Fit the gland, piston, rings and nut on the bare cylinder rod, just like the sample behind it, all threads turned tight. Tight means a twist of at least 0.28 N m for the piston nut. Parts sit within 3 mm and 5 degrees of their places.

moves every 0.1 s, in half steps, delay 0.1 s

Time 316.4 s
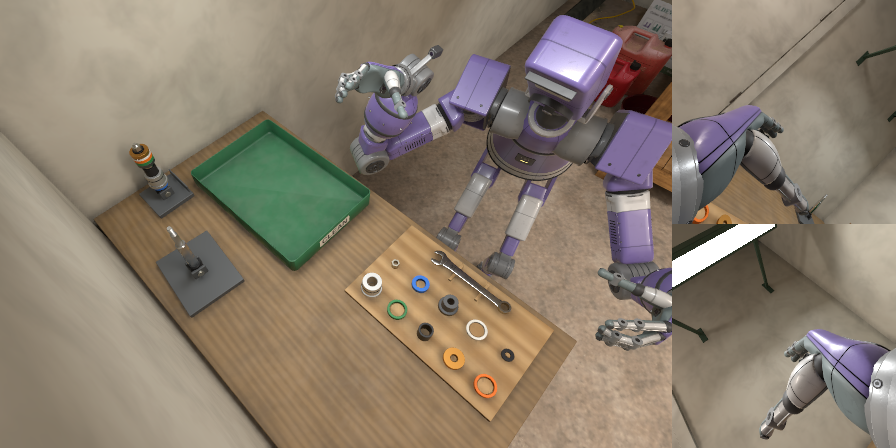C556 R515617398493489401411456511096t515488623i521606624m504606625r487607622e520707448 L611655316408499539538523590096t515512623i521394624m504394625r487393622e681725356

hold
R500498500 L500496500
R501490501e504492493 L500490500e508488500
R501480501e507482487 L501480501e516476502
R501470501e509474489 L501470501e514466503
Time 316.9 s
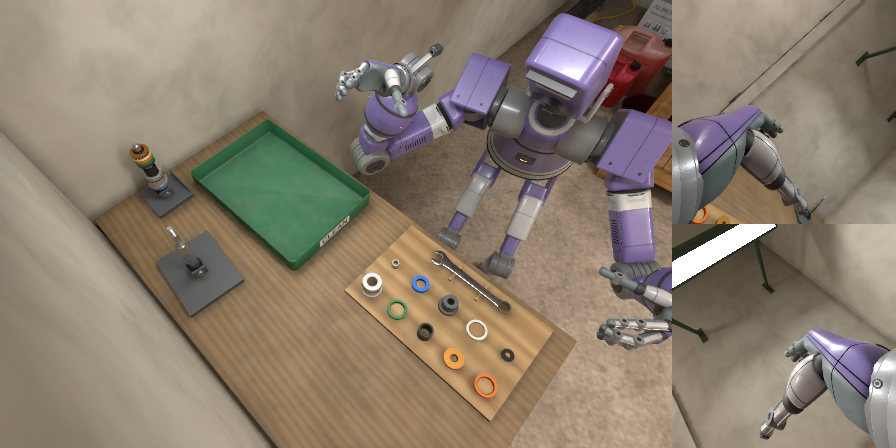C556 R515616398493489401411456511096t515488623i521606624m504606625r487607622e520706448 L611653316408499539538523590096t515512623i521394624m504394625r487393622e682724356

R501462501e509466492 L501462501e511460503
R501456501e507458490 L500456500e511452500
R500448500500500500500e505452487 L500448500e511448497
R500448500e505450487 L500448500499500501500e509448497
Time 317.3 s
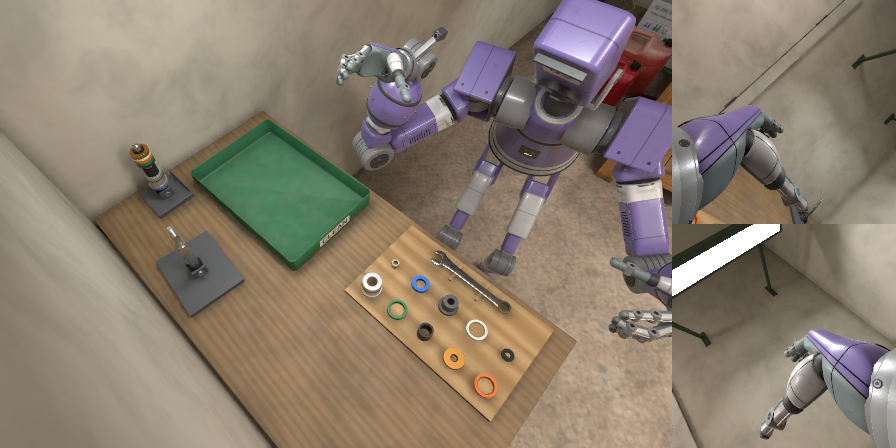C556 R516607399493489401411456511096t515488623i521606624m504606625r487607622e521698445 L611644316408499539538523589096t515512623i521394624m504394625r487393622e685715356

R500454500e507458493 L500454500e506454500
R500456500e507460493 L500456500e506454500
R499458501e507462496 L500458500e504456502
R501460501499500501500e509464497 L500460500e503458503
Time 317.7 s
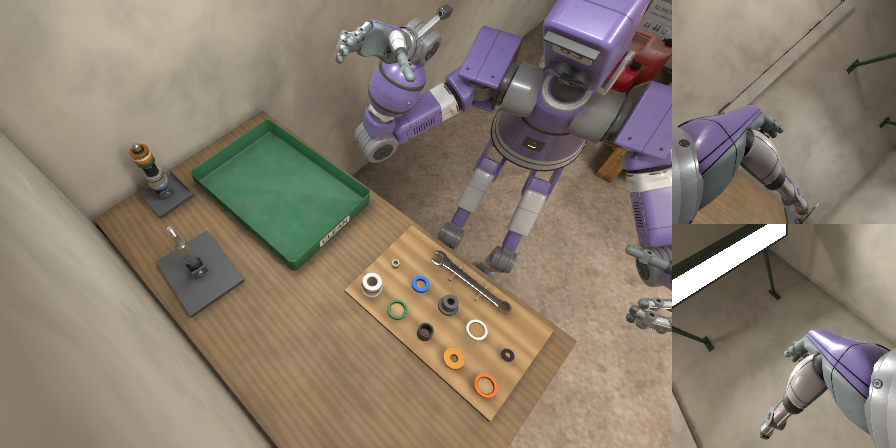C556 R516597399493489401411456511096t515488623i521606624m504606625r487607622e523687443 L611635316408499539538524589096t515512623i521394624m504394625r487393622e686704356

R501456501e507460496 L500456500e504454502
R500460500e507460496 L500460500e506456503
R500462500e509462497 L501462501e504458504
R501458501e509460497 L501458501e503456503
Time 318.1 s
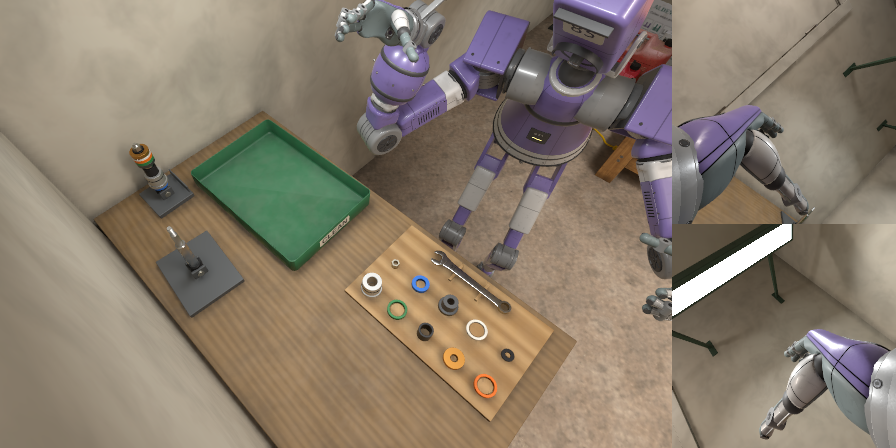C556 R516587399493488401411456512096t515488623i521606624m504606625r487607622e524679442 L611624316408499539538524589096t515512623i521394624m504394625r487393622e687694356

R500456503e509458497 L501456501e501454504
R500458500e511460497 L500458500e503454506
R501456501e511458497 L500456500e503452506
R501456501e513460499 L501456501499500501500e504452507
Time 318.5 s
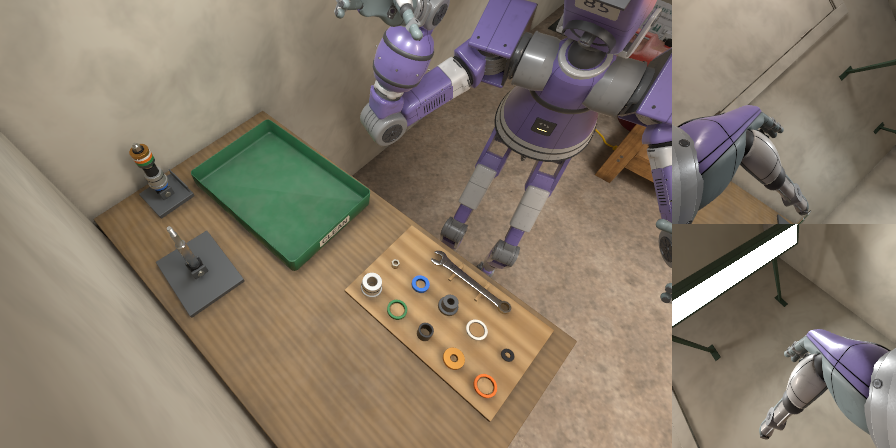C556 R516577399493488401411456512096t515488623i521606624m504606625r487607622e526670442 L611615317408499539538524589096t515512623i521394624m504394625r487393622e688684357

R501458501e516464502 L501458501e503454509
R501456501e517460500 L500456500e503450509
R500458503e518462502 L499456501e501448510
R500456503499500501500e521462505 L500456503e503448511
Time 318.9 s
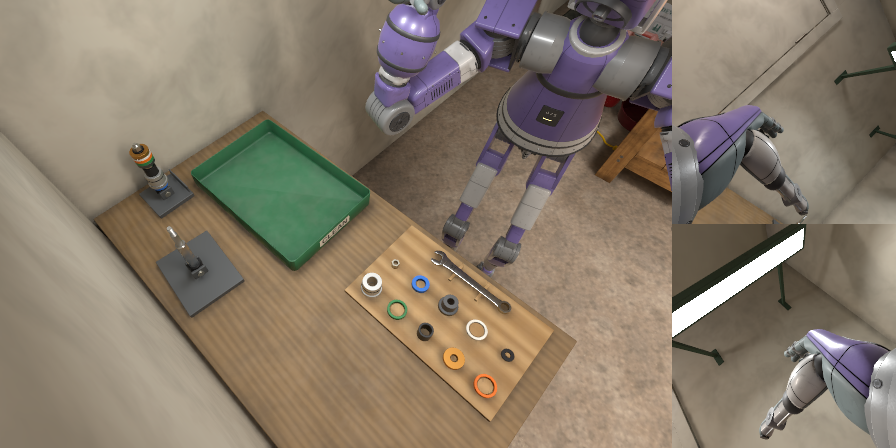C556 R516567400493488401411456512096t515488623i521606624m504606625r487607622e529661442 L611605317408499540538525589096t515512623i521394624m504394625r487393622e688674359

R501456501e523462503 L501456501e501448513
R500458500e525460503 L500458500e501448513
R500460500e527462505 L500462500e501448516
R497466497501500499500e531464506 L499466499e501450518
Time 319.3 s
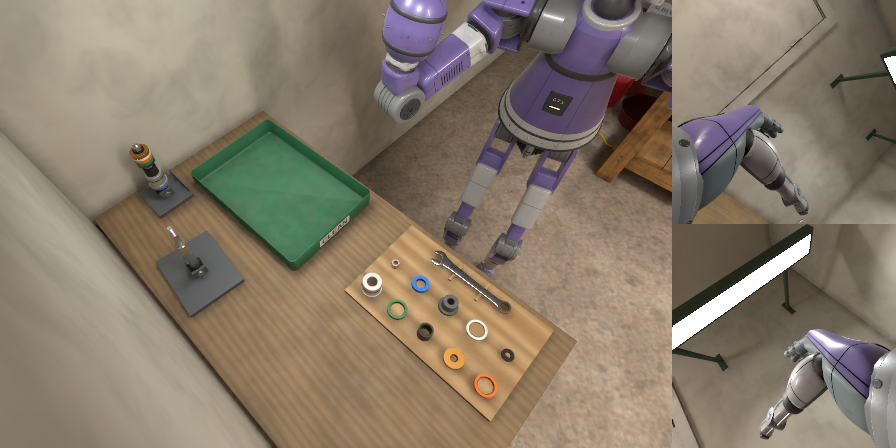C556 R516558400493487401411455512096t515488623i521606624m504606625r487607622e534652442 L611595317408499540538525589096t515512623i521394624m504394625r487393622e688662361

R497476494e537474509 L499476496e499454523
R496486493501500499500e536482512 L497486494501500499500e498462521
R496496493503502497500e527490505 L496498496503500497500e498476516
R495506491e513498496 L496510496
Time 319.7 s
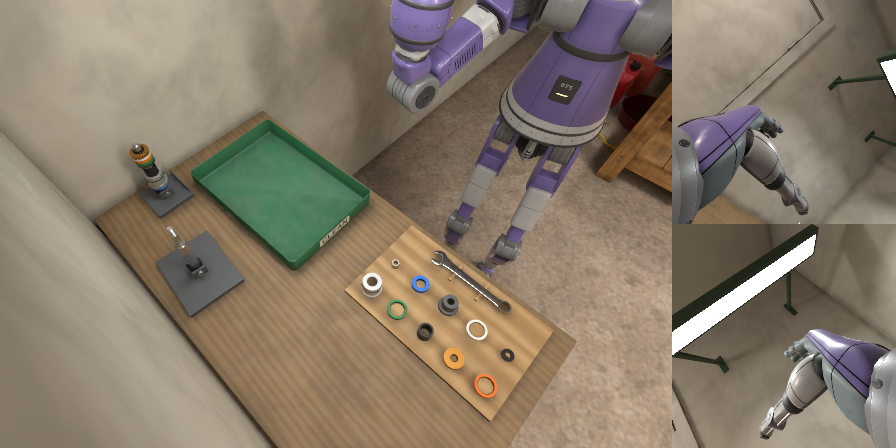C556 R516553399493488401411456512096t515488623i521606624m504606625r487607622e541646444 L611590316408499540538524589096t515512623i521394624m504394625r487393622e688652366

Re502500493
hold
R503492506
L501494501
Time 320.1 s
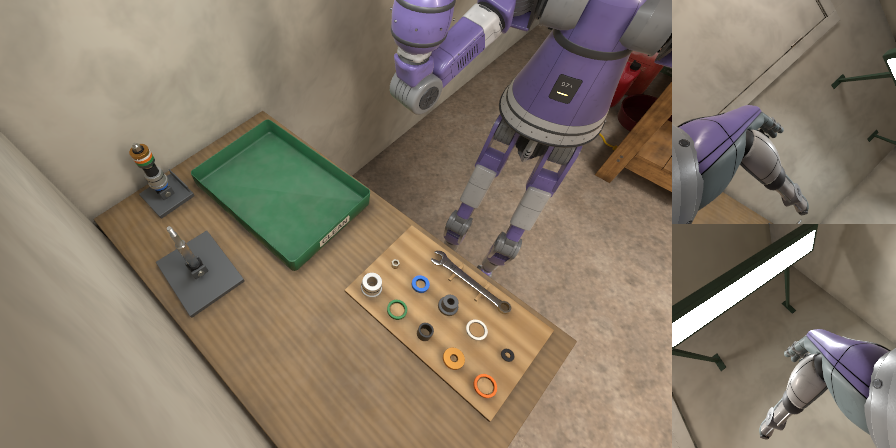C556 R515554398492489401411457512096t515488623i521606624m504606625r487607622e543647444 L611592316408499540538523589096t515512623i521394624m504394625r487393622e688652367

B500499501
B504496506
B509491514
B515485524
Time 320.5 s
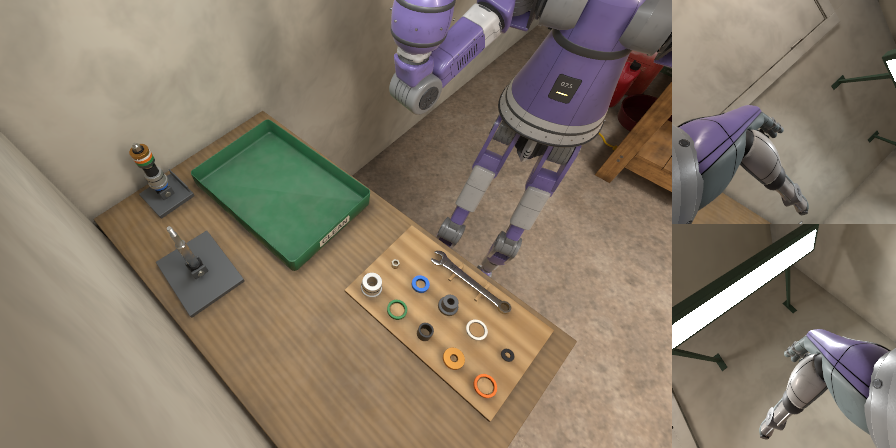C556 R515554396494489401411456511096t515488623i521606624m504606625r487607622e543647443 L612592315408499538537523590096t515512623i521394624m504394625r487393622e688652367

B521479533
B527474541
B531470547
B533468551
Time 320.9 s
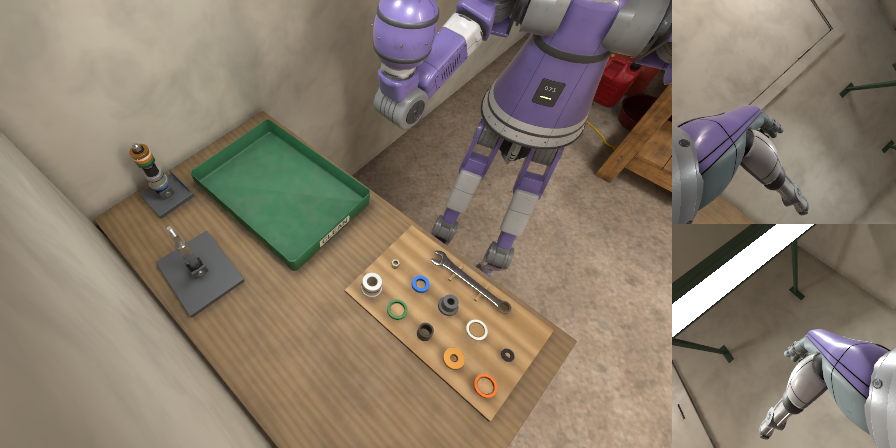C556 R509554380504489401410456501096t515488623i521606624m504606625r487607622e533646431 L613592310404499528527523593096t515512623i521394624m504394625r487393622e685652368

B534467553
B534467553
B533468551
B532470549
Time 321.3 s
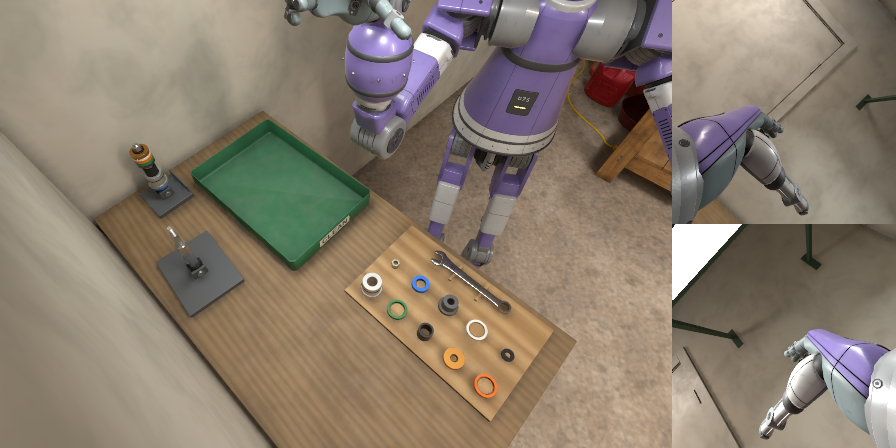C556 R503554354520489403411456487096t515488623i521606624m504606625r487607622e519646408 L618592301401499513512523596096t515512623i521394624m504394625r487393622e679652371

B529473544
B524477537
B518482529
L503498503500500500500 B511488519
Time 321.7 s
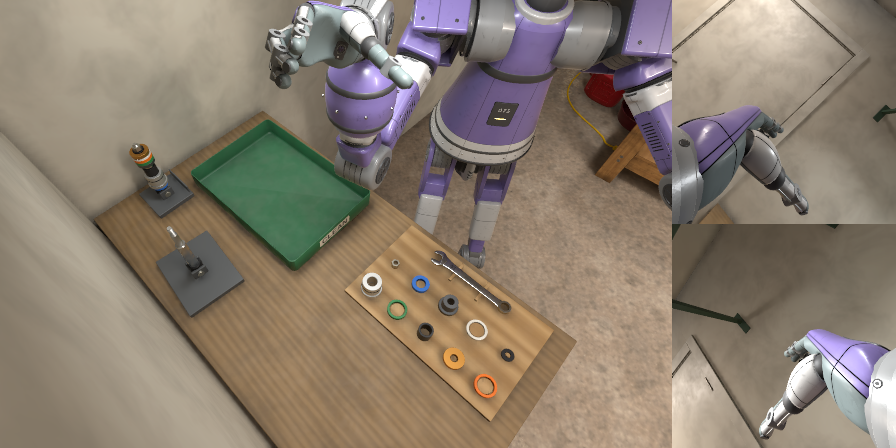C556 R502554332532489406413457476096t515488623i521606624m504606625r487607622e511646388 L622592294400500500500523597096t515512623i521394624m504394625r487393622e674652372

B506494510
hold
hold
hold
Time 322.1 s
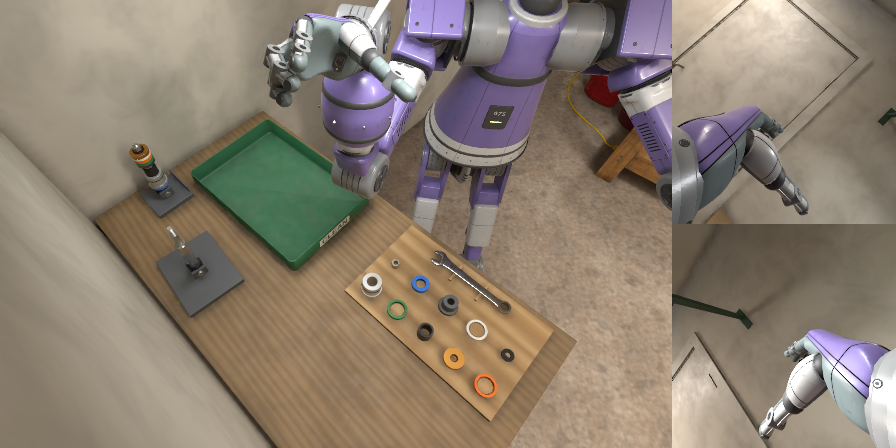C556 R502554328534489407414456473096t515488623i521606624m504606625r487607622e509646382 L624592294400500497497523597096t515512623i521394624m504394625r487393622e673652372

hold
L498498501
hold
hold
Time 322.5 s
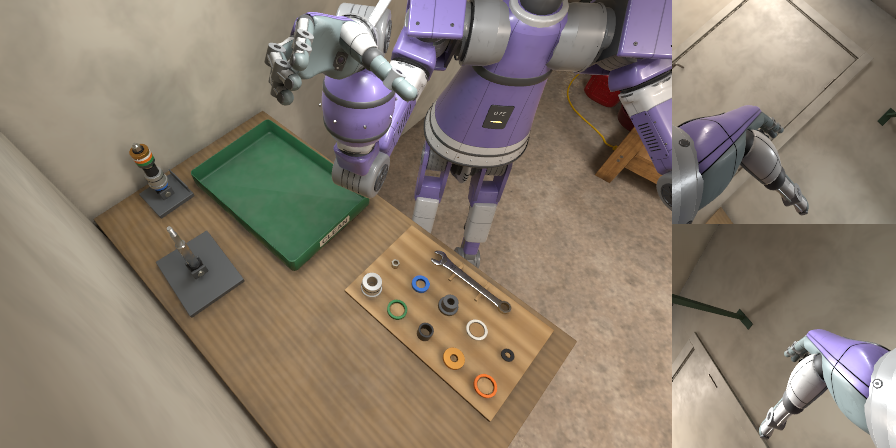C556 R503554329534489407414456473096t515488623i521606624m504606625r487607622e509646382 L624592294400500498498523597096t515512623i521394624m504394625r487393622e673652372

hold
R500500500m500498500 L500500500
Ri498500500m500481499r500489501
Ri496500500m500456485r500458494
Ri495500500m502445462r502437467
Rm502460457r503450448
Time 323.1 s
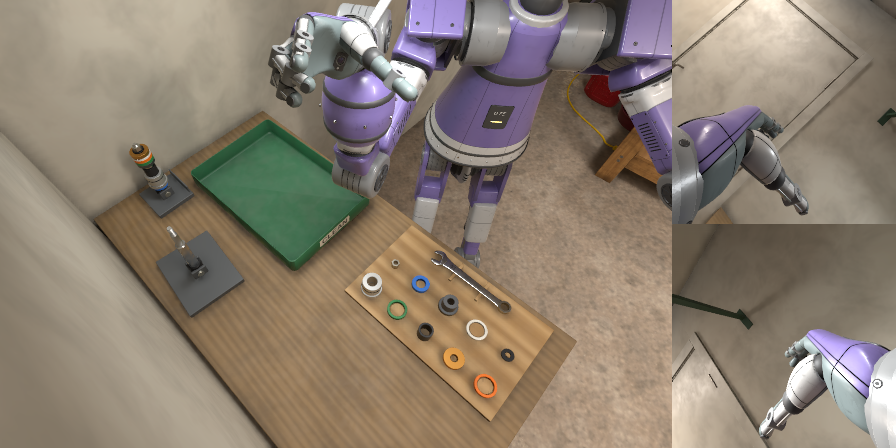C556 R503554329534489407414456473091t515488623i519606624m504583622r487589622e509646382 L624592294400500498497523597096t515512623i521394624m504394625r487393622e673652372

Ri498500500m502483470r502479458
Rr501496480
Rm500499494r500499493
Rm500500495r500500495
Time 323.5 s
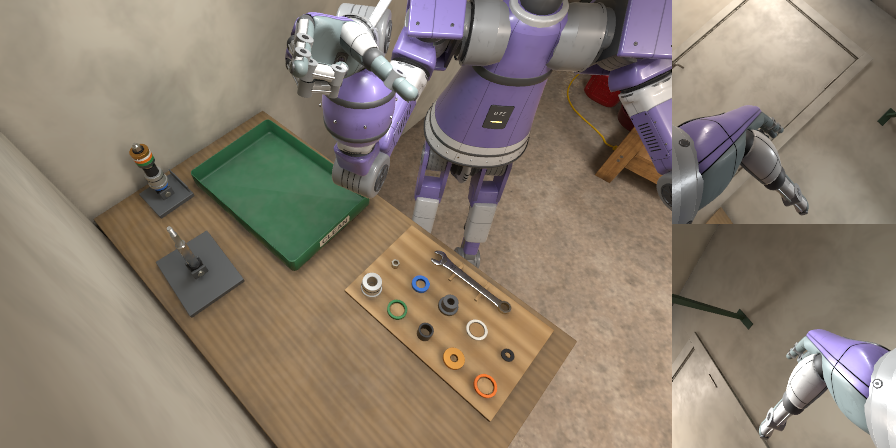C556 R503554329534489407414456473071t515488623i516605624m506544579r490540571e509646382 L624592294400499498497523597096t515512623i521394624m504394625r487393622e673652372

R500502500r500501496
R499508496
R497518492504502501500e493512511
R494532487506504500500e488520521
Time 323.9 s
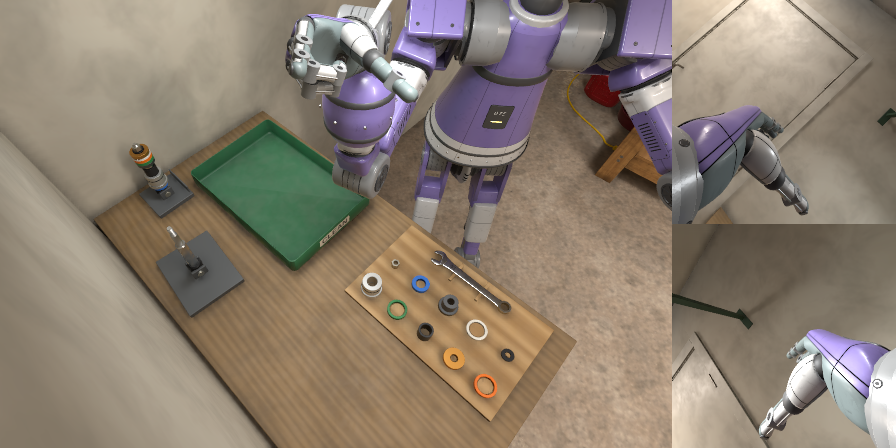C556 R503555328534489407414456473072t515488623i515606624m506544574r490540566e509647382 L624592294400499498497523597096t515512623i521394624m504394625r487393622e673652372

R492546484506506500500e487532530
R494560481509506501500e485538537
R495574479511506502500e480544547
R497584478514506504500e477544557
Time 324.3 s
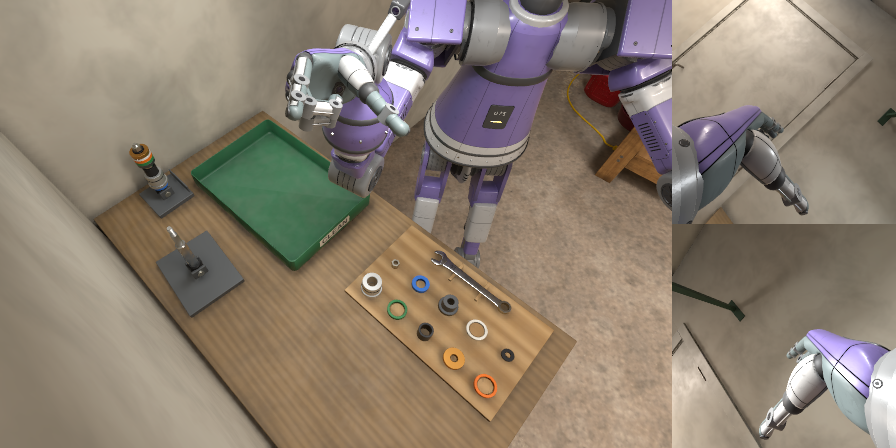C556 R501565325531494405413458474071t515488623i515606624m506544574r490540566e506653388 L624592294400499498497523597096t515512623i521394624m504394625r487393622e673652372

R497596480516506505500e477546567
R500606483516504505500e475546576
R506618485517502507500e474544585
R512628492520500508500e473538594
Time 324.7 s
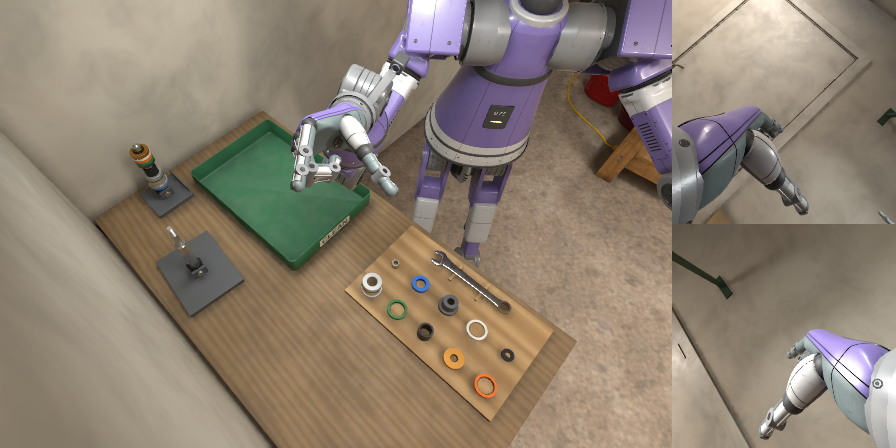C556 R500586321527506404413458473071t515488623i515606624m506544574r490540566e501663402 L624592294400500498497523597096t515512623i521394624m504394625r487393622e673651372

R519632500522498509500e472528598
R525640506524494509500e472518605
R530644515523490507500e472508605
R536644526525488506500e472498605
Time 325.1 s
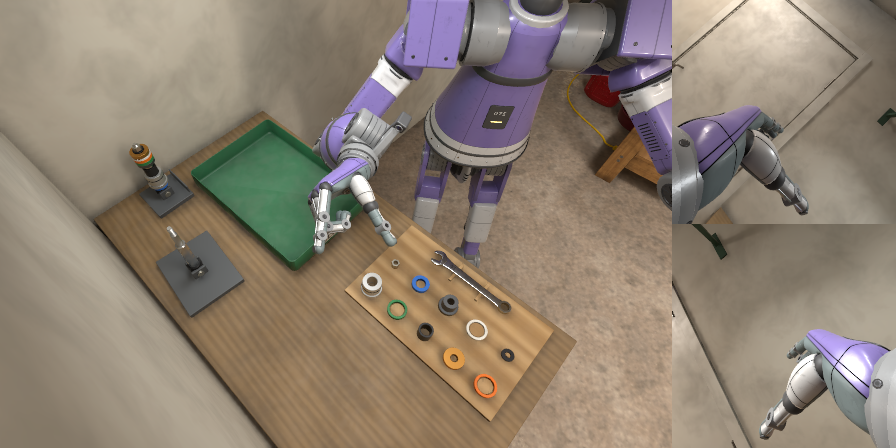C556 R504615320527523407417457465071t515488623i515606624m506544574r490540566e496670424 L624592294400500498497523597096t515512623i521394624m504394625r487393622e673651372

R542646536527486505500e473488600
R547640550527482504500e474480596
R550638559528480501500e474472589
R553632568529478498500e475464581
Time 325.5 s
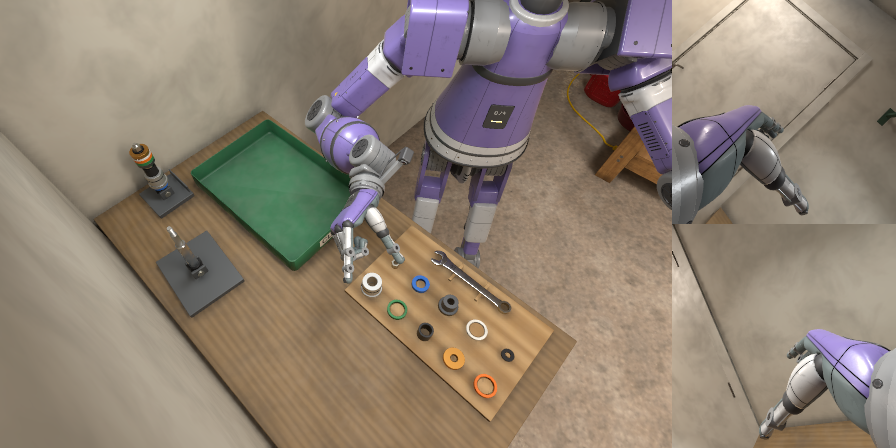C556 R513647328535541416423462449071t515488623i515606624m506544574r490540566e491669446 L624592294400499498497523597096t515512623i521394624m504394625r487393622e673651372

R553618575528478497500e476458572
R552610577528480495500e478456560
R549596581526480495500e480454551
R547582581523482494500e481456543
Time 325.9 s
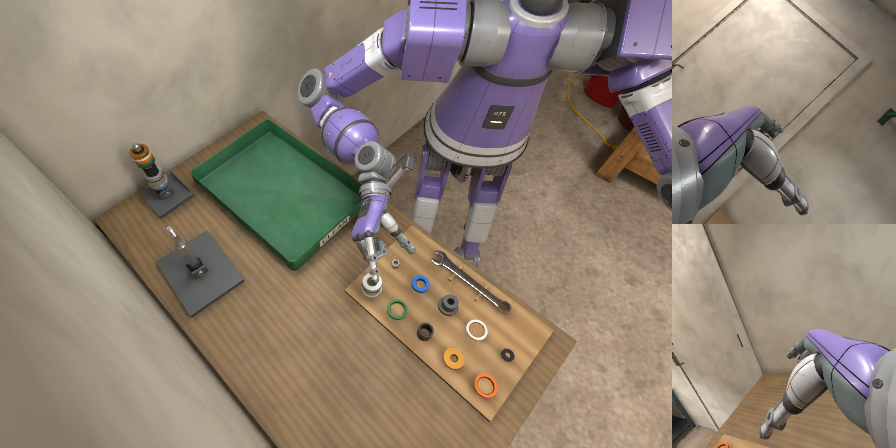C556 R526675345548556432431476431071t515488623i515606624m506544574r490540566e486661462 L624592294400499498497523597096t515512623i521394624m504394625r487393622e673651372

R544572578523484492500e482460534
R536554568521486493500e484464522
R528542558517488494500e486468515
R525534548514490493500e489474510
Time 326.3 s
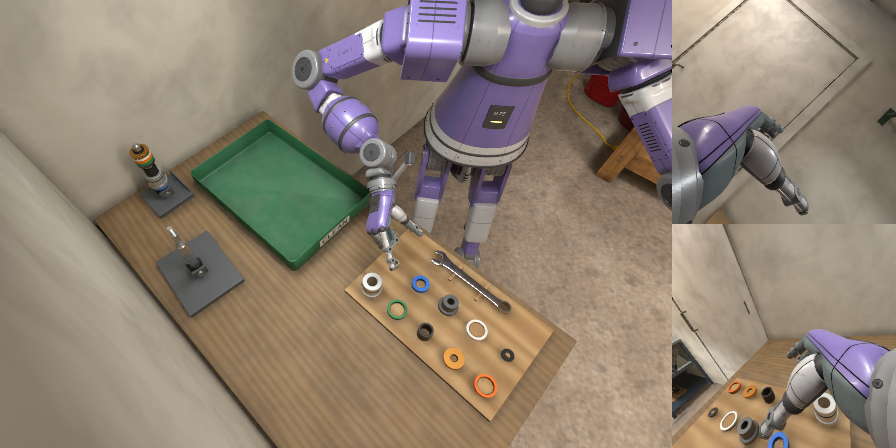C556 R535690362558563448439491421071t515488623i515606624m506544574r490540566e483653470 L624592294400499498498523597096t515512623i521394624m504394625r487393622e673652372

R516524535511492494500
R509512520
R503504508
hold
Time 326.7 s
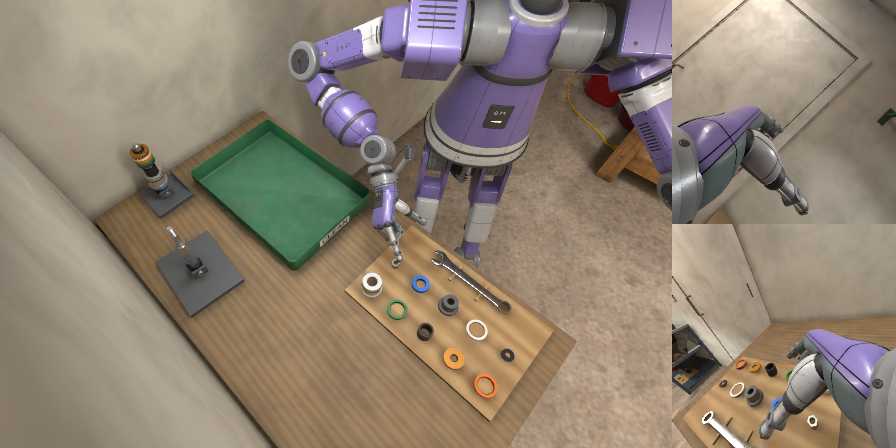C556 R539696371564564457444500417071t515488623i515606624m506544574r490540566e482649472 L624592294400499498497523597096t515512623i521394624m504394625r487393622e673651372

hold
R499536498t500502501i500498501
R499572498502500499500t500507502i500493502
R500586500t500512501i500488501
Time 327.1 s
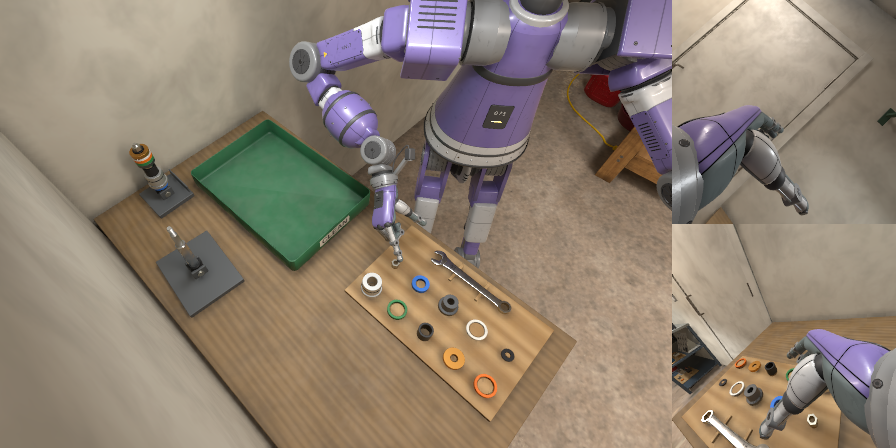C556 R539699371563564457444500417071t515488623i515605624m506544574r490540566e483650473 L624592294400499498497523597096t515512623i521394624m504394625r487393622e673651372

R500578500t500513501i500489501
R501550502i500492499e522524501
R501516502501500502500t500505500i499491499
R500502500i499490499
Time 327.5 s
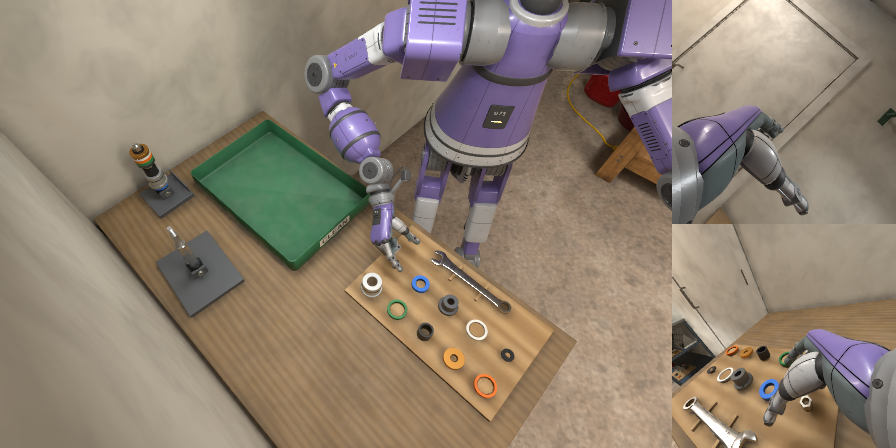C556 R539715371564564457444500417049t515502626i515591626m506544574r490540566e491659475 L624592294400499498497523597096t515512623i521394624m504394625r487393622e673651372

Rt500502498i500495500
Rt500508499i500497500
Rt500503500i501494500
Rt501515500i502482498m500500497r500500498
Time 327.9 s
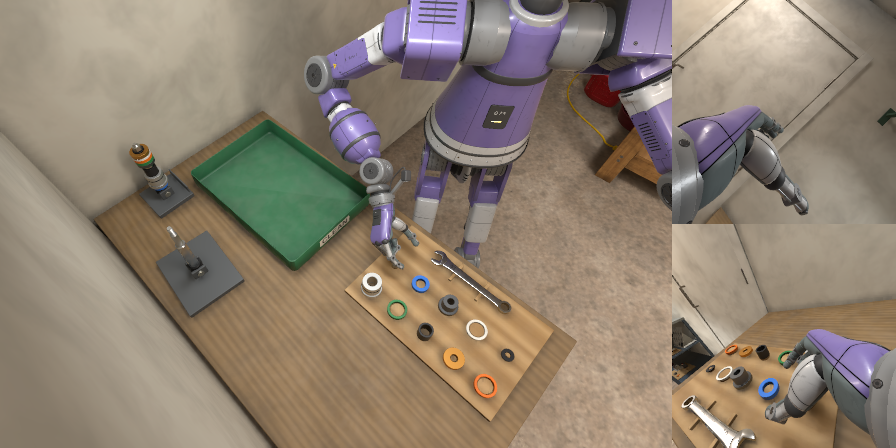C556 R539715371563565457444500417041t515507624i515582625m506544574r490540566e491659474 L624592294400499498497523597096t515512623i521394624m504394625r487393622e673651372

Rt500503500i500501500m501500500r500501500
Rm500500501r500500501
Rr500500501
R502504495
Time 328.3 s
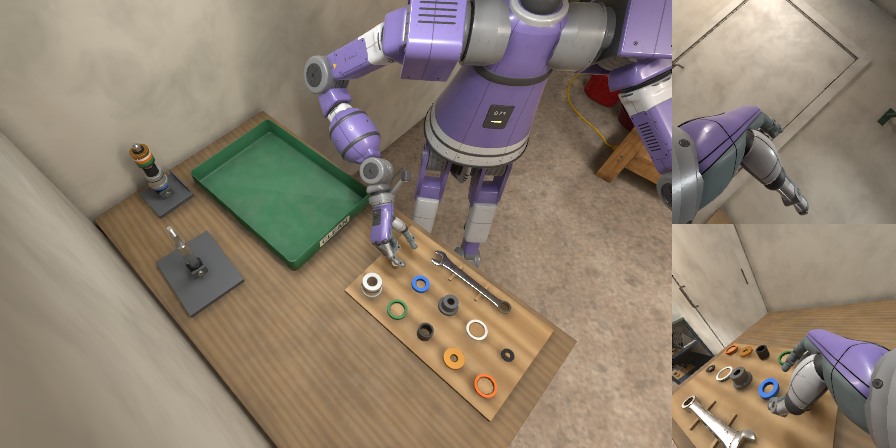C556 R539715371563565457444500417032t515514624i515578625m507544574r490541566e491659474 L624592294400499498497523597096t515512623i521394624m504394625r487393622e673651372

R516522471
R531542449
R534550444
R529548454
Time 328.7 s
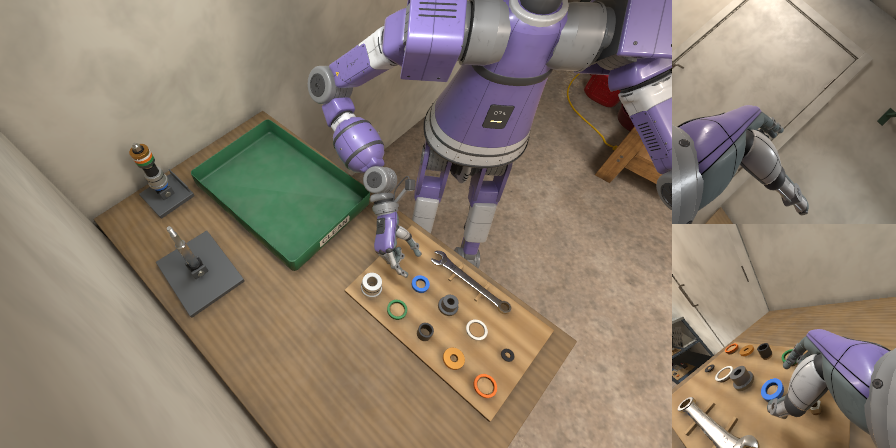C556 R543720365563564457444500417035t515512624i515581625m506544574r490540566e494665469 L624592294400500498497523597096t515512623i521394624m504394625r487393622e673651372

R520542472
R513534487t500504500i500497500
R507524496t500506500i500495500
R502514499i500495500
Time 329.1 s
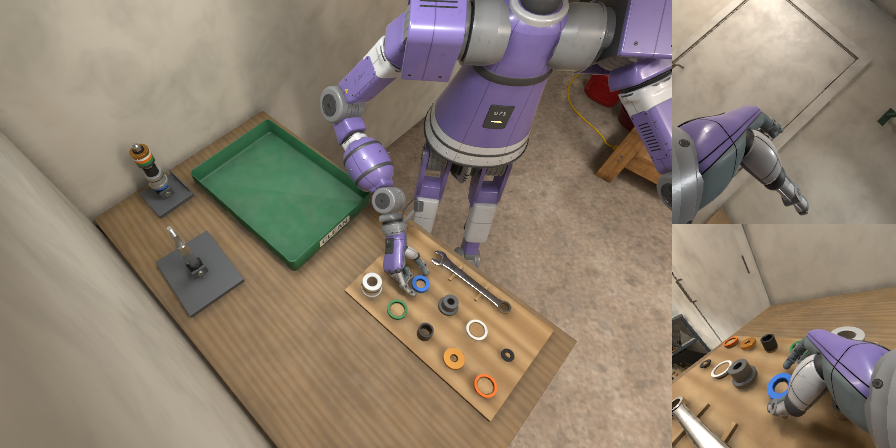C556 R548729358564564457444500417034t515513624i515581625m506544575r490540566e501673462 L624592294400500498497523597096t515512623i521394624m504394625r487393622e673651372

Rt500504500i500495500
R498502501t500499500i500495500
Ri500495500
Ri500499500
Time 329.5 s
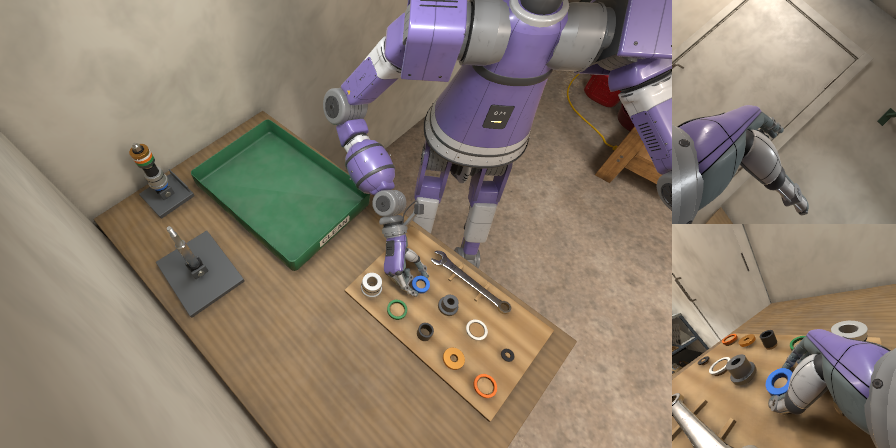C556 R548731358563565457444500417027t515517624i515575625m506544574r490540566e502674462 L624592294400499498497523597096t515512623i521394624m504394625r487393622e673651372

Rt500509499i500494499m500500499r500500499
Rt501517497i502486497m500500497r500500497
Rt501523496i502480495
Rt501521496i502480495m500500497r500500497
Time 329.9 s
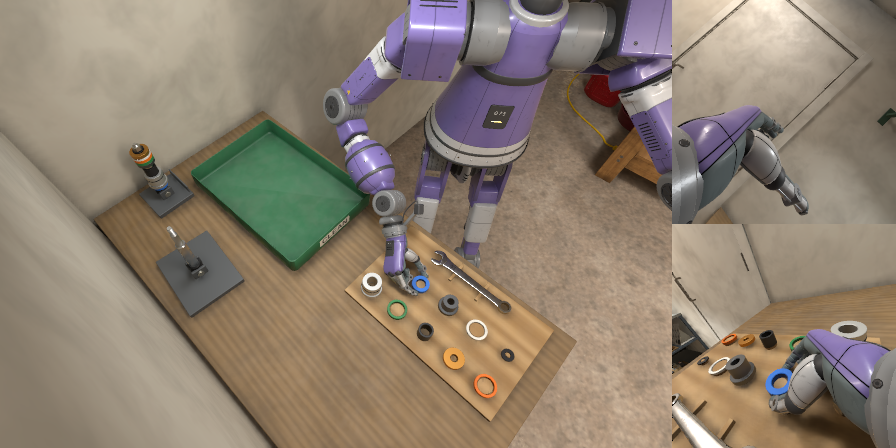C556 R548731358563565457444500417025t515518624i515573625m506544574r490540565e502674462 L624592294400499498497523597096t515512623i521394624m504394625r487393622e673651372

R500498500t501522495i502478494m500500497r500500497
R500488500m500500497
R496474501m500500497r500500497
R482456504500504500500m500500497
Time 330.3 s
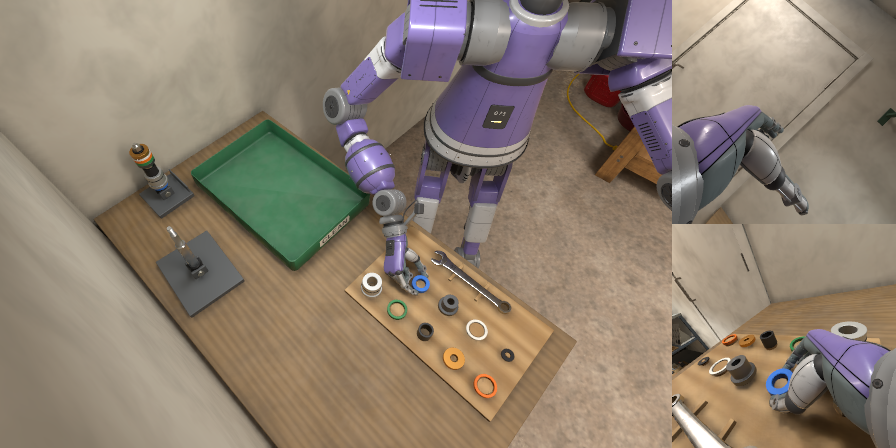C556 R548730358563565457444500417023t515519624i514572625m506544569r490540561e502674462 L624592294400499498497523597096t515512623i521394624m504394625r487393622e673651372

R465440508500512500500m500500497r500501497e466470518
R440442516500520500500e471464533
R420452521499526498500m500500497r500501498e481464544
R410454520499530498500
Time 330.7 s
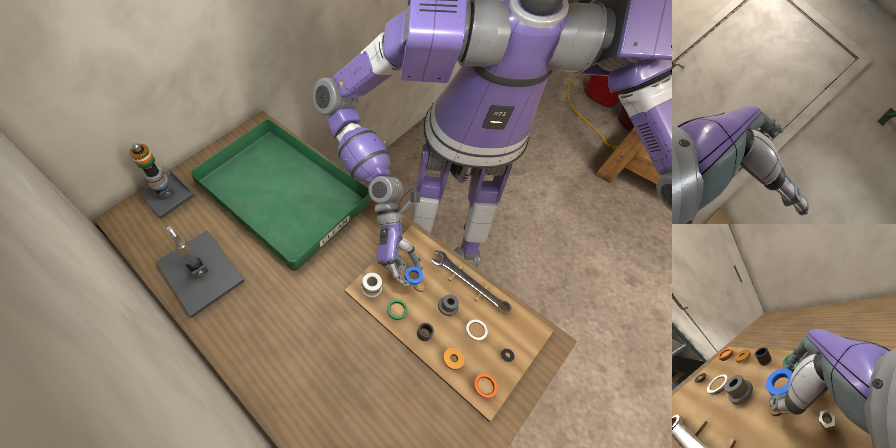C556 R540719360559565453437500422023t515519624i514572625m506544566r490541558e496668467 L624592294400499498498523597096t515512623i521394624m504394625r487393622e673652372

R410460522500530500500
R410458520500530500500m500501499r500501499
R410458520500530500500e495468535
R410458520500532500500e494468532
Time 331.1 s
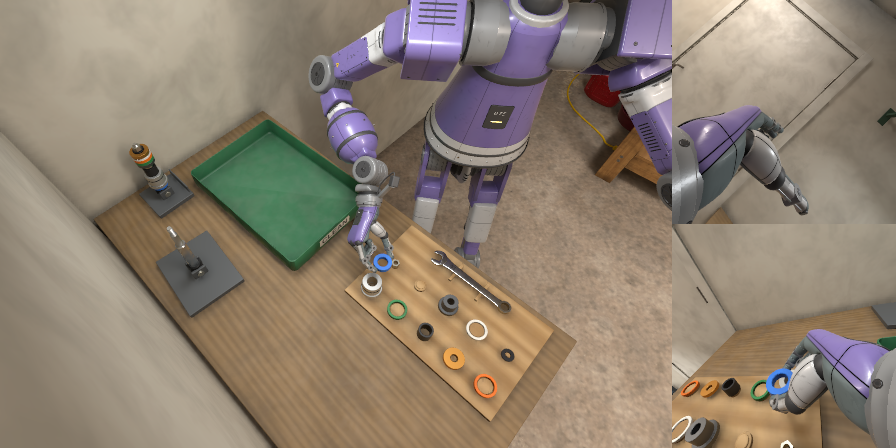C556 R523710363550564442423501436023t515519624i514572625m506544563r490542557e493660477 L624592294400499498498523597096t515512623i521394624m504394625r487393622e673652372

R410460520500530500500e493468530
R410460520500530500500e495470529
R410456520501532502500e496472525
R410456520501532502500e496472520
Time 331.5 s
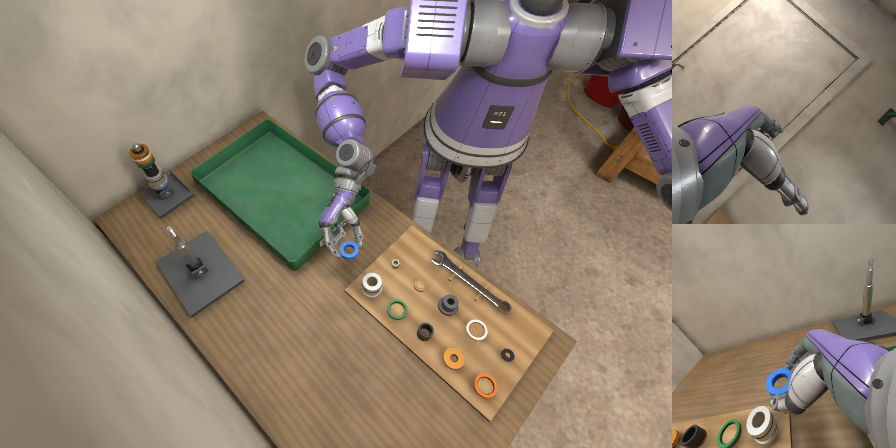C556 R500700368534564431410501457024t515519624i514572625m506545563r490543556e491652483 L624592294400499498498523597096t515512623i521394624m504394625r487393622e673652372

R410456520498532501500e496474518
R410462520500530500500
R410458520500530500500
R412456520500530500500e495484504
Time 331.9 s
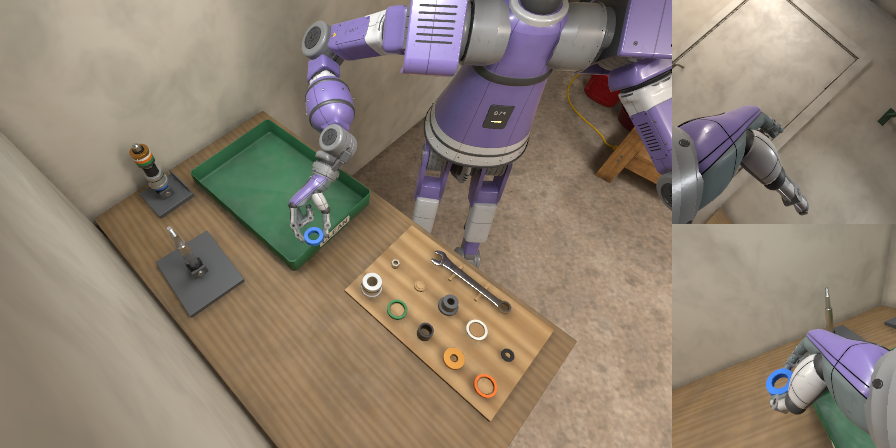C556 R479690372517565426402501479024t515519624i514572625m506545563r490543556e490646487 L624592294400499498498523597096t515512623i521394624m504394625r487393622e673652372

R410458520501532502500e489482499
R409458519501532502500e487486494
R409456519500530500500e487486492
R407454519500530500500e485488488
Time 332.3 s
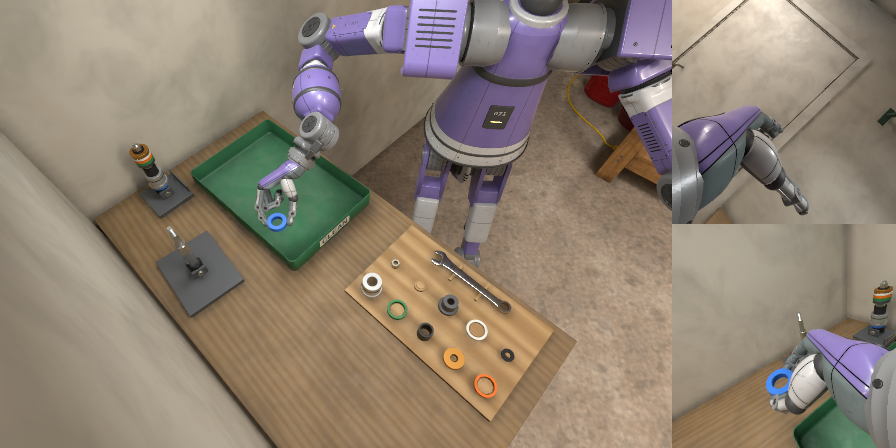C556 R459681377500565424400501501024t515519624i514572625m506545563r490543556e488642487 L624592294400500498497523597096t515512623i521394624m504394625r487393622e673652372

R409458519500532500500e483492482
R409460519501532502500e481494477
R409464519501528502500e483494481
R409474519500520500500e484490484
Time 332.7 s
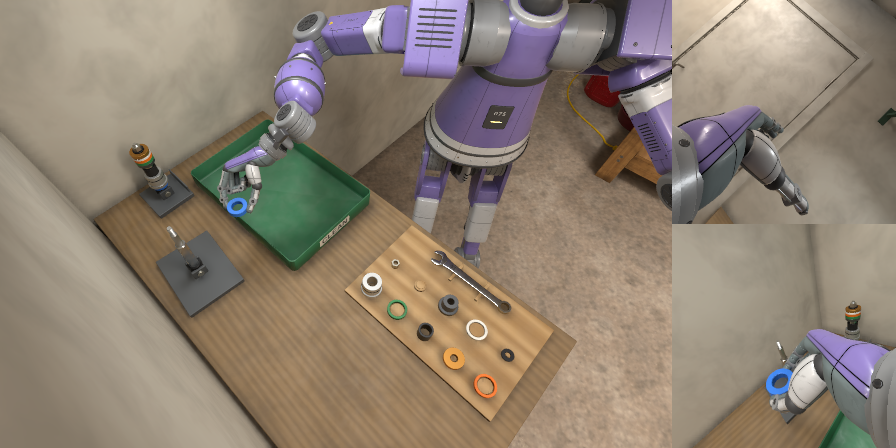C556 R439672381483565426403501524024t515519624i514572625m506545563r490543556e484640484 L624592294400499498498523597096t515512623i521394624m504394625r487393622e673652372

R411490518500510500500e487490486
R415502517501504502500e488488489
R425506515e491490492
R455504511e493494492
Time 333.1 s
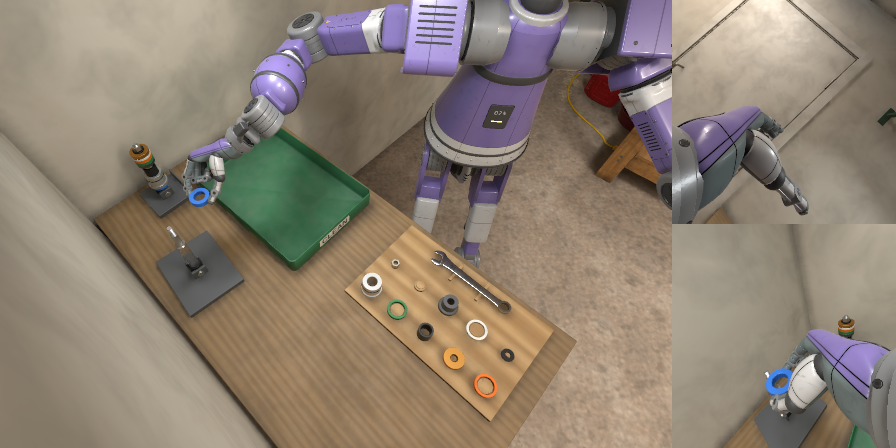C556 R419669385476565428406501533024t515519624i514572625m506545563r490543556e481637481 L624592294400499498497523597096t515512623i521394624m504394625r487393622e673651372

R485502505e497496499
hold
hold
hold
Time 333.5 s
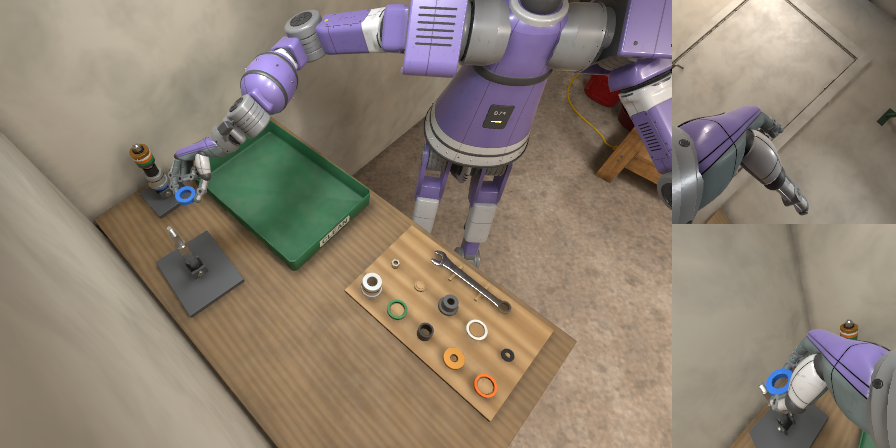C556 R413669386475565428406501533024t515519624i514572625m506545563r490543556e480636481 L624591294400499497497523597096t515512623i521394624m504394625r487393622e673651372

hold
hold
R486506477
R470514455
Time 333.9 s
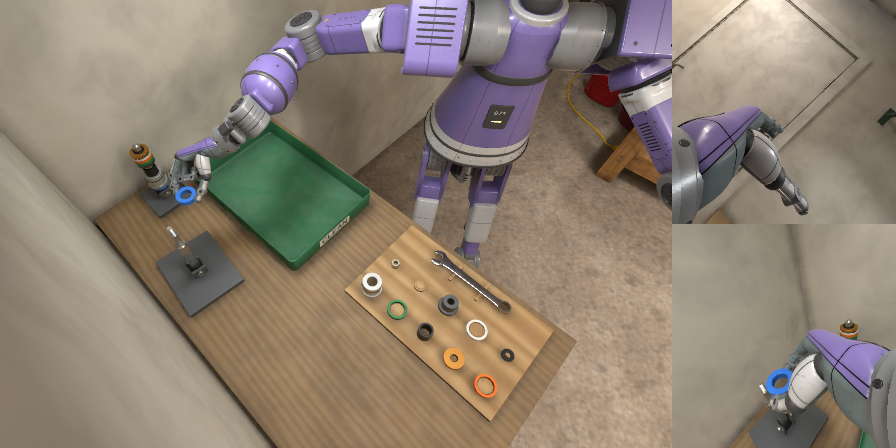C556 R412670386475565428406501533024t515519624i514572625m506545563r490543556e480636481 L624592294400499498498523597096t515512623i521394624m504394625r487393622e673651372

R463518447
R464520451t500521495i504478494
R469530460e474480448
R477544470e480486454
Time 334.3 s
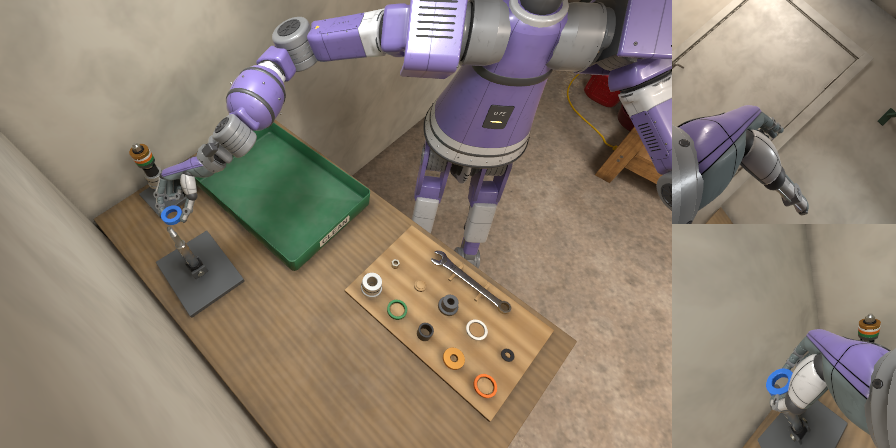C556 R405674375475565428406501533024t514519624i515572625m506545563r490543556e474634469 L624592294400500498497523597096t515512623i521394624m504394625r487393622e673651372

R488560485e488496466
R496568495
R501574502
R501568502t504521495
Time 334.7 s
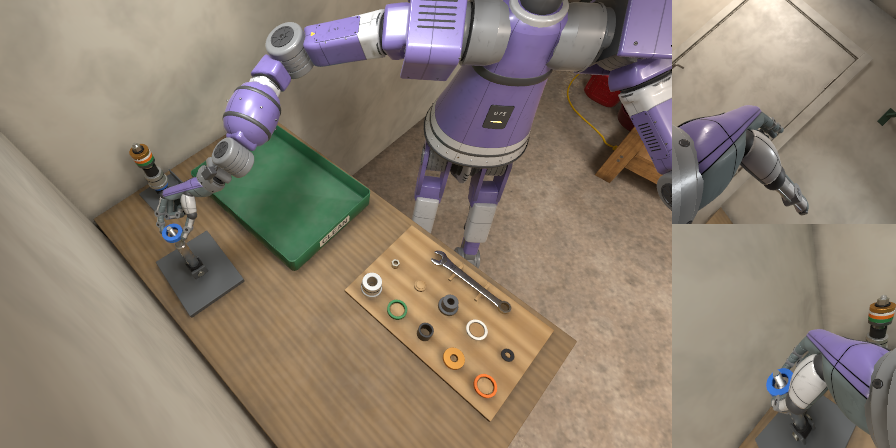C556 R402687372475565428406500533024t513519624i516572625m506545563r490543556e471633461 L624592294400500497497523597096t515512623i521394624m504394625r487393622e673651372

R500544500
R500514500
hold
hold
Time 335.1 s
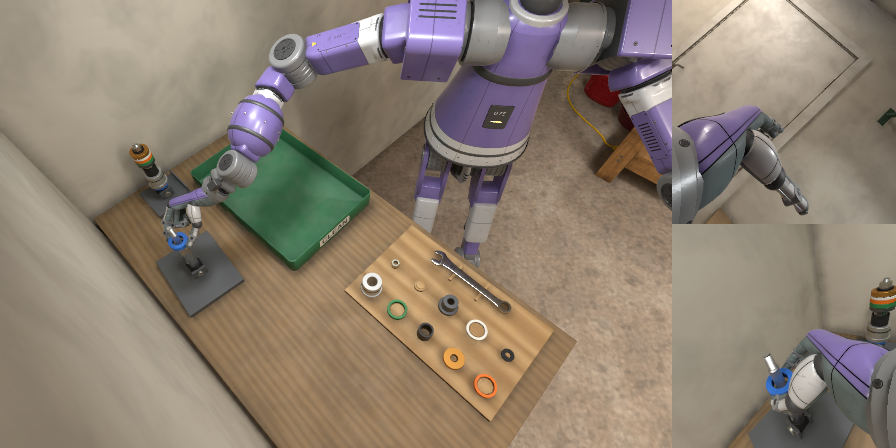C556 R402695372475565428406500533024t514519624i516572625m506545563r490543556e472639459 L624592294400500498497523597096t515512623i521394624m504394625r487393622e673651372

hold
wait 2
R502502499
R502506499
R499508498
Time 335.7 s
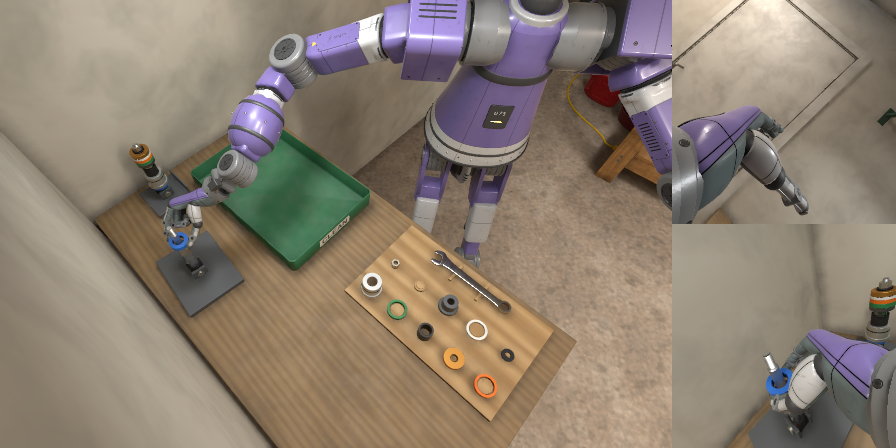C556 R403695372475565428406501533024t514519624i516572625m506545563r490543556e472639459 L624592294400499498497523597096t515512623i521394624m504394625r487393622e673651372

R497508499
R500508500
R500508500
R500510500
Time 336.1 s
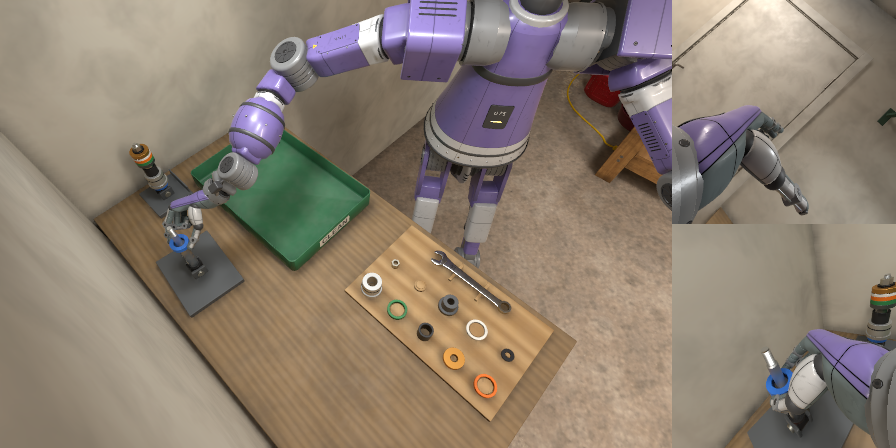C556 R402697372475565428406500533024t514519624i516572625m506545563r490543556e473640459 L624592294400499498497523597096t515512623i521394624m504394625r487393622e673651372

R501510502t504521495i502479494
R500506500
Re497496497
R500500500
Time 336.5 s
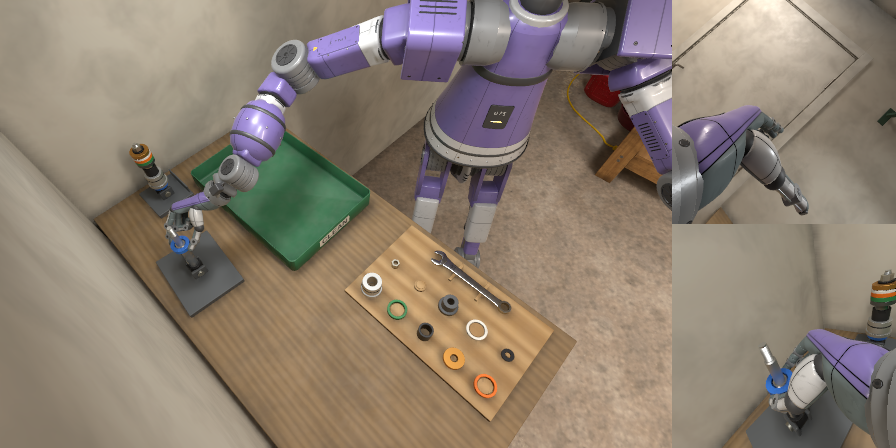C556 R402698372475565428406501533024t516519624i515572625m506545563r490543556e473642458 L624592294400499498497523597096t515512623i521394624m504394625r487393622e673651372

hold
hold
R498528501t500521495
R498558501
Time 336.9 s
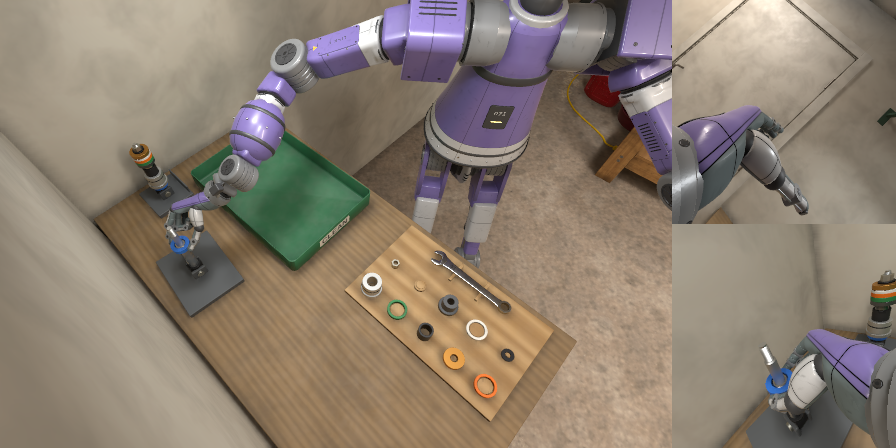C556 R402699372475565428406500533024t517519624i514572625m506545563r490543556e473641458 L624592294400499498497523597096t515512623i521394624m504394625r487393622e673652372

R500570500
R500570500
R500564500e524544471
R501558502e522536471
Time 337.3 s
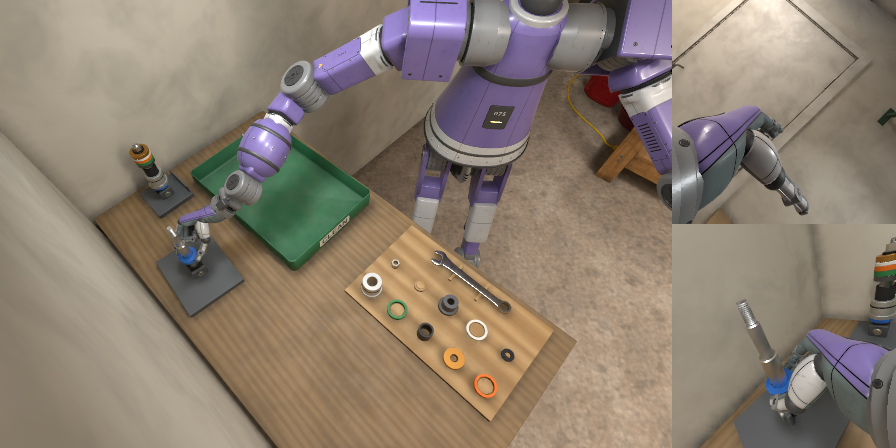C556 R402714372475565428406501533024t515519624i514572625m506545563r490543556e478652453 L624592294400500498497523597096t515512623i521394624m504394625r487393622e673652372

R500540500
R503524501
R500508500
hold
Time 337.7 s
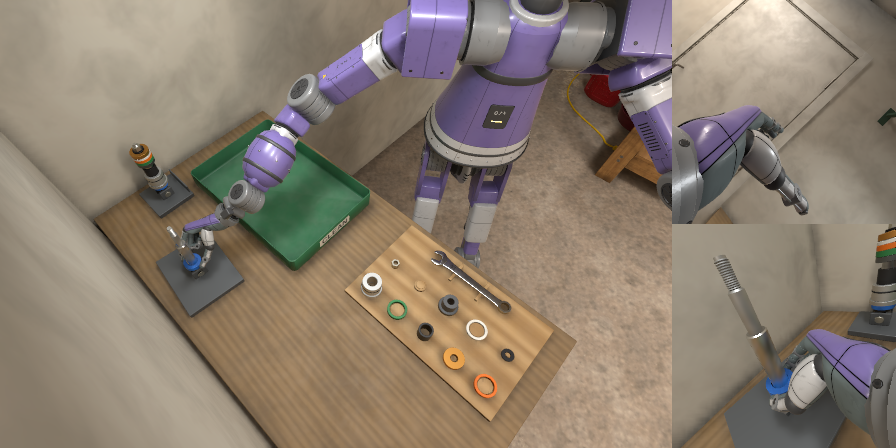C556 R402721372475565428406500533024t515519624i515572625m506545563r490543556e481658449 L624592294400499498497523597096t515512623i521394624m504394625r487393622e673651372

hold
hold
R501500502t500511498i501489498
R501498502t499500500i500499500
R501498504t500499500i500501500
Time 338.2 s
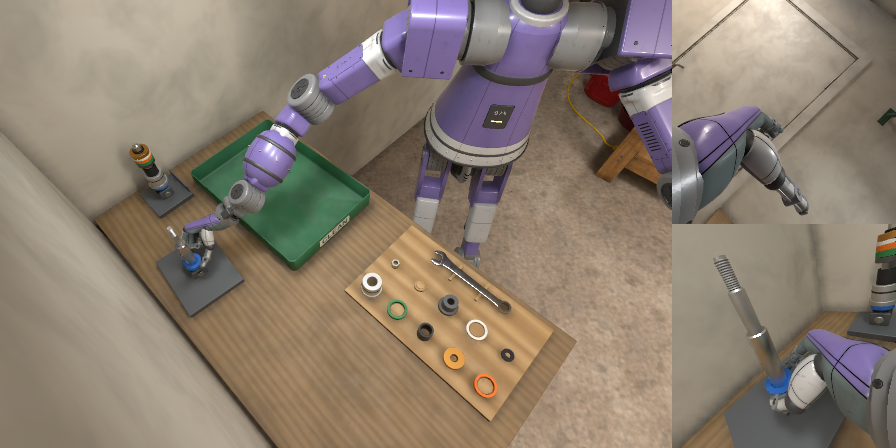C556 R402721372475565428406500533024t515519624i515572625m506545563r490543556e482658449 L624592294400499498497523597096t515512623i521394624m504394625r487393622e673651372

R504496511t500499500i500501500
R513490538t500498500i500502500e504498549
R528484564t500500499i500499500e510490583
R551482563500494500500t500495500i500506500m500499503r500499502e522492594
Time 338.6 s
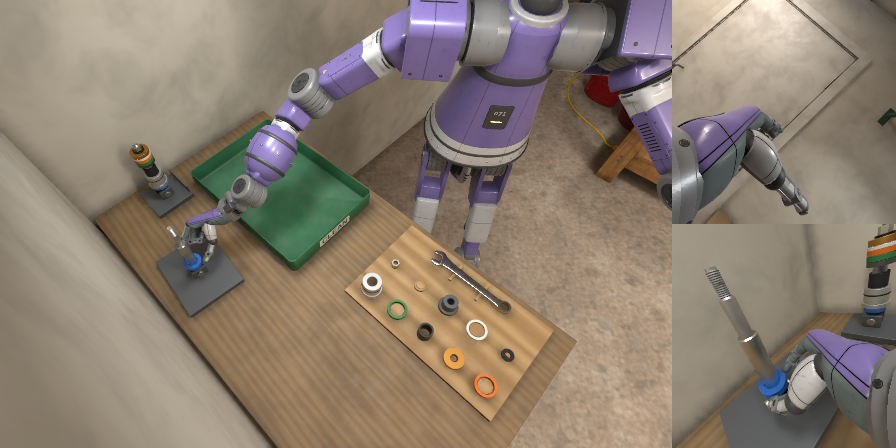C556 R404720377475565428406501534028t515517624i515575625m506545563r490543556e482657454 L624592294400500498498523597096t515512623i521394624m504394625r487393622e673651372

R569478540498488501500t500494500i500508500m500500506r500499505e531498584
R586486515498484501500m500500506r500498506
R598492496500480500500m500500506r500498506
R602490488500480500500m500499505r500499505e526500544
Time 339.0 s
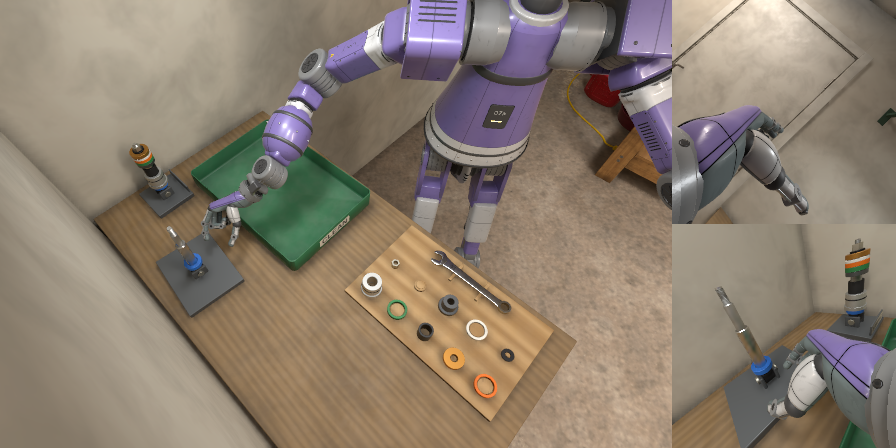C556 R421716384482565426403500525036t515511624i515582625m506544569r490541561e487657472 L624592294400499498497523597096t515512623i521394624m504394625r487393622e673651372

R602492488497480499500m500499504e523500536
R599492487498480501500e522498535
R601492486500478500500r500500501
R599492487499478498500
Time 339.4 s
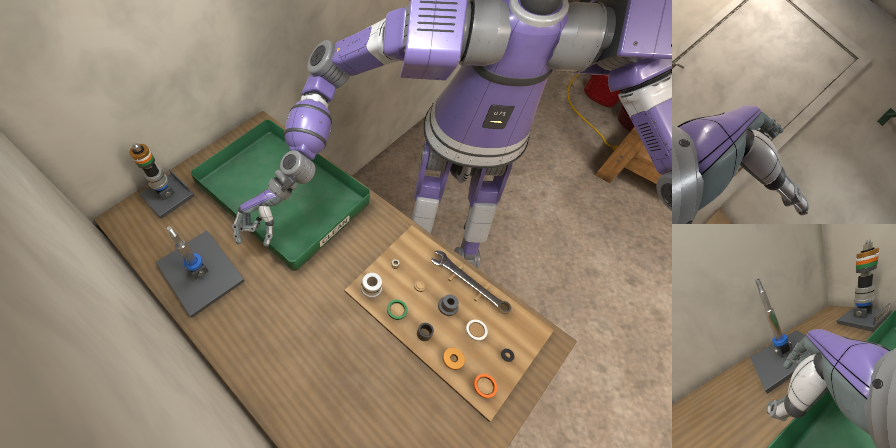C556 R443714382492565424401500510037t515510624i515582625m506543574r490540565e493656481 L624592294400499498498523597096t515512623i521394624m504394625r487393622e673652372

R604492488499478498500e523502524
R604492488500478500500e520500523
R604492488500478500500e518502517
R599492487500480500500m500500501e519506512
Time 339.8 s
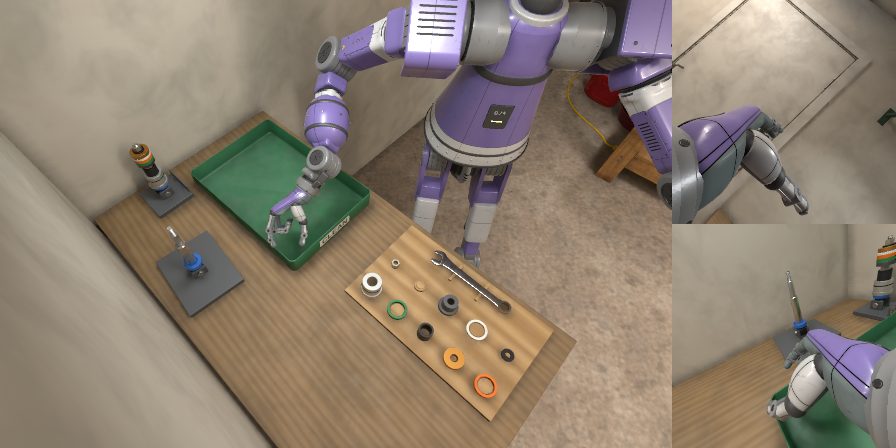C556 R467712379505565424400500494037t515510624i515582625m506543574r490540566e498657486 L624591294400499498497523597096t515512623i521394624m504394625r487393622e673651372

R601492486500480500500e515504512
R601488486497478499500e513504508
R602494488499478498500e514508504
R601492486500478500500e515512501
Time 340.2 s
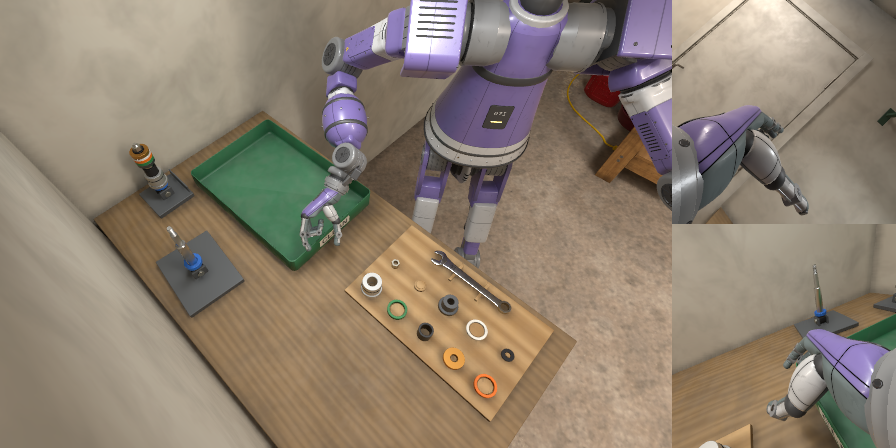C556 R489710376516565426402500479037t515510624i515582625m506543574r490540566e502658489 L624592294400500498497523597096t515512623i521394624m504394625r487393622e673652372

R603490486498478501500e513514495
R600492489499480498500e514516493
R595492488499480498500e513516494
R558492491e505510496
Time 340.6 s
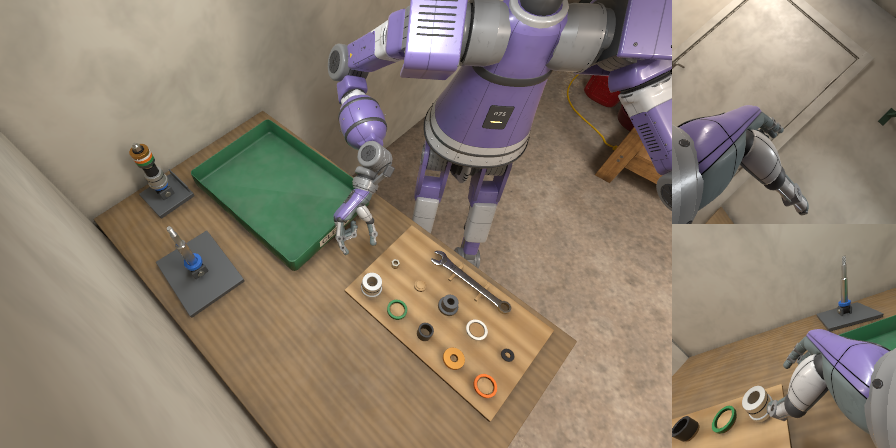C556 R512708374528564429407500464037t515510624i515582625m506543574r490540566e505661489 L624592294400499498498523597096t515512623i521394624m504394625r487393622e673652372

R520500497500494500500e499502496
hold
hold
hold
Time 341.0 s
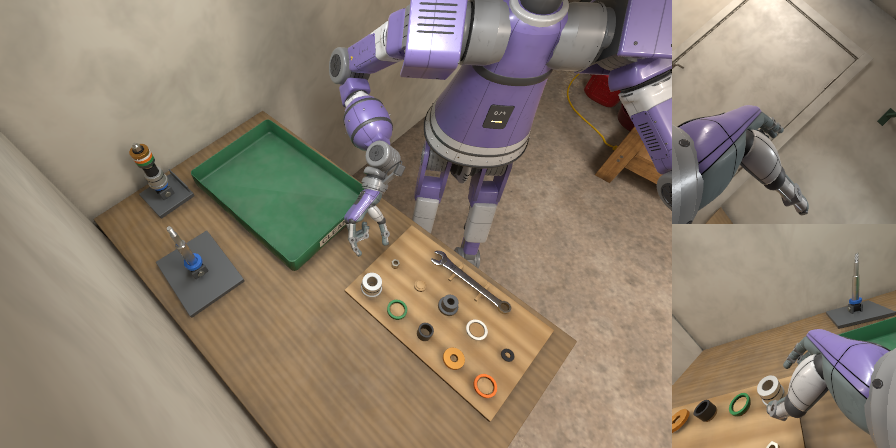C556 R517708373530564430408500460037t515510624i515582625m506543574r490540566e506663488 L624592294400499498497523597096t515512623i521394624m504394625r487393622e673651372

hold
hold
R497522467
R497544436
R498550427
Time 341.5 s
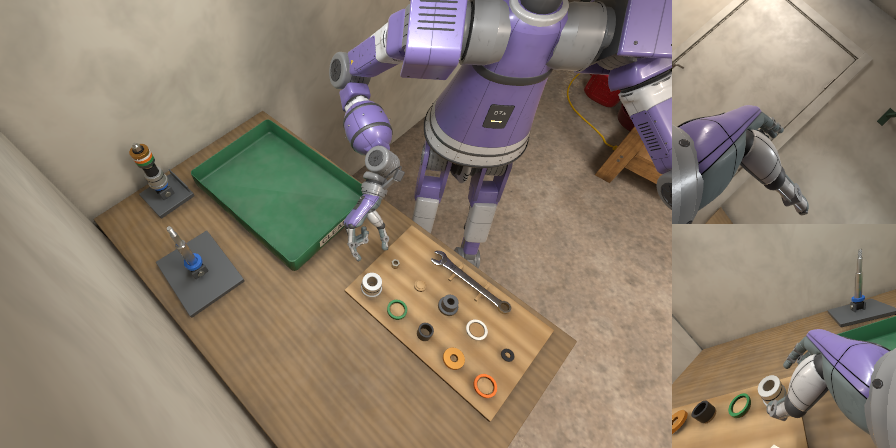C556 R516711368531564430408500460037t515510624i515582625m506543574r490540566e506665485 L624592294400499498497523597096t515512623i521394624m504394625r487393622e673651372

R499546441e510540442
R502542461e509528459
R502536482t500503500i501497500
R502524493t500506500i501495500
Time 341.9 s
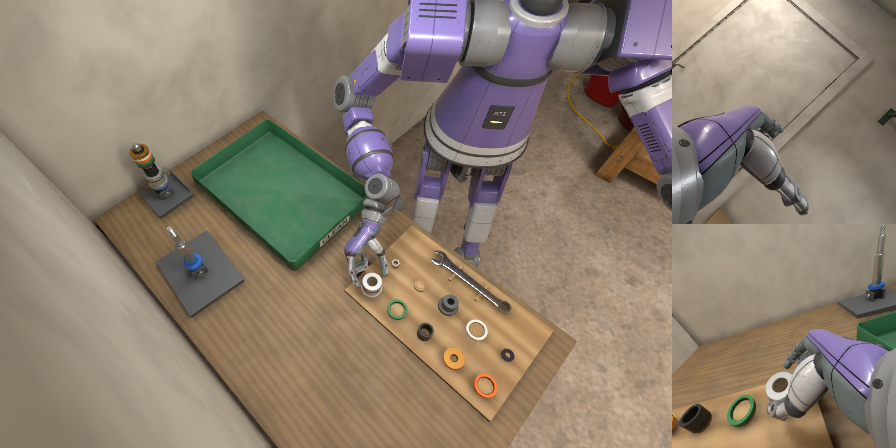C556 R516720358531564430408500460037t515510624i515582625m506543574r490540566e509674473 L624592294400500498497523597096t515512623i521394624m504394625r487393622e673652372

R501512497i500495500
R500506500t500504500i500495500
Rt500503500i500495500
Rt500499500i500500501
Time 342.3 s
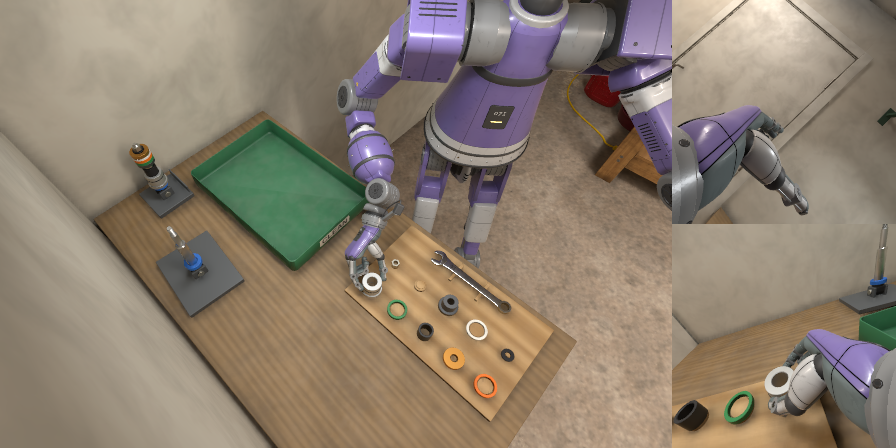C556 R517723357531564430408500460029t515516624i515577625m506543574r490540566e511676472 L624592294400499498497523597096t515512623i521394624m504394625r487393622e673652372

Rt500508499i500493499m500500499r500500499
Rt501517498i502484497m500500497r500500497
Rt501523496i502477495
Rm500500497r500500497
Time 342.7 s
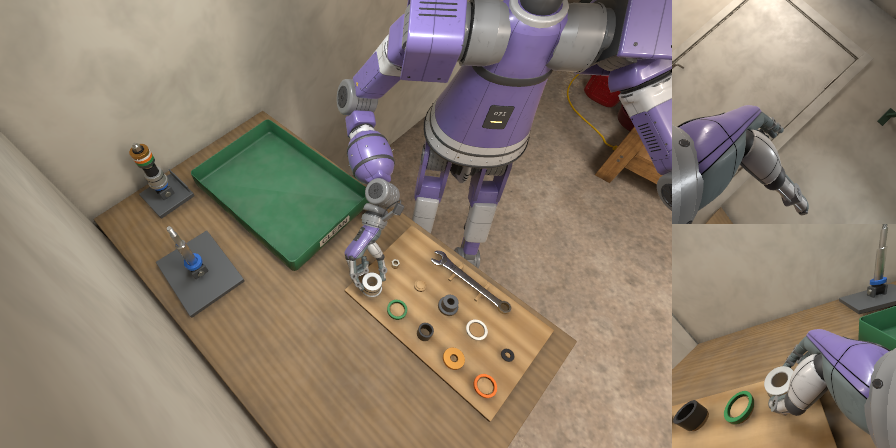C556 R517723357531564430408500460026t515517624i515575625m506543573r490540564e511676472 L624592294400499498497523597096t515512623i521394624m504394625r487393622e673652372

Rt502524495i503476494m500500497r500500497
Rm500500497
R500490500m500500497r500500497
R496474501
R484452501500504500500m500500497r500501497
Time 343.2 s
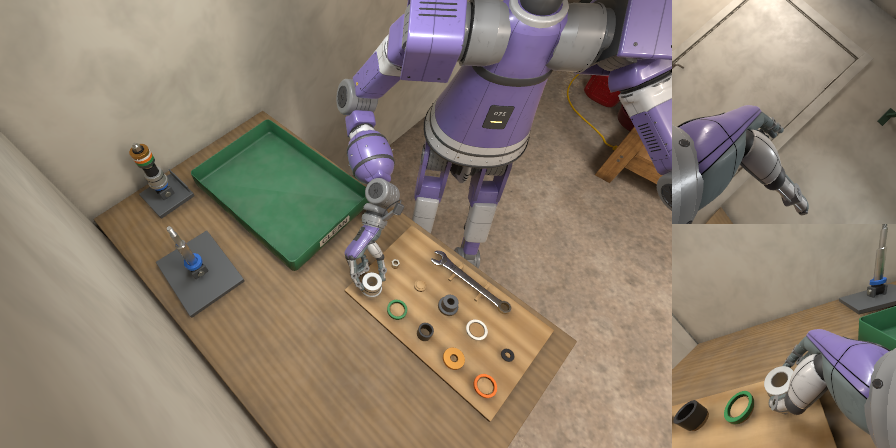C556 R517723357531564430408500460026t515518624i516575626m506543568r490540560e510675472 L624592294400499498497523597096t515512623i521394624m504394625r487393622e673652372

R466436505500506500500e458472506
R442438509500510500500m500500497r500501498e448462507
R419448511500512500500
R409452512500514500500
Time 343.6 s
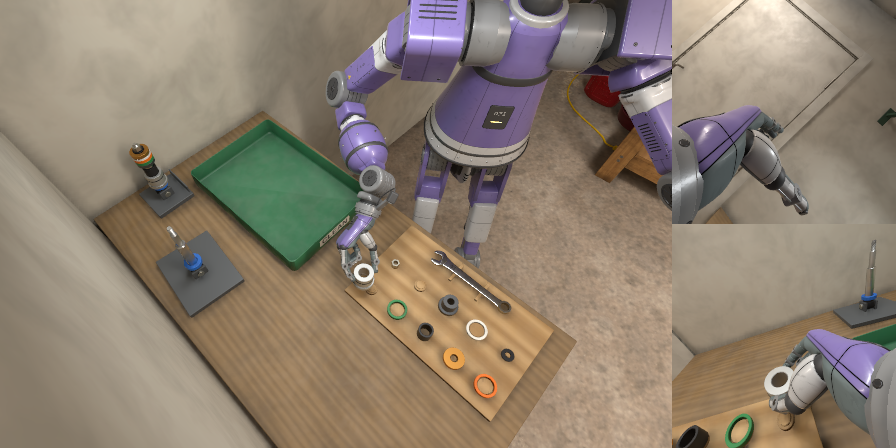C556 R509711358527565429406500465026t515518624i516575626m506543565r490541557e502670473 L624592294400499498497523597096t515512623i521394624m504394625r487393622e673652372

R409454512500516500500m500501499r500501499e459458510
R411452512500516500500e458456508
R411454512500516500500e463456509
R409454512500516500500e466456505
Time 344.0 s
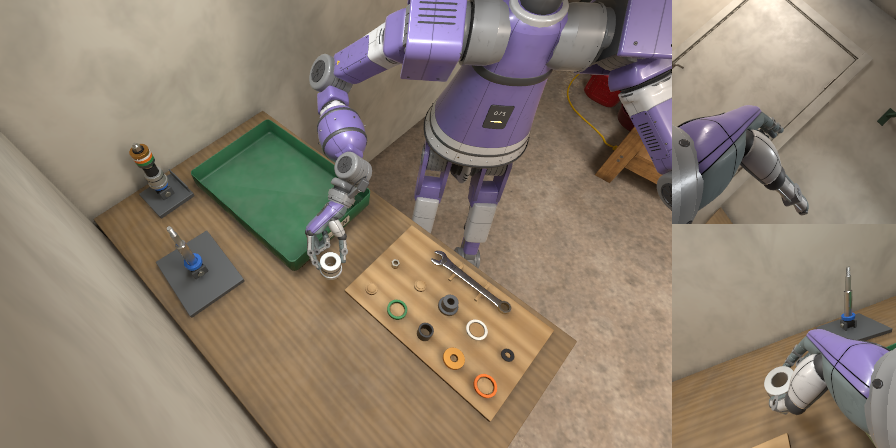C556 R489701360519564426403501475026t515518624i516575626m506544564r490542556e493660476 L624592294400499498497523597096t515512623i521394624m504394625r487393622e673651372

R409452512498514501500e470456506
R410456514500516500500e473458507
R409452512501516502500e476462504
R409452512501516502500e477462501
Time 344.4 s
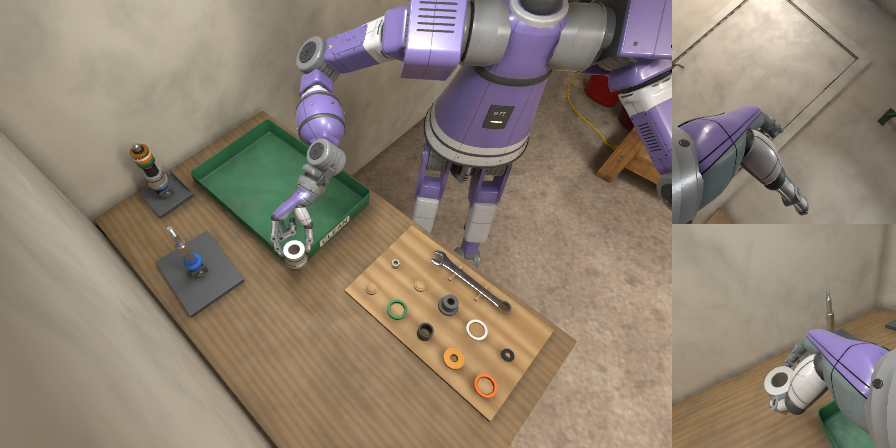C556 R469691363511564424401501486026t515518624i516575626m506544563r490542556e486650477 L624592294400499498498523597096t515512623i521394624m504394625r487393622e673652372

R407452513500516500500e478462497
R407452513500516500500e480466496
R407454513501516502500e482470496
R409454512501516502500e480470492
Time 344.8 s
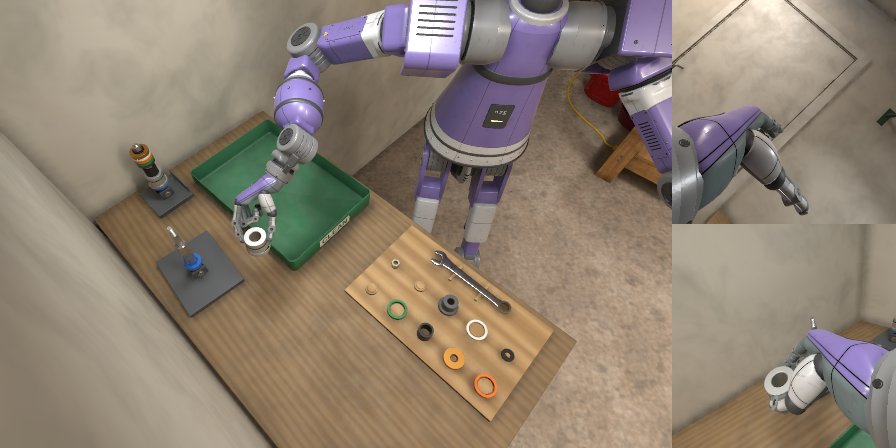C556 R451681365504564423400501496026t515518624i516575626m506544563r490542556e481642477 L624591294400499497497524597096t515512623i521394624m504394625r487393622e673651372

R413450511498514501500e483476487
R409454512500516500500e483478487
R405460514500516500500e483472481
R407474513500510500500
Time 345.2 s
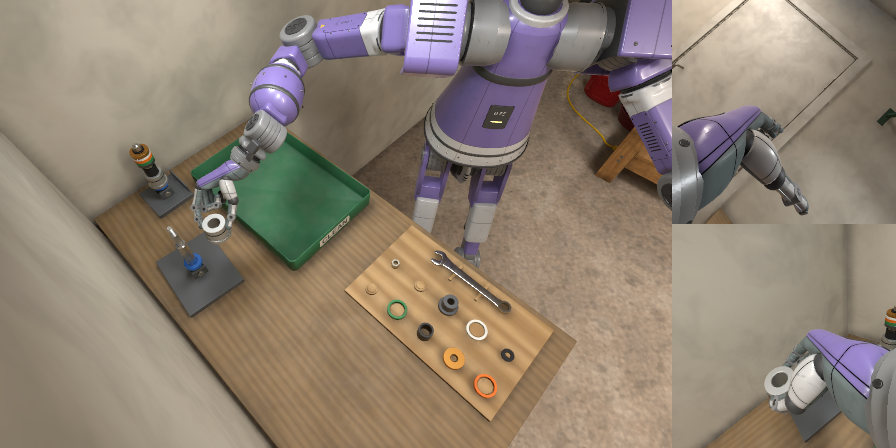C556 R428670368494564424400501509026t515518624i516575626m506544563r490542556e477636475 L624591294400499498497523597096t515512623i521394624m504394625r487393622e673651372

R409486512501506502500
R415500512
R422506512e483476474
R452504508t504524495m500501499r500501500
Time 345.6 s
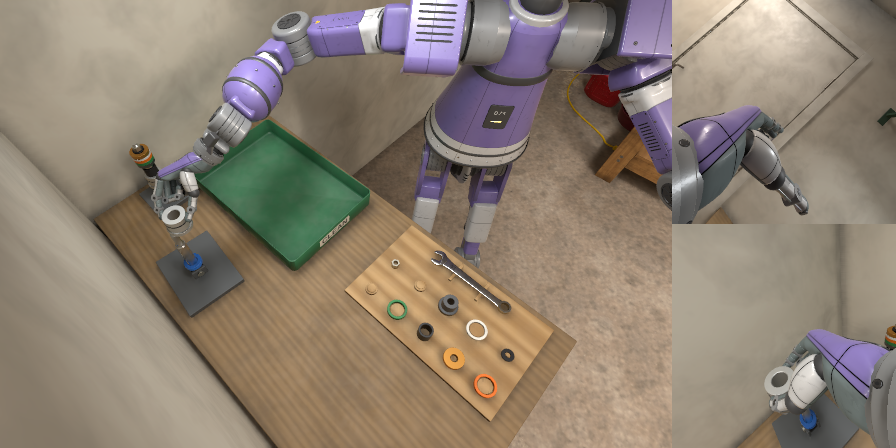C556 R408667371490565424401501514026t515518624i516575626m506544563r490542556e473631470 L624592294400499498497523597096t515512623i521394624m504394625r487393622e673651372

R484500503
hold
hold
hold
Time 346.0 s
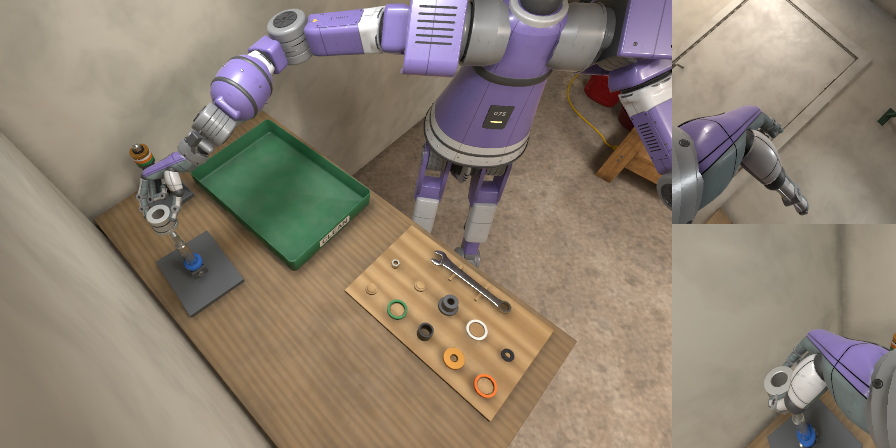C556 R402668372489564424401500514027t516518624i516575626m506545563r490543556e472629468 L624592294400499498497523597096t515512623i521394624m504394625r487393622e673652372

hold
hold
hold
R502536499
R502574499
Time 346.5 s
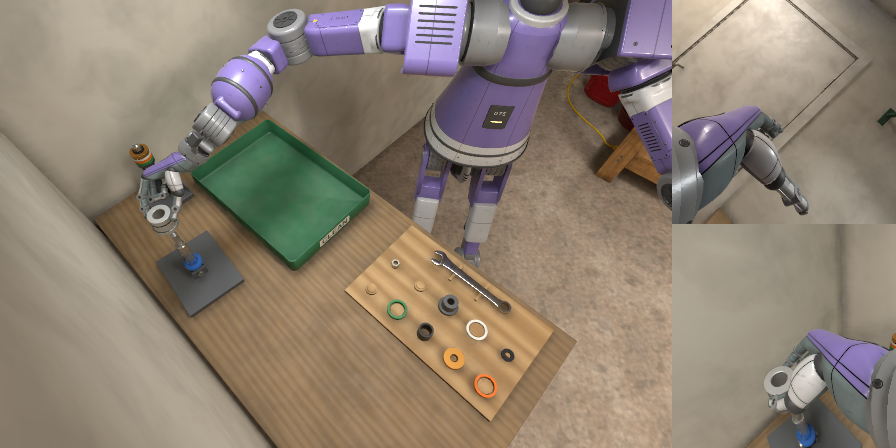C556 R402668372489564424401500514027t516518624i516575626m506545562r490543556e472629468 L624592294400499498497523597096t515512623i521394624m504394625r487393622e673652372

R500588500
R500582500
R503554501e502520487
Re501504497
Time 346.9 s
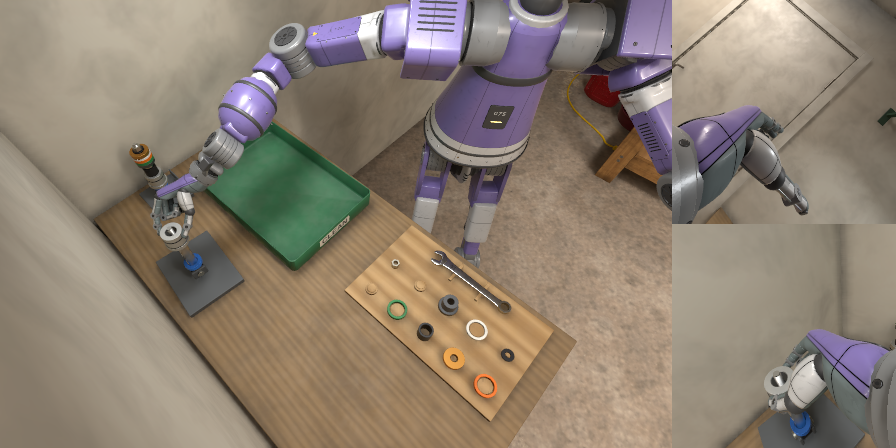C556 R402687372489564424401500514027t516518624i516575626m506545562r490543556e473635465 L623592294400500498497523597096t515512623i521394624m504394625r487393622e673652372

hold
R500498500
hold
hold
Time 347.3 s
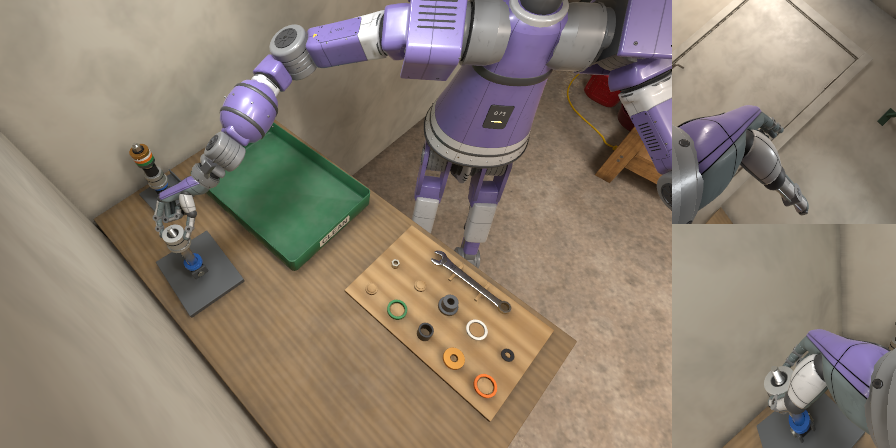C556 R402687372489564424401500514027t516518624i516575626m506545562r490543556e473636464 L624592294400499498497523597096t515512623i521394624m504394625r487393622e673651372

R500502500
R501506502
R501508502
R500506500
R500506500
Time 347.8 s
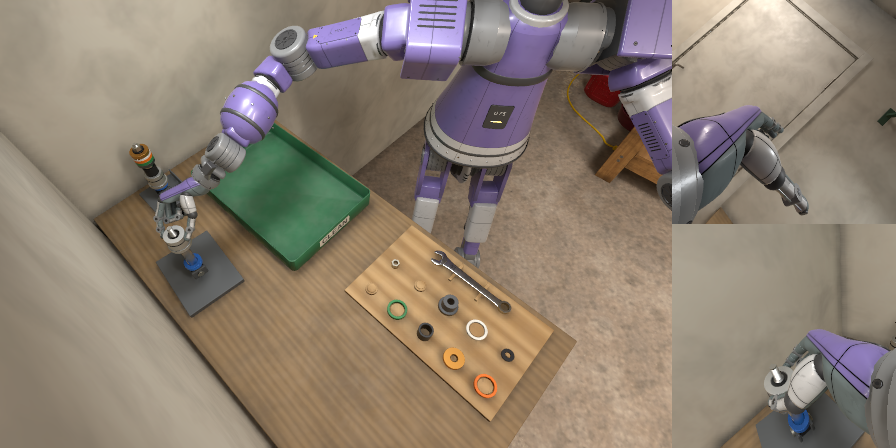C556 R402689372489565424401500514027t516518624i516575626m506545562r490543556e473637464 L624592294400499498497523597096t515512623i521394624m504394625r487393622e673651372

R500508500
R500508500t501524494
R500506500
hold
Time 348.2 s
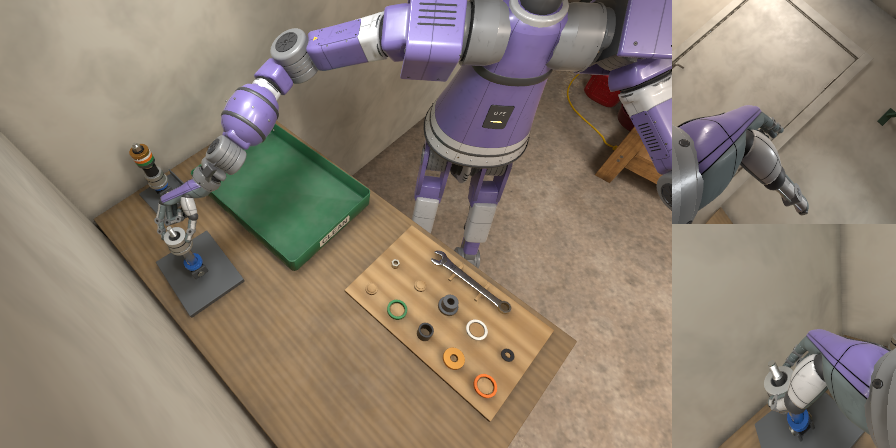C556 R402690372489565424401500514027t516518624i516575626m506545562r490543556e473638463 L624592294400499498497523597096t515512623i521394624m504394625r487393622e673651372

hold
hold
R499526503
R499552503
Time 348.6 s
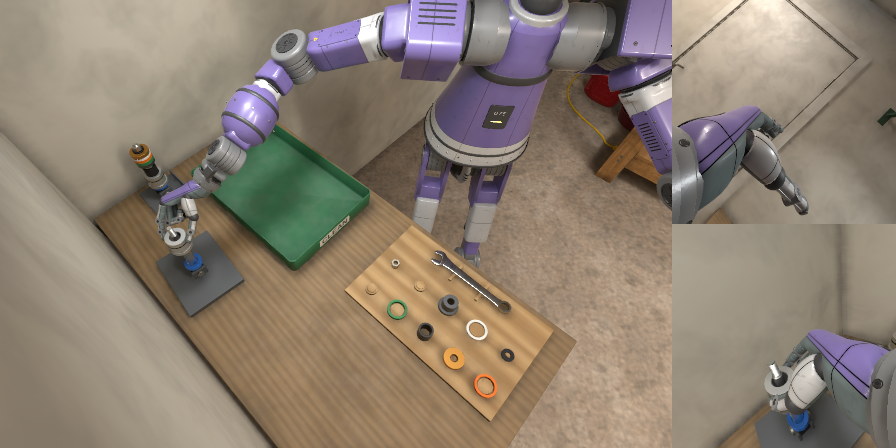C556 R402691372489564424401500514026t515518624i516575626m506545562r490543556e473638463 L624592294400499498497523597096t515512623i521394624m504394625r487393622e673651372

R500562500
R500560500
R501556502
R501546502
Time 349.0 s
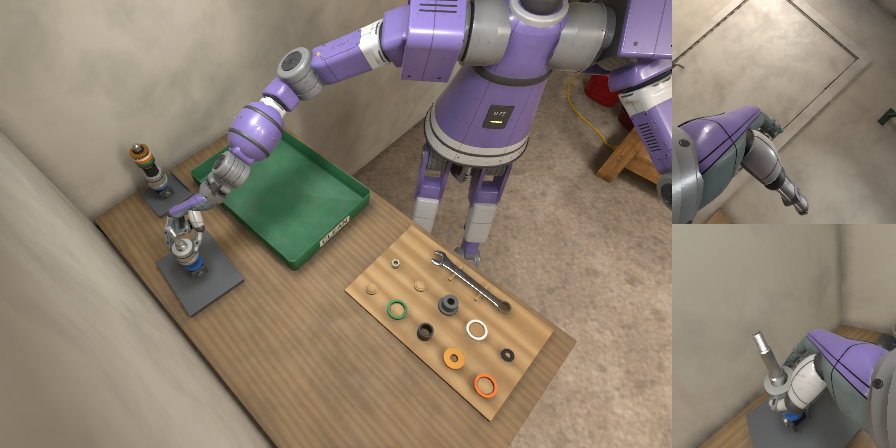C556 R402704372489564424401500514026t516518624i516575626m506545562r490543556e476647459 L624592294400500498497523597096t515512623i521394624m504394625r487393622e673651372

R500532500
R500518500
R500506500
hold
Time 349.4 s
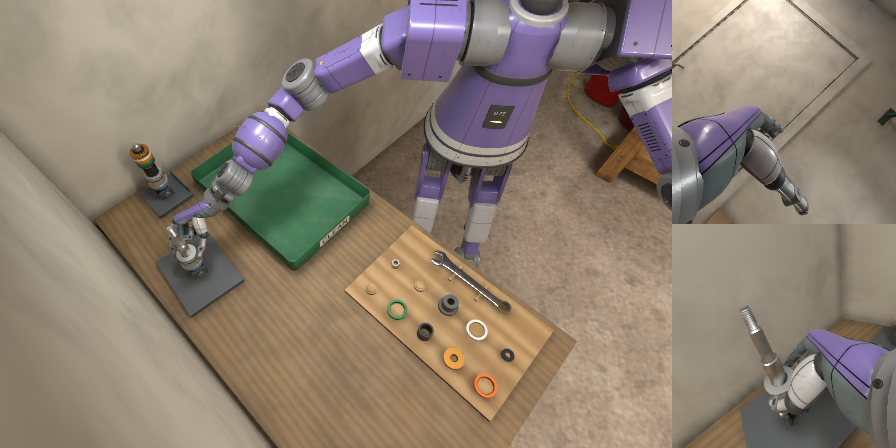C556 R402710372489564424401500514026t516518624i516575626m506545562r490543556e479652456 L624592294400500498497523597096t515512623i521394624m504394625r487393622e673651372

R500502500
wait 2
R500500500t501512498i501488498
R500498500t499500500i500499500
R501498502t500499500i500501500
R501496510t500499500i500501500
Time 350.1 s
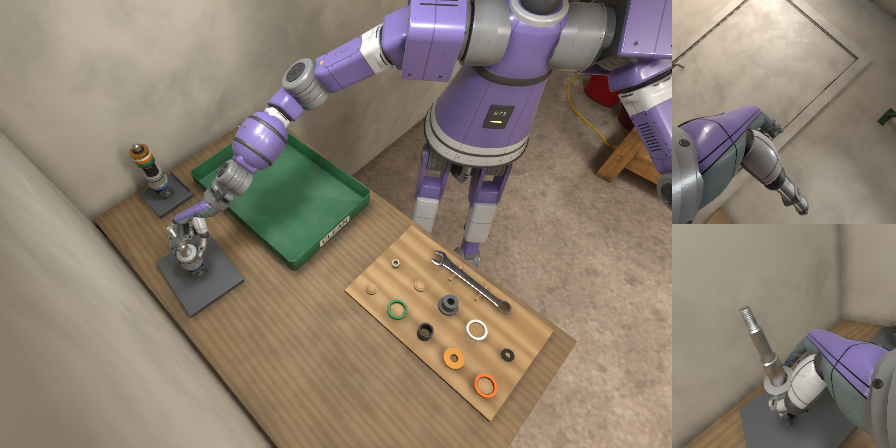C556 R402710372489565424401500514029t516517624i516576626m506545562r490543556e479652456 L624592294400499498497523597096t515512623i521394624m504394625r487393622e673651372

R505492540t500499500i500502500e499484540
R511488570t500501500i500500499
R526486576499496498500i500499500m500499502r500499502
R543486563497492499500t499501500m500499507r500499505
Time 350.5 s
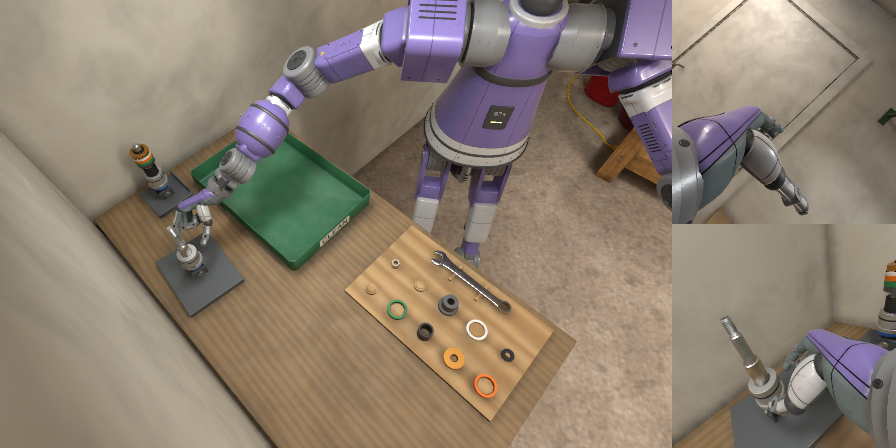C556 R404708382489565424401500514030t516516624i516577625m506545563r490543556e479650464 L624592294400499498498523597096t515512623i521394624m504394625r487393622e673652372

R565492524498484501500i499500500m500498507r500499505
R583500488500474500500m500499507r500499505
R590504467500470500500m500500505r500499505
R595506461500472500500r500499504
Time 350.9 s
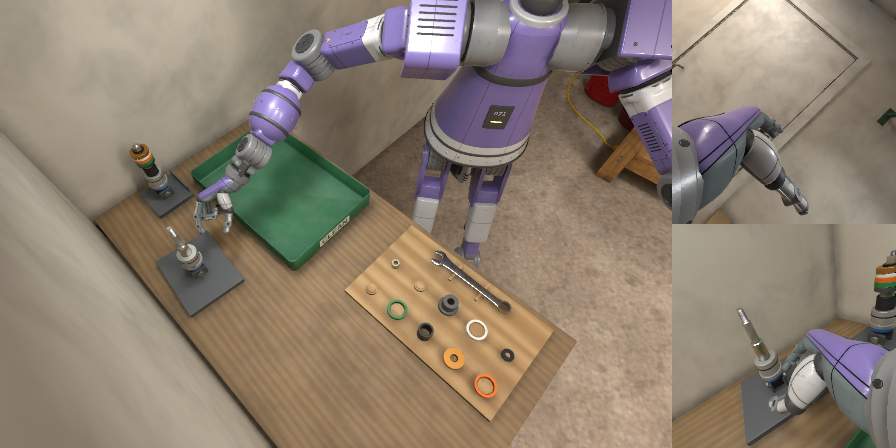C556 R417707386498564423400500503028t515517624i515577625m506543570r490542561e484647477 L624592294400499498497523597096t515512623i521394624m504394625r487393622e673652372

R595504461499472498500m500500502r500499503
R595504461499470498500m500500501
R592504460497472499500m500500501e498496501
R594504459497472499500
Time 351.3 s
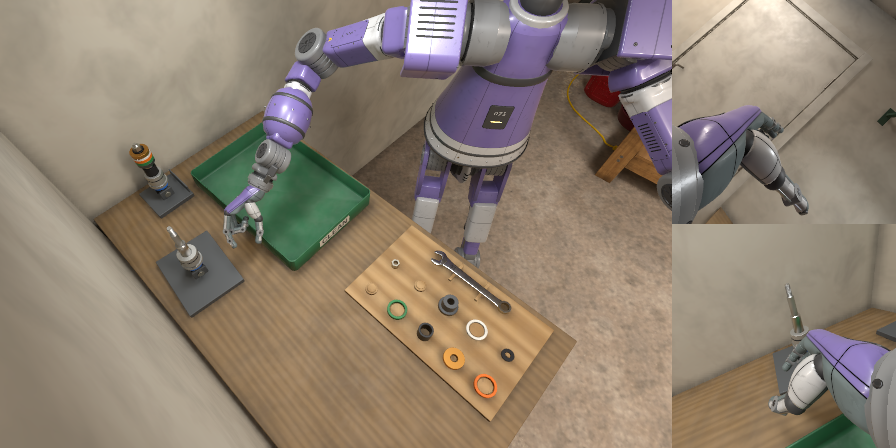C556 R441708377517564425402501479028t515517624i515577625m506543574r490540566e486648480 L624592294400499498497523597096t515512623i521394624m504394625r487393622e673652372

R594504459500472500500
R590504461500472500500
R590502461499472498500
R594504459499472498500
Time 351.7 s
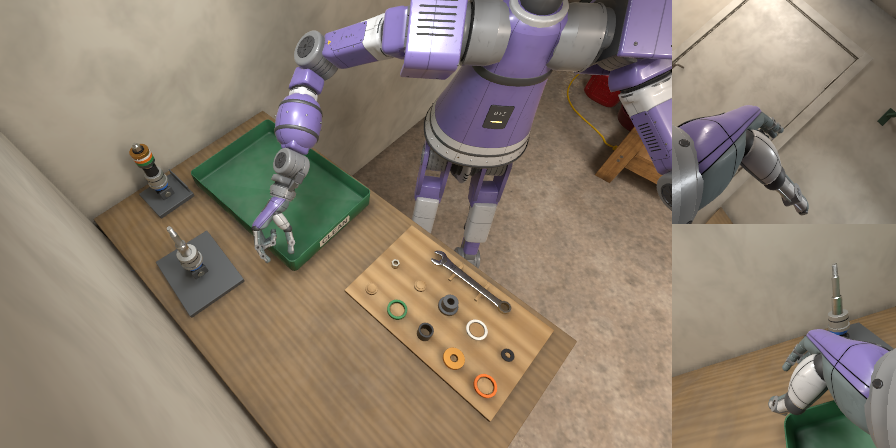C556 R462709368532564430409501459028t515517624i515577625m506543574r490540566e485648479 L624592294400499498497523597096t515512623i521394624m504394625r487393622e673652372

R594504459500472500500
R594504459500470500500
R591502458499472498500
R591502458499472498500
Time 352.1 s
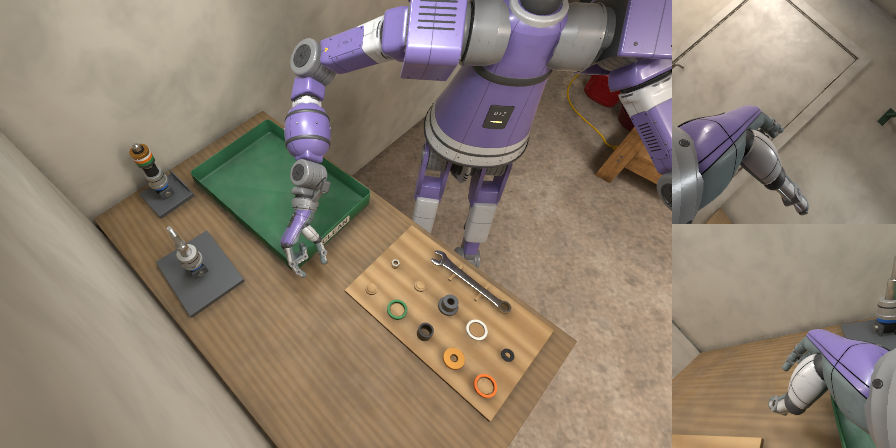C556 R483710360546563438419501441028t515517624i515577625m506543574r490540566e483650473 L624592294400499498497523597096t515512623i521394624m504394625r487393622e673652372

R594504459498472501500
R596504459500472500500e483506444
R594502459500472500500e480500435
R591502458500472500500e486504435
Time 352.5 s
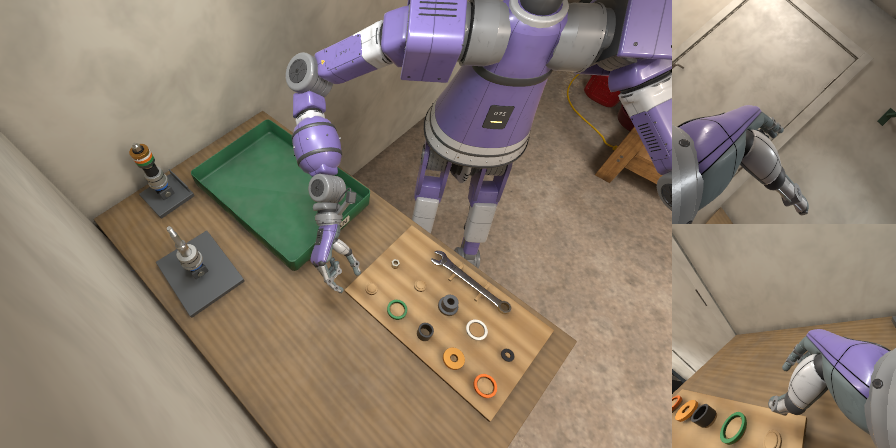C556 R504710351558563448433501425028t515517624i515577625m506543574r490540566e480652463 L624592294400500498497523597096t515512623i521394624m504394625r487393622e673652372

R593502457499472498500
R594506459499472498500
R594504459500472500500
R588502459500474500500
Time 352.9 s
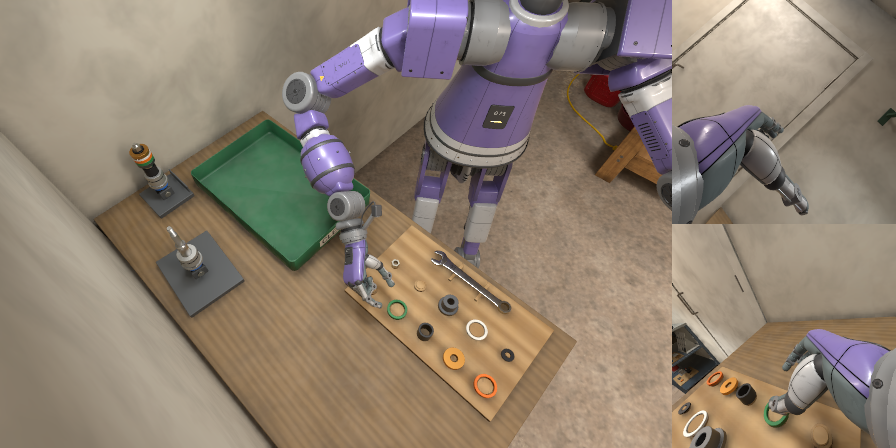C556 R525711342568562461450500413028t515517624i515577625m506543574r490540566e479654449 L624592294400499498497523597096t515512623i521394624m504394625r487393622e673651372

R553500475500484500500
hold
R501500502
hold
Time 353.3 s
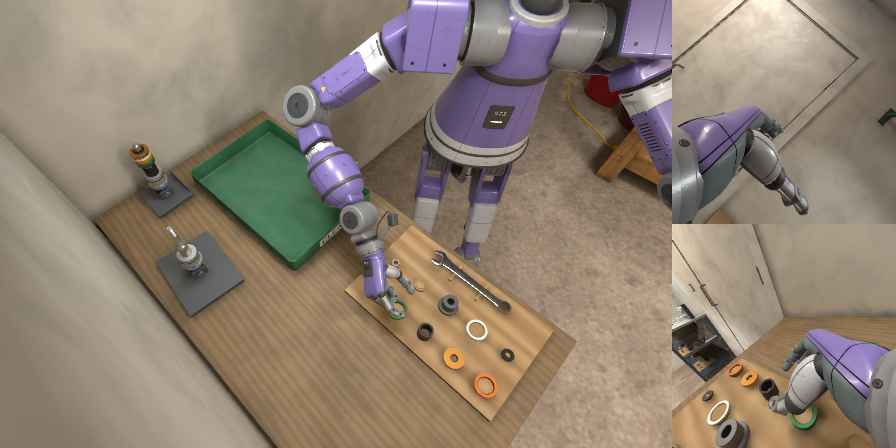C556 R535711338571562468459500409028t515517624i515577625m506543574r490540566e480656438 L624592294400499498497523597096t515512623i521394624m504394625r487393622e673651372

hold
hold
hold
hold
R523522473
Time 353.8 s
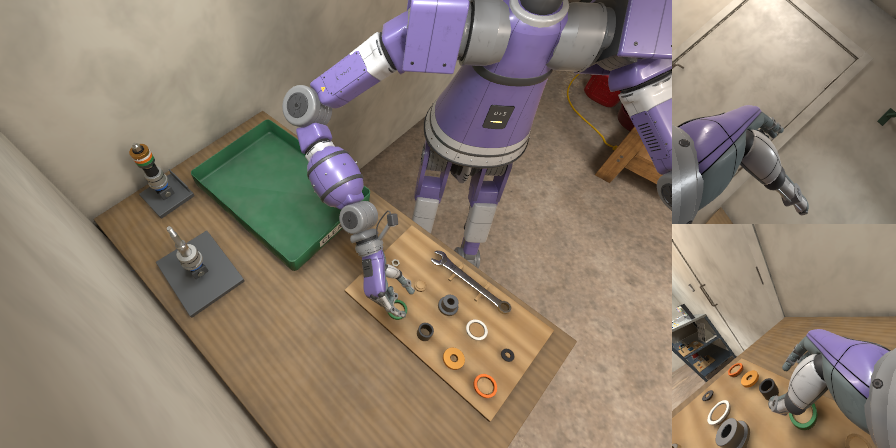C556 R535711338571562468459500409028t515517624i515577625m506543574r490540566e480656438 L624592294400499498497523597096t515512623i521394624m504394625r487393622e673651372

R546542448
R553548444
R541544454
R528542471500500500500
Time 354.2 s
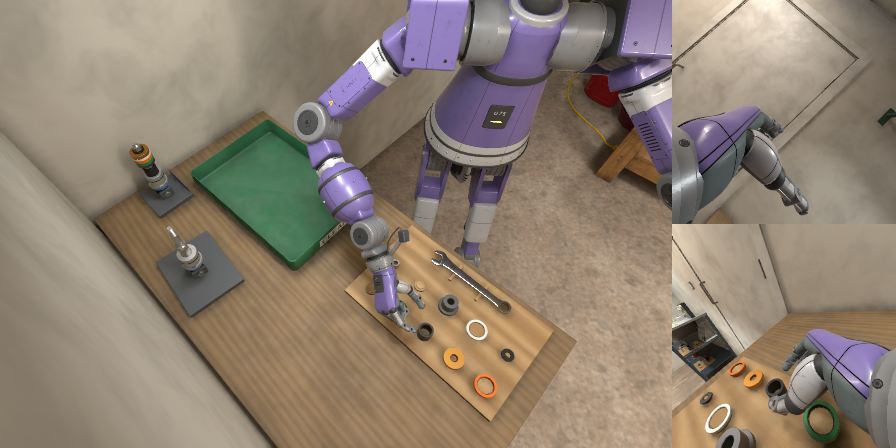C556 R541717331572562468459500409028t515517624i515577625m506543574r490540566e487663430 L624592294400500497497523597096t515512623i521394624m504394625r487393622e673651372

R515536488t500503500i500497500
R506524498t500505500i500495500
R502514499i500495500
R500506500t500504500i500495500
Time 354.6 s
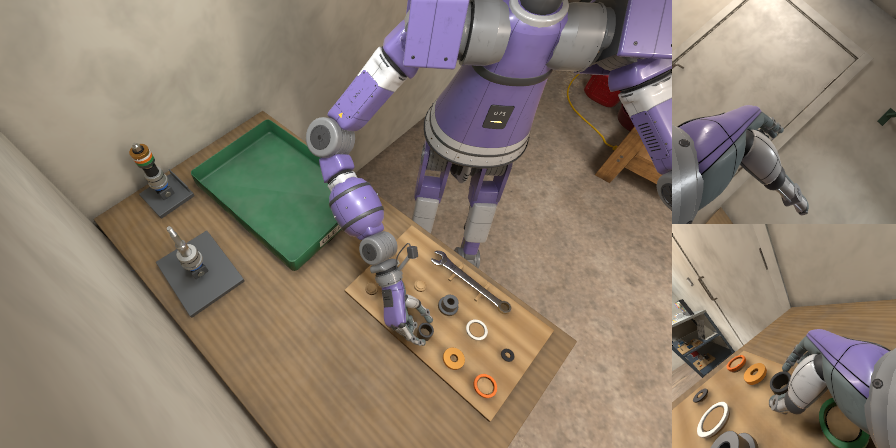C556 R547726326572562468459500409024t515519624i515574625m506543574r490540566e493669426 L624592294400500498497523597096t515512623i521394624m504394625r487393622e673651372

Rt500504500i500495500
Rt500504500i500495500
Rt500501500i500499500
Rt500508498i501492498m500500499r500500499
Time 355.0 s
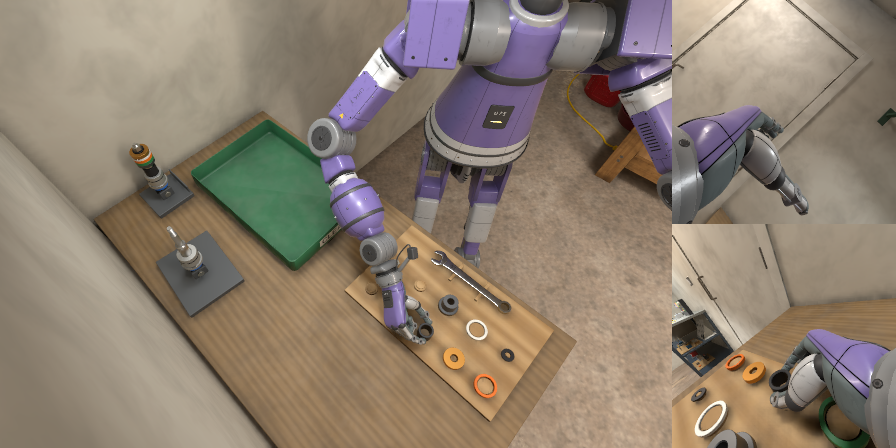C556 R547727326572562468459500409019t515523625i515570626m506543574r490540566e494669426 L624592294400499498497523597096t515512623i521394624m504394625r487393622e673651372

Rt501516496i502484496m500500497r500500497
Rt502521494i503479494
Rm500500497r500500497
Rt502521494i503479494m500500497r500500497
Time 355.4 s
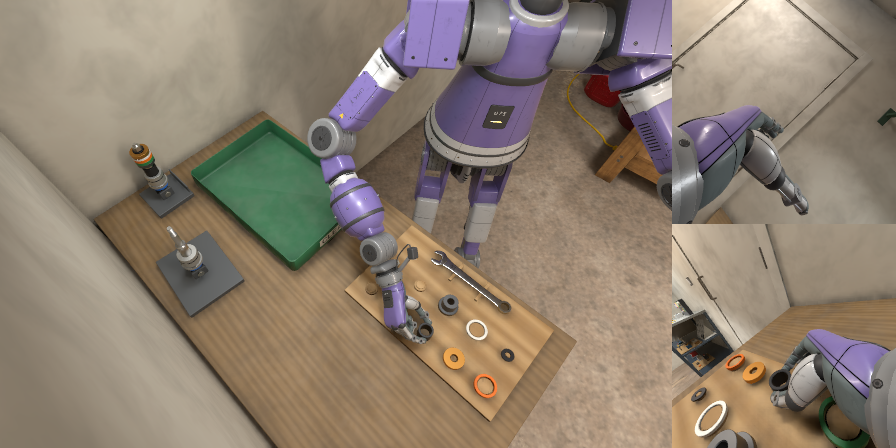C556 R547727326572562468459500409016t515524624i515569625m506543571r490540563e494669426 L624592294400499498497523597096t515512623i521394624m504394625r487393622e673651372

R500490500m500500497
R496474501m500500497r500500497
R483454506500504500500
R464442512500510500500m500500497r500501497e465474527
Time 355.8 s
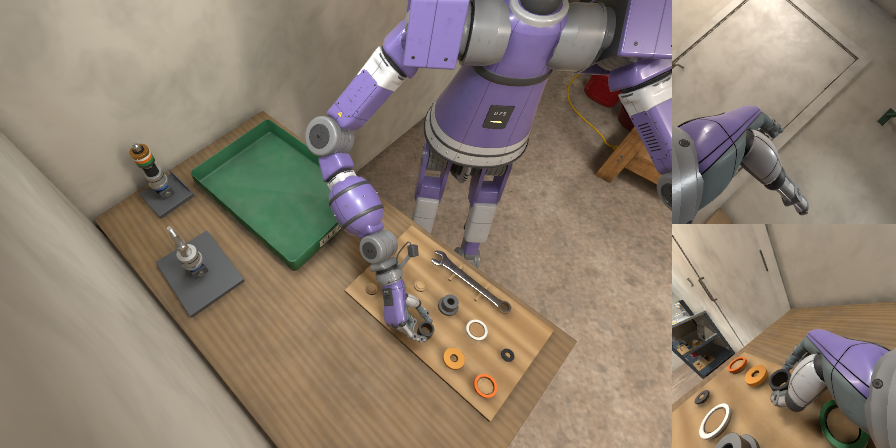C556 R546723326571562468459500409016t515524624i516569625m506543568r490540560e492668427 L624592294400499498497523597096t515512623i521394624m504394625r487393622e673651372

R440450523500518500500e464474544
R419458528500524500500m500500497r500501498e470478559
R409462531500526500500e476480565
R407464532500528500500e478476565
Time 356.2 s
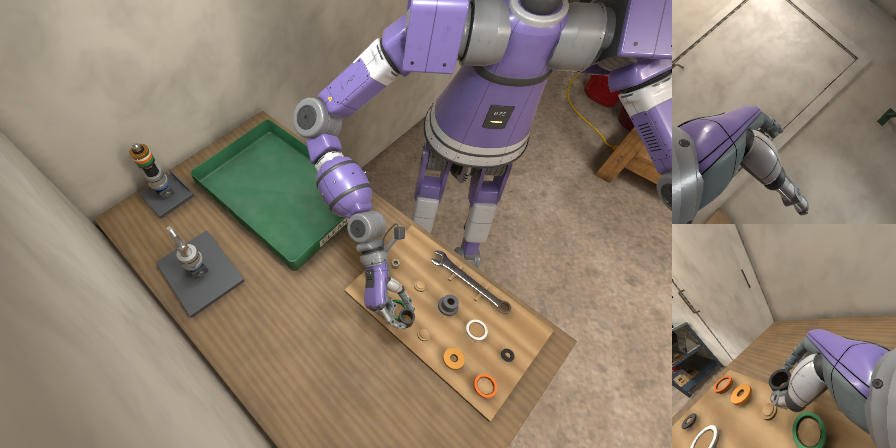C556 R531712331566562458446500416016t515525624i516569625m506544564r490541557e485663436 L624592294400499498498523597096t515512623i521394624m504394625r487393622e673651372

R409466531499528498500m500501499r500501499
R411466531500526500500
R409466531500526500500
R411464531500528500500
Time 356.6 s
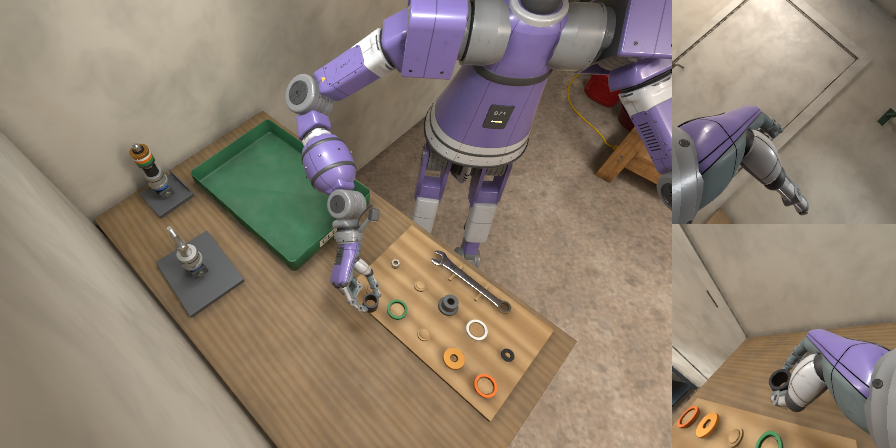C556 R511704337556562446430500428017t515525624i516569625m506544563r490542556e481657449 L624592294400499498498523597096t515512623i521394624m504394625r487393622e673651372

R411466531500528500500e486466545
R411466531500526500500e486464541
R411466531500526500500e490466537
R409464531500528500500e491466537
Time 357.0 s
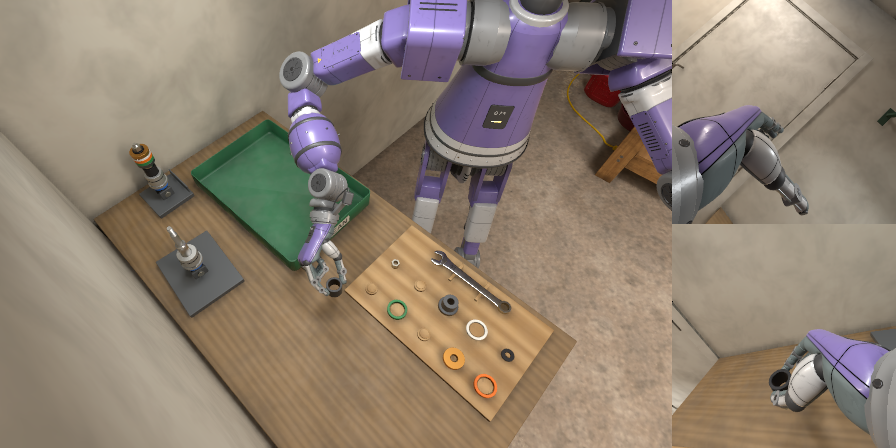C556 R491697344544562435417501444017t515525624i516569625m506544563r490543556e477649459 L624592294400499498498523597096t515512623i521394624m504394625r487393622e673651372

R410464529498528501500e494470532
R409464529498528501500
R411466531500528500500
R411466531500528500500
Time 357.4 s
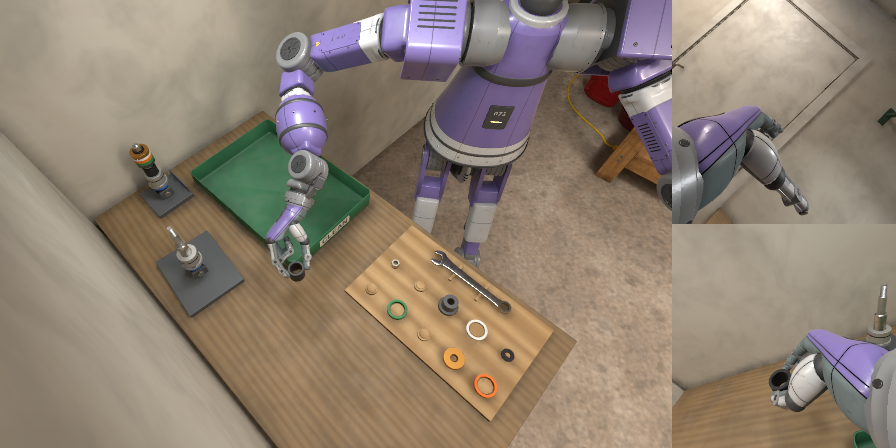C556 R470689350530562427407500463017t515525624i516569625m506544563r490543556e476642466 L624592294400499498498523597096t515512623i521394624m504394625r487393622e673652372

R413466530500526500500e501482521
R410466529500528500500e499482515
R410464529500528500500e498482511
R409464529500528500500e499488511
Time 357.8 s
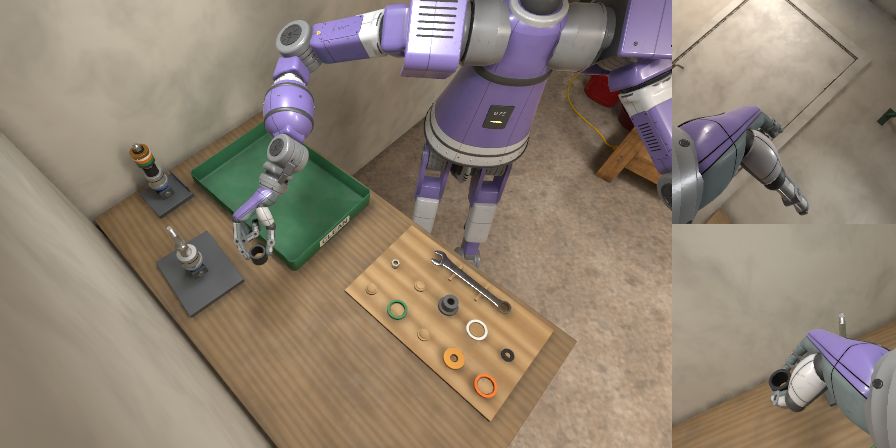C556 R451681357515562423402501482017t515525624i516569625m506544563r490543556e476637471 L624592294400499498497523597096t515512623i521394624m504394625r487393622e673651372

R410464529501528502500e497488503
R413466530501528502500e496490501
R410468529500528500500e494490496
R410474529500526500500e493490492
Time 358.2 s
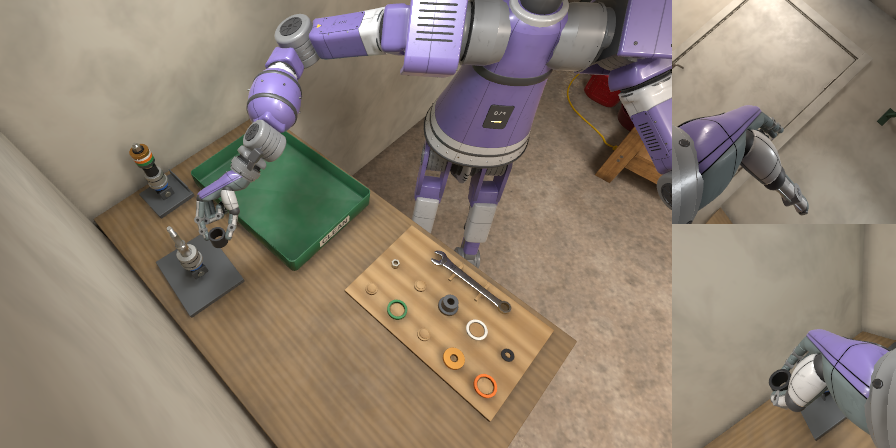C556 R430673363498562422400501503017t515525624i516569625m506544563r490543556e475634472 L624592294400499498497523597096t515512623i521394624m504394625r487393622e673651372

R414480527500518500500e494488494
R414492527e490484491
R418502526e489480487
R426506523e488480483
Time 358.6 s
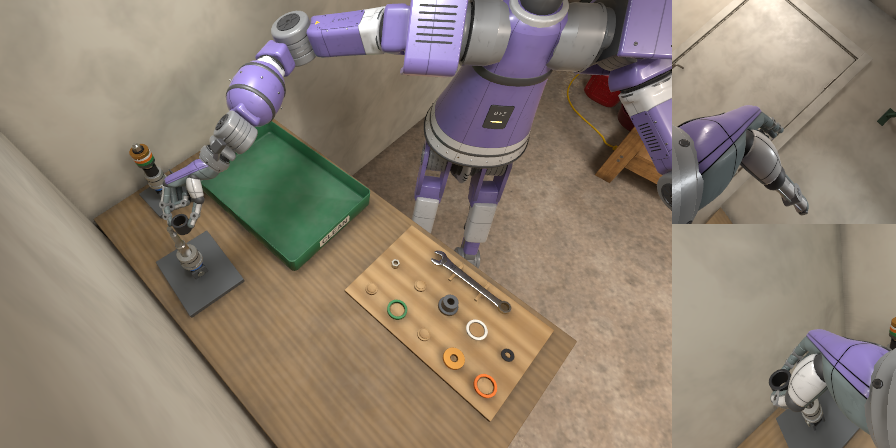C556 R413670369490562422401501513017t515525624i516569625m506544563r490543556e473631470 L624591294400499498497523597096t515512623i521394624m504394625r487393622e673651372

R452504514e494490487
R483502506501502502500e496496493
hold
hold
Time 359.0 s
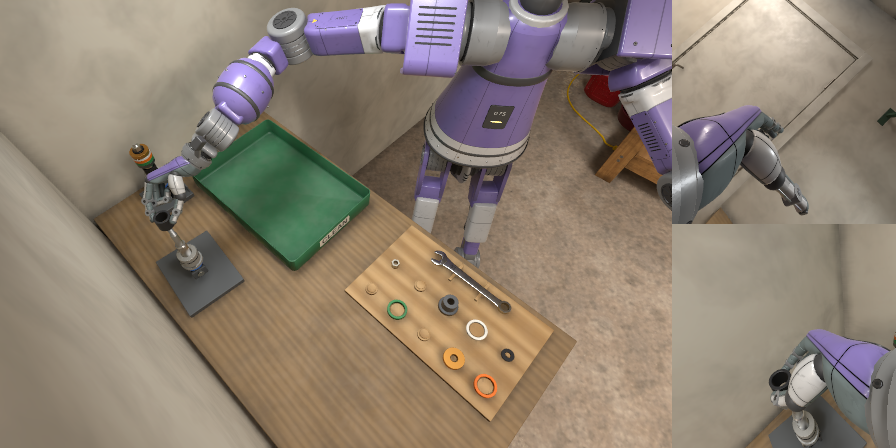C556 R402671372490562422401501514017t515525624i516569625m506544563r490543556e472628468 L624592294400499498497523597096t515512623i521394624m504394625r487393622e673651372

hold
hold
hold
R500538500
R500576500
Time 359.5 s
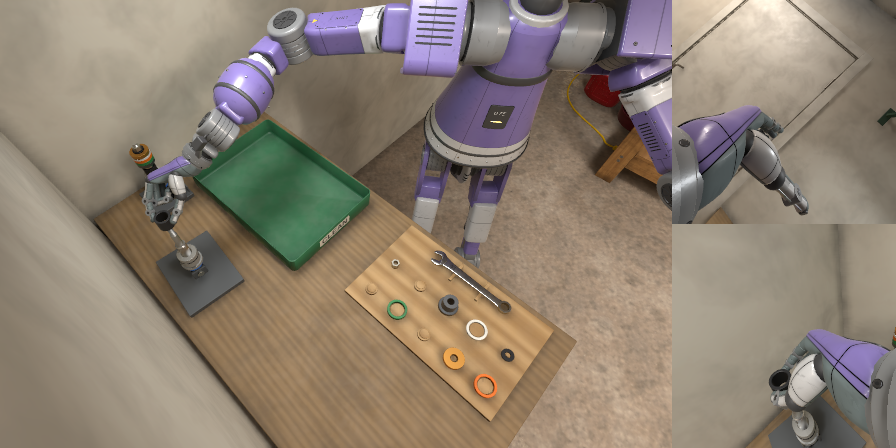C556 R402671372489562422401500514017t515525624i516569625m506544563r490543556e472628468 L624592294400499498497523597096t515512623i521394624m504394625r487393622e673651372

R498590501
R500584500
R502550499
R502520499
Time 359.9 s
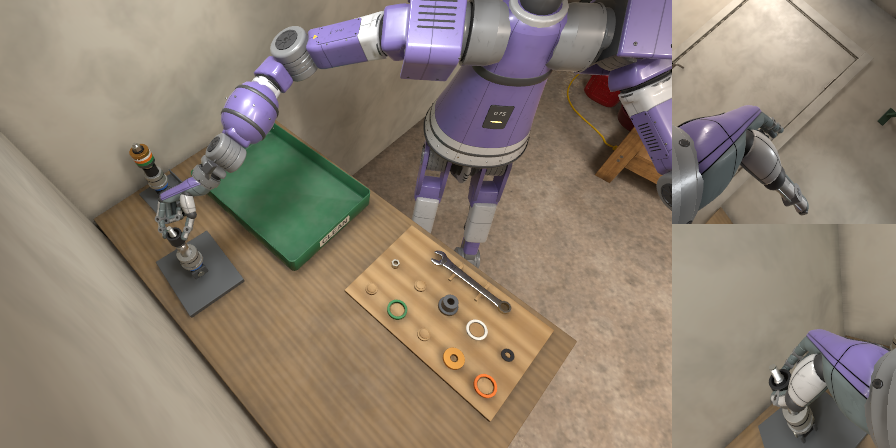C556 R402690372489562422401500514017t515525624i516569625m506544563r490543556e473637464 L623592294400500498497523597096t515512623i521394624m504394625r487393622e673651372

hold
Rt503521494r500501500
hold
R500502500
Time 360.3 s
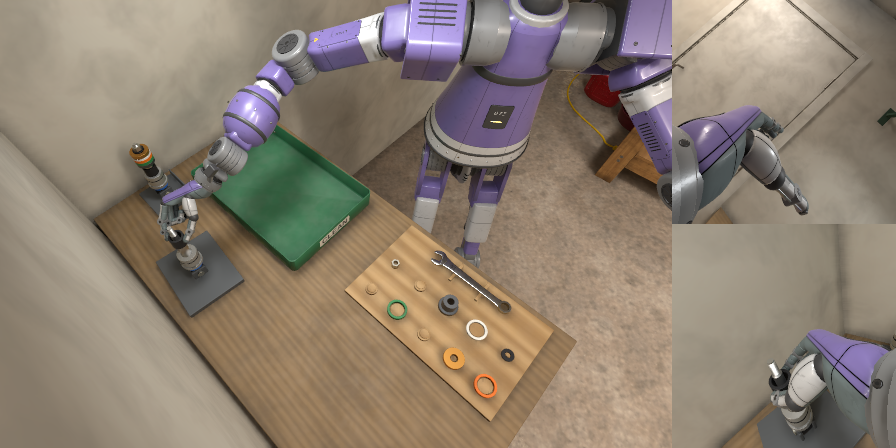C556 R403691372489562422401500514017t516524624i516569625m506544563r490543556e474639464 L624592294400499498497523597096t515512623i521394624m504394625r487393622e673651372

R500506500
R500510500
R500508500
R500506500
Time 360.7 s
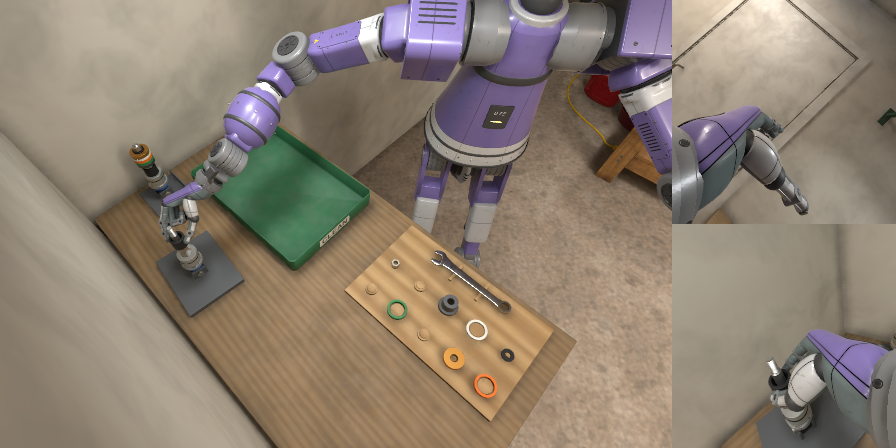C556 R403692372489562422401500514017t517524624i516568625m506544563r490543556e474640463 L624592294400499498497523597096t515512623i521394624m504394625r487393622e673651372

R500508500
R500510500
R500500500
R501498502
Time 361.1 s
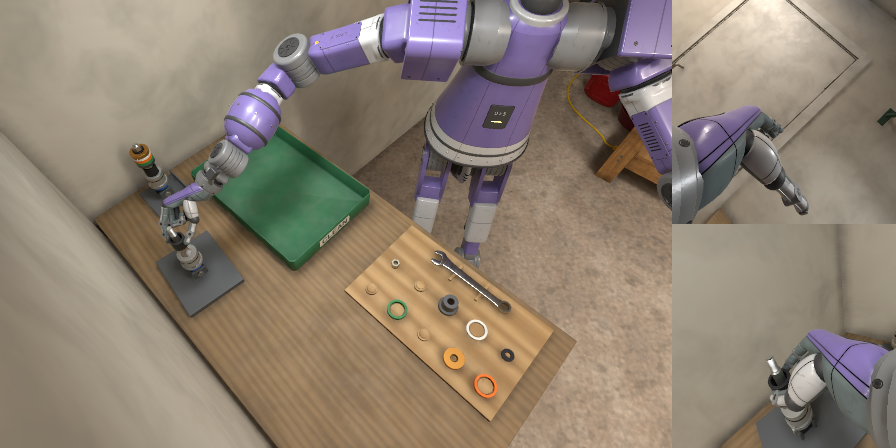C556 R402693372489562422401500514017t517524624i516569625m506544563r490543556e474641463 L624592294400499498497523597096t515512623i521394624m504394625r487393622e673651372

hold
hold
hold
hold
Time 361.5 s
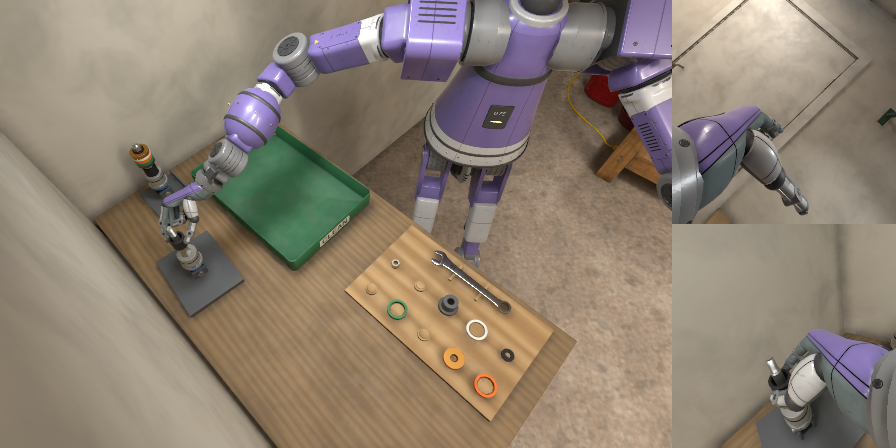C556 R402692372489562422401500514017t517525624i516569625m506544563r490543556e474640463 L624592294400499498497523597096t515512623i521394624m504394625r487393622e673652372

R498494501
R498488501
hold
R500496500
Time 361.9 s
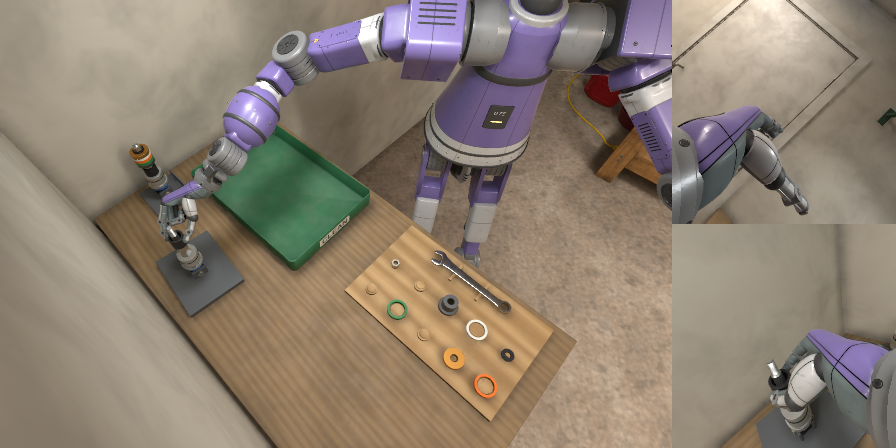C556 R402691372489562422401500514017t517525624i516569625m506544563r490543556e474639463 L624592294400499498497523597096t515512623i521394624m504394625r487393622e673651372

hold
Rt500521494i502479493
hold
R500504500
R500508500
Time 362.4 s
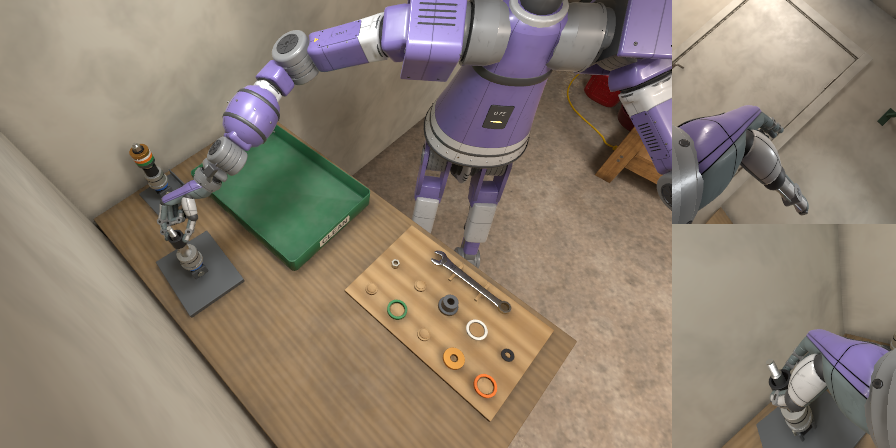C556 R402691372489562422401500514017t516524624i515568625m506544563r490543556e474639464 L624592294400499498497523597096t515512623i521394624m504394625r487393622e673651372

R500508500
R500506500
R500508500
R500510500
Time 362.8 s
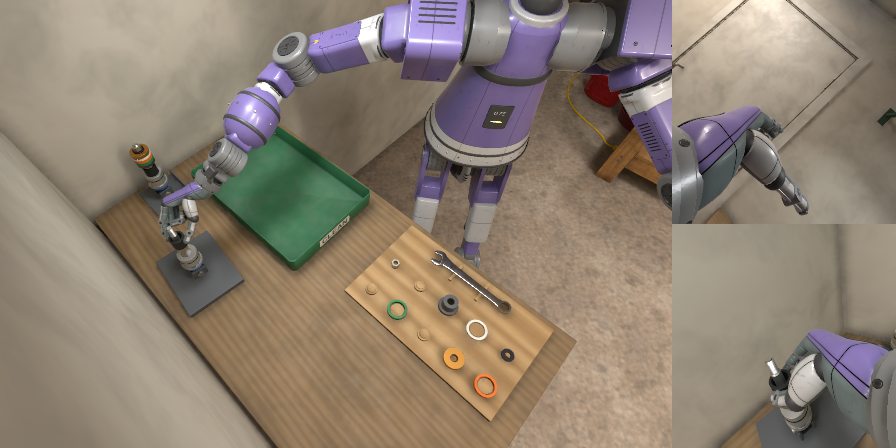C556 R402692372489562422401500514017t516524624i515568625m506544563r490543556e474640463 L624592294400499498497523597096t515512623i521394624m504394625r487393622e673651372

R500510500
R500506500
hold
hold
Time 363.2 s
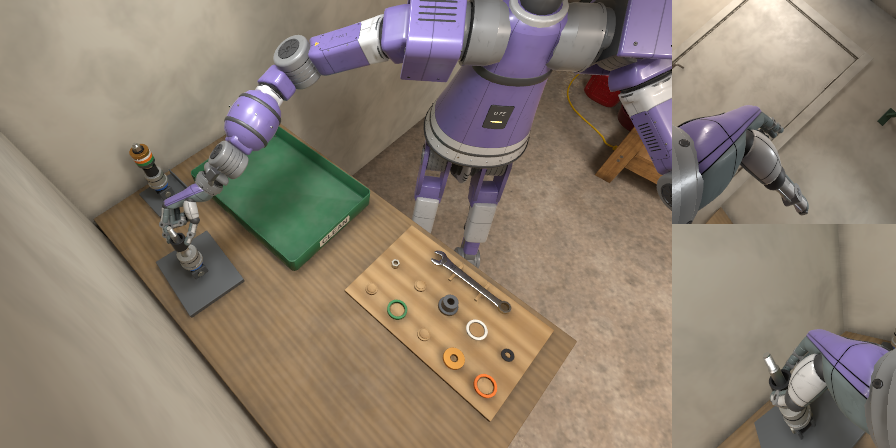C556 R402694372489562422401500514017t516524624i515568625m506544563r490543556e474642463 L624592294400499498497523597096t515512623i521394624m504394625r487393622e673651372

hold
R499528503
R501554502
R501548502t499521494
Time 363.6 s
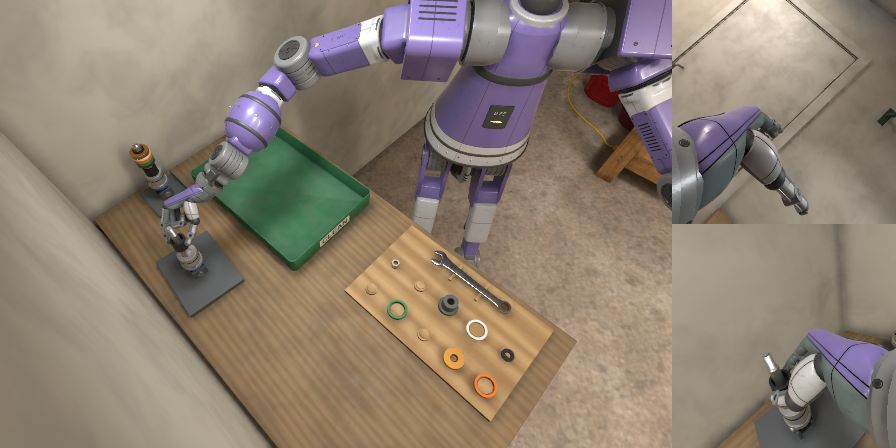C556 R402696372489562422401500514017t517524624i515568625m506544563r490543556e475643462 L624592294400499498497523597096t515512623i521394624m504394625r487393622e673651372

R501530502
hold
hold
hold
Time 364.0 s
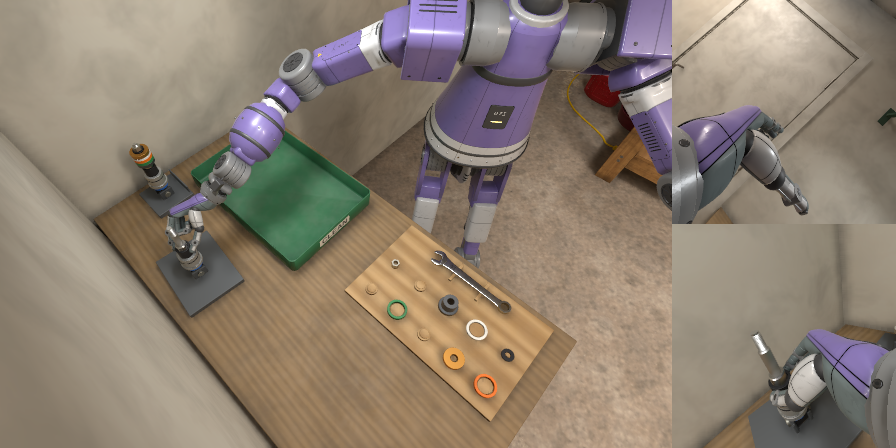C556 R402703372489562422401500514017t517524624i515568625m506544563r490543556e477648459 L624592294400499498497523597096t515512623i521394624m504394625r487393622e673651372

hold
Rt499511498i502489498
R501500502t500501500i500499500
R501500504t500499500i500501500
R502498512t500499500i500501500
R506490542t500498500i500502500
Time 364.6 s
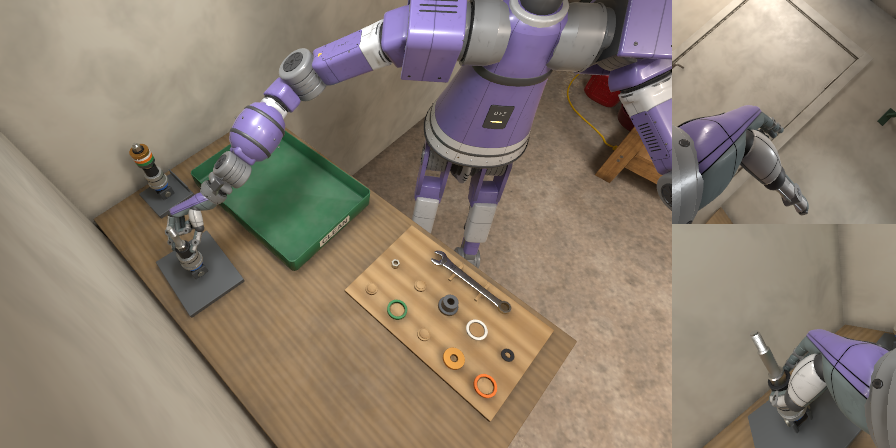C556 R402703372489562422401500514019t517523625i515569625m506544563r490543556e477648460 L624592294400499498497523597096t515512623i521394624m504394625r487393622e673652372

R515482569t500501500i500499500
R542486562500492500500t499495500i500505500m500499504r500499503
R569492535500484500500t499495500i500506500m500499507r500499505e521482567
R588500504500478500500m500499507r500499505
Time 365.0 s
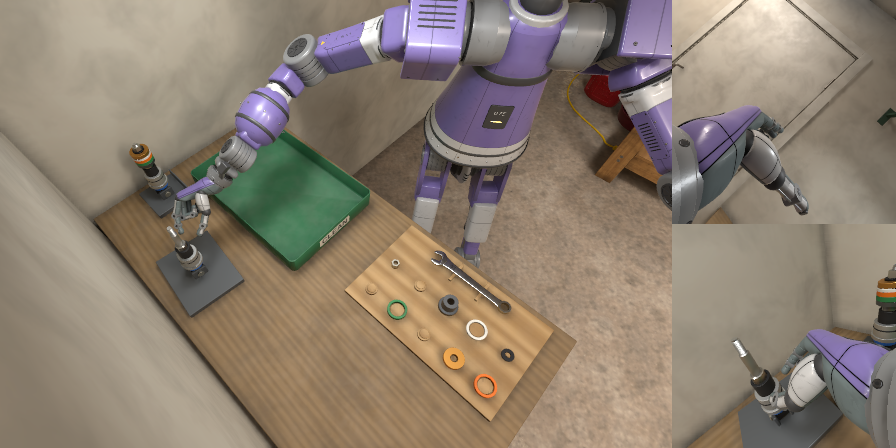C556 R407700383491563423401500512021t517521625i515571625m506544564r490543557e480645472 L624592294400499498498523597096t515512623i521394624m504394625r487393622e673651372

R598506483500474500500t499498500m500500506r500499505
R602506478498472501500m500500504r500499504
R604508477499474498500r500498504
R604508477500474500500m500500502
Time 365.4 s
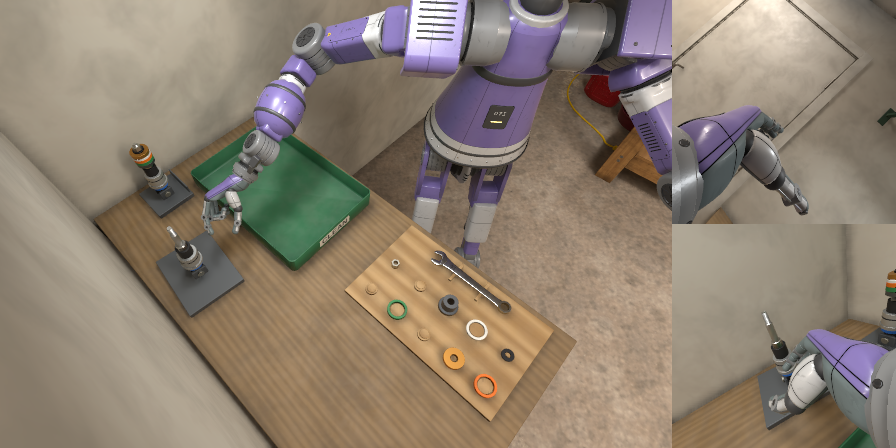C556 R428701382505562422400500494028t515517625i515577625m506543572r490541563e485645482 L624592294400499498497523597096t515512623i521394624m504394625r487393622e673652372

R604508477500472500500e512500517
R602508478500472500500e506496511
R604508477500474500500
R604508477500474500500
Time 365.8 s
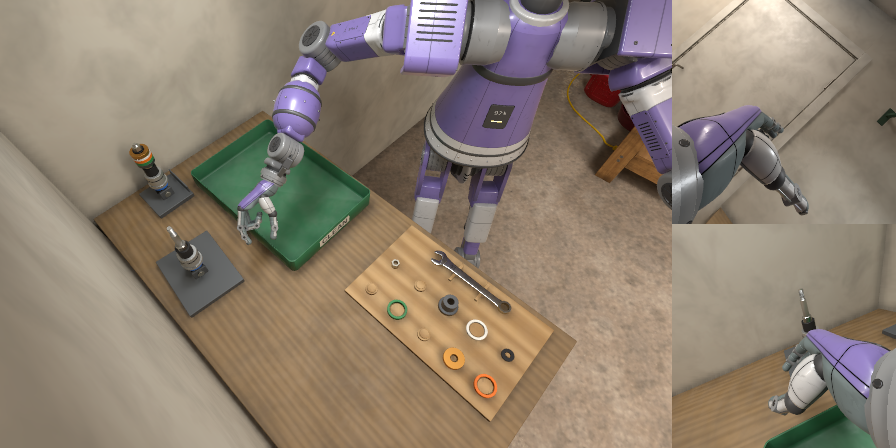C556 R452702377520563425403499474028t515517625i515577625m506543574r490540566e488646485 L624591294400499498497523597096t515512623i521394624m504394625r487393622e673651372

R603504475500472500500
R602508476501472497500
R603508475501474497500
R604508477500474500500
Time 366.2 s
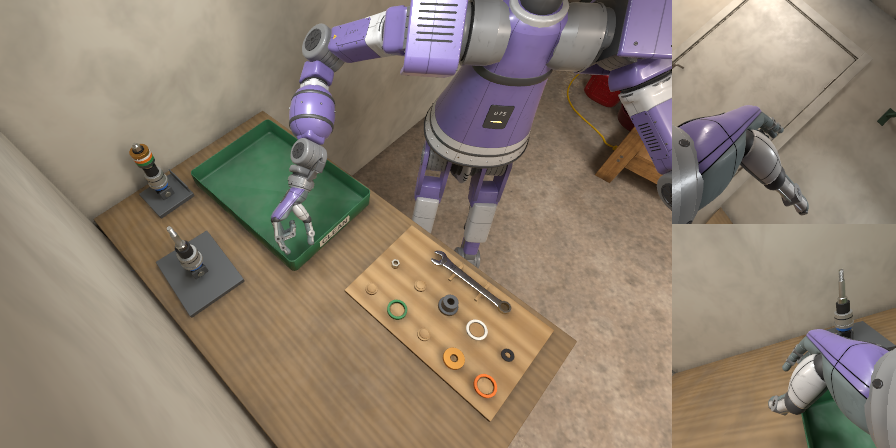C556 R472704373532563429409500458028t515517625i515577625m506543574r490540566e490648485 L624592294400499498497523597096t515512623i521394624m504394625r487393622e673651372

R604508477500474500500e492508482
R606508476500472500500e485506474
R602506476500472500500e489514468
R602508476502474499500e492520465
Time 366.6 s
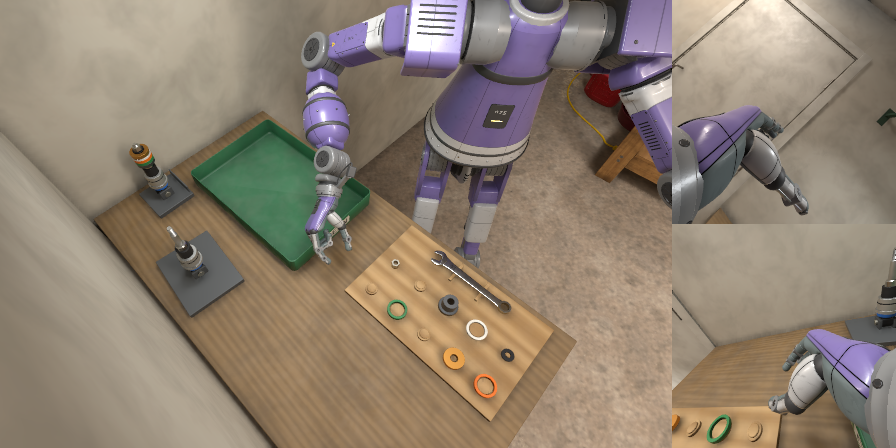C556 R499706367547563438421499439028t515517625i515577625m506543574r490540566e489651481 L624591294400499497497524597096t515512623i521394624m504394625r487393622e673651372

R605504474500474500500e491522461
R604508477500474500500e492524452
R602508476502474499500e493526449
R601504474500472500500e498528444
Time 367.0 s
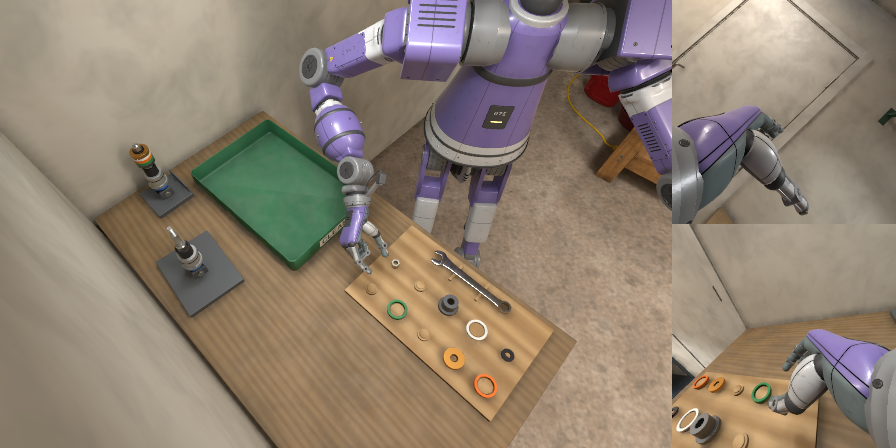C556 R522708362558564449434500425028t515517625i515577625m506543574r490540566e488656473 L624592294400500498498523597096t515512623i521394624m504394625r487393622e673652372

R602508478502472499500e501530441
R602508476502474499500e506532437
R596508478500476500500e510530437
R557504487500486500500
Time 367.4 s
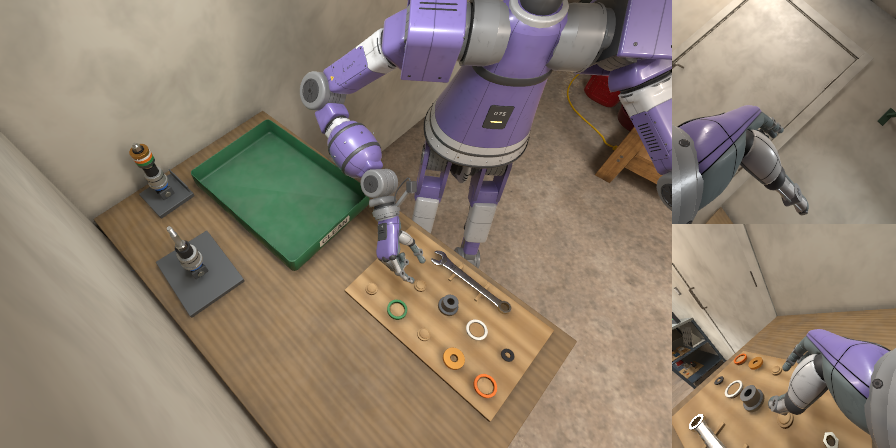C556 R545709357567564462450500413028t515517625i515577625m506543574r490540566e488664460 L624592294400500498497523597096t515512623i521394624m504394625r487393622e673652372

R520502495
hold
hold
hold
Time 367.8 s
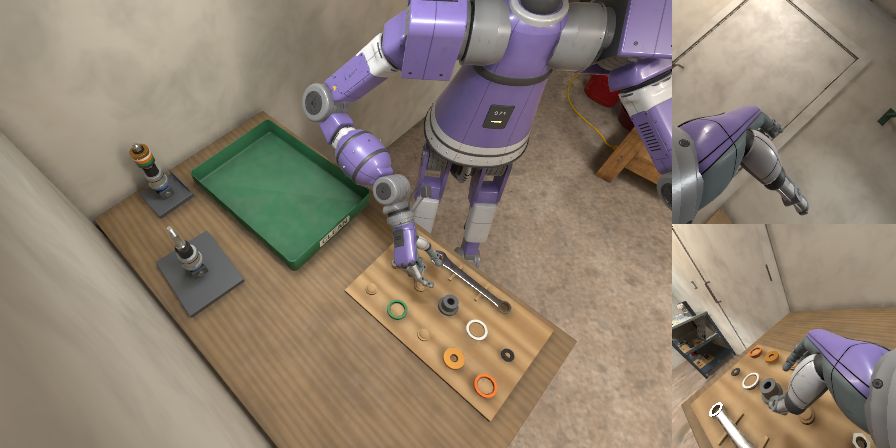C556 R553710355569564466456500410028t515517625i515577625m506543574r490540566e490666455 L624592294400499498497523597096t515512623i521394624m504394625r487393622e673651372

hold
hold
R521522474
R540542450
R546548444
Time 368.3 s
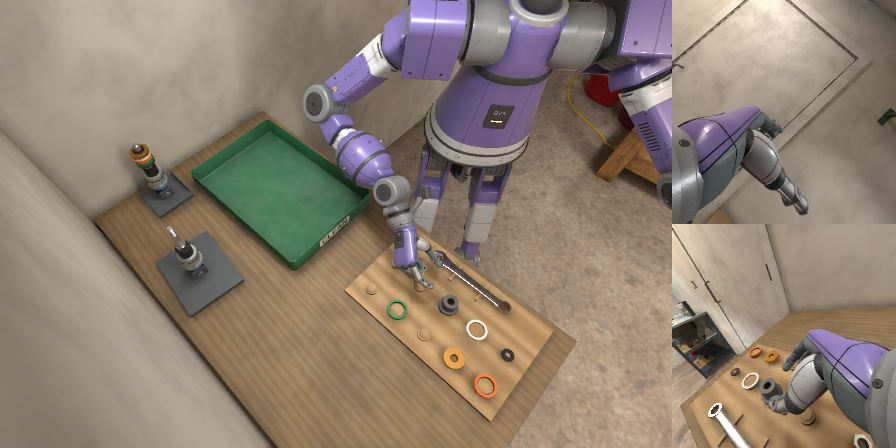C556 R554712353569564466456500410028t515517625i515577625m506543574r490540566e491668453 L623592294400500498498523597096t515512623i521394624m504394625r487393622e673651372

R539546455
R526542472
R517536488t500503500i501497500
R508524497t500505500i501495500
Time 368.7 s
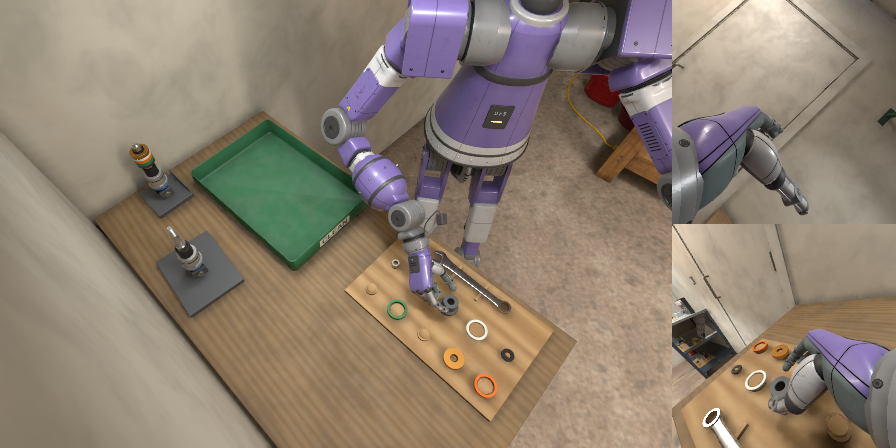C556 R563722343569564466456500410028t515517625i515577625m506543574r490540566e502677445 L624592294400499498497523597096t515512623i521394624m504394625r487393622e673651372

R502514499t500505500i500495500
R498506501t500505500i500495500
Rt500505500i500495500
Rt499500500i500495500
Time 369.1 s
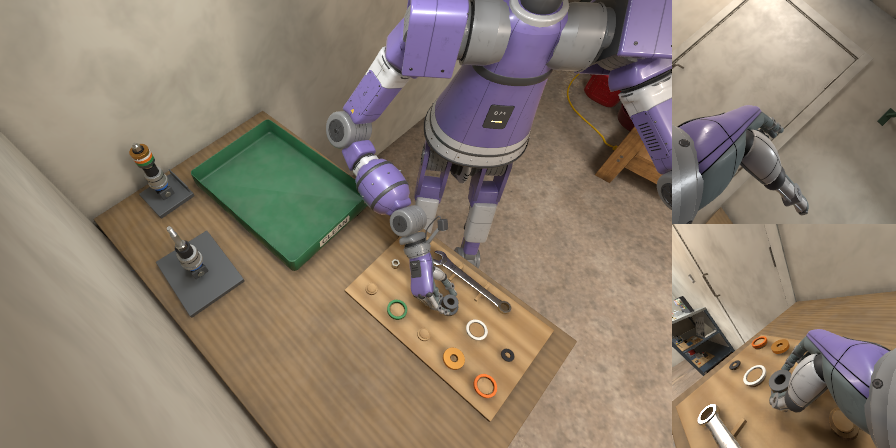C556 R564725343569564466456500410021t515522625i515572626m506543574r490540566e504679445 L624592294400499498497523597096t515512623i521394624m504394625r487393622e673651372

Rt500508498i501491498m500500499
Rt501518495i502482495m500500497r500500497
Rt502527492i503476492
R500500500m500500497r500500497
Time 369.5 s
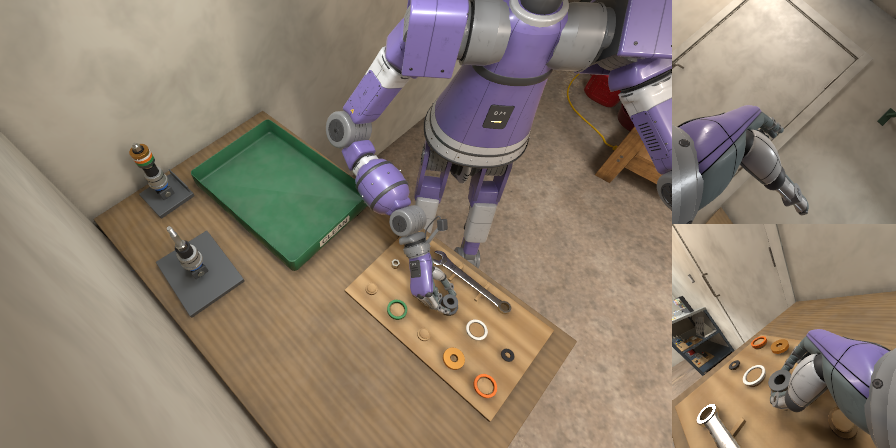C556 R564725343569564466456500410018t515523624i515569625m506543573r490540565e504678445 L624592294400499498497523597096t515512623i521394624m504394625r487393622e673651372

Rt502527492i504475492m500500497r500500497
R500498500m500500497
R500488500m500500497r500500497
R498474501
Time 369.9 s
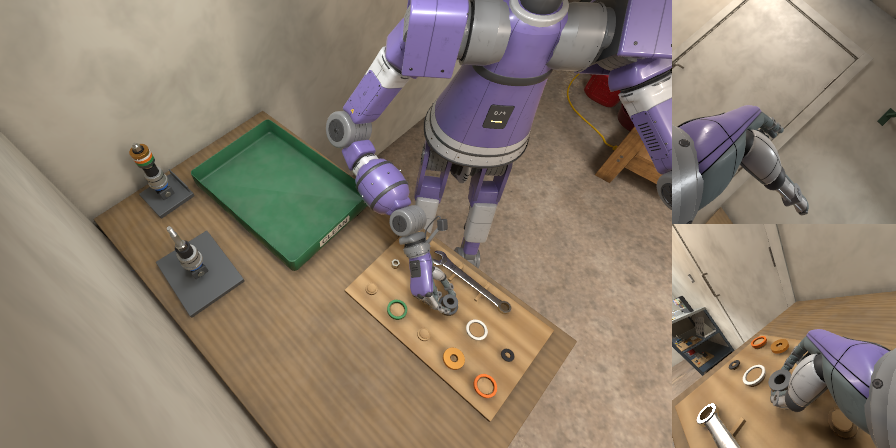C556 R563725343569564466456500410017t515524624i516569625m507543569r490540561e504678445 L624592294400499498497523597096t515512623i521394624m504394625r487393622e673651372

R484454501500504500500t504526492m500500497r500501497
R464440506500508500500e465478514
R437446513500516500500m500500497r500501498e460472531
R414458519500522500500e465470546
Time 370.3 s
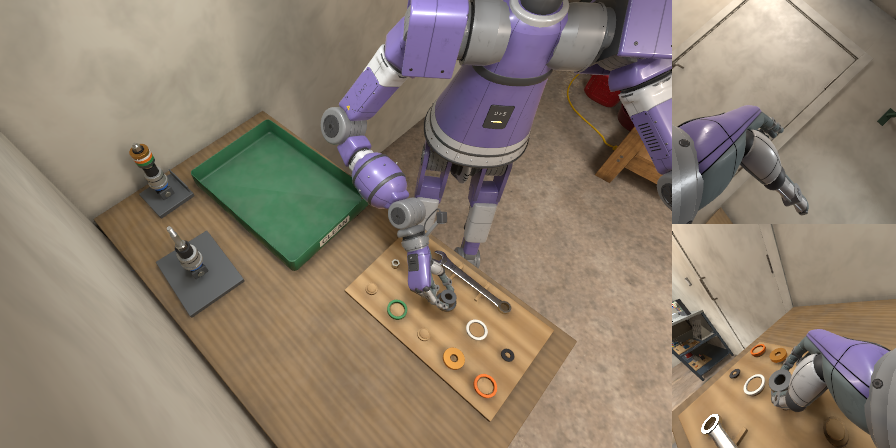C556 R560717344568564464453500412017t514524624i517569626m507543566r490541558e500676446 L624592294400499498498523597096t515512623i521394624m504394625r487393622e673651372

R405464520498524501500t505526492m500501498r500501499e469468551
R405468520498524501500
R403468519500524500500
R405466518499524498500m500501499r500501499
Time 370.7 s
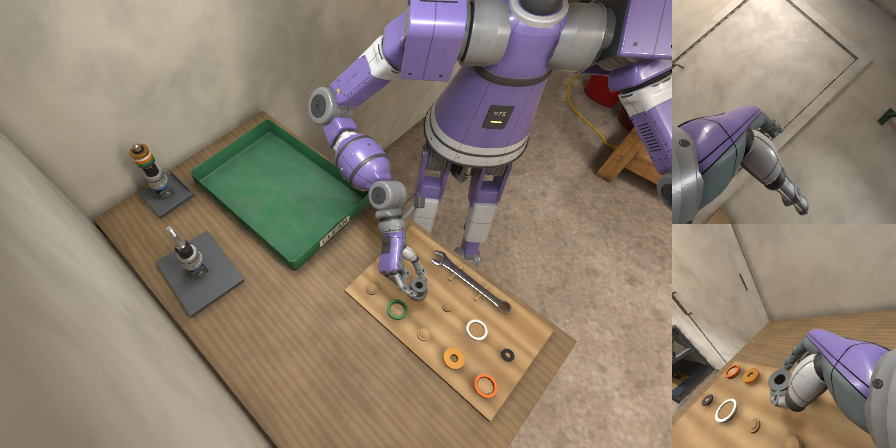C556 R540708348560564453438500421017t515524624i517569626m507544563r490542556e493669457 L624592294400499498498523597096t515512623i521394624m504394625r487393622e673652372

R407468519499524498500
R405468520500524500500e478460535
R405466520501524502500e479460532
R405466518500526500500e486464532
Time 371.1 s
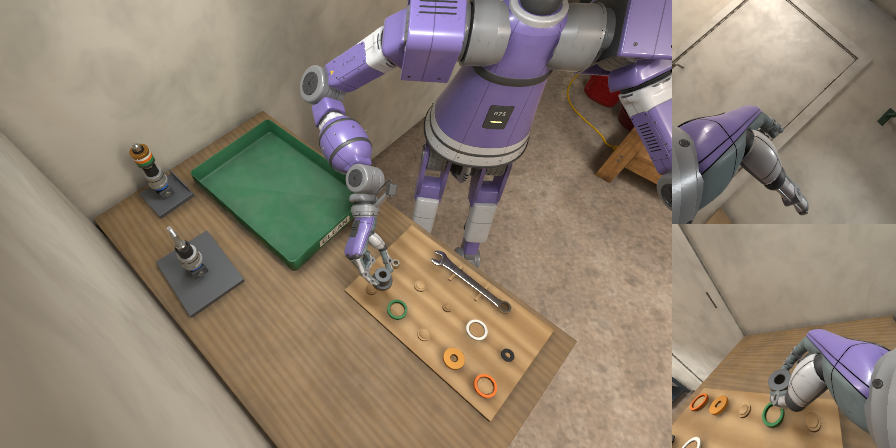C556 R521702351553564444427501432018t516524624i517569626m507545562r490543555e487660466 L624592294400499498498523597096t515512623i521394624m504394625r487393622e673652372

R405470520500526500500e489466529
R407466517498524501500e490468527
R405468520500526500500e491470524
R405466518500526500500e493472522
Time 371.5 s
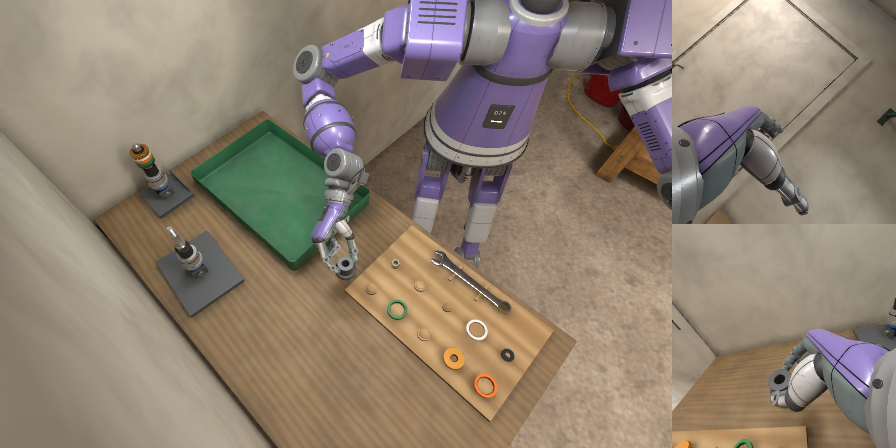C556 R500695355542564435416500446018t516524624i517569626m507545562r490543555e484652472 L624591294400499498497523597096t515512623i521394624m504394625r487393622e673651372

R407466517500524500500e495476516
R407466517501524502500e493474515
R405468520501526502500e492476509
R405466520500526500500e494480508
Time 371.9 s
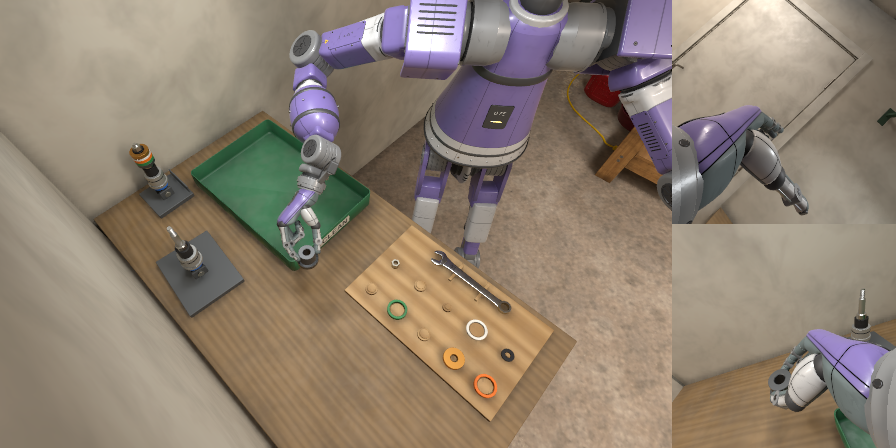C556 R479688358529564429407501463018t516524624i517569626m507545562r490543555e482646476 L624591294400499498497523597096t515512623i521394624m504394625r487393622e673651372

R405466518500526500500e493482504
R408466517500524500500e492484501
R407466517500524500500t505527492e491484499
R405466518501526502500e490486495
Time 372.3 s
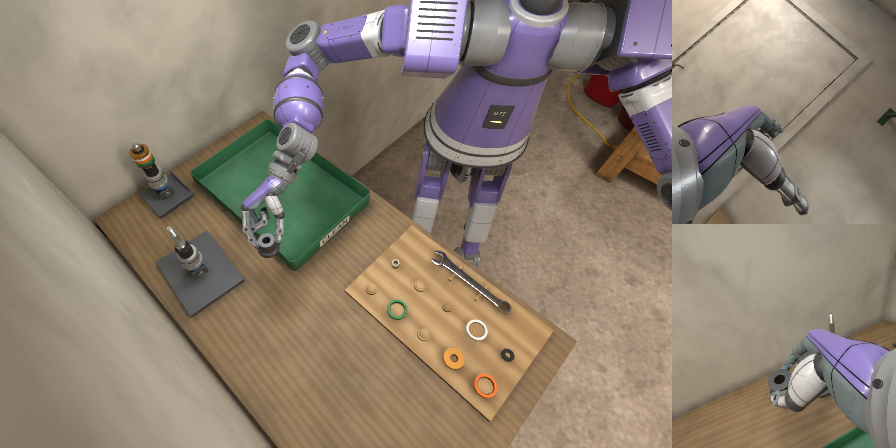C556 R455679363514564424401501483018t516524624i517569626m507545562r490543555e481641478 L624592294400499498497523597096t515512623i521394624m504394625r487393622e673652372

R407466517501524502500e489486491
R407468517500524500500e487486487
R407466517498526501500e486486484
R405470518500524500500e485486480
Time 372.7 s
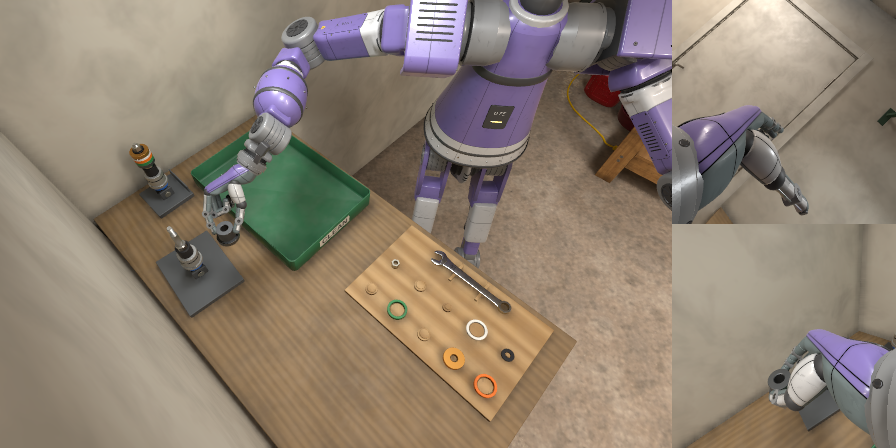C556 R434673366500564423400501501018t518524625i517569626m507545562r490543555e478638476 L624591294400499498497523597096t515512623i521394624m504394625r487393622e673651372

R408482517500516500500e485484480
R412492515501508502500e485480482
R415504517501504502500t501526491i502475491e484478478
R423506516e483478476
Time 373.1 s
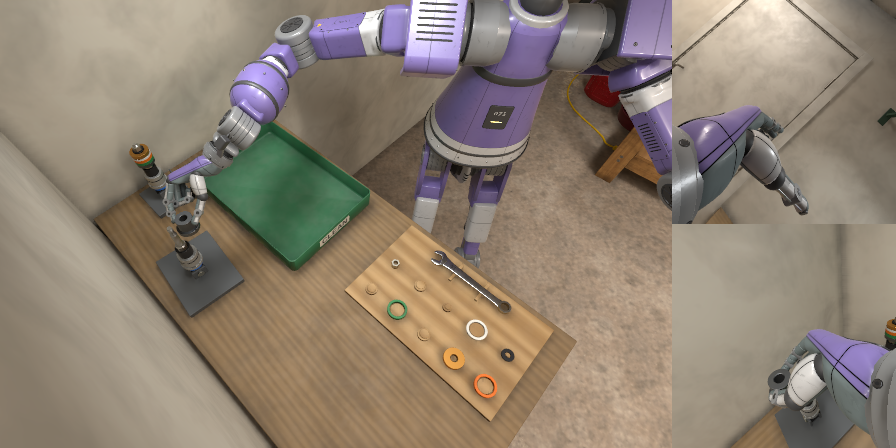C556 R413669370491564424401501513017t518524625i517569626m507545562r490543555e475634471 L624592294400500498497523597096t515512623i521394624m504394625r487393622e673652372

R451504511e488480485
Re496494493
hold
hold
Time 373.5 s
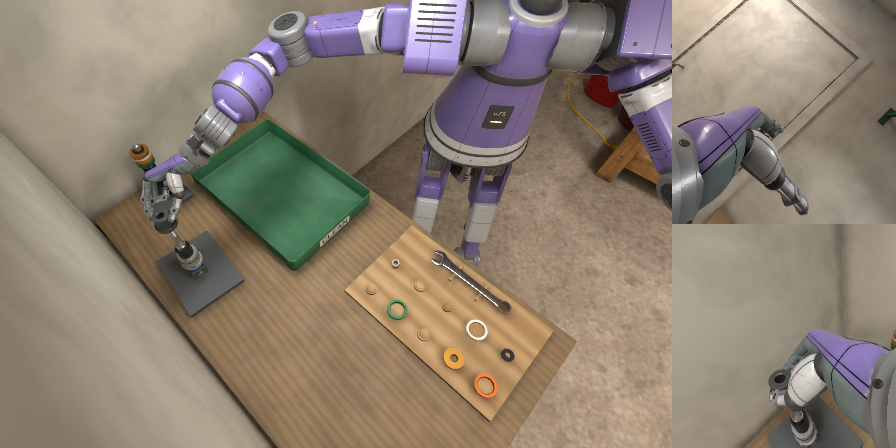C556 R402670372490564424401501514017t518524624i514569625m507545562r490543555e472630468 L623592294400500498498523597096t515512623i521394624m504394625r487393622e673651372

hold
hold
hold
Rt500525492
hold
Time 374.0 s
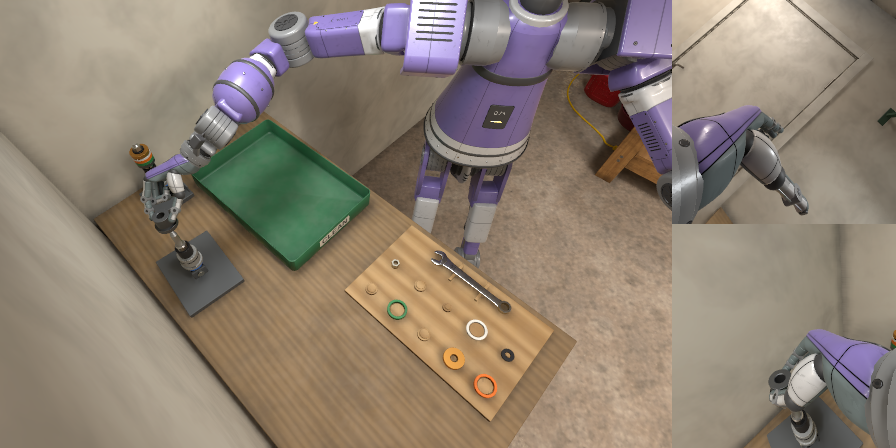C556 R402670372490564424401501514017t518524624i514569625m507545562r490543555e472630468 L623592294400500498497523597096t515512623i521394624m504394625r487393622e673651372

hold
R500512500
R500528500
R500536500
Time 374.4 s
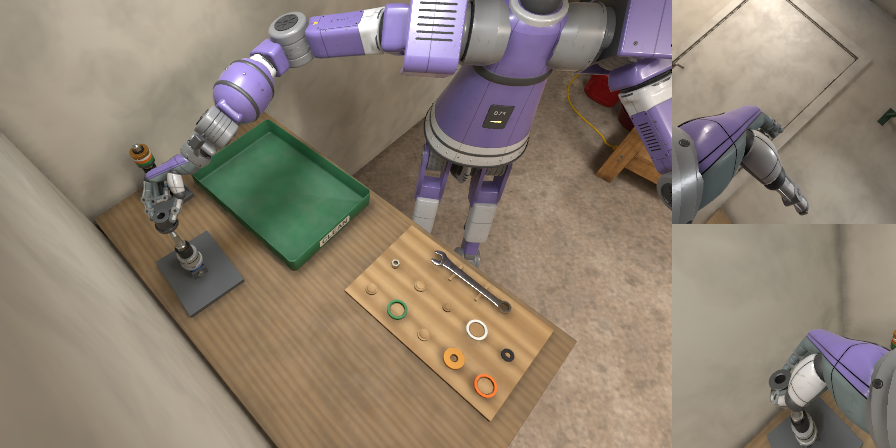C556 R402671372490564424401500514017t516524624i514569625m507545562r490543555e472631468 L624592294400499498497523597096t515512623i521394624m504394625r487393622e673651372

R500538500
R500524500
R501508502
hold
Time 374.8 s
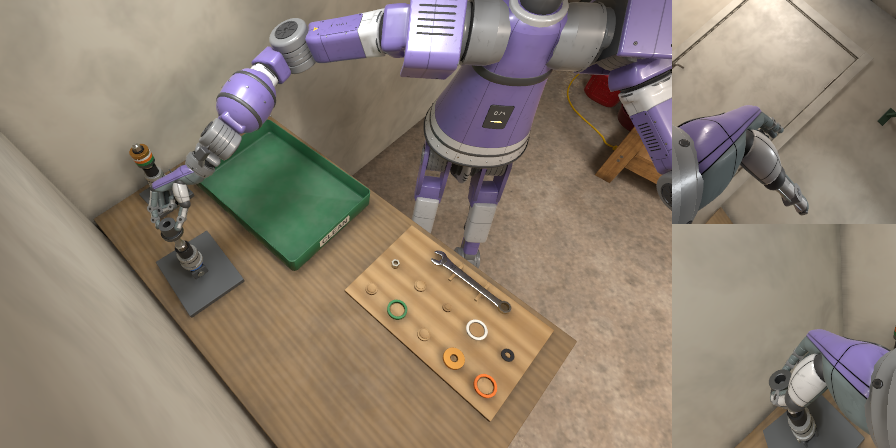C556 R402678372490564424401501514017t516524624i514569625m507545562r490543555e473634467 L623592294400500498497523597096t515512623i521394624m504394625r487393622e673651372

hold
hold
R500502500
R500506500
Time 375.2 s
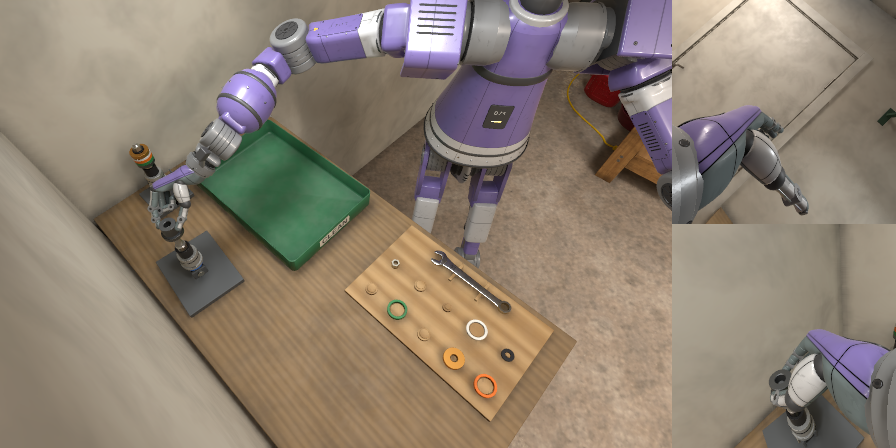C556 R402678372490564424401500514017t516524624i514569625m507545562r490543555e473634467 L624592294400500498497523597096t515512623i521394624m504394625r487393622e673651372

R500508500
R500508500
R501510502t500525492
R501506502
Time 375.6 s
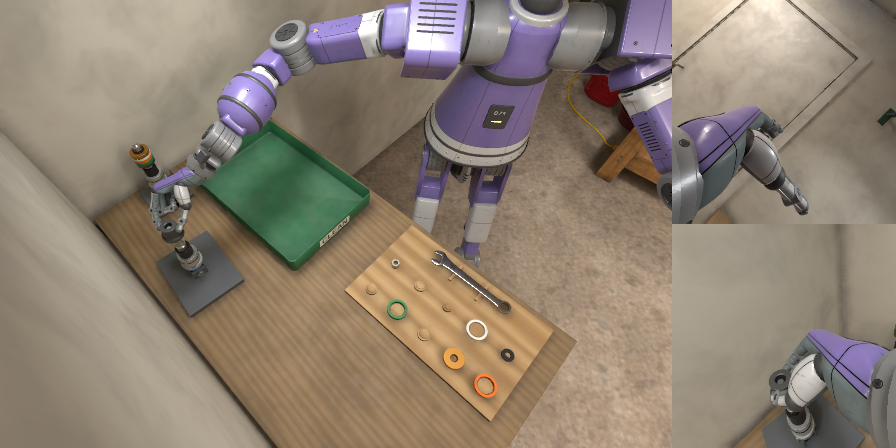C556 R402680372490564424401501514017t516524624i514569625m507545562r490543555e473635466 L624592294400500498497523597096t515512623i521394624m504394625r487393622e673651372

hold
R500500500
hold
hold
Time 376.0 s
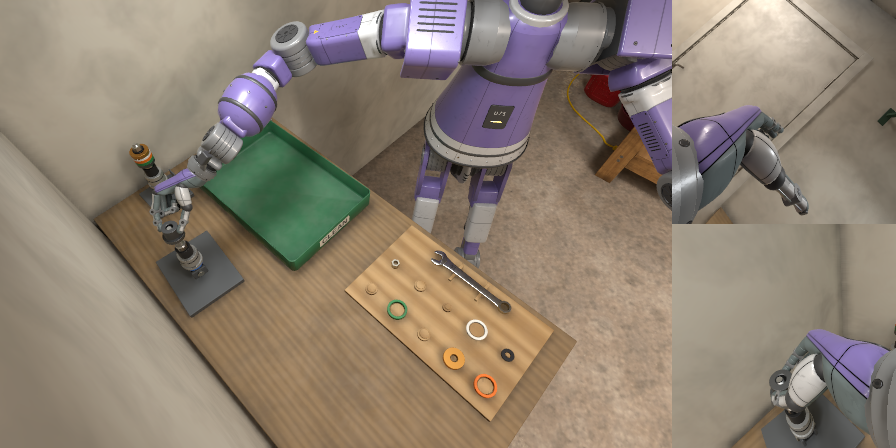C556 R402681372490564424401501514017t515524624i514569625m507545562r490543555e473635466 L624592294400500498497523597096t515512623i521394624m504394625r487393622e673651372

R501528502e500506494
R501554502
R501550502
R501528502
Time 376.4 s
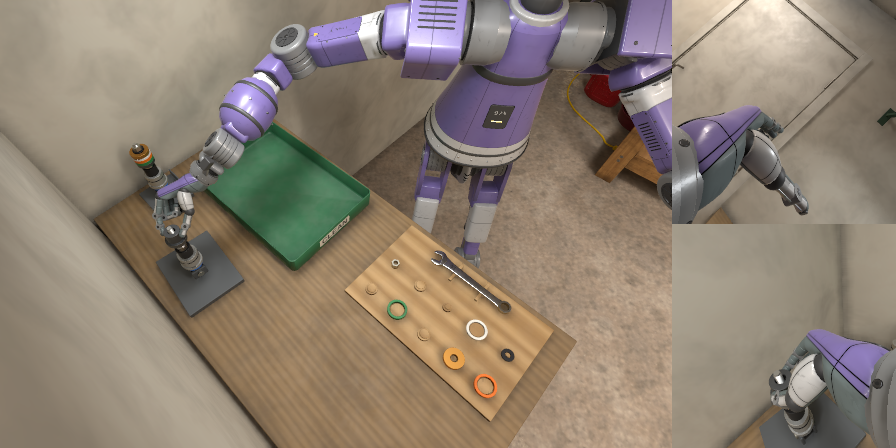C556 R402687372490564424401500514017t515524624i514569625m507545562r490543555e473637464 L624592294400499497497523597096t515512623i521394624m504394625r487393622e673651372

R501512504
hold
hold
hold
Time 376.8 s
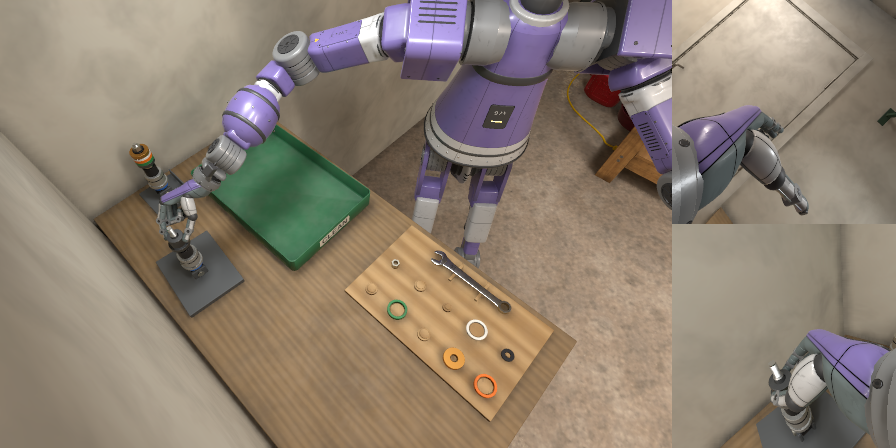C556 R402690372490564423401500514017t515524624i514569625m507545562r490543555e474640464 L624592294400499498497523597096t515512623i521394624m504394625r487393622e673651372

R501500502t500513497i502487497
R501498504t499500500i500500501
R502498506t500499500i500501500
R502496512t500499500i500501500
R506492542t500498500i500501499
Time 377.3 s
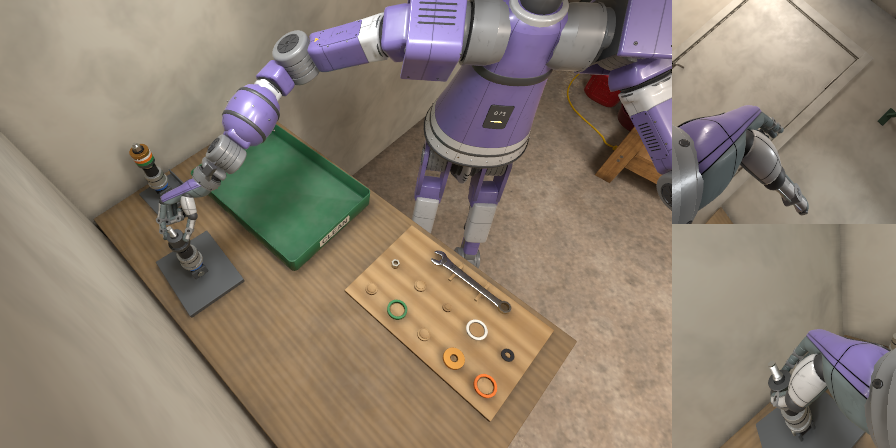C556 R402690372490564424401500514020t515522624i514571626m507545562r490543555e474639464 L624592294400499498498523597096t515512623i521394624m504394625r487393622e673651372

R515486567t500500499i500499500
R539490558500492500500t500495500i500505500m500499503r500499503
R564500531500482500500t500490500i500511500m500498507r500499505e523490555
R581514502500476500500t500489501i500511500m500499508r500499505e520496540
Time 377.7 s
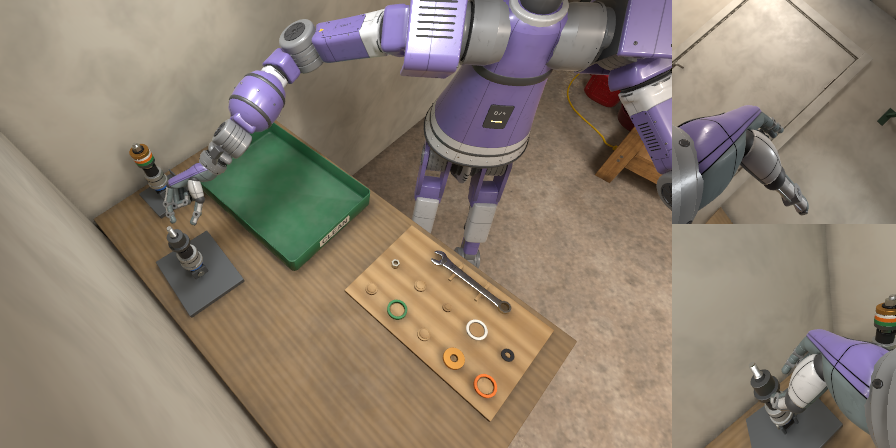C556 R407688383491564424401501512022t515521624i514572626m507545563r490543556e478638475 L624592294400499498498523597096t515512623i521394624m504394625r487393622e673651372

R595522480500472500500t500492500i501507500m500499507r500499506e518504528
R597524473500472500500m500500505r500499505e517512518
R597524473499472498500r500499504e513510513
R598526473499470498500e509508508
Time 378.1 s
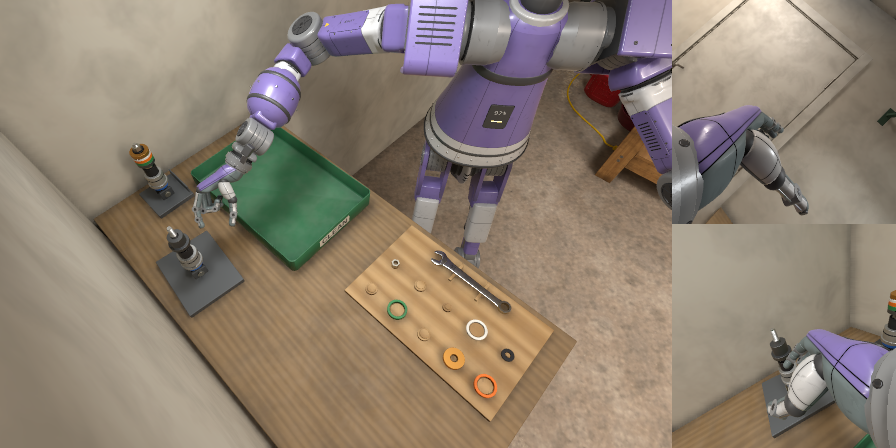C556 R427692381506564424400500493037t515510624i515583626m507543572r490541563e482639482 L624592294400499498498523597096t515512623i521394624m504394625r487393622e673651372

R598522471498470501500r500500501e508510504
R597526473500472500500m500500501r500500501
R597526473500472500500
R596524471500472500500
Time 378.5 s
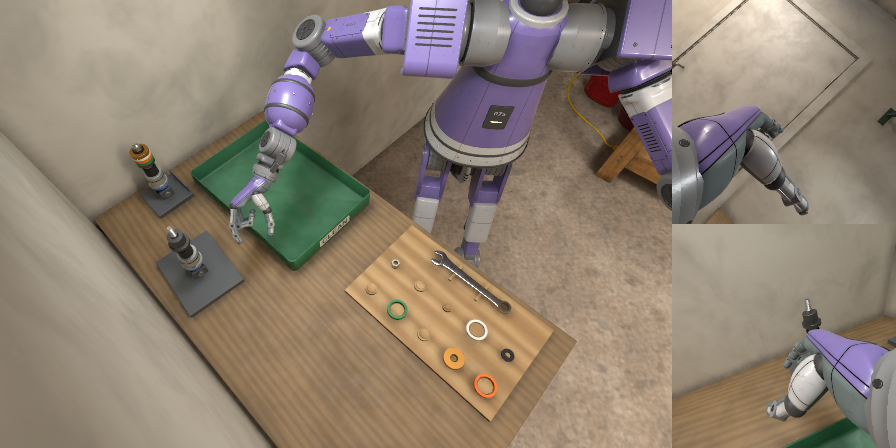C556 R449697375522564426404500471038t515510624i515583626m507543574r490540566e485642484 L624592294400500498498523597096t515512623i521394624m504394625r487393622e673652372

R596524471499470498500
R596524471499470498500
R598526471500470500500
R598524471500472500500
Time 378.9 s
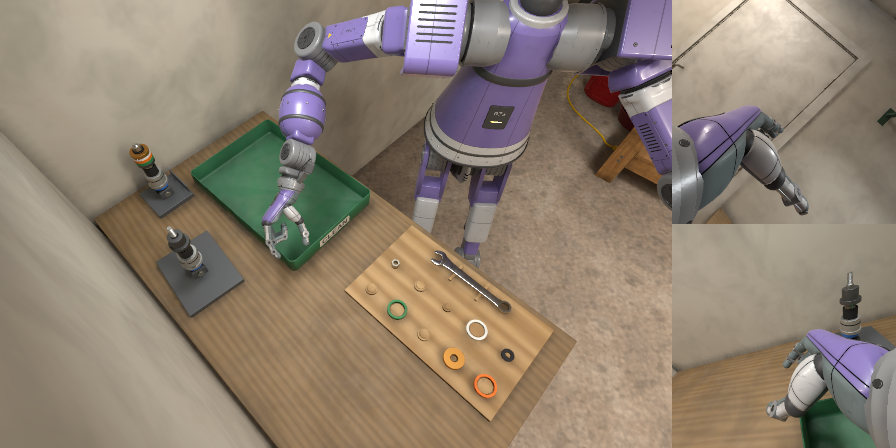C556 R471702369538564433413500451038t515509624i515583626m507543574r490540566e485645482 L624592294400500498497523597096t515512623i521394624m504394625r487393622e673652372

R598524473500472500500
R597524473500472500500
R596524471502470499500e484510459
R600524470502470499500e483512451
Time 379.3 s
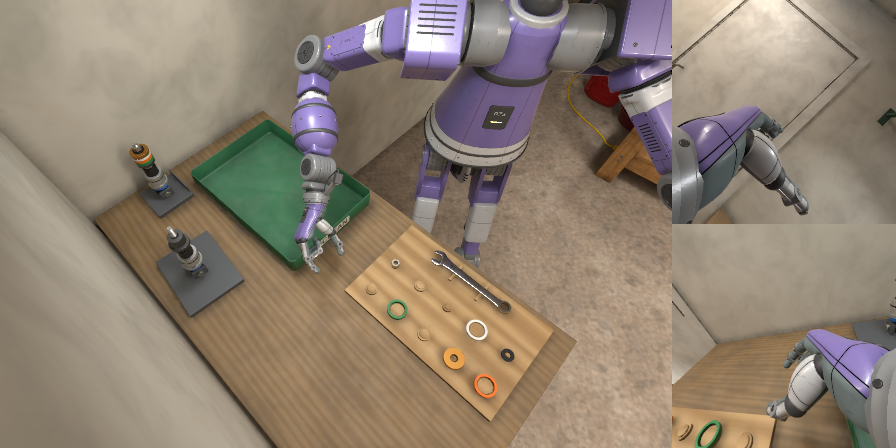C556 R493708363550564442425500434038t515509624i515583626m507543574r490540566e485650476 L624592294400500498497523597096t515512623i521394624m504394625r487393622e673652372

R596524471500472500500e489518451
R596526471500472500500
R590522471500474500500
R554512484500484500500
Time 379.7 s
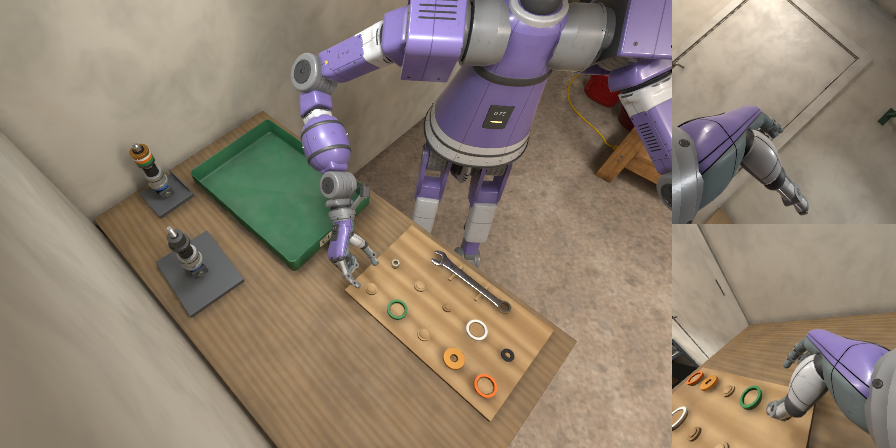C556 R515713357562564455441500419038t515509624i515583626m507543574r490540566e483655465 L624592294400499498497523597096t515512623i521394624m504394625r487393622e673652372

hold
hold
R498500501
hold
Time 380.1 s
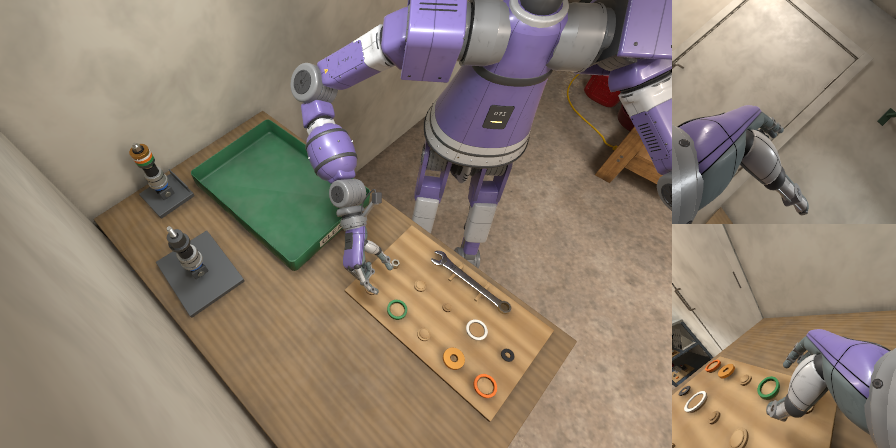C556 R522715355565564459447500415038t515509624i515583626m507543574r490540566e483657461 L624592294400499498497523597096t515512623i521394624m504394625r487393622e673652372

hold
hold
hold
R517522471
R536544443
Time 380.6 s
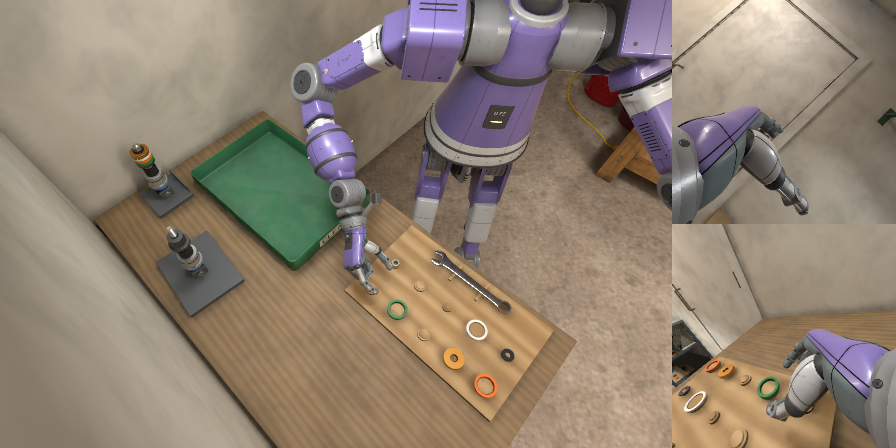C556 R523716354565564459447500415038t515509624i515583626m507543574r490540566e483657461 L624592294400499498497523597096t515512623i521394624m504394625r487393622e673652372

R539548440
R536546450
R526542470
R514534487t500503500i500498500
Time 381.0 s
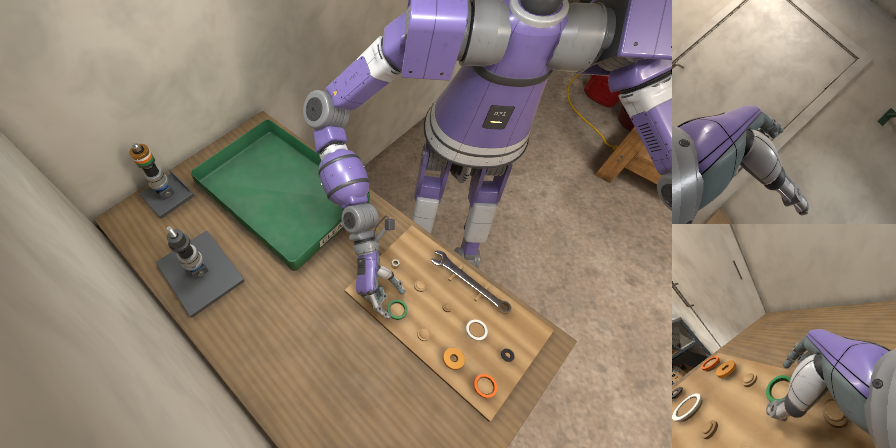C556 R531726342565564459447500415038t515509624i515583626m507543574r490540566e490668450 L624592294400500497497523597096t515512623i521394624m504394625r487393622e673652372

R505524496t500505500i500495500
R500516500t500505500
Rt500504500i500495500
Rt500504500i500495500
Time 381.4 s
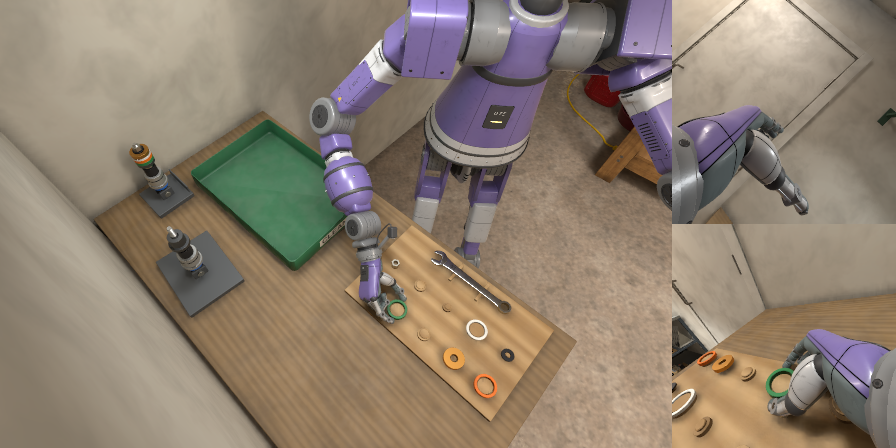C556 R532731341565564459447500415032t515514624i515579626m507543574r490540566e494671448 L624592294400500498497523597096t515512623i521394624m504394625r487393622e673651372

R500500500i500495500
hold
Rt501511499i501489498m500500497r500500498
Rt501519497i502482496r500500497
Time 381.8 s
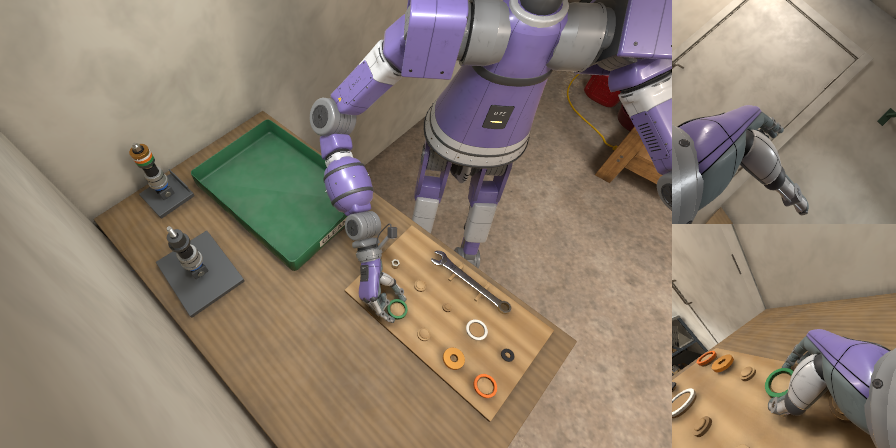C556 R532731341565564459447500415030t515515624i515576626m507543574r490540566e494671448 L624592294400499498497523597096t515512623i521394624m504394625r487393622e673651372

Rt501521496i502481496m500500497r500500497
Rt501523496i502480496m500500497r500500497
R500498500t501522496m500500497r500500497
R500488500m500500497r500500497
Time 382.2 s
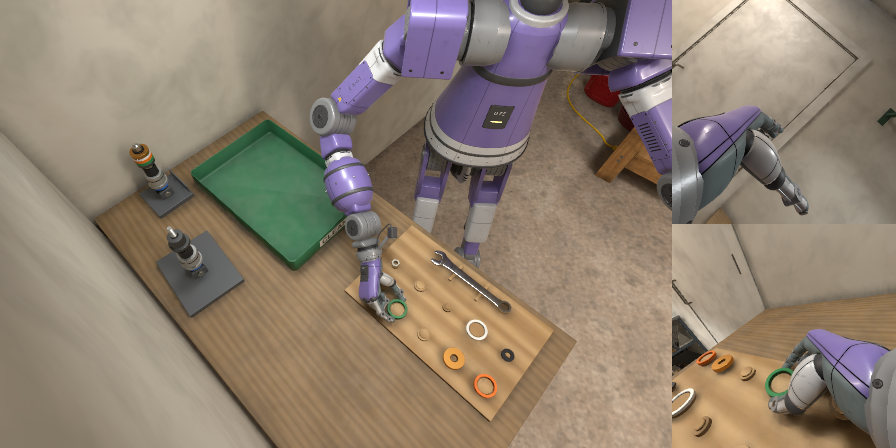C556 R532731341565564459447500415027t515516624i515575625m507543570r490540562e494671448 L624592294400499498497523597096t515512623i521394624m504394625r487393622e673652372

R496474501i502479495m500500497r500500497
R480454505500506500500
R461438509500512500500m500500497r500501497
R436442518500518500500
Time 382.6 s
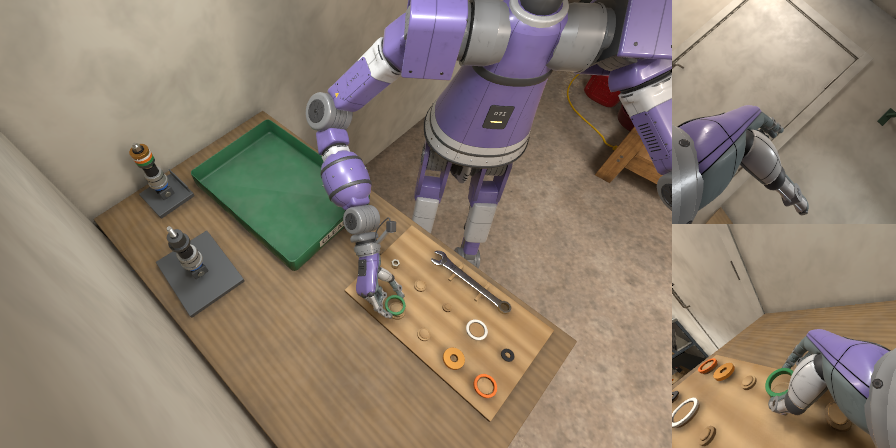C556 R529723342564564457444500417027t515516624i515575625m507543567r490541559e492669450 L624592294400499498498523597096t515512623i521394624m504394625r487393622e673652372

R415450523499524498500e478468548
R407458526499528498500m500501498r500501499e485470548
R405460524500530500500
R407460524500528500500
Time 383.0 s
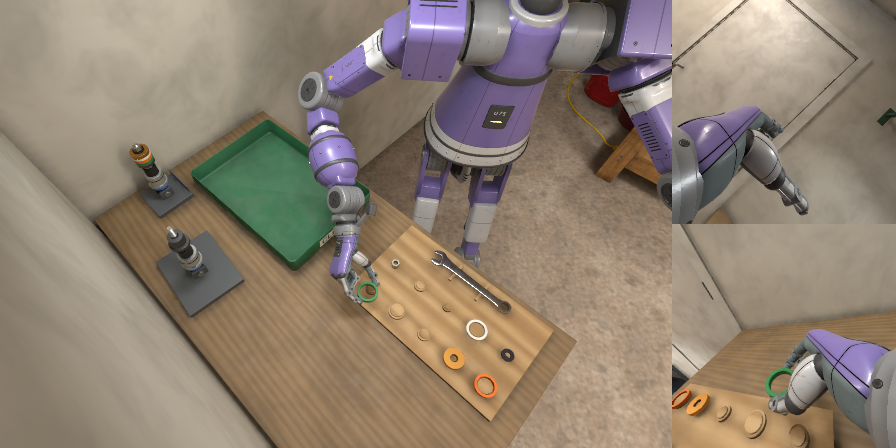C556 R510713347555564446430500429028t515516624i515575625m507544564r490542556e487662459 L624592294400499498498523597096t515512623i521394624m504394625r487393622e673651372

R407460526500528500500
R407460524500528500500
R408460523500528500500
R407458524501530502500e494476525
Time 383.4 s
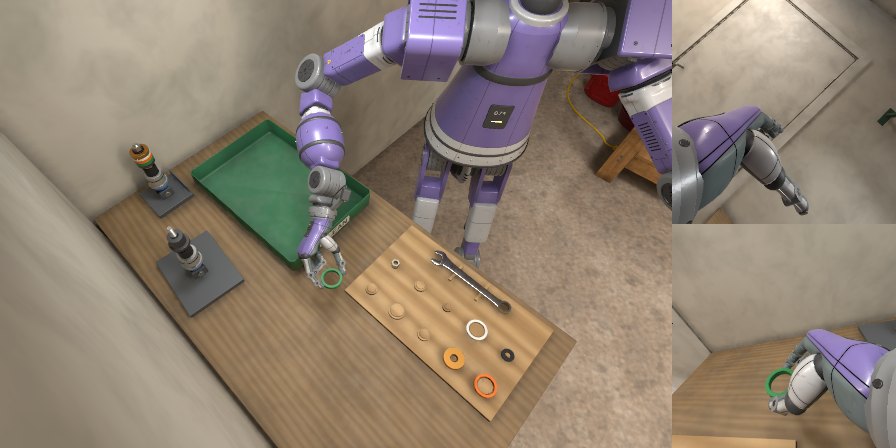C556 R489704352543564436416501445028t515516624i515575625m507544563r490542556e485657468 L624592294400499498498523597096t515512623i521394624m504394625r487393622e673651372

R409460523500528500500e493476522
R407458524498528501500e494478521
R407460524500530500500
R407458524500530500500
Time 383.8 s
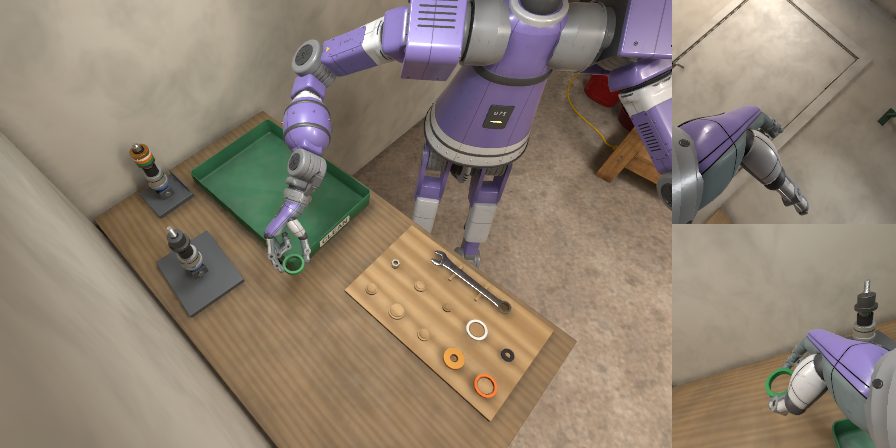C556 R468694357528564428407500464028t515516624i515575625m507544563r490542556e484651473 L624592294400499498498523597096t515512623i521394624m504394625r487393622e673652372

R409458523501528502500
R407458524501528502500e491482503
R406460522500530500500e487480498
R408460521500530500500
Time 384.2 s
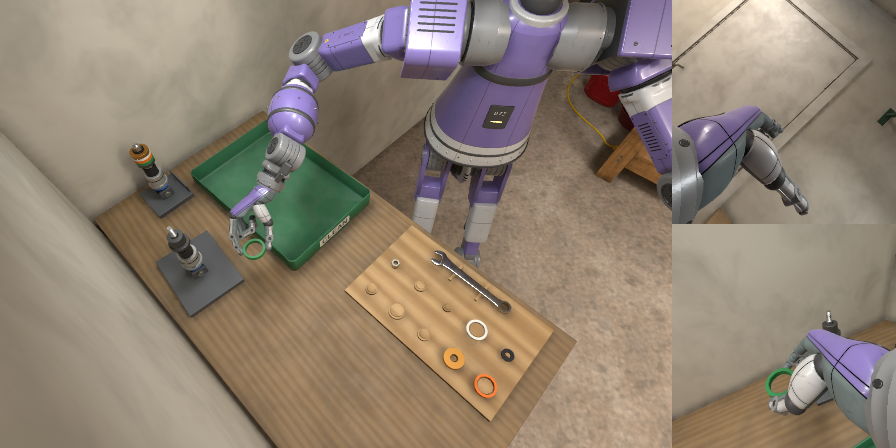C556 R447685362512564424401500485028t515516624i515575625m507544563r490542556e482647475 L624592294400499498497523597096t515512623i521394624m504394625r487393622e673651372

R408460521501528502500
R408460521501528502500e488486489
R409466523500528500500e485482486
R410476520500520500500
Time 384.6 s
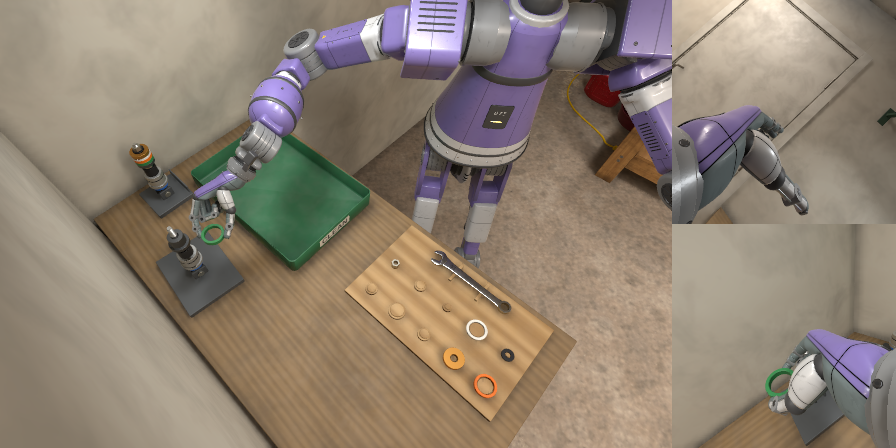C556 R426676366495564423400500507028t515516624i515575625m507544563r490542556e479644473 L624591294400499498497524597096t515512623i521394624m504394625r487393622e673651372

R410492520500510500500
R412496520
R420506521501502502500e481470481
R450506513
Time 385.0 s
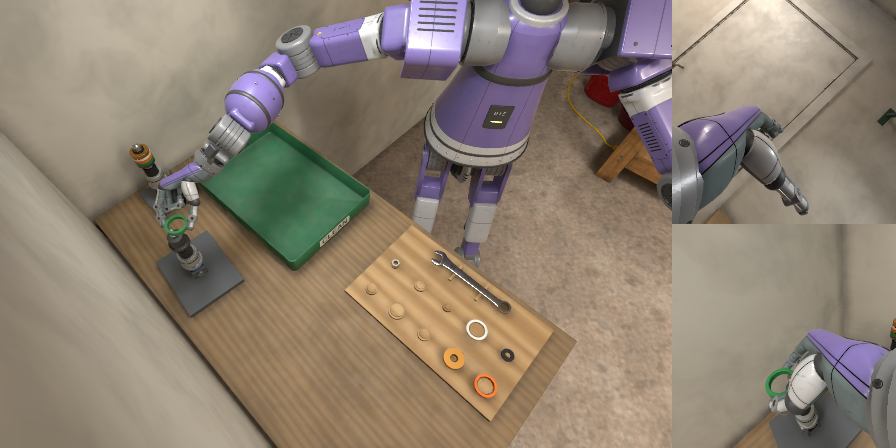C556 R406675371490564424401501513028t515516624i515575625m507544563r490542556e475639469 L624592294400499498497523597096t515512623i521394624m504394625r487393622e673651372

hold
hold
Rt500521495m500501499r499501499
hold
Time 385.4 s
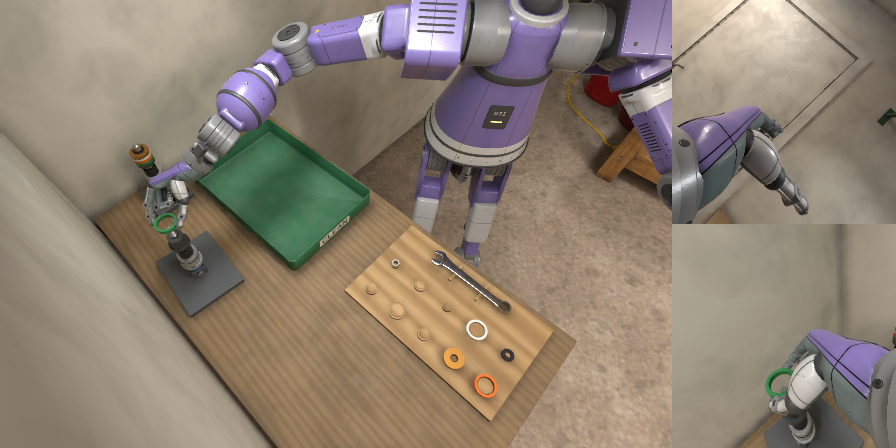C556 R402675372489564424401500514028t515516624i515575625m507544563r490542556e474636467 L624592294400499498497523597096t515512623i521394624m504394625r487393622e673652372

R500500500
hold
hold
R500522500
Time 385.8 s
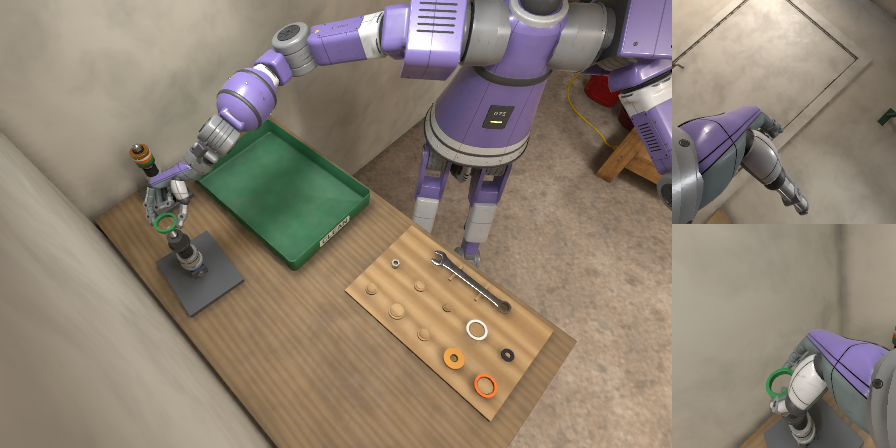C556 R402675372489564424401500514028t514516624i515575625m507545562r489543555e474636467 L624592294400499498497523597096t515512623i521394624m504394625r487393622e673652372

R500542500
R499550498
R501546497
R502526499
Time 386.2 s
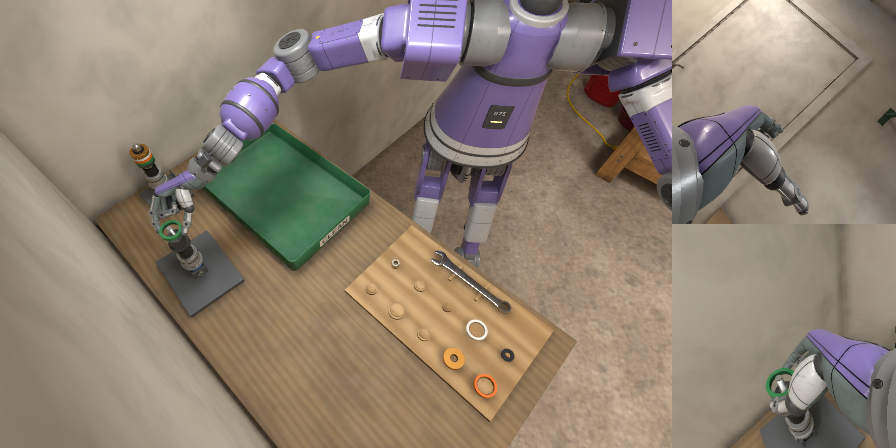C556 R402684372489564424401500514028t514516624i515575625m507545562r489543555e474639465 L624592294400500498497523597096t515512623i521394624m504394625r487393622e673652372

R500510500
hold
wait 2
R500502500
R500506500
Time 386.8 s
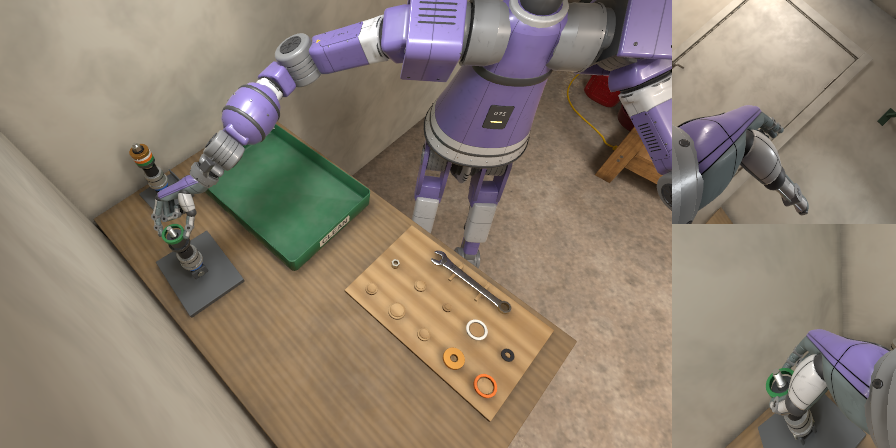C556 R402686372489564424401500514028t514516624i515575625m507545562r489543555e475641464 L624592294400499498497523597096t515512623i521394624m504394625r487393622e673652372

R501510502
R501510502
R500510500
R500508500
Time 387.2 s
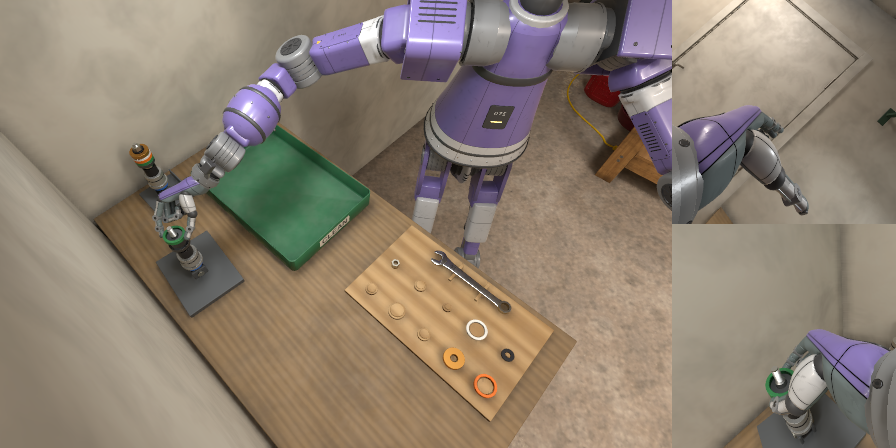C556 R402688372489564424401500514028t514517624i515575625m507545562r489543555e475642464 L624592294400499498497523597096t515512623i521394624m504394625r487393622e673652372

Rt502521496
hold
hold
R500514500e501504496
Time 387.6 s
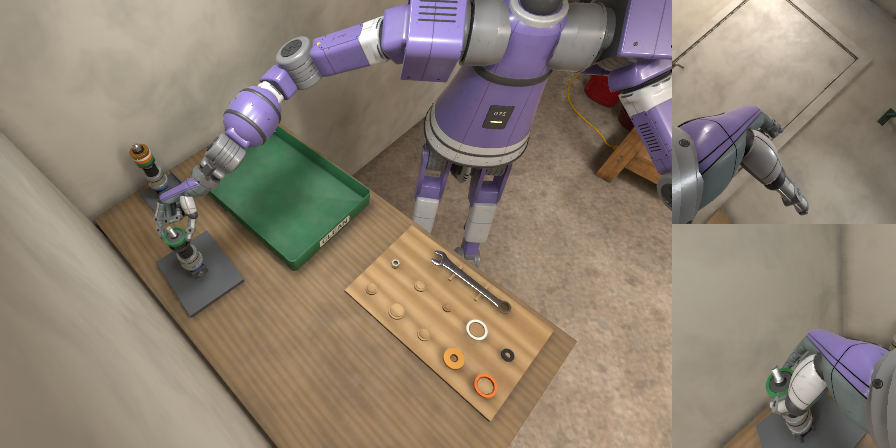C556 R402689372489564424401500514028t514516624i515575625m507545562r489543555e475643464 L624592294400499498497523597096t515512623i521394624m504394625r487393622e673652372

R500528500e504510494
R500526500
R500516500
hold
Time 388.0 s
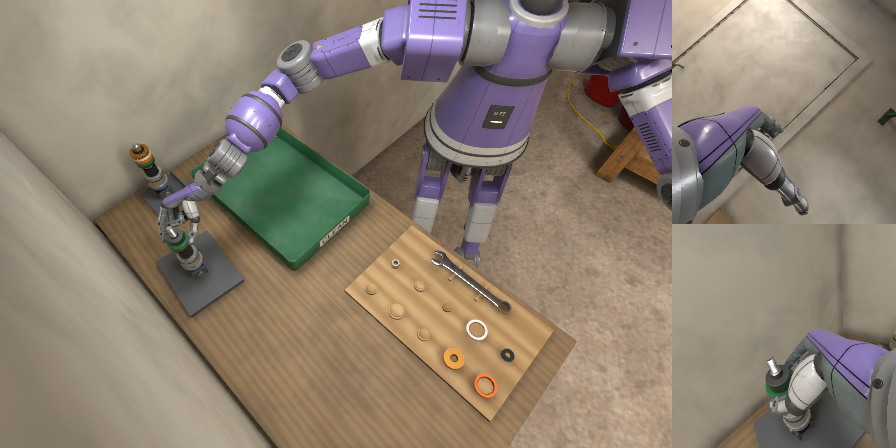C556 R402693372489564424401500514028t514516624i515575625m507545562r489543555e476645463 L624592294400499498497523597096t515512623i521394624m504394625r487393622e673652372

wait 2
Rt501516497i502485497
R501500502t500506499i501495499
R500496500t500499500i500501500
R498488501i500501500
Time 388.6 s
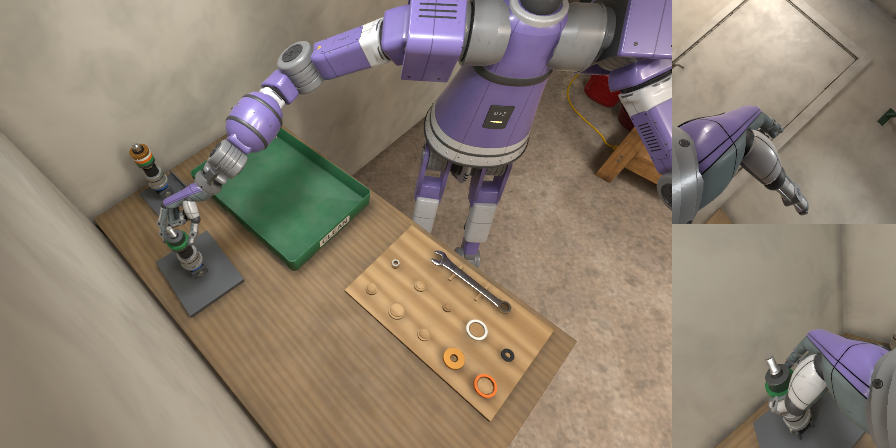C556 R402693372489564424401500514029t515516624i515576625m507545562r489543555e476645463 L624592294400499498497523597096t515512623i521394624m504394625r487393622e673652372

R498460501t500498500i500501500
R500434500t500498500i500502500
R502424499t500496500i500505500m500499502r500499502
R505428496t500498500i500503500m500499505r500498504e491460518
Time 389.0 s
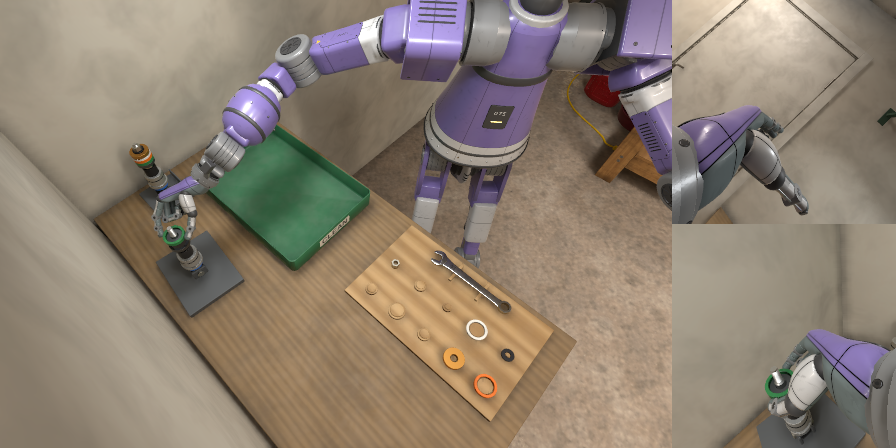C556 R402685372489564424401500514033t515513624i515578625m507545562r489543555e475641465 L624592294400499498498523597096t515512623i521394624m504394625r487393622e673651372

R525438487t500498500i500503500m500498507r501497506
R546454480i500502500m500499507r501498506
R536476488m500500506r500499506
Rm500500504r500500504
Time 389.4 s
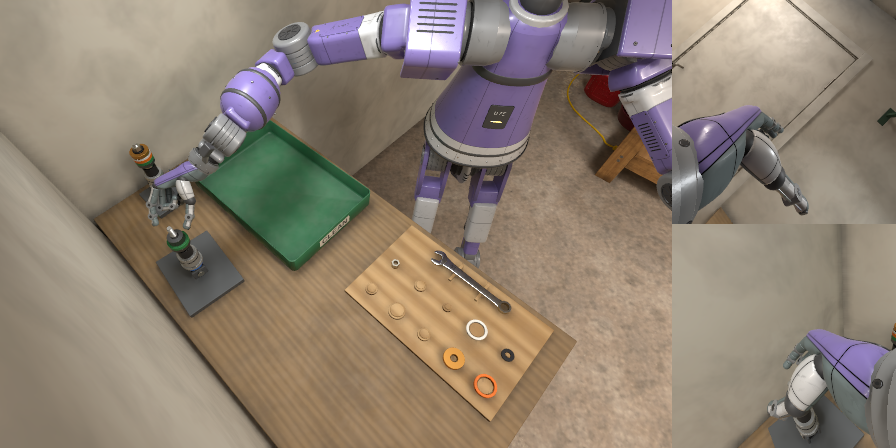C556 R407672370489564424401500514036t515511624i515582625m507543569r490540561e474637468 L624592294400499498497523597096t515512623i521394624m504394625r487393622e673651372

Rm500500503
Rr500500501
Rr500500501
hold
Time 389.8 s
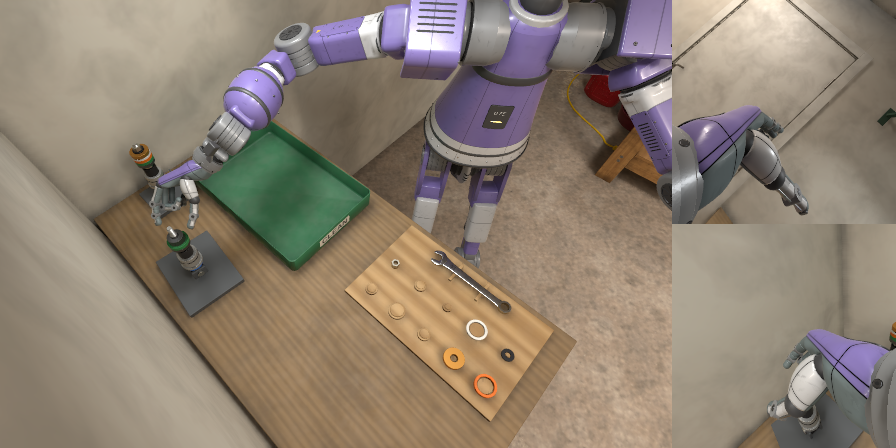C556 R409671369489564424401500514037t515510624i515583625m507543574r490540566e474637468 L624592294400499498497523597096t515512623i521394624m504394625r487393622e673651372

Ri500501500
Rt500495501i502507501m499501511
Rt500487501i505515501m498513534
Rt500481499i506516500m499544547
Rt500483498i506514498m501558537
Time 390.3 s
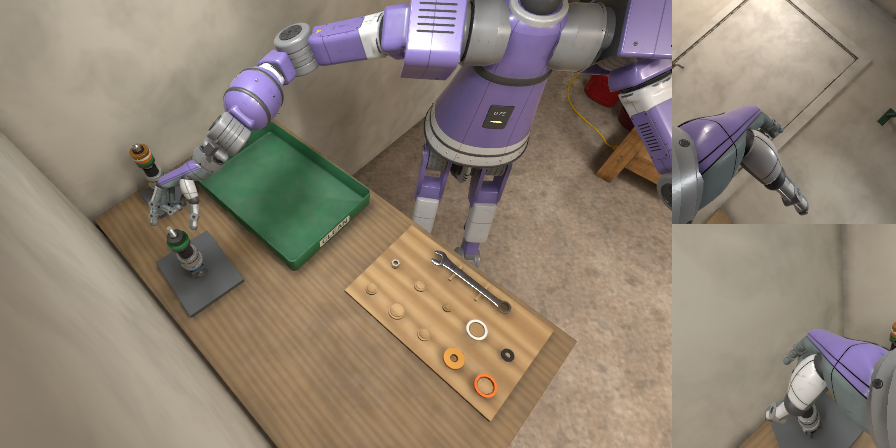C556 R409671369489564424401500514055t515501625i518595627m505549599r490540566e474637468 L624592294400499498497523597096t515512623i521394624m504394625r487393622e673651372

Ri504508498m502547515
Rm501525501
hold
Rm500503500
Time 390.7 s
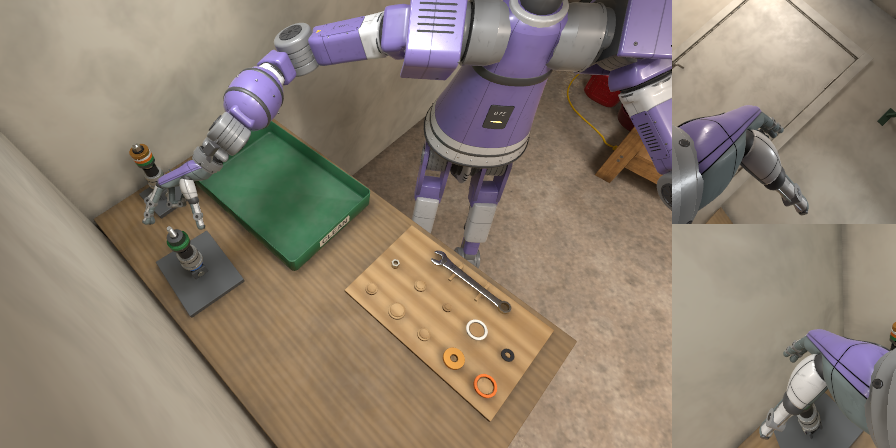C556 R409671369489564424401500514096t515488623i523605624m506605625r490540566e474637468 L624592294400499498497523597096t515512623i521394624m504394625r487393622e673651372

R522502490t500505501i500492501m500493500
R562504472500498500500t500511501i500486501m500487500e506516500
R590508461503492503500t500513501i501486500m500488500e504510499
R598514458509482508500t500513500i501489500m500488500
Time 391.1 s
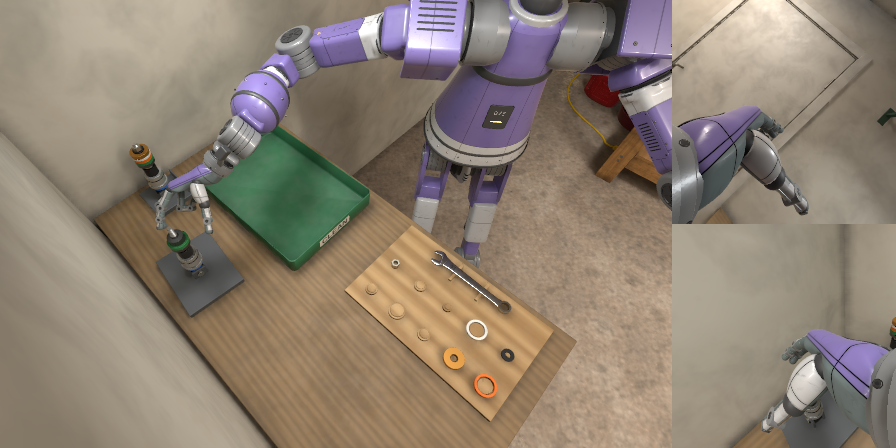C556 R417672365490564424401499513084t515496624i523594626m506596625r490540566e475639468 L624592294400500498497523597096t515512623i521394624m504394625r487393622e673651372

R596522459514476510500t500512500i500495500m500488500
R592524460514474510500t500506500i500494500m500495500e493496486
R592522460513474508500t500505500m500495500e488486483
R594524459513472508500t500505500m500498500e485482474
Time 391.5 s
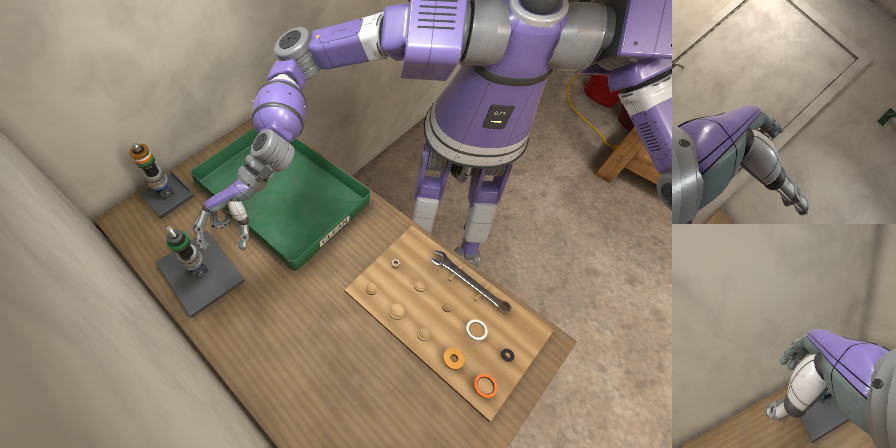C556 R439677357497571429400492495062t515508624i524585625m506585625r490540566e475639467 L624592294400499498498523597096t515512623i521394624m504394625r487393622e673651372

R593522457514472510500t500502500e482480466
R591526458514474510500t500504500i500497500m500498500e481480458
R592524460511474509500t500499500i500499500m500499500e484484448
R594522459511474509500t500499500
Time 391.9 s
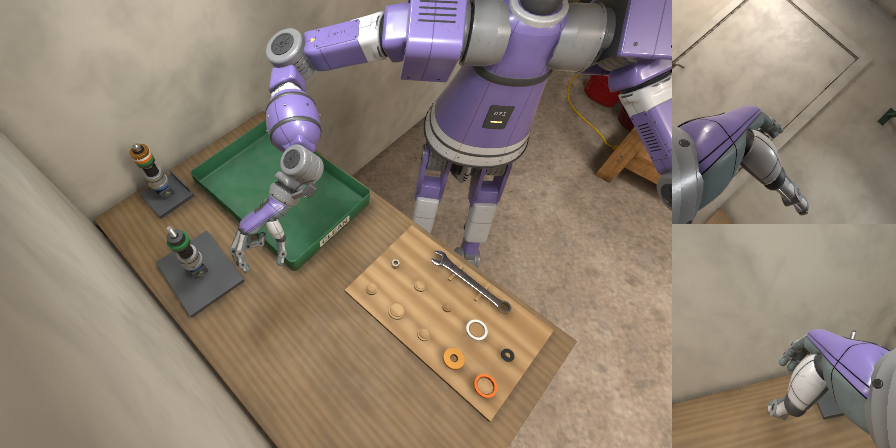C556 R459682348505578437404486474055t515512624i524582625m506583625r490540566e471635459 L624592294400499498497523597096t515512623i521394624m504394625r487393622e673652372

R593526462514474510500i500501500
R594524459514474510500
R594526459513474508500
R596524459513474508500
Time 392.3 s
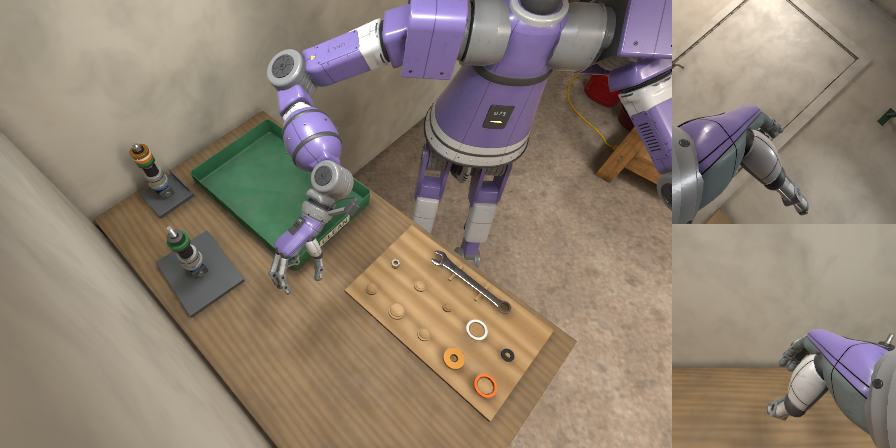C556 R480688339510584447412482455056t515511624i524582625m506582625r490540566e472641448 L624592294400500498497523597096t515512623i521394624m504394625r487393622e673651372

R593524457514474510500
R595524457514472510500
R594524459514474510500e535542437
R592522460513474508500e537536436
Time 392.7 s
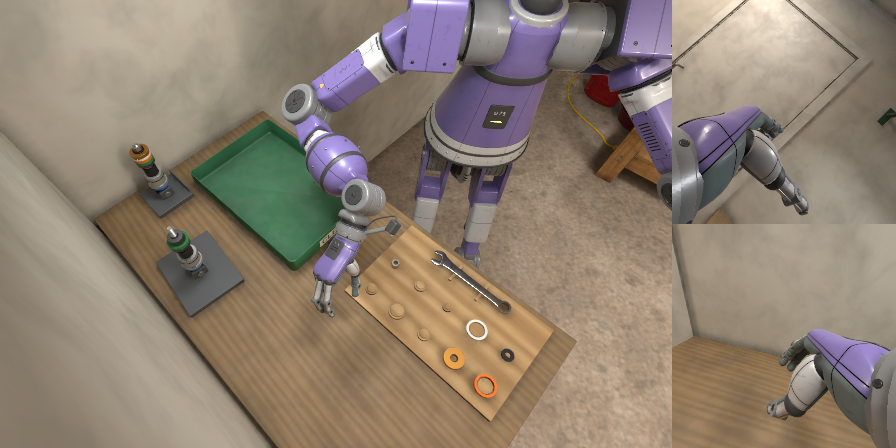C556 R501693331513590459425482437056t515511624i524582625m506582625r490540566e479655436 L624592294400500497497523597096t515512623i521394624m504394625r487393622e673651372

R594524459511474509500e543534434
R594524459512474511500
R594524459514474510500
R596524459514474510500
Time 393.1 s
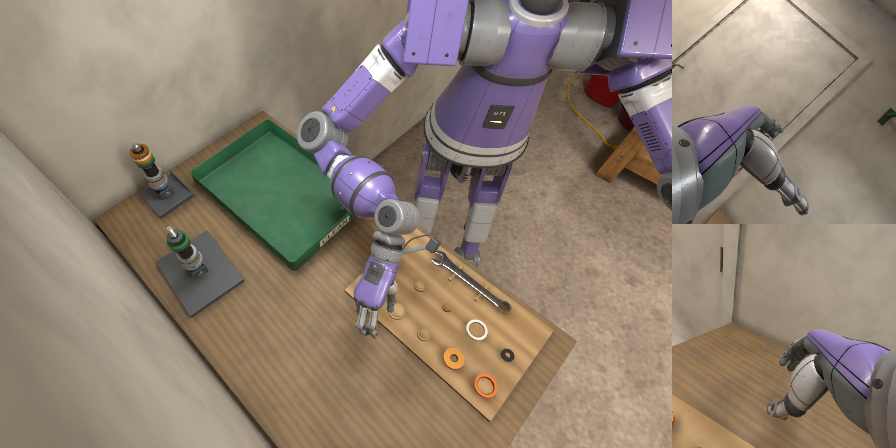C556 R519698323512594469438483423056t515511624i524582625m506582625r490540566e488662422 L624592294400500497497523597096t515512623i521394624m504394625r487393622e673651372

R596524459511474509500
R594524459511476509500e557508432
R594524459514476510500
R596524459514474510500
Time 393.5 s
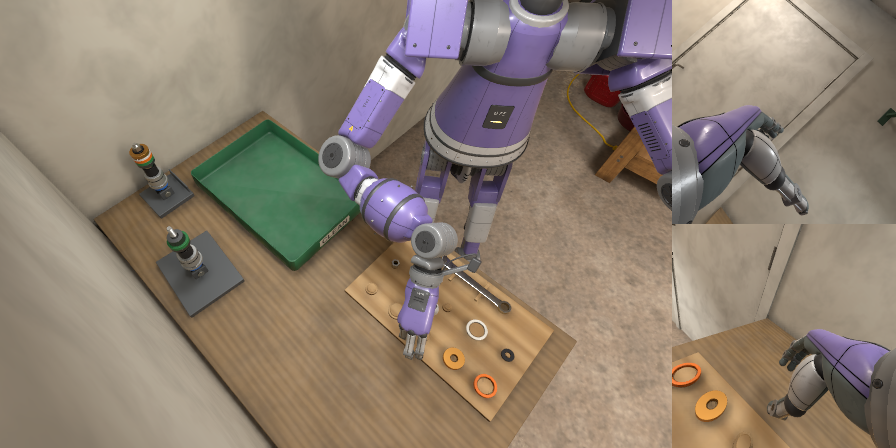C556 R542704313509598482457488410056t515511624i524582625m506582625r490540566e501666407 L624592294400500497497523597096t515512623i521394624m504394625r487393622e673651372

R596524459511474509500
R594524459511474509500
R596524459512474511500
R595524461512476511500
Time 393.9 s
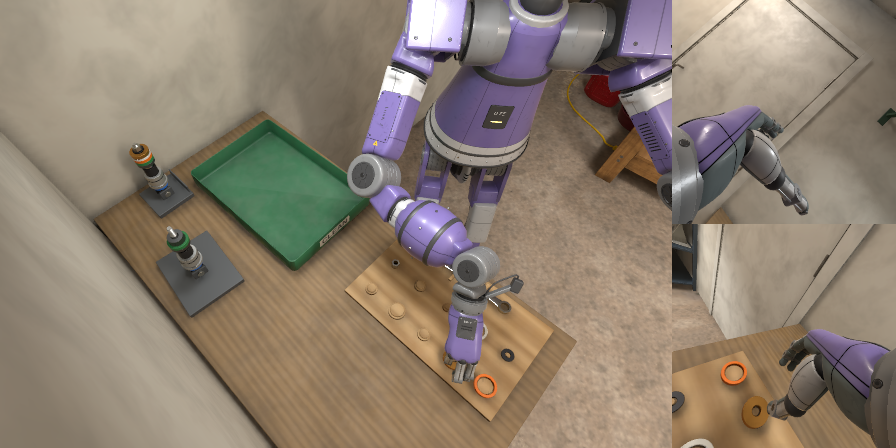C556 R563710305504600494477495403056t515511624i524582625m506582625r490540566e517666393 L624592294400500497497523597096t515512623i521394624m504394625r487393622e673652372

R574518470511480507500e569474455
R537508485e532482476
hold
hold
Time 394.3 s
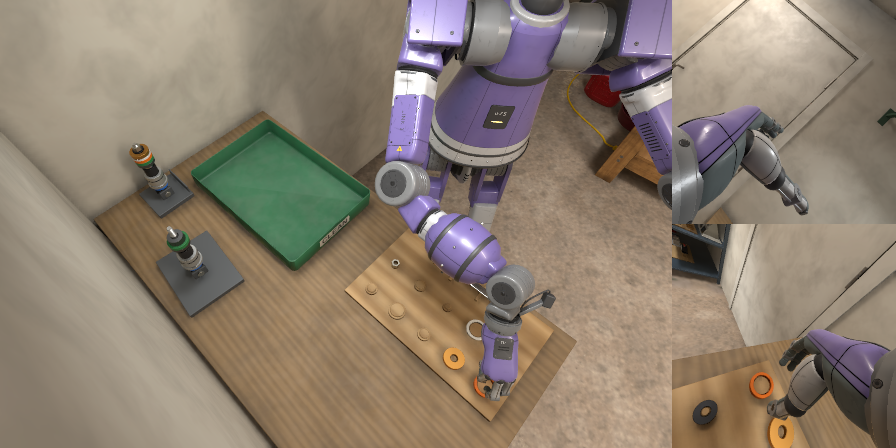C556 R576713300500600501488500401056t515511624i524582625m506582625r490540566e531661384 L624592294400499497497523597096t515512623i521394624m504394625r487393622e673651372

hold
hold
hold
hold
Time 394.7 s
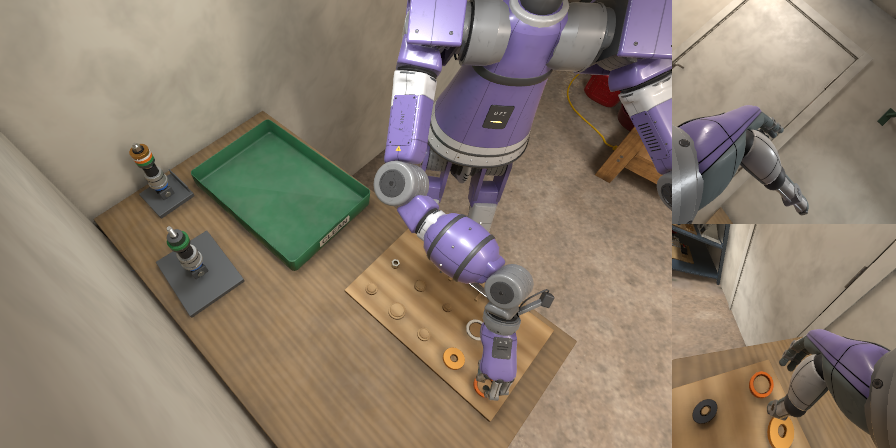C556 R575713300500600500488500401056t515511624i524582625m506582625r490540566e531661384 L624592294400499498497523597096t515512623i521394624m504394625r487393622e673651372

hold
R509542484
R518580473
R516578480
R508552491t500503500i500497500m500497500
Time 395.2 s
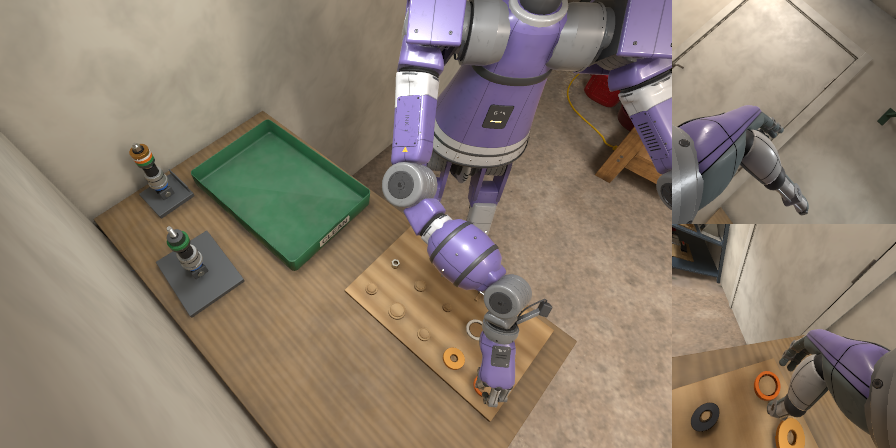C556 R577722297500600501488501401056t515511624i524582625m506582625r490540566e538661383 L623592294400500498497523597096t515512623i521394624m504394625r487393622e673651372

R502534499t500505500i500495500m500495500
R498518501t500505500i500495500m500495500
R500506500t500505500i500495500m500495500
R502502499t500504500i500495500m500495500
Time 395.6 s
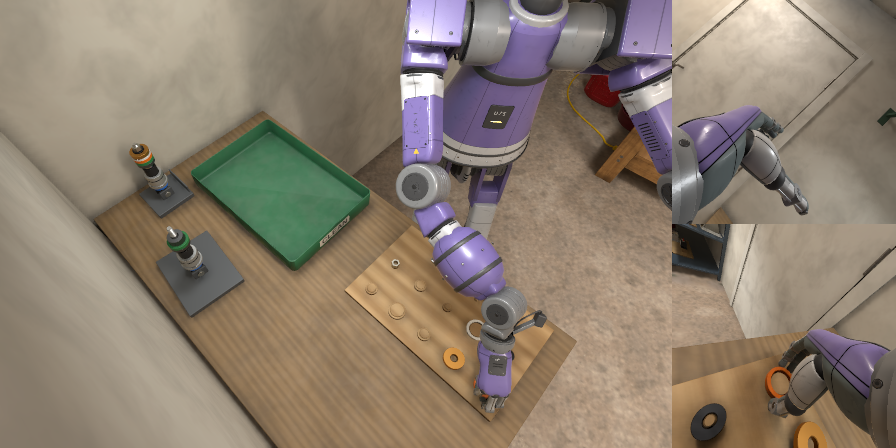C556 R578730296500600500488500401048t515515624i524578625m506578625r490540566e543661383 L624592294400500498497523597096t515512623i521394624m504394625r487393622e673651372

Rt500499500i499500500m500495500
Rt500505500i499499500m500499500
Rt501513498i499495499m500496498r500500498
Rt502521496i500491498m500492497r500500497
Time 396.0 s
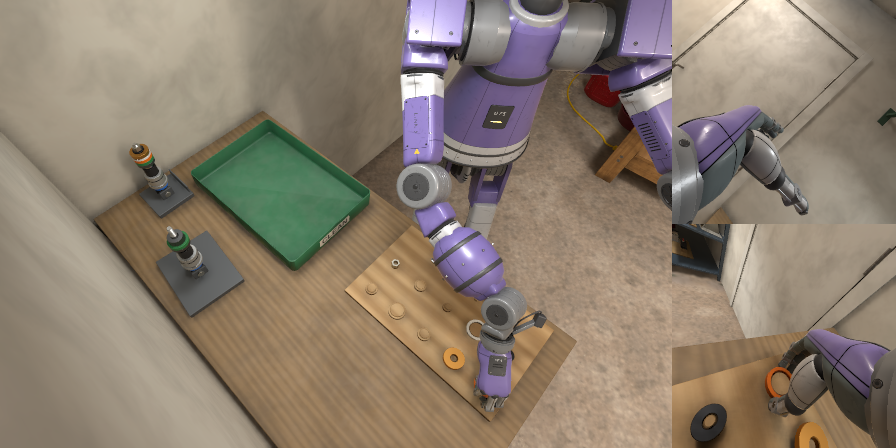C556 R578730296500600500488500401045t515515625i523576625m506575626r490540566e543661383 L624592294400499498497523597096t515512623i521394624m504394625r487393622e673651372

Rt502520496i500490498m500491497r500500497
Rt501520496i499488498m500489497r500500497
R500498500r500500497
R500488500r500500497
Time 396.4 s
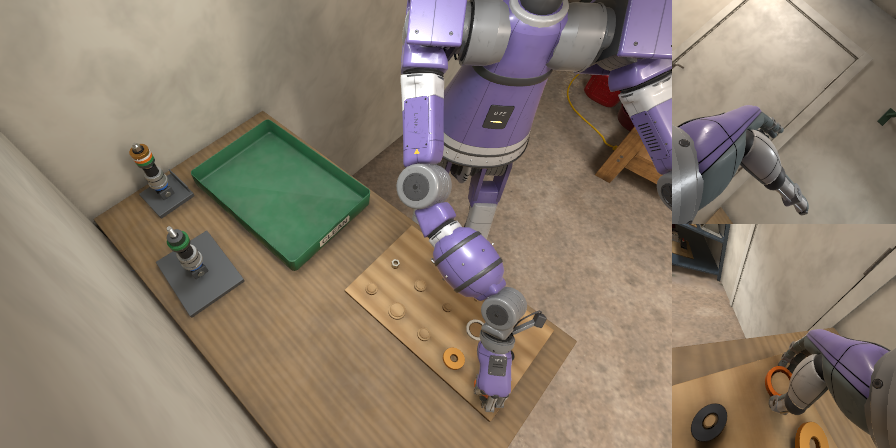C556 R578730296500600500488500401042t515518624i524576625m506575625r490540562e543661383 L624592294400499498497523597096t515512623i521394624m504394625r487393622e673651372

R496474501m500490498r500501497
R481456506500504500500
R463446515500508500500r500501497
R438452528500514500500e426508519
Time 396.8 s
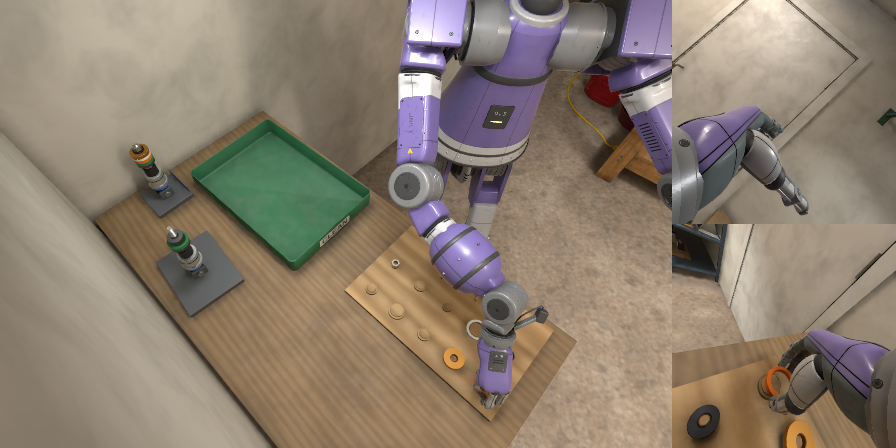C556 R575723297500600500486500401042t515517624i524575625m506575625r490541559e539662383 L624592294400499498497523597096t515512623i521394624m504394625r487393622e673651372

R417464537500520500500e419508528
R406472541500522500500r500501499e421510534
R405472539503522501500e428506535
R402474540503524501500e430502537
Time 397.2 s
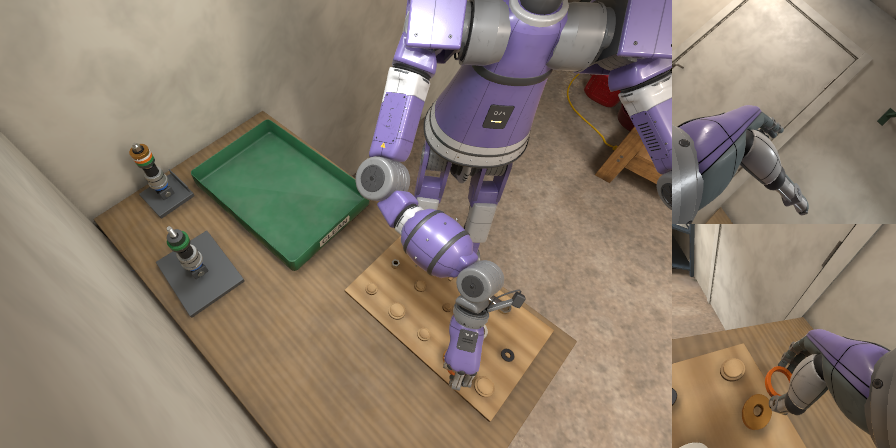C556 R558715305500600499472499404042t515517624i524575625m506575625r490542556e522664389 L624592294400499498498523597096t515512623i521394624m504394625r487393622e673651372

R404470539500524500500e433498538
R406474541502522499500e437494539
R408474540502522499500e440490540
R409472538500522500500
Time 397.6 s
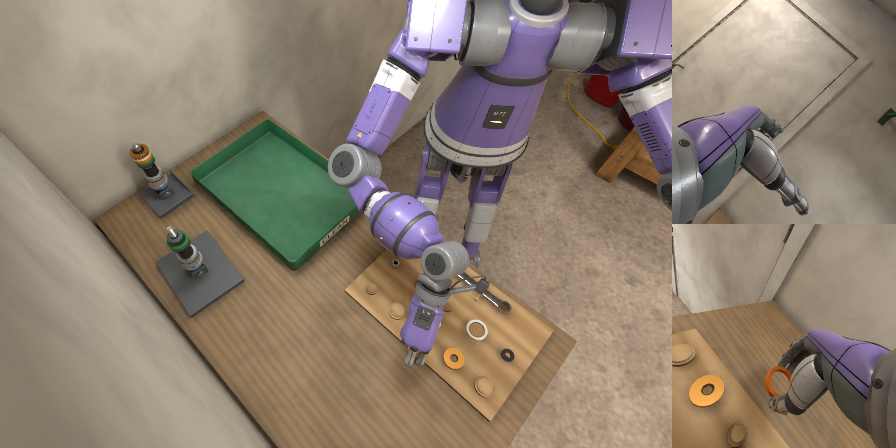C556 R539709313500600500457500410042t515517624i524575625m506575625r490542556e507664398 L624592294400499498498523597096t515512623i521394624m504394625r487393622e673651372

R407472538501522502500
R405472539503522501500
R408472540502522499500
R406472541500524500500
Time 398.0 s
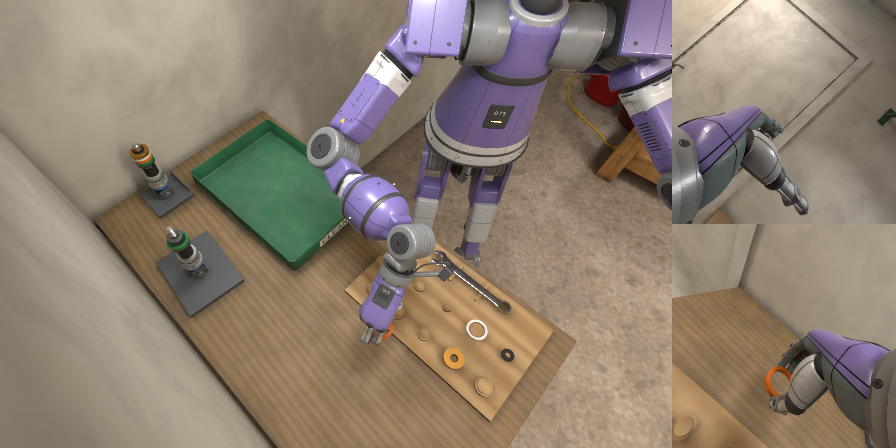C556 R516702322500600500441500419042t515517624i524575625m506575625r490542556e495661407 L624592294400499498498523597096t515512623i521394624m504394625r487393622e673651372

R409472538500522500500e452470540
R407472538500522500500e452466540
R405470539500524500500e457464540
R406472541503522501500
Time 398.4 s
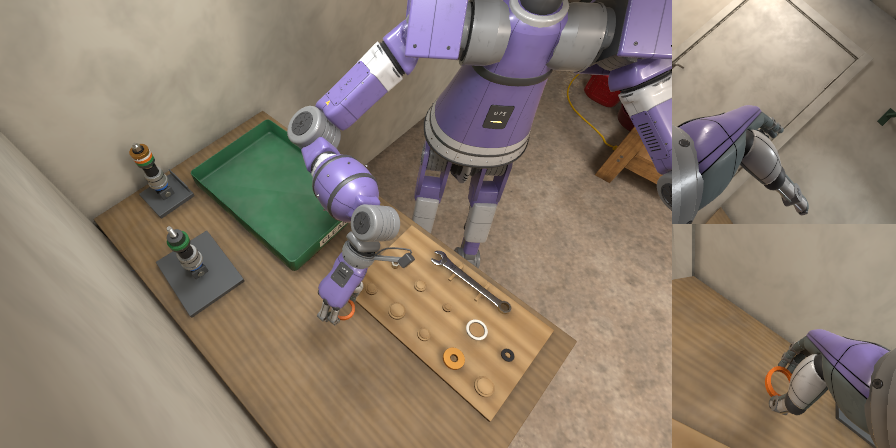C556 R496696331501600499428500430042t515517624i524575625m506575625r490542556e484655417 L624592294400499498498523597096t515512623i521394624m504394625r487393622e673651372

R405470539501522502500
R406474541500522500500
R408472540500522500500
R407472538502522499500
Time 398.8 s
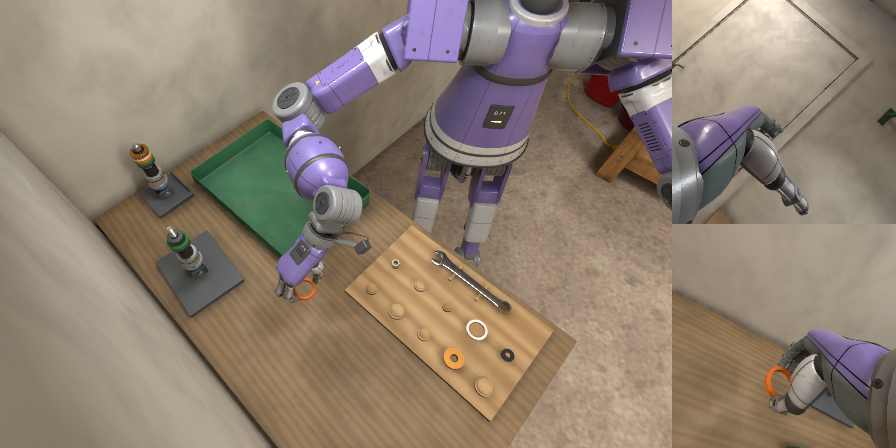C556 R476690339500600499418500443042t515517624i524575625m506575625r490542556e476647426 L624592294400499498498523597096t515512623i521394624m504394625r487393622e673651372

R405470539502524499500
R406470541500524500500t502520496m500490497r500501500
R408472540501522502500e479452531
R405470539501522502500
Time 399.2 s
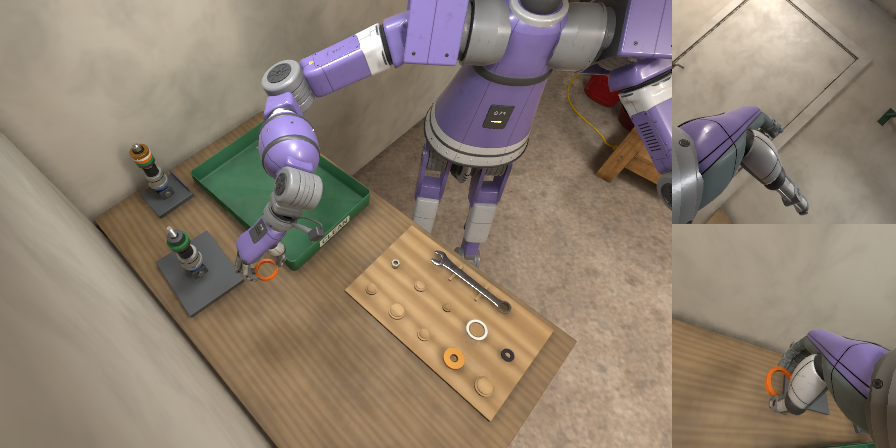C556 R458684347501600500410501457042t515517624i524575625m506575625r490543556e471638434 L624592294400499498497523597096t515512623i521394624m504394625r487393622e673651372

R405470539500522500500
R406472541500522500500
R408474540501522502500
R406472541501524502500
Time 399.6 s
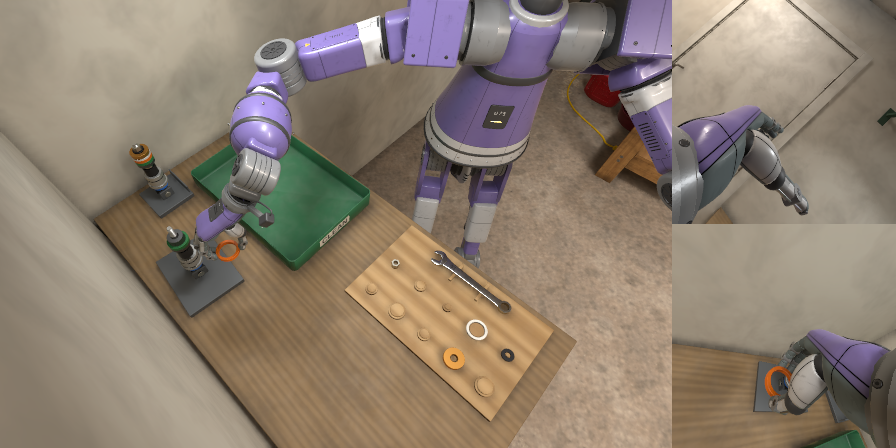C556 R435677357500600500403500474042t515517624i524575625m506575625r490543556e467628439 L624592294400499498497523597096t515512623i521394624m504394625r487393622e673651372

R410476539500522500500
R411486537500514500500
R415496536501508502500
R419504534
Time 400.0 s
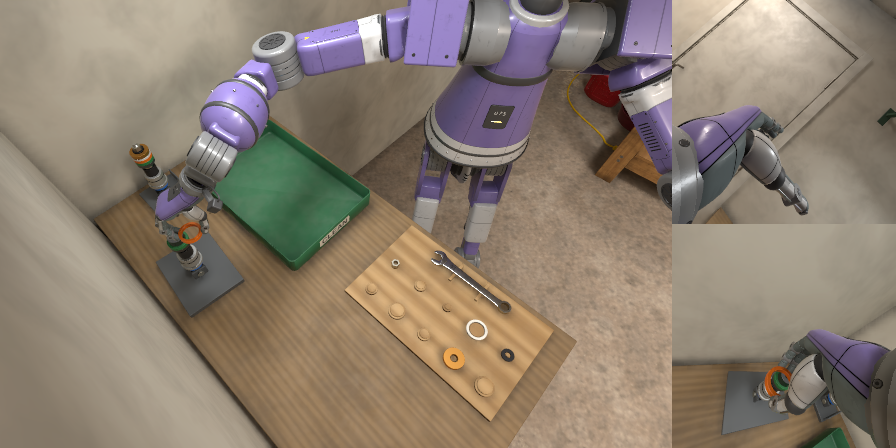C556 R415673365501600500401501488042t515517624i524575625m506575625r490543556e467625440 L624592294400499498497523597096t515512623i521394624m504394625r487393622e673651372

R426506532
R454506520
hold
hold
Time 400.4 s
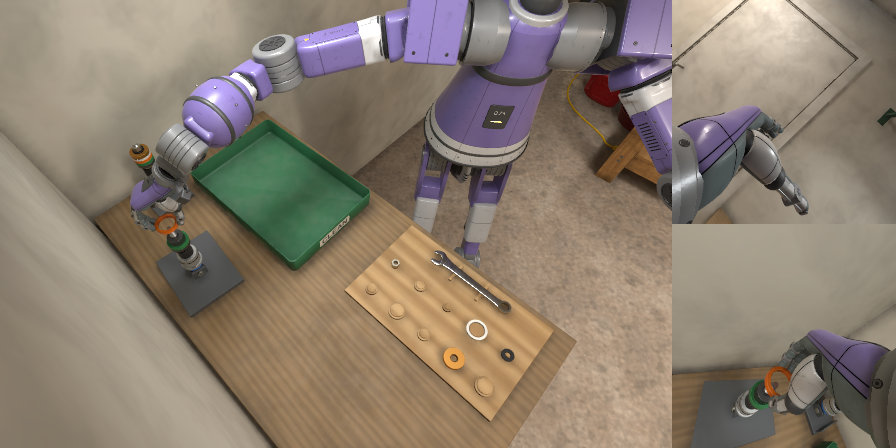C556 R402674371500600500401500488042t515517624i524575625m506575625r490543556e467625439 L624592294400500498497523597096t515512623i521394624m504394625r487393622e673651372

hold
R500500500
hold
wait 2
R500520500
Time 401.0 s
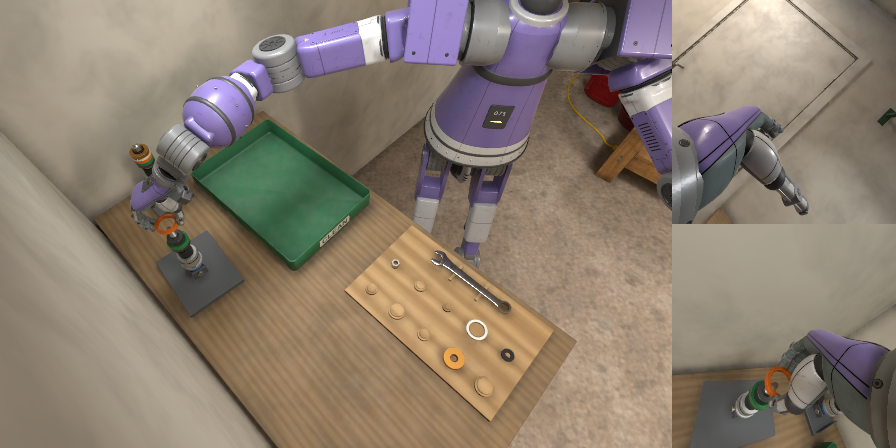C556 R402674371500600500401500488042t515517624i524575625m506575625r490543556e467626439 L624592294400499498497523597096t515512623i521394624m504394625r487393622e673651372

R500540500
R498550501
R498544501
R500528500
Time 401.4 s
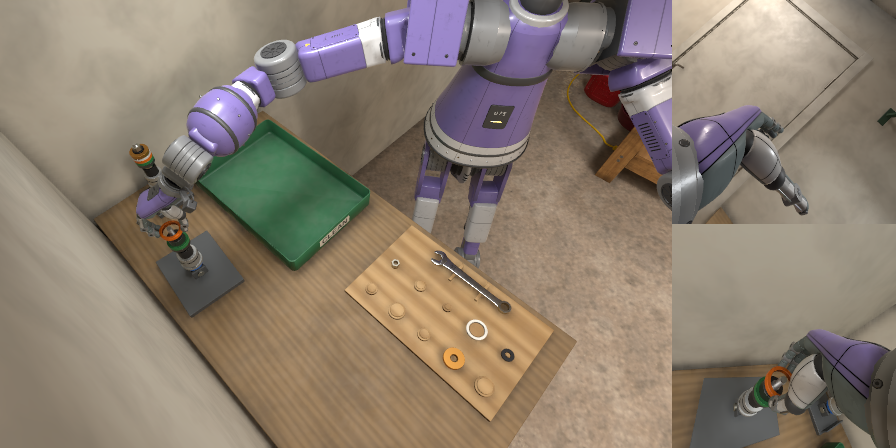C556 R402683371500600500401500488042t515517624i524575625m506575625r490543556e467628438 L624592294400499498497523597096t515512623i521394624m504394625r487393622e673651372

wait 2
R500500500
hold
R500504500
R500508500
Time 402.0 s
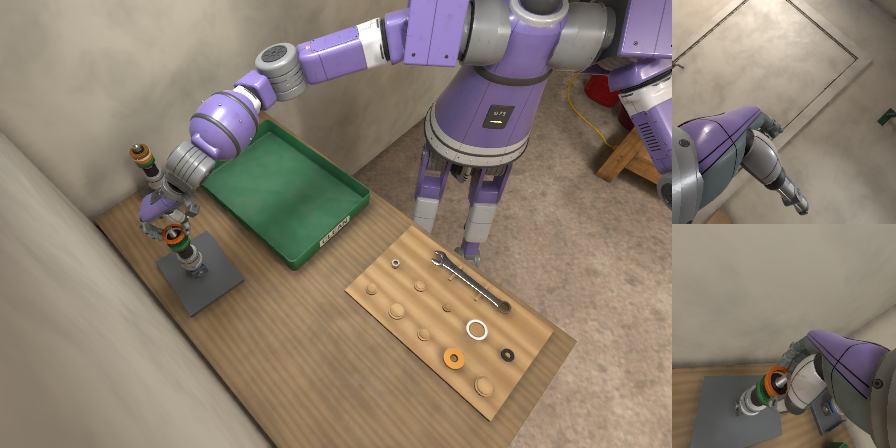C556 R402685371500600500401500488042t515517624i524575625m506575625r490543556e468630438 L624592294400499498497523597096t515512623i521394624m504394625r487393622e673651372

R500510500
R500510500
R500508500
R500500500
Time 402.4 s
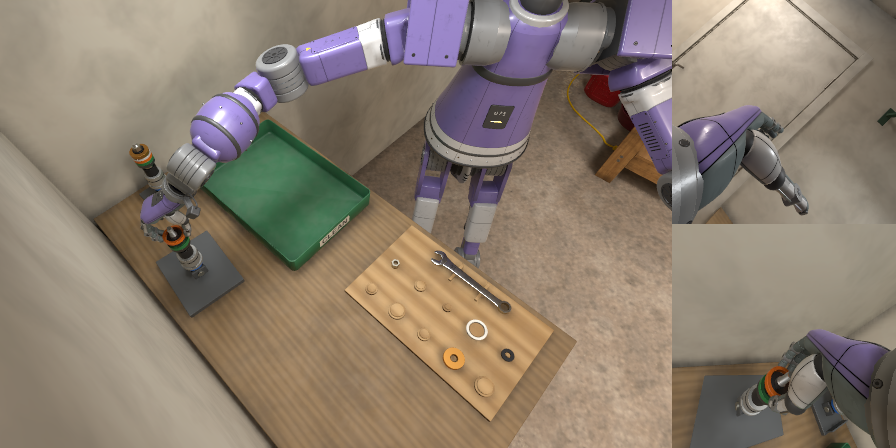C556 R402686371500600500401500488042t515517624i524575625m506575625r490543556e468631437 L624592294400499498497523597096t515512623i521394624m504394625r487393622e673651372

hold
hold
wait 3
R502504499t502525494i498487498m500488496
R502508499499500498500t503537488i498481496m499482494
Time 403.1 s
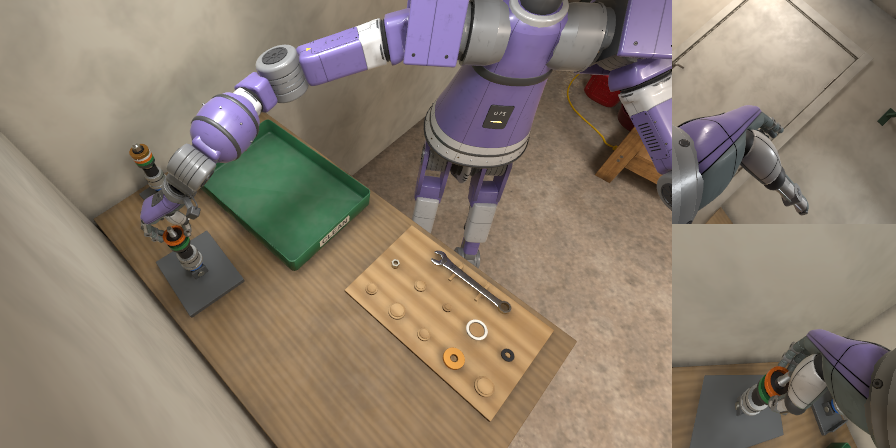C556 R402686371500600500401500488042t515517624i524575625m506575625r490543556e468631437 L624592294400499498497523597096t515512623i521394624m504394625r487393622e673651372

R500512500t504539487i498480496m499481494
R500514500t504540486i498479495m499480493
R500516500
R500518500
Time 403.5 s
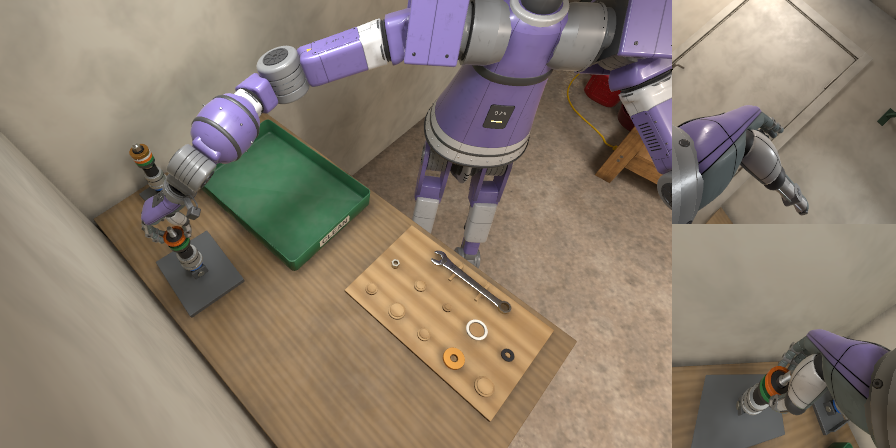C556 R402687371500600499401500488041t515518624i524575625m505574625r490543556e468632437 L624592294400499498497523597096t515512623i521394624m504394625r487393622e673651372

R500518500
R500518500
hold
hold
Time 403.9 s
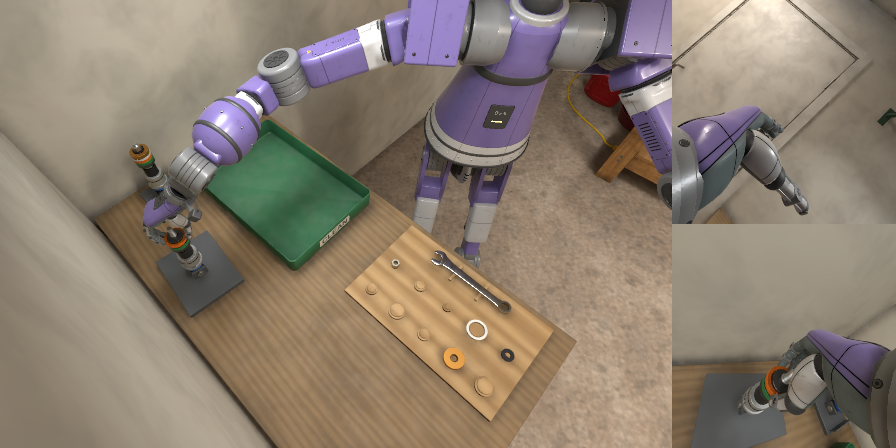C556 R402689371500600500401500488041t516518624i524575625m505574625r490543556e469633436 L624592294400499498497523597096t515512623i521394624m504394625r487393622e673651372

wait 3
R500512500t502539486i498478494m501480493
R500516500
R500516500
R500516500
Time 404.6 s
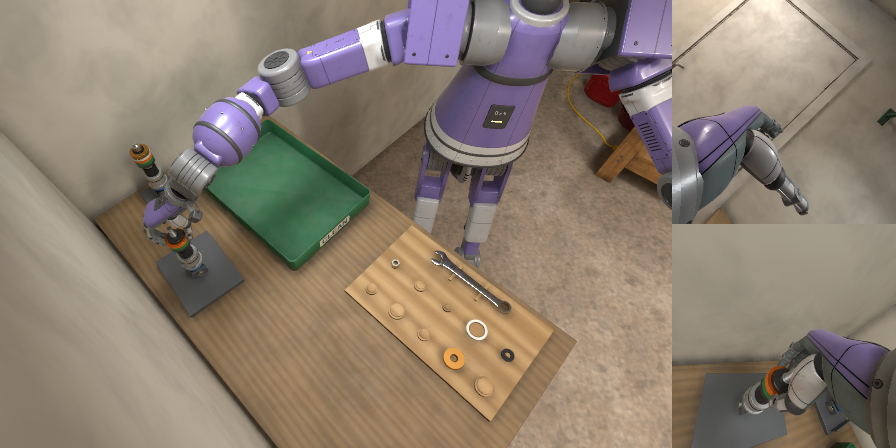C556 R402690371500600499401500488041t515518624i524575625m506574625r490543556e469633436 L624592294400499498497523597096t515512623i521394624m504394625r487393622e673651372

hold
hold
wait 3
R503508501t501521495i498490498m500490497
R503502501t500499500i500499500m500499500
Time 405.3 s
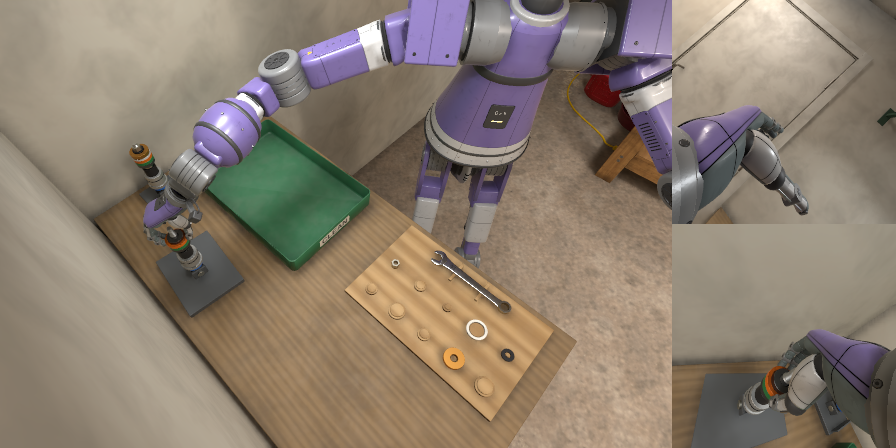C556 R402690371500600499401500489041t515518624i525574625m506574625r490543556e469633436 L624592294400499498497523597096t515512623i521394624m504394625r487393622e673651372

R502498499i500501500m500501500
R502490499t500499500i500501500m500501500
R502464499t500499500i500501500m500502500
R500434500t500498500i500502500m500502500
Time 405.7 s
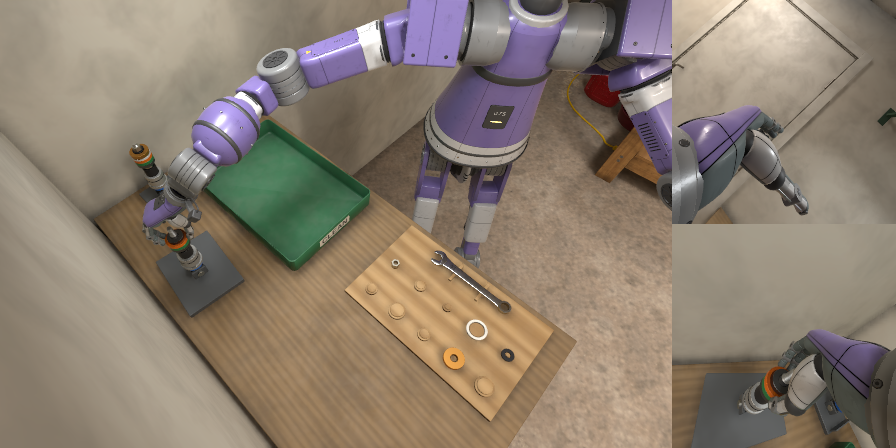C556 R402689371501600500401501488046t515515624i525577625m506577625r490543556e469632437 L623592294400500498498523597096t515512623i521394624m504394625r487393622e673651372

R501422502t500494500i500506500m500506500r500498504
R510428499t500497500i499503500m500503500r500499505
R544452491t500496500i499504500m500505500r500499505
R571474486t500498500r500499505
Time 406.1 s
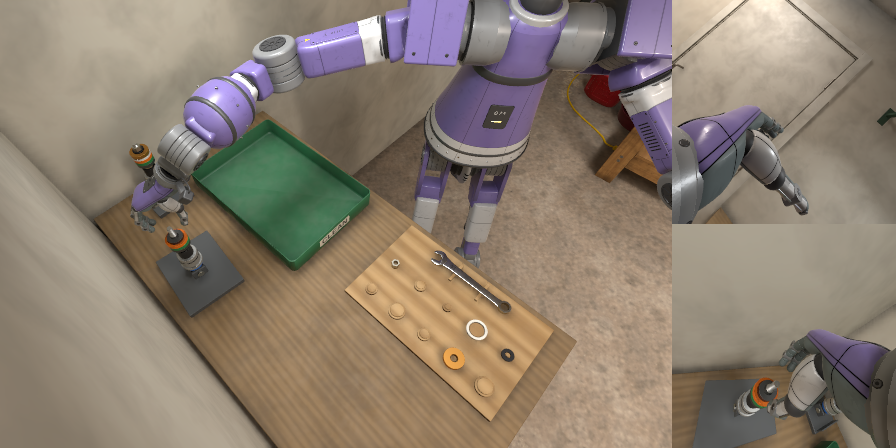C556 R404673370500600499401500489054t515511624i524581625m506581625r490542560e467626439 L624592294400499498497523597096t515512623i521394624m504394625r487393622e673651372

R556492491r500499504
Rr500499504
R502502499
hold
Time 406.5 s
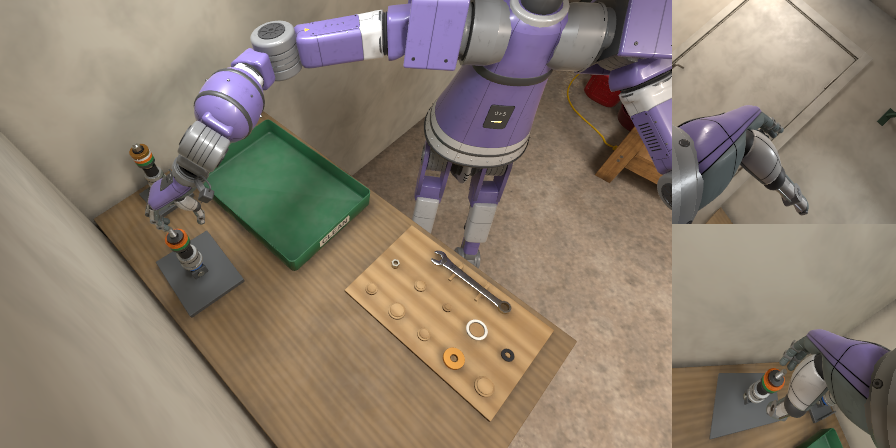C556 R413671369500600500401500488058t515510624i524583625m506584625r490540565e466621443 L624592294400499498497523597096t515512623i521394624m504394625r487393622e673651372

hold
Rt500498501i499504501m500495499
Rt500491501i497511501m499479490
Rt500484500i494517500m499466472
Rt500482498i494517498m500468458
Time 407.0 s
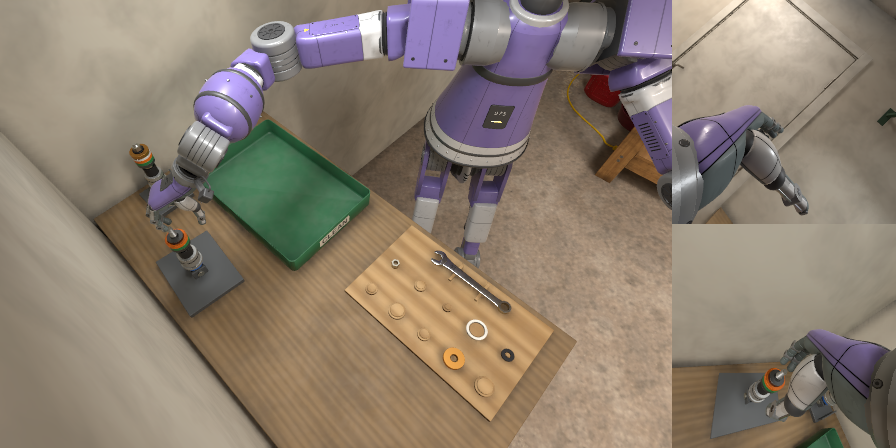C556 R413671369501600500401501488060t515508625i523586626m506580624r490540566e466621443 L624592294400499498497523597096t515512623i521394624m504394625r487393622e673651372

Ri495510497m501484464
Rm501494479
Rm500499492
Rt500499500m500499497
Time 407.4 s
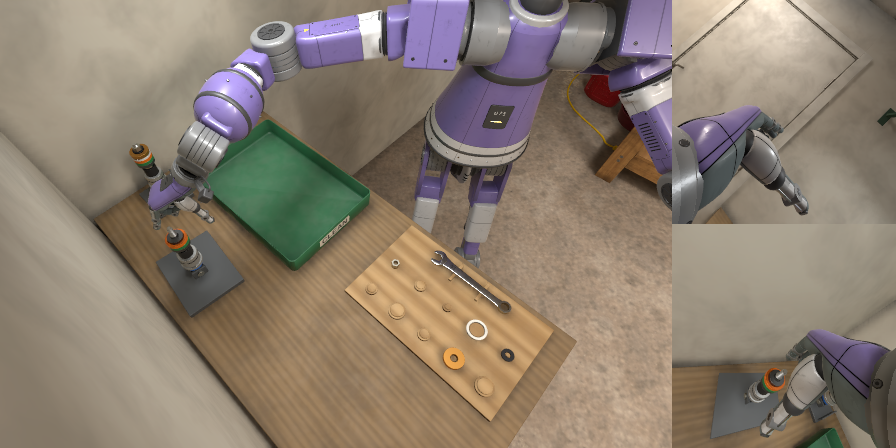C556 R413671369501600500401501488069t515489623i516602625m506544578r490540566e466621442 L624592294400499498497523597096t515512623i521394624m504394625r487393622e673651372

hold
hold
R542506492497496499500t500501500i499500500
R585512483492490496500t500506501i499494500
R602520482489484493500t500512501i500489500e495414516
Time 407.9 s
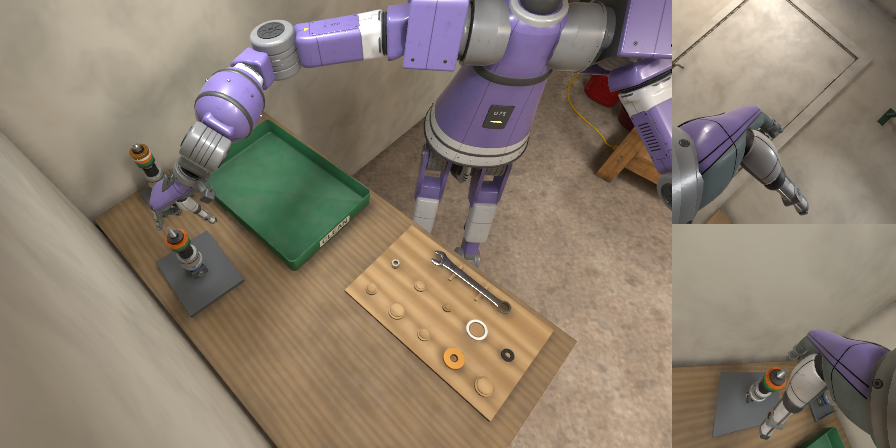C556 R417672368501600499401501487069t515488623i515601625m506543575r490540566e466619444 L623592294400500498497523597096t515512623i521394624m504394625r487393622e673651372

R604528483488482489500t500514501i500489499
R602532484487480486500i500490500
R599534485487480486500i500495500
R600532483485480486500t500503498i500496500
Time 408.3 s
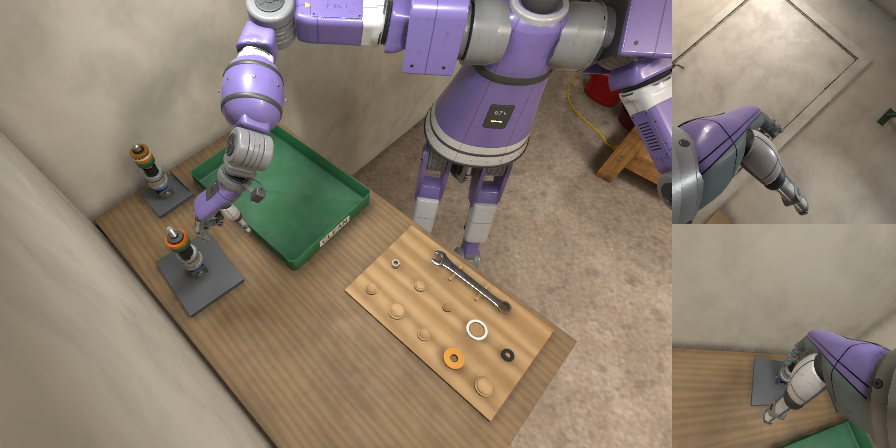C556 R439677364507599491403505475047t515503626i515588625m506543575r490540566e466604446 L624592294400499498497523597096t515512623i521394624m504394625r487393622e673651372

R602532482485480486500t500499500
R600530483485480486500t500510500i501488499m500500498r500500499
R598532483485480486500t500503500i500499500m500500499r500499500
R595530482485480488500t500504500r500499500
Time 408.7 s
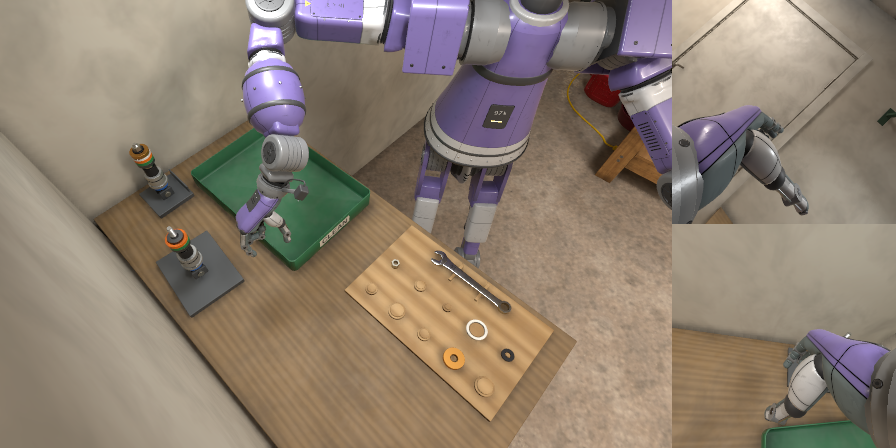C556 R461684360519596482409510459041t515506625i515581625m506544574r490540566e466603447 L624592294400499498497523597096t515512623i521394624m504394625r487393622e673651372

R595532482485480488500m500500501r500500501
R595532482485480488500r500501500
R600532483485480488500i500501500
R599532481485480488500
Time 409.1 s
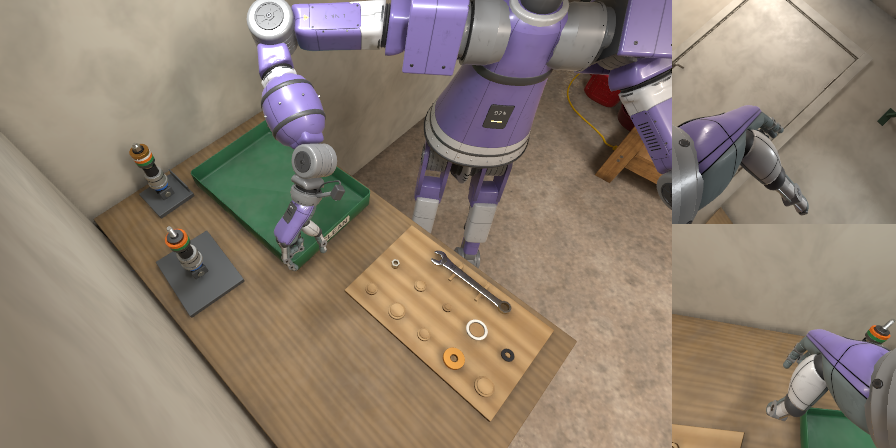C556 R482690355530592475417512445038t515509625i515583625m506543574r490540566e465613446 L624592294400499498497523597096t515512623i521394624m504394625r487393622e673651372

R597532481485480488500
R595530482485480488500
R597532481485480486500
R595532482485480488500
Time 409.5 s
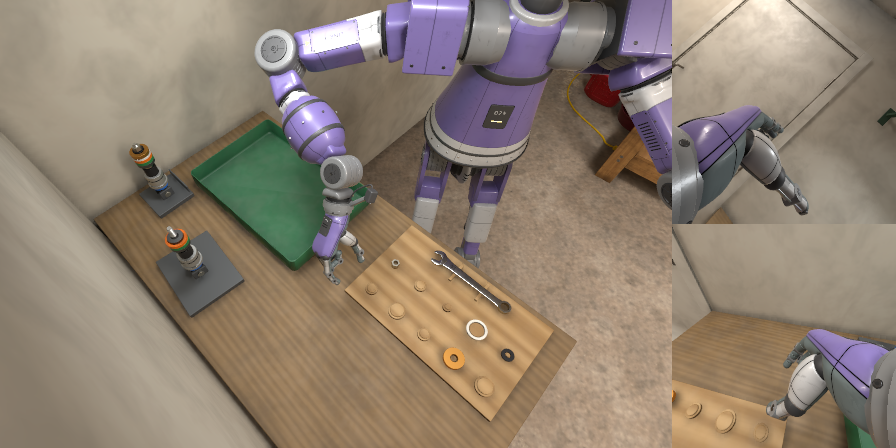C556 R505697351542586471428512432038t515510625i515583625m506544574r490541566e468630445 L624592294400500498497523597096t515512623i521394624m504394625r487393622e673651372

R597532481485480488500
R597532481485482488500e535576486
R595530480485482488500
R599532481485480488500
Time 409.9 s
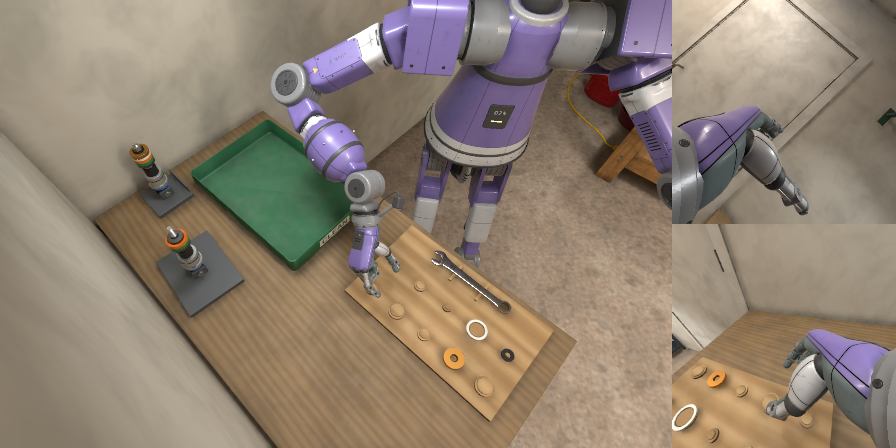C556 R526704347554578469440510421038t515510625i515583625m506544574r490541566e474647443 L624592294400500498497523597096t515512623i521394624m504394625r487393622e673651372

R595532482485480488500
R597532481483480489500
R595530480483482489500
R597534480485480488500
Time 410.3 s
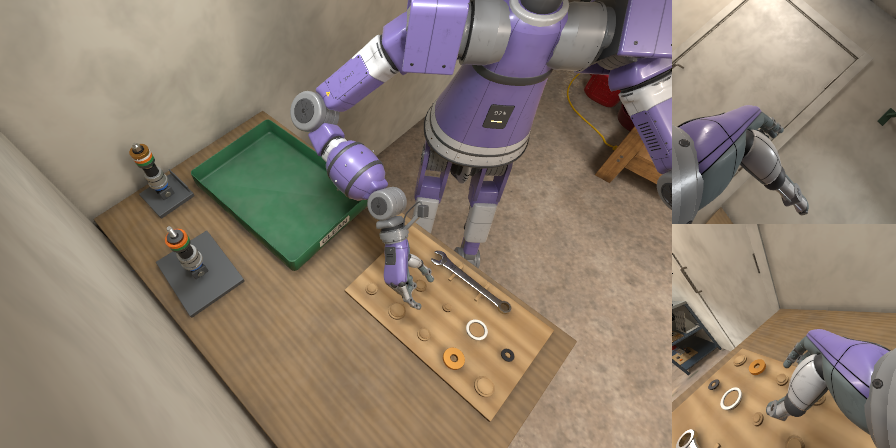C556 R548710343565570470453505412038t515510625i515583625m506544574r490541566e485663440 L624592294400500497497523597096t515512623i521394624m504394625r487393622e673651372

R591530481488482489500e549544470
R557518489491488492500
hold
hold
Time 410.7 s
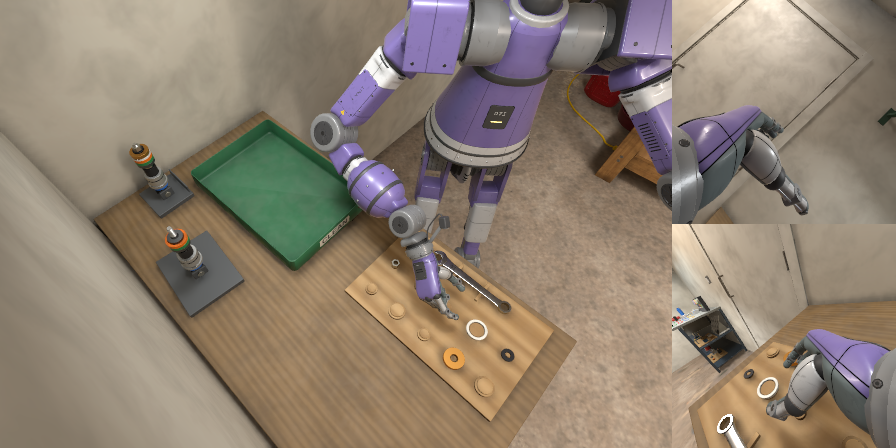C556 R566716339574562473465500406038t515510625i515583625m506544574r490541566e495672435 L624592294400500498497523597096t515512623i521394624m504394625r487393622e673652372

R498500501
hold
hold
hold
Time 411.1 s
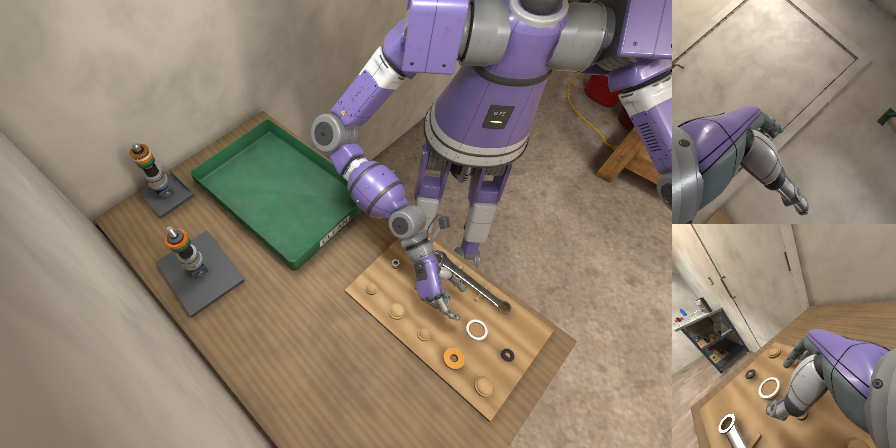C556 R566716339574561472465500406038t515510625i515583625m506544574r490541566e495672435 L624592294400500498497523597096t515512623i521394624m504394625r487393622e673652372

hold
R523522475
R547542452
R554548448
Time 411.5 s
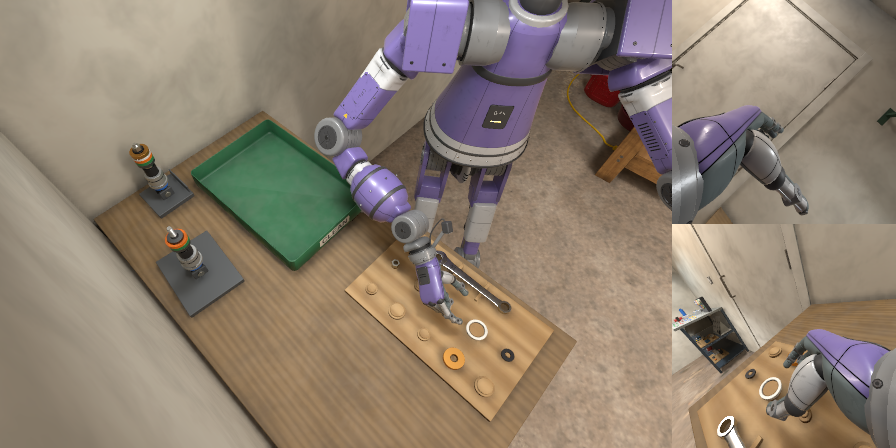C556 R570719336574561472465500406038t515510625i515583625m506544574r490541566e498674433 L623592294400500498497523597096t515512623i521394624m504394625r487393622e673651372

R545546459
R529540475
R518536490t500502500i500497500
R507524496t500504500i500495500
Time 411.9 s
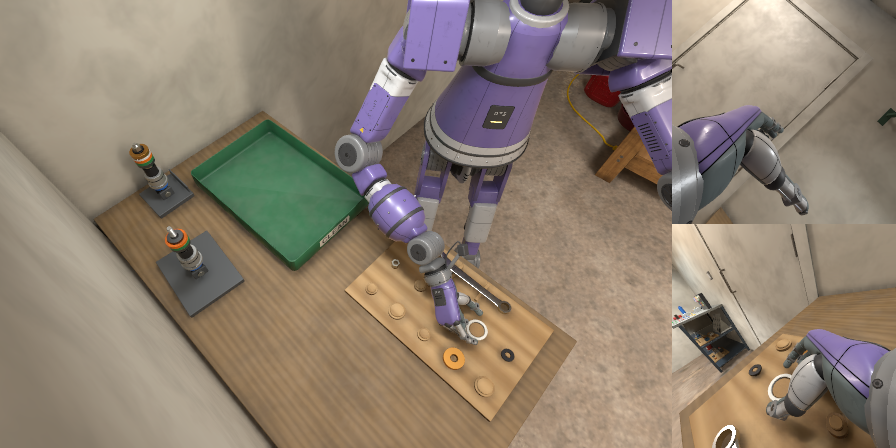C556 R578728328574561473465500406038t515510625i515583625m506544574r490541566e510679425 L624592294400500498497523597096t515512623i521394624m504394625r487393622e673652372

R502514499i500495500
R500506500t500504500i500495500
Rt500503500i500495500
Rt500504500i500495500
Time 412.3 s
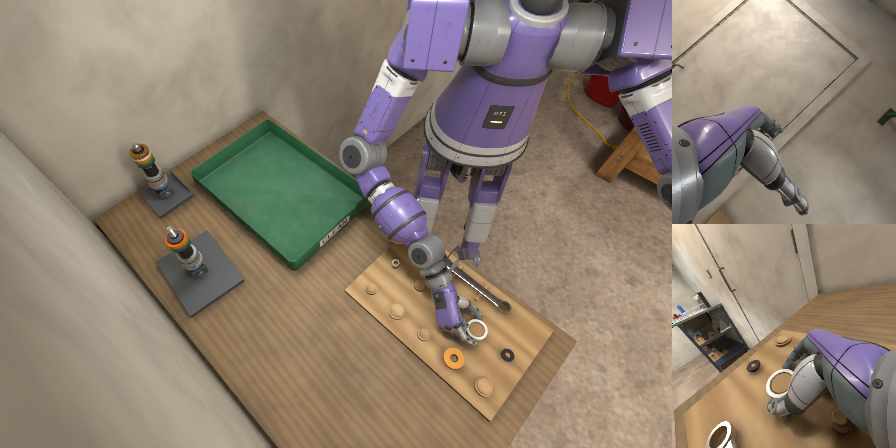C556 R579731328574561472465500406031t515514625i515577625m506544574r490541566e513681425 L624592294400499498497523597096t515512623i521394624m504394625r487393622e673652372

Rt500500499i500499500
Rt500507499i500494499m500500499r500500499
Rt501514498i501487498m500500497r500500497
Rt501517498i502483497
Rm500500497r500500497
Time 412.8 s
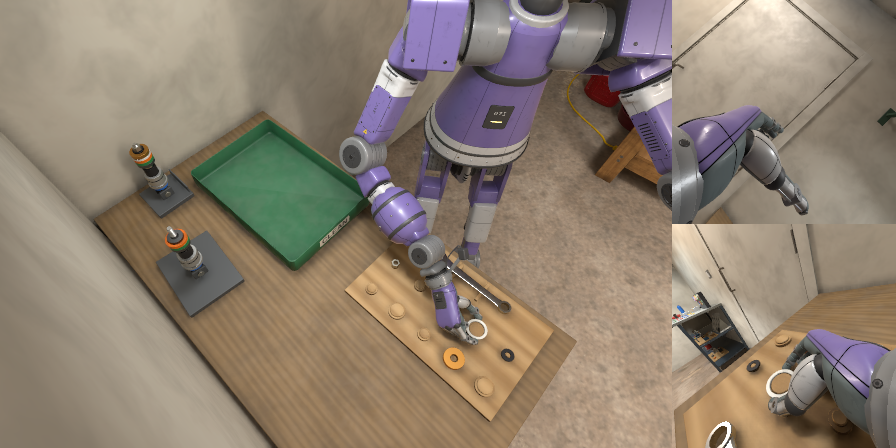C556 R579731328574561472465500406028t515516624i515575625m506544573r490541565e513681425 L624592294400499498497523597096t515512623i521394624m504394625r487393622e673652372

Rt501518497i502482496m500500497r500500497
R500490500m500500497
R496474501500502500500m500500497r500500497
R481454506500506500500m500500497
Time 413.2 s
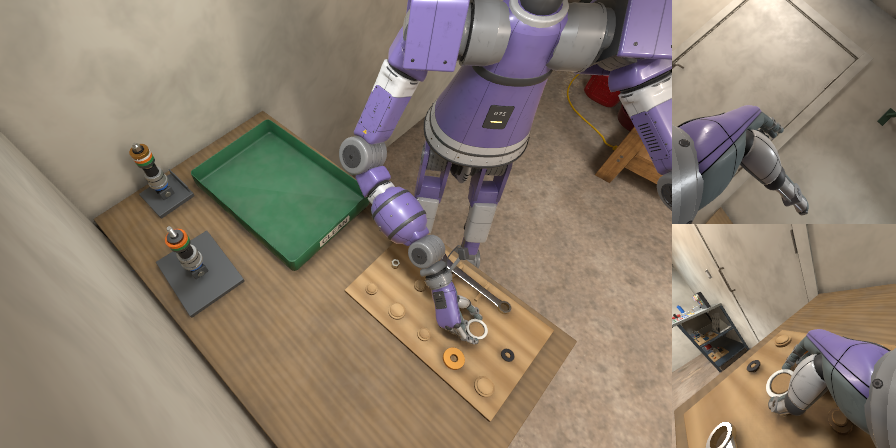C556 R579730328574561472465500406028t515516624i515575625m506544569r490541561e513681425 L624592294400499498497523597096t515512623i521394624m504394625r487393622e673652372

R458444512500510500500m501500497r500501497e457482523
R431450520500516500500
R413464524500520500500m500500497r500501498
R405472526500522500500
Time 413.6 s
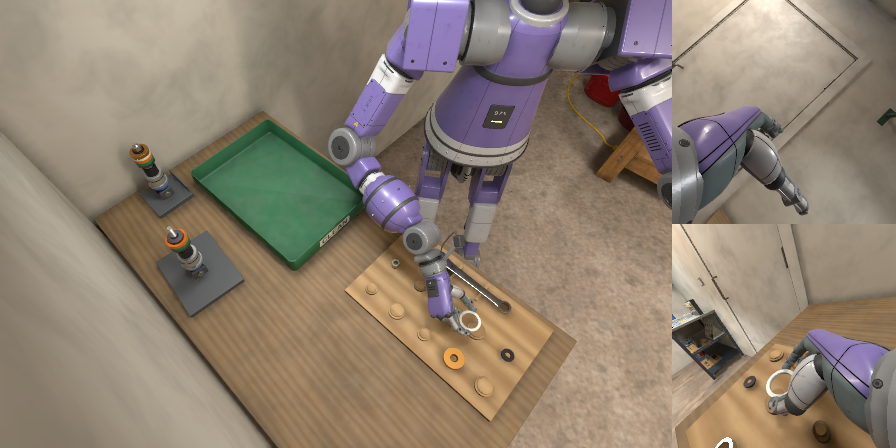C556 R569720330571562466458500409028t515516624i515574625m507544566r490541558e505678430 L624591294400499498497523597096t515512623i521394624m504394625r487393622e673651372

R401468526500524500500
R403470527500524500500m500501499r500501499e464478557
R403472527500524500500e466474554
R402470527500526500500e469472553
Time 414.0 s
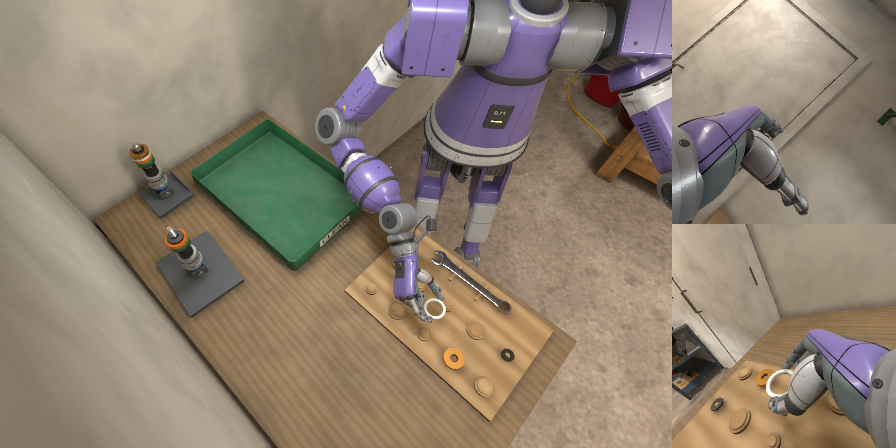C556 R548713336564562455443500418028t515516624i515574625m506544563r490542556e497673443 L624592294400499498498523597096t515512623i521394624m504394625r487393622e673651372

R405470524500526500500e473470550
R405472526500524500500
R402470527500524500500
R403470527500524500500
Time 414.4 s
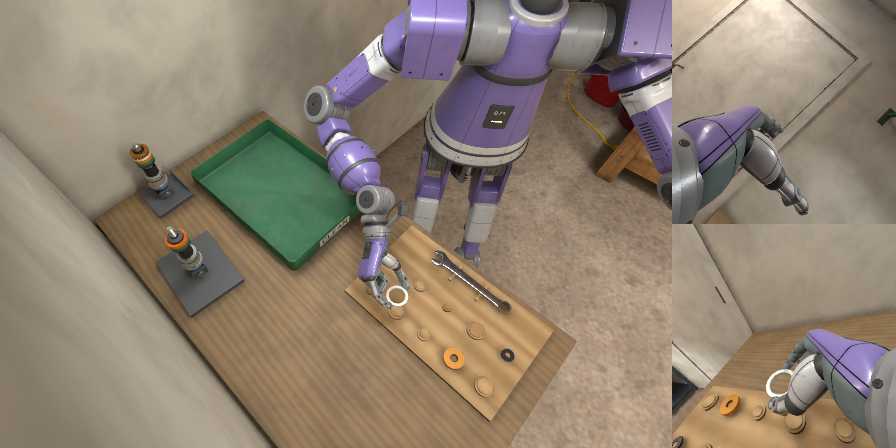C556 R526706341555562444428500430028t515516624i515574625m506545563r490543556e490666454 L624592294400499498497523597096t515512623i521394624m504394625r487393622e673651372

R403470525498524501500e479464539
R405472524498524501500e480464534
R405470524500526500500
R405472526500526500500
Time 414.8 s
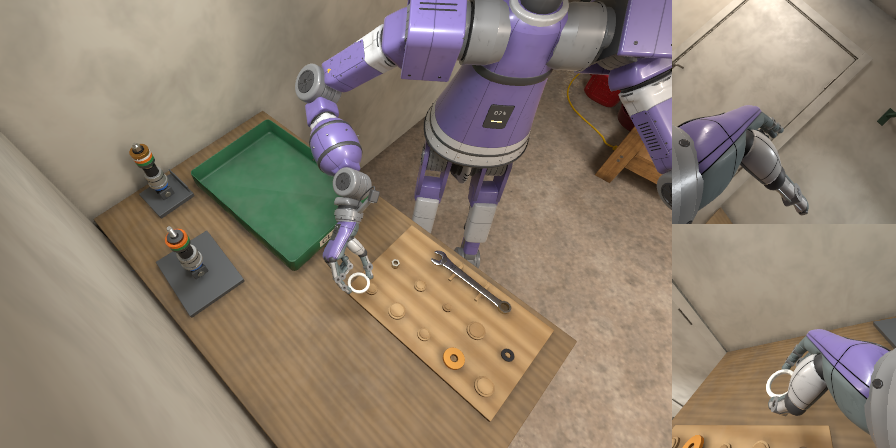C556 R504700347544561434417500444028t515516624i515574625m506545563r490543556e485658463 L624592294400499498498523597096t515512623i521394624m504394625r487393622e673651372

R403468525500524500500
R405472524500524500500e487466524
R403470525500526500500e486464522
R403470525500526500500
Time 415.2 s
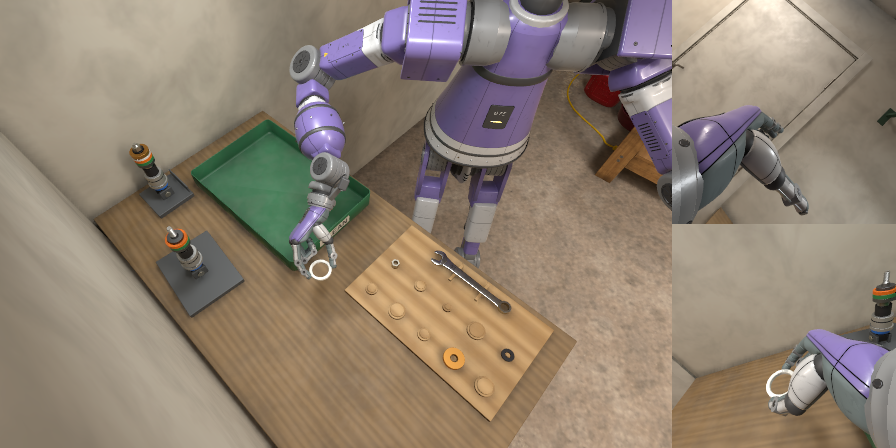C556 R483693352531561428408500460028t515516624i515574625m506545563r490543556e482651470 L624592294400499498497523597096t515512623i521394624m504394625r487393622e673651372

R403472525500524500500
R401470526500524500500
R405470526501524502500e493478511
R403468525501526502500e491478505
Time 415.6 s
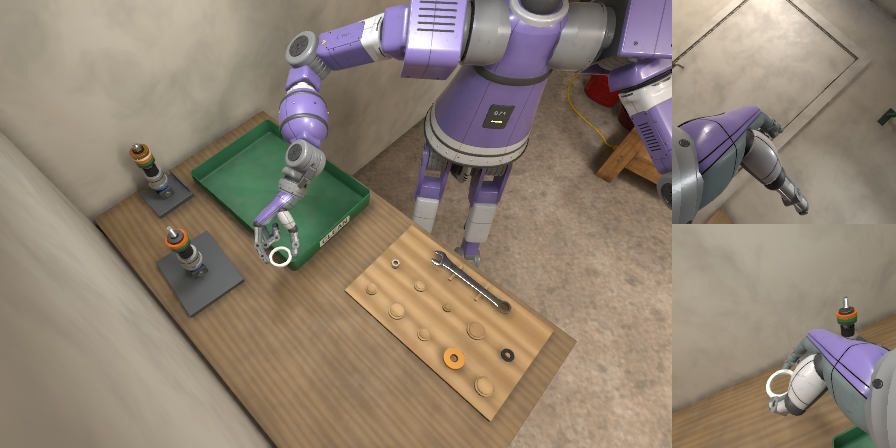C556 R461687357518561423403501478028t515516624i515574625m506545563r490543556e480645474 L624592294400499498498523597096t515512623i521394624m504394625r487393622e673651372

R403470525500526500500e492482501
R403468525500526500500e490482497
R405474524500524500500e489484493
R406472522500524500500e488484489
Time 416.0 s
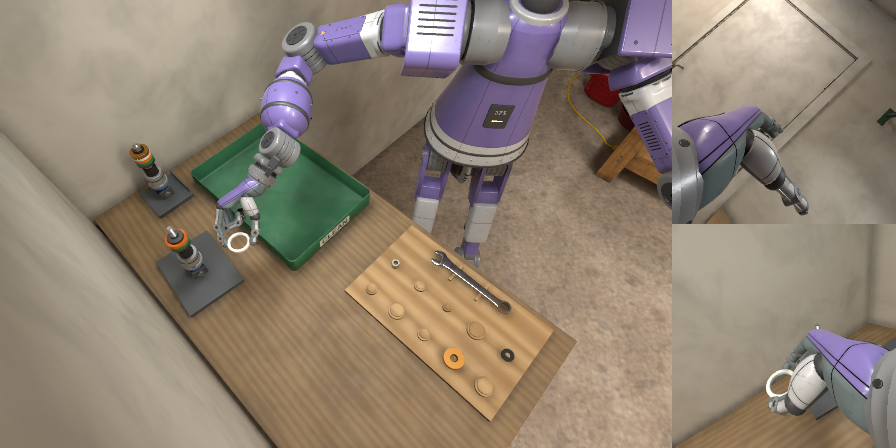C556 R439680363503562421400501497028t515516624i515574625m506545563r490543556e478640474 L624592294400499497497523597096t515512623i521394624m504394625r487393622e673651372

R405476524501524502500e490488489
R405480524501518502500e487482486
R411496524500510500500e483476482
R412502522
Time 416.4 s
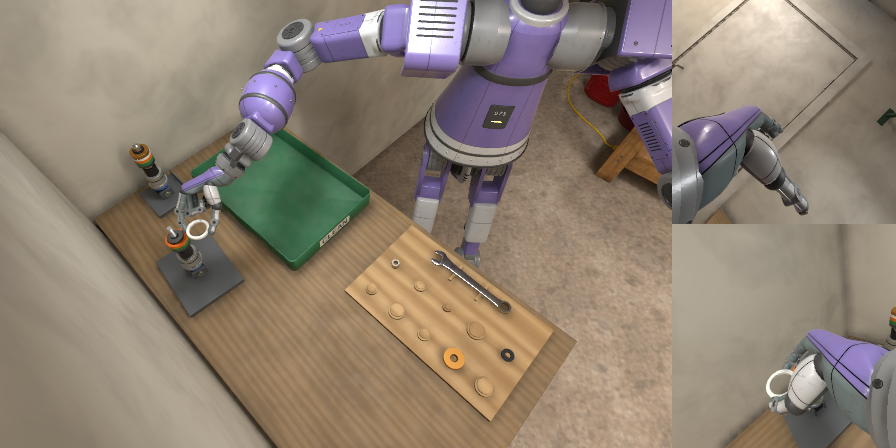C556 R418675368490562422401500512028t515516624i515574625m506545563r490543556e475636472 L624591294400499498497523597096t515512623i521394624m504394625r487393622e673651372

R420506519
R451504512
hold
hold
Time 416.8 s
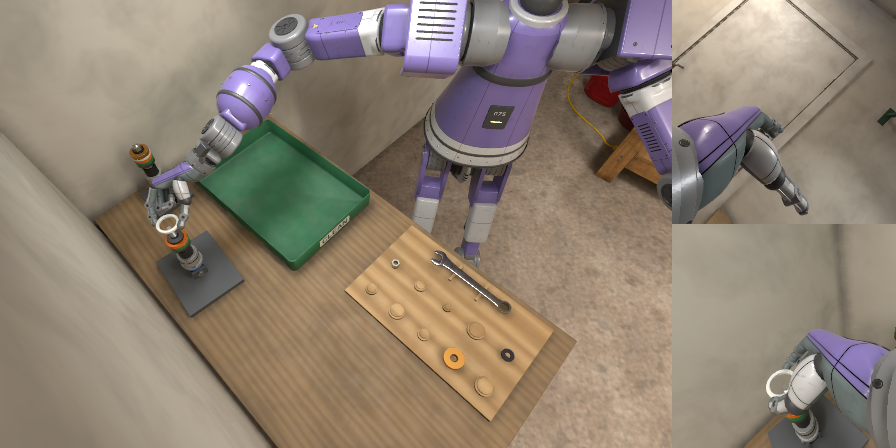C556 R402675372489561422401501514028t515516624i515574625m506545563r490543556e472632468 L623592294400500498497523597096t515512623i521394624m504394625r487393622e673652372

hold
hold
hold
hold
R500522500
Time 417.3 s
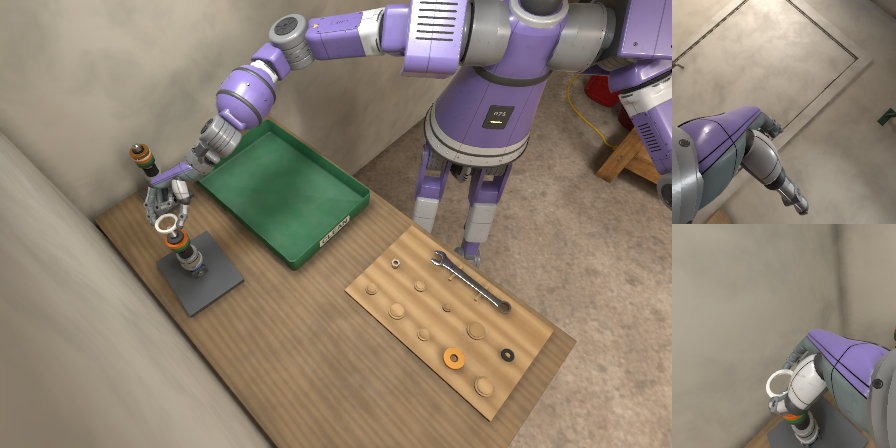C556 R402675372489561422401500514028t515516624i515574625m506545563r490543556e472632468 L624592294400499498497523597096t515512623i521394624m504394625r487393622e673652372

R499542498
R499550498
R500546500
R500530500
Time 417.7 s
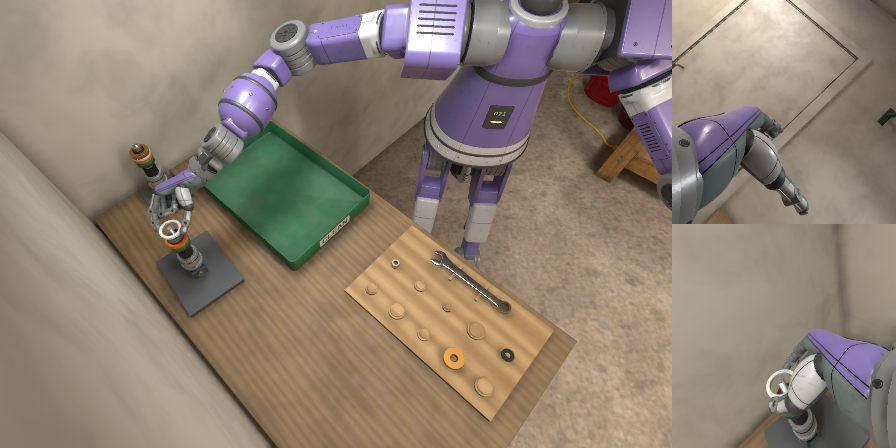C556 R402682372489561422401500514028t515516624i515574625m506545563r490543556e473635466 L624592294400500498497523597096t515512623i521394624m504394625r487393622e673652372

hold
hold
hold
R500502500
R500506500e497494497
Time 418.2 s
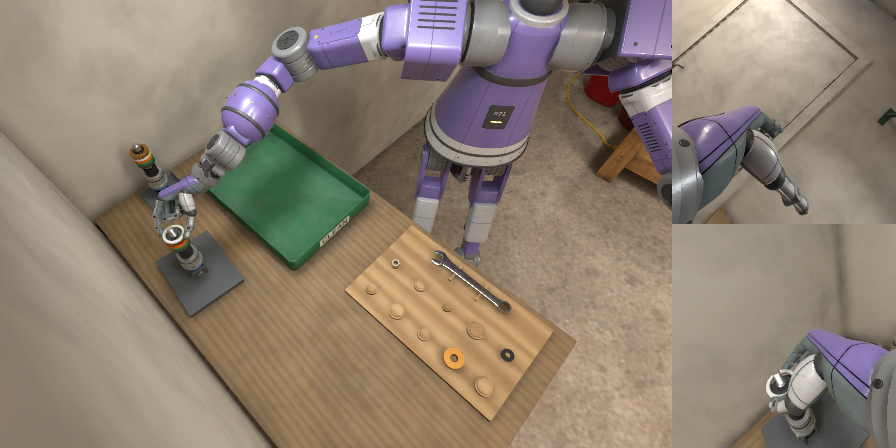C556 R402686372489561422401500514028t515516624i515574625m506545563r490543556e474638465 L624592294400499498497523597096t515512623i521394624m504394625r487393622e673652372

R501508502e500498500
R500508500
R500512500
R500510500
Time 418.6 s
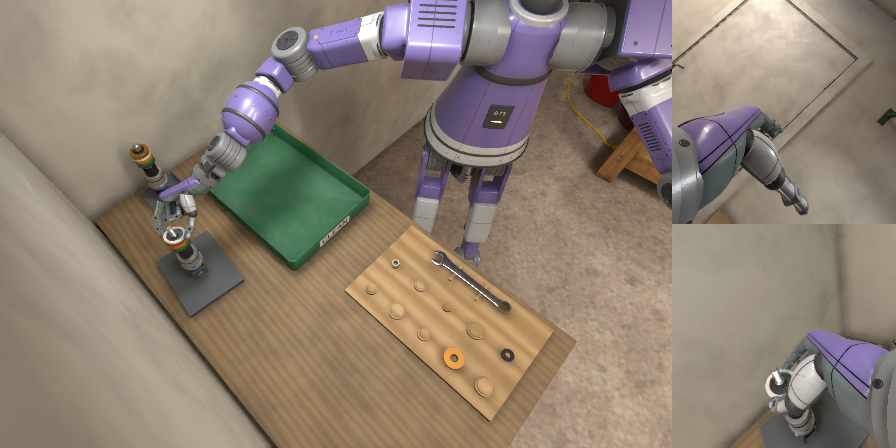C556 R402688372489561422401500514028t515516624i515574625m506545563r490543556e473638464 L624592294400499498497523597096t515512623i521394624m504394625r487393622e673651372

R501508502
hold
R500500500
hold
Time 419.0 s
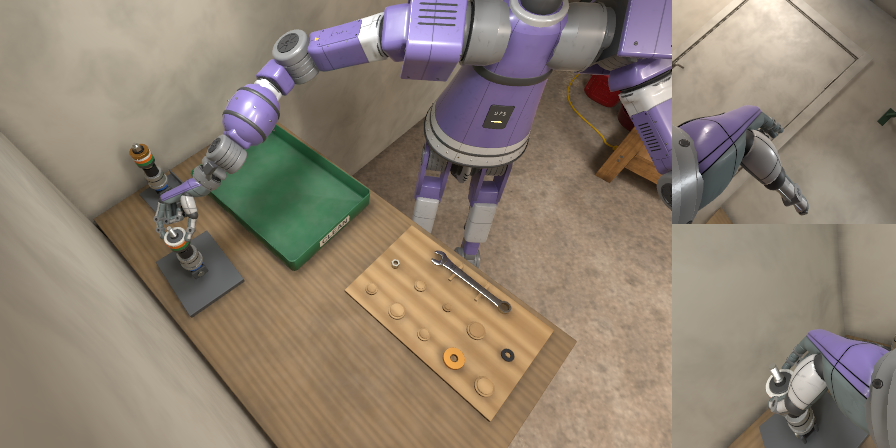C556 R402689372489561422401500514028t515516624i515574625m506545563r490543556e474639464 L624592294400499498497523597096t515512623i521394624m504394625r487393622e673651372

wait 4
R500498500t501516498i501484497
Rt501507499i501493499
R500496500t500499500i501500500
R500488500i500501500
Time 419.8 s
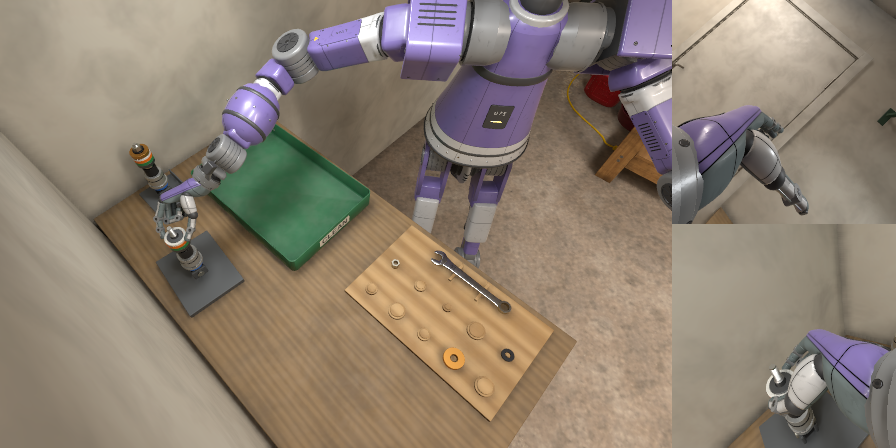C556 R402689372489561422401500514029t515516624i515575625m506545563r490543556e474639464 L624592294400499498497523597096t515512623i521394624m504394625r487393622e673651372

R500460500t500499500i500502500
R500434500i499500500
R509428497t500498500i500502500
R523434492t500495500i500506500m500499503r500499503e498476518
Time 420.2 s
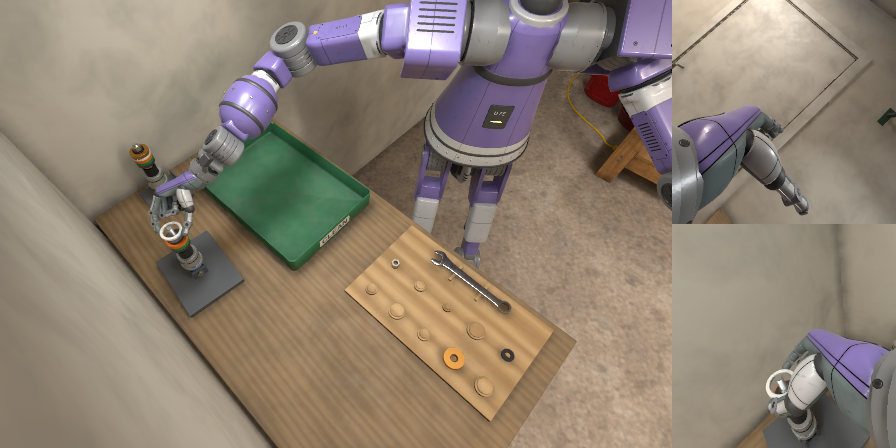C556 R402681372489561422401500514032t515514624i515577625m506545563r490543556e473634466 L624592294400499498498523597096t515512623i521394624m504394625r487393622e673651372

R553462482t500496500m500499507r500498506e506500517
R584490473t500498500m500498507r500497507e513518519
R597508469498492501500m500500506r500499506
R599516468498484501500m500500505r500500504
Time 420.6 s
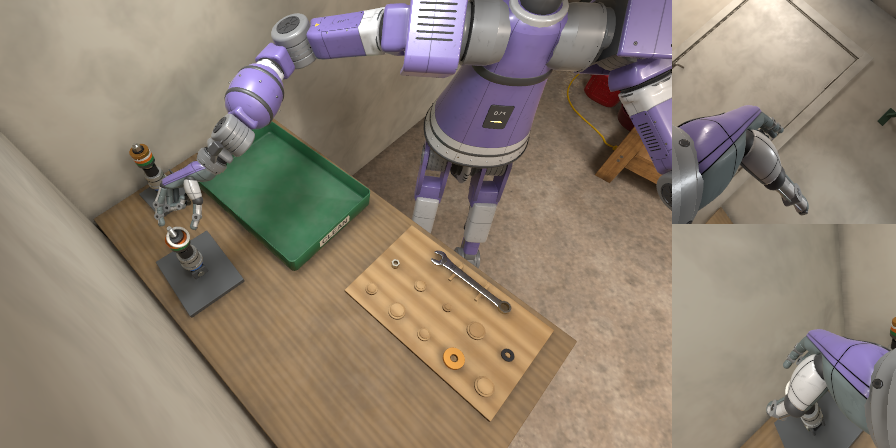C556 R413672368489562422401500514037t515510624i515583625m506543569r490541561e474633470 L624592294400499498498523597096t515512623i521394624m504394625r487393622e673652372

R595526469500480500500e509516508
R591530471500476500500e506510506
R593534470499474498500r500500501e505510502
R593532470499474498500
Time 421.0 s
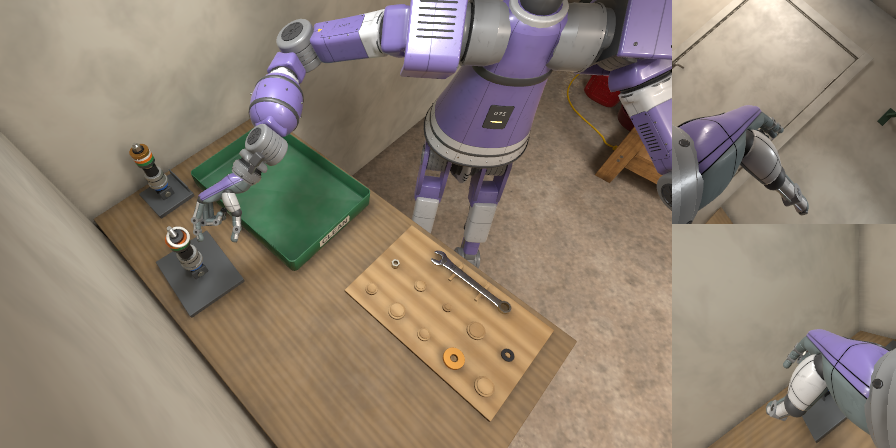C556 R434677362499561421400499500038t515510624i515583625m506543574r490540565e476637472 L624592294400499498497523597096t515512623i521394624m504394625r487393622e673652372

R593532470500474500500
R591534471500474500500
R591532469499474498500e501516485
R593532468499474498500e499514477
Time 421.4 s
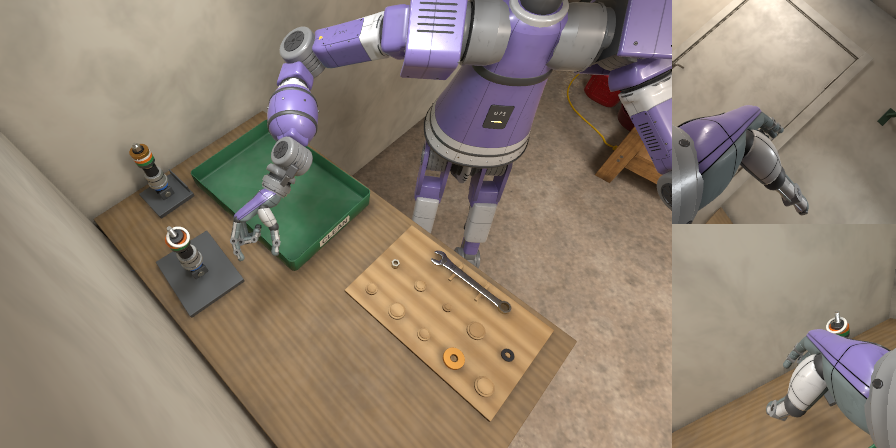C556 R455684355514561422402500482038t515510624i515583625m506543574r490540566e478642471 L624592294400499498497523597096t515512623i521394624m504394625r487393622e673651372

R593532470500474500500e500518477
R591530471500476500500e504524475
R591534471500476500500
R591530469500474500500
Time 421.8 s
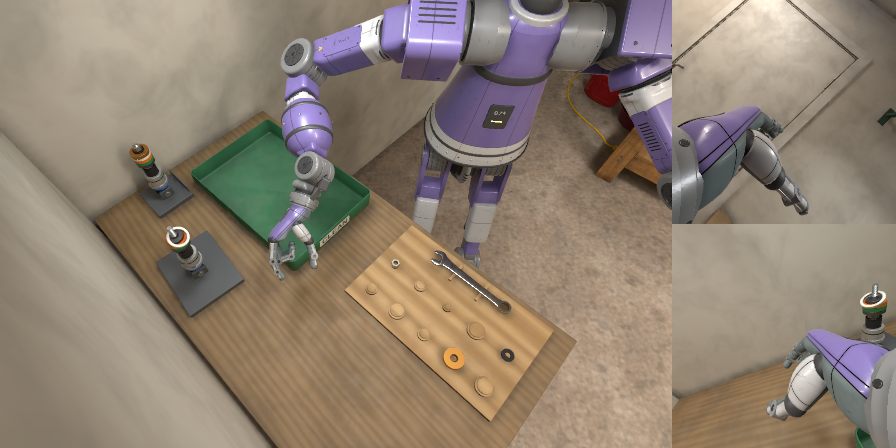C556 R477691348529561426407500464038t515510624i515583625m506543574r490540566e478647466 L624592294400500498497523597096t515512623i521394624m504394625r487393622e673651372

R591532469499474498500
R593532468499474498500e510532463
R591532471500476500500
R591532471500474500500
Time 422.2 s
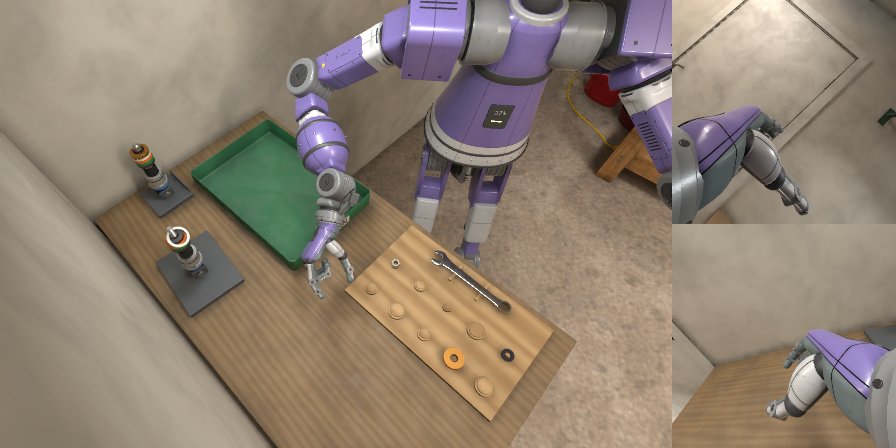C556 R497698342543560433416500447038t515510624i515583625m506543574r490540566e481655459 L624592294400499498497523597096t515512623i521394624m504394625r487393622e673651372

R593532468500474500500
R595532468500474500500
R591530469499476498500e519528449
R593532468501476497500
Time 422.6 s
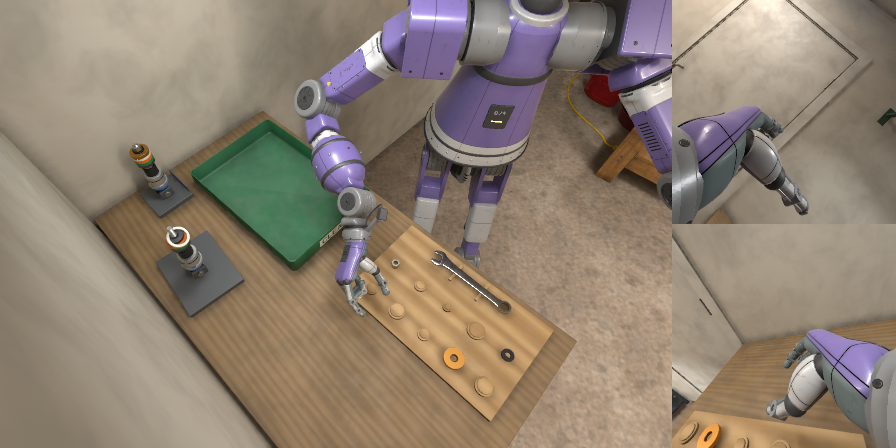C556 R518705335554560442427499431038t515510624i515583625m506543574r490540566e486663450 L624592294400500497497523597096t515512623i521394624m504394625r487393622e673651372

R593532468500476500500
R591530469500476500500
R593532468500474500500
R585528471500476500500
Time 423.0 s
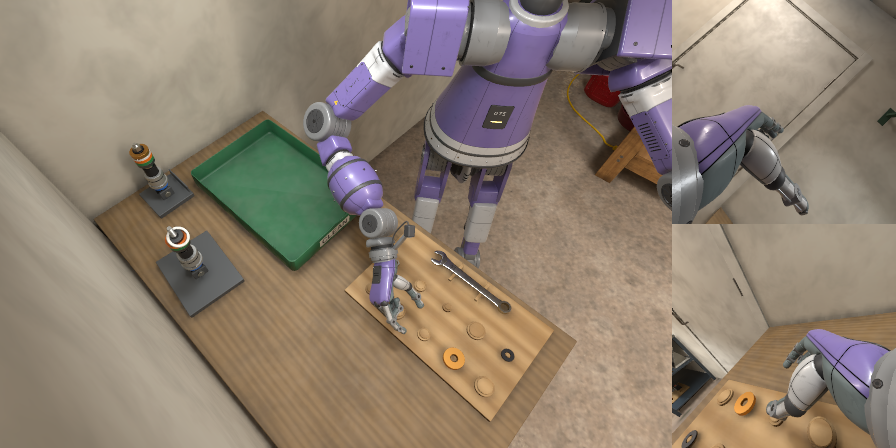C556 R539712328565560453441500419038t515510624i515583625m506543574r490540566e492669438 L624592294400500498497523597096t515512623i521394624m504394625r487393622e673651372

R555518481500486500500
hold
hold
hold
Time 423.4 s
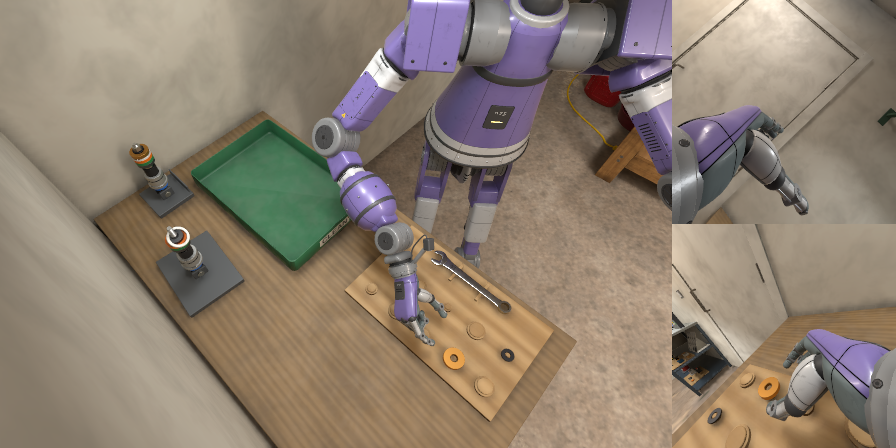C556 R551716324569560460450500413038t515510624i515583625m506543574r490540566e496672430 L624592294400499498497523597096t515512623i521394624m504394625r487393622e673651372

R500500500
hold
hold
hold
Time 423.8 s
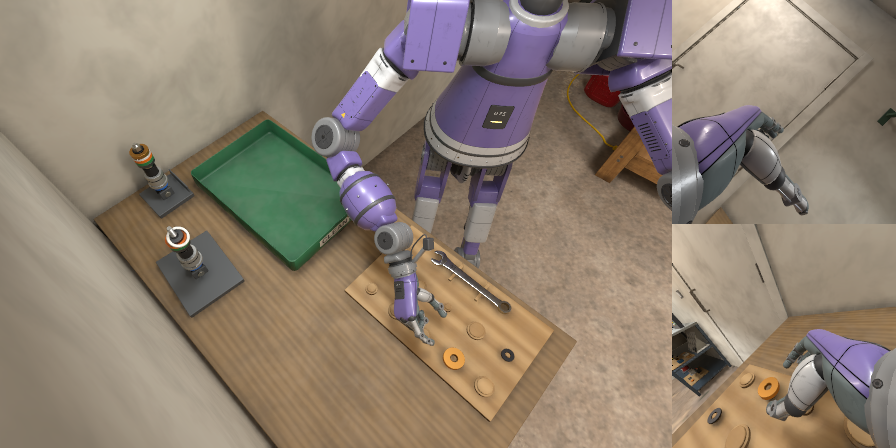C556 R551716325569560460450500413038t515510624i515583625m506543574r490540566e496672430 L624592294400499498497523597096t515512623i521394624m504394625r487393622e673652372

R520520472
R540540444
R545546440
R538544451
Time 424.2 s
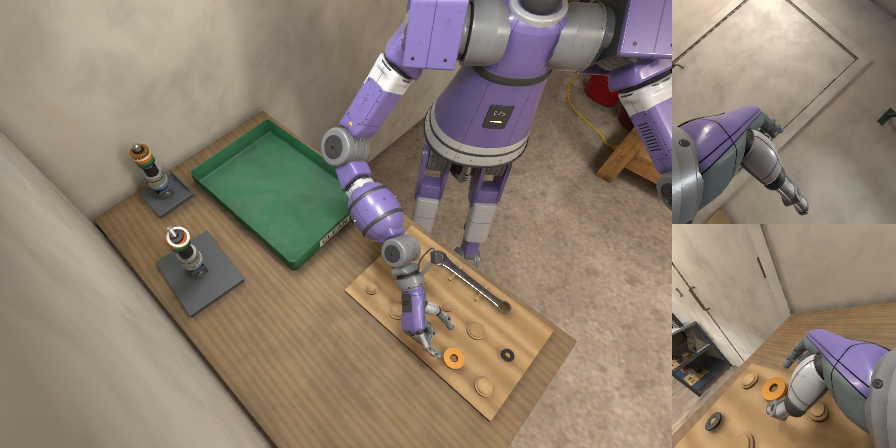C556 R557721317570560460450500413038t515510624i515583625m506543574r490540566e502675424 L624592294400500497497523597096t515512623i521394624m504394625r487393622e673652372

R526540470
R516536486t500503500i500497500
R507526496t500505500i500495500
R502514499500500500500i500495500
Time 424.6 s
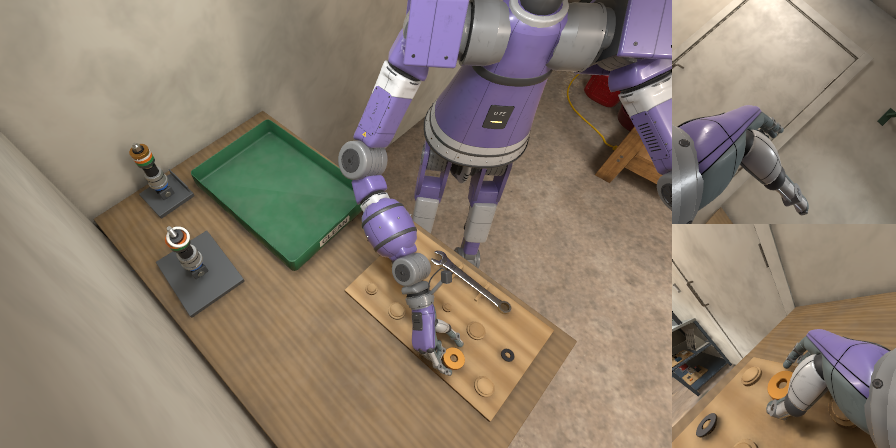C556 R562730311570560460450500413035t515511624i515581625m506543574r490540566e512678417 L624592294400500498497523597096t515512623i521394624m504394625r487393622e673652372

R498506501t500504500i500495500
Rt500504500i500495500
Ri500495500
Rt500503500
Rt500512498i501489498m500500498r500500498
Rt501520496i502481496m500500497r500500497
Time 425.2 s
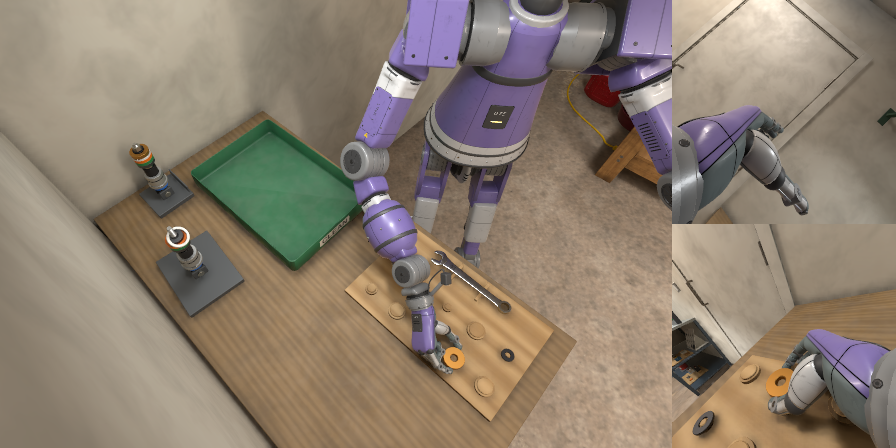C556 R562731311570560460450500413029t515515625i515576626m506543574r490540566e514679417 L624592294400499498497523597096t515512623i521394624m504394625r487393622e673651372

Rt501522496i502480496m500500497r500500497
Rt501523496i502478495m500500497r500500497
R500498500m500500497r500500497
R500488500t502522495m500500497r500500497
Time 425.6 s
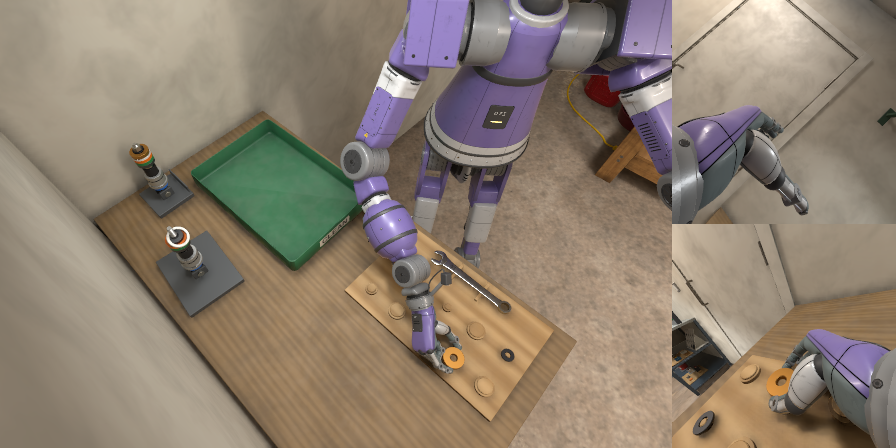C556 R562731311570560460450500413026t515517624i515575625m506543570r490541563e514679417 L624592294400499498497523597096t515512623i521394624m504394625r487393622e673652372

R496474501m500500497r500500497e478488499
R479454507500504500500
R459442516500510500500m500500497r500501497
R436448528500516500500
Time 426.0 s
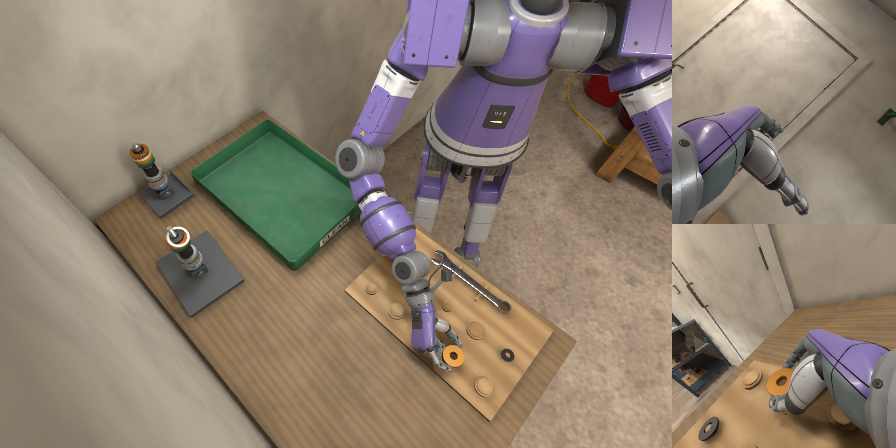C556 R560725312569560459449500414026t515518624i514575625m506543567r490541559e509677418 L624591294400499498497523597096t515512623i521394624m504394625r487393622e673651372

R417458535500520500500
R407466538500522500500m500501498r500501499e455486560
R405468539500522500500
R407468538500522500500
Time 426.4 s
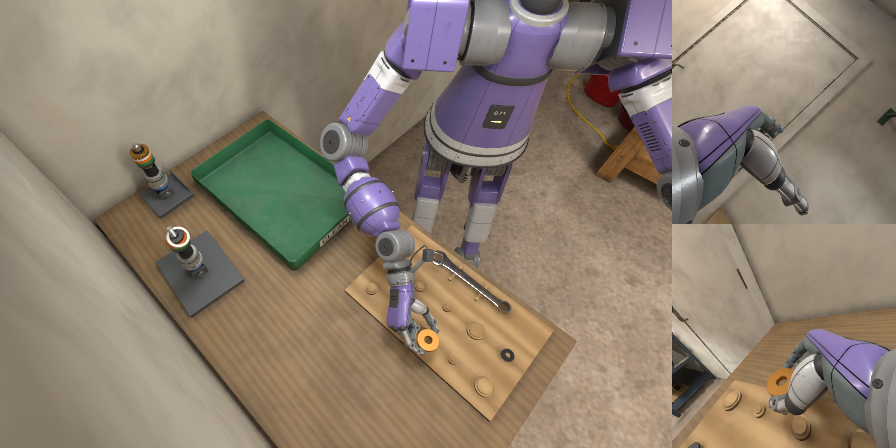C556 R543716319562560450437500422026t515518624i514575625m506543564r490542557e500674430 L624592294400499498498523597096t515512623i521394624m504394625r487393622e673651372

R407468536499522498500
R409468536499522498500
R405468539500524500500e467472552
R405468539498524501500e468468549
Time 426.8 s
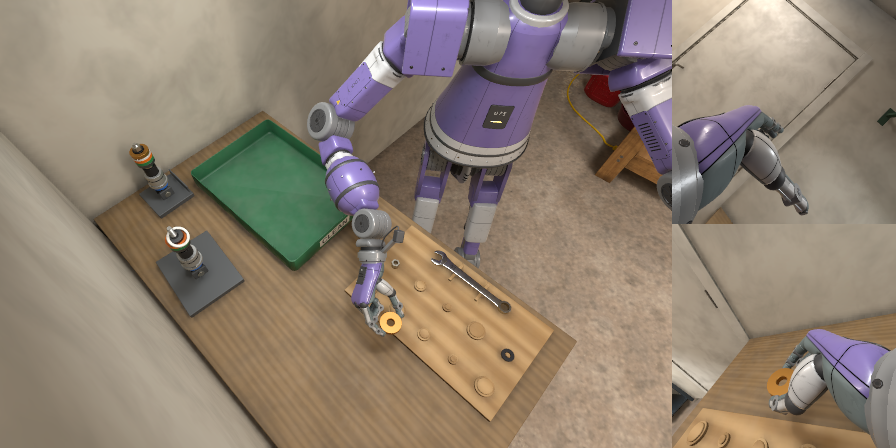C556 R522709326553560440425501434026t515518624i514575625m506544563r490542556e492670442 L624592294400499498498523597096t515512623i521394624m504394625r487393622e673651372

R409468536498522501500
R407466536500522500500
R409470538500522500500
R409470538500524500500e479464537
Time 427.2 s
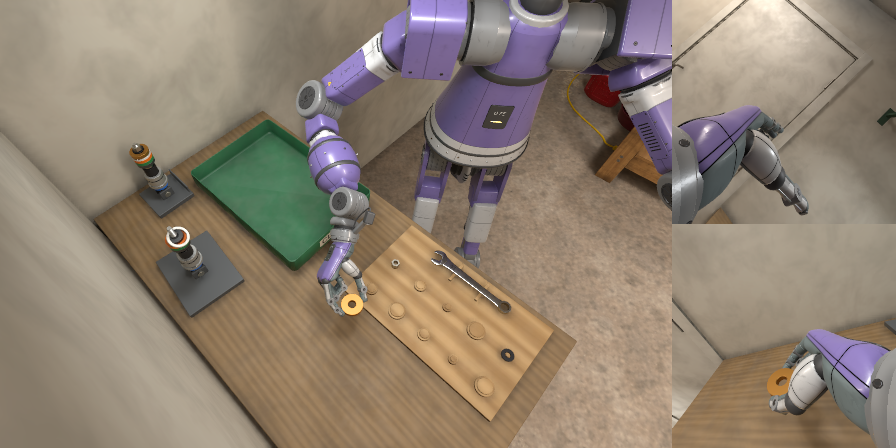C556 R504702333543560432416500446026t515518624i514575625m506544563r490542556e485662453 L624591294400499498498523597096t515512623i521394624m504394625r487393622e673651372

R409468536500524500500
R407466536500524500500
R409468538500522500500
R409468536501522502500t501522495m500501500r500501499e484462529
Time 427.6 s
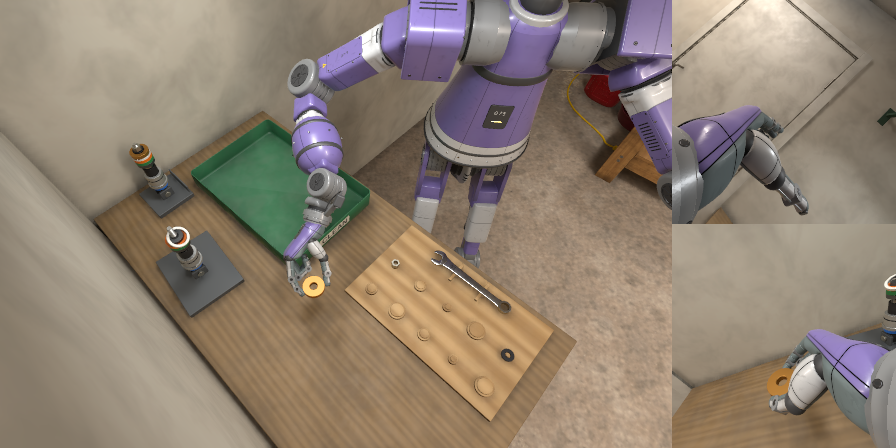C556 R480694342529560425407500464026t515518624i514575625m506544563r490542556e481654461 L624592294400499498498523597096t515512623i521394624m504394625r487393622e673651372

R407468536501524502500e485462524
R405466537500524500500
R407468536500524500500
R407468536500524500500e496478518
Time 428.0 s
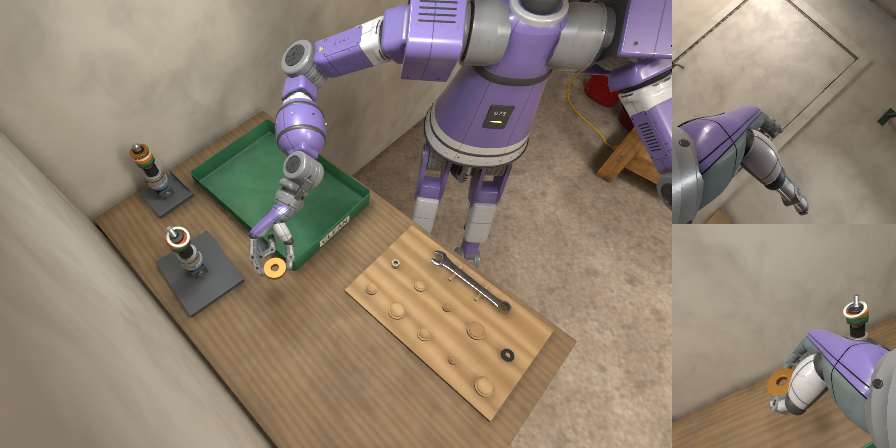C556 R459687350516560422402500480027t514518624i514575625m506545563r490543555e478646467 L624592294400499498498523597096t515512623i521394624m504394625r487393622e673651372

R407468538500524500500e494476513
R407466536500524500500e492476509
R409468536501524502500e494480506
R409470536501524502500
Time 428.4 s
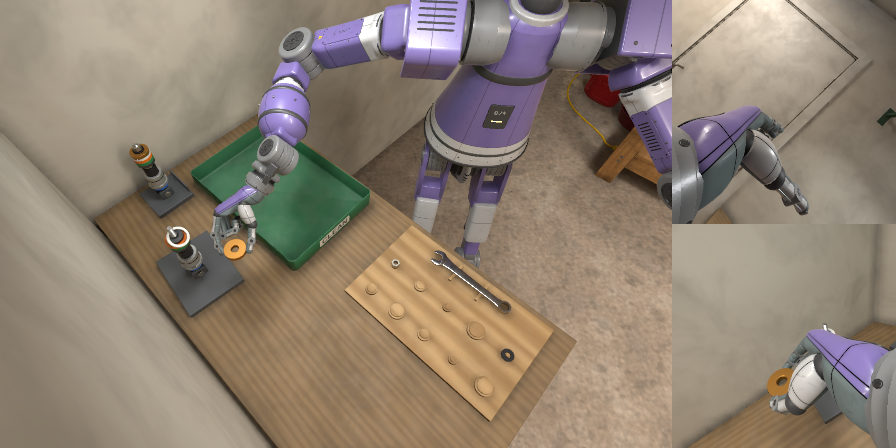C556 R438680358502560420400500497027t514518624i514575625m506545563r490543555e477641470 L624592294400499498497523597096t515512623i521394624m504394625r487393622e673651372

R409472536500522500500
R411484535500516500500
R414492532500508500500e489480493
R416500531e486472490
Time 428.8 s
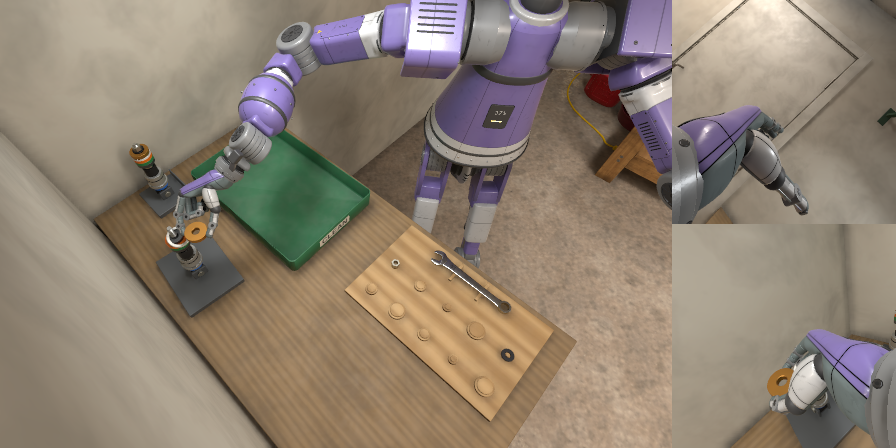C556 R418675366490560420401500512027t514518624i514575625m506545563r490543555e475638470 L624592294400499498497523597096t515512623i521394624m504394625r487393622e673651372

R424506530e485470488
R452502521
R484502508501502502500
hold
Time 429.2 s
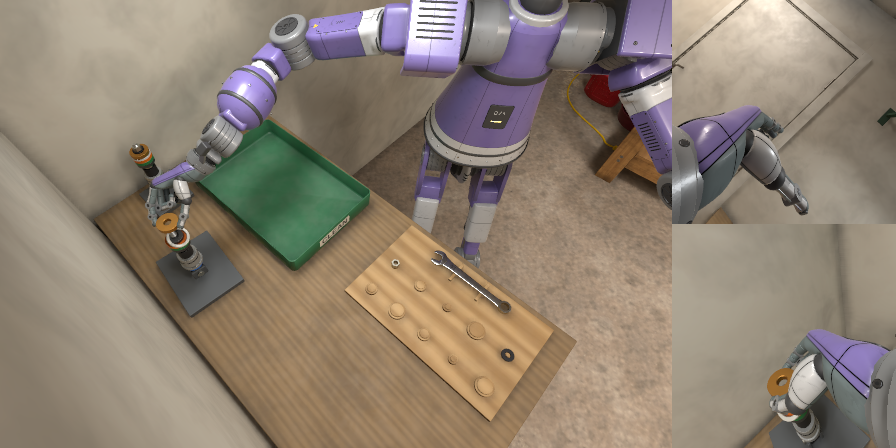C556 R402675372490560421401501513027t514518624i514575625m506545563r490543555e473632468 L623592294400500498497523597096t515512623i521394624m504394625r487393622e673651372

hold
hold
hold
hold
R501512496
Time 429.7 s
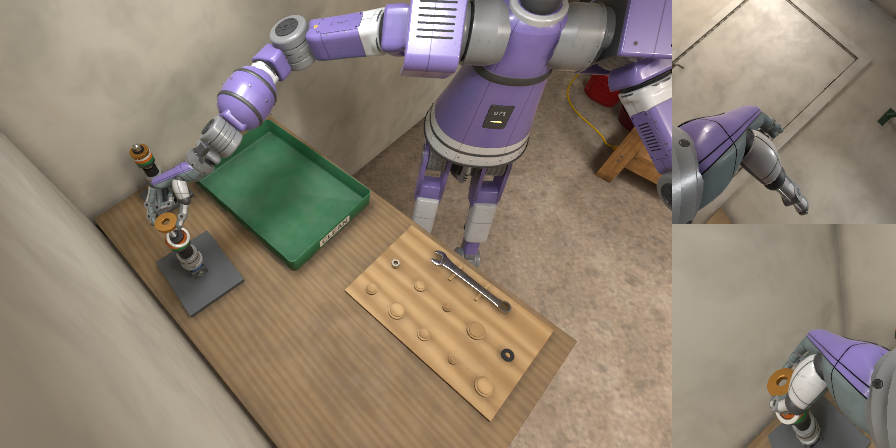C556 R402675372489560421401500514027t514518624i514575625m506545563r490543555e473632468 L624592294400500498497523597096t515512623i521394624m504394625r487393622e673651372

R500524494
R499536496
R500542500
R500528500
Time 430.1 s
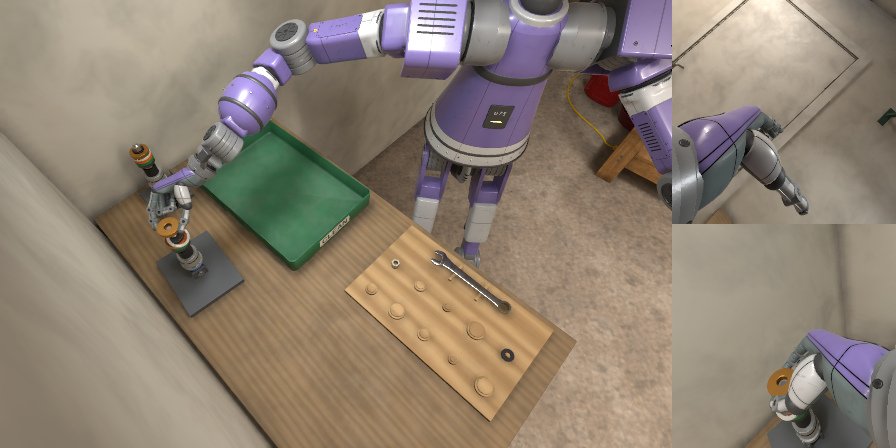C556 R402680371489560421401500514027t514518624i514575625m506545563r490543555e473635466 L624592294400500498497523597096t515512623i521394624m504394625r487393622e673651372

hold
hold
R501500502
hold
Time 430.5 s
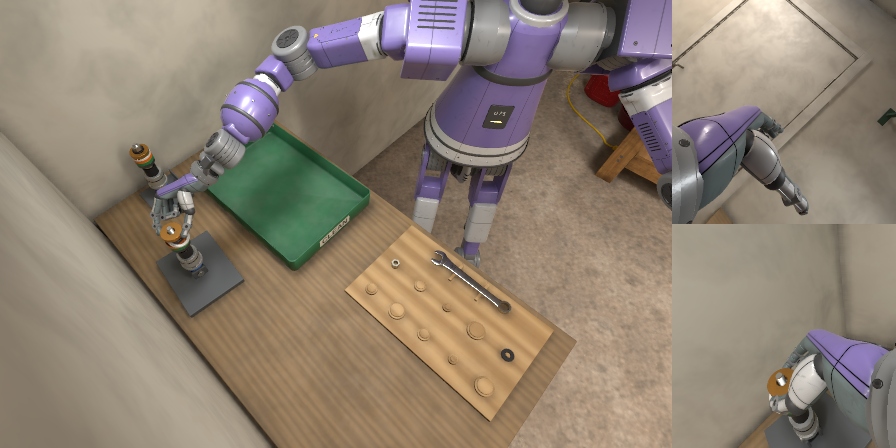C556 R402684371489560421401500514027t514518624i514575625m506545563r490543555e473637465 L624592294400499498497523597096t515512623i521394624m504394625r487393622e673651372

R500504500
R500506500
R500508500
R500508500
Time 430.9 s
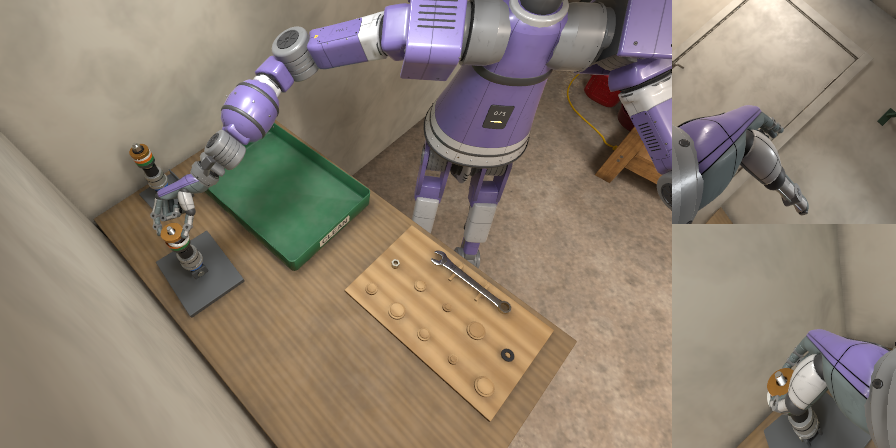C556 R402685371488560421401500514027t514518624i514575625m506545563r490543555e474638465 L624592294400499498497523597096t515512623i521394624m504394625r487393622e673651372

R500500500
hold
hold
hold
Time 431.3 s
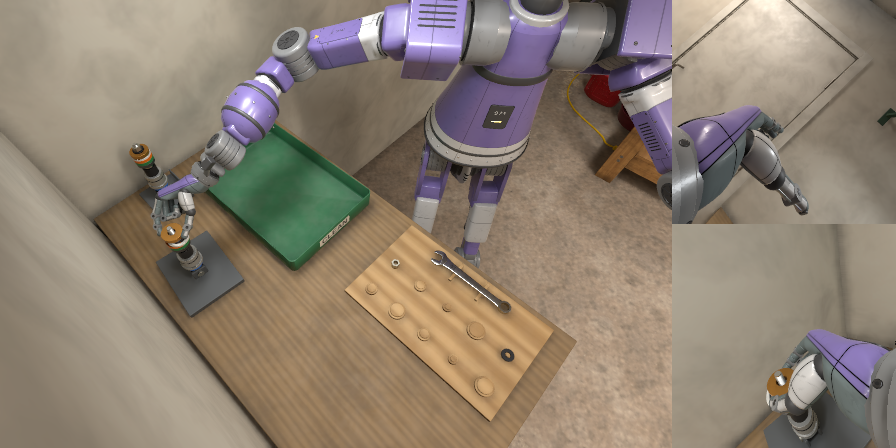C556 R402685371488560421401500514027t515518624i514575625m506545563r490543555e474638465 L624592294400499498497523597096t515512623i521394624m504394625r487393622e673651372

hold
hold
R500498500
R501496502
R499494503
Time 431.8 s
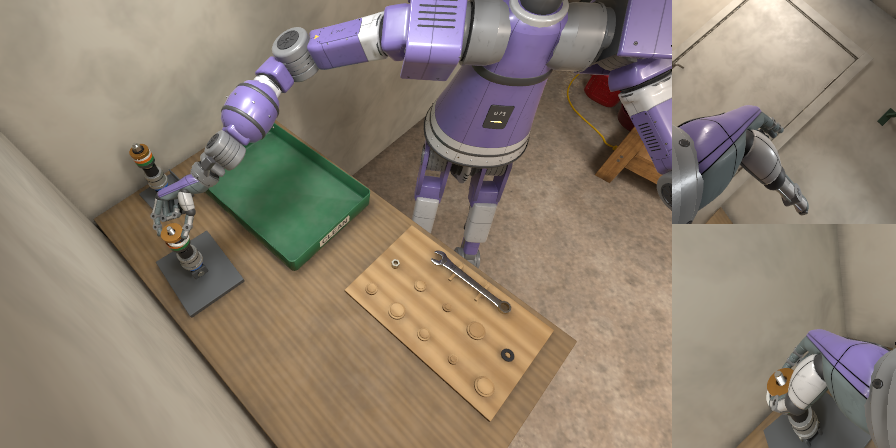C556 R402685371488560421401500514027t515518624i514575625m506545563r490543555e474638465 L624592294400499498497523597096t515512623i521394624m504394625r487393622e673651372

R499494503
hold
hold
hold
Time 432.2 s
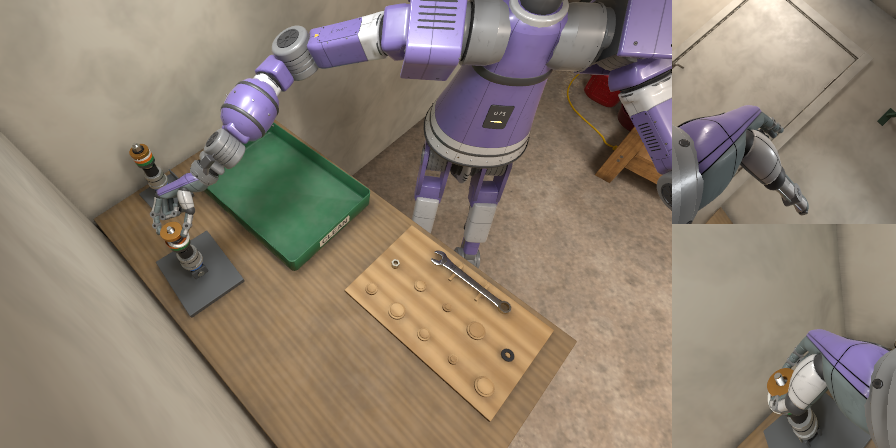C556 R402684371489560421401500514027t514518624i514575625m506545563r490543555e474637465 L624592294400499498497523597096t515512623i521394624m504394625r487393622e673651372

R500502500
R500506500
R500508500
R500508500
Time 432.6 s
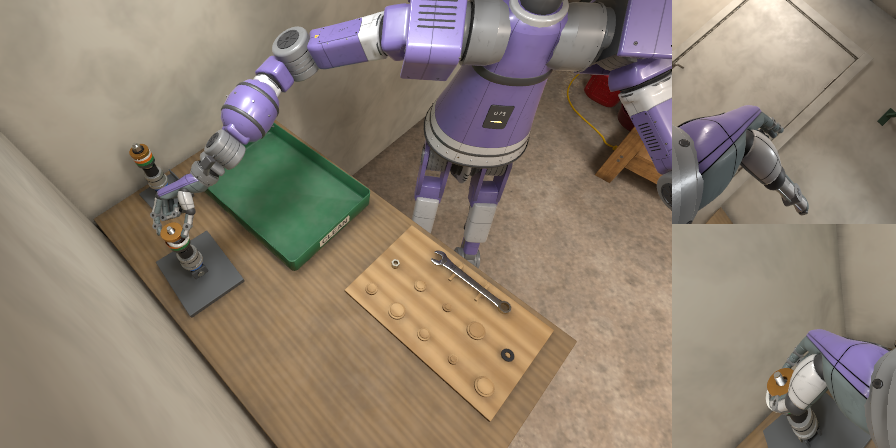C556 R402685371488560421401500514027t514518624i514575625m506545563r490543555e474638465 L624592294400499498497523597096t515512623i521394624m504394625r487393622e673651372

R500508500
R500500500
hold
hold
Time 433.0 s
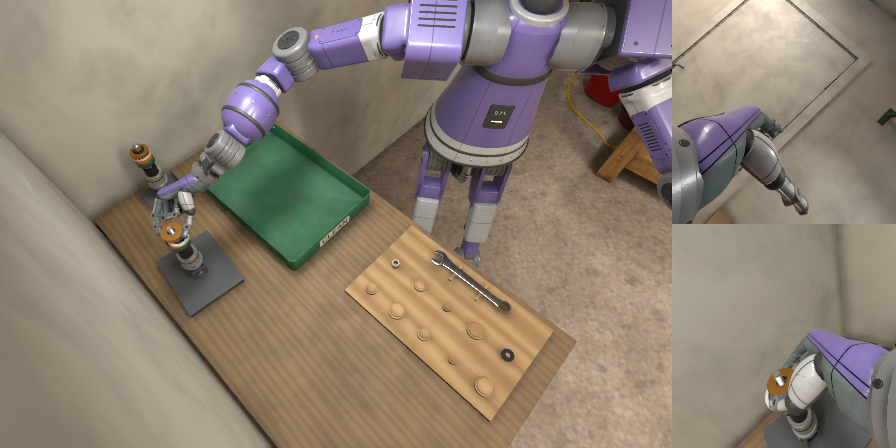C556 R402685371488560421401500514027t515518624i514575625m506545563r490543555e474638465 L624592294400499498497523597096t515512623i521394624m504394625r487393622e673651372

hold
hold
R500500500
R500498500
R502496499
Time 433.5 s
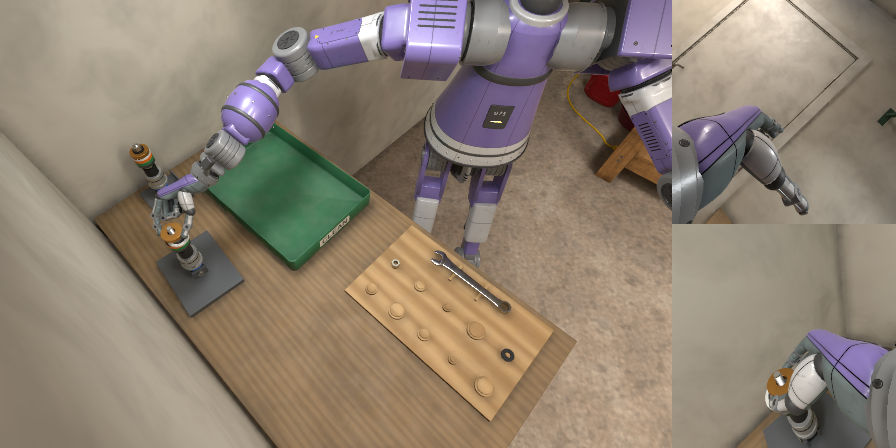C556 R402685371488560421401500514027t515518624i514575625m506545563r490543555e474638465 L624592294400499498497523597096t515512623i521394624m504394625r487393622e673651372

R502494499
R502494499
hold
hold
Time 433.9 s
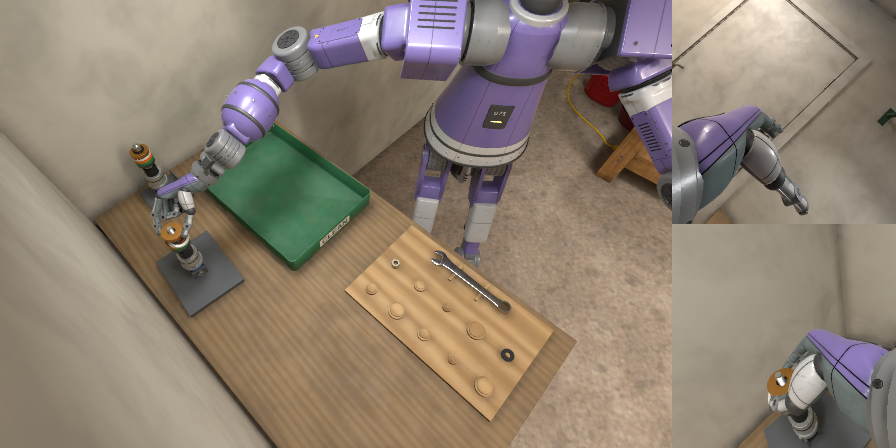C556 R402684371489560421401500514027t514518624i514575625m506545563r490543555e474638465 L624592294400499498497523597096t515512623i521394624m504394625r487393622e673651372

hold
R500502500
R500506500
R501508502
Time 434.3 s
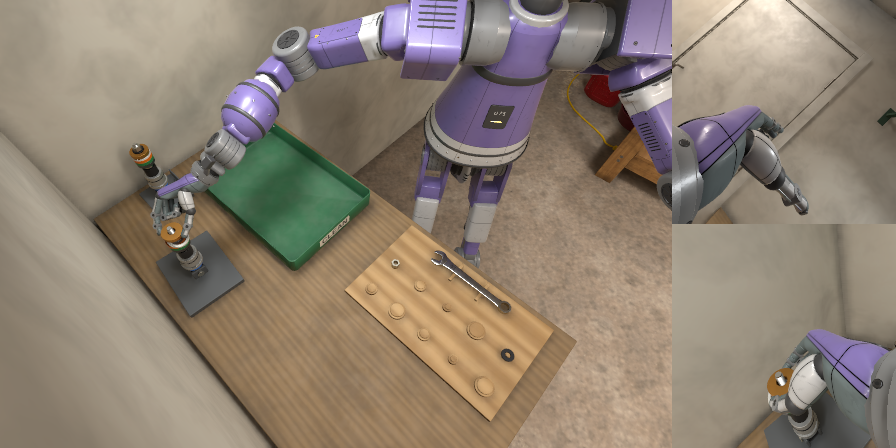C556 R402684371489560421401500514027t514518624i514575625m506545563r490543555e474638465 L624592294400499498497523597096t515512623i521394624m504394625r487393622e673651372

R500506500
R500508500
R500498500
hold
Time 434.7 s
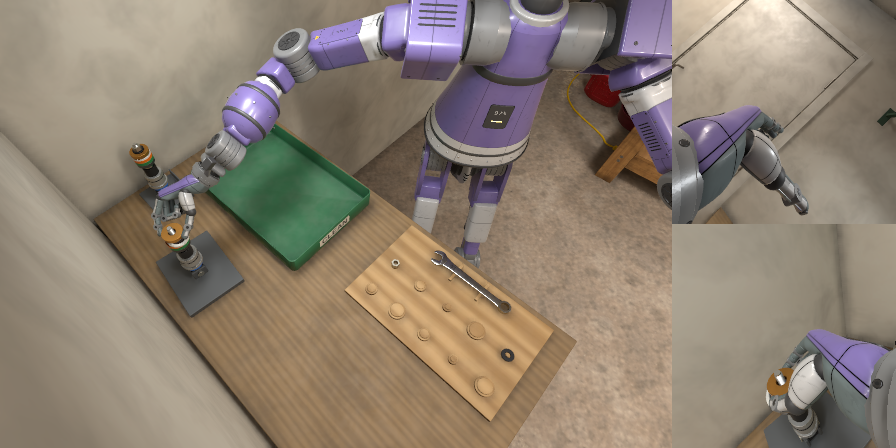C556 R402685371488560420401500514027t515518624i515575625m506545563r490543555e474639465 L624592294400499498497523597096t515512623i521394624m504394625r487393622e673651372

R500500500
hold
hold
hold
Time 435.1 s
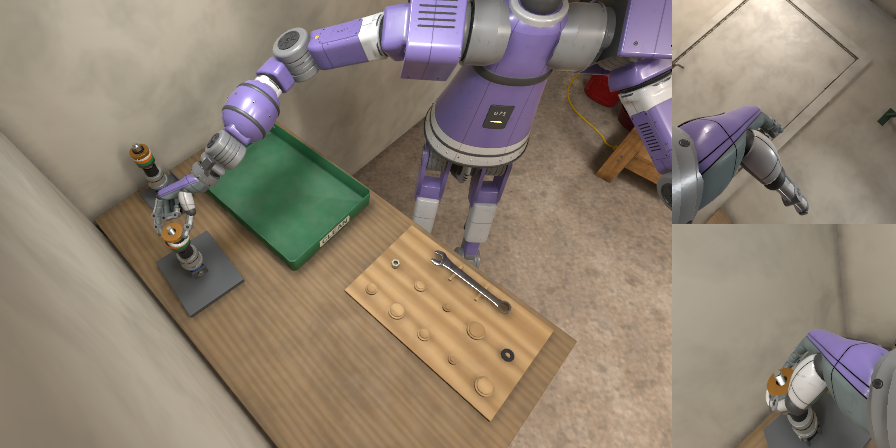C556 R402685371489560421401500514027t515518624i514575625m506545563r490543555e474639465 L624592294400499498497523597096t515512623i521394624m504394625r487393622e673651372

R498496501
R497492499
hold
hold
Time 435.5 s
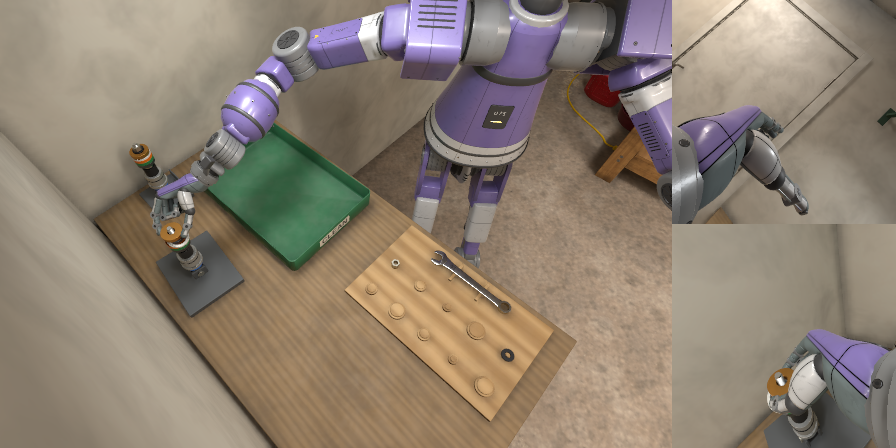C556 R402684371489560421401500514027t514518624i514575625m506545563r490543555e474638465 L624592294400499498497523597096t515512623i521394624m504394625r487393622e673651372

hold
R500500500
R500506500
R501508502
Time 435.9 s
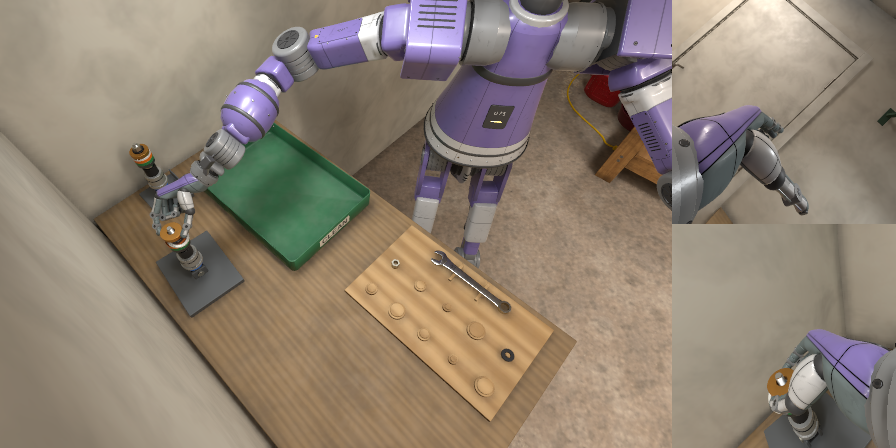C556 R402684371489560421401500514027t514518624i514575625m506545563r490543555e474638465 L624592294400499498497523597096t515512623i521394624m504394625r487393622e673651372

R501508502
R500508500
R500498500
hold
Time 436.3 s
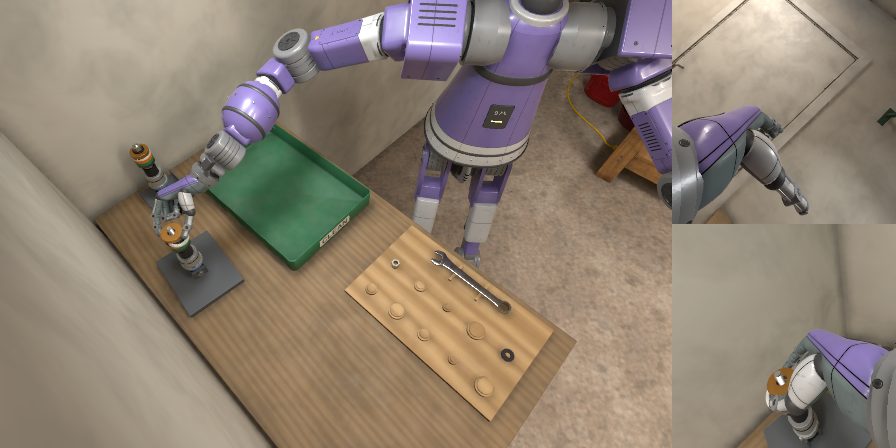C556 R402685371488560421401500514027t515518624i515575625m506545563r490543555e474639465 L624592294400499498497523597096t515512623i521394624m504394625r487393622e673651372

R500500500
hold
hold
Ri504477494
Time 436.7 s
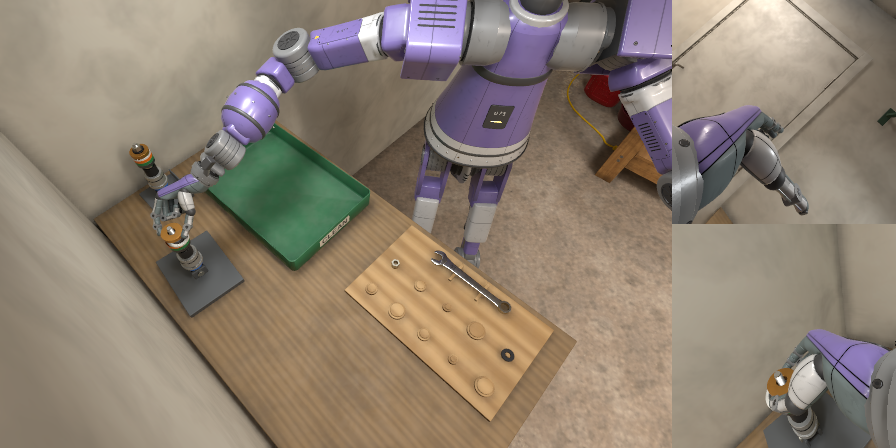C556 R402685371489560421401500514027t515518624i514575625m506545563r490543555e474639465 L624592294400499498497523597096t515512623i521394624m504394625r487393622e673651372

hold
R502496499
R501492497
hold
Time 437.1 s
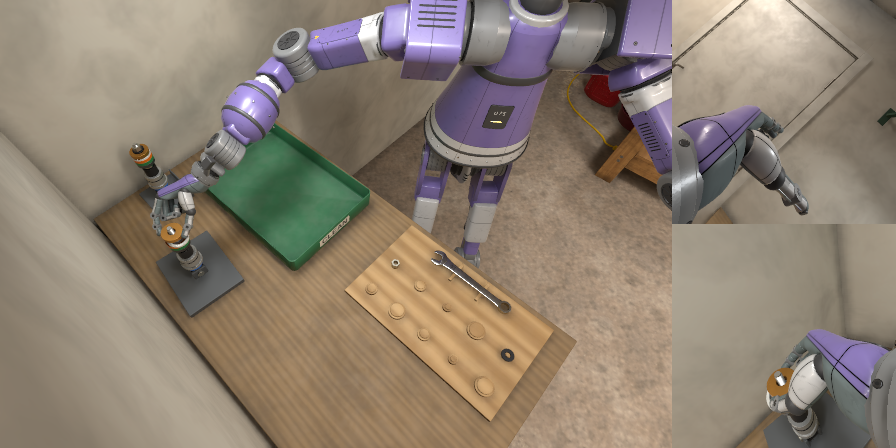C556 R402684371489560421401500514027t514518624i516574625m506545563r490543555e474639465 L624592294400499498497523597096t515512623i521394624m504394625r487393622e673651372

R500496500
hold
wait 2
R500504500
R500508500t504522496
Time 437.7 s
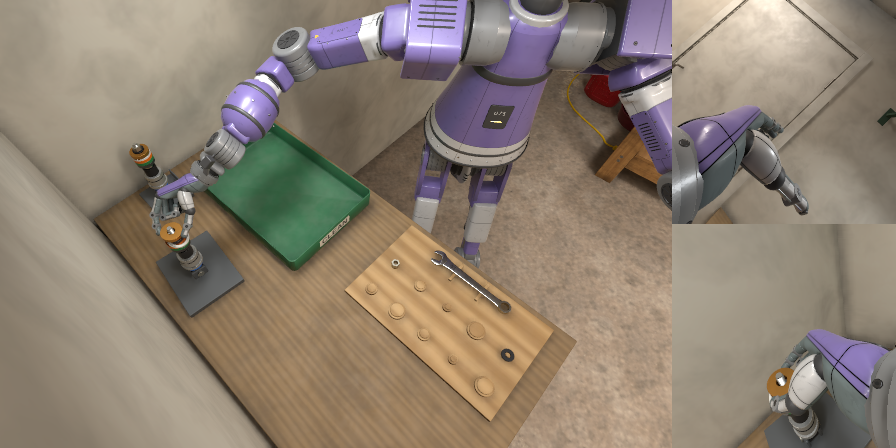C556 R402684371489560421401500514027t514518624i516574625m506545563r490543555e474638465 L624592294400499498497523597096t515512623i521394624m504394625r487393622e673651372

R500508500
R500506500
R502508499
R502510499
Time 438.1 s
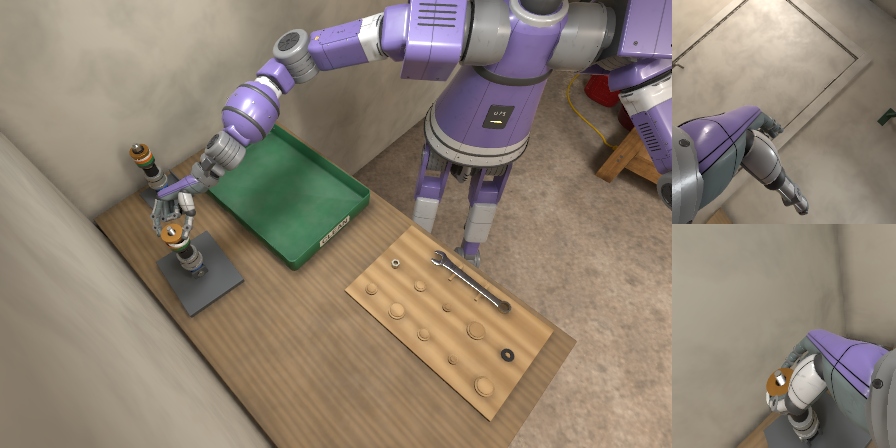C556 R402685371488560421401500514027t515517624i516574625m506545563r490543555e474639465 L624592294400499498497523597096t515512623i521394624m504394625r487393622e673651372

R500498500
hold
Ri501478495
hold
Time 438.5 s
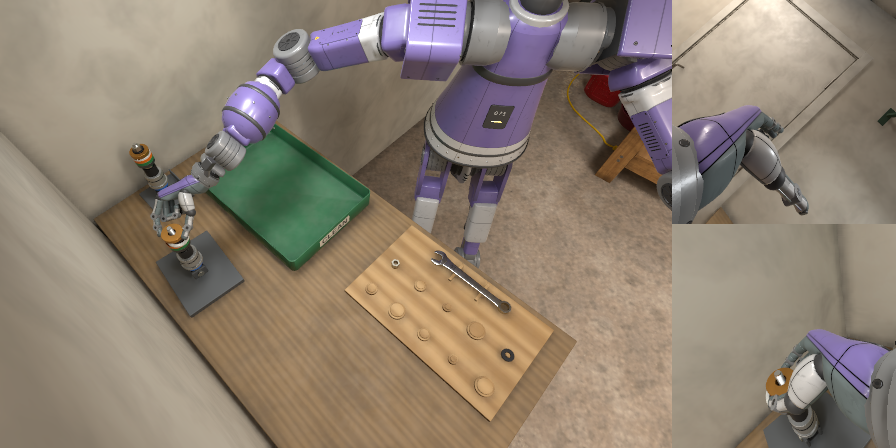C556 R402685371488560421401500514027t516517624i517574625m506545563r490543555e474639465 L624592294400499498497523597096t515512623i521394624m504394625r487393622e673651372

hold
hold
R499496503
R498492505
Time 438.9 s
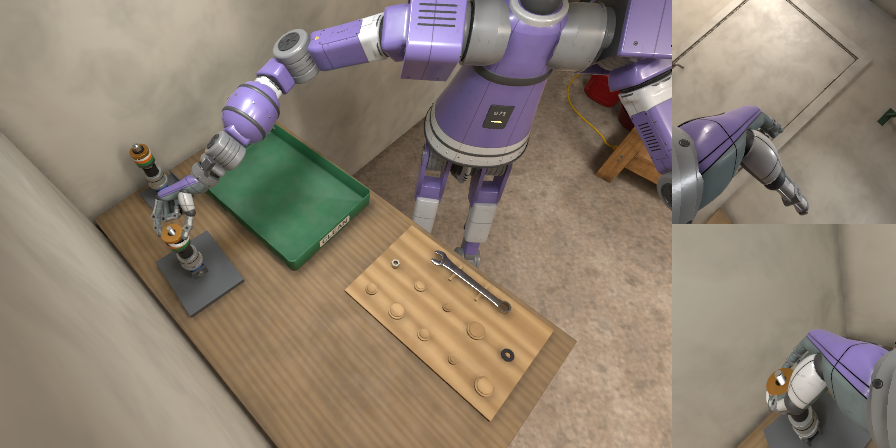C556 R402685371488560421401500514027t516517624i515574625m506545563r490543555e474639465 L624592294400499498497523597096t515512623i521394624m504394625r487393622e673651372

hold
R500496500
hold
hold
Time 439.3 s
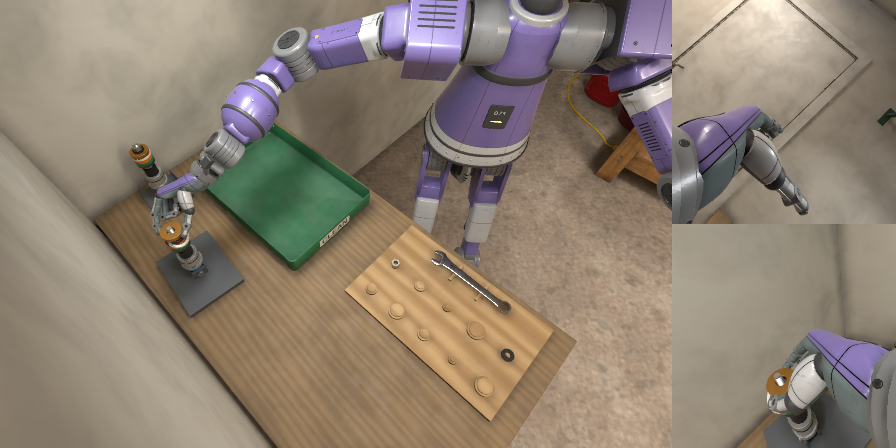C556 R402684372489560421401500514027t516517624i515574625m506545563r490543555e474638465 L624592294400499498497523597096t515512623i521394624m504394625r487393622e673651372

hold
R501488502
R501476502
R500466500
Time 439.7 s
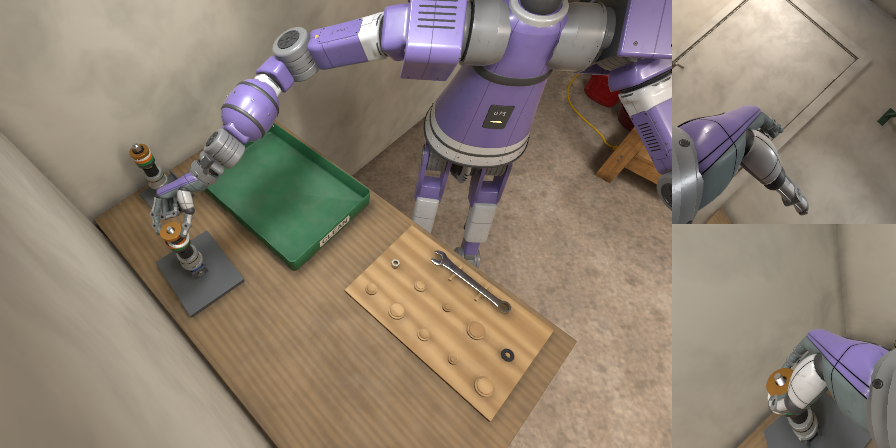C556 R402683372488560421401500514027t516517624i515574625m506545563r490543555e474638466 L624592294400500498497523597096t515512623i521394624m504394625r487393622e673651372

R501458497
R509454497
R523454492e498482513
R554470479
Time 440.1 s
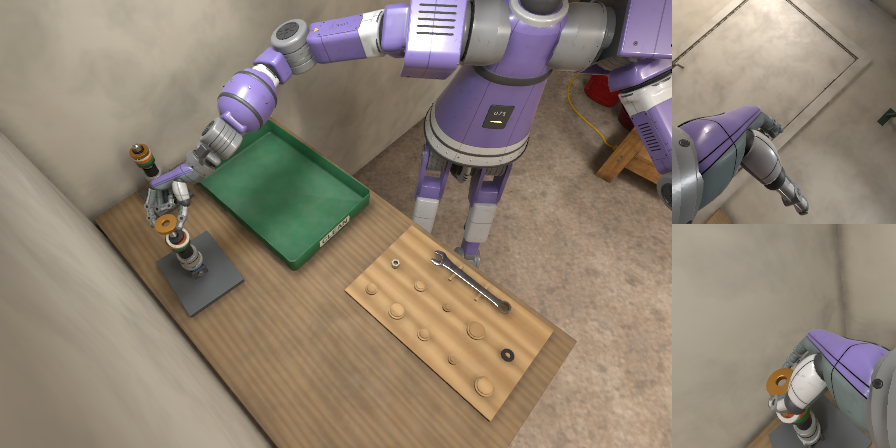C556 R403675371488560421401500514027t516517624i515574625m506545563r490543555e473634468 L624592294400499498497523597096t515512623i521394624m504394625r487393622e673651372

R584492467500498500500
R593508464500492500500e513528508
R595516463500486500500e508516506
R592524466499482498500e508514504
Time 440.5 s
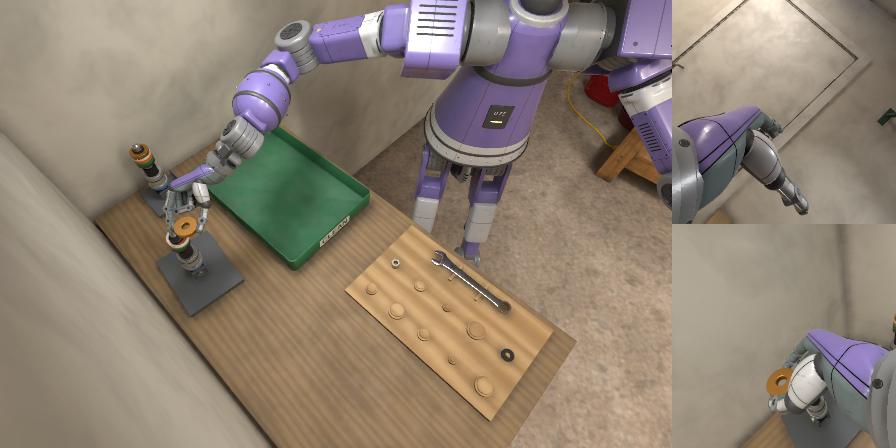C556 R418672365490560421401499512027t516517624i515574625m506545563r490543555e475637470 L624592294400499498497523597096t515512623i521394624m504394625r487393622e673651372

R589528465499478498500e507516502
R593530464500476500500e506516498
R592534466500476500500e504516494
R591526464497474499500e502514489
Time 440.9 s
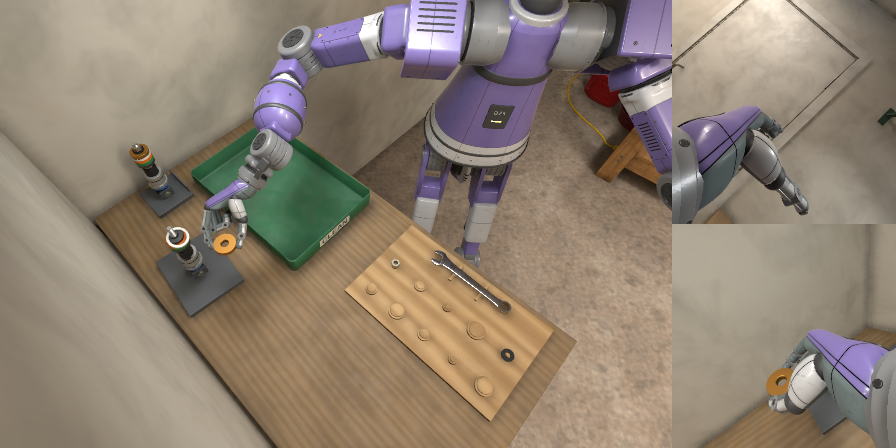C556 R439678358502561420400500497027t516517624i515574625m506545563r490543555e477641470 L623592294400500498498523597096t515512623i521394624m504394625r487393622e673652372

R589532465499476498500e501514485
R591530464500476500500e502518480
R593528464500476500500e502520476
R589532465502476499500t500522495e504524473
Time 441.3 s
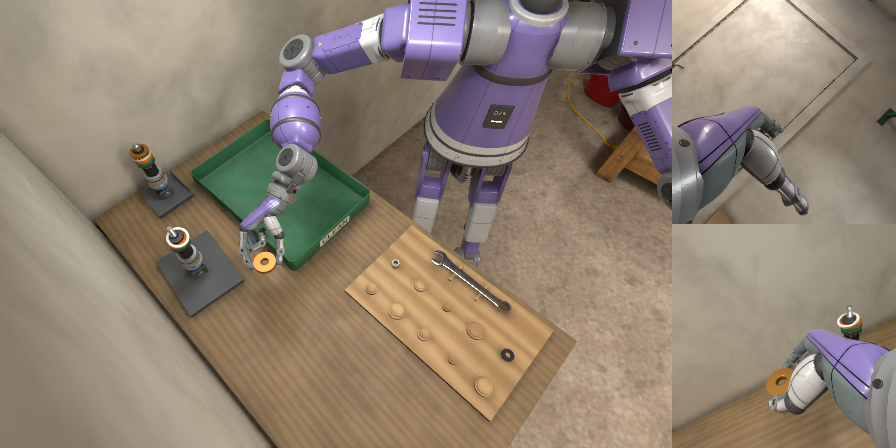C556 R460684350517559421402500479027t516517624i515574625m506545563r490543555e477645467 L624591294400499498497524597096t515512623i521394624m504394625r487393622e673651372

R589528463500476500500e507528470
R589530465500476500500e509530470
R589528465500478500500e510532469
R591530464499478498500e514534466
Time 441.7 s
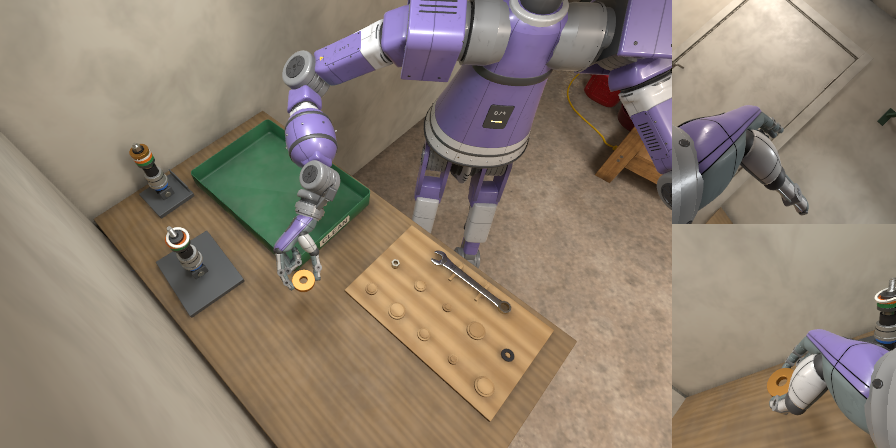C556 R480691342530560426407500462027t514518624i515574625m506545563r490543555e479651460 L624592294400499498497523597096t515512623i521394624m504394625r487393622e673651372

R591528464499476498500t503522495
R591530464500476500500
R588530466500476500500
R588528466500476500500
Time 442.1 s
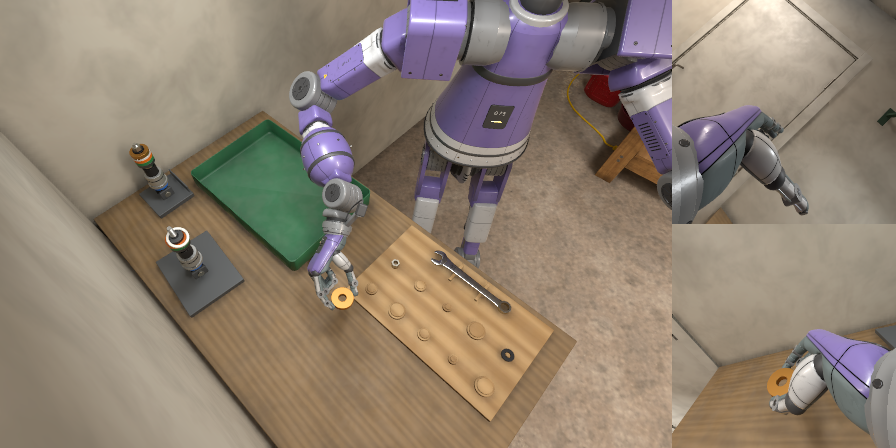C556 R501698334543560432415500447027t514518624i515574625m506545563r490543555e483660452 L624592294400500497497523597096t515512623i521394624m504394625r487393622e673651372

R589530465500476500500
R591530462500478500500e524526447
R591530462502478499500
R591528464502476499500
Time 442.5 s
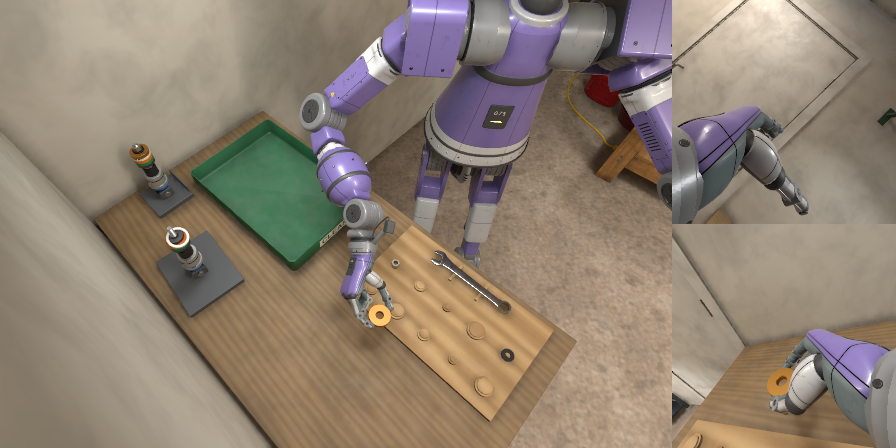C556 R521704326554560440426500433027t514518624i515574625m506545563r490543555e489667442 L624592294400500497497523597096t515512623i521394624m504394625r487393622e673651372

R591530464500476500500
R593530462500476500500
R593530462500478500500
R586534466500478500500
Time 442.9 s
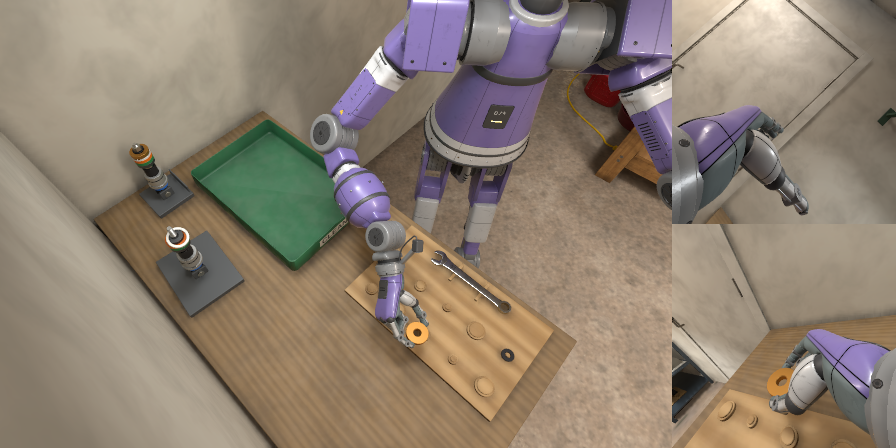C556 R542711319563560451439500421027t514518624i515574625m506545563r490543555e496672429 L624592294400500497497523597096t515512623i521394624m504394625r487393622e673651372

R579540471500480500500t504522495
R554542477500488500500
R532544487e535514478
R523546492e536516488
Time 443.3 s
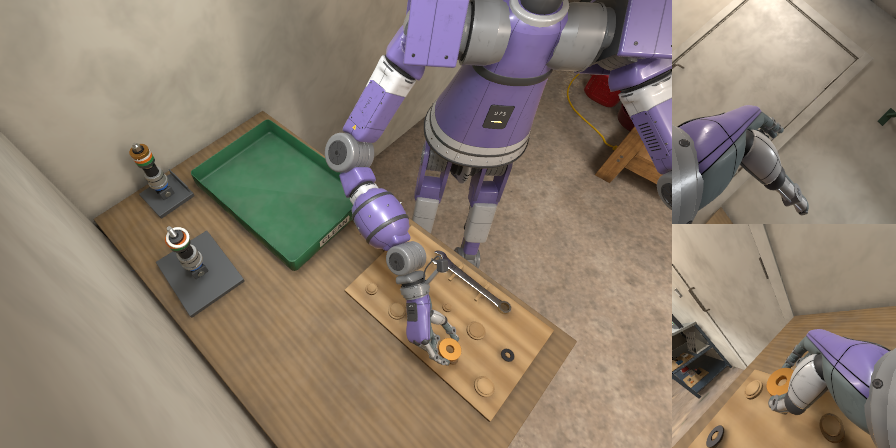C556 R557718313569560460450500413027t516518624i515574625m506545563r490543555e505675419 L624592294400500497497523597096t515512623i521394624m504394625r487393622e673651372

R519546494e537516491
R509534497
R503522501
hold
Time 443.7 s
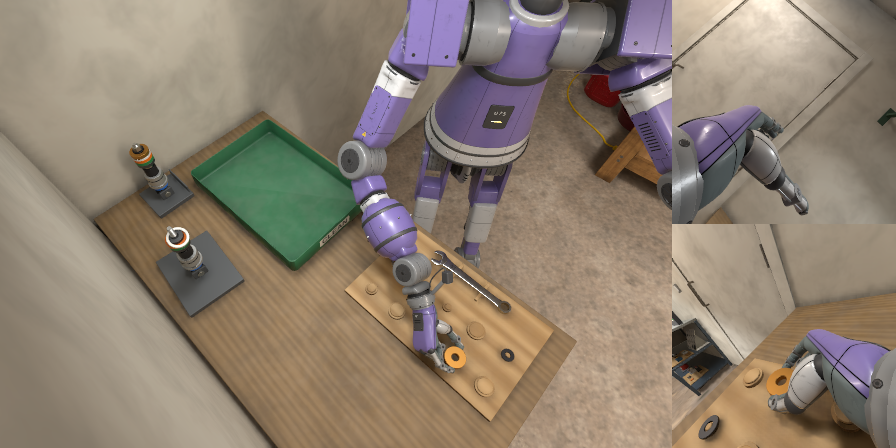C556 R562729311570560460451500413027t516518624i515574625m506545563r490543555e512678416 L624592294400499498497523597096t515512623i521394624m504394625r487393622e673651372

R498502501t501522495
hold
hold
hold
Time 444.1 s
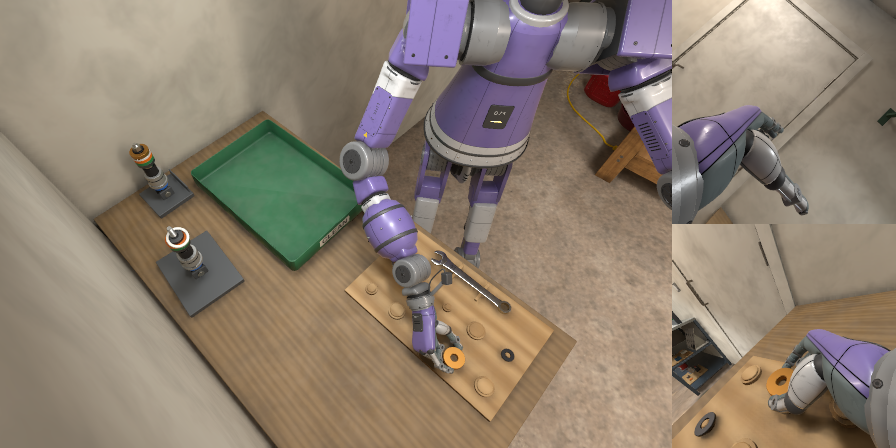C556 R562730311569560460450500413027t516518624i515574625m506545563r490543555e513678416 L624592294400499498497523597096t515512623i521394624m504394625r487393622e673651372

R500502500
R500506500
R500506500
R500506500
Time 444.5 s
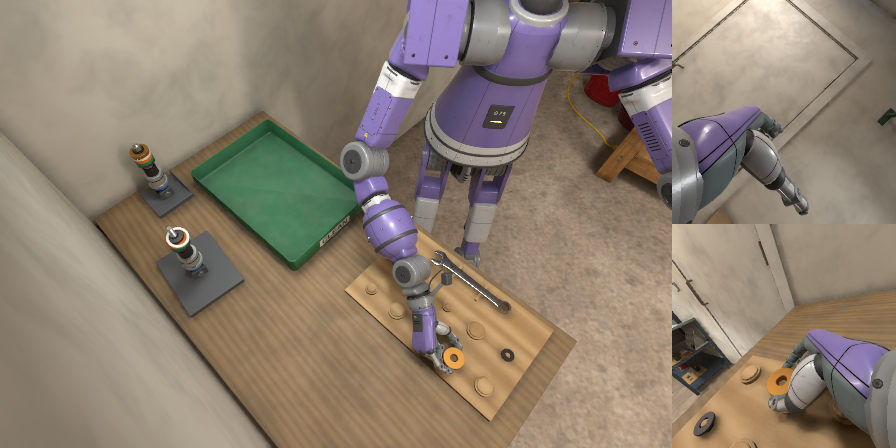C556 R562731311569560460450500413027t516518624i515574625m506545563r490543555e514678416 L624592294400499498497523597096t515512623i521394624m504394625r487393622e673651372

hold
R500500500
hold
hold
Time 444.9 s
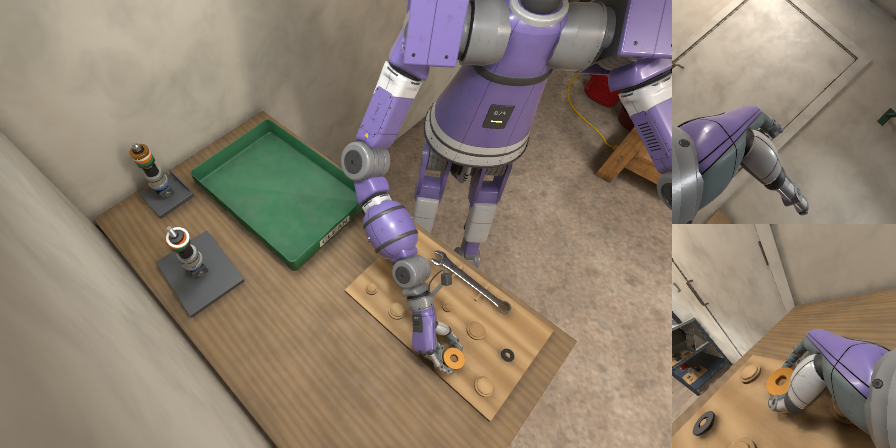C556 R562731311570560460450500413027t516518624i515574625m506545563r490543555e514678416 L624592294400499498497523597096t515512623i521394624m504394625r487393622e673651372

hold
R498500501
hold
Rt501517497i502482496
Rt500507499i500493499
Rt500499500i500501500
Rt500499500i500501500
Rt500499500i500502500
Rt500498500i500502500
Rt500496500i500505500m500500501r500499501
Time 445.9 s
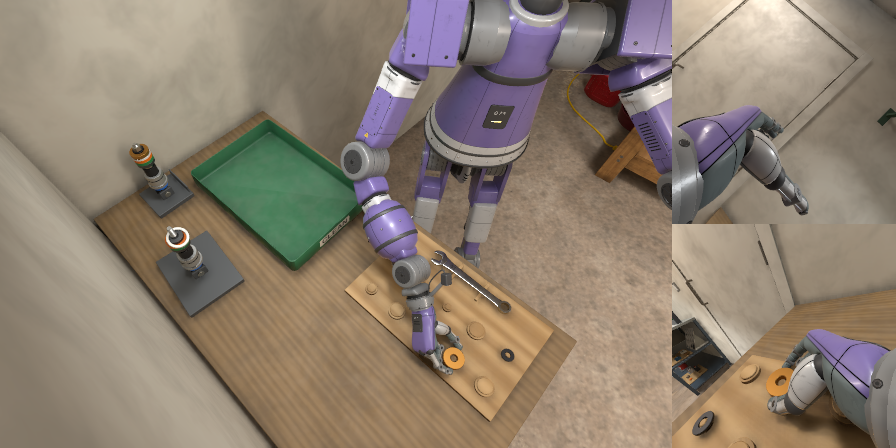C556 R562731311569560460450500413031t516515624i515577626m506545563r490543555e514678416 L624592294400499498497523597096t515512623i521394624m504394625r487393622e673651372

Rt500494500i500507500m500499505r500498505
Rt500496500i500505500m500500506r500498508
Rt499498500m500500506r500498508
R500498500m500500505
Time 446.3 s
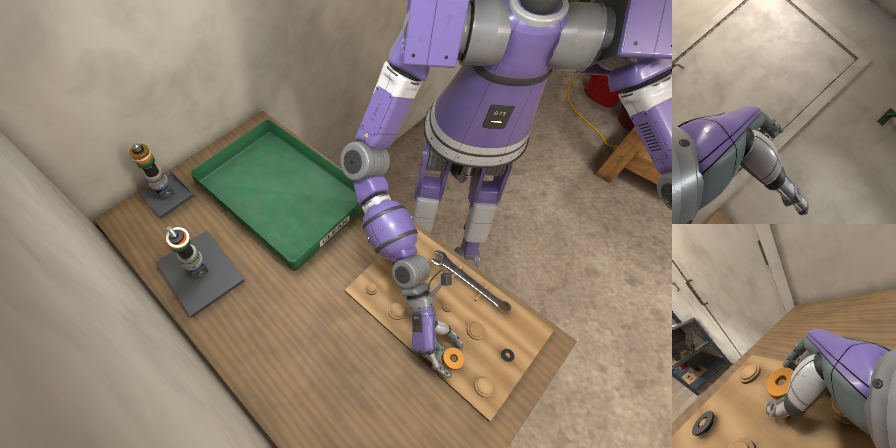C556 R562731311569560460450500413039t516510624i515583626m506545568r490541562e514678416 L624592294400499498497523597096t515512623i521394624m504394625r487393622e673651372

R500488500m500499505r500500503
R498474501
R486452507500504500500r500500501
R470438517499510503500
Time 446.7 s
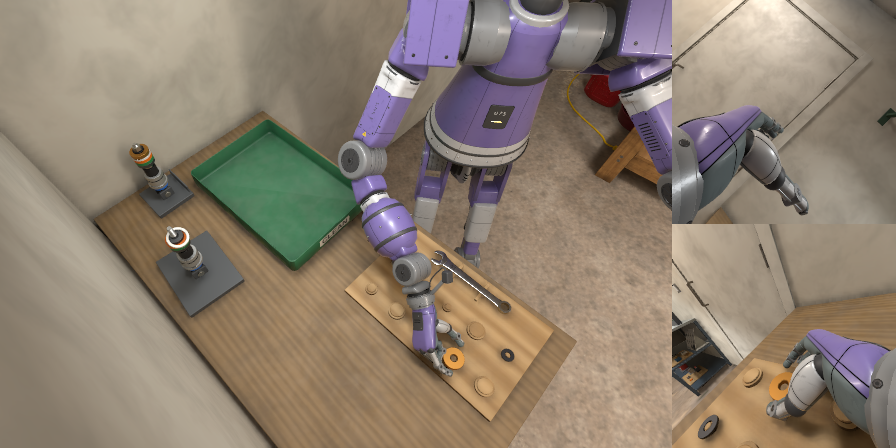C556 R561727311569560460450500413039t515509624i515583626m506544574r490541566e512678417 L624592294400499498497523597096t515512623i521394624m504394625r487393622e673651372

R447444529499518504500
R425460541498524507500
R414466546498528507500e477502574
R411468548498530507500e478498571
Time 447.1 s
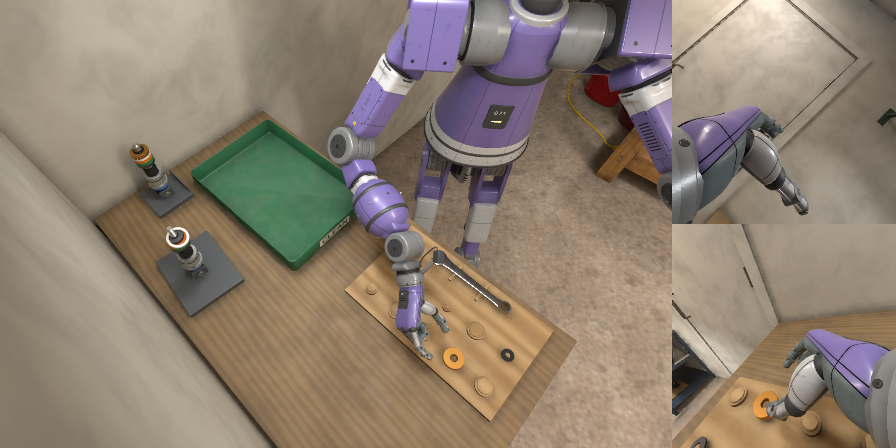C556 R548716318560562450438497422039t515509624i515584626m506544574r490540566e506678428 L624592294400499498498523597096t515512623i521394624m504394625r487393622e673651372

R411468548496530508500e481496568
R414470546496528508500
R411466548498530507500
R412466545498530507500
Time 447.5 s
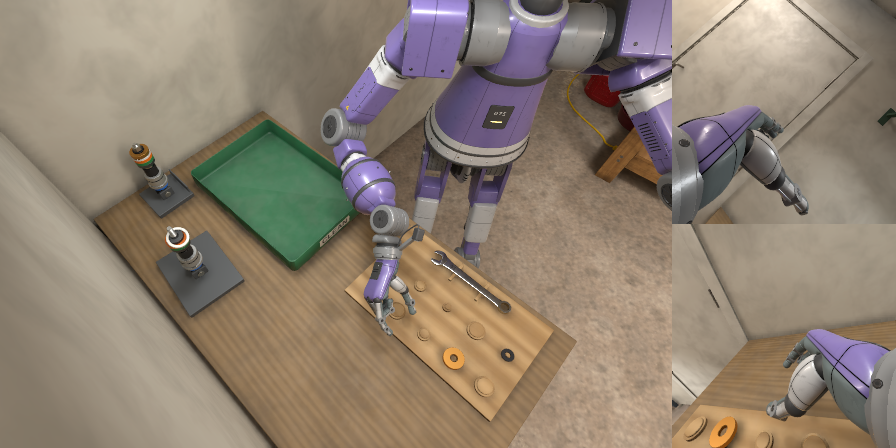C556 R528709328544564437422492437039t515509624i515584626m506544574r490540566e501677443 L624592294400499498498523597096t515512623i521394624m504394625r487393622e673652372

R411468548498530507500e488486553
R411470548499530509500e487482549
R410468546497530510500e490482546
R414468544496530508500e495486540
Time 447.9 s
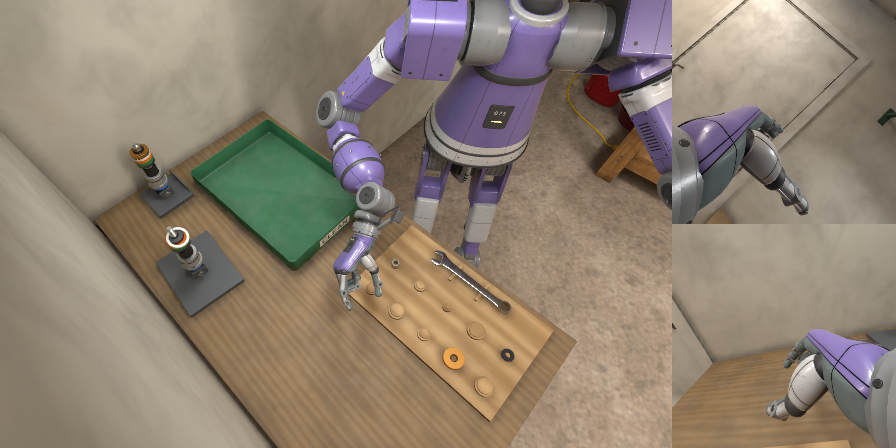C556 R508701338525565429411486456039t515509624i515584626m506544574r490540566e498673455 L624591294400499498497523597096t515512623i521394624m504394625r487393622e673651372

R414472544498530507500e494486538
R414470544498530507500e495486534
R414466544499530509500e496486531
R414470544499530509500e495486529
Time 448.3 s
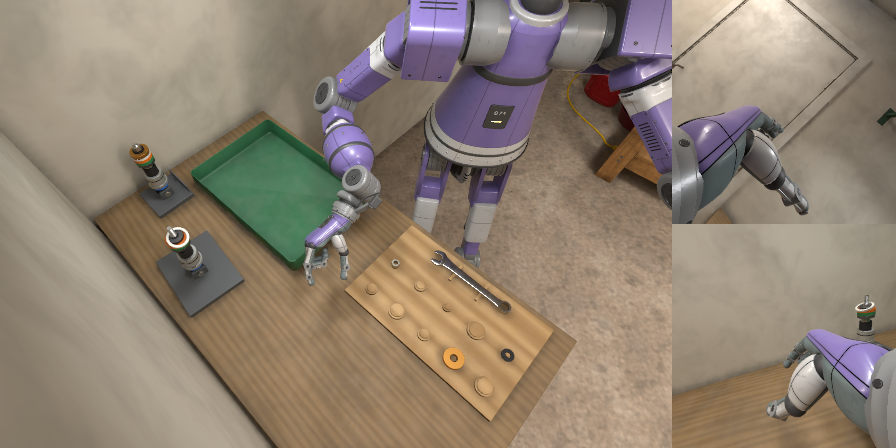C556 R488694348505565424405481477039t515509624i515584626m506544574r490540566e496669463 L624592294400499498497523597096t515512623i521394624m504394625r487393622e673651372

R413468543498528507500
R413468543498528507500
R412468545499530509500e500492517
R414470544499530509500e498492511
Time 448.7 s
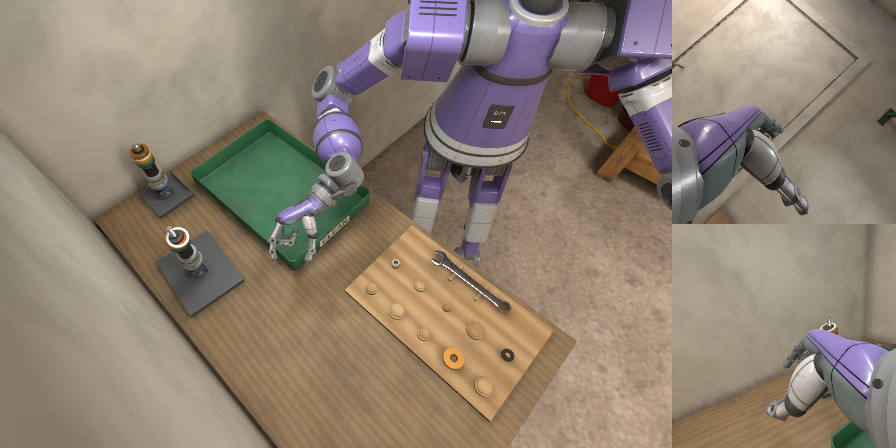C556 R468687357485564424403475498039t515509624i515584626m506544574r490540566e495666469 L624592294400499498497523597096t515512623i521394624m504394625r487393622e673651372

R415468542498530507500e496492508
R411468543496530508500e495492504
R411470543499530509500e496496499
R413474543499530509500e494498496
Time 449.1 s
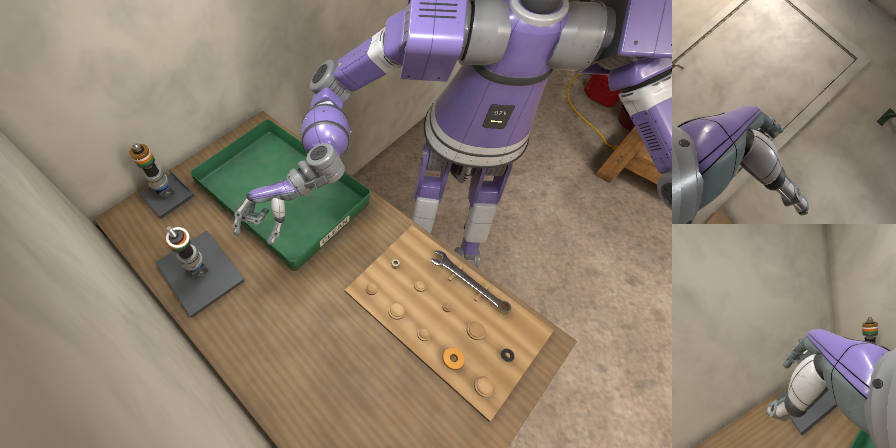C556 R448680367465561429407470520039t515509624i515584626m506544574r490540566e494664471 L624592294400499498497523597096t515512623i521394624m504394625r487393622e673651372

R417476541498522505500e490488501
R417486541499512503500e489482512
R419494541e489478518
R424498537501502502500e489478517
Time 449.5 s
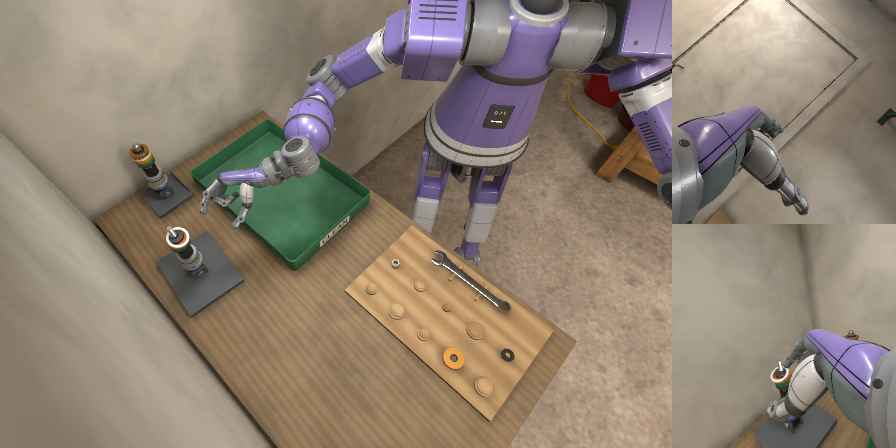C556 R429676377454559434411467532039t515509624i515584626m506544574r490540566e492662473 L624592294400499498497523597096t515512623i521394624m504394625r487393622e673651372

R453498523
R482500508
hold
hold
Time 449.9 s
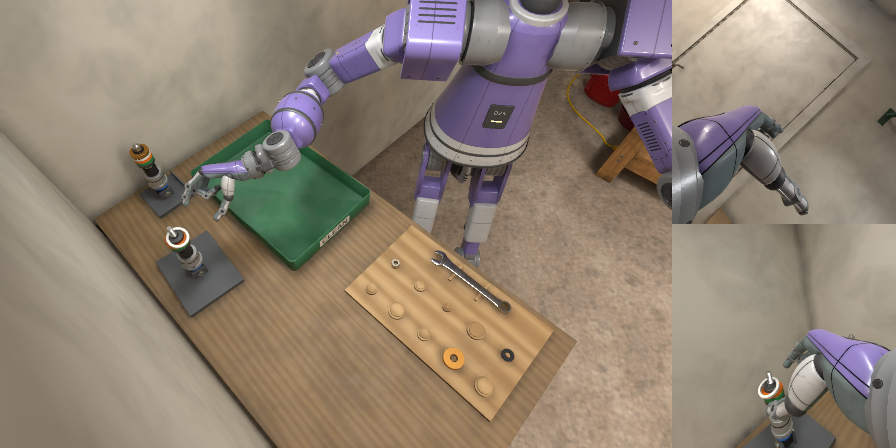C556 R420676381454559434411467533039t515509624i515584626m506544574r490540566e491658475 L624592294400500498497523597096t515512623i521394624m504394625r487393622e673651372

R502500499
hold
hold
R478514491504498501500
R456530481506496500500
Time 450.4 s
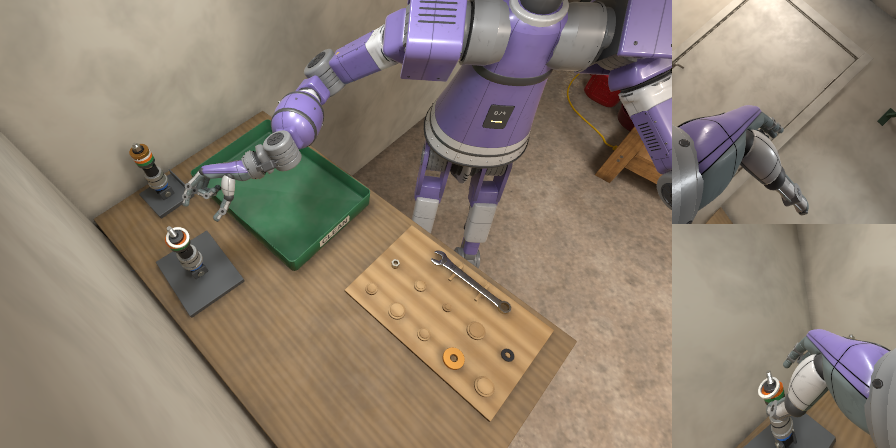C556 R420676380453559434412467532039t515509624i515584626m506544574r490540566e491659475 L624592294400499498497523597096t515512623i521394624m504394625r487393622e673651372

R446534478507496502500e474490467
R452532478507496502500
R462526477504498501500
R474522475
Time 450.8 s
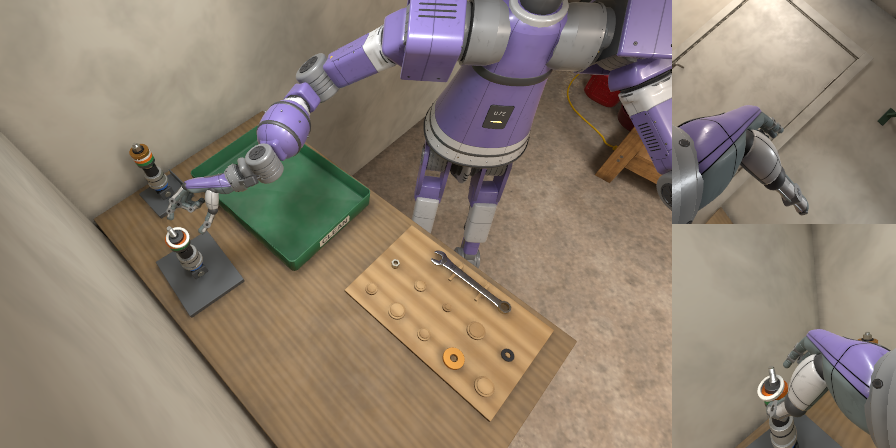C556 R409683376455562436411464528039t515510624i515584626m506544574r490540566e486657468 L623592294400500498497523597096t515512623i521394624m504394625r487393622e673651372

R484518478
R487514481t500502500i500498500
R490510484t500505500i500495500
R494508489
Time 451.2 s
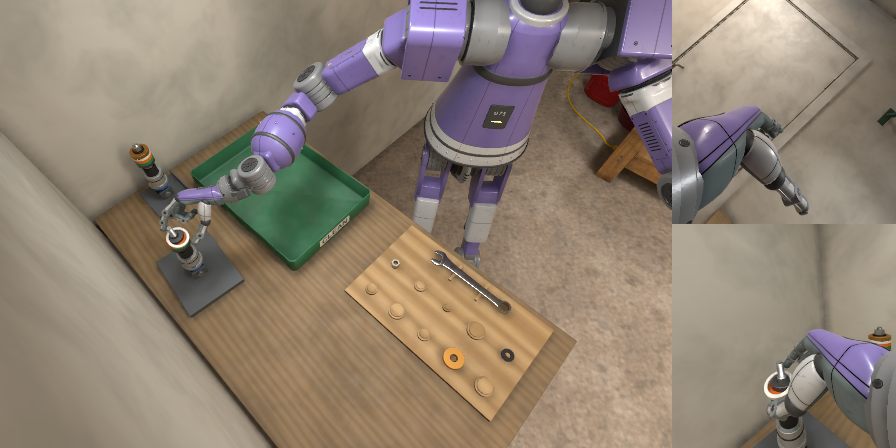C556 R406687371455562436411464528037t515510624i515583626m506544574r490540566e485659461 L624592294400500498497523597096t515512623i521394624m504394625r487393622e673651372

Rt500504500i500495500
R500502500t500504500i500495500
Ri500495500
Rt500504500i500501500
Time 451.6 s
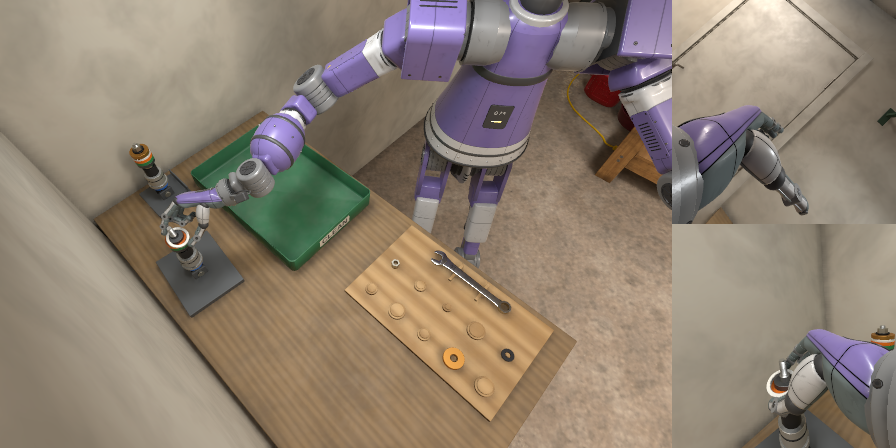C556 R405688370455562436411464528030t515516625i515577626m506544574r490540566e484659459 L624592294400499498497523597096t515512623i521394624m504394625r487393622e673651372

Ri500495499
Rt501510499i501488498m500500498r500500498
Rt501515497i502481496m500500497r500500497
Rt501516497m500500497r500500497
Rt501517497i502481497m500500497r500500497
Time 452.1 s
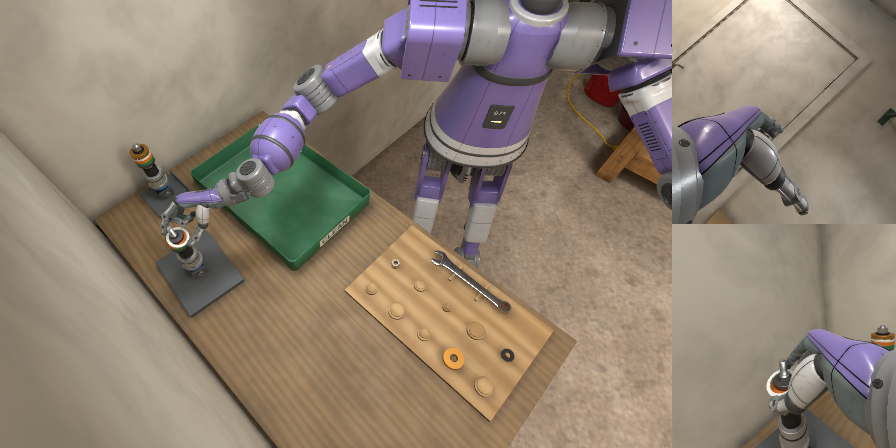C556 R405688370455562436411464528027t515517625i515576625m506544572r490540564e484659459 L624592294400499498497523597096t515512623i521394624m504394625r487393622e673651372

R502494499m500500497r500500497
R500488500499500498500m500500497r500500497
R497488503494500487500m500500497r500500497
R491492505488500477500e484476510
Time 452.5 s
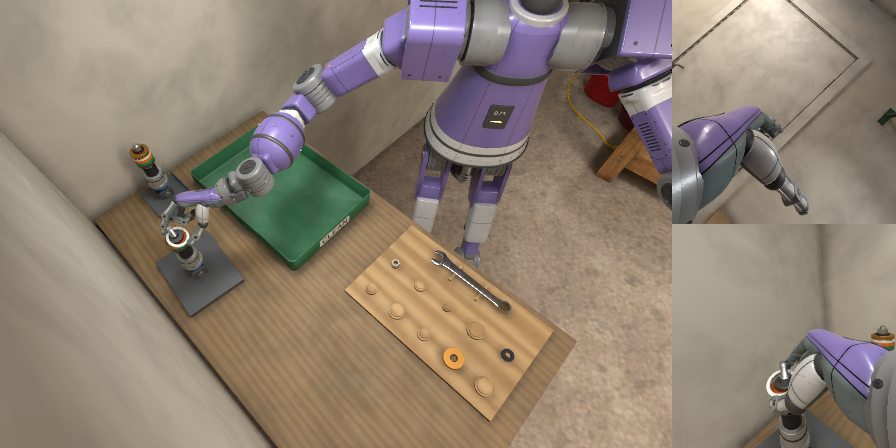C556 R405686370455562436411465528027t515517624i516576626m506544568r490540560e484659460 L624592294400499498497523597096t515512623i521394624m504394625r487393622e673651372

R489494506484500472500m500500497r500501497e480470511
R489494506484500472500
R489492506486500471500m500500497
R491492505486500473500m500501498r500501499
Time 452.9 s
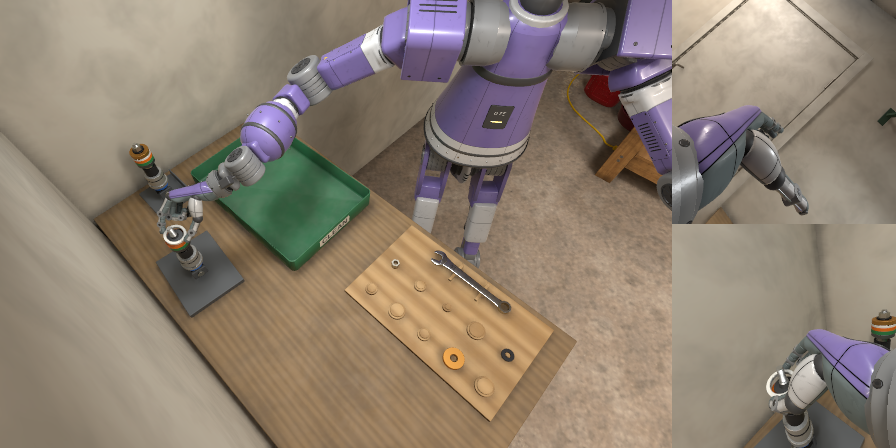C556 R404685371467563429406486531027t515517624i516576626m506544565r490541557e481653462 L624592294400499498498523597096t515512623i521394624m504394625r487393622e673652372

R494496502490500482500
hold
hold
hold
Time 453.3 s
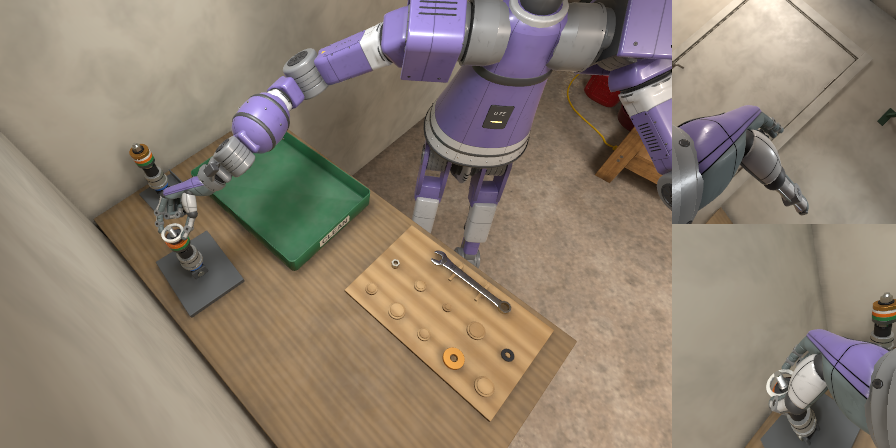C556 R403684371476561425405501531028t515517624i516576626m506545563r490542556e479650463 L624592294400499498497523597096t515512623i521394624m504394625r487393622e673652372

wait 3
R500508500
R499514503
R499510503
R500504500
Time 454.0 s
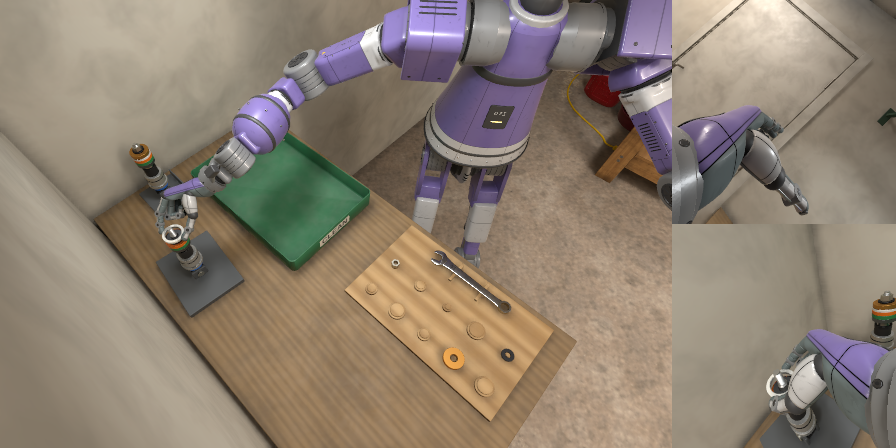C556 R403686372475561425405500531028t515517624i516576626m506545563r490542556e479651462 L624592294400499498497523597096t515512623i521394624m504394625r487393622e673652372

hold
hold
hold
R500504500
R500508500
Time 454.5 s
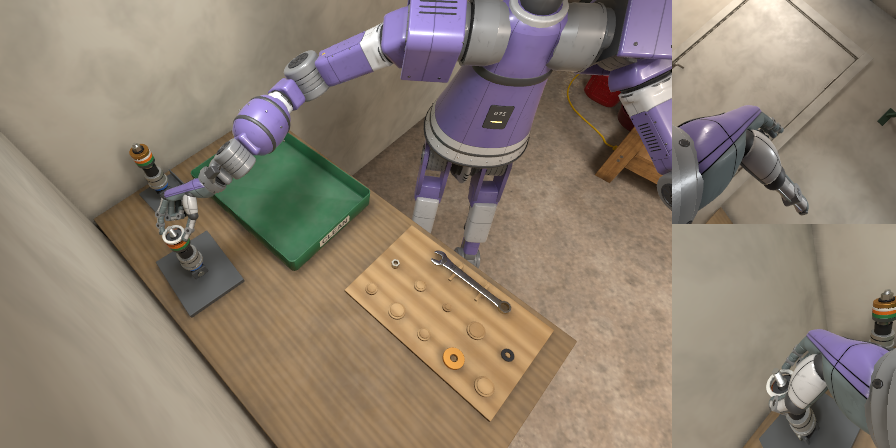C556 R403686371475561425405500531028t515517624i516576626m506545563r490542556e479651462 L624592294400499498497523597096t515512623i521394624m504394625r487393622e673652372

R500510500
R501510502
R500510500
R500508500
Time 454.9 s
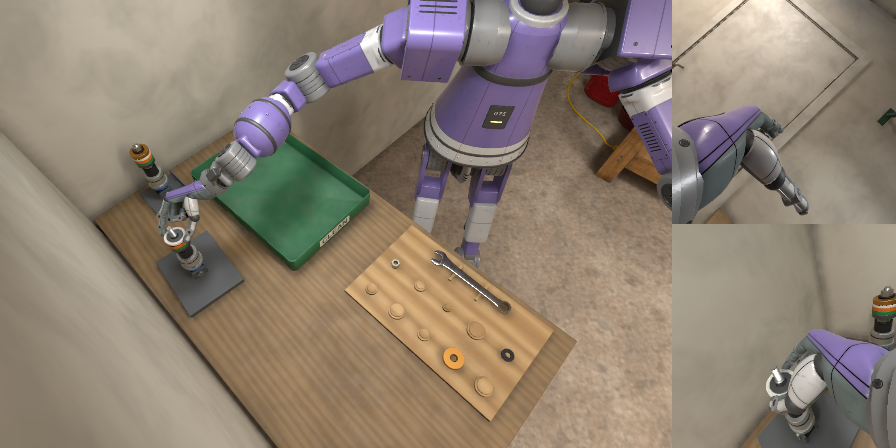C556 R403688372475561425405500531028t515517624i516576626m506545563r490542556e480652462 L624592294400499498497523597096t515512623i521394624m504394625r487393622e673652372

hold
R500504500
R500500500
R500500500
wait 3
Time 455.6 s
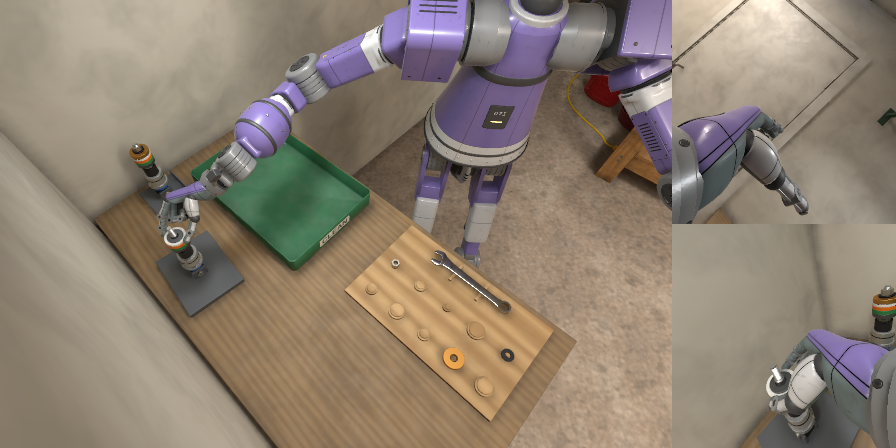C556 R403689372475561425405500531028t515517624i516576626m506545563r490542556e480652462 L624592294400499498497523597096t515512623i521394624m504394625r487393622e673652372

hold
Rt501509499i500491499
Rt500501500i500500501
Rt500499500i500501500
Rt500498500i500501500
Rt500498500i500501499
Rt500497500i500502500
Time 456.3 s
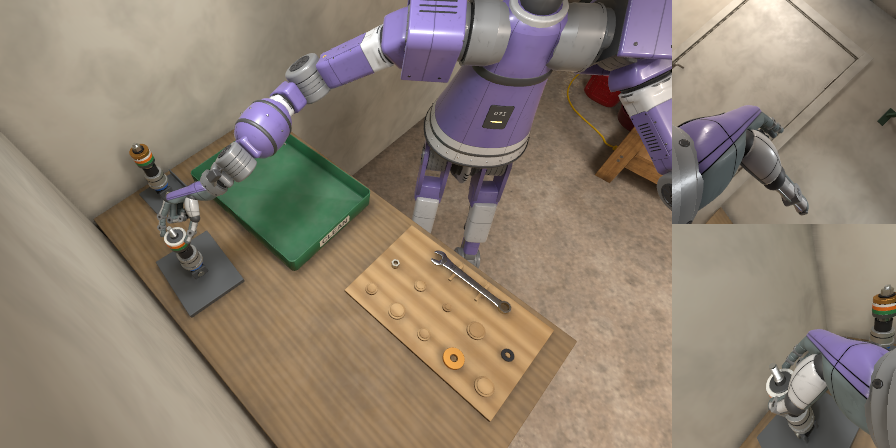C556 R403689372475561425405500531031t515515625i516578626m506545563r490542556e480652462 L624592294400499498497523597096t515512623i521394624m504394625r487393622e673652372

Rt500494500i500506500m500499504r500499504
Rt500496500m500498507r500499505
Rm500498507r500499505
Rm500500506r500499506
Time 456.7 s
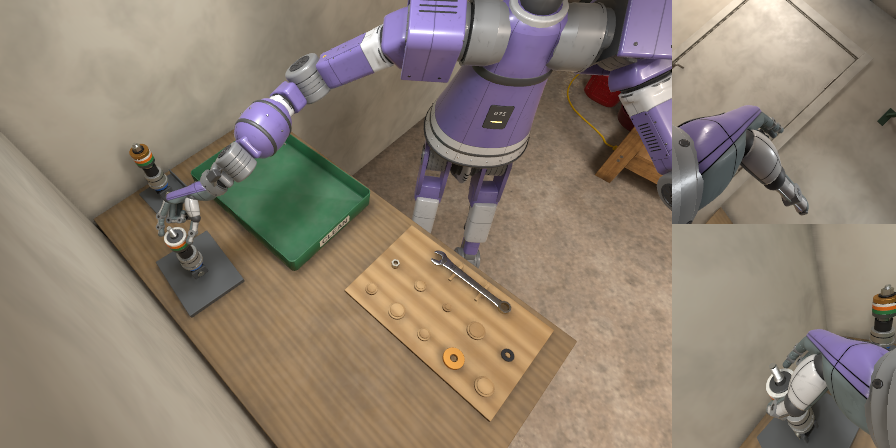C556 R403689372475561425405500531038t515510625i516583626m506543568r490541560e480652462 L624592294400499498497523597096t515512623i521394624m504394625r487393622e673652372

R501498502i499500500m500501504
R501496504m500501503
R508492523r500500502
R517486556r500500501
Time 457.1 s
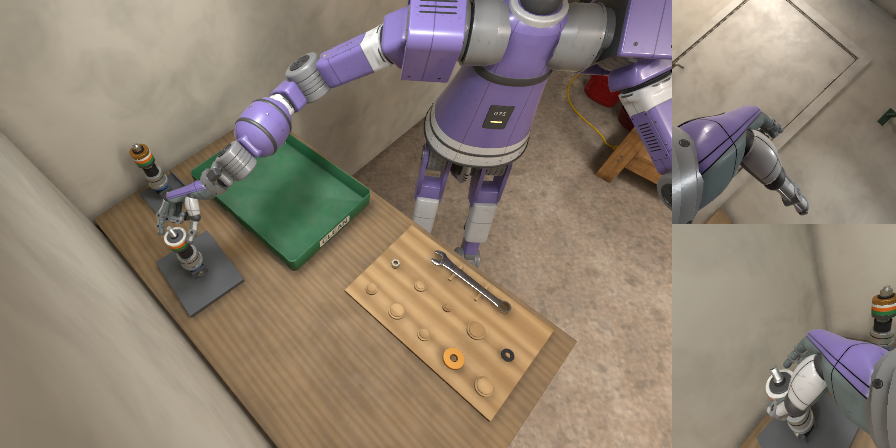C556 R403688372475561425405500531038t515510625i515584626m506544573r490540565e480652462 L624592294400499498497523597096t515512623i521394624m504394625r487393622e673652372

R537488564500496500500
R559494541500488500500e531498565
R577506508500482500500e528500550
R587516476500478500500e523506530
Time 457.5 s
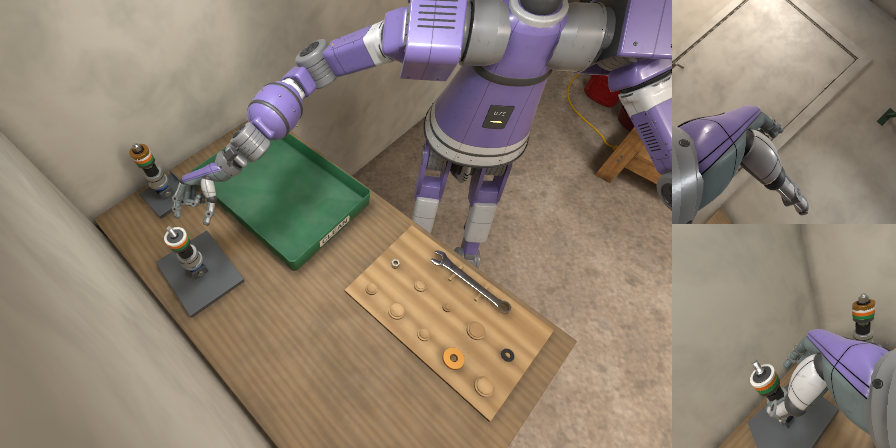C556 R413686383480561424403500526038t515510625i515584626m506544574r490540566e486652475 L624592294400499498498523597096t515512623i521394624m504394625r487393622e673652372

R593520462498474501500e518510515
R591522458498472501500
R594524459499472498500
R594522459499472498500
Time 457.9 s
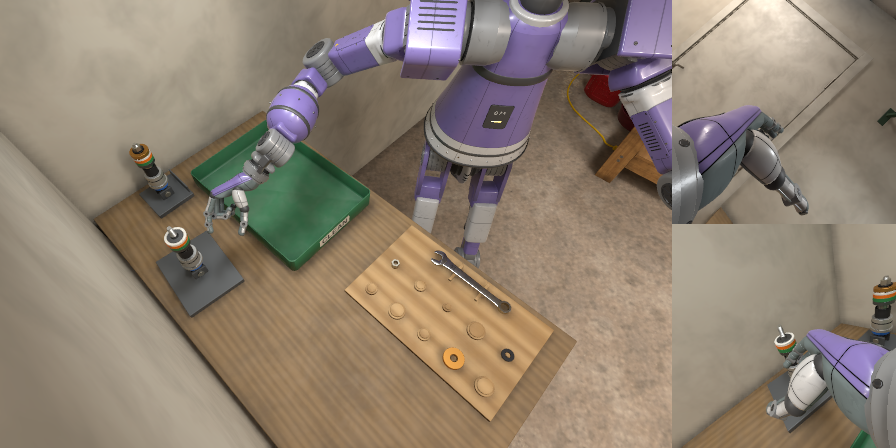C556 R434691374494561421400500507038t515510625i515584626m506544574r490540566e490654480 L624592294400499498497523597096t515512623i521394624m504394625r487393622e673651372

R590520461500474500500e504506499
R592520460500474500500
R596522459499472498500
R593520457499472498500
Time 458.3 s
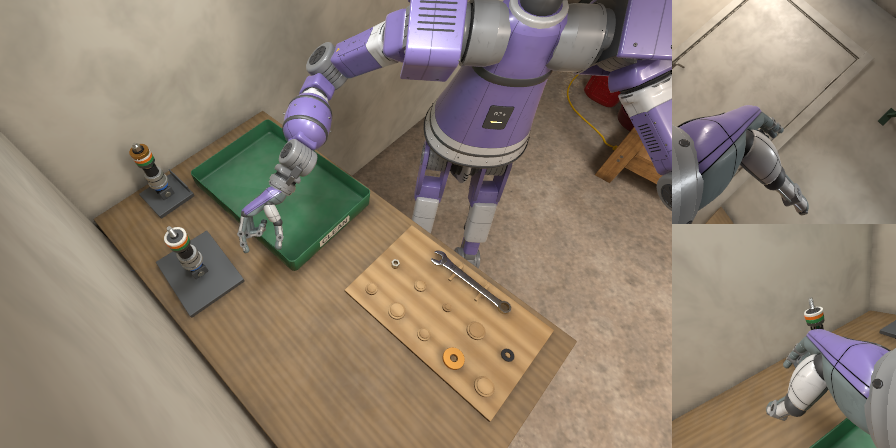C556 R455695366510561421401500487038t515510625i515584626m506544574r490540566e492657479 L624592294400500498498523597096t515512623i521394624m504394625r487393622e673652372

R593522457500472500500e498510482
R591520458500474500500e497512478
R594520459500474500500e498514475
R592522460500474500500
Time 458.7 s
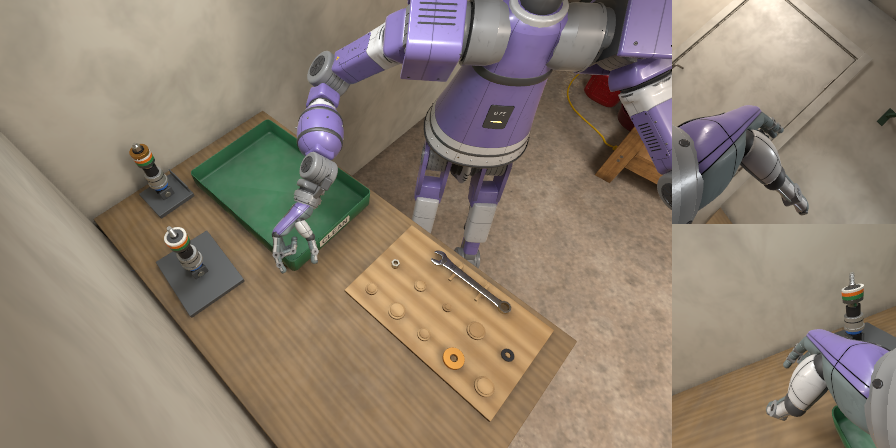C556 R476700357526561425405500468038t515510625i515584626m506544574r490540566e493660475 L624592294400500498497523597096t515512623i521394624m504394625r487393622e673651372

R593518457499472498500
R594522459499472498500
R589520459500474500500
R591520458500474500500
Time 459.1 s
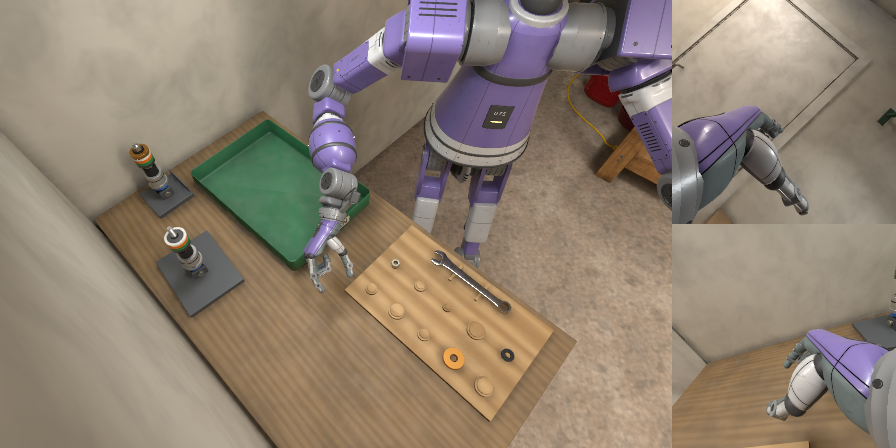C556 R497704348541560431414500449038t515510625i515584626m506544574r490540566e493665468 L624592294400500498497523597096t515512623i521394624m504394625r487393622e673652372

R591520458500472500500e495514449
R593520457500472500500e496514444
R591520458500474500500e501516442
R596522459499474498500
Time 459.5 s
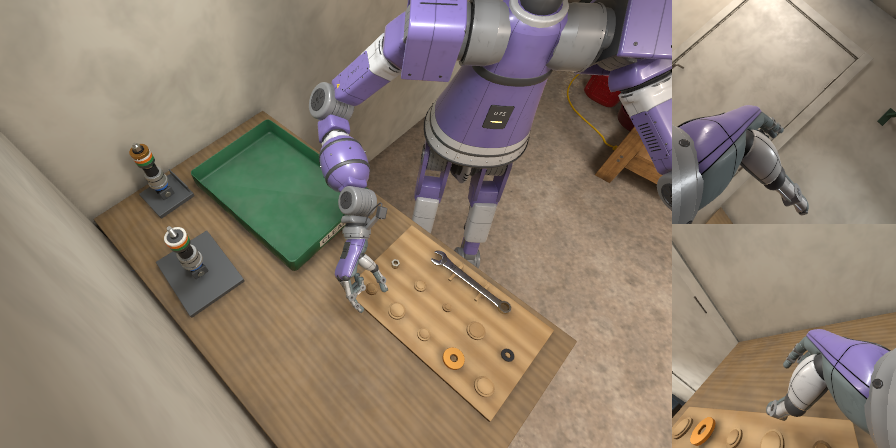C556 R518709339553560441426500433038t515510625i515584626m506544574r490540566e493669458 L624592294400500497497523597096t515512623i521394624m504394625r487393622e673652372

R593520457500472500500
R593520457500472500500
R593520457500474500500
R595520457500474500500
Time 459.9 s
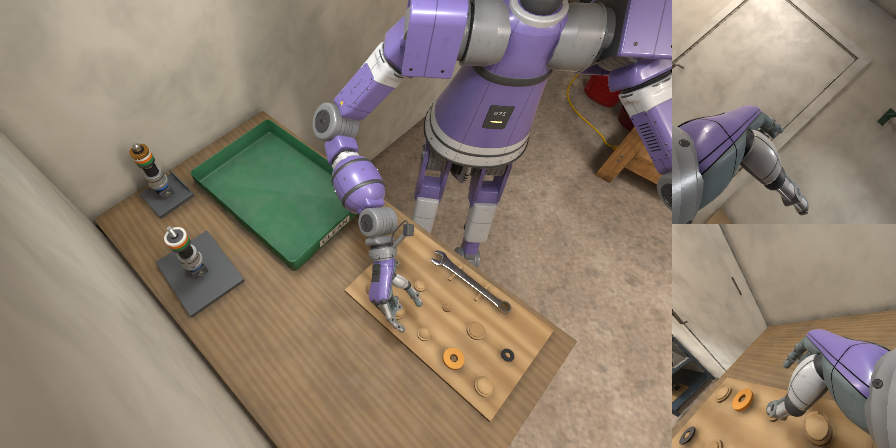C556 R539713330564560452441500419038t515510625i515584626m506544574r490540566e496673444 L624592294400500497497523597096t515512623i521394624m504394625r487393622e673652372

R571514467500480500500
R533506485
hold
R498500501
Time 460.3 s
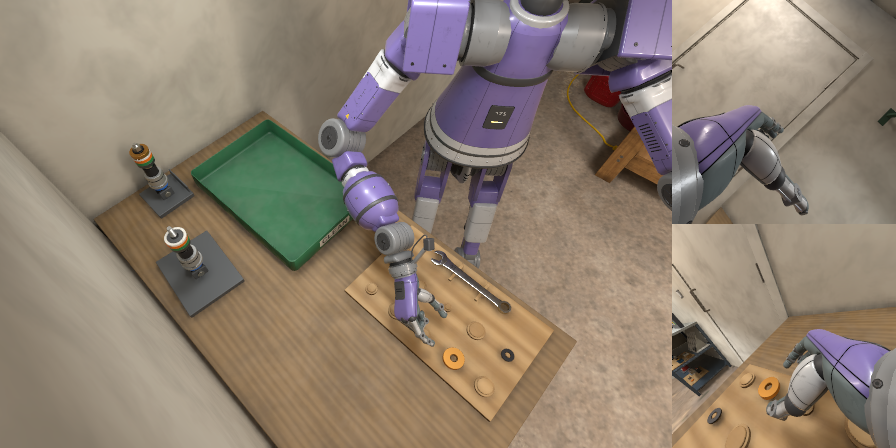C556 R551716324569560460450500413038t515510625i515584626m506544574r490540566e500675432 L624592294400499498497523597096t515512623i521394624m504394625r487393622e673652372

hold
hold
hold
hold
R520518472
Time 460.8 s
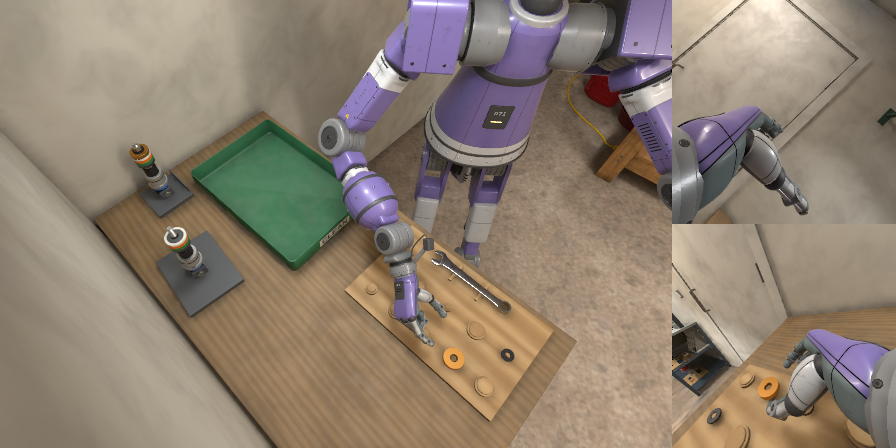C556 R551716324569560460450500413038t515510625i515584626m506544574r490540566e500675432 L624592294400499498497523597096t515512623i521394624m504394625r487393622e673652372

R540538444
R545546440
R538546451
R526542470
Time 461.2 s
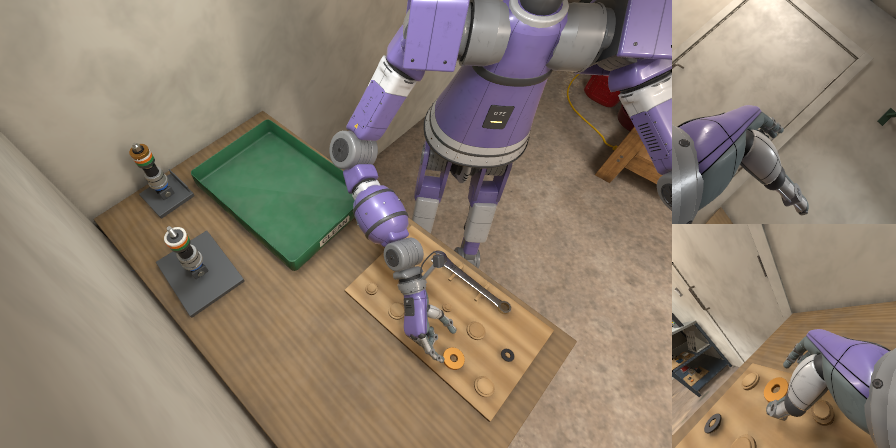C556 R558722315569560460450500413038t515510625i515584626m506544574r490540566e508678424 L624592294400499497497523597096t515512623i521394624m504394625r487393622e673652372

R514534487500500500500t500502500i500499500
R505526496t500504500i500497500
R502514499
R500506500t500504500i500497500
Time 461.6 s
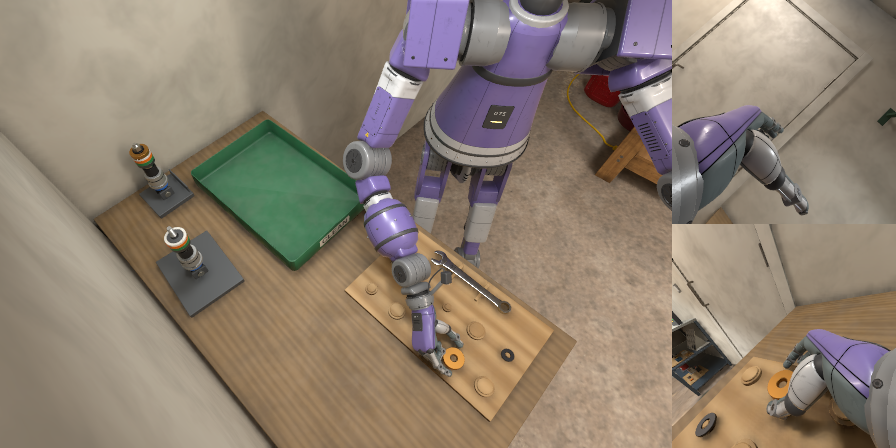C556 R562730311570560460450500413036t515511625i515583626m506544574r490540566e515680418 L624592294400500498497523597096t515512623i521394624m504394625r487393622e673652372

Rt500504500i500495500
hold
Rt500499500i500494500
Ri500493500
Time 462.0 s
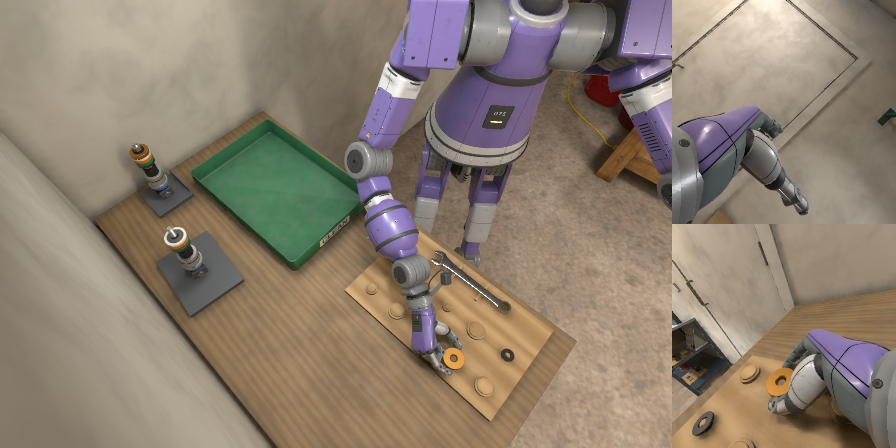C556 R562731311569560460450500413030t515515625i515578626m506544574r490540566e516680418 L624592294400499498497523597096t515512623i521394624m504394625r487393622e673652372

Rt500507499i501491498r500500499
Rt501518497i502486497m500500497r500500497
Rt502525495i503481495
R500498500m500500497r500500497
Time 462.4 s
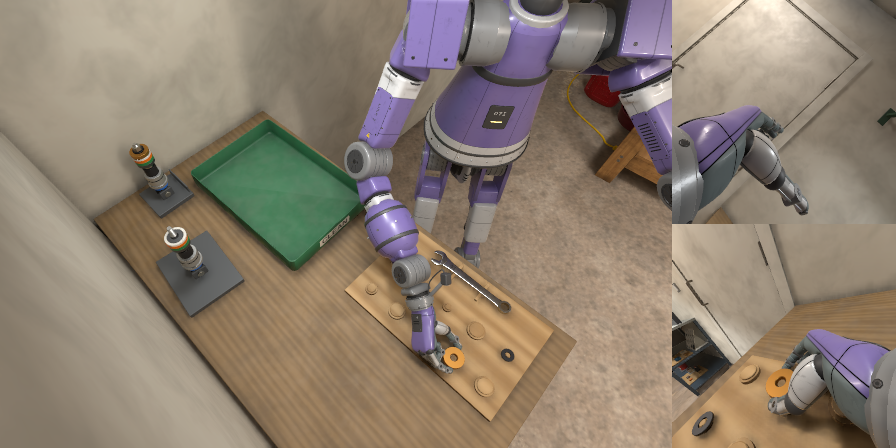C556 R562731311569560460450500413028t515515624i515574625m506544573r490540565e516680418 L624592294400499498497523597096t515512623i521394624m504394625r487393622e673652372

R498488501t502524495i502478494m500500497r500500497
R496474501m500500497
R480454509500504500500m500500497r500500497e467490515
R459442516500510500500
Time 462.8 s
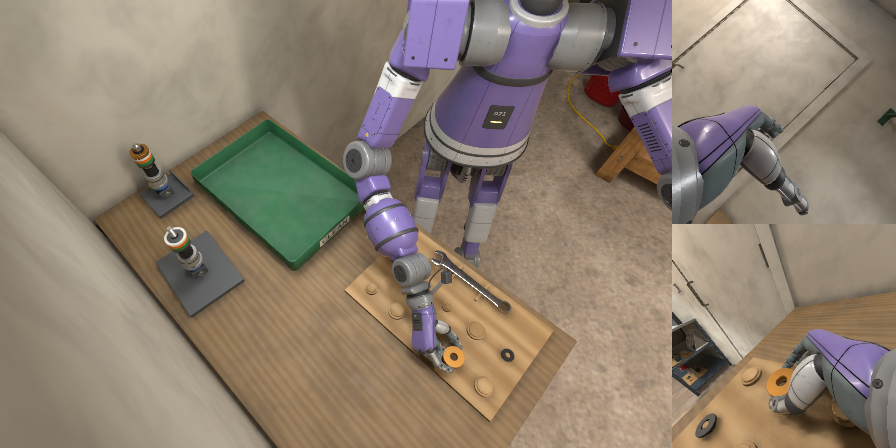C556 R562728311569560460450500413026t515517624i515574625m506544569r490540561e515680419 L624592294400499498498523597096t515512623i521394624m504394625r487393622e673652372

R435448527500516500500i503479495m500500497r500501497
R417460535500520500500
R409466538500522500500
R407468538500522500500m500501498r500501498e463488559
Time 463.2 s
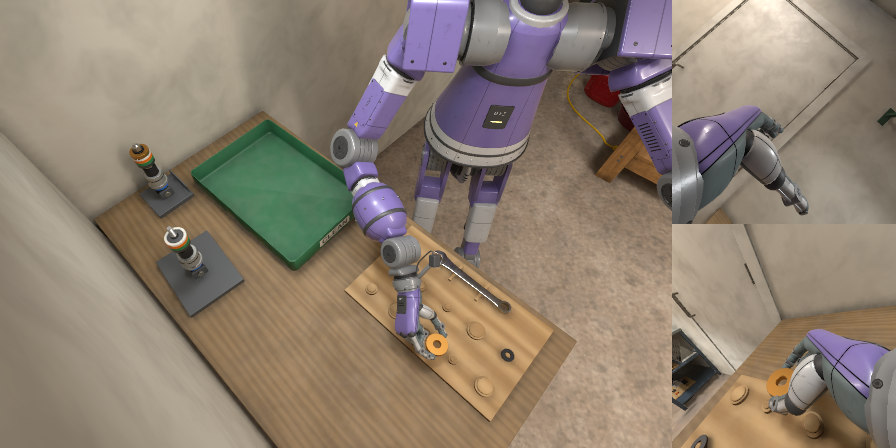C556 R548718316564560453441500419026t515517624i516574625m506544565r490541558e506678429 L624592294400499498498523597096t515512623i521394624m504394625r487393622e673651372

R405468539499522498500e464484557
R405466539499524498500e468482555
R407466536500524500500
R405468539500524500500
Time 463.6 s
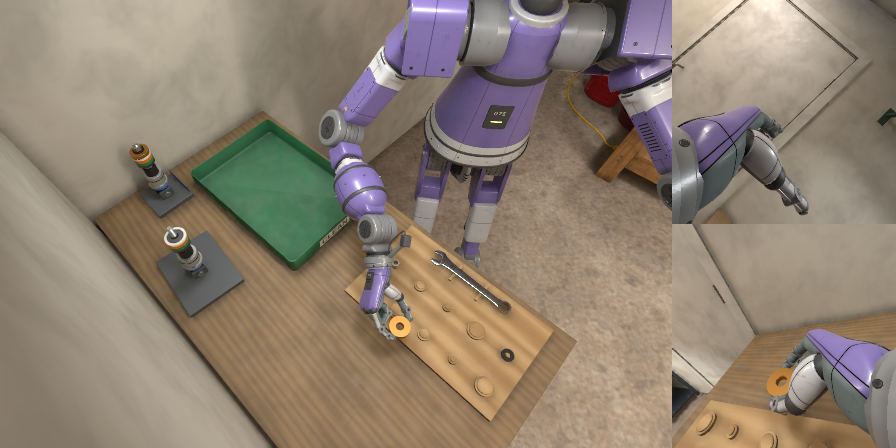C556 R527710324556560442428500431027t515517624i516574625m506545564r490542556e499675442 L624592294400499498498523597096t515512623i521394624m504394625r487393622e673651372

R407468538500522500500
R407468536500522500500
R407468536500522500500
R407468538500524500500e478472541
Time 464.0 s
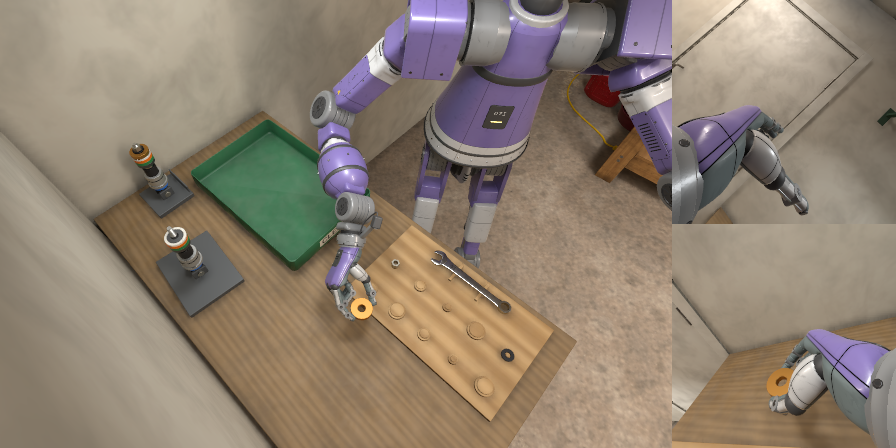C556 R506703332545560434417500444027t515517624i516574625m506545564r490542556e493670452 L624592294400499498498523597096t515512623i521394624m504394625r487393622e673652372

R407468538498524501500e481472536
R407466536498524501500
R409468536500522500500
R407468536500524500500
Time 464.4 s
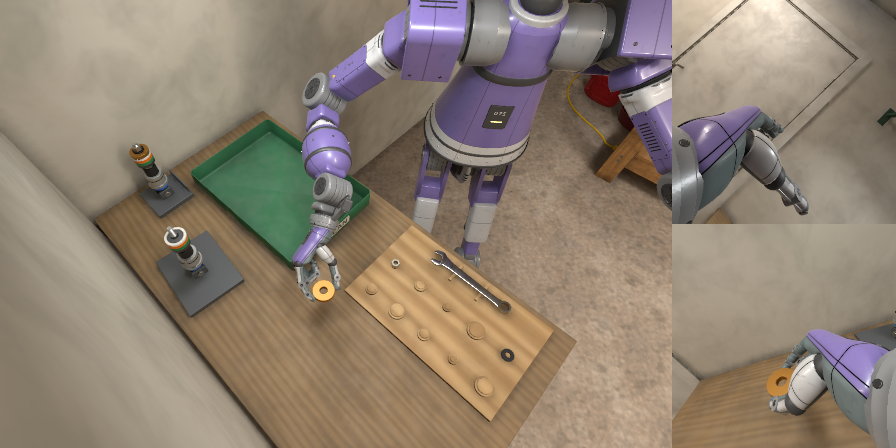C556 R485696340533559426409500460027t515517624i516574625m506545564r490542556e489664461 L624592294400499498498523597096t515512623i521394624m504394625r487393622e673652372

R407468536500524500500e486472526
R407468538500524500500e482468521
R405466537501524502500t504523495m500500499r500501500e486472520
R407468536501524502500
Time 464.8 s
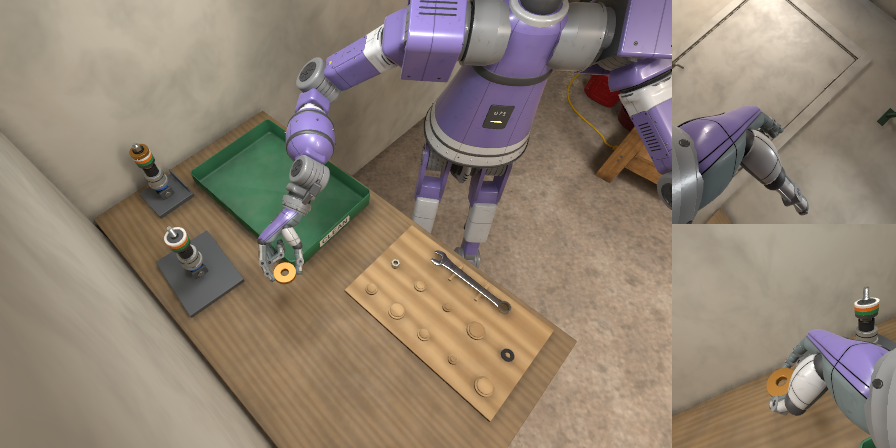C556 R464689348520559422403500476027t515517624i516574625m506545564r490542556e486658467 L624591294400499498497523597096t515512623i521394624m504394625r487393622e673651372

R407466536500522500500
R407470538500524500500
R407466536500524500500e487478505
R409468536500524500500e482472502
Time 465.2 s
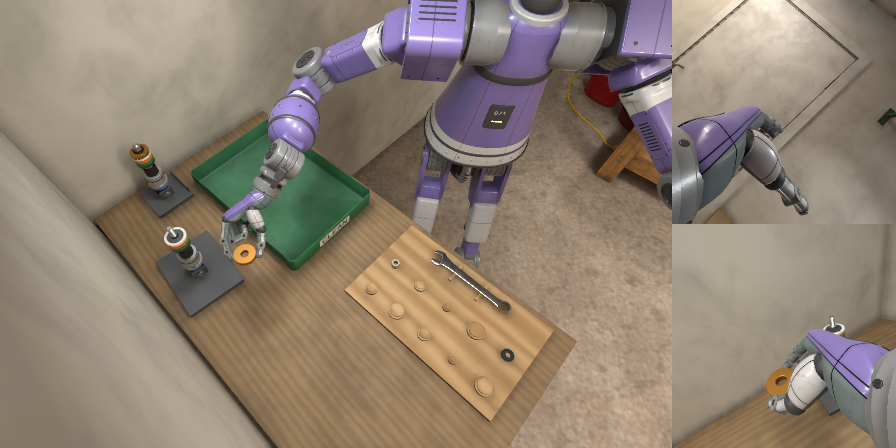C556 R443682356506559420400500493027t517517624i516574625m506545563r490543556e484653470 L624592294400499498497523597096t515512623i521394624m504394625r487393622e673651372

R409468536501522502500e485478499
R405472537500522500500e487484494
R410480533500516500500e486478496
R414492532501510502500e483474493
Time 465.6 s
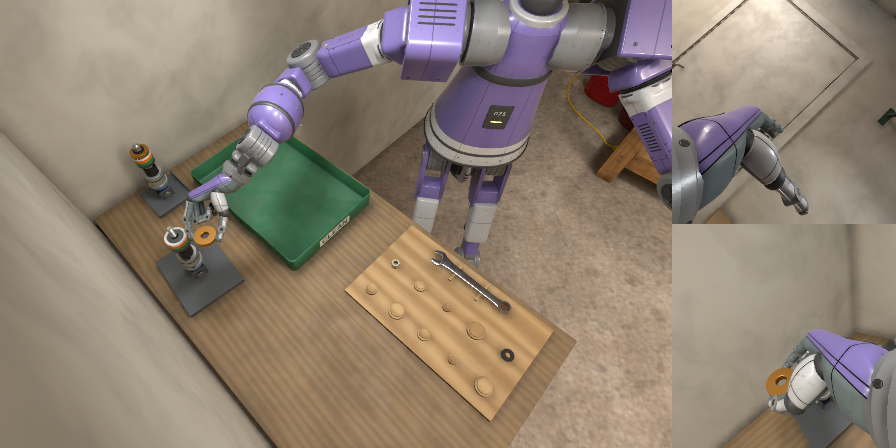C556 R425676363494560420400500508027t517517624i516574625m506545563r490543556e480648470 L624592294400500498498523597096t515512623i521394624m504394625r487393622e673652372

R416502533
R422506531
R453504518
hold
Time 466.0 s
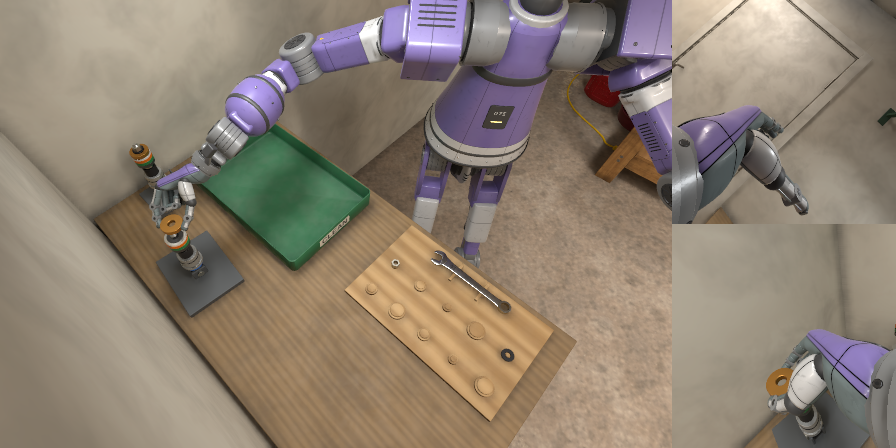C556 R404675371489560420401500514027t517517624i516574625m506545563r490543556e476642468 L624592294400500498497523597096t515512623i521394624m504394625r487393622e673652372

R500498500t501523495
hold
hold
hold
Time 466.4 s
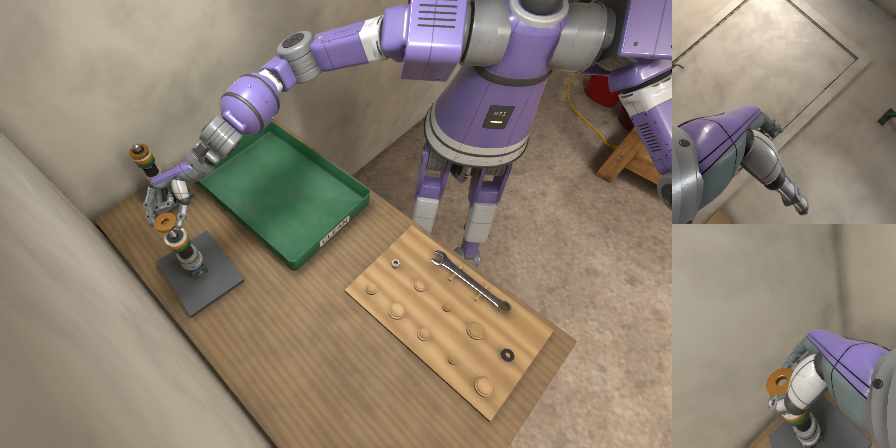C556 R402675372488560421401500514027t516517624i516574625m506545563r490543556e476641467 L624592294400499498497523597096t515512623i521394624m504394625r487393622e673652372

hold
R502514499
R503528497
R501538497
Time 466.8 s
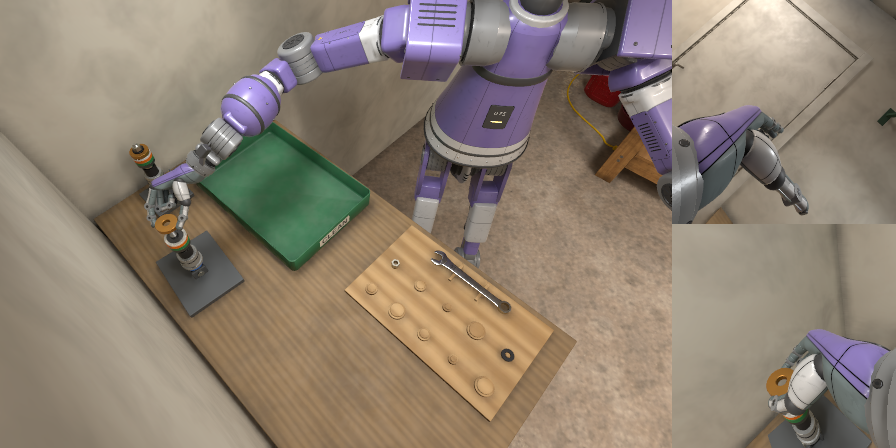C556 R402677372488560421401500514027t516517624i516574625m506545563r490543556e476642467 L624592294400499498497523597096t515512623i521394624m504394625r487393622e673651372

R501540497
R500528500
hold
hold
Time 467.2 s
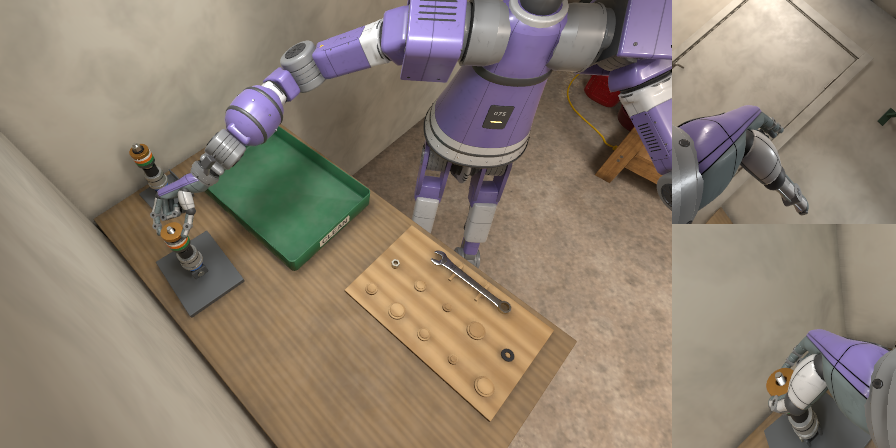C556 R402684371488560421401500514027t516517624i516574625m506545563r490543556e477646465 L624592294400500498497523597096t515512623i521394624m504394625r487393622e673652372

hold
R500502500
R500506500
R501508502
R501506502e498496501
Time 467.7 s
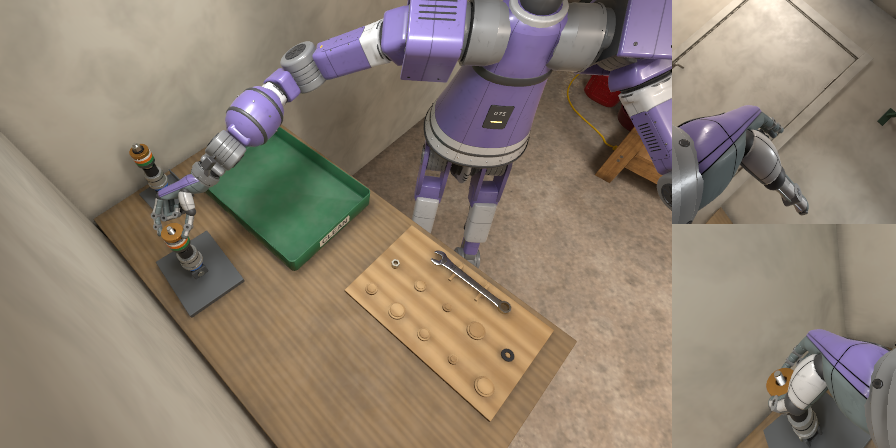C556 R402685371488560421401499514027t516517624i516574625m506545563r490543556e478647465 L624592294400500498497523597096t515512623i521394624m504394625r487393622e673652372

R500506500
R500508500
R501510502
R501508502
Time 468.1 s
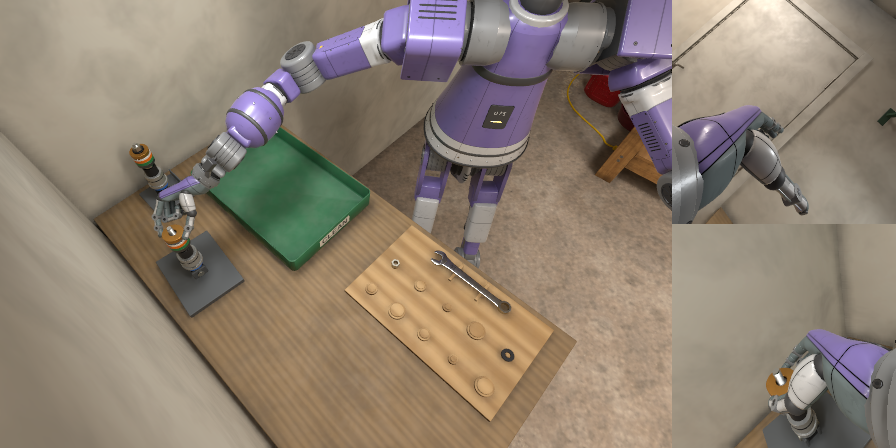C556 R402686371488560421401499514027t516517624i516574625m506545563r490543556e477646465 L624592294400500498497523597096t515512623i521394624m504394625r487393622e673651372

R501506502
hold
R500500500
hold
L500500500
hold
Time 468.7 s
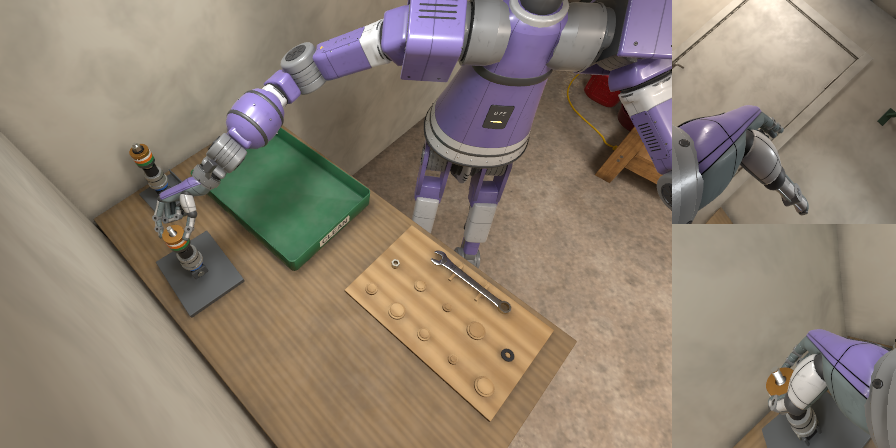C556 R402687371488560421401499514028t516517624i516575626m506545563r490543556e478647464 L624592294400499498497523597096t515512623i521394624m504394625r487393622e673651372

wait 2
Rt501514498i501487498
Rt500502500i500498500
Rt500499500i500501500
Rt500499500i500501500
R500500500t500498500i500501500
Rt500498500i500502500
Rt500494500i500507500m500499503r500499503
Rt499496500m500499506r500499505
Rm500500507r500499505
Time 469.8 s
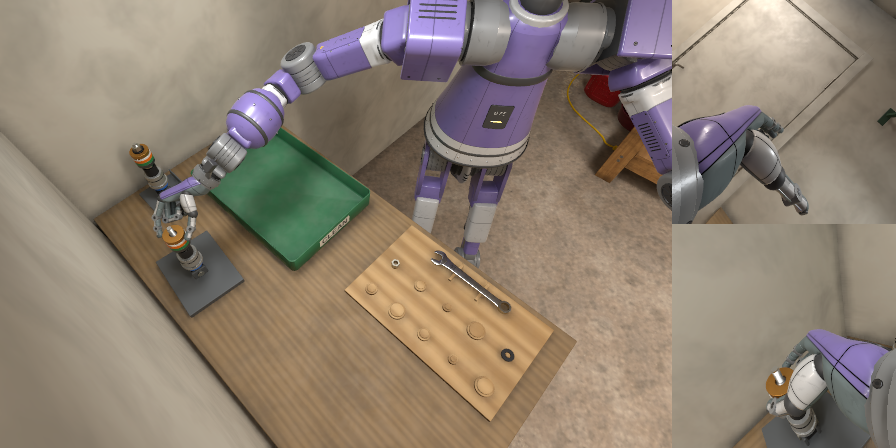C556 R402687371488560421401500514036t516511624i516581626m506544564r490542557e478647464 L624592294400499498497523597096t515512623i521394624m504394625r487393622e673651372

Ri499501500m500500506r500499506
R500498500t499500500m500500505r500499505
R500494500m500500504r500499504
R500480500
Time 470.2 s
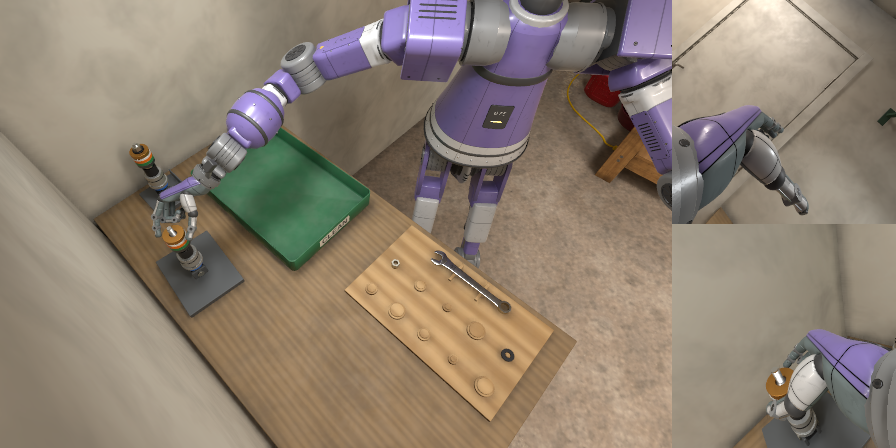C556 R402687371488560421401500514038t515510624i515583626m506544572r490541565e478647465 L624592294400499498497523597096t515512623i521394624m504394625r487393622e673651372

R500452500m500500501
R508434497t500504500i500497500
R525436493t500505500i500492500
R548450486i500496500e506498519
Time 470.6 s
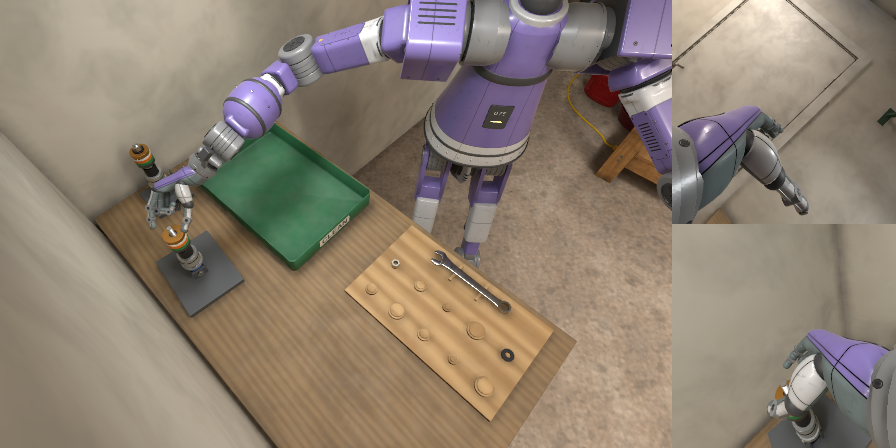C556 R403676371488560421401500514035t515512624i515581626m506544574r490540566e476643467 L624592294400499498497523597096t515512623i521394624m504394625r487393622e673651372

R575478478t500504500i500495500e515520514
R595500474500496500500t500504500i500496500e523530517
R601514474500486500500e523528517
R600522472500478500500t500501500i500497499e520522516
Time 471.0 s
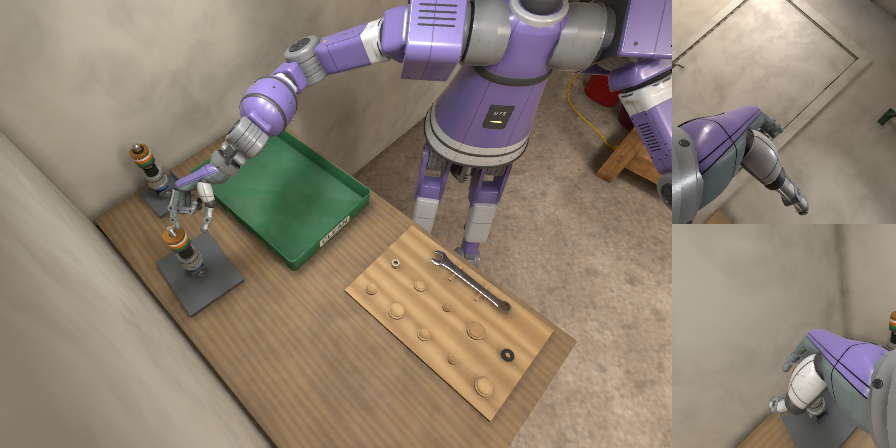C556 R421672366490560421401499512027t515517624i515575626m506544574r490540566e479646470 L624592294400499498497523597096t515512623i521394624m504394625r487393622e673651372

R597528473500476500500t500505500i500493499m500500499r500500499e515514514
R597528473499474498500t500502500i500500499m500500501r500500501e513510513
R593528474499474498500i500502500m500500501r500500501e510508509
R593526474500474500500
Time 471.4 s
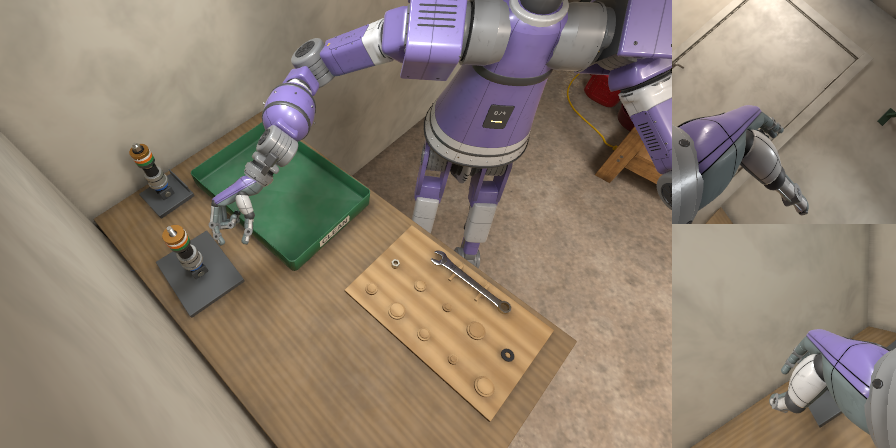C556 R442678361504560420400500494022t515520624i515571625m506544574r490540566e483650473 L624592294400499498497523597096t515512623i521394624m504394625r487393622e673651372

R598528473500472500500
R598526471500474500500
R597530473499474498500e505512490
R592528473499474498500e502510489
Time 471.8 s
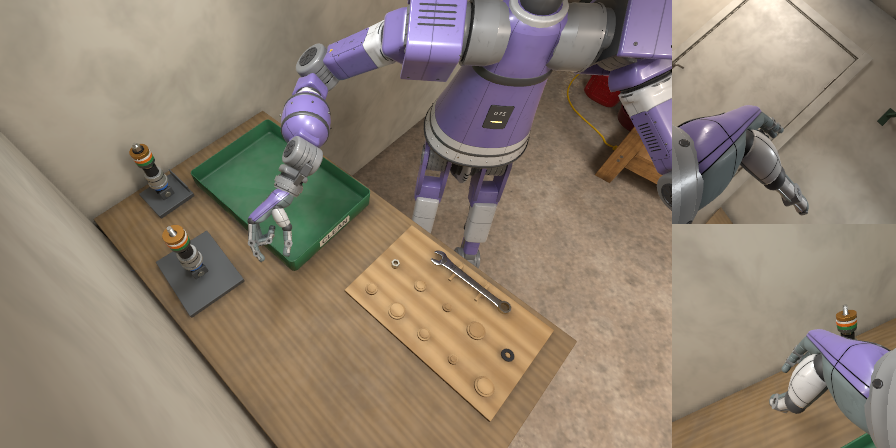C556 R461683356518560422403499477023t515520624i515574625m506544575r490540566e486654473 L624592294400499498497523597096t515512623i521394624m504394625r487393622e673652372

R597528473500474500500e503514484
R598528473500474500500
R595528474500474500500
R594526472500474500500
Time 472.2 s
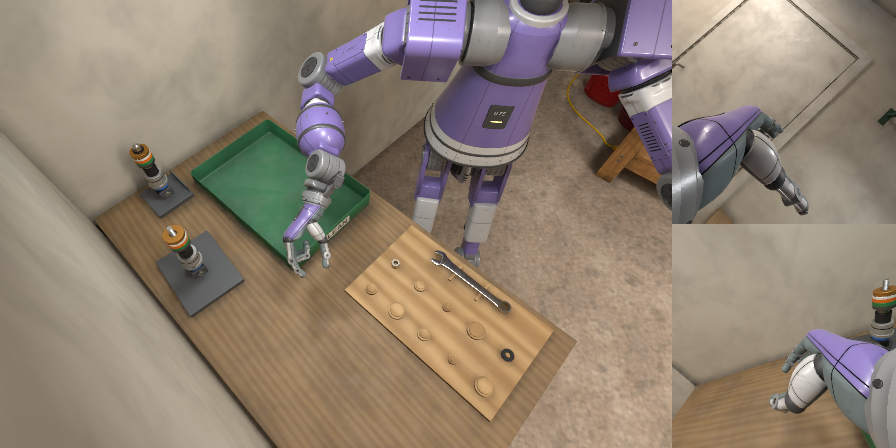C556 R486690349534560427410499457023t515520624i515574625m506544575r490540566e487657470 L624592294400499498498523597096t515512623i521394624m504394625r487393622e673652372

R596528471500474500500
R596528471500474500500e505520465
R598528473500474500500e503518461
R593528474501474497500e507522459
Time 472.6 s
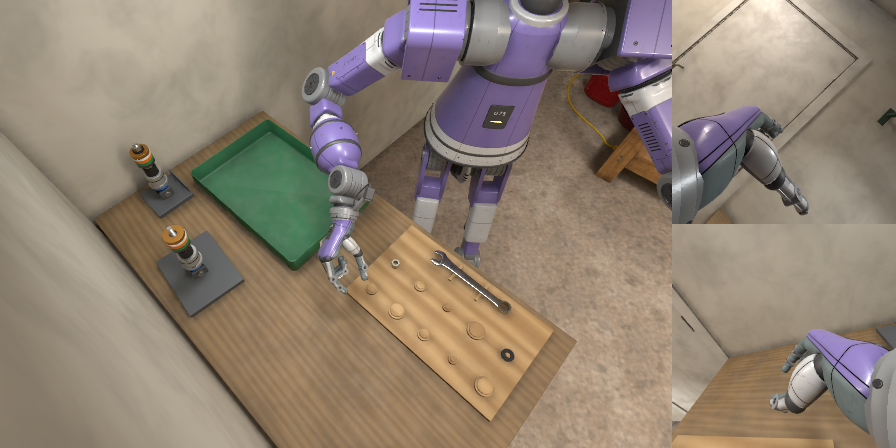C556 R505696344545560434418499442023t515520624i515574625m506544575r490540566e489663463 L624592294400500498497523597096t515512623i521394624m504394625r487393622e673651372

R595530474501474497500e513526458
R594526472500476500500e513524453
R596524471500474500500
R596530471500474500500
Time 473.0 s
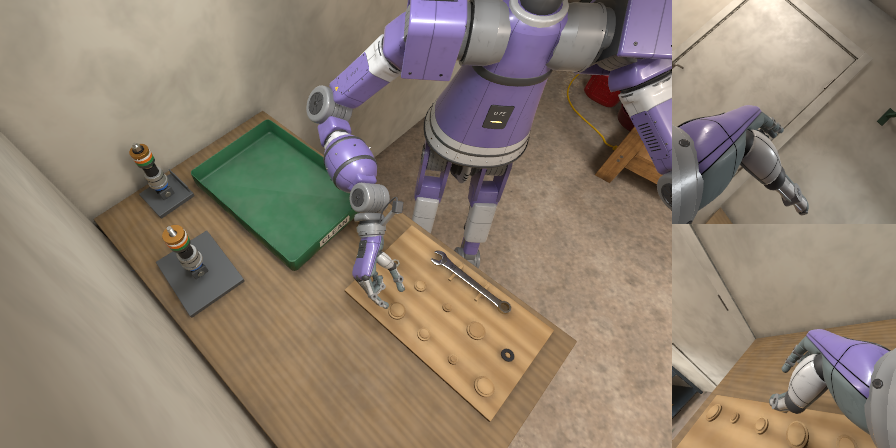C556 R529702337558560445432499427023t515520624i515574625m506544575r490540566e492669454 L624591294400499497497523597096t515512623i521394624m504394625r487393622e673651372

R598528471500474500500
R598528471500474500500
R596528471500474500500
R596528471502476499500
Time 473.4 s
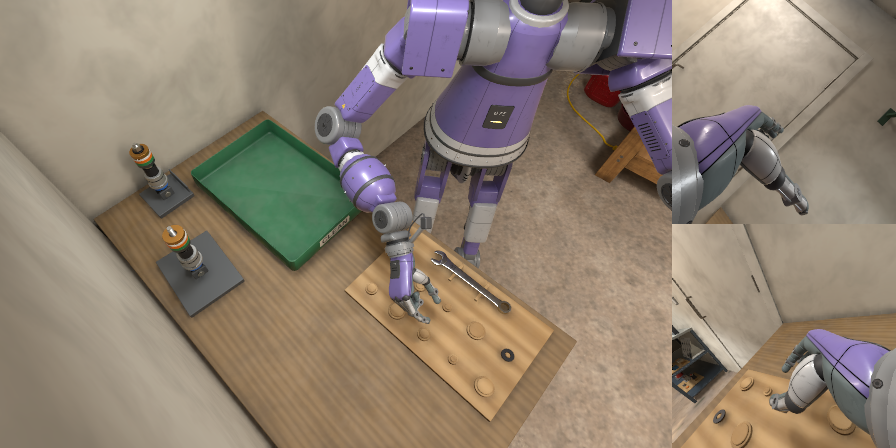C556 R551709331568560458448499415023t515520624i515574625m506544575r490540566e497674442 L624592294400499498497523597096t515512623i521394624m504394625r487393622e673651372

R596526471502476499500
R594526472500476500500e527504430
R594526472500476500500
R581522476500478500500
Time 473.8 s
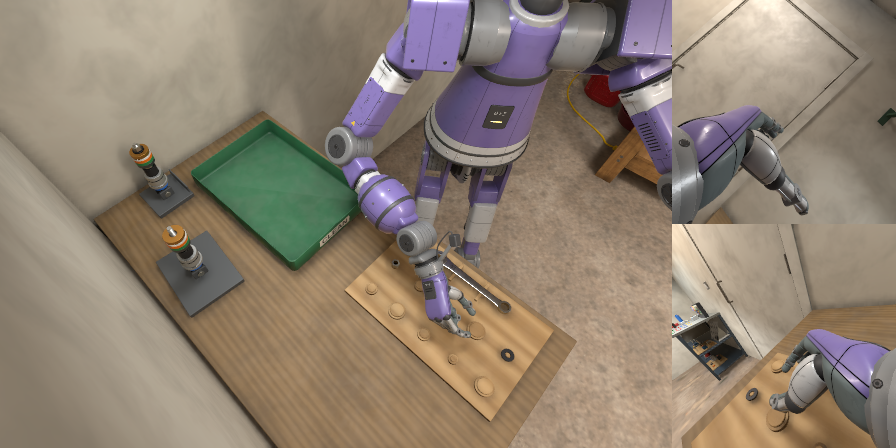C556 R572715326575560471464500407023t515520624i515574625m506544575r490540566e504677427 L624592294400500497497523597096t515512623i521394624m504394625r487393622e673651372

R540512488
hold
hold
hold
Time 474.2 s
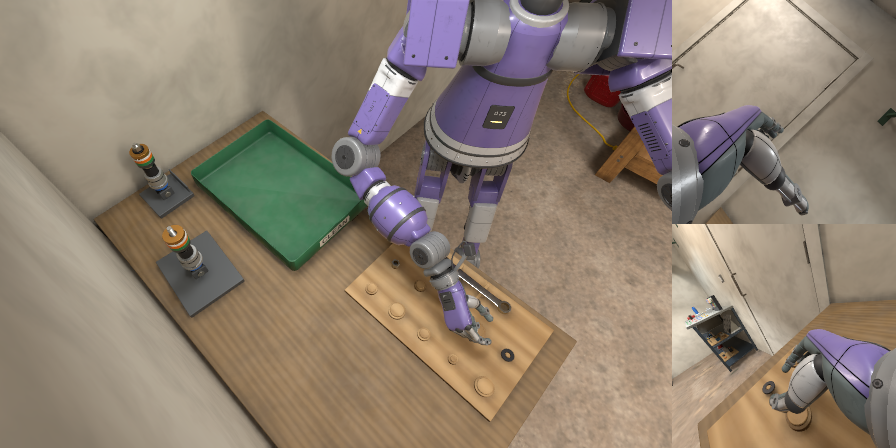C556 R580717323577560477471500404023t515520624i515574625m506544575r490540566e508677419 L624592294400499498497523597096t515512623i521394624m504394625r487393622e673651372

hold
hold
hold
R526520476
R552540455
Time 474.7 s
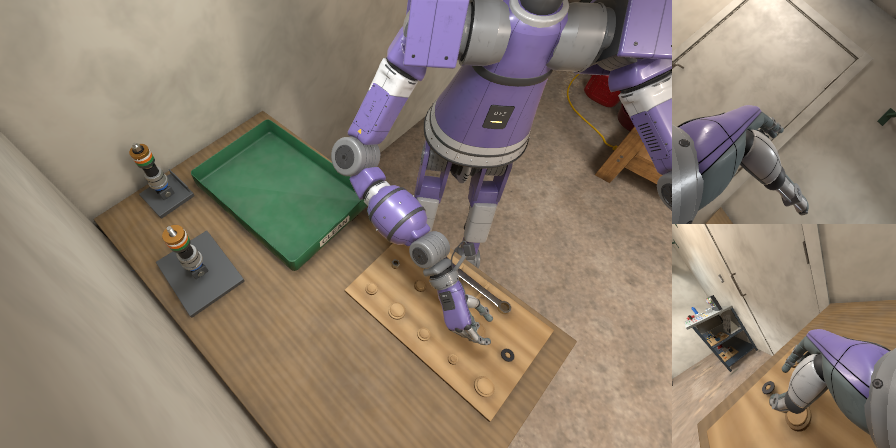C556 R580717323577560477471500404023t515520624i515574625m506544575r490540566e508677419 L624592294400499498497523597096t515512623i521394624m504394625r487393622e673651372

R560546452
R550544462501500502500
R534540476
R516534490t500503500i500498500
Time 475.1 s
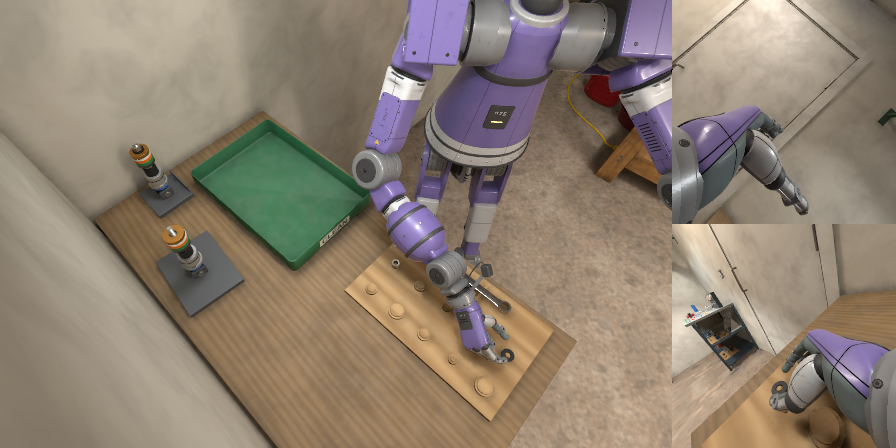C556 R590725315577560477472500404023t515520624i515574625m506544575r490540566e522679410 L624592294400499497497523597096t515512623i521394624m504394625r487393622e673651372

R506524498t500505500i500496500
R502514499
Rt500504500i500496500
R500502500t500504500i500496500
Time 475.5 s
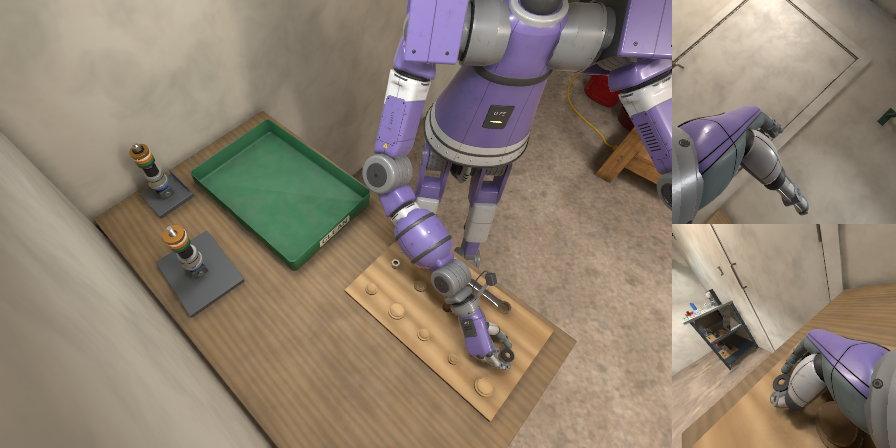C556 R593732313577560477472500404018t516524624i515571625m506544575r490540566e527679408 L624592294400499498497523597096t515512623i521394624m504394625r487393622e673651372

Rt499504500i500496500
Rt499505500i500496500
Rt499503499i500498499r500500499
Rt500508498i501493498m500500498r500500498
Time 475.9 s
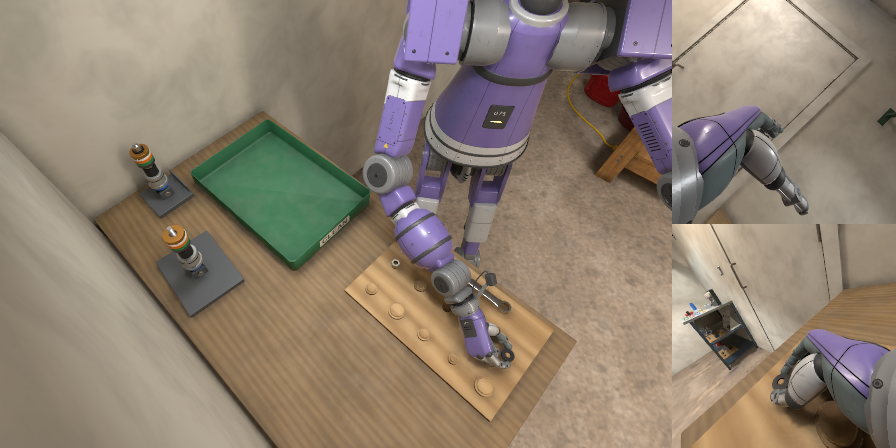C556 R594732313576560477471500404014t516526625i515568626m506544575r490540566e527679408 L624592294400499498497523597096t515512623i521394624m504394625r487393622e673651372

Rt500512497i502488497m500500497r500500497
Ri501490498m500500497r500500497
R500500500t499508498i500493499m500500497r500500497
R500490500t499509498i500492498m500500497r500500497
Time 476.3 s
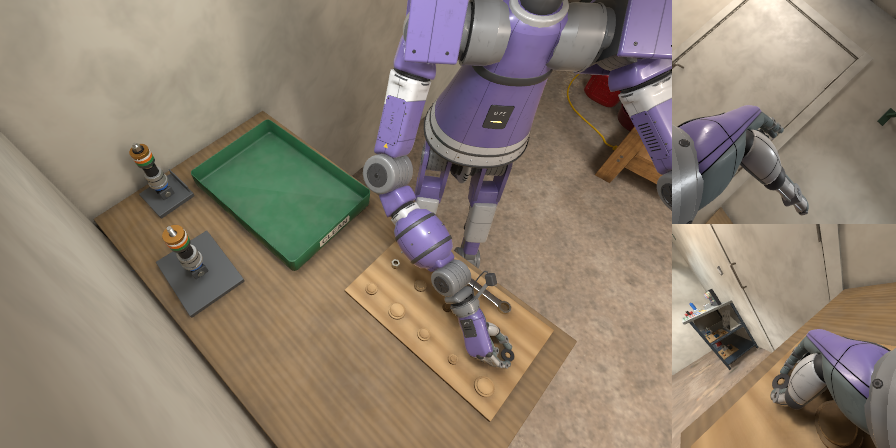C556 R593732313576560477471500404013t516527624i516566625m507544572r490541564e527679408 L624592294400499498497523597096t515512623i521394624m504394625r487393622e673651372

R496476501t499506499i500495499m500500497r500500497
R482456504500504500500t500504499i501495499m500500497r500500497
R463444510499508498500m500500497r500501498
R438452521499514498500m500500497
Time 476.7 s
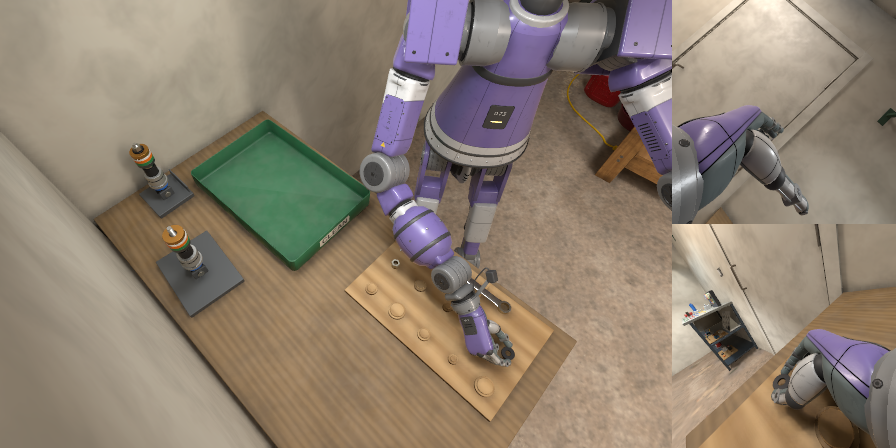C556 R592727313576560476470500405013t515527625i515567625m507544568r490541560e524679410 L624592294400499498498523597096t515512623i521394624m504394625r487393622e673651372

R417466529500520500500t501507498r500501499e454508562
R407472532500522500500t501508498i501493498r500501499
R404472533500522500500t501509498i501492498m500501498r500501498
R405474532500522500500t501509498i501490497
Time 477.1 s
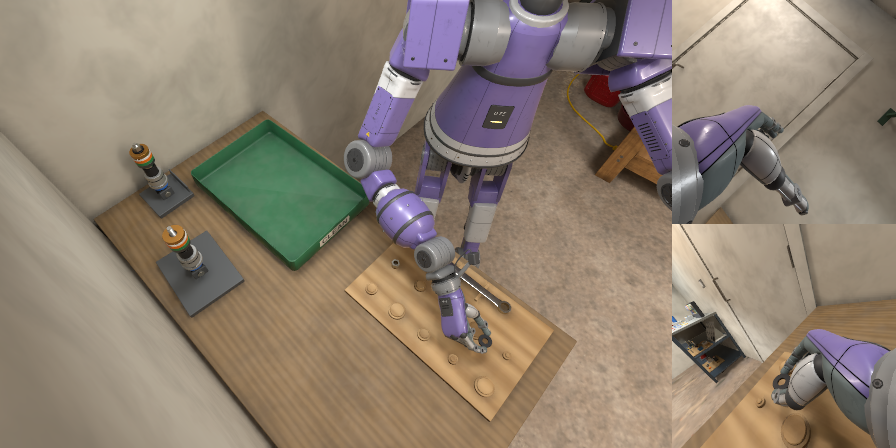C556 R575718319572560466458500409013t515527624i515567625m507544565r490542558e515681423 L624592294400499498498523597096t515512623i521394624m504394625r487393622e673652372

R405476532500524500500t501511497i501489497
R407476530500522500500i502489497m500500499r500501499
R407474530500522500500t501512497e466486556
R407474532500522500500e468482553
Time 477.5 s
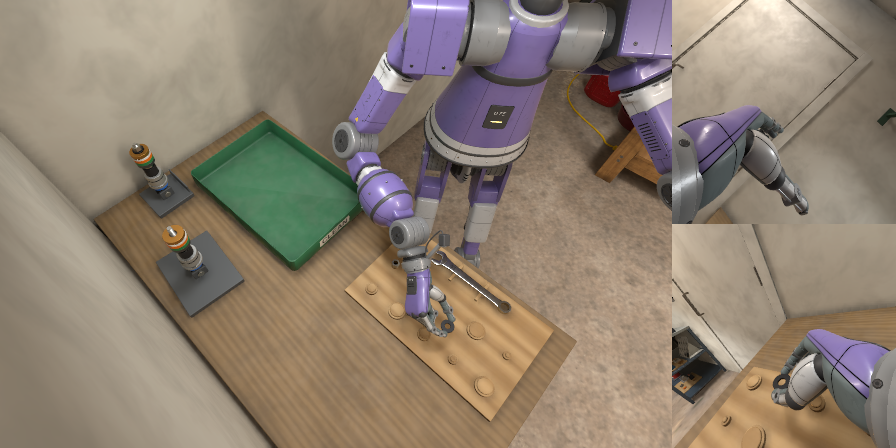C556 R554712325565560454443500418013t515528624i515567625m507545563r490543556e507680437 L624592294400499498498523597096t515512623i521394624m504394625r487393622e673652372

R407474532500522500500e471482552
R409476531500522500500e475482551
R409476529500524500500e476480548
R407472530498524501500
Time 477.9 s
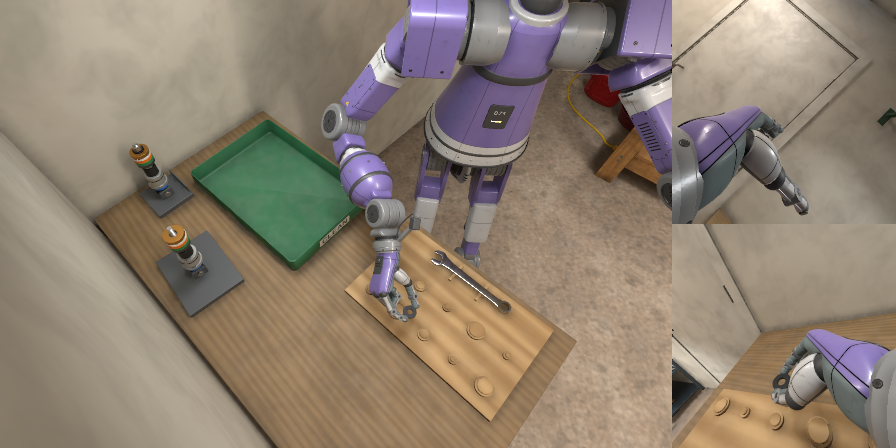C556 R533706332557561444430500429013t515528624i516567625m507545563r490544556e501676448 L624592294400499498498523597096t515512623i521394624m504394625r487393622e673651372

R403472531498524501500
R407476532500522500500
R409474529500522500500
R409474529500522500500t502510498i501490498e479474532
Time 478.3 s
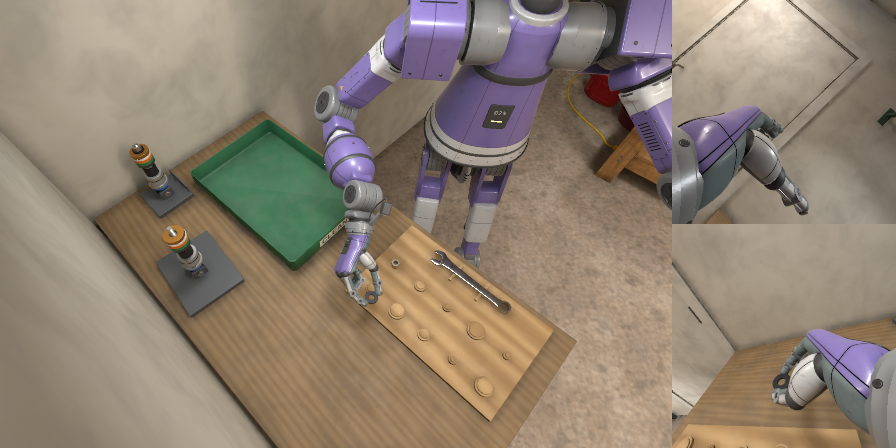C556 R512700339546560435418500442013t515528624i516567625m507545563r490544556e496671458 L624592294400499498498523597096t515512623i521394624m504394625r487393622e673651372

R407474530500522500500t502509498i501492498e479472531
R407474530500524500500t502507498i501493498e484474529
R410474529500524500500t501509498i501491498
R409476529500522500500t501510497i501490497
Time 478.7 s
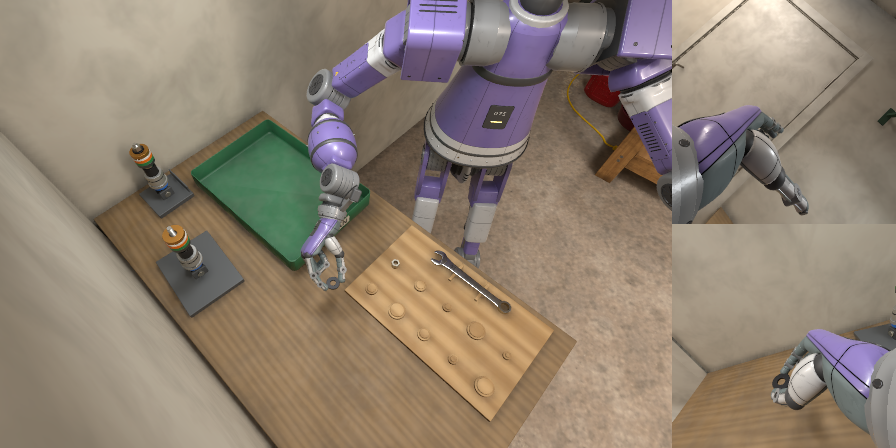C556 R491694345534560428410500457013t517528624i516567625m507545563r490544556e492665465 L624592294400499498498523597096t515512623i521394624m504394625r487393622e673651372

R407476530500522500500t500506499i500494499
R405472531500524500500t500504499i500496499m500500501r500499501e487478517
R405474531501524502500e486478515
R409474529501522502500m500500502r500499502e487478511
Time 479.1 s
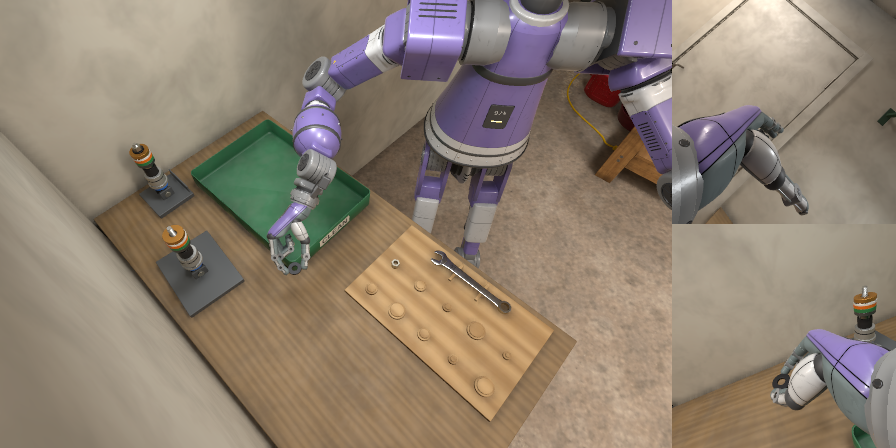C556 R473689350524560424404500470013t517527624i515567625m507545563r490543556e489660470 L624592294400499498498523597096t515512623i521394624m504394625r487393622e673651372

R407472530500524500500e490482508
R407474530500524500500e491486505
R405474531500524500500m500499501e487484500
R407472530500524500500t499504499e486484496
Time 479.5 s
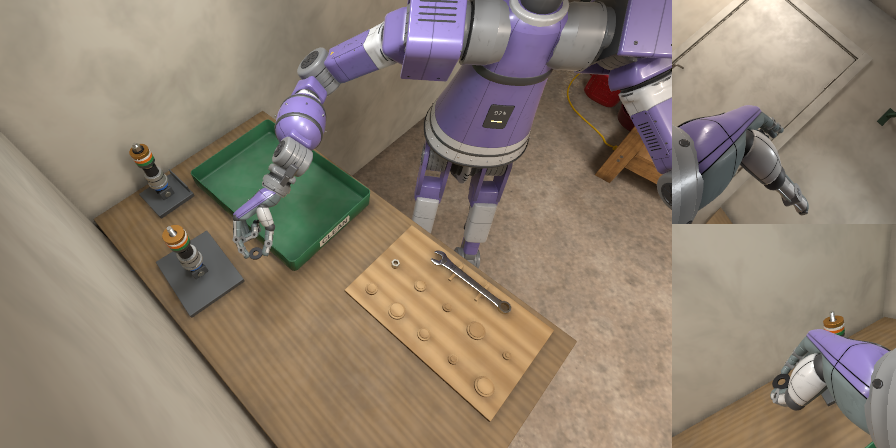C556 R449683358509560421401500489014t517527624i515567625m507545565r490542558e486655472 L624592294400499498497523597096t515512623i521394624m504394625r487393622e673651372

R409474529501522502500t499505499i501495499e487486494
R406476528501522502500e486486490
R406478528500522500500e483484487
R410486527500516500500t501505499e481480488
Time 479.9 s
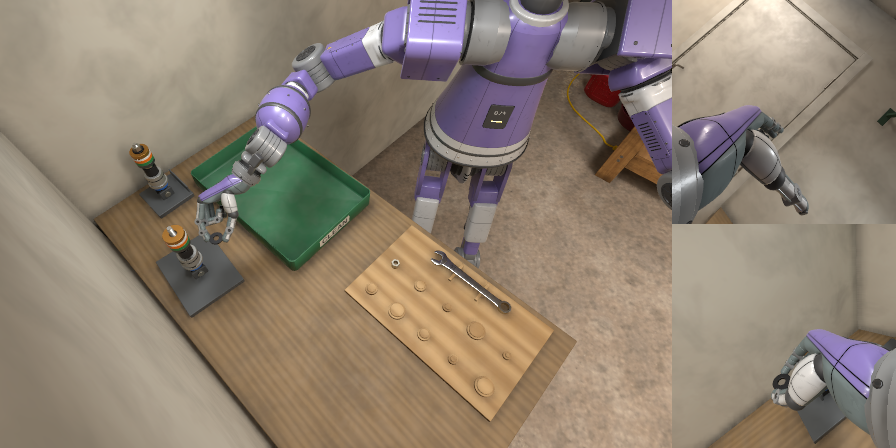C556 R428677364495560420400500506013t516527624i515567625m507544566r490542558e483652471 L624592294400499498497523597096t515512623i521394624m504394625r487393622e673651372

R412496528500508500500t501504499e480474490
R416502527t501505499e477468489
R424508524e479468488
R454508514501502502500t500506499i501493499m500501499e488484489
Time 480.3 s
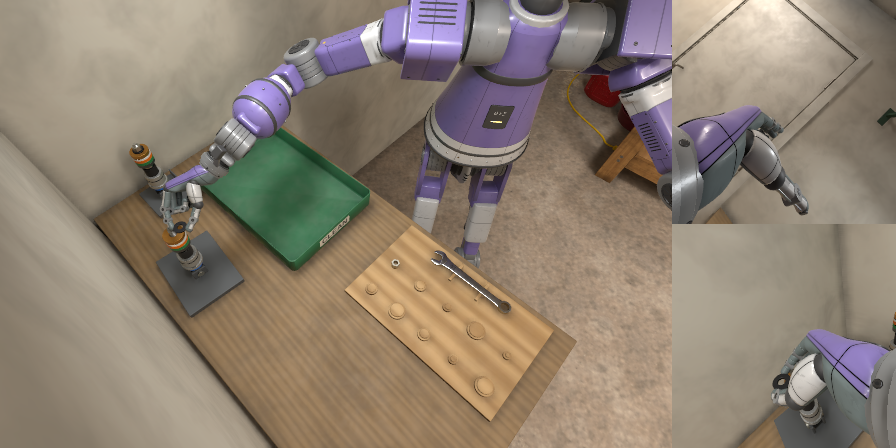C556 R408676370490560421401500513013t516527624i515567625m507544566r490542558e478645468 L624591294400499498497523597096t515512623i521394624m504394625r487393622e673651372

Rt500508498i501492498r500500499e496496495
Rt501506499i501493499m500501498
Rt500504499i500496499m500500499
R501500502m500500501
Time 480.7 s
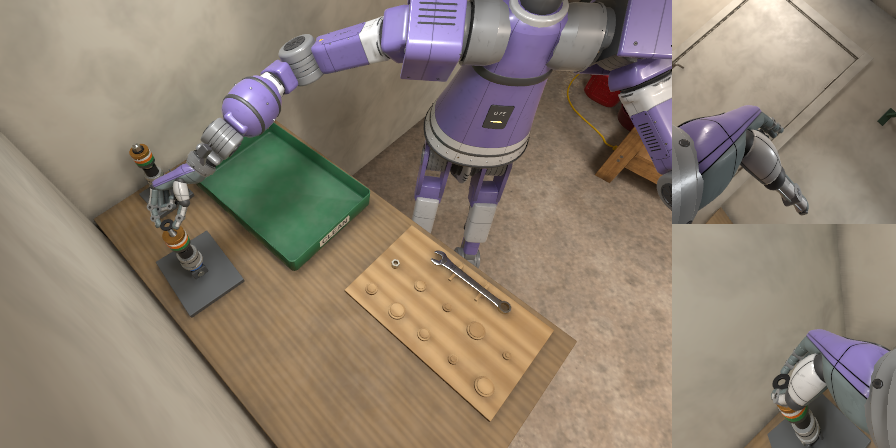C556 R403676372489560421401499514013t516527624i515567625m507545564r490542557e477643467 L624592294400499498497523597096t515512623i521394624m504394625r487393622e673651372

Rr500500501
R500500500
hold
hold
R499506498
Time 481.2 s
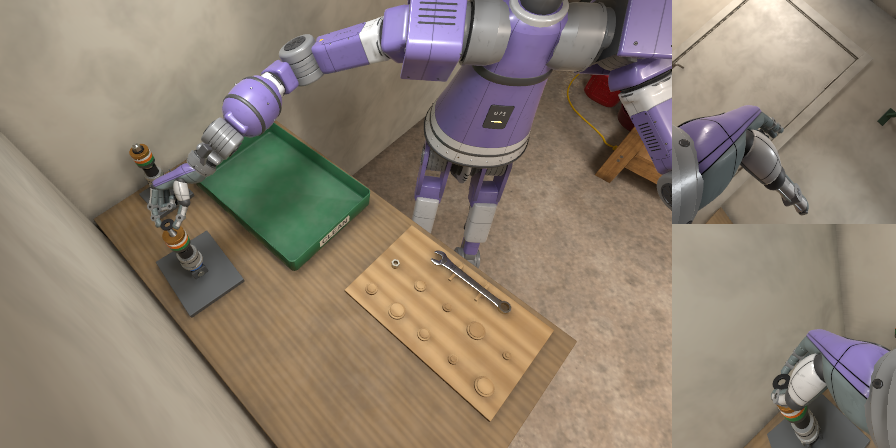C556 R403676372488560421401499514014t516527624i515567625m507545565r490542558e477643467 L624592294400499498497523597096t515512623i521394624m504394625r487393622e673651372

R499512498
hold
hold
hold
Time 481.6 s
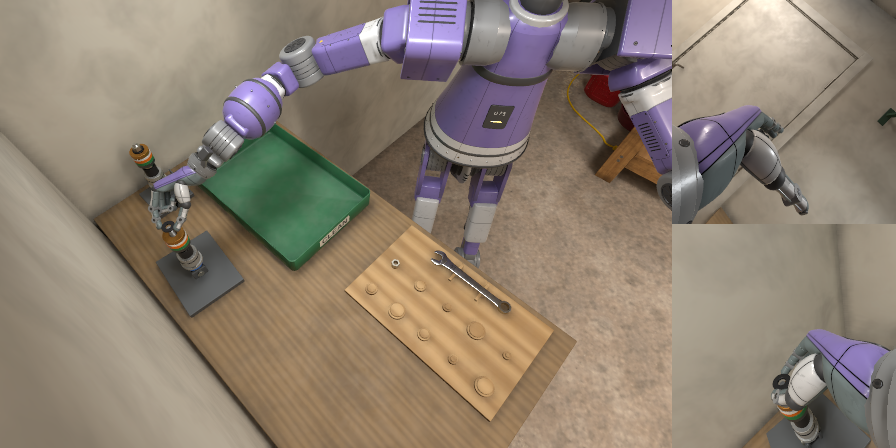C556 R402678372488560421401499514014t516527624i515567625m507545565r490542558e477644467 L624592294400499498497523597096t515512623i521394624m504394625r487393622e673651372

R500502500
R500506500
R500510500
R500510500
R500510500
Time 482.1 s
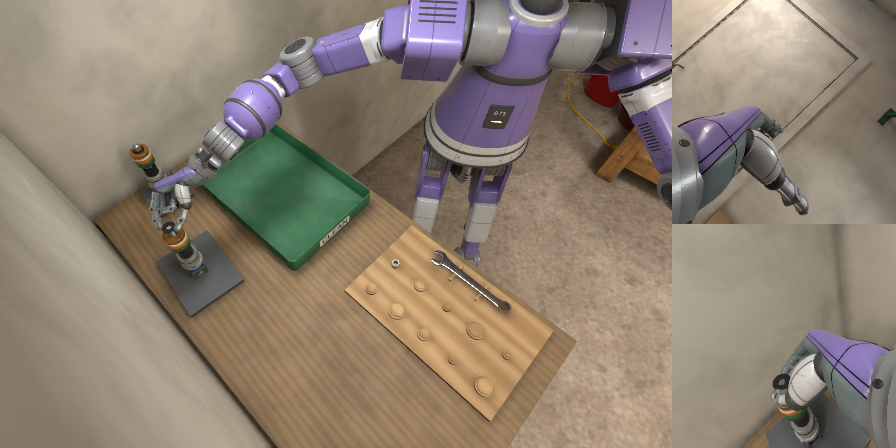C556 R402679372488560421401499514014t516527624i515567625m507545565r490542558e477645466 L624592294400499498497523597096t515512623i521394624m504394625r487393622e673651372

R500510500
R500510500
R500508500
R500508500
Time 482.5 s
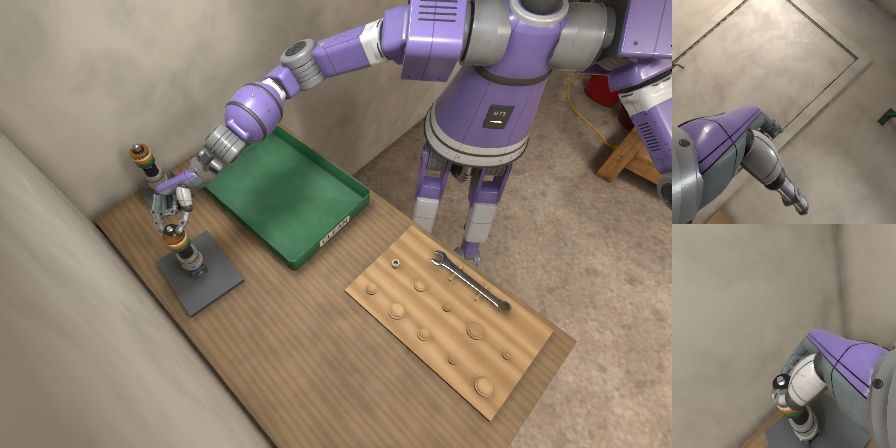C556 R402681372489560421401499514014t516527624i515567625m507545565r490542558e478646466 L624592294400499498497523597096t515512623i521394624m504394625r487393622e673651372

R500510500
R500510500
R500508500
R500500500
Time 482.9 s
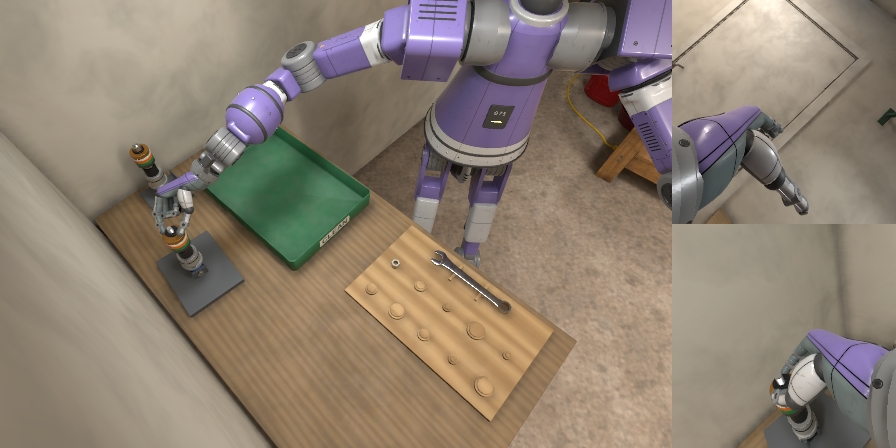C556 R402683372488560421401499514014t516527624i515567625m507545565r490542558e478647465 L624592294400499498497523597096t515512623i521394624m504394625r487393622e673651372

Rt500506499i501494499
hold
hold
Rt500505499
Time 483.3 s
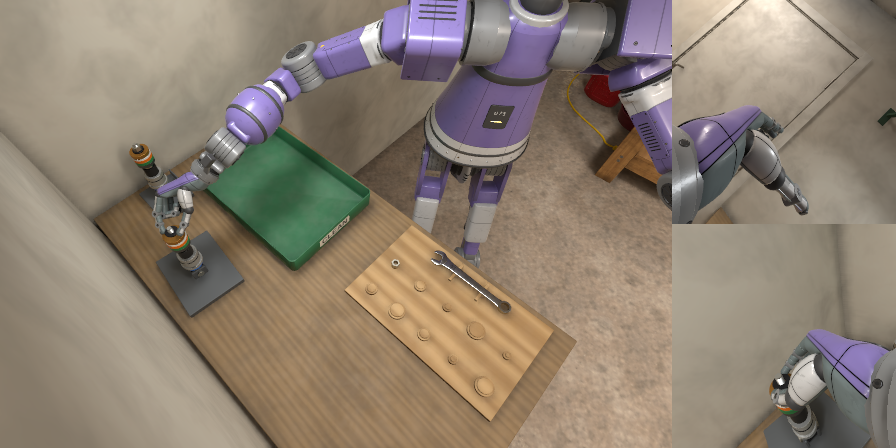C556 R402683372488560421401499514014t516527624i515567625m507545565r490542558e478647465 L624592294400499498497523597096t515512623i521394624m504394625r487393622e673651372

hold
Rt500504499i501496499
R500498500t500501500i500499500
R500496500t500499500i500501500
R500496500t500499500i500501500
R500496500t500498500i500502500
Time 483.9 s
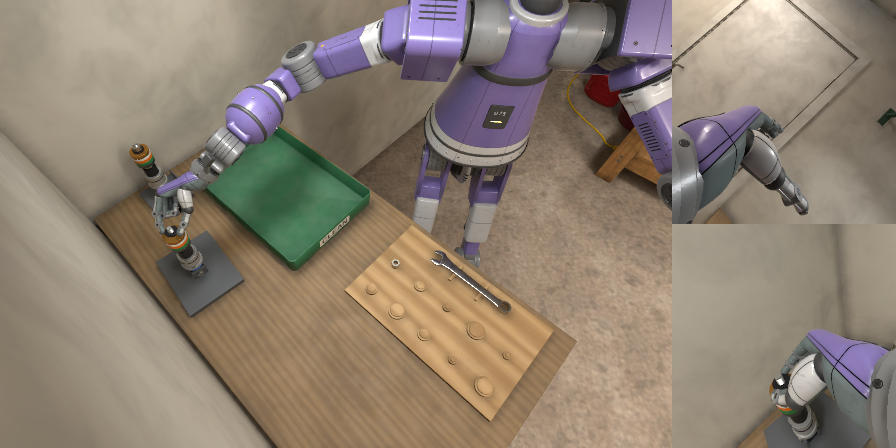C556 R402683372488560421401499514015t516526624i515568625m507545565r490542558e478647466 L624592294400499498497523597096t515512623i521394624m504394625r487393622e673651372

Rt500497500i500503500
R500490500t500496500i500504500m500500501r500500501
R502462499t500496500m500499505r500499504
R510440499t499500500i500499500m499499509r500498508
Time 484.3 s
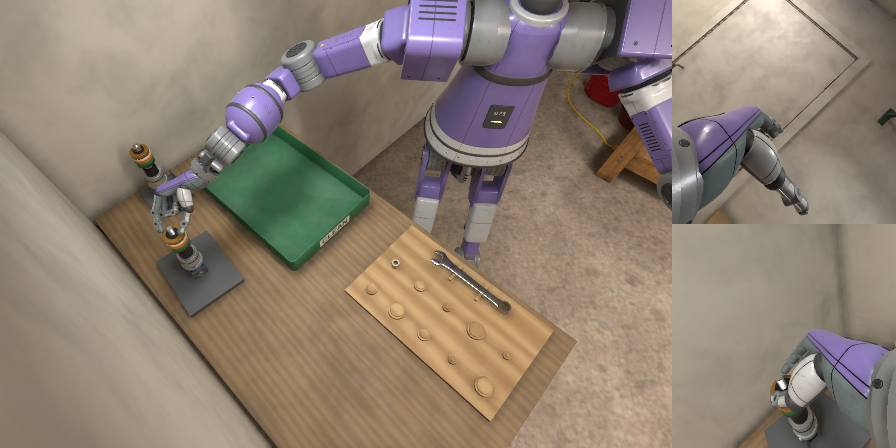C556 R402681372488560421401499514020t516523624i515571625m507545566r490542558e478646466 L624592294400499498497523597096t515512623i521394624m504394625r487393622e673651372

R543448489t499506499i500494499m499499507r500498506e505494520
R575474485t500503500i500498500r500499504e518518521
R593494481503496501500t500502500i500498500m500500501r500500501e524528521
R602508476506490504500t501506499i501494499m500500498r500500498e524530515
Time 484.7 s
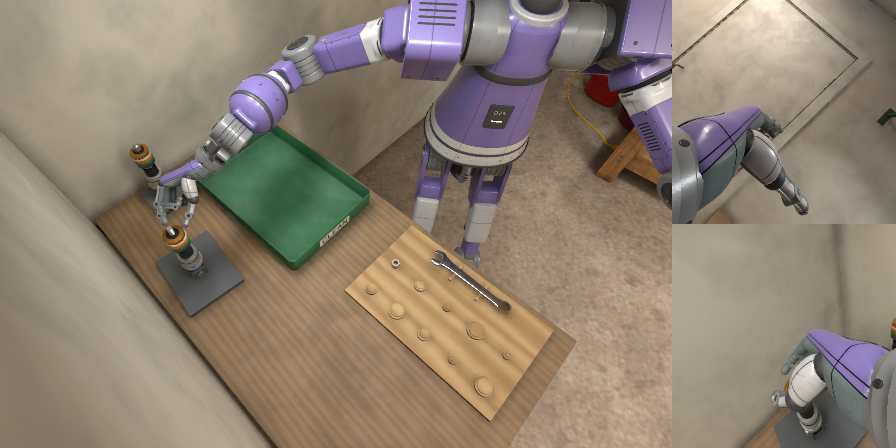C556 R409672370488560421401499514016t515525624i515569625m506543574r490540565e479646470 L624592294400499498497523597096t515512623i521394624m504394625r487393622e673651372

R599518474509482508500t500501500i500498500m500500501r500501500e517518513
R598522477513476508500t500505499i500495499m500500499r500500499e509504514
R600526476516474509500t499496501i499503501m500500502r500500501e503498509
R600526476516474509500e499496504
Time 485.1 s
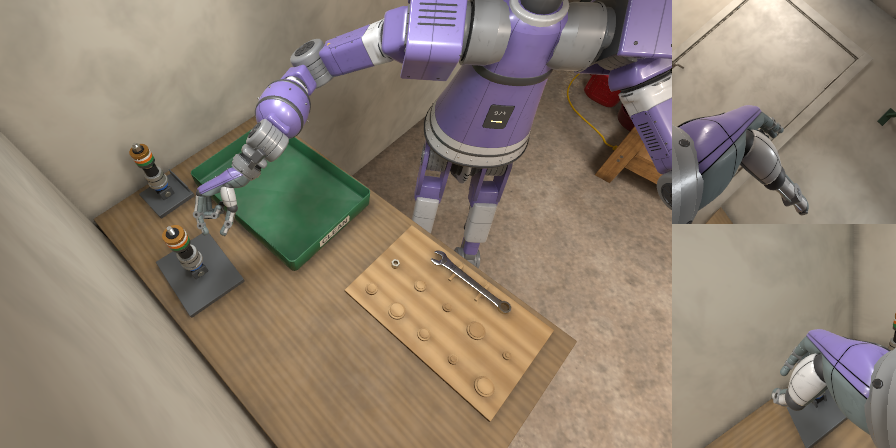C556 R433675365494565424400494502011t515528623i516566625m506543573r490541565e483650473 L624592294400499498497523597096t515512623i521394624m504394625r487393622e673651372

R600524476516474509500e499500498
R598524477516474509500e496498493
R597524475514474510500e491496486
R597526475514474510500e487494479
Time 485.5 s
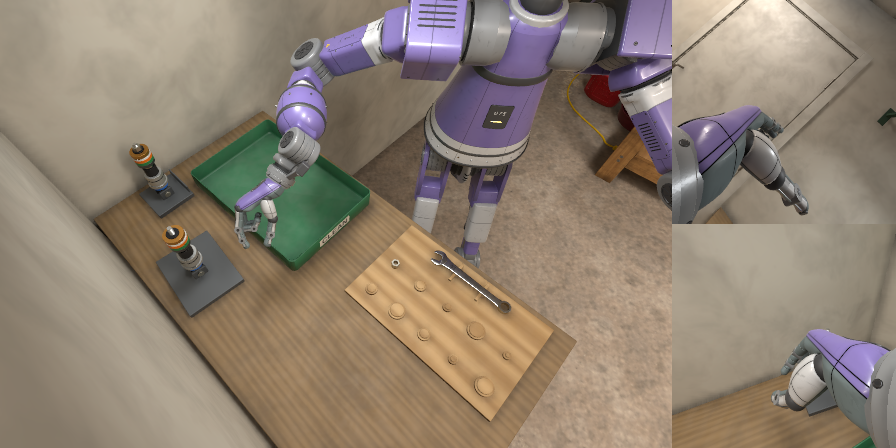C556 R455680360502574432402487482016t515525624i515569626m506543575r490540566e483650473 L624592294400499498497523597096t515512623i521394624m504394625r487393622e673651372

R600526476516474509500e486498471
R600524476516474509500e487502462
R600526476516474509500e488506458
R599524474516474509500e491514450
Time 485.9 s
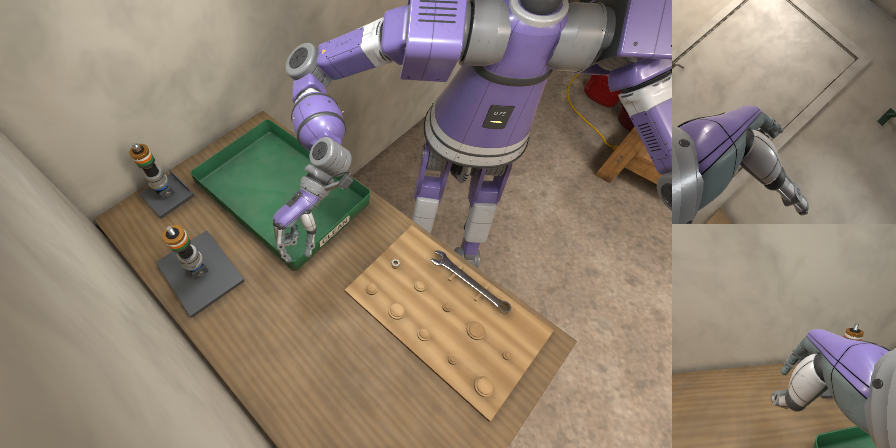C556 R477686355508581442409483463016t515525624i515569626m506543575r490540566e480650466 L624592294400499498497523597096t515512623i521394624m504394625r487393622e673651372

R599524474516476509500e501526447
R600526476516476509500e513538445
R600526476516474509500e523546443
R600528476516474509500e531550443
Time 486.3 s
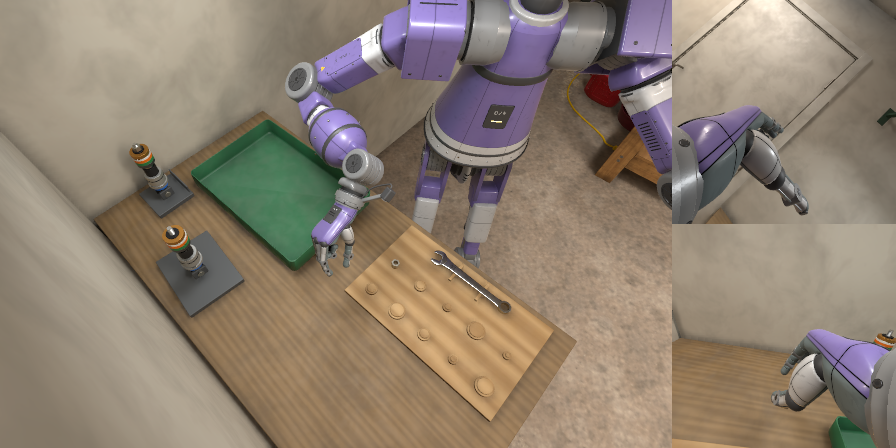C556 R499692350511588454419481445016t515525624i515569626m506543575r490540566e481656455 L624591294400499498497524597096t515512623i521394624m504394625r487393622e673651372

R602524476516474509500e538550438
R600524476516474509500e542548439
R602526476515474507500e548546437
R601524474513474508500e552542436
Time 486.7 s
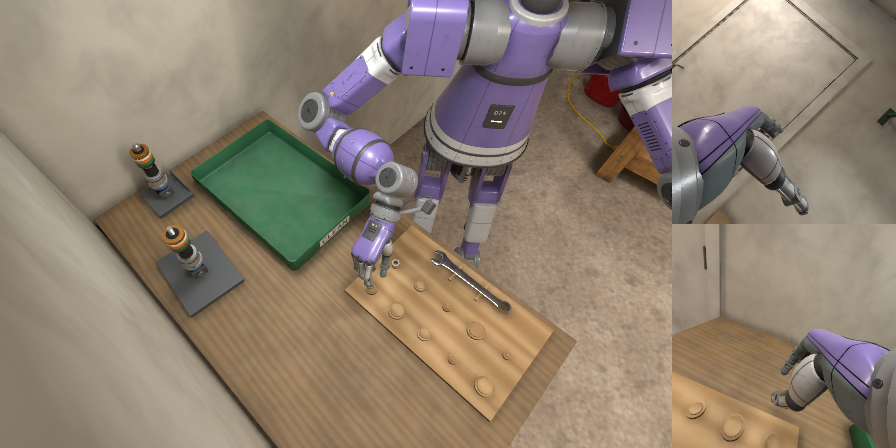C556 R521698346511594467433483428016t515525624i515569626m506543575r490540566e489667442 L624592294400500497497523597096t515512623i521394624m504394625r487393622e673651372

R599524474514476510500e556534434
R600526476516476509500
R602524476516474509500
R602528476516474509500
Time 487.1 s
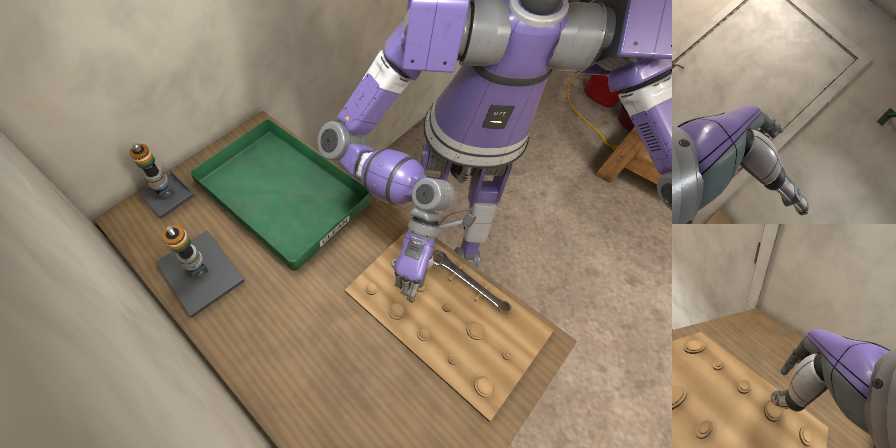C556 R543704341509598480448487415016t515525624i515569626m506543575r490540566e501675427 L624591294400499497497523597096t515512623i521394624m504394625r487393622e673651372

R600526476514476510500
R600524476514476510500e565506437
R600524476516476509500e565498437
R590522480513478508500
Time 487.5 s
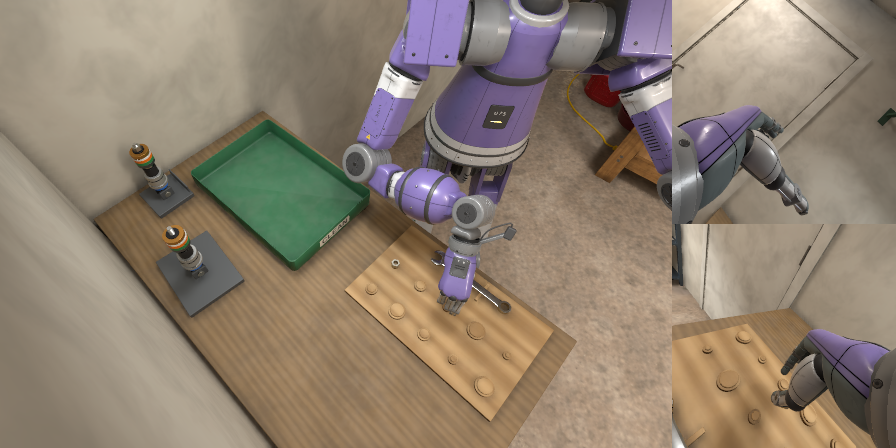C556 R562709337504600491464494407016t515525624i515569626m506543575r490540566e517678413 L624592294400499498497523597096t515512623i521394624m504394625r487393622e673651372

R555514487508486504500
hold
hold
hold
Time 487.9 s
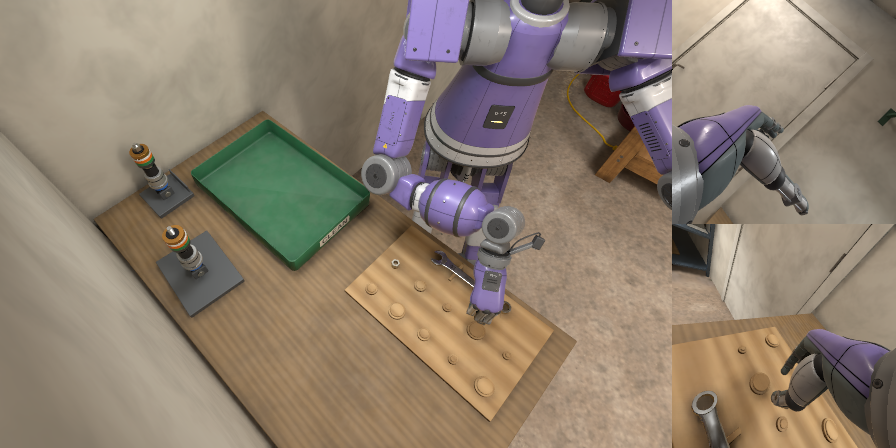C556 R577713333500600500477500403016t515525624i515569626m506543575r490540566e526678406 L624592294400499498497523597096t515512623i521394624m504394625r487393622e673651372

hold
hold
B499499500
B496495500
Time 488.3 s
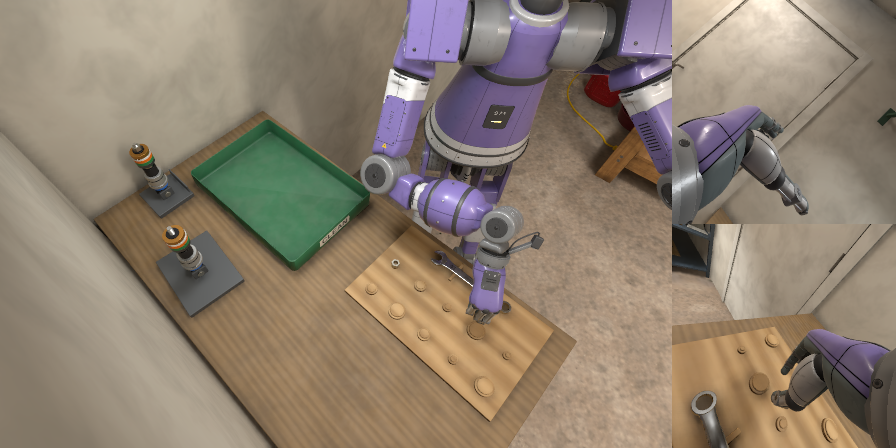C556 R577713333500600500477500403016t515525624i515569626m506543575r490540566e526678406 L624592294400499498497523597096t515512623i521394624m504394625r487393622e673651372

B492489500
B487483500
R497498503 B484478500
B480473500
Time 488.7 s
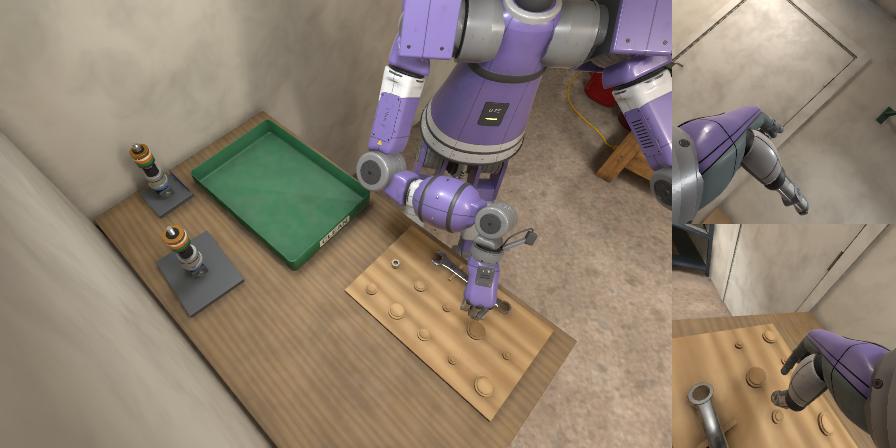C556 R574713337500600500477500403016t515525624i515569626m506543575r490540566e522678410 L620592297400499498498523597096t515512623i521394624m504394625r487393622e669651376

B478470500
B476468500
B475466500
B473464500
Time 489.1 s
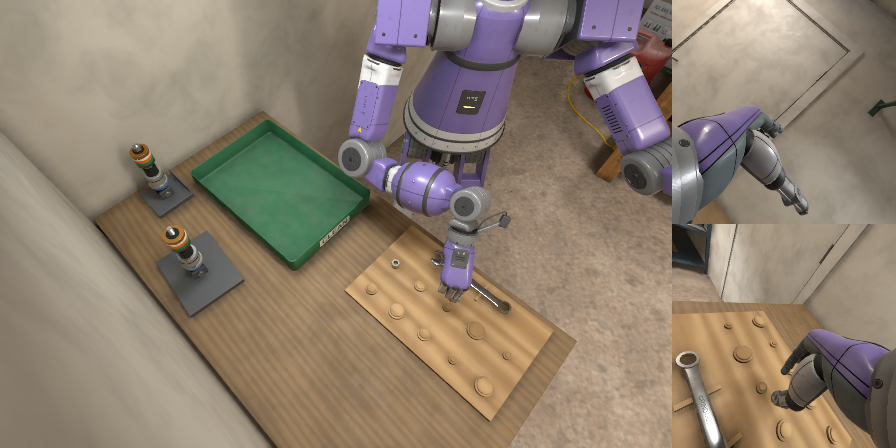C556 R562713348500600500477500403016t515525624i515569626m506543575r490540566e511678421 L609592308400499498498523597096t515512623i521394624m504394625r487393622e658651387

B473464500
B473465500
B475466500
B477469500
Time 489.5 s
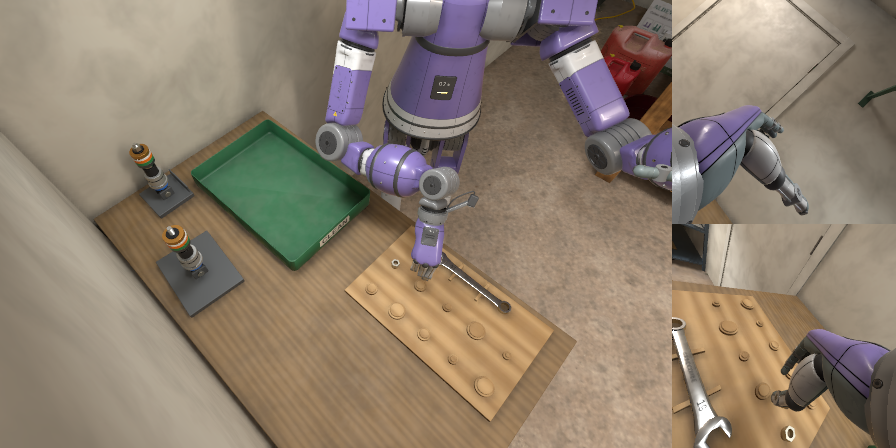C556 R548713362500600500477500403016t515525624i515569626m506543575r490540566e496678434 L594592322400500498498523597096t515512623i521394624m504394625r487393622e644651400

B479471500
B481475500
B485480500
B489485500
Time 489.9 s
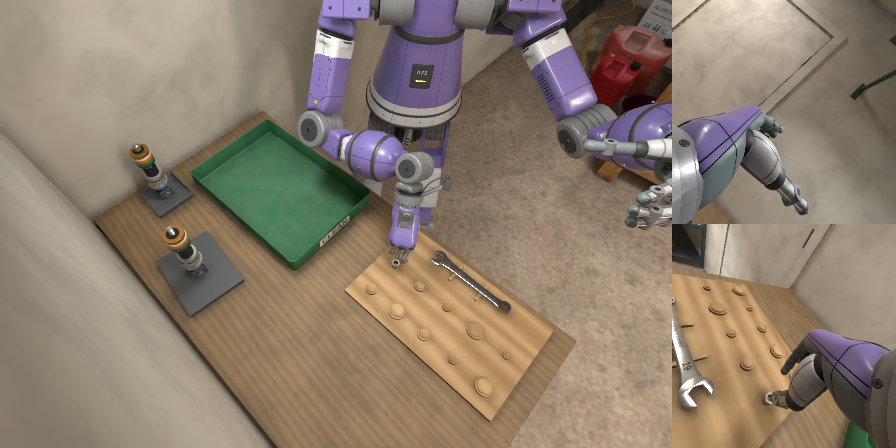C556 R536713373500600500477500403016t515525624i515569626m506543575r490540566e485678445 L583592333400500498497523597096t515512623i521394624m504394625r487393622e632651411

B493490500
B497496500
hold
hold
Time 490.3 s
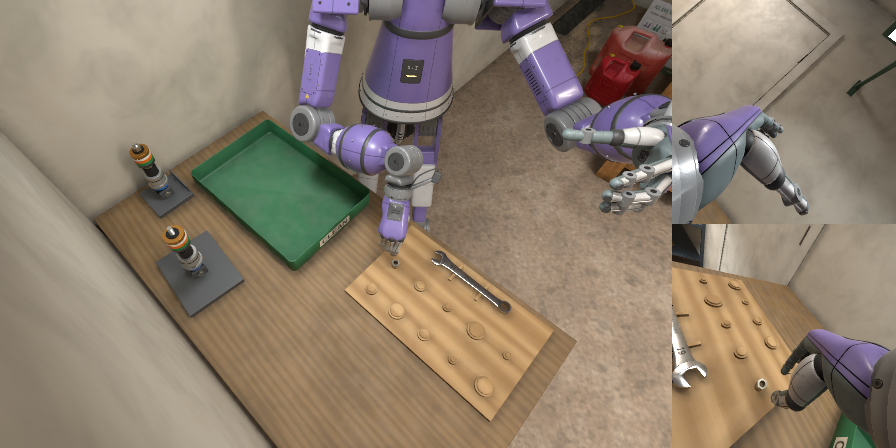C556 R532713377500600500477500403016t515525624i515569626m506543575r490540566e481678449 L578592337400500497497523597096t515512623i521394624m504394625r487393622e628651416

hold
hold
hold
hold
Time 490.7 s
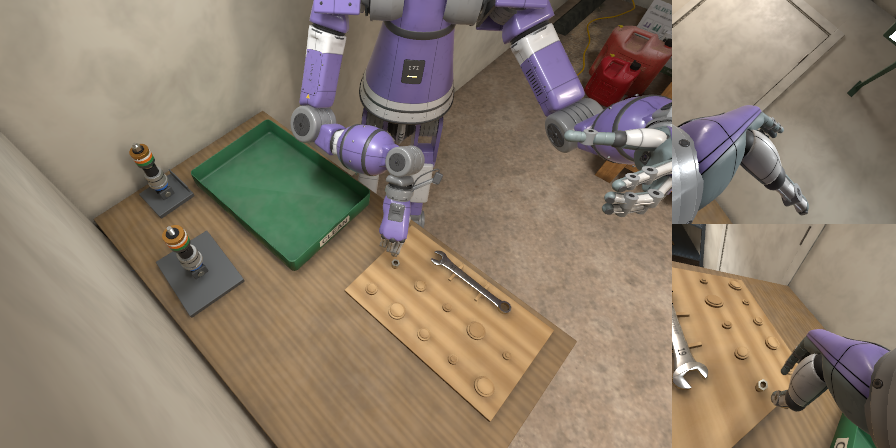C556 R533713376500600500477500403016t515525624i515569626m506543575r490540566e481678449 L579592337400499498497523597096t515512623i521394624m504394625r487393622e628651415

hold
R507542485500502500500
R514580472500504500500
R510578480
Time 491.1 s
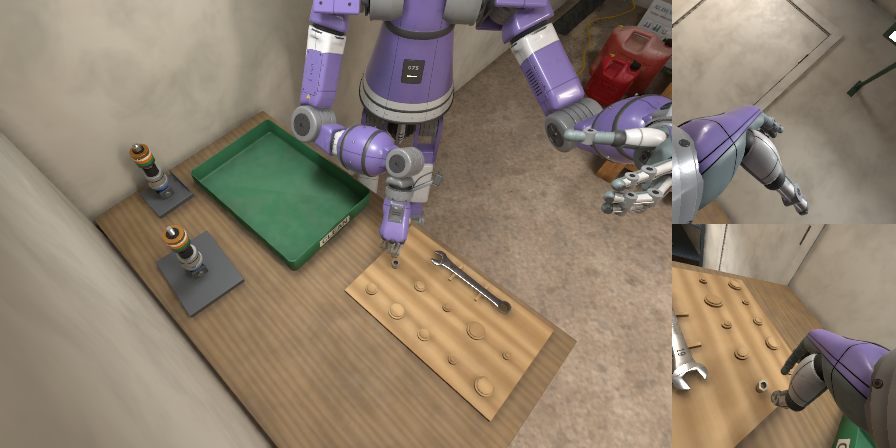C556 R533716375500600500476500403016t515525624i515569626m506543575r490540566e482678449 L579592337400499498497523597096t515512623i521394624m504394625r487393622e628651415

R504556492t501504500i500496500
R502534499t500506500i500494500
R501518502i500494500
Rt500505500i500494500
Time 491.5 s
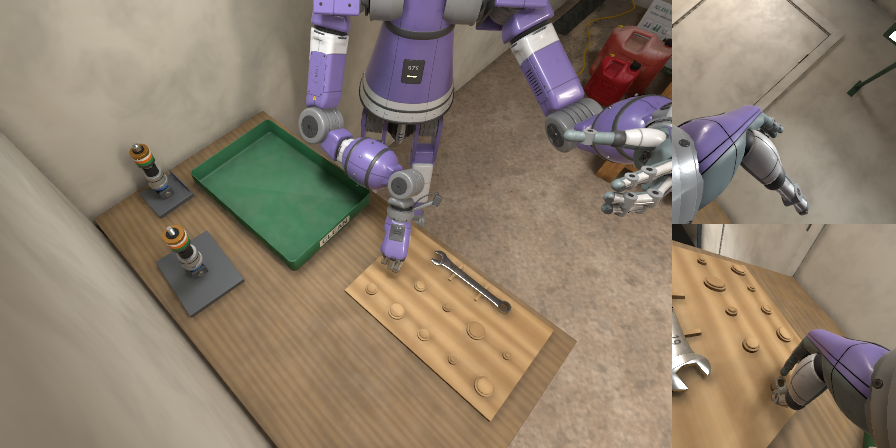C556 R534729372500600500475500403011t515528624i515566626m506543575r490540566e486679450 L579592337400500498497523597096t515512623i521394624m504394625r487393622e628651415

Rt500504500i500493500
Rt501500500i500497499
Rt500505498i501493497m500500499
Rt501511496i502489496m500500497r500500497
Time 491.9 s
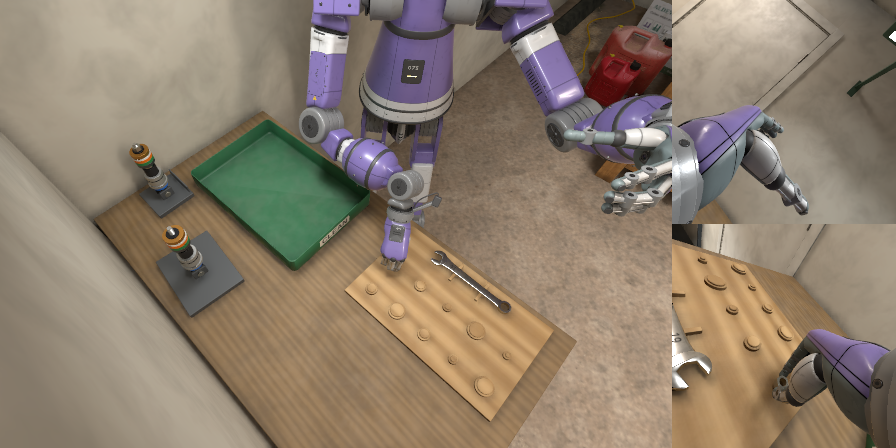C556 R535729373500600500475500403007t515530625i515561626m506543575r490540566e486679450 L579592337400499498497523597096t515512623i521394624m504394625r487393622e628651415

Rt501516495i502487495
Ri502487496m500500497r500500497
Rm500500497r500500497
R500498500m500500497
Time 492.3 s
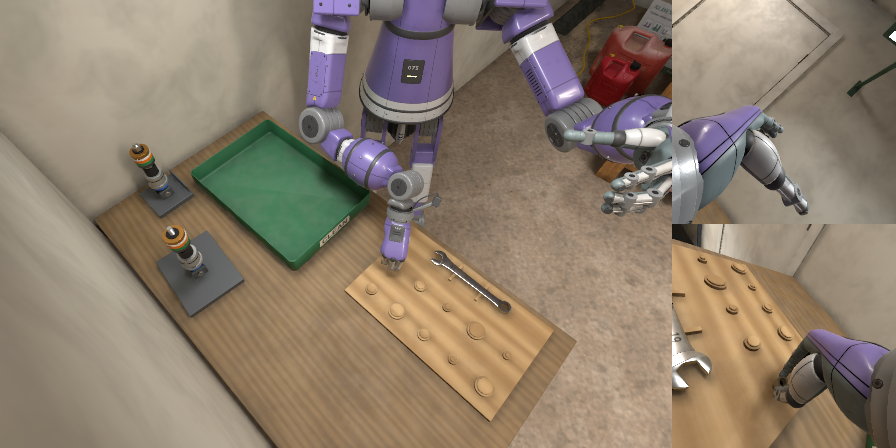C556 R534730373500600500475500403005t515531624i516560625m506543572r490540563e486679450 L579592337400499498497523597096t515512623i521394624m504394625r487393622e628651415

R500488500m500500497r500500497
R497474499
R482454498500496500500t502514496m500500497r500501497e473490490
R461440498500494500500e453484493
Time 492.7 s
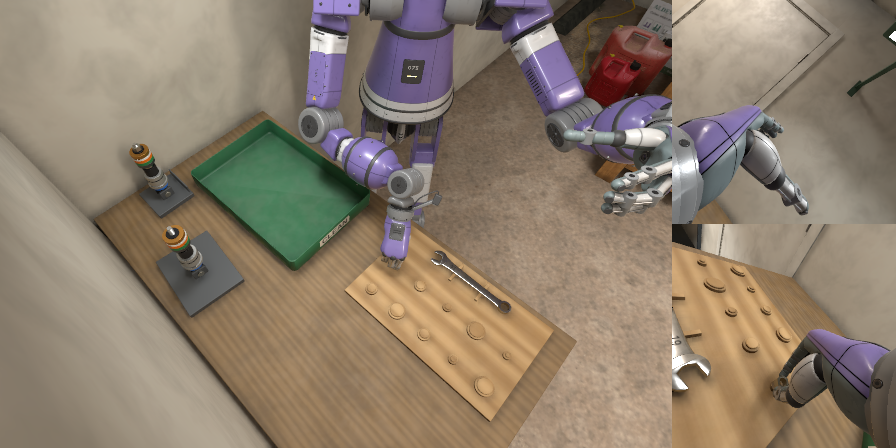C556 R534727373500600500475500403005t515532624i516560625m506544568r490540559e486679450 L579592337400499498497523597096t515512623i521394624m504394625r487393622e628651415

R432444500500490500500m500500497r500501498e433482502
R413454498502486499500e417476512
R403458500502484499500m500500497r500501499
R402456498500484500500
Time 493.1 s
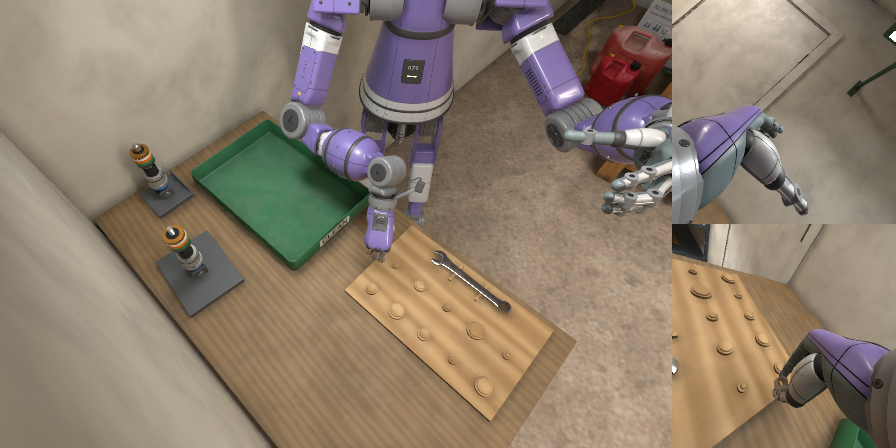C556 R521715372500600500482500402005t515532624i515560625m506544565r490542557e472675450 L579592337400499498498523597096t515512623i521394624m504394625r487393622e628651415

R403460500500484500500
R402460498500484500500m500501499r499501499
R402460498500484500500
R399458496500484500500
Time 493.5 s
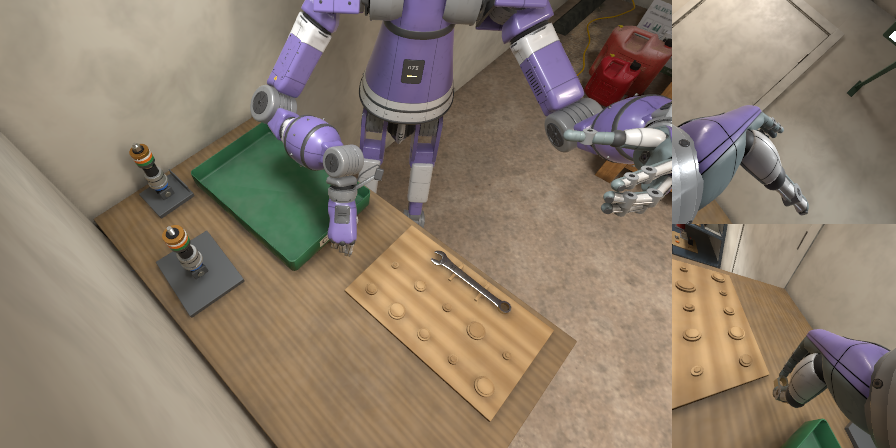C556 R500706372500600500495500400005t515532624i515560625m506544563r490543556e454667456 L579592337400499498498523597096t515512623i521394624m504394625r487393622e628651415

R404460497502484499500
R404460497502484499500e438440523
R404458497500486500500e445438525
R403458500500486500500
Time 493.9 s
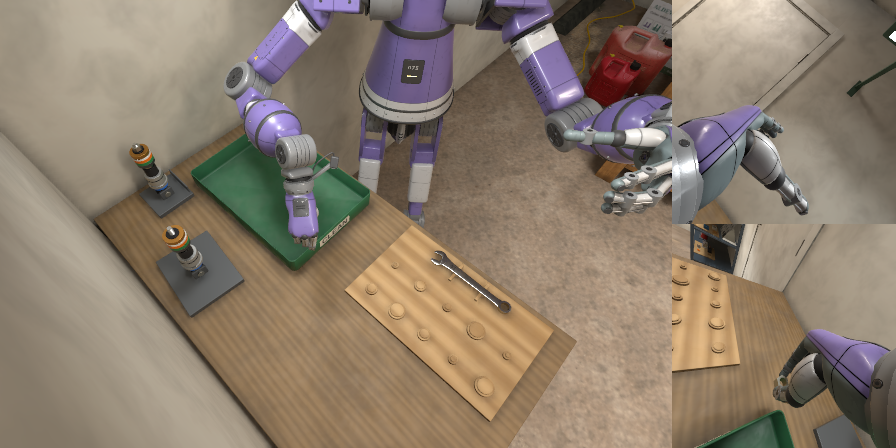C556 R478697371500600500507500400006t515532624i515560625m506545563r489543555e439655461 L579592337400499498497523597096t515512623i521394624m504394625r487393622e628651415

R400458498500484500500
R403462500500484500500
R402458498500484500500
R402458498500484500500
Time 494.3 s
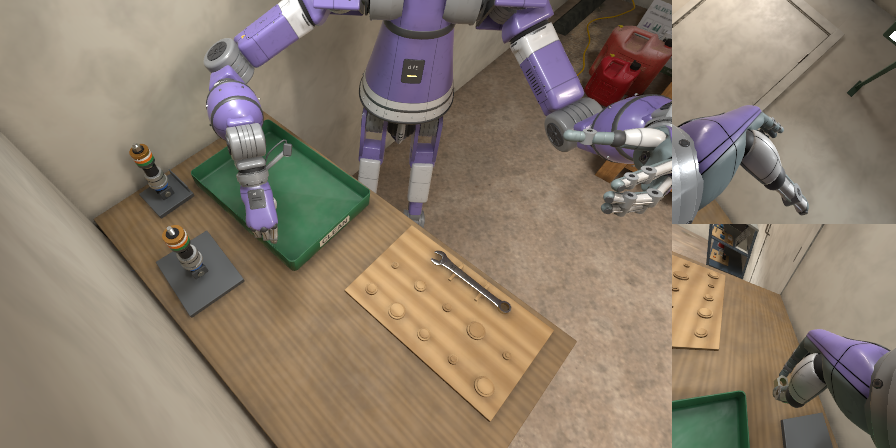C556 R459689371500600500517500401006t515532624i515560625m506545563r489543555e431643466 L579592337400499498497523597096t515512623i521394624m504394625r487393622e628651416

R402458498500484500500
R403460500501484502500
R402460498501484502500
R402466498500484500500
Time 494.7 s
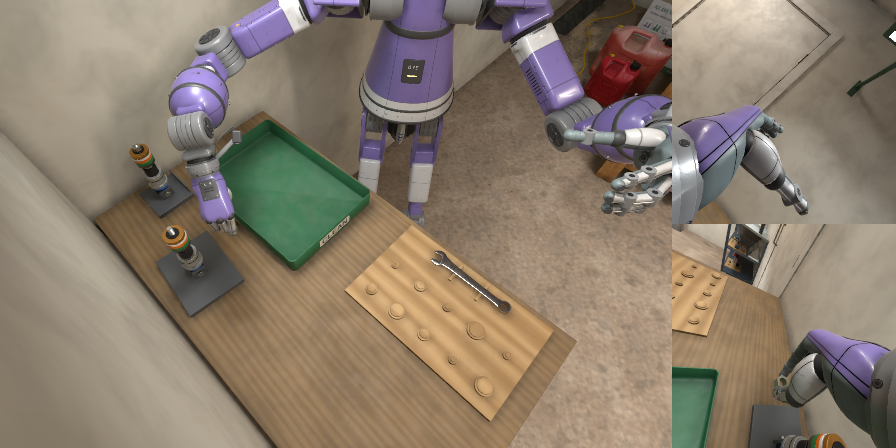C556 R435679371500600500530500405006t515532624i515560625m506545563r489543555e428637467 L579592337400499498497523597096t515512623i521394624m504394625r487393622e628651416

R404478497500488500500
R406490498
R411500499
R419508498
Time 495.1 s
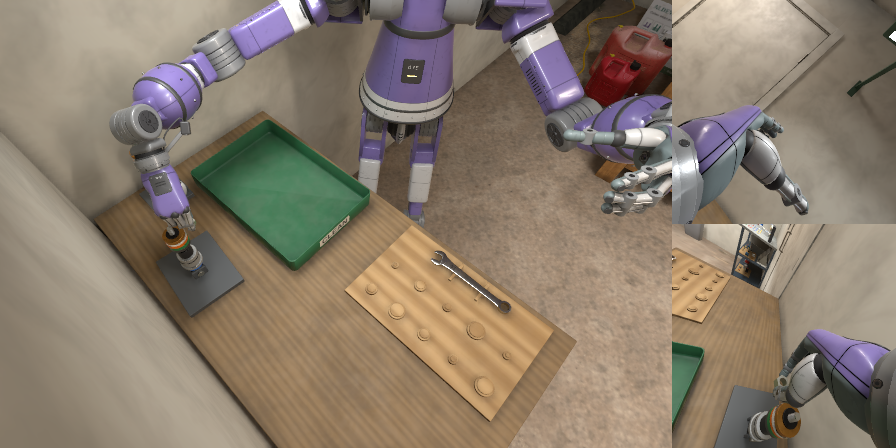C556 R414673370501600499538499408006t515532624i515560625m506545563r489543555e429634459 L579592337400500497497523597096t515512623i521394624m504394625r487393622e628651416

R449508499
hold
R498502501501500504500
hold
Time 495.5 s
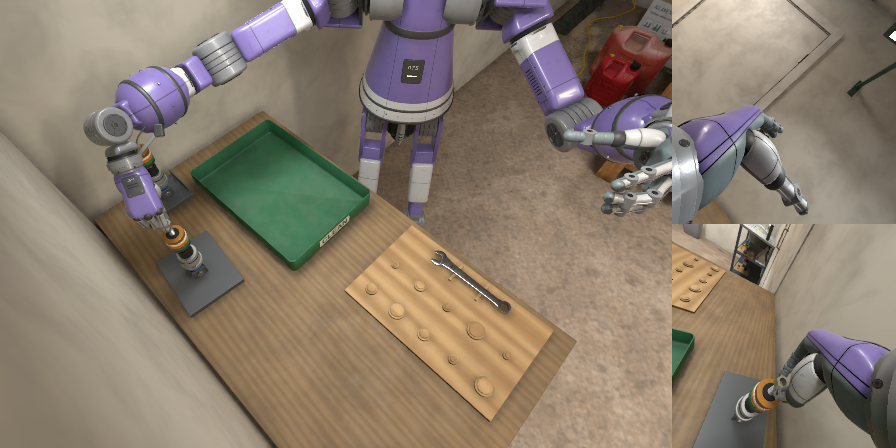C556 R403674370501600500538499408006t515532624i515560625m506545563r489543555e432631451 L579592337400500497497523597096t515512623i521394624m504394625r487393622e628651416

hold
hold
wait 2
R498506501
R496512501
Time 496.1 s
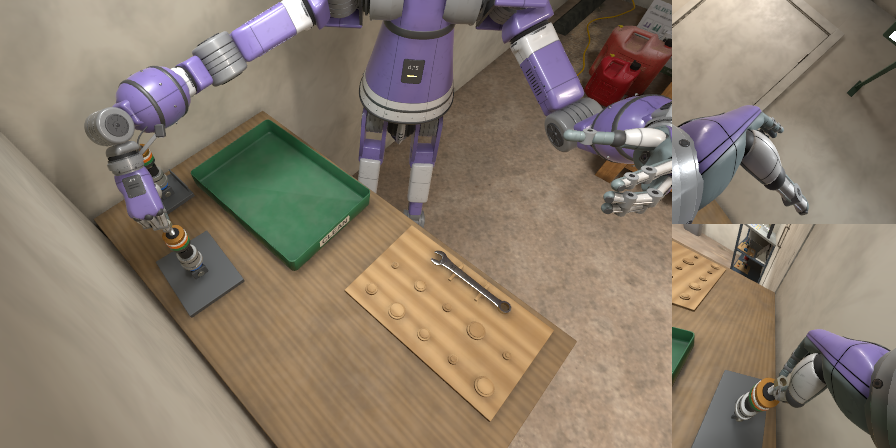C556 R403674370500600500538500408006t515532624i515560625m506545563r489543555e432631452 L579592337400499498497523597096t515512623i521394624m504394625r487393622e628651416

R498510501
hold
hold
hold
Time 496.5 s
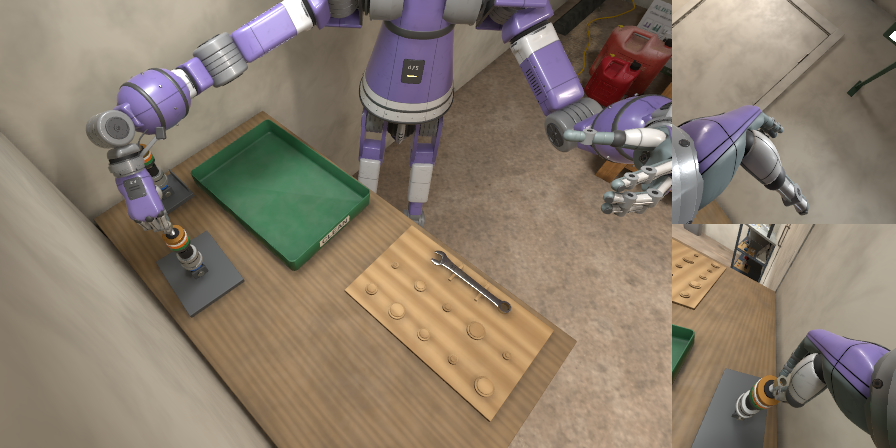C556 R402676370500600500538500408006t515532624i515560625m506545563r489543555e432631451 L579592337400499498497523597096t515512623i521394624m504394625r487393622e628651416

R500502500
R500506500
R500508500
R500508500
R500508500
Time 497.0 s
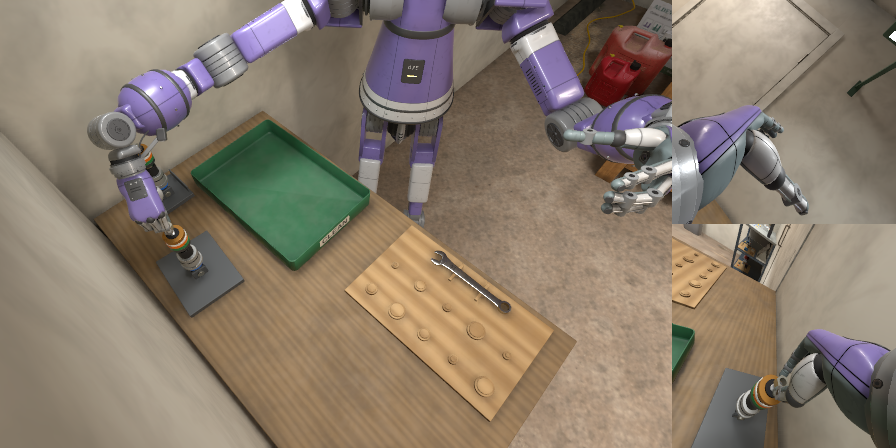C556 R402677370500600500538500408006t515532624i515560625m506545563r489543555e432632451 L579592337400499498497523597096t515512623i521394624m504394625r487393622e628651416

R500510500
R500510500
R500508500
R500508500
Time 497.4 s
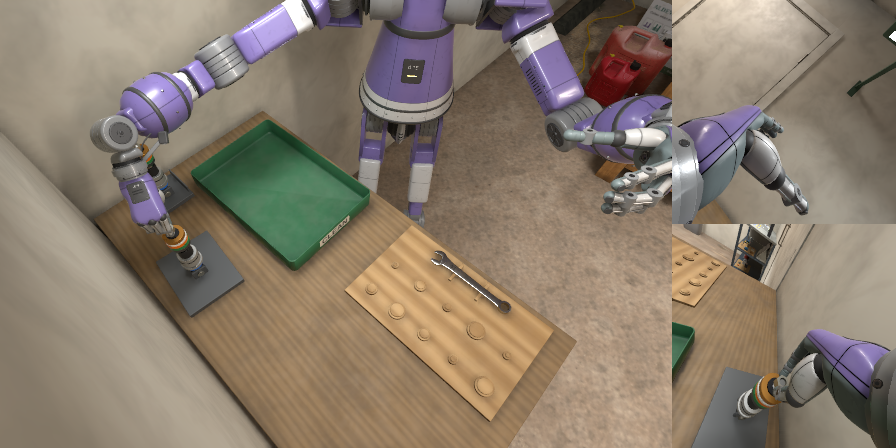C556 R402680370500600500538500408006t515532624i515560625m506545563r489543555e432632451 L579592337400499498497523597096t515512623i521394624m504394625r487393622e628651416

R500510500
hold
R500500500
hold
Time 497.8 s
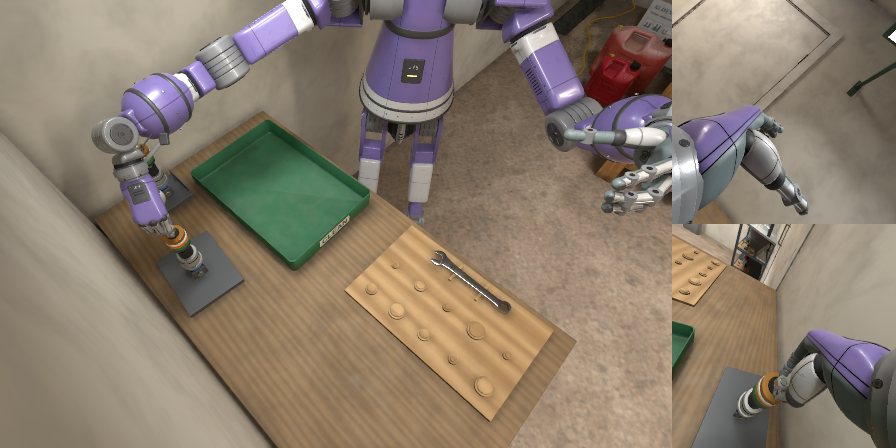C556 R402680370500600500538500407006t515532624i516560625m506545563r489543555e433633451 L579592337400499498497523597096t515512623i521394624m504394625r487393622e628651416

hold
hold
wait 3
R498500501500506500500t501510497i502490497
R496502501500534500500t500504499i500497499
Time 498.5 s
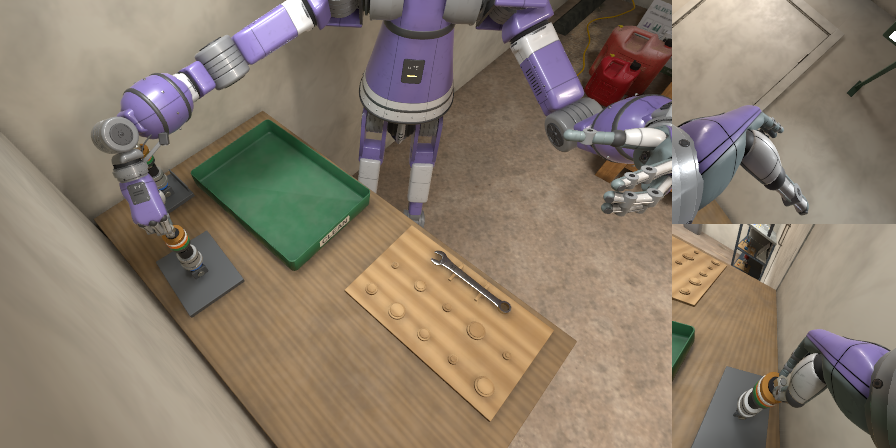C556 R402680370500600500538500408006t515532624i516560625m506545563r489543555e432633451 L579592337400499498497523597096t515512623i521394624m504394625r487393622e628651416

R496502501500564500500t500499500i499500500
R501502502500582500500t500501500i499500500
R503502501499588498500t500501500i500498500e491524548
R502500499497590499500t500501500e510542518
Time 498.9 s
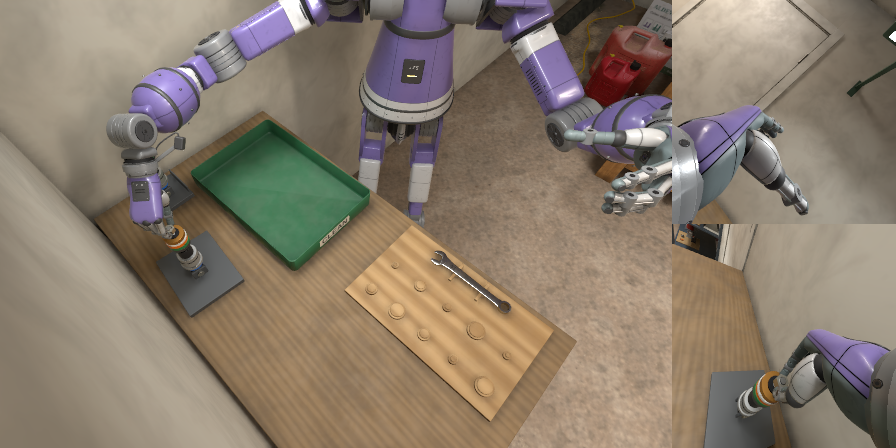C556 R402680371500600501498501400008t515531624i515563626m506545563r489543555e428635462 L579592337400499498498523597096t515512623i521394624m504394625r487393622e628651416

R500500500500600500500
R498498501500606500500i501496499
R498500501500606500500
R500500500501610502500i501495498
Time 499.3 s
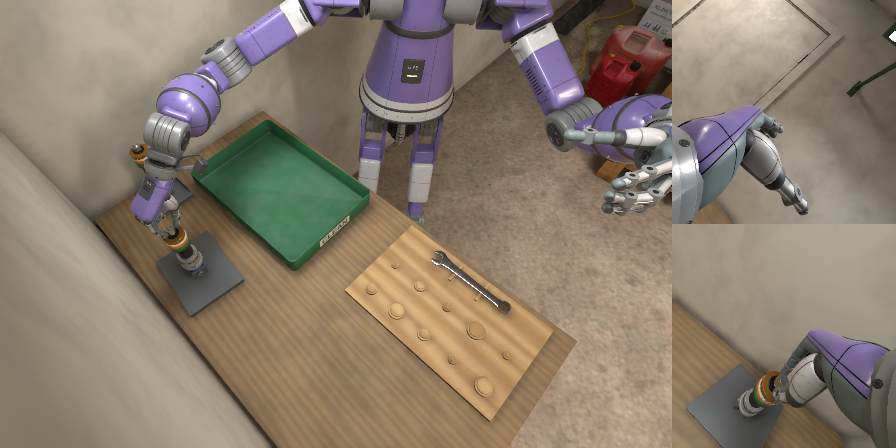C556 R402681371501600500432501427008t515530624i515563626m506545562r489543555e431642462 L579592337400499498497523597096t515512623i521394624m504394625r487393622e628651416

R500498500501612502500t501502499i500495498
R502498499501610502500t501501499i500497498
R502498499501572502500t501496499i499501498
R504498499503522501500i500502499
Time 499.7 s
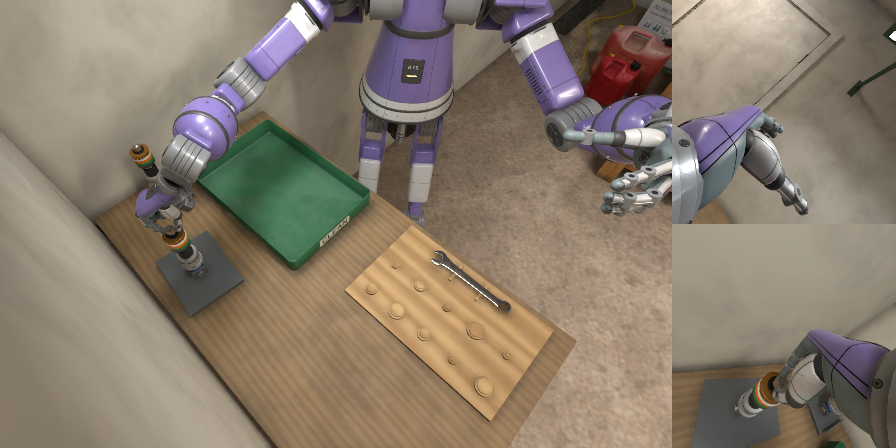C556 R402681371500600499401500489008t515530624i516562625m506545563r489543555e442645445 L579592337400500498497523597096t515512623i521394624m504394625r487393622e628651416

R501500502502464499500t501496500i500502500
R500500500500418500500t500499500i500502500
R499500503500394500500i500502500m500500501r500500501
R501500502502388499500i500502501m500499505r500498505
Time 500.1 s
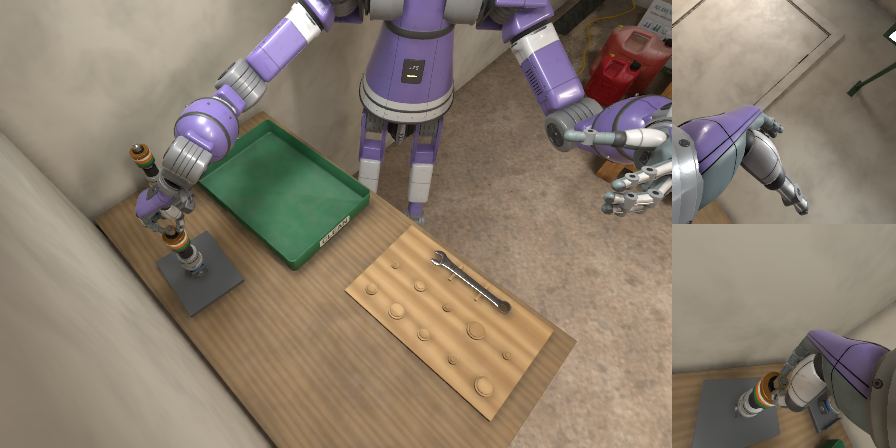C556 R402680370500600500402500481014t516526624i515565625m506545563r489543555e439646449 L579592337400499498498523597096t515512623i521394624m504394625r487393622e628651416

R502500499499388498500t500501501m500498507r500499505
R499500498499390498500m500498505r501499505
R498498501499398498500m500500506r501499505e477470525
R498498501497404499500r500499505
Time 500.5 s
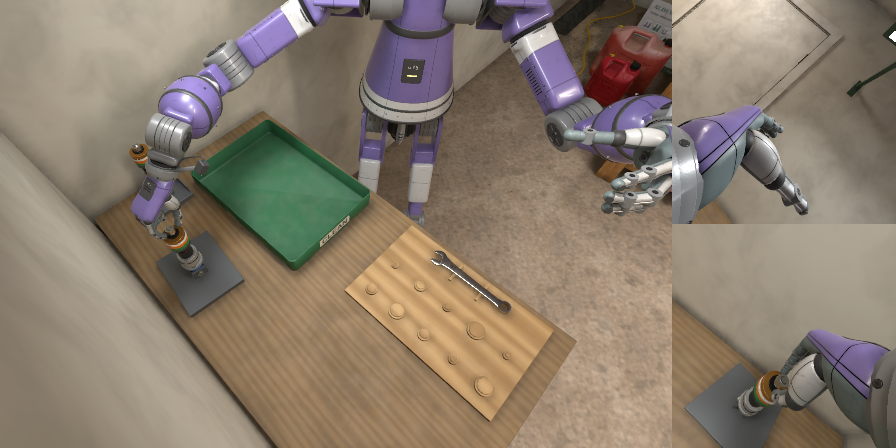C556 R402681371500600501447501415013t516526624i515567626m506543569r490542561e431642463 L579592337400499498498523597096t515512623i521394624m504394625r487393622e628651416

R497498499497410499500t499505500i500495500m500501504r500499504
R497496499497412499500
R499498498499416498500t500502499i500498499
R501500497500440500500t501506498i501493498r500500499
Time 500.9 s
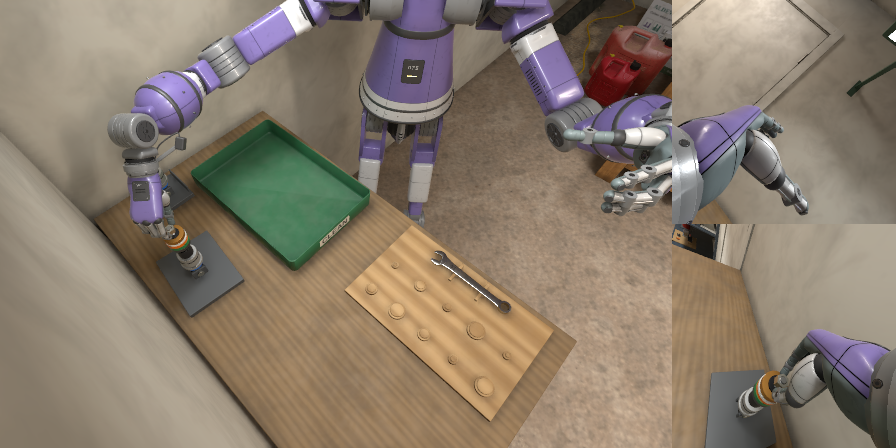C556 R402680371500600500512500401009t515530625i515565626m507543573r490540566e431638459 L579592337400499498497523597096t515512623i521394624m504394625r487393622e628651415

R504500499t501511497i502488496m500500497r500500497
R499500503501520502500t501515496i502487496
R499500503500558500500t501512497i501492498m500500497r500500497
R501502502500578500500t501506499i500497500m500500497r500500497e485536568
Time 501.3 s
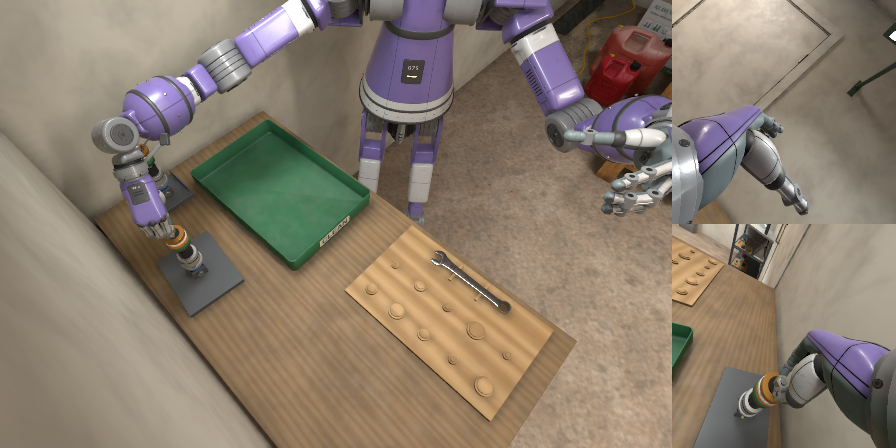C556 R402681370500600500532500405007t515531624i516562625m507543571r490540564e433636452 L579592337400499498497523597096t515512623i521394624m504394625r487393622e628651415

R502500499500590500500t501506499i500494499m500500497e504548547
R499500498498598501500t501508498i501491497m500500497r500500497e518550521
R500502500500604500500t501509497i501490496m500500497
R500500500500610500500t502510497i502490497m500500497r500501497
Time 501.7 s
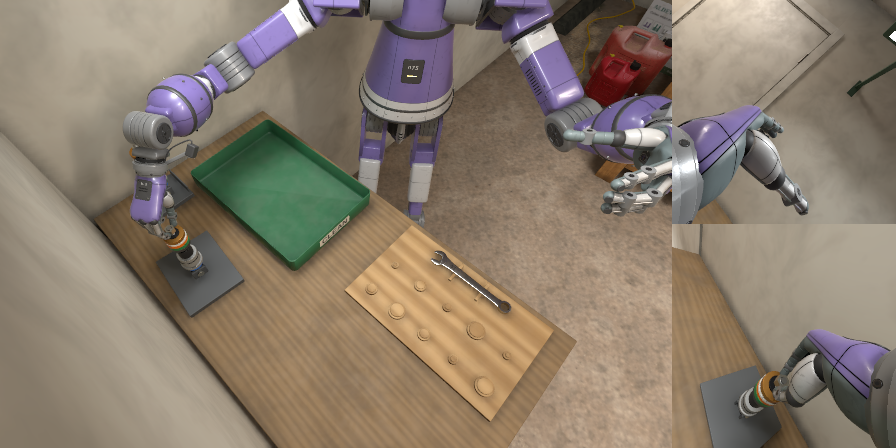C556 R402681371500600501477501403007t515531624i515563625m507544568r490540561e433645463 L579592337400499498497523597096t515512623i521394624m504394625r487393622e628651416

R500500500500612500500t502512496i502488496m500500497
R500500500500612500500i502487496r500501498
R499500498501612502500m500501498r500501498
R499498498503608501500t500510497i501489497r500501499
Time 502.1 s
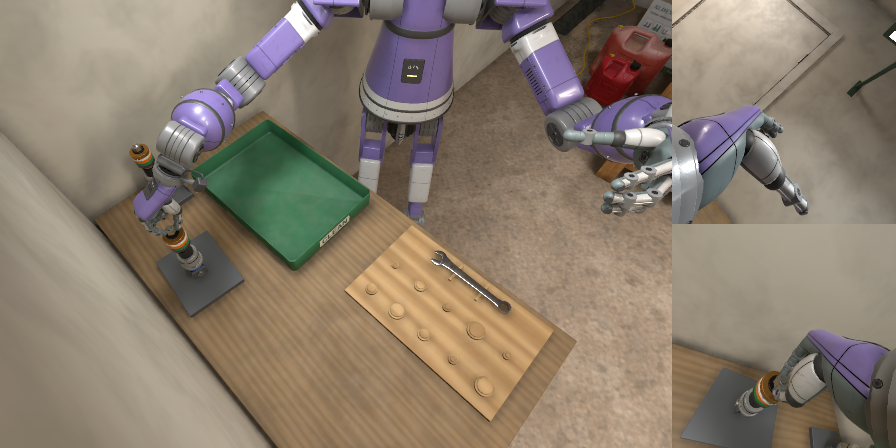C556 R402681371501600499408501460006t516532624i516562625m507544564r490541557e440650453 L579592337400499498497523597096t515512623i521394624m504394625r487393622e628651416

R502498499503572501500t500505499i501496499m499500500
R502498499503520501500t500501500i500501500m500499501r500499501
R501500502502464499500t501500500i500502500
R499500503500418500500t501499500i500502500
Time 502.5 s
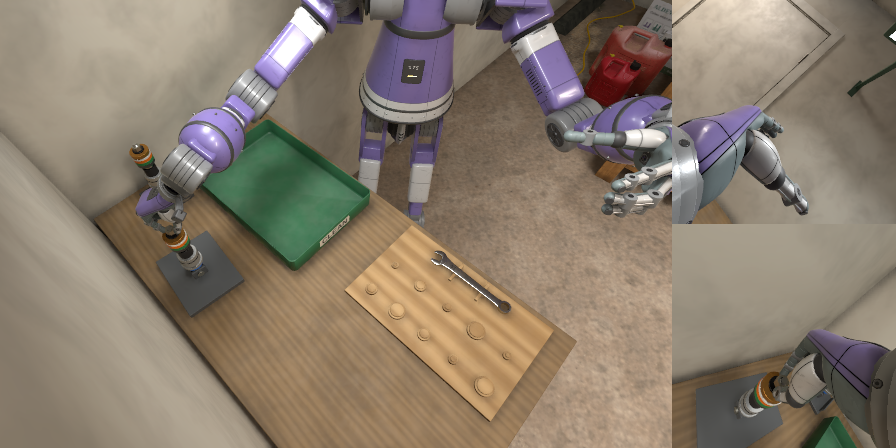C556 R402681370500600500400500509007t515531624i516563625m506544564r490542556e447647440 L579592337400499498497523597096t515512623i521394624m504394625r487393622e628651416

R499500503500396500500t501498500i500502500
R500500500500390500500i500501500
R502500499501388497500e454482571
R502500499501390497500
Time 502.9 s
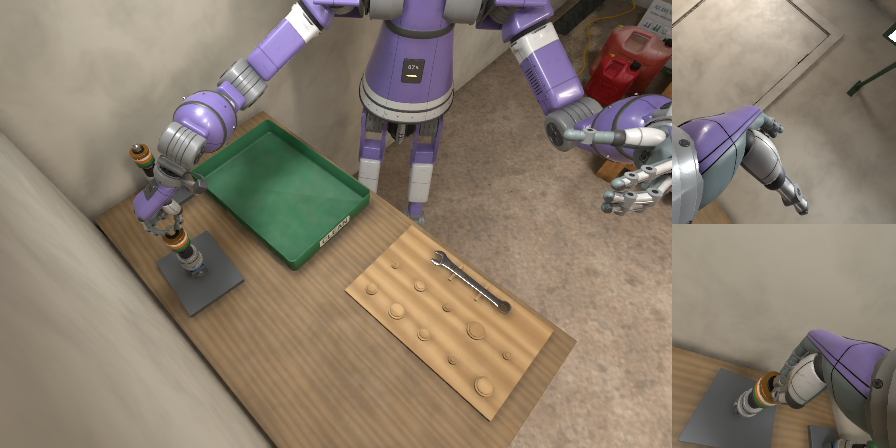C556 R402681371499600500417500444010t516529624i516565625m507543564r490541557e438650456 L579592337400499498498523597096t515512623i521394624m504394625r487393622e628651416

R500498500499392498500
R498498501497396499500t499500500i500501500m500500504r500499504
R498500501497404499500t499503500i500497500m499500510r500499509e493464473
R497500499499412498500
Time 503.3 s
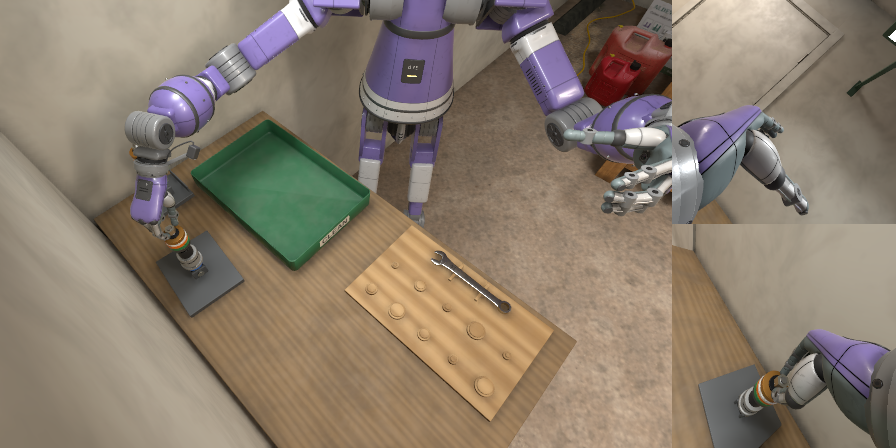C556 R402681371500600501483501401010t516529624i516565625m507543565r490541558e433644462 L579592337400499498497523597096t515512623i521394624m504394625r487393622e628651416

R497498499499420498500
R504500499499450498500t500502499
R502500499498484501500t501508498i501493498m500500498r500500498
R498502501501528502500t501512497i501490497m500500497r500500497
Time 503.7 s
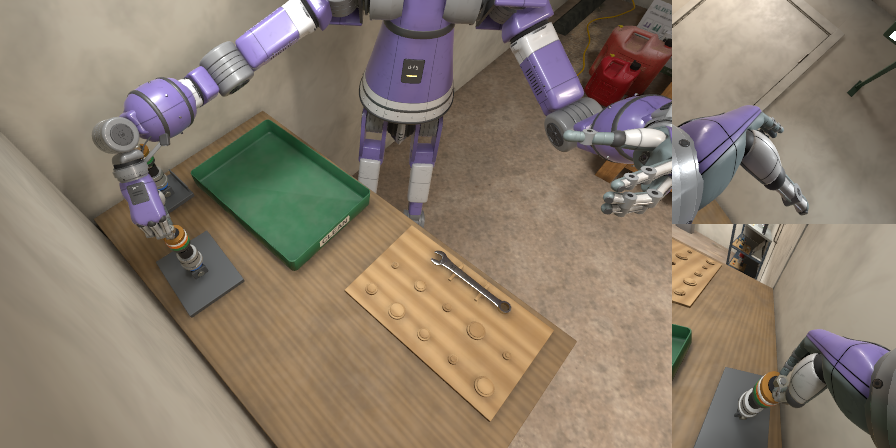C556 R402681370501600500537500407008t515529624i516563625m506543574r490540566e435636449 L579592337400500497497523597096t515512623i521394624m504394625r487393622e628651416

R500502500503564501500m500500497r500500497
R503500501500582500500i501492498m500500497r500500497e497558560
R502500499498596501500t501511497i501491497m500500497r500500497e522574535
R500500500498608501500t502512497i502489497m500500497r500500497e532566508
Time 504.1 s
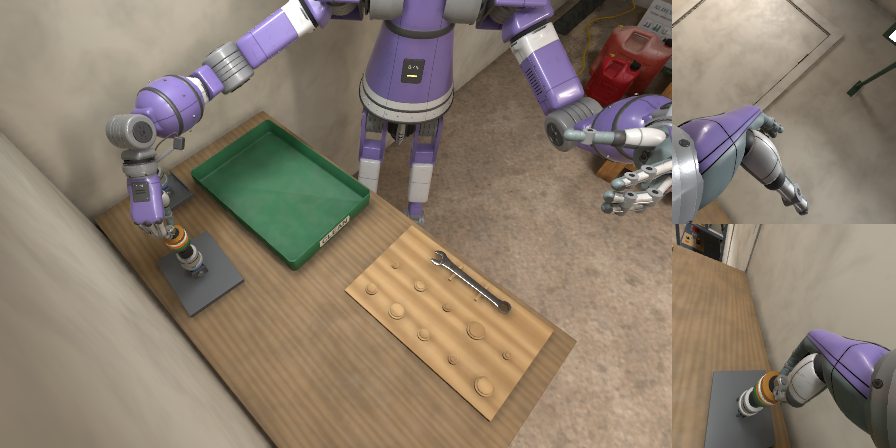C556 R402681371500600501500501400006t514532624i515562625m506544570r490540562e433643459 L579592337400499498498523597096t515512623i521394624m504394625r487393622e628651416

R500500500500614500500t502513496i502488496m500500497r500501497
R500500500500612500500m500500497r500501497
R500500500500614500500t502513496i502487496m500500497
R499500498501612502500m500500497r500501498
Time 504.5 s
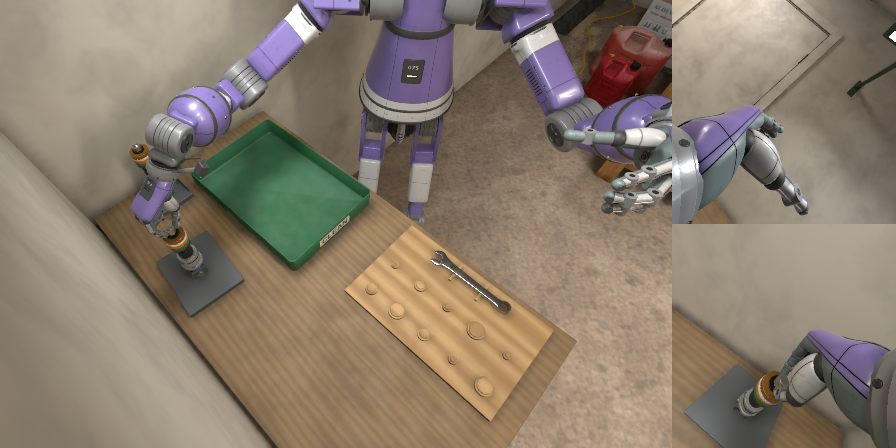C556 R402681371501600500427500432005t515533624i516562625m506544567r490541558e440654457 L579592337400499498497523597096t515512623i521394624m504394625r487393622e628651415

R499500498503612501500
R500498500503600501500m500501498r500501499
R502498499503558501500
hold
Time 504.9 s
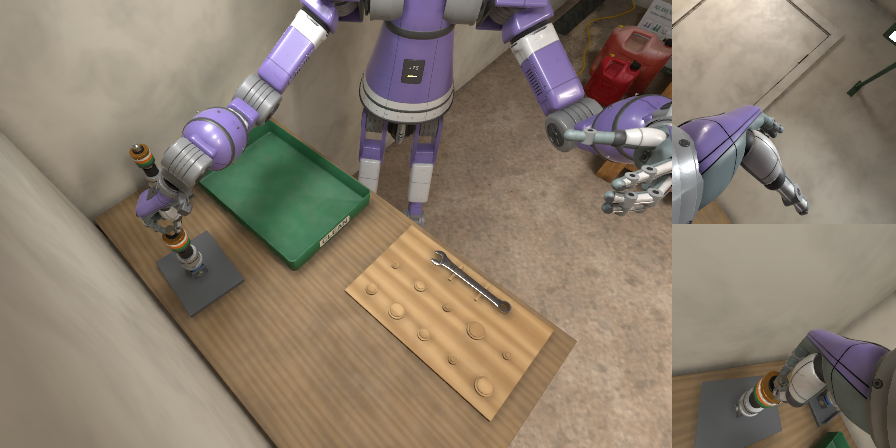C556 R402681371500600499400500504006t515532624i516562625m506544563r490542556e450651440 L579592337400499497497523597096t515512623i521394624m504394625r487393622e628651415

Ri501489496r500501499
Rt501508498i500493498
R500498500500498500500t501504499i500496499
R500498500500496500500t500501500i501499500r500499501
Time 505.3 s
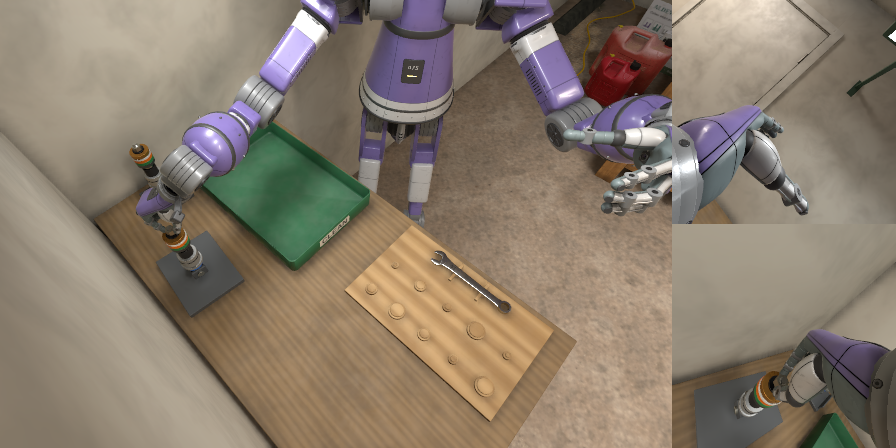C556 R402681371500600500401500513006t515532624i516562625m506545563r490543556e452650437 L579592337400500498497523597096t515512623i521394624m504394625r487393622e628651415

R501500502500480500500t500499500i501500500
R500500500500440500500t500499500i501501500
R498500501500408500500t500498500i500502500
R499500503500392500500t500497500i500502500
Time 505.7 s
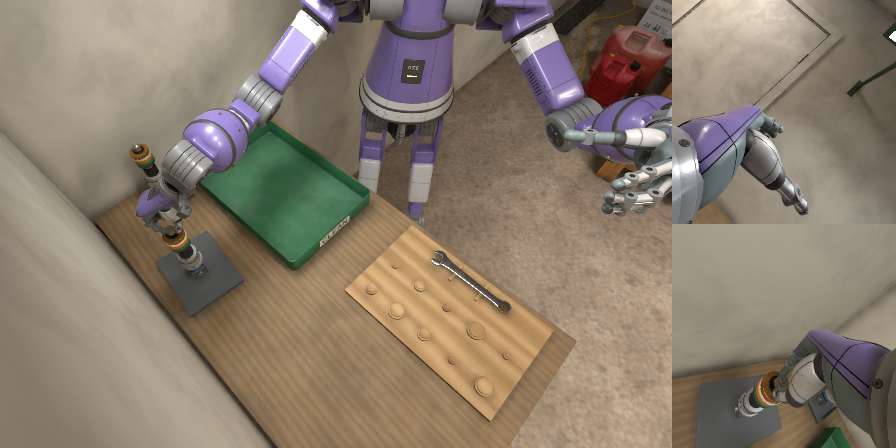C556 R402681370500600500400500492008t515531624i516564625m506545563r490542556e449652442 L579592337400499498497523597096t515512623i521394624m504394625r487393622e628651415

R501500502499388498500
R502500499499392498500
R500500500499390498500
R498500501499392498500t500499500m500499503r500499503
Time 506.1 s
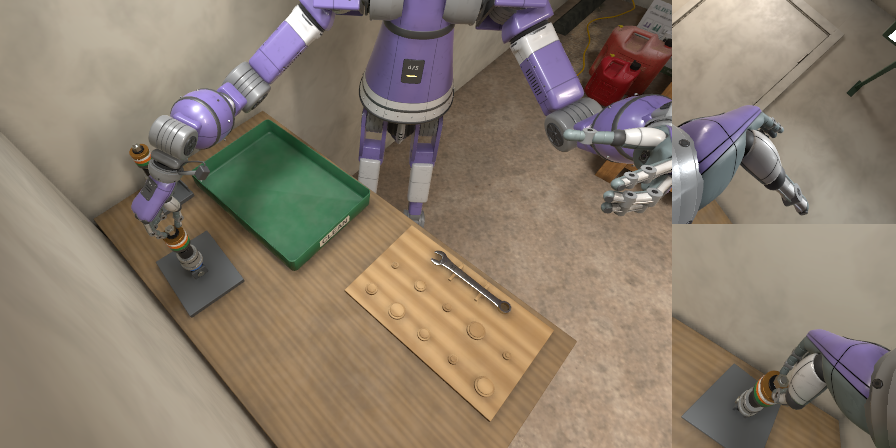C556 R403681371500600501437501423012t515528624i516566625m506545563r490542557e440654458 L579592337400499498498523597096t515512623i521394624m504394625r487393622e628651415

R497498499497398499500t500504500i499498500m500499512r500498510
R499498498497404499500t500503500m500499511r500498509
R497500499499410498500t501508498i500494498m500500505r500500504
R500500500500434500500t500501500i499499500m500501502r500500501
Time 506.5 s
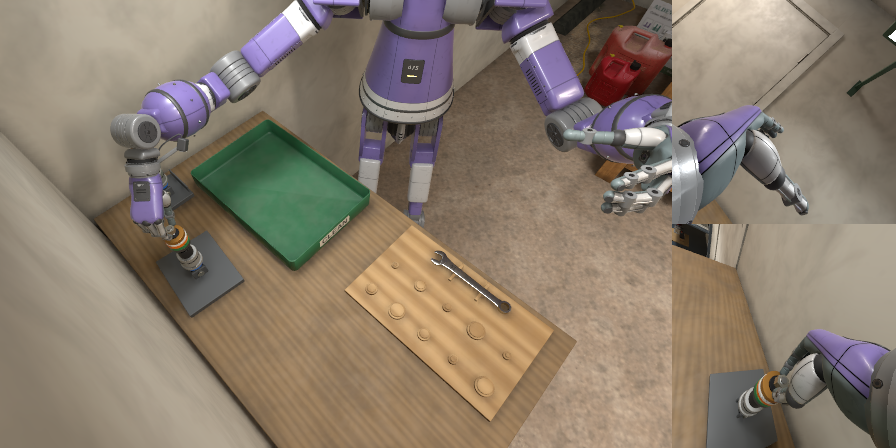C556 R402681371500600500509500400009t515530624i516565626m506543572r490540565e436645455 L579592337400499498497523597096t515512623i521394624m504394625r487393622e628651415

R502498499498468501500t500506499i500494499m500501500
R500500500500510500500t501511497i501490497m500500497r500500497
R500502500500550500500t501512497i502489497
R500500500501574502500t501510497i501493498m500500497e505564558
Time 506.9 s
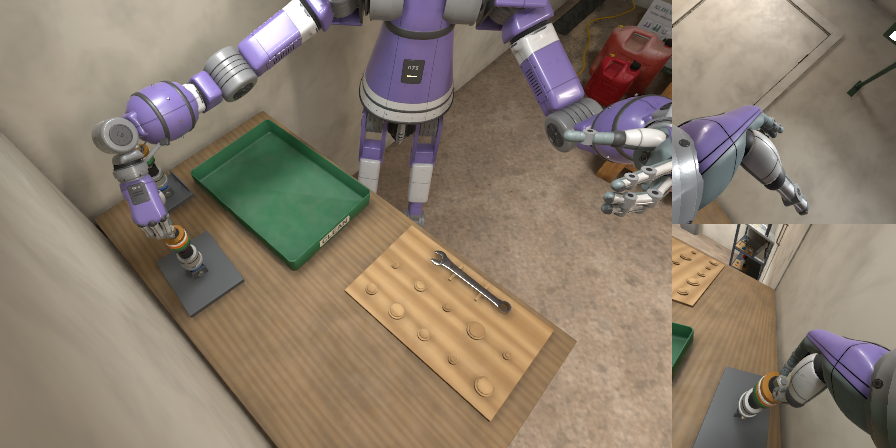C556 R402681370501600500533500406007t515531624i515562625m506544573r490540565e436639449 L579592337400499498497523597096t515512623i521394624m504394625r487393622e628651415

R501500502500592500500t501510497i501492498m500500497r500500497
R500500500500602500500t502511497i502490497m500500497
R500500500500606500500t502512496i502488496m500500497r500500497e523538505
R500500500498608501500m500500497r500501497
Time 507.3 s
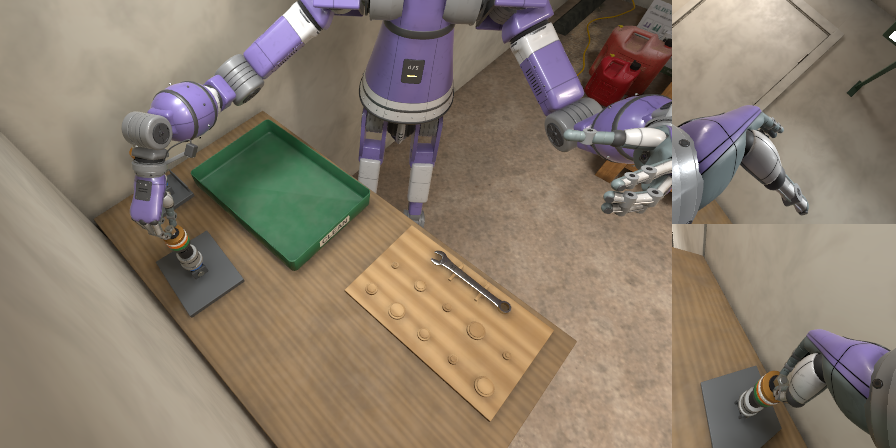C556 R402681371500600501469501405006t515532624i516562625m506544568r490540560e438651459 L579592337400499498497523597096t515512623i521394624m504394625r487393622e628651416

R500500500500612500500t502513496i502487495m500500497
R500500500500614500500m500500497r500501498
R502500499500612500500
R502500499502610499500t501512497i501489497m500501499r500501499
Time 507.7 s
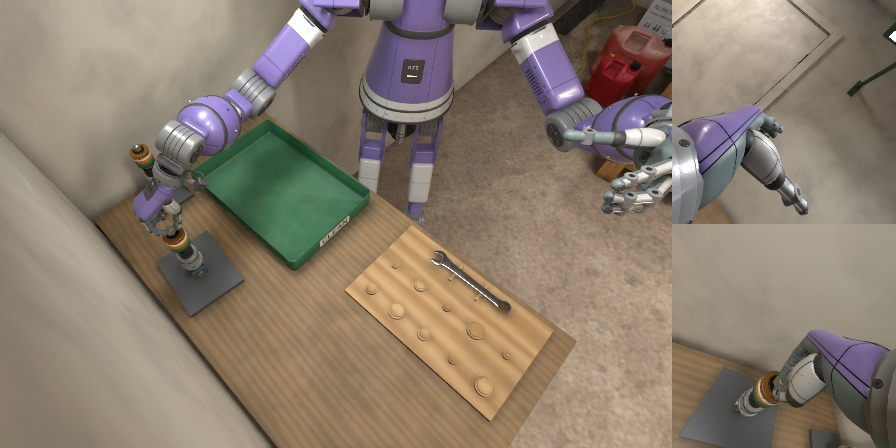C556 R402681371500600499409500458005t515532624i516562625m507544565r490541557e446656450 L579592337400499498497523597096t515512623i521394624m504394625r487393622e628651415

R502498499503578501500t500506499i500495499
R502498499503528501500t500500499i500501500m500500501r500500501
R500500500502470499500t501499500r500499501
R498500501500422500500t501498500i501501500
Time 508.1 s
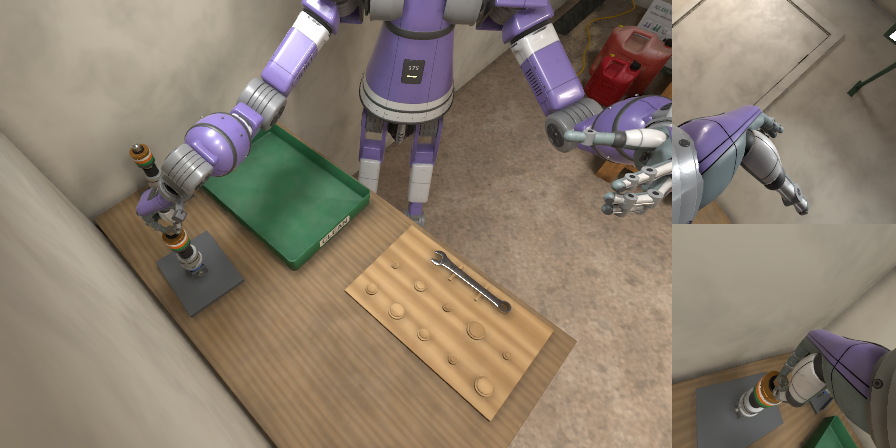C556 R402681370500600500401500510007t515531624i516563625m507545564r490542557e453651438 L579592337400499498497523597096t515512623i521394624m504394625r487393622e628651415

R499500503500396500500t500498500i500501500
R501500502500390500500e450508581
R502500499500390500500t500499500
R502500499499388498500
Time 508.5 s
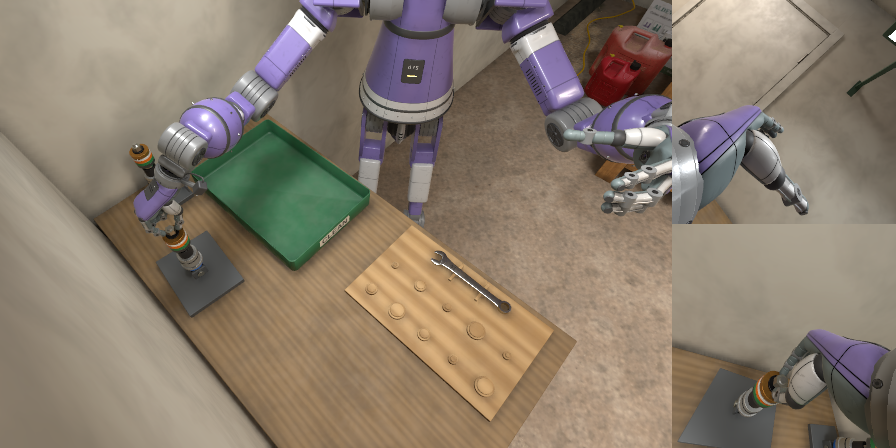C556 R402681371500600500416500446010t515529624i516565625m507544565r490541558e444656453 L579592337400499498498523597096t515512623i521394624m504394625r487393622e628651415

R500500500499388498500
R498500501499390498500i499501500m500499506r500499505
R497498499499398498500t500504500i499497500m500499510r500499509
R497498499499408498500
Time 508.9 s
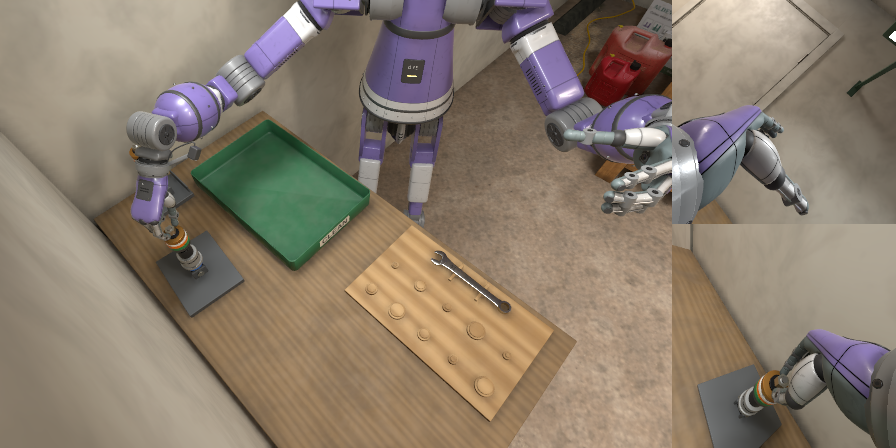C556 R402681371499600501473501404011t515529624i516565625m507544565r490541558e437650458 L579592337400499498497523597096t515512623i521394624m504394625r487393622e628651416

R500500500499422498500r500500504
R502500499499452498500t500504499i501496499m500501500r500501500
R502500499500488500500t500509497i501491497m500500497r500500497
R500500500501532502500t501513496i502488496
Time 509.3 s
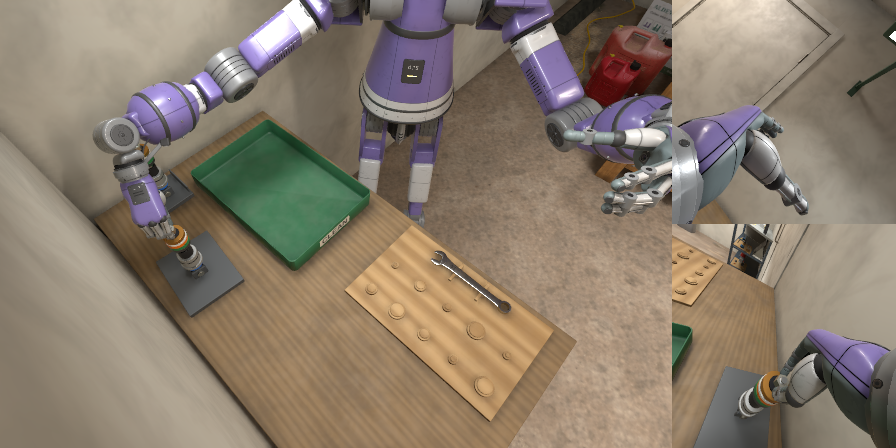C556 R402681371500600500535500406008t516530624i515564625m507543574r490540566e437638447 L579592337400500497497523597096t515512623i521394624m504394625r487393622e628651416

R498500501500566500500t501513496i502490497m500500497r500500497
R500498500498584501500t501514496i502489497m500500497r500500497
R500500500498594501500m500500497r500500497e509548544
R500500500500602500500m500500497r500500497
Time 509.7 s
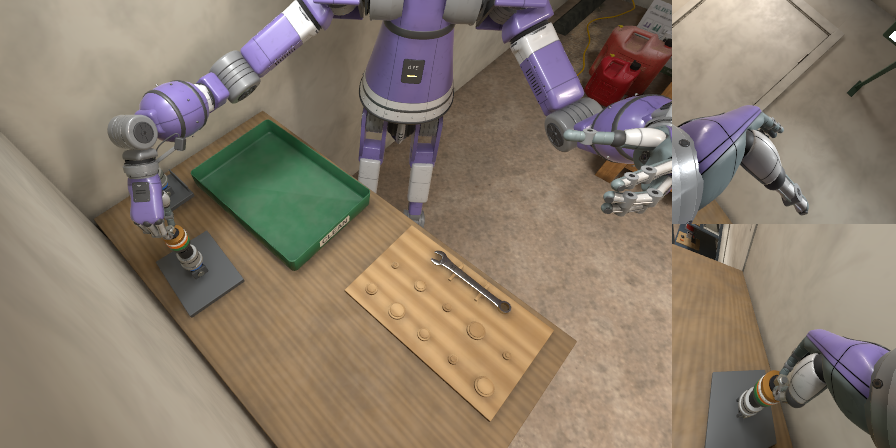C556 R402681371500600501497501400006t515532624i516562625m507543570r490541562e436647457 L579592337400499498498523597096t515512623i521394624m504394625r487393622e628651416

R500500500499610498500m500500497r500501497
R500500500500612500500
R500500500500612500500t502512496m500500497r500501497
R499500498500614500500
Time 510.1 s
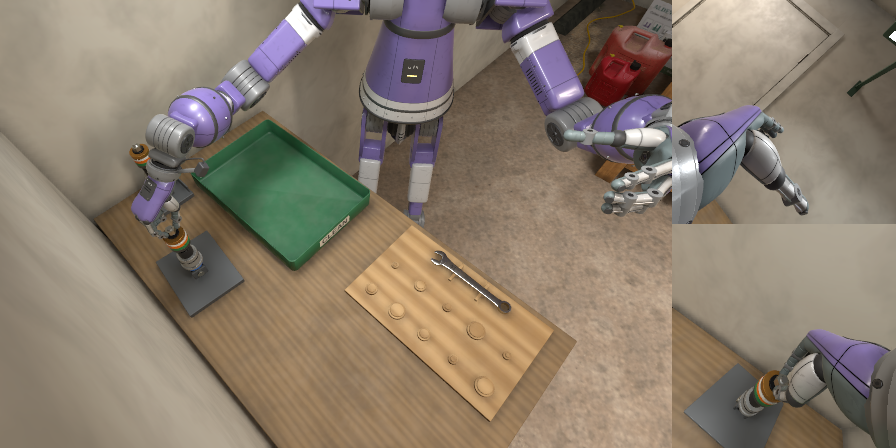C556 R402681371501600500427501431005t515533624i516563625m507543566r490541558e441654457 L579592337400499498497523597096t515512623i521394624m504394625r487393622e628651416

R499500498501614502500
R500498500503598501500t501508498i501493498r500501500
R500498500503550501500t500502500i500499500m500500501r500500501
R500498500500498500500t500499500i500501500
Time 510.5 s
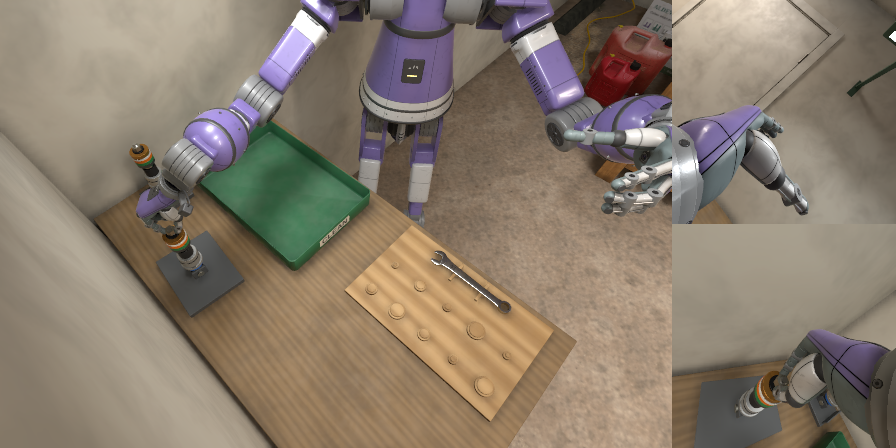C556 R402681371500600499400500504006t516532624i516562625m507543564r490542556e451651440 L579592337400499497497523597096t515512623i521394624m504394625r487393622e628651416

R500500500500444500500i500502500
R501500502502406499500t500499500i500502500
R499500503502392499500t500498500i500502500
R500500500500388500500
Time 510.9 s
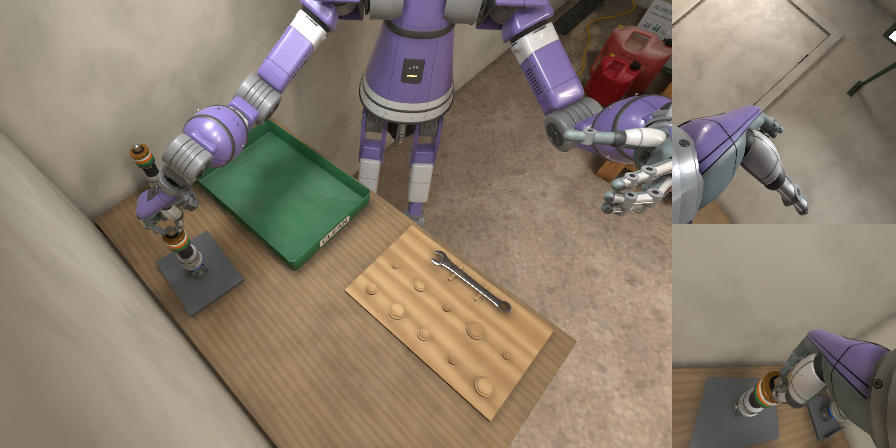C556 R402681371500600500404500474008t515530624i516564625m507543565r490542557e447654447 L579592337400499498498523597096t515512623i521394624m504394625r487393622e628651416

R500500500499388498500t500498500m500500502r500499502
R500500500499388498500
R498500501499388498500t500499500i499501500m500500505r500499505
R498498501497394499500t500504500i499497500m499500508r500499507
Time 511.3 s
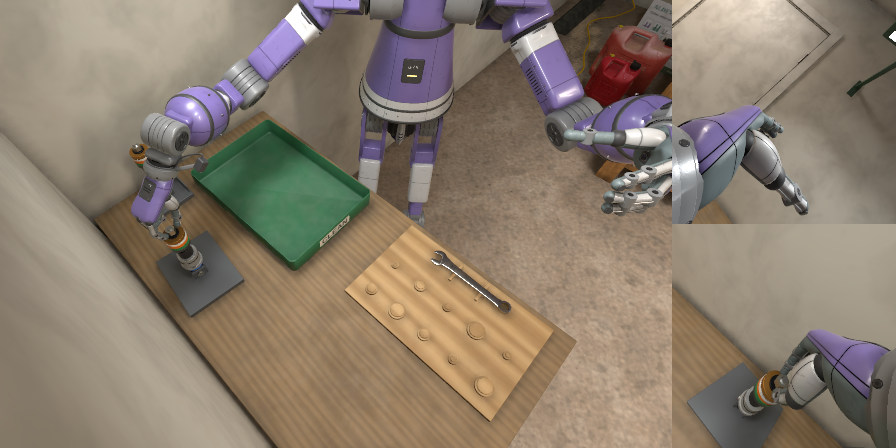C556 R403681371500600501445501416011t515528624i516566625m507543566r490541558e439652459 L579592337400499498498523597096t515512623i521394624m504394625r487393622e628651416

R498498501497404499500
R499500498499412498500i500496500
R501500497499436498500t500503499i501496499m500501500
R502498499497468499500t501508497i502491497m500500497r500501498
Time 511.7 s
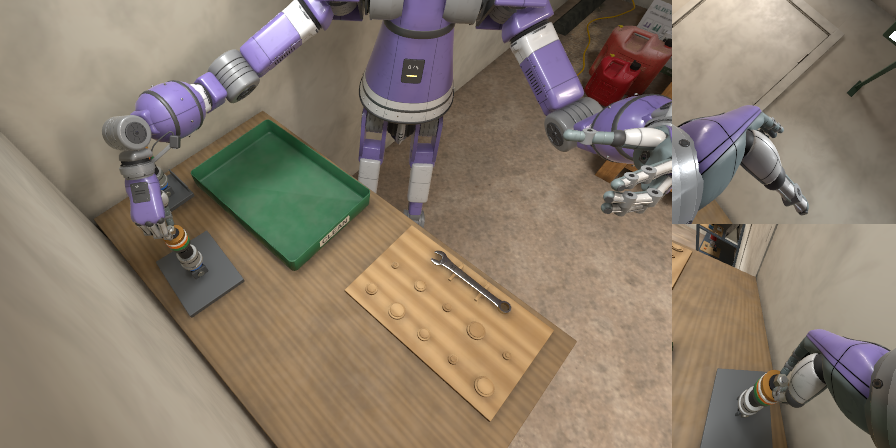C556 R402681371500600501525501403008t515530624i515565626m506543574r490540566e436642451 L579592337400500498497523597096t515512623i521394624m504394625r487393622e628651416

R500500500500512500500t501514496i502488496r500500497
R500500500501550502500t501514496i501490497m500500497r500500497e500554544
R500500500500574500500t502514496m500500497r500500497
R501500502500592500500i501490497m500500497r500500497e509560550
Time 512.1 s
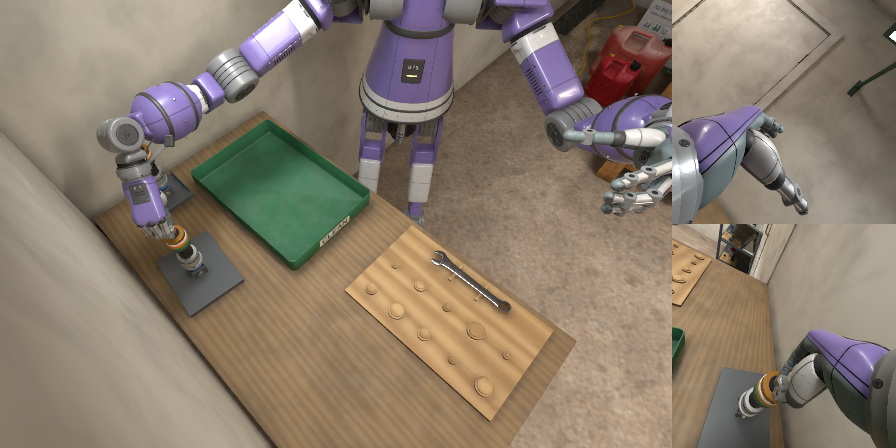C556 R402681370500600500522500402006t515531624i516561625m506543571r490540563e437643452 L579592337400500498498523597096t515512623i521394624m504394625r487393622e628651416

R500500500500602500500m500500497r500500497
R500498500498572501500m500500497r500501497
R500498500498532501500
Rm500500497r500501498
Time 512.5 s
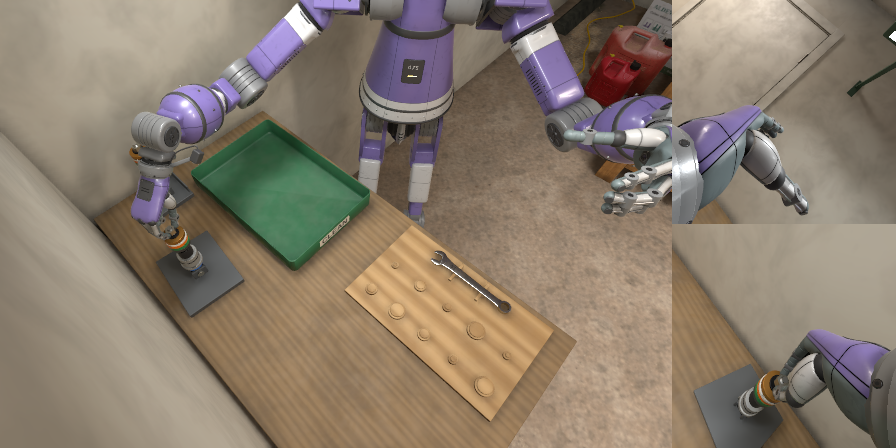C556 R402681371500600500460500408005t515532624i515562625m506544568r490541559e439653459 L579592337400499498497523597096t515512623i521394624m504394625r487393622e628651416

hold
R500498500500502500500m500500497r500501498
R500500500500538500500
R500500500501582497500
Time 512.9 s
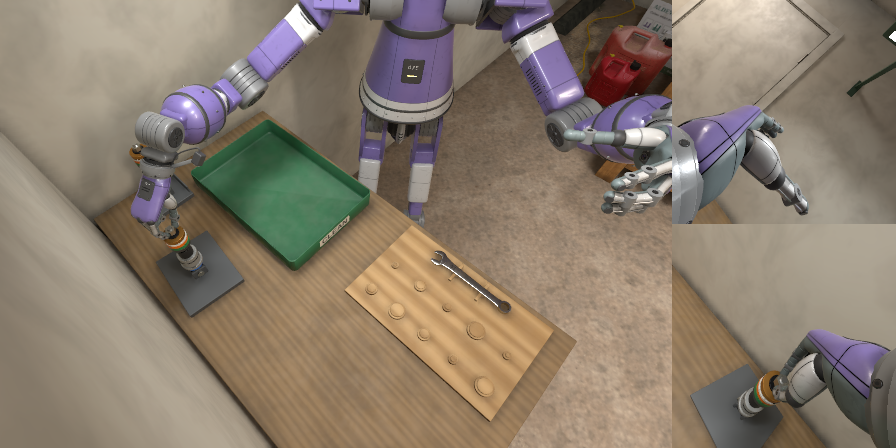C556 R402681371500600500457500410005t516532624i515562625m506544565r490542557e439653459 L579592337400499498497523597096t515512623i521394624m504394625r487393622e628651416

R500500500500604500500m500501499r500501499
R499500498500612500500
R500500500500614500500
R500498500503608501500t500510497i501490497
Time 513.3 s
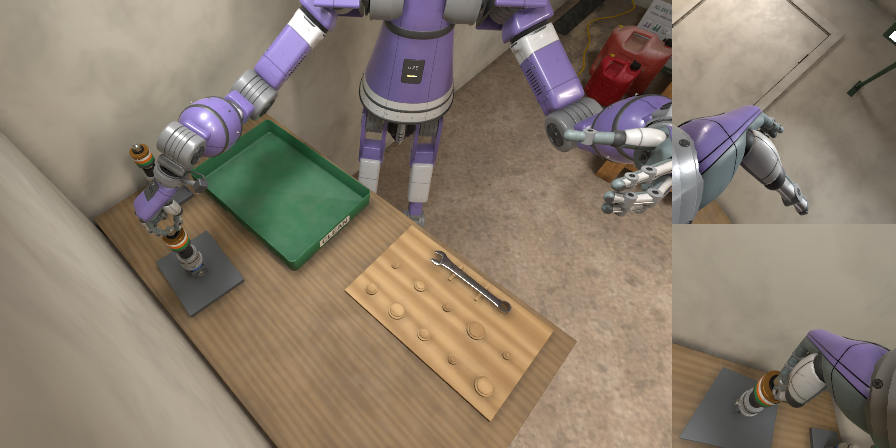C556 R402681371501600499408500460006t516532624i515562625m506545563r490543555e446656450 L579592337400499497497523597096t515512623i521394624m504394625r487393622e628651416

R500498500503570501500t500504499i501496499
R500498500501522502500t500499500i500501500
R500500500500464500500i500501500
R500500500500418500500t501499500i500502500
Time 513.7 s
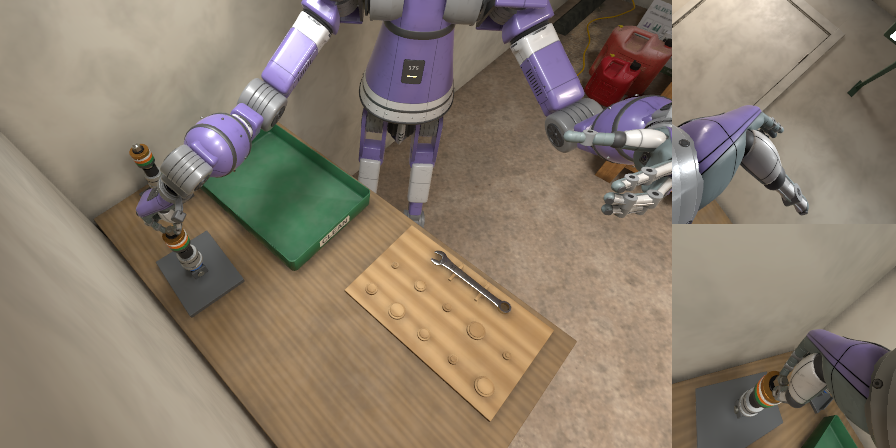C556 R402681370500600500401500511007t515531624i515563625m506545563r490543555e453651437 L579592337400499498497523597096t515512623i521394624m504394625r487393622e628651415

R499500503500396500500t500498500i500502500
R501500502500388500500
R500500500500386500500t500499500
R500500500499388498500
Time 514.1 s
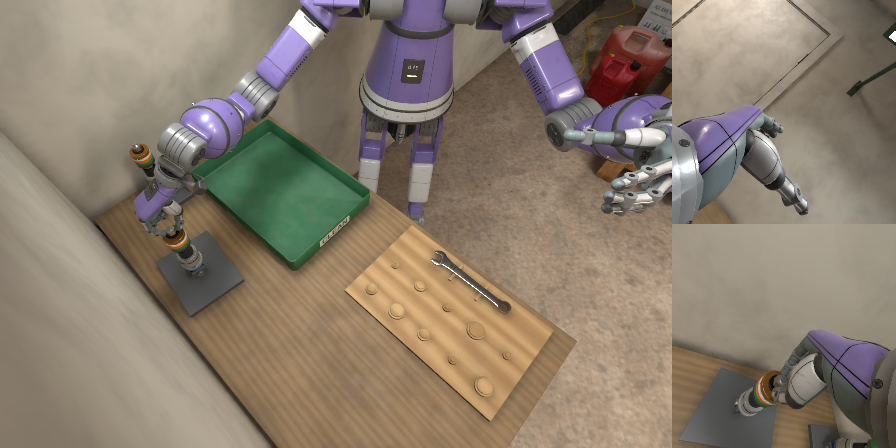C556 R402681371500600500417500444011t516529624i515565625m506545563r490543555e445656452 L579592337400499498498523597096t515512623i521394624m504394625r487393622e628651416

R500500500499388498500t500499500m500499502r500499502
R500498500497390499500t499500500m500499512r500497511
R500498500497400499500t499503500i500497500
R497498499497412499500
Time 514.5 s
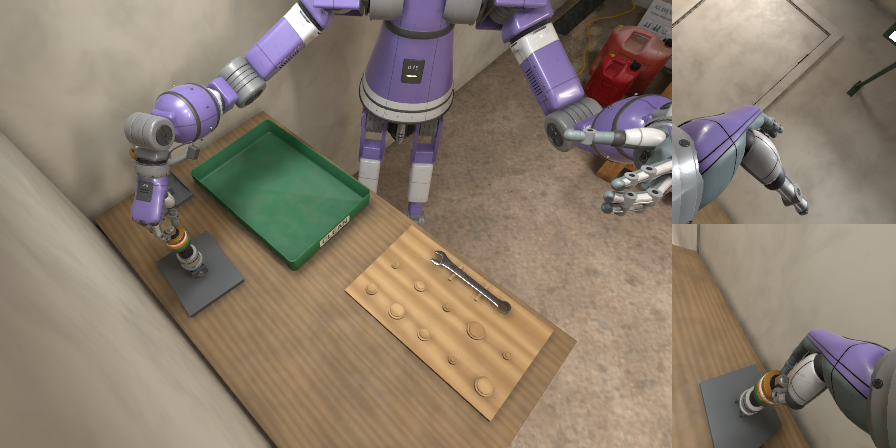C556 R402681371500600501486501401010t516529624i515566625m506543566r490541559e438650457 L579592337400499498497523597096t515512623i521394624m504394625r487393622e628651416

R499498498499424498500i500496500
R502498499499454498500i500497499
R500500500500490500500t501508498i501493498m500500497r500500498
R500502500501536502500t501513496i502489496r500500497
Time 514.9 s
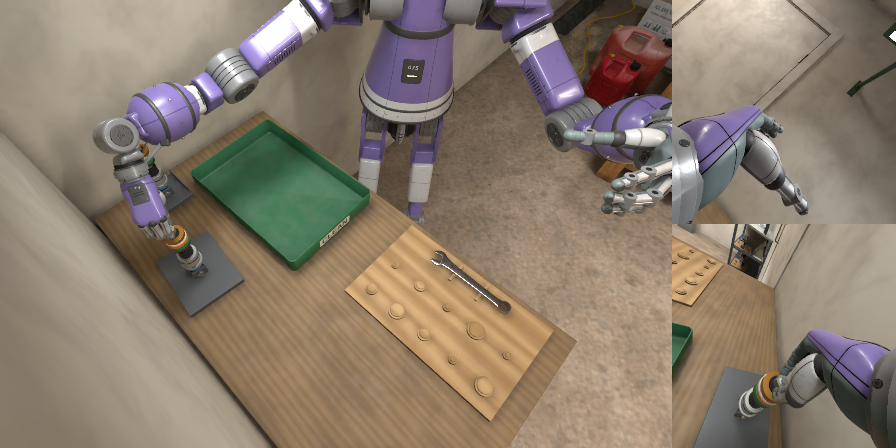C556 R402681370501600500537500407008t515530624i515563625m506544574r490540566e437638447 L579592337400500497497523597096t515512623i521394624m504394625r487393622e628651416

R500502500501568502500m500500497r500500497
R501500502498584501500t501513496i501489497m500500497r500500497
R500500500498598501500m500500497r500500497
R500500500499604498500m500500497r500500497
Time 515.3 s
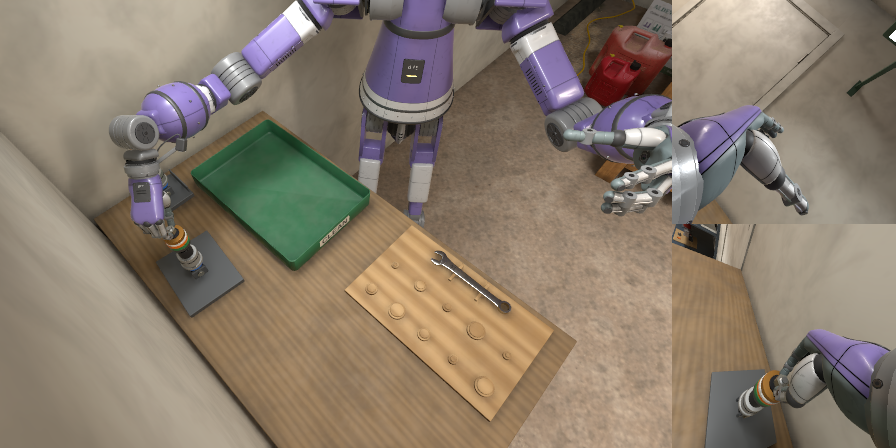C556 R402681371500600500496500400005t515532624i516562625m507544571r490540563e437648457 L579592337400499498498523597096t515512623i521394624m504394625r487393622e628651416

R500500500499610498500i502488496m500500497r500500497
R500500500500610500500e539526461
R500500500500612500500m500500497r500501497
R500500500500612500500
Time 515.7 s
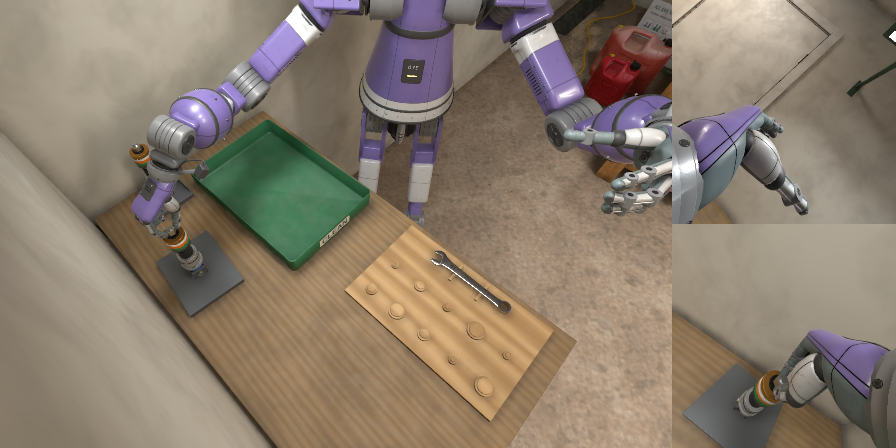C556 R402681371500600500425500434005t515532624i516562625m507544567r490540559e442655456 L579592337400499498497523597096t515512623i521394624m504394625r487393622e628651416

R500500500501612502500m500500497
R500498500503594501500t501507498i501493498m500500499
R502498499503546501500t500501500i500499500m500500501r500500501
R500500500502492499500t500499500i500501500
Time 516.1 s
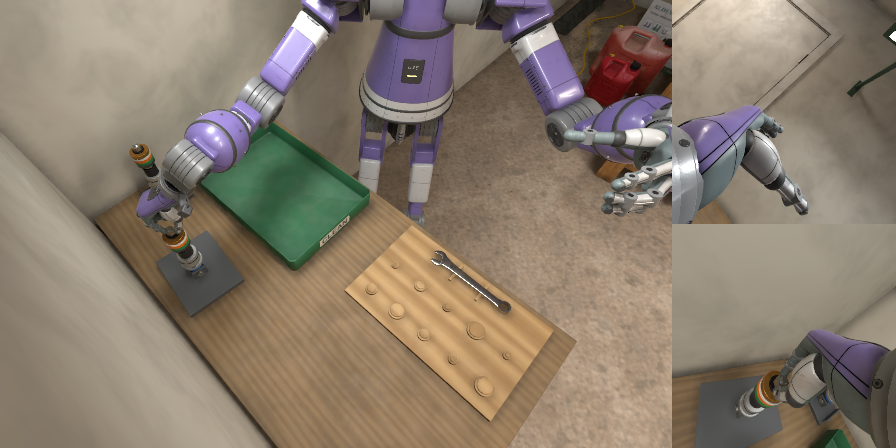C556 R402681371500600499400500505006t515532624i516562625m507544564r490541557e452652439 L579592337400499497497523597096t515512623i521394624m504394625r487393622e628651416

R498500501500438500500t500499500i500501500
R501500502500404500500t500498500i500502500e454528581
R501500502500394500500
R500500500499390498500
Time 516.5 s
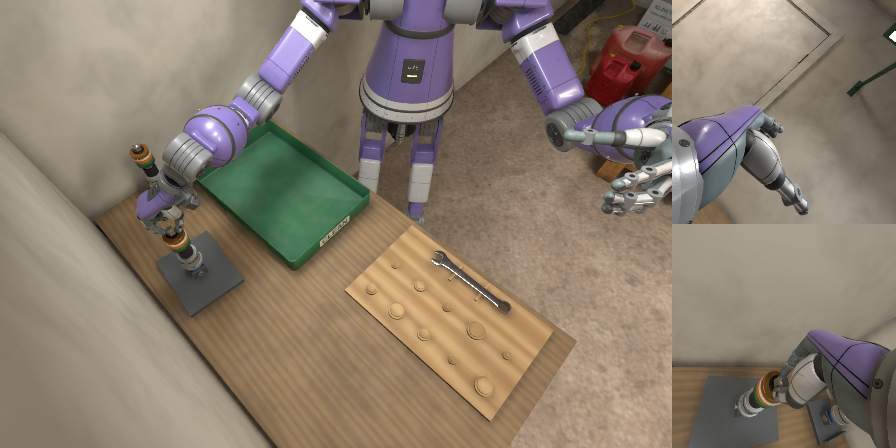C556 R402681370500600500402500480008t515530624i516564625m507544565r490541558e447655447 L579592337400499498498523597096t515512623i521394624m504394625r487393622e628651416

R500500500499388498500
R500498500499388498500
R500500500499390498500t500499500m500500502r500499502
R498498501499396498500t500503500i500497500m499500509r500499508
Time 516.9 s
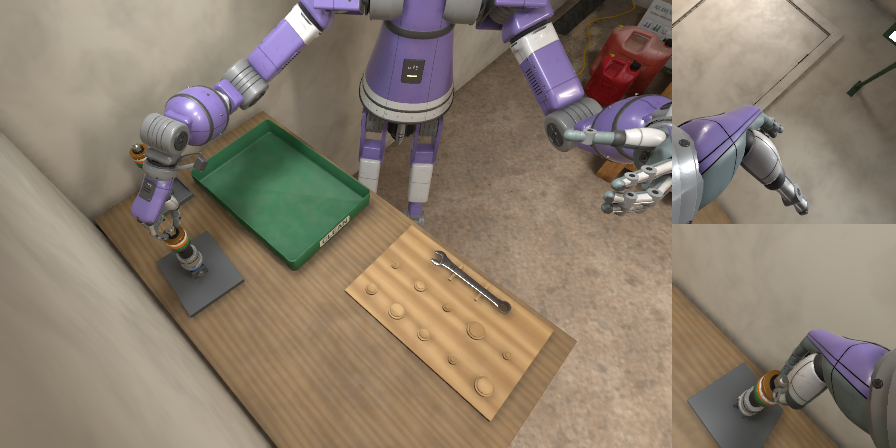C556 R402681371500600501457501410010t515529624i515565625m507544565r490541558e439652459 L579592337400499498498523597096t515512623i521394624m504394625r487393622e628651416

R497498499497406499500i500498500
R499498498497414499500t501507498i501493498m500500503r500500503
R502500499499438498500t501512497i501488497m500500497r500500497
R502498499500472500500t501513496i501488496r500500497
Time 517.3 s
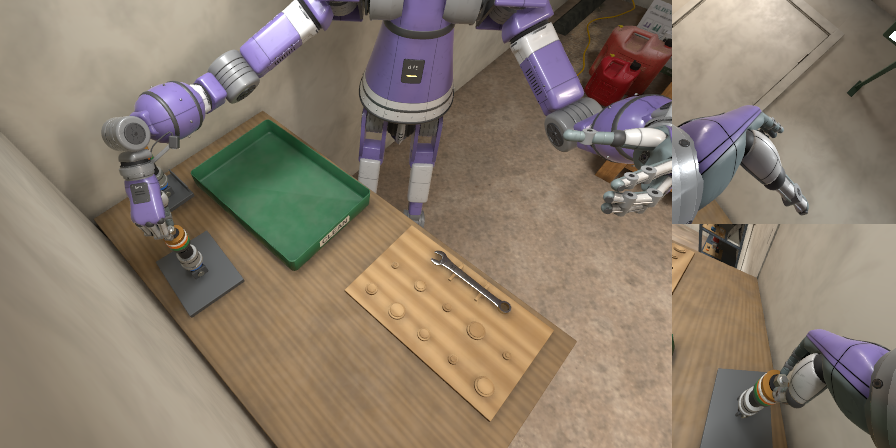C556 R402682371500600500526500404008t515531624i515564625m506544573r490540565e436642451 L579592337400500498497523597096t515512623i521394624m504394625r487393622e628651416

R500500500501516502500t501513496m500500497r500500497
R500500500500554500500t501514496i502489497m500500497r500500497e500556549
R500500500498576501500m500500497e507568552
R500500500500594500500m500500497r500501497
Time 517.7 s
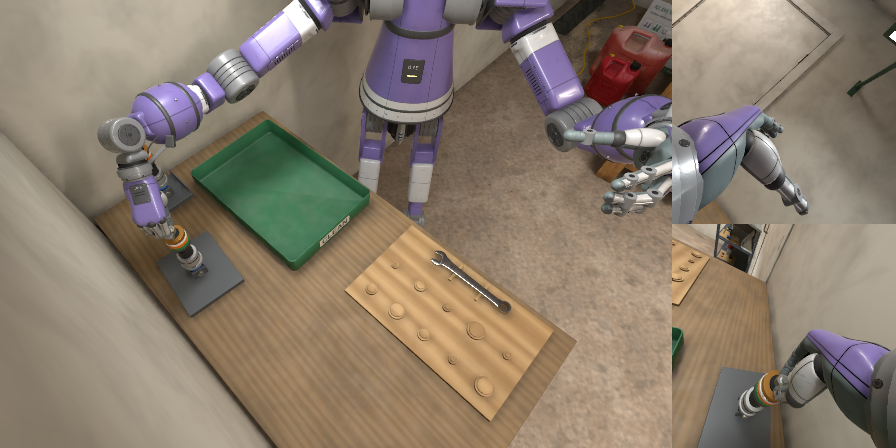C556 R402682371500600501520501402006t515532624i515562625m506544569r490540561e437643452 L579592337400499498498523597096t515512623i521394624m504394625r487393622e628651416

R500500500500606500500m500500497
R502500499498608501500e528540501
R500500500498610501500m500501497r500501498
R499500498500612500500
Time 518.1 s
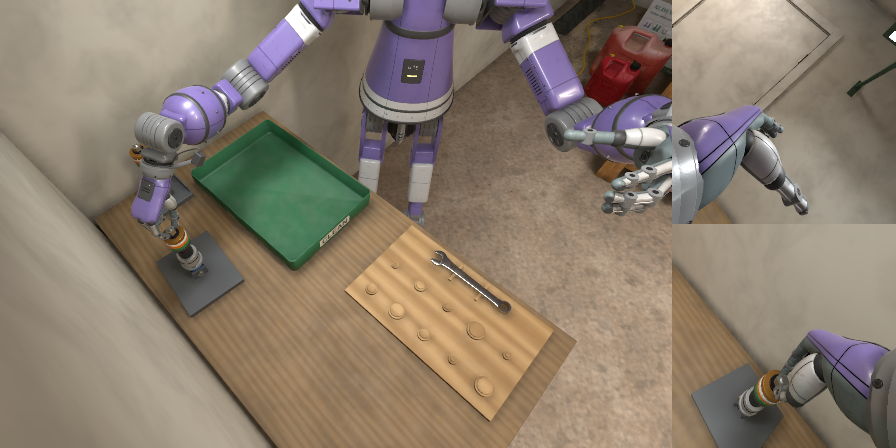C556 R402682371500600501457500410005t515533624i516563625m506544565r490541558e441655458 L579592337400499498497523597096t515512623i521394624m504394625r487393622e628651416

R499500498502614499500
R499500498500612500500
R500500500501604502500t501510497i501491497r500501500
R500498500503568501500t500504499i500497499
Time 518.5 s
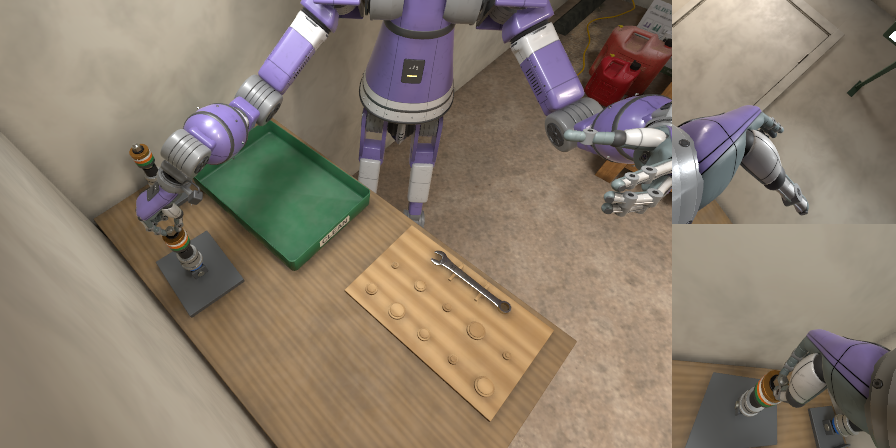C556 R402682371501600499402500481006t515532624i516562625m506545563r490542556e450655444 L579592337400499497497523597096t515512623i521394624m504394625r487393622e628651416

R500498500502518499500t500499500i500501500r500499500
R498500501502460499500i500501500r500499500
R499500503500414500500t500498500i500502500
R501500502500392500500t500498500i500503500e451526586
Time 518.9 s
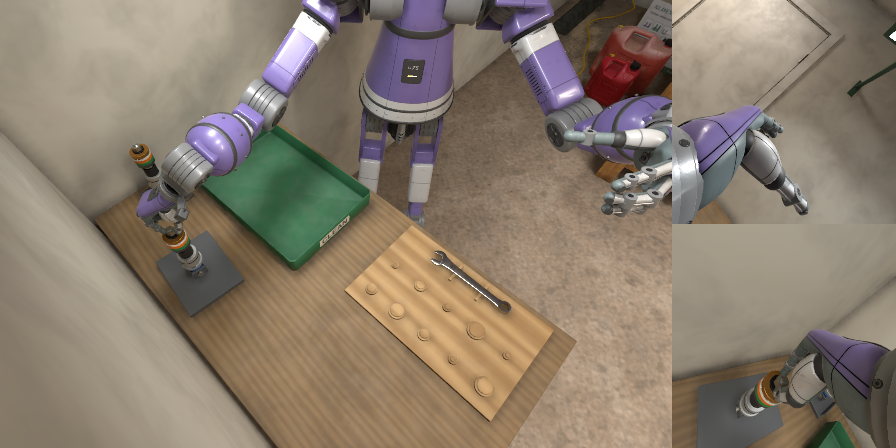C556 R402681370500600500400500498008t514531624i516564625m506545563r490542556e453653440 L579592337400499498497523597096t515512623i521394624m504394625r487393622e628651416

R500500500500390500500i500502500
R500500500500390500500t501498500m500499504r500499503
R502500499499388498500
R500500500499388498500i500501500m500499506r500499505
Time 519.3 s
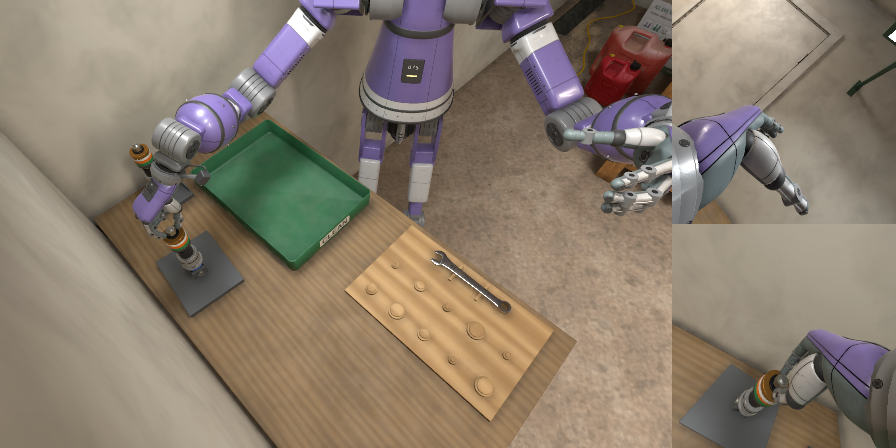C556 R402682371499600501432500427011t514529624i516566625m506544564r490542557e443656456 L579592337400499498498523597096t515512623i521394624m504394625r487393622e628651416

R498498501499392498500t500502500i499499500m500500508r500499508
R497498499497400499500t500504500i500496500m500500507
R499498498497412499500i500496500
R500498500499428498500t500499500i500499500
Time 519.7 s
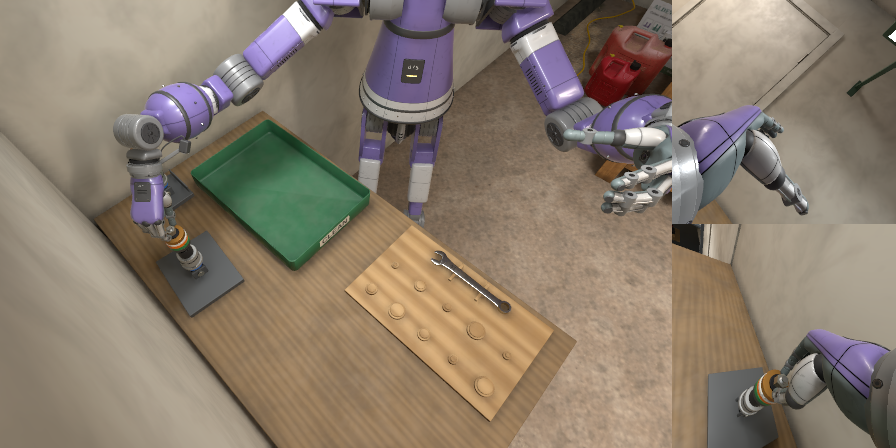C556 R402682371500600501505501400009t515530624i515565625m507543573r490540565e437647455 L579592337400499498497523597096t515512623i521394624m504394625r487393622e628651416

R502498499499458498500t500504499i500495499m500500499r500500499
R502500499500496500500t501510497i502490497m500500497r500500497
R500502500501540502500t501513496i502488496
R498500501500570500500t502513496m500500497r500500497
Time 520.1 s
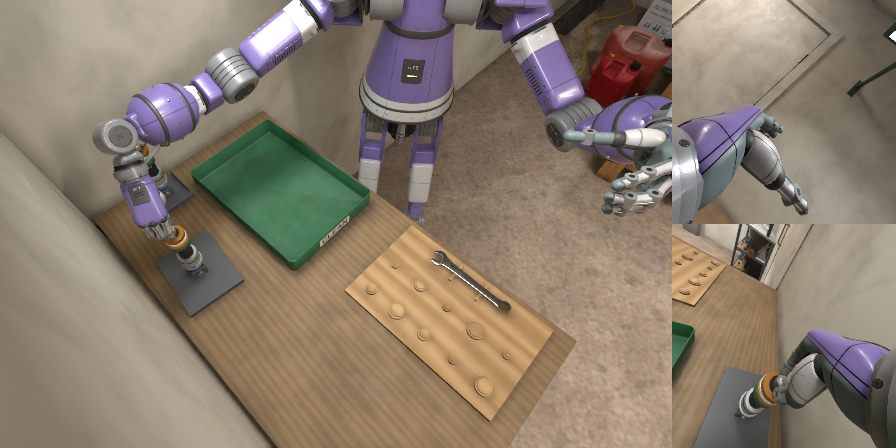C556 R402681370500600500536500407007t515530624i516562625m507543573r490540565e437639447 L579592337400499498497523597096t515512623i521394624m504394625r487393622e628651416

R501500502500586500500t502513497i501489497m500500497r500500497
R500500500500596500500m500500497r500500497e511550538
R502500499498606501500m500500497r500500497
R502500499498608501500i502488496m500500497r500501497
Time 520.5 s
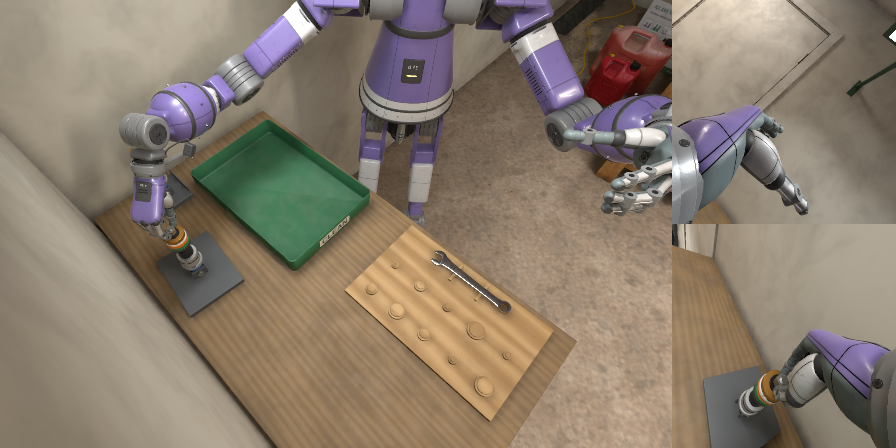C556 R402682371500600501475501403005t515532624i516562625m507544569r490540561e438651458 L579592337400499498498523597096t515512623i521394624m504394625r487393622e628651415

R500500500500610500500
R499500498500612500500m500500497r500501498
R501498497500592500500
R502498499500548500500
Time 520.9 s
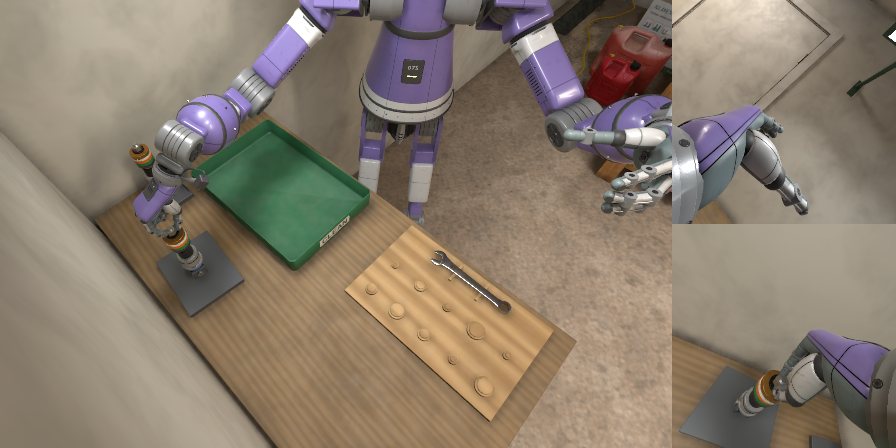C556 R402682371500600500412500452005t516532624i516562625m507544565r490541558e445656452 L579592337400500498497523597096t515512623i521394624m504394625r487393622e628651415

Rm500501498r500501499
hold
hold
R500500500502546499500t501512496r500501499
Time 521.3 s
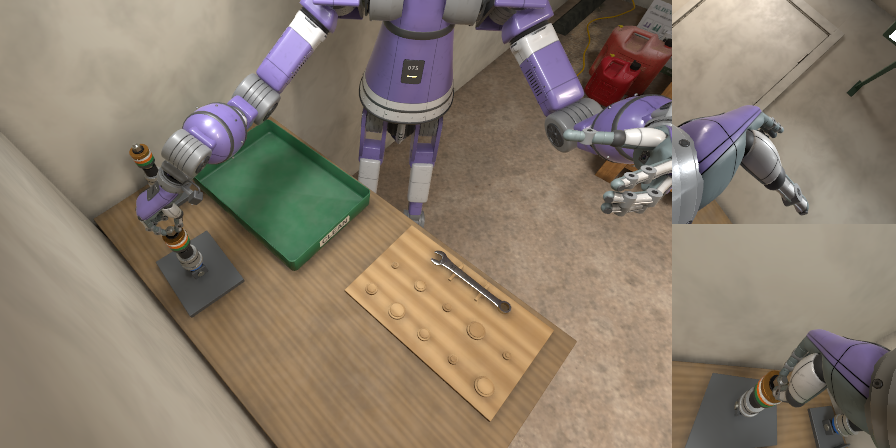C556 R402681371500600499404500472006t515532624i516562625m507544563r490542557e448656447 L579592337400500498497523597096t515512623i521394624m504394625r487393622e628651415

R500500500502584499500t501509497i501491497
R502498499501560502500t500503499i500497499
R502498499501508502500t500499500i500501500r500499501
R498500501500454500500i500501500
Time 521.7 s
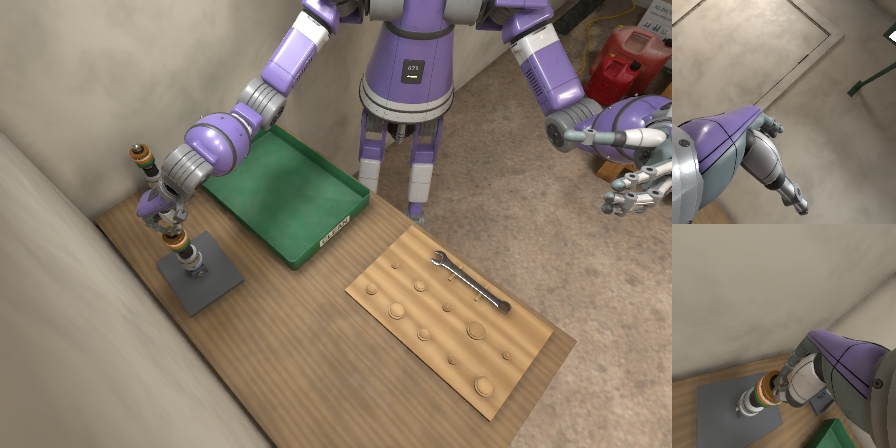C556 R402682370500600500400500510006t515532624i516563625m507545562r490543556e453652438 L579592337400499497497523597096t515512623i521394624m504394625r487393622e628651415

R498500501500412500500t500498500i500501500
R501500502500394500500t500497500i500502500
R501500502500388500500
R500500500499390498500
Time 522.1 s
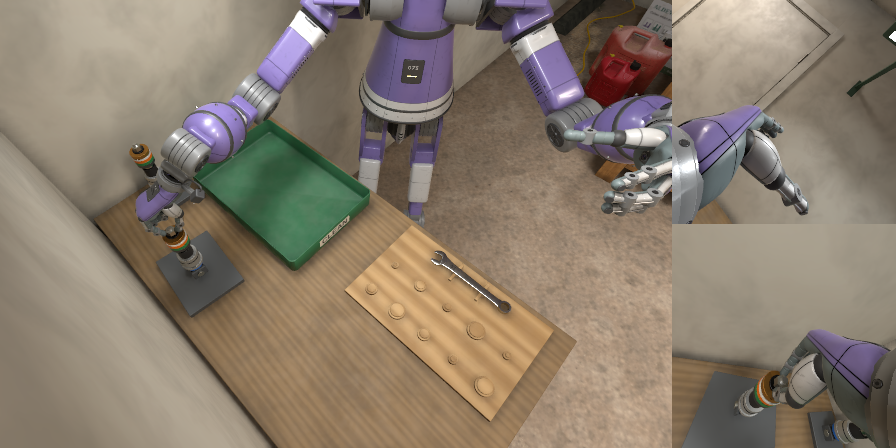C556 R402681371500600500410500457010t515529624i516565625m507545562r490542557e446656450 L579592337400499498498523597096t515512623i521394624m504394625r487393622e628651415

R500500500499388498500
R500500500499390498500t500499500m500500502r500500501
R498500501499394498500t500502500i499499500m499499512r500498509
R497498499497402499500t500504500i499497500
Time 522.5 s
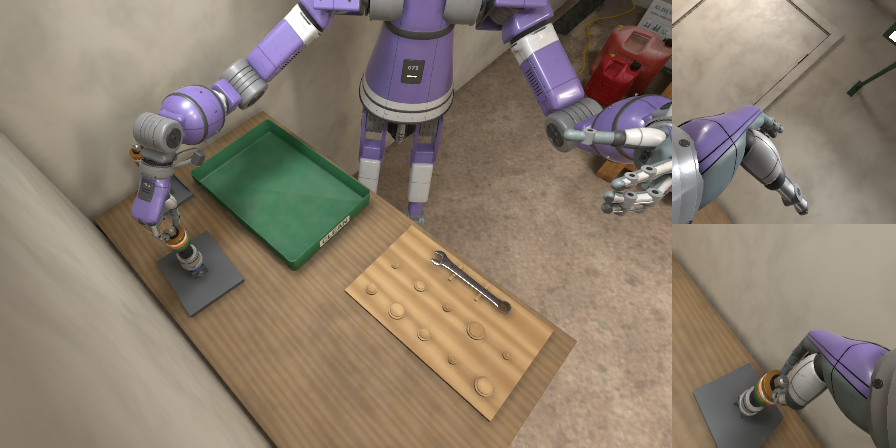C556 R403682371500600501469501405012t515528624i516566625m507545563r490542557e438652458 L579592337400499498497523597096t515512623i521394624m504394625r487393622e628651415

R497498499497412499500
R500498500499430498500t500499500i501500500
R502498499500462500500t500505499i501495499m500500499
R500500500501502502500t501510497i502490497m500500497r500500497
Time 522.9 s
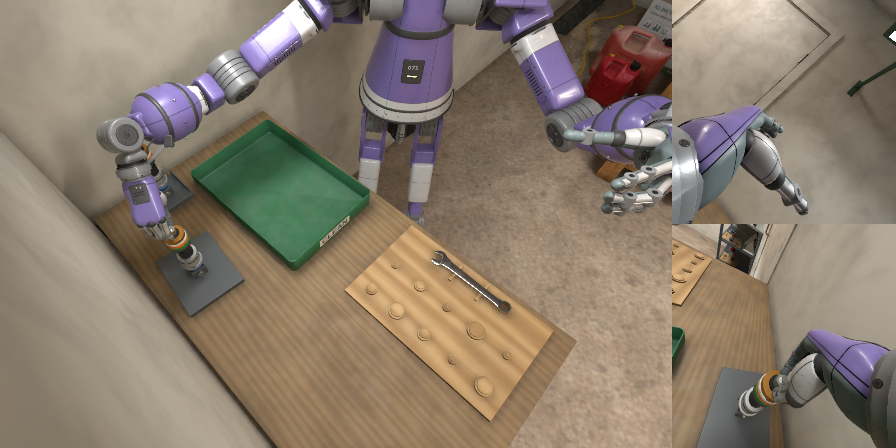C556 R402681371501600500534500406009t515530624i515564625m506543574r490540566e437640448 L579592337400500497497523597096t515512623i521394624m504394625r487393622e628651415

R499502503500544500500t501514496i501488496
R501500502500572500500t502511497i501492497m500500497r500500497
R501500502500586500500t501509498i501493498m500500497r500500497
R500500500498596501500t501509498i501490498m500500497
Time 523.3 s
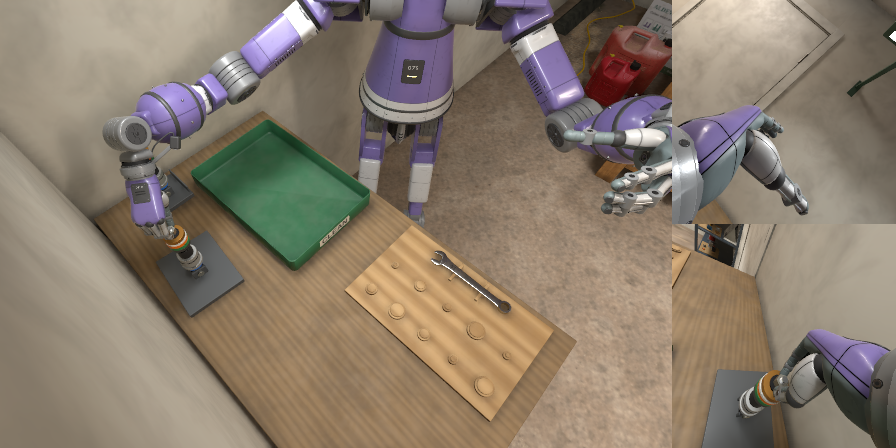C556 R402682371500600501509501400005t515532624i516562624m506544571r490540563e436646455 L579592337400499498498523597096t515512623i521394624m504394625r487393622e628651415

R502500499498604501500t501511497i501488497m500500497r500500497
R502500499500610500500m500500497r500501497
R500500500499612498500t501513496i502486495m500500497
R500500500500614500500m500500497r500501498
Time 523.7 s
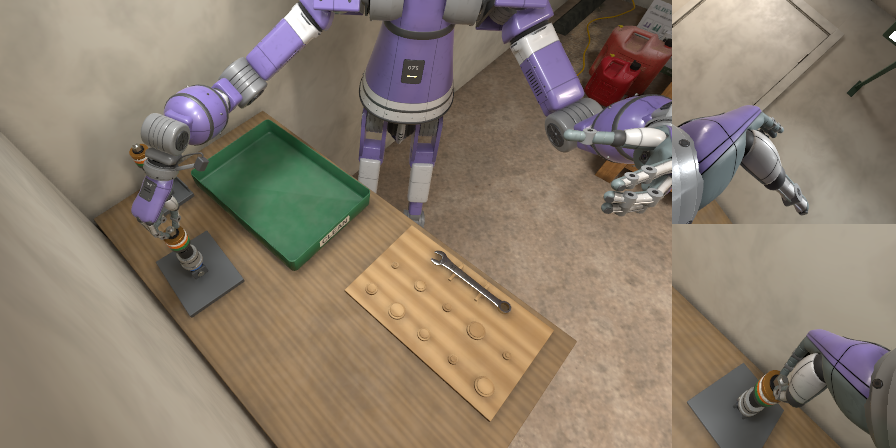C556 R402681371500600500446500416005t515532624i515562625m506544568r490540560e439653458 L579592337400499498497523597096t515512623i521394624m504394625r487393622e628651415

R500500500500614500500
R500500500502614499500i502487496m500501498r500501498
R500498500503584501500t501507498i501493498m500501500r500501500
Rt500501500i500501500m500500501r500500501
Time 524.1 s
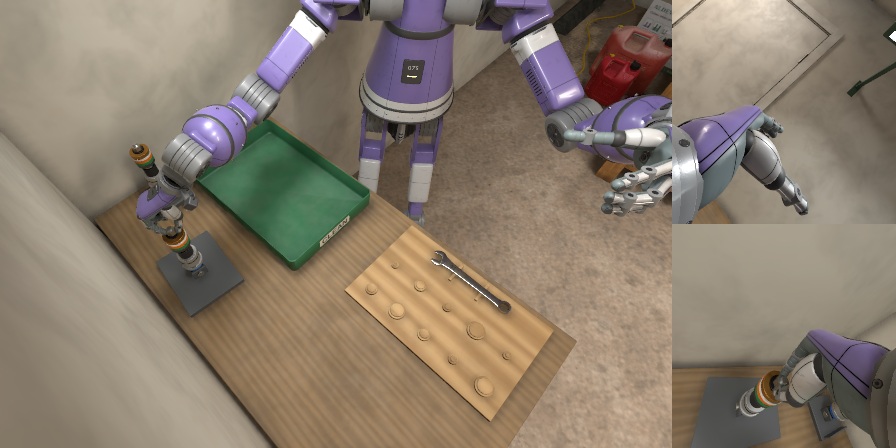C556 R402682371501600499400501494005t515532624i515562625m506544564r490542557e449653442 L579592337400499498497523597096t515512623i521394624m504394625r487393622e628651415

R501500502500480500500t500499500i500501500
R501500502500430500500t500499500i500501500
R499500503502400499500t500498500i500502500
R500500500502390499500t500498500
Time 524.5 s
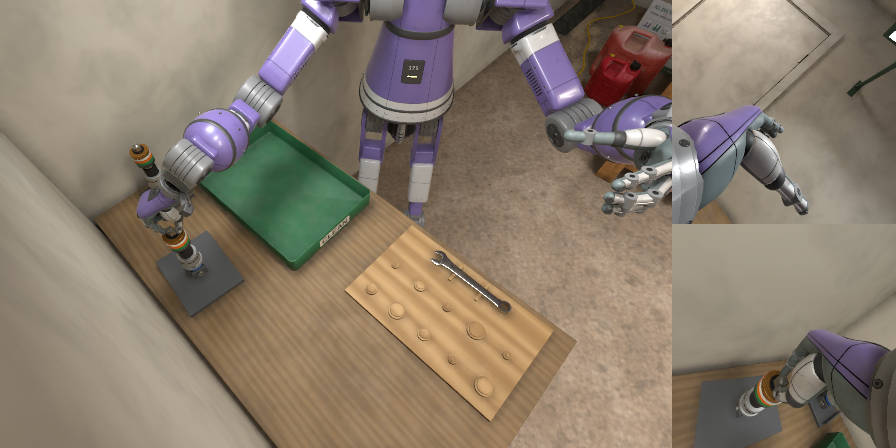C556 R402681370500600499400500496008t515531624i515564625m506544565r490542558e449654444 L579592337400499498497523597096t515512623i521394624m504394625r487393622e628651415

R500500500499390498500
R500500500499390498500
R500498500497390499500
R500498500497390499500t500499500m500500502r500499502
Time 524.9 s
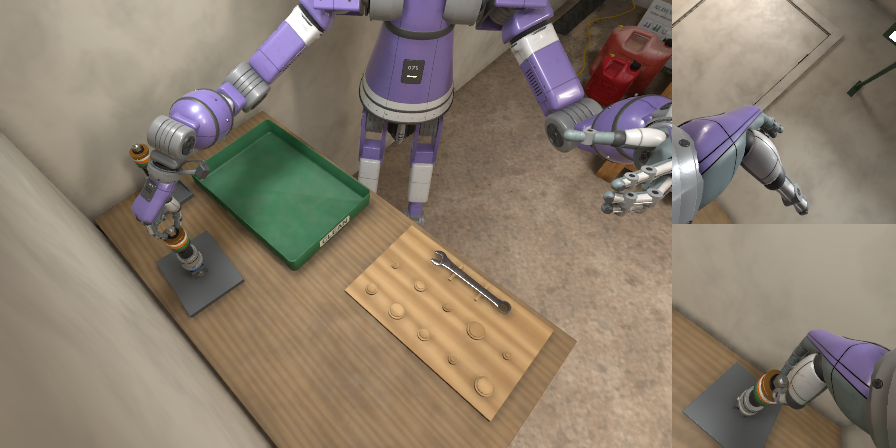C556 R402682371500600501442501419011t515529624i515566625m506544565r490542558e440654458 L579592337400499498498523597096t515512623i521394624m504394625r487393622e628651415

R497498499499398498500t501503500i500496500m500500509r500499508
R497498499499406498500m500500509r500499508
R499500498499416498500t500501500i500498500
R502500499497446499500t500504499i501496499m500500501r500500501
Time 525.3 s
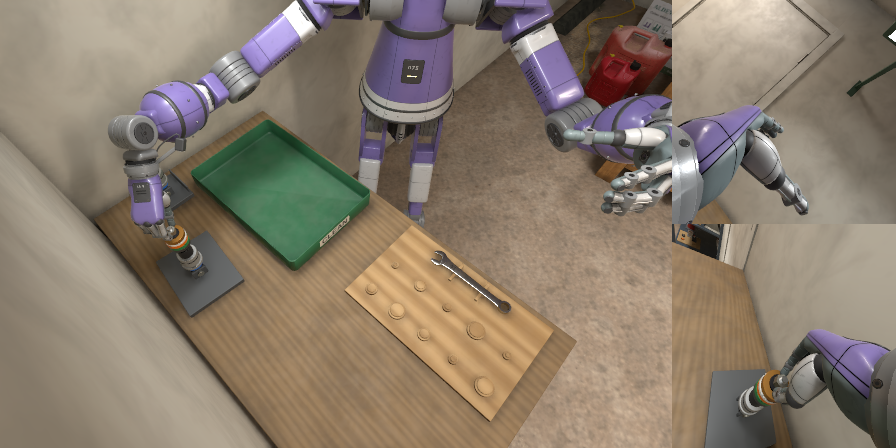C556 R402681371500600501515501401009t515530624i515565626m506543572r490540564e436644454 L579592337400499498497523597096t515512623i521394624m504394625r487393622e628651415

Rt500509497i501491497m500500497r500500497
R500500500501522502500t501512497i501490497
R500500500500560500500t501508498i501494498m500500497r500500497e504558547
R500498500500582500500t501509498i501493498m500500497r500500497
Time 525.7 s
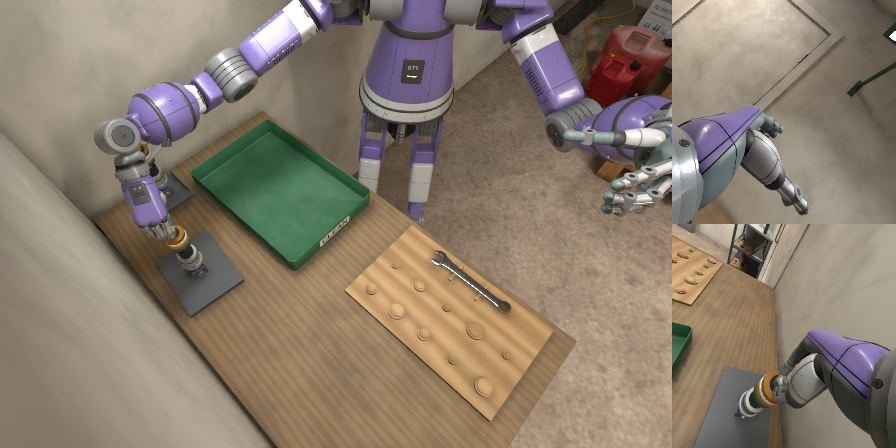C556 R402682371500600500531500405006t515531624i516562625m506544571r490540563e436641450 L579592337400499498497523597096t515512623i521394624m504394625r487393622e628651415

R500498500500598500500t501510497i501492497m500500497e514556542
R500500500500606500500t501511497i501490497m500500497r500500497
R500500500498610501500t502512496i502488496m500500497r500501497
R500498500498612501500m500500497
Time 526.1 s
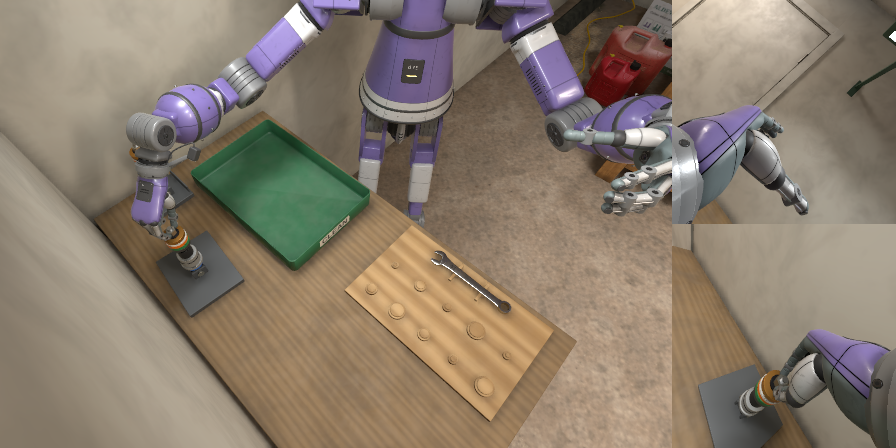C556 R402682371500600501463501407006t515532624i515562625m507544568r490540560e439653458 L579592337400499498497523597096t515512623i521394624m504394625r487393622e628651416

R500498500500614500500m500500497r500501498
R499498498500614500500
R500498500500612500500m500501498r500501498
R500498500503602501500t501509498i501492498r500501499
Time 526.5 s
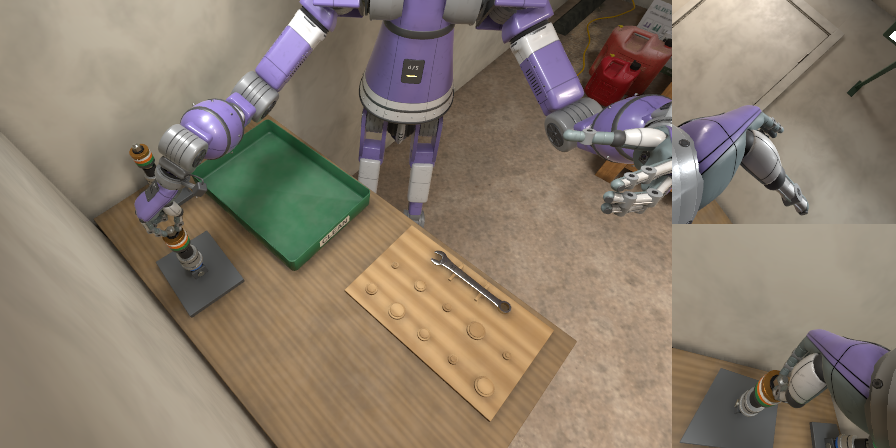C556 R402682371501600499406500465006t515532624i516562624m507544564r490542557e448656448 L579592337400500498497523597096t515512623i521394624m504394625r487393622e628651416

R500496500503556501500t500503499i500498499m500500501r500500501
R500496500503504501500t500500499i500501500
R501500502500448500500t500499500i500502500
R501500502500410500500t500499500i500502500
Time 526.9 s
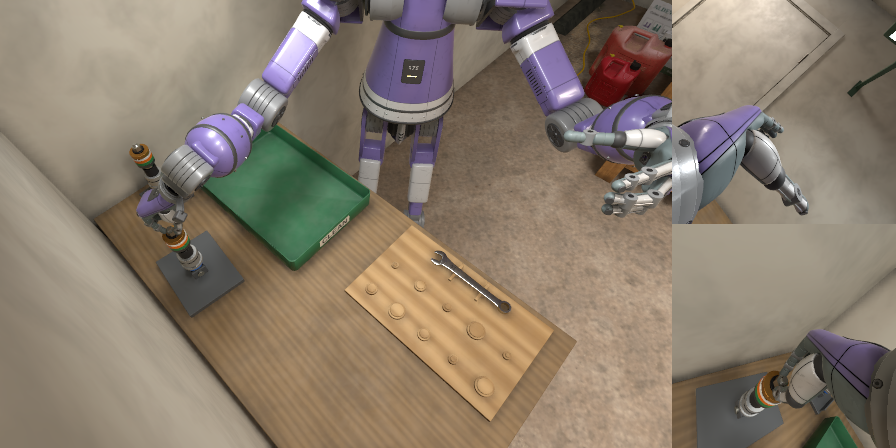C556 R402681370500600500400500507007t515531624i516563625m507544564r490542557e453652438 L579592337400499498497523597096t515512623i521394624m504394625r487393622e628651416

R499502503502392499500
R500500500502390499500
R500500500499388498500i500499500
R500500500499390498500
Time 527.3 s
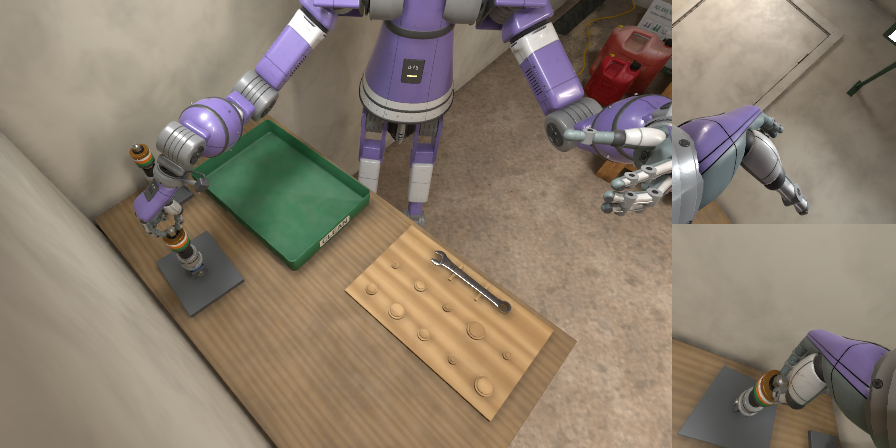C556 R402682371500600501421500439010t515530624i516565625m507544565r490542558e445656453 L579592337400499498498523597096t515512623i521394624m504394625r487393622e628651416

R500500500499390498500
R498498501497392499500t500501501i499500501m500499510r500498508
R497498499497402499500t500499501i499502501
R499500498499412498500t500503499i500497499m500500506
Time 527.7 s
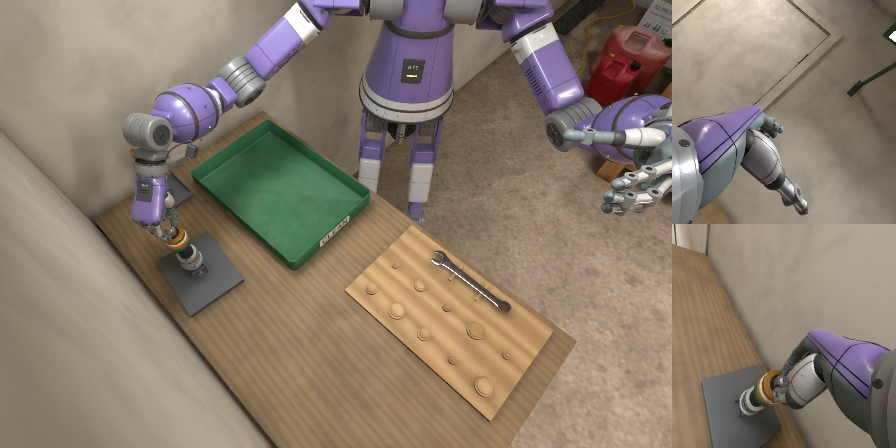C556 R402682371499600501490501400009t515530624i516565625m507543567r490541560e438650457 L579592337400499498497523597096t515512623i521394624m504394625r487393622e628651416

R500498500499432498500t501511497i501489497m500501498r500501499
R502498499497466499500t501515496i502485496m500500497r500500497
R500498500500506500500m500500497r500500497
R500500500500546500500m500500497r500500497
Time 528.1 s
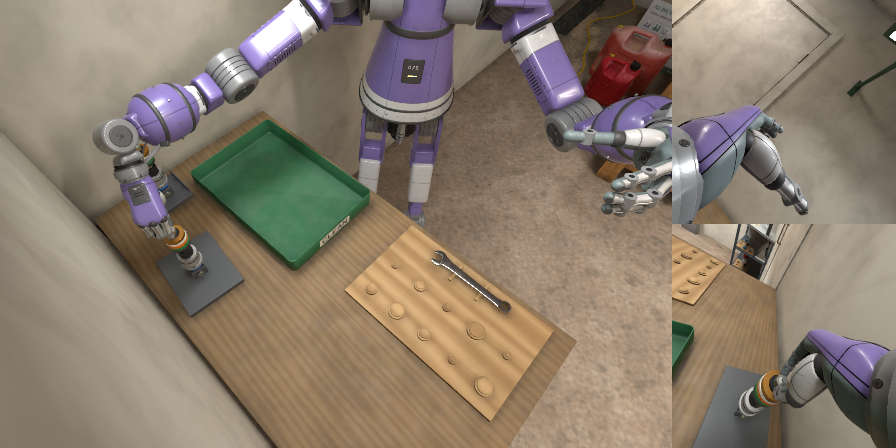C556 R402682371500600500538500407006t515531624i515562625m507543571r490540563e437639447 L579592337400500498497523597096t515512623i521394624m504394625r487393622e628651416

R500500500500574500500m500500497r500500497
R501500502500588500500t502514496i502489496m500500497
R500500500500600500500t502513496m500500497r500501497
R502500499500606500500
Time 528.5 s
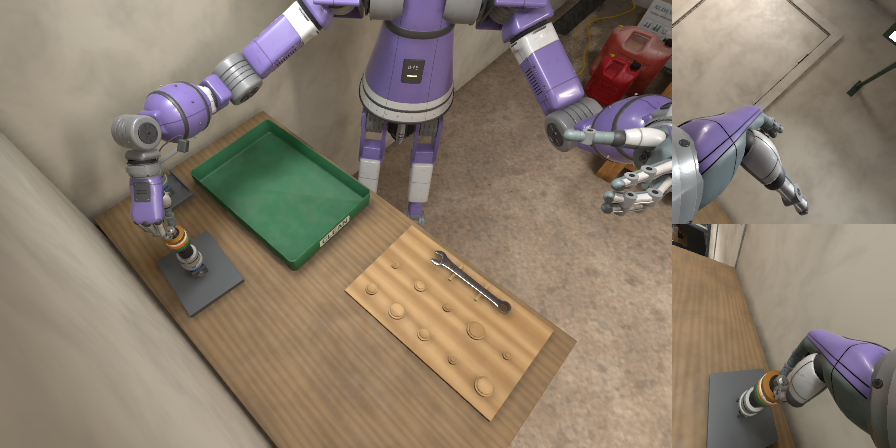C556 R402682371500600501500501400005t515532624i516562625m507543568r490540560e437649457 L579592337400499498498523597096t515512623i521394624m504394625r487393622e628651416

R502500499498610501500m500500497r500501498
R500500500498614501500
R499500498500612500500m500501498r500501498
R499500498500612500500
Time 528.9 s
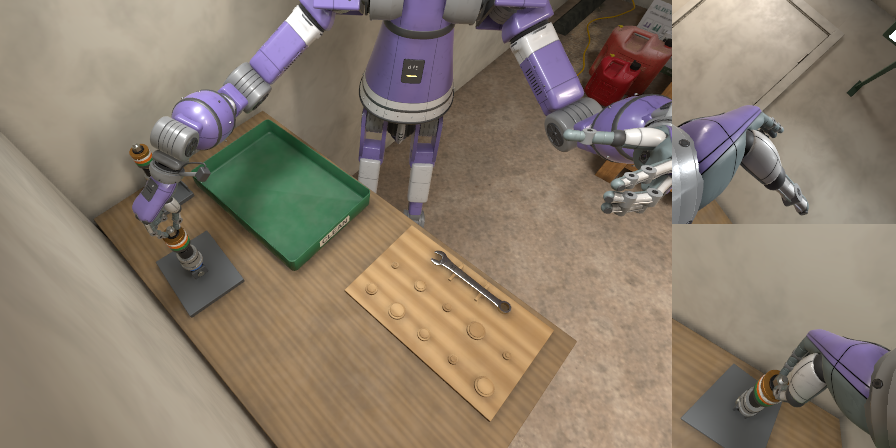C556 R402682371500600500421500439005t515533624i516563625m507543564r490541557e442655455 L579592337400499498497523597096t515512623i521394624m504394625r487393622e628651416

R499498498500612500500i501489497
R502498499502580499500t501506499i501495499r500500501
R502498499t500501500i500501500m500499500
R500498500503504501500t501499500i500501500
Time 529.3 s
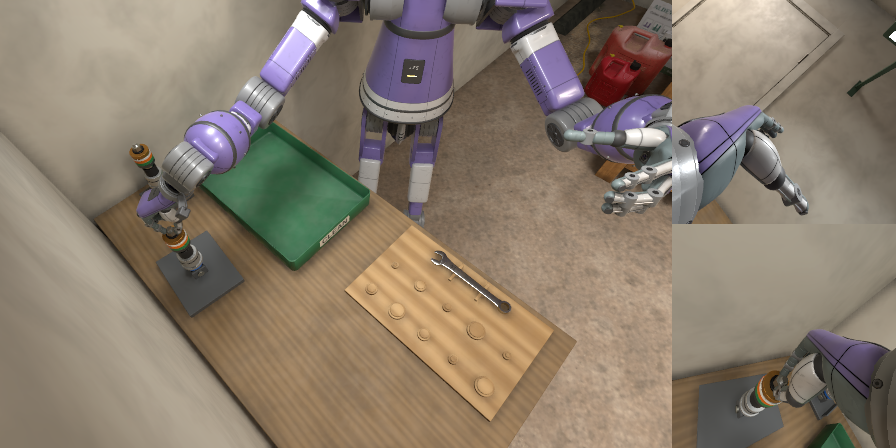C556 R402682370500600499400500508006t514532624i516563625m507544563r490542556e452652439 L579592337400499497497523597096t515512623i521394624m504394625r487393622e628651416

Rt501499500i500501500
Rt501499500i500502500
hold
hold
Ri500499500
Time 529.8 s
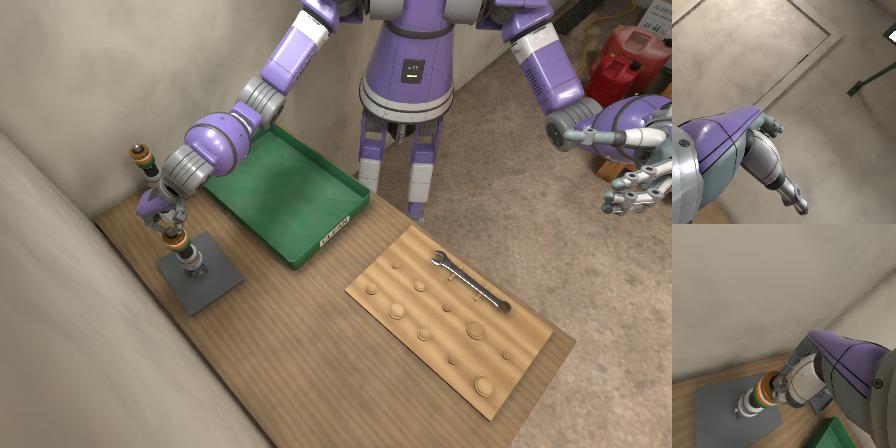C556 R402681370499600500400499510010t515529624i516566625m507544563r490542557e452651438 L579592337400499498497523597096t515512623i521394624m504394625r487393622e628651416

Ri500498500
R500500500499476498500t500499500i500499500
R500502500499438498500
R499502503500414500500t500498500i500501500m500500501r500499500
R499500503500406500500t500497500i500502500m500500506r500498504
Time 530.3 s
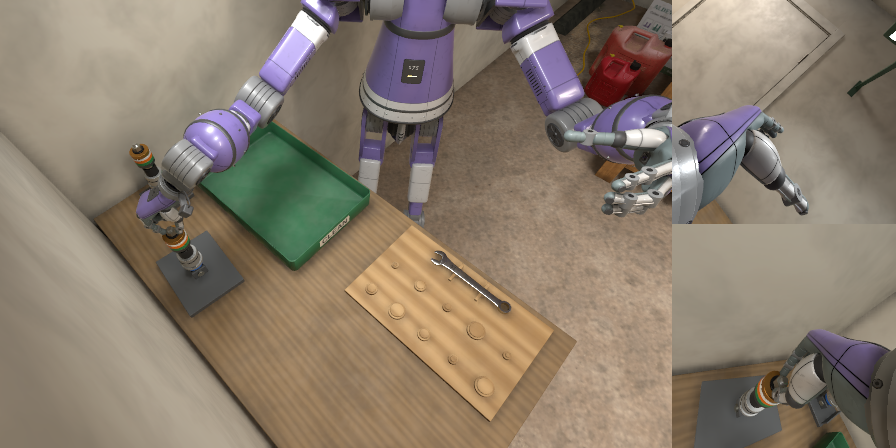C556 R402681370500600500400500496010t515529624i516564625m507543563r490542557e450654443 L579592337400499498497523597096t515512623i521394624m504394625r487393622e628651416

R500498500500406500500i499503500m499500507r500499505
R502500499499406498500m499500506r500499506
R500500500499406498500m500500502r500500505
R498500501497408499500t500501500m500500505r500500504
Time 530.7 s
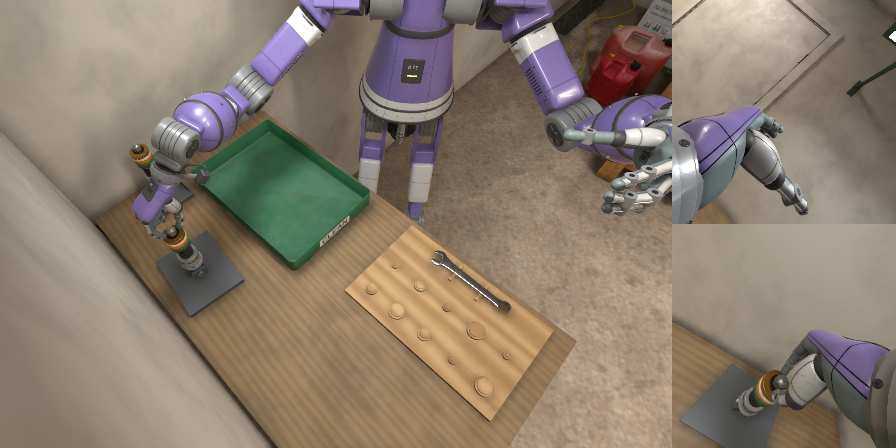C556 R402682371500600501432501427014t515526624i515568625m506543570r490540562e442655456 L579592337400499498498523597096t515512623i521394624m504394625r487393622e628651416

R500498500497430499500t500505500i500496500
R502498499497468499500
Rt500505500i500496500m500501501
R500500500500500500500t500504500i500496500
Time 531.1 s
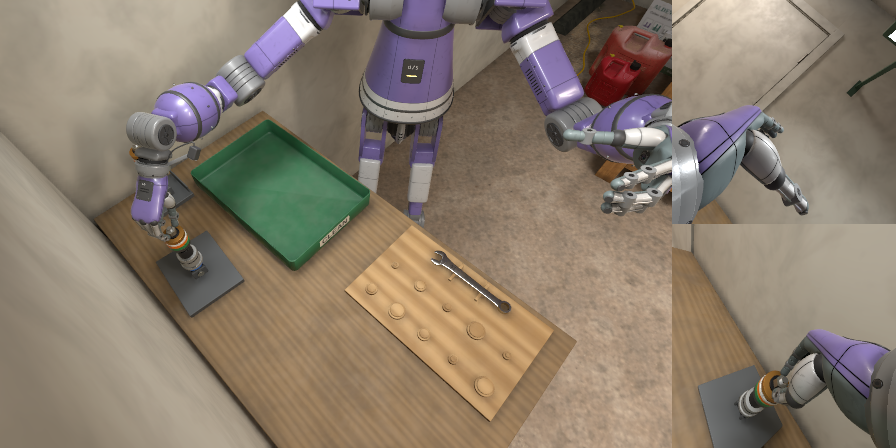C556 R403681371500600500474500403009t515530624i515565625m506543574r490540566e438651459 L579592337400499498497523597096t515512623i521394624m504394625r487393622e628651416

Rt500504500i500496500
Rt500501500i500499500
Rt501513496i502487496m500500498r500500499
Rt503526489i505475489m500500497r500500497
Rt504534484i507468484m500500497
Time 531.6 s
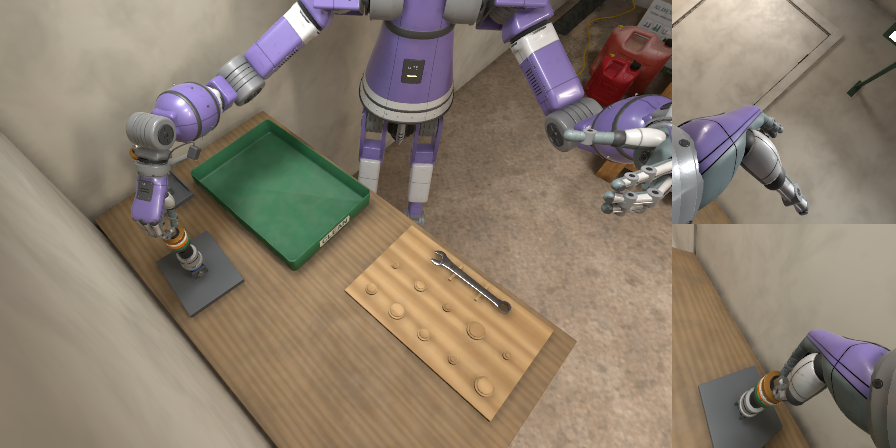C556 R403681371500600500474500403005t515533624i516562625m506544573r490540565e438651459 L579592337400499498497523597096t515512623i521394624m504394625r487393622e628651416

Rm500500497r500500497
Rt507533484i501469484m500500497r500500497
Ri505469485m500500497
Ri506470485m500500497r500500497
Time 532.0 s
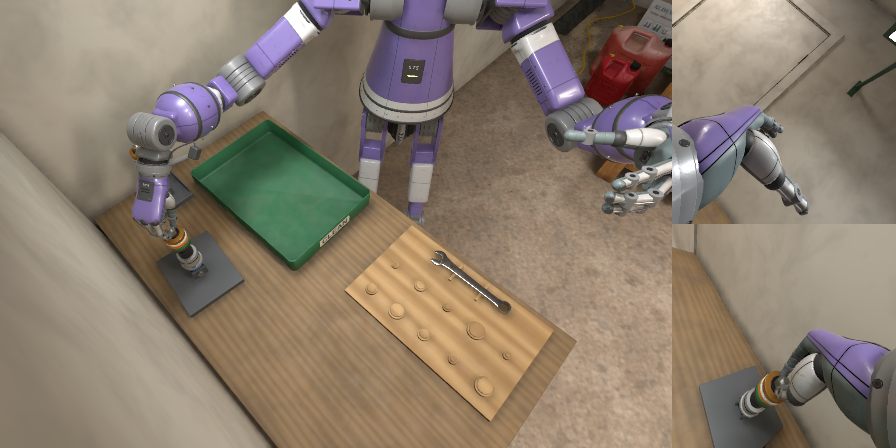C556 R403682371500600500474500403003t513534624i516561625m507544569r490540561e438651459 L579592337400499498497523597096t515512623i521394624m504394625r487393622e628651416

R497498499500510500500
R499498498500524500500t508533484i506469485m500500497r500501497
R499500498500534500500
R497500499500536500500m500500497r500501498
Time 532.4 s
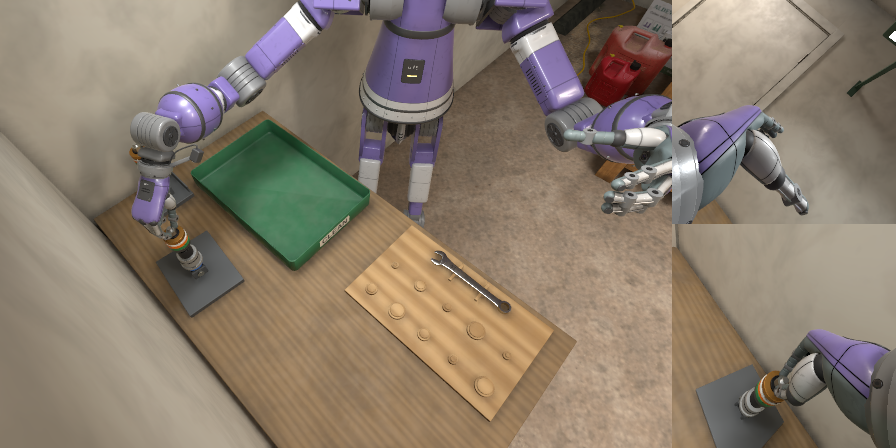C556 R403681371500600500466500406003t514534624i516561625m507544567r490541558e438652459 L579592337400499498497523597096t515512623i521394624m504394625r487393622e628651416

R500500500500536500500
R500500500500536500500
R499498498500536500500m500501498r500501499
R499498498500536500500
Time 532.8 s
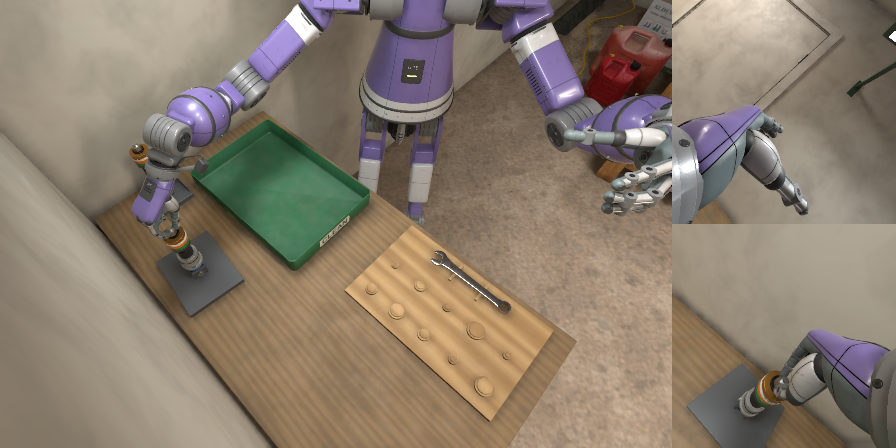C556 R403681370501600500439500420003t515534624i516561625m507544564r490542556e440654458 L579592337400499498497523597096t515512623i521394624m504394625r487393622e628651416

R498500501501536502500
R498498501501536502500
R498498501500530500500
R498500501500520500500
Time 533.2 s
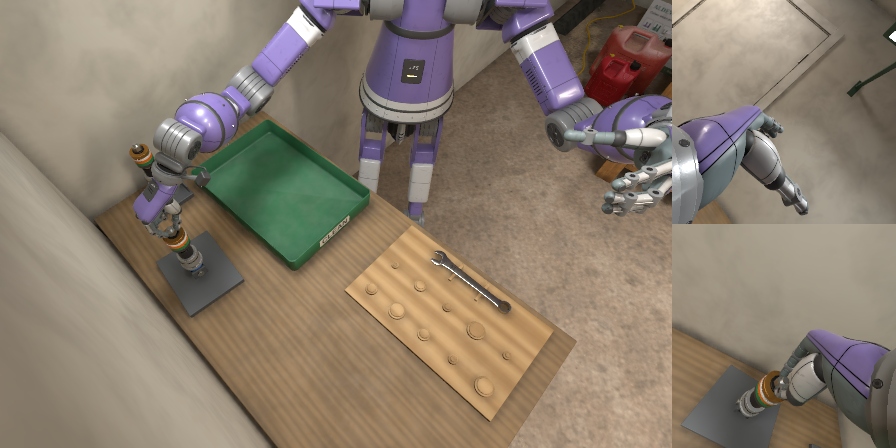C556 R403681370500600500423500437004t514534624i516561625m507545562r490543556e443655455 L579592337400499498497523597096t515512623i521394624m504394625r487393622e628651416

R498498501500514500500
R498498501500512500500
R500500500500496500500
Rt511534484i506470485
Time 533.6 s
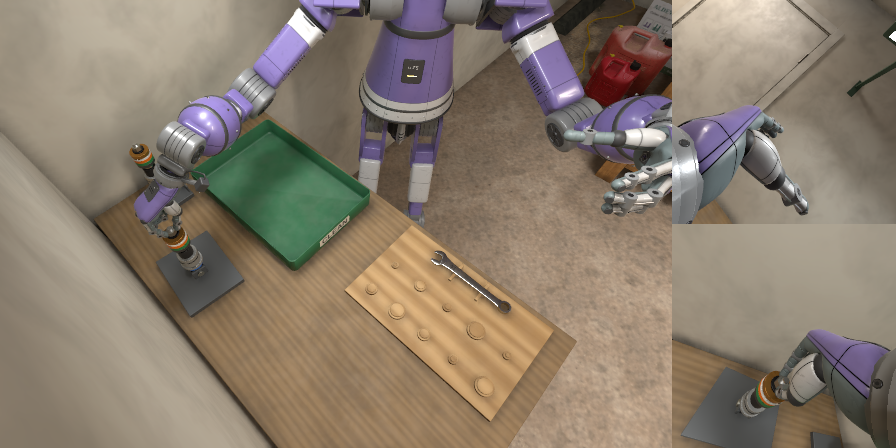C556 R403682370500600499415500447004t512534624i516561625m507545562r490543556e444656453 L579592337400499498497523597096t515512623i521394624m504394625r487393622e628651416

hold
hold
hold
R498500501500510500500
R496498501500518500500
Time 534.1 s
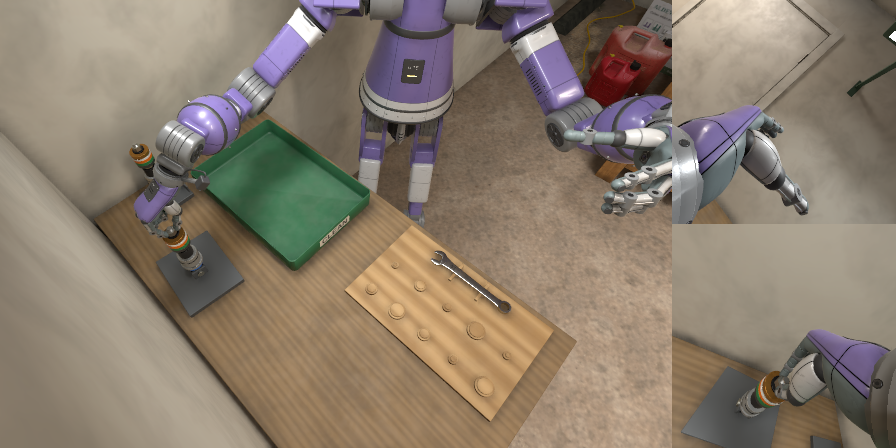C556 R403682370500600499418500443004t512534624i516561625m507545562r490543556e444656453 L579592337400499498497523597096t515512623i521394624m504394625r487393622e628651416

R496498501500518500500
R498498501501518502500t512534483
R498498501501520502500
R498498501500518500500
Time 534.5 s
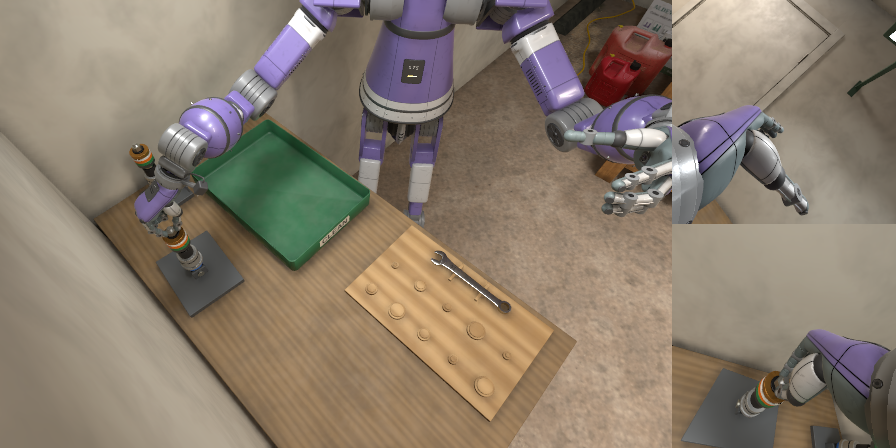C556 R403681370500600499411500454004t513534624i516561625m507545562r490543556e445656451 L579592337400499498497523597096t515512623i521394624m504394625r487393622e628651416

R498498501500512500500
hold
hold
R499498503500508500500
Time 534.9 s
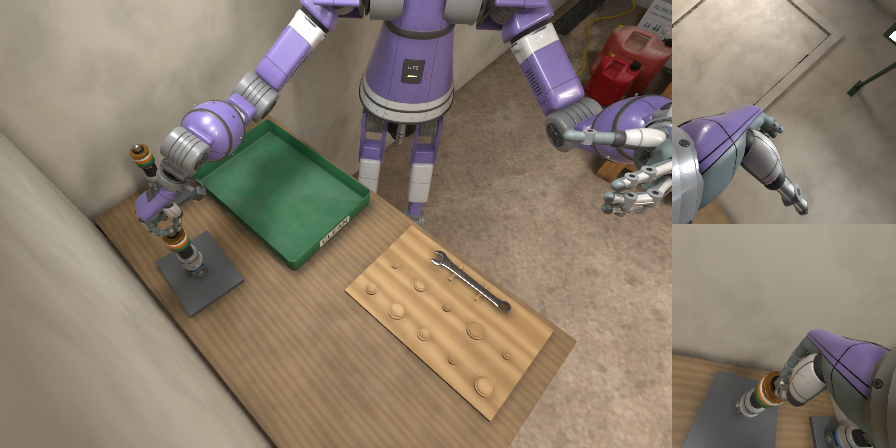C556 R403681370500600499407500462004t513533624i516561625m507545562r490543556e446655449 L579592337400499498497523597096t515512623i521394624m504394625r487393622e628651416

R498498501500516500500
R498498501500520500500
R498498501500520500500
R498498501500520500500t514535483i506471486
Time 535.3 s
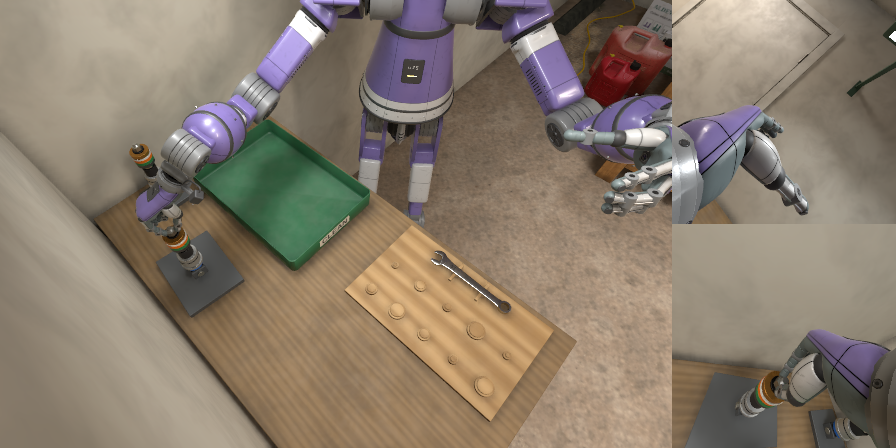C556 R402681370500600499404500471004t512533624i516561625m507545562r490543556e448655447 L579592337400499498497523597096t515512623i521394624m504394625r487393622e628651416

R499498503500520500500
R499498503500520500500
R498498501500520500500
R500498500500520500500
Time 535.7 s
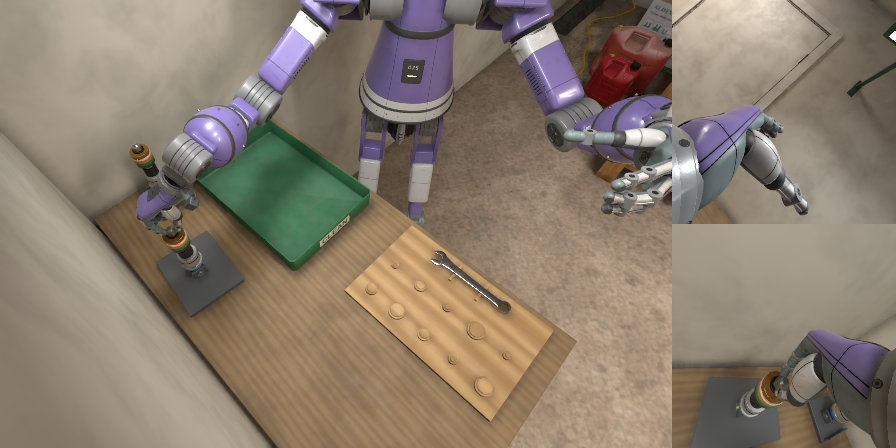C556 R402681370500600499402500482004t512533624i516561625m507545562r490543556e449654444 L579592337400499498497523597096t515512623i521394624m504394625r487393622e628651416

R500500500500518500500
R500500500500512500500
Rt517535482
hold
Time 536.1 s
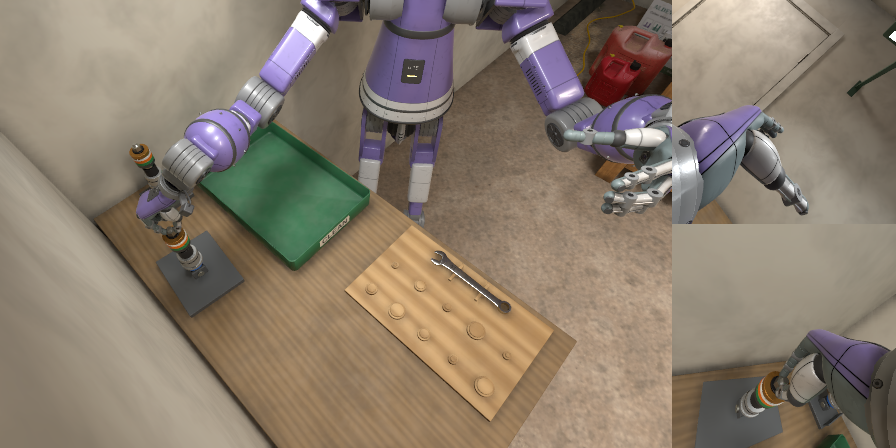C556 R402681370500600499400500495004t511533624i516561625m507545562r490543556e451653441 L579592337400499498497523597096t515512623i521394624m504394625r487393622e628651416

R499498503
hold
R501498502502510499500
R500498500502516499500
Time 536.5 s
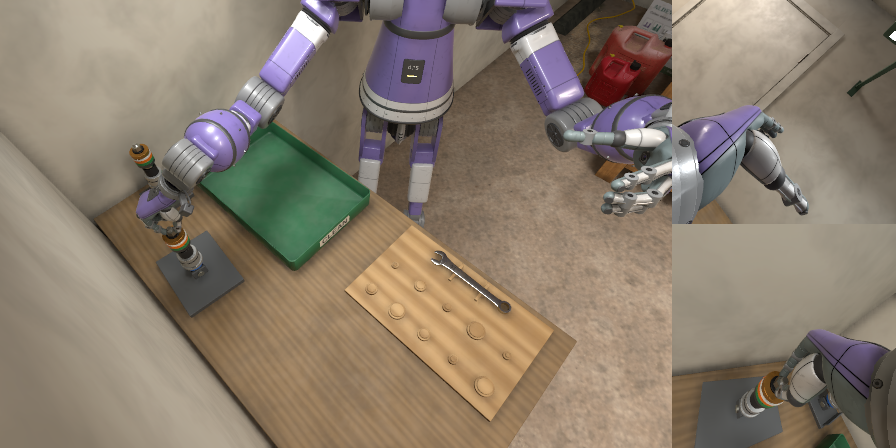C556 R402681370500600499400500495004t512533624i516561625m507545562r490543556e451653441 L579592337400499498497523597096t515512623i521394624m504394625r487393622e628651416

R500500500500518500500
R500498500500516500500
R500498500500512500500t518536482i506472487
hold
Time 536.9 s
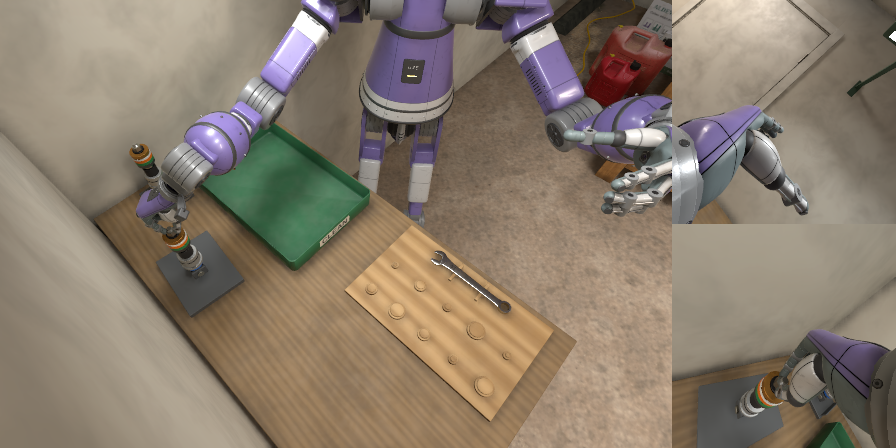C556 R402681370500600499400500506005t512533624i516561625m507545562r490543556e452651438 L579592337400499498497523597096t515512623i521394624m504394625r487393622e628651416

hold
R501500502500498500500t514528488i504478491
R501500502500494500500t505510498i501492498
Rt500499500i500501500
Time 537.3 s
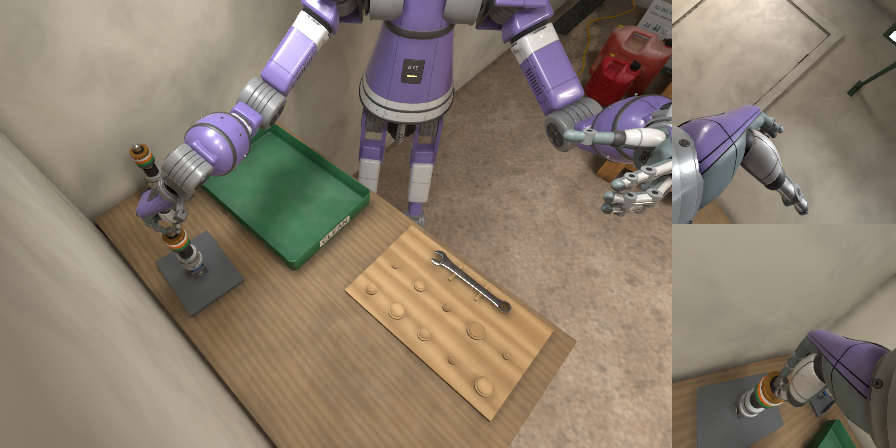C556 R402681370500600499400500506005t512533624i516561625m507545562r490543556e452652438 L579592337400499498497523597096t515512623i521394624m504394625r487393622e628651416

R499500503t500499500
Rt501498500i500502500
R501500502t501498500i500502500
Rt501494500i500505500m500500502r500499502
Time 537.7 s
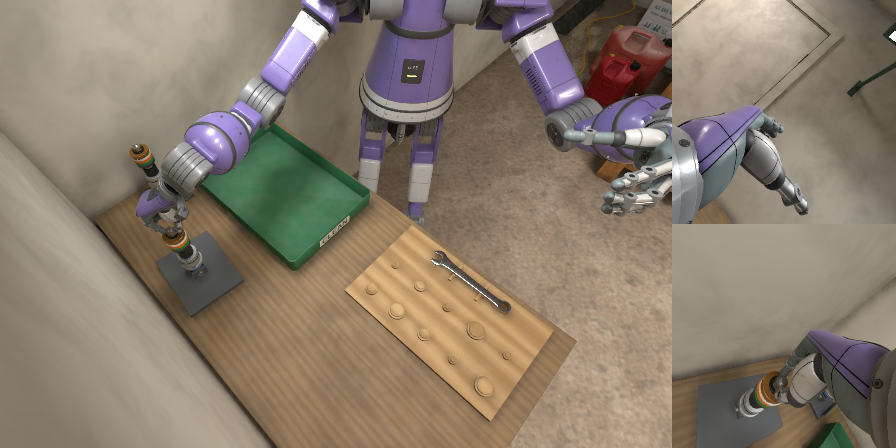C556 R402681370500600499400500505009t511530624i516563625m507545562r490543556e452652439 L579592337400499498497523597096t515512623i521394624m504394625r487393622e628651416

Rt502495500i499506500m500499506r500499505
Rt502497500i499504500m500500507r500498506
Rt502500500i499500500m500500506r500498506
R500496500t501497500i500501500m500499505r500499505
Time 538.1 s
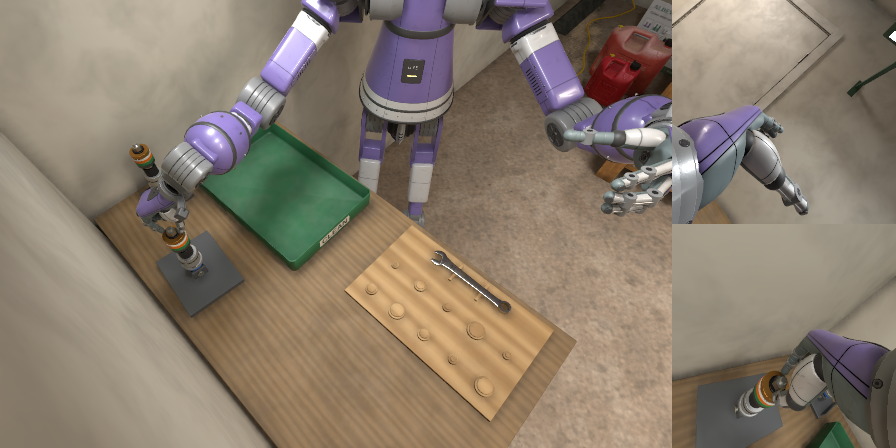C556 R402681371500600499400500505016t513525624i515569625m507544566r490542559e452652439 L579592337400499498497523597096t515512623i521394624m504394625r487393622e628651416

R500472500t501494500i500505500m499499504
R500448500t501497500i501502500m499499503r500500502
R501440502496498501500t500494500i500506500m500500502
R504446507493498498500t500490500i500510500
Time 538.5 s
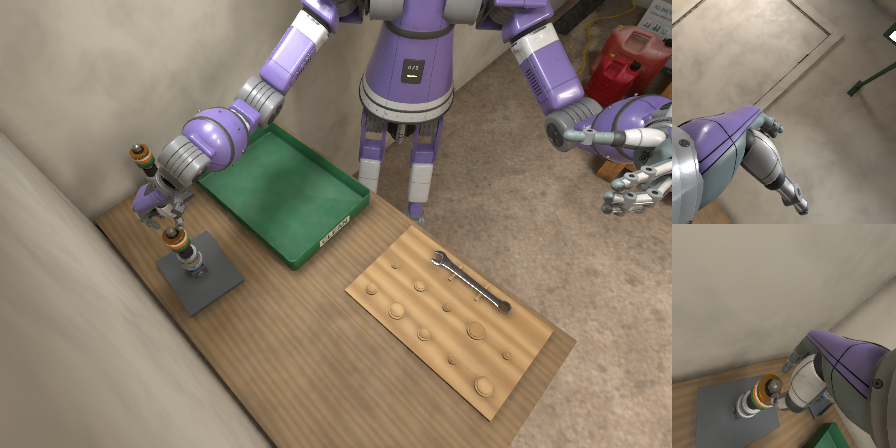C556 R402676371500600499400500505022t515521624i515572625m506543573r490540565e451650438 L579592337400499498497523597096t515512623i521394624m504394625r487393622e628651416

R509466514484494497500t500489500i499511500
R513482519473490496500i500507500
R515490525469490496500i500503500e487546561
R515490526467490497500
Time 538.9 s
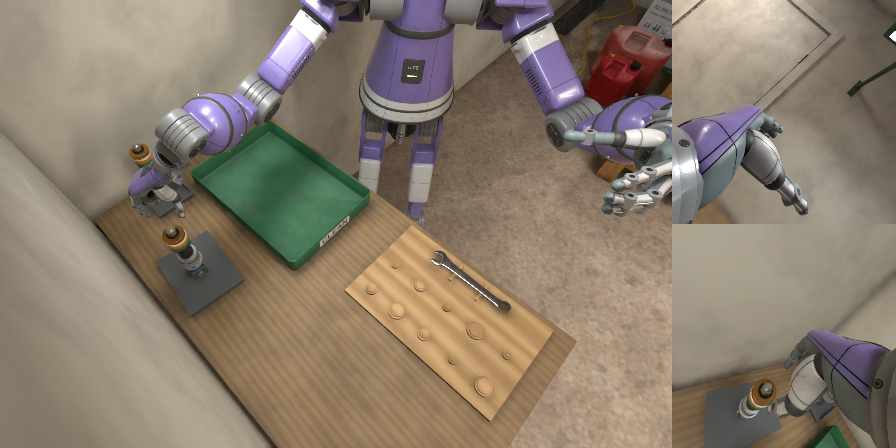C556 R404668373502599487400502500037t515511624i515583625m507543574r490540566e449653443 L579592337400499498498523597096t515512623i521394624m504394625r487393622e628651416

R515492525469490496500
R514492523469490496500
R514494523469490496500
R515494525469490496500
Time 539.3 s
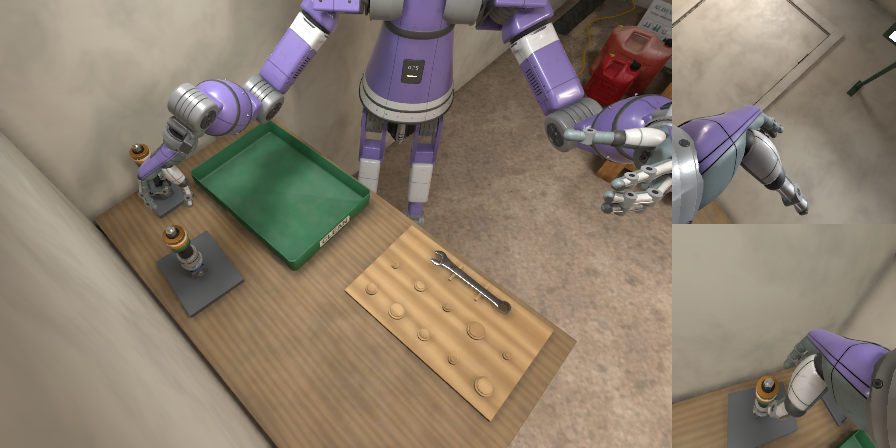C556 R407665377505594467400503493039t515510624i515584625m507543574r490540566e449663456 L579592337400499498498523597096t515512623i521394624m504394625r487393622e628651415

R515494525467490497500
R515494525467488497500
R514494523469488496500
R514494523469490496500
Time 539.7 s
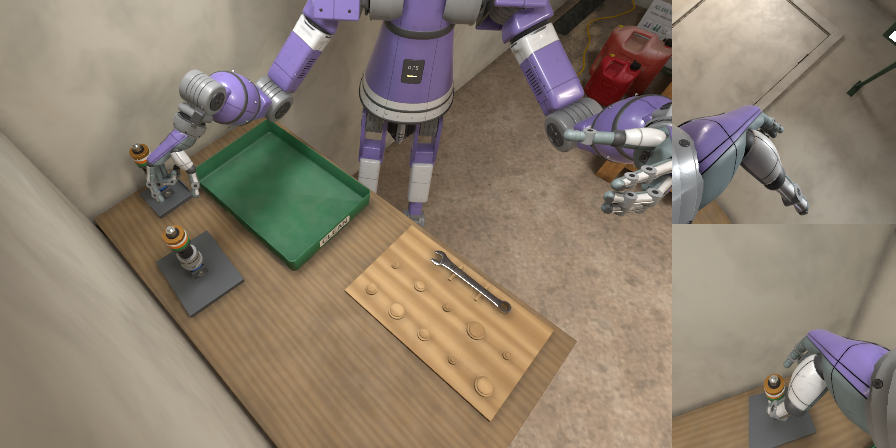C556 R411663382512581443401503483039t515509624i515584625m507543574r490540566e453672467 L579592337400499498498523597096t515512623i521394624m504394625r487393622e628651415

R516494522469490496500
R513496521472490497500
R508498512482494498500
hold
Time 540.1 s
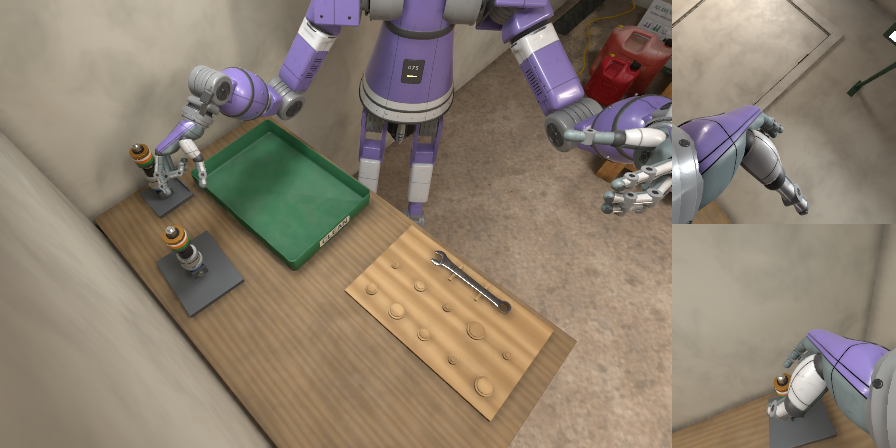C556 R415661386519566427403501475039t515509624i515584625m507543574r490540566e461678476 L579592337400499498498523597096t515512623i521394624m504394625r487393622e628651415

R500500500
hold
hold
hold
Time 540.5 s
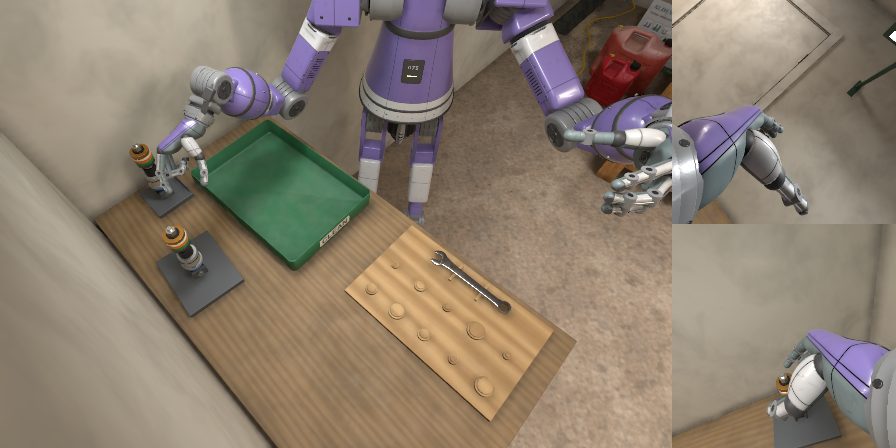C556 R415661386520564426403501474039t515509624i515584625m507543574r490540566e462679477 L579592337400499498497523597096t515512623i521394624m504394625r487393622e628651415

hold
hold
hold
hold
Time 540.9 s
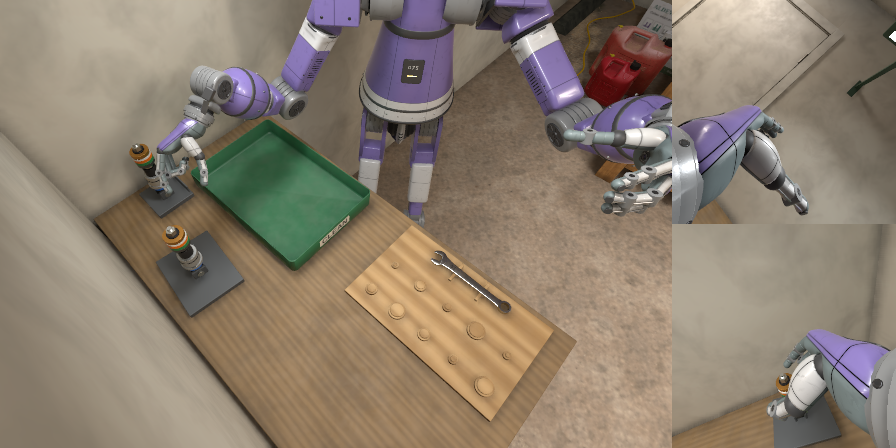C556 R415661386520564426403501474039t515509624i515584625m507543574r490540566e462679477 L579592337400499498497523597096t515512623i521394624m504394625r487393622e628651415

hold
hold
hold
hold
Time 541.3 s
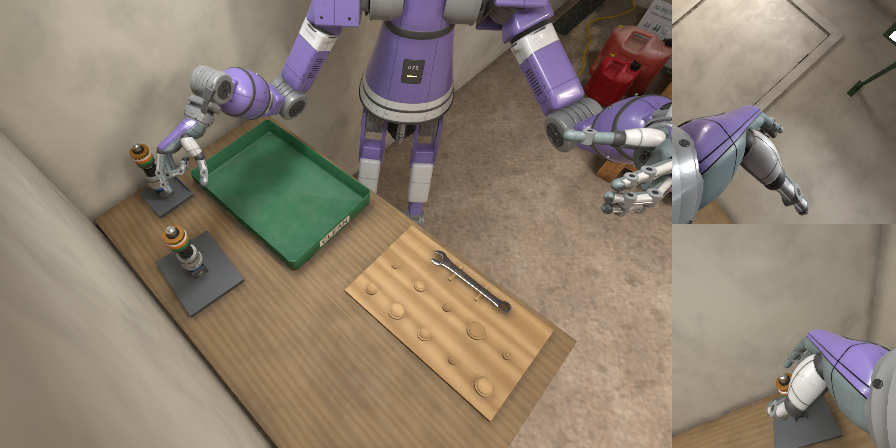C556 R415661386520564426403501474039t515509624i515584625m507543574r490540566e462679477 L579592337400499498497523597096t515512623i521394624m504394625r487393622e628651415

done
